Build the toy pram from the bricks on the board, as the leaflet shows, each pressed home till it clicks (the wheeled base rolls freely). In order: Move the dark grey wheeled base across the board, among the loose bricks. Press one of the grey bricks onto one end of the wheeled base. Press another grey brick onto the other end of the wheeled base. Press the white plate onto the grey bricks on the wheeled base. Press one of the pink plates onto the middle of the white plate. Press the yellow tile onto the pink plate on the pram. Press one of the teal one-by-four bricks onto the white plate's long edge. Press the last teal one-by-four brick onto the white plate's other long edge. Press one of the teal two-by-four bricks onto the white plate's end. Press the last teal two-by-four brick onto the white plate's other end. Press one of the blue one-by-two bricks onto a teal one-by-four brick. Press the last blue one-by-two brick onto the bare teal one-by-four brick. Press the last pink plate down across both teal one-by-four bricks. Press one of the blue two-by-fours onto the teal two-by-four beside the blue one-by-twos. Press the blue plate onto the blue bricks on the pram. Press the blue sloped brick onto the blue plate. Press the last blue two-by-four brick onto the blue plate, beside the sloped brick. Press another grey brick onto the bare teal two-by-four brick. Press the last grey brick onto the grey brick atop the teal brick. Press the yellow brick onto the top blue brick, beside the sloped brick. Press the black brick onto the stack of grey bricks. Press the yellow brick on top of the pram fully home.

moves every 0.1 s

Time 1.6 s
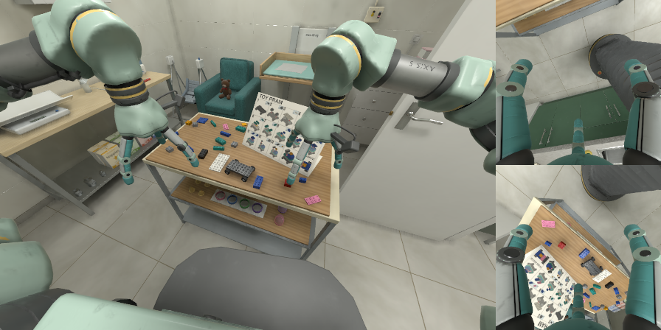C546 R541579329500600500401500514142t500418647i571541647m429541647e604533301 L450572323500600500599500487142t500582647i571459647m429459647e386530299

R501499499t500501500i499500500m501500500 L501499499
R502501498500498500500t500509500i492496500m508496500
R503503497500496500500t500512500i490494500m510494500
R507509495500491500500t500511500i491494500m509494500
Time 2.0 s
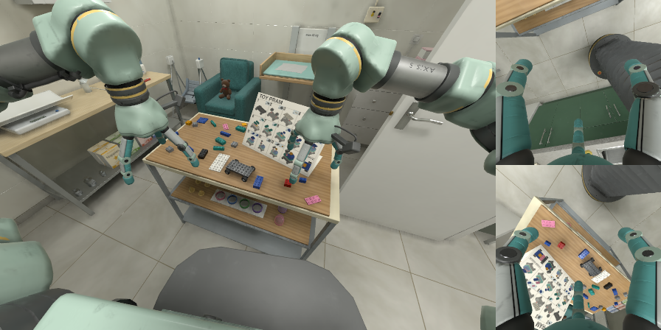C546 R541580329500600500401500510127t500429647i562536647m438536647e604533301 L450572323500600499599500487142t500582647i571459647m429459647e386530300

R510514494500486500500t500507499i491495499m509495499 L501498498t500499500i499501500m501501500
R515521492500480500500t500506500i491495500m509495500 L504500498500501500500t500491500i492505500m508505500
R517525491500476500500t500505500i491495500m509495500 L508504499500502500500t500488500i490506500m510506500
R520528490500473500500t500506500i490494500m510494500 L516510500500504500500t500489500i490505500m510505500
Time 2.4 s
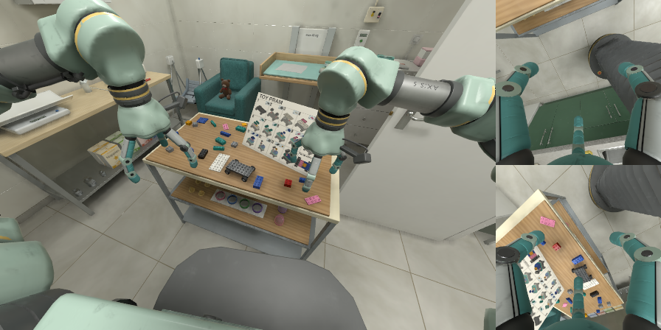C546 R546588327500600500401500485105t500436647i551530647m449530647e609537299 L451573323500600499599500485127t500572647i562464647m438464647e386531300

R520530490500472500500t500507500i490494500m510494500 L525517501500506500500t500492500i490505500m510505500
R520531490500472500500t500508500i490494500m510494500 L535524502501509500500t500494500i490505500m510505500
R520530490500472501500t500508500i496498500m504498500 L543530503501511500500t500495500i491506500m509506500
R520530490500471501500t500508500i497498500m503498500 L548534504500513500500t500495500i497502500m503502500
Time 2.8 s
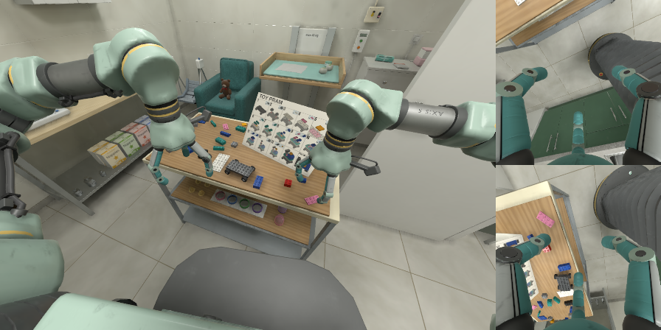C546 R553599324500600500412500452084t500446647i542524647m458524647e616542295 L464583324500600500597500474105t500563647i551471647m449471647e394533309

R520530490500471500500t500508500i498499500m502499500 L550535504500513500500t500493500i497502500m503502500
R520530489500471500500t500501500i494496499m506496499 L550536504500513500500t500492500i497502500m503502500
R520530489501472500500t500511499i482489496m518489496 L550536504501513499500t500496501i489506500m511506500
R520530489501472500500t500505499i495497499m505497499 L550536503501513499500t500501500i498501500m502501500
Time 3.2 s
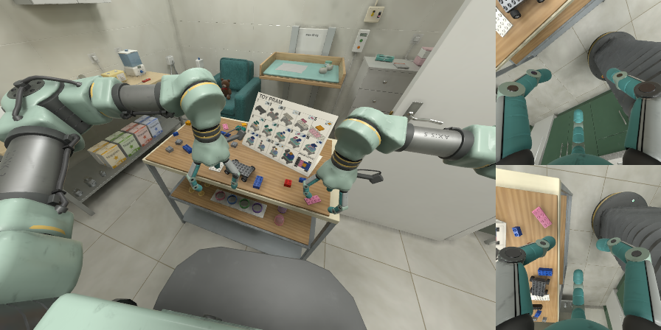C546 R560611320500600500435500424061t500456646i531517645m469517645e622547290 L482596326499600500591500459090t500556647i545474647m455474647e410540320

R519530489500472500500t500501500i506503501m494503501 L550536503500514499500t500501500i498501500m502501500
R519529490500471500500i510506502m490506502 L549536504500514499500t500498499i503498500m497498500
R519530490500471500500 L549537504500513499500
R519530490500471500500 L549537504501513500500
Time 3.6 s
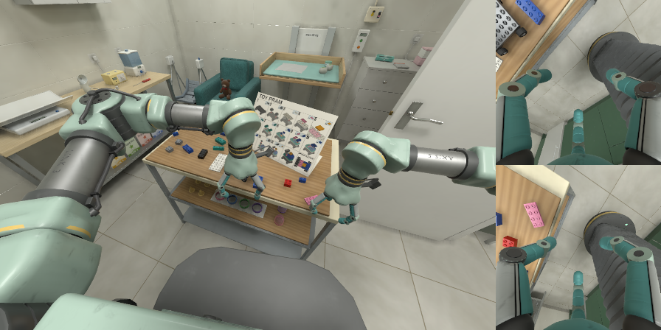C546 R567622317500600500467500406075t500454647i539522647m461522647e627552284 L499610328500600499583500444092t500555647i547473647m453473647e427547328

R519530490500472500500 L549536504501513500500
R519530490500472500500 L549536504501513499500
R519529490501471500500 L549536504501513499500
R518529490501471500500 L548536504500514499500
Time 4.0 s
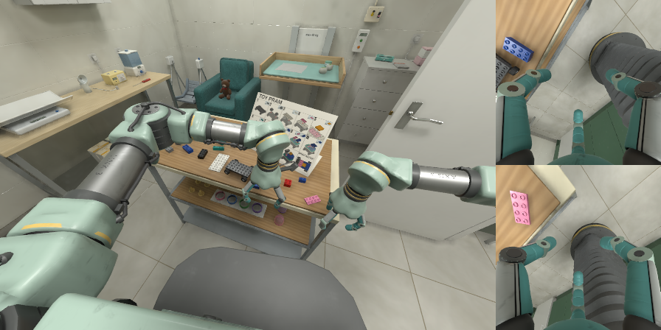C546 R574634314500600500502500400075t500454647i539523647m461523647e631556279 L517624331499600500572500431093t500555647i547473647m453473647e446555331

R517529491501472500500 L547535504500513499500e548528497
R516526491500475500500 L544533503501512499500
R514522492500478500500 L540530503501511499500
R510517493500483500500 L534526503501510499500
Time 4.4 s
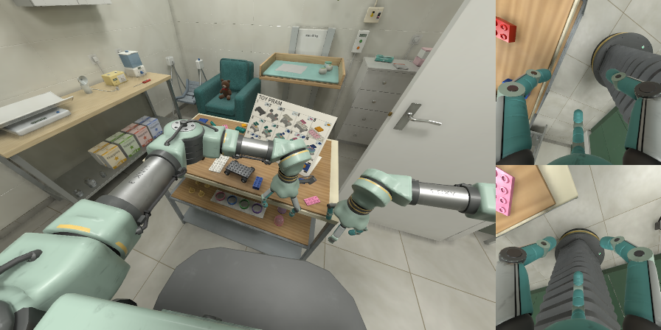C546 R580645311499600499532500405075t500454647i539523647m461523647e634560274 L533637332499600500561500421093t500555647i547473647m453473647e462565330

R506512495500488500500 L529521502500508499500
R503506498501493499500 L522515501501506500500
R501502499 L515511501501505500500
R500499499 L509506500
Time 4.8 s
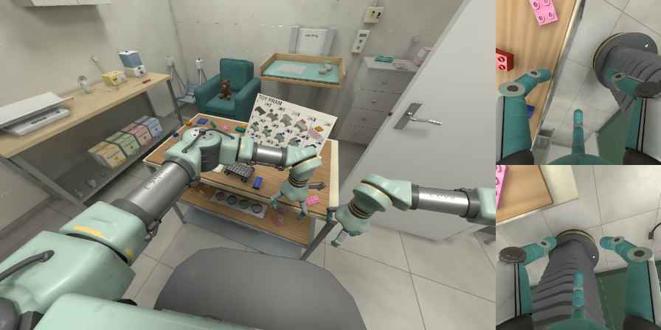C546 R582647311500600500541500409075t500454647i539523647m461523647e635561273 L541643333499600500555500416093t500555647i547473647m453473647e472569328

hold
hold
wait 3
R498497499 L498498499
hold
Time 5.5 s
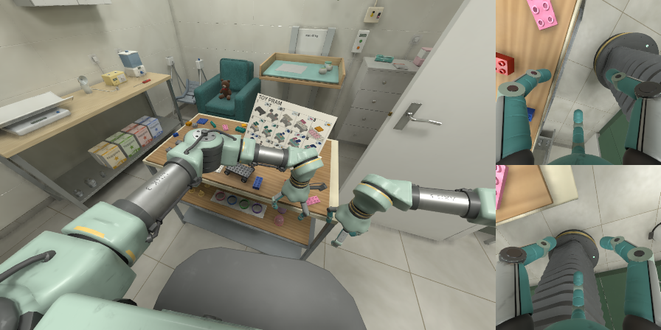C546 R582647311500600500540500408075t500454647i539523647m461523647e635561273 L542644333500600500554500416093t500555647i547473647m453473647e473569327

R498497498 L498497499
hold
hold
hold
hold
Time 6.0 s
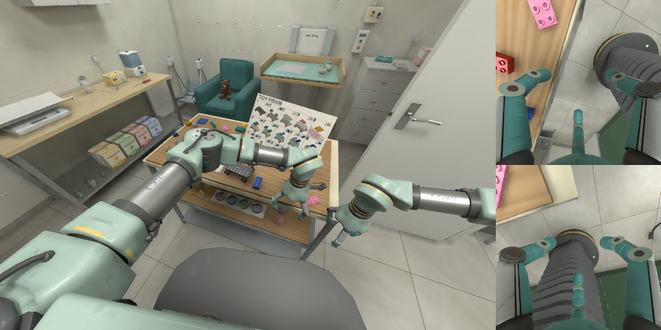C546 R582647311500600500540500408075t500454647i539523647m461523647e635561273 L542643333500600500554500416093t500555647i547473647m453473647e473569327

B501504498
B504511494
R497498500 B506518489
B508525485
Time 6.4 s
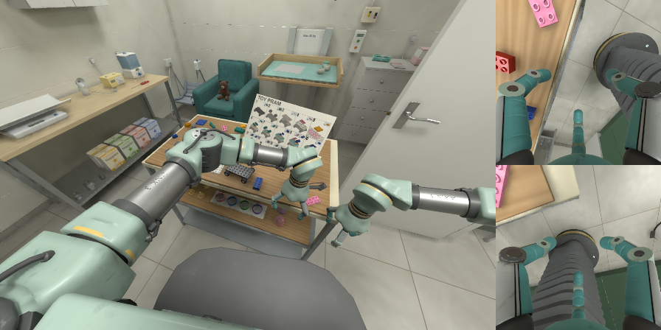C546 R581647311500600500540500408075t500454647i539523647m461523647e633561274 L541643334499600500554501416093t500555647i547473647m453473647e471569328

B511532482
B514538479
B516543475
B517549471
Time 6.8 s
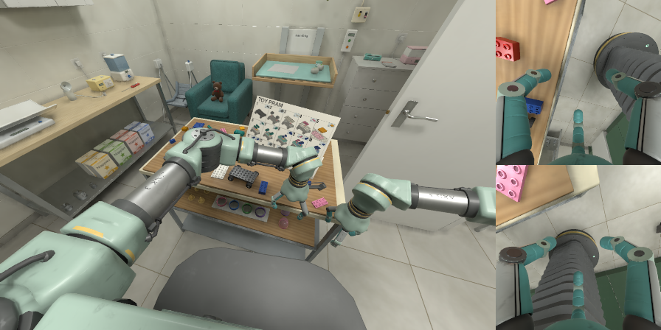C546 R581647311500600500540500408075t500454647i539523647m461523647e634561274 L541643334500600500554500416093t500555647i547473647m453473647e472569328

B519554469
B521558467
B522561464
B523564462
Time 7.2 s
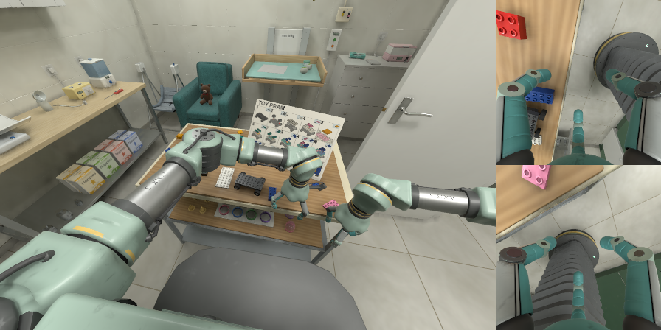C546 R581647311500600500540500408075t500454647i539523647m461523647e634561274 L542643334500600500554501416093t500555647i547473647m453473647e473569328

L499499499 B524566462
B525567461
B525568460
B525568461
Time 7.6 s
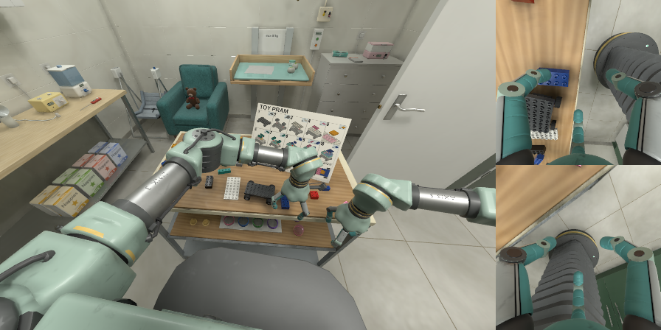C546 R581647311500600500540500408075t500454647i539523647m461523647e635561274 L542643333500600500554500416093t500555647i547473647m453473647e473569328

B525567461
B524565462
B523562463
B522559466
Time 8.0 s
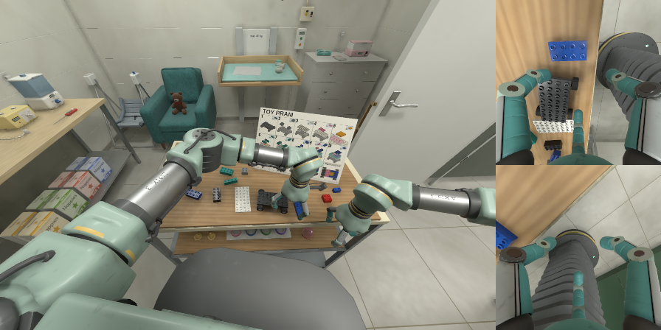C546 R582647311500600500540500408075t500454647i539523647m461523647e636561273 L542643333500600500554500416093t500555647i547473647m453473647e474569327

B520556468
B518552470
B517546473
B515541476
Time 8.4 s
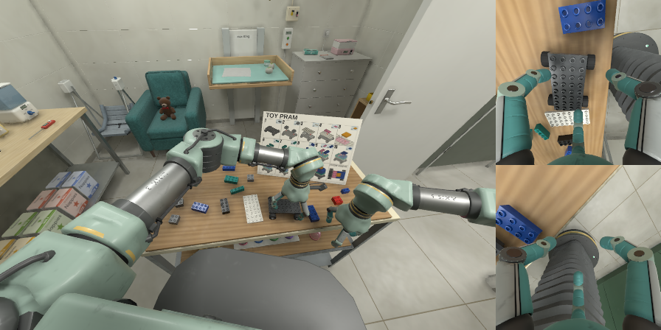C546 R582647310500600500540500408075t500454647i539523647m461523647e636561273 L543643333500600500554500416093t500555647i547473647m453473647e474569327

B512535480
B509528484
B507521488
L501498498500500500500 B505515491
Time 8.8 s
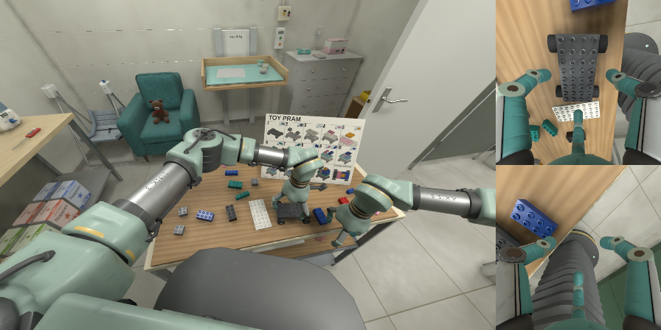C546 R582647310500600500540500408075t500454647i539523647m461523647e636561273 L542643333500600500554500416093t500555647i547473647m453473647e474569327

B503508495
L500499499
hold
hold
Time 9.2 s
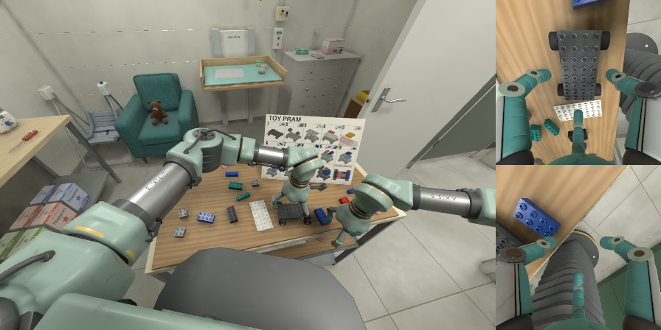C546 R582647310500600500540500408075t500454647i539523647m461523647e635561273 L542643333500600500554500416093t500555647i547473647m453473647e473569327

hold
hold
hold
hold
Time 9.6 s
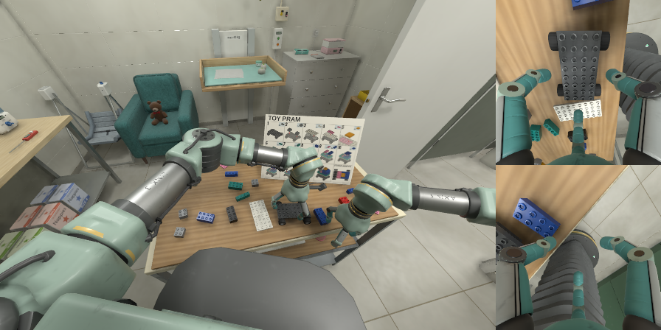C546 R581647311500600500540500408075t500454647i539523647m461523647e635561273 L542643333500600500554500416093t500555647i547473647m453473647e473569327

hold
L499499499
L496500498
L493502497
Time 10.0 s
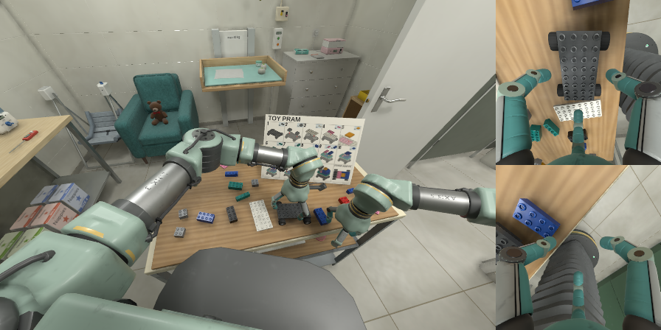C546 R581647311500600500540500408075t500454647i539523647m461523647e635561273 L542644333500600500554500416093t500555647i547473647m453473647e473569327

L493506497
L495509498
L498513499
L499515499
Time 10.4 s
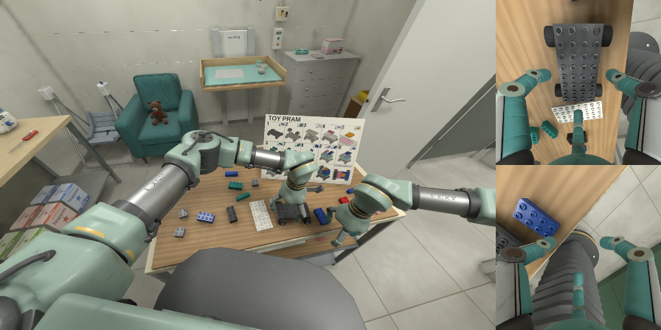C546 R581647311500600500540500408075t500454647i539523647m461523647e635561273 L540647333500600500555500416093t500555647i547473647m453473647e472571327

L499513498
L499509499t500496500i497502500m503502500
Lt500488500i490506500m510506500
Lt500488500
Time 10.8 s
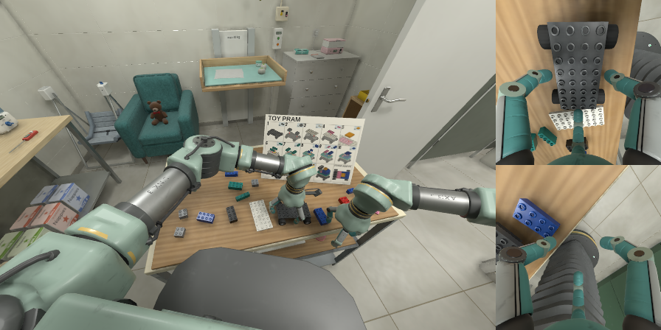C546 R581647311500600500540500408075t500454647i539523647m461523647e635561273 L540651333500600500554500416084t500550647i544475647m456475647e472574327

Lt500488500i490506500m510506500
Lt500499499i498501499m502501499
Lt500495499i493504498m507504498
Lt500491498i488508497m512507497
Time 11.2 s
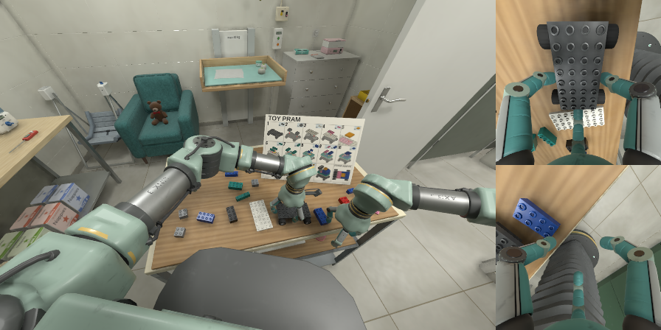C546 R581647311500600500540500408075t500454647i539523647m461523647e635561273 L540651333500600500554500416072t500544646i538478647m462478646e472574327

Lt500489498i486508497m513508497
Li487508497
hold
hold
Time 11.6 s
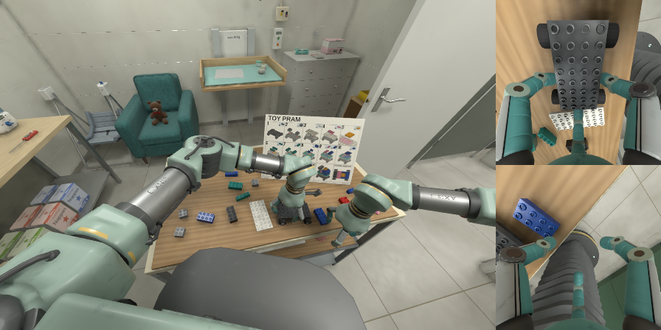C546 R581647311500600500540500408075t500454647i539523647m461523647e635561273 L540651333500600500554500416070t500543646i537478646m463479646e472574327

L499497499
L499495499
L499492499
L498490499500499500500
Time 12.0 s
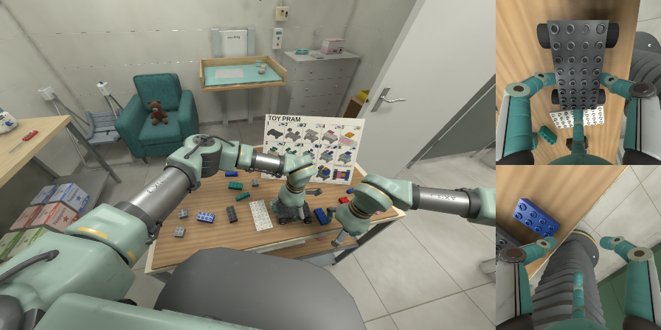C546 R581647311500600500540500408075t500454647i539523647m461523647e635561273 L540650333500600500554500416070t500543646i537478646m463479646e472574327

L492486500500497500500
L483483502500494499500i488509497
L468483506500488499500
L454485510500483500500
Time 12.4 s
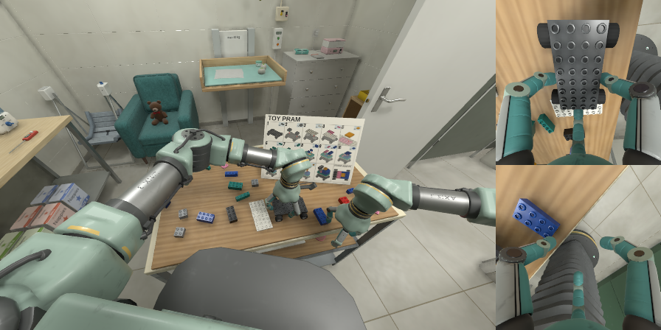C546 R581647311500600500540500408075t500454647i539523647m461523647e634561273 L533645334500600500563500422070t500543646i537478646m464479646e466570329

L443488512500478500500
L437490513500476500500e440500504
L434491514500475500500
L434493513499474500500
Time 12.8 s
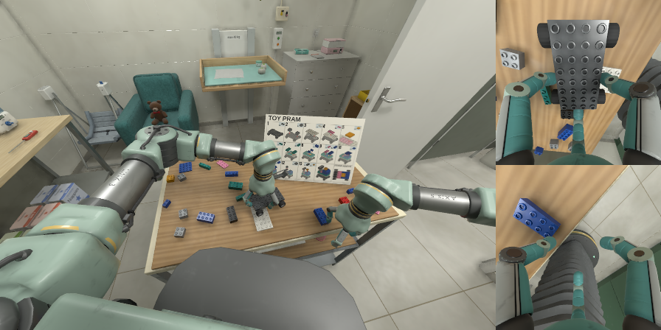C546 R582647311500600500540500408075t500454647i539523647m461523647e635561273 L511641339500600500583500444069t500543646i537479646m464479646e445569330

L434494514500474500500
L434496514500474500500
L433498514500474500500
L434499513500475500500
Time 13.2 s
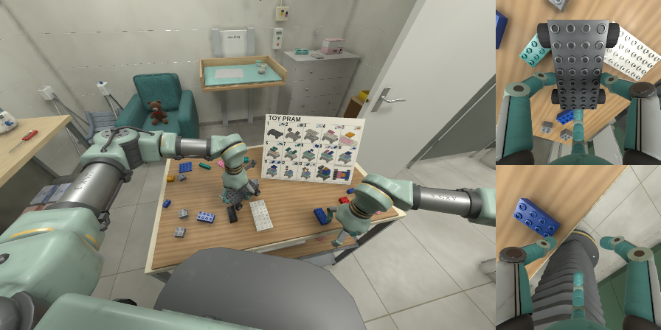C546 R582647311500600500540500408075t500454647i539523647m461523647e635561273 L487640344501600500596500474069t500543646i537479646m464479646e423569326

L436499513500476501500
L439499513500476501500i489509497m511507498
L444499511500478500500
L450499510500481500500
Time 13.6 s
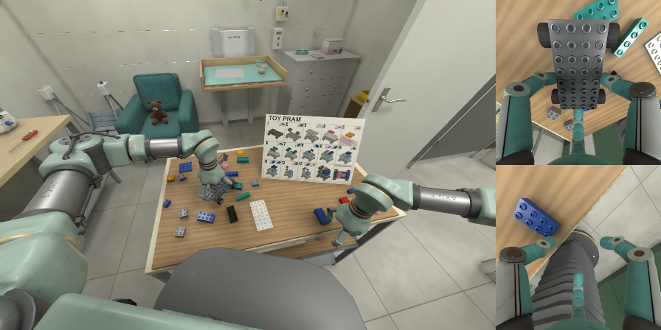C546 R582647311500600500540500408075t500454647i539523647m461523647e635561273 L466641348500600500600500502069t500543646i538479646m464479646e405568319

L457500508500484500500
L465502507500486500500
L473507505500489500500
L480513504500492501500
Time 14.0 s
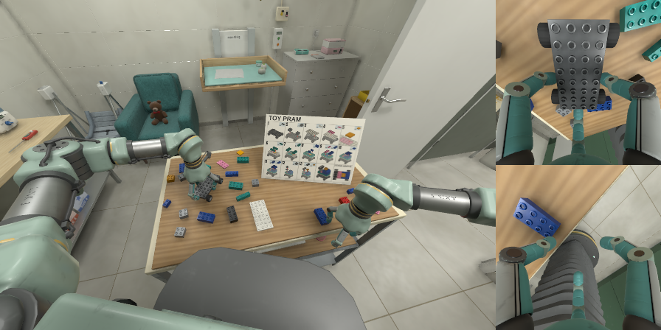C546 R582647311500600500540500408075t500454647i539523647m461523647e636561273 L454642351500600500598500519069t500543646i538479646m464479646e397568313

L487516502
L493516501501498500500
L498513499
L499510499
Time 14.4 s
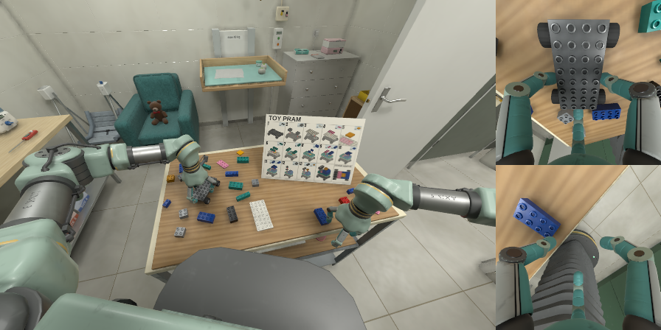C546 R582647311500600500540500408075t500454647i539523647m461523647e635561273 L451648352500600500598500522069t500543646i538479646m464479646e395572311

L500506499
L500505499
L500503499
L500502499
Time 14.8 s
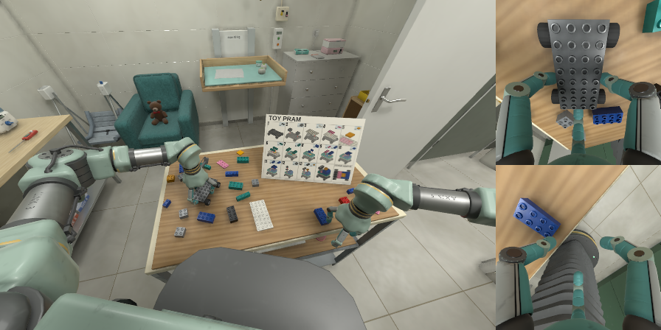C546 R582647311500600500540500408075t500454647i539523647m461523647e635561273 L451651352500600500598500522069t500543646i538479646m464479646e396573311

L500501499500500500500
Lt500489498i489510497m510508498
hold
hold
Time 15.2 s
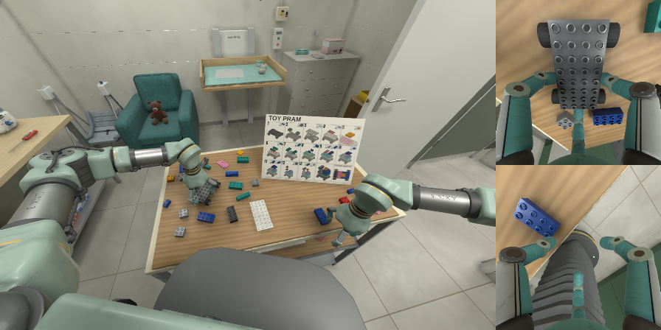C546 R582647311500600500540500408075t500454647i539523647m461523647e635561273 L451651352500600500598500522069t500543646i538479646m464479646e396573311

hold
hold
L501499499
hold
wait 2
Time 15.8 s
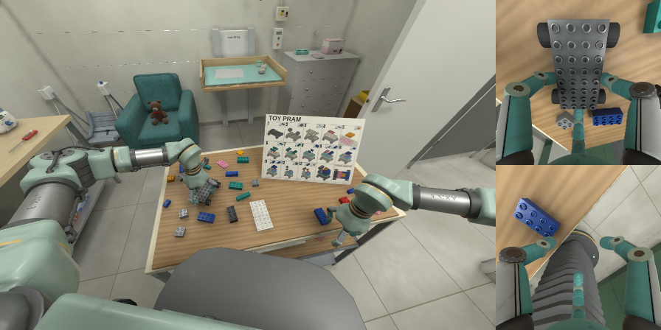C546 R582647311500600500540500408075t500454647i539523647m461523647e635561273 L452651352500600500598500522069t500543646i538479646m464480646e396573312

R495495500500498500500 Lt500492498i492507498m507505498
R489491501500496500500 Lt500497500i497503500m502502500
R477489504500491500500 Lt500501500i501500500m499500500
R465490506500487500500 Lt500502500i502499500m498499500
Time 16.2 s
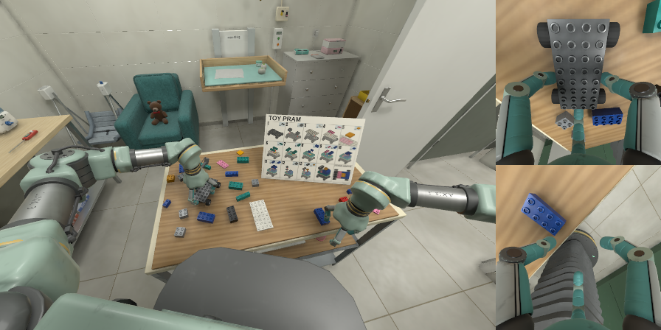C546 R578644311500600500545500410075t500454647i539523647m461523647e634560276 L452651352500600500598500522072t500544646i539478646m463479646e396573312

R452492509500481500500 Lt500503500i502499500m497498500
R443494510500478500500 L499498499t500504500i503498500m496498500
R438495512500476500500 L499491499t500509500i508495500m491494500
R436495512500475500500 L499483498500499500500t500495500i496502500m504502500
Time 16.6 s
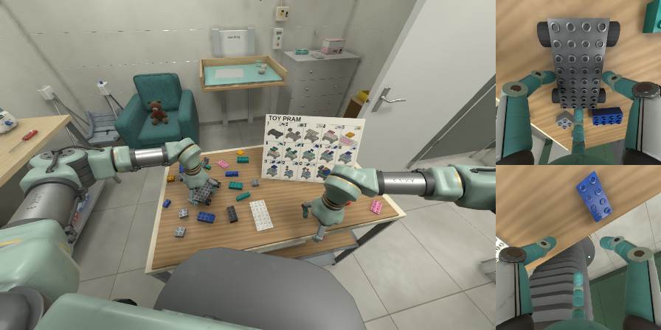C546 R560642315500600500566500425075t500454647i539523647m461523647e621560291 L452651352500600500598500522082t500550646i543476647m458476646e396573311

R437494511500475500500 L499475496500498500500t500488500i489506500m511506500
R439494511500476501500 L497472491500495500500i489506500m510506500
R443495510500478501500 L492477483500487500500t500488500i489506500m510506500
R448496509500480501500 L486485473500479500500t500498499i497501499m503502499
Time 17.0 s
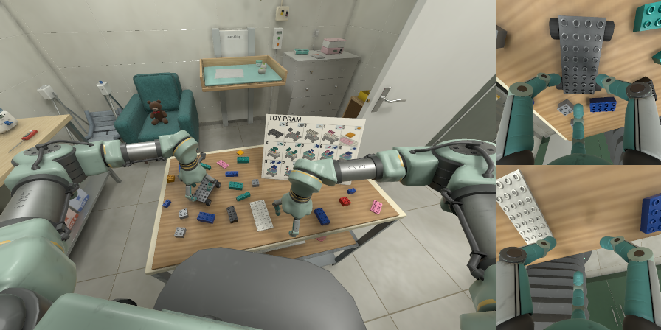C546 R537641319500600499585500448075t500454647i539523647m461523647e602559305 L451642349500600500596500528058t500537647i533482647m468482647e393569310

R455496507501482500500 L482493466500474500500t500494499i492504498m508505498
R462497506501485500500 L480497463500472500500t500499500i499500500m501500500
R469500505501488500500 L481499464499472500500t500495499i495503499m505503499
R476505504500490501500 L483499467499474500500t500499501i499500501m500500501
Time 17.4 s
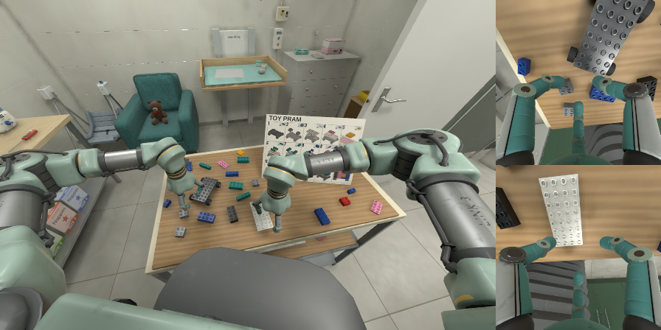C546 R523640322501600500594499466075t500454647i539523647m461523647e588558312 L444641337500600501581500558048t500533646i528484646m473484646e384569301

R484512503500493501500 L487502473499478500500t500498500i497502500m503501500
R491516501500496501500 L490506478500483500500t500494499i492505498m508504498
R496514500 L494511485500488500500t500499500i499501500m502501500
R499509499500499500500 L496513489500493500500t500502501i503498501m497498501
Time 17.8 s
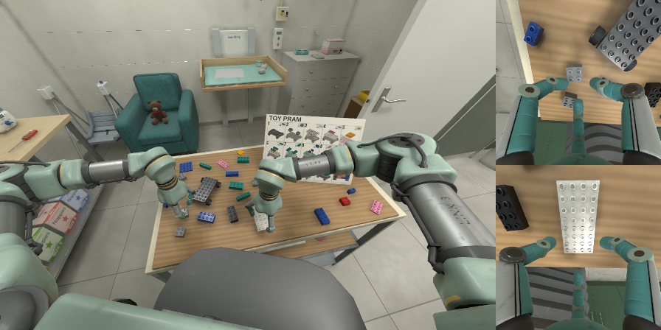C546 R518645323500600500596500472075t500454647i539523647m461523647e583562313 L440643329500600500565500576037t500528645i522487645m478487645e379571295

L498511494t500503501
R500501499 L499507496500499501500
L500503498
hold
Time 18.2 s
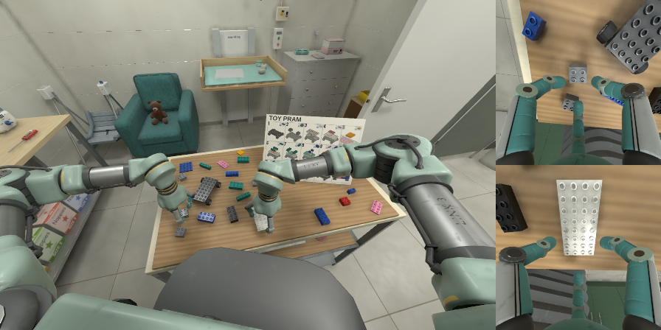C546 R518647323500600500596500473075t500454647i539523647m461523647e583563313 L439647327500600500563500578046t500531646i527484646m473484646e379572294

hold
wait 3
R502499499 L502498500
R503499499
hold
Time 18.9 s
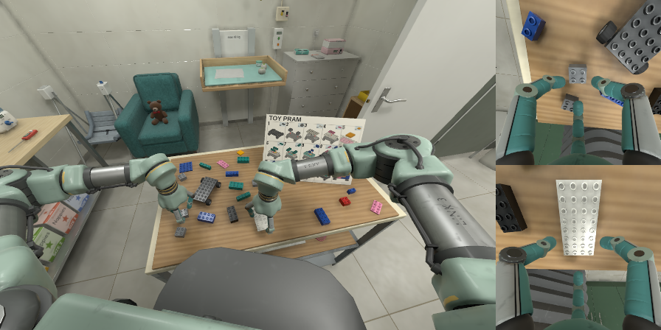C546 R518647323500600500596500473075t500454647i539523647m461523647e583563313 L439647328500600500563500578047t500531646i527484646m473484646e379573294

hold
hold
L499503499
L498508500
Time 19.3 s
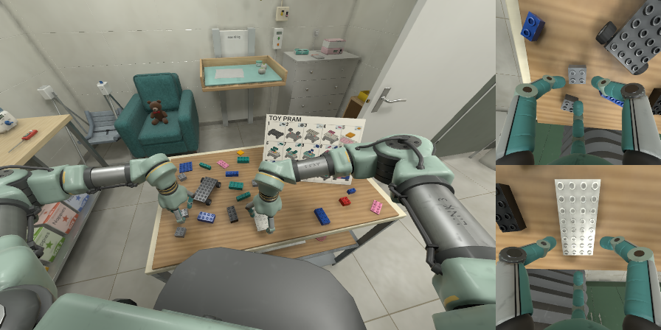C546 R518647323500600500596500473075t500454647i539523647m461523647e583563313 L439647328500600500563500578047t500531646i527484646m473484646e379573294

L498513500
L499515500500501499500
L501512499
L501508499500500500500t500496500i497502500m503502500
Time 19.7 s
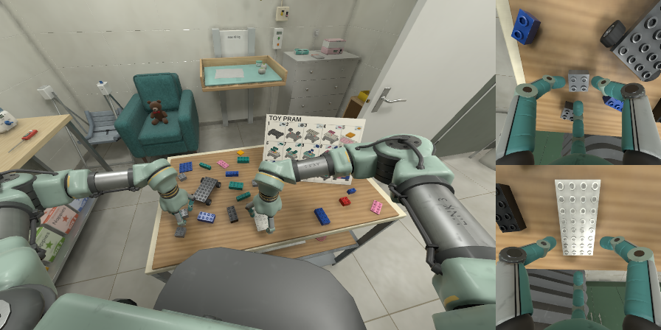C546 R518647323500600500596500473075t500454647i539523647m461523647e583563313 L438653328500600500564500577046t500531646i527484646m473484646e379575294

Lt500488500i490506500m510506500
Li490506500
Lt500489500i490506500m510506500
Lt500497498i495504497m503502498
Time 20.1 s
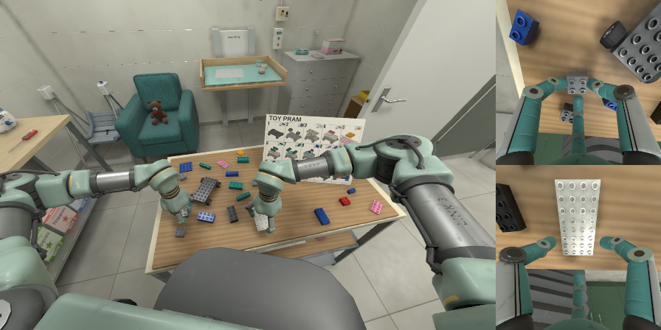C546 R518647323500600500596500473075t500454647i539523647m461523647e583563313 L439653328500600500563500577029t500523648i521485648m484490647e380576294

Lt500491495i487510492m508505494
Lt500485491i480515487m514508490
Lt500483491i482516488m514508491
Lm510506494
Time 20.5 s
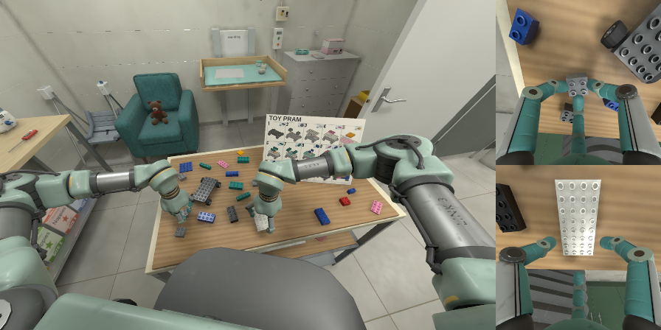C546 R518647323500600500596500473075t500454647i539523647m461523647e583563313 L438653328500600500563500577023t500523646i518485646m489494642e380576294

Lt500486494i488516492m506503497
Lt500489496i491515494m503501499
L501497499
L501495499
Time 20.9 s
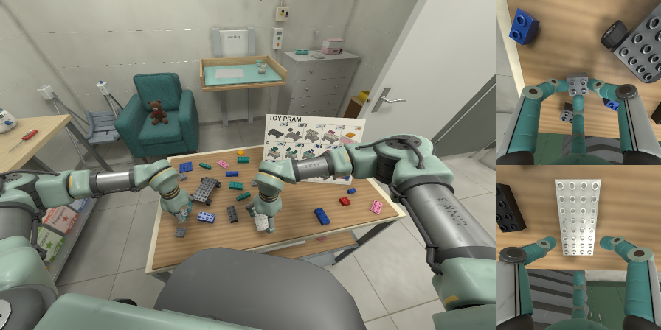C546 R518647323500600500596500473075t500454647i539523647m461523647e583563313 L439653328500600500563500577024t500524646i519486646m489493642e380576294

L501493499t500488495
L501490499i491515494
L503486503500498500500
L506481508500494500500
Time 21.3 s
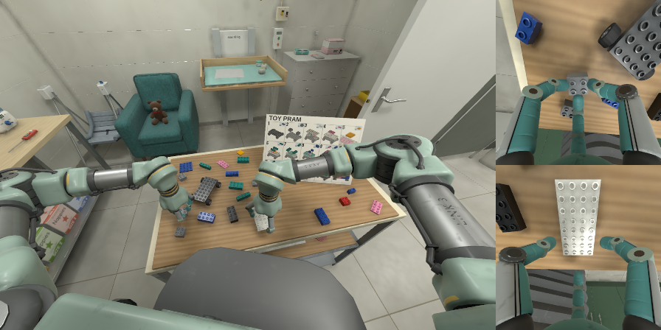C546 R518647323500600500596500473075t500454647i539523647m461523647e583563313 L439650329500600500562500578024t500524646i520486646m489493642e380574294

L511476517500489500500i490516493m502502499
L515473525500483500500
L520475534500478500500t500487494i489516492m503502498
L524479541500473500500
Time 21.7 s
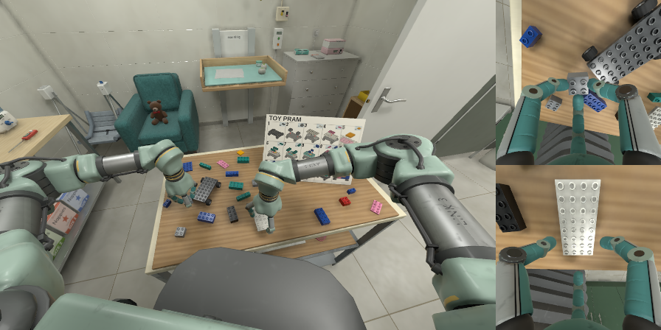C546 R518647323500600500596500473075t500454647i539523647m461523647e583563313 L444641339500600500544500590024t500524646i520487646m489494642e384572300

L527485544500471500500t500486494i489517492
L528488545501470500500i488518491
L526491542501472500500t500485494
L524492539501474500500t500484493
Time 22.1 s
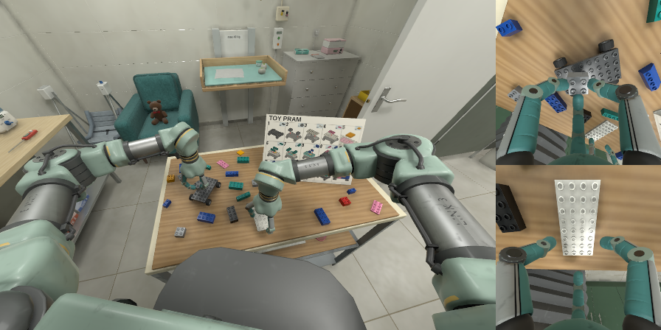C546 R518647323500600500596500473075t500454647i539523647m461523647e583563313 L453638355500600500509500600024t500524646i520487646m490494642e396573311

L520493534500477500500i487518490m503502499
L518495529500480500500i487519490
L514500523501484501500t500483492i486519489m504503498
L512505518501487501500
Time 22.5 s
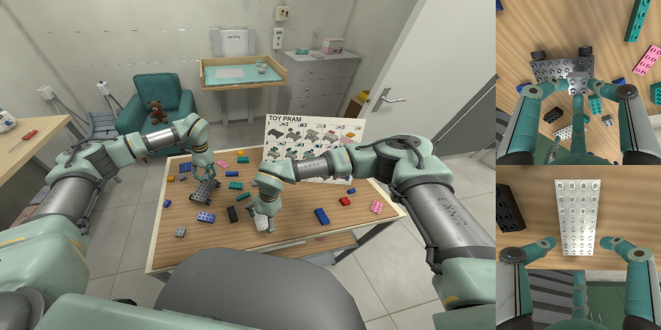C546 R518647323500600500596500473075t500454647i539523647m461523647e583563313 L459637366500600500485500599023t500524646i520488646m490494642e406574317

L508511512501492500500i485520489
L505514507500495500500
L502512502i485520488
L501507500501499500500
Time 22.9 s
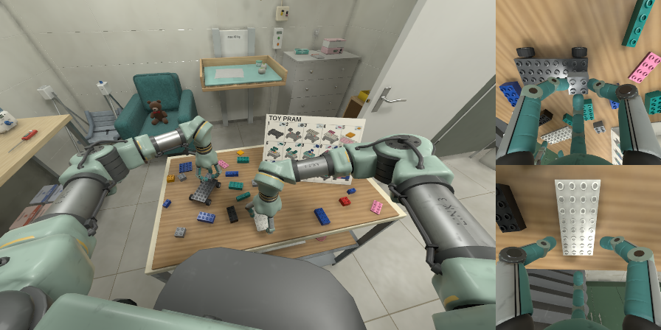C546 R518647323500600500596500473075t500454647i539523647m461523647e583563313 L460642369500600499478501598023t500524646i520488646m490494642e410577319

L501503499
hold
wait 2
Li485521488
hold
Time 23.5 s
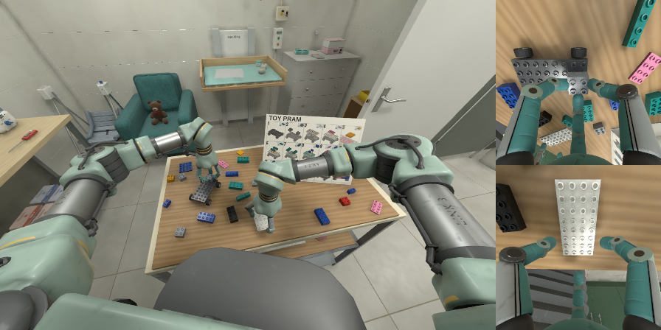C546 R518647323500600500596500473075t500454647i539523647m461523647e583563313 L460643369500600500478500598023t500524646i521488646m490494642e410578319

hold
Lt500482492m502502499
hold
hold
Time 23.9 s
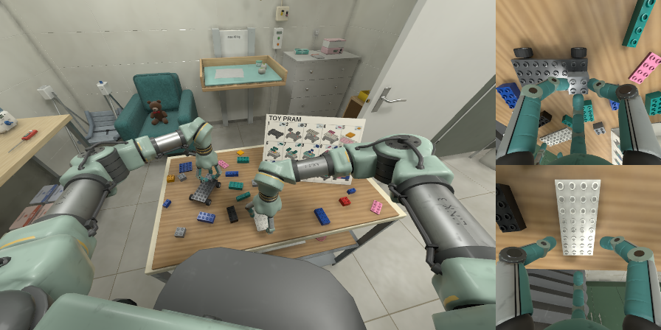C546 R518647323500600500596500473075t500454647i539523647m461523647e583563313 L460643369500600500478500598023t500524646i521488646m490494642e410578319

L500500499
L500502499
L500503499
L501502499
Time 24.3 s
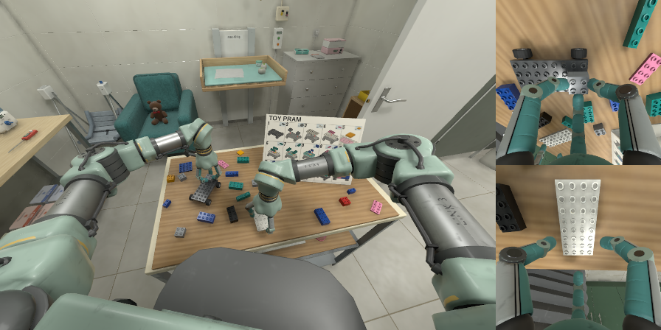C546 R518647323500600500596500473075t500454647i539523647m461523647e583563313 L460644369500600500478500598023t500524646i521488646m490494642e410578319

L501502499
L501502499
L500503499
L500504499m501502500
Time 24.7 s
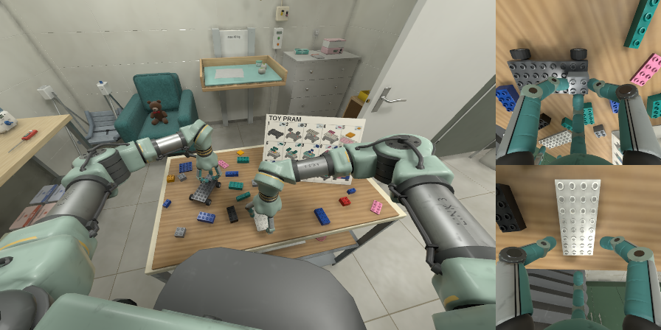C546 R518647323500600500596500473075t500454647i539523647m461523647e583563313 L460645369500600500478500598023t500524646i521488646m490494642e411579319

L500506498
L500508498
R500499499 L500509498
L500510498
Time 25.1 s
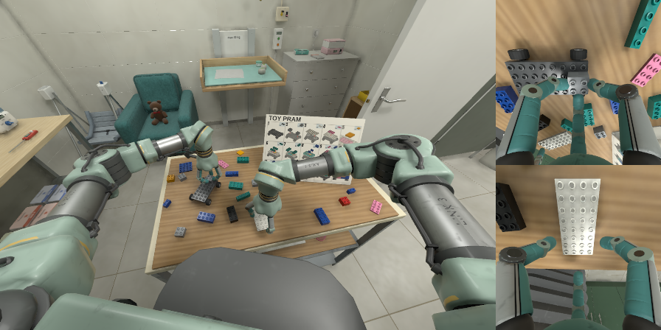C546 R518647323500600500596500473075t500454647i539523647m461523647e583563313 L460646370500600501478499598024t500524646i521488646m490494642e411580319

hold
L500508497
hold
hold
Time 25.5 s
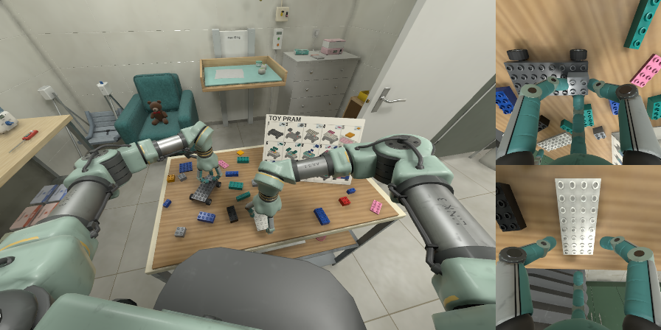C546 R518647323500600500596500473075t500454647i539523647m461523647e583563314 L460646370500600501478499598024t500523646i521488645m489494643e411580319

L500504497
L500501497t500487494i486512493m501502499
L500500497t500495498i496506498m500501499
Lt500501500i501500500m499500500
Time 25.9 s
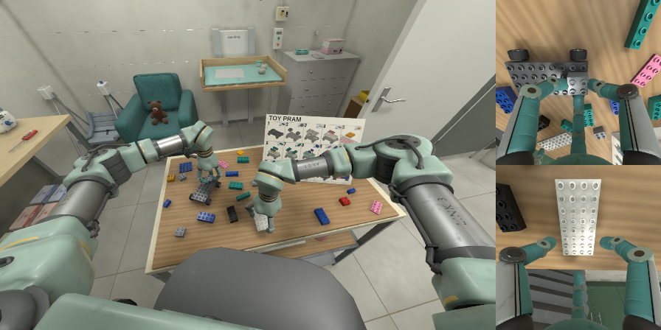C546 R518647323500600500596500473075t500454647i539523647m461523647e583563313 L460646369500600501478499598025t500524646i521487646m489494643e411579319

Lt500502500i502500500m498499500
Lt500503500i502499500m497498500
Lt500504500i503499500m496498500
Lt500506500i506497500m489493502
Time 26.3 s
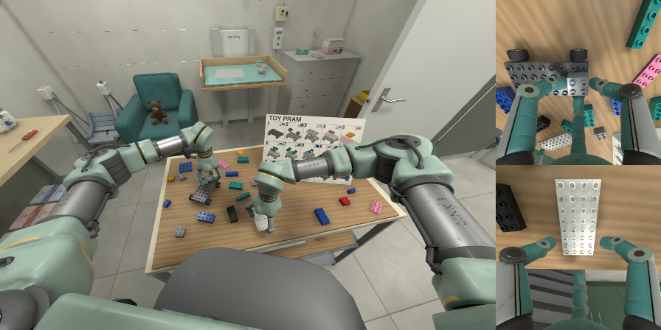C546 R518647322500600500596500473075t500454647i539523647m461523647e583563313 L460646369500600500478500598033t500528646i524486646m485492643e411580318

Lt500504500i504498500m489493503
Lt500502501i502499501m490494503
hold
L500497499m497498501
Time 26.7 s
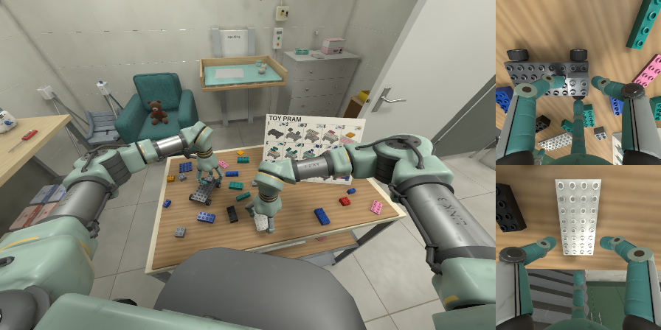C546 R518647322500600500596500473075t500454647i539523647m461523647e583563313 L460646369500600500478500598046t500531647i528484647m474485646e411580318

L500490499
L499481499500499500500
L496474500500496500500
L490472502500491500500
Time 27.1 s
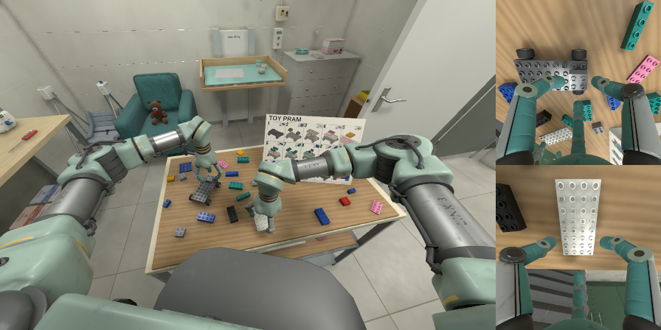C546 R518647322500600500596500473075t500454647i539523647m461523647e583563313 L459640369500600500476500597047t500531647i527484647m474485646e410577319

L479478506500483500500
L468485509500474500500
L461494511500468500500
L458499512500466500500e490506493
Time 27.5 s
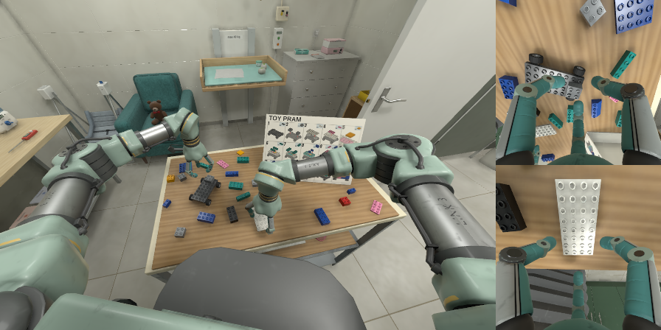C546 R518647322500600500596500473075t500454647i539523647m461523647e583563313 L448636373500600500446500584047t500531647i527484647m474485646e405574317

L458503512500466500500
L458505512500467500500
L461506511500468500500
L464505511500471500500
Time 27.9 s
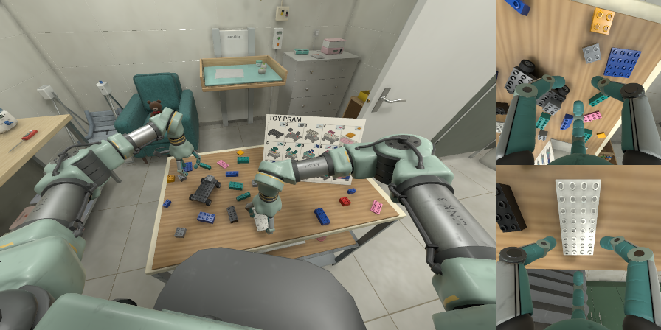C546 R518647322500600500596500473075t500454647i539523647m461523647e583563313 L433638377501600500417501556047t500531647i527484647m474485646e401576314

L470507509500475501500
L476510507500481501500
L485515504500487501500
L492517501500493500500
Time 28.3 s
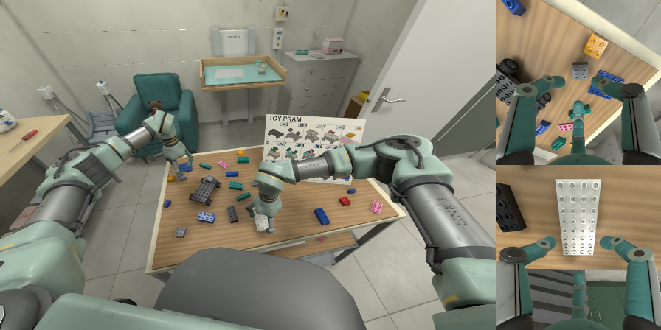C546 R518647322500600500596500473075t500454647i539523647m461523647e583563313 L424643380500600499406500535047t500531647i527484647m474485646e401578313

L497515499501497500500
L499510499
hold
L501500499500500500500
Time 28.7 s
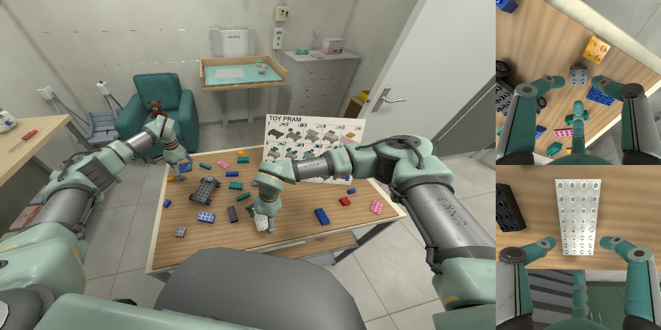C546 R518647322500600500596500473075t500454647i539523647m461523647e583563313 L424647380500600500406500534047t500531647i527484647m474485646e402581313

hold
hold
hold
L501503498
L500507498500499500500
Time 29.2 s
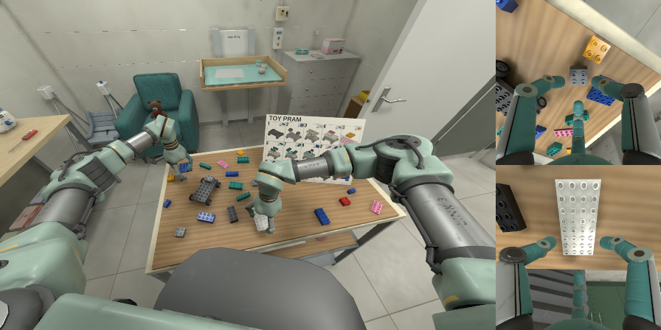C546 R518647322500600500596500473075t500454647i539523647m461523647e583563313 L424647380500600500406500534047t500531647i527484647m474485646e402581313

L500512498
L501514499
L502512499
L501508499t500495500i496502500m503502501
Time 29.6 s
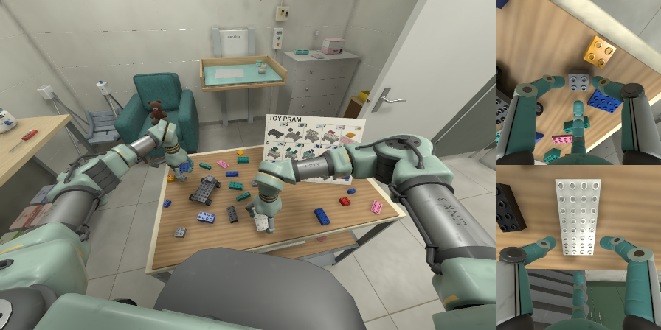C546 R518647322500600500596500473075t500454647i539523647m461523647e583563313 L424652380500600500406501533047t500531647i527484647m474485646e404584313

Lt500487500i490506500m510505501
Lt500487500i490506500m510506500
Li492505500m510506500
L501498498t500495496i492506495m506504496
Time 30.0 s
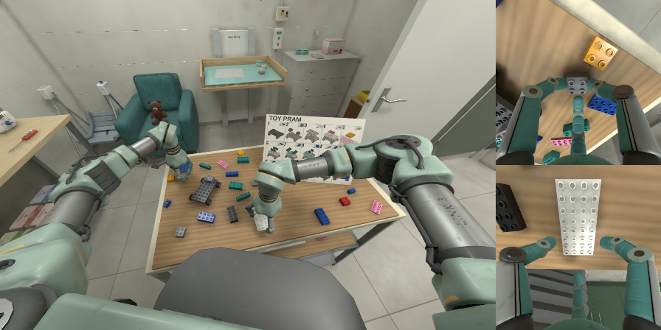C546 R518647322500600500596500473075t500454647i539523647m461523647e583563313 L424653380500600500406501533030t500523648i522485648m483490647e404584313

Lt500489493i484512490m511506492
Lt500483490i479516486m515509488
Lt500483492i482516489m512506492
Lt500486494i486515492m507503497
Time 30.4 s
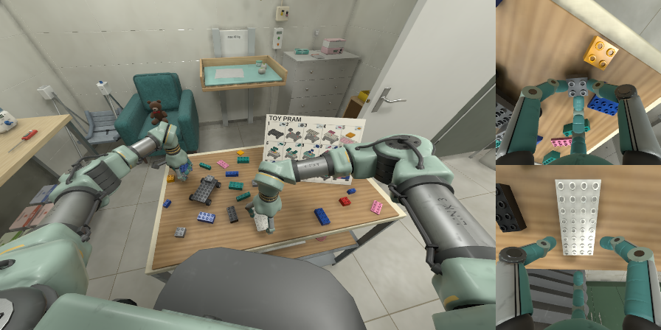C546 R518647322500600500596500473075t500454647i539523647m461523647e583563313 L424653380500600500406501533024t500522646i519485646m488494642e404584313

L501496498t500489496i490514494m504501499
L501495498t500489495i490514493
L501492499
L501490498t500488495i489514493
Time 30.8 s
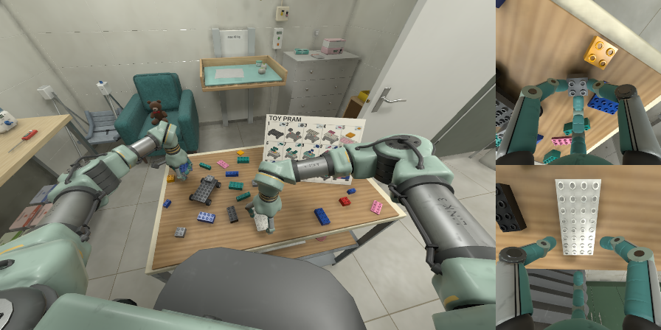C546 R518647322500600500596500473075t500454647i539523647m461523647e583563313 L424652380500600500406500533025t500523646i520486646m488493643e403584313

L504488494500504501500
L508487488500508501500i489515493
L516486481500515500500
L521485475500520500500
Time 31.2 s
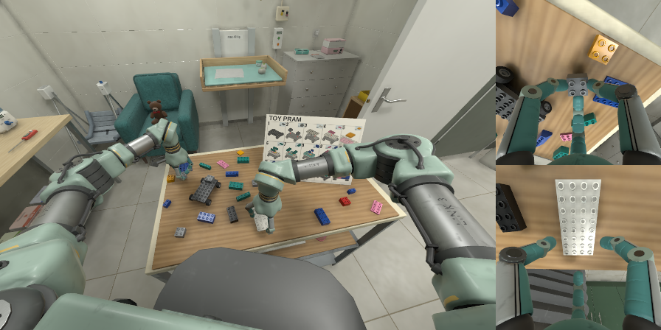C546 R518647322500600500596500473075t500454647i539523647m461523647e583563313 L426649377500600500409500541025t500523646i520486646m488493643e400582311

L526484468500525500500i490516493
L529484464500529500500
L531484462500531500500t500486494i487517491m506502497
L531484462499531500500t500484493i485518490m507504496
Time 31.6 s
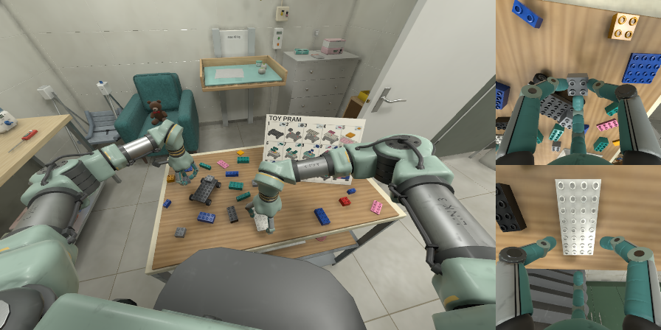C546 R518647322500600500596500473075t500454647i539523647m461523647e583563313 L436643366500600501428499569025t500523646i521487646m489493643e395579308

L530484463499530500500t500483492i482519488m509505495
L529485465499529500500m508505495
L526487468500526499500m507504496
L523490472500523499500t500487495i489516493m501500500
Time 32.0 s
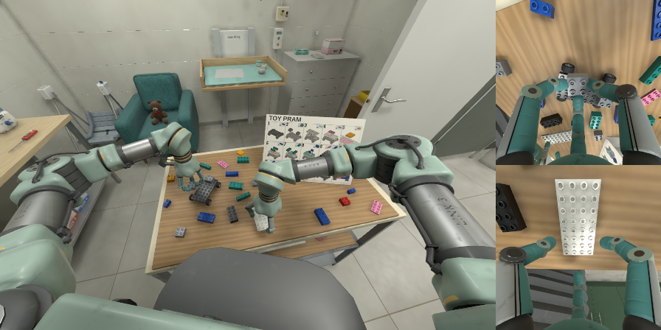C546 R518647323500600500596500473075t500454647i539523647m461523647e583563313 L446638354500600500458499591024t500523646i521487646m489494642e393576308

L519495477500518500500i489516492
L515500482499514500500t500487494m501500500
L510508488499509500500
L506513492499506500500
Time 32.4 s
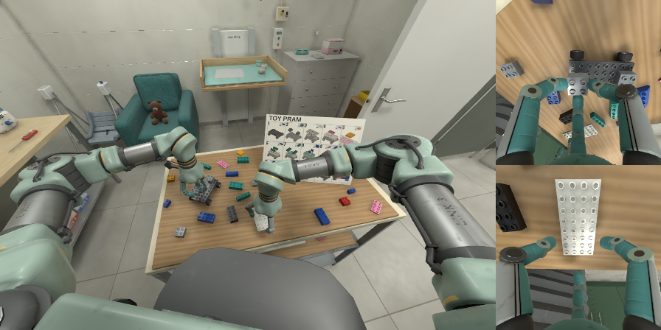C546 R518647323500600500596500473075t500454647i539523647m461523647e583563313 L452639347500600500476500597025t500523646i522487646m489493643e393576308

L504512496
L502508498t500486494i487517491m502502499
L501503499i486517491
Lm503502498
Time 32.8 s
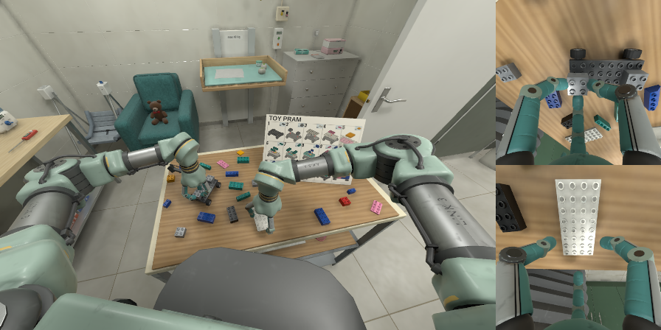C546 R518647323500600500596500473075t500454647i539523647m461523647e583563313 L453642346500600499478501598025t500523646i521487646m489493643e394578308

Lt500485493i486518490
Li485518490m503503498
Lt500484493
L501499499501500500500
hold
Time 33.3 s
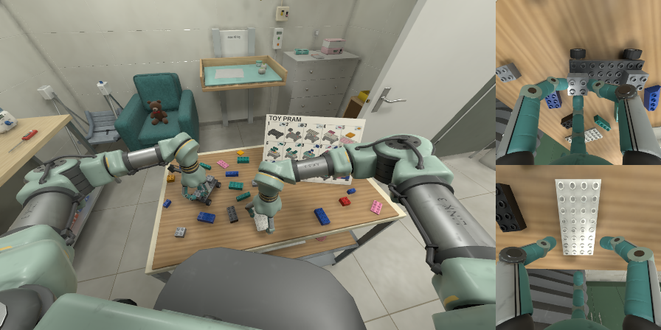C546 R518647323500600500596500473075t500454647i539523647m461523647e583563313 L453643346500600500478500598025t500523646i521487646m489493643e394579308

hold
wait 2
Li484519489m502502499
hold
hold
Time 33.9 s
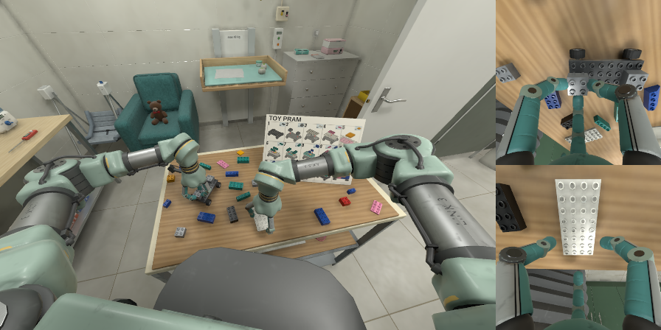C546 R518647323500600500596500473075t500454647i539523647m461523647e583563313 L453643346500600500478500598025t500523646i521487646m489493643e394579308

L501500499501499503500
L501502499501499505500
L502503499
L501504499
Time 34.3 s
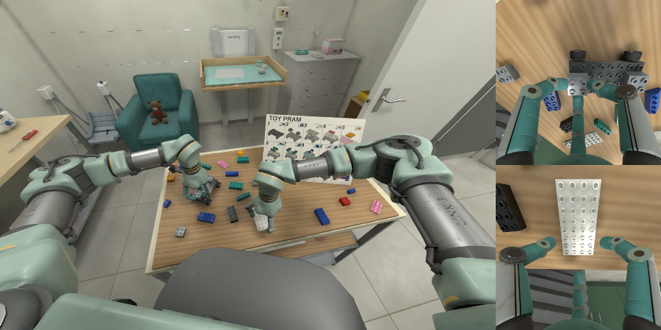C546 R518647323500600500596500473075t500454647i539523647m461523647e583563313 L453643346496600501477498597025t500523646i521487646m489493643e395579309

L501503499t500483492i483520488
L501503498m503503499
L501503499i482520487m503503498
L501504499m504503498
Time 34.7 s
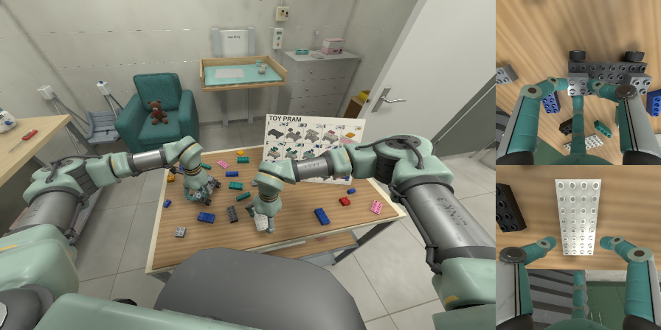C546 R518647323500600500596500473075t500454647i539523647m461523647e583563313 L453645346496600501477498597024t500523646i521487646m489493643e396579309

L501505499
L500507498500500501500
L500509498
L500510498
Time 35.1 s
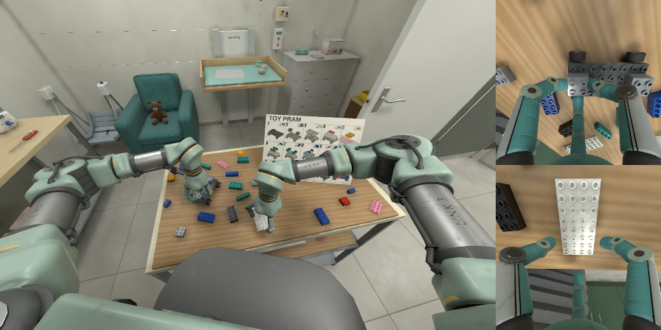C546 R518647323500600500596500473075t500454647i539523647m461523647e583563313 L453646347495600502477497597024t500523646i521487645m489493643e396580309

Lt501482492m502503499
hold
hold
hold
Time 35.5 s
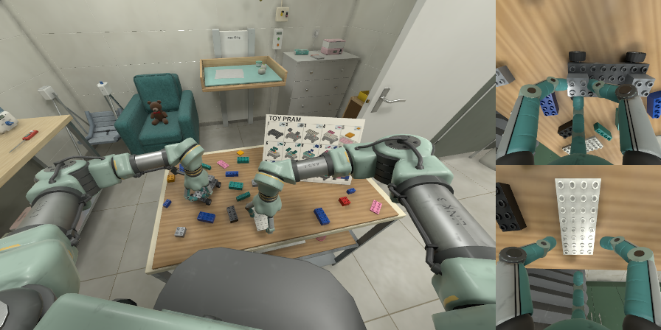C546 R518647323500600500596500473075t500454647i539523647m461523647e583563314 L453647347495600502477497597024t500522646i521487645m489494643e396580310

R501503500 L500503497t501485493i486518491m499500500
R501508500 L500500497t500489496i490512495m499500501
R501513500 L500499497t500496499i496505499m500501500
R500515499 Lt500501500i501500500m500500499
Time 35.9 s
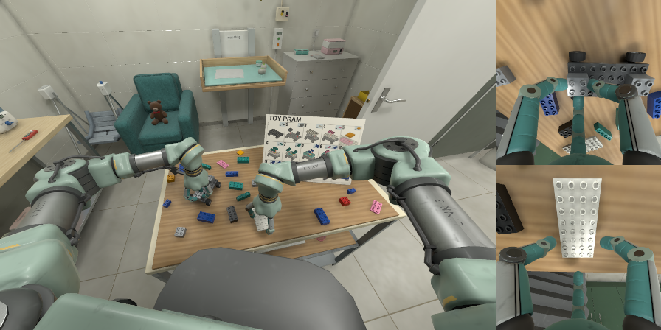C546 R518650323500600500596500473075t500454647i539523647m461523647e583565313 L453646347495600502477497597026t500523646i522487646m487493644e396580309

R501514499 Lt500502500i501500500m499499500
R501511499 Lt500503500i502499500m498498500
R501507499 Lt500504500i503499500m496498501
R501504499t500504500i496498500m504498500 L500497499t500506500i506497500m489494502
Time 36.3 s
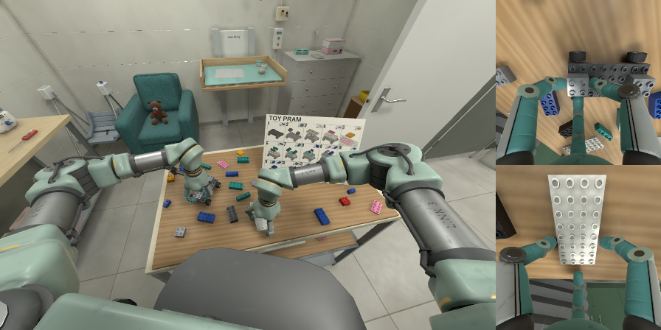C546 R518654323500600500596500473075t500454647i539523647m461523647e582568313 L453647346495600501477498597032t500527646i524485646m486492644e396580309

Rt500512500i490494500m510494500 L500490499i505498500m489494502
Rt500502500i497498500m503498500 L499482499m490494502
Rt500504499i494496499m506497499 L495475498500502499500t500510500i508496500m487492501
R501499498i494496498m504498498 L489472499500505499500t500515501i512494501m485491501
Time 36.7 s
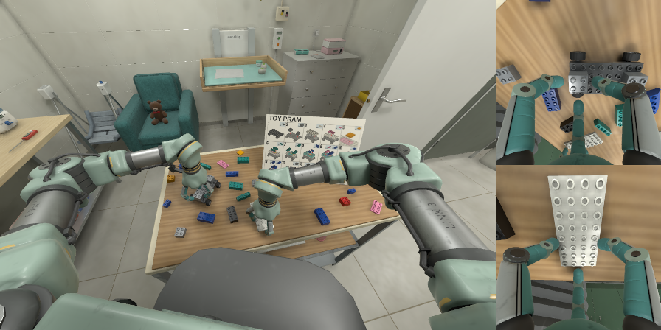C546 R518655323500600500596500473064t500458647i535521647m467519647e582568313 L452642346495600501478498598051t500534646i530482646m473484646e395577309

Rt500507499i492495498m507496498 L477477499500511499500m488493500
Rt500507499i492495498m506497499 L466485499499515498500i506497500
Rt500507499i492495498m505497499 L461495498499517498500m497498500
R500499498t500507499i491494498m504498499 L462501499499516498500
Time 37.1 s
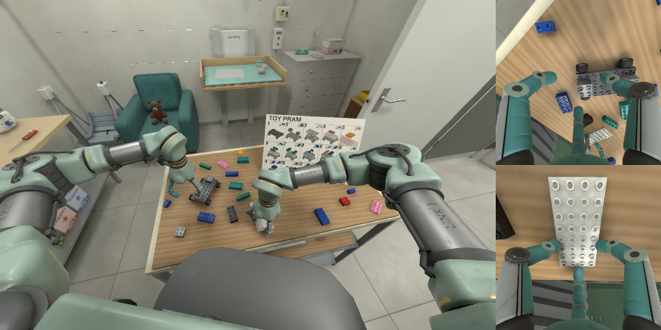C546 R518655323500600500596500473054t500462646i532520646m474515645e582568313 L442636346498600501494499600075t500546647i540477647m461478646e387572303

R501498499 L468504499499514499500
R501497499 L473505499499511499500
R501496499 L480504499499509499500
R501495499 L486502499500506499500
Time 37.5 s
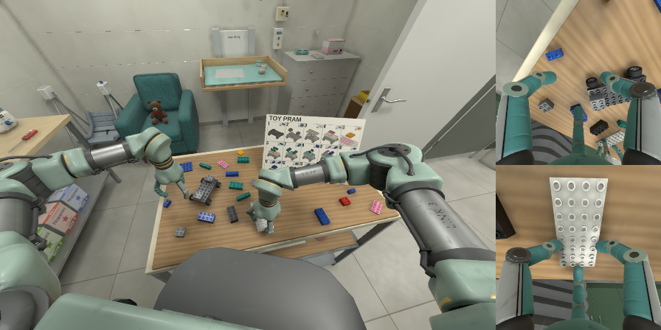C546 R518654323500600500596500473054t500462646i531521646m474515645e582568313 L432638346500600500508500600076t500546647i540477646m461477647e381571297

R501492499 L493500498
R500490499
R497488500501497500500
R493487502501493500500
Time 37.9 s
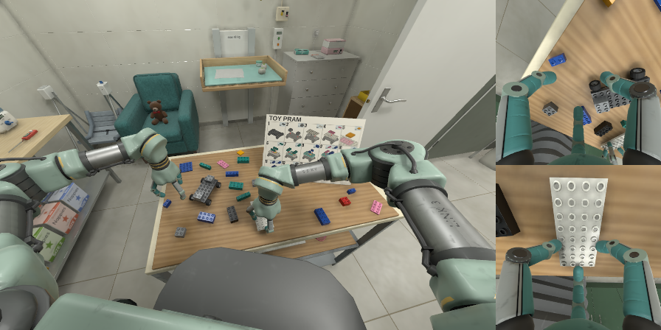C546 R518651323500600500596500474054t500462646i531521646m474515645e582566313 L429639346500600500512500599076t500546647i540477646m461477647e380570296

R485485505500488500500
R478483507500483500500
R471482509500477500500
R467482511500473500500
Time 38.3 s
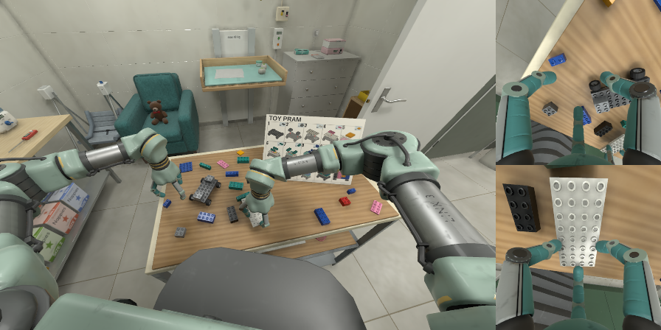C546 R511646325500600500600500493054t500462646i531521646m474515645e575561315 L429639346500600500512500599076t500546647i540477646m461477647e380570296

R464484513500471500500
R463486513500471501500
R462487513500471501500
R463488512500470501500
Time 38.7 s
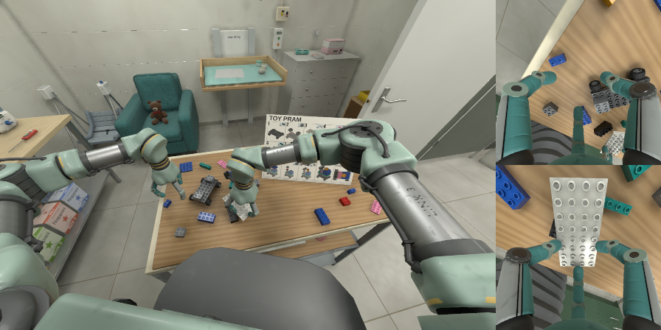C546 R497641330500600500596500529054t500462646i531521646m474515645e562557317 L429639346500600500512500599076t500546647i540477646m461477647e380570296

R465488512501472500500
R468489511501474500500
R472490509501478501500
R477492507500481501500
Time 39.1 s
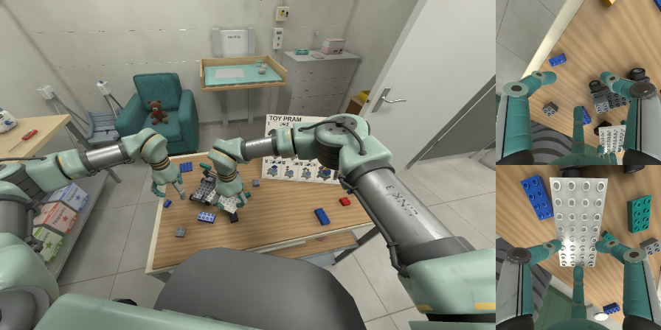C546 R485638335500600500581500558054t500462646i531521646m474515645e549554316 L429639346500600500512500599076t500546647i540477646m461477647e380570296

R484494505500486501500
R490495503500491500500
R495497501501495500500
hold
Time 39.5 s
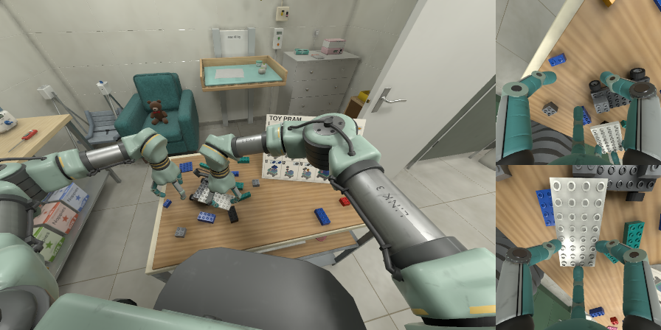C546 R480636336500600500572500569054t500462646i531521646m474515645e544553316 L430639346500600500512500599076t500546647i540477646m461477647e380570296

hold
hold
B499502500
B495509498
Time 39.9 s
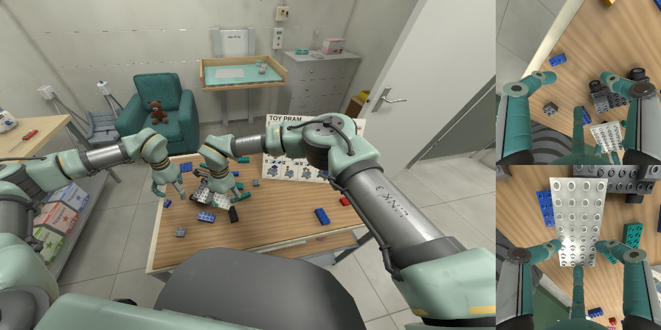C546 R479636336500600500572500570054t500462646i531521646m474515645e543553315 L429639346500600500512500599076t500546647i540477646m461477647e380570296

B490519496
B485528495
B480537493
B476545492
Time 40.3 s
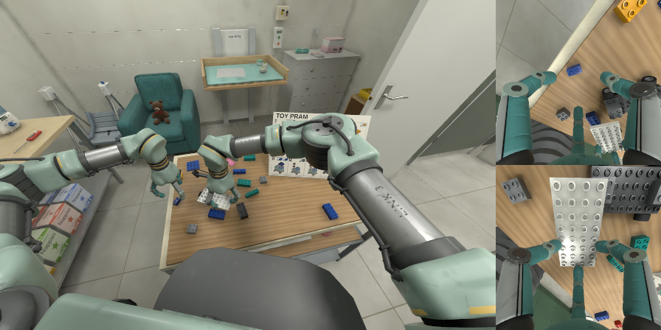C546 R479636336499600500572500570054t500462646i531521646m474515645e544553316 L429638345500600500512500599076t500546647i540477646m461477647e381570295

B474551491
B472554490
B471556489
B470556489
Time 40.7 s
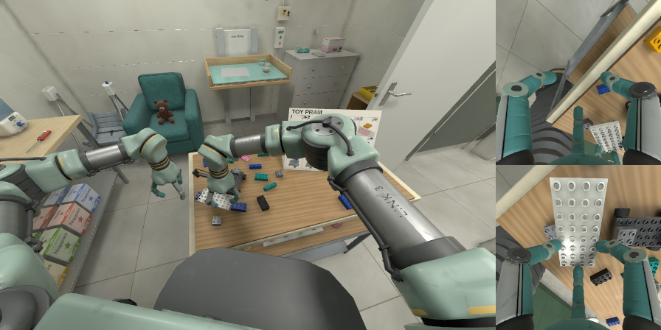C546 R480636336500600500572500570054t500462646i531521646m474515645e546553317 L429639346500600500512500599076t500546647i540477646m461477647e383570296

B471555489
B473552490
R502498499 B475547492
B479540493
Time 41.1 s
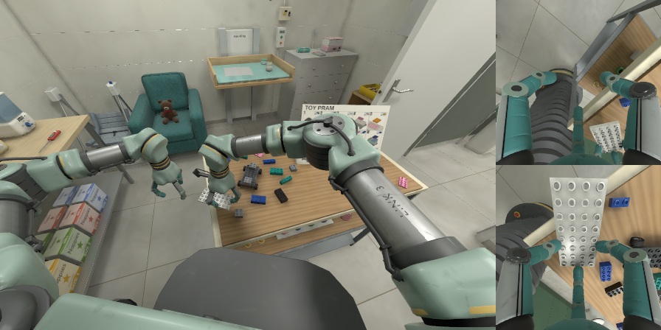C546 R480636337500600500572500570054t500462646i531521646m474515645e547553317 L430639346501600500512500599076t500546647i540477646m461477647e384570297

B483532494
B488524495
B493514497
B497505498
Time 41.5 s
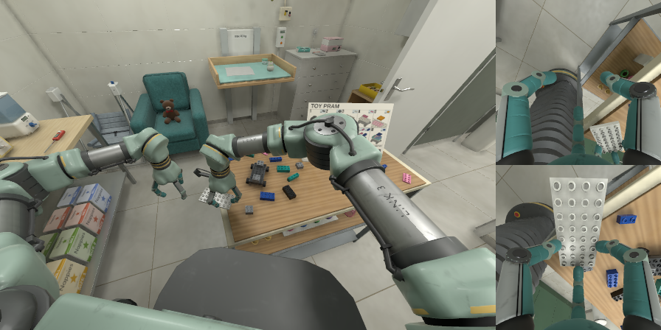C546 R481636337500600500572500570054t500462646i531521646m474515645e546553316 L431639346501600500512500599076t500546647i540477646m461477647e383570297

B498503493
L502498499 B497507484
B495513475
B493519466
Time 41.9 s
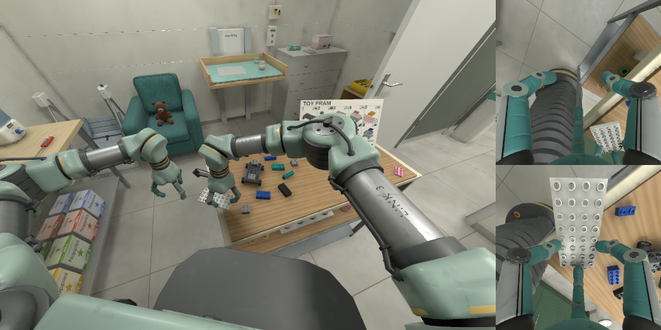C546 R479636336499600500572500570054t500462646i531521646m474515645e542553316 L429638346500600500512500599076t500546647i540477646m461477647e379570294

B492524457
B491527449
B489531441
B488534435
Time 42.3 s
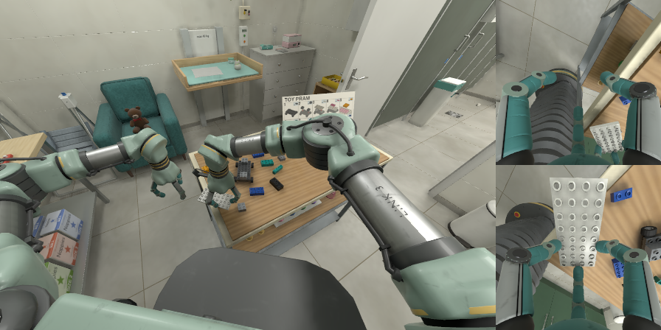C546 R480636337500600500572500570054t500462646i531521646m474515645e543553317 L429639346500600500512500599076t500546647i540477646m461477647e380570293

B488537430
B487540426
B486542422
B486543419
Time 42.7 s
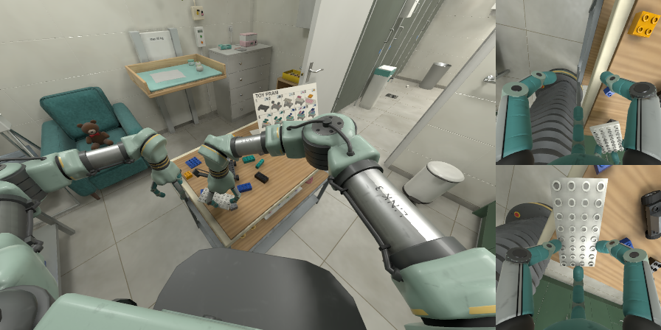C546 R480636337500600500572500570054t500462646i531521646m474515645e543553318 L429639346500600500512500599076t500546647i540477646m461477647e380570293

B486544418
B486544418
B487543420
B487541422
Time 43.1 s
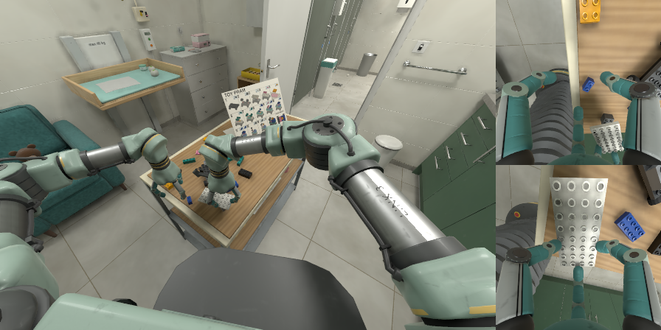C546 R480636337500600500572500570054t500462646i531521646m474515645e543554318 L430639346500600500512500599076t500546647i540477646m461477647e381570293

B487540425
B488538430
R501498498500500500500 B489534435
B489531441
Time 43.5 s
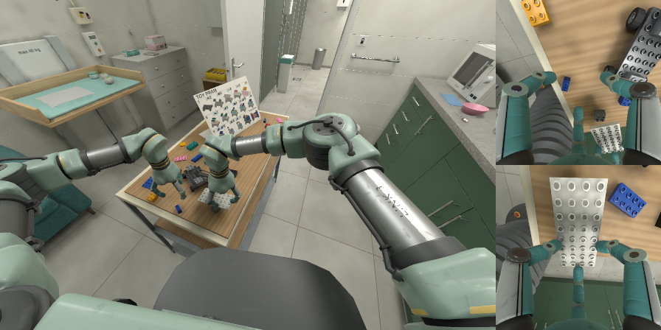C546 R480636337500600500572500570054t500462646i531521646m474515645e544553317 L430639346500600500512500599076t500546647i540477646m461477647e381570294

B490527449
B492523457
B494518465
B495514474
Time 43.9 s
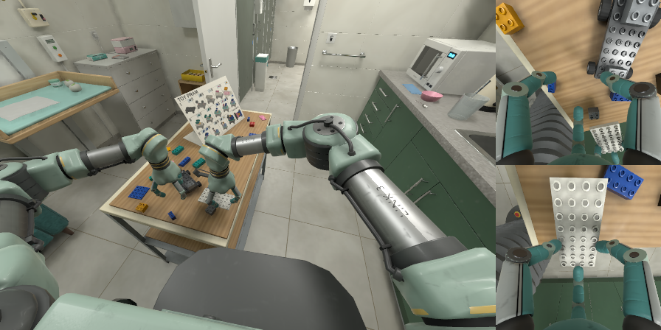C546 R480636336500600500572500570054t500462646i531521646m474515645e544553316 L430639346500600500512500599076t500546647i540477646m461477647e381570295

B496509484
B498504493
hold
hold
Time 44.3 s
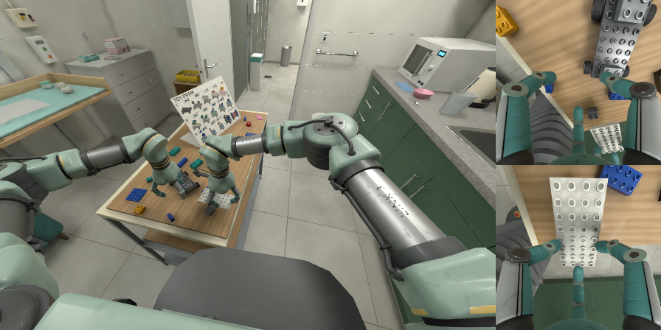C546 R480636336500600500572500570054t500462646i531521646m474515645e544553316 L430639346500600500512500599076t500546647i540477646m461477647e381570296

hold
R500499499
hold
hold
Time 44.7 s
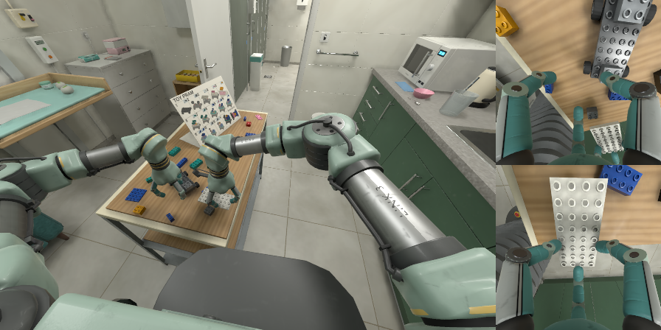C546 R480636336500600500572500570054t500462646i531521646m474515645e544553316 L429639346500600500512500599076t500546647i540477646m461477647e380570296

hold
hold
B500501499
B499506496
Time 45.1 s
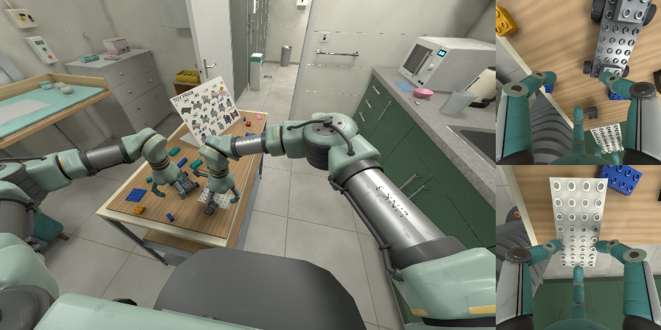C546 R480636336500600500572500570054t500462646i531521646m474515645e543553316 L429639346500600500512500599076t500546647i540477646m461477647e380570296

B498514491
B497523485
B497530480
B496537475
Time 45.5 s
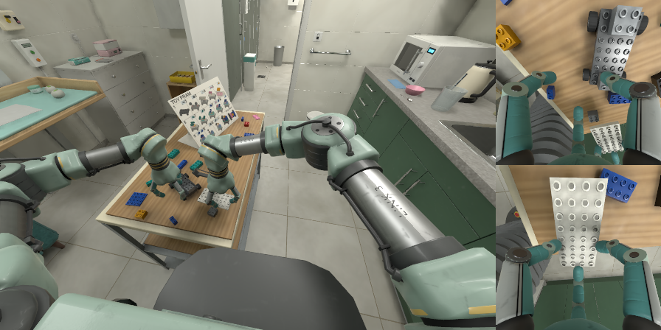C546 R479636337500600500572500570054t500462646i531521646m474515645e543553316 L429639346500600500512500599076t500546647i540477646m461477647e381570295

B495543471
B495548468
B495552465
B495556463
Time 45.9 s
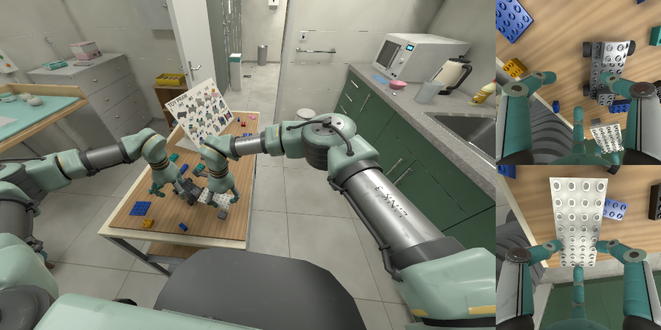C546 R479636337500600500572500570054t500462646i531521646m474515645e544554316 L429639346500600500512500599076t500546647i540477646m461477647e382570294

B495558461
B494559461
B494559461
B495558461
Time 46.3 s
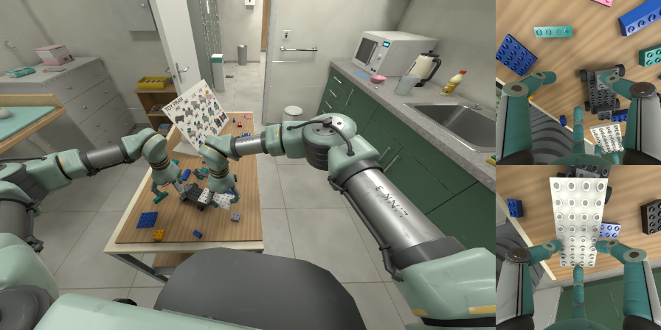C546 R480636337500600500572500570054t500462646i531521646m474515645e544554316 L429639346500600500512500599076t500546647i540477646m461477647e381570296

B495556462
B495553465
B495549468
B495544471
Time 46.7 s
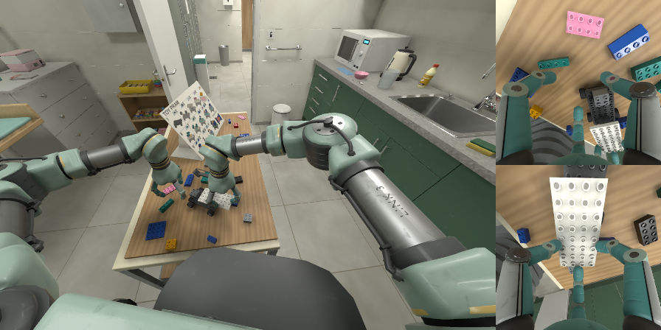C546 R480636336500600500572500570054t500462646i531521646m474515645e546553316 L430639346500600500512500599076t500546647i540477646m461477647e383570295

B496537475
B497530479
B497523484
B498516489
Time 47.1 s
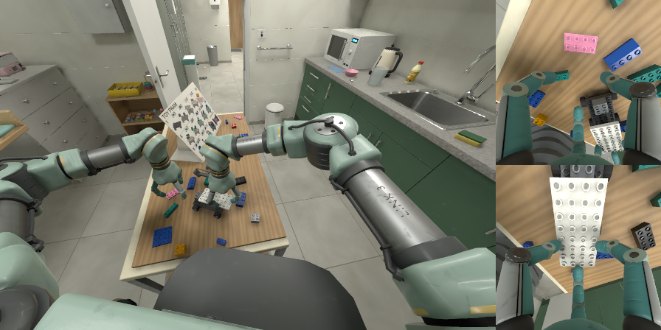C546 R481636336500600500572500570054t500462646i531521646m474515645e546553316 L430639346500600500512500599076t500546647i540477646m461477647e382570296

B499508495
hold
hold
hold
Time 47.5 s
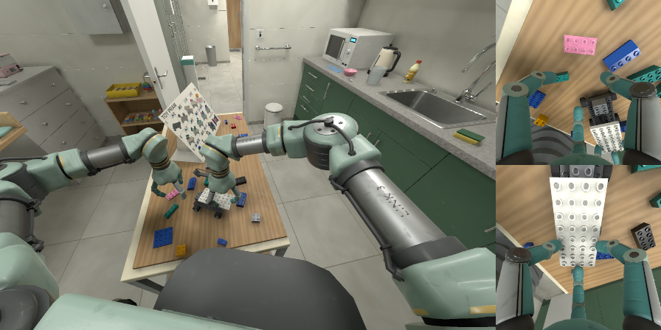C546 R480636336500600500572500570054t500462646i531521646m474515645e544553316 L430639346500600500512500599076t500546647i540477646m461477647e381570296

hold
hold
hold
hold
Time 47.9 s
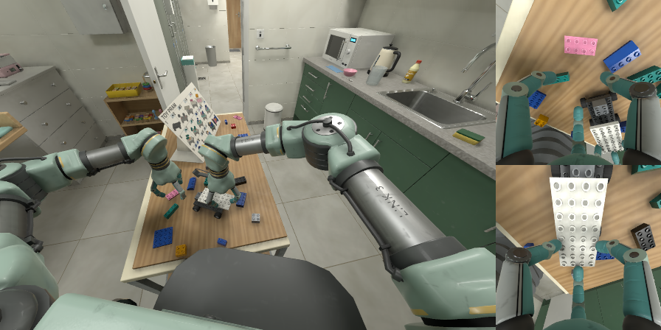C546 R480636336500600500572500570054t500462646i531521646m474515645e544553316 L429639346500600500512500599076t500546647i540477646m461477647e380570296

hold
R502498499
hold
hold
hold
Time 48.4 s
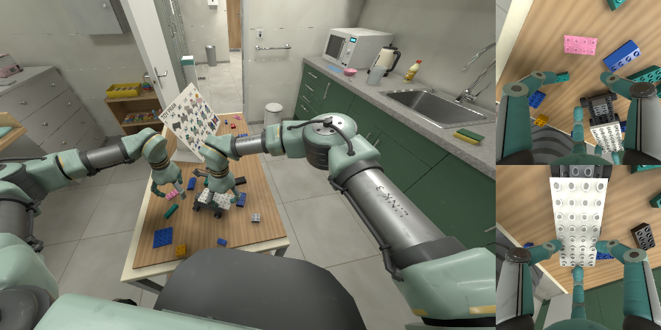C546 R480636337500600500572500570054t500462646i531521646m474515645e544553316 L429639346500600500512500599076t500546647i540477646m461477647e380570296

hold
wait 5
R497500500
R493501501
R490502502500501500500
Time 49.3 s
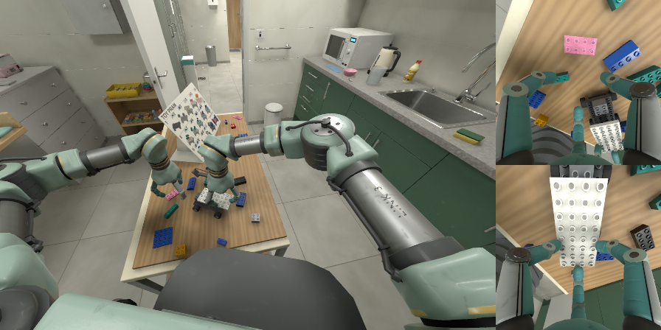C546 R479637337500600500572500570054t500462646i531521646m474515645e542554315 L429639346500600500512500599076t500546647i540477646m461477647e380570296

R490502503
R490502503
R490502502
R491502502500501500500
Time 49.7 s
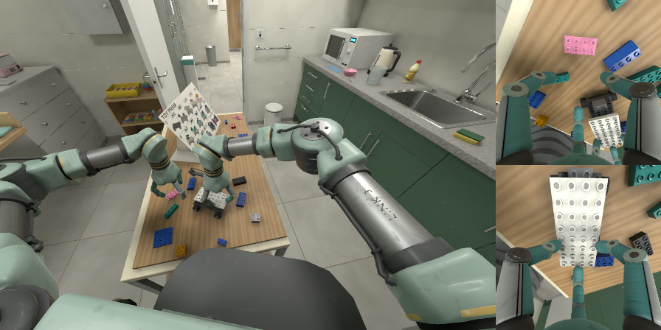C546 R475638338500600500573500569054t500462646i531521646m474515645e538556314 L429639346500600500512500599076t500546647i540477646m461477647e380570296

R491502502
R494503502
R497505500
R500505499
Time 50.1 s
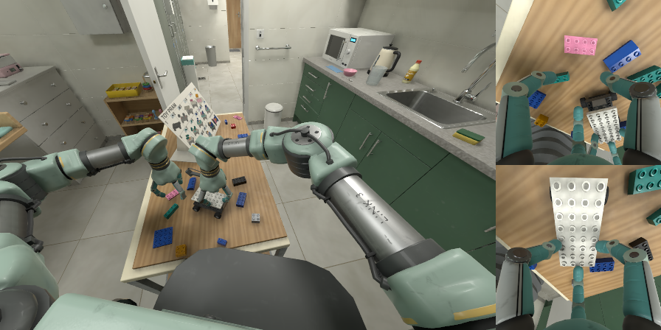C546 R472639339500600500573500568054t500462646i531521646m474515645e534558313 L430639346500600500512500599076t500546647i540477646m461477647e380570296

R501505499
R502504499
R501505498
R502506498
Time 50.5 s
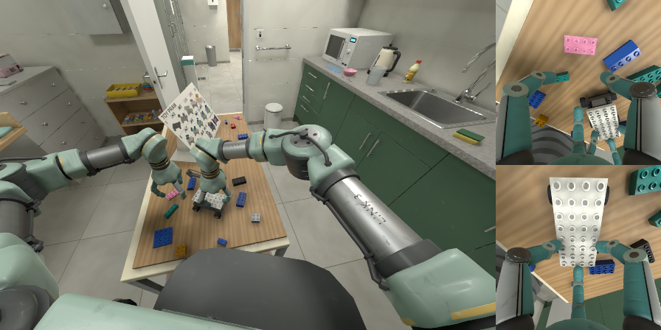C546 R472641340500600500573500568054t500463646i531521646m474515645e534559314 L430639346500600500512500599076t500546647i540477646m461477647e380570296

R502508498
R502507498500500500500
R502507498
hold
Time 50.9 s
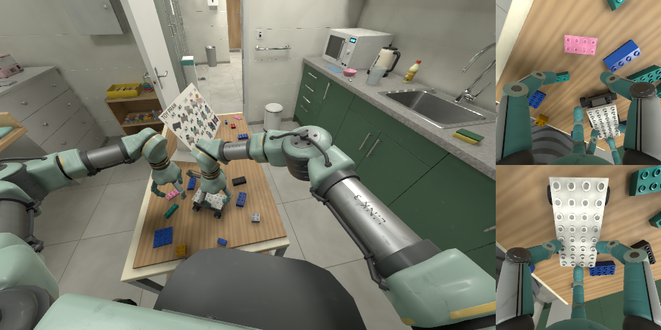C546 R472642340499600501573500568054t500463646i531521646m474515645e534559314 L429639346500600500512500599076t500546647i540477646m461477647e380570297

hold
hold
R502502498
R502498498t500505499i493493499m502499500
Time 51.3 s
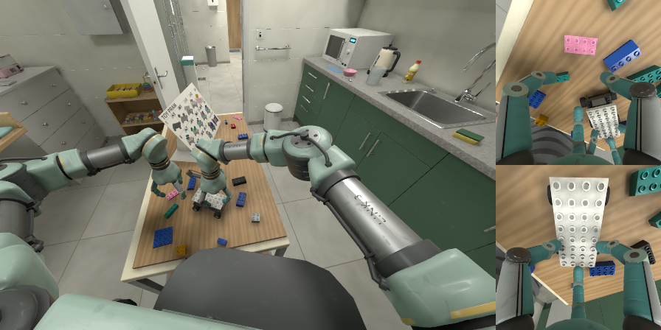C546 R472642340499600501573501568054t500463646i531521646m474515645e534559314 L429639346500600500512500599076t500546647i540477646m461477647e380570296

Rt500503499i496494499m499500500
Rt500498500i502498500m494504501 L501498499
Rt500495500i506500500m490506501
Ri507501501m491505502
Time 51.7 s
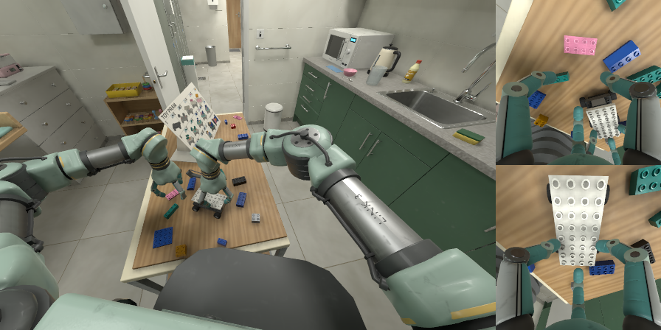C546 R472641339500600500573500568063t500459646i534520646m467519646e534559313 L430639346500600500512500599076t500546647i540477646m461477647e380570296

Rt500496501i507501501
R501498498
R501494499t500500501i501500500
R501491499t500501500i499500500
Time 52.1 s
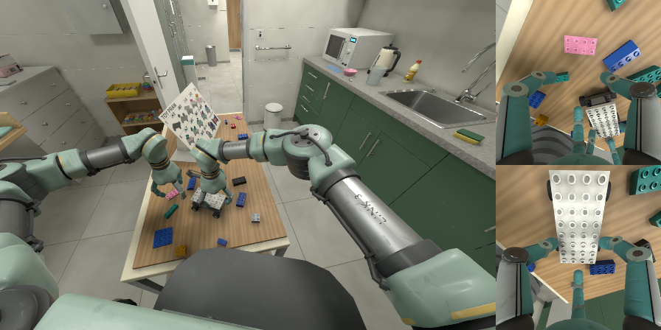C546 R472641339500600500573500568070t500457647i538521647m464521647e534559313 L430639346500600500512500599076t500546647i540477646m461477647e380570296

R501489499
R501490498t500505500i496498500m504498500
R499492499t500513500i489494500m511494500
R497495500t500513500i489494500m511494500
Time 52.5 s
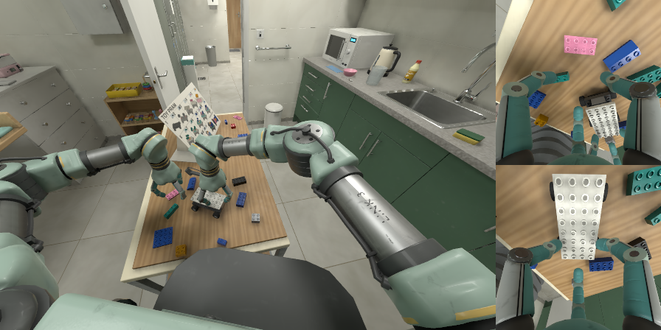C546 R472638339500600500573500568054t500466647i532518647m470517647e534556314 L430639346500600500512500599076t500546647i540477646m461477647e380570296

R495498501t500513500i489494500m511493500
R494499501500501500500t500513500i489494500m512493500
R494499501t500506500i489494500m506497500
R494498501t500506499i495497499m506497499
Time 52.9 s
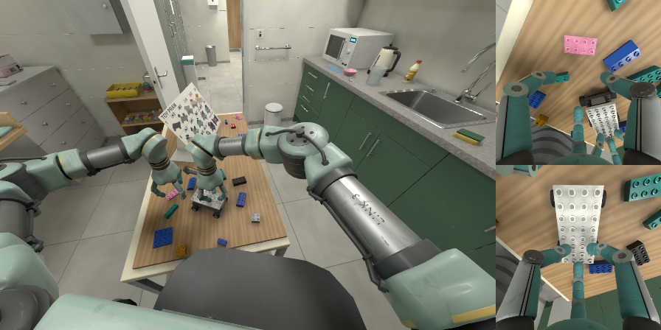C546 R469638340500600500574500568027t500479647i519511647m481511647e531557313 L430639346500600500512500599076t500546647i540477646m461477647e380570296

R495498501t500503499i498499499
R495499500t500506498i495498497m507496497
R495499500t500501500i498499500m502499500
R494499500t500502499i497498499m503498499e491510496
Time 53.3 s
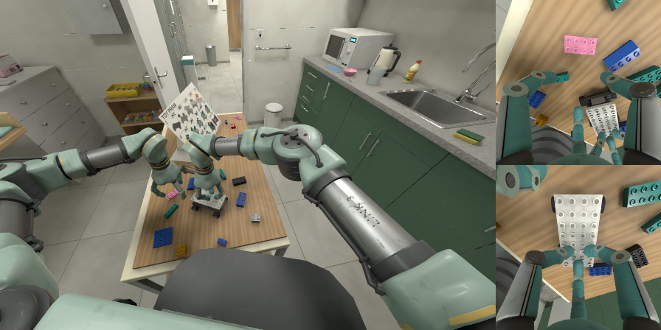C546 R467638341500600500574500568019t500483646i516509646m485509646e528558312 L430639346500600500512500599076t500546647i540477646m461477647e380570296

R494498501t500504498i494496498m506496497e494518496
R494498501t500499501i500500501m499501501e494528496
R495499500i502501502e495535495
R497499500e495537493
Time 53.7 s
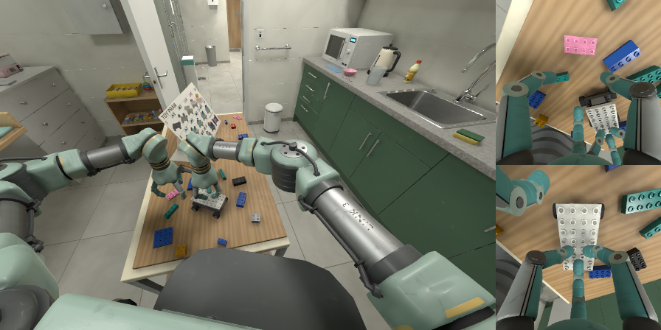C546 R464638342500600500574500568018t500483647i515508646m485509646e527566311 L430639346500600500512500599076t500546647i540477646m461477647e381570296

Re495527494
Rt500499500
Rm499500500
hold
hold
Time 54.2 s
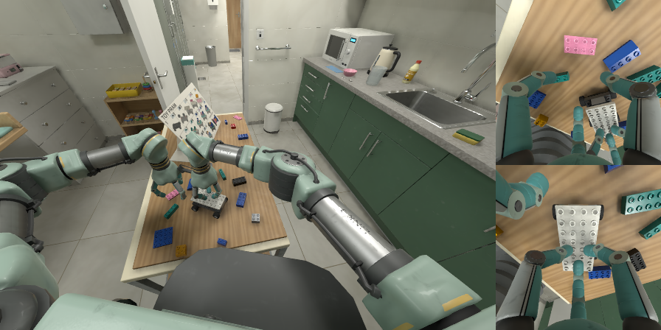C546 R464638342500600500574500568020t500482647i516509647m484509647e527573310 L430639346500600500512500599076t500546647i540477646m461477647e381570296

hold
R501499499
R501500499
R501501498e497504499 Le501503501
R501501498e496504499
R501502498e496505499
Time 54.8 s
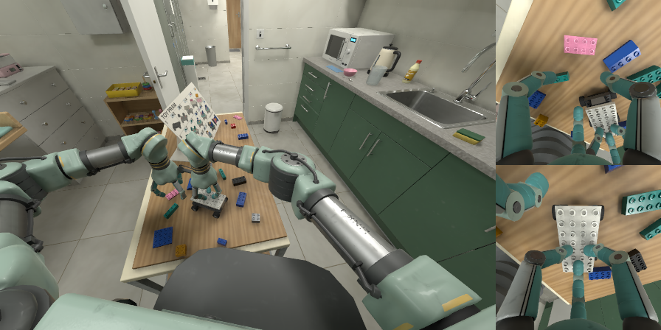C546 R464638342500600500574500568020t500482647i516509647m484509647e527573310 L430638346500600500512500599076t500546647i540477646m461477647e380570296

R501502499e497505498 L501497499
R501503498e497506498
R502504498e497505499
R501504498e495506498
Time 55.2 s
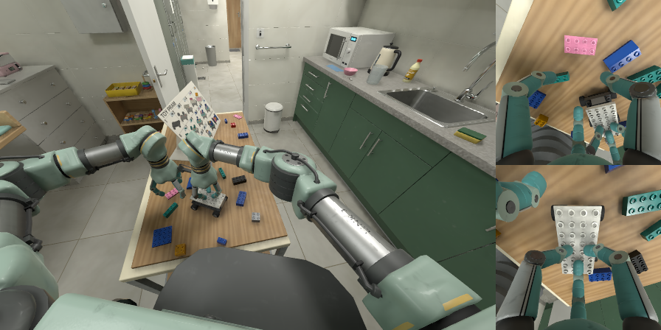C546 R464638342499600500574501568020t500482647i516509647m485509646e528573310 L430637346500600500512500599076t500546647i540477646m461477647e380569296

R501506498
R501507498e494508498 Le501504502
R502509498m496502503
R502510498i500501500m494503504
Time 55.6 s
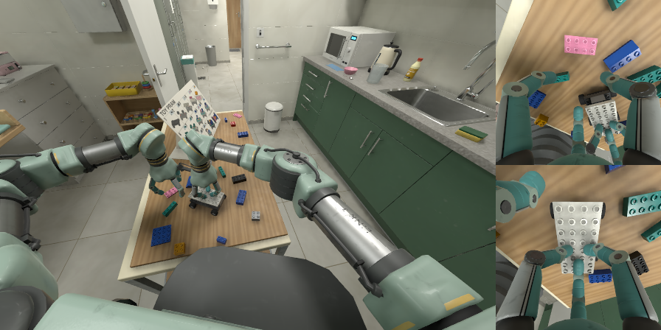C546 R464636343498600501574501568017t500482646i516508647m488507644e528572311 L429634346501600500512500599076t500546647i540477646m461477647e380568296

R502511498e493508497 Le501504502
R501513498i500502500m492504505e494510496
R501515498e493513496
R501516498i499503500m491505506e493511496
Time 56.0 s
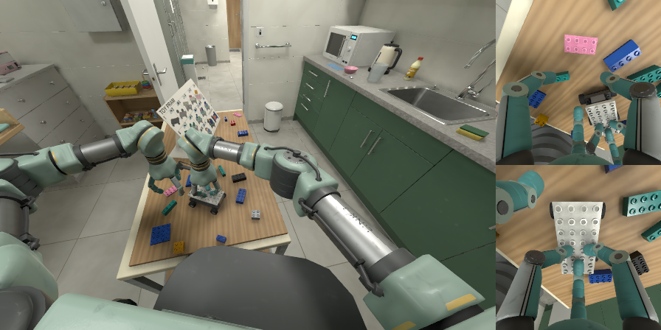C546 R463634343498600501574501567017t500482646i516508646m488507643e527571311 L429632347501600500511500599076t500546647i540477646m461477647e380568297

R502517498m490505507e492511497
R502517498
R502518498499500498500m489505508
R501499500500500500500t500499501i499504500m488505508 L500499500500500500500
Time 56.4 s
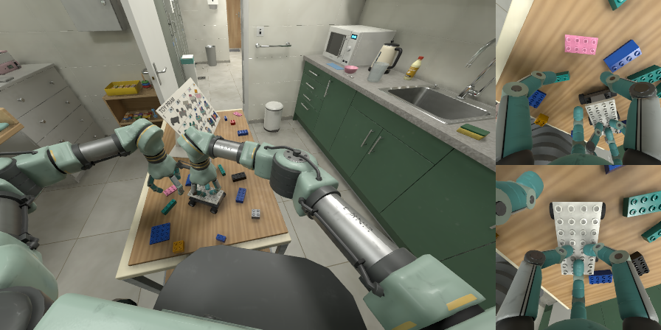C546 R463634343498600501574501567017t500482646i516508646m488507643e527571311 L429631347501600500511500599076t500546647i540477646m461477647e380567297

Rm487506509
Rm486507509 L500500500
Ri500499500m488507506
hold
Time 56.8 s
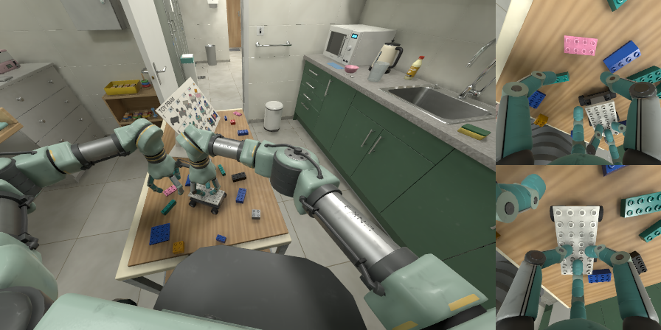C546 R463632343498600501574501567021t500481647i515511646m484508648e528569311 L429631346501600500511500599076t500546647i540477646m461477647e380567296

R502505498
Rt500501499m490506504
hold
hold
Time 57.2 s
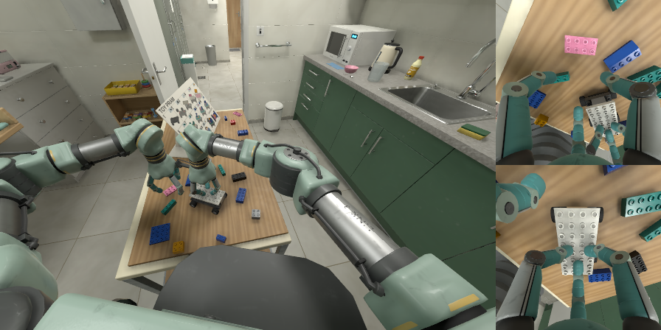C546 R463632343499600501574500567021t500482646i516510646m483510648e527569311 L429631346501600500511500599076t500546647i540477646m461477647e380567296

R501504499 L498502502500501500500
R502502499m491505503 L495505505500503501500
R502500499m492505503 L490510510500505501500
R502499499m493504502 L487513512500506501500
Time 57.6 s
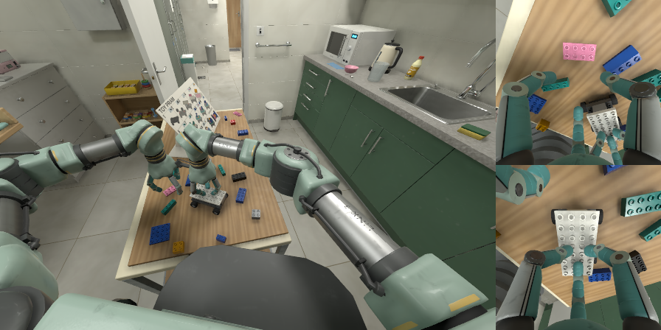C546 R463632343499600501574500567024t500482646i516510646m479512649e528569311 L427634349500600500515500599076t500546647i540477646m461477647e380568297

R501499499m496503501 L487514512500505501500
R501498499 L489512509501504501500
Rm500501500 L493508505501503500500
Rm502500499 L497505502
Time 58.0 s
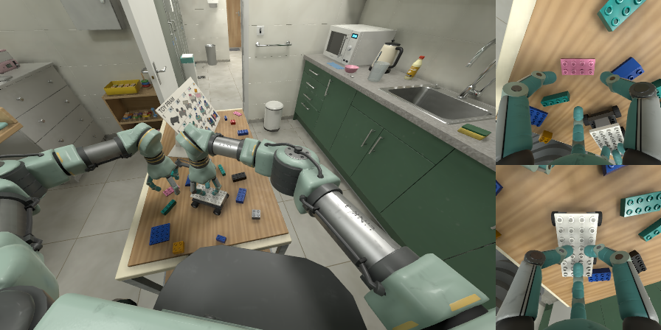C546 R464632343498600501574500567026t500482646i516510646m477513649e528569311 L423638352500600500520500598076t500546647i540477646m461477647e381569296

R501497498m504499499 L499502500
R501495498t500495500i504501500m502499498
R501493498m502499498
R501491498
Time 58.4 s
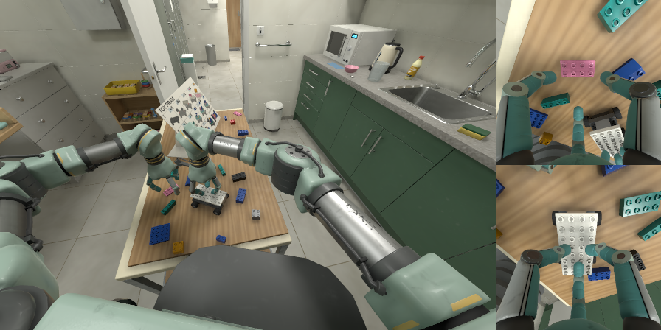C546 R464630343498600501574501567028t500478646i519511646m480512647e528568311 L423639352500600500521500598076t500546647i540477646m461477647e380569296

R501490498
R503490498t500496500i504503500m496502499
R509492496t500491500i508505500m492504500
R518495493500501500500
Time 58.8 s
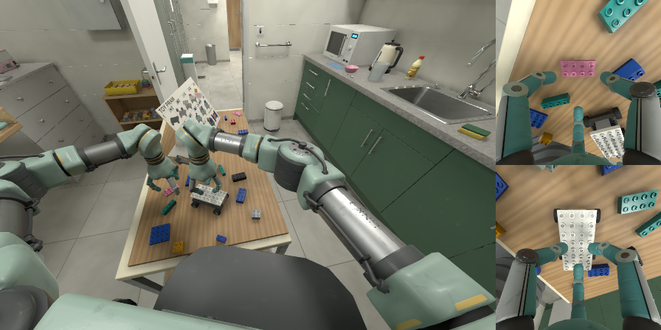C546 R465627342498600501574501567040t500471646i524514646m476514647e530566312 L423639352500600500521500598076t500546647i540477646m461477647e381569296

R530496488500503500500
R542496484500504500500e545506510
R553496481500505500500e558508508
R559496478499505500500e563507505
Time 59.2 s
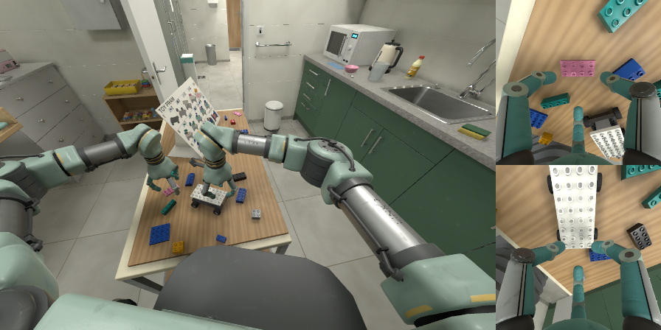C546 R480627337498600502577500564047t500468646i527516646m473516647e546568315 L423639352500600500521500598076t500546647i540477646m461477647e380569296

R562495477499505500500e562504502
R562495476499505499500e561502498
R562495476499505499500e560502494
R562495477499505499500e560502490
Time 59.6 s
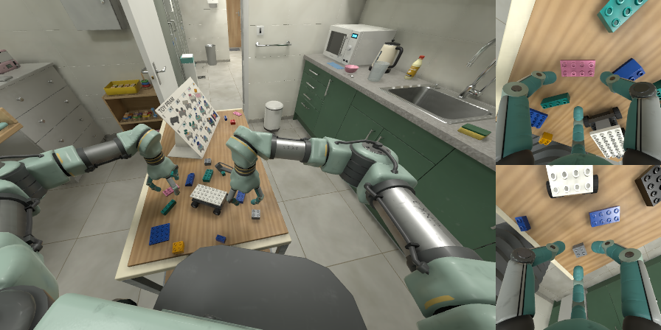C546 R502625329498600501581500559047t500468646i527516646m473516647e569569315 L422639352500600500521500598076t500546647i540477646m461477647e380569296

R563496477499505499500
R563496477499505499500
R563496476499506500500
R563495477499506500500
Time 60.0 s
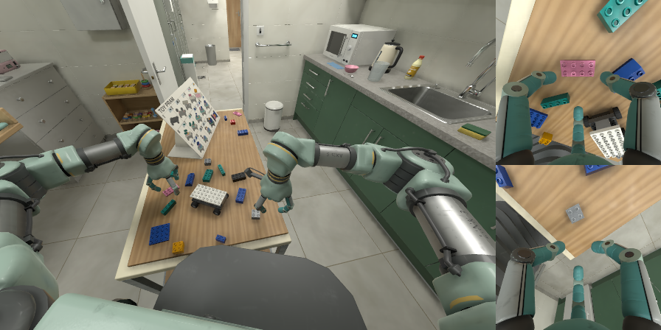C546 R525624322499600501585501553047t500468646i527516646m473516647e592569309 L422639352500600500521500598076t500546647i540477646m461477647e380569296

R563495477499505500500e558501469
R562495477500505499500
R562496476500505499500
R562496477500505499500
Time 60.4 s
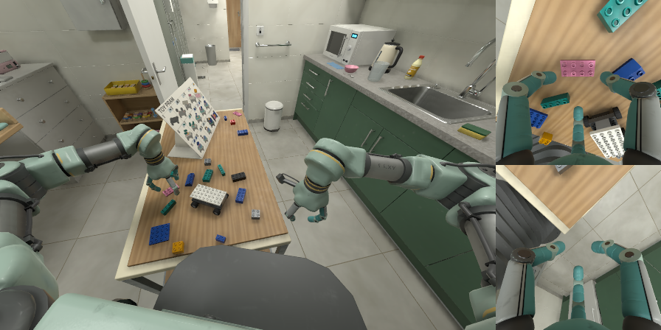C546 R547623314499600501588500547047t500468646i527516646m473516647e613568297 L422639352500600500521500598076t500546647i540477646m461477647e380569296

R562495477499505499500
R562495477499505499500
R562495477499506500500
R562496477499506500500
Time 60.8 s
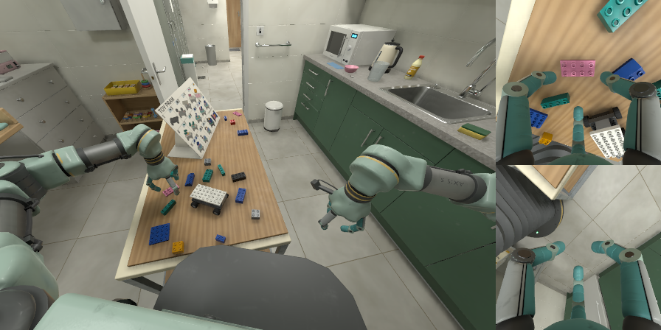C546 R570621307499600500591500541047t500468646i527516646m473516647e631565279 L422639352500600500521500598076t500546647i540477646m461477647e380570296

R559496478500505500500
R555496480500504499500
R548496482500504499500
R542496484499504499500
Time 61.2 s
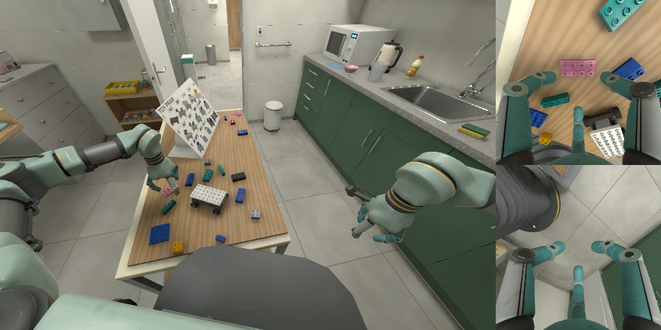C546 R589620300500600500593500536047t500468646i527516646m473516647e643562258 L422639352500600500521500598076t500546647i540477646m461477647e379570297

R535497486
R529497489500502500500
R522498491500502500500
R515498494
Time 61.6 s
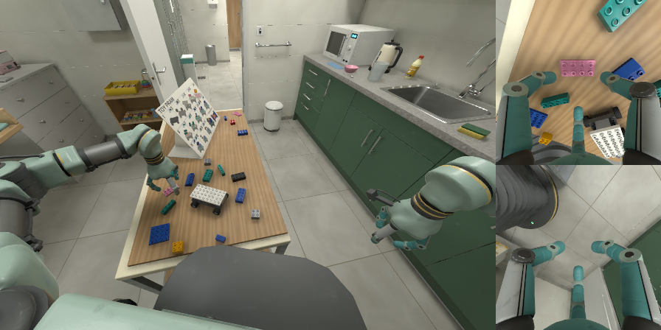C546 R599620297500600500594500533047t500468646i527516646m473516647e647560246 L422639352500600500521500598076t500546647i540477646m461477647e379570297

R508498496
hold
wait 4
R499499499
L499499499
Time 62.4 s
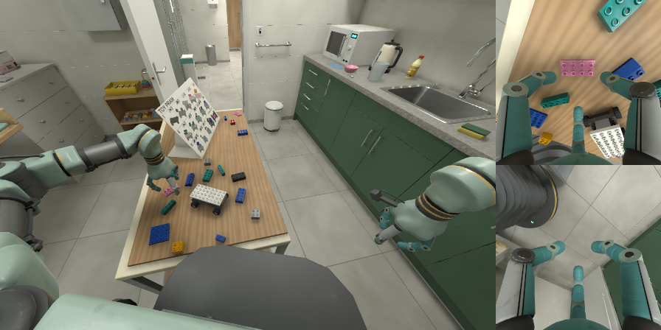C546 R600619296500600500594500533047t500468646i527516646m473516647e647559244 L422639352500600500521500598076t500546647i540477646m461477647e380570297

hold
hold
hold
L499503499
L498508499
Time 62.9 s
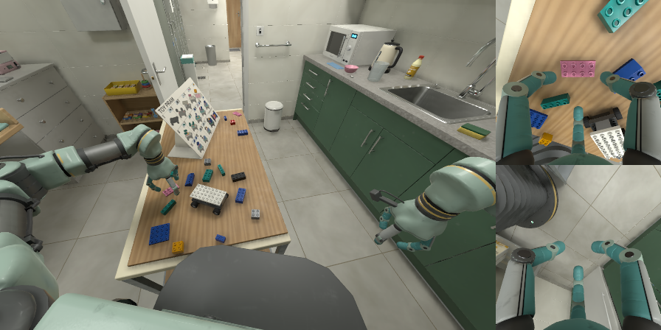C546 R600619296500600500594500533047t500468646i527516646m473516647e647559244 L422640352500600500521500598076t500546647i540477646m461477647e379570297

L498513499
L499515499
L499514499
L500511499
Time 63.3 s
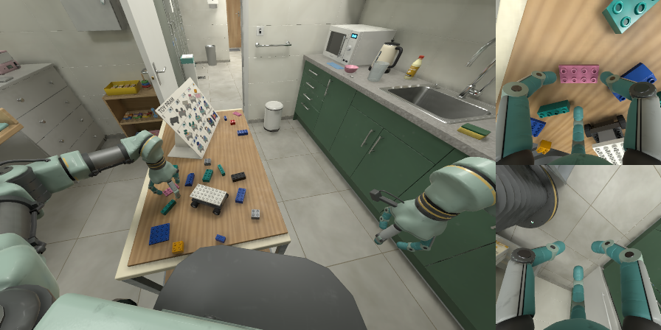C546 R600619296500600500594500533047t500468646i527516646m473516647e647559244 L421645352500600500520500598076t500546647i540477646m461477647e380572296

L500507500
L500504499t500495499i496502500m504502500
Lt500488499i490506500m510506500
Lt500497500i497502500m503502500
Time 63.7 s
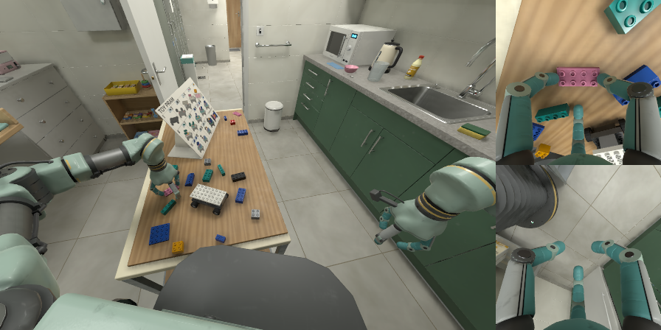C546 R600619296500600500594500533047t500468646i527516646m473516647e647559244 L421647352500600500520500598062t500539646i535480647m466480647e380573297

Lt500494499i492504499m508505498
Lt500492498i489506497m511506497
Lt500491498
hold
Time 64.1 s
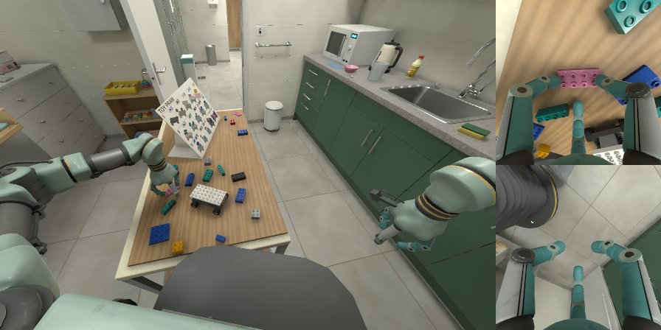C546 R600619296500600500594500533047t500468646i527516646m473516647e647559244 L421647352500600500520500598052t500537646i531478646m476486644e380573296

Lm502501500
L500498499
L500497499
hold
L500496499
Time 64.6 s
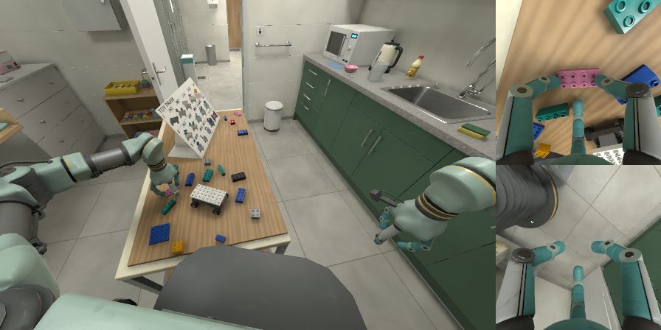C546 R600619296500600500594500533047t500468646i527516646m473516647e647559244 L421647352500600500521500598051t500537646i530478646m477486644e380573297

L500495499
L500492499
L500490499
L503487498500503500500
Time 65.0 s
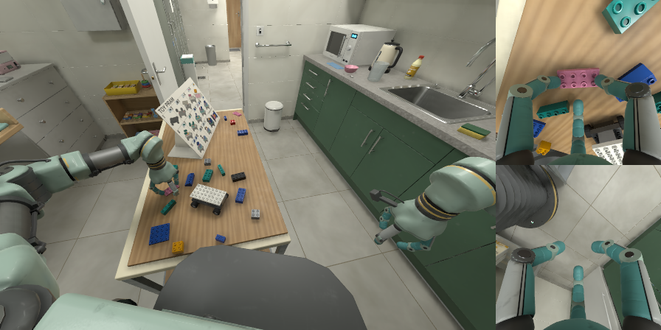C546 R600619296500600500594500533047t500468646i527516646m473516647e647559244 L421645352500600500521500598051t500537646i530478646m477486644e380572296

L508484496500507500500
L515481493500513501500
L521478491500519501500
L527475489500523500500
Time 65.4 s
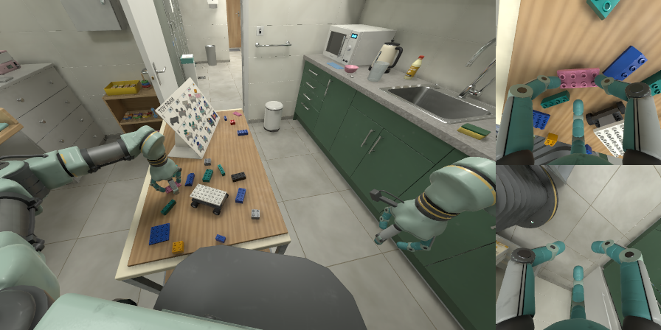C546 R600619296500600500594500533047t500468646i527516646m473516647e647559244 L426639351499600500534500594051t500537646i530478646m477487644e380569298

L531473488500526500500
L533473487499528500500
L533474486499529500500
L534478486500530500500
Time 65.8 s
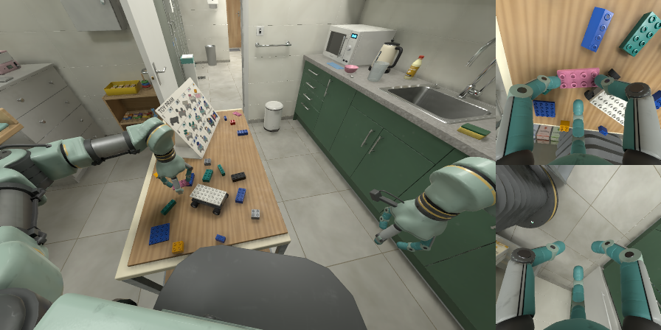C546 R600619296500600500594500533047t500468646i527516646m473516647e647559244 L437630347499600500563500577051t500537646i530478646m477487644e383565302

L535483486500530500500
L535488486500531500500
L535490486499531500500
L533492487500529500500
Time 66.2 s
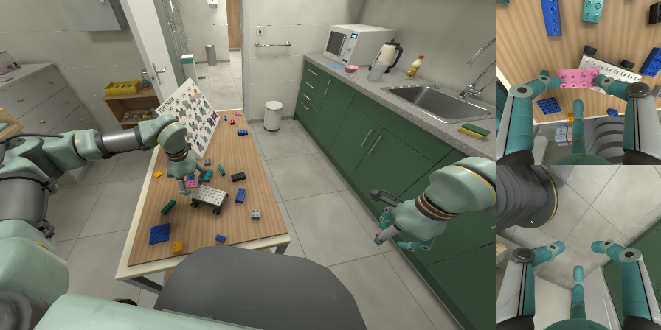C546 R600619296500600500594500533047t500468646i527516646m473516647e647559244 L450625342499600500588500548051t500537646i530478646m477487644e389562308

L530494488500526499500
R499499499 L524498490500521499500
R499499499 L518504492499516499500
L511510494500510500500
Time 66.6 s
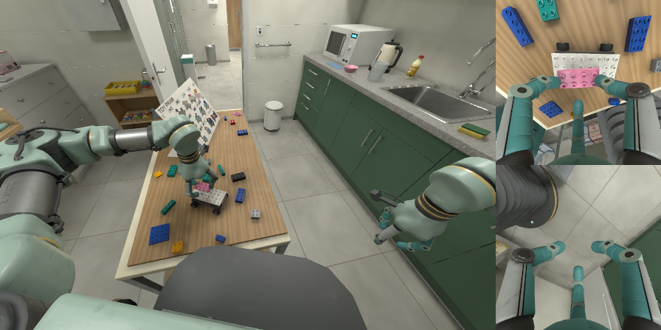C546 R600620296500600500594500533047t500468646i527516646m473516647e647559244 L459624339500600500598500521051t500537646i530478646m477487644e394561312

L506515496500506500500
L502513498
L501508499
L500503499
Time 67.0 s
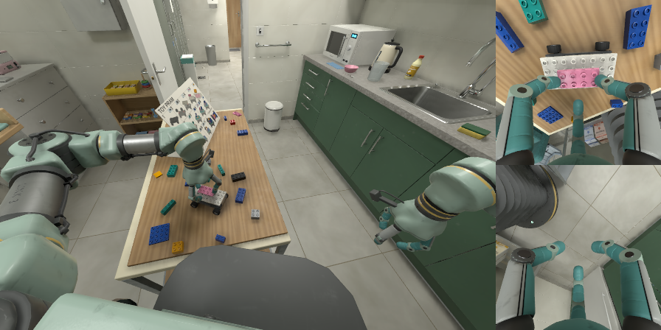C546 R600620296500600500594500533047t500468646i527516646m473516647e647559244 L461629338500600500599500516051t500537646i530478646m477487644e396564313

hold
hold
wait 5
L499501499499500500500
L500504499
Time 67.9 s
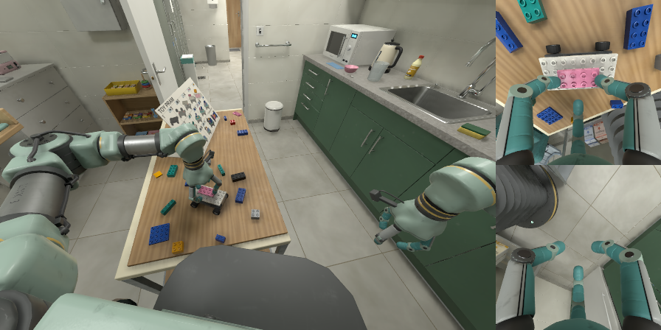C546 R600620296500600500594500533047t500468646i527516646m473516647e647559244 L461630338500600500599500516051t500537646i530478646m477487644e396564313

L500505499499501500500
L500504499
L499503499
L499503499
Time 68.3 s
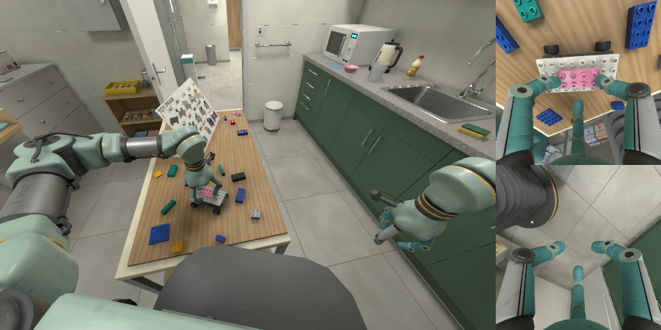C546 R600620296500600500594500533047t500468646i527516646m473516647e647559244 L461631338500600499599500515051t500537646i530478646m477487644e396565313

L499504499
L499505499
L499507499
L499509499
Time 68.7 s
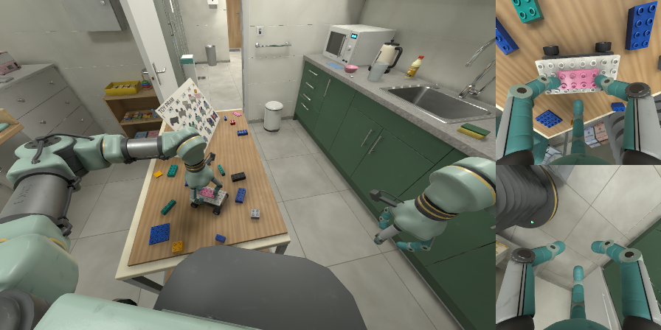C546 R600620296500600500594500533047t500468646i527516646m473516647e647559244 L461632339500600500599500515051t500536646i530477646m477487644e396566314

L498511499499499499500
L498512499498499498500
L497512499497500496500
L496511499496500495500
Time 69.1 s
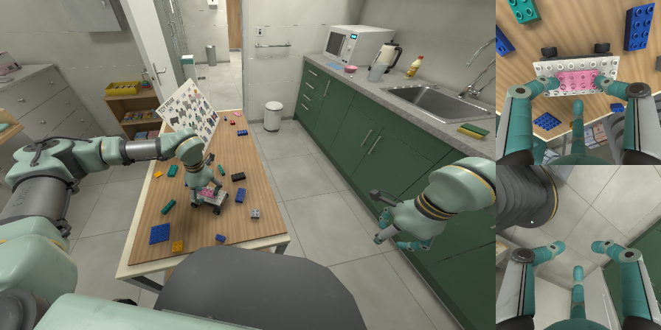C546 R600620297500600500594500533047t500468646i527516646m473516647e647559245 L462633339504600499599496515051t500535645i530476645m477487644e395567313

L495511499496500494500
L496511499496499495500
L497510499496499496500
hold
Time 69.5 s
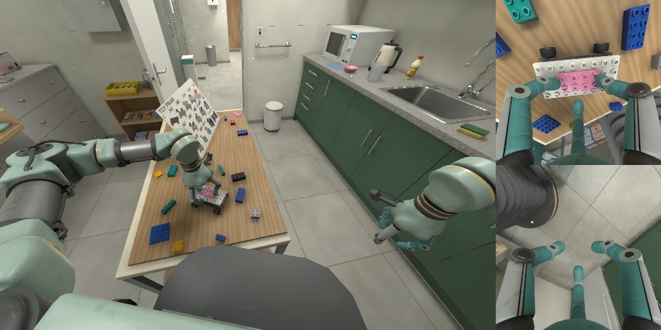C546 R600620297500600500594500533047t500468646i527516646m473516647e647559245 L461634340510600498598491515051t500538646i529478643m477487644e392568311

hold
hold
hold
hold
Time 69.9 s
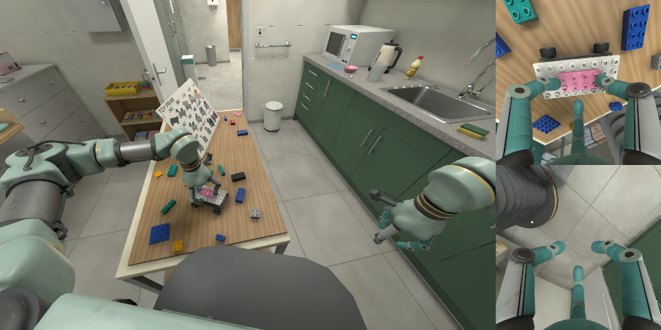C546 R600620297500600500594500533047t500468646i527516646m473516647e647559245 L461634340510599498598491515051t500538646i529478643m477487644e392568311

L499507498498499502500
L499504497499499505500
L500501497500499507500
L500499497501500508500t500494499i495507500m499500500
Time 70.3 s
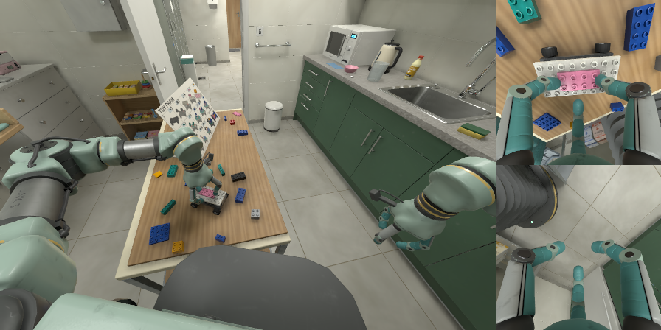C546 R600620297500600500594500533047t500468646i527516646m473516647e647559244 L461633339504600499599496515051t500537646i529477645m477487644e394567312

L500499497t500497500i497505501m496498501
Lt500502501i503502501m490495502
Lt500505501i507500501m488493502
Lt500506500i508500500m490494501
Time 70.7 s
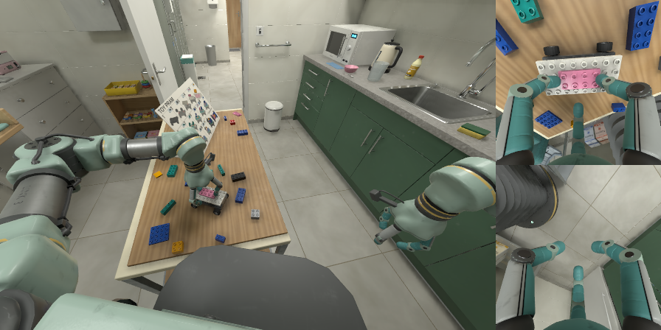C546 R600620296500600500594500533047t500468646i527516646m473516647e647559244 L461633338500600499599500515062t500539646i533479646m467481646e396566313

Li507500500
Lt500505500
Li503500501
L499500499t500503501
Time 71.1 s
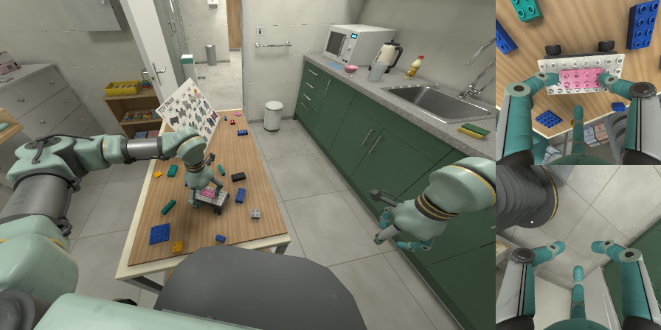C546 R600620296500600500594500533047t500468646i527516646m473516647e647559244 L461633338500600499599500515069t500543646i536479646m463479646e396566313

L499496499
L499492499i502499501
L499488499
L500487499t500496500i496502500m503502501
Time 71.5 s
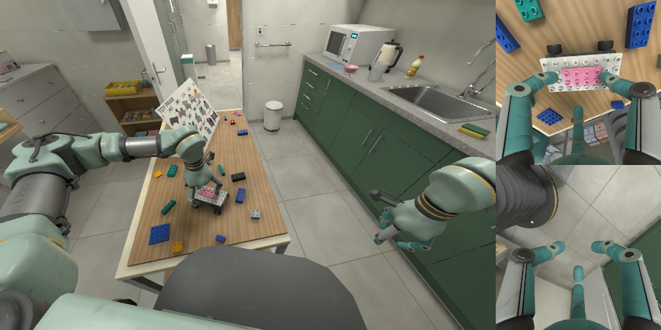C546 R600620296500600500594500533047t500468646i527516646m473516647e647559244 L461630338500600499599500515071t500545647i538479647m463479646e396565313

L500490499500499500500t500488500i489506500m510506501
L501495499t500488499i489506499m510506500
L501498500500499500500t500487500i488506500m511506500
L501499501500499500500t500488500i488506500m511507500
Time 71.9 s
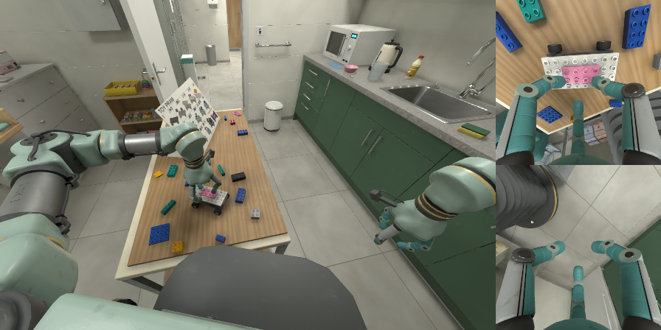C546 R600620296500600500594500533047t500468646i527516646m473516647e647559244 L462629338500600499599500516043t500530647i526485647m475485647e396563314

L500499501501498500500t500488500i489506500m511506500
L500499500t500497499i496502498m504502498
L500499499t500494498i492505497m508505497
L500499500500499500500t500499500i498501500m502501500
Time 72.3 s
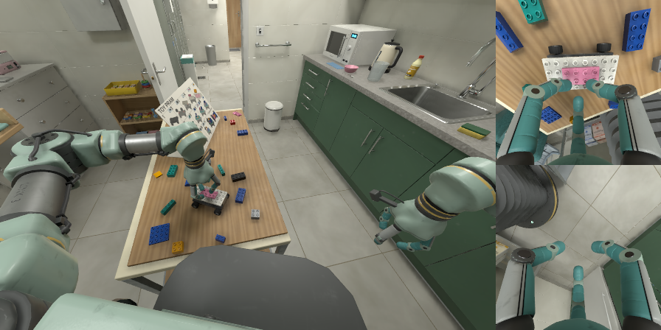C546 R600620296500600500594500533047t500468646i527516646m473516647e647559244 L462629339500600500598500518022t500521646i516491645m484491645e396564314

L501499500t500496499i495503499m505503499
L501499500500498500500t500495498i494504497m506503497
L501499500t500501500i501500500m499500500
Lt500499500i499501500m502501500
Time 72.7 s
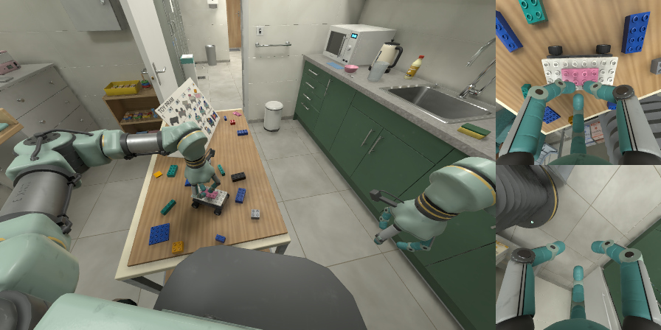C546 R600620296500600500594500533047t500468646i527516646m473516647e647559244 L462629339500600499598500519016t500518645i513493644m487493644e397564314

L500499500501499500500t500501502i504498503m496498503
L500499500t500500501i499500500m501500500
L501499500501499500500i502498501m497498501
L501499500500499500500
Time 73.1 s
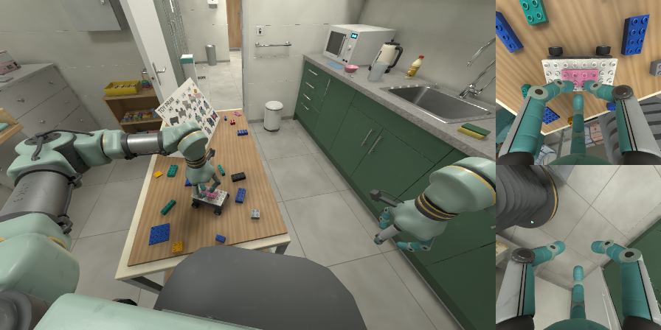C546 R600620296500600500594500533047t500468646i527516646m473516647e647559244 L463629339500600500598500520019t500519646i514492646m486492646e397564314

Li502499501
hold
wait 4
L501499499
L502500499500499499500
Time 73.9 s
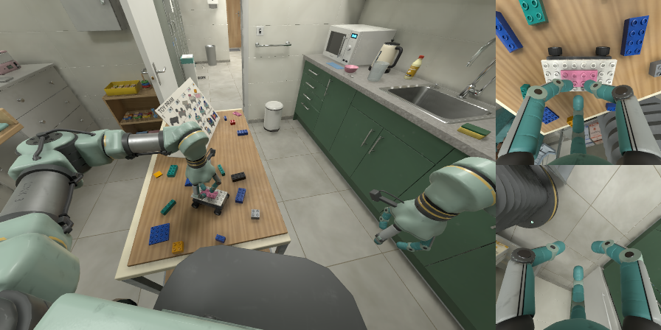C546 R600620296500600500594500533047t500468646i527516646m473516647e647559244 L463629340500600500598500521021t500519646i516491647m484491646e397564315

L502504499
L501509499
L500510499
L499509499
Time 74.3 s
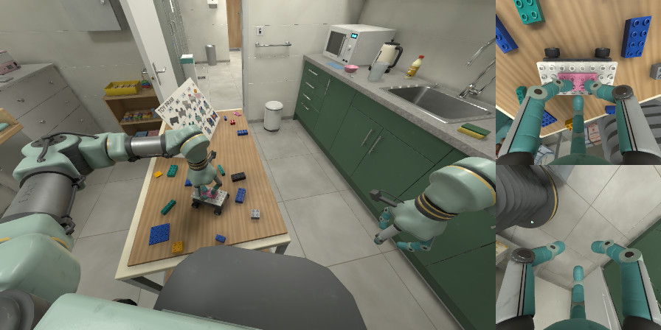C546 R600620296500600500594500533047t500468646i527516646m473516647e647559244 L464632340500600500598500522021t500519646i516491647m484491646e398566315

L499507499
L499508499
L499510499t500500501i502499501
L498512498t500501501i501500501m501500500
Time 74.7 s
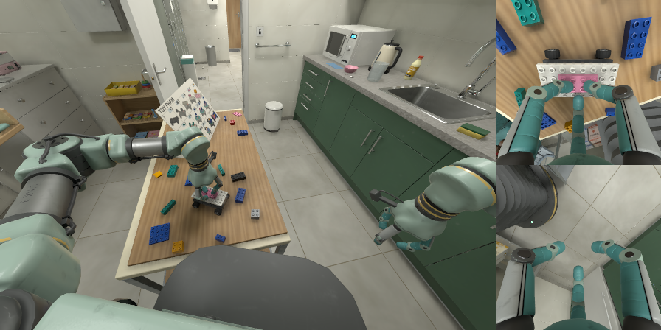C546 R600620297500600500594500533047t500468646i527516646m473516647e647559245 L464633341501600501598499522019t500517645i514490645m484491646e398567315

L498514498t500498500i497503499m505503498
L497516498499500501500t500496498i494505497m508505496
L497516498t500497499
Lt500499500i497505499m502501499
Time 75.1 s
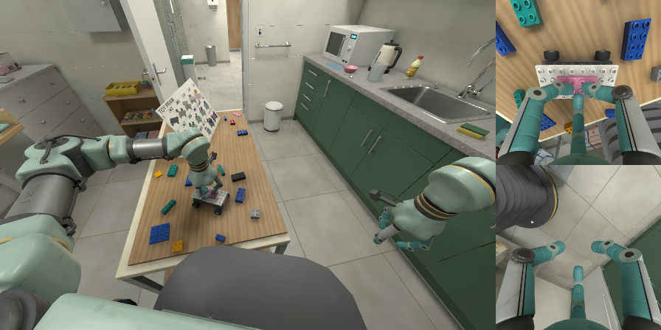C546 R600620297500600500594500533047t500468646i527516646m473516647e647559245 L464633341501600502598498522012t500514643i511490643m489494644e398567316

Lm502501499
Lt500499501i497506500m503502499
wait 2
L496511498
L497507498
L497504497t500500501i498505500m502501499
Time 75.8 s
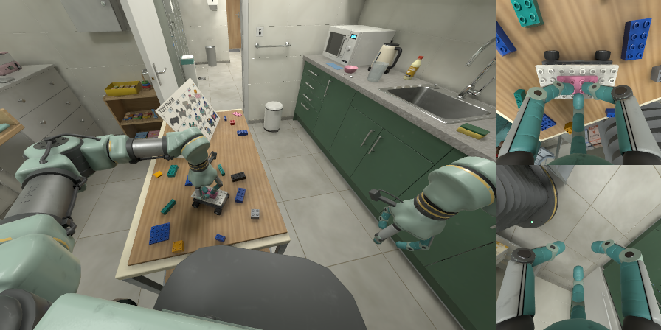C546 R600620297500600500594500533047t500468646i527516646m473516647e647559245 L464633341501600501598499522012t500515644i511490644m489494645e398567316

L497501497
L498499497
L498498497
Lt500499500i499502499m499499500
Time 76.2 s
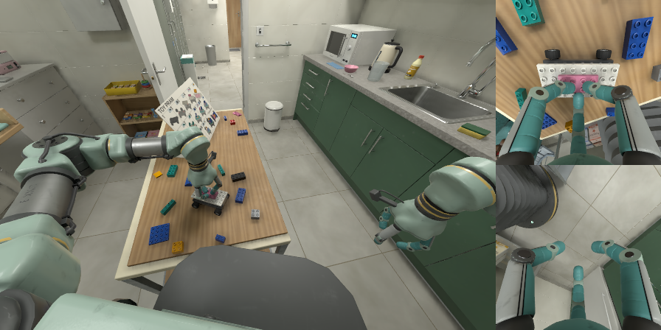C546 R600620296500600500594500533047t500468646i527516646m473516647e647559244 L464632340500600500598500522011t500516645i511493645m490495644e398566315

L499498498t500501500i501501500m498498501
L499496499i501499501m497498502
L499495499t500502501i502499501m497498502
L499493499t500502501i503498501m496498501
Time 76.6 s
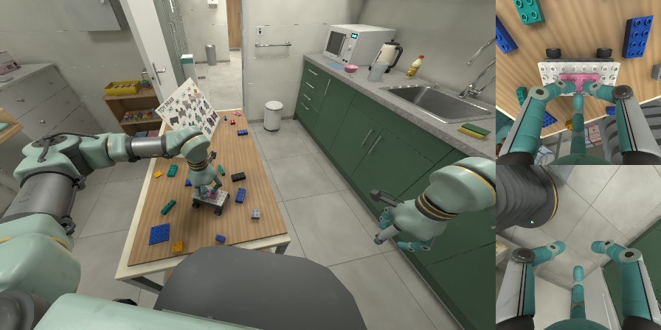C546 R600619296500600500594500533047t500468646i527516646m473516647e647559244 L464632340500600500598500522014t500517645i513493645m488493645e398566315

L499492499t500504501i505497501m495497501
L500490499t500505501i506497501m494497501
L499489500t500505501i505497501m494497501
L495488502500498500500t500509500i509495500m491495500
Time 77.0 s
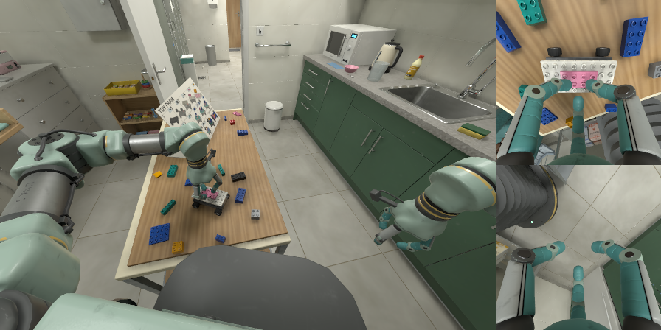C546 R600619296500600500594500533047t500468646i527516646m473516647e647559244 L464629340500600500598500522027t500522647i518490646m482490647e398564315

L488487505500495500500t500508500
L476489512500489500500i506497500
L465493519500483500500
L454498525500478500500
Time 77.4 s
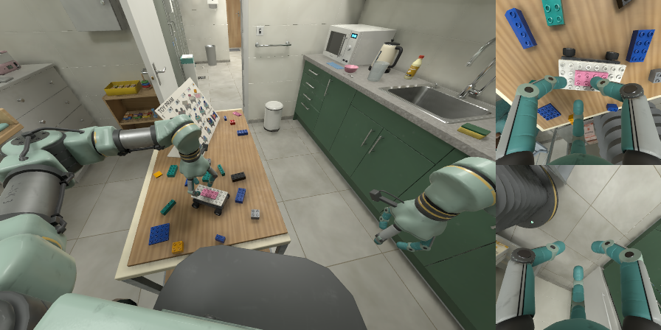C546 R600620296500600500594500533047t500468646i527516646m473516647e647559244 L457625344500600500594500533043t500530647i526486646m475486646e393562312

L447502528500475500500
L444504530501474500500
L443505530501473500500
L444506530501473500500
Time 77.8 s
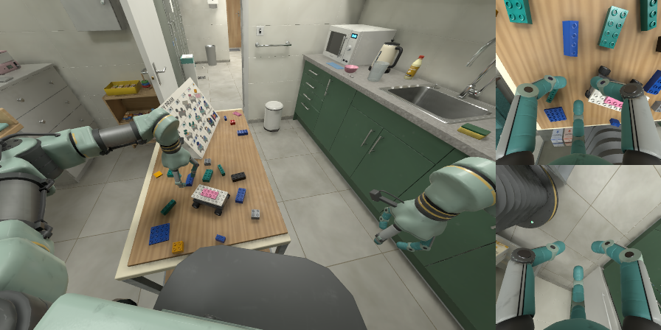C546 R600619296500600500594500533047t500468646i527516646m473516647e647559244 L437627354500600500579500561043t500530647i526485646m475485646e386562305

L444506530500473500500
L445506530500474500500
L447505529501474501500
L450505526501476501500
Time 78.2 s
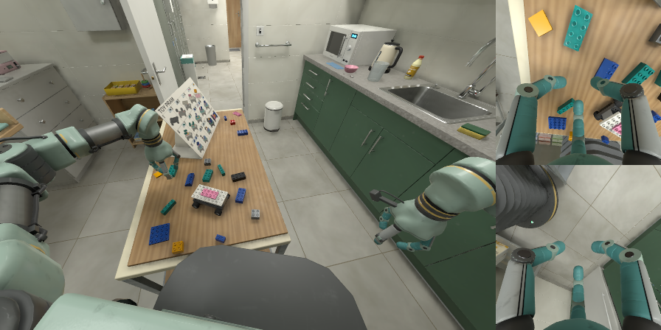C546 R600619296500600500594500533047t500468646i527516646m473516647e647559244 L417629365500600500555500584043t500530647i526485646m475485646e384563303

L455505524501478501500
L461504520500482500500
L467504518500484500500
L473506514501487501500
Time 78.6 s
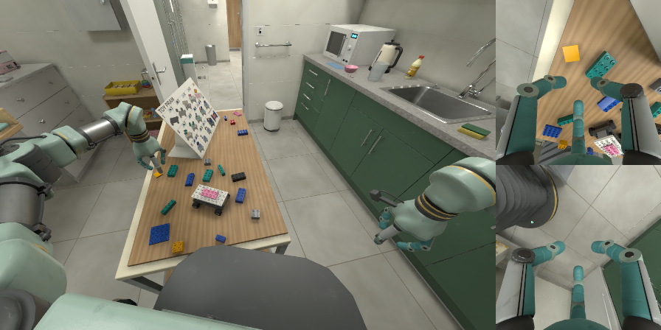C546 R600619296500600500594500533047t500468646i527516646m473516647e647559244 L402631373501600500533500595043t500530647i526485646m475485646e386564305

L479510511501489501500
L486514507501493501500
L492517504500496500500
L496514501
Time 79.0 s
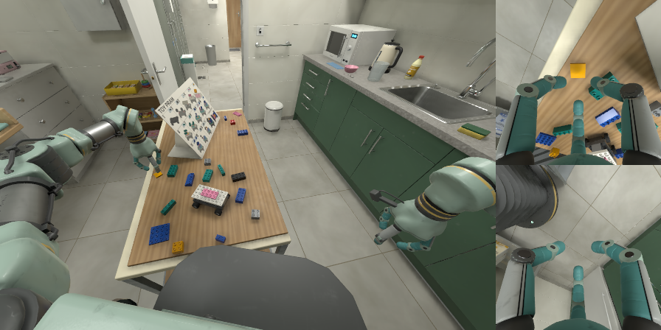C546 R600619296500600500594500533047t500468646i527516646m473516647e647559244 L396637377500600500522500597043t500530647i526485646m475485646e389567307

L498509500
hold
hold
hold
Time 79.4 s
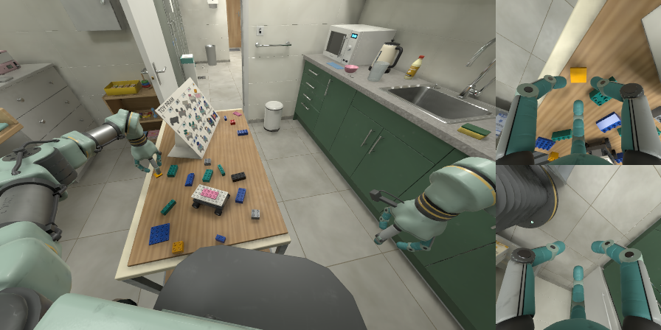C546 R600619296500600500594500533047t500468646i527516646m473516647e647559244 L396639377500600500522500598043t500530647i526485646m475485646e389568307

L500504499
L499509500
L499515500
L499517500
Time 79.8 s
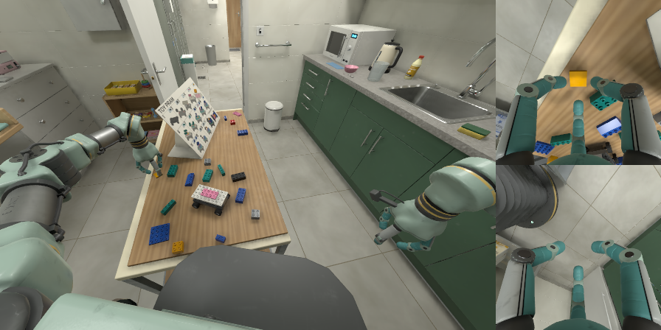C546 R600619296500600500594500533047t500468646i527516646m473516647e647559244 L395643377500600500522500598043t500530647i526485646m475485646e390570308

L500517499
L500513498
L501508498
L500504498501499500500t500496500i497501500m503502500
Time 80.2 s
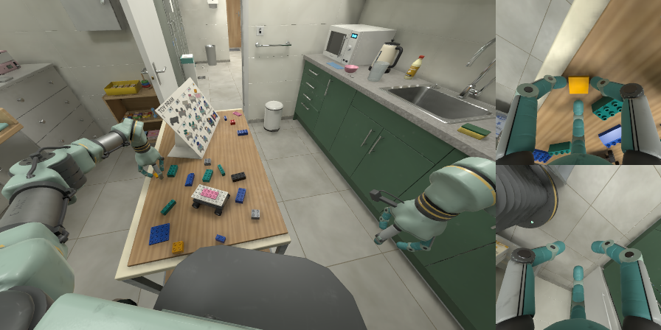C546 R600619296500600500594500533047t500468646i527516646m473516647e647559244 L395648377500600500522500598043t500530647i526486646m475485646e392573308

Lt500488500i490505500m510506500
hold
Lt500497499i496502499m504502499
Lt500497497i494505496m503502497
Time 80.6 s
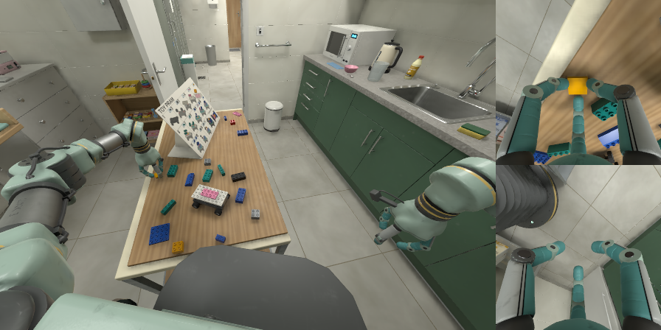C546 R600619296500600500594500533047t500468646i527516646m473516647e647559244 L395648377500600501521499598029t500523647i521487647m483490646e391573308

Li495505496
Lt500493498i492507497m505503498
L501499499
L501499499
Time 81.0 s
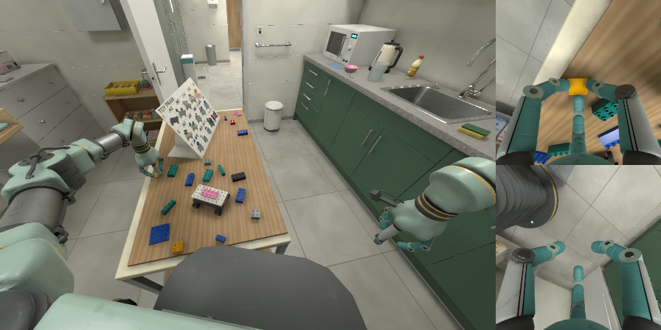C546 R600619296500600500594500533047t500468646i527516646m473516647e647559244 L395648377500600501521499598023t500521646i519488646m487493643e391573308

L501498499
hold
L501497499
L501496499
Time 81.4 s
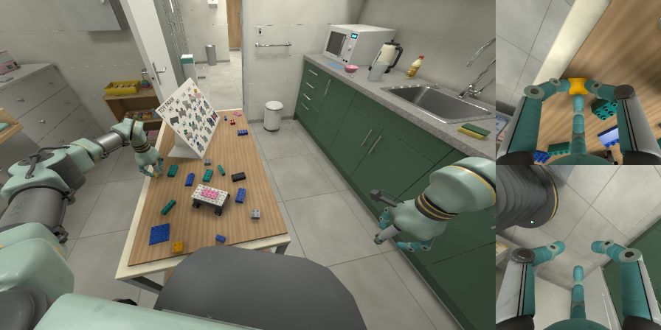C546 R600619296500600500594500533047t500468646i527516646m473516647e647559244 L395647377500600501521499598021t500520646i518488646m488493643e391573308

L501493499t500495499i493506497m502501500
L501490498500501500500
L503484496500502500500
L508479493500505500500
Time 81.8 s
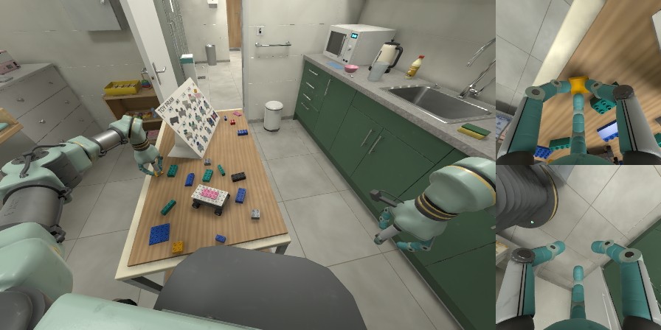C546 R600619296500600500594500533047t500468646i527516646m473516647e647559244 L396644377500600501523500597019t500520647i516488646m489494643e390571307

L518475488500510500500
L530473482500516500500
L541476476500523500500
L549479471500527500500
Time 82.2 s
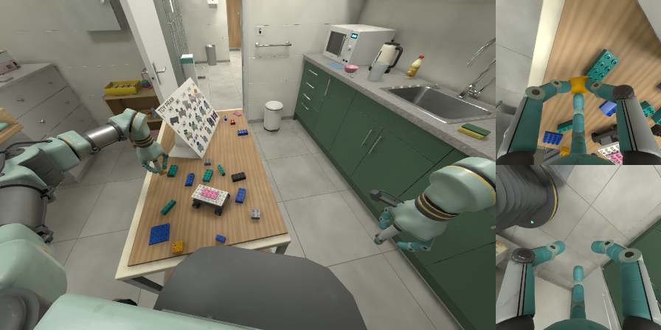C546 R600619296500600500594500533047t500468646i527516646m473516647e647559244 L408635371500600501543499590019t500520647i515488646m489494643e386566304

L553483469499529500500
L554484468499529500500
L554484468499530500500
L553484468500530500500
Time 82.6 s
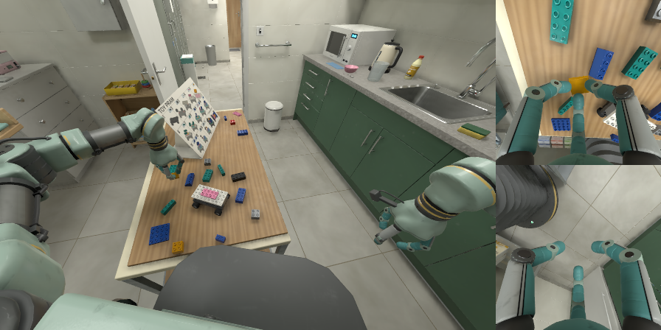C546 R600620296500600500594500533047t500468646i527516646m473516647e647559244 L427630360499600501573500568019t500520647i515488646m489494643e384563303

L553484469500530500500
L552485470499528499500
L548486472499526499500
L543487474499524499500
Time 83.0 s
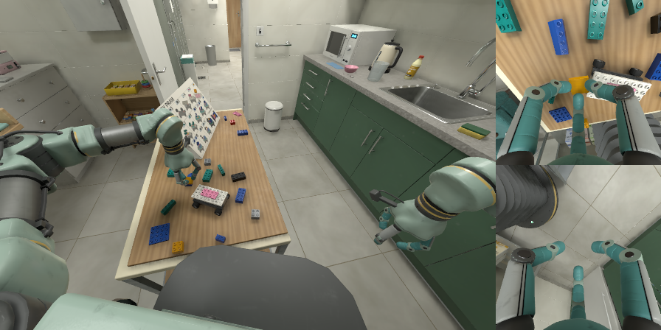C546 R600620296500600500594500533047t500468646i527516646m473516647e647559244 L445625350500600501592500539019t500520647i515488646m489494643e388561307

L538489477500521500500
L533491480500518500500
L527496484500515500500
L521501487499512500500
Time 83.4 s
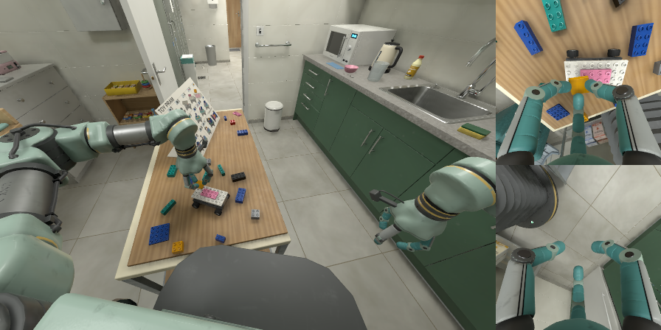C546 R600620296500600500594500533047t500468646i527516646m473516647e647559244 L457623343500600501598500518019t500520647i515488646m489494643e393559312

L514509491499508500500
L508514494500505499500
L503513497
L501508498500501499500
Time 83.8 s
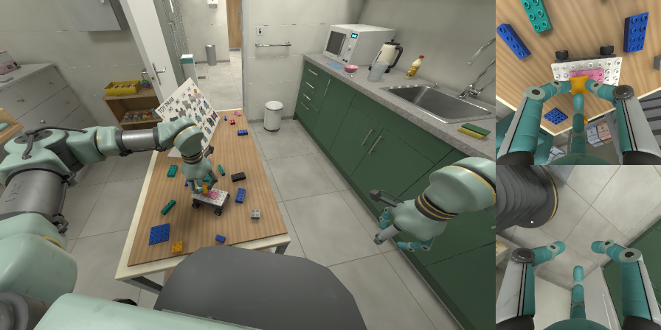C546 R600620296500600500594500533047t500468646i527516646m473516647e647559244 L460627342500600500599500512019t500520647i515488646m489494643e395562313

hold
hold
hold
L499499499
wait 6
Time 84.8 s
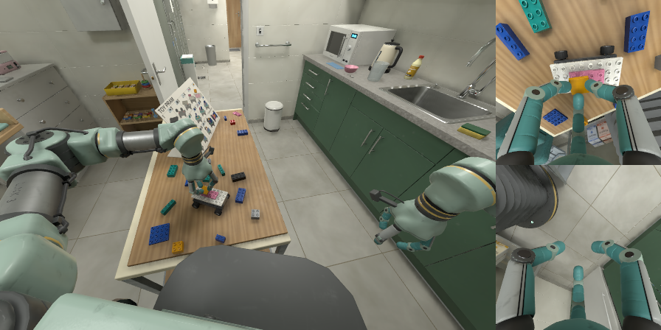C546 R600620296500600500594500533047t500468646i527516646m473516647e647559244 L460628342501600500599499512019t500520647i515488646m489494643e395562313

L499500500498501500500
L499501502495501499500
L499502502493501499500
L499502502492501499500
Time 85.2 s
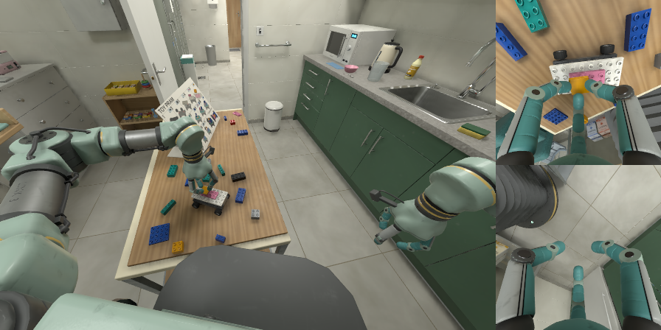C546 R600620296500600500594500533047t500468646i527516646m473516647e647559244 L460628342501600494599499511019t500520647i515488646m489494643e396562314

L499503501
L499503500
L499504499
L499503499
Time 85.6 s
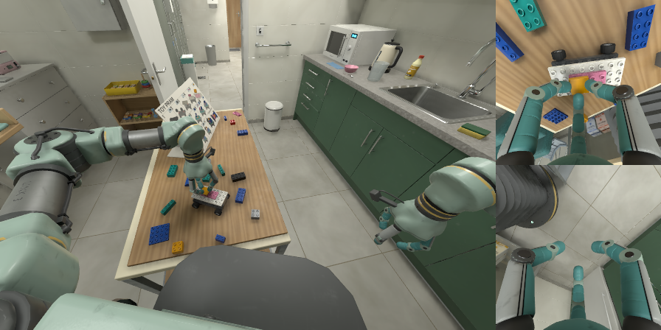C546 R600620296500600500594500533047t500468646i527516646m473516647e647559244 L460630342502600491599499510019t500520647i515488646m489494643e397563314

L499504499
L499505499
L499506499
L499507499
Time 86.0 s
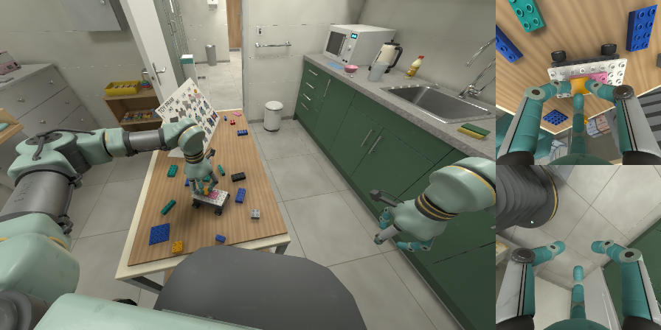C546 R600620296500600500594500533047t500468646i527516646m473516647e647559244 L460631343502600491599499510018t500520646i515487646m490494643e397564315

L499509499
L499510499
L498510499
hold
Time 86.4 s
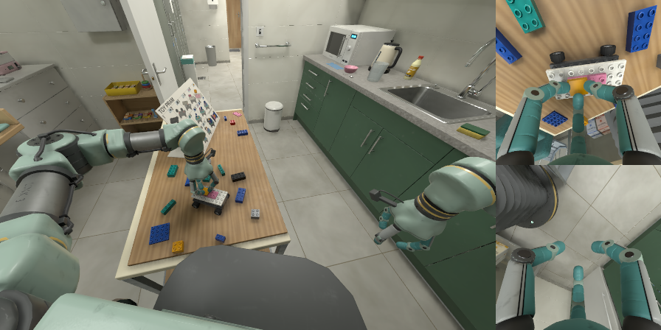C546 R600620297500600500594500533047t500468646i527516646m473516647e647559245 L460632343502600491600498510018t500518645i515485646m490494643e397565315

hold
hold
hold
L498503499
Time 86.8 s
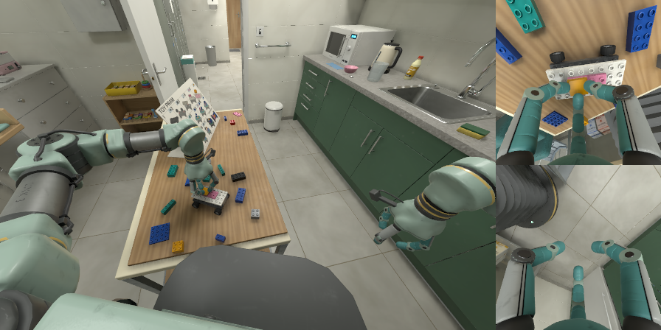C546 R600620297500600500594500533047t500468646i527516646m473516647e647559245 L460632343502600491600498510018t500518645i515485646m490494643e397565315

L498499499t500497499i495507497
Lt500500499i498505498m496498501
L499499498t500507501i505501500m490494503
L499499498t500511501i510498501m486492503
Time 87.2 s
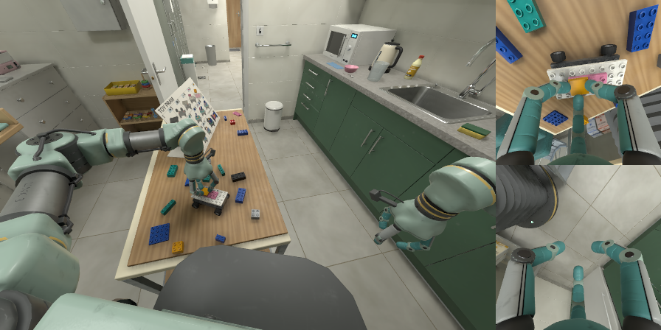C546 R600620296500600500594500533047t500468646i527516646m473516647e647559244 L460631343502600491600499510025t500522645i517487645m484491645e397564314

Lt500511502i511498502m486492503
Lt500508501i507499501m492495501
Lt500506501
hold
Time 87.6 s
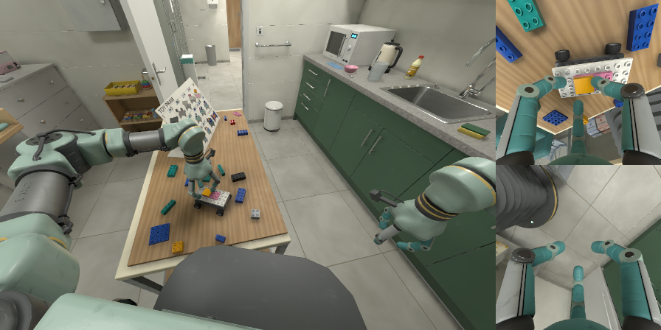C546 R600619296500600500594500533047t500468646i527516646m473516647e647559244 L460631343502600491600499510045t500531647i526485647m474485647e397564315

L499498500t500507500i504498500m496498500
L500492500500499500500t500516500i511494500m489494500
L500484501500497500500t500524499i516490500m484491500
L502481504500491500500t500513500i513492500
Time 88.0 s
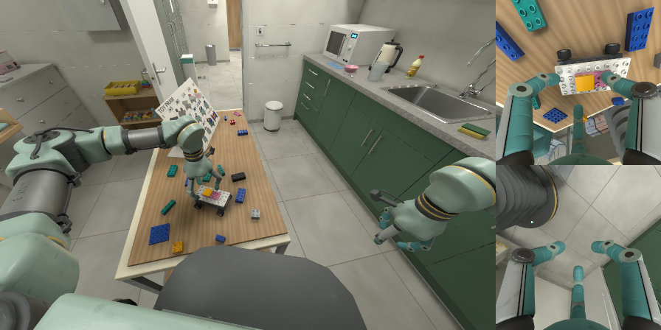C546 R600620296500600500594500533047t500468646i527516646m473516647e647559244 L460628343502600491599499512076t500551646i538478647m462478647e397563314

L502483509501484500500t500503500
L504490514501476501500t500497500
L506495518501470501500
L507498520501467501500
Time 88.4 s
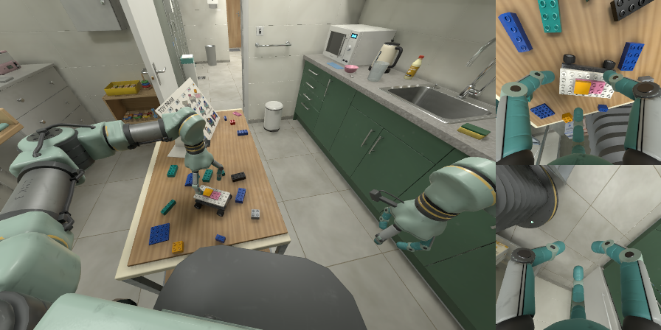C546 R600620296500600500594500533047t500468646i527516646m473516647e647559244 L462625349504600492591500542083t500550646i542475647m457475647e399562316

L506499520501466500500
L506499520502466500500
L506501520502466501500
L506502520501466501500
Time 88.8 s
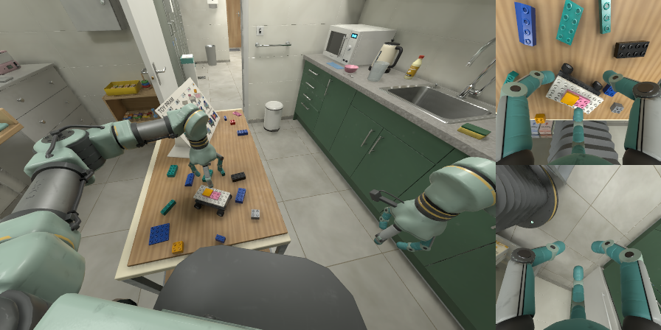C546 R600620296500600500594500533047t500468646i527516646m473516647e647559244 L464625356505600496565500576083t500550646i542475647m457475647e403564318

L507503520501466501500
L507503520501466501500
L507504520501466501500
L506503520501466501500e519511508
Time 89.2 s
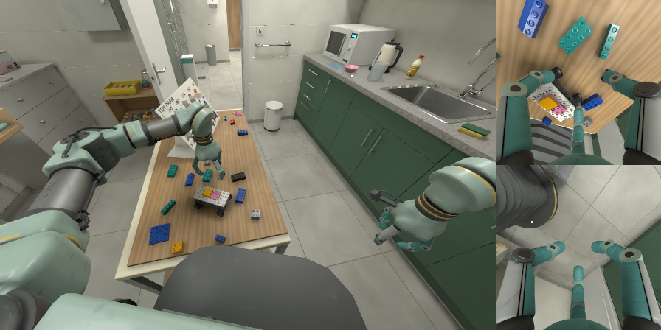C546 R600620296500600500594500533047t500468646i527516646m473516647e647559244 L467627364505600499528500596083t500550646i542475647m457475647e408567320

L506504520500466502500e521511508
L506504520500466502500
L507504520500466501500
L507503521501466501500
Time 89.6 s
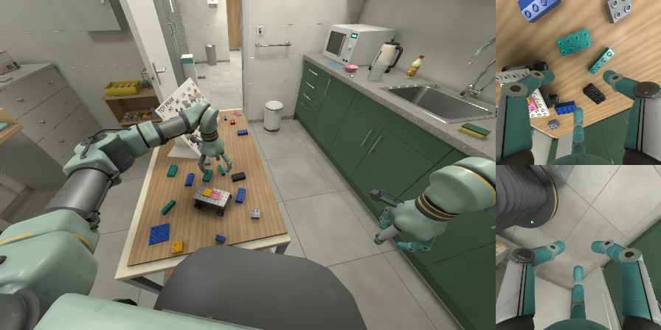C546 R600620296500600500594500533047t500468646i527516646m473516647e647559244 L469629372503600500485501599083t500550646i542475647m457475647e415571323

L507503520500466501500
L507503520500466502500
L506504520500466502500
L506504521500466501500
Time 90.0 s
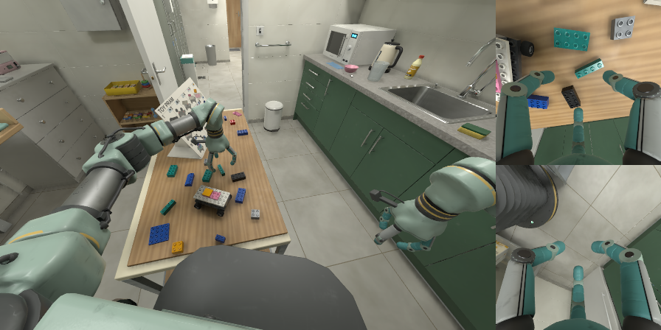C546 R600619296500600500594500533047t500468646i527516646m473516647e647559243 L472631380501600500445500584083t500550646i542475647m457475647e423572326

L506504520500467501500
L506506518499470501500
L505509515499475501500
L503514510500483500500
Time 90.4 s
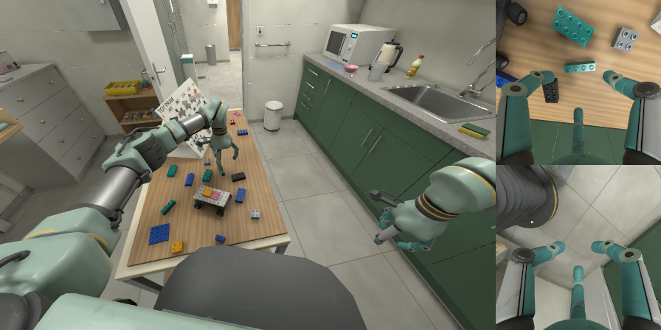C546 R600620296500600500594500533047t500468646i527516646m473516647e647559243 L474633386500600499421501562083t500550646i542475647m457475647e433573328

L501518505501490500500
L499516501
L498510499
L499503499
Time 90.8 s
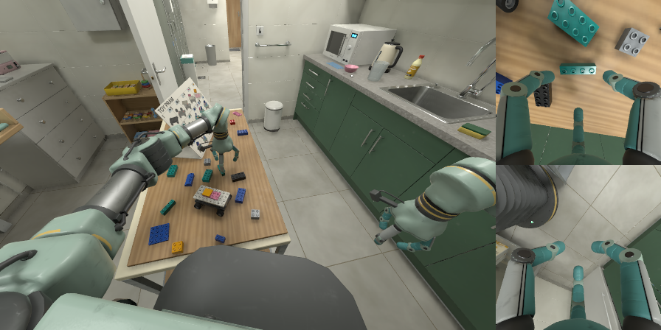C546 R600619296500600500594500533047t500468646i527516646m473516647e647559243 L474639387500600499416500554083t500550646i542475647m457475647e436576328

L499500499
hold
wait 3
L498499498
hold
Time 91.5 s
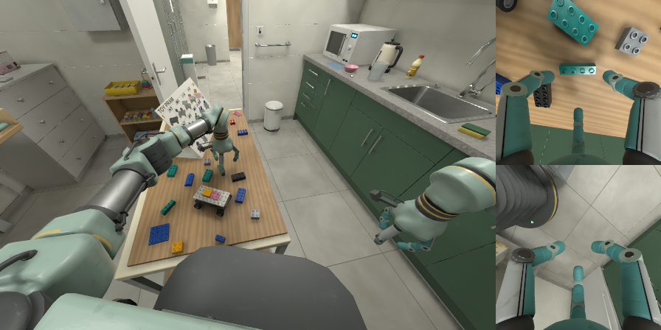C546 R600620296500600500594500533047t500468646i527516646m473516647e647559243 L474639388500600500416500555083t500550646i542475647m457475647e436577328

hold
hold
L498503498
L497508497500499500500
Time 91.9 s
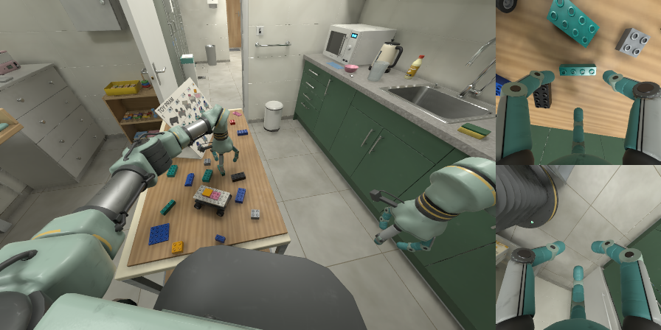C546 R600620296500600500594500533047t500468646i527516646m473516647e647559243 L474640387500600500416500555083t500550646i542475647m457475647e436577328

L497513497
L498515497
L499512498
L499508498t500496500i497502500m504502500
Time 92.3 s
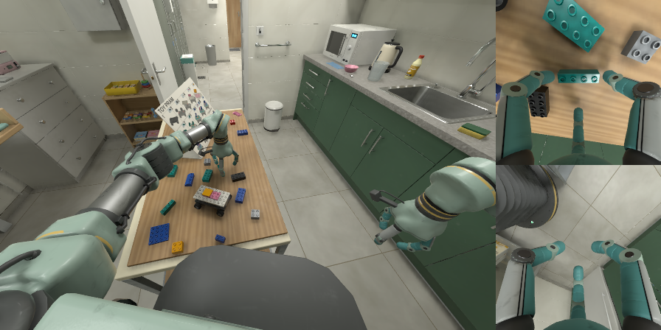C546 R600620296500600500594500533047t500468646i527516646m473516647e647559243 L473645387500600499416500554083t500550646i542475647m457475647e436580327

Lt500488500i490506500m510506500
Lt500488500i490506500m510506500
L500499499i493504500m510506500
Lt500497499i494506498m504502499
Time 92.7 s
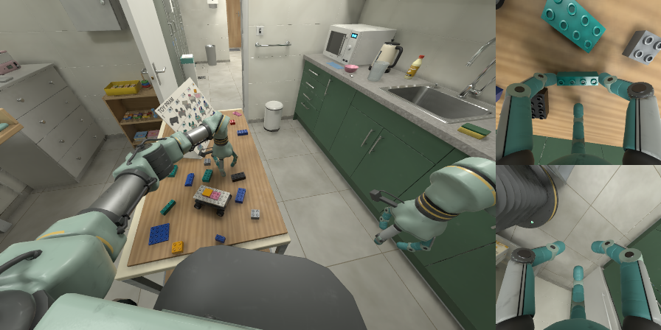C546 R600620296500600500594500533047t500468646i527516646m473516647e647559243 L473646387500600500416500554066t500542647i537476647m469482647e436581327

Lt500491498i487511496m508505497
Lt500486496i482514494m513507495
Li484514495m511506496
Lt500482496i483517494m509505497
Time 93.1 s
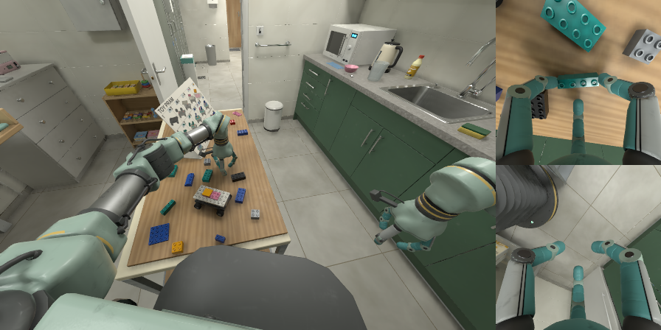C546 R600620296500600500594500533047t500468646i527516646m473516647e647559243 L473646387500600500416500554054t500541646i532475646m480488642e436581327

L499497498i485519495
L498495498i486520495
L498492499i487522494
L498490498
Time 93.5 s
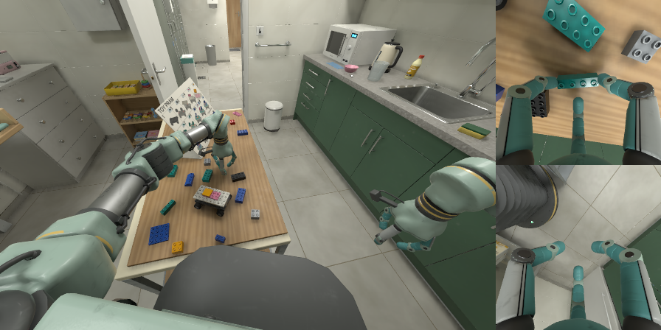C546 R600620296500600500594500533047t500468646i527516646m473516647e647559243 L473644387500600500416500554051t500541646i532475646m484490641e436580327

L499487494500497499500
L498485488500493500500
L497481479500487500500i487523494
L496478471500483500500
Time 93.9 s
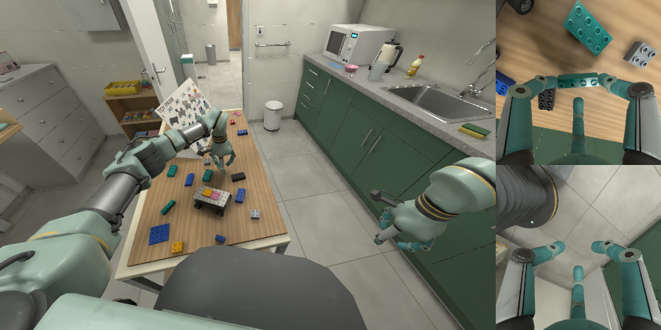C546 R600620296500600500594500533047t500468646i527516646m473516647e647559243 L473639382500600500411500545051t500541646i533475646m484490641e431579326

L495476464500478499500e467494493
L495475459500474499500e467490493
L495475457500473500500
L495475457499473500500
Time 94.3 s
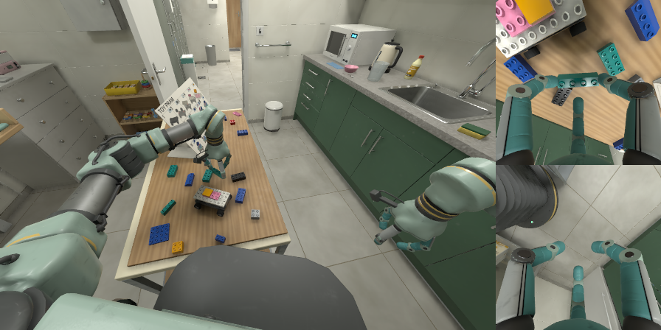C546 R600620296500600500594500533047t500468646i527516646m473516647e647559243 L472631368500600501401500515052t500541646i533476646m484490641e418576323

L495478460499476500500i487523494
L495481465499478500500
L496487471499482500500
L497494477499486499500e491500496
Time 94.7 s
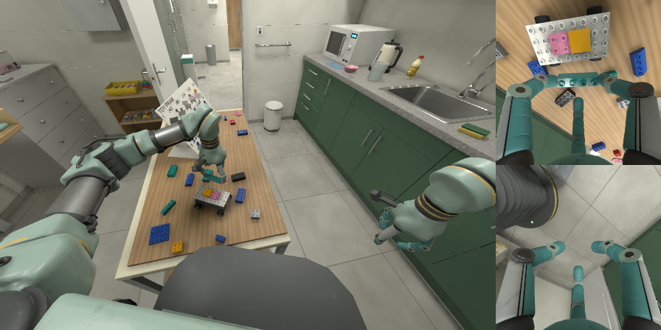C546 R600620296500600500594500533047t500468646i527516646m473516647e647559244 L471625356500600500401500489052t500541646i534476647m484490641e411576321

L498503485499491499500e494501497
L499510491500494500500e497503498
L499510495i487523494
L499508497
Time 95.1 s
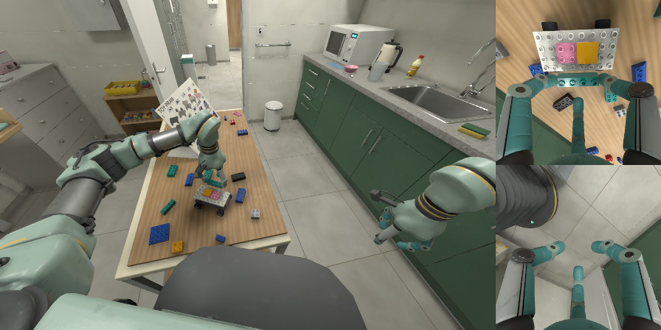C546 R600619296500600500594500533047t500468646i527516646m473516647e647559244 L471628353500600500402500482052t500541646i535477647m484490641e409576319

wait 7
L500499499
hold
hold
hold
hold
hold
hold
L498500496499499500500
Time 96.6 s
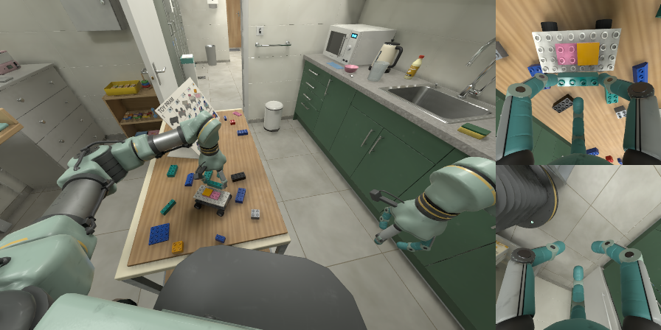C546 R600619296500600500594500533047t500468646i527516646m473516647e647559244 L471628353500600500402500482052t500541646i535477647m484490641e409577319

L497500493498498500500
L497500493
hold
L498500497
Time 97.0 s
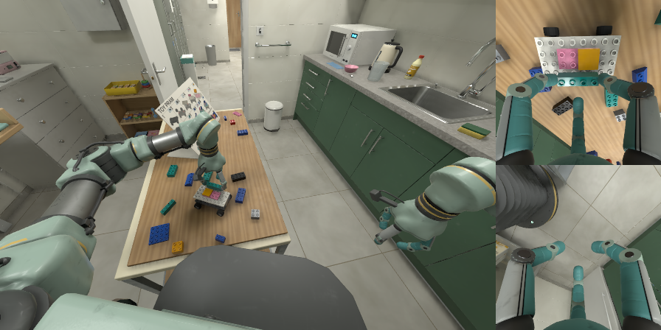C546 R600619296500600500594500533047t500468646i527516646m473516647e647559244 L470629351500600498402500480052t500541646i535477647m484490641e409577319

L498501497
hold
hold
L499500499
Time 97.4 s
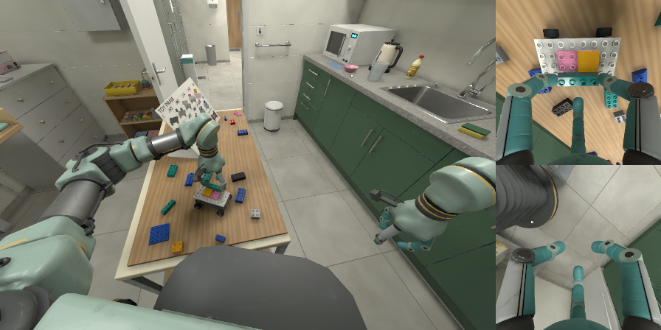C546 R600619296500600500594500533047t500468646i527516646m473516647e647559244 L470629351500600498402500480052t500541646i535477647m484490641e408578318

hold
hold
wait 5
L499499498
L499500498
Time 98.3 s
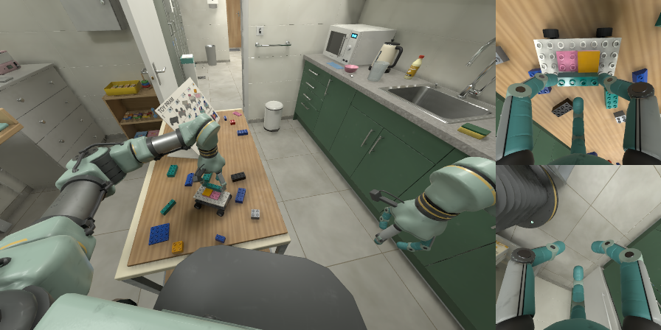C546 R600619296500600500594500533047t500468646i527516646m473516647e647559244 L470630351500600498402500480052t500541646i535477647m484490641e408578318

hold
L499501499
L499502499
L499504499
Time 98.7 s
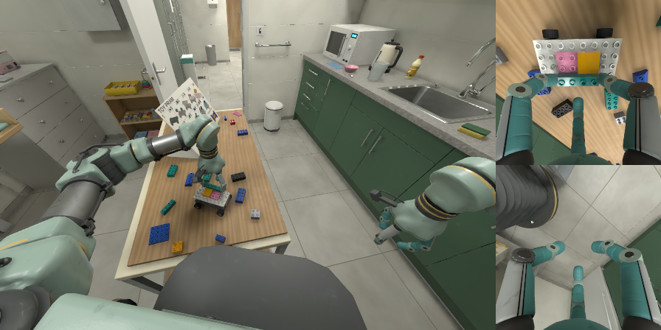C546 R600619296500600500594500533047t500468646i527516646m473516647e647559244 L470631350500600498402500480052t500541646i535477647m484490641e408578318

L499506499
L499508499
L499509499
L499509500
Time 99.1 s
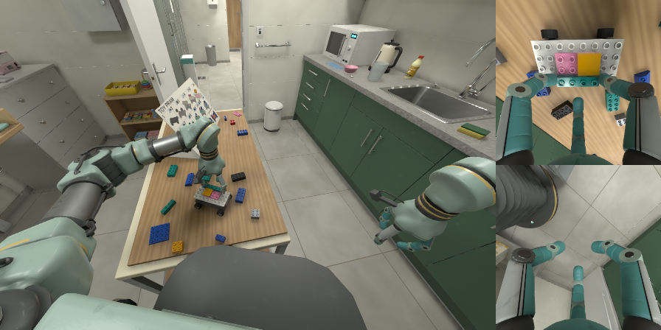C546 R600619296500600500594500533047t500468646i527516646m473516647e647559244 L470632351500600498402500480052t500541646i536477647m484490641e408579319

hold
hold
hold
L498502499
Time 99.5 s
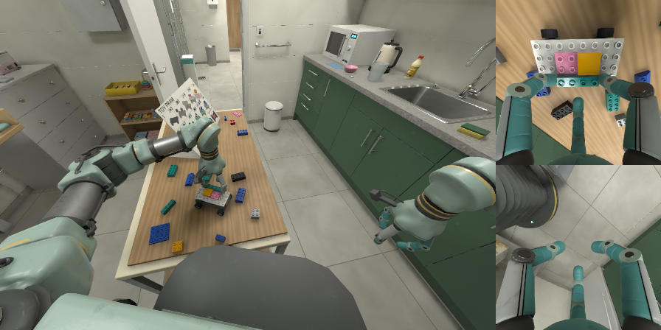C546 R600620297500600500594500533047t500468646i527516646m473516647e647559244 L470632351500600498402499480052t500541646i536477647m484490641e408579319

L498499499t499487497i486513496
Lt500496499i496506499
L499499499t500501500i501500500m499500500
Lt500502500i502500500m498499500
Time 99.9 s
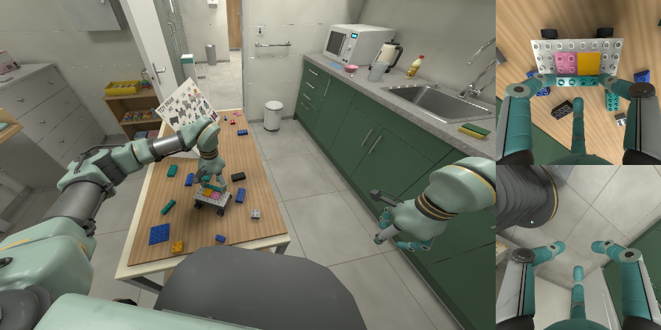C546 R600619296500600500594500533047t500468646i527516646m473516647e647559244 L470632351500600498402499480054t500542646i537476647m484490641e408579318

Lt500503500i503499500m497498500
Lt500504500i503499500m496497501
Lt500510500i509497500m481489504
L499499499t500506500i506499500m479488505
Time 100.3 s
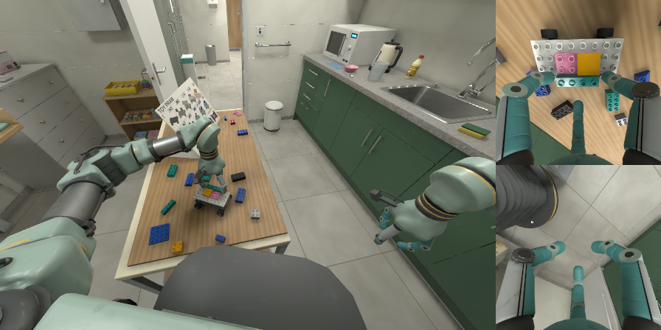C546 R600619296500600500594500533047t500468646i527516646m473516647e647559244 L470632351500600498402499480073t500550646i543474647m472484644e408579318

Lt500501500i502501500m482490503
hold
L499497499m495497501
L499490499
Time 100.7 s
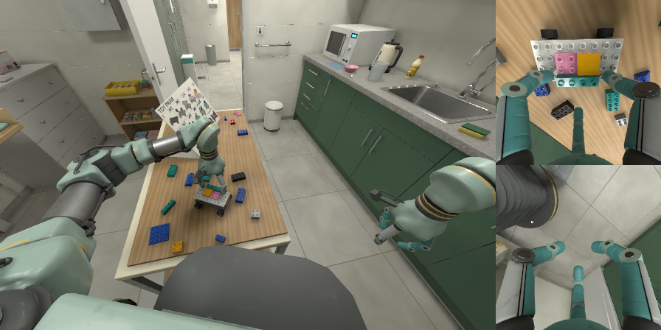C546 R600619296500600500594500533047t500468646i527516646m473516647e647559244 L470631350500600498402499480082t500549646i543475647m458476646e408579318

L498482499500501500500
L496476498500504500500
L492474496500508500500
L485480492500517500500
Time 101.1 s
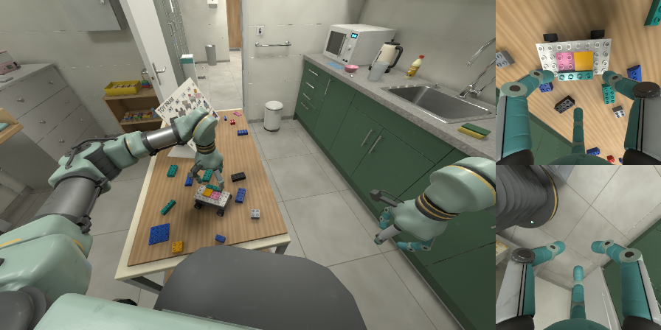C546 R600619296500600500594500533047t500468646i527516646m473516647e647559244 L468624350500600498401499487083t500549646i543475647m457475647e407574318

L477488489500526500500
L471495486500532500500
L469497486500533500500
L469498486500534500500
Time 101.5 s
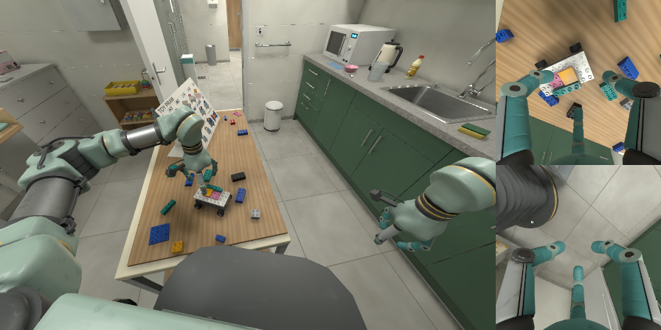C546 R600619296500600500594500533047t500468646i527516646m473516647e647559244 L458622345499600499403499525083t500549646i543475647m457475647e398570314

L470498486500534500500
L470499487500534499500
L470502486500534499500
L470505486500533500500
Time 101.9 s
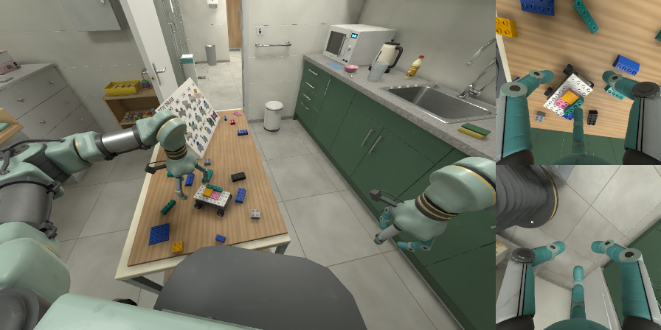C546 R600619296500600500594500533047t500468646i527516646m473516647e647559244 L448622341500600499422500563083t500549646i543475647m457475647e388566307

L470509486500533500500
L471511486500533500500
L471513486500533500500
L471513486500533500500
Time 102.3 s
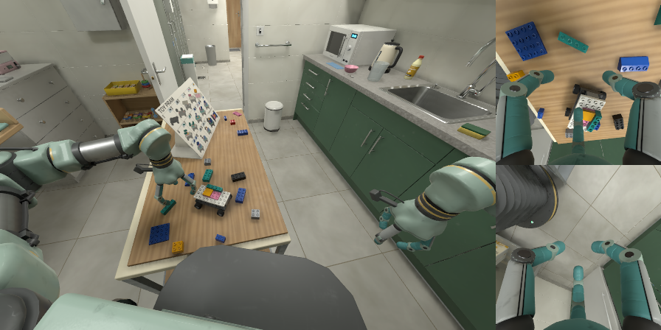C546 R600619296500600500594500533047t500468646i527516646m473516647e647559244 L438627336500600500454500589083t500549646i543475647m457475647e380565298

L472514487500532500500
L475516488500528499500
L480518490500523500500
L486520493500515500500
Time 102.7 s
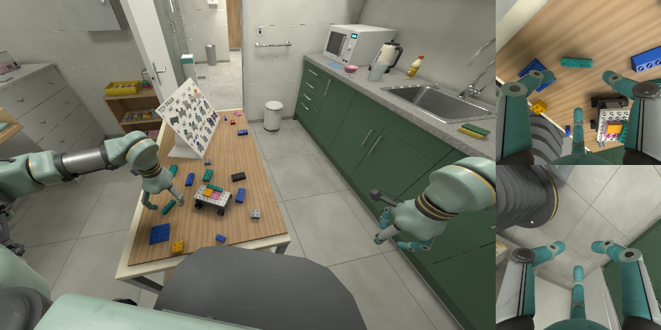C546 R600619296500600500594500533047t500468646i527516646m473516647e647559244 L429633332500600499486500599083t500549646i543475647m457475647e374565290

L492521496500509500500
L497517498
L499510499
hold
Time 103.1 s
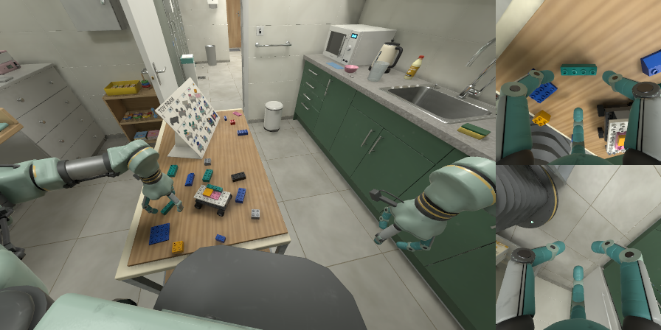C546 R600619296500600500594500533047t500468646i527516646m473516647e647559244 L428639331500600499491501600083t500549646i543475647m457475647e373567289

hold
L500499499
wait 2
L500503499501500500500
L500508499
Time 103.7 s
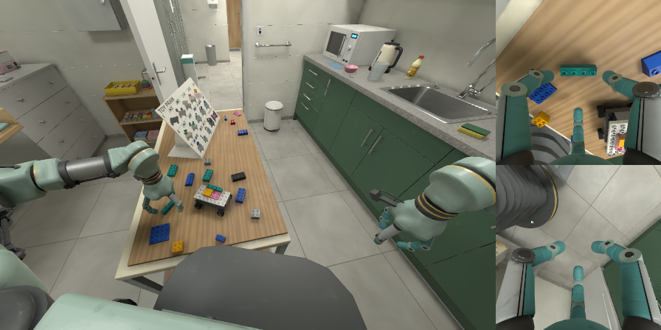C546 R600619296500600500594500533047t500468646i527516646m473516647e647559244 L428640332500600500491500600083t500549646i543475647m457475647e373567289

L500513498
L500515499
L500513499
L500509499t500496500i497502500m504502500
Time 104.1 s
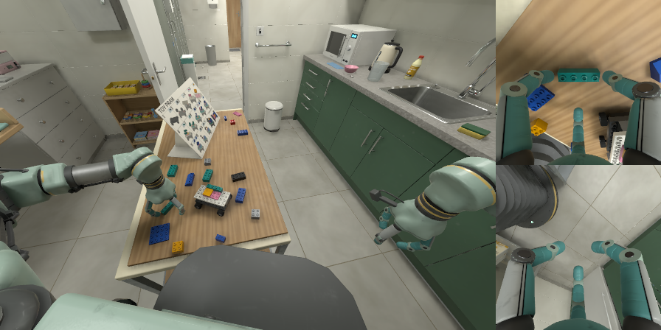C546 R600619296500600500594500533047t500468646i527516646m473516647e647559244 L428645331500600500491500600083t500549646i543475647m458475647e374569289

Lt500488500i490506500m510506500
Lt500488500i490506500m510506500
Li493504500m510506500
Lt500497499i494505498m504502498
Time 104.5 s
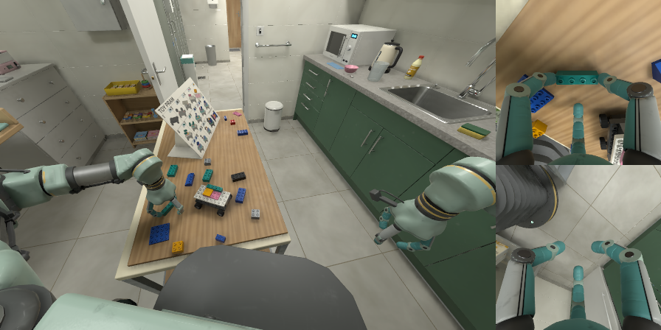C546 R600619296500600500594500533047t500468646i527516646m473516647e647559244 L428646331500600500491500600066t500541647i538476647m469482647e374570289

Lt500491498i487511497m508505497
Lt500486496i481514494m513507495
Li483514495m511506496
Lt500482496i483517494m510506497
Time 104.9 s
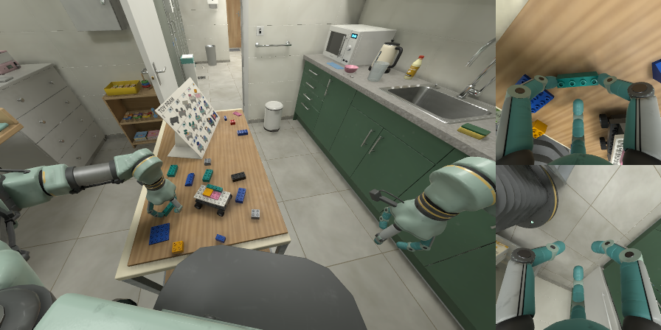C546 R600619296500600500594500533047t500468646i527516646m473516647e647559244 L428646331500600500491500600054t500541646i532474646m480488642e374570289

L500497499i486520495m505503499
L500496499i486521494
L500493499
L500490499i487522494
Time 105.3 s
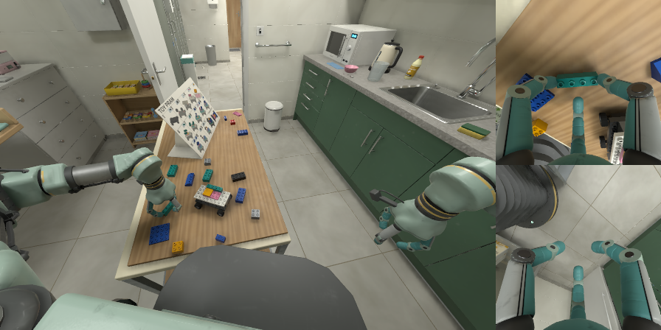C546 R600619296500600500594500533047t500468646i527516646m473516647e647559244 L428644331500600500491500600051t500540646i533474646m484491641e374569289

L503487499500503500500
L506484499500507500500i487523494
L512482498500514500500
L516479498500519500500
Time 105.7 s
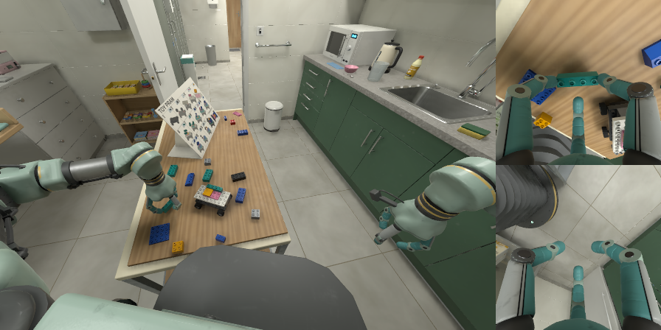C546 R600619296500600500594500533047t500468646i527516646m473516647e647559244 L431639331500600500502500600051t500541647i533475646m484491641e374568290

L520478497500524500500
L522476497500527500500i487523494
L524476496500529500500
L525476496500530500500
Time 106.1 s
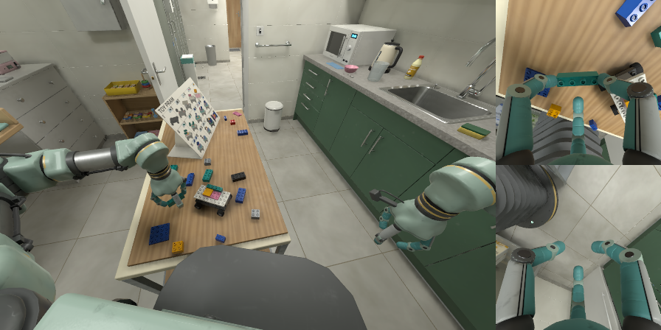C546 R600619296500600500594500533047t500468646i527516646m473516647e647559244 L439631330500600500535500594051t500541647i534476647m484491641e377565295

L525479496500530500500
L525482497500530500500
L525487497500531500500i487523494
L526490496500531500500
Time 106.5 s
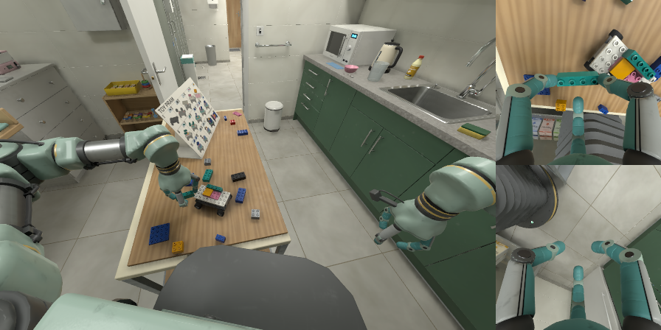C546 R600619296500600500594500533047t500468646i527516646m473516647e647559244 L448625330500600500568500574052t500541647i535476647m484491641e382561301

L526492496500531500500
L526492496500531500500
L525492496500531500500e521490519
L525493497500530500500e522489519
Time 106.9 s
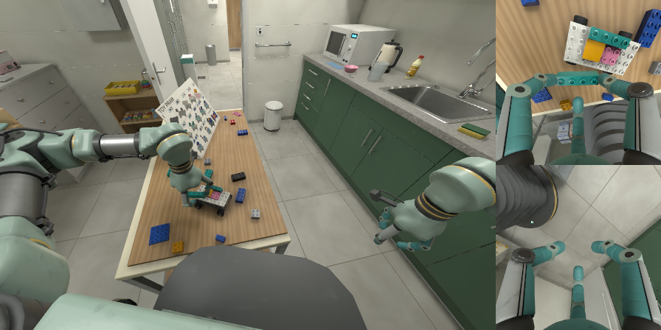C546 R600620296500600500594500533047t500468646i527516646m473516647e647559244 L457623329500600500591500542052t500541647i536477647m484491641e389559308

L521498497500526500500
L516505497500520500500
L510511498500513499500
L505514499
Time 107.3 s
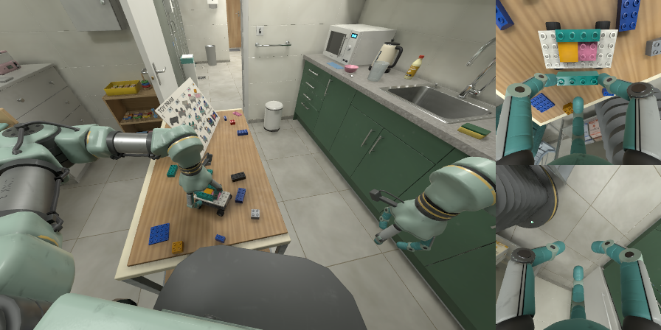C546 R600619296500600500594500533047t500468646i527516646m473516647e647559244 L463625328500600500598500520052t500541647i536477647m484491641e394557313

L501513499500502500500
L500509499500501500500
hold
hold
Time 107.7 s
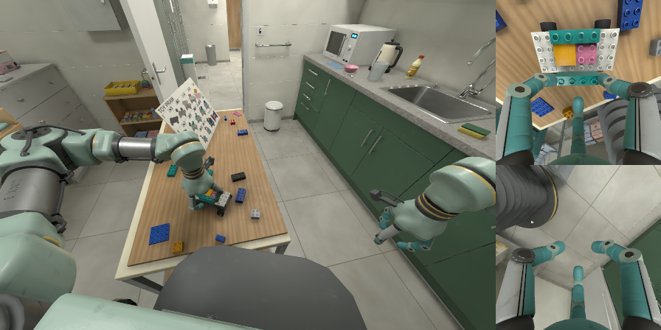C546 R600619296500600500594500533047t500468646i527516646m473516647e647559244 L463628328500600500598500518052t500541647i536477647m484491641e395560313

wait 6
L500500502501499500500
L500501505502499499500
L500501505
L499501503
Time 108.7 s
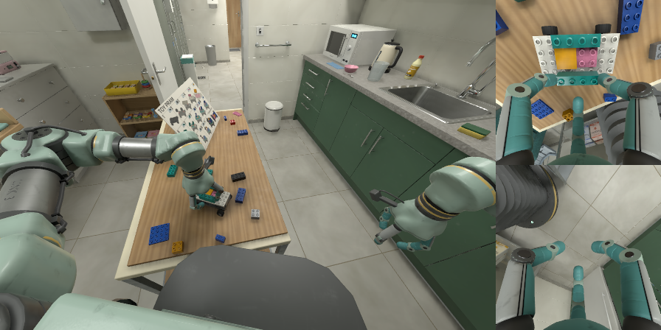C546 R600619296500600500594500533047t500468646i527516646m473516647e647559244 L464629330501600501598499519052t500541647i536477647m484491641e395560313

L500501501501500500500
L500502501
Lt499482496i487522494
L500501499
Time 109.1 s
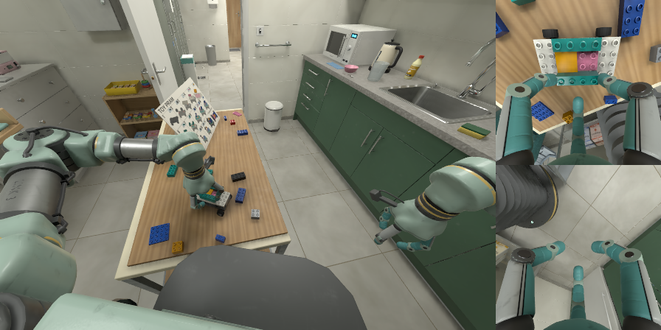C546 R600619296500600500594500533047t500468646i527516646m473516647e647559244 L464630331501600502598499519052t500541647i536477647m484491641e395561313

L499501499
L499503499
L499505499
L500506499
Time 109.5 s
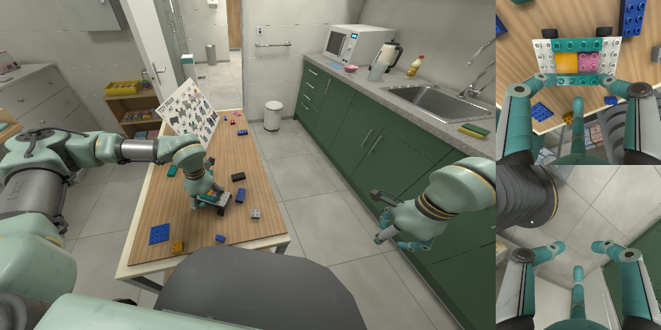C546 R600619296500600500594500533047t500468646i527516646m473516647e647559244 L464631331501600502598499519052t500541647i536477647m484491641e395561314

L499508499
L499510499
L498510500
hold
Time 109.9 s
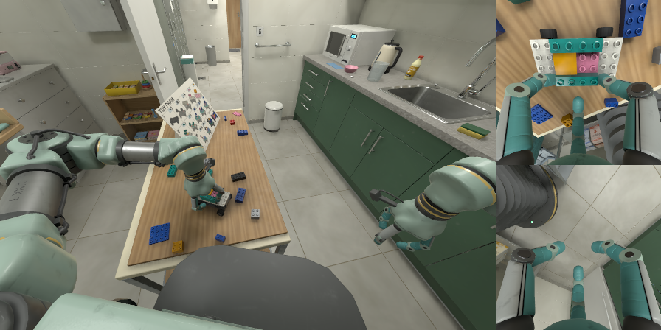C546 R600619297500600500594500533047t500468646i527516646m473516647e647559244 L464632331501600503598498519052t500540646i536477646m484491641e395562314

hold
L499506499
L499505499
L499502499
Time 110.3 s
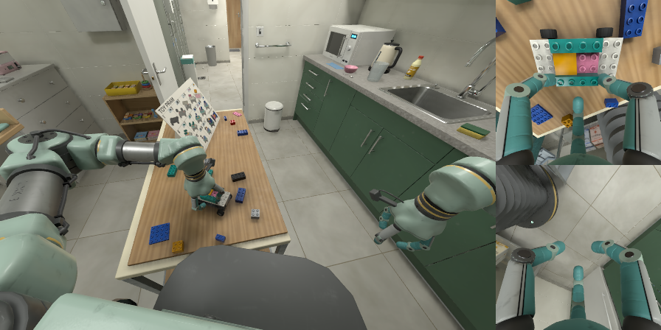C546 R600619297500600500594500533047t500468646i527516646m473516647e647559245 L464632331501600503598498519052t500540646i536477646m484491641e395562314

L498499499t499487497i487514497
Lt500496499i496506499
L499499499t500501500i501500500m499500500
Lt500502500i502500500m498499500
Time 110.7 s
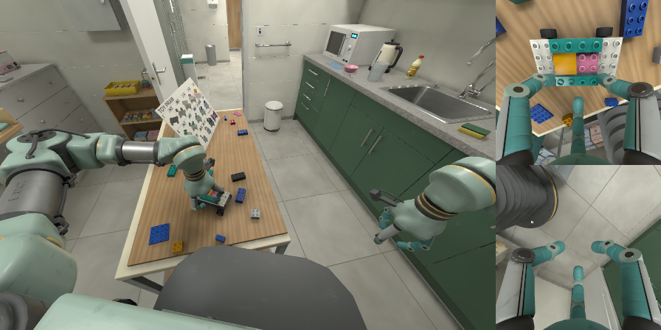C546 R600619296500600500594500533047t500468646i527516646m473516647e647559244 L464632331501600502598499519054t500541646i537475646m484491641e395562313

Lt500503500i503499500m497498500
Lt500504500i503499500m496497501
Lt500510500i510497500m481489504
Lt500507500i507498500m478488504
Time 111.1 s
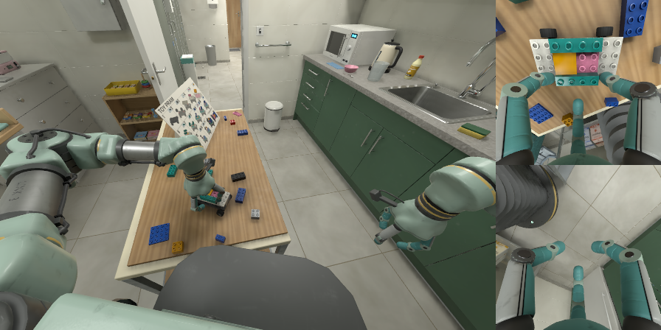C546 R600619296500600500594500533047t500468646i527516646m473516647e647559244 L464632330501600502598499519066t500547647i542474647m477486643e396562313

Lt500502500i503500500m481490503
Li498502500m490494501
L499498499m495497501
L499491499i498502500
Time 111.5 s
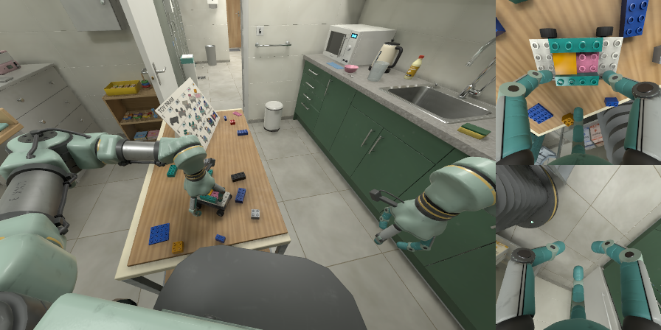C546 R600619296500600500594500533047t500468646i527516646m473516647e647559244 L464632330501600502598499519083t500550647i544474647m459476646e396562314

L499483500500499500500t500496500i497502500m501501500
L499476502500497500500t500497500i497502500m504502500
L499474505500493500500t500493499i491505499m510506499
L499479512500485500500t500498500i497502500m503501500
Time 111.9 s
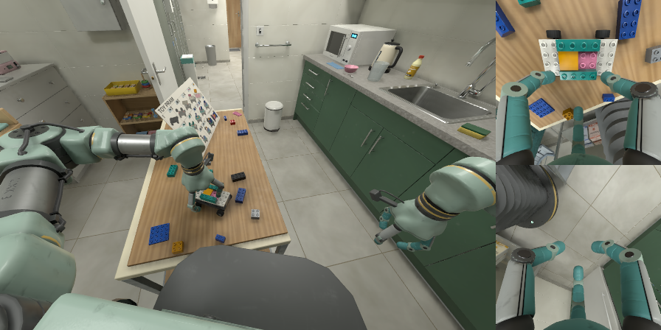C546 R600619296500600500594500533047t500468646i527516646m473516647e647559244 L464625331501600502597499522074t500545646i540477646m462478646e395558313

L498487519499477500500t500501500i500500501m498499500
L497494525499471500500i503499500
L497497527500468500500t500501500
L497498527500468500500i501500500
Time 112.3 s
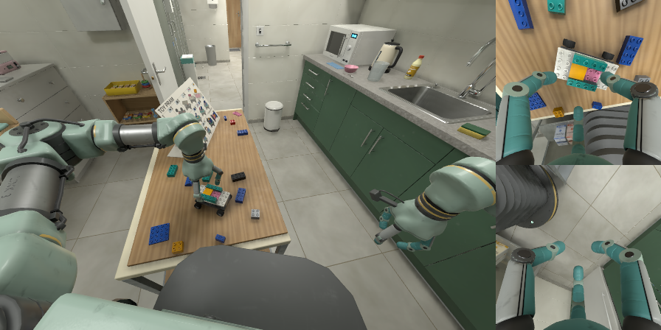C546 R600619296500600500594500533047t500468646i527516646m473516647e647559244 L463622340500600501585499553075t500546646i540477646m461477646e397558315

L497498527500468500500
L497498527500468500500
L497499527500467500500
L497499527500467500500
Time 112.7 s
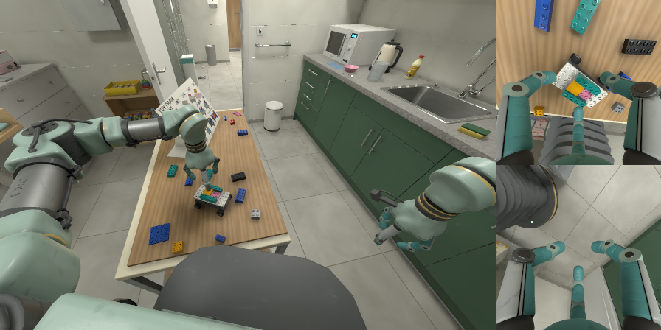C546 R600619296500600500594500533047t500468646i527516646m473516647e647559244 L462621350500600500557500582076t500546646i540477647m460477646e400559317

L497500528500468500500
L497503527500468500500
L497507527501468500500
L497511526501468500500
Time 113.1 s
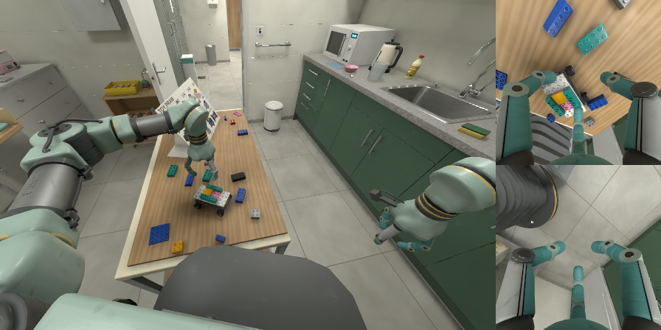C546 R600619296500600500594500533047t500468646i527516646m473516647e647559244 L461623360499600500520500598076t500546646i540477647m460477646e404561319

L497514526501469500500
L497516526500470500500
L497517525500471500500
L497518522500474500500
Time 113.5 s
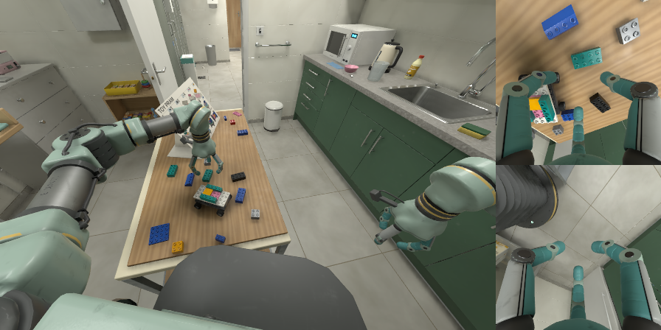C546 R600619296500600500594500533047t500468646i527516646m473516647e647559244 L460629370499600499482501598076t500546646i540477647m460477646e409566321

L498519517501479500500
L498521511501486500500
L498520505
L499515501
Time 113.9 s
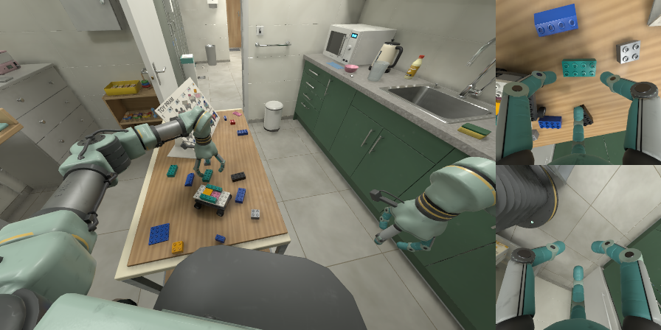C546 R600619296500600500594500533047t500468646i527516646m473516647e647559243 L459636375499600499462500592076t500546646i540477647m460477646e413571322

L500509500501499499500
hold
hold
hold
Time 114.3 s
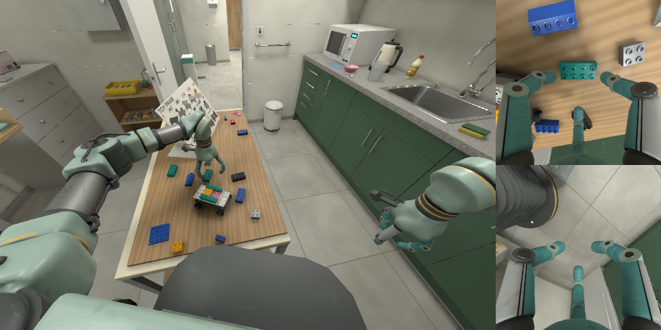C546 R600619296500600500594500533047t500468646i527516646m473516647e647559243 L460639375500600500461500592076t500546646i540477647m460477646e413573322

L499502499
L500506499
L500510499
L500511499
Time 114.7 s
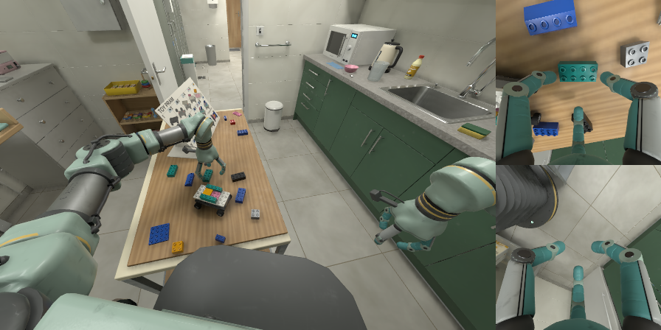C546 R600619296500600500594500533047t500468646i527516646m473516647e647559243 L460642375500600500461500592076t500546646i540477647m460477646e413574322

L499509499
L499506499
hold
hold
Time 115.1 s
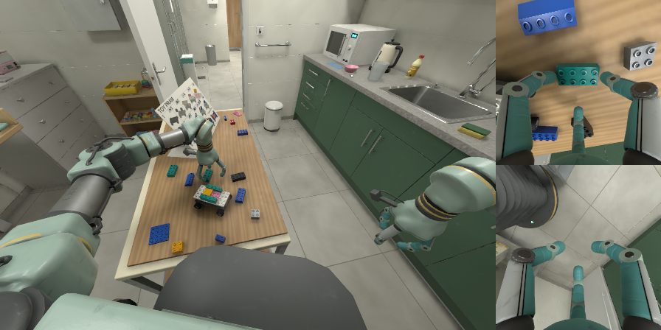C546 R600619296500600500594500533047t500468646i527516646m473516647e647559244 L460644375500600500461500592076t500546646i540477647m460477646e414576322

hold
Lt500492500i493504500m507504500
Lt500488500i489506500m510506500
Lt500498500i497501500m503502500
Lt500497499i494503498m505503499
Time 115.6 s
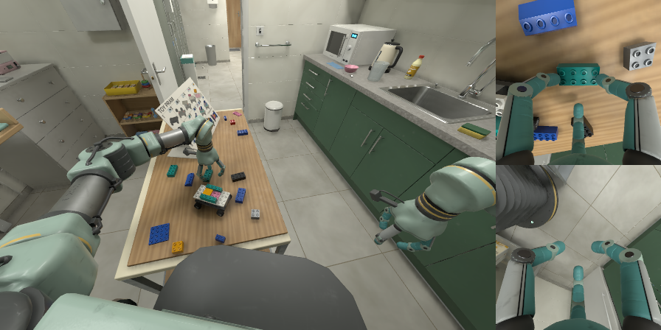C546 R600619296500600500594500533047t500468646i527516646m473516647e647559244 L460644375500600500461500592063t500540647i535480647m467481646e414576322

Lm504502499
Lt500492499i491506498m508505498
Lt500492499i491506498m508504498
L499498499t500492499i491507498
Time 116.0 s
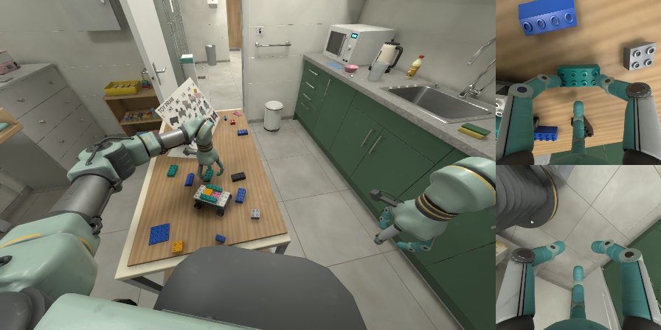C546 R600619296500600500594500533047t500468646i527516646m473516647e647559244 L460644375500600500461500592053t500537646i531479646m475486644e414576322

hold
L499497499
L499496499
L499495499
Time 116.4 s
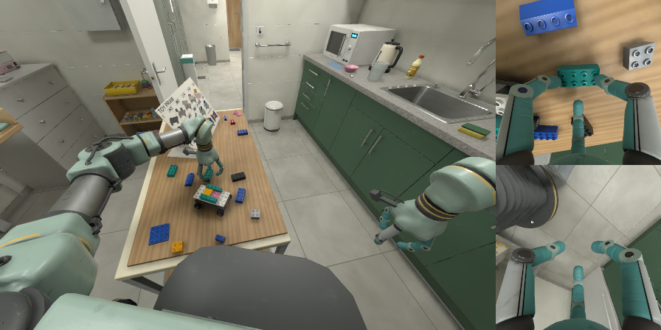C546 R600619296500600500594500533047t500468646i527516646m473516647e647559244 L460643375500600500461500592051t500537646i530478646m477486644e414575322

L500494499
L500492499
L499488496
L499482492500501500500
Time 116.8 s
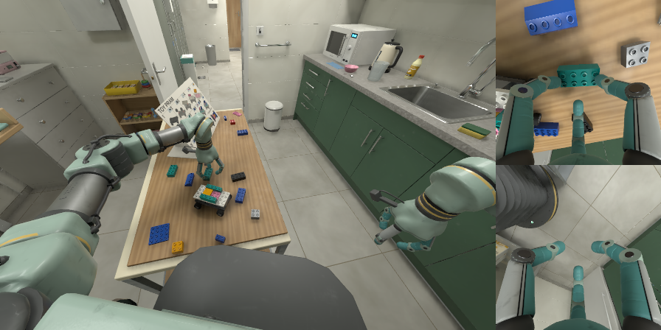C546 R600619296500600500594500533047t500468646i527516646m473516647e647559243 L459640375500600500461500592051t500537646i530478646m477486644e413574322

L498475484500503500500
L498468475500505500500
L497464465500507500500
L497463458499509500500
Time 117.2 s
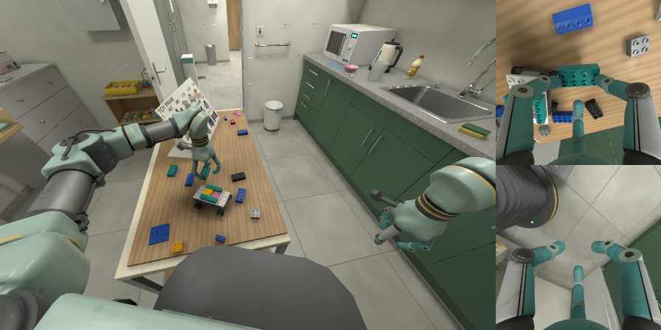C546 R600619296500600500594500533047t500468646i527516646m473516647e647559243 L459629365500600501468499595051t500537646i530478646m477486644e407568320

L497469455499510500500
L497478455499510500500
L497489459499509500500
L497495466499508500500
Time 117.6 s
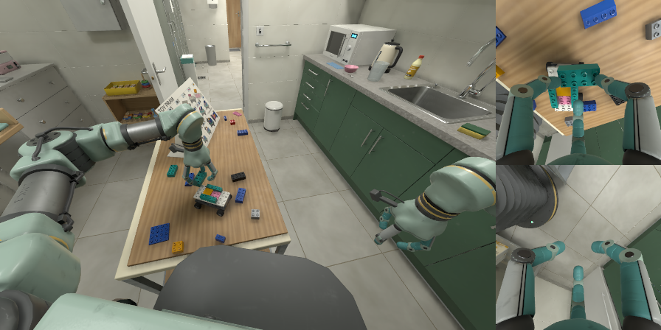C546 R600619296500600500594500533047t500468646i527516646m473516647e647559244 L459622350500600500479500598051t500537646i530478646m477486644e398564315

L498501473499506500500
L499507480500505500500
L499510486
L499508492
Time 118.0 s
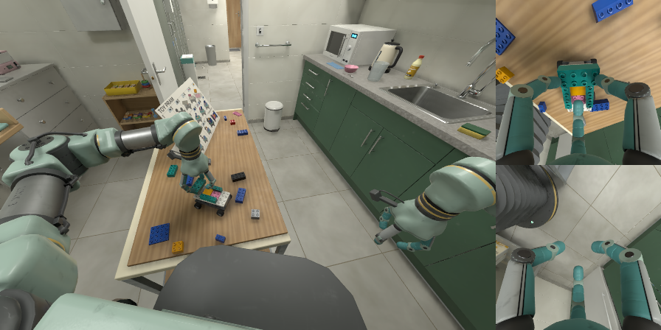C546 R600619296500600500594500533047t500468646i527516646m473516647e647559244 L458625344500600500484500599051t500537646i530478646m477486644e395565313

L499505496
hold
hold
hold
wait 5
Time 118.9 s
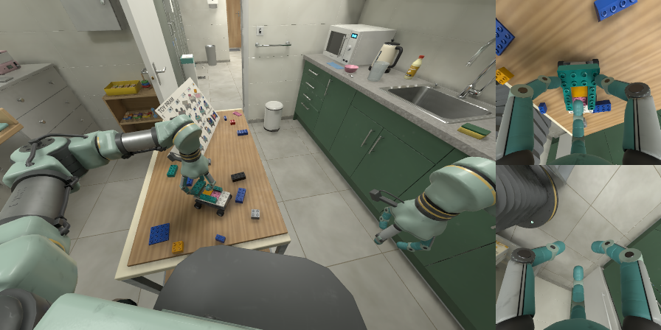C546 R600619296500600500594500533047t500468646i527516646m473516647e647559244 L458626343500600500484500599051t500537646i530478646m477486644e395566312

L501500498499500496500t500489497i488511496m505503498
L502501498498499493500t500485496i484514494m509506497
L501502498498499493500i484514494m509505497
L500502498m505503498
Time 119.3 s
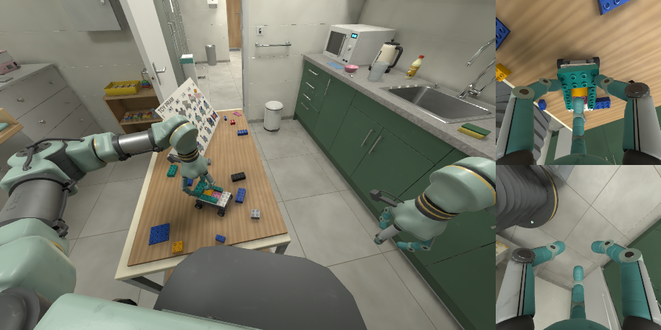C546 R600619296500600500594500533047t500468646i527516646m473516647e647559244 L459627343506600498484503599043t500536646i525476646m485491641e393568311

Lt500488497i490514496m499499501
Lt500492498i495513498m493496503
Lt500494499i499511499m490495504
Lt500496499i501509499m491495503
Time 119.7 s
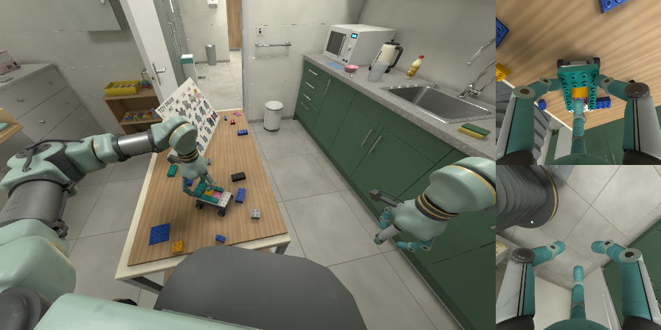C546 R600619296500600500594500533047t500468646i527516646m473516647e647559244 L459627343507600498484503599049t500537647i527477646m478488644e393568310

Lt500497499i501508499m493496502
Lt500495498i498507498m497498500
Lt500492498i492509497m503502499
Lt500486496i485512494m511506496
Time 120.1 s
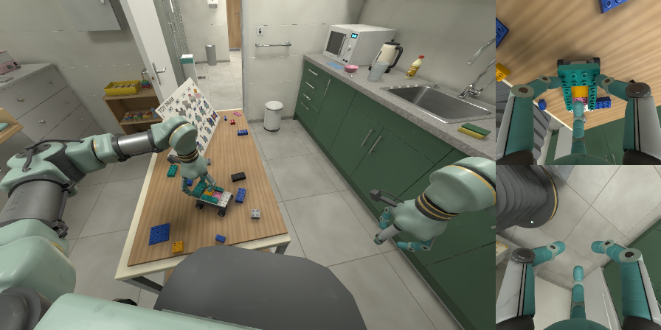C546 R600619296500600500594500533047t500468646i527516646m473516647e647559244 L459627343507600498484503599053t500537646i530479646m475485645e393568310

Lt500484495i483514493m512507495
hold
Lt500486496i488515494m502501499
Lt500489497i492515496m497498502
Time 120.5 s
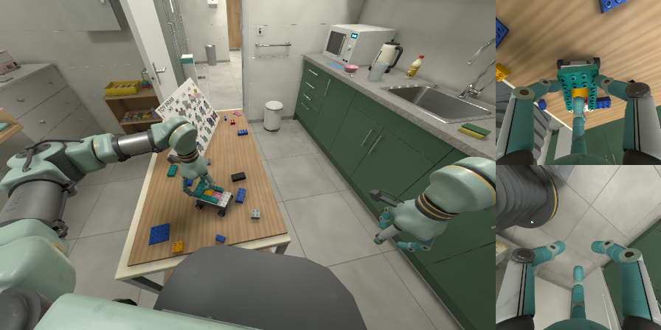C546 R600619296500600500594500533047t500468646i527516646m473516647e647559244 L459627343507600498484503599043t500536646i525475645m485492641e393568310

Lt500491498i494514497m494497503
Lt500492498i496512498m494496503
Lt500492498i497512498m495497502
Lt500492498
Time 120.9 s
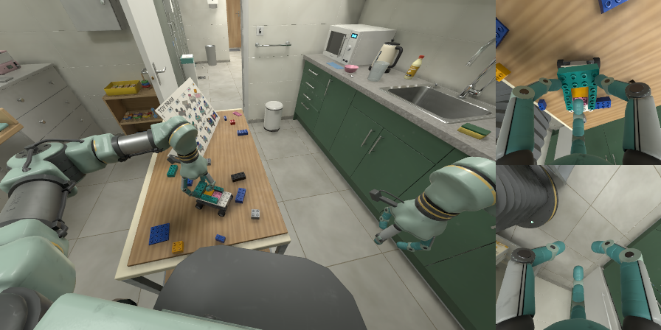C546 R600619296500600500594500533047t500468646i527516646m473516647e647559244 L459627343507600498484503599049t500537646i527477646m479488644e393568310

L500499499500503500500t500491498i494511497m500500499
L500500499500505499500t500490498i492512497m502501499
L500500498501507499500t500489497i490513496m504502498
L500500498501507498500t500488497m504502499
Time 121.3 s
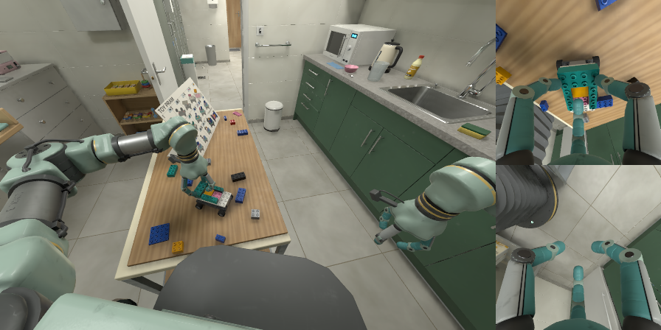C546 R600619296500600500594500533047t500468646i527516646m473516647e647559244 L459627343508600498490503599047t500537646i527477646m481489642e393568310

L500500498500505499500
Lt500489497i492513496m500500501
L500501499t500490498i493512497m498499501
L500502499t500492498i494511497m496498501
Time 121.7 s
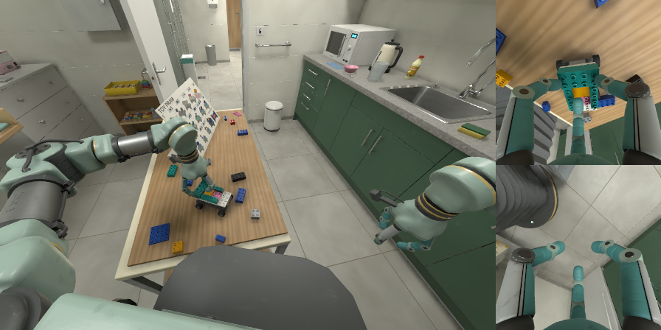C546 R600619296500600500594500533047t500468646i527516646m473516647e647559244 L460628342508600498493503600047t500537646i526477646m481489643e393569310

L500504499t500493498i496511498m496498501
L499506499i497510498m496498501
L499508499i496511497m498499500
L499510499t500490497i491513496m503502498
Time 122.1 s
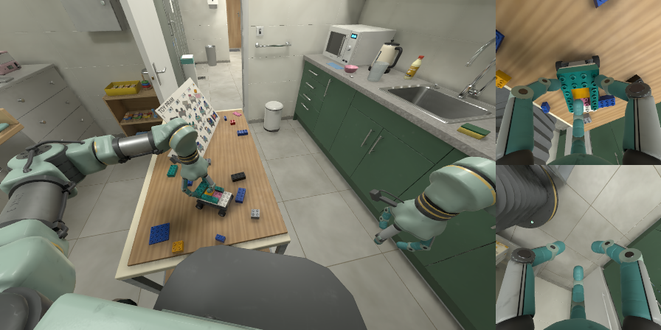C546 R600619296500600500594500533047t500468646i527516646m473516647e647559244 L460629343508600498493502600050t500536646i527476645m478487644e393569311

L499512498500500499500t500487497i488515495m507504497
L498514498501500499500t500486497i487517495m508504497
L497514497503500498500
L496514496504500497500t500487497i488518495
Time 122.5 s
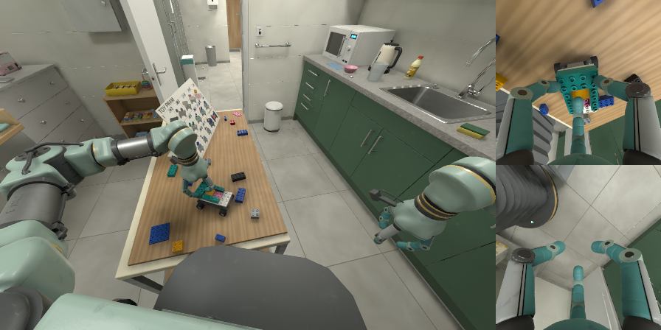C546 R600620297500600500594500533047t500468646i527516646m473516647e647559245 L460629344509600503494498600043t500535645i525474644m485491641e391570310

L496514496504500496500t500488497i489518496m500500501
L496514496504500496500t500488497i491518497m498499501
L497513496t500489497i493517498
Lt500489498i495517499m497499501
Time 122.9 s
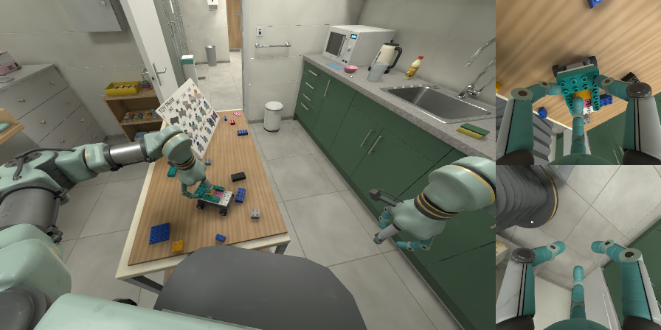C546 R600620297500600500594500533047t500468646i527516646m473516647e647559245 L459630343513599509494492599044t500537645i522474642m484490641e388571307

L499512497499499499500m498500501
L498511498t500486497i493518498m501501500
L498511498m503501499
hold
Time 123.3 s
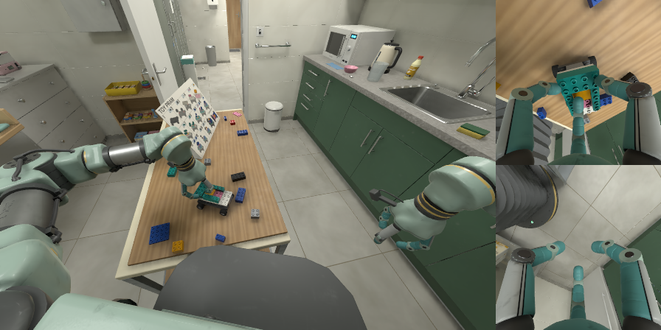C546 R600620297500600500594500533047t500468646i527516646m473516647e647559245 L459630343513599510494491599043t500537645i522474643m485491641e388572307

Lm501500500
hold
L498510498496500500500t500487497i495517498m498499500
L498507499494500502500
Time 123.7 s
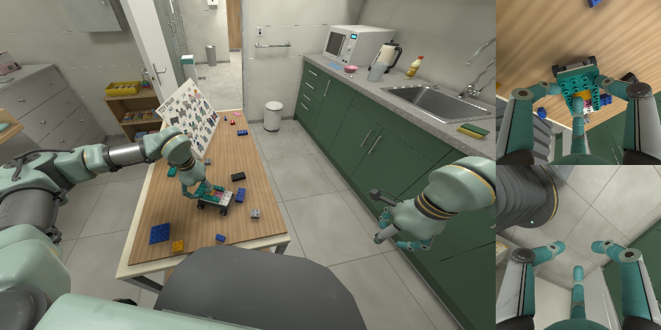C546 R600619297500600500594500533047t500468646i527516646m473516647e647559245 L459630343513599509494491599043t500537645i522474643m484491641e388572307

L499504500491499503500
L500501500490499504500
L500499500491500504500t500486497i492518497m501501500
L500499499493500502500
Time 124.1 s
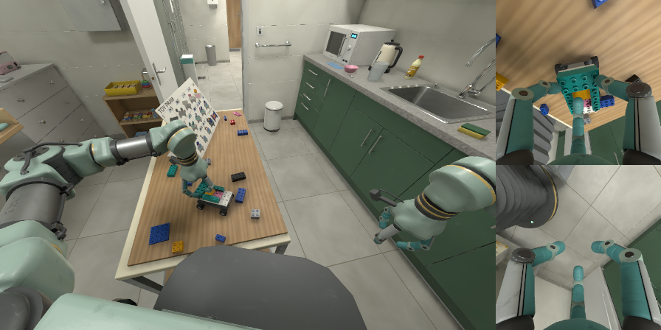C546 R600619296500600500594500533047t500468646i527516646m473516647e647559244 L460629343509600500494500600044t500537646i522474644m484491641e391570309

L499498498496500501500
L499498498t500487497i493517497m499500501
L499498498t500489497i496516497m497498501
Lt500491498i498514498m495497502
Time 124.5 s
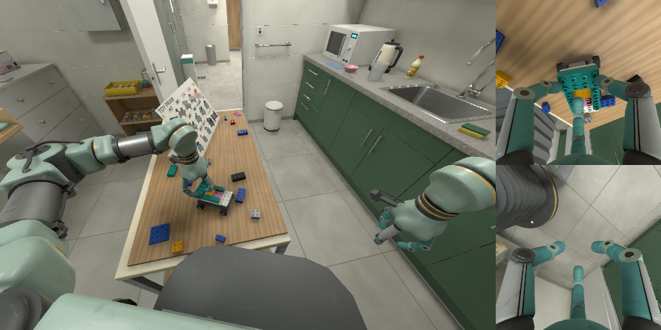C546 R600619296500600500594500533047t500468646i527516646m473516647e647559244 L460628342508600498493503600044t500537646i523475645m483490642e392569310

L499498499t500493499i500512499m494496502
hold
Lt500491498i495512498m499500500
Lt500489497i492512497m503502499
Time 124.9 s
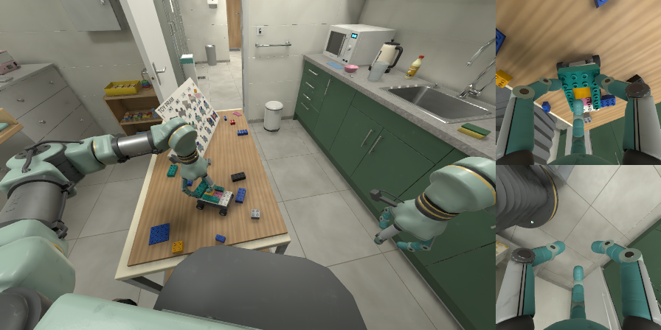C546 R600619296500600500594500533047t500468646i527516646m473516647e647559244 L459628342508600498493503600049t500538647i526477646m478488644e392569310

Lt500487496i490513495m505503498
Lt500488497i491513496m503502499
Li492513496
Lt500490498i493513497m499499501
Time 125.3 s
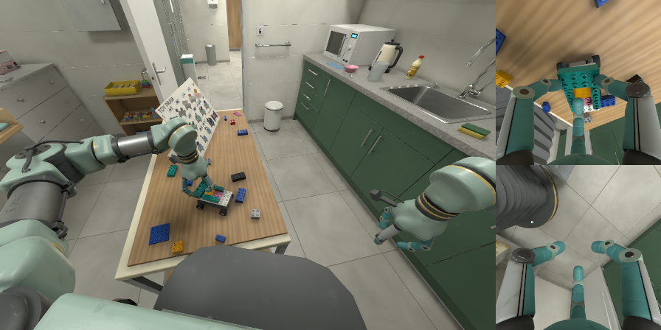C546 R600619296500600500594500533047t500468646i527516646m473516647e647559244 L459628342508600498493503600046t500537646i526477646m482490642e392569310

Li494512497m498498501
Lt500491498i495512497m497498501
Lt500492498i496511498
Lm498499501
Lt500491498
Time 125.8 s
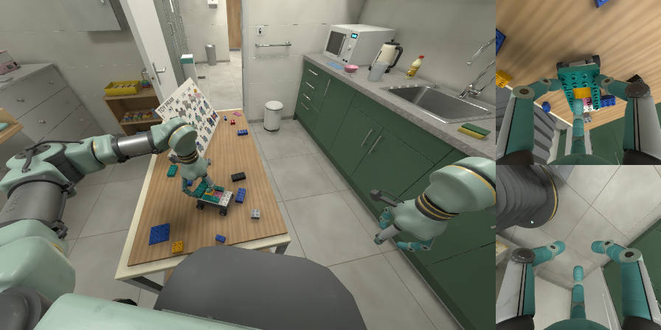C546 R600619296500600500594500533047t500468646i527516646m473516647e647559244 L459628342508600498493503600048t500537646i526477646m479488643e392569310

Li494511497m500501500
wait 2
L501498499500496500500
L502497499500492500500
L502497499500492500500
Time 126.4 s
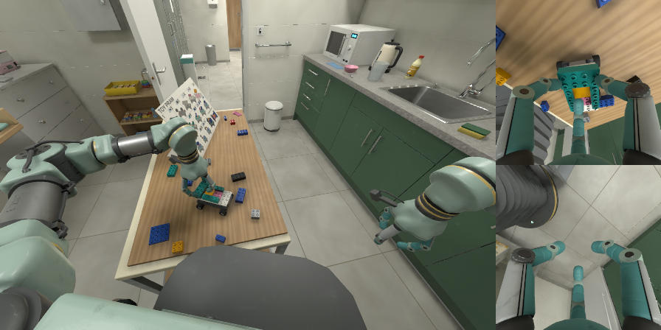C546 R600619296500600500594500533047t500468646i527516646m473516647e647559244 L460628342508600498489503599048t500537646i526477646m479488644e393569310

hold
Li495511497m500499500
hold
hold
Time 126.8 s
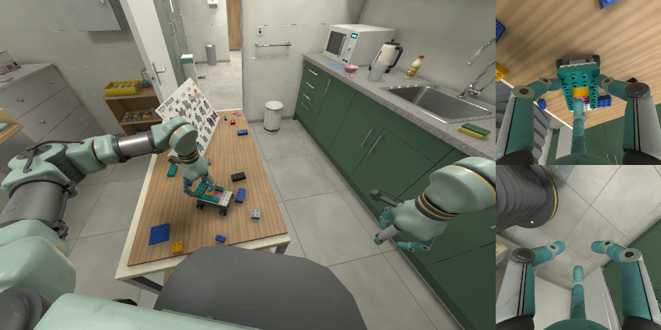C546 R600619296500600500594500533047t500468646i527516646m473516647e647559244 L460628342508600498485503599049t500537646i527477646m479488644e393569310

hold
Li493511497m501501500
Lt500490497i492512496m501501499
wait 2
L500499499500499498500
L500499499500499496500t500488497i490513496m502501500
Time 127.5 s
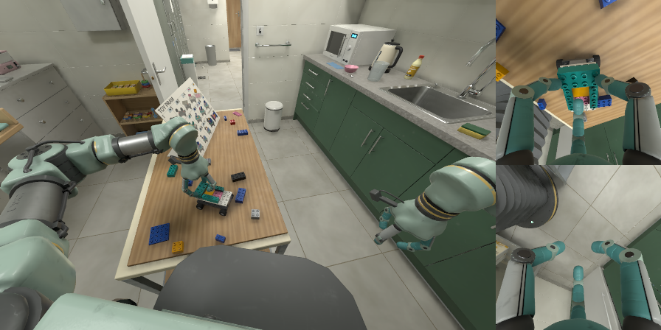C546 R600619296500600500594500533047t500468646i527516646m473516647e647559244 L460628342509600498485503599048t500537646i527477646m480489643e393569310

L500499498500499496500m503502499
hold
L499500499m501500500
L499502499t500489497i492513496m499499500
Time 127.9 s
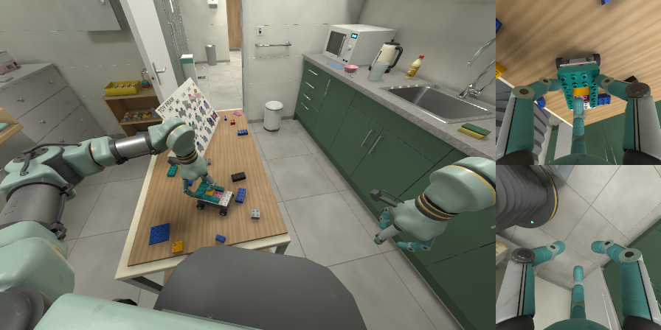C546 R600619296500600500594500533047t500468646i527516646m473516647e647559244 L461628342512599498484504599045t500537646i526477646m483490642e392570309

L499504500t500490498i493512497m498499501
L500505499i494512497m497498501
L500507499t500491498i494512497
L499510499
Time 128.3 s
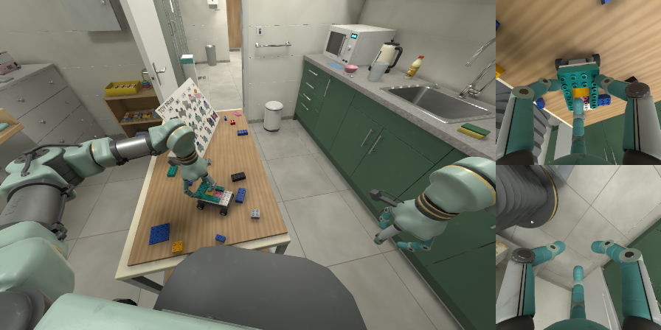C546 R600619296500600500594500533047t500468646i527516646m473516647e647559244 L461629343512599499484503599047t500537646i526476645m480488643e391571309

L498511499500500499500
L498513498502500499500t500490498i493513498m501501500
L498513497503500498500t500489497i491515497m503502499
L498512496504500497500t500488497i490516496m504503498
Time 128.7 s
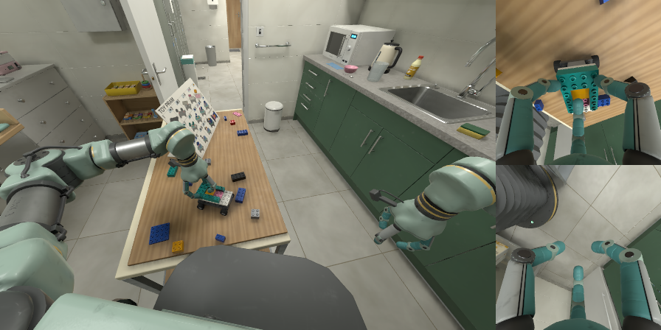C546 R600620297500600500594500533047t500468646i527516646m473516647e647559245 L460630343513599502484500599047t500536646i526475645m481489643e390572309

L497511496505500497500
L497511496505499497500
L498510496504499498500i493516498
Lm500500501
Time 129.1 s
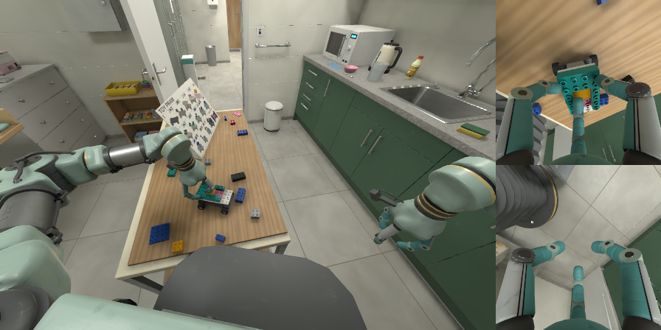C546 R600620297500600500594500533047t500468646i527516646m473516647e647559245 L460630343516598509484493599044t500537646i523475643m484491641e388573306

L499509498500500499500
hold
L498509498
Lt500488497i496515499m499499500
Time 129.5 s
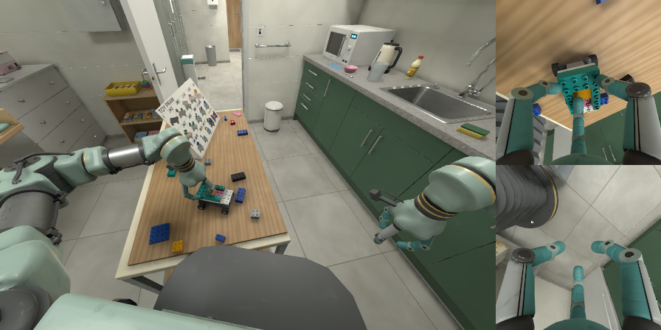C546 R600620297500600500594500533047t500468646i527516646m473516647e647559245 L460630342516598510485492599044t500537646i522475643m483491642e387573306

hold
hold
hold
L499504500492500502500
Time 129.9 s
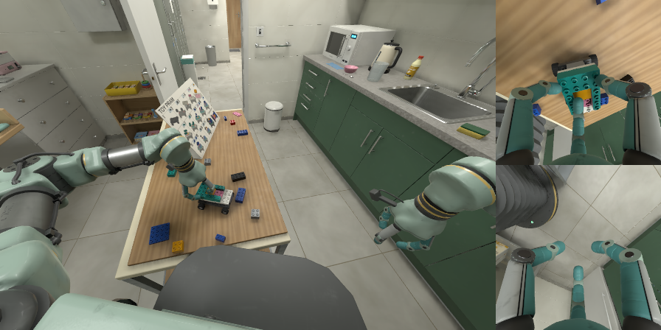C546 R600619297500600500594500533047t500468646i527516646m473516647e647559245 L460630342516598510485492598045t500538646i522475643m482490642e387573305

L500499502487500504500t500491498i495507499
L501499502488499503500t500497499i499504500
Lt500501500i500500499m499500500
Lt500504500i501500499m498499500
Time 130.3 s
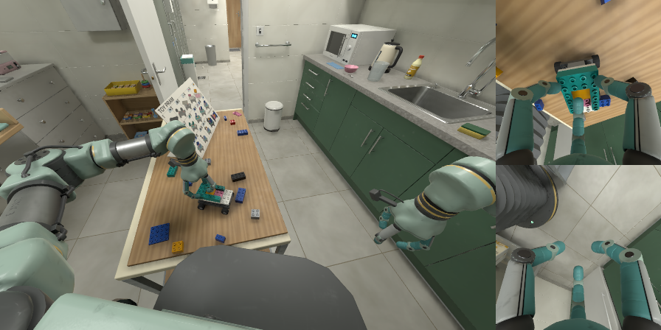C546 R600620296500600500594500533047t500468646i527516646m473516647e647559244 L460630342513599499484503599045t500536645i523473644m482490642e391571308

Lt500506501i502499499m497498500
Lt500506501i503499500m497498500
Lt500506501i502499500
Lt500506501
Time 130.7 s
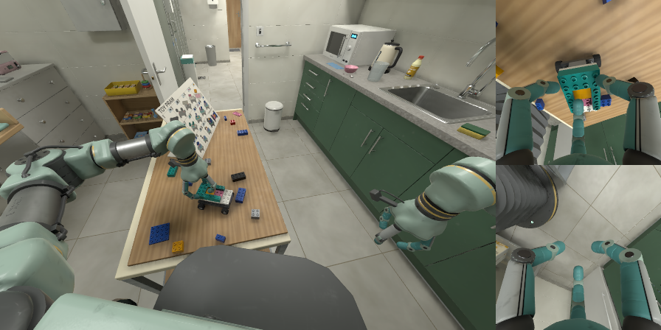C546 R600619296500600500594500533047t500468646i527516646m473516647e647559244 L461630342513599499484503599050t500538645i525473643m479488642e391572309

Lt500507501
Lt500507502
L499501499t500507502
L499497499
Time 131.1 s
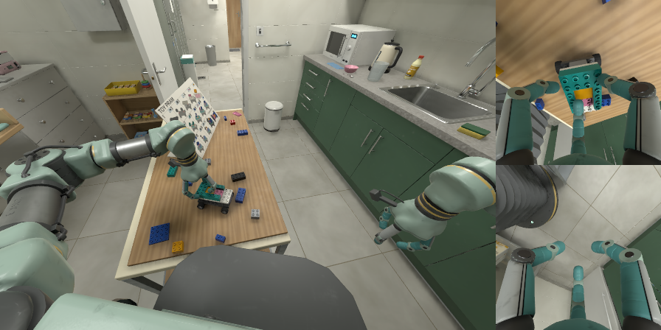C546 R600619296500600500594500533047t500468646i527516646m473516647e647559244 L461629342513599499484503599053t500541646i525473643m479488642e391571309

L499493499t500506501
L499489499t500504501
L500487499t500496500i506509504m497498504
L500490499500499501500t500488500i499513504m504502504
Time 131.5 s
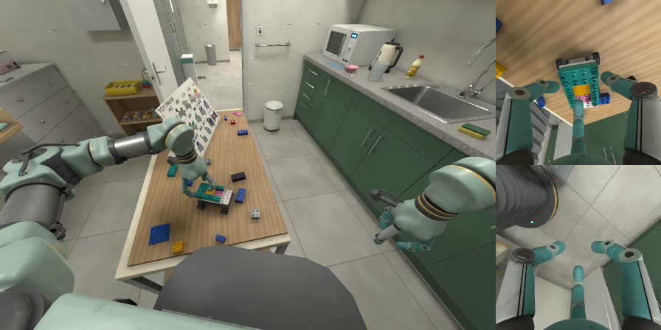C546 R600619296500600500594500533047t500468646i527516646m473516647e647559244 L460627342513599498484504599057t500546647i527475644m478487643e391570309

L500494499500498502500t500488499m505503503
L501497499500497503500t500487500i492508501m504502501
L500499500500496503500t500488500i490507500m504502500
L500499500500496503500t500488500i495503500
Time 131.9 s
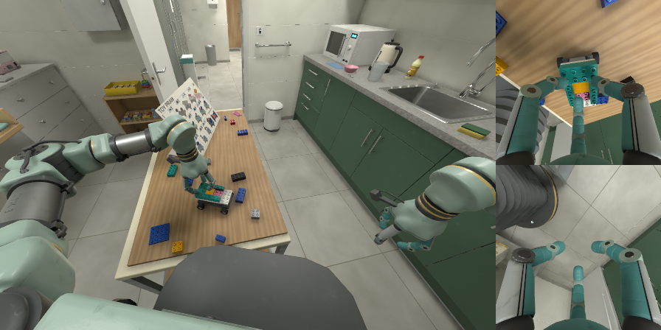C546 R600619296500600500594500533047t500468646i527516646m473516647e647559244 L461625342510600499481503598034t500529647i522487647m482489647e392569310

L500499500500496503500t500489500i494503499
L501499500501496503500t500495500m501501500
L500499500501496503500t500499499i497502499m502501499
L500499499500496503500t500496498i493504497m506504497
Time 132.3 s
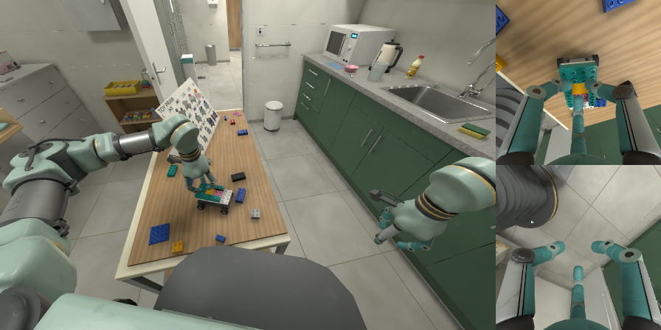C546 R600619296500600500594500533047t500468646i527516646m473516647e647559244 L461625343506600500475502597023t500520647i517490646m484491646e394568311

L500499499500496503500t500497499i498501499m502501499
L500499500500496503500t500495499i496503498m504503498
L500499500500496503500t500495499i496503498m505503498
L500499500500497503500i495503498
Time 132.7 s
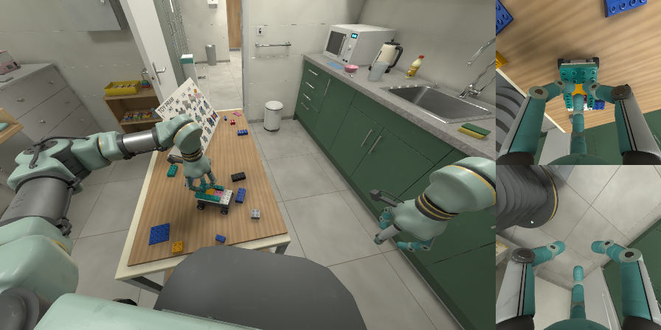C546 R600619296500600500594500533047t500468646i527516646m473516647e647559244 L461626343502600500470501596011t500515645i512493644m489494644e396568313

L501499500501497502500t500504502i504497503m495497503
hold
L500498499500498501500
hold
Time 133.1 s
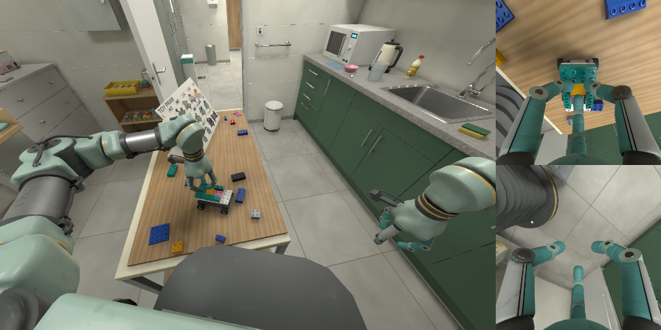C546 R600619296500600500594500533047t500468646i527516646m473516647e647559244 L461626343500600500468500595019t500518647i515491647m485492646e397567314

L499499499500500500500i501500500
hold
hold
L498499499
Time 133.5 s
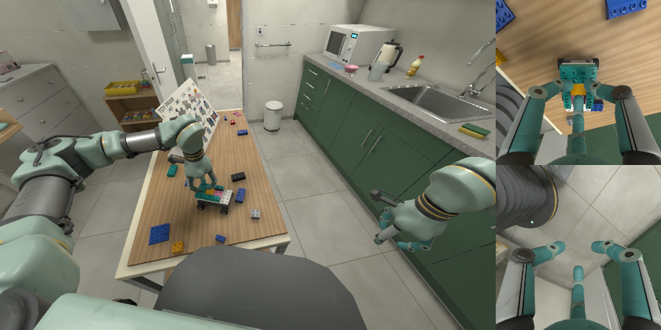C546 R600619296500600500594500533047t500468646i527516646m473516647e647559244 L461626343500600500468500595020t500519647i516491647m484491647e397567314

L496499500
L497504500
L498509499
L499510499
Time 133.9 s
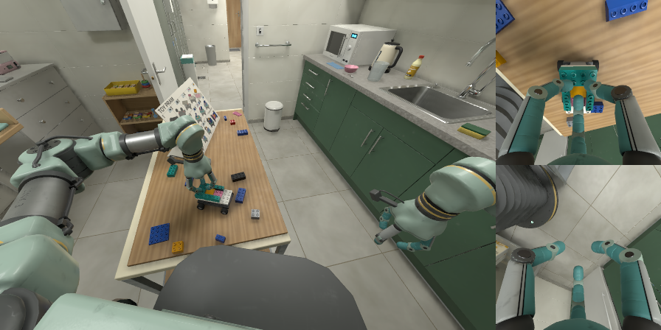C546 R600619296500600500594500533047t500468646i527516646m473516647e647559244 L460627343500600500468500595020t500519647i516491647m484491647e396568313

L499508499
L499506499
L500505499
hold
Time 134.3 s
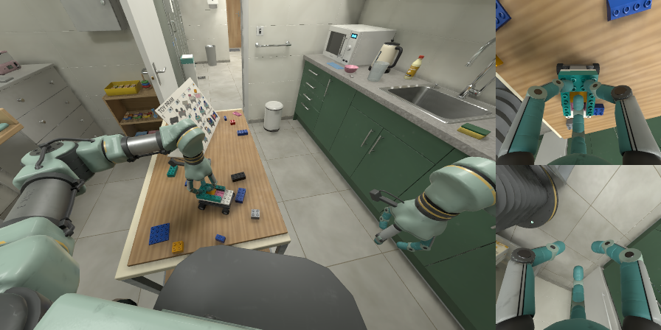C546 R600619296500600500594500533047t500468646i527516646m473516647e647559244 L460629344500600500468500595020t500518646i515491646m484491647e396569313

L499505499i501500501
hold
Li502500501
hold
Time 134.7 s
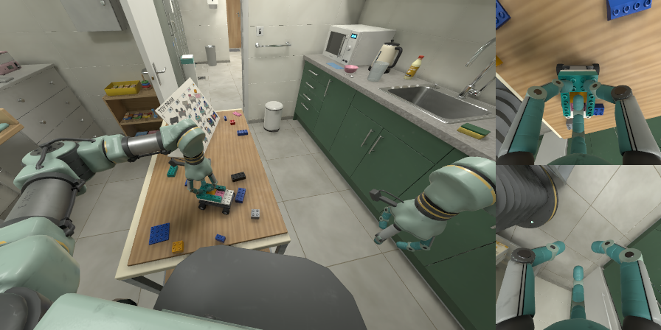C546 R600619297500600500594500533047t500468646i527516646m473516647e647559244 L460629344500600500468500595020t500518646i515490646m484491647e396569314

hold
L499507498i503501502
L499509498t500502501
L498511498
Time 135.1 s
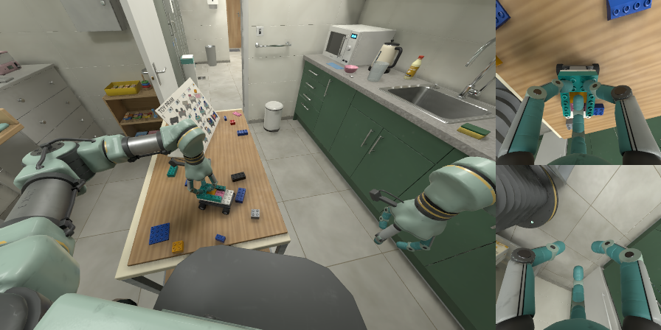C546 R600619297500600500594500533047t500468646i527516646m473516647e647559245 L460629344500600501468499595020t500518646i515490646m484491647e396570314

L498512499
hold
L498512499i504501503
Lt500503502
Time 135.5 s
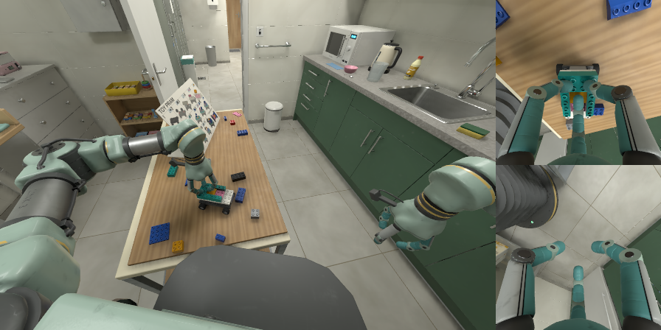C546 R600620297500600500594500533047t500468646i527516646m473516647e647559245 L460629344500600501468499595020t500518646i515490646m484491647e396570314

Li504502503
hold
Li505502503
L497509499
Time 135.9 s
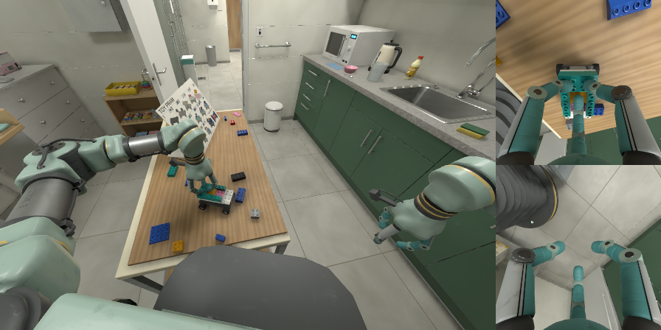C546 R600620297500600500594500533047t500468646i527516646m473516647e647559245 L460629344500600501468499595020t500518646i515490646m484491647e397570314

L497504499
L497495499t500504502
L498486499i506502503
L499483498t500501500
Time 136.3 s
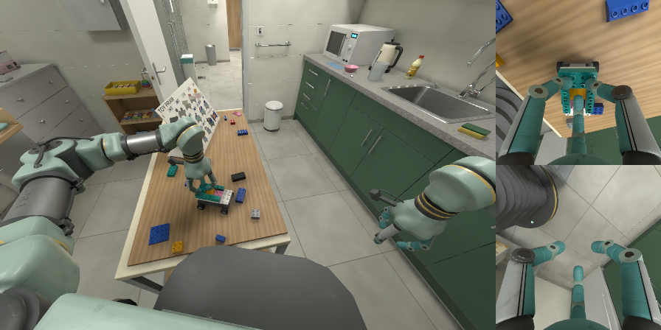C546 R600619296500600500594500533047t500468646i527516646m473516647e647559244 L460627343500600500468500595024t500521648i520492649m484491647e397568313

L500485497t500501499i502498500m497498500
L500490498t500502499i500496498m496498500
L499493500t500501499i498497498m497498500
L494493505500499500500t500508500i506494499m492495500
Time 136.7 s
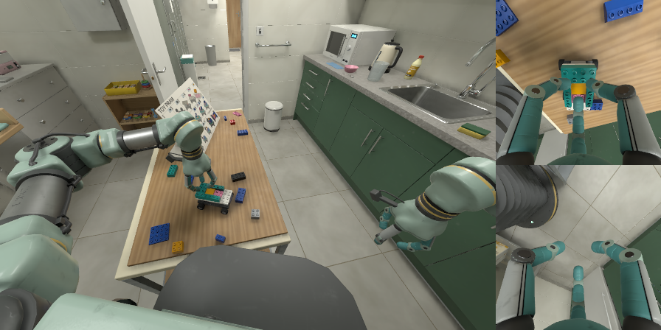C546 R600619296500600500594500533047t500468646i527516646m473516647e647559244 L460623343500600500468500595029t500523647i519489647m481489647e396566314

L487493511500498500500t500516500i514491499m485491500
L476494520500496500500t500522500i520489500m480489500
L466497528500495500500
L458501536500494500500
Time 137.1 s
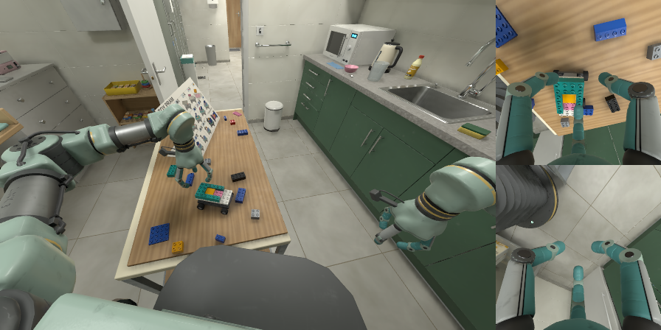C546 R600619296500600500594500533047t500468646i527516646m473516647e647559244 L451622351500600500463500593072t500545647i538478647m462478647e393564312

L453506541500494500500
L451511543500493500500
L451513543501493500500
L455514540501493501500
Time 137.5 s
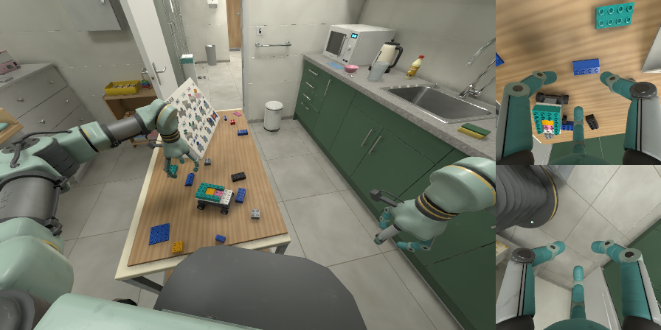C546 R600619296500600500594500533047t500468646i527516646m473516647e647559244 L434626367501600499455501589076t500546647i540478647m460477647e392564310

L459512536501494501500
L464511531501494501500
L468510527501495500500
L475511522501496500500
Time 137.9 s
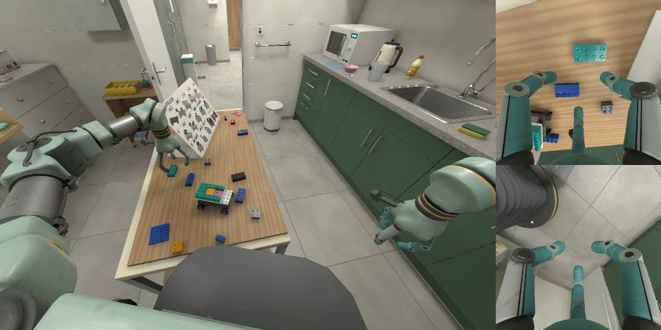C546 R600619296500600500594500533047t500468646i527516646m473516647e647559244 L421631378500600499449501586076t500546647i540478647m460477647e394565312

L480513518501497500500
L487516512
L491519507
L495516503
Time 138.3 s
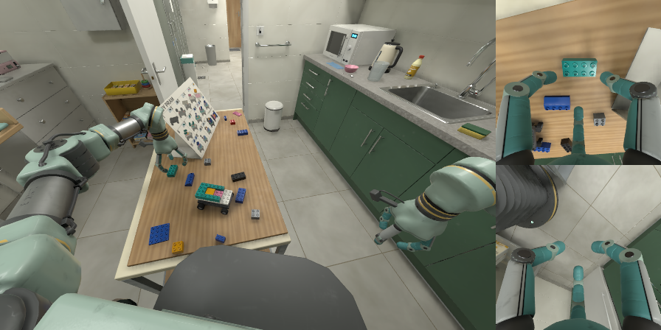C546 R600619296500600500594500533047t500468646i527516646m473516647e647559243 L416637383500600500447500585076t500546647i540478647m460477647e398568314

L498510501
hold
hold
hold
R504501498500502500500 L500502499
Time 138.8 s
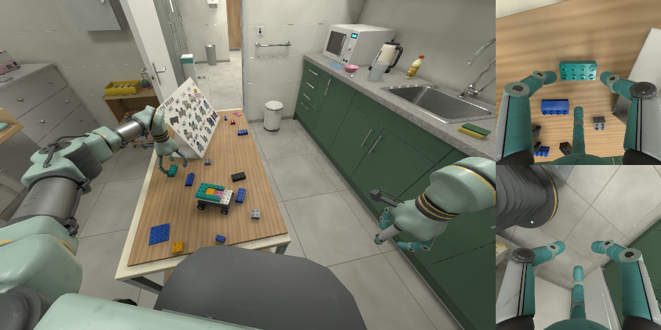C546 R600619296500600500594500533047t500468646i527516646m473516647e647559244 L416639383500600500447500585076t500546647i540478647m460477647e399570314

R509504497500504500500 L500506499
R518509495500508500500 L501510498
R527514493500512500500 L501511498
R537519491500516500500 L500509498
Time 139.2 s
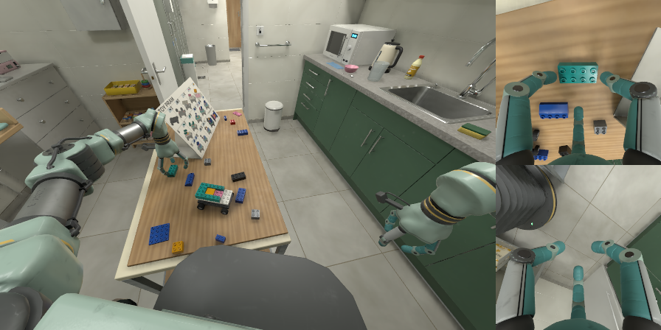C546 R606622295500600500597500525047t500468646i527516646m473516647e648560239 L416642383500600500447500585076t500546647i540478647m460477647e400572314

R543522490500519499500 L500505499t500496500i496502500m504502500
R545523489501520499500 L500502499t500488500i489506500m510506500
R544523489501520499500 L500500499t500496499i495502499m505502499
R540521490501518500500 Lt500498500m502501500
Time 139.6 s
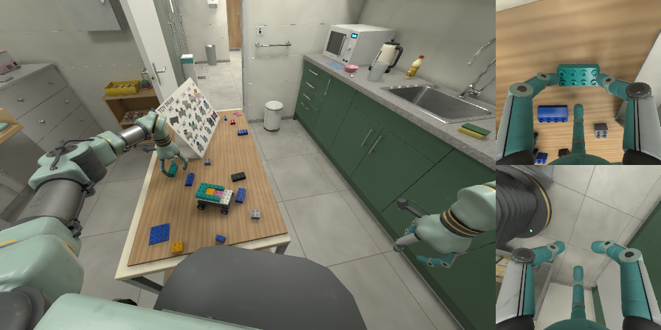C546 R621631292500600500600500501047t500468646i527516646m473516647e649559228 L416644383500600500447500585063t500539647i535480647m467481647e400573315

R535518492500516500500 Lt500498500i498501499m501500500
R529514493500513500500 Lt500494499i494504499m506503499
R524511494500510499500 Lt500491498i490506498m510506498
R518508495500508499500 L500499499t500491498i489507498m510506498
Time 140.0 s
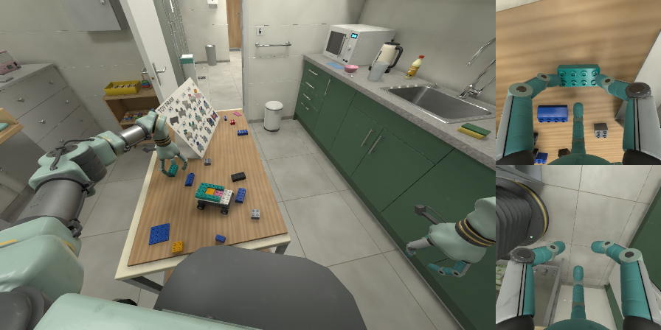C546 R633637290500600500599500484047t500468646i527516646m473516647e649559224 L416644383500600500447500585057t500537646i533480646m471483646e400573315

R512506497500506499500 L500498499m506504498
R506503498
L499497499
L499496499
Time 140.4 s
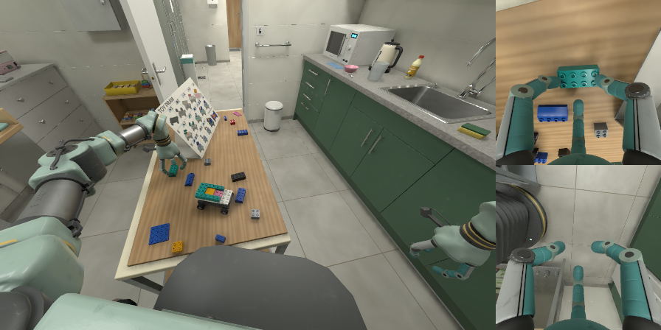C546 R636639289500600500598499478047t500468646i527516646m473516647e649559223 L416644383500600500447500585051t500537646i530478647m477487644e400572315

L499494498
L500493498
L500491498
L504488497500503500500
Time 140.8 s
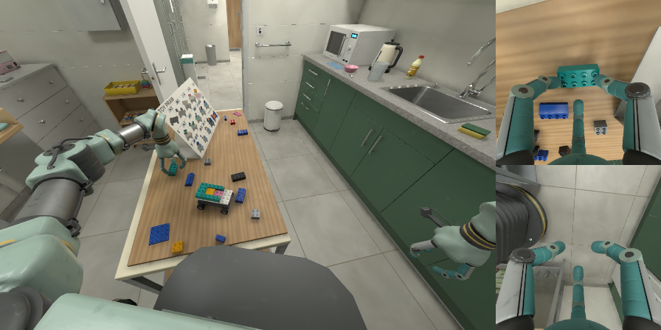C546 R636639289501600500598499478047t500468646i527516646m473516647e649559223 L416642383500600500447500585051t500537646i530478647m477487644e399571315

L510486495500507500500
L519484491500514500500
L528482488500520500500
L536483485500526500500
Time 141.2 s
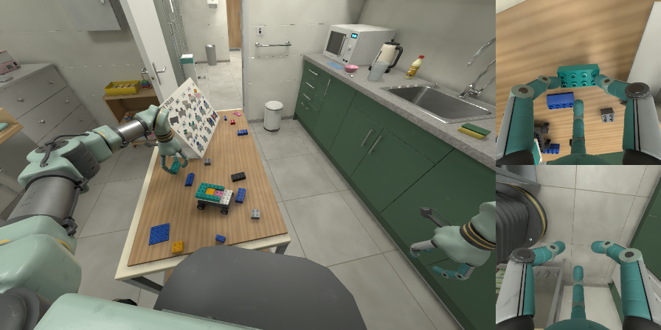C546 R636639289501600500598499478047t500468646i527516646m473516647e649559223 L422637381500600500460500592051t500537646i530478647m477487644e398568314

L542484483500530500500
L545487481500532500500
L546489481500533500500
L546491481499533500500
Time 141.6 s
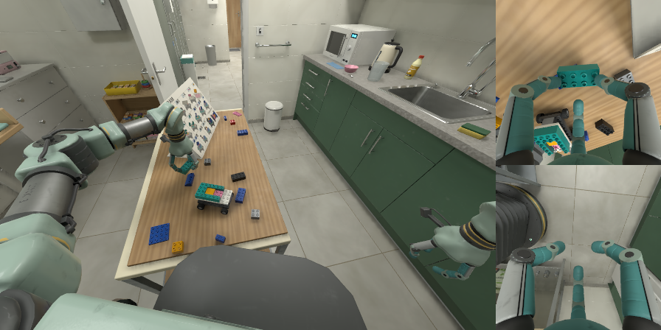C546 R636639289501600500598499478047t500468646i527516646m473516647e649559223 L438632375500600501498499600051t500537646i530478647m477487644e399565316

L545491481499533500500
L545491481500532500500
L545491481500532499500
L546491481500533499500
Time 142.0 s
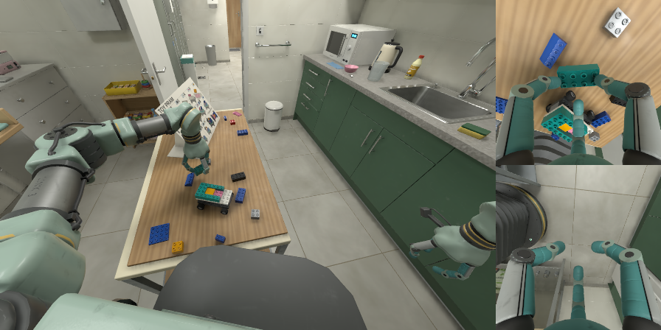C546 R636639289501600500598499478047t500468646i527516646m473516647e649559223 L454629369500600500538500592051t500537646i530478647m477487644e404563319

L545491481500533500500
L546491481500533500500
L545491481499532500500e527497512
L545491481499532499500
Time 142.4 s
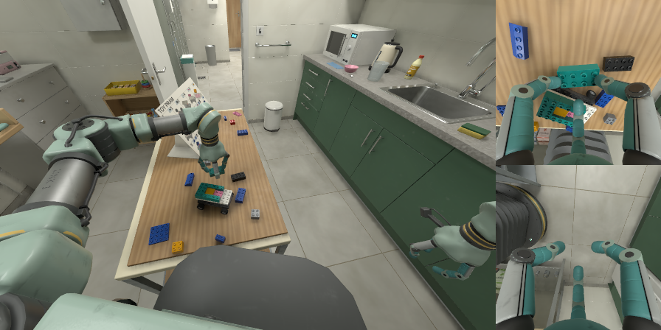C546 R636639289501600500598499478047t500468646i527516646m473516647e649559223 L471626362500600500572500569051t500537646i530478647m477487644e412561324

L545491481500532499500
L545492481500533500500
L545491481500533500500
L545491481500533500500
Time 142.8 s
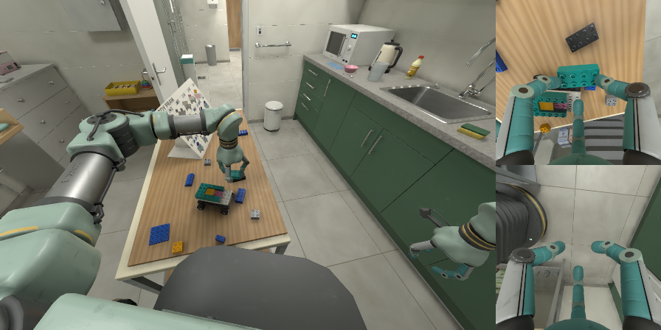C546 R636640289501600500598499478047t500468646i527516646m473516647e649559223 L488624356500600500594500534051t500537646i530478647m477487644e424559328

L544491482500532499500
L541492483500530499500
L538492484500527499500
L532493486500523500500
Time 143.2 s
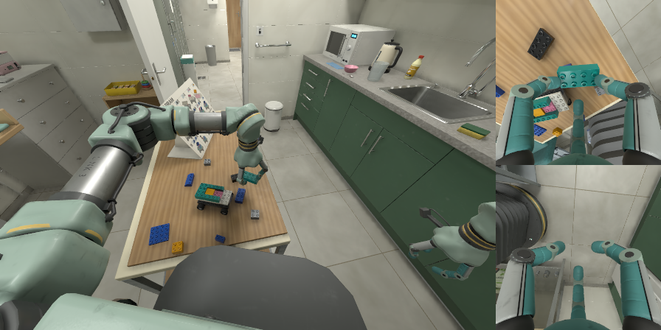C546 R636640289501600500598499478047t500468646i527516646m473516647e648559223 L504622350500600500600500497051t500537646i530478647m477487644e436555331

L526494488500519500500
L519495491500514500500
L513496494500510499500
L506497496
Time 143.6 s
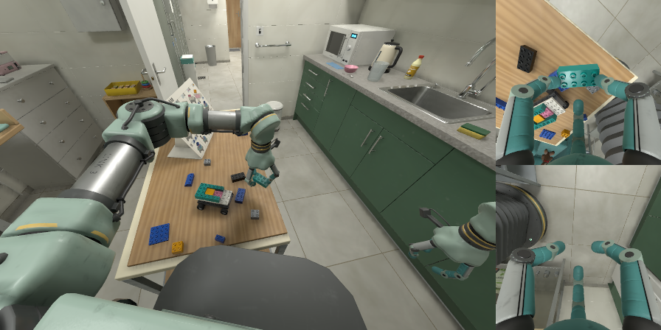C546 R636640289501600500598499478047t500468646i527516646m473516647e648559223 L512620347500600500597500477051t500537646i530478647m477487644e443553331

L502498498
L499498499500501500500
L499499499
hold
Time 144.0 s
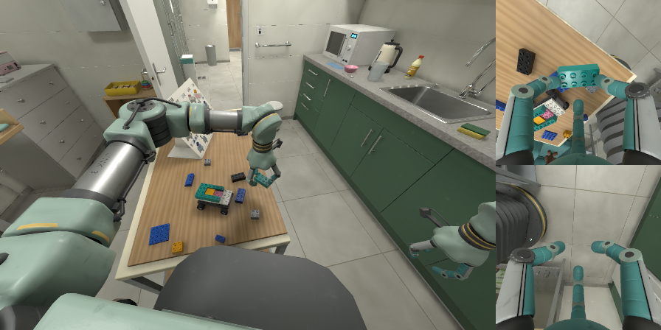C546 R636640289501600500598499478047t500468646i527516646m473516647e648559223 L513620347500600500597500475051t500537646i530478647m477487644e444553331

hold
B500498503
B499493509
B499488517
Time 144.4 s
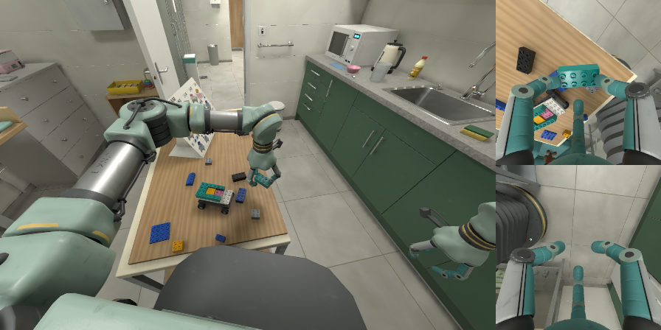C546 R636639289501600500598499478047t500468646i527516646m473516647e649559222 L513620347501600499597499475051t500537646i530478647m477487644e445553332

B499483524
B498479530
B498474536
B498470542
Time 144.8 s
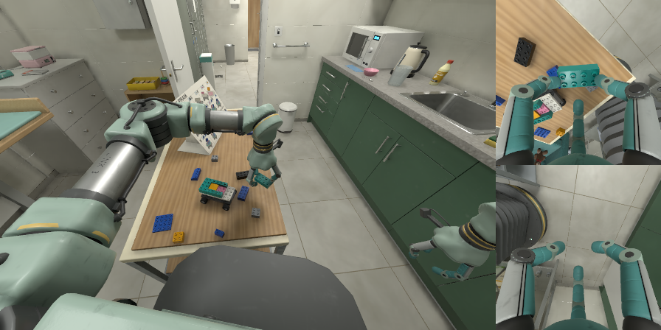C546 R636640289501600500598499478047t500468646i527516646m473516647e647559221 L513620347500600500597500475051t500537646i530478647m477487644e445553333

B498466548
B498462554
B498458559
B498454564
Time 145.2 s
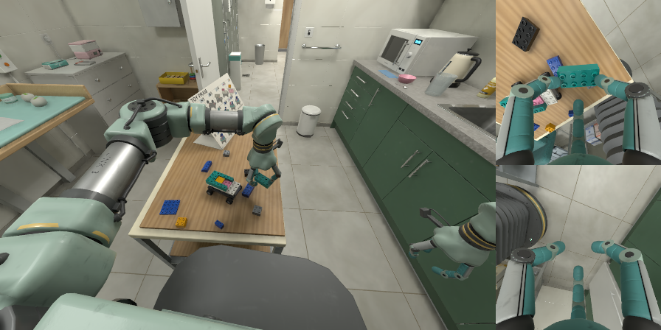C546 R636640289501600500598499478047t500468646i527516646m473516647e646559220 L513620347500600499597500475051t500537646i530478647m477487644e445553334

B498451568
B498449572
B498447576
B498444579
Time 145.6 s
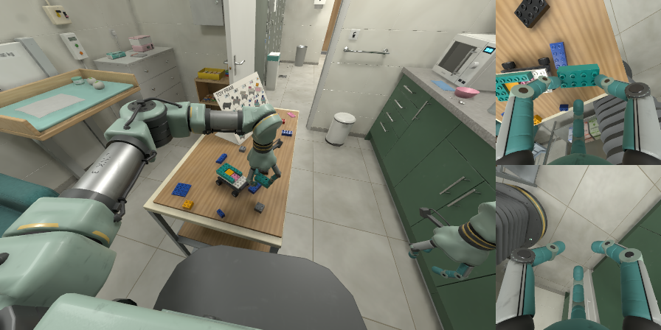C546 R636640289501600500598499478047t500468646i527516646m473516647e646559220 L513620347500600500597500475051t500537646i530478647m477487644e445553334

B498442581
B498441583
B498440584
B498440585
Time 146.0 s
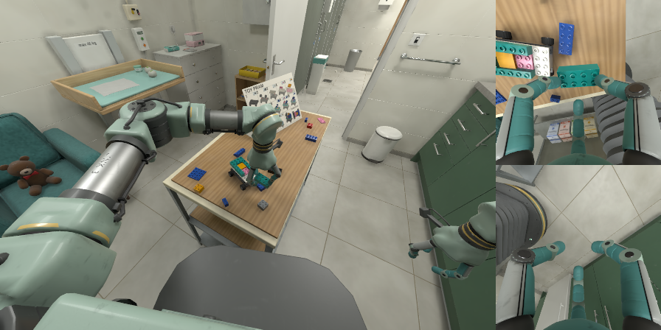C546 R636640289501600500598499478047t500468646i527516646m473516647e645559220 L513620347500600500597500475051t500537646i530478647m477487644e444553335

B498440585
B499440585
B499440584
B498441583
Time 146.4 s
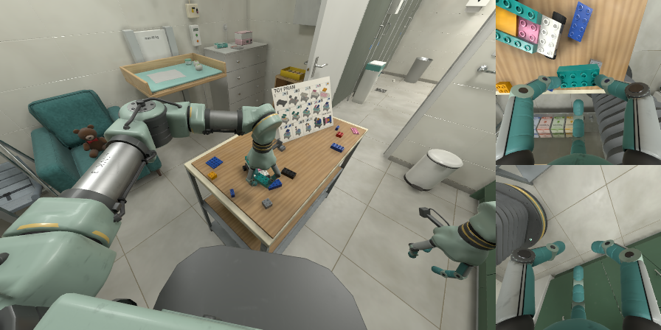C546 R636640289501600500598499478047t500468646i527516646m473516647e645559220 L513620347500600499597500475051t500537646i530478647m477487644e444553334

B498443581
B498445578
B498447574
B498449571
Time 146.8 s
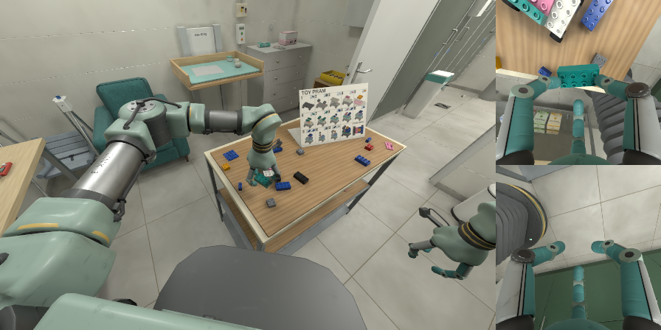C546 R636640289501600500598499478047t500468646i527516646m473516647e648559224 L512620347500600500597500475051t500537646i530478647m477487644e443553332

B498452567
B498456563
B498459558
B498463552
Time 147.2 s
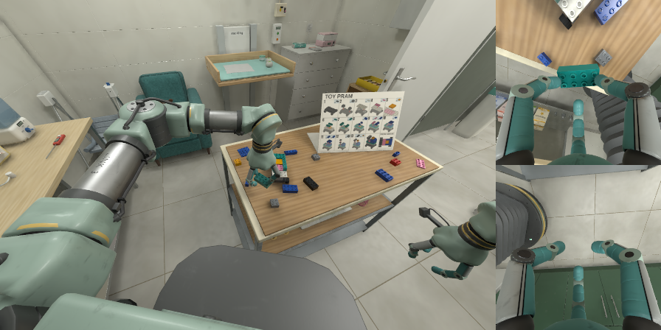C546 R636640289501600500598499478047t500468646i527516646m473516647e646559221 L512620347500600499597500475051t500537646i530478647m477487644e443553333

B498467547
B498471541
B498475535
B498480528
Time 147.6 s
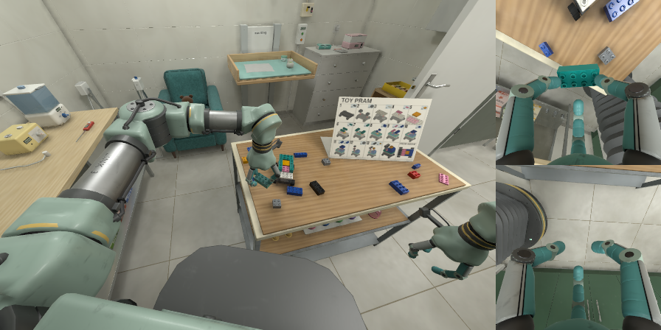C546 R635640289501600500598499478047t500468646i527516646m473516647e647559222 L512620347500600499597500475051t500537646i530478647m477487644e443553332

B499485521
B499490514
B499495508
hold
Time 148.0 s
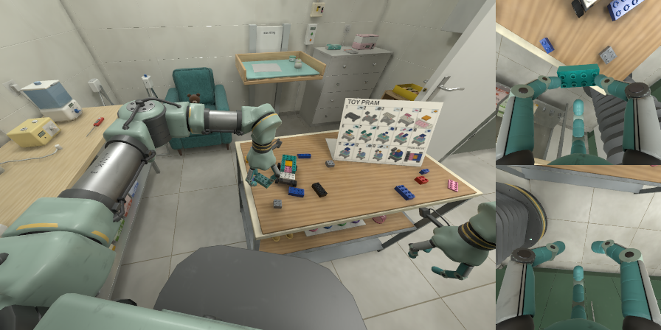C546 R635640289501600500598499478047t500468646i527516646m473516647e648559223 L512620347500600499597500475051t500537646i530478647m477487644e443553332

hold
hold
hold
hold
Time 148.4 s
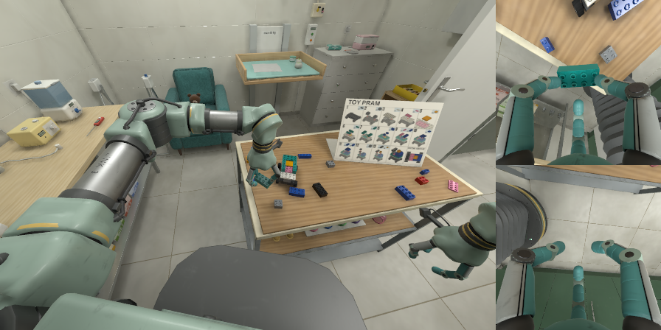C546 R636640289501600500598499478047t500468646i527516646m473516647e649559223 L513620347500600499597500475051t500537646i530478647m477487644e444553331

B500498501
B501492506
B503484512
B504476519
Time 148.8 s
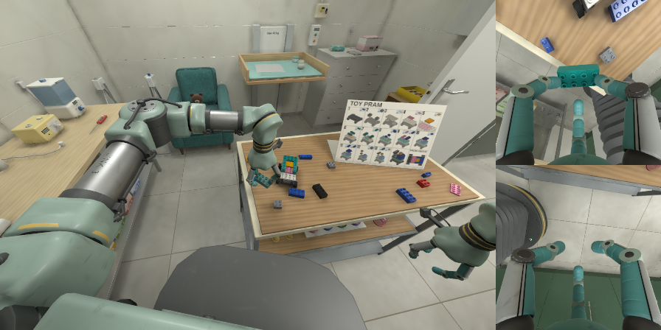C546 R637639289501600500598499478047t500468646i527516646m473516647e649559222 L513620347501600500597499475051t500537646i530478647m477487644e445553332

B505468525
B507461530
B509455534
B510449539
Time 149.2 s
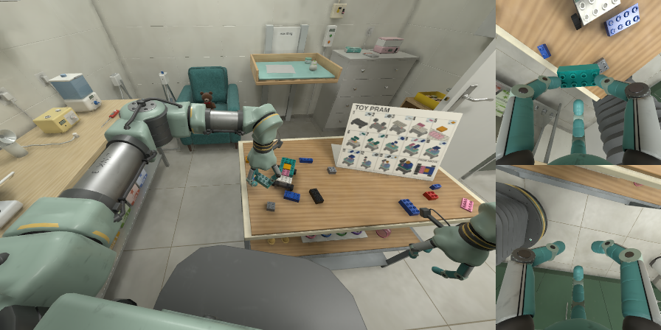C546 R636640289501600500598499478047t500468646i527516646m473516647e646559221 L513620347500600500597500475051t500537646i530478647m477487644e443553333

B510445543
B511442545
B511440546
B512439547
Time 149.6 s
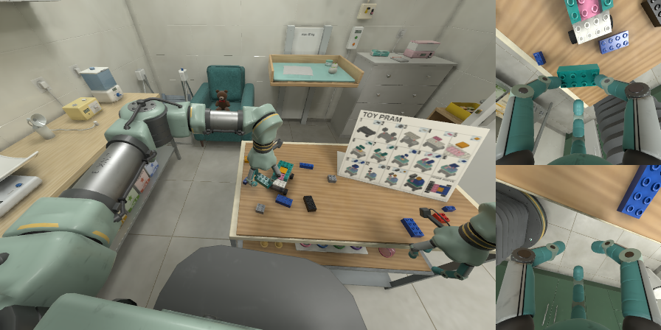C546 R636640289501600500598499478047t500468646i527516646m473516647e645559221 L513620347500600500597500475051t500537646i530478647m477487644e443553333

B512439547
R498498500 B511441545
B510444543
B510448540
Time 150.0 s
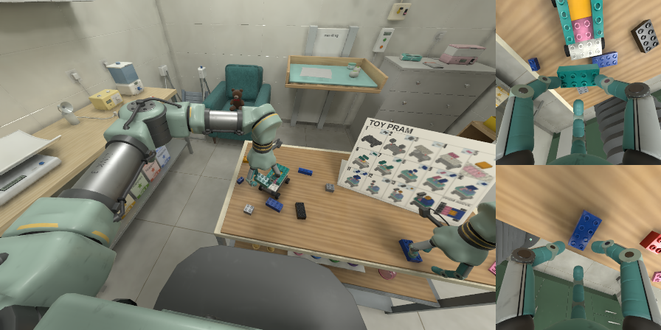C546 R635640289500600500598500478047t500468646i527516646m473516647e648559223 L512620347500600499597500475051t500537646i530478647m477487644e443553332

B509452537
B508458532
B506465527
B505472521
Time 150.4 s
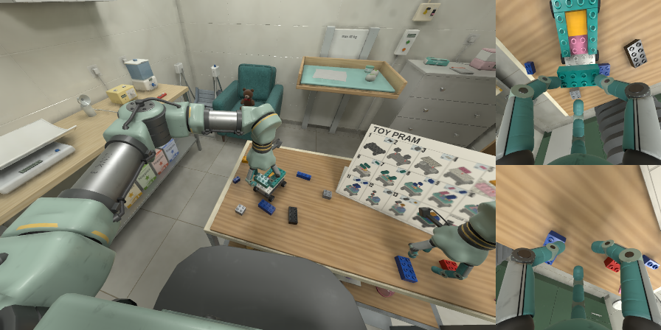C546 R635640289500600500598500478047t500468646i527516646m473516647e646559222 L512620347500600499597500475051t500537646i530478647m477487644e441553332

B503480515
B502489509
hold
hold
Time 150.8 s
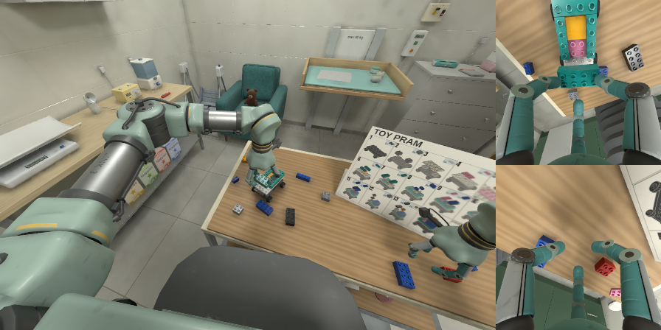C546 R635640289501600500598499478047t500468646i527516646m473516647e648559223 L512620347500600499597500475051t500537646i530478647m477487644e442553331

hold
hold
hold
hold
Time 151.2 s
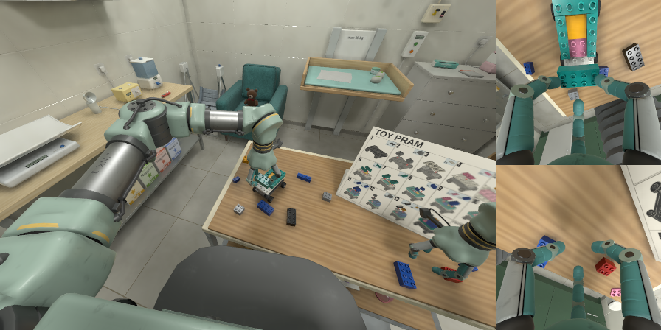C546 R636640289501600500598499478047t500468646i527516646m473516647e648559223 L513620347500600499597500475051t500537646i530478647m477487644e444553331

hold
hold
R504496498500502500500 L497503499
R512495496500506500500 L498508498
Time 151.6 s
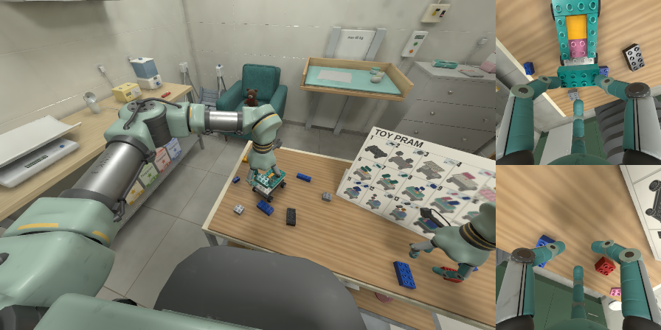C546 R637639289500600500597499477047t500468646i527516646m473516647e649559223 L513621347500600499597500475051t500537646i530478647m477487644e444553331

R525492494500511500500 L498514498
R536490492500515500500 L498515498501500500500
R546489490500519500500 L497512498
R550490489501522500500 L497507498
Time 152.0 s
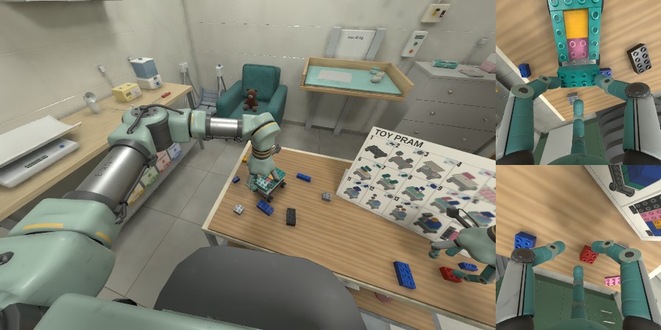C546 R650637286500600499591500459047t500468646i527516646m473516647e648557219 L512626346500600500597500475051t500537646i530478647m477487644e443557331

R548491489501521500500 L498502499500499500500
R543493490500519499500
R536496492500516499500
R530500493500513499500
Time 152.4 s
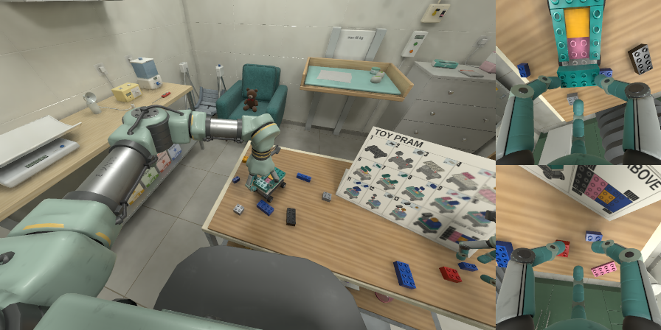C546 R666635284500600500579500439047t500468646i527516646m473516647e648556218 L512626347500600500597500476051t500537646i530478647m477487644e443557332

R522505495500509500500
R514510496500506500500 L498499499
R507510497500504499500
R503507498
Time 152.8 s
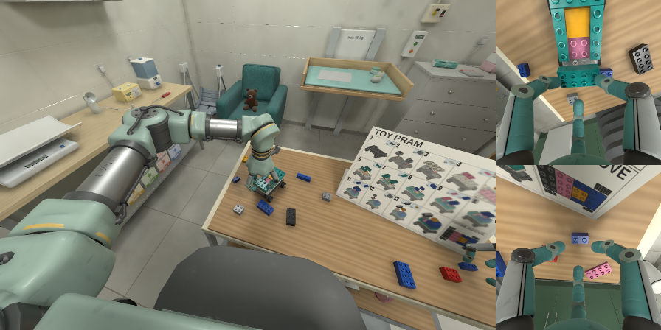C546 R671639282500600500574500433047t500468646i527516646m473516647e648557219 L512627346500600500597500476051t500537646i530478647m477487644e443557331

R500503499
hold
R499499499
hold
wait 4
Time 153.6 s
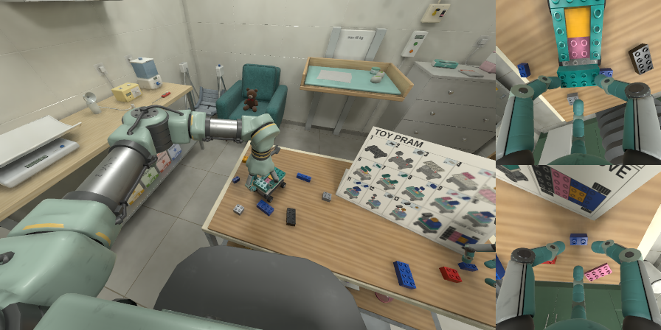C546 R672640282500600500574499432047t500468646i527516646m473516647e648557219 L512627347500600500597500476051t500537646i530478647m477487644e443557331

L501499501498501501500t500489497i488512495m505502498
L503500502497501503500t500485496i484514494m509505497
L505501503495501504500i484514493
L505501502495501504500t500486496i486515494m504502499
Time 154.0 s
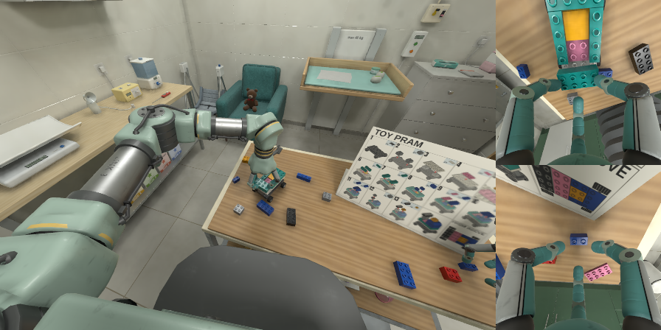C546 R672640282501600500574499432047t500468646i527516646m473516647e648557219 L513627347497600495597502474043t500536646i526476646m485491641e447557332

L503501502497501503500t500489497i491514496m497499501
Lt500492498i496512498m493496503
L499500499t500495499i499510499m491495504
Lt500496499i501509499m492495503
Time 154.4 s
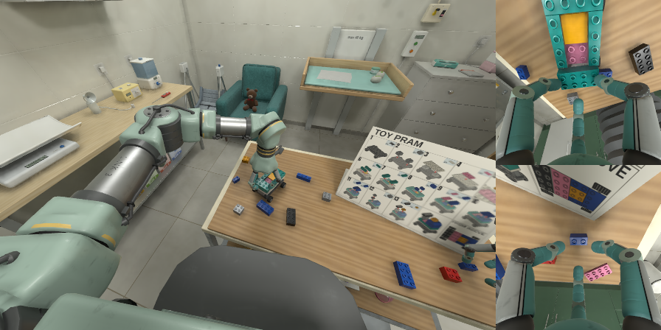C546 R672640282500600500574499432047t500468646i527516646m473516647e648557219 L514628348494600494596504474049t500537647i527477646m478487644e450557332

Lt500496499m494497501
Lt500494499i496508498m499499500
Lt500491498i491510497m504502498
Lt500486496i485513494m511506496
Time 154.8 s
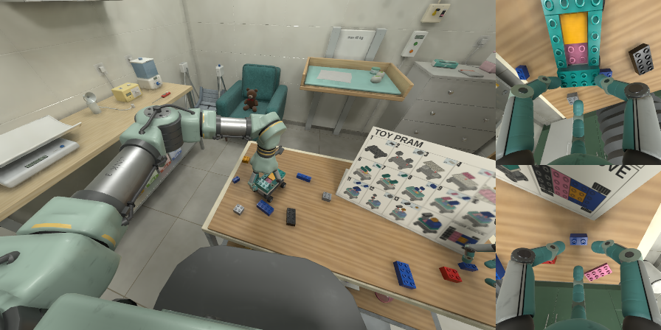C546 R672640282500600500574500432047t500468646i527516646m473516647e648557219 L514628348494600494596504474051t500537647i529478646m477487644e450557332

Li484514494m510506496
Lt500487496i487514494m505503498
Lt500489497i491513496m499499501
Lt500492498i495512498m494497503
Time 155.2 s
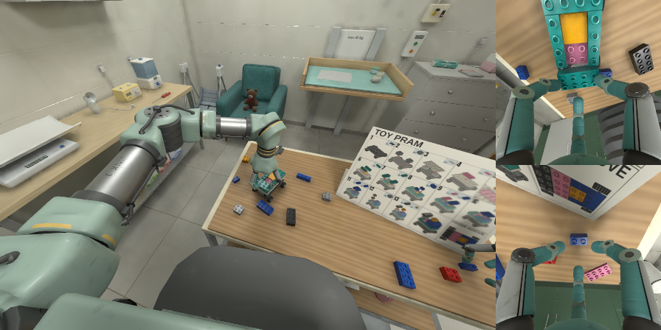C546 R672640282500600500574499432047t500468646i527516646m473516647e648557219 L514628348494600494596504474045t500536646i526476646m483490642e450557332

Lt500494498i498510498m492495503
Lt500495499i500509499m492496502
Lt500496499m494497501
Lt500493498i494510498m501500500
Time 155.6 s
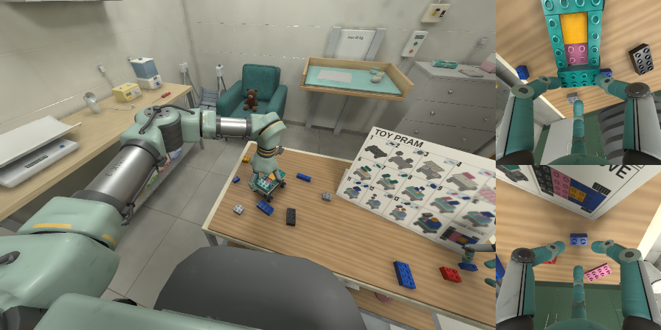C546 R672640282500600500574499432047t500468646i527516646m473516647e648557219 L514628348494600494596504474052t500537646i529478646m475486645e450557332

Lt500488496i488512495m508504497
Lt500484495i484514493m512507495
L499499501498502500500m509505496
L500499502497504501500t500486496i487516494m503502499
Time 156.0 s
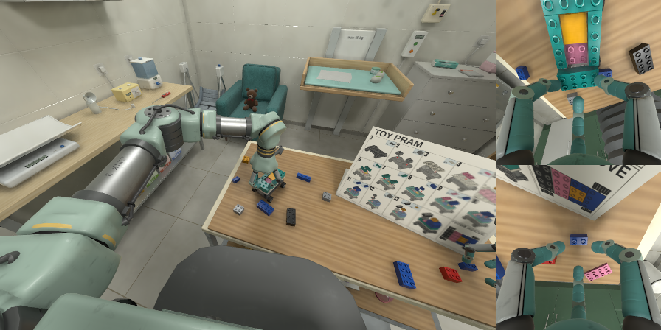C546 R672640282500600500574499432047t500468646i527516646m473516647e648557219 L514628348494600493596504472043t500536646i525475645m486492640e450557332

L500500502t500488497i490515496m498499502
Lt500490498i493514497m495497503
L499501499t500491498i495513497m494497502
L499502498t500493498i497512498m494497502
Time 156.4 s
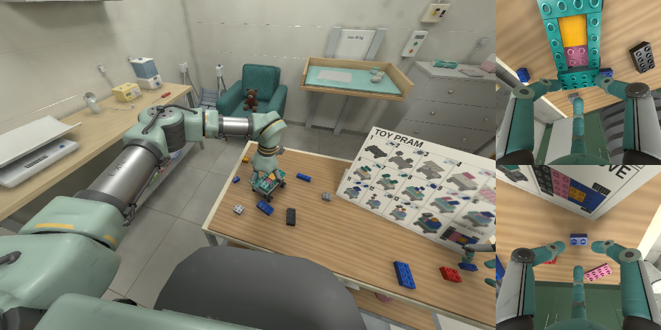C546 R672640282500600500574500432047t500468646i527516646m473516647e648557219 L514628349493599491595504470047t500537646i526476646m481489643e451557332

L499504498t500494499i498510499m495497502
L499505499t500493498i497510498m497498501
L499507499t500490498i493511497m502501499
L498509499499500500500t500489497i491512496m504503498
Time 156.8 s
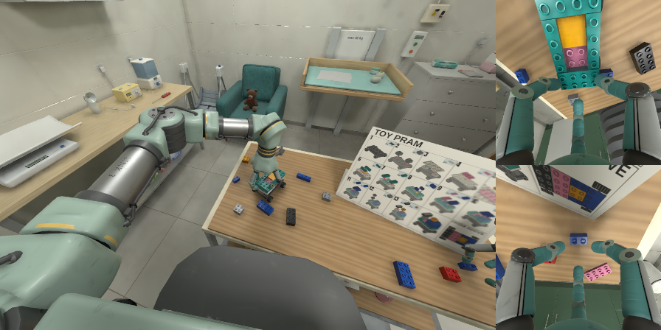C546 R672639283501600500574500432047t500468646i527516646m473516647e648557220 L514629349494599492595504470050t500537646i527477646m478487644e452558332

L498511499498500499500t500487496i488514495m507504497
L497512500497500499500i488515495
L496512501496500498500t500487497
L495512501494500497500
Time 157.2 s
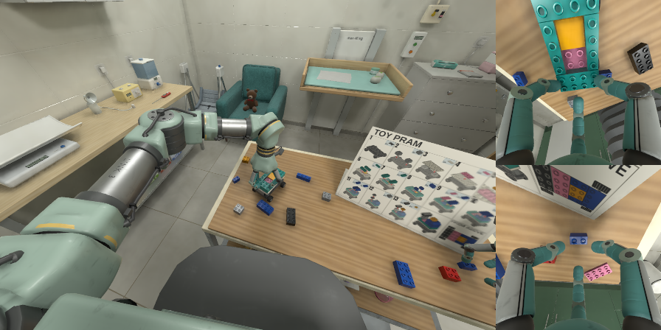C546 R672640283500600500574500432047t500468646i527516646m473516647e648558220 L515630350497599489595499469044t500536645i526475644m484491641e451559333

L494512501494499496500t500488497m500500501
L494512500494499497500t500488497i491516497m499499501
L495510500496499498500
L496510499497499500500
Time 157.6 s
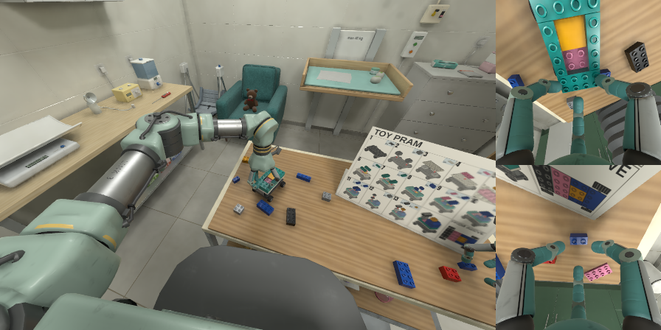C546 R672640283501600500574500432047t500468646i527516646m473516647e648558220 L514631350502599484595493469045t500538646i524476643m484490642e448561332

Lt500485496i491516497m501501499
Lt500484496i490516497m502501499
hold
hold
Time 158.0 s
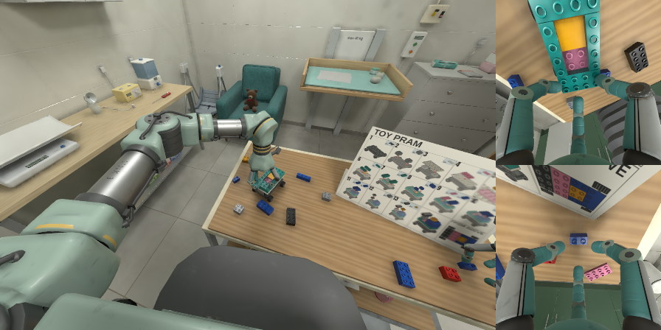C546 R672640283500600500574500432047t500468646i527516646m473516647e648558220 L514631350502599484595493470043t500538646i524476643m485491641e448561332

hold
hold
hold
Lt500485496i492515497m499500500
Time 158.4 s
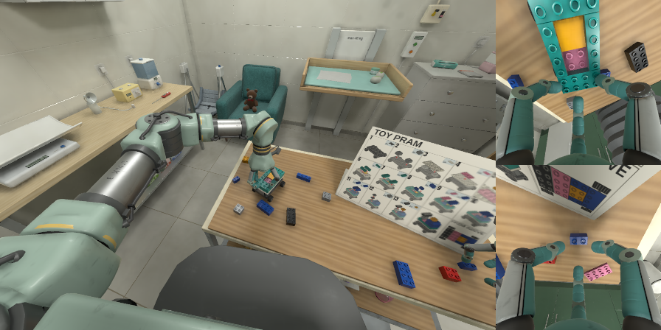C546 R672640283500600500574500432047t500468646i527516646m473516647e648558220 L514631350502599484595493470043t500538646i523476643m485491641e448561332

hold
hold
hold
hold
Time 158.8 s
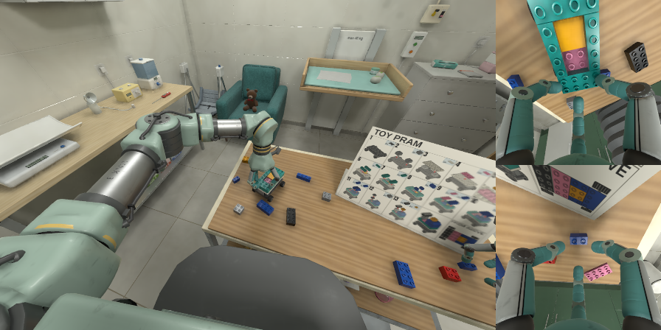C546 R672640283500600500574500432047t500468646i527516646m473516647e648558220 L514631350502599484595493470043t500538646i523476643m484491641e448561332

L497504498t500486497i493515498m499499501
L497500498t500487497i493512499m497498501
L497499498t500491498i497510500m494496502
Lt500498500i505505502m487492504
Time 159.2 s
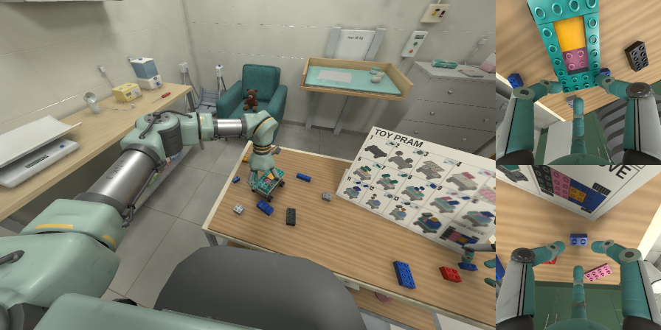C546 R672640283500600500574499432047t500468646i527516646m473516647e648558220 L513630349501599483595493470047t500538646i523476644m480489643e448561332

Lt500502500i511501502m483490504
Lt500503500i512501502m486492503
Li513501502
Lt500502500i509502501
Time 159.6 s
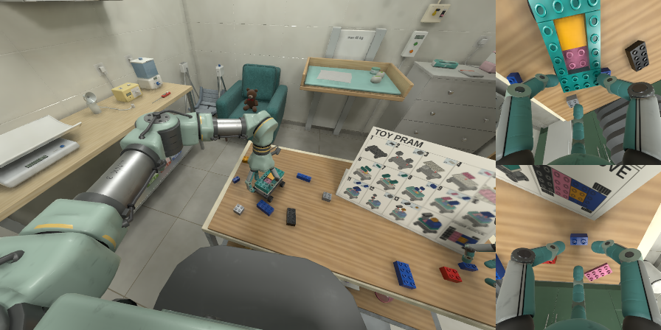C546 R672639283500600500574500432047t500468646i527516646m473516647e648557219 L513630349501598483595494470066t500541646i536478646m465480647e448561332

Lt500502501i504502501
L499498499i499501500
L499495499
L499490499
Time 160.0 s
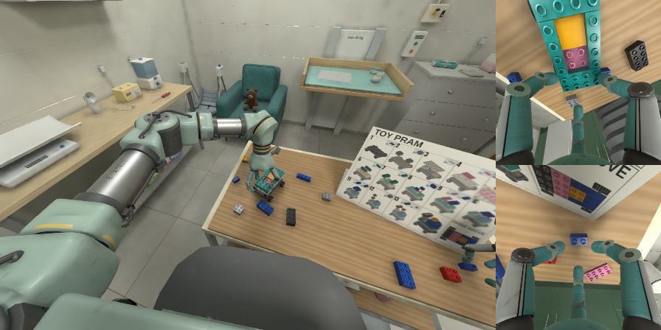C546 R672640282500600500574499432047t500468646i527516646m473516647e648557219 L513630349501598482595494470068t500542647i537479647m464479647e448560332

L499487499
L499486499t500495500i496502500m504502500
L499491499501499500500t500487500i490506500m510506500
L500495499502498500500t500487500i490506500m510506500
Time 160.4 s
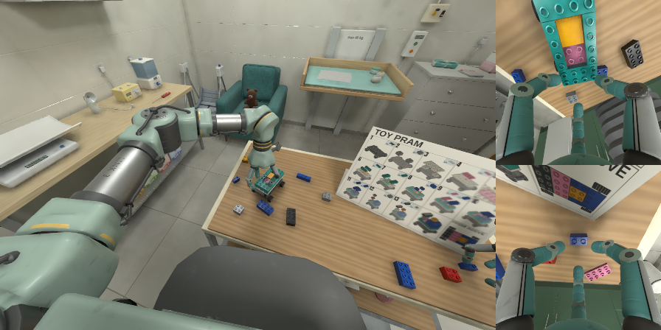C546 R672640282500600500574500432047t500468646i527516646m473516647e648557219 L513626349501599483596494471053t500534647i531482647m470483647e448558332

L501498499503497500500t500487500i489506500m511506500
L501498499504497500500t500487500i489506500m511506500
L501499499504496501500t500493500i490506500m509506500
L500499499504496501500t500494500i495503500m505503500
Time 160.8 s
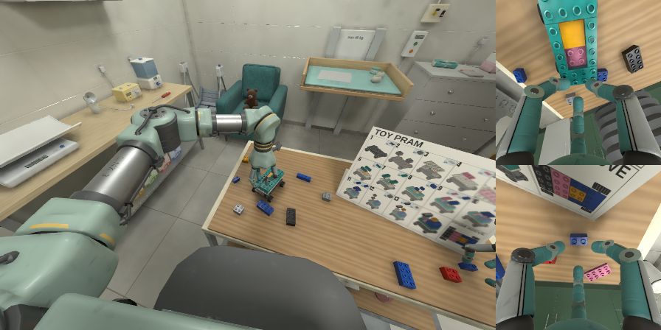C546 R672640282500600500574499432047t500468646i527516646m473516647e648557219 L514626349501599488597496475026t500521647i519489647m482490647e448558332

L501499499503497500500t500497499i498501499m502501499
L501499499503497500500t500494497i495503497m506503497
L501499499504497500500t500499500i498501500m501501500
L500499499504496500500
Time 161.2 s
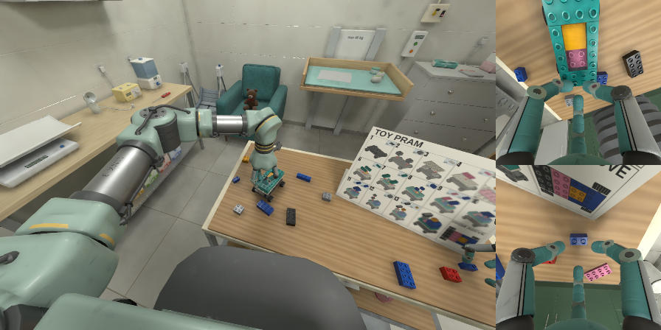C546 R672640282500600500574499432047t500468646i527516646m473516647e648557219 L515626349501600492598497479019t500517646i515491646m485491646e448557332

L500498499504497500500t500502501
L500498499503497500500
L501498499503497501500
L501499499504496501500
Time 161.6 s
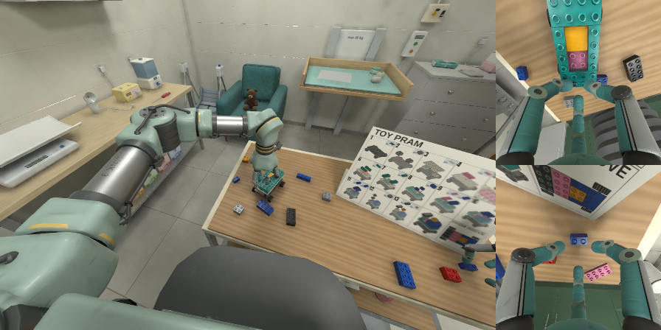C546 R672640282500600500574499432047t500468646i527516646m473516647e648557219 L515626350501600495598498482021t500518647i516491647m484491647e448557332

L501499499504496501500
L501499499503497500500
L500499499502498500500
hold
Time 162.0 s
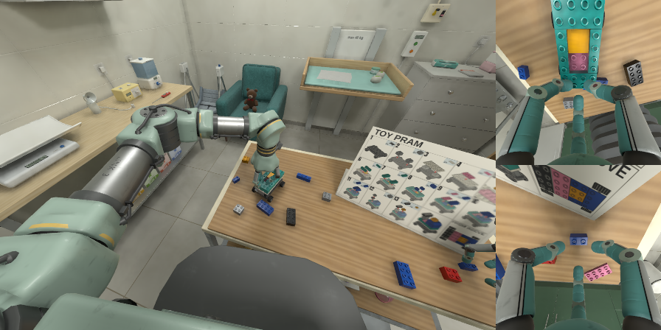C546 R672640282500600500574499432047t500468646i527516646m473516647e648557219 L516626350500600500599500486021t500518647i516491647m484491647e448557332

hold
hold
L499504498500499500500
L499509498
L499510499
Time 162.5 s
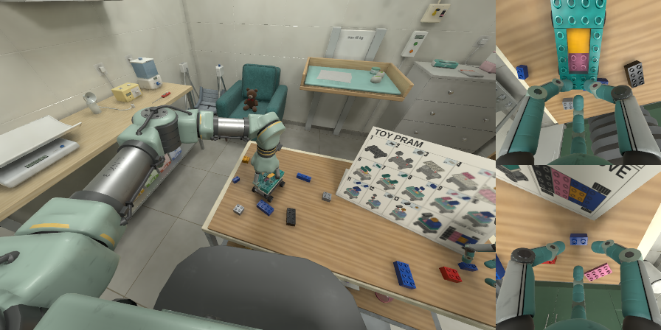C546 R672640282500600500574500432047t500468646i527516646m473516647e648557219 L516628350500600500599500487021t500518647i516491647m484491647e448558332

L499507499
L499505499
L499505499
L498505499500499500500
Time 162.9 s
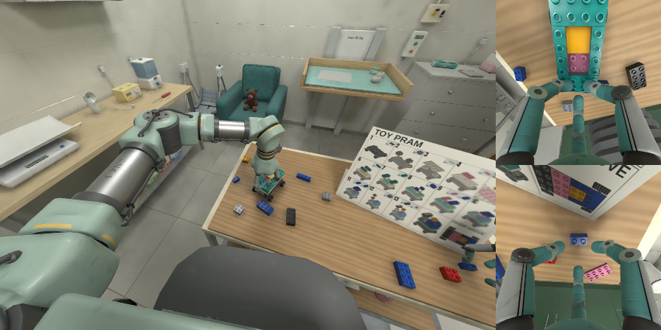C546 R672640283500600500574500432047t500468646i527516646m473516647e648557220 L516629350500600500599500487020t500517646i515490646m484491647e448559332

Li501501500
Lt500502501
hold
hold
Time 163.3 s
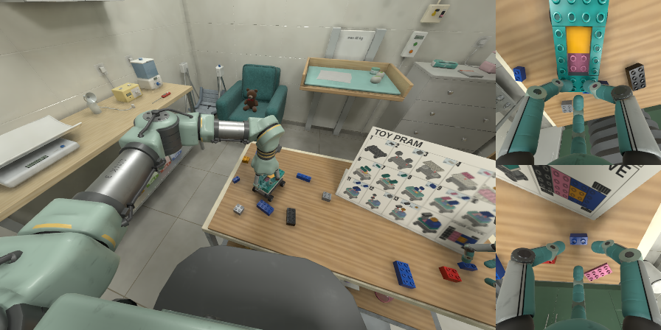C546 R672640283500600500574500432047t500468646i527516646m473516647e648558220 L516629350501600500599499488020t500517646i516490646m484491647e448559332

hold
Lt500503502i501501501
L498506498
L498508498
L498511498
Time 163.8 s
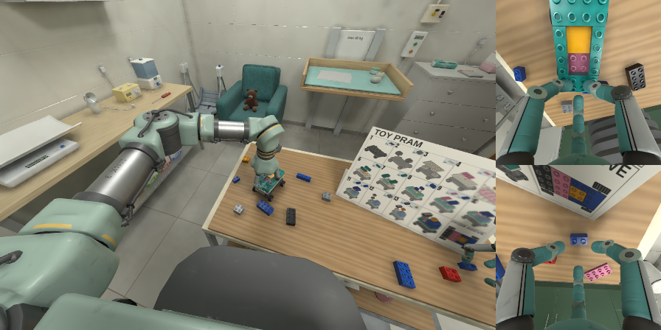C546 R672640283500600500574500432047t500468646i527516646m473516647e648558220 L516629350501600500599499488020t500517646i516490646m484491647e448560332

L497513498
L497513498t500503502
L497513498t500504502
hold
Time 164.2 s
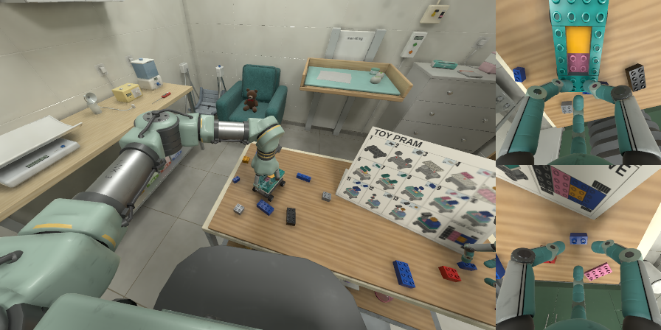C546 R672640283500600500574500432047t500468646i527516646m473516647e648558221 L517630351501600501599499488020t500517646i515490646m484491647e448560333

Li502501502
hold
L497513498t500505502
hold
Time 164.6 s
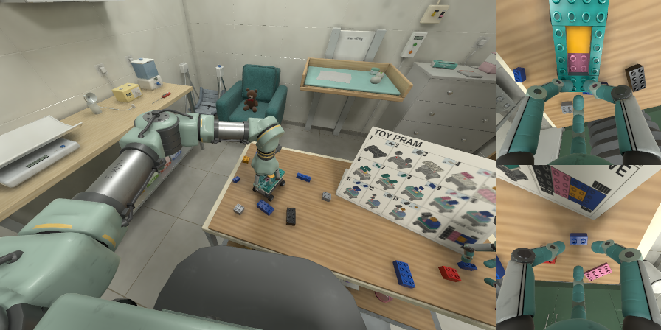C546 R672640283501600500574500432047t500468646i527516646m473516647e648558221 L517630351501600501599499488020t500518646i515491646m484491647e448560333

Li503501502
Lt500505503
hold
R499500500 L497512497
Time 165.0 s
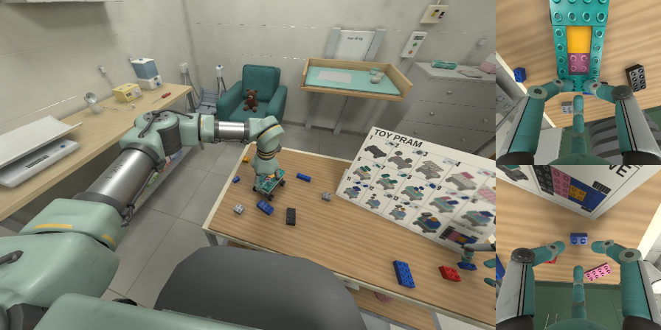C546 R672640283500600500574500432047t500468646i527516646m473516647e648558221 L517630351501600501599499488020t500518646i515491646m484491647e448560333

R500504499 L497508497i503500503
R500509499500500501500 L497502497
R500514499 L497493498
R499514500 L498486498i504499502
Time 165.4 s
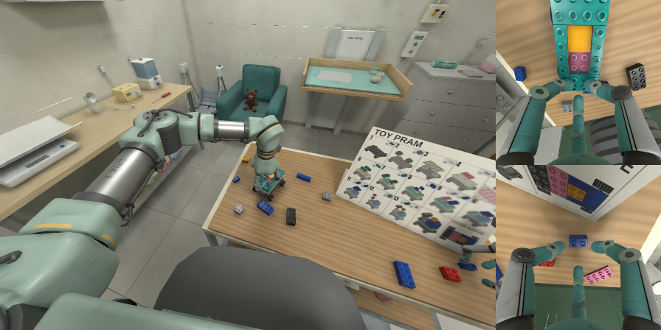C546 R672643283500600500574500432047t500468646i527516646m473516647e648558221 L516629350500600500599500488022t500520648i516492648m484491647e448559332

R499511499 L499484498
R499505498t500506500i495497500m506496500 L499486498t500502499i503497499m497498500
Rt500511500i490494500m511494500 L498491498t500500498i501498498
R498499499t500511500i490494500m511494500 L496493498t500500498i501498498m496498500
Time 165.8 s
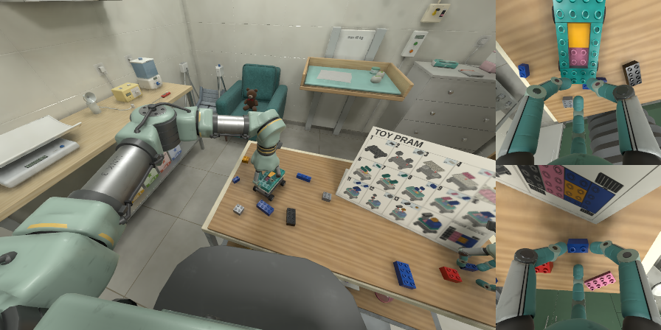C546 R672646282500600500574500432036t500474646i523513647m478513647e648559221 L516625350500600500599500488028t500523648i519490648m482490647e448556332

Rt500504500i497498500m502499499 L490493497500498500500t500508499i508495499m491494500e493500501
Rt500502498i495496497m503498497 L480491494500494500500i508495500e482500500
Rt500506496i490492494m507496495 L467492491500490500500
Rt500508496i488490493m510494495 L456493487500487500500
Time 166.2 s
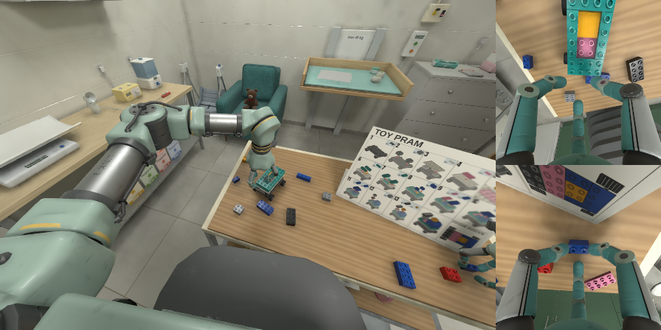C546 R672646282500600500574500432028t500475646i520514646m485509644e648559221 L510622348500600500600500494045t500531647i526485647m474485647e441555331

Rt500509496i490491494m507496496 L446494484500484500500
Rt500511496i491489495m505497498 L440495482500482500500m499500500
R499496499i492488495 L437495481500481500500
R499494499 L436496481500480500500
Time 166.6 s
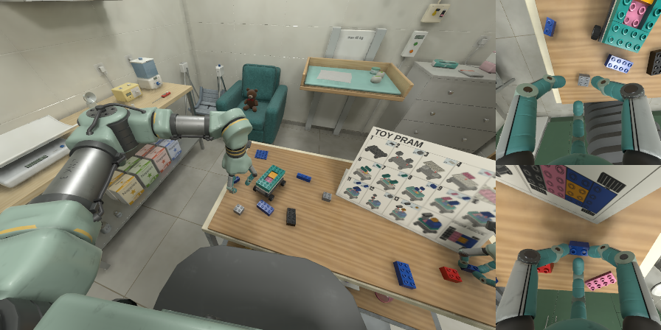C546 R672646282500600500574500432021t500476646i518515645m492505641e648559221 L493621343500600500599500512047t500531647i527484647m473484647e421555327

R500492499 L437496481500480500500
R497489501i493486495 L439496482499481500500
R491486504500498499500 L442496483499483500500
R481483510500496499500 L447496485499484500500
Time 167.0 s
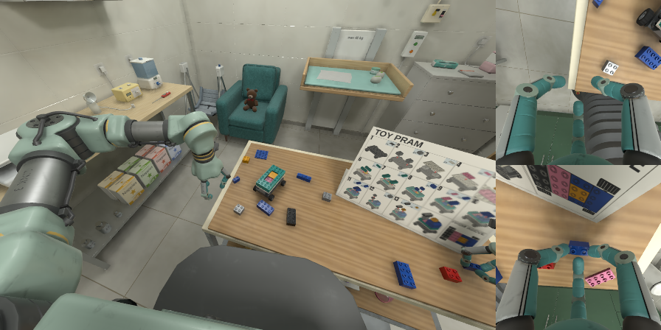C546 R671643283500600500574500433021t500476646i518514645m493504641e648558221 L468619336501600500592499538047t500531647i527484647m473484647e400555317

R468482517500493500500 L453496486500486501500
R457483524500490500500 L459497488500488501500
R448486530500488500500 L466498490500490500500
R444488532500487500500i493485495 L472498492500491500500
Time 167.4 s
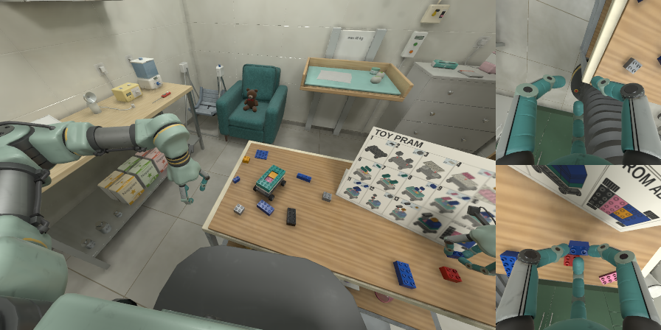C546 R658637291500600500581500442021t500476646i518514645m493504641e649559223 L453619331500600500585500553047t500531647i527484647m473484647e387555307

R442489533500487500500 L479498493500494500500
R442490533500487500500e499508535 L486498495500496500500
R441490533500487500500e497508540 L492499497
R442490533500487501500e495507544
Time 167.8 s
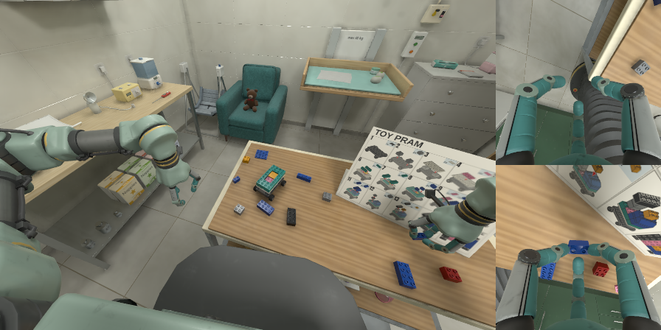C546 R640634301500600500589500454021t500476646i520513646m493504641e648562234 L448618329500600501582499558047t500531647i527484647m473484647e382555302

R441490533500487501500e493507546 L499499499
R441490533500487501500
R441489533500487500500
R442489533500487500500
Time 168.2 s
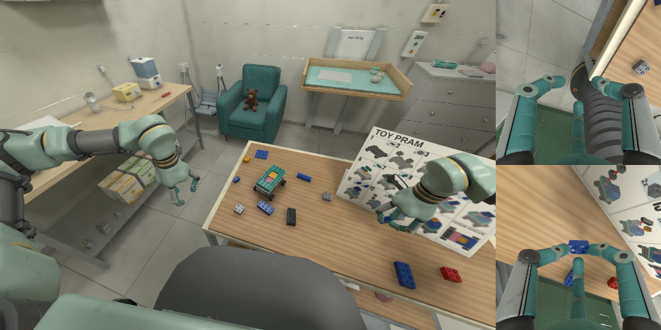C546 R616631315500600500596500471021t500476646i520513646m493504641e645564251 L448618329500600500582499558047t500531647i527484647m473484647e382555302

R442490533501487500500
R442490533501487500500
R441490532500487500500
R442490533500487500500
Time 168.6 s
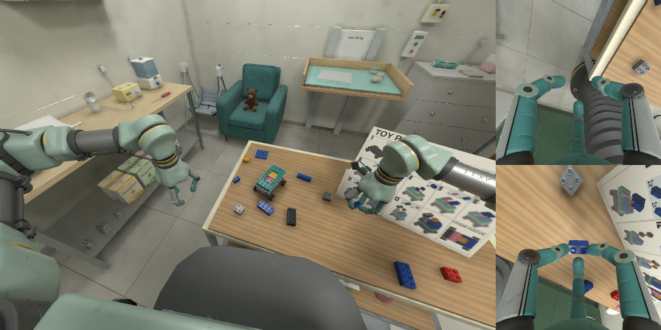C546 R595627326500600500599500487021t500476646i520513646m493504641e637565270 L448618329500600500582499558047t500531647i527484647m473484647e383555302

R442490533500487501500
R442489533501486501500
R442489532501486500500
R442490532501487500500
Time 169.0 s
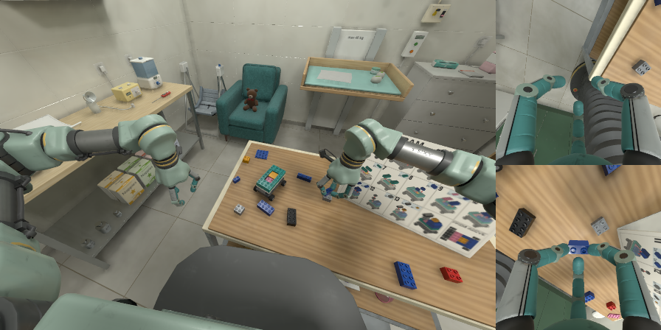C546 R574624338500600500600500504021t500476646i520513646m493504641e624563288 L448618329500600500582499558047t500531647i527484647m473484647e383555302

R442490532500487500500
R442490533500487500500
R443490532500487500500
R445490531501487500500t499511496i492485494
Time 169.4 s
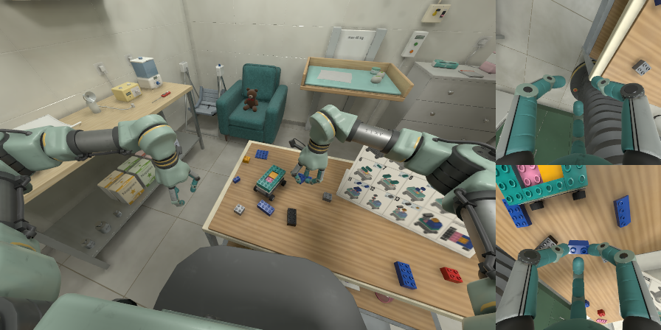C546 R553621350500600499598500520021t500476646i520513646m493504641e605560303 L448618329500600500582499558047t500531647i527484647m473484647e383555301

R448490529501488501500
R453491526501489501500e446496525
R459492523501491500500e451498519
R466495519501492500500
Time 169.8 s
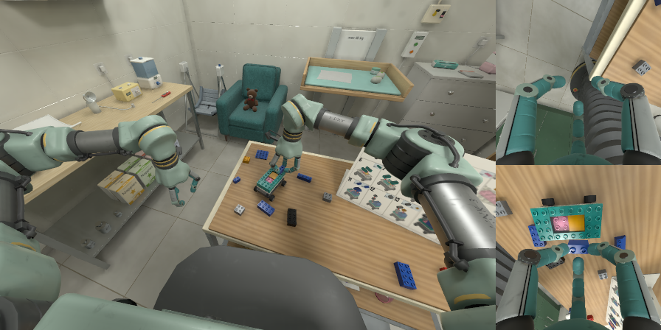C546 R535619360500600499594500534022t500476646i521512646m493504641e587559312 L448619329501600501582499558047t500531647i527484647m473484647e383555301

R473499515501494500500
R479504511501495501500
R486511507
R492515504500498500500
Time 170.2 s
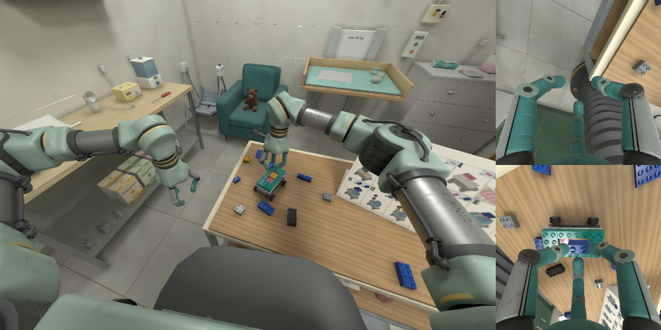C546 R526620365500600500592500540022t500476646i521512646m493504641e577559315 L448618329501600500582499558047t500531647i527484647m473484647e383555301

R497513501500499500500
R499508500
hold
hold
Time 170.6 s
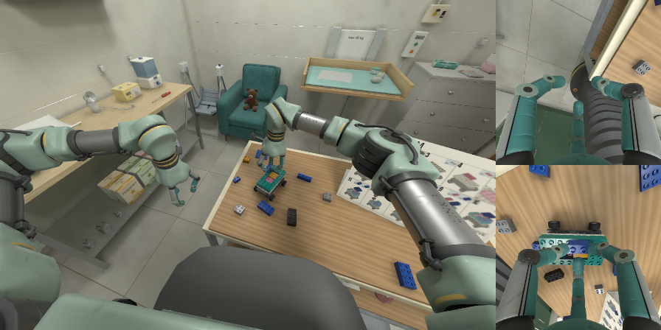C546 R525624366500600500591500541022t500476646i521512646m493504641e575561315 L448618329501600500582499558047t500531647i527484647m473484647e383555301

hold
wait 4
R503498498 L502498499
hold
hold
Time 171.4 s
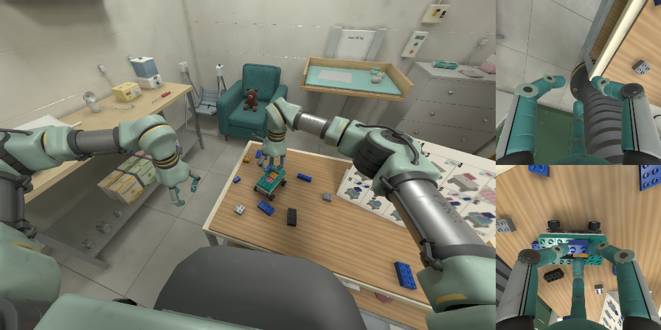C546 R525624366500600500591500541022t500476646i521512646m493504641e575561315 L448618329501600500582499558047t500531647i527484647m473484647e383555302

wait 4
R503501499500501500500
R505503500500503500500
R505504500
R503503499t499511495
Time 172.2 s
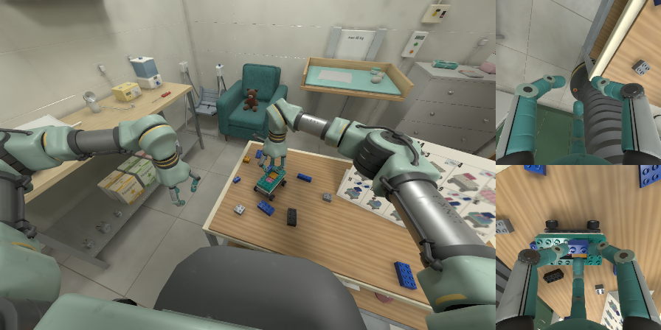C546 R526625366500600500592500538022t500476646i521512646m493504641e575562315 L448618329501600500582499558047t500531647i527484647m473484647e383555302

R501502499t499511495
R501502498t499511496i492487495
R501503499
R501505498
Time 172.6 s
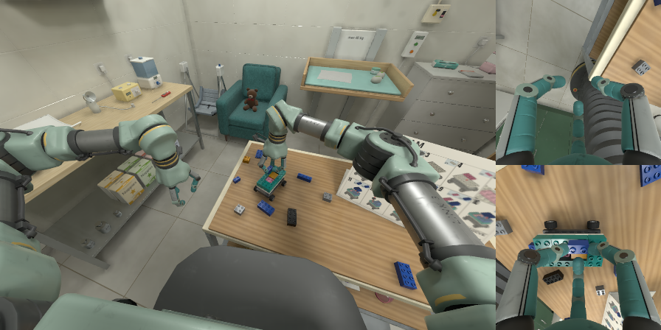C546 R526626366500600500592500538022t500476646i521512646m493504641e575563315 L448618329501600500582499558047t500531647i527484647m473484647e383555302

R501507499
R501507498 L501499499
R501505499
hold
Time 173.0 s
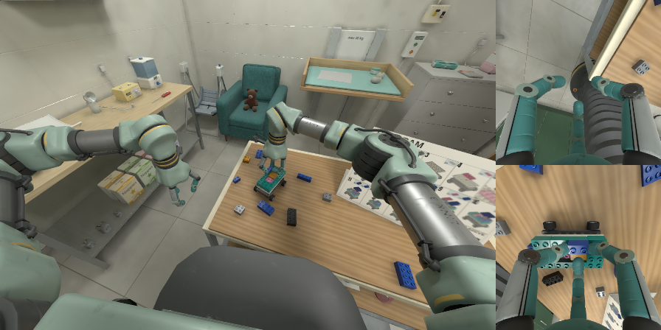C546 R526627367499600500592500538021t500476646i521512646m493504641e575563315 L448618329501600500582499558047t500531647i527484647m473484647e383555302

hold
hold
hold
hold
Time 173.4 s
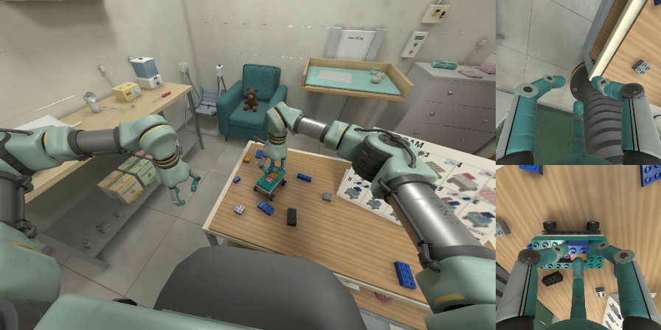C546 R527627367499600500592500538021t500476646i521512646m493504641e575564315 L448618329501600500582499558047t500531647i527484647m473484647e383555302

hold
R501502498 L506500503500498501500
R501501498t499508497i494490496 L511502508500495501500
R501500498t500503499i498496499 L521506517500492500500
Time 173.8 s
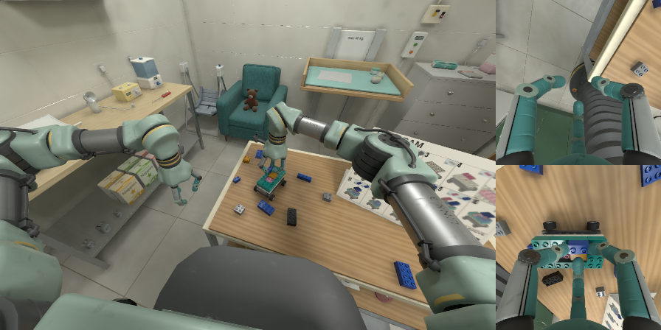C546 R527627367499600500592500538022t500476646i521512646m493504641e575563315 L450619330500600500580500560047t500531647i527484647m473484647e385555304

Rt500499500i501500500m499500500 L529508524500488500500
Rt500498500i502501500m498501500 L539511532500485500500
Rt500497500i503501500m497502500 L545513538500482500500
Rt500496500i503501500m496503501 L549514540500480500500
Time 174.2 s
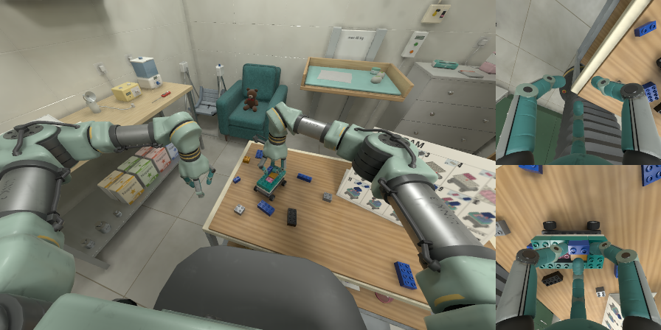C546 R527628366500600500592500538026t500474646i523514646m491505640e575563315 L462623341500600500569501573047t500531647i527484647m473484647e397559314

R500497498t500494500i505502500m487508504 L549514540501480500500
R501490498t500496500i503501500m486508505 L546513538501481500500
R502482497500501500500i502501500m486508504 L542512535501483500500
R507475494500504500500t500491500i508505500m484509502 L537511530501485500500
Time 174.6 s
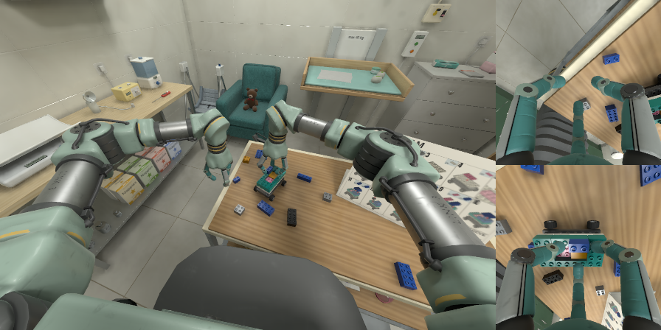C546 R526625366500600500593500538043t500468646i527516647m478513645e575562315 L478628356499600499549501587047t500531647i527484647m473484647e416563324

R513474489500509500500t500486500i513507500m483510501 L532510526501487500500
R526482481500518500500 L526511521501490500500
R537491473500526500500e545505485 L521513517501492500500
R546499467500532500500e551513481 L514517511501494500500
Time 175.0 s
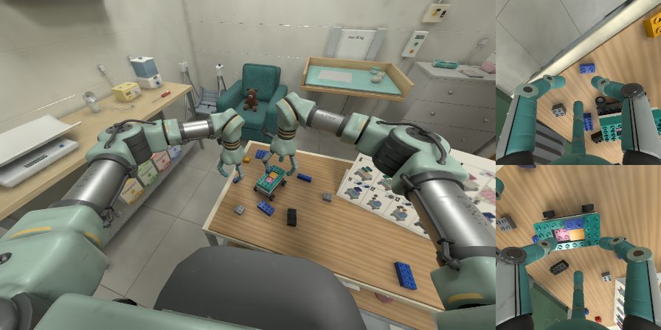C546 R534619361500600500598500520073t500455646i539522647m462522646e586559312 L488633365499600499537501593047t500531647i527484647m473484647e429567328

R548502465500534500500i501501500 L509518506
R548503465500534500500 L505515502
R548504465500534500500 L501510500500499499500
R548503465499534500500
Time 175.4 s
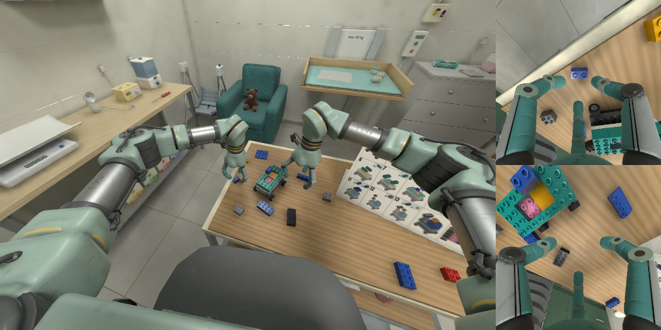C546 R549620350500600501598500483075t500455646i540523647m461523646e605564303 L490639367499600500534501594047t500531647i527484647m473484647e432571328

R548503466499534500500
R547503466499534500500 L500499499
R547504466500534500500
R547504465500534500500
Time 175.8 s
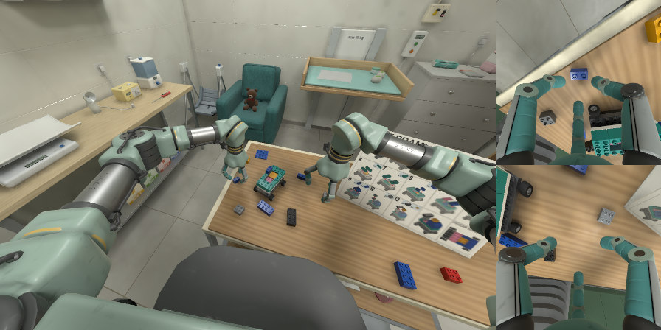C546 R569622337500600501579501439075t500455646i540523647m461523646e622567290 L490640367500600500533500594047t500531647i527484647m473484647e432571328

R548504466500533500500
R548504466499533500500e531510456
R547503466499534500500
R547503465499534500500
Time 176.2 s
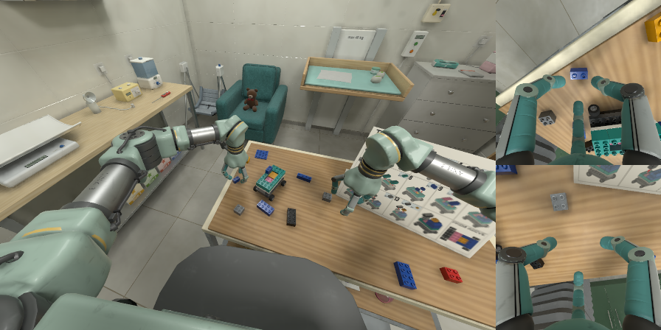C546 R587623325499600500547501412075t500455646i540523647m461523646e634570273 L490639367500600500533500594047t500531647i527484647m473484647e431571328

R547503466500534499500
R547503466500534499500
R546503466500534500500
R546503466499533500500
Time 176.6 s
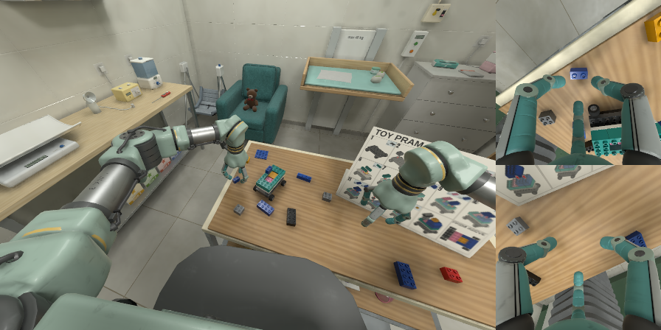C546 R604625314500600501506501400075t500455646i540523647m461523646e643570254 L490639367500600500533500594047t500531647i527484647m473484647e431571328

R547503466499533500500
R547503466500534500500
R547503465500534500500
R547503465500534499500
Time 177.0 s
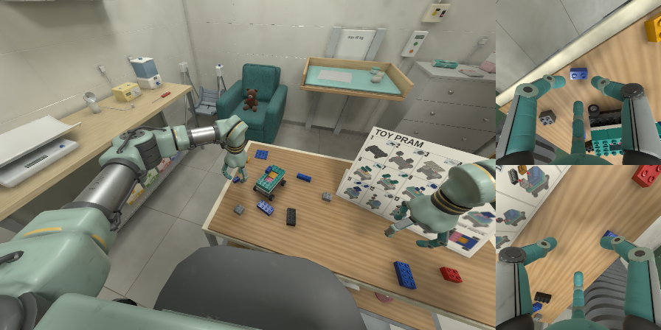C546 R622627302499600500464500407075t500455646i540523647m461523646e648565236 L490639367500600500533500594047t500531647i527484647m473484647e431571328

R547503466500534499500
R547503466500534500500
R547503466500533500500
R546503466500533500500
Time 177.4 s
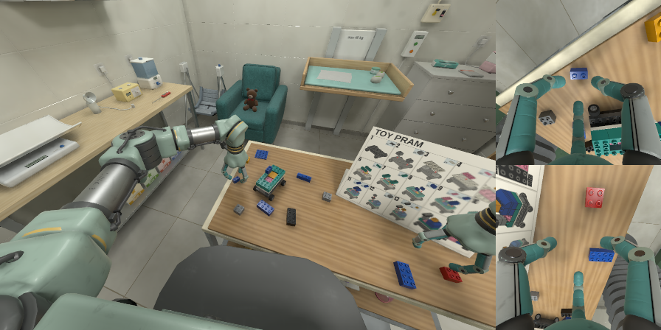C546 R639629290500600500429500430075t500455646i540523647m461523646e648557221 L490639367500600500533500594047t500531647i527484647m473484647e431571328

R546503466500534500500
R547503466500534500500
R547503466500534500500
R545503467500532499500
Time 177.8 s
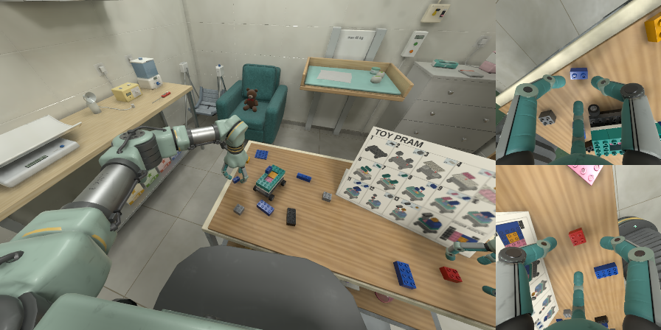C546 R657630279499600500406499465075t500455646i540523647m461523646e647550212 L490639367500600500533500594047t500531647i527484647m473484647e431571329

R542503468500530499500
R537502472500527499500
R533502475500524500500
R526504480500520500500
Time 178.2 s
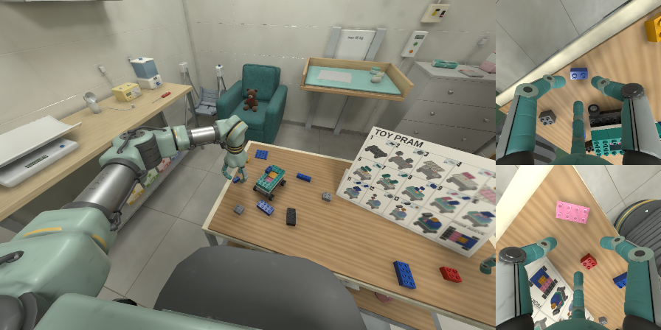C546 R671632269500600500400500500075t500455646i540523647m461523646e646546208 L490639368500600500533500594047t500531647i527484647m473484647e431571329

R521508484500516500500
R514513489500511500500
R508517493500506499500
R503515496
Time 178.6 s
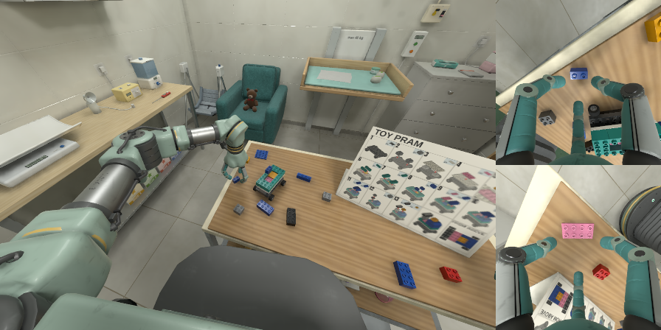C546 R678636265499600500401499516075t500455646i540523647m461523646e646547208 L490639368500600500533500594047t500531647i527484647m473484647e431571329

R500509498
R499503499500500500500
hold
hold
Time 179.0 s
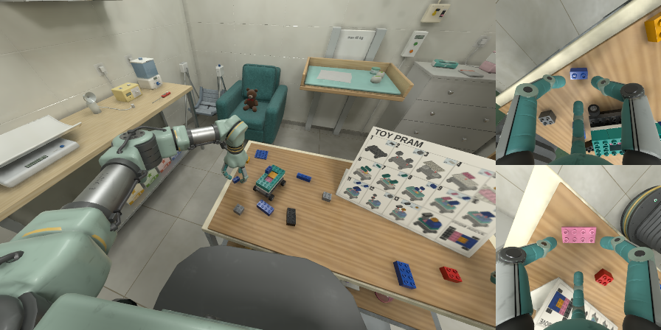C546 R678639264500600500401500517075t500455646i540523647m461523646e647548209 L490639368500600500533500594047t500531647i527484647m473484647e431571329

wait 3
R497498500 L498499499
L497499499
hold
hold
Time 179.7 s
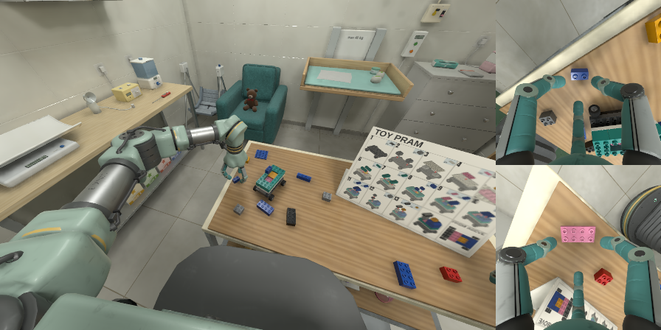C546 R678639264500600500401500517075t500455646i540523647m461523646e647548209 L489639368500600500533500594047t500531647i527484647m473484647e431571328

hold
L499503500500498500500
L499508501501496500500
L499513501
L499515500
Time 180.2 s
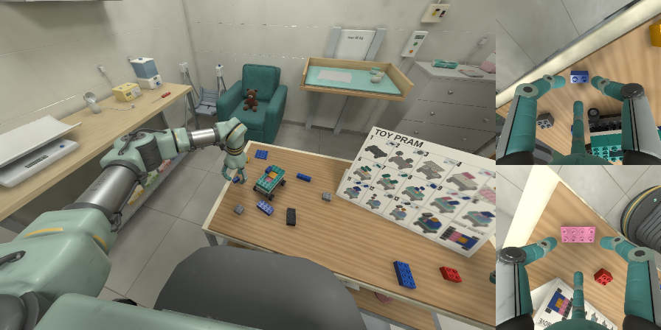C546 R678639264500600500401500517075t500455646i540523647m461523646e647548209 L489642368500600500530500595047t500531647i527484647m473484647e431573328

L499512500
L499509499
hold
L499501499500500500500
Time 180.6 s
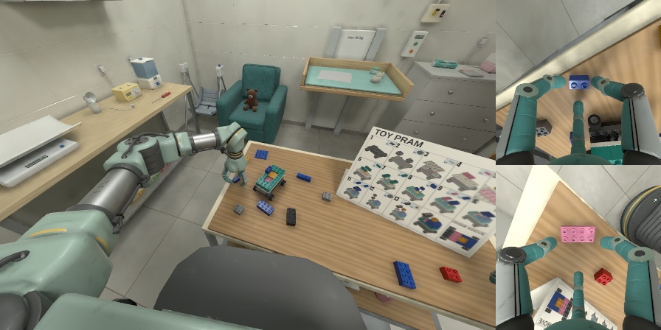C546 R678639264500600500401500517075t500455646i540523647m461523646e647548209 L489646368500600500530500595047t500531647i527484647m473484647e432575328

hold
Lt500491500i492504500m507504500
L499498499t500487500i489506500m511506500
Lt500487500i489506500m511506500
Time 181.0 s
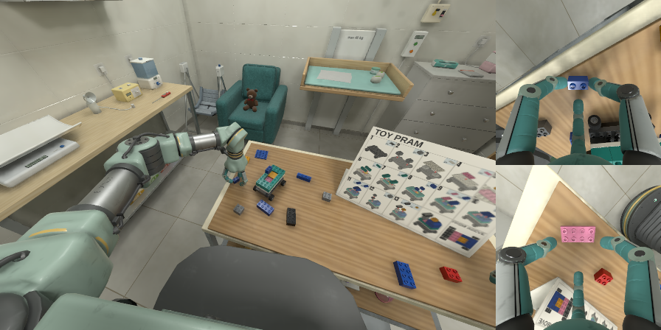C546 R678639264500600500401500517075t500455646i540523647m461523646e647548209 L489646368500600500530500595035t500525647i523486647m478487647e432576328

Lt500498499i497502498m502501499
Lt500496496i493507494m503502496
Lt500492494i488511491m507504494
Lt500489495i488511493m508505495
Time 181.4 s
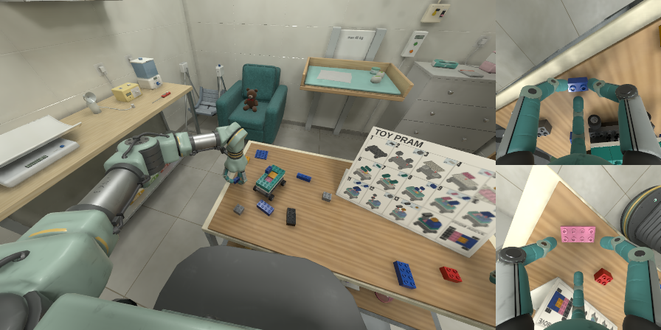C546 R678639264500600500401500517075t500455646i540523647m461523646e647548209 L489646368500600500530500595028t500524646i519486645m485491643e432575328

Lt500488495i490511495m507504497
L499498499i492512496m503502499
L499497499t500489496i492513496
L499494499i492514495
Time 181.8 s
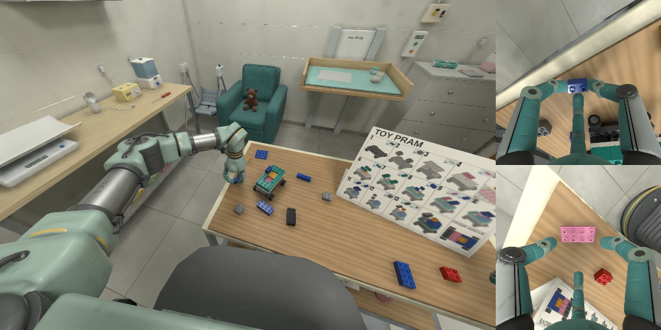C546 R678639264500600500401500517075t500455646i540523647m461523646e647548209 L489646368500600500530500595022t500523646i519485646m491495641e432575328

L499491499
L501488498
L506484497500499500500
L515477496500498500500i491515494
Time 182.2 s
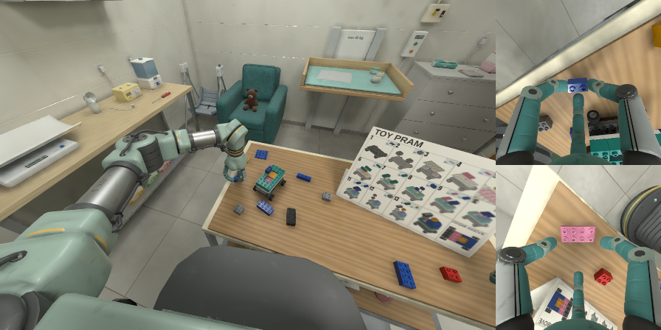C546 R678639264500600500401500517075t500455646i540523647m461523646e647548209 L490643368500600500530500596022t500523646i519485646m491495641e432573328

L525470495500498500500
L534464493500497500500
L540460491500496500500
L544458490500496500500
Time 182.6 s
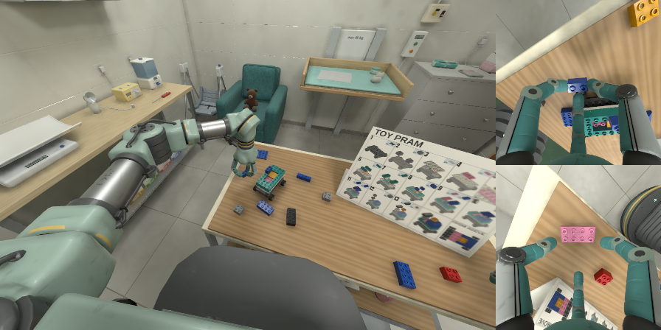C546 R678639264500600500401500517075t500455646i540523647m461523646e647548209 L501631366500600500526500597023t500523646i519486646m491495641e440566331

L546458490500496500500i492515495e543480503
L546464489500496500500
L546475489500495500500
L543486490500496500500
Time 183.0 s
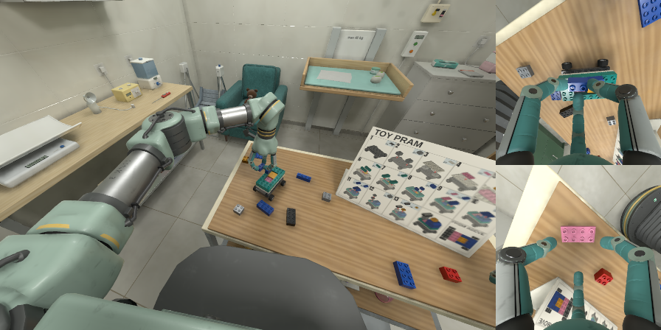C546 R677639264500600500401500517075t500455646i540523647m461523646e646548209 L518618363499600500521500598023t500523646i521486647m491495641e455560332

L538494491500496500500
L532500493500497499500
L525505494500497499500
L518510495
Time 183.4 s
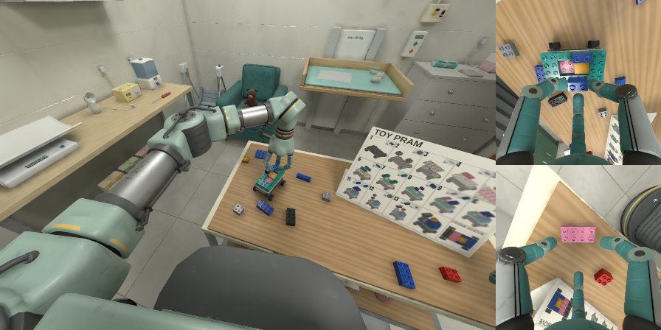C546 R677640264500600500401500517075t500455646i540523647m461523646e646548209 L531618361500600500517500599023t500523646i521487647m491495641e467559330

L511515496
L506515497
L502512499i490515493
L500506499
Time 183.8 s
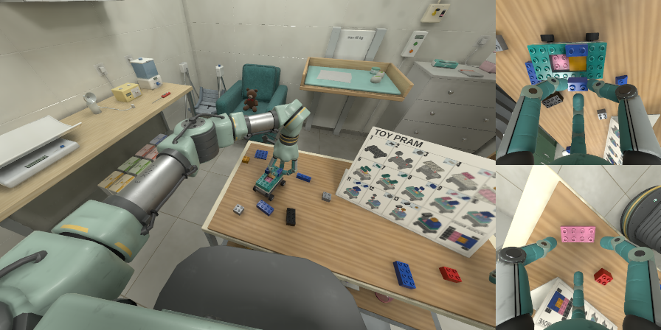C546 R677639264500600500401500517075t500455646i540523647m461523646e646548209 L534623360500600500516500599023t500523646i521487647m491495641e471563329

hold
hold
hold
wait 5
L498500499500499500500
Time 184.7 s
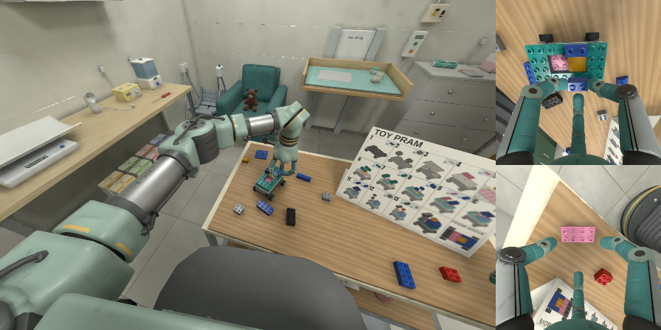C546 R677639264500600500401500517075t500455646i540523647m461523646e646548209 L535624360500600500516500599023t500523646i521487647m491495641e471563329

L497503500
L497504500
L497504500
L498503499
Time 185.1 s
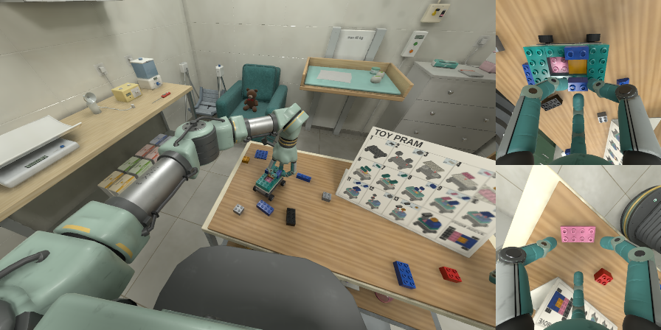C546 R677639264500600500401500517075t500455646i540523647m461523646e646548209 L534626360500600500515500599023t500523646i521487647m491495641e471564329

L498503499
L499503499
L499504499
L499506498
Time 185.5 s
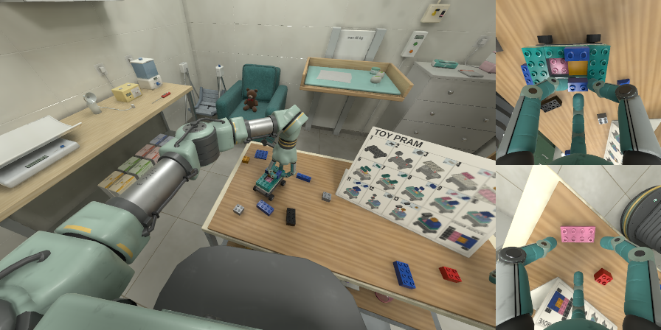C546 R677639264500600500401500517075t500455646i540523647m461523646e646548209 L534627361500600500515500599023t500523646i521487646m491495641e471565329

L498507498
hold
L498505499
hold
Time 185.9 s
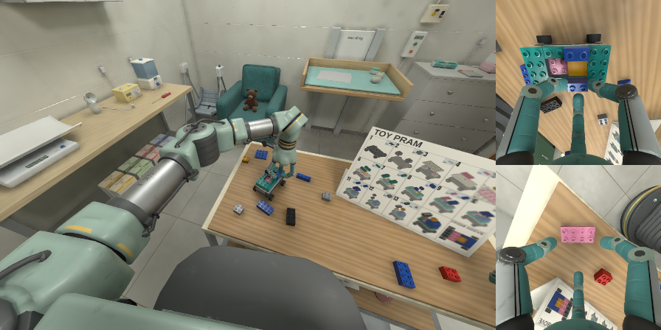C546 R677639265500600500401500517075t500455646i540523647m461523646e646548209 L534628361500600500515500599023t500523646i521487646m491495641e471566329

hold
hold
hold
R499503500 L498502498t499491497i492514495m499499501
R499508500 L498500498t500493498i494510497
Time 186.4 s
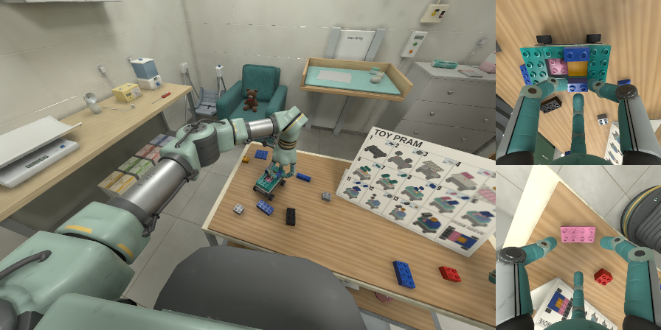C546 R677640265500600500401500517075t500455646i540523647m461523646e646549210 L534628361500600500515500599023t500523646i521487646m491495641e471566329

R499513500500501500500 L498500499t500498499i498504499m499500500
R499515500 Lt500501500i501500500
R499514499 L498500499t500502500i502499500m499499500
R499511499 Lt500503500i503499500m497498500
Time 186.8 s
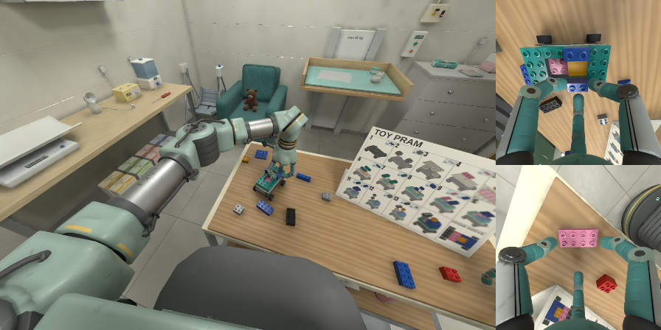C546 R677645265499600500402499517075t500455646i540523647m461523646e647551211 L534628360500600500515500599026t500525646i522485646m490494641e471566329

R499506498 Lt500504500i503499500m496498501
R498503499t500504500i496498500m503498500 L499497498t500506500i505498500m489494503
Rt500511500i490494500m510494500 L499490498t500504500i503499500m488493504
Rt500503500i496498500m504497500 L497482499t500503500i503500500m489493504
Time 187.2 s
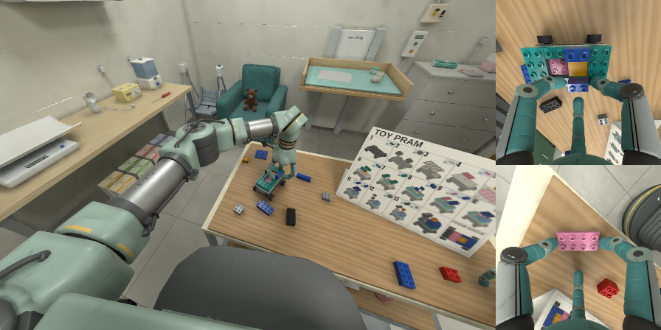C546 R677647265500600500402500517067t500459646i536521647m464521646e647552212 L534627360500600500515500599040t500531646i527483646m480489644e470565329

R499499499t500501500i498499500 L491474501500501500500t500510500i509496500m485491503
Rt500504500i496497500m504498500 L482472503500503500500t500515500i513493500m484490501
Rt500504500m504498500 L466478506500507500500m487493501
Rt500504500i499499500 L450486508500510500500m492496500
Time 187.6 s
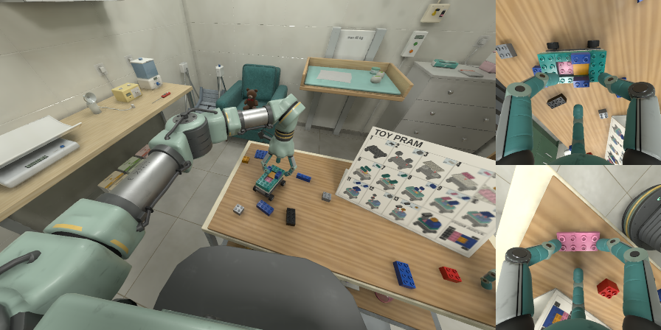C546 R677648265500600500402500518059t500463646i534520647m469518646e647552212 L528619362500600500519500598070t500544646i537478647m464479646e465559331

Rt500501500i497498499 L438494511500512500500
R499498500t500505499i492495498m505497499 L434497512500513500500e444498503
R499497500t500507498i489493497m508495498 L433499512500513500500e446502500
Re500504500 L434500512500513500500e448500496
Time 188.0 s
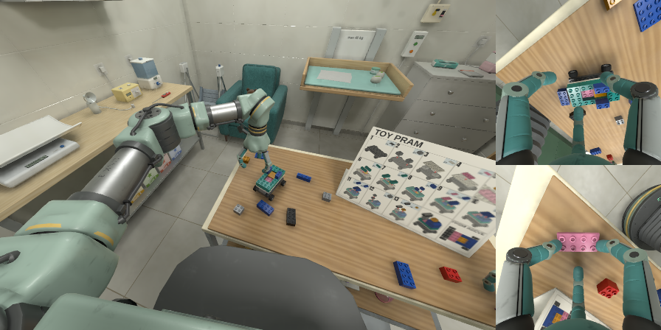C546 R678647265500600500402500517054t500463646i531521647m474515645e647552212 L506618366500600500534500594076t500546646i540477646m460477646e444558332

R499496499 L437500511500513500500e452497495
R499495499 L441500510500512500500e457497493
R499492498 L448499509500510500500
R498489500500499499500 L454499508500509500500
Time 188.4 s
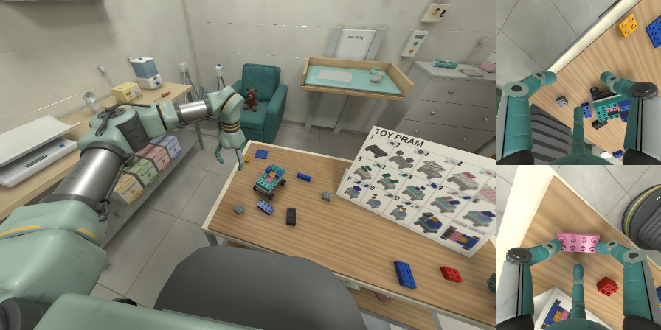C546 R678646265500600500402500517050t500463646i530522646m478513644e647551211 L485617370500600500547500588076t500546646i540477646m460477646e426557329

R492487503500497499500 L462500507500507501500
R485484508500494500500 L468500506500506501500
R472482515500489500500 L476499504500505500500
R461481522500485500500 L482499502
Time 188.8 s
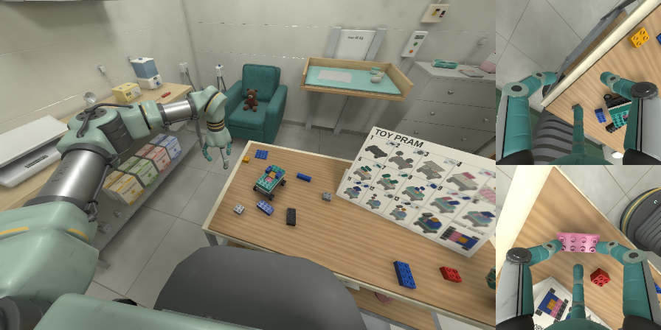C546 R673641267500600500401500511050t500463646i530522646m478513644e647550209 L473618372500600500555500584076t500546646i540477646m460477646e419556326

R450483527500481500500 L489499501500502500500
R445485530500478500500 L495499500
R442488532500477500500
R441489533500477500500
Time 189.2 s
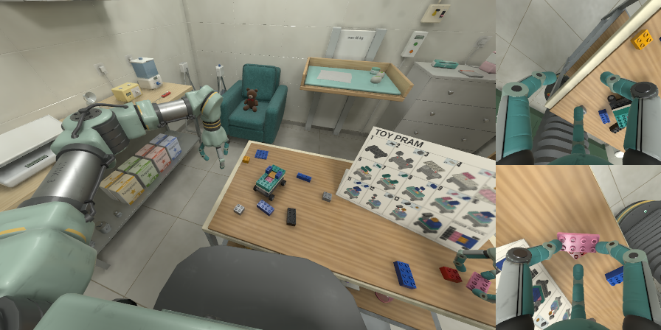C546 R654636278501600500401501485050t500463646i530522646m478513644e648551212 L471618372500600500556500583076t500546646i540477646m460477646e417556326

R441490533500477501500
R441489533500476501500
R441489532500477500500
R441489533500477500500
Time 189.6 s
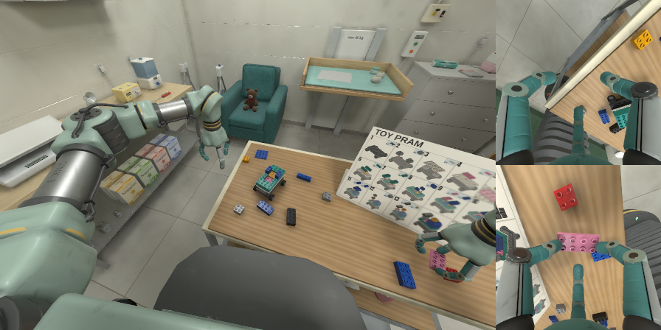C546 R633632290500600500410500457050t500463646i530522646m478513644e649558222 L471618372500600500556500583076t500546646i540477646m460477646e417556326

R441490533500477500500e498527548
R441490533500477500500e494525555
R441490533500477500500e491521558
R441490533500477500500
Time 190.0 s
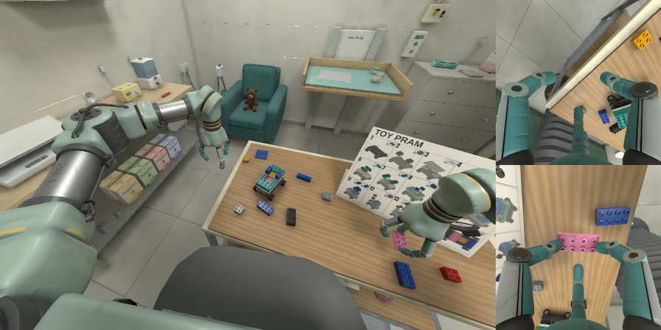C546 R612629301500600500426500433050t500463646i530522646m478513644e647568240 L471618372500600500556500583076t500546646i540477646m460477646e417556326

R441489532500476501500
R441489532500476501500
R441489532500477500500
R441490533500477500500
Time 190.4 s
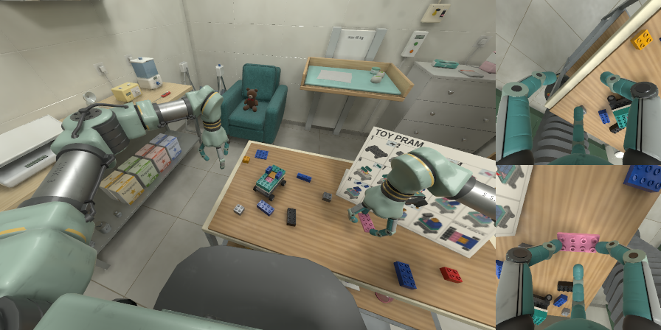C546 R591626313500600500449500414050t500463646i530522646m478513644e639572262 L471618372500600500556500583076t500546646i540477646m460477646e417556325

R441490533501477500500
R441489532501477500500
R441489532501477500500
R441489532500477500500
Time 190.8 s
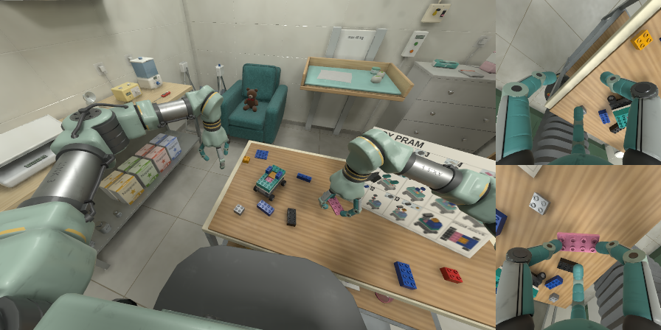C546 R570623325500600500475500403050t500463646i530522646m478513644e626571283 L471618372500600500556500583076t500546646i540477646m460477646e418556325

R441490533500477500500
R442490533500477500500
R442490532501477501500
R443490531501477501500
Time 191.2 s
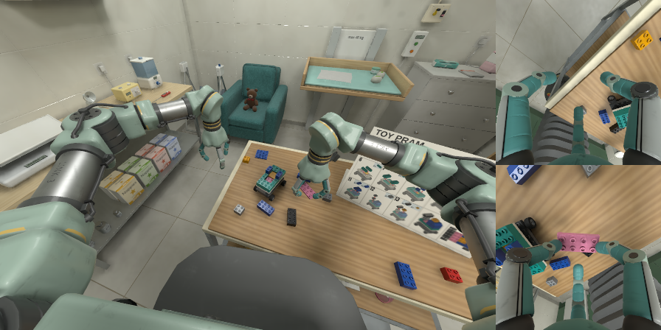C546 R549620337500600500504500400050t500463646i530522646m478513644e608567300 L471618372500600500556500583076t500546646i540477646m460477646e418556325

R447492529501478500500
R451493527501480500500
R457496523501483500500
R463498520501485501500e458497517
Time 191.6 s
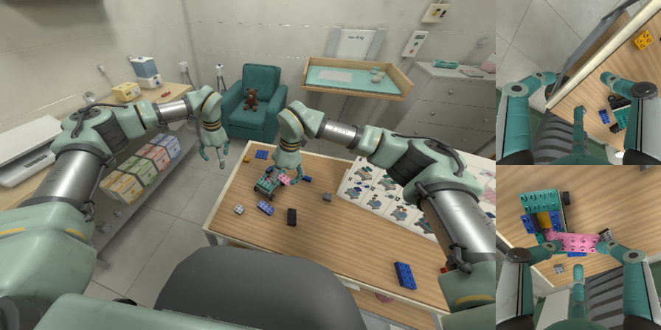C546 R531617347500600500530500405050t500463646i530522646m478513644e591563310 L471618372500600500556500583076t500546646i540477646m460477646e418556325

R471503516500488501500e465503512
R477507513500490501500
R484513508501493500500
R490516505501496500500
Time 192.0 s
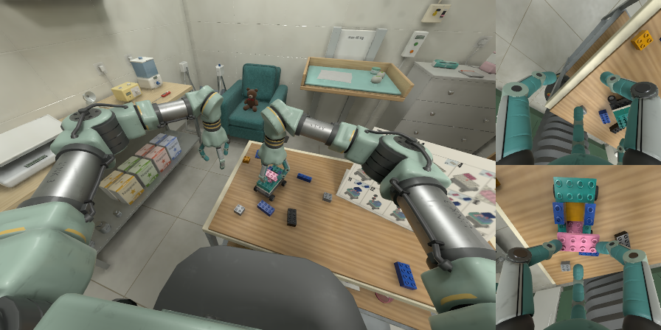C546 R521620352500600499542500409050t500463646i530522646m478513644e580564313 L471618372500600500556500583076t500546646i540477646m460477646e418556325

R496514502
R499509500
R500504499
hold
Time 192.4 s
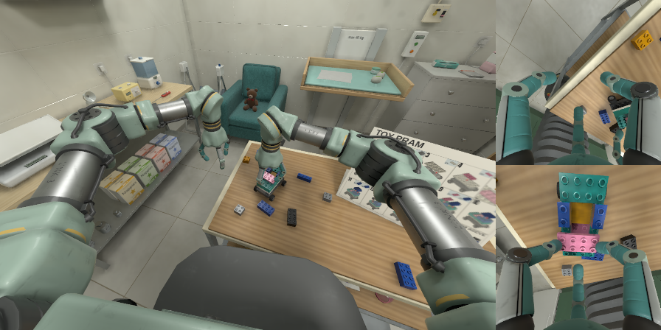C546 R520625353500600500543500410050t500463646i530522646m478513644e578567314 L471618372500600500556500583076t500546646i540477646m460477646e418556325

hold
R501499498
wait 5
R502499498 L502498498
R503499498
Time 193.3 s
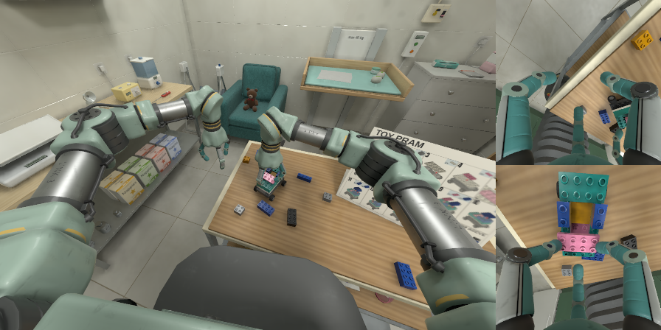C546 R520625353500600500543500410050t500463646i530522646m478513644e579567313 L471618372500600500556500583076t500546646i540477646m460477646e418556325

hold
hold
hold
hold
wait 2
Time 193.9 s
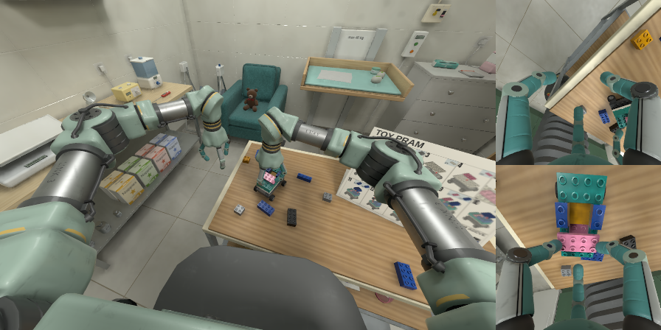C546 R520625353500600500543500410050t500463646i530522646m478513644e579567313 L471618372500600500556500583076t500546646i540477646m460477646e418556325

R503500502497499501500t500510497i490489496m503499498
R505501505494499503500i489489496m504498498
R505501504
R503501502
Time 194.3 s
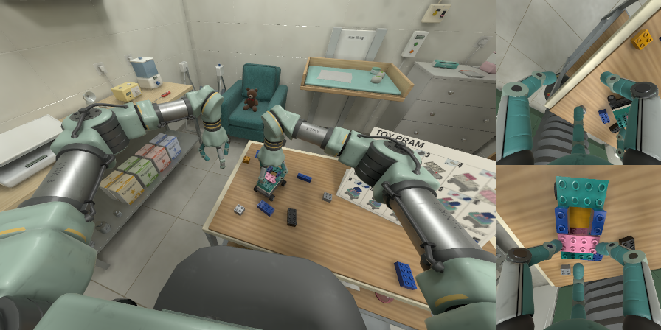C546 R521626354497600494544496410047t500464646i528523646m481511643e578567313 L471618372500600500556500583076t500546646i540477646m460477646e418556325

hold
hold
hold
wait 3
R502499499500498500500
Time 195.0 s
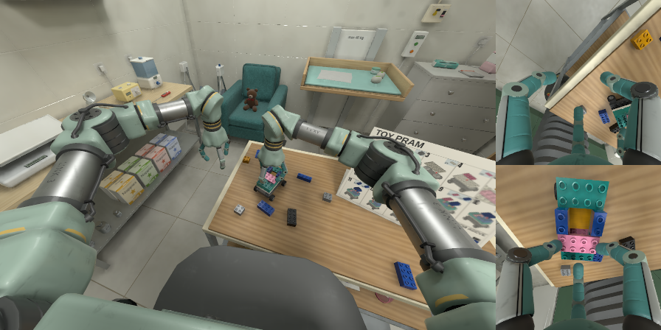C546 R521626355497600495544496410047t500464646i528523646m481511642e578567313 L471618372500600500556500583076t500546646i540477646m460477646e418556325

R503500499500497500500
R503500500500497500500
R502500499
R501500499
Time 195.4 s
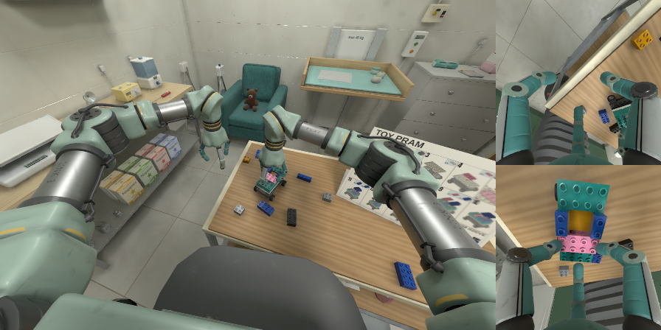C546 R522626355498600494547496412047t500464646i528523646m481511642e578567313 L471618372500600500556500583076t500546646i540477646m460477646e418556325

R500502498
R500504498
R501505498
R501507498501500502500
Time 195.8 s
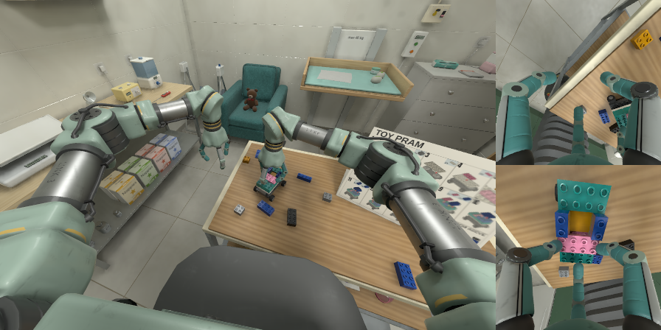C546 R522627355498600495547497412046t500464646i528523646m481511642e578568314 L471618372500600500556500583076t500546646i540477646m460477646e418556325

R502509498502500503500
R502509498502500505500
R503507498503500506500
R503506497503500506500
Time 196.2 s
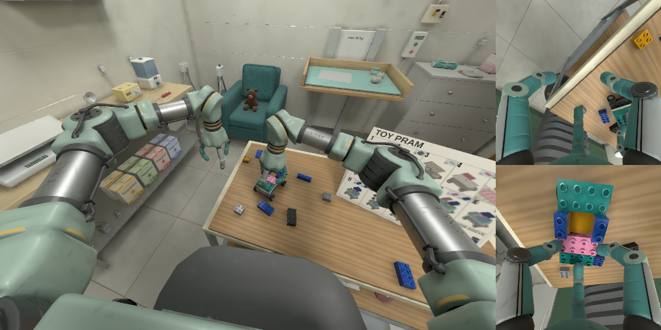C546 R522629355492600498548502412046t500463646i527524645m481511642e582571313 L471618372500600500556500583076t500546646i540477646m460477646e418556326

R503505497503501506500 L501499499
R502505497502501505500
hold
hold
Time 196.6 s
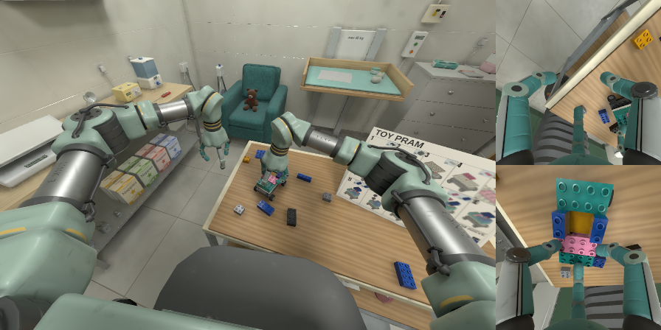C546 R523629355488599501547507412047t500462646i526523644m481511642e585573311 L472618372500600500556500583076t500546646i540477646m460477646e418556326

hold
hold
hold
R498502500496500495500
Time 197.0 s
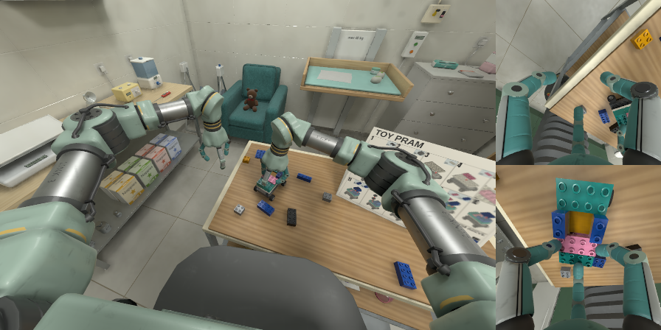C546 R523629355488599501547506412047t500462646i526523644m481511642e585573311 L472618372500600500556500583076t500546646i540477646m460477646e418556326

R497500501493500491500t500509498i493492499
R497500500494501491500t500503500i498497500
Rt500498500i500500499m499500500
Rt500496501i502500499m498501500
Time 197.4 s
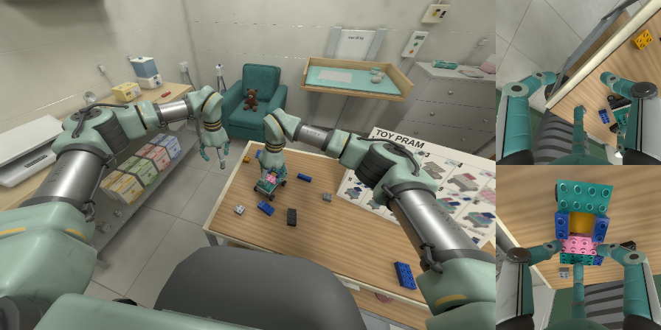C546 R522628355497600495547497412047t500464645i527525645m481511642e579569313 L472618372500600500556500583076t500546646i540477646m460477646e419556325

Rt500494500i503500499m497502500
R501501498t500493501i504501500m496503501
Rt500487501i508501501m485509503
Rt500486501i509499501m484509503
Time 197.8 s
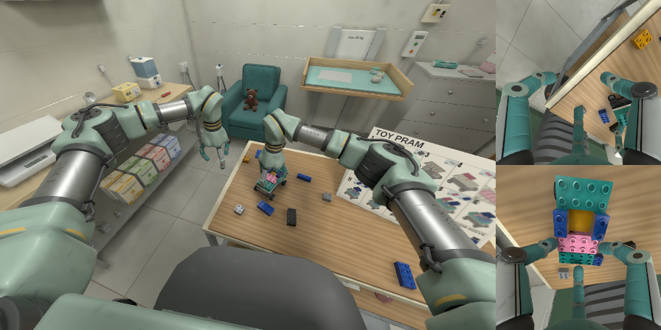C546 R522629355497600495547497412064t500454646i533525645m472517645e579569313 L472618372500600500556500583076t500546646i540477646m460477646e418556325

Rt500489501i507498502m486508503
Rt500500501i505499501
R501497498t500505501i503499501m496502501
R501491498t500506500m498501500
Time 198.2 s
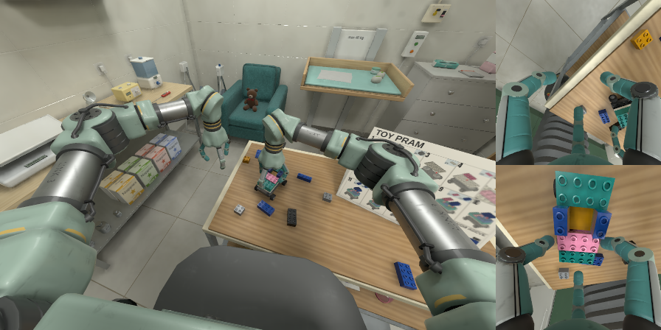C546 R522629355497600495547497412076t500452647i539523647m461522647e578569313 L472618371500600500556500583076t500546646i540477646m460477646e418556325

R501484498
R500476495
R498473491500501500500
R495480480501503499500
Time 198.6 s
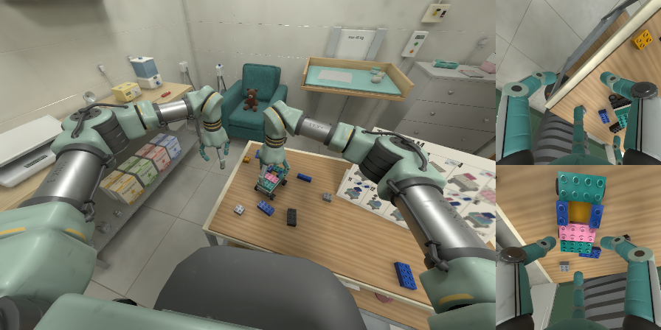C546 R521621353497600495546497411076t500453647i540523647m461523647e579565313 L472618371500600500556500583076t500546646i540477646m460477646e418556325

R493491469502506499500e507505498
R491502461502507499500e509514496
R491510459502508499500e506520496
R491517463502507499500
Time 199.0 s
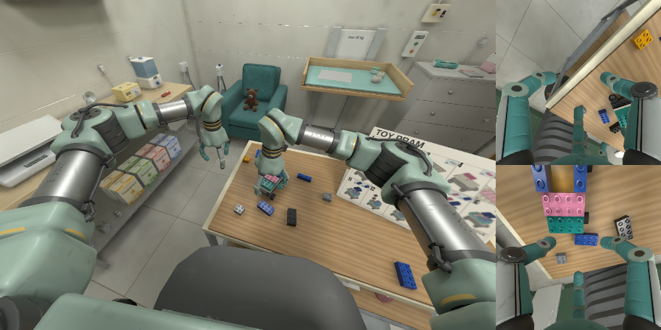C546 R518622340499600498538499408076t500453647i540523647m461523647e583567312 L471618372500600500556500583076t500546646i540477646m460477646e418556325

R492524467501507499500
R494531474501505499500
R496534479501504499500
R498531486
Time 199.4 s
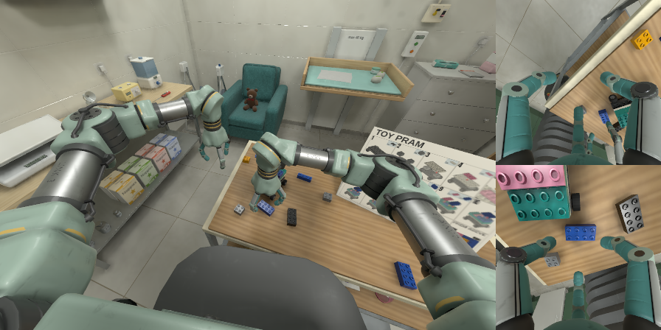C546 R516633331500600500532500405076t500453647i540523647m461523647e583576311 L472618372500600500556500583076t500546646i540477646m460477646e418556325

R499524491
R500515496
R500508498
R500503498
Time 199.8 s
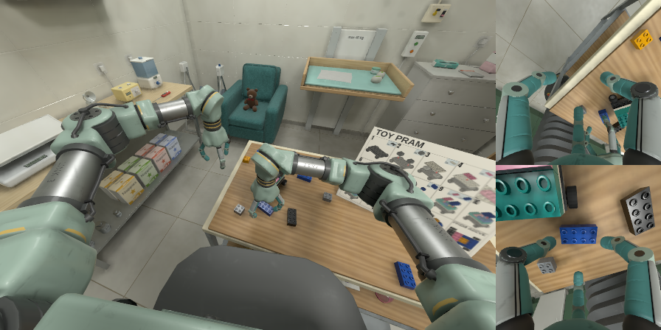C546 R516639330500600500532500405076t500453647i540523647m461523647e583581309 L472618372500600500556500583076t500546646i540477646m460477646e418556325

hold
hold
R501499499
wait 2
R502502499
R502506499500499500500
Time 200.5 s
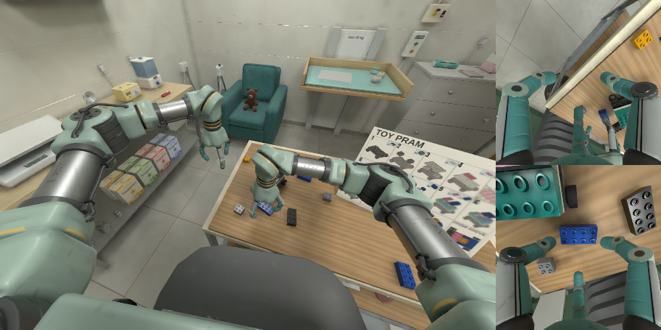C546 R516640330500600500532500405076t500453647i540523647m461523647e583581309 L472618372500600500556500583076t500546646i540477646m460477646e418556325

R502510499
R502511499
R501509498
R501506498
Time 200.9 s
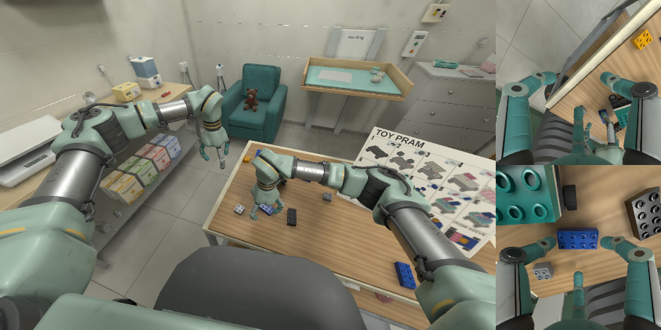C546 R516644330500600500533500406076t500453647i540523647m461523647e583584308 L472618372500600500556500583076t500546646i540477646m460477646e418556325

R500502499
hold
hold
Rt500504500i496498500m504498500
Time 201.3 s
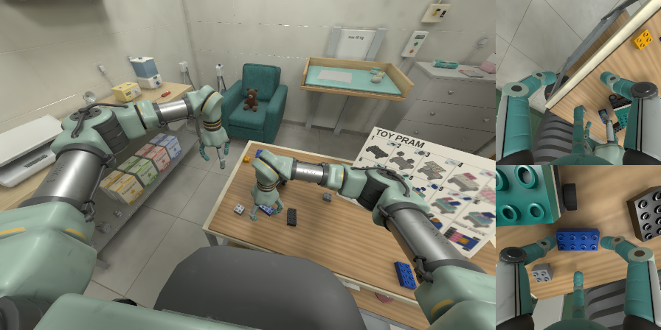C546 R516644330500600500533500406076t500454647i540523647m461523647e583584308 L472618372500600500556500583076t500546646i540477646m460477646e418556325

Rt500512500i490494500m510494500
Rt500502500i498499500m501499500
Rt500503499i495497499m505497499
Rt500504498i494495498m505497498
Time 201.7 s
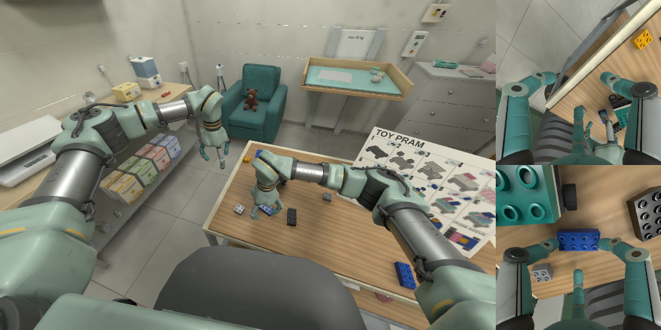C546 R516644330500600500533500406064t500459647i535521647m467519646e583584308 L472618372500600500556500583076t500546646i540477646m460477646e418556325

Rt500507498i492494498m507496498
Rt500507499i492495498m506497499
Rt500506499i492495498m505497499
R501499499t500507499i492494498m504498499
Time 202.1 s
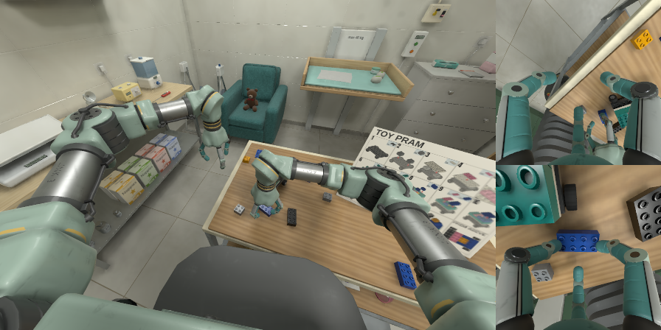C546 R516644330500600500533500406054t500462646i531521646m474515644e583584308 L472618372500600500556500583076t500546646i540477646m460477646e418556325

R501498499i492493498
R501497498m502499500
R501496499
R501495499
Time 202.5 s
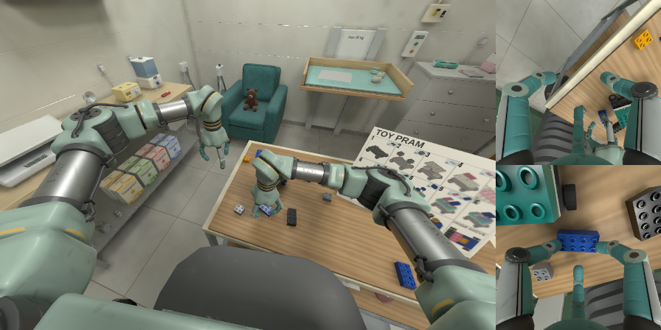C546 R516644330500600500533500406052t500463646i530521646m476514644e583584308 L472618372500600500556500583076t500546646i540477646m460477646e418556325

R500493499
R500490499
R501483500
R502476501
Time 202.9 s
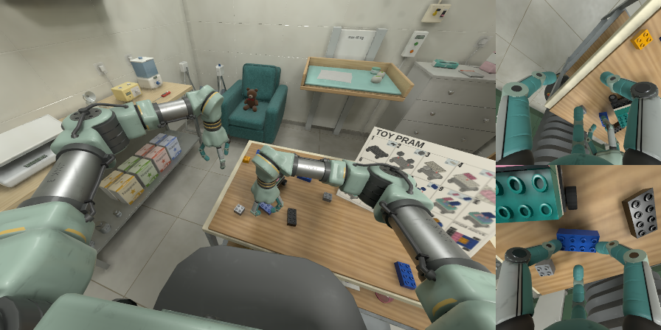C546 R516640330500600500533500406051t500462646i530521646m476514644e583582309 L472618372500600500556500583076t500546646i540477646m460477646e418556325

R503463504500499500500
R504454508e500471507
R507450514500498500500e502468506
R511454521500498500500
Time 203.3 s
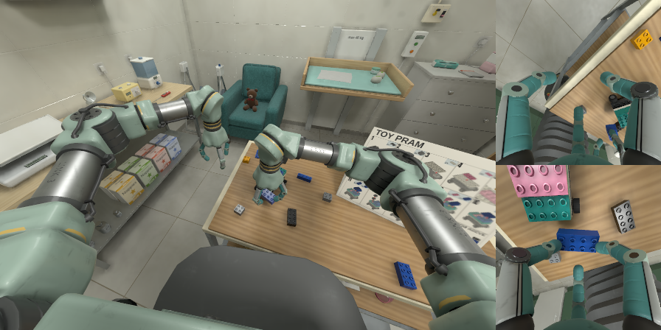C546 R518624334500600500534500406051t500462646i530521646m476514644e584572311 L472618372500600500556500583076t500546646i540477646m460477646e418556325

R516463534500497500500
R521473545500496500500
R523483550500496500500
R523489549500496500500
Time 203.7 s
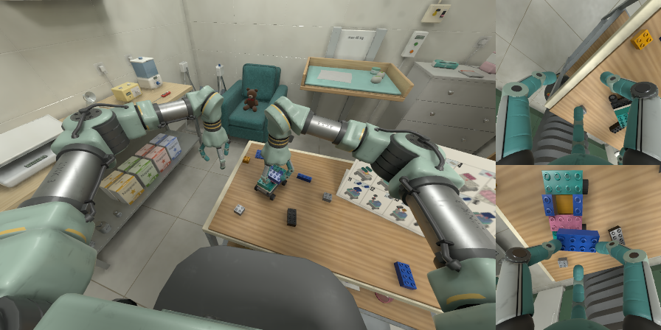C546 R525616350500600499539499408051t500462646i530521646m476514644e584562312 L472618372500600500556500583076t500546646i540477646m460477646e418556325

R520494543501496500500
R518497537501496500500
R515503530501497500500
R512507524501498500500
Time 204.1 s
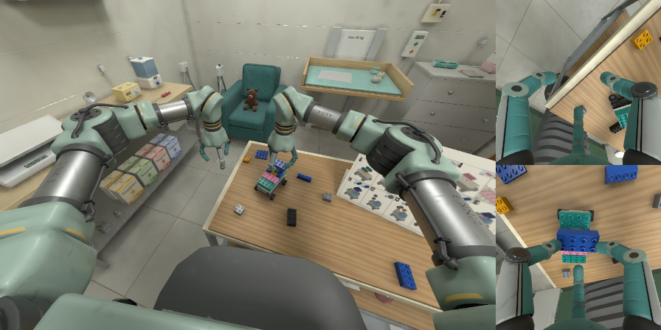C546 R531616364500600499543500410051t500462646i530521646m476514644e581558314 L472618371500600500556500583076t500546646i540477646m460477646e418556325

R508513516
R505516509501499500500
R503514504
R502509501
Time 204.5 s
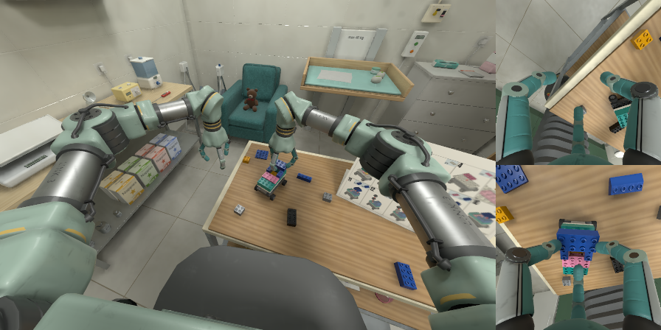C546 R532621368500600500544500410051t500462646i530521646m476514644e579561314 L472618371500600500556500583076t500546646i540477646m460477646e418556325

R501504499
hold
hold
hold
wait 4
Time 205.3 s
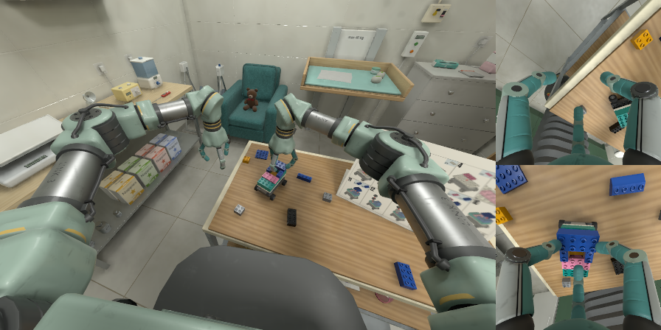C546 R532622368500600500544500410051t500462646i530521646m476514644e579562314 L471618371500600500556500583076t500546646i540477646m460477646e418556325

R501499499498500501500t500511498i489489496m505497498
R502500500496500503500t500514496i485487494m509495496
R502500500495500505500i485486494
R502500500495500505500t500514496i486485494
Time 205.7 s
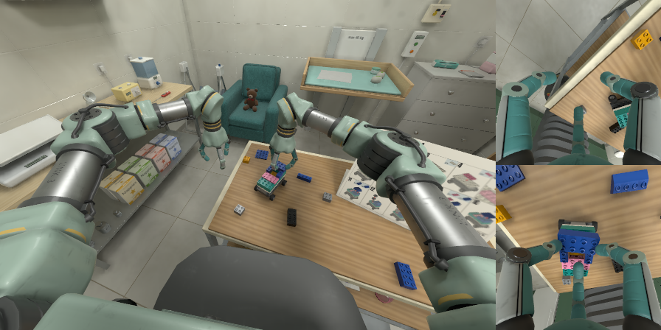C546 R533622368496600495544498410044t500463646i526524645m484509641e578562314 L472618371500600500556500583076t500546646i540477646m460477646e418556325

R501501500t500513496m501499500
Rt500512497i490485495m498501501
R500500498t500511497i492486496m497502502
R501499498500500500500t500510498i494487497m496502502
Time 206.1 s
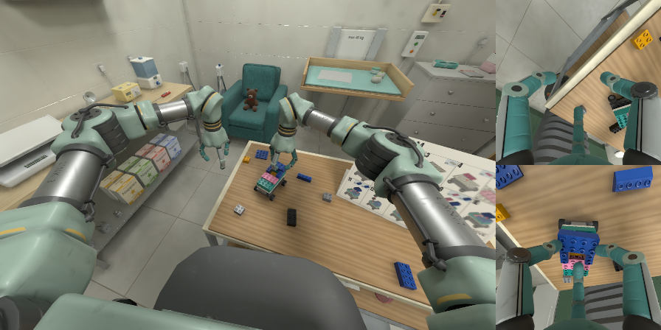C546 R532623368494600493544496410045t500463646i525524645m483510642e577563314 L472618371500600500556500583076t500546646i540477646m460477646e418556325

R501499498t500509498
Ri495488497m497501501
hold
Ri494488497m499501500
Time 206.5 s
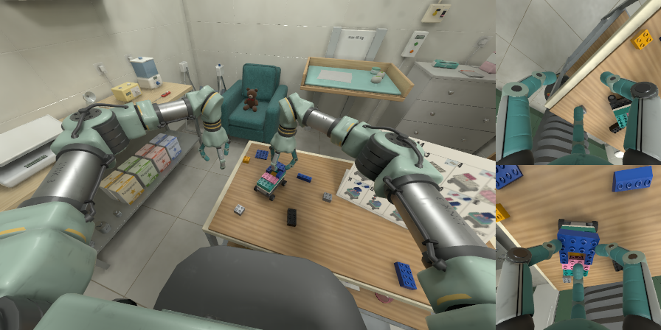C546 R533623369494600493544496410047t500463646i526523646m480511643e577563314 L472618371500600500556500583076t500546646i540477646m460477646e418556325

Ri493487497m501500500
Rt500511497i492487496m502499499
Ri491487496
hold
Ri492487496
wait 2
R500499497500496500500
R500499496500493501500
hold
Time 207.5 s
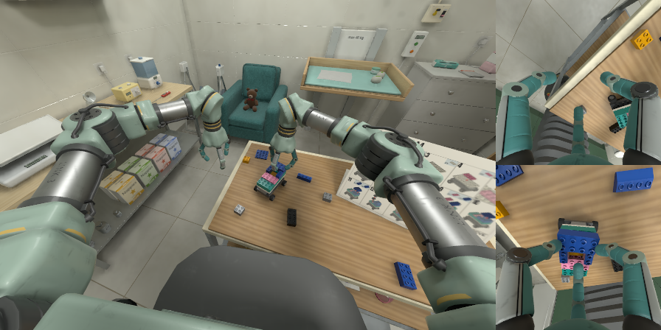C546 R532623368494600493547496412046t500463646i526523646m481511642e577563314 L472618371500600500556500583076t500546646i540477646m460477646e418556325

R500500497
R500501498500499500500
R500502498
R501504498
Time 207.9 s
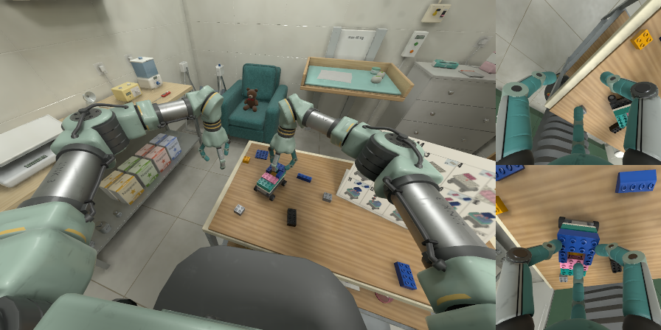C546 R532624368494600493550496413046t500463646i526523646m481511642e577563314 L472618371500600500556500583076t500546646i540477646m460477646e418556325

R501505498
R501507498
R501509498
R501511498500500501500
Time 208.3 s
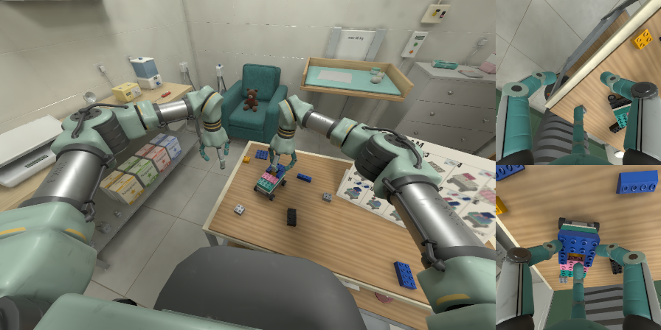C546 R532624369494600494550497413046t500464646i526524645m481511642e577564315 L472618372500600500556500583076t500546646i540477646m460477646e418556326

R502512497500500502500
R503512497501500504500t500511497i491485496m501499499
R504511496502501505500i490484496m502499499e512517495
R504511496502501506500t500512497m503499499e513519494
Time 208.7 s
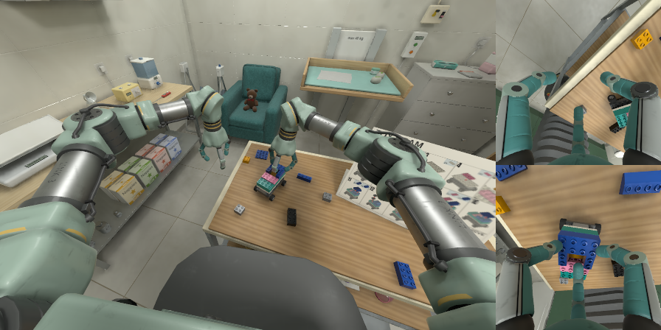C546 R532625369491600496550501414045t500464645i525525644m482510642e580566314 L472618372500600500556500583076t500546646i540477646m460477646e418556326

R504511496502501506500t500513497i489483496m503499499
hold
R502509497500501503500m501499500
hold
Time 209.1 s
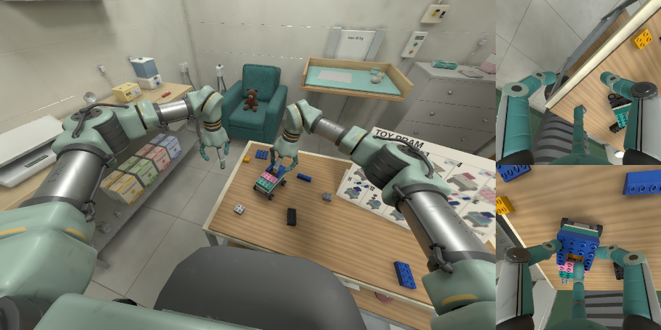C546 R533626369485599499550507414043t500462646i523525643m485509641e584569313 L472618372500600500556500583076t500546646i540477646m460477646e418556326

hold
Rt500514497i494484498m499501501
Rt500513497i495485498m498501501
Rt500512497i495485499
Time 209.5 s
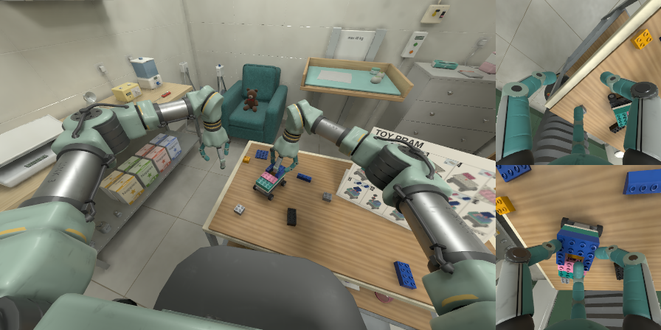C546 R533626368485599499550507413043t500462646i522525643m484509642e584569312 L472618372500600500556500583076t500546646i540477646m460477646e418556326

Ri496486499m498501501
hold
R501507498
R501503498499500500500
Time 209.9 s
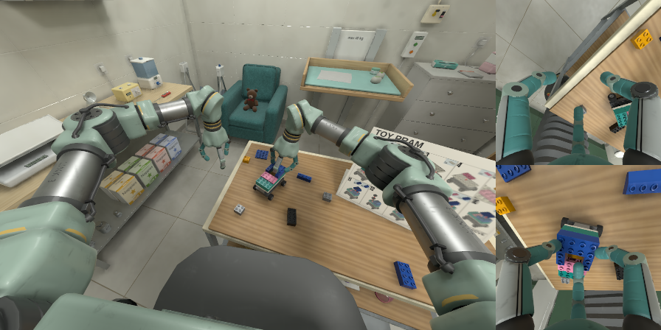C546 R533626368485599499549507413045t500462646i522525643m482510643e585569312 L472618372500600500556500583076t500546646i540477646m460477646e418556326

R501500498t500508499i496494500
R501499497t500502500i499498500
Rt500499500i501500500
Rt500497500i502501500m498501500
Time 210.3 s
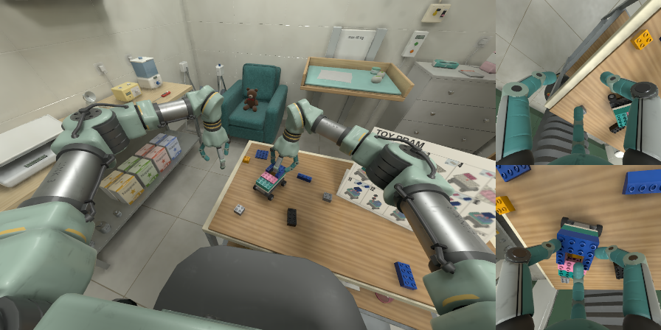C546 R533625368485599499550507413046t500461646i522525643m482510643e585568312 L472618372500600500556500583076t500546646i540477646m460477646e418556325

Rt500496500i504502500m496502500
R501500498t500495500i506502501m493504501
Rt500490500i512501502m483510503
Rt500490500i512498502m483510503
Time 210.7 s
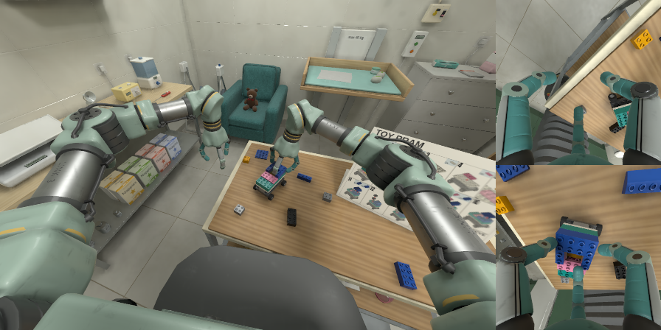C546 R533626368485599499549507413065t500453646i531526645m471516645e585569312 L472618372500600500556500583076t500546646i540477646m460477646e418556325

Rt500492500i510497502m486509503
Rt500501500m490507501
R501496498t500505500i503499501m493506501
R501488498
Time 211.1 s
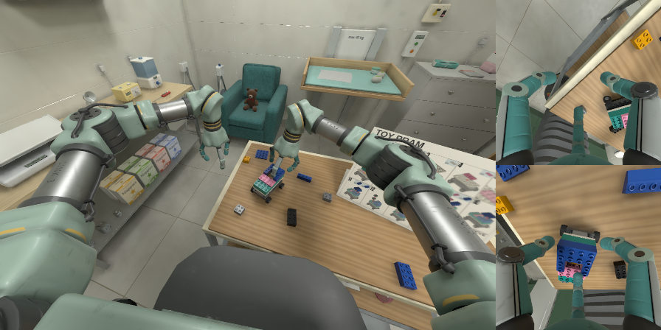C546 R533625367485599498549506413078t500452646i539524647m458523647e585569311 L472618371500600500556500583076t500546646i540477646m460477646e418556325

R503480497500501500500
R508476493500504499500m501501500
R518478487500510498500m503498500
R533488477500518496500
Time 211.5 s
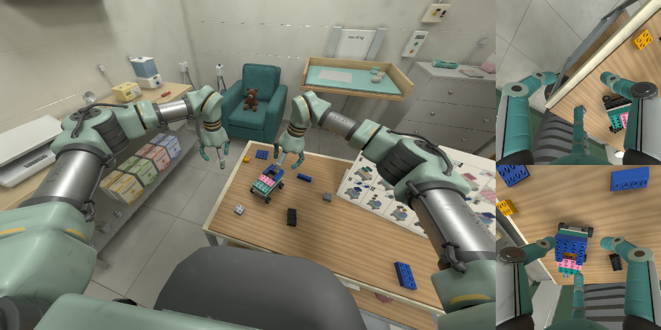C546 R537618365486599500543506410078t500453646i539524647m458525647e589564311 L472618371500600500556500583076t500546646i540477646m460477646e418556325

R544501469500524494500
R548517466499526494500
R545529468498525494500
R540537472498522495500
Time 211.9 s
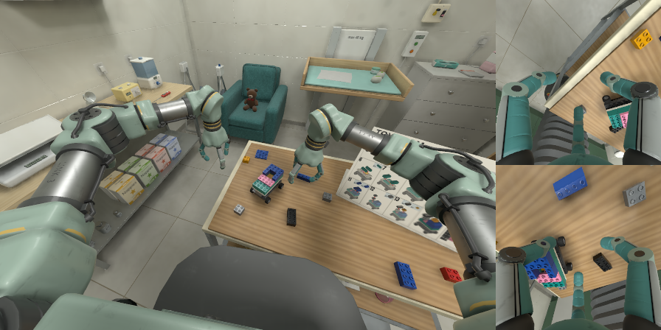C546 R554625354494600502513503401077t500454646i539524647m459524647e604568303 L471618372500600500556500583076t500546646i540477646m460477646e418556325

R534538476498519495500e521527480
R529534479498516496500
R523527483498513497500
R517519487499510498500
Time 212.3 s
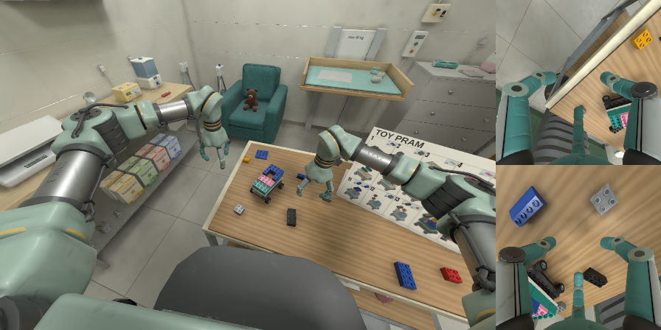C546 R564637348499600501494500400077t500454646i539524647m459524647e612576296 L471618372500600500556500583076t500546646i540477646m460477646e418556325

R511512491499507498500
R506506495
hold
R500500499500500500500
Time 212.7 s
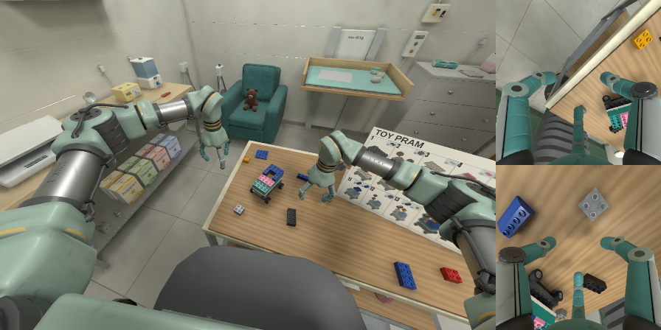C546 R566640346500600500489500401077t500454646i539524647m459524647e614578294 L471618372500600500556500583076t500546646i540477646m460477646e418556325

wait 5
R499498499
hold
hold
hold
B500500499
B500501492
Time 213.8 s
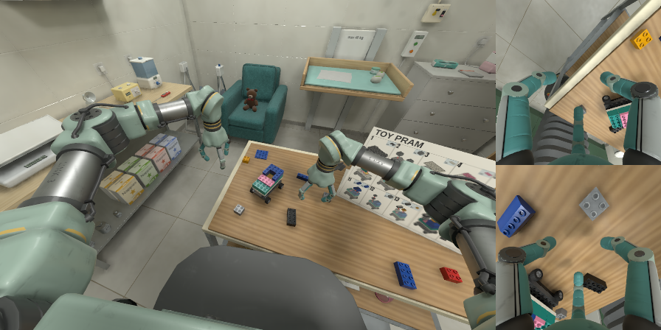C546 R566639346500600500489500401077t500454646i539524647m459524647e614578294 L471618372500600500556500583076t500546646i540477646m460477646e418556325

B499503480
B499505467
B499507456
B499508446
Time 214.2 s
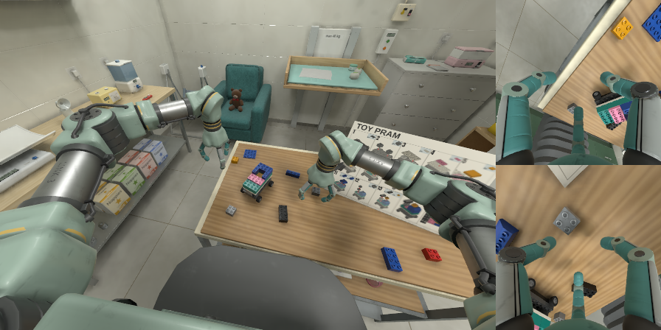C546 R566639346500600500489500401077t500454646i539524647m459524647e613578296 L471618372500600500556500583076t500546646i540477646m460477646e416556323

B498509438
B498510431
B498511426
B499512423
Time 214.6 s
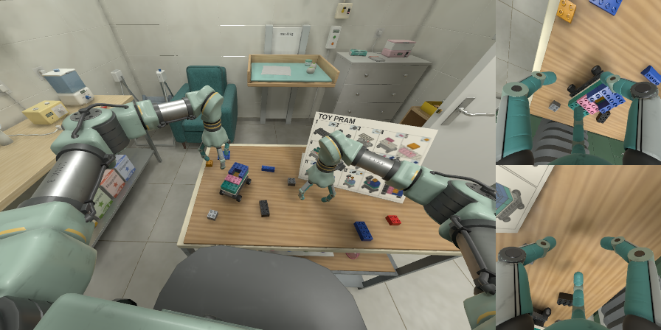C546 R566639346500600500489500401077t500454646i539524647m459524647e612578297 L471618372500600500556500583076t500546646i540477646m460477646e415556323

B499512423
B498511424
B498511428
R500499498 B498510433
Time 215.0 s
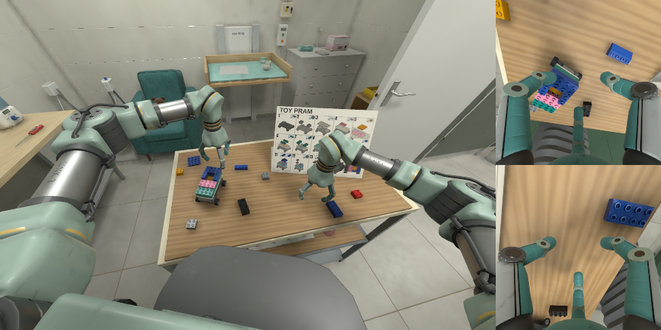C546 R566640346500600500489500401077t500454646i539524647m459524647e612578297 L471618372500600500556500583076t500546646i540477646m460477646e416556323

B499509441
B499507451
B499506461
B499504473
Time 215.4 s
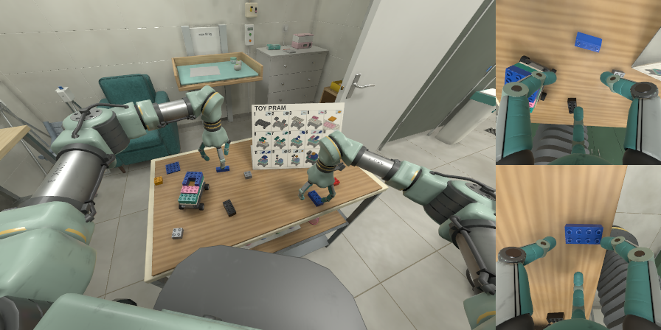C546 R566640346500600500489500401077t500454646i539524647m459524647e613578295 L471618372500600500556500583076t500546646i540477646m460477646e417556324

B499502485
hold
hold
hold
hold
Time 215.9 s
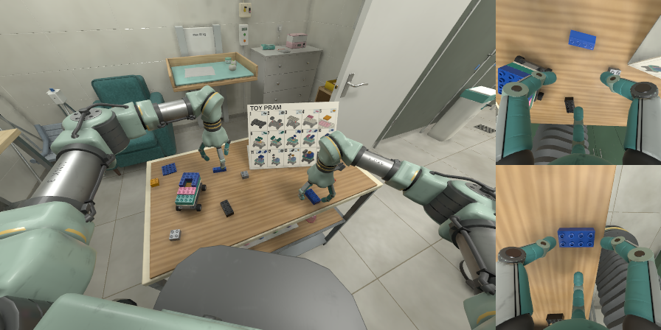C546 R566640346500600500489500401077t500454646i539524647m459524647e614578294 L471618372500600500556500583076t500546646i540477646m460477646e418556325

L494499500
L486500501
L473500503
L462501505
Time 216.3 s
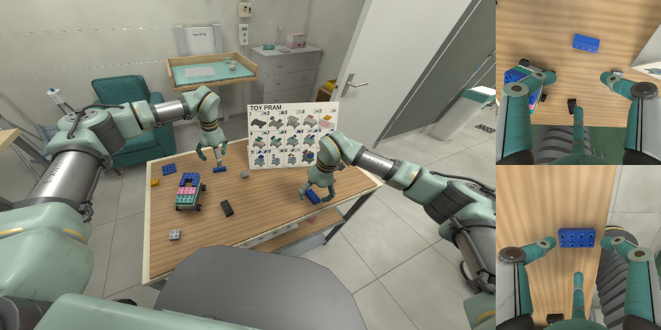C546 R566640346500600500489500401077t500454646i539524647m459524647e613578294 L467619372500600500556500583076t500546646i540477646m460477646e415556324

L450502508500499500500
L442504510
L438507511
L437510510
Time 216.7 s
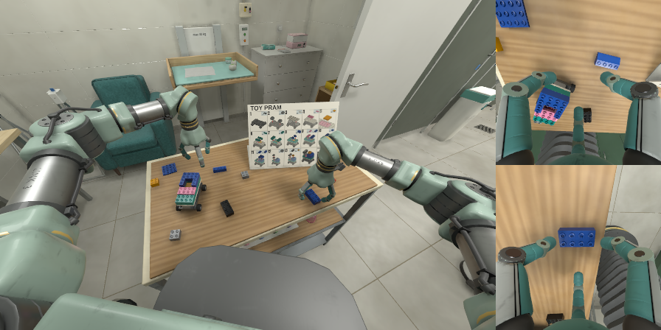C546 R566640346500600500489500401077t500454646i539524647m459524647e614578294 L448620376500600500555500583076t500546646i540477646m460477646e405556319

L438514509500499500500
L439515510
L443516509
L448515508
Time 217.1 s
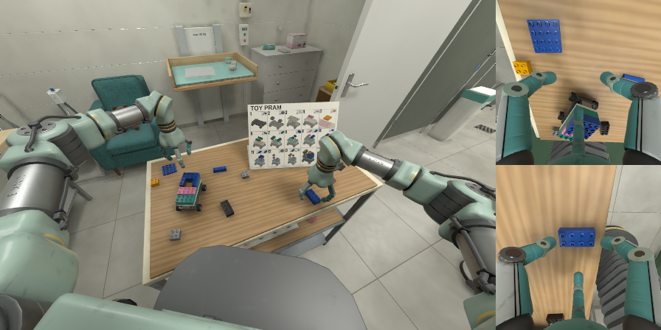C546 R566640346500600500489500401077t500454646i539524647m459524647e614578294 L426626380500600500555500584076t500546646i540477646m460477646e398558315

L456514506
L462512506
L469513504
L476515503
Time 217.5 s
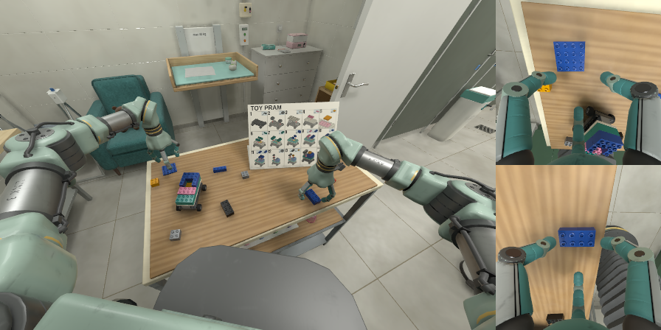C546 R566640346500600500489500401077t500454646i539524647m459524647e614578294 L411632382500600500555500584076t500546646i540477646m460477646e396561313

L484518502
L491519500
L496515499500499500500
L499509499
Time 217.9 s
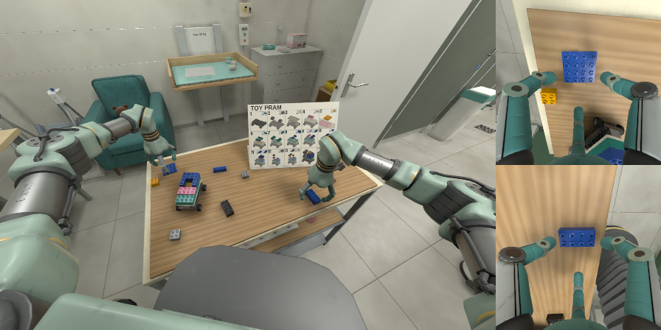C546 R566640346500600500489500401077t500454646i539524647m459524647e614578294 L406639383500600499555500584076t500546646i540477646m460477646e397565313

hold
hold
hold
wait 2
L501503498
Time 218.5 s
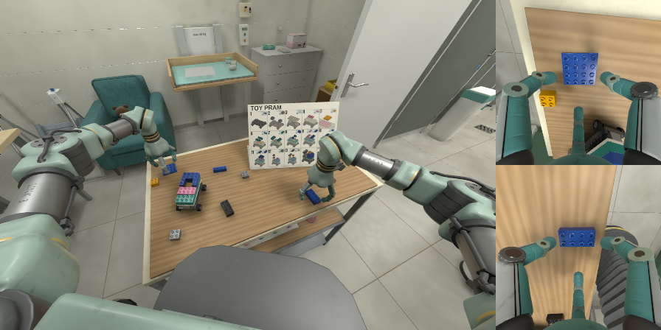C546 R566640346500600500489500401077t500454646i539524647m459524647e614578294 L406640383500600500554500584076t500546646i540477646m460477646e398566314

L502507498
L502513498501501501500
L502515498
L501514498
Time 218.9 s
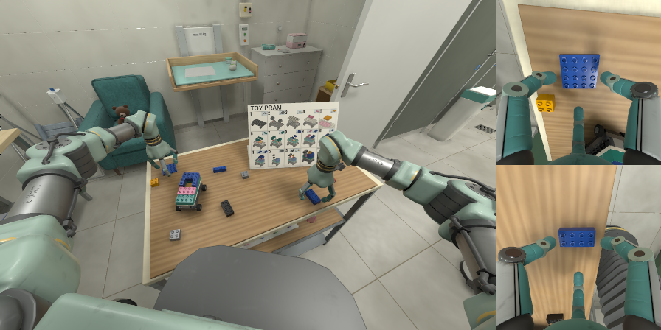C546 R566640346500600500489500401077t500454646i539524647m459524647e614578294 L406643383500600500555500584076t500546646i540477646m460477646e398568314

L501511499500500500500
L501506499
L501503498
hold
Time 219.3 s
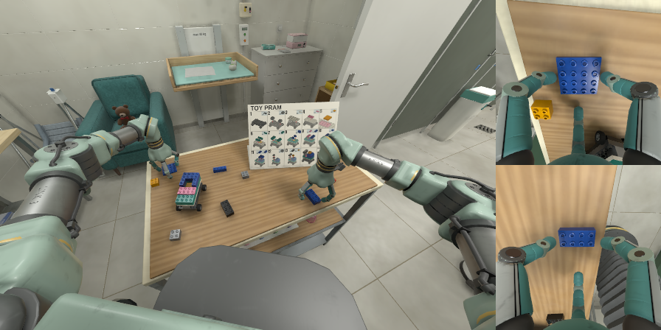C546 R566640346500600500489500401077t500454646i539524647m459524647e614578294 L406648383500600500555500584076t500546646i540477646m460477646e400570314

hold
hold
Lt500496500i496502500m504502500
Lt500488500i490506500m510506500
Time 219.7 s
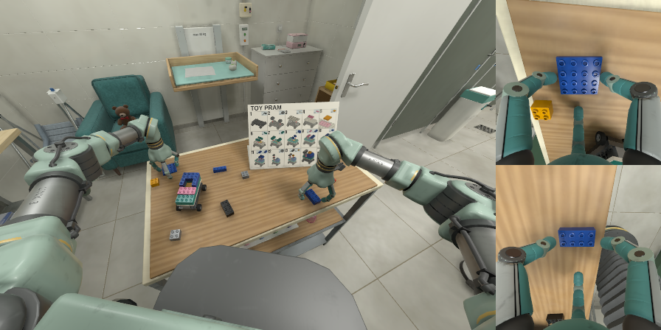C546 R566640346500600500489500401077t500454646i539524647m459524647e614578294 L406648383500600500555500584072t500544646i538478646m462478646e399570314

Lt500497500i496503500m504502500
Lt500500501i500501500m502501500
Lt500499500i499501500m501500500
Lt500494499i494503499m506503499
Lt500491498i490506498m510506498
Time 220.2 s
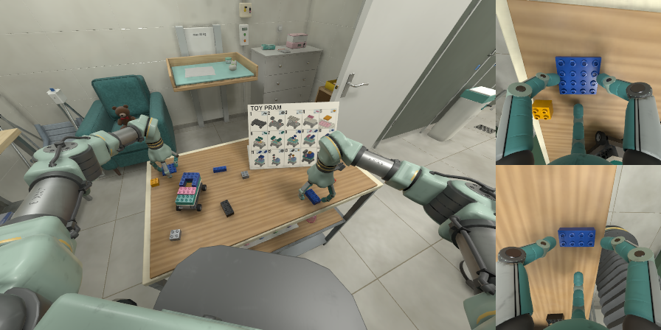C546 R566640346500600500489500401077t500454646i539524647m459524647e614578294 L406648383500600500555500584062t500539647i534480646m467481646e399570314

Lt500491498i489506497m510506497
hold
hold
Li493508498m501500500
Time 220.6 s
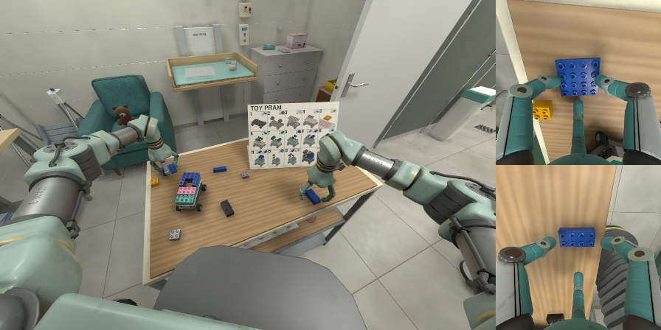C546 R566640346500600500489500401077t500454646i539524647m459524647e614578294 L406648383500600500555500584051t500537646i531478646m477487644e399570314

L501498499
hold
L501497499
L500496498
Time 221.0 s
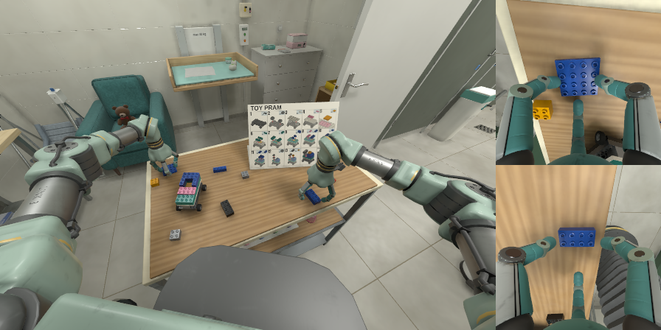C546 R566640346500600500489500401077t500454646i539524647m459524647e614578294 L406648383500600500555500584051t500537646i531478646m477486644e400570314

L500495498
L500494498
L501492498
L502489498
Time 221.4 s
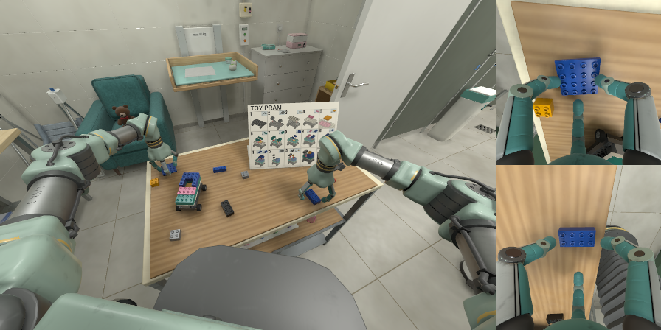C546 R566640346500600500489500401077t500454646i539524647m459524647e614578294 L406646383500600500555500584051t500537646i530478646m477486644e399569314

L505484495500501500500
L509479490500503500500
L517472483500507500500
L525464476500510500500
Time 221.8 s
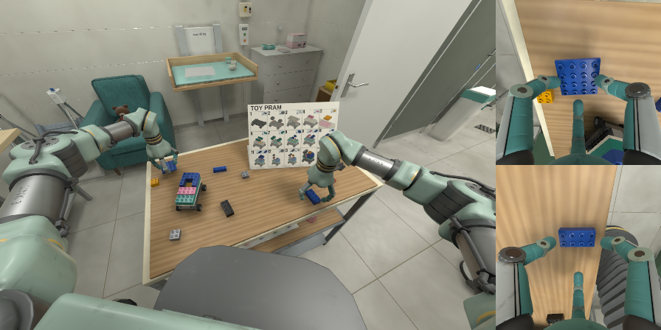C546 R566640346500600500489500401077t500454646i539524647m459524647e614578294 L410639379500600500559500581051t500537646i530478646m477486644e395565312

L532459470500513500500
L535456467500514500500
L537456465499515500500
L538458464499516500500
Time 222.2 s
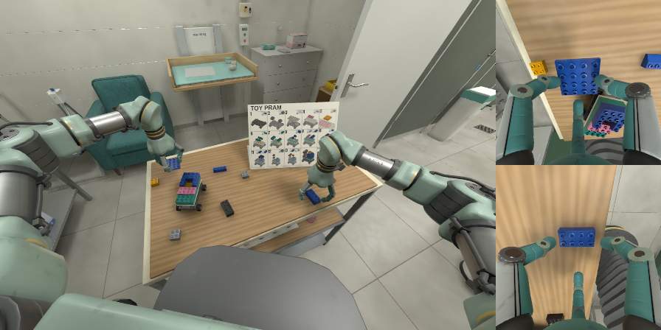C546 R566640346500600500489500401077t500454646i539524647m459524647e614578294 L423623368499600501572500569051t500537646i530478646m477486644e388557307

L539467463499516500500
L538476464499516500500
L535485467499514499500
L531489471499512499500
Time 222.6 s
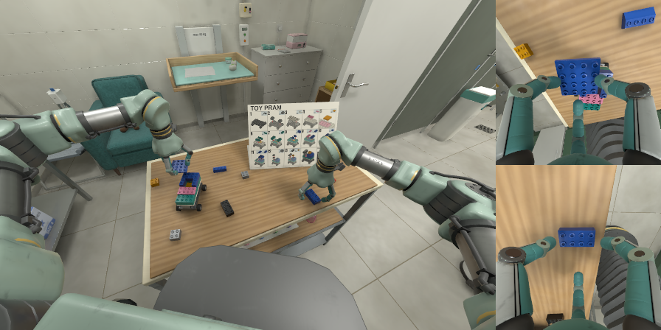C546 R566640346500600500489500401077t500454646i539524647m459524647e614578294 L436616356500600500584500554051t500537646i530478646m477486644e387552305

L525495475500510499500
L521500480500509500500
L514508486500506500500
L509513491499504500500
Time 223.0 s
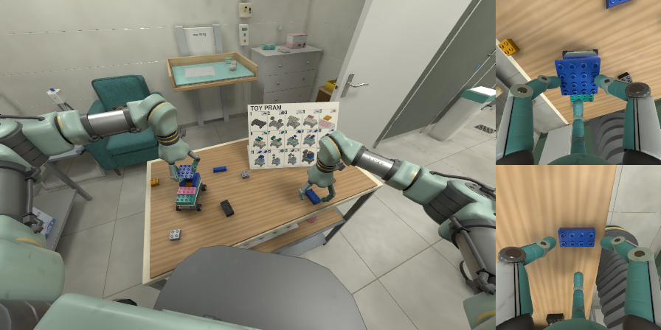C546 R566640346500600500489500401077t500454646i539524647m459524647e614578294 L443617350500600501589500546051t500537646i530478646m477486644e387552306

L505513495
L503509497
L501504499
hold
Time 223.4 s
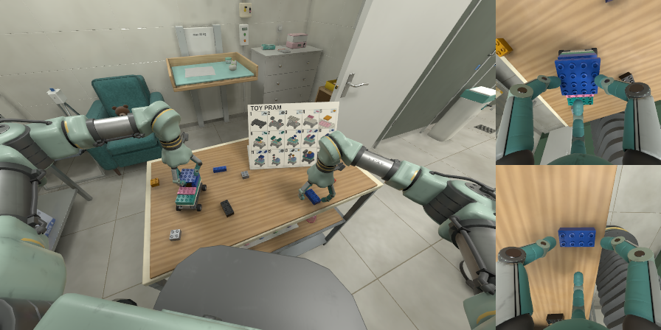C546 R566640346500600500489500401077t500454646i539524647m459524647e614578294 L444620349500600500590500544051t500537646i530478646m477486644e388554307

hold
hold
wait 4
L500500499498500500500
L500502499496499500500
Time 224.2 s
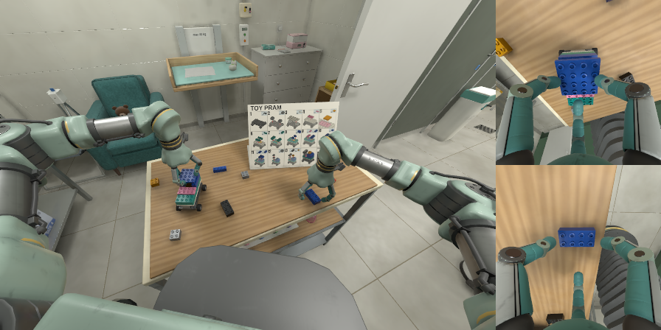C546 R566640346500600500489500401077t500454646i539524647m459524647e614578294 L443620350500600498589501545051t500537646i530478646m477486644e388554307

L501503499496499500500
L501502499
L500501499
hold
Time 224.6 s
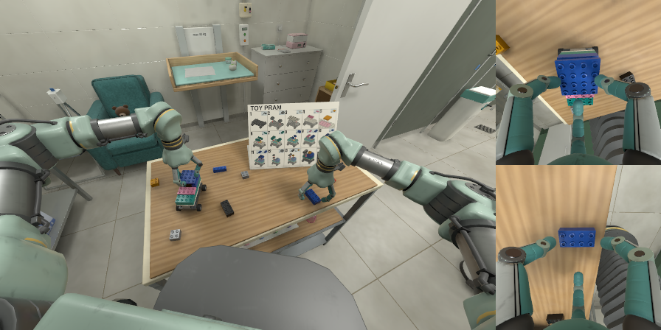C546 R566640346500600500489500401077t500454646i539524647m459524647e614578294 L443622349500600495589502545051t500537646i530478646m477486644e389555307

L500499499
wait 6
L501499499
hold
hold
L500500499
L500502499
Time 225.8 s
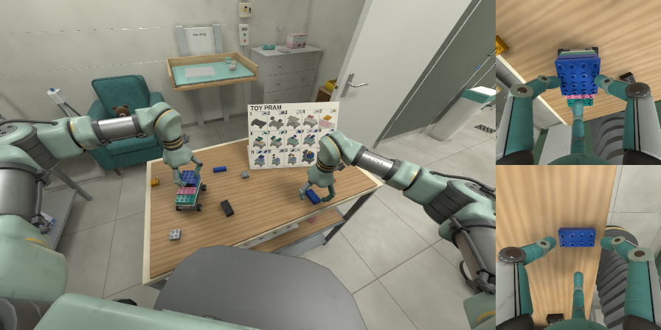C546 R566640346500600500489500401077t500454646i539524647m459524647e614578294 L444622350500600496589502545051t500537646i530478646m477486644e389555308

L500504499
L501505498
L500506498499500500500
L500508498
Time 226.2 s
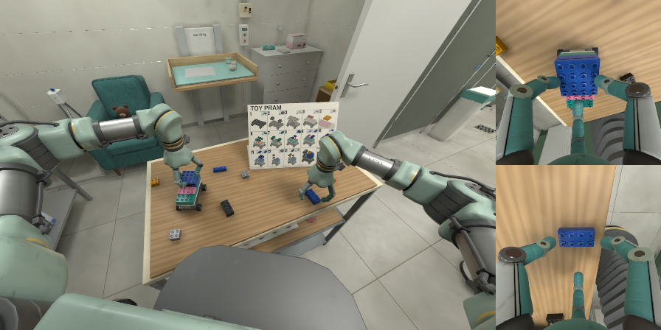C546 R566640347500600500489500401077t500454646i539524647m459524647e614578294 L444623350500600496589501545051t500536646i530477646m477486644e389556308

hold
hold
hold
L499510498t500489498i487513496m506504498
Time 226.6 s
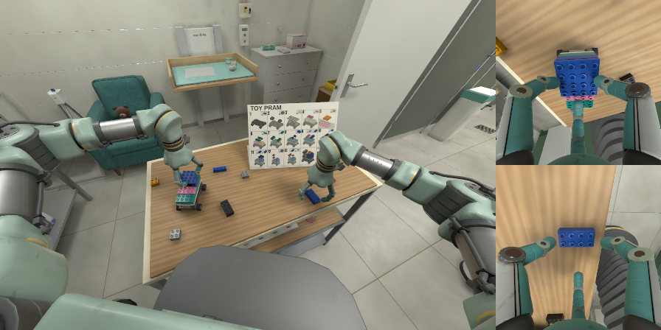C546 R566640347500600500489500401077t500454646i539524647m459524647e613579295 L444623350501600496589501545051t500536646i530477646m477487644e389556308

L499512498t500483495i479518492m514508494
L499515497t500482495i478519491m513508494
L499517497498500500500t500484495i479519492m507504497
L497517497498500498500t500486496i482518493m499500501
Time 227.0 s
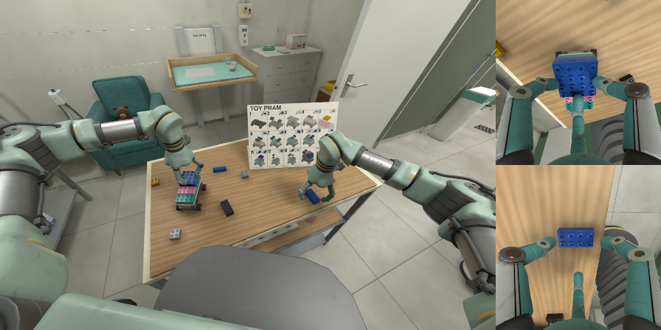C546 R566640347500600500489500401077t500454646i539524647m459524647e613579295 L444624351501600498590500544040t500533645i529474645m490494639e389557309

L496516497497499495500t500490498i486517495m494497503
L495515497497499493500t500492498i489516496m492495504
L495515497496499492500t500493499i491515498m490494505
Lt500494499i492515498
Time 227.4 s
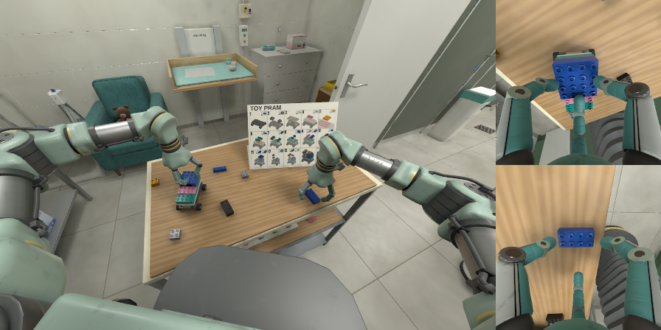C546 R566640347500600500489500401077t500454646i539524647m459524647e613579295 L443625351509600497590493544041t500535645i528474644m488496638e386558306

L497514497497498497500i493514499m490492506
Lt500496499i497512500m487490507
Li496512500
Lt500494499i493513499m488490507
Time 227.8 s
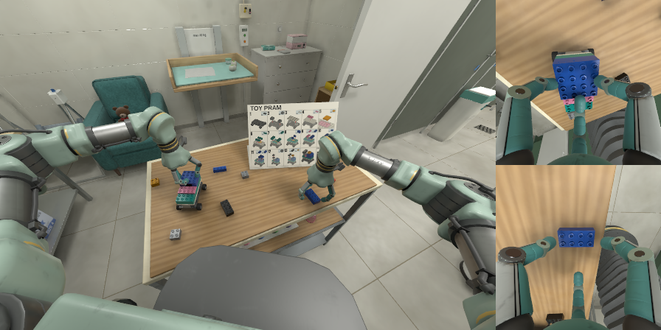C546 R566640347500600500489500401077t500454646i539524647m459524647e613579295 L443625351512599496589491545042t500535645i530474645m488496637e385559305

L498513496498500501500t500493499i492514498m489491507
L499512496498500502500t500492499i491514498m490492507
L499509496498500504500t500491499i490515497m491492507
L500506496498500507500t500490498i488516496m492493506
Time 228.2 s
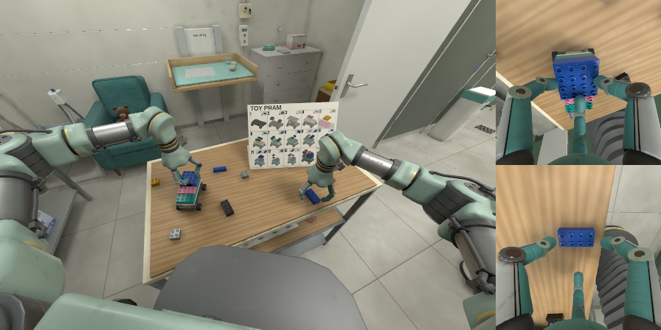C546 R566640347500600500489500401077t500454646i539524647m459524647e613579295 L443625351510599496589492545042t500535645i530474645m488496638e386559305

L501503496499500509500i487516496m494493506
L501500497499499510500t500492498i489510497m496496503
Lt500497499i497504499m500499500
Lt500501500i502499500m501501498
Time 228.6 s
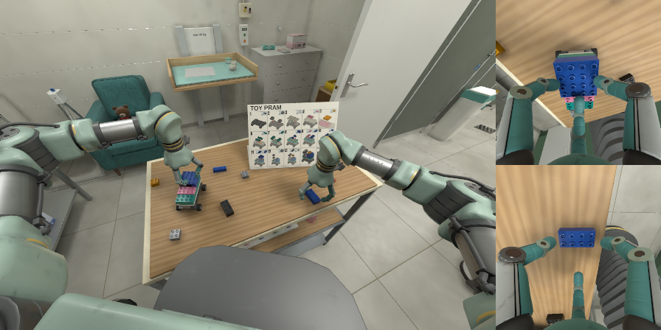C546 R566640347500600500489500401077t500454646i539524647m459524647e613578294 L444624350502600496589500545043t500535645i528475645m486494639e388557308

L499502497t500503500i504498500m500501498
Lt500504501i505497501m498500500
Lt500506501i505497501m496499501
Lt500512502i509499501m481488506
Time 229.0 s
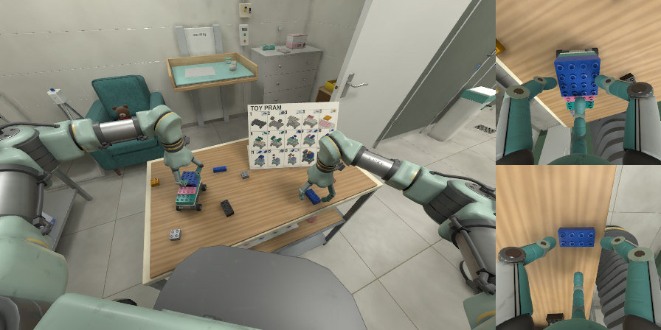C546 R566639346500600500489500401077t500454646i539524647m459524647e614578294 L444624350501600496589501545050t500537645i533472646m484494639e389557308

Lt500514502i507503501m479486507
Lt500515502i504504501m482487506
Lt500513501i502504500m489492503
L500502498t500510501
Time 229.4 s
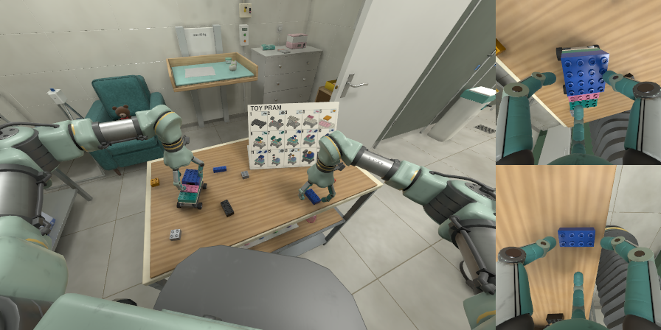C546 R566640347500600500489500401077t500454646i539524647m459524647e614578294 L444624350502600496589500545077t500551646i539476647m463479646e389557308

L500495498
L500487499499499502500t500507500i503499500m495497500
L502479501499496502500t500504500
L503475503500490501500t500495500i503499500
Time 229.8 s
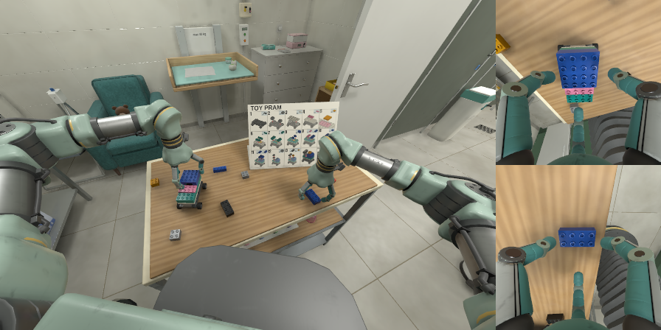C546 R566640346500600500489500401077t500454646i539524647m459524647e614578294 L444619350500600495588502548087t500558647i542476647m458476646e389554308

L505480506500481500500t500492500
L506489510500473500500
L508495512500469500500
L508498514501467500500
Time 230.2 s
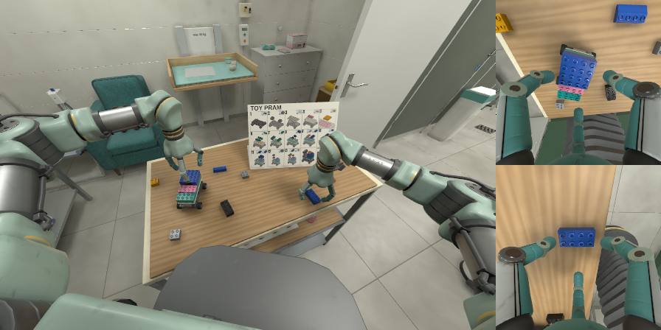C546 R566640346500600500489500401077t500454646i539524647m459524647e614578294 L446616354502600496568502574083t500550647i543476647m457476646e391553310

L508498514501466500500t500499500
L508499514501466501500
L508498514501466501500
L508499513500466500500
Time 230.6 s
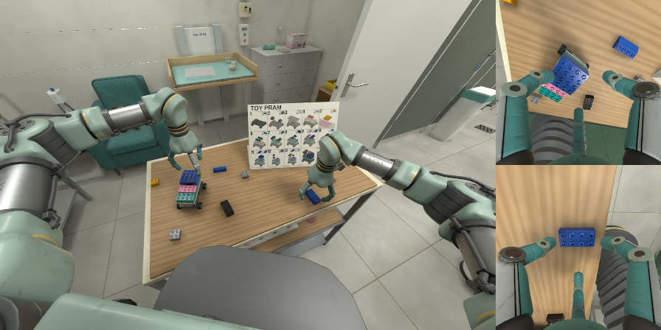C546 R566640346500600500489500401077t500454646i539524647m459524647e614578294 L449616360503600497531502595083t500550647i543476647m457476646e395555312

L508499513500466500500
L508499513501466500500
L508498514501466501500
L507499514501466501500
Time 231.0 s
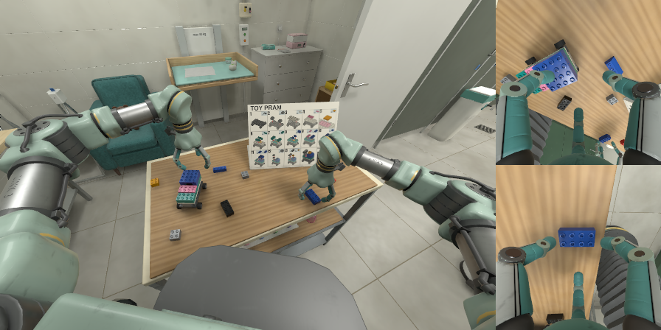C546 R566640346500600500489500401077t500454646i539524647m459524647e614578294 L451616365503600499488501599082t500550647i543476647m457476646e399557315

L508499514500466500500
L508499513500466500500
L508498513500466500500
L508499513500466501500
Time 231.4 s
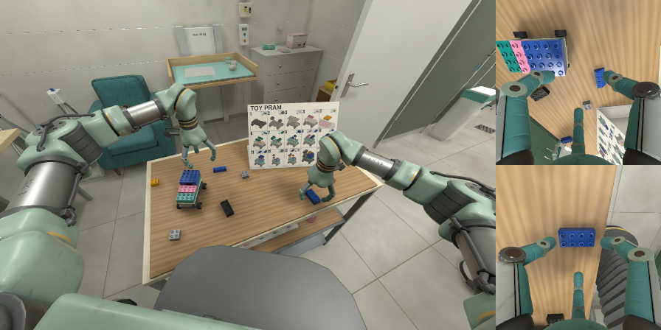C546 R566640346500600500489500401077t500454646i539524647m459524647e614578294 L454616370503600500448502585082t500550647i543476647m457476646e403559318

L508500514500466501500
L508500514501466501500
L508503513501467501500
L508507513500467500500
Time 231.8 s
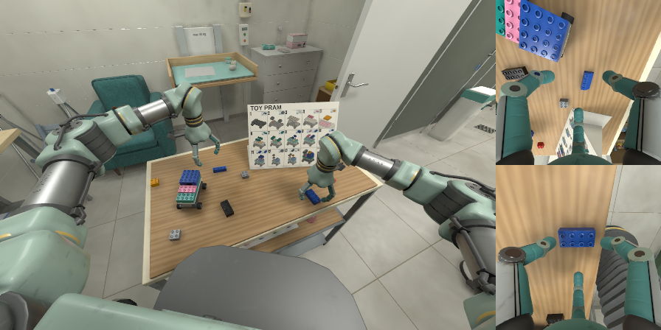C546 R566640346500600500489500401077t500454646i539524647m459524647e614578294 L457617376501600501418501557082t500550647i543476647m457476646e409561321

L508510513500467500500
L507512514500467500500e522515508
L507512514500467501500e523515507
L508513513500467501500e524514507
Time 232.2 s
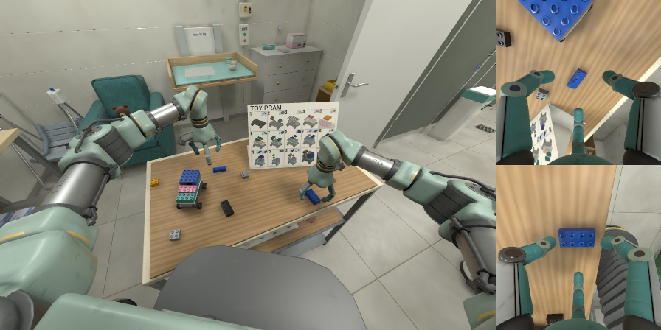C546 R566640346500600500489500401077t500454646i539524647m459524647e614578294 L459621382501600501402501518083t500550647i543476647m457476646e415566324

L508512513500467500500e525514507
L508512513500467500500e526512507
L507512513500467500500
L507513513500467500500
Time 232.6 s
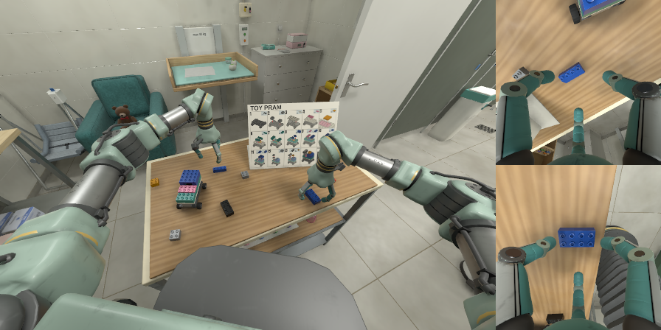C546 R566640346500600500489500401077t500454646i539524647m459524647e614578294 L462626387500600500403500477083t500550647i543476647m457476646e423570326

L507513513500467500500e528503507
L508513513500467500500
L507514512500470500500
L506516509500475500500
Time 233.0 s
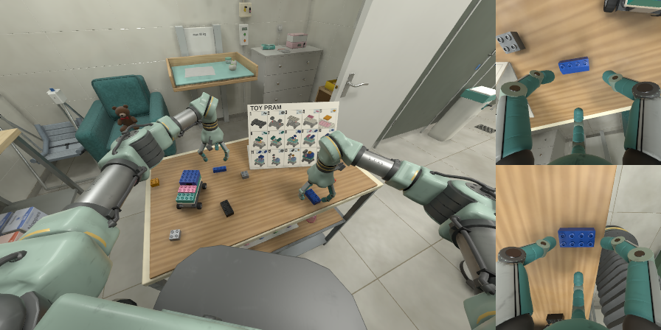C546 R566640346500600500489500401077t500454646i539524647m459524647e614578294 L464632392500600500419500441083t500550647i543476647m457476646e432571328

L503519505500483500500e523506503
L501520502501490500500
L500516500
L500510499
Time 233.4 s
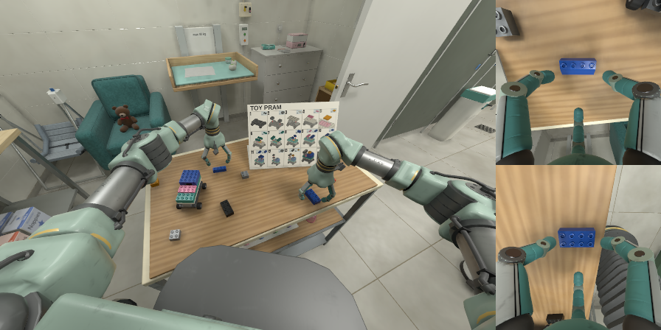C546 R566640346500600500489500401077t500454646i539524647m459524647e614578294 L465639393500600500427500432083t500550647i543476647m457476646e437574328

L500503498500500500500
hold
hold
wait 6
L499502496
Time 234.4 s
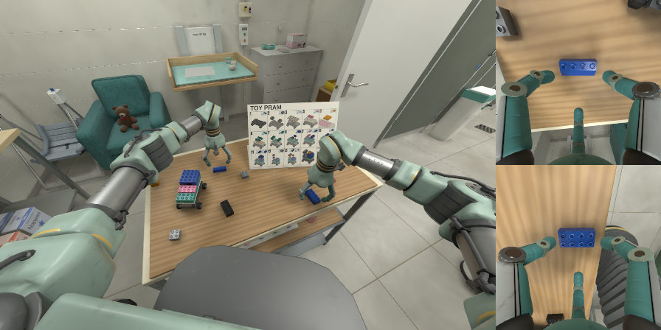C546 R566640346500600500489500401077t500454646i539524647m459524647e614578294 L465639393500600500427500432083t500550647i543476647m457476646e437574328

L500507495
L500512495
L500514496
L500512497
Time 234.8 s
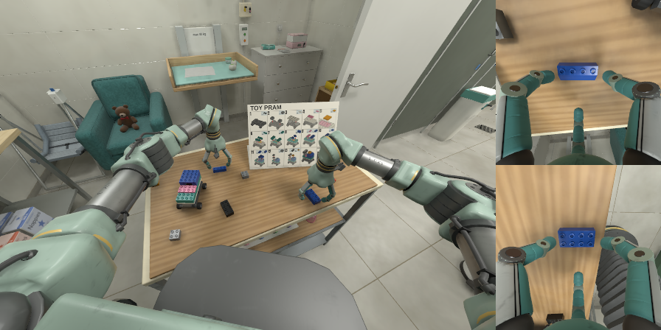C546 R566640346500600500489500401077t500454646i539524647m459524647e614578294 L465643393500600500427500432083t500550647i543476647m457476646e437577328

L500510498
L500506498
L499503498
L499500498
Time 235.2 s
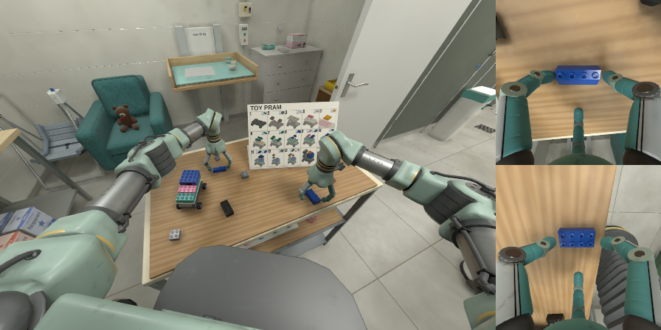C546 R566640346500600500489500401077t500454646i539524647m459524647e614578294 L465647393500600500427500432083t500550647i543476647m457476646e438578327

hold
hold
Lt500496500i496502500m504502500
Lt500488500i489506500m511506500
Lt500488500
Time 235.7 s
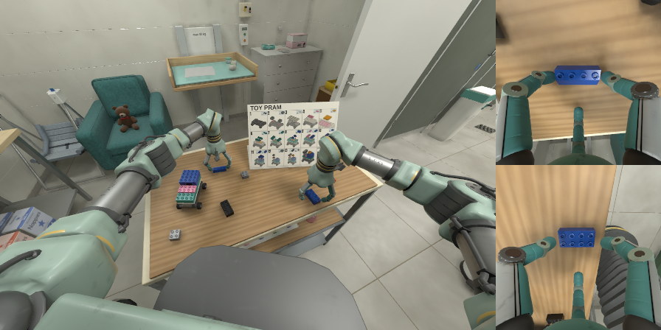C546 R566640346500600500489500401077t500454646i539524647m459524647e614578294 L465647393500600500427500432074t500545647i539478647m461478646e438578327

Lt500496500i497501500m510506500
Lt500496499i494506498m503502499
Lt500491497i487511496m508504497
Lt500485496i482514494m513507495
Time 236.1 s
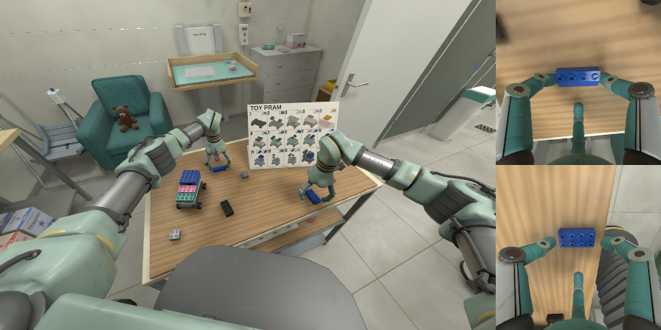C546 R566640346500600500489500401077t500454646i539524647m459524647e614578294 L465647393500600500427500432063t500543647i536477646m471483645e438578327

Lm511506496
Lt500483497i483518495m509505498
L500497497t500483496i486519495m504502499
L500495498i487520495m502501500
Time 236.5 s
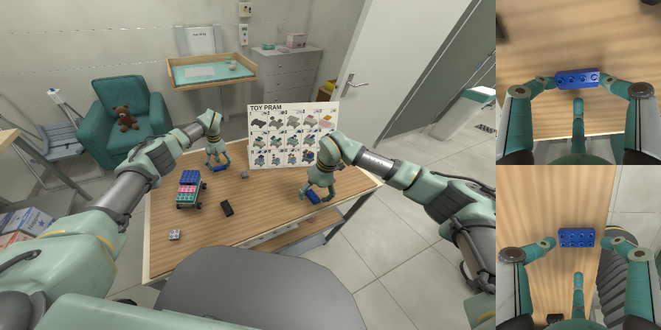C546 R566640346500600500489500401077t500454646i539524647m459524647e614578294 L465647393500600500427500432052t500541646i532475646m483490642e438578327

L499492498
L499489497i487522494
L497485494501501500500
L494480490501502500500i488523494
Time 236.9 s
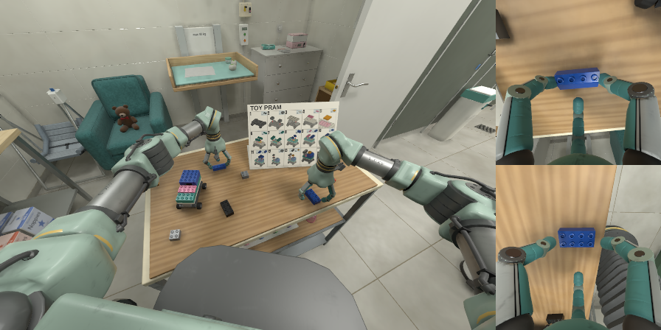C546 R566640346500600500489500401077t500454646i539524647m459524647e614578294 L465644392500600500427500432052t500541646i532475646m483490642e436577327

L489473484500504500500
L484466478500506500500
L479459472500507500500
L476456468499508500500
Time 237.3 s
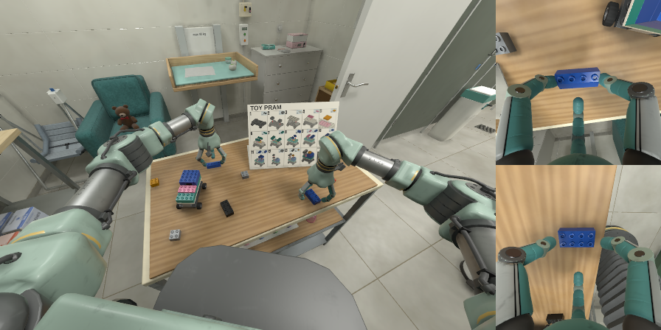C546 R566640346500600500489500401077t500454646i539524647m459524647e614578294 L460633386500600501423500437052t500541646i533476646m483490642e422572325

L474454466499509500500
L474456465499509500500i488523494
L475464467499509500500
L478475469499508500500
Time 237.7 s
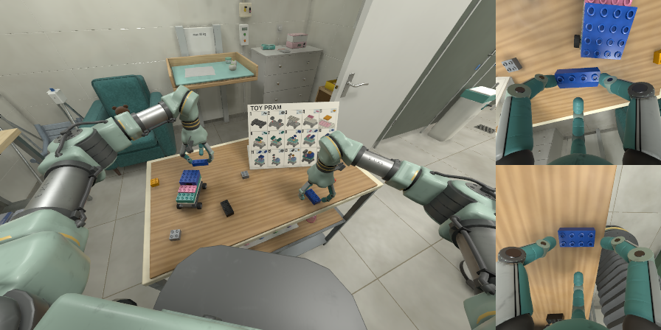C546 R566639346500600500489500401077t500454646i539524647m459524647e614578294 L451618374500600501416500445052t500541646i534477646m483490642e406564319

L481486473499507500500
L484494478499505500500
L488503484499504500500
L492508488500503500500
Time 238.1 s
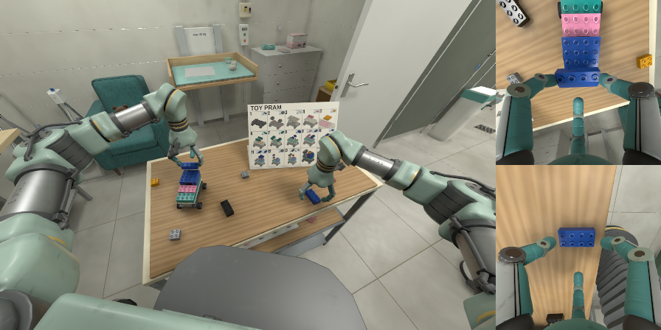C546 R566639346500600500489500401077t500454646i539524647m459524647e614578294 L445615366500600500413500452053t500541646i535477646m483490642e397563314

L496509493500502500500
L498506496
hold
hold
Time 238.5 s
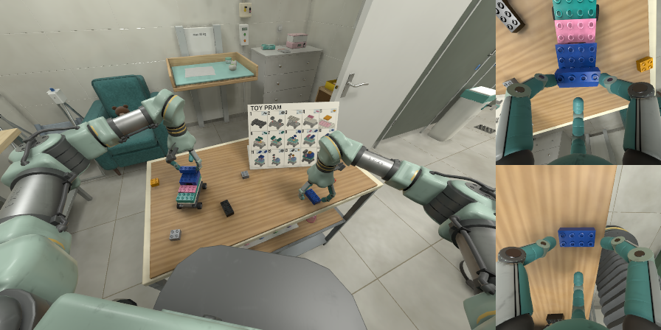C546 R566640346500600500489500401077t500454646i539524647m459524647e614578294 L444618364500600500412500453053t500541646i535477646m483490642e396565312

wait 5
L501499499
hold
L501499499t499483496i487522494
hold
hold
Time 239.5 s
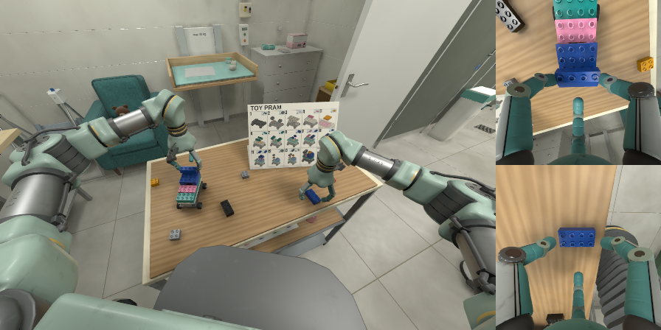C546 R566640346500600500489500401077t500454646i539524647m459524647e614578294 L444618364500600500412500453053t500541646i536477646m483490642e396565313

hold
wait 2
L501501499499500500500
L501503498498500500500
L501504498
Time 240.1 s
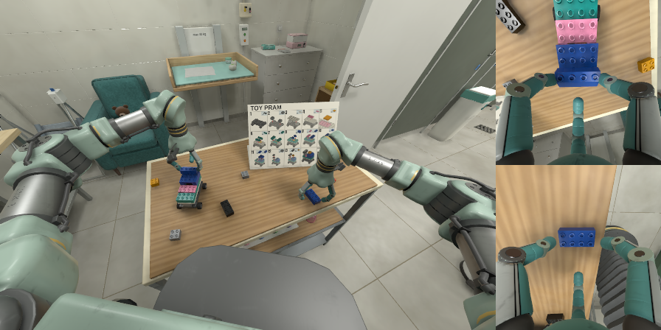C546 R566640346500600500489500401077t500454646i539524647m459524647e614578294 L444619364500600498412499453053t500541646i536477646m483490642e396565313

L500503498
L500503499
L500503499
L500503499
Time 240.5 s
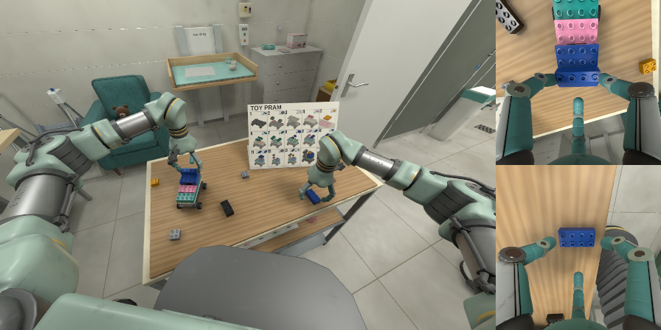C546 R566640346500600500489500401077t500454646i539524647m459524647e614578294 L444621364500600498412499453053t500541646i536477646m483490642e396566313

L500504499
L500506498
L500508498
hold
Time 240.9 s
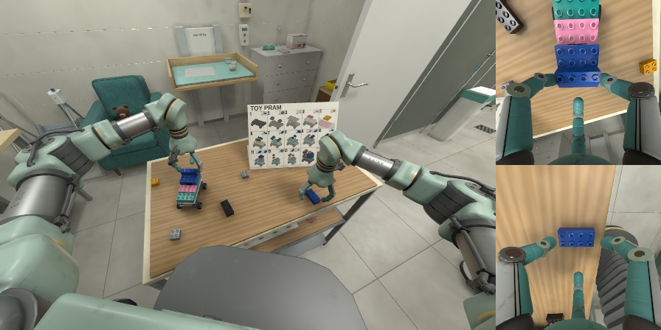C546 R566639347500600500489500401077t500454646i539524647m459524647e614578295 L444621365500600498412499453053t500542646i536477646m483490642e396566314

L500507499
L500507499
hold
L500507498500500500500
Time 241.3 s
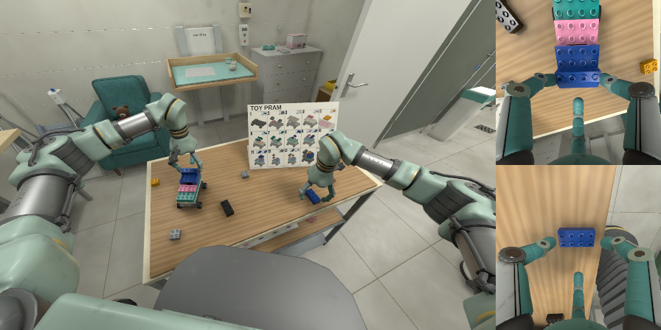C546 R566640347500600500489500401077t500454646i539524647m459524647e613578295 L444621365500600498412499453053t500542646i535478646m483490642e397566314

hold
hold
hold
hold
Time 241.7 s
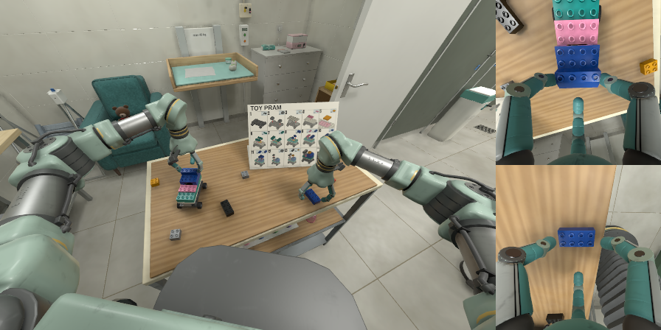C546 R566640347500600500489500401077t500454646i539524647m459524647e613578295 L444621365500600498412499453053t500542646i535478646m483490642e397566314

L500508498500500501500
L500510498500500502500t499477494i480525491m506504497
L500512498500500503500t499476493i479526490m507504496
L501513498i472518490
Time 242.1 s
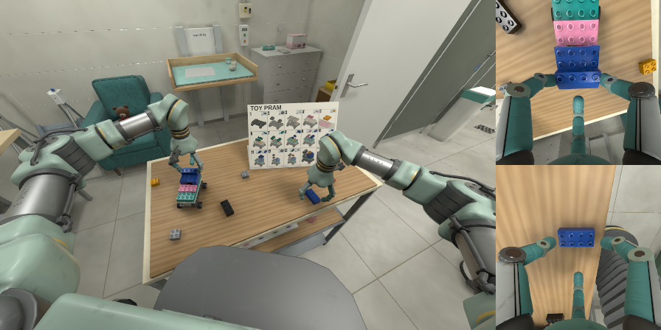C546 R566639347500600500489500401077t500454646i539524647m459524647e613578295 L444622365498600497412497453048t500542646i535478645m488493639e397566314

L500513498m503501499
L500511498501500501500
L501510498
hold
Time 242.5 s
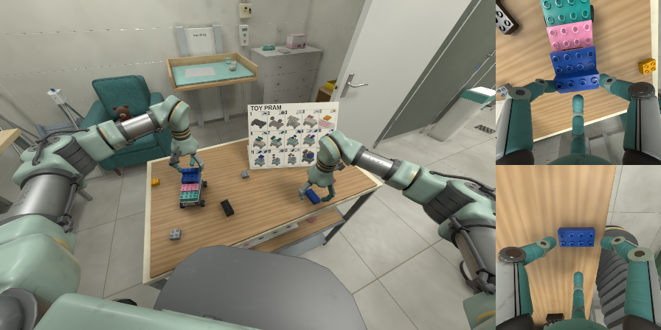C546 R566640347500600500489500401077t500454646i539524647m459524647e614578295 L444623365497600498411496454044t500540645i527472644m490494638e398567315

hold
L501509498500499500500
hold
hold
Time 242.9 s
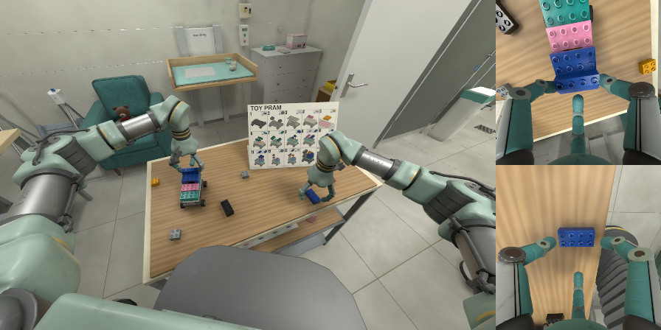C546 R566639347500600500489500401077t500454646i539524647m459524647e614578295 L444623365497600498412496454044t500540645i526472644m490494638e398567315

hold
hold
hold
hold
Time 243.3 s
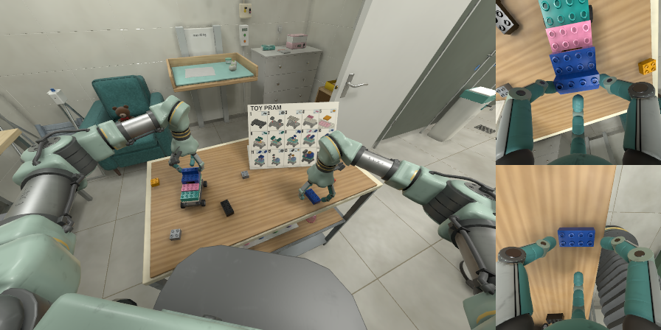C546 R566639347500600500489500401077t500454646i539524647m459524647e614578295 L444623365497600498412496454044t500540645i526472644m490494638e398567315

hold
hold
hold
hold
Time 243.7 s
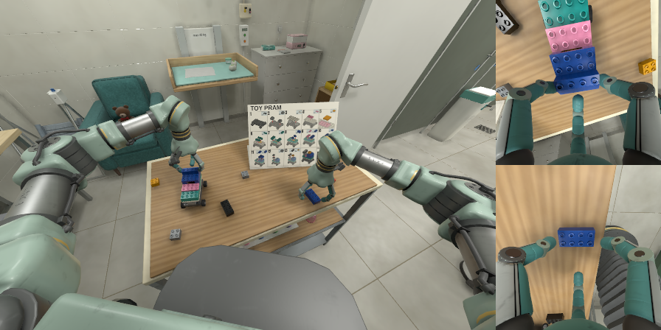C546 R566639347500600500489500401077t500454646i539524647m459524647e614578295 L444623365497600498412496454044t500540645i525471644m490494638e398567315

hold
hold
hold
hold
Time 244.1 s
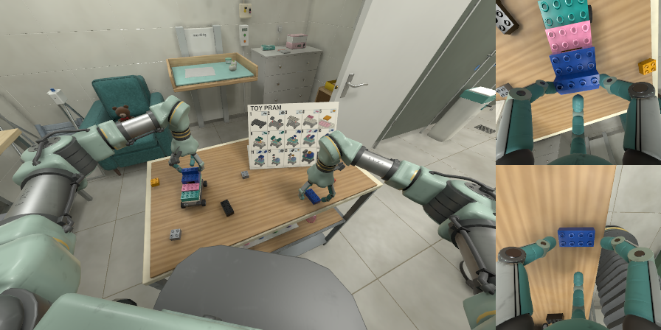C546 R566639347500600500489500401077t500454646i539524647m459524647e614578295 L444623365497600498412496454044t500540645i525471644m490494638e398567315

hold
hold
hold
R498501500 L500503498500499498500
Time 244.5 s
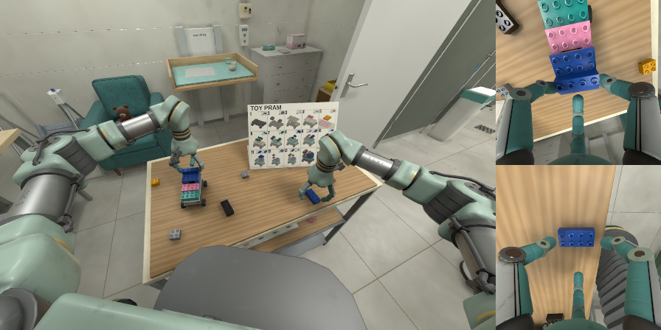C546 R566639347500600500489500401077t500454646i539524647m459524647e614578295 L444623365497600498412496454044t500540645i525471644m490494638e398567315

R496502500500499500500 L500499498500499497500t500485497i486514496m498499501
R496505500 L500499499t500495499i496506499m499500500
R498506500 L500499499501500498500t500501500i501500500
R500508499 Lt500502500i503500500m499499500
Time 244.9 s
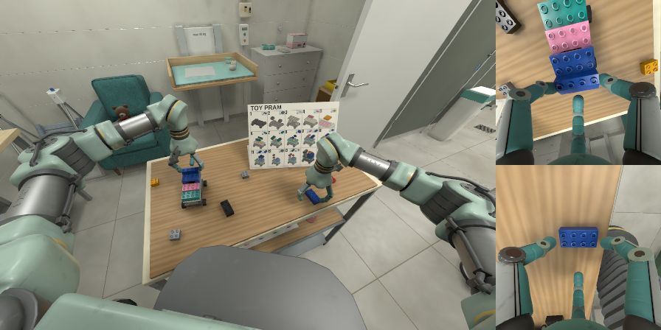C546 R565642347500600500490500401077t500454646i539524647m459524647e613579294 L444623364499600497412498453047t500542645i525469644m489494638e397567313

R500509498 Lt500503500i503500500m497498500
R500508498 Lt500504500i504499500m496498501
R500505499t500504500i497497500m504498500 L501497498t500511501i514500502m479488506
R500502499t500512500i490493500m510494500 L500490499t500509501i515503502m474485507
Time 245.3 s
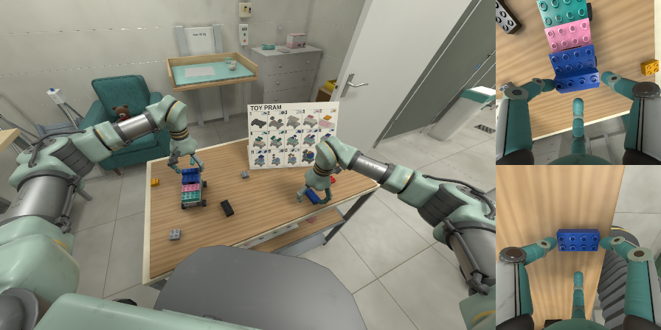C546 R565645347500600500490500401072t500456646i538522647m461523647e612581294 L444623364500600498412499453066t500550646i535469645m477486643e397567313

Rm510494500 L501482499t500495501i502512502m490495506
Rt500502500i496498499m504498499 L501473498500502500500t500488500i493512500
Rt500503499i494496498m503498498 L503469496500505500500t500488500i491509500m503502501
Rt500507498i490493497m506496498 L506474492500513500500t500488500i505499500m503502500
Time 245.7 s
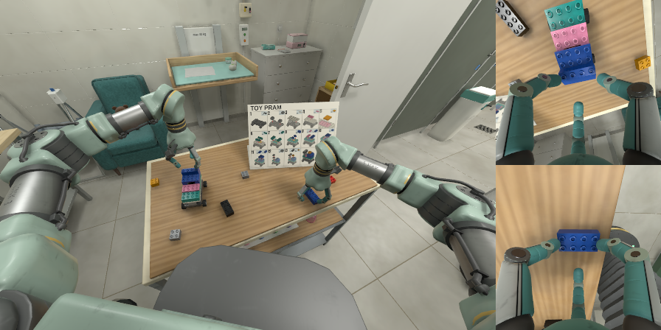C546 R565644347500600500490500401060t500461646i533520646m469518646e612581294 L445614364500600498410499457057t500539647i532481646m471483647e396562313

Rt500509499i490493498m507496499 L510483488500520500500t500497500i497502500m505503499
R500500499t500508499i490493498m507496499 L513492485500527500500t500495498i491505498m510505497
R500499499 L515497484500531500500t500496500i496502500m501500500
L516499483500533500500i497502500m497498501
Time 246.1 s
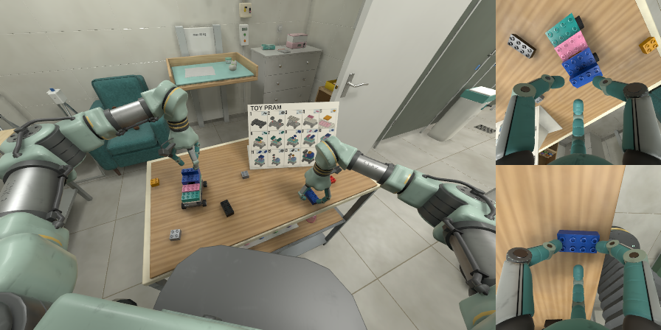C546 R565644347500600500490500401051t500463646i530522646m476514645e612581294 L449611359499600498401499489046t500533646i529483646m476486646e396559314

R500498498i491491497 L516499483500533500500t500499500i498501500m499500500
R500497498 L515499483500532500500t500499500i498501500m498499500
R500495499 L515499483500532500500
R500493499 L515499483500532500500i500500501m498499501
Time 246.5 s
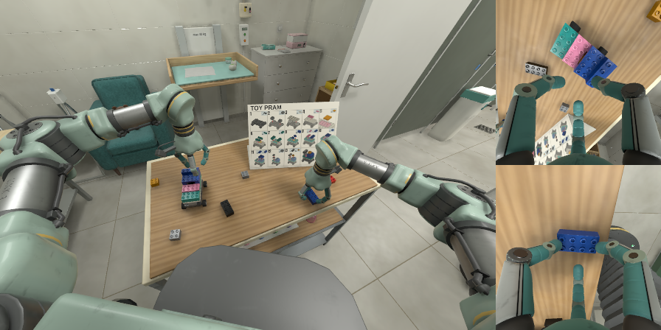C546 R565643346500600500490500401051t500463647i529522646m477513644e613581294 L455611353499600499404499529046t500531646i527484646m474485646e397557314

R500490499 L515499483500533500500
R496486500500498500500 L516500483500533499500
R491482501500495500500 L516501482500533499500
R482477503500490500500 L515504482500532500500
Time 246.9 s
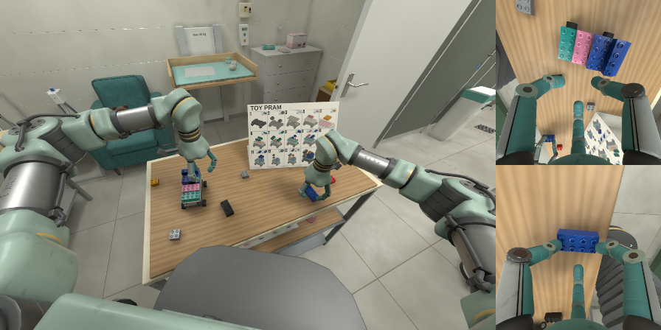C546 R563639347500600500494500400051t500463647i529522646m477513644e612578295 L460612347499600500424499565047t500531646i527484647m473484647e398556315

R474472504500485500500 L515506483500532500500
R465467507500480500500 L515509483500532500500
R460464507500478500500 L515512483500532499500
R460464507500478500500 L514513483500532500500
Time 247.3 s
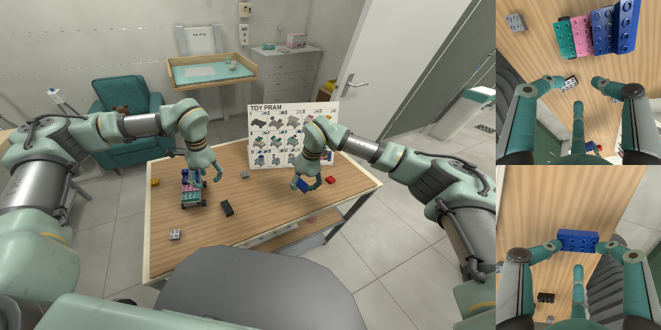C546 R550627349500600500518500402050t500463647i529522646m477513644e605570302 L466616342499600500456499590047t500531646i527484647m473484647e400556316

R463466506500479500500 L514514483500531500500
R469471505500482500500 L515514483500531500500
R474476505500485500500 L515514483500531500500
R481482503500489501500 L515513484500532500500
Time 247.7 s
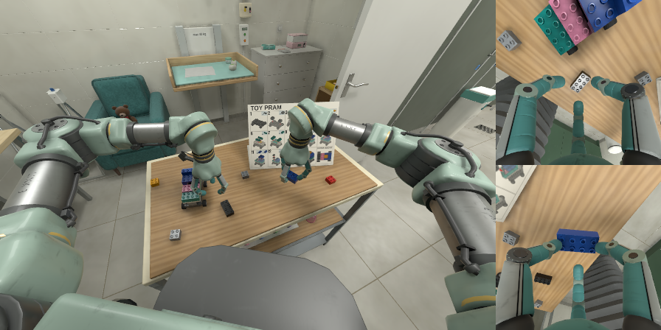C546 R539618352500600500539500408050t500463647i529522646m477513644e596562308 L471621336499600500494499600047t500531646i527484647m473484647e403558318

R487488502500493501500 L515513483500532500500
R494493500500496500500 L515513483499532500500
R498496499 L516514483499532499500
L516514483500532499500
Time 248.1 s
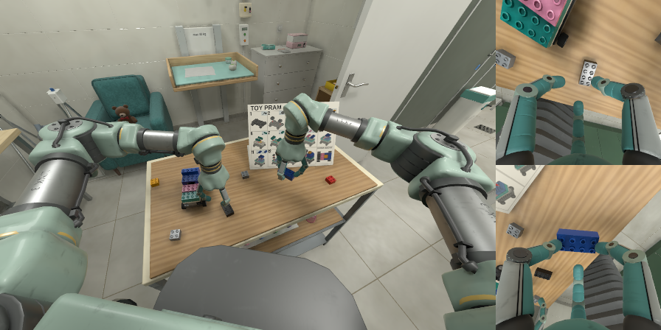C546 R537615352500600499543499410050t500463647i529522646m477513644e593559310 L476626331500600500534500594047t500531646i527484647m473484647e407559320

L515514483500531500500
L515513483500531500500
L515513484500531500500
L515513484500531500500
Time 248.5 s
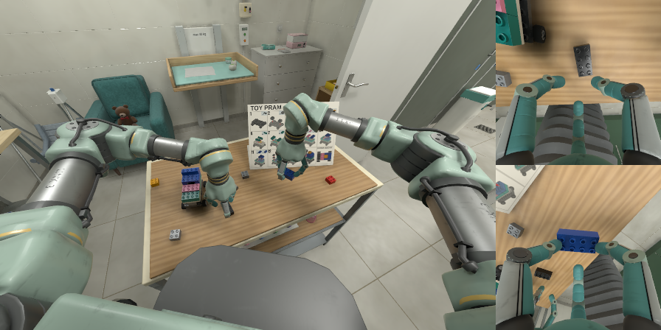C546 R537615352500600499543499410050t500463647i529522646m477513644e593559310 L482632325500600500568500574047t500531646i527484647m473484647e412561323

L514513484500530500500
L512513486500526500500
L510513488500522500500
L507512491500515500500
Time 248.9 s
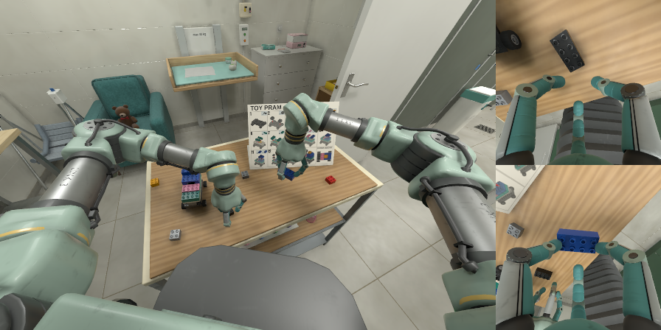C546 R537615352500600500543499410050t500463647i529522646m477513644e593559310 L486637321499600500587500549047t500531646i527484647m473484647e418562325

L504510494500509500500
L502506497
L501502498500502500500
hold
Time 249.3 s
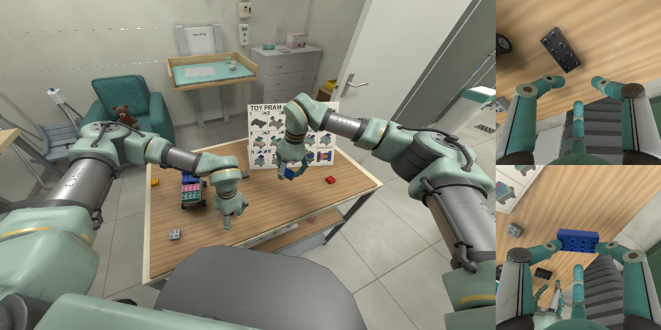C546 R537615352500600500543499410050t500463647i529522646m477513644e593559310 L487639320499600500590500544047t500531646i527484647m473484647e419564325

L500499499
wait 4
L499499499
hold
hold
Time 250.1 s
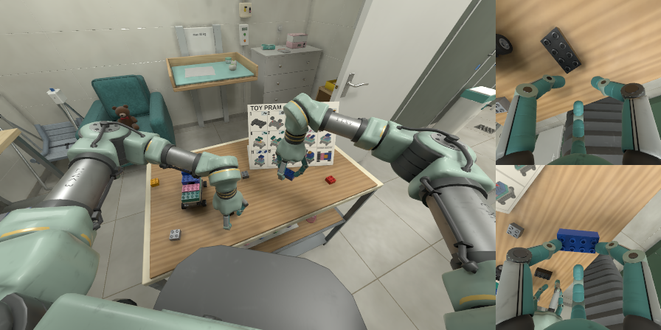C546 R537615352500600500543499410050t500463647i529522646m477513644e593559310 L486640320499600500590501543047t500531646i527484647m473484647e419564325

hold
hold
B499503509
B498507524
B496511541
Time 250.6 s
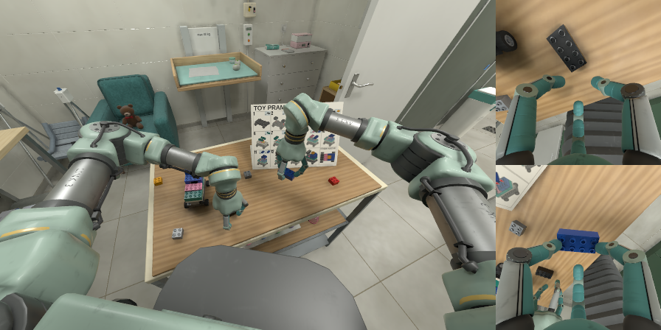C546 R536616352500600500543500410050t500463647i529522646m477513644e591559310 L486639320499600500590501543047t500531646i527484647m473484647e417564325

B495515555
B494517564
B494518567
B494518565
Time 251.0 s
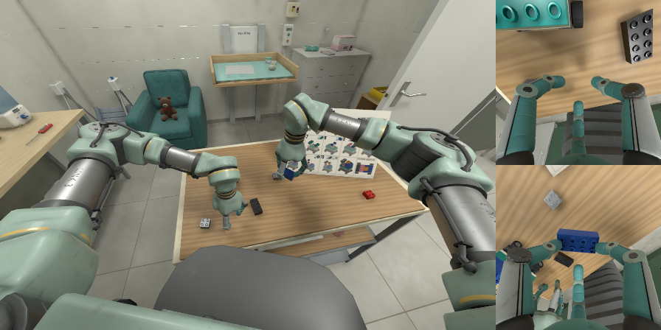C546 R537615352500600499543499410050t500463647i529522646m477513644e593559309 L486640320500600500590500543047t500531646i527484647m473484647e419564325

B495516558
B496512547
B497508532
R503499499501500501500 B498504514
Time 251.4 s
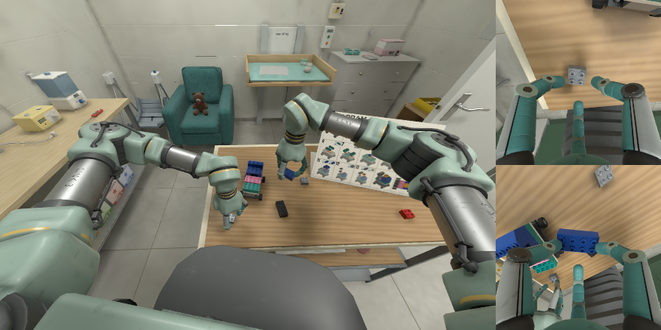C546 R537615352501600499543499410050t500463647i529522646m477513644e594559310 L487640320500600500590500543047t500531646i527484647m473484647e420564325

hold
hold
hold
hold
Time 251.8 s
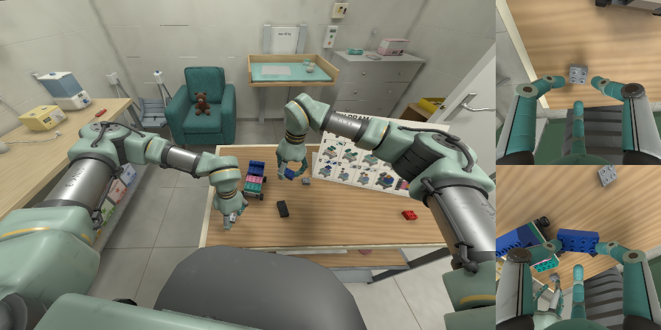C546 R536615352500600500543500410050t500463647i529522646m477513644e593560310 L486640320499600500590501543047t500531646i527484647m473484647e418564325

hold
hold
hold
hold
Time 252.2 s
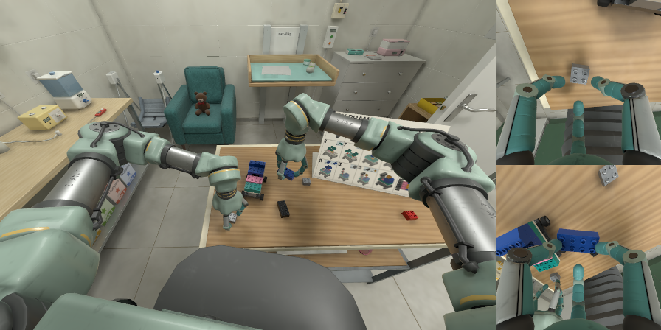C546 R537615352500600500543500410050t500463647i529522646m477513644e593560310 L486640320500600500590500543047t500531646i527484647m473484647e419564325

R496497500500498500500 L498494500500499500500
R490494501500495500500 L493490500500498500500
R481489502500491500500 L484483502500495500500
R473485504500487500500 L474479504500491500500
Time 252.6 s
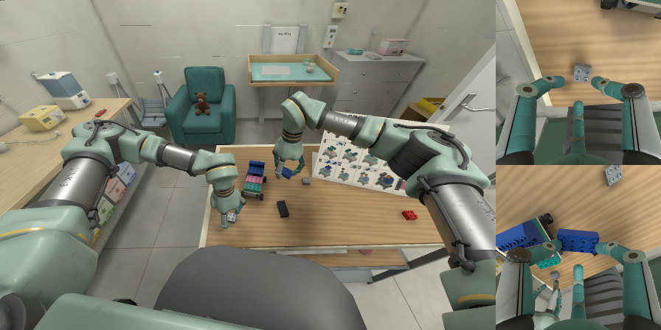C546 R533614353500600500548500412050t500463647i529522646m477513644e590558311 L484637320499600500589501546047t500531646i527484647m473484647e416562324

R465484505500484500500 L463476507500487500500
R460486506500482500500 L454475509500485500500
R461491507501482500500 L451475509500484500500
R465498506501483500500 L452475509500484500500
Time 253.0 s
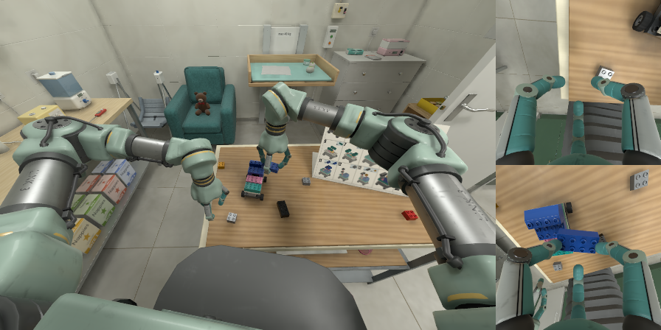C546 R520609355500600500566500425050t500463647i529522646m477513644e578553314 L469628323500600500580500560047t500531646i527484647m473484647e401556316

R471504505501485500500 L457477508500485500500
R477508503500488500500 L463479507500487500500
R484511502500491500500 L470483506500489500500
R489512501500494501500 L475486504500491500500
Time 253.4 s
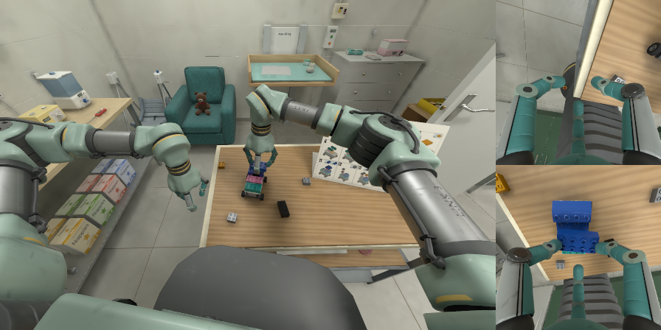C546 R511612357500600500577500436050t500463647i529522646m477513644e569554316 L455621326501600500568500573047t500531646i527484647m473484647e388552306

R494510500 L481489503500493501500
R497506499 L487492502500495501500
L494495501
R501500499
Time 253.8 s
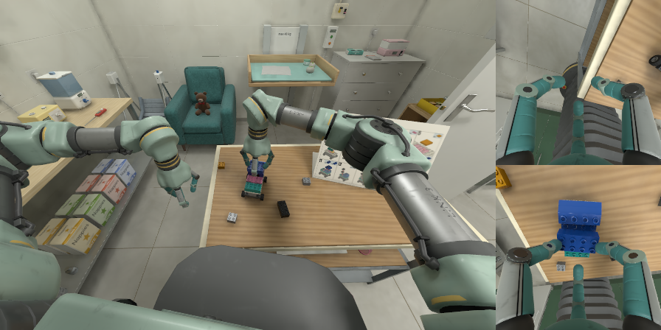C546 R509615357500600500579500438050t500463647i529522646m477513644e567556316 L449618327500600500563500578047t500531646i527484647m473484647e384551302

L500498499
hold
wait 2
R501498498500499500500
hold
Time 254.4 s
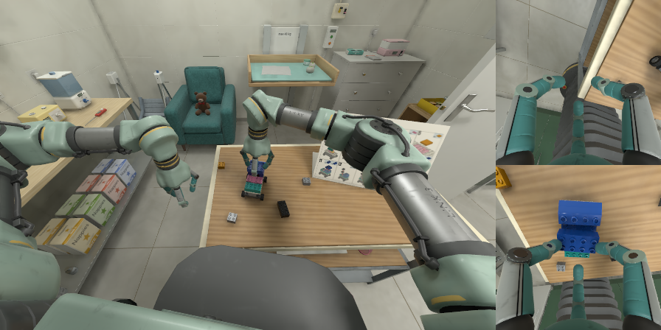C546 R509615357500600500579500439050t500463647i529522646m477513644e567556316 L449618327500600500563500578047t500531646i527484647m473484647e384551302

R502498498
hold
hold
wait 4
R502500501498500501500t500512497i489488496m505497498
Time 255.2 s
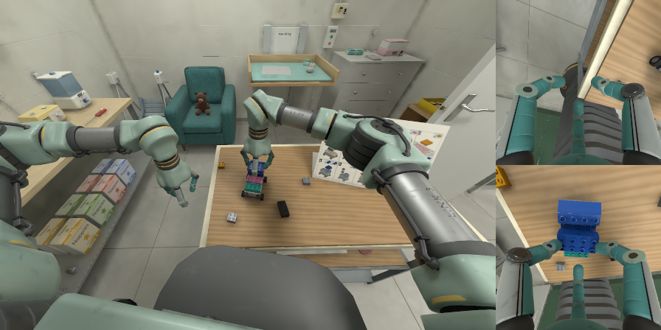C546 R509615357500600500579500439050t500463647i529522646m477513644e568556316 L449618328500600500563500578047t500531646i527484647m473484647e384551302

R503500504496499502500t500513496i487487495m506496497
R503500506494498503500
R503500506494498503500t500512497i490487496m501499500
R503501504496498502500t500510497i492487496m498501501
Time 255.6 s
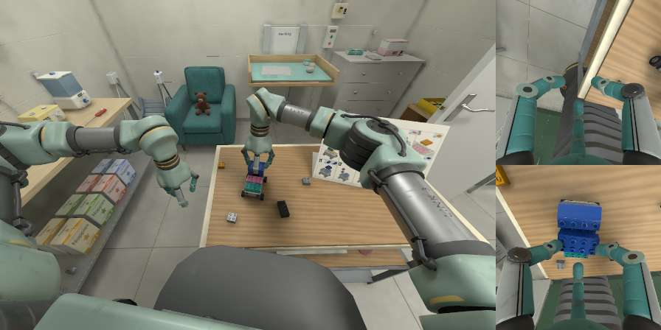C546 R510616359497600493580499440045t500463646i526524646m482510642e565556317 L449618328500600500563500578047t500531646i527484647m473484647e384551302

R502501501t500509498i493487497m497502502
Rt500508498i494488497m497502501
Rm497502501
Rt500508498i495489497
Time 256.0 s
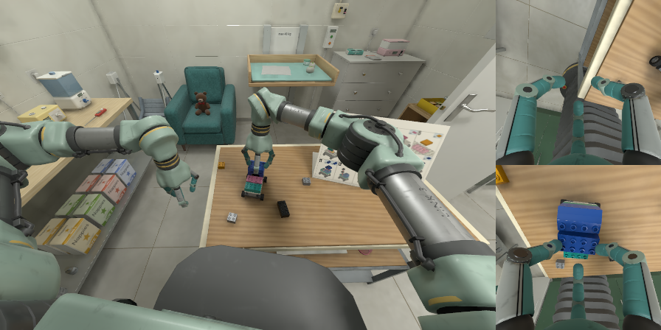C546 R510616360496600492581498441048t500463646i527523646m479512644e565556317 L449618327500600500563500578047t500531646i527484647m473484647e384551302

hold
Rt500509498i493488497m501500500
Rt500511497i491487496m503499499
Ri490487496m504498499
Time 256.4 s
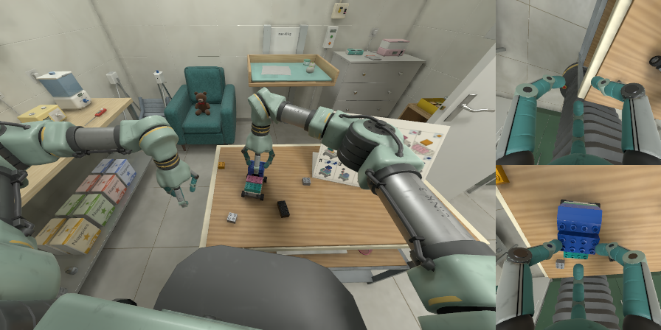C546 R510616360496600492581498441048t500463646i527523646m480512643e565556317 L449618327500600500563500578047t500531646i527484647m473484647e384551302

Rm502499499
Ri491487496
Rt500510498i492488497m499500500
Rt500509498i493488497m498501501
hold
Rm498501501
Rt500508498i494489497
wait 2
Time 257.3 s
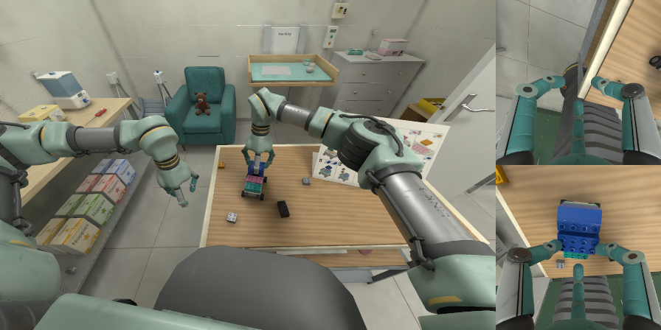C546 R510616360496600492581498441048t500463647i527523646m479512644e565556317 L449618327500600500563500578047t500531646i527484647m473484647e384551302

R501499500500498500500
R501500501500497500500
R501500501500497500500
hold
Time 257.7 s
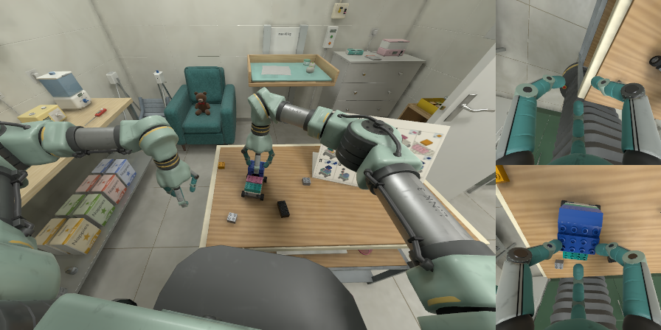C546 R510617361497600491583498444048t500463647i527523646m479512644e564556317 L449618327500600500563500578047t500531646i527484647m473484647e384551302

R501500498
R501502498
R501504498
R501505498
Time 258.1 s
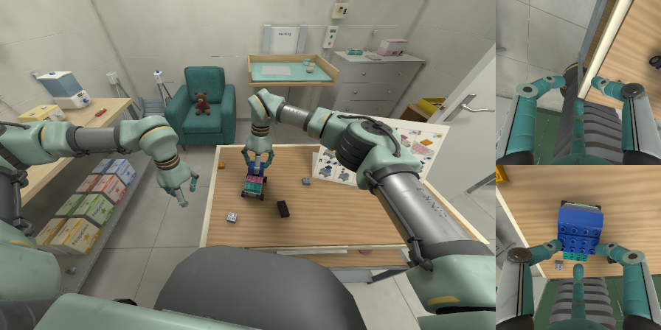C546 R510617361497600492583498444048t500463646i527523646m479512644e564557317 L449618328500600500563500578047t500531646i527484647m473484647e384551302

R501507498
R501509498 L501499499
R502511498499500501500t500509497i492488497m501499499
R502512498499500502500t500511498i491487497m503499499
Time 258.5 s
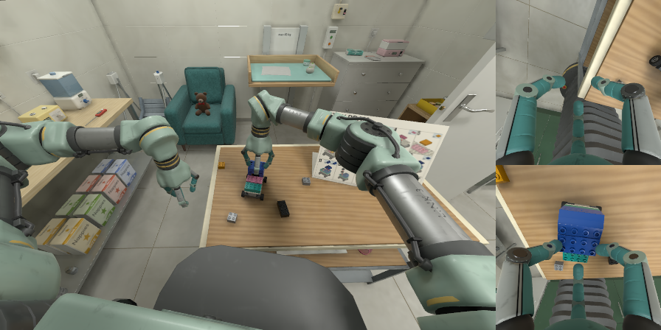C546 R510618361496600492583499444048t500463646i527524645m479512643e564558317 L449618328500600500563500578047t500531646i527484647m473484647e384551303

R503512498499500504500t500512497i489485496m505497498
R504510498500500506500t500514497i487484495m506497498
R505510497499500507500m504498498
R505510497499500507500t500513497i489484496m501499500
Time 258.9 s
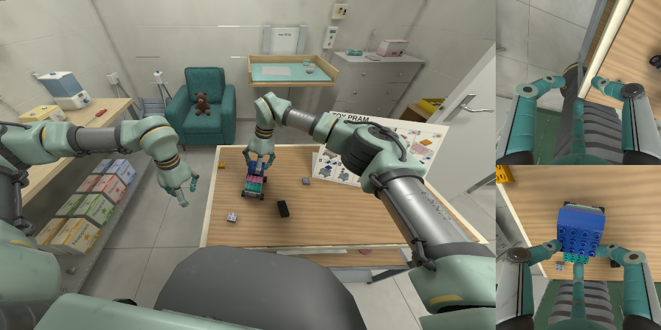C546 R511619361489599493583506445044t500463646i525524644m485509641e568560317 L449618328500600500563500578047t500531646i527484647m473484647e384551303

R504510498499501505500t500513497i491485497m498501501
Rt500512497i492486498m497502501
hold
Ri493487499
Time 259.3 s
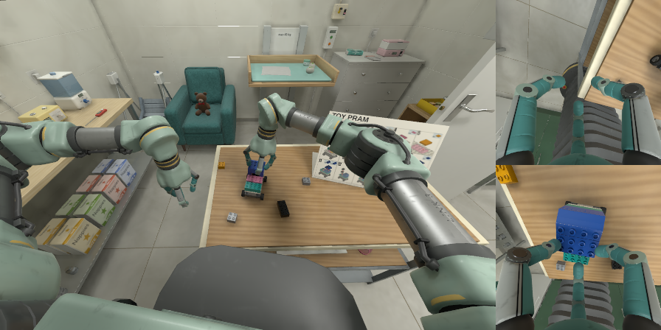C546 R511619362486599494583509445046t500462647i525523644m482511642e571561316 L449618328500600500563500578047t500531646i527484647m473484647e384551303

Rt500514497i492486498m500499500
R501507497t500516496i489485497m503498499 L502499499
R501504497 L506501499500502500500
R501500497t500512497i490491498m502499499 L512503497500505500500
R501499498t500504499i497496499m499501500 L522507495500509500500
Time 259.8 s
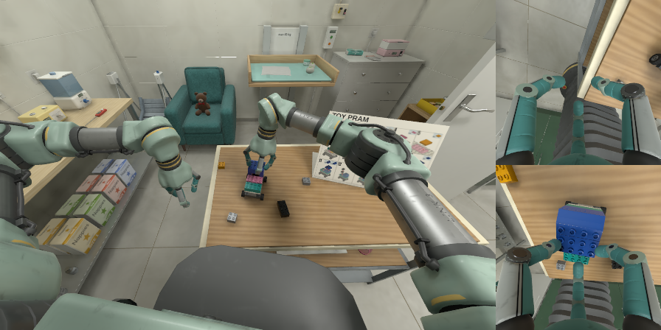C546 R511619361486599493583508445044t500462647i524524644m484509642e571561316 L451619328500600500565500576047t500531646i527484647m473484647e385551304

Rt500499500i501500500m497502501 L531511492500514500500
Rt500497500i503501500m496502501 L542515490501518500500
Rt500496500i503501500m495502501 L549518489501521500500
Rt500495500i504502500m495503500 L550519488500522500500
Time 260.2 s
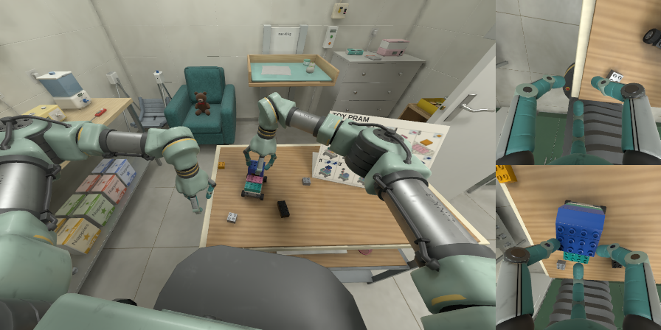C546 R511619361486599493583508444050t500459646i527525644m480511643e571561316 L464624325500600500579500562047t500531646i527484647m473484647e396554313

R501498498t500491500i511501502m484509503 L547518489500521500500
R501491498t500491500i510499502m483510503 L542516490500519499500
R502482498t500504500i501492502m497502503e498493501 L536514491500516499500
R508476499t500512500i493491501m502499502e503489500 L530514492500513499500
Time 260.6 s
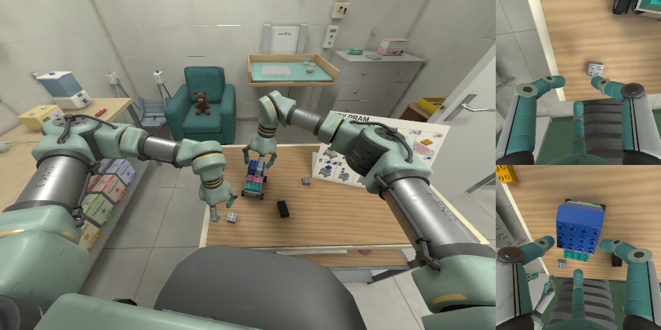C546 R511617360486599493582508444070t500452647i536523646m466519646e571560316 L479631321500600500591500541047t500531646i527484647m473484647e410558322

R516475499500500499500t500512500m503498501e508487499 L524515493501510500500e528508511
R533483501501500498500t500511500i496497500m504498500 L517517495501507500500
R549494502502499496500t500505500i497498500 L511517497500505500500
R560506503502499495500t500501500i499499500m501499500 L506513498
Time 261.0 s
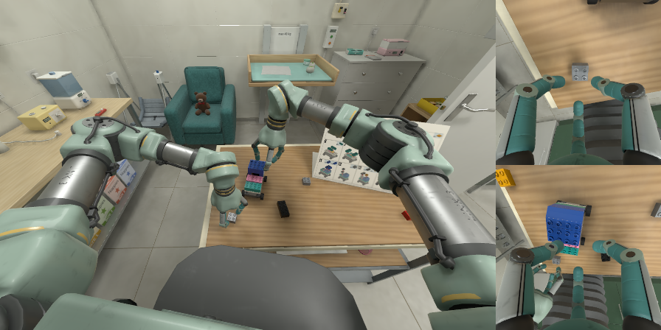C546 R521611361488599494583507444050t500467647i528517647m471516647e578556315 L486637320500600500595500531047t500531646i527484647m473484647e418561325

R562514503502499495500t500504499i493496498m506496498 L503508499
R561523503502500496500t500501500i500499500m501500500
R558528503502500496500t500505499i495497499m506497499
R555529502502500496500t500500501i502501501m498501501 L500499499
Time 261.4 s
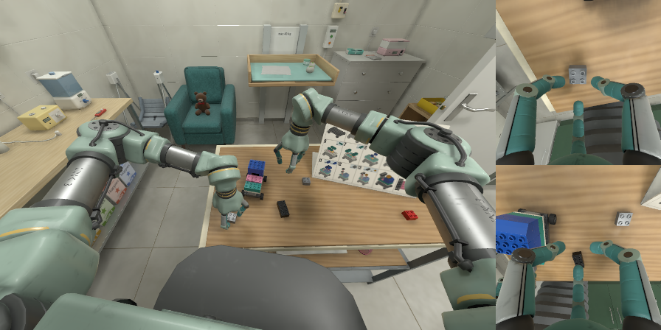C546 R543618363493600496583504445043t500469646i525514646m475515646e591558310 L486639320500600500595500530047t500531646i527484647m473484647e419563325

R551528502502499496500
R545525502502500496500i503502501
R539522502502500497500t500499500
R531521501502500497500
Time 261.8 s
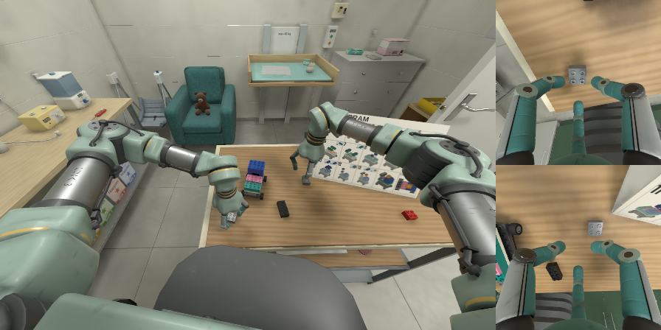C546 R560628365498600499584501445046t500469647i527515647m473515647e599562306 L486639320500600500595500530047t500531646i527484647m473484647e419563325

R525522500e506517495
R516522500
R510522499
R504516499501500499500
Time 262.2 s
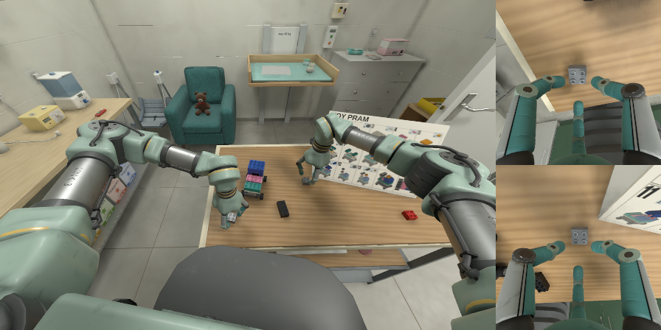C546 R567637366499600499584500445047t500468647i527516647m473515647e602568305 L486639320500600500595500530047t500531646i527484647m473484647e419563325

R502510499
hold
R500500499500500500500
hold
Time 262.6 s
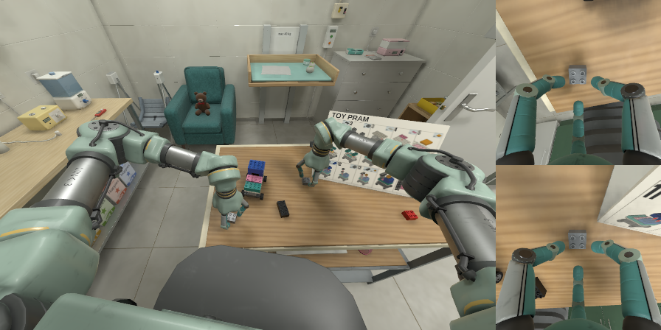C546 R568640366500600500584500445047t500468647i527516647m473515647e602569304 L486640320500600500595500530047t500531646i527484647m473484647e419563325

hold
R499499498
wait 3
R500498499
L500501499
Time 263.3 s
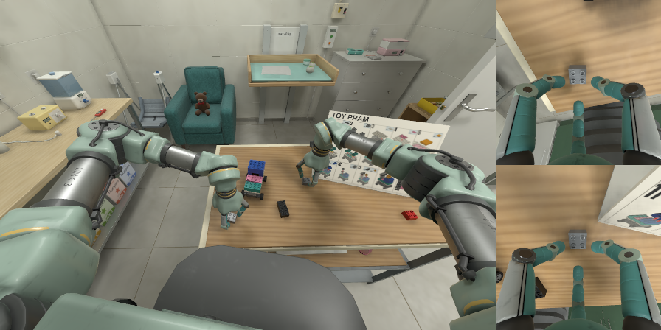C546 R568640366500600500584500445047t500468647i527516647m473515647e602569304 L486639320500600500595500530047t500531646i527484647m473484647e419563325

L499505499
L499511499
L499515499501499500500
L499514499
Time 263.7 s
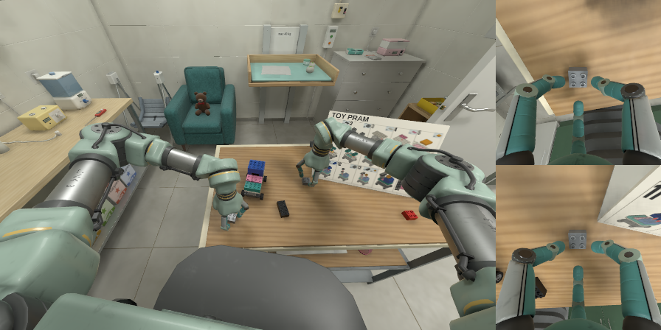C546 R568640366500600500584500445047t500468647i527516647m473515647e602569304 L486643320500600500595500530047t500531646i527484647m473484647e419565325

L500510499
L500505499
hold
hold
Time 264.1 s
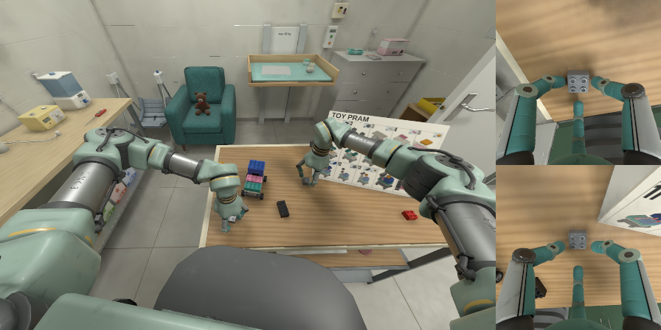C546 R568639366500600500584500445047t500468647i527516647m473515647e602569304 L486646320500600500595500531047t500531646i527484647m473484647e419567325

hold
Lt500492500i492505500m507504500
Lt500489500i489506500m511506500
Lt500488500i489507500m511506500
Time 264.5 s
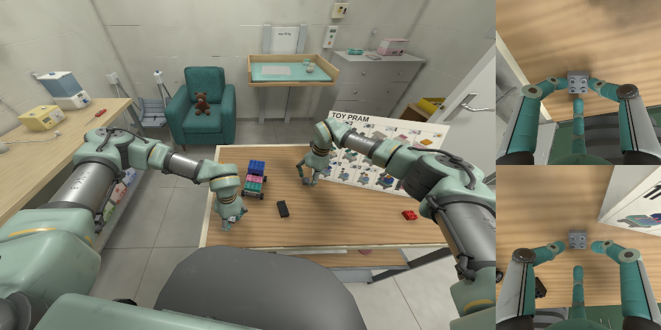C546 R568639366500600500584500445047t500468647i527516647m473515647e602569304 L486646320500600500595500531033t500524647i522486648m480488647e419567325

Lt500498499i496503498m503502498
Lt500493496i488509493m508504495
Lt500486493i481514488m514508491
Lt500483492i481515488m515509491
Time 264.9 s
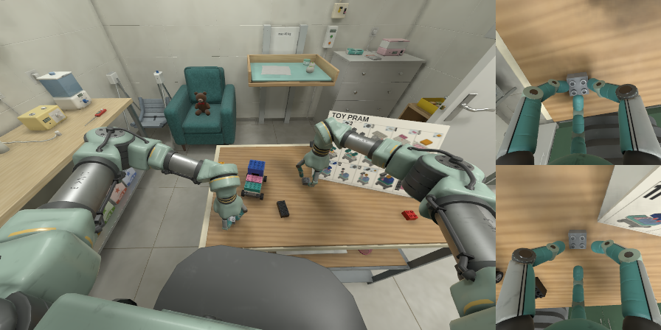C546 R568640366500600500584500445047t500468647i527516647m473515647e602569304 L486646320500600500595500531023t500524646i517486646m489494642e419567325

Li484516489m510506494
Lt500486494i488515492m505503497
L500497499t500489495i492514494m502501499
L500494499i492515494
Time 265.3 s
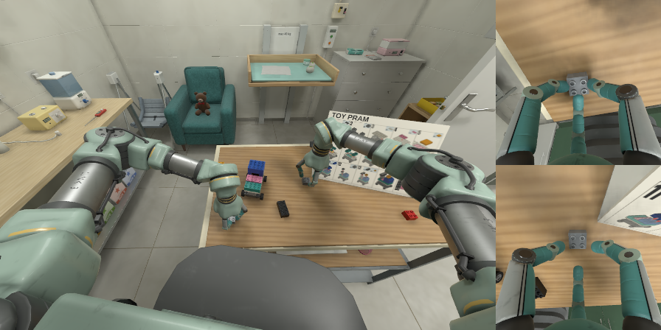C546 R568640366500600500584500445047t500468647i527516647m473515647e602569304 L486646320500600500595500531024t500524646i518486646m489494642e419567325

L500491499
L502488501t500488495i492515494
L505484505
L510478512
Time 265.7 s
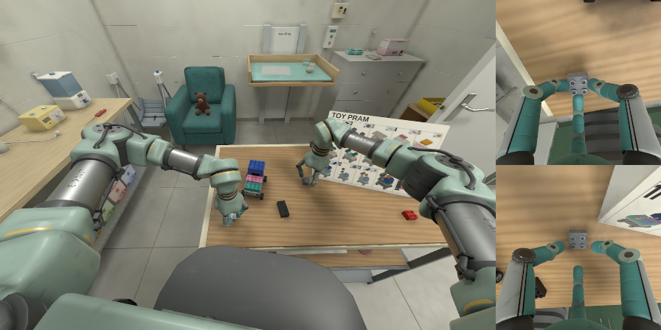C546 R568639366500600500584500445047t500468647i527516647m473515647e602569304 L487641321500600500595500531024t500524646i519487646m489494642e419565325

L516472520
L522466527t500487495i491516493m502502499
L527462532
L528462534t500486494i490517492m503502498
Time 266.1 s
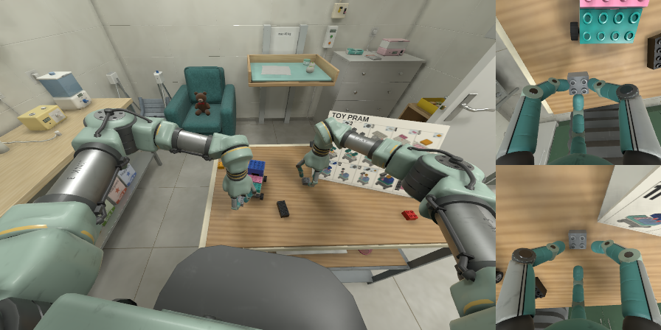C546 R568640366500600500584500445047t500468647i527516647m473515647e602569304 L495630332500600500595500531024t500525646i519487646m490494642e425557328

L527466532500499500500
L524474528t500485494i489517492
L520483524t500485493i488518491
L516493519t500484493m502502499
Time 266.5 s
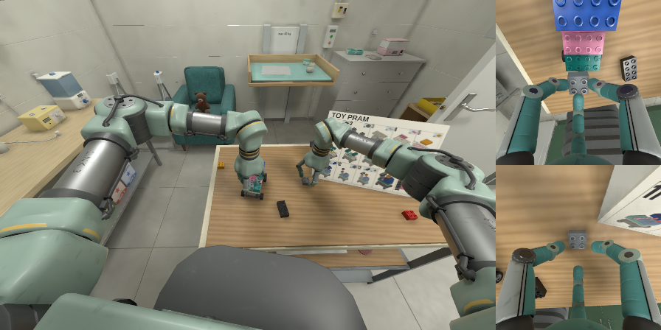C546 R567640366500600500584500445047t500468647i527516647m473515647e601569304 L503621342500600500595500532023t500524646i520488646m490494641e434550330

L511502514i488519491
L507507509t500483493m503502499
L503508504i487520490
L501505501t500483492
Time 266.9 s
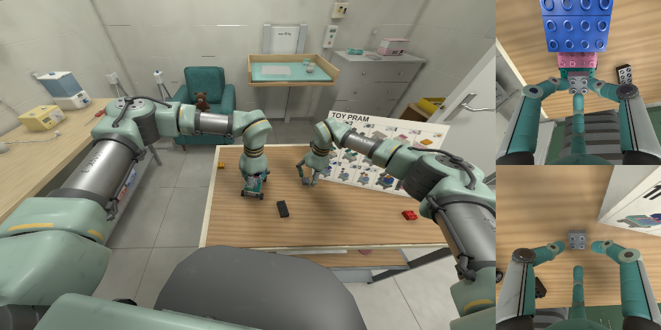C546 R567640366500600500584500445047t500468647i527516647m473515647e601569304 L506624346500600500595500532023t500524646i520488646m491495641e438551330

Li486520489
hold
Li485520488
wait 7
Li485521489m501502500
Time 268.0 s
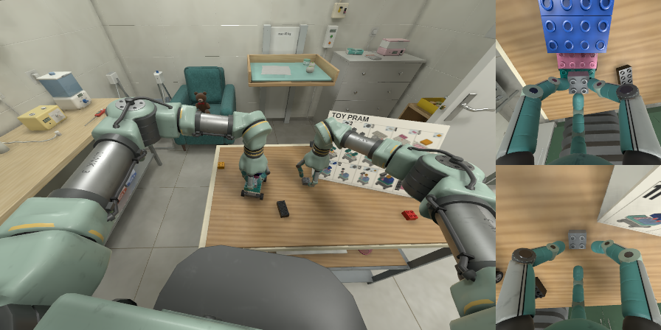C546 R567640366500600500584500445047t500468647i527516647m473515647e601569304 L506624346500600500595500532023t500524646i520488646m491495641e438552330

hold
hold
L498500500
L498502501500501500500
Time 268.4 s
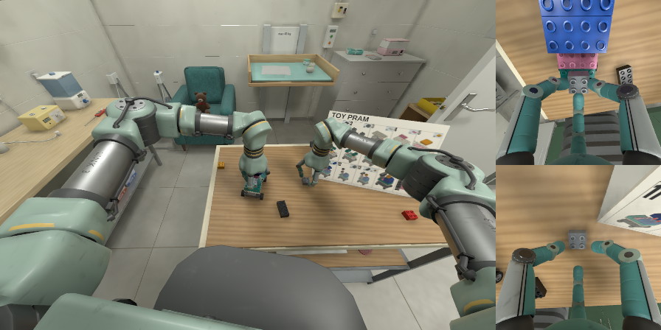C546 R567640366500600500584500445047t500468647i527516647m473515647e601569304 L506624346500600500595500532023t500524646i521489646m491495642e438552330

L498503500
L499503499
L499502499
L499503499
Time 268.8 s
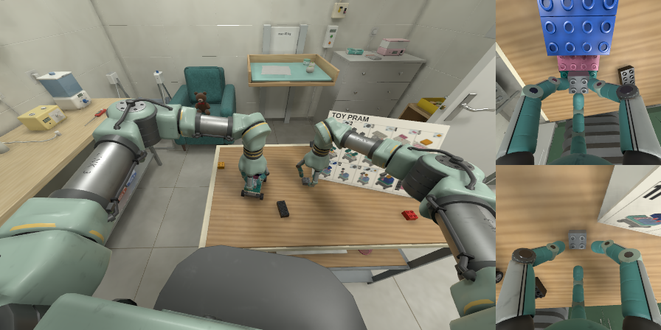C546 R567640366500600500584500445047t500468647i527516647m473515647e601569304 L506626346500600500595500531023t500524646i521489646m491495642e438553330

L499504499i484520488m500501499
L500505499
L499505499
L499507499
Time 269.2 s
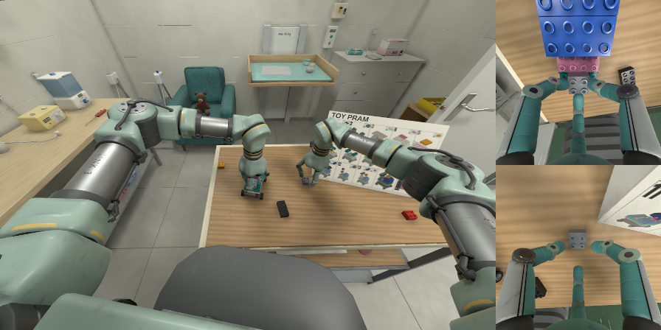C546 R568639366500600500584500445047t500468647i527516647m473515647e601569305 L506627347500600501595500531023t500524646i520488646m491495641e438554331

L499509498t501482492m499501501
L499510498
L499508498
hold
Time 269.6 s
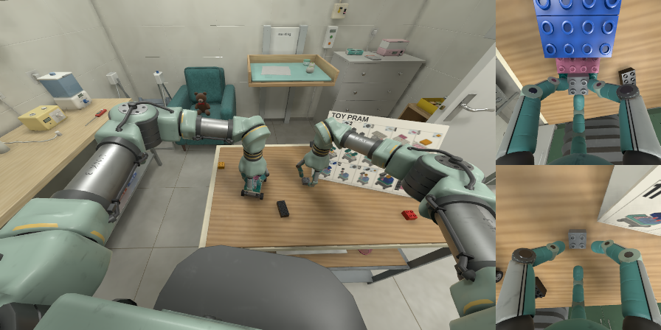C546 R568639366500600500584500445047t500468647i527516647m473515647e601569305 L506628347501600501595499531024t500523645i520488646m489495642e438554331

Lt501483492m502501499
hold
hold
hold
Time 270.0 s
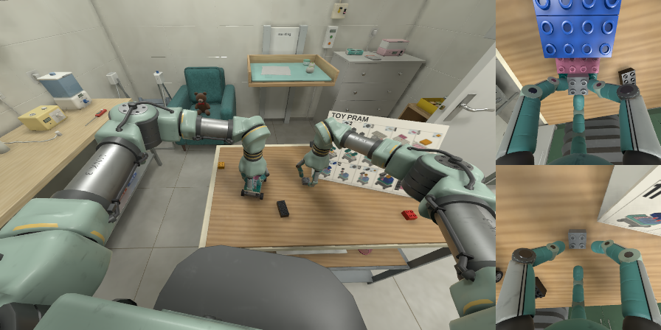C546 R568640366500600500584500445047t500468647i527516647m473515647e601569305 L506628347501600501595499531023t500523645i520488645m489495642e438554331

hold
R500503499 L498503497
R500508500 L498500497t501487495i486512493
R500513500 L499499498t500496498i496506498m501500499
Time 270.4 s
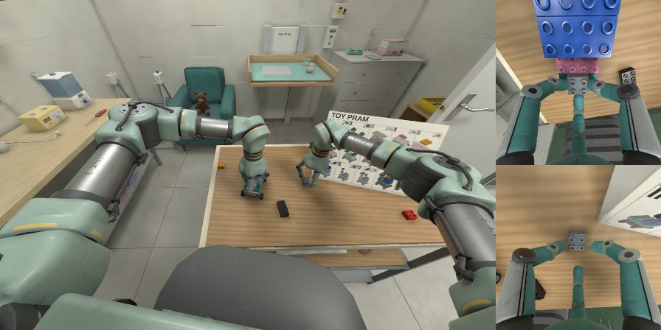C546 R568642366500600500584500445047t500468647i527516647m473515647e601570305 L506628347500600501595499531024t500524645i520487646m489495642e438554331

R499514499 Lt500501500i501500500m499500500
R499512498 Lt500502500i502500500m498499500
R499508498 Lt500503500i502499500m497498500
Lt500503500i503499500m496498501
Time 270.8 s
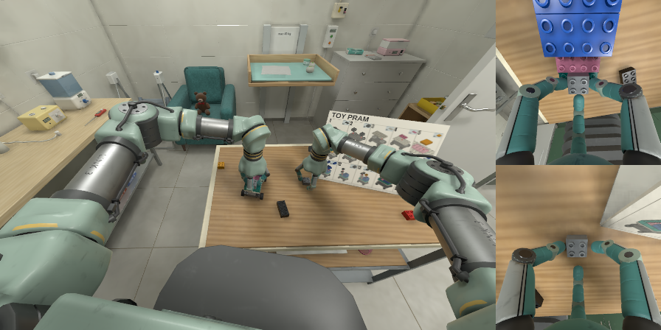C546 R568646366500600500584500445047t500468647i527516647m473515647e600573304 L506628346500600500595500531030t500527645i523486646m487493642e438554330

L499499498t500506501i505498501m489493503
Li504499500m489493503
Rt500509500i492496500m507496500 Lt500502501i502499500m490494503
Rt500513500i489494500m511494500 Lm494496502
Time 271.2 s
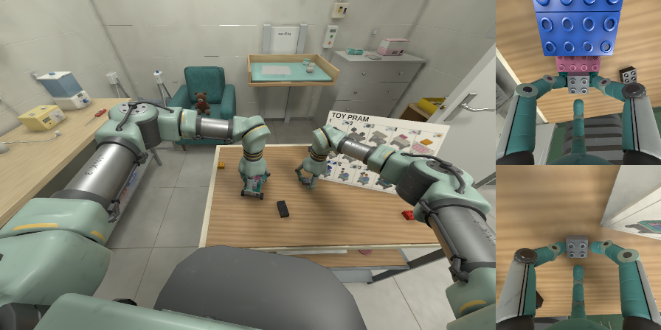C546 R568646366500600500584500445043t500470647i526515647m474515647e600573304 L506628346500600500595500531044t500532646i527485646m477487645e438554330

Rt500513500i489494500m511494500
Rt500503498i496497498m503499498
Rt500508495i489490493m508496495 Li501500500m499499500
Rt500514492i481485488m514492491
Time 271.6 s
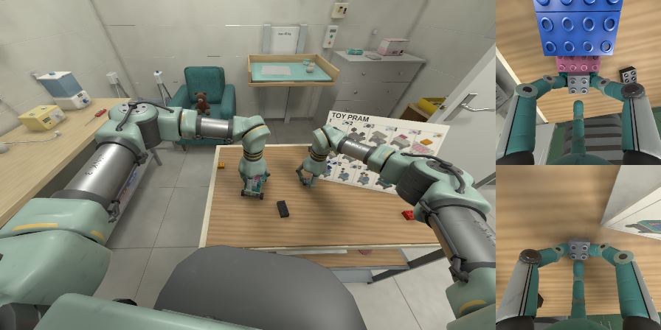C546 R568646366500600500584500445026t500476647i519514646m486508644e600573304 L506628346500600500595500531046t500531646i527484646m473485646e438554330

Rt500518492i480484488m515491491 L499494499
Rt500517492i483483489m510494494 L499486499
Rt500514494i487484491m505497497 L497476502
Rt500512495i491485493m502499499 L493468507500499500500
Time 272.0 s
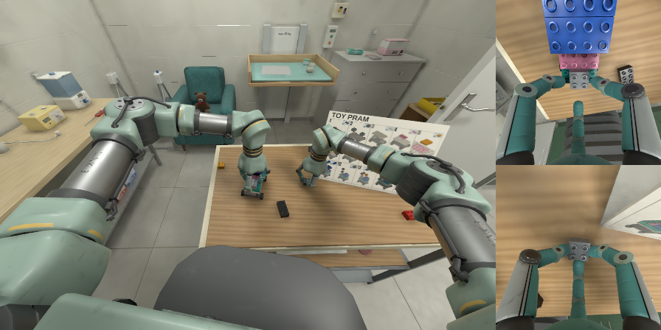C546 R568646366500600500584500445023t500477646i518515646m489506642e600573304 L505623347500600500595500531047t500531646i527484646m473484646e438552330

L484464517500497500500
Ri491484493 L472467530500494500500
R499498499 L463477540500492500500
R499497499 L459492545500492500500
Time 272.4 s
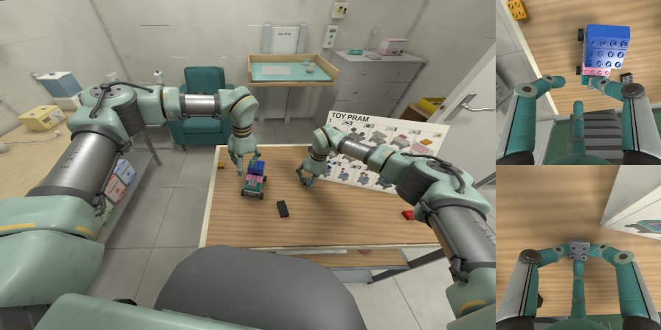C546 R568646366500600500584500445024t500477646i519514646m489507642e600573304 L495613358500600500593500538047t500531646i527484646m473484646e432544329

R499494499 L459508545500492500500
R499491499t500512495i490483493 L460521545500492500500
R496488498 L462528542500492500500
R490485496 L464531539501492500500
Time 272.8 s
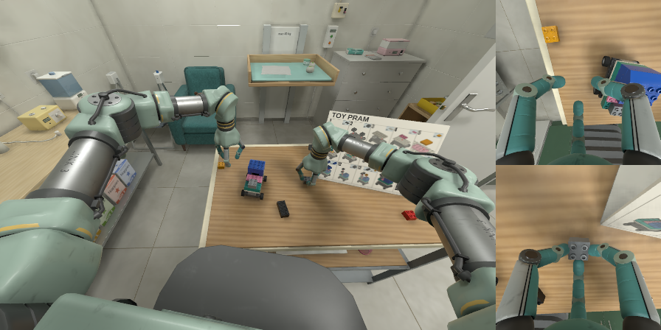C546 R567643366500600500584500445024t500476646i519514646m489507642e601572304 L481620374500600499588500547047t500531646i527484646m473484646e428548328

R480481492500501500500 L467528536501493500500
R468476489500502500500t500513495i490482492m503499499 L471525532501494501500
R457472486500503500500 L476523526501495501500
R450469484500503500500t500514494i489482491 L481522520501496500500
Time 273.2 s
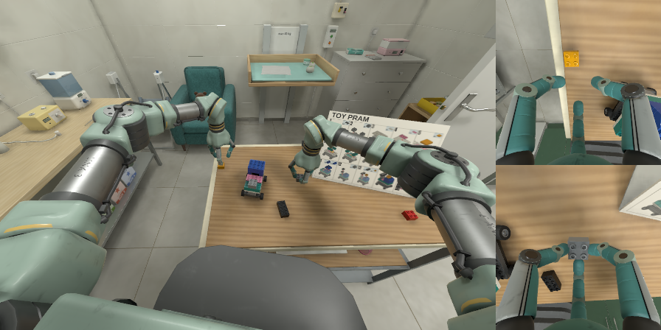C546 R555635362500600500582500443024t500476647i520512646m490507642e599568306 L471630386500600499585500553047t500531646i527484646m473484646e430555329

R447468483500503500500i488482491 L485523514501497500500
R445467483499503500500t500515493i487482490m503498498 L491523509
R445467483499503500500t500516493e468488515 L495520504
R444468482500504500500i486481490 L499513501
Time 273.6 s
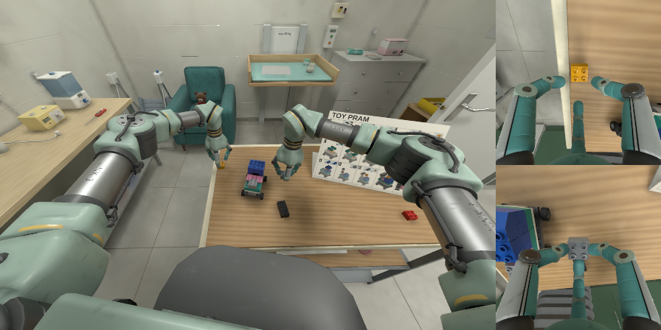C546 R535624356500600500580500440023t500476646i520512646m491506642e591562310 L468638389500600500584500555047t500531646i527484646m473484646e433562329

R446471483500504500500 L500506499
R448476483500503500500i485481489 L500501498500499500500
R453481485500503500500t500517492i485480489m503497498
R459486486
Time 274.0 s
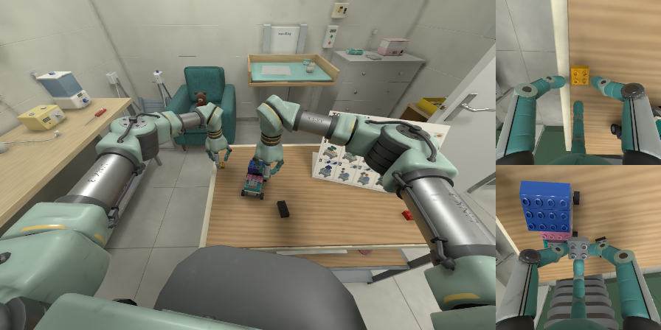C546 R517616350501600500577500437023t500476646i520512646m491506641e579558314 L468639390500600500583500556047t500531646i527484646m473484646e434563329

R466491488500502501500i484480488
R472496491500502501500m504497497 L501499498
R480503493i484479488
R487511495
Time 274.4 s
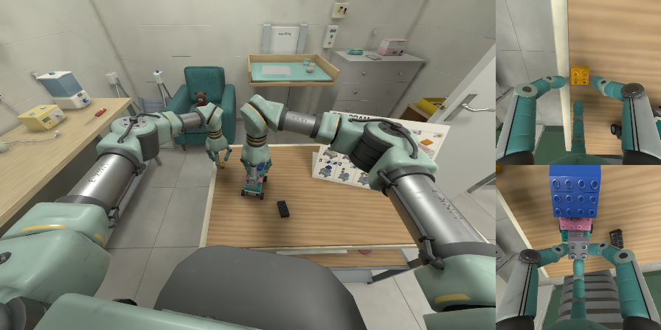C546 R507615347500600500576500435023t500476646i520512646m491506641e571557316 L468640390500600500583500556047t500531646i527484646m473484646e434563329

R493514496
R497511497m503498499
R500506498
hold
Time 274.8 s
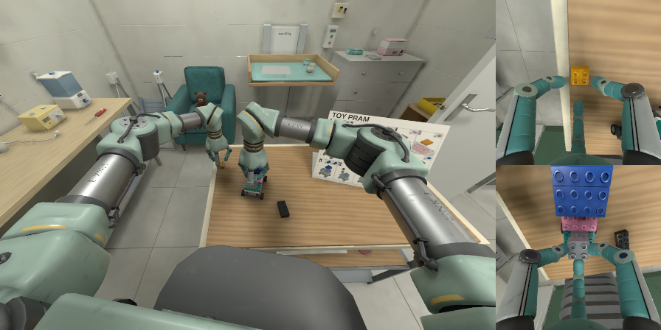C546 R506619347500600500576500435023t500476646i521512646m491506642e569560316 L468640390500600500583500556047t500531646i527484646m473484646e434563329

hold
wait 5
Rt501518492m502498499 L502498497
hold
hold
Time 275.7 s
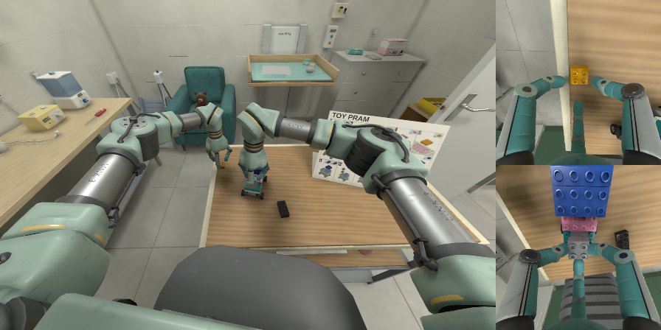C546 R506619347500600500576500435023t500476646i520512646m491506642e569560316 L468640389500600500583500556047t500531646i527484646m473484646e434563329

hold
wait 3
R501500498502502500500
R501502498504503500500
R502503498
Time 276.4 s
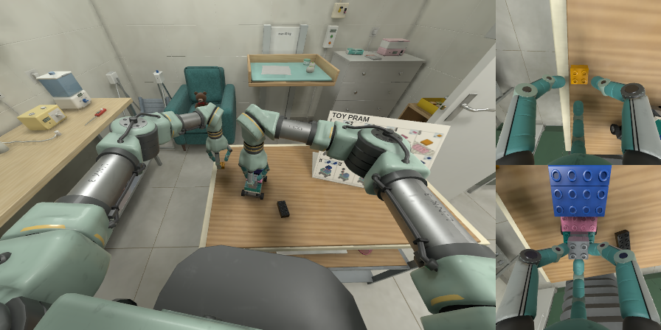C546 R506620347500600503575502433023t500476646i520512646m491506642e570561316 L468640389500600500583500556047t500531646i527484646m473484646e434563329

R502504499t501518492m501497499
R501503499
R501503499
R500503498
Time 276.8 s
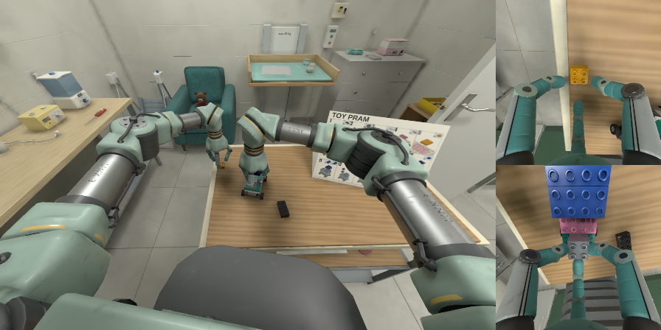C546 R506622347500600503574502433023t500476646i521512646m490505642e570562315 L468640389500600500583500556047t500531646i527484646m473484646e434563329

R501504498
R501506498
R501507499
R501509499
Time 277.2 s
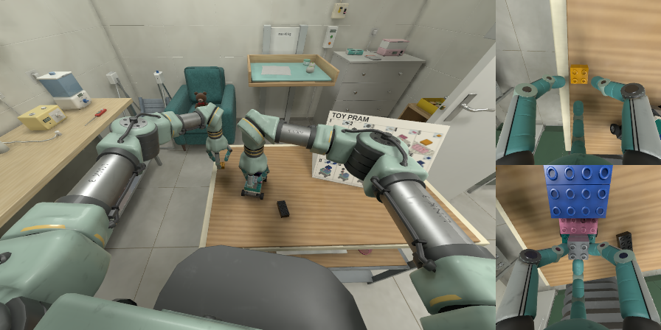C546 R506623347500600504574503433023t500476646i520512646m490505642e570563316 L468639390500600500583500556047t500531646i527484646m473484646e434563330

R501509499
hold
hold
Rt501517492m501499499
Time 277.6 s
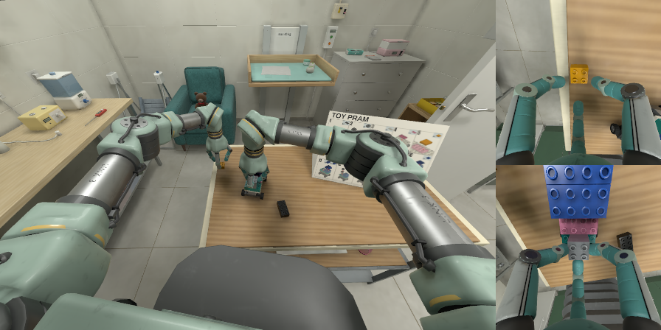C546 R506623348500600505574503433023t500477646i521512646m490505642e570563316 L468639390500600500583500556047t500531646i527484646m473484646e434563330

hold
R501506498 L500500499
R501503498 L501503498500501500500
R501500498t501511496i487489494m501500500 L501508498
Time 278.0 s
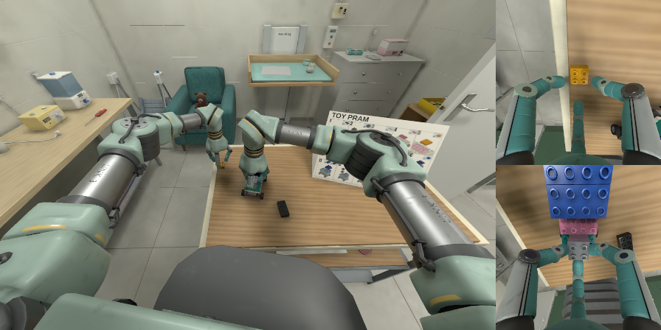C546 R506623347500600504574503433023t500477646i520512646m489505642e570563316 L468640390500600500583500555047t500531646i527484646m473484646e434563330

R501500498t500503499i497497499 L501513498
Rt500499500i501500500m499500500 L501514499
Rt500498500i502500500m498501500 L501511498
R501500498t500497500i503501500m496502500 L501506498
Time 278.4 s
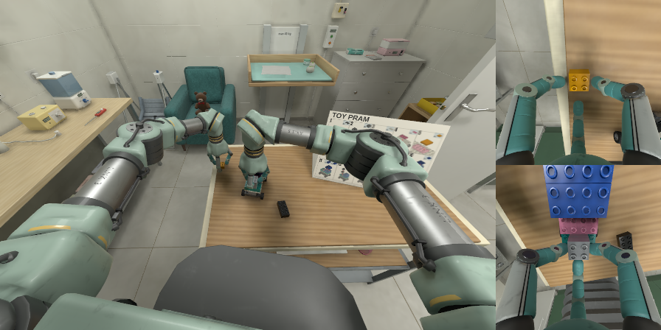C546 R506623347500600504574502433028t500474646i522514646m488506642e570563315 L468645389500600500584500555047t500531646i527484646m473484646e436566329

Rt500495500i504502500m493504501
Rt500494500i505502500m489507503
Rt500496500i503501500m489507503 Lt500499500i499500500m501501500
Rt500499501m491505503 Lt500490500i492504500m508505500
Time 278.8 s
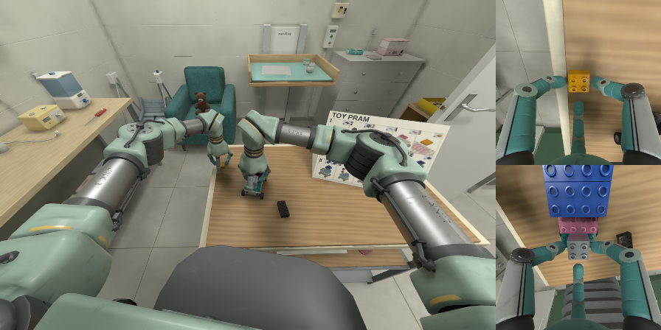C546 R506623347500600503574502433043t500468646i527516646m477513645e570563315 L468646389500600500584500555045t500530646i527484646m474485646e436567329

Rm495503502 Lt500489500i490505500m510506500
Rm497502501 Lt500488500i490506500m510506500
Lt500499499i498502499m501501499
Lt500493496i491508494m507504495
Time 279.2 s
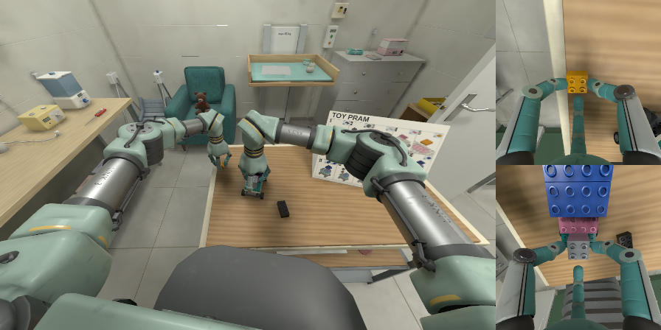C546 R506623347500600503574502433046t500469647i527516646m473515646e570563315 L468646389500600500584500555031t500524647i522485647m482490646e436567329

Lt500487492i483513489m513508491
Lt500483492i481514488m516509490
R501498499 Li484516490m510506494
R501493499 Lt500483493i484518490m507504497
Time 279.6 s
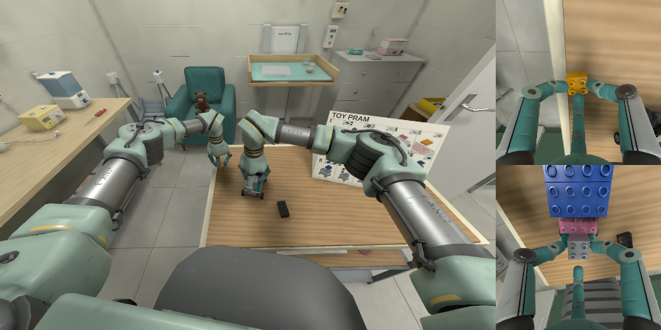C546 R506623347500600503574502433046t500469647i527516646m473515646e570563315 L468646389500600500584500555022t500522646i518485645m491495640e436567329

R501485498e500496500 Lt500486495i488516493m504501500
R505477497 Lt500488495i490515494m501500500
R510472494500501500500 Li490516494m501500500
R523476488500502500500 Li490517493
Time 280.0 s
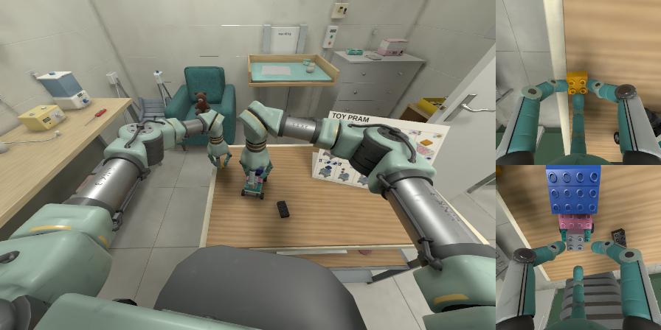C546 R508616346500600504574503433046t500469647i527516646m473515646e572560315 L468646389500600500584500555022t500522646i520485646m491495641e436567329

R538484480499503500500
R551493473499504500500 L501498497
R557499470499505500500 L501496497t500487494i488517492
R558503469499505500500 L501494498t500486494i488518492m501501500
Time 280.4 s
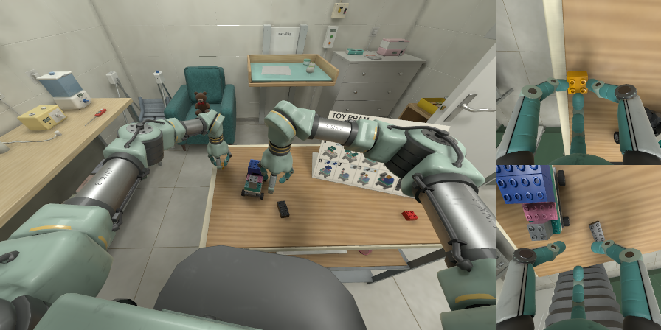C546 R526614337500600503570502429046t500469647i527516646m473515646e589558311 L468646389500600500584500555022t500523646i520486646m492495641e435567329

R558504469499505500500e556509473 L500491498i488519491
R558504469499505500500 L503486496501501500500t500485493i487519491m502501499
R558504469498505500500 L508481493501502500500
R558504469498505500500 L517473487500503500500t500484493i486519490
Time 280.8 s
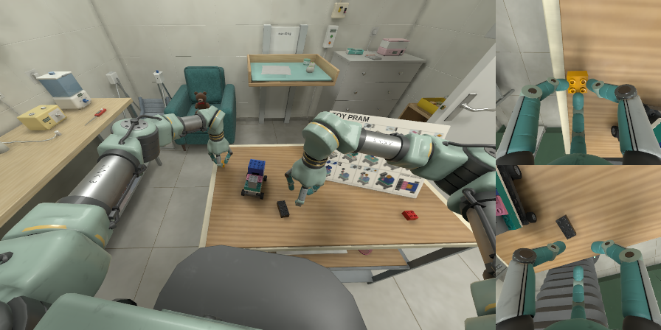C546 R547615327500600502566502425046t500469647i527516646m473515646e609560300 L470641388500600501584500554021t500523646i521487646m492495641e434564329

R558504469498504500500 L525467481500504500500i486520490
R556503471499504499500 L533461476500506500500i485520489
R552503473499504499500 L537458473500507500500t500483492i485521489m502501499
R546503476499504500500 L540456471500508500500
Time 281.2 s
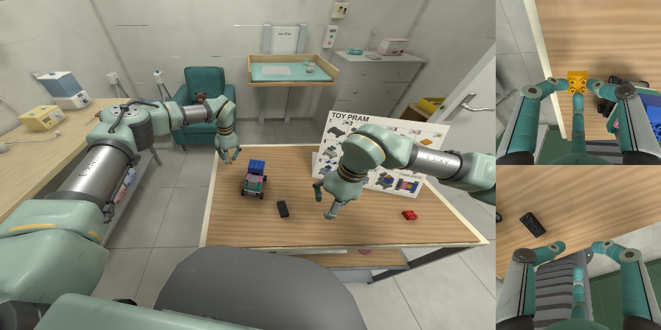C546 R567617317500600501562501421046t500469647i527516646m473515646e627560285 L482627381500600501588500547021t500523646i521487646m492495641e433555330

R541503478499504500500 L540455471499508500500
R534502481 L540457471499507500500i484521488
R528501484499502499500 L540460472499507500500t500482492
R521500488 L538468473500507500500i484522488
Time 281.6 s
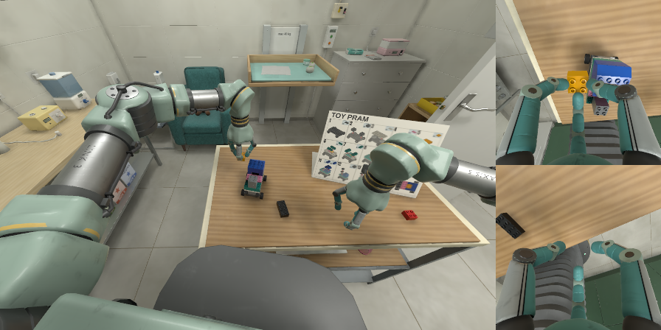C546 R579618311500600500559500419046t500469647i527516646m473515646e636560272 L497612371500600500592500539021t500522646i521487646m493495641e438545330

R515500491500502500500 L535476475500507500500
R509499495500501500500 L528486479500506500500
R503499497 L523494482499504500500
L516503487499503499500m501500500
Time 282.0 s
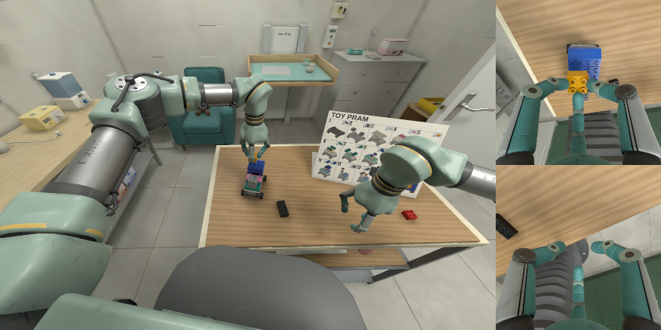C546 R582618310500600500558500419046t500469647i527516646m473515646e638560267 L507608364500600500595500533021t500523646i521487646m493495641e445541330

L510511492
L504513495
L501510497
L500505498
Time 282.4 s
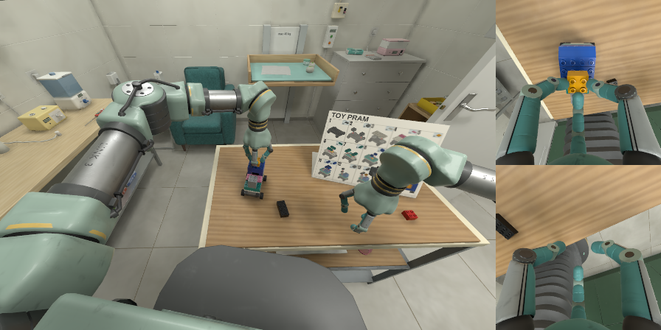C546 R582618310500600500558500419046t500469647i527516646m473515646e638560267 L509612362500600500595500532021t500523646i521487646m493495641e446544330

L499501498501501500500t501482491m500501500
hold
L499499499
hold
Lt501482492m499500501
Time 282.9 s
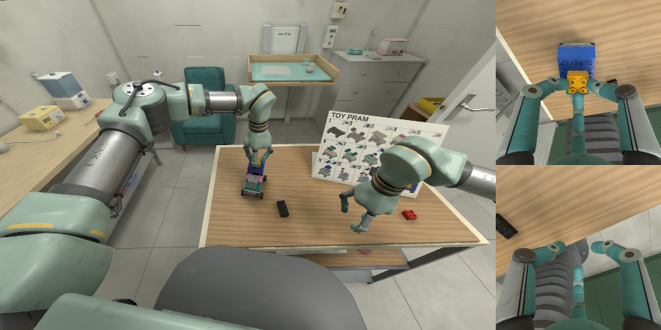C546 R582618310500600500558500419046t500469647i527516646m473515646e638560267 L510613363500600500595500531021t500522646i521487646m492496641e447544331

hold
hold
hold
hold
R498499499 L497499499t501482491i483521488
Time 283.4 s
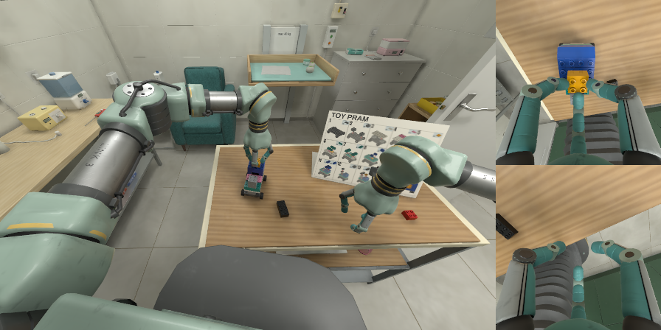C546 R582618310500600500558500419046t500469647i527516646m473515646e638560267 L510613363500600500595500531022t500522646i521487646m492496642e447544331

R497499500
hold
L498499499
hold
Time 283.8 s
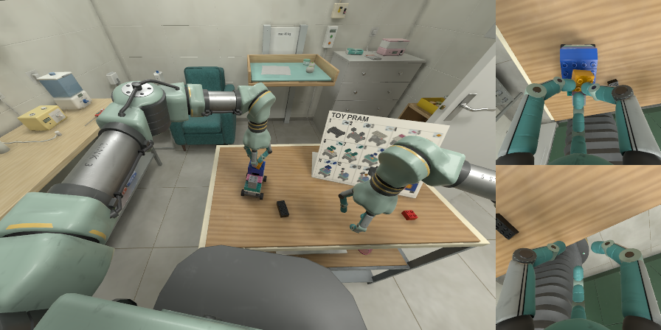C546 R582618310500600500558500419046t500469647i527516646m473515646e638560268 L509613363500600500595500531006t500509640i513500641m491495642e446544331

Lt500491497i484504493m509505494
Lt500497500
Lt500496499m510506493
Lt500495499i490503496m510506495
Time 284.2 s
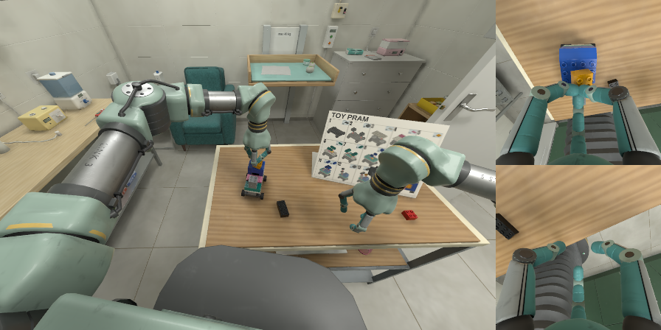C546 R582618310500600500558500419046t500469647i527516646m473515646e638560268 L509613363500600500595500531000t500508641i507497640m494497640e446544331

L499499499t500500501i497500500m503502499
Lt500507506i510493507m490494506
Lt500505503i503497503m497499502
Lt500502501i500499501m500500501
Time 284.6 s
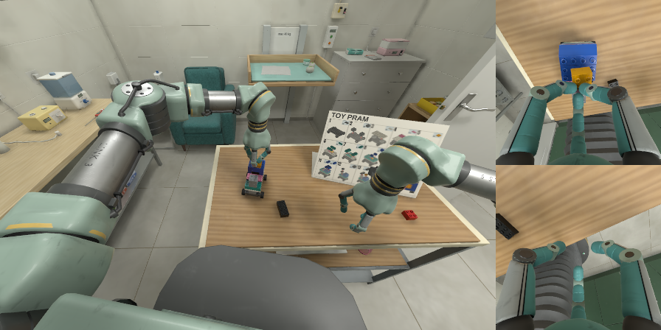C546 R582618310500600500558500419046t500469647i527516646m473515646e638560268 L509613363500600500595500531007t500510644i511494644m490494644e446544331

Lt500499500i496501499m505503498
Li495502499m505503498
Lt500500501i499501500m502501500
Li499501500
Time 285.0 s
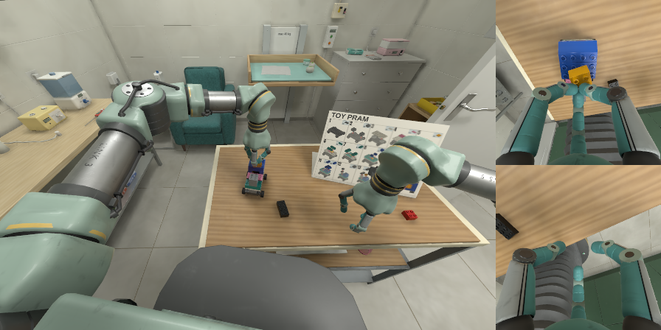C546 R582618310500600500558500419046t500469647i527516646m473515646e638560268 L509613363500600500595500531002t500510644i508495643m493496643e446544331

Lm501501500
Lt500505502i505497503m494496503
Lm494496503
hold
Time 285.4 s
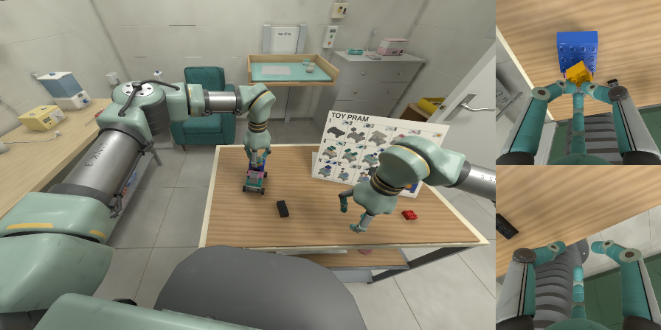C546 R582618310500600500558500419046t500469647i527516646m473515646e638560268 L509613363500600500595500531011t500514646i512493646m489493646e446544331

Lt500503501
Lt500501501
hold
hold
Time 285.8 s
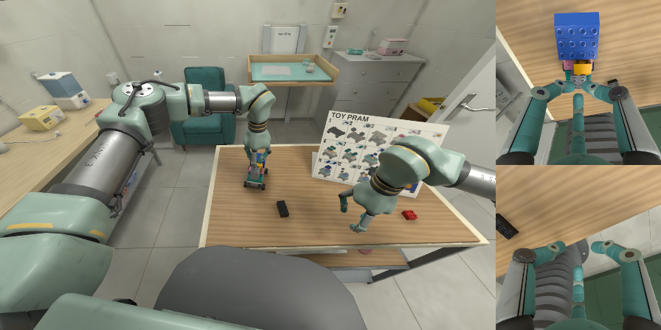C546 R582618310500600500558500419046t500469647i527516646m473515646e638560268 L509613363500600500595500531014t500515647i513493646m487493646e446544331

hold
hold
hold
hold
L499499499500502500500t500507499i507496500m493496500
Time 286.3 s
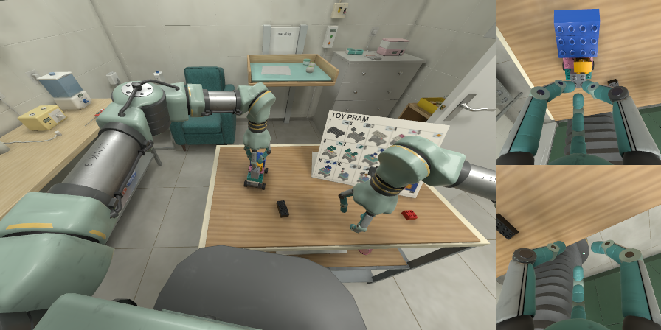C546 R582618310500600500558500419046t500469647i527516646m473515646e638560268 L509613363500600500595500531014t500516647i513492646m487492647e446544331

L499498499500505500500t500515499i514492500m486492500
L499498499499509500500t500515500i513492500m487492500
L499498500499513500500m491495500
L500498501499519501500
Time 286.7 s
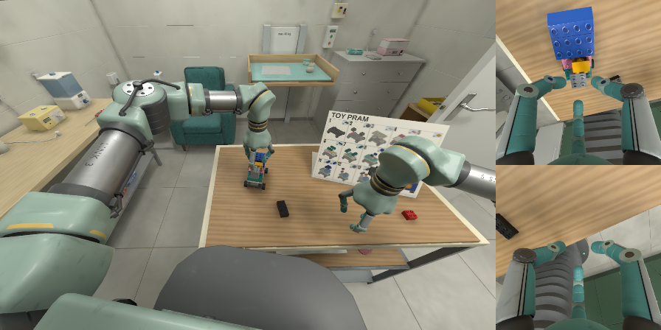C546 R582618310500600500558500419046t500469647i527516646m473515646e638560268 L509613363500600499598500519045t500531647i526484646m474485646e447543331

L500497502498524501500
L500496502497529502500i501500500
L500496501497533502500
L501497502497535503500
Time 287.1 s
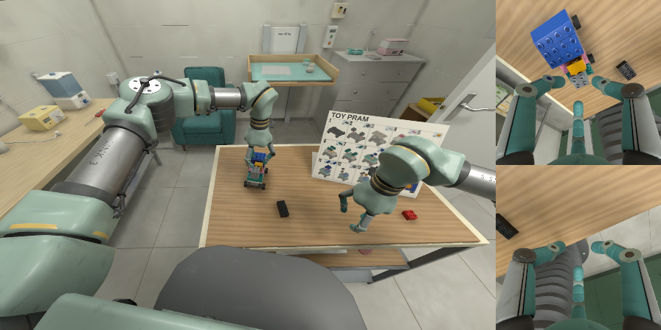C546 R582618310500600500558500419046t500469647i527516646m473515646e638560268 L510612364497600496598503482047t500532647i527484646m473484647e450542330

L501497502496536504500
L501497502496537505500
L501496502496537506500
L501497502497537507500
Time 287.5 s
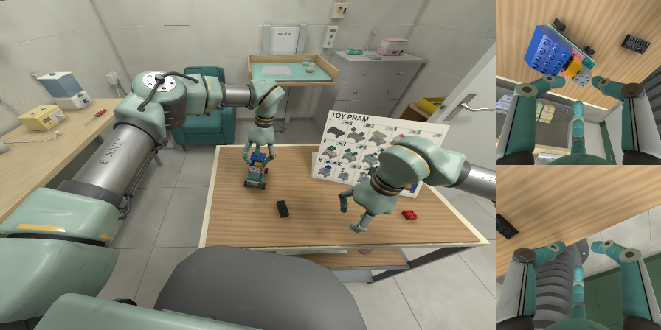C546 R582618310500600500558500419046t500469647i527516646m473515646e638560268 L510611365488599495580506440047t500532647i527484646m473484647e458539330

L501497502498536507500
L501497501499536508500
L501497501500536509500
L501498501501537509500
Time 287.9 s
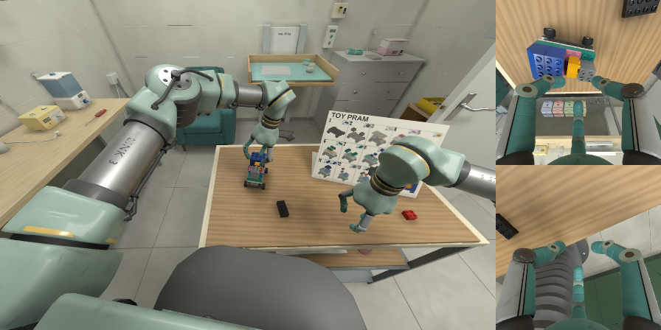C546 R582618310500600500558500419046t500469647i527516646m473515646e638560268 L510611366477597501545512411047t500532647i527484646m473484647e465537328

L500498501502537509500
L500499501503537509500
L500499500504536510500
L501499500505536509500
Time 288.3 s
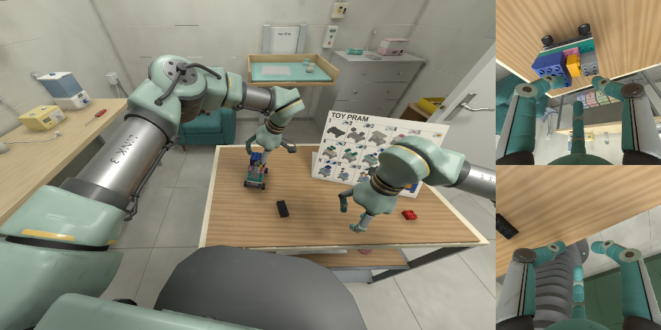C546 R582618310500600500558500419046t500469647i527516646m473515646e638560268 L511611368470594517499518402047t500532647i527484646m473484647e468533326

L501499500506536509500
L500499501507536508500
L499499501509536508500e490493500
L499500500510536506500
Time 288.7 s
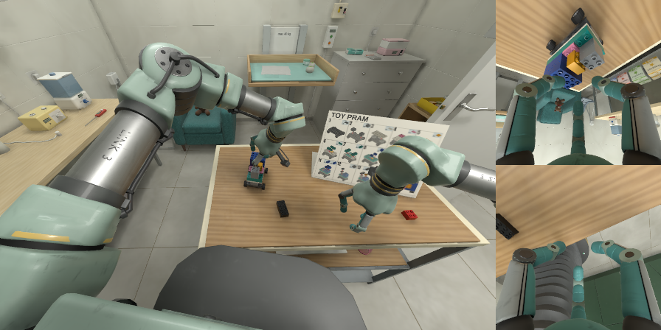C546 R582618310500600500558500419046t500469647i527516646m473515646e638560268 L511611369473588539454524414047t500532647i527484646m473484647e467528326

L499500500510536505500
L498500500511536504500
L499500500512535503500
L498500500511532502500
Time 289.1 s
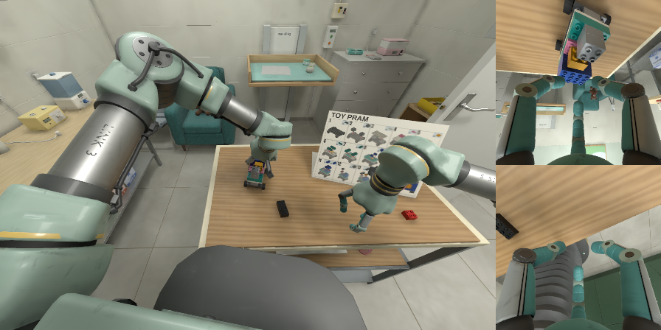C546 R582618310500600500558500419046t500469647i527516646m473515646e638560268 L512611370491580559421530447047t500532647i527484646m473484647e460525326

L498501500510529501500
L498500500508524500500
L498500500507519499500
L499499500505513499500
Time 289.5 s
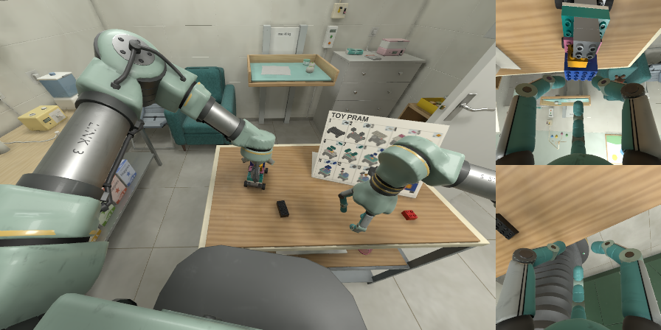C546 R582618310500600500558500419046t500469647i527516646m473515646e638560268 L512611371509573567409534475047t500532647i527484646m473484647e452524326

L499499499503508499500
hold
L499499499
hold
hold
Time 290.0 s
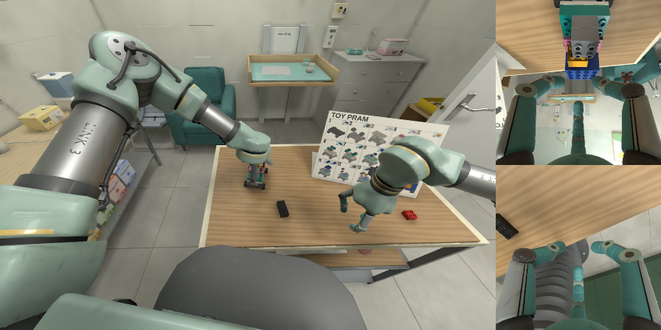C546 R582618310500600500558500419046t500469647i527516646m473515646e638560268 L512611371513572568408535480047t500532647i527484646m473484647e449525326

hold
L498503499500501500500
L498508499
L498513499
L499516499501500500500
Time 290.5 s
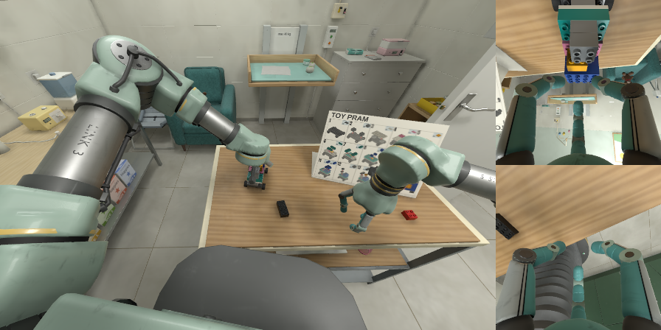C546 R582618310500600500558500419046t500469647i527516646m473515646e638560268 L512614371513572568408535481047t500532647i527484646m473484647e449527327

L499515499
L499513499
L498510499
L498506499
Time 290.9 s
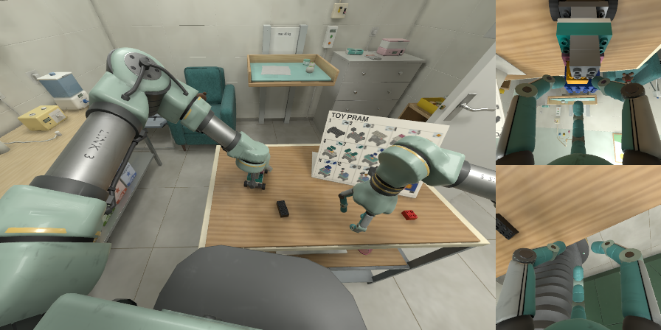C546 R582618310500600500558500419046t500469647i527516646m473515646e638560268 L512619371513572568408535481047t500532647i527484646m473484647e451531328

L499503499
Lt500495500i497502500m503502500
Lt500494500i491505500m504502500
Lt500494500m504502500
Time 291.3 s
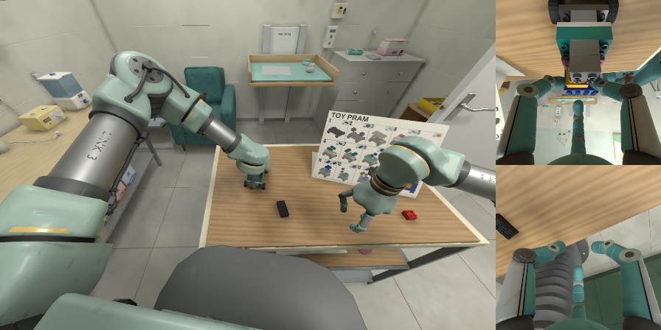C546 R582618310500600500558500419046t500469647i527516646m473515646e638560268 L512620371513572568408535481041t500528647i524486646m475485647e451532328

Lt500494500i496502500m504502500
Lt500499500i501500500m504502500
Lm504503500
Lt500495498i494505498m503502499
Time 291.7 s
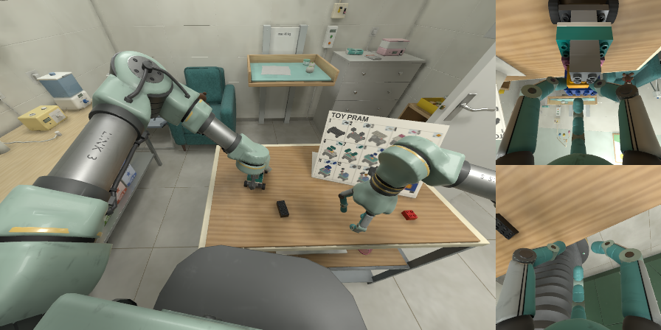C546 R582618310500600500558500419046t500469647i527516646m473515646e638560268 L512620371513572568408535481035t500526647i523486647m479488647e451532328

Lt500490496i487508495m508505496
Lt500486495i483510492m512507494
Li485511492m511506494
Lt500487495i488514493m506504497
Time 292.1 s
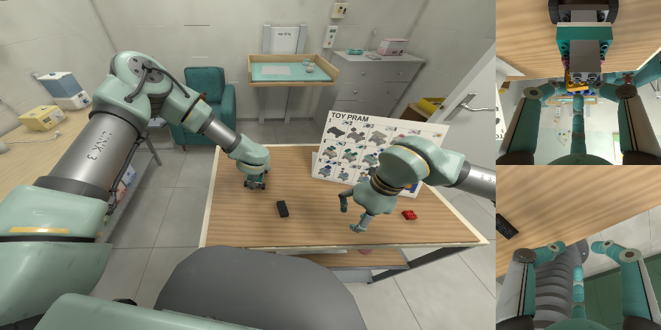C546 R582618310500600500558500419046t500469647i527516646m473515646e638560268 L512620371513572568408535481022t500523646i515484645m490494641e451532328

Li491516494m502501499
Li492517494
L498497499
L498496499t500488496i493517494m499499501
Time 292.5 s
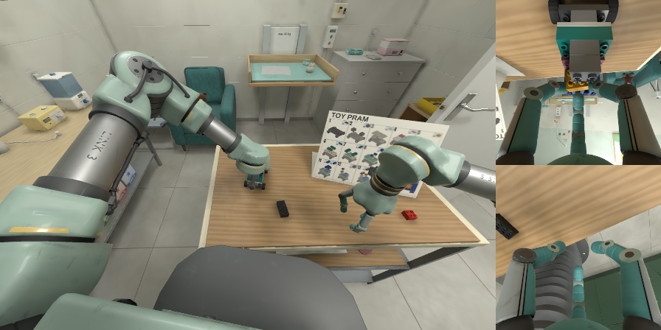C546 R582618310500600500558500419046t500469647i527516646m473515646e638560268 L512620371513572568408535481020t500523646i516484646m492496640e451532328

L499492499
L499489499t500489495i493516494m498499501
L499485499t500489495i494515495m498499501
L500483499t500490496i496514496m497498502
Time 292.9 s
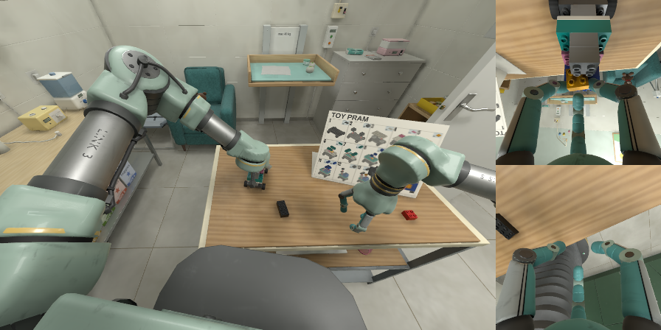C546 R582618310500600500558500419046t500469647i527516646m473515646e638560268 L512617371513572568408535481022t500524647i517486646m491495641e450529328

L504482497i495514496m498499501
L509482495t500488495i492515494m501500499
L514484493499497500500m502501499
L518487493498494500500t500487495e521495497
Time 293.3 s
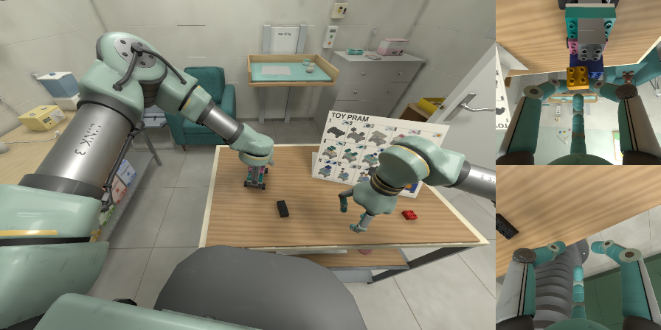C546 R582618310500600500558500419046t500469647i527516646m473515646e638560268 L515611370512572568408535480023t500524647i519486646m490494641e453525326

L520491492496489501500i490516493m502501499e529499497
L521495492494484501500
L521500492491476500500m500501500
L521503492489471499500i491515493m499500500
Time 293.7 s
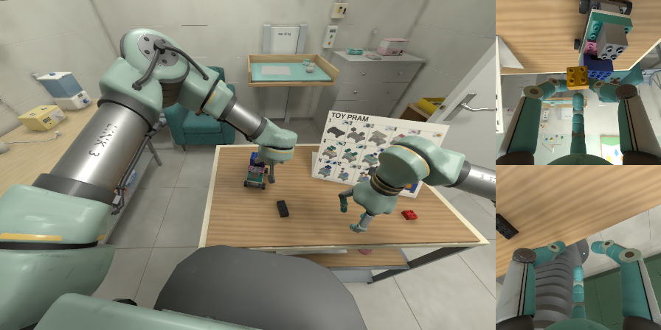C546 R582618310500600500558500419046t500469647i527516646m473515646e638560268 L522610368499577564414532461022t500524647i519487646m492495641e464524325

L520506492488466498500
L519508491487464496500
L517510492487463495500
L516512493487464493500i490516493m501500500
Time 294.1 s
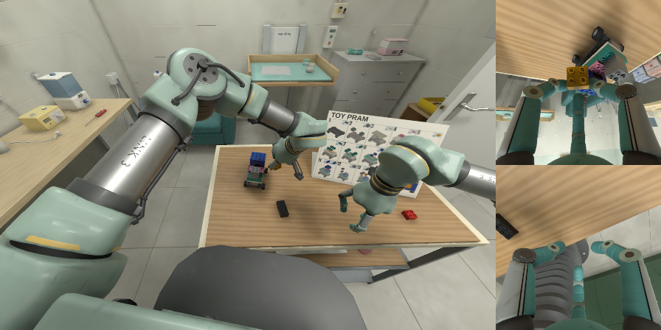C546 R582618310500600500558500419046t500469647i527516646m473515646e638560268 L529613365478586546441525424022t500524647i519486646m491495641e480531323

L514514494488464492500
L512515495490463491500
L510517495491463490500
L508518496492463488500
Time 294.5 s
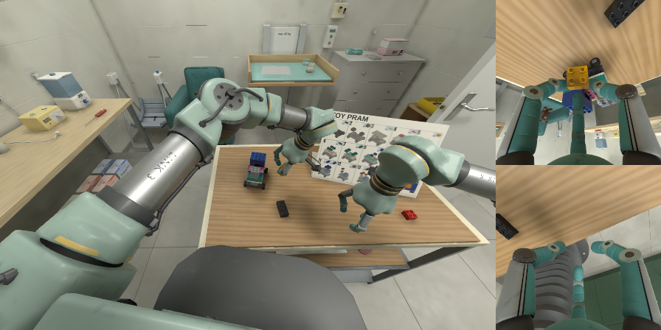C546 R582618310500600500558500419046t500469647i527516646m473515646e638560268 L534619362472594521484517403022t500524647i519487646m492495641e489542321

L507519496494463487500
L505519497495463487500
L504519497497464486500i491516494m499500500
L503520497498464486500
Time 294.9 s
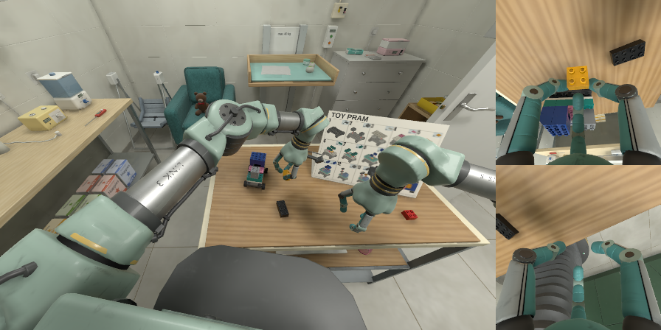C546 R582618310500600500558500419046t500469647i527516646m473515646e638560268 L537627361482598504532509406022t500524647i519487646m492495641e489551322

L502520497500463486500
L501521497501463486500e475525511
L500520497503463486500
L499520497504463486500
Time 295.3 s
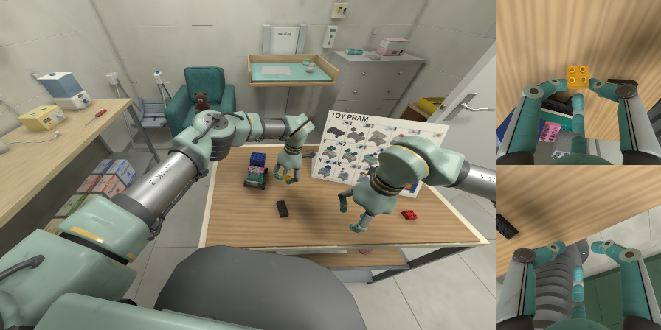C546 R582618310500600500558500419046t500469647i527516646m473515646e638560268 L539635360498600500571501430023t500524647i520487647m491495641e479559326

L498517497506464487500
L498515497506466488500
L499511497506471490500
L499509498505477492500
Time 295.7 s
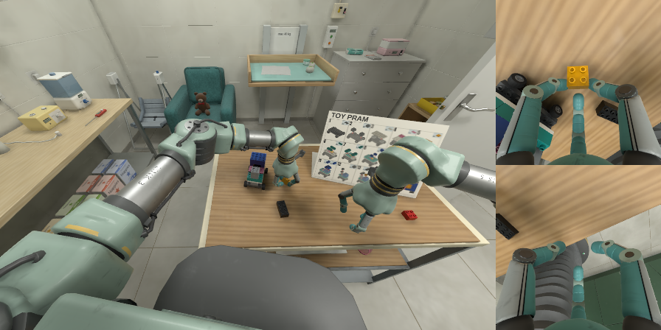C546 R582619310500600500558500419046t500469647i527516646m473515646e638560268 L539641360511599509593493465023t500524647i520487647m491495641e469565329

L500505499504484495500
L499503499503489497500
L499501499
hold
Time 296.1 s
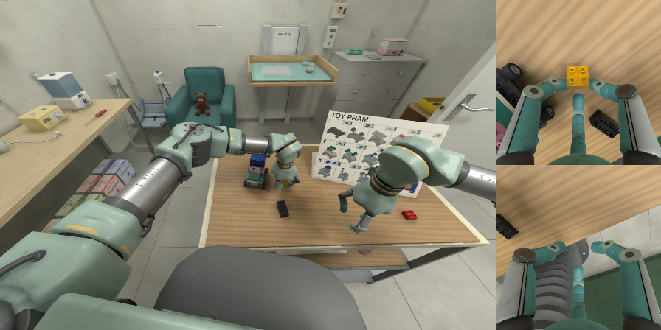C546 R582619310500600500558500419046t500469647i527516646m473515646e638560268 L539643360514598516597490480023t500524647i520487647m491495641e466567329

hold
hold
L499501498
L499503498
L499505499
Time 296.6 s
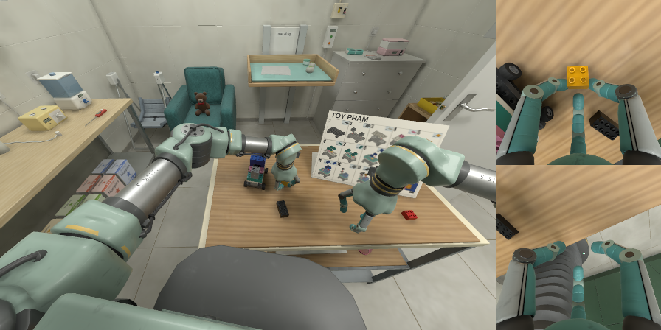C546 R582619310500600500558500419046t500469647i527516646m473515646e638560268 L539644360514598516597490480023t500524647i520487647m491495641e466567329

L499504499
L498503499
L498502499
L498501499
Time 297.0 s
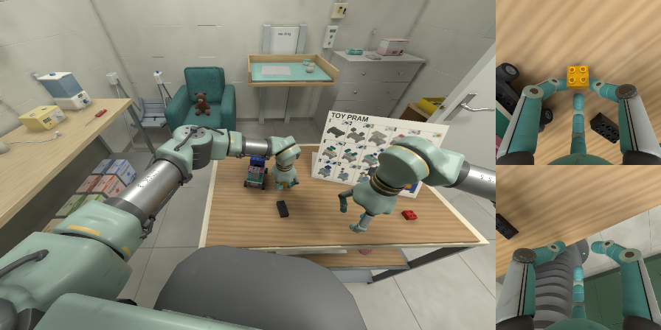C546 R582619310500600500558500419046t500469647i527516646m473515646e638560268 L539646360514598516597490480023t500524647i520487647m491495641e466568329

Lt500490496i492512495
Lt500497499i497504499
Lt500501500i501500500m499500500
Lt500502500i502499500m498499500
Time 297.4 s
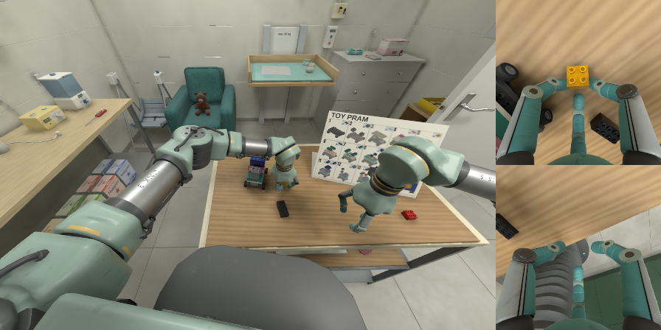C546 R582619310500600500558500419046t500469647i527516646m473515646e638560268 L539646360514598516597490480025t500526647i521486647m490495641e466568329

Lt500503500i503499500m497498501
Lt500504500i504498500m496497501
Lt500506499i506498499m489493503
Lt500503500i505499500m488493504
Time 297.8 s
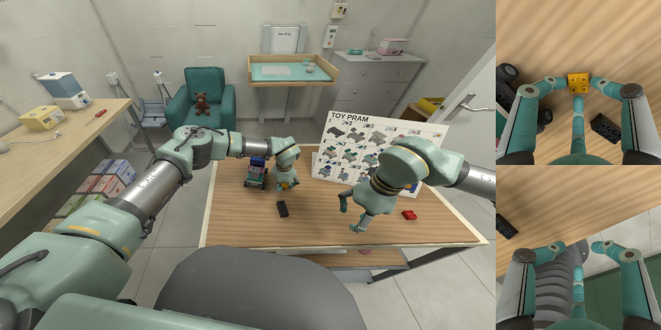C546 R582619310500600500558500419046t500469647i527516646m473515646e638560268 L539646360514598516597490480038t500531647i525484647m483490643e466569329

Li503500500m489494504
Lm493496503
L499497499
L499494499m497499501
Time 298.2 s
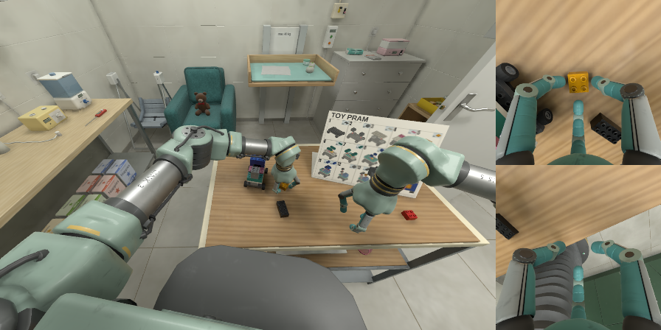C546 R582619310500600500558500419046t500469647i527516646m473515646e638560268 L539646360514598516597490480046t500531647i527484647m474485646e466568329

L499491499499500501500m498499500
L499487499496500503500
L500485500493499506500
L501486500491498508500
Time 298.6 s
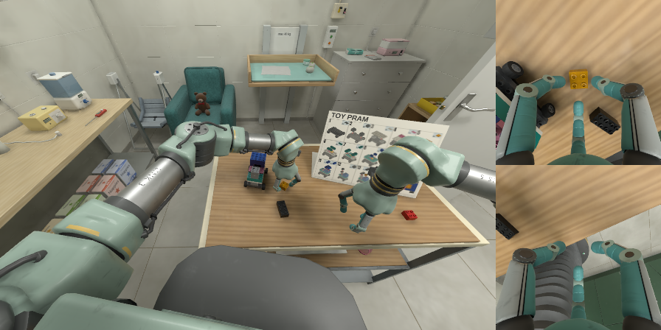C546 R582618310500600500558500419046t500469647i527516646m473515646e638560268 L539642360509599510598493481047t500531647i527484647m473484646e469566329

L501489500490497509500
L500493499492497507500
L499495499494498505500
hold
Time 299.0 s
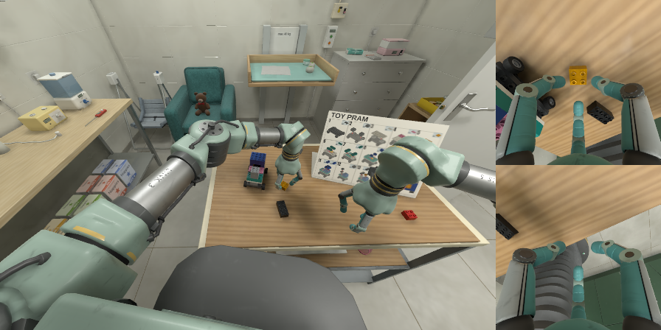C546 R582619310500600500558500419046t500469647i527516646m473515646e638560268 L539640360501600501599500485047t500531647i527484647m473484646e478563327

hold
hold
hold
hold
L499503498500499500500
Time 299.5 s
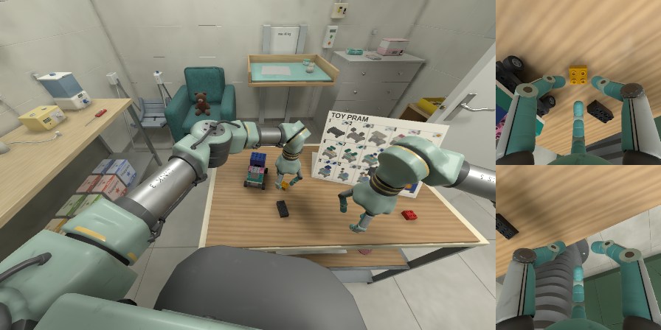C546 R582618310500600500558500419046t500469647i527516646m473515646e638560268 L539640360500600500599500485047t500531647i527484647m473484646e479563326

L498508498500497500500
L498513498
L498514499
L498512498
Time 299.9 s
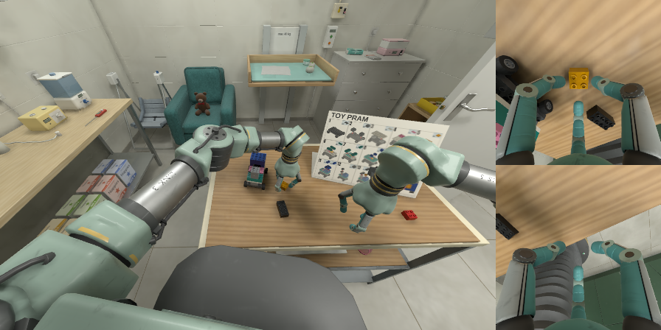C546 R582619310500600500558500419046t500469647i527516646m473515646e638560268 L539645360500600500599500487047t500531647i527484647m473484646e480566326

L499508498
hold
hold
L498499499
Lt500490500i492504500m507504500
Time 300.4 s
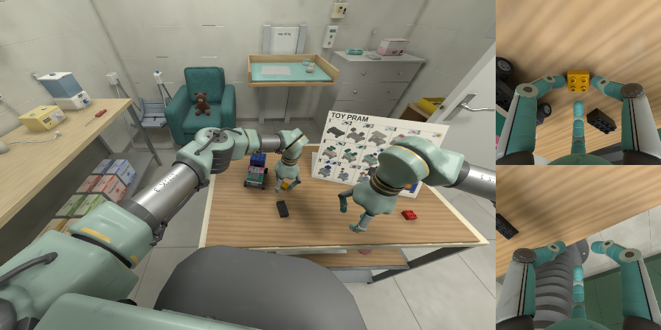C546 R582619310500600500558500419046t500469647i527516646m473515646e638560268 L539646360500600500599500487047t500531647i527484647m473484646e480568325

Lt500487500i489506500m510506500
Lt500486499i489506499m510506500
Lt500497499i498502499m505503500
Lt500492496i491509495m506503497
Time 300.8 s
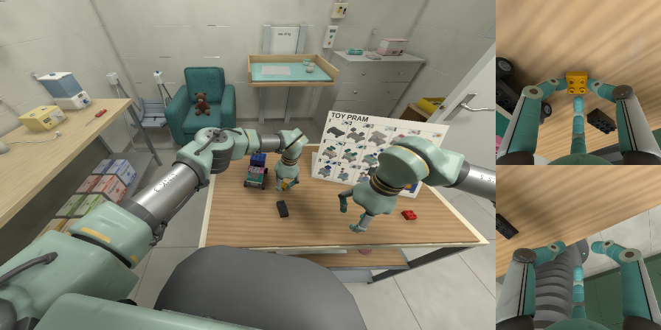C546 R582619310500600500558500419046t500469647i527516646m473515646e638560268 L539646360500600500599500487030t500522648i521485648m482490647e480568325

Lt500486493i483514490m512507492
Lt500482491i478517486m516509489
Lm512507492
Li482519488m508504496
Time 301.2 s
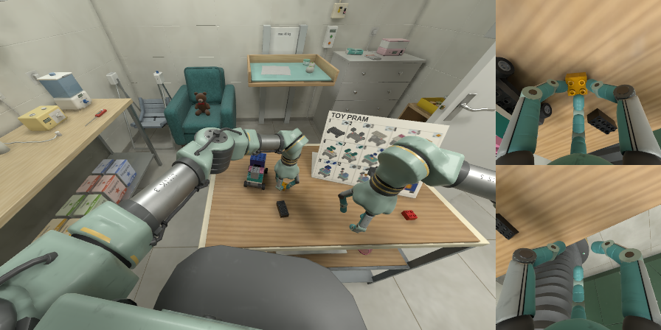C546 R582619310500600500558500419046t500469647i527516646m473515646e638560268 L539646360500600500599500487022t500521646i518484646m490495641e480568325

Lt500486493i486518491m505501498
Lt500488495i489517493m502500500
L499496498i489518493
L499494498m503500499
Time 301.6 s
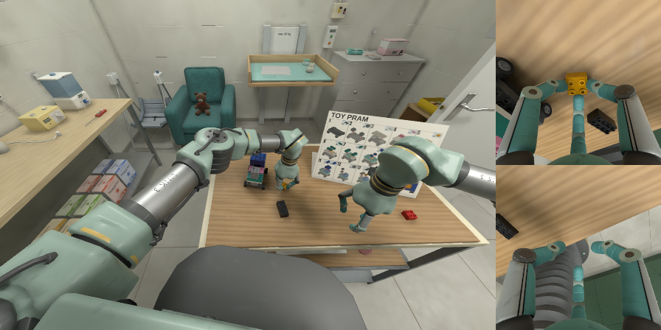C546 R582619310500600500558500419046t500469647i527516646m473515646e638560268 L539646360500600500599500487023t500522647i519485646m489494642e480568325

L499491499i489518492
L497487500500499500500
L494482501500498500500t500487494i487518491
L489474504500496500500
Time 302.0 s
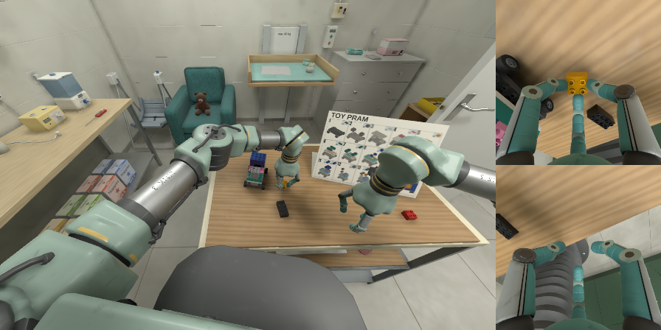C546 R582619310500600500558500419046t500469647i527516646m473515646e638560268 L539642360500600500599500488023t500522647i520485647m490494642e479565326

L484465507500493500500t500486493i487519490m504501498
L479456510500490500500
L475450512500488500500t500485493i486520490
L471447513500487500500m504501498
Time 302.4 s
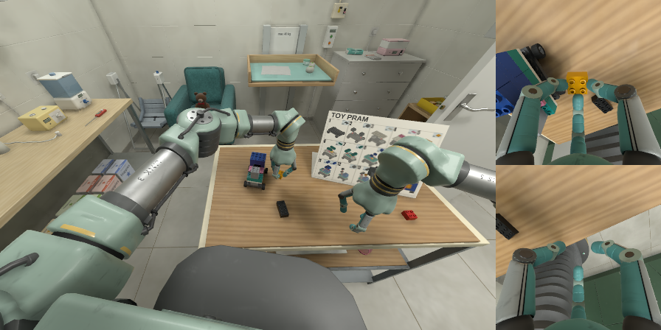C546 R582619310500600500558500419046t500469647i527516646m473515646e638560268 L532629364500600500600500499023t500522646i520486646m490494642e472556329

L469447515500486500500t500484493i485520489
L468454516500486500500
L467465517499485500500t500483493
L469479515499485500500i484521489m504502498
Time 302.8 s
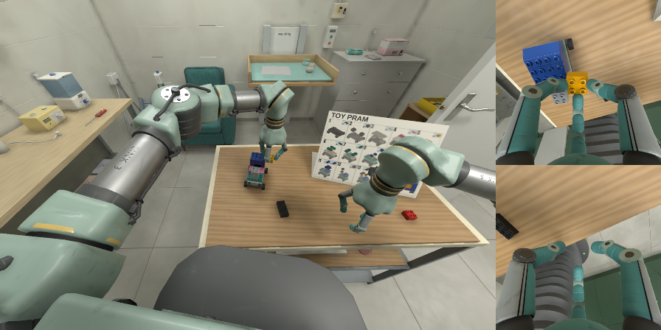C546 R582618310500600500558500419046t500469647i527516646m473515646e638560268 L522612370500600500599500517023t500522646i520486646m491494641e463545330

L471490514500486500500t500483492i484521488
L477499511500490500500
L483505508500493500500t500482492i483522488m504502498
L489508504500495500500i483522487
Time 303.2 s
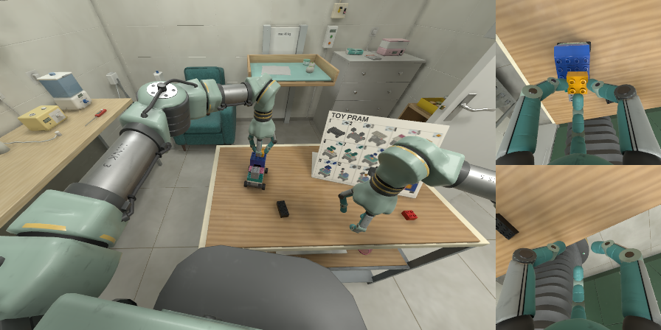C546 R582619310500600500558500419046t500469647i527516646m473515646e638560268 L513611374500600499595500531022t500522647i521486646m491494641e458544330

L493507502
L496504500
hold
hold
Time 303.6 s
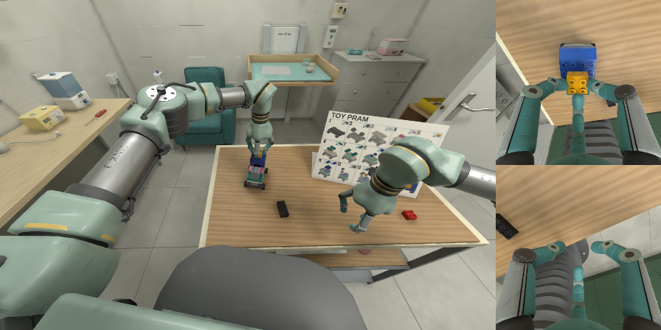C546 R582619310500600500558500419046t500469647i527516646m473515646e638560268 L512613375500600500594500533022t500522647i521487646m492494641e457546331

hold
Lt500482491i483523487m503501499
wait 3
Lm502501499
hold
hold
L499501498500499500500m501501499
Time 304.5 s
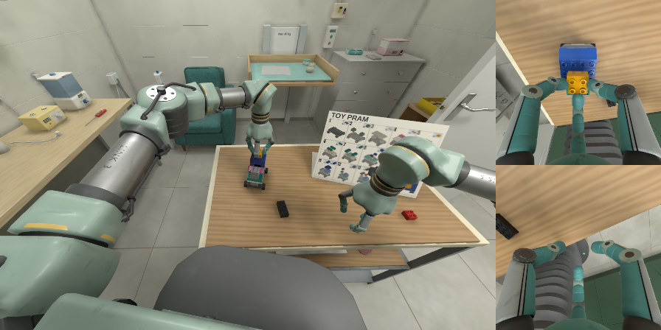C546 R582619310500600500558500419046t500469647i527516646m473515646e638560268 L512613375500600500594500533022t500522646i521487646m492494641e457546331

L499503498
L499505498500499500500
L499504499
L499503499
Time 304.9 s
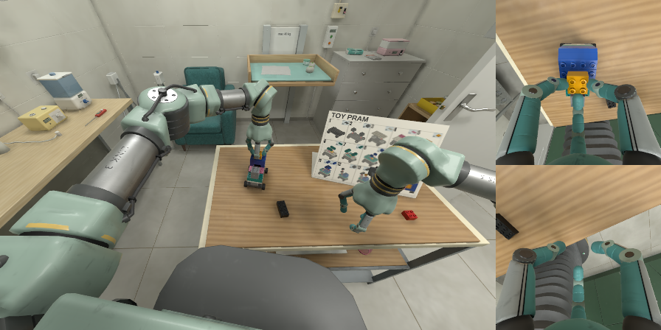C546 R582619310500600500558500419046t500469647i527516646m473515646e638560268 L512615375500600499594500534022t500522646i521487646m491494641e457547331

L499503499t501481491m500501500
L499503498
L499504498
L499506498
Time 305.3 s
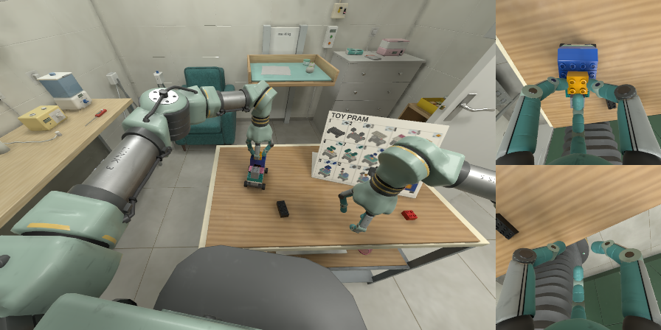C546 R582618310500600500558500419046t500469647i527516646m473515646e638560268 L512616375500600500594500534022t500522646i521487646m491494641e457547331

L499508499
L499510499
L498510498
L498509498
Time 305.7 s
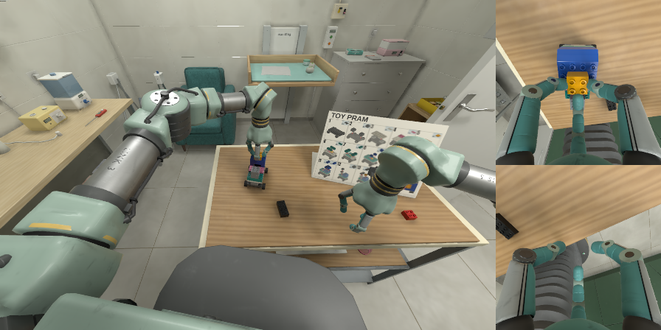C546 R582619310500600500558500419046t500469647i527516646m473515646e638560268 L512617376500600501594500534022t500522646i521487646m491494641e457548331

hold
hold
hold
hold
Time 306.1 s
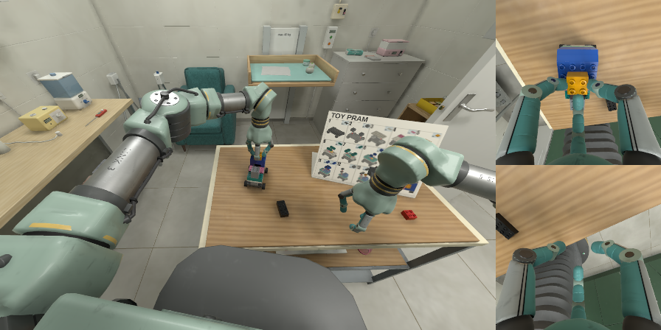C546 R582619310500600500558500419046t500469647i527516646m473515646e638560269 L512617376500600501594499534023t500522646i521487646m490494641e457548332

Lt501482491i482522487
Lt501482491
Lt501482492m500500501
L498505497
L498501497t501484494i484519490
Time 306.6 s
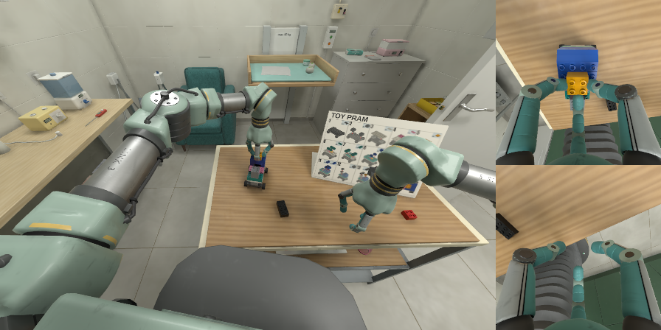C546 R582619310500600500558500419046t500469647i527516646m473515646e638560269 L512617376500600501594500534023t500522646i521487646m490494642e457548331

Lt500493498i493508497m501501499
L498501498t500501500i501500500m500500499
Lt500502499i501499500m499499499
Lt500503500i502499500m497498500
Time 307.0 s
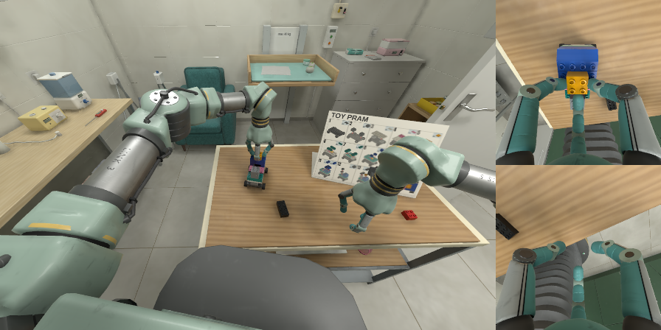C546 R582619310500600500558500419046t500469647i527516646m473515646e638560268 L512617375500600500594500534026t500524646i522485646m489494642e457548331

Lt500503500i503499500m496498501
Lt500506500i506498500m490494502
Lt500506500i504499500m488494503
Lt500504500i502500500m489494503
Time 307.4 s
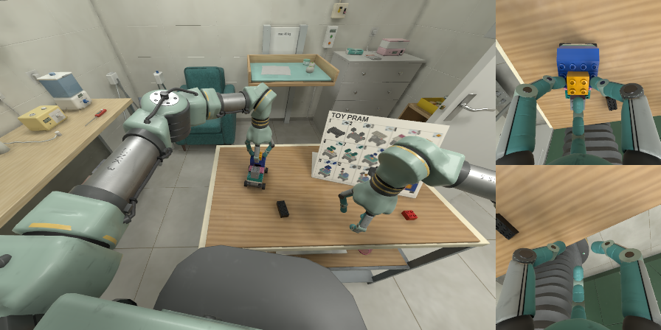C546 R582618310500600500558500419046t500469647i527516646m473515646e638560268 L512617375500600500594500534040t500530646i527484646m481489644e457548331

hold
L499498498
L499492498m498499501
L499484498t500503500i503499500m495497501
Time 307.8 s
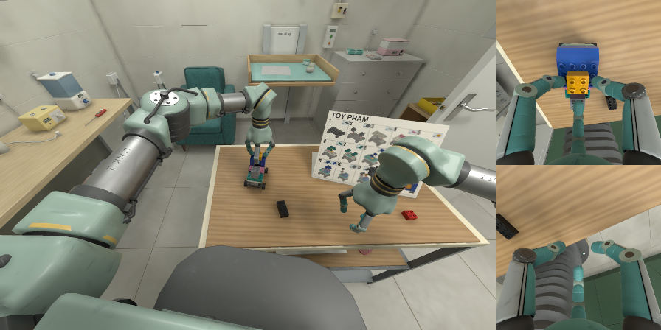C546 R582618310500600500558500419046t500469647i527516646m473515646e638560268 L512617375500600500594500534046t500532646i527484646m474485646e457548331

L500476496500502500500t500512501i510494501m488493501
L501471493500505500500t500514500i512493500m487492500
L505475483500512500500t500510500e499487498
L509484474500521500500e498492499
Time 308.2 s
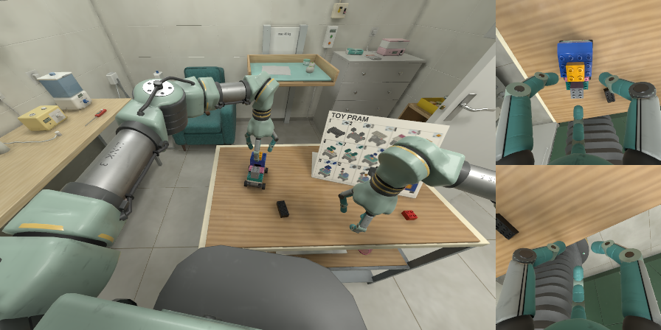C546 R582618310500600500558500419046t500469647i527516646m473515646e638560268 L513608373500600500596500528073t500545646i538478647m462478647e456542330

L513495466500527500500i502499500
L514502462500531500500
L515511461500531500500
L515519462500530500500
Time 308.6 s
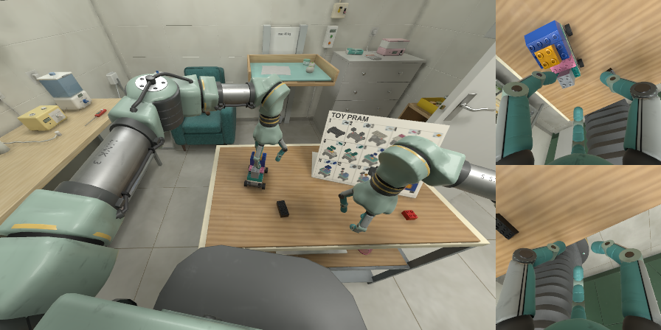C546 R582618310500600500558500419046t500469647i527516646m473515646e638560268 L518608360500600500600501492076t500546646i540477646m460477646e455541330

L514526464500529500500
L514529465500529500500
L513531465500529499500
L513531465500528499500
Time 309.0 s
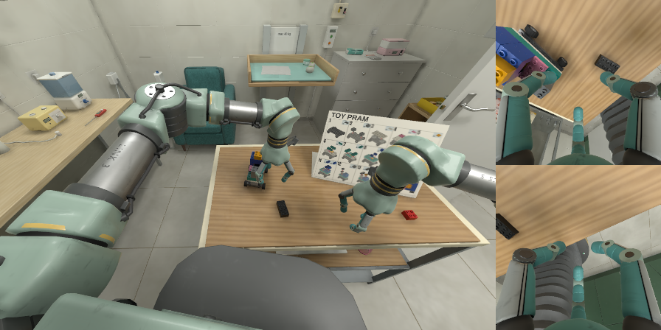C546 R582618310500600500558500419046t500469647i527516646m473515646e638560268 L524618348499600501590501457076t500546646i540477646m460477646e457545331

L513529466499527500500
L512527468500526500500
L510527473500522500500
L508527478500518499500
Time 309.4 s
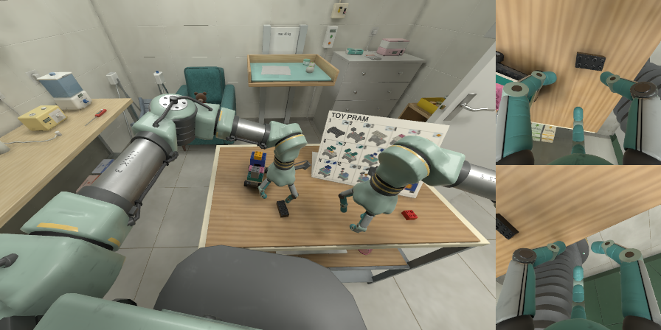C546 R582618310500600500558500419046t500469647i527516646m473515646e638560268 L529629337500600500572501430076t500546646i540477646m460477646e461551331

L505525485500512500500
L502523491500506500500
L500517496
L499511498500501499500
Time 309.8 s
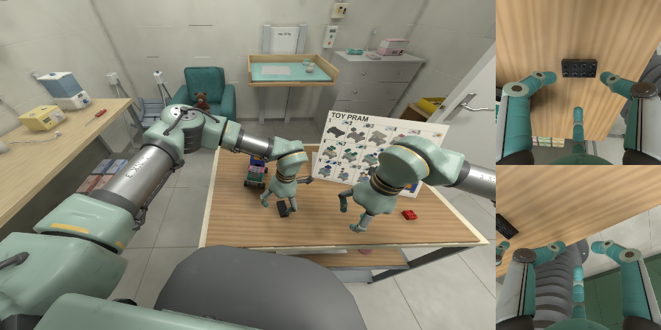C546 R582618310500600500558500419046t500469647i527516646m473515646e638560268 L530638333500600500564500423076t500546646i540477646m460477646e464557330

L499504499
hold
hold
L499502498
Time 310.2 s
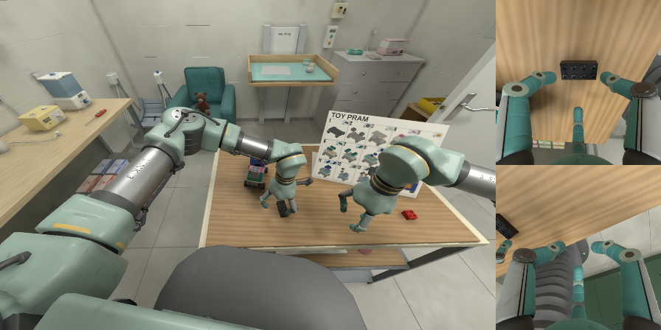C546 R582618310500600500558500419046t500469647i527516646m473515646e638560268 L530640333500600500563500423076t500546646i540477646m460477646e463558330

L499506497
L499510497
L499511498
L499509499500500500500
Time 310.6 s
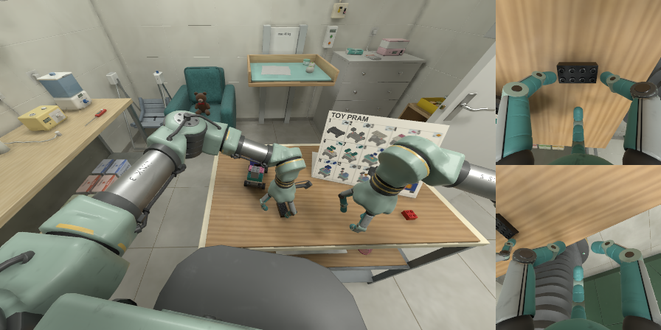C546 R582618310500600500558500419046t500469647i527516646m473515646e638560268 L530643332500600500563500423076t500546646i540477646m460477646e464560330

L499506499t500496500i496502500m503502500
Lt500488500i490506500m510506500
Lt500492500i493504500m507504500
Lt500497499i496503499
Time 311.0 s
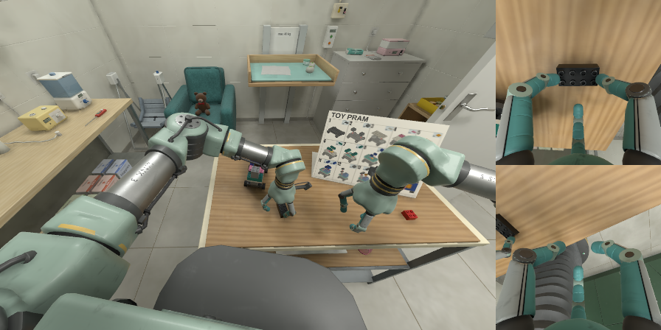C546 R582618310500600500558500419046t500469647i527516646m473515646e638560268 L531644332500600500563500423062t500539647i534480647m467481646e464561330

Lt500493498i490506498m508505498
Lt500492499i489507498m509505498
Lt500492499i489507498m508505498
L499499499
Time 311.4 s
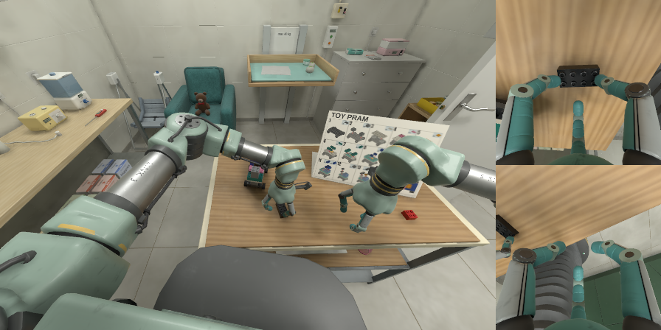C546 R582618310500600500558500419046t500469647i527516646m473515646e638560268 L531644333500600500563500423053t500537646i531479647m475486644e464561330

Li491508497
L499498499
L499497499
L499496499
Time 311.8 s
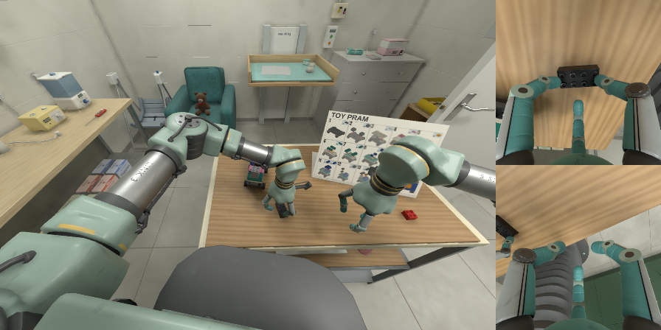C546 R582618310500600500558500419046t500469647i527516646m473515646e638560268 L531644332500600500563500423051t500537646i530478646m476486644e464561330

L499495499
L499492499
L498490500
L497486502500497500500
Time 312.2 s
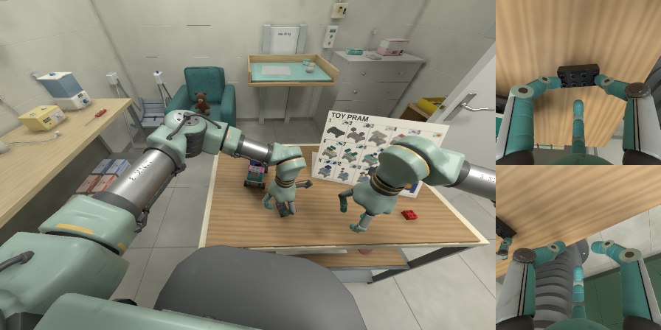C546 R582618310500600500558500419046t500469647i527516646m473515646e638560268 L530642333500600500563500423051t500537646i530478646m476487644e464559330

L495482504500494500500
L491475508500488500500
L487471512500483500500e486487502
L484467516500478500500e483487502
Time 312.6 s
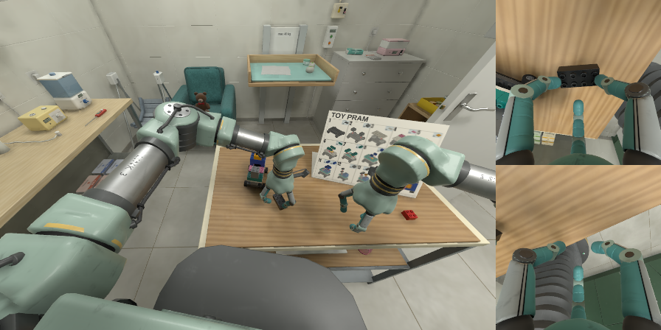C546 R582618310500600500558500419046t500469647i527516646m473515646e638560268 L527633336500600500575500434051t500537646i529478646m476487644e460555331

L482464518500476500500
L481463519500474500500
L481462519500474500500
L481463519500474500500
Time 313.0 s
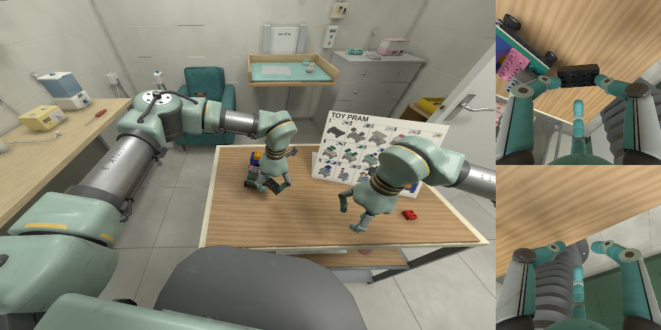C546 R582618310500600500558500419046t500469647i527516646m473515646e638560268 L521620343500600500592500461051t500537646i529478646m476487644e453548331

L481463520500474500500
L480468521500472500500
L479473521500471500500
L479479521500471500500
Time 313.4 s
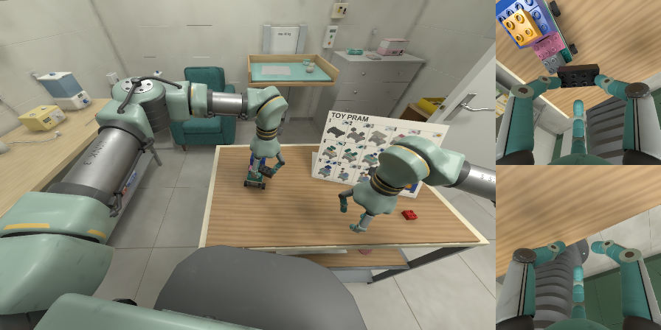C546 R582618310500600500558500419046t500469647i527516646m473515646e638560268 L514610351500600500600500495051t500537646i529478646m476487644e447542330

L479485521500472500500
L482492518500476500500
L486499514500481500500
L491508508500487500500
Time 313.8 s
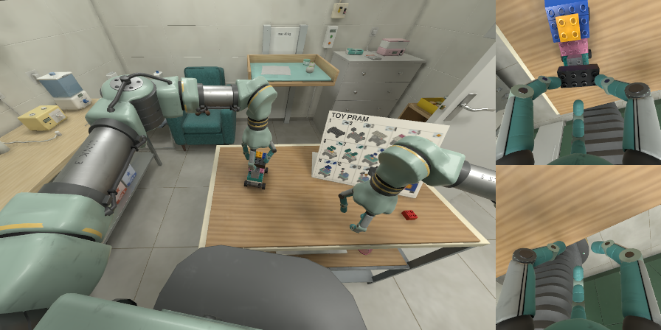C546 R582618310500600500558500419046t500469647i527516646m473515646e638560268 L508607357500600500597500523051t500537646i529478646m476487644e443541330

L494514504
L497513501501497500500
L498509500
hold
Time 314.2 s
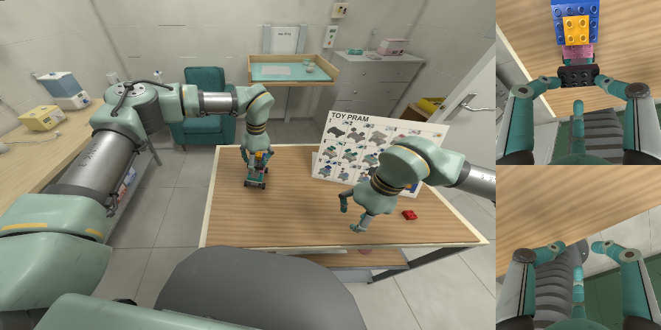C546 R582618310500600500558500419046t500469647i527516646m473515646e638560268 L508612358500600500596500528051t500537646i529478646m476487644e443544330

L498501499500500500500
hold
hold
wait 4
L500500500496501501500t500488497i488512496m505503498
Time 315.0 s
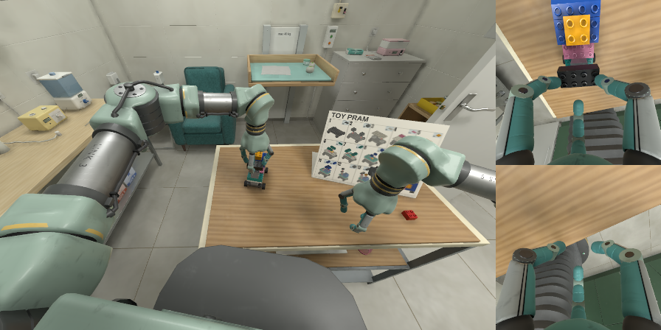C546 R582618310500600500558500419046t500469647i527516646m473515646e638560268 L507612358500600500596500528051t500537646i529478646m477487644e443544330

L500501500493501501500t500485495i484514493m509505496
L500502500494501500500
L500501500497501500500t500486496i487515494m503502499
L499500499t500489497i490515496m498499501
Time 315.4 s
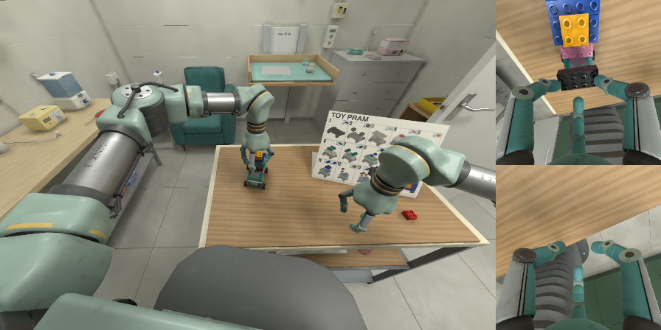C546 R582618310500600500558500419046t500469647i527516646m473515646e638560268 L508613359499600493596502526044t500536646i526475645m484491641e445545331

Lt500490497i492514496m496498502
Lt500491498i494513497m495497502
Lt500492498i495513498
hold
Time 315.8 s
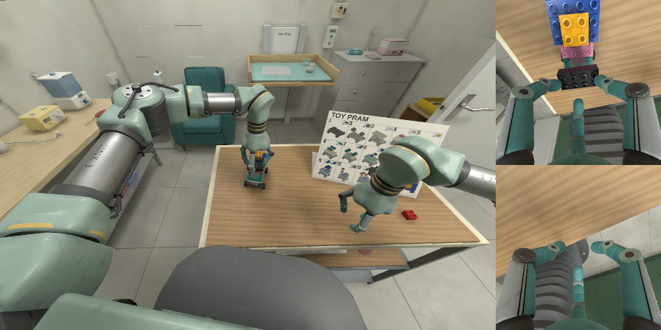C546 R582618310500600500558500419046t500469647i527516646m473515646e638560268 L508613359499600493597503526048t500536646i527476646m479488643e445545331

hold
Lt500490497i492513496m501500500
hold
Li491513496m502501500
Lm501501500
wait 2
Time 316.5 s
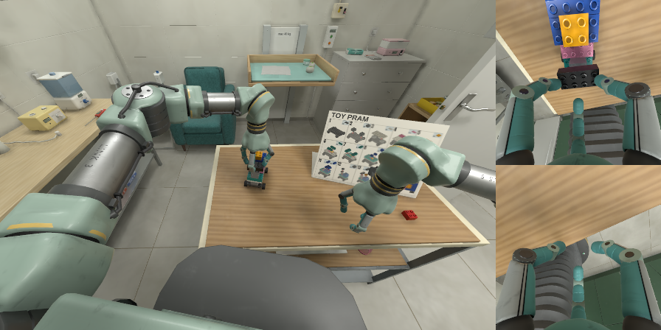C546 R582618310500600500558500419046t500469647i527516646m473515646e638560268 L508613359499600493596503526047t500537646i527477646m481489643e445545331

L499499500500502500500i492512496m499499500
L499500500500505500500
L499500500t500491498i493512497
hold
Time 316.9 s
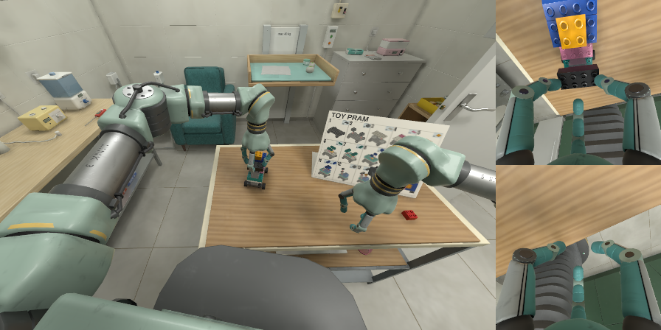C546 R582618310500600500558500419046t500469647i527516646m473515646e638560268 L508614359499600493597503522048t500537646i527477646m480488643e446545331

L499500499t500490498i492513497
L499502499i492513496m501501500
L499504499
L498505499i492512496m499500500
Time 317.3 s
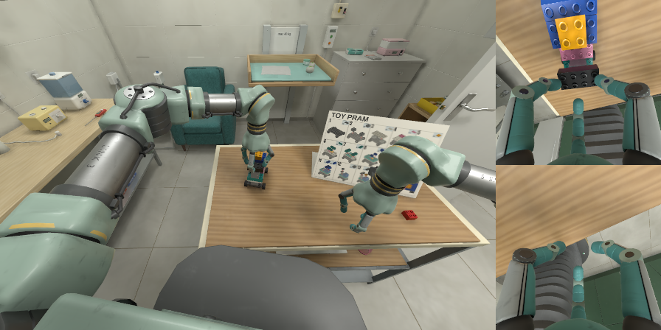C546 R582618310500600500558500419046t500469647i527516646m473515646e638560268 L508614359499600493598503522047t500537647i527477646m480489643e446546331

L498507499499500498500t500491497i494512497
L497508499498500497500t500492498i494511498m498499501
L496508500498500495500
L496507500498500494500t500489497i491514496m503501499
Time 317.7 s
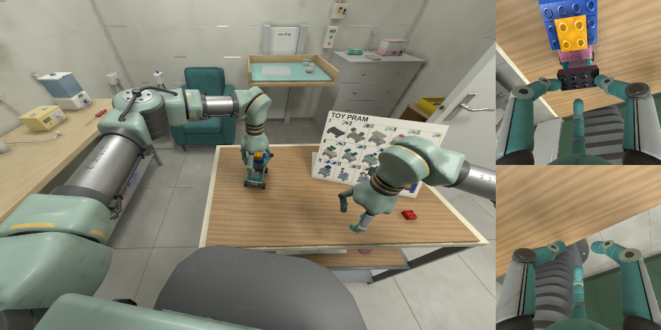C546 R582618310500600500558500419046t500469647i527516646m473515646e638560268 L508616360503600493598498522049t500537646i527476645m478488644e444547331

L495506500497500494500t500488497i490514496m504502498
L496506499497500494500
L496505499i490514496
hold
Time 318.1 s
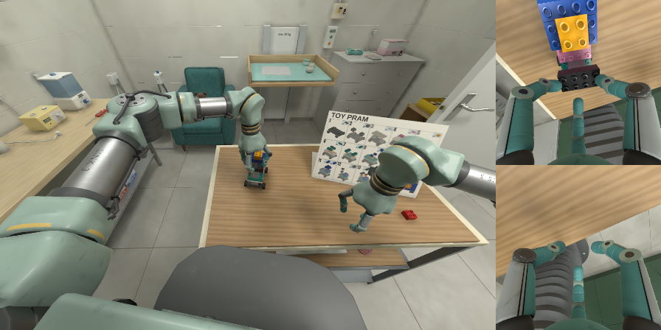C546 R582618310500600500558500419046t500469647i527516646m473515646e638560268 L507616360509599491597493521046t500538646i525477644m482490642e440550331

hold
Lt500486496
hold
hold
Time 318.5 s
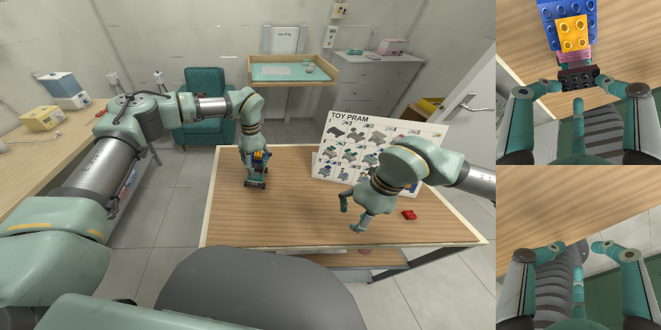C546 R582618310500600500558500419046t500469647i527516646m473515646e638560268 L507616360509599491597493521046t500538646i525476644m482490642e440550331

L498502499
L498500498i490512497
Lt500492498i495509499m495497502
Lt500501499i506504501m485492504
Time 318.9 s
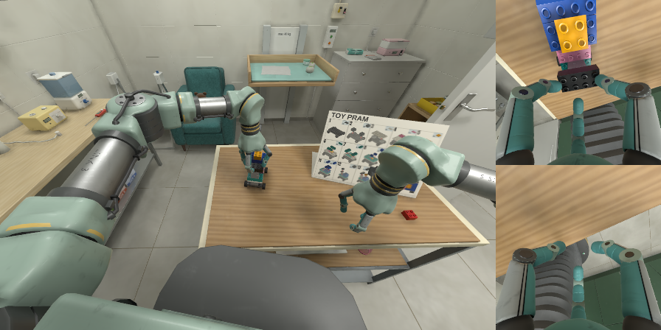C546 R582618310500600500558500419046t500469647i527516646m473515646e638560268 L507616359509599490597493521047t500537646i524476644m480488643e440549331

Lt500508500i513500502m480488504
L498500499499500499500t500509500i515498502m483490502
L499501499t500508501i514497502m490494501
Lt500503501i508500501
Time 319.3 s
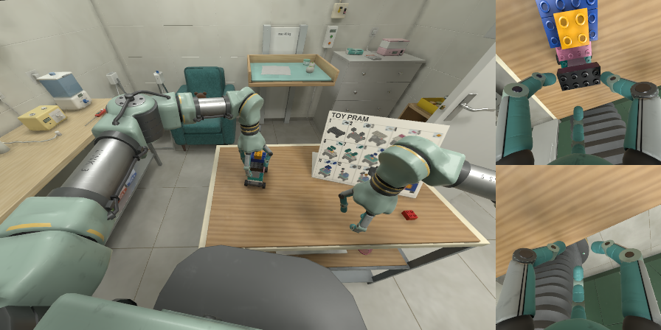C546 R582618310500600500558500419046t500469647i527516646m473515646e638560268 L507616359510599489597493521077t500547647i540475647m461477646e440550331

Li502502500
L499497498t500499500
L498490498
L497481498
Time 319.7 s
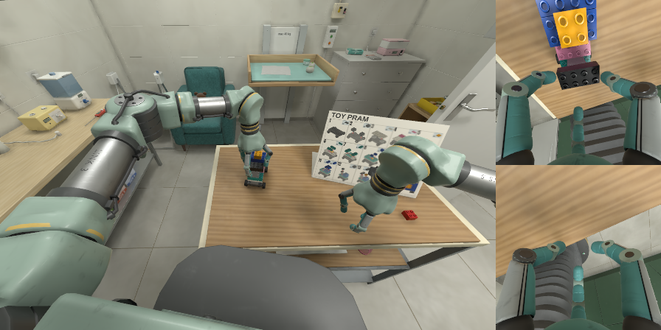C546 R582618310500600500558500419046t500469647i527516646m473515646e638560268 L507616359510599489597493522077t500547647i541477647m460477647e440549331

L491475495501500500500i499500500
L482474490
L466480481502501502500
L452487474502501502500
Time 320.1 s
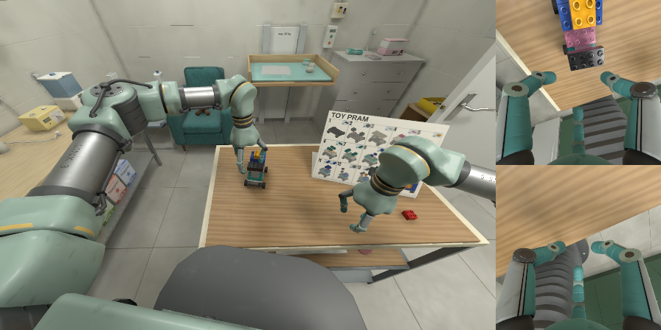C546 R582618310500600500558500419046t500469647i527516646m473515646e638560268 L499607355509599491598493521076t500546647i540477647m460477647e433544329

L442494469503502503500
L439496468503502503500
L439497467503502503500
L440496468502502503500
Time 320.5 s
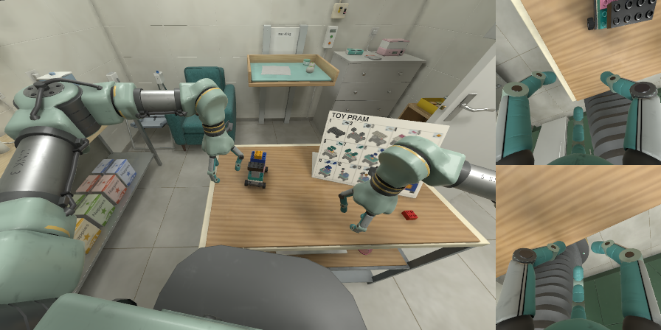C546 R582618310500600500558500419046t500469647i527516646m473515646e638560268 L478606344505600495598496518076t500546647i540477647m460477647e412541322

L443497469502502503500
L447496471502502503500
L453497474502501502500
L459497477502501502500
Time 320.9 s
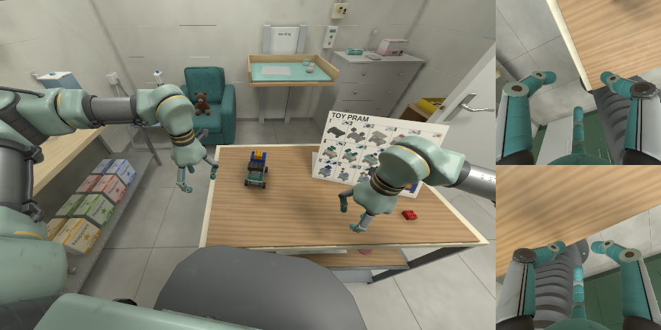C546 R582618310500600500558500419046t500469647i527516646m473515646e639560268 L460605334503600498599498516076t500546647i540477647m460477647e394540311

L465498480501501502500
L471498484501501502500
L479498488
L485498491501500501500
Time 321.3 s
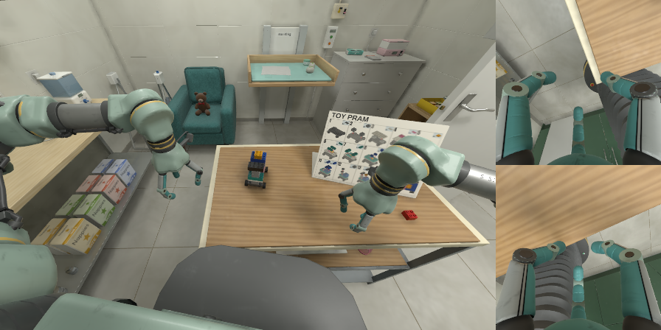C546 R582618310500600500558500419046t500469647i527516646m473515646e639560268 L450605329501600500599499515076t500546647i540477647m460477647e385541303

hold
L497499497
hold
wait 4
L501499499
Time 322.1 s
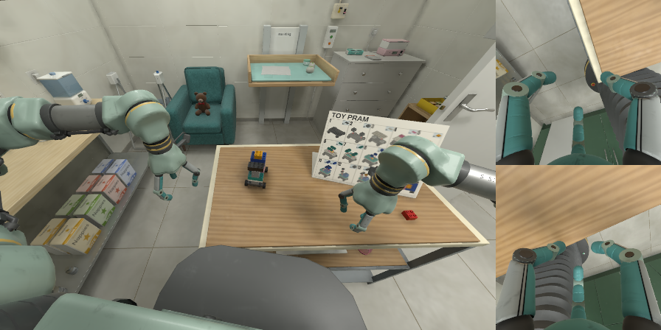C546 R582618310500600500558500419046t500469647i527516646m473515646e639560268 L449604328500600500599500516076t500546647i540477647m460477647e383541301

hold
hold
hold
L505498502t500496500i496502500m504502500
L512498506500499500500t500488500i490506500m510506500
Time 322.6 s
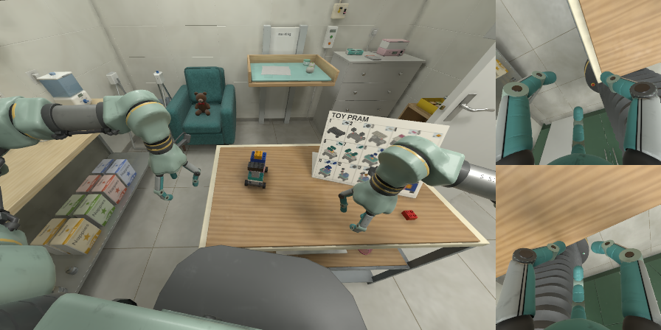C546 R582618310500600500558500419046t500469647i527516646m473515646e639560268 L449605328500600500599500515076t500546647i540477647m460477647e384541301

L524498512500498500500t500488500i490506500m510506500
L535497517500497500500t500487500i489506500m510506500
L546497523500496500500t500487500i489506500m510506500
L553497527500495500500t500487500i489506500m510506500
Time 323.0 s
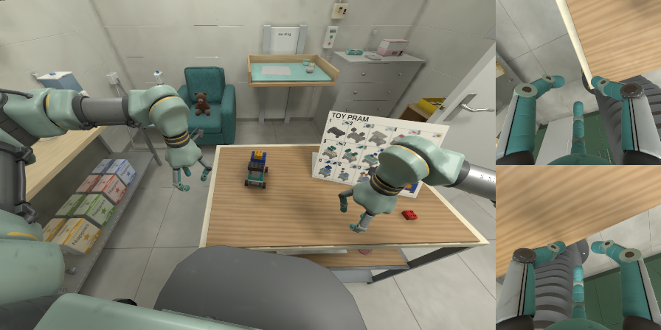C546 R582618310500600500558500419046t500469647i527516646m473515646e639560268 L460604334500600500598500519045t500529647i527484647m473484647e394539311

L557496529500494500500t500494500i490506500m511506500
L558496530500494500500t500494500i495503500m505503500
L558496529501494500500i496503500m505503500
L556496529501494499500t500494498i495503498m505503498
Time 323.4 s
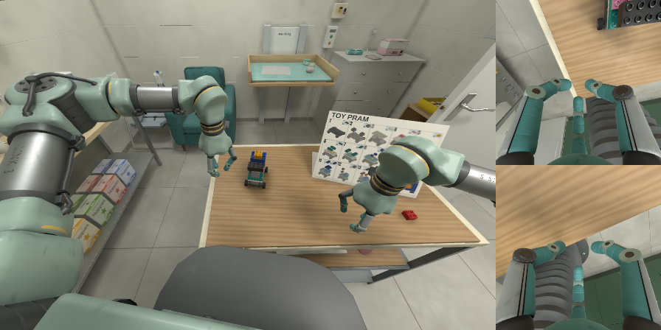C546 R582618310500600500558500419046t500469647i527516646m473515646e638560268 L481603346500600499597501526025t500519647i518490647m482489647e414538322

L553496527501495499500t500499500i498501500m502501500
L548497525501495499500
L541497521501496500500
L535498518501496500500
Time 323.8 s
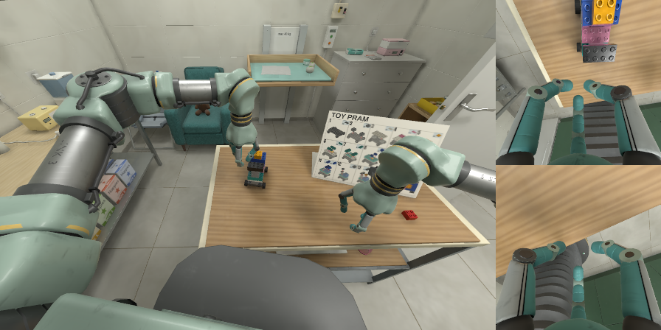C546 R582618310500600500558500419046t500469647i527516646m473515646e638560268 L499602355500600499595500532021t500518647i516491647m484491647e433538328

L528501515
L523506512501498499500
L515512508
L509516504
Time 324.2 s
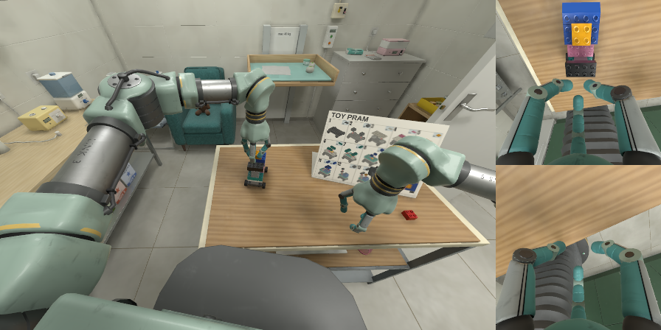C546 R582618310500600500558500419046t500469647i527516646m473515646e638560268 L508604361500600500594500535021t500518647i516491647m484491647e444540330

L503514502500499500500
L501509500
hold
hold
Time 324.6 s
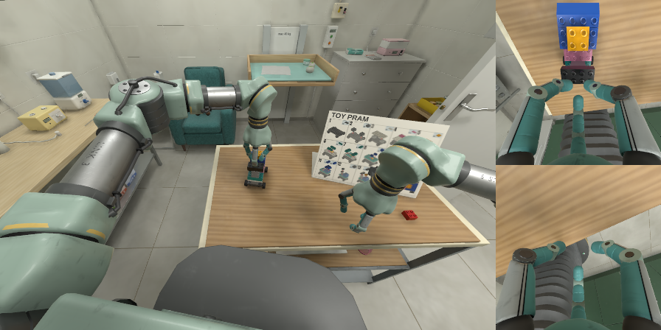C546 R582618310500600500558500419046t500469647i527516646m473515646e638560268 L509609361500600500593500536021t500518647i516491647m484491647e446543330

hold
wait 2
L498499499
L497499499
hold
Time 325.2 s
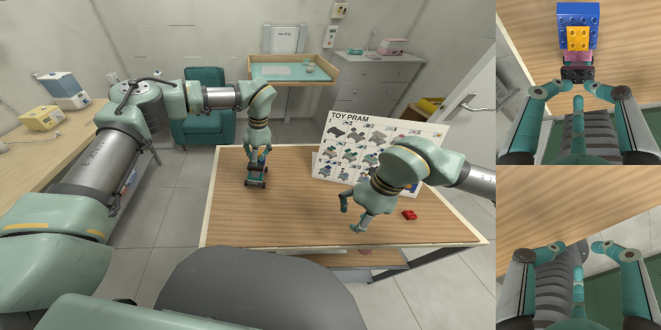C546 R582618310500600500558500419046t500469647i527516646m473515646e638560268 L509609361500600500593500536021t500518647i516491647m484491647e446543330

hold
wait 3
L499501499
L499503499
L499505500
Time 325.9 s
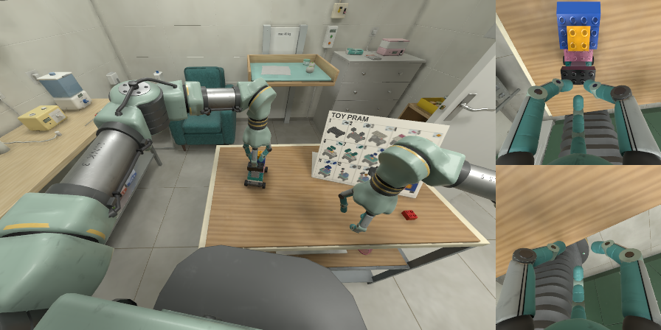C546 R582618310500600500558500419046t500469647i527516646m473515646e638560268 L509610361500600500593500535021t500518647i516491647m484491647e445543330

L499505500
L499504500
hold
hold
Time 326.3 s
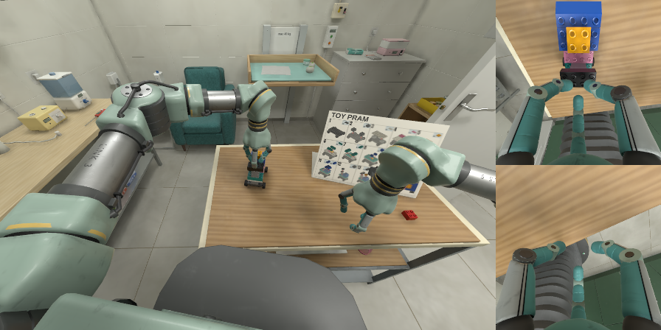C546 R582618310500600500558500419046t500469647i527516646m473515646e638560268 L509611362500600500593500536021t500518647i516491647m484491647e446545331

hold
L499504499
L499509499
L499510500
L499508500
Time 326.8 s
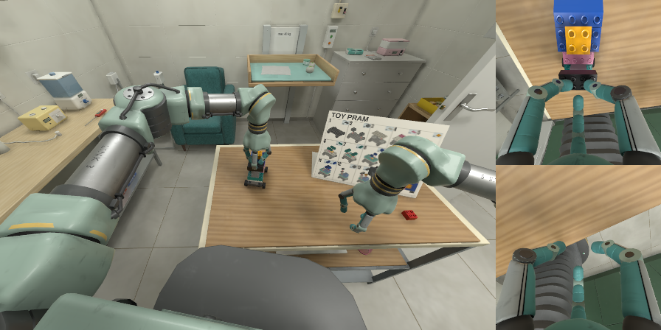C546 R582618310500600500558500419046t500469647i527516646m473515646e638560268 L509614362500600500593500536021t500518647i516490647m484491647e446546331

L499505499
L499505498
hold
L498504499500500500500t500501500
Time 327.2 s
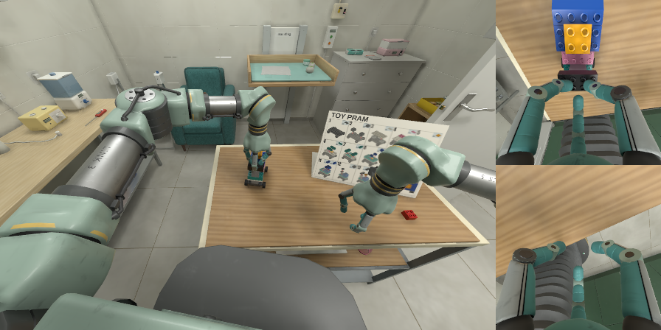C546 R582618310500600500558500419046t500469647i527516646m473515646e638560268 L509615362500600500593500536021t500518647i515490647m484491647e446547331

hold
L498504499t500501500
Li501500500
hold
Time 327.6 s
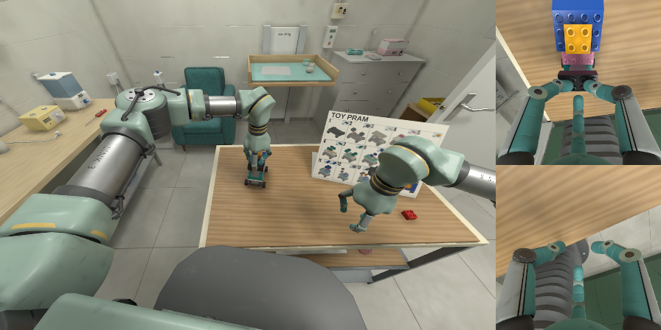C546 R582618310500600500558500419046t500469647i527516646m473515646e638560268 L509615362500600501593499535020t500518646i515491646m484491647e446547331

Li502501501
Li502501501
hold
L498504498
L498507498t500501501
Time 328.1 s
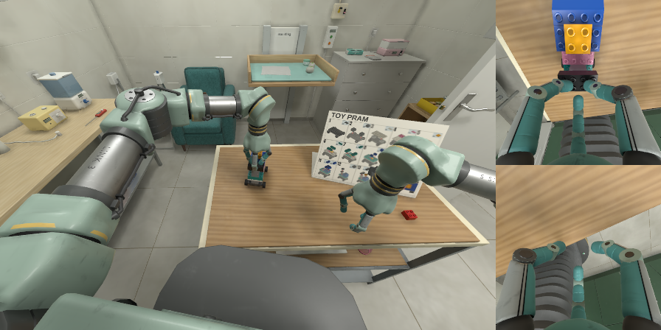C546 R582618310500600500558500419046t500469647i527516646m473515646e638560268 L509615362500600501593499536021t500518646i515491646m484491647e446547331

L498509498
L498511498i503501501
L498513499
L498513499t500502502i503501502
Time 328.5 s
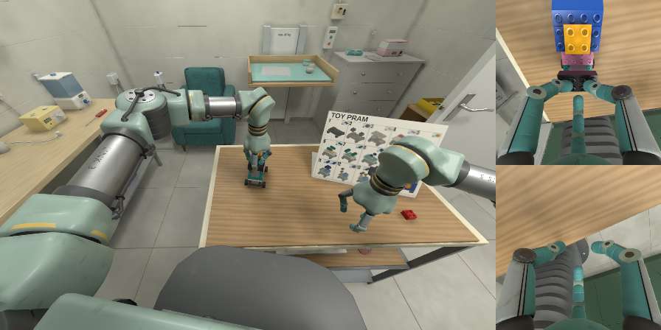C546 R582618311500600500558500419046t500469647i527516646m473515646e638560269 L509615363501600501593499536020t500517646i515490646m484491647e446548332

hold
Lt500503502i503502502
hold
hold
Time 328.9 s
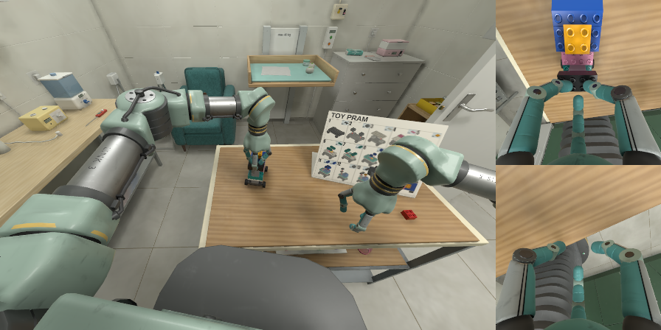C546 R582618311500600500558500419046t500469647i527516646m473515646e638560269 L510615363501600502593498536020t500517646i515490646m484491647e446548332

Lt500504502i504502503
hold
L497515497i504503503
L498517497t500504502
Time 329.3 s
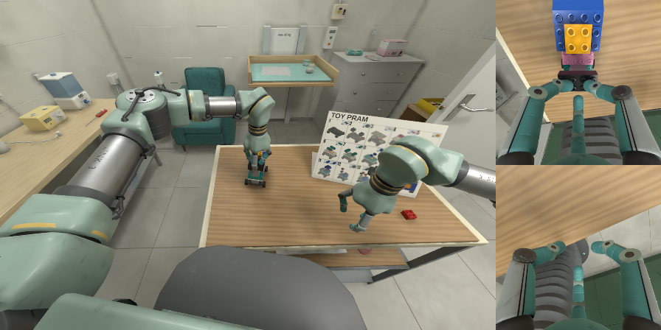C546 R582618311500600500558500419046t500469647i527516646m473515646e638560269 L509615364501600502593499536020t500518646i515491646m484491647e446548332

L498519497
hold
L498519496i505502503
hold
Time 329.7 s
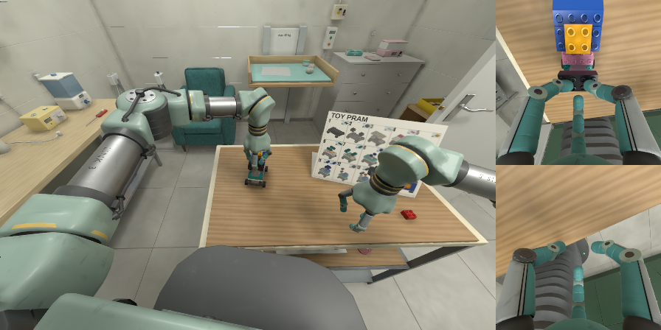C546 R582618311500600500558500419046t500469647i527516646m473515646e638560270 L510615364501600502593498536020t500518646i515491646m484491647e446548332

L498519497
L498519498
L498519499i506502503
hold
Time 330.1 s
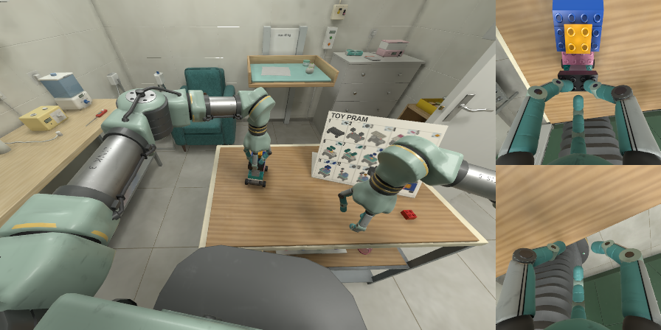C546 R582618311500600500558500419046t500469647i527516646m473515646e638560270 L510615364501600502593498536021t500518646i515491646m484491647e446548332

hold
L498519496
L498519495t500504503
hold
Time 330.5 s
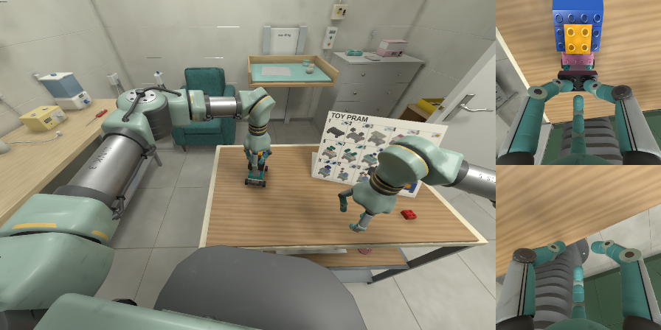C546 R582618311500600500558500419046t500469647i527516646m473515646e638560270 L510615364501600502593498536020t500518646i515490646m484491647e446548332

Li507502504
L497519497t500505503
hold
Lt500506502
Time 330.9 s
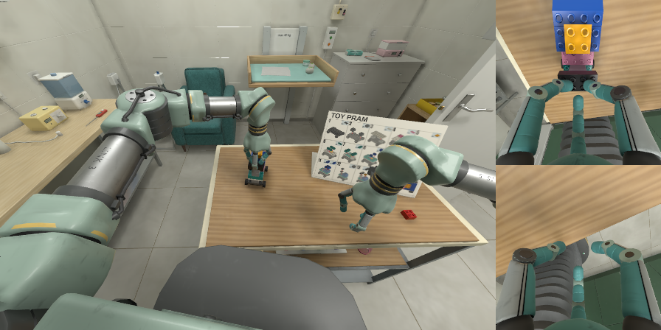C546 R582618311500600500558500419046t500469647i527516646m473515646e638560270 L510615364501600502593498536020t500518647i515491647m484491647e446548332

hold
Li508502503
hold
hold
L498516496
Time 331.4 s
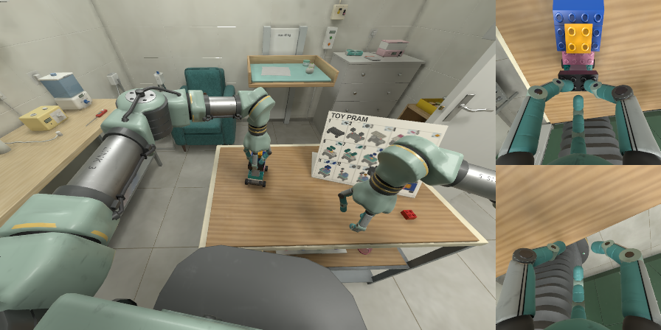C546 R582618311500600500558500419046t500469647i527516646m473515646e638560270 L510615364501600502593498536021t500519646i515491646m484491647e446548332

L498511496
L498502496i509501504
L498490497i509500504
L499485497
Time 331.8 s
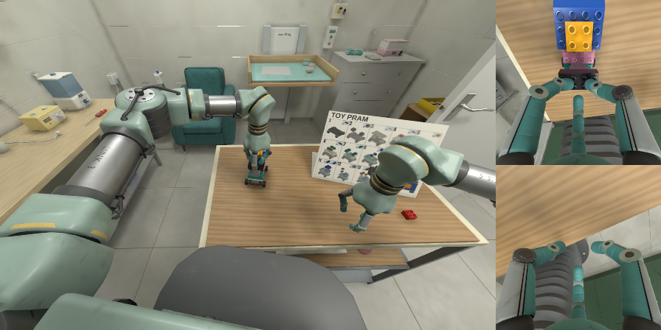C546 R582618310500600500558500419046t500469647i527516646m473515646e638560268 L509614363500600501593500536024t500521648i519493648m484491647e446546331

L499484497t500502501
L499488497t500501499i500497498m497498500
L498492498t500497498i494498497m499500500
L499492502t500494498i492500497m502501500
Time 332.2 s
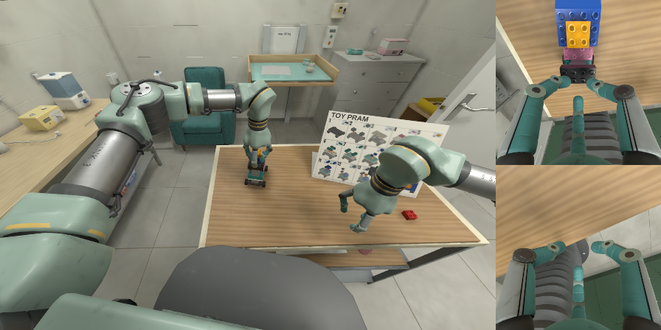C546 R582618310500600500558500419046t500469647i527516646m473515646e638560268 L509610362500600500593500536028t500523648i521490648m482490647e446544331

L500491507
L502489515
L503489523i498501500
L503491528
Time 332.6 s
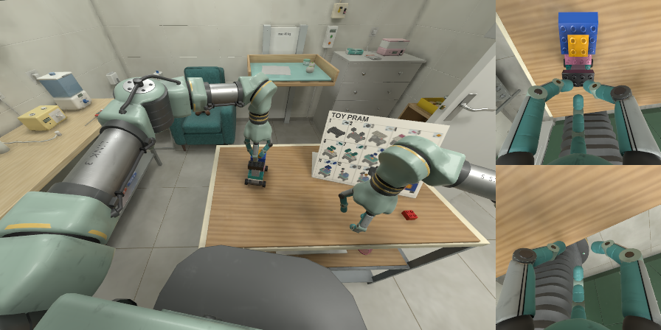C546 R582618310500600500558500419046t500469647i527516646m473515646e638560268 L510607367500600500593500536019t500517646i516491647m485491647e449542330

L503494528
L502497523
L501501518
L501503512
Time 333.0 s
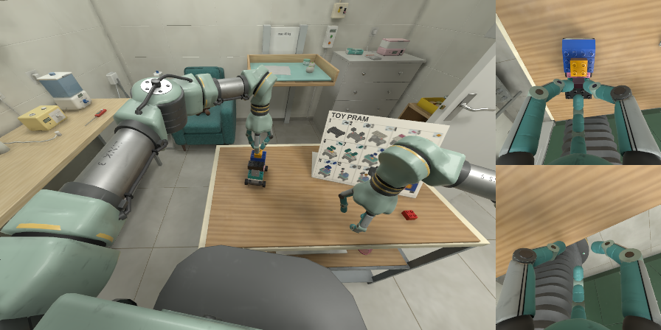C546 R582618310500600500558500419046t500469647i527516646m473515646e638560268 L511606376500600500594500535018t500517646i515492647m485491647e457542330

L500503507
hold
L499500500
hold
hold
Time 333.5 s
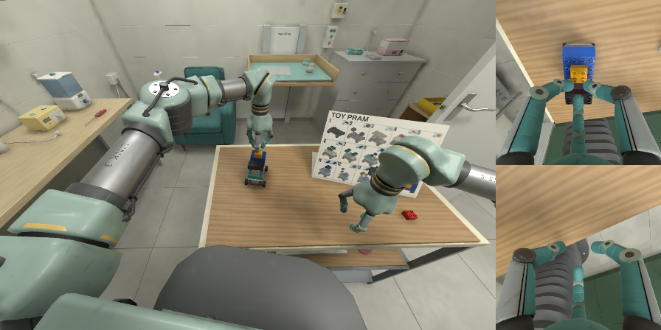C546 R582618310500600500558500419046t500469647i527516646m473515646e638560268 L512607379500600500593500535018t500517646i515492647m485491647e459543330

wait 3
L498501498
L498504497
L498506497
L499506498
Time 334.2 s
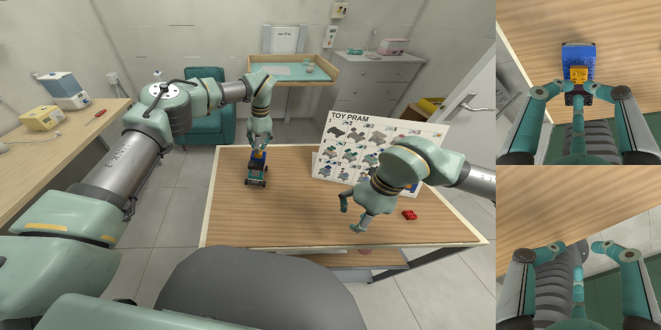C546 R582618310500600500558500419046t500469647i527516646m473515646e638560268 L511609378500600500593500535018t500517646i515492647m485491647e459544330

hold
L499501498
hold
hold
hold
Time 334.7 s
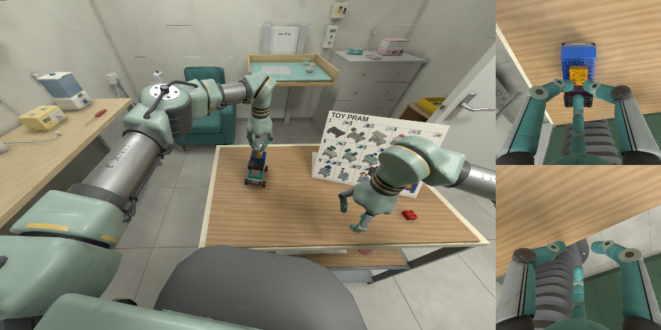C546 R582618310500600500558500419046t500469647i527516646m473515646e638560268 L512610378500600500593500536018t500517646i515492647m485491647e459545330

L499499500
L500500501
L500505500
L499509499
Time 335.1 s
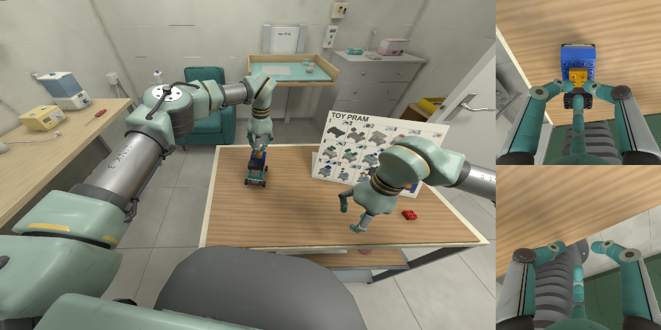C546 R582618310500600500558500419046t500469647i527516646m473515646e638560268 L512611379500600500593500536018t500517646i515492647m485491647e460545330

L498510499
L498507499
L498505499
L499505498
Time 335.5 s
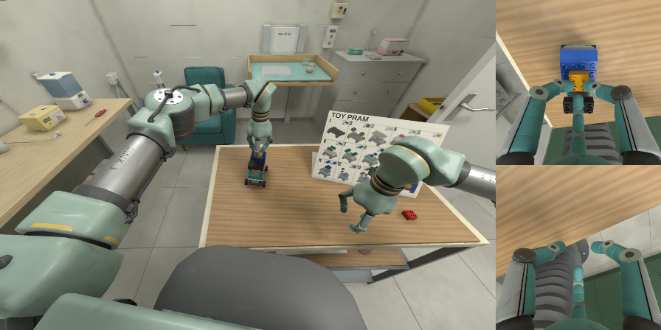C546 R582618310500600500558500419046t500469647i527516646m473515646e638560268 L512613379500600500593500536018t500517646i514492646m485491647e460547331

L499507498
L499509498
L499511498
L499513498t500500501
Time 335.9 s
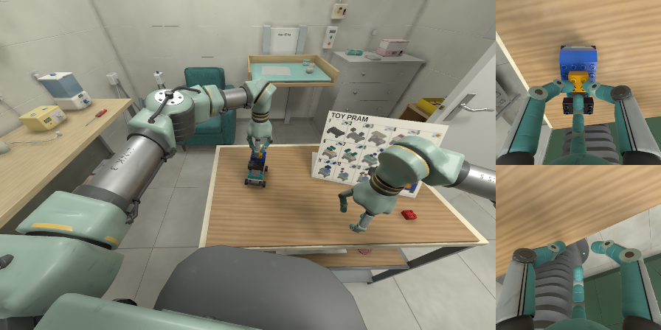C546 R582618310500600500558500419046t500469647i527516646m473515646e638560269 L512614380500600501593499536017t500516646i514491646m485491647e460548331

hold
Li502501502
hold
Lt500502502
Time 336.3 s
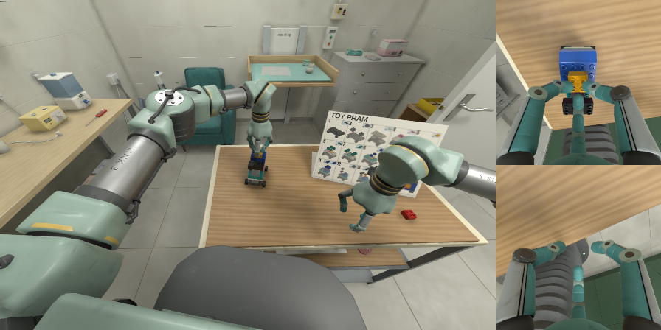C546 R582618311500600500558500419046t500469647i527516646m473515646e638560269 L512614380501600502593499536017t500516646i514490646m485491647e460548332

hold
Li503502502
Lt500503502
L498516497i503503502
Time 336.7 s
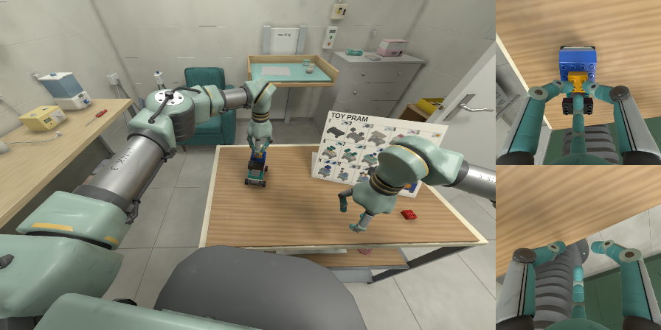C546 R582618311500600500558500419046t500469647i527516646m473515646e638560269 L512614380501600502593499536017t500516646i514490646m485491647e460548332

L498518497t500504502
L497518496i504503502
L497518495
Lt500504502
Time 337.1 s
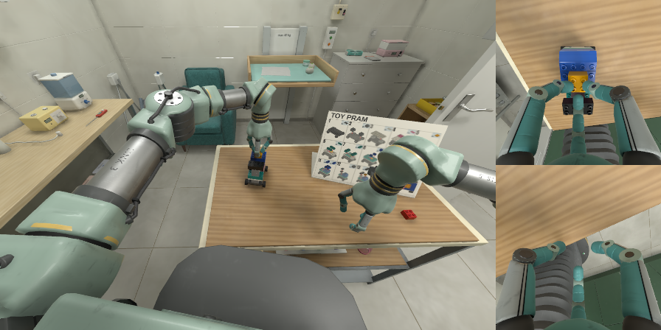C546 R582618311500600500558500419046t500469647i527516646m473515646e638560270 L512614380501600502593498536017t500516646i514491646m485491647e460548332

L498518497i504503503
L498518499i505504503
L499518500t500505503
L499518500
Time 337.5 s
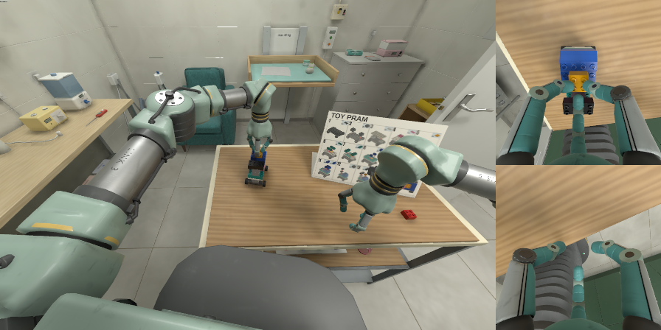C546 R582618311500600500558500419046t500469647i527516646m473515646e638560270 L512614381501600502593498536017t500517646i514492646m485491647e460548332

hold
L498519496i506503503
L498519495
L498519495
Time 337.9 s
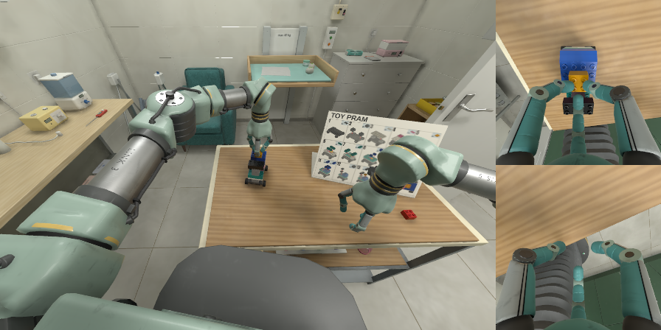C546 R582618311500600500558500419046t500469647i527516646m473515646e638560270 L512614381501600502593498536017t500517647i514492646m485491647e460548332

hold
Li507503503
hold
hold
hold
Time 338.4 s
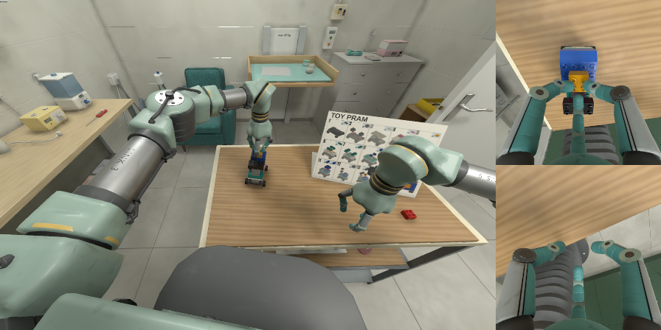C546 R582618311500600500558500419046t500469647i527516646m473515646e638560270 L512614381501600502593498536017t500517647i514492646m485491647e460548332

L499514496i508502503
L499510496t500505502
L499507496
L499504497
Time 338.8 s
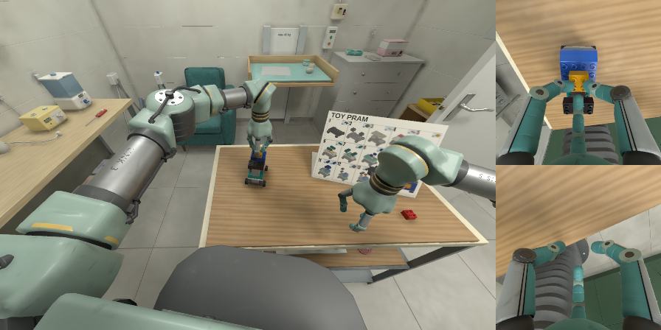C546 R582618311500600500558500419046t500469647i527516646m473515646e638560269 L512614380501600502593499536018t500517647i514492646m485491647e460548331

L499502496
L499500496i508501503
L499500496
L499499497t500499500i505499502
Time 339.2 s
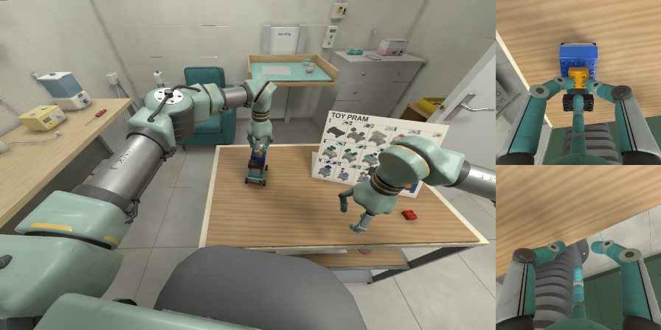C546 R582618310500600500558500419046t500469647i527516646m473515646e638560268 L512613379500600501593500536023t500521648i519495648m485491647e460547331

L499499498t500496499
L499497498t500500499i506497501m497498500
L498495498t500501499i506496500
L498492498t500502499i504496500
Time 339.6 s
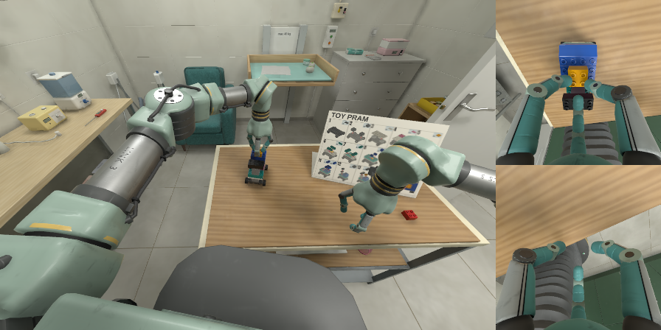C546 R582618310500600500558500419046t500469647i527516646m473515646e638560268 L512613379500600500593500536027t500520647i523493649m483490647e460547330

L498490498i496497498
L498488498t500503500i496497499m497499500
L494487495t500511500i504494499m490495500
L489487490500501500500t500516500i512492499m485492500
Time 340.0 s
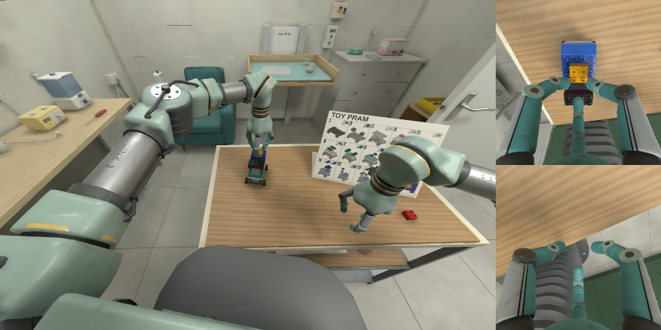C546 R582618310500600500558500419046t500469647i527516646m473515646e638560268 L511609378500600500594500535033t500525647i522488647m479488647e459544330

L478489482500503500500e468494501
L467491475500505500500e454497501
L457495467500506500500e442496498
L451496462500506500500t500501500i501499500
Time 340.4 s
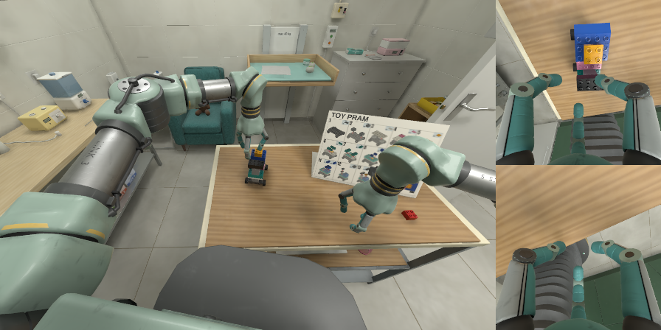C546 R582618310500600500558500419046t500469647i527516646m473515646e638560268 L502606371500600501595500531059t500537647i533482647m467481647e443542330

L449498460500506500500
L448498459499507500500
L449498459499507500500
L448498459499507500500
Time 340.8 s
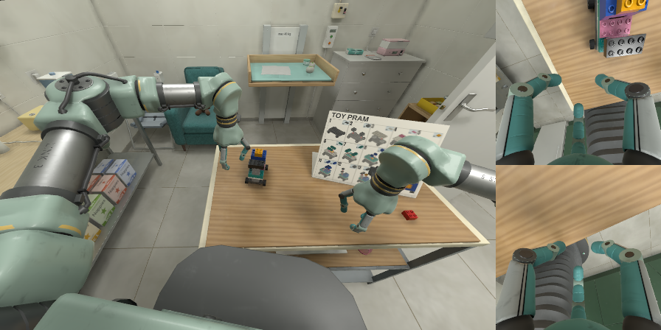C546 R582618310500600500558500419046t500469647i527516646m473515646e638560268 L484605356500600501597499523060t500538647i533481647m467481647e420540325

L448498460499507500500
L449498460499507500500
L452498462499506501500
L456498465499506501500
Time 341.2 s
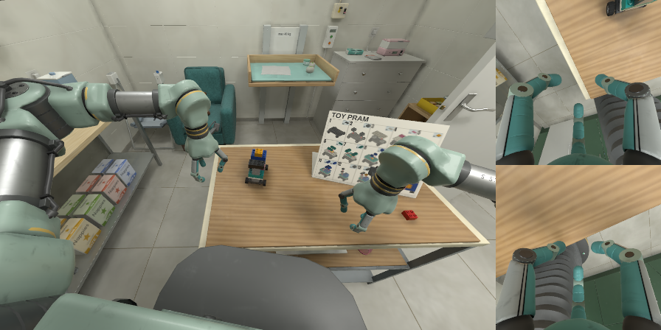C546 R582618310500600500558500419046t500469647i527516646m473515646e639560268 L466605342501600501599499514060t500538647i533481647m467481647e401539315

L461498469499505501500
L466498473499505500500
L472498477499504500500
L477499481500503500500
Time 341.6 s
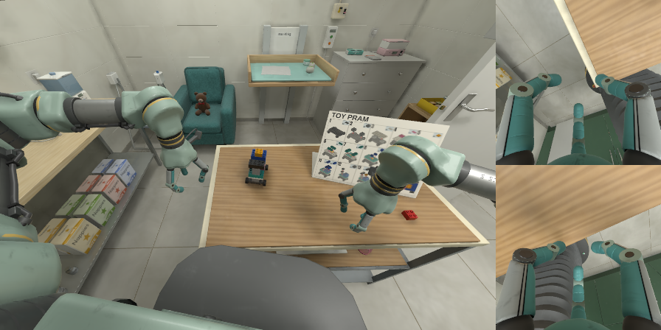C546 R582618310500600500558500419046t500469647i527516646m473515646e639560268 L454604332500600500600500508060t500538647i533481647m467481647e388540305

L482499485500502500500
L487499489500502500500
hold
L497499497
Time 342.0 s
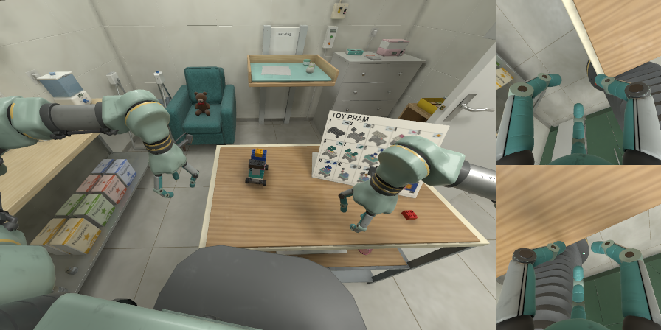C546 R582618310500600500558500419046t500469647i527516646m473515646e639560268 L449604328501600500600499506060t500538647i533481647m467481647e383540301

hold
hold
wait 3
L501499499
hold
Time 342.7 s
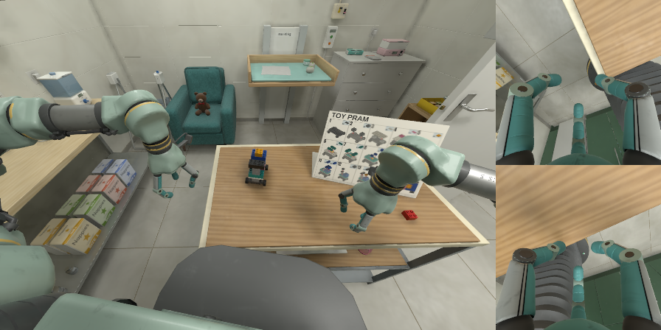C546 R582618310500600500558500419046t500469647i527516646m473515646e639560268 L448604328501600500600499506060t500538647i533481647m467481647e383540301

hold
hold
hold
hold
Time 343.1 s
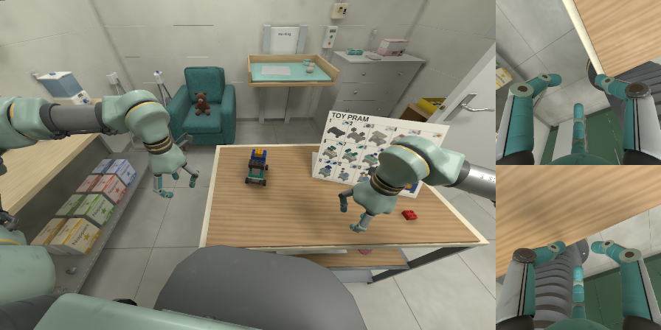C546 R582618310500600500558500419046t500469647i527516646m473515646e639560268 L449605328501600500600499506060t500538647i533481647m467481647e383540301

hold
hold
hold
hold
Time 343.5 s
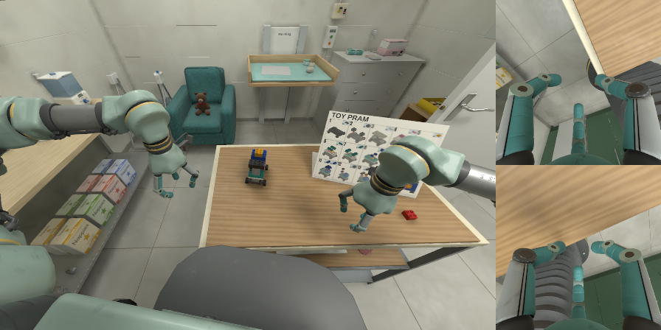C546 R582618310500600500558500419046t500469647i527516646m473515646e639560268 L449605328501600500600499506060t500538647i533481647m467481647e383540301

done
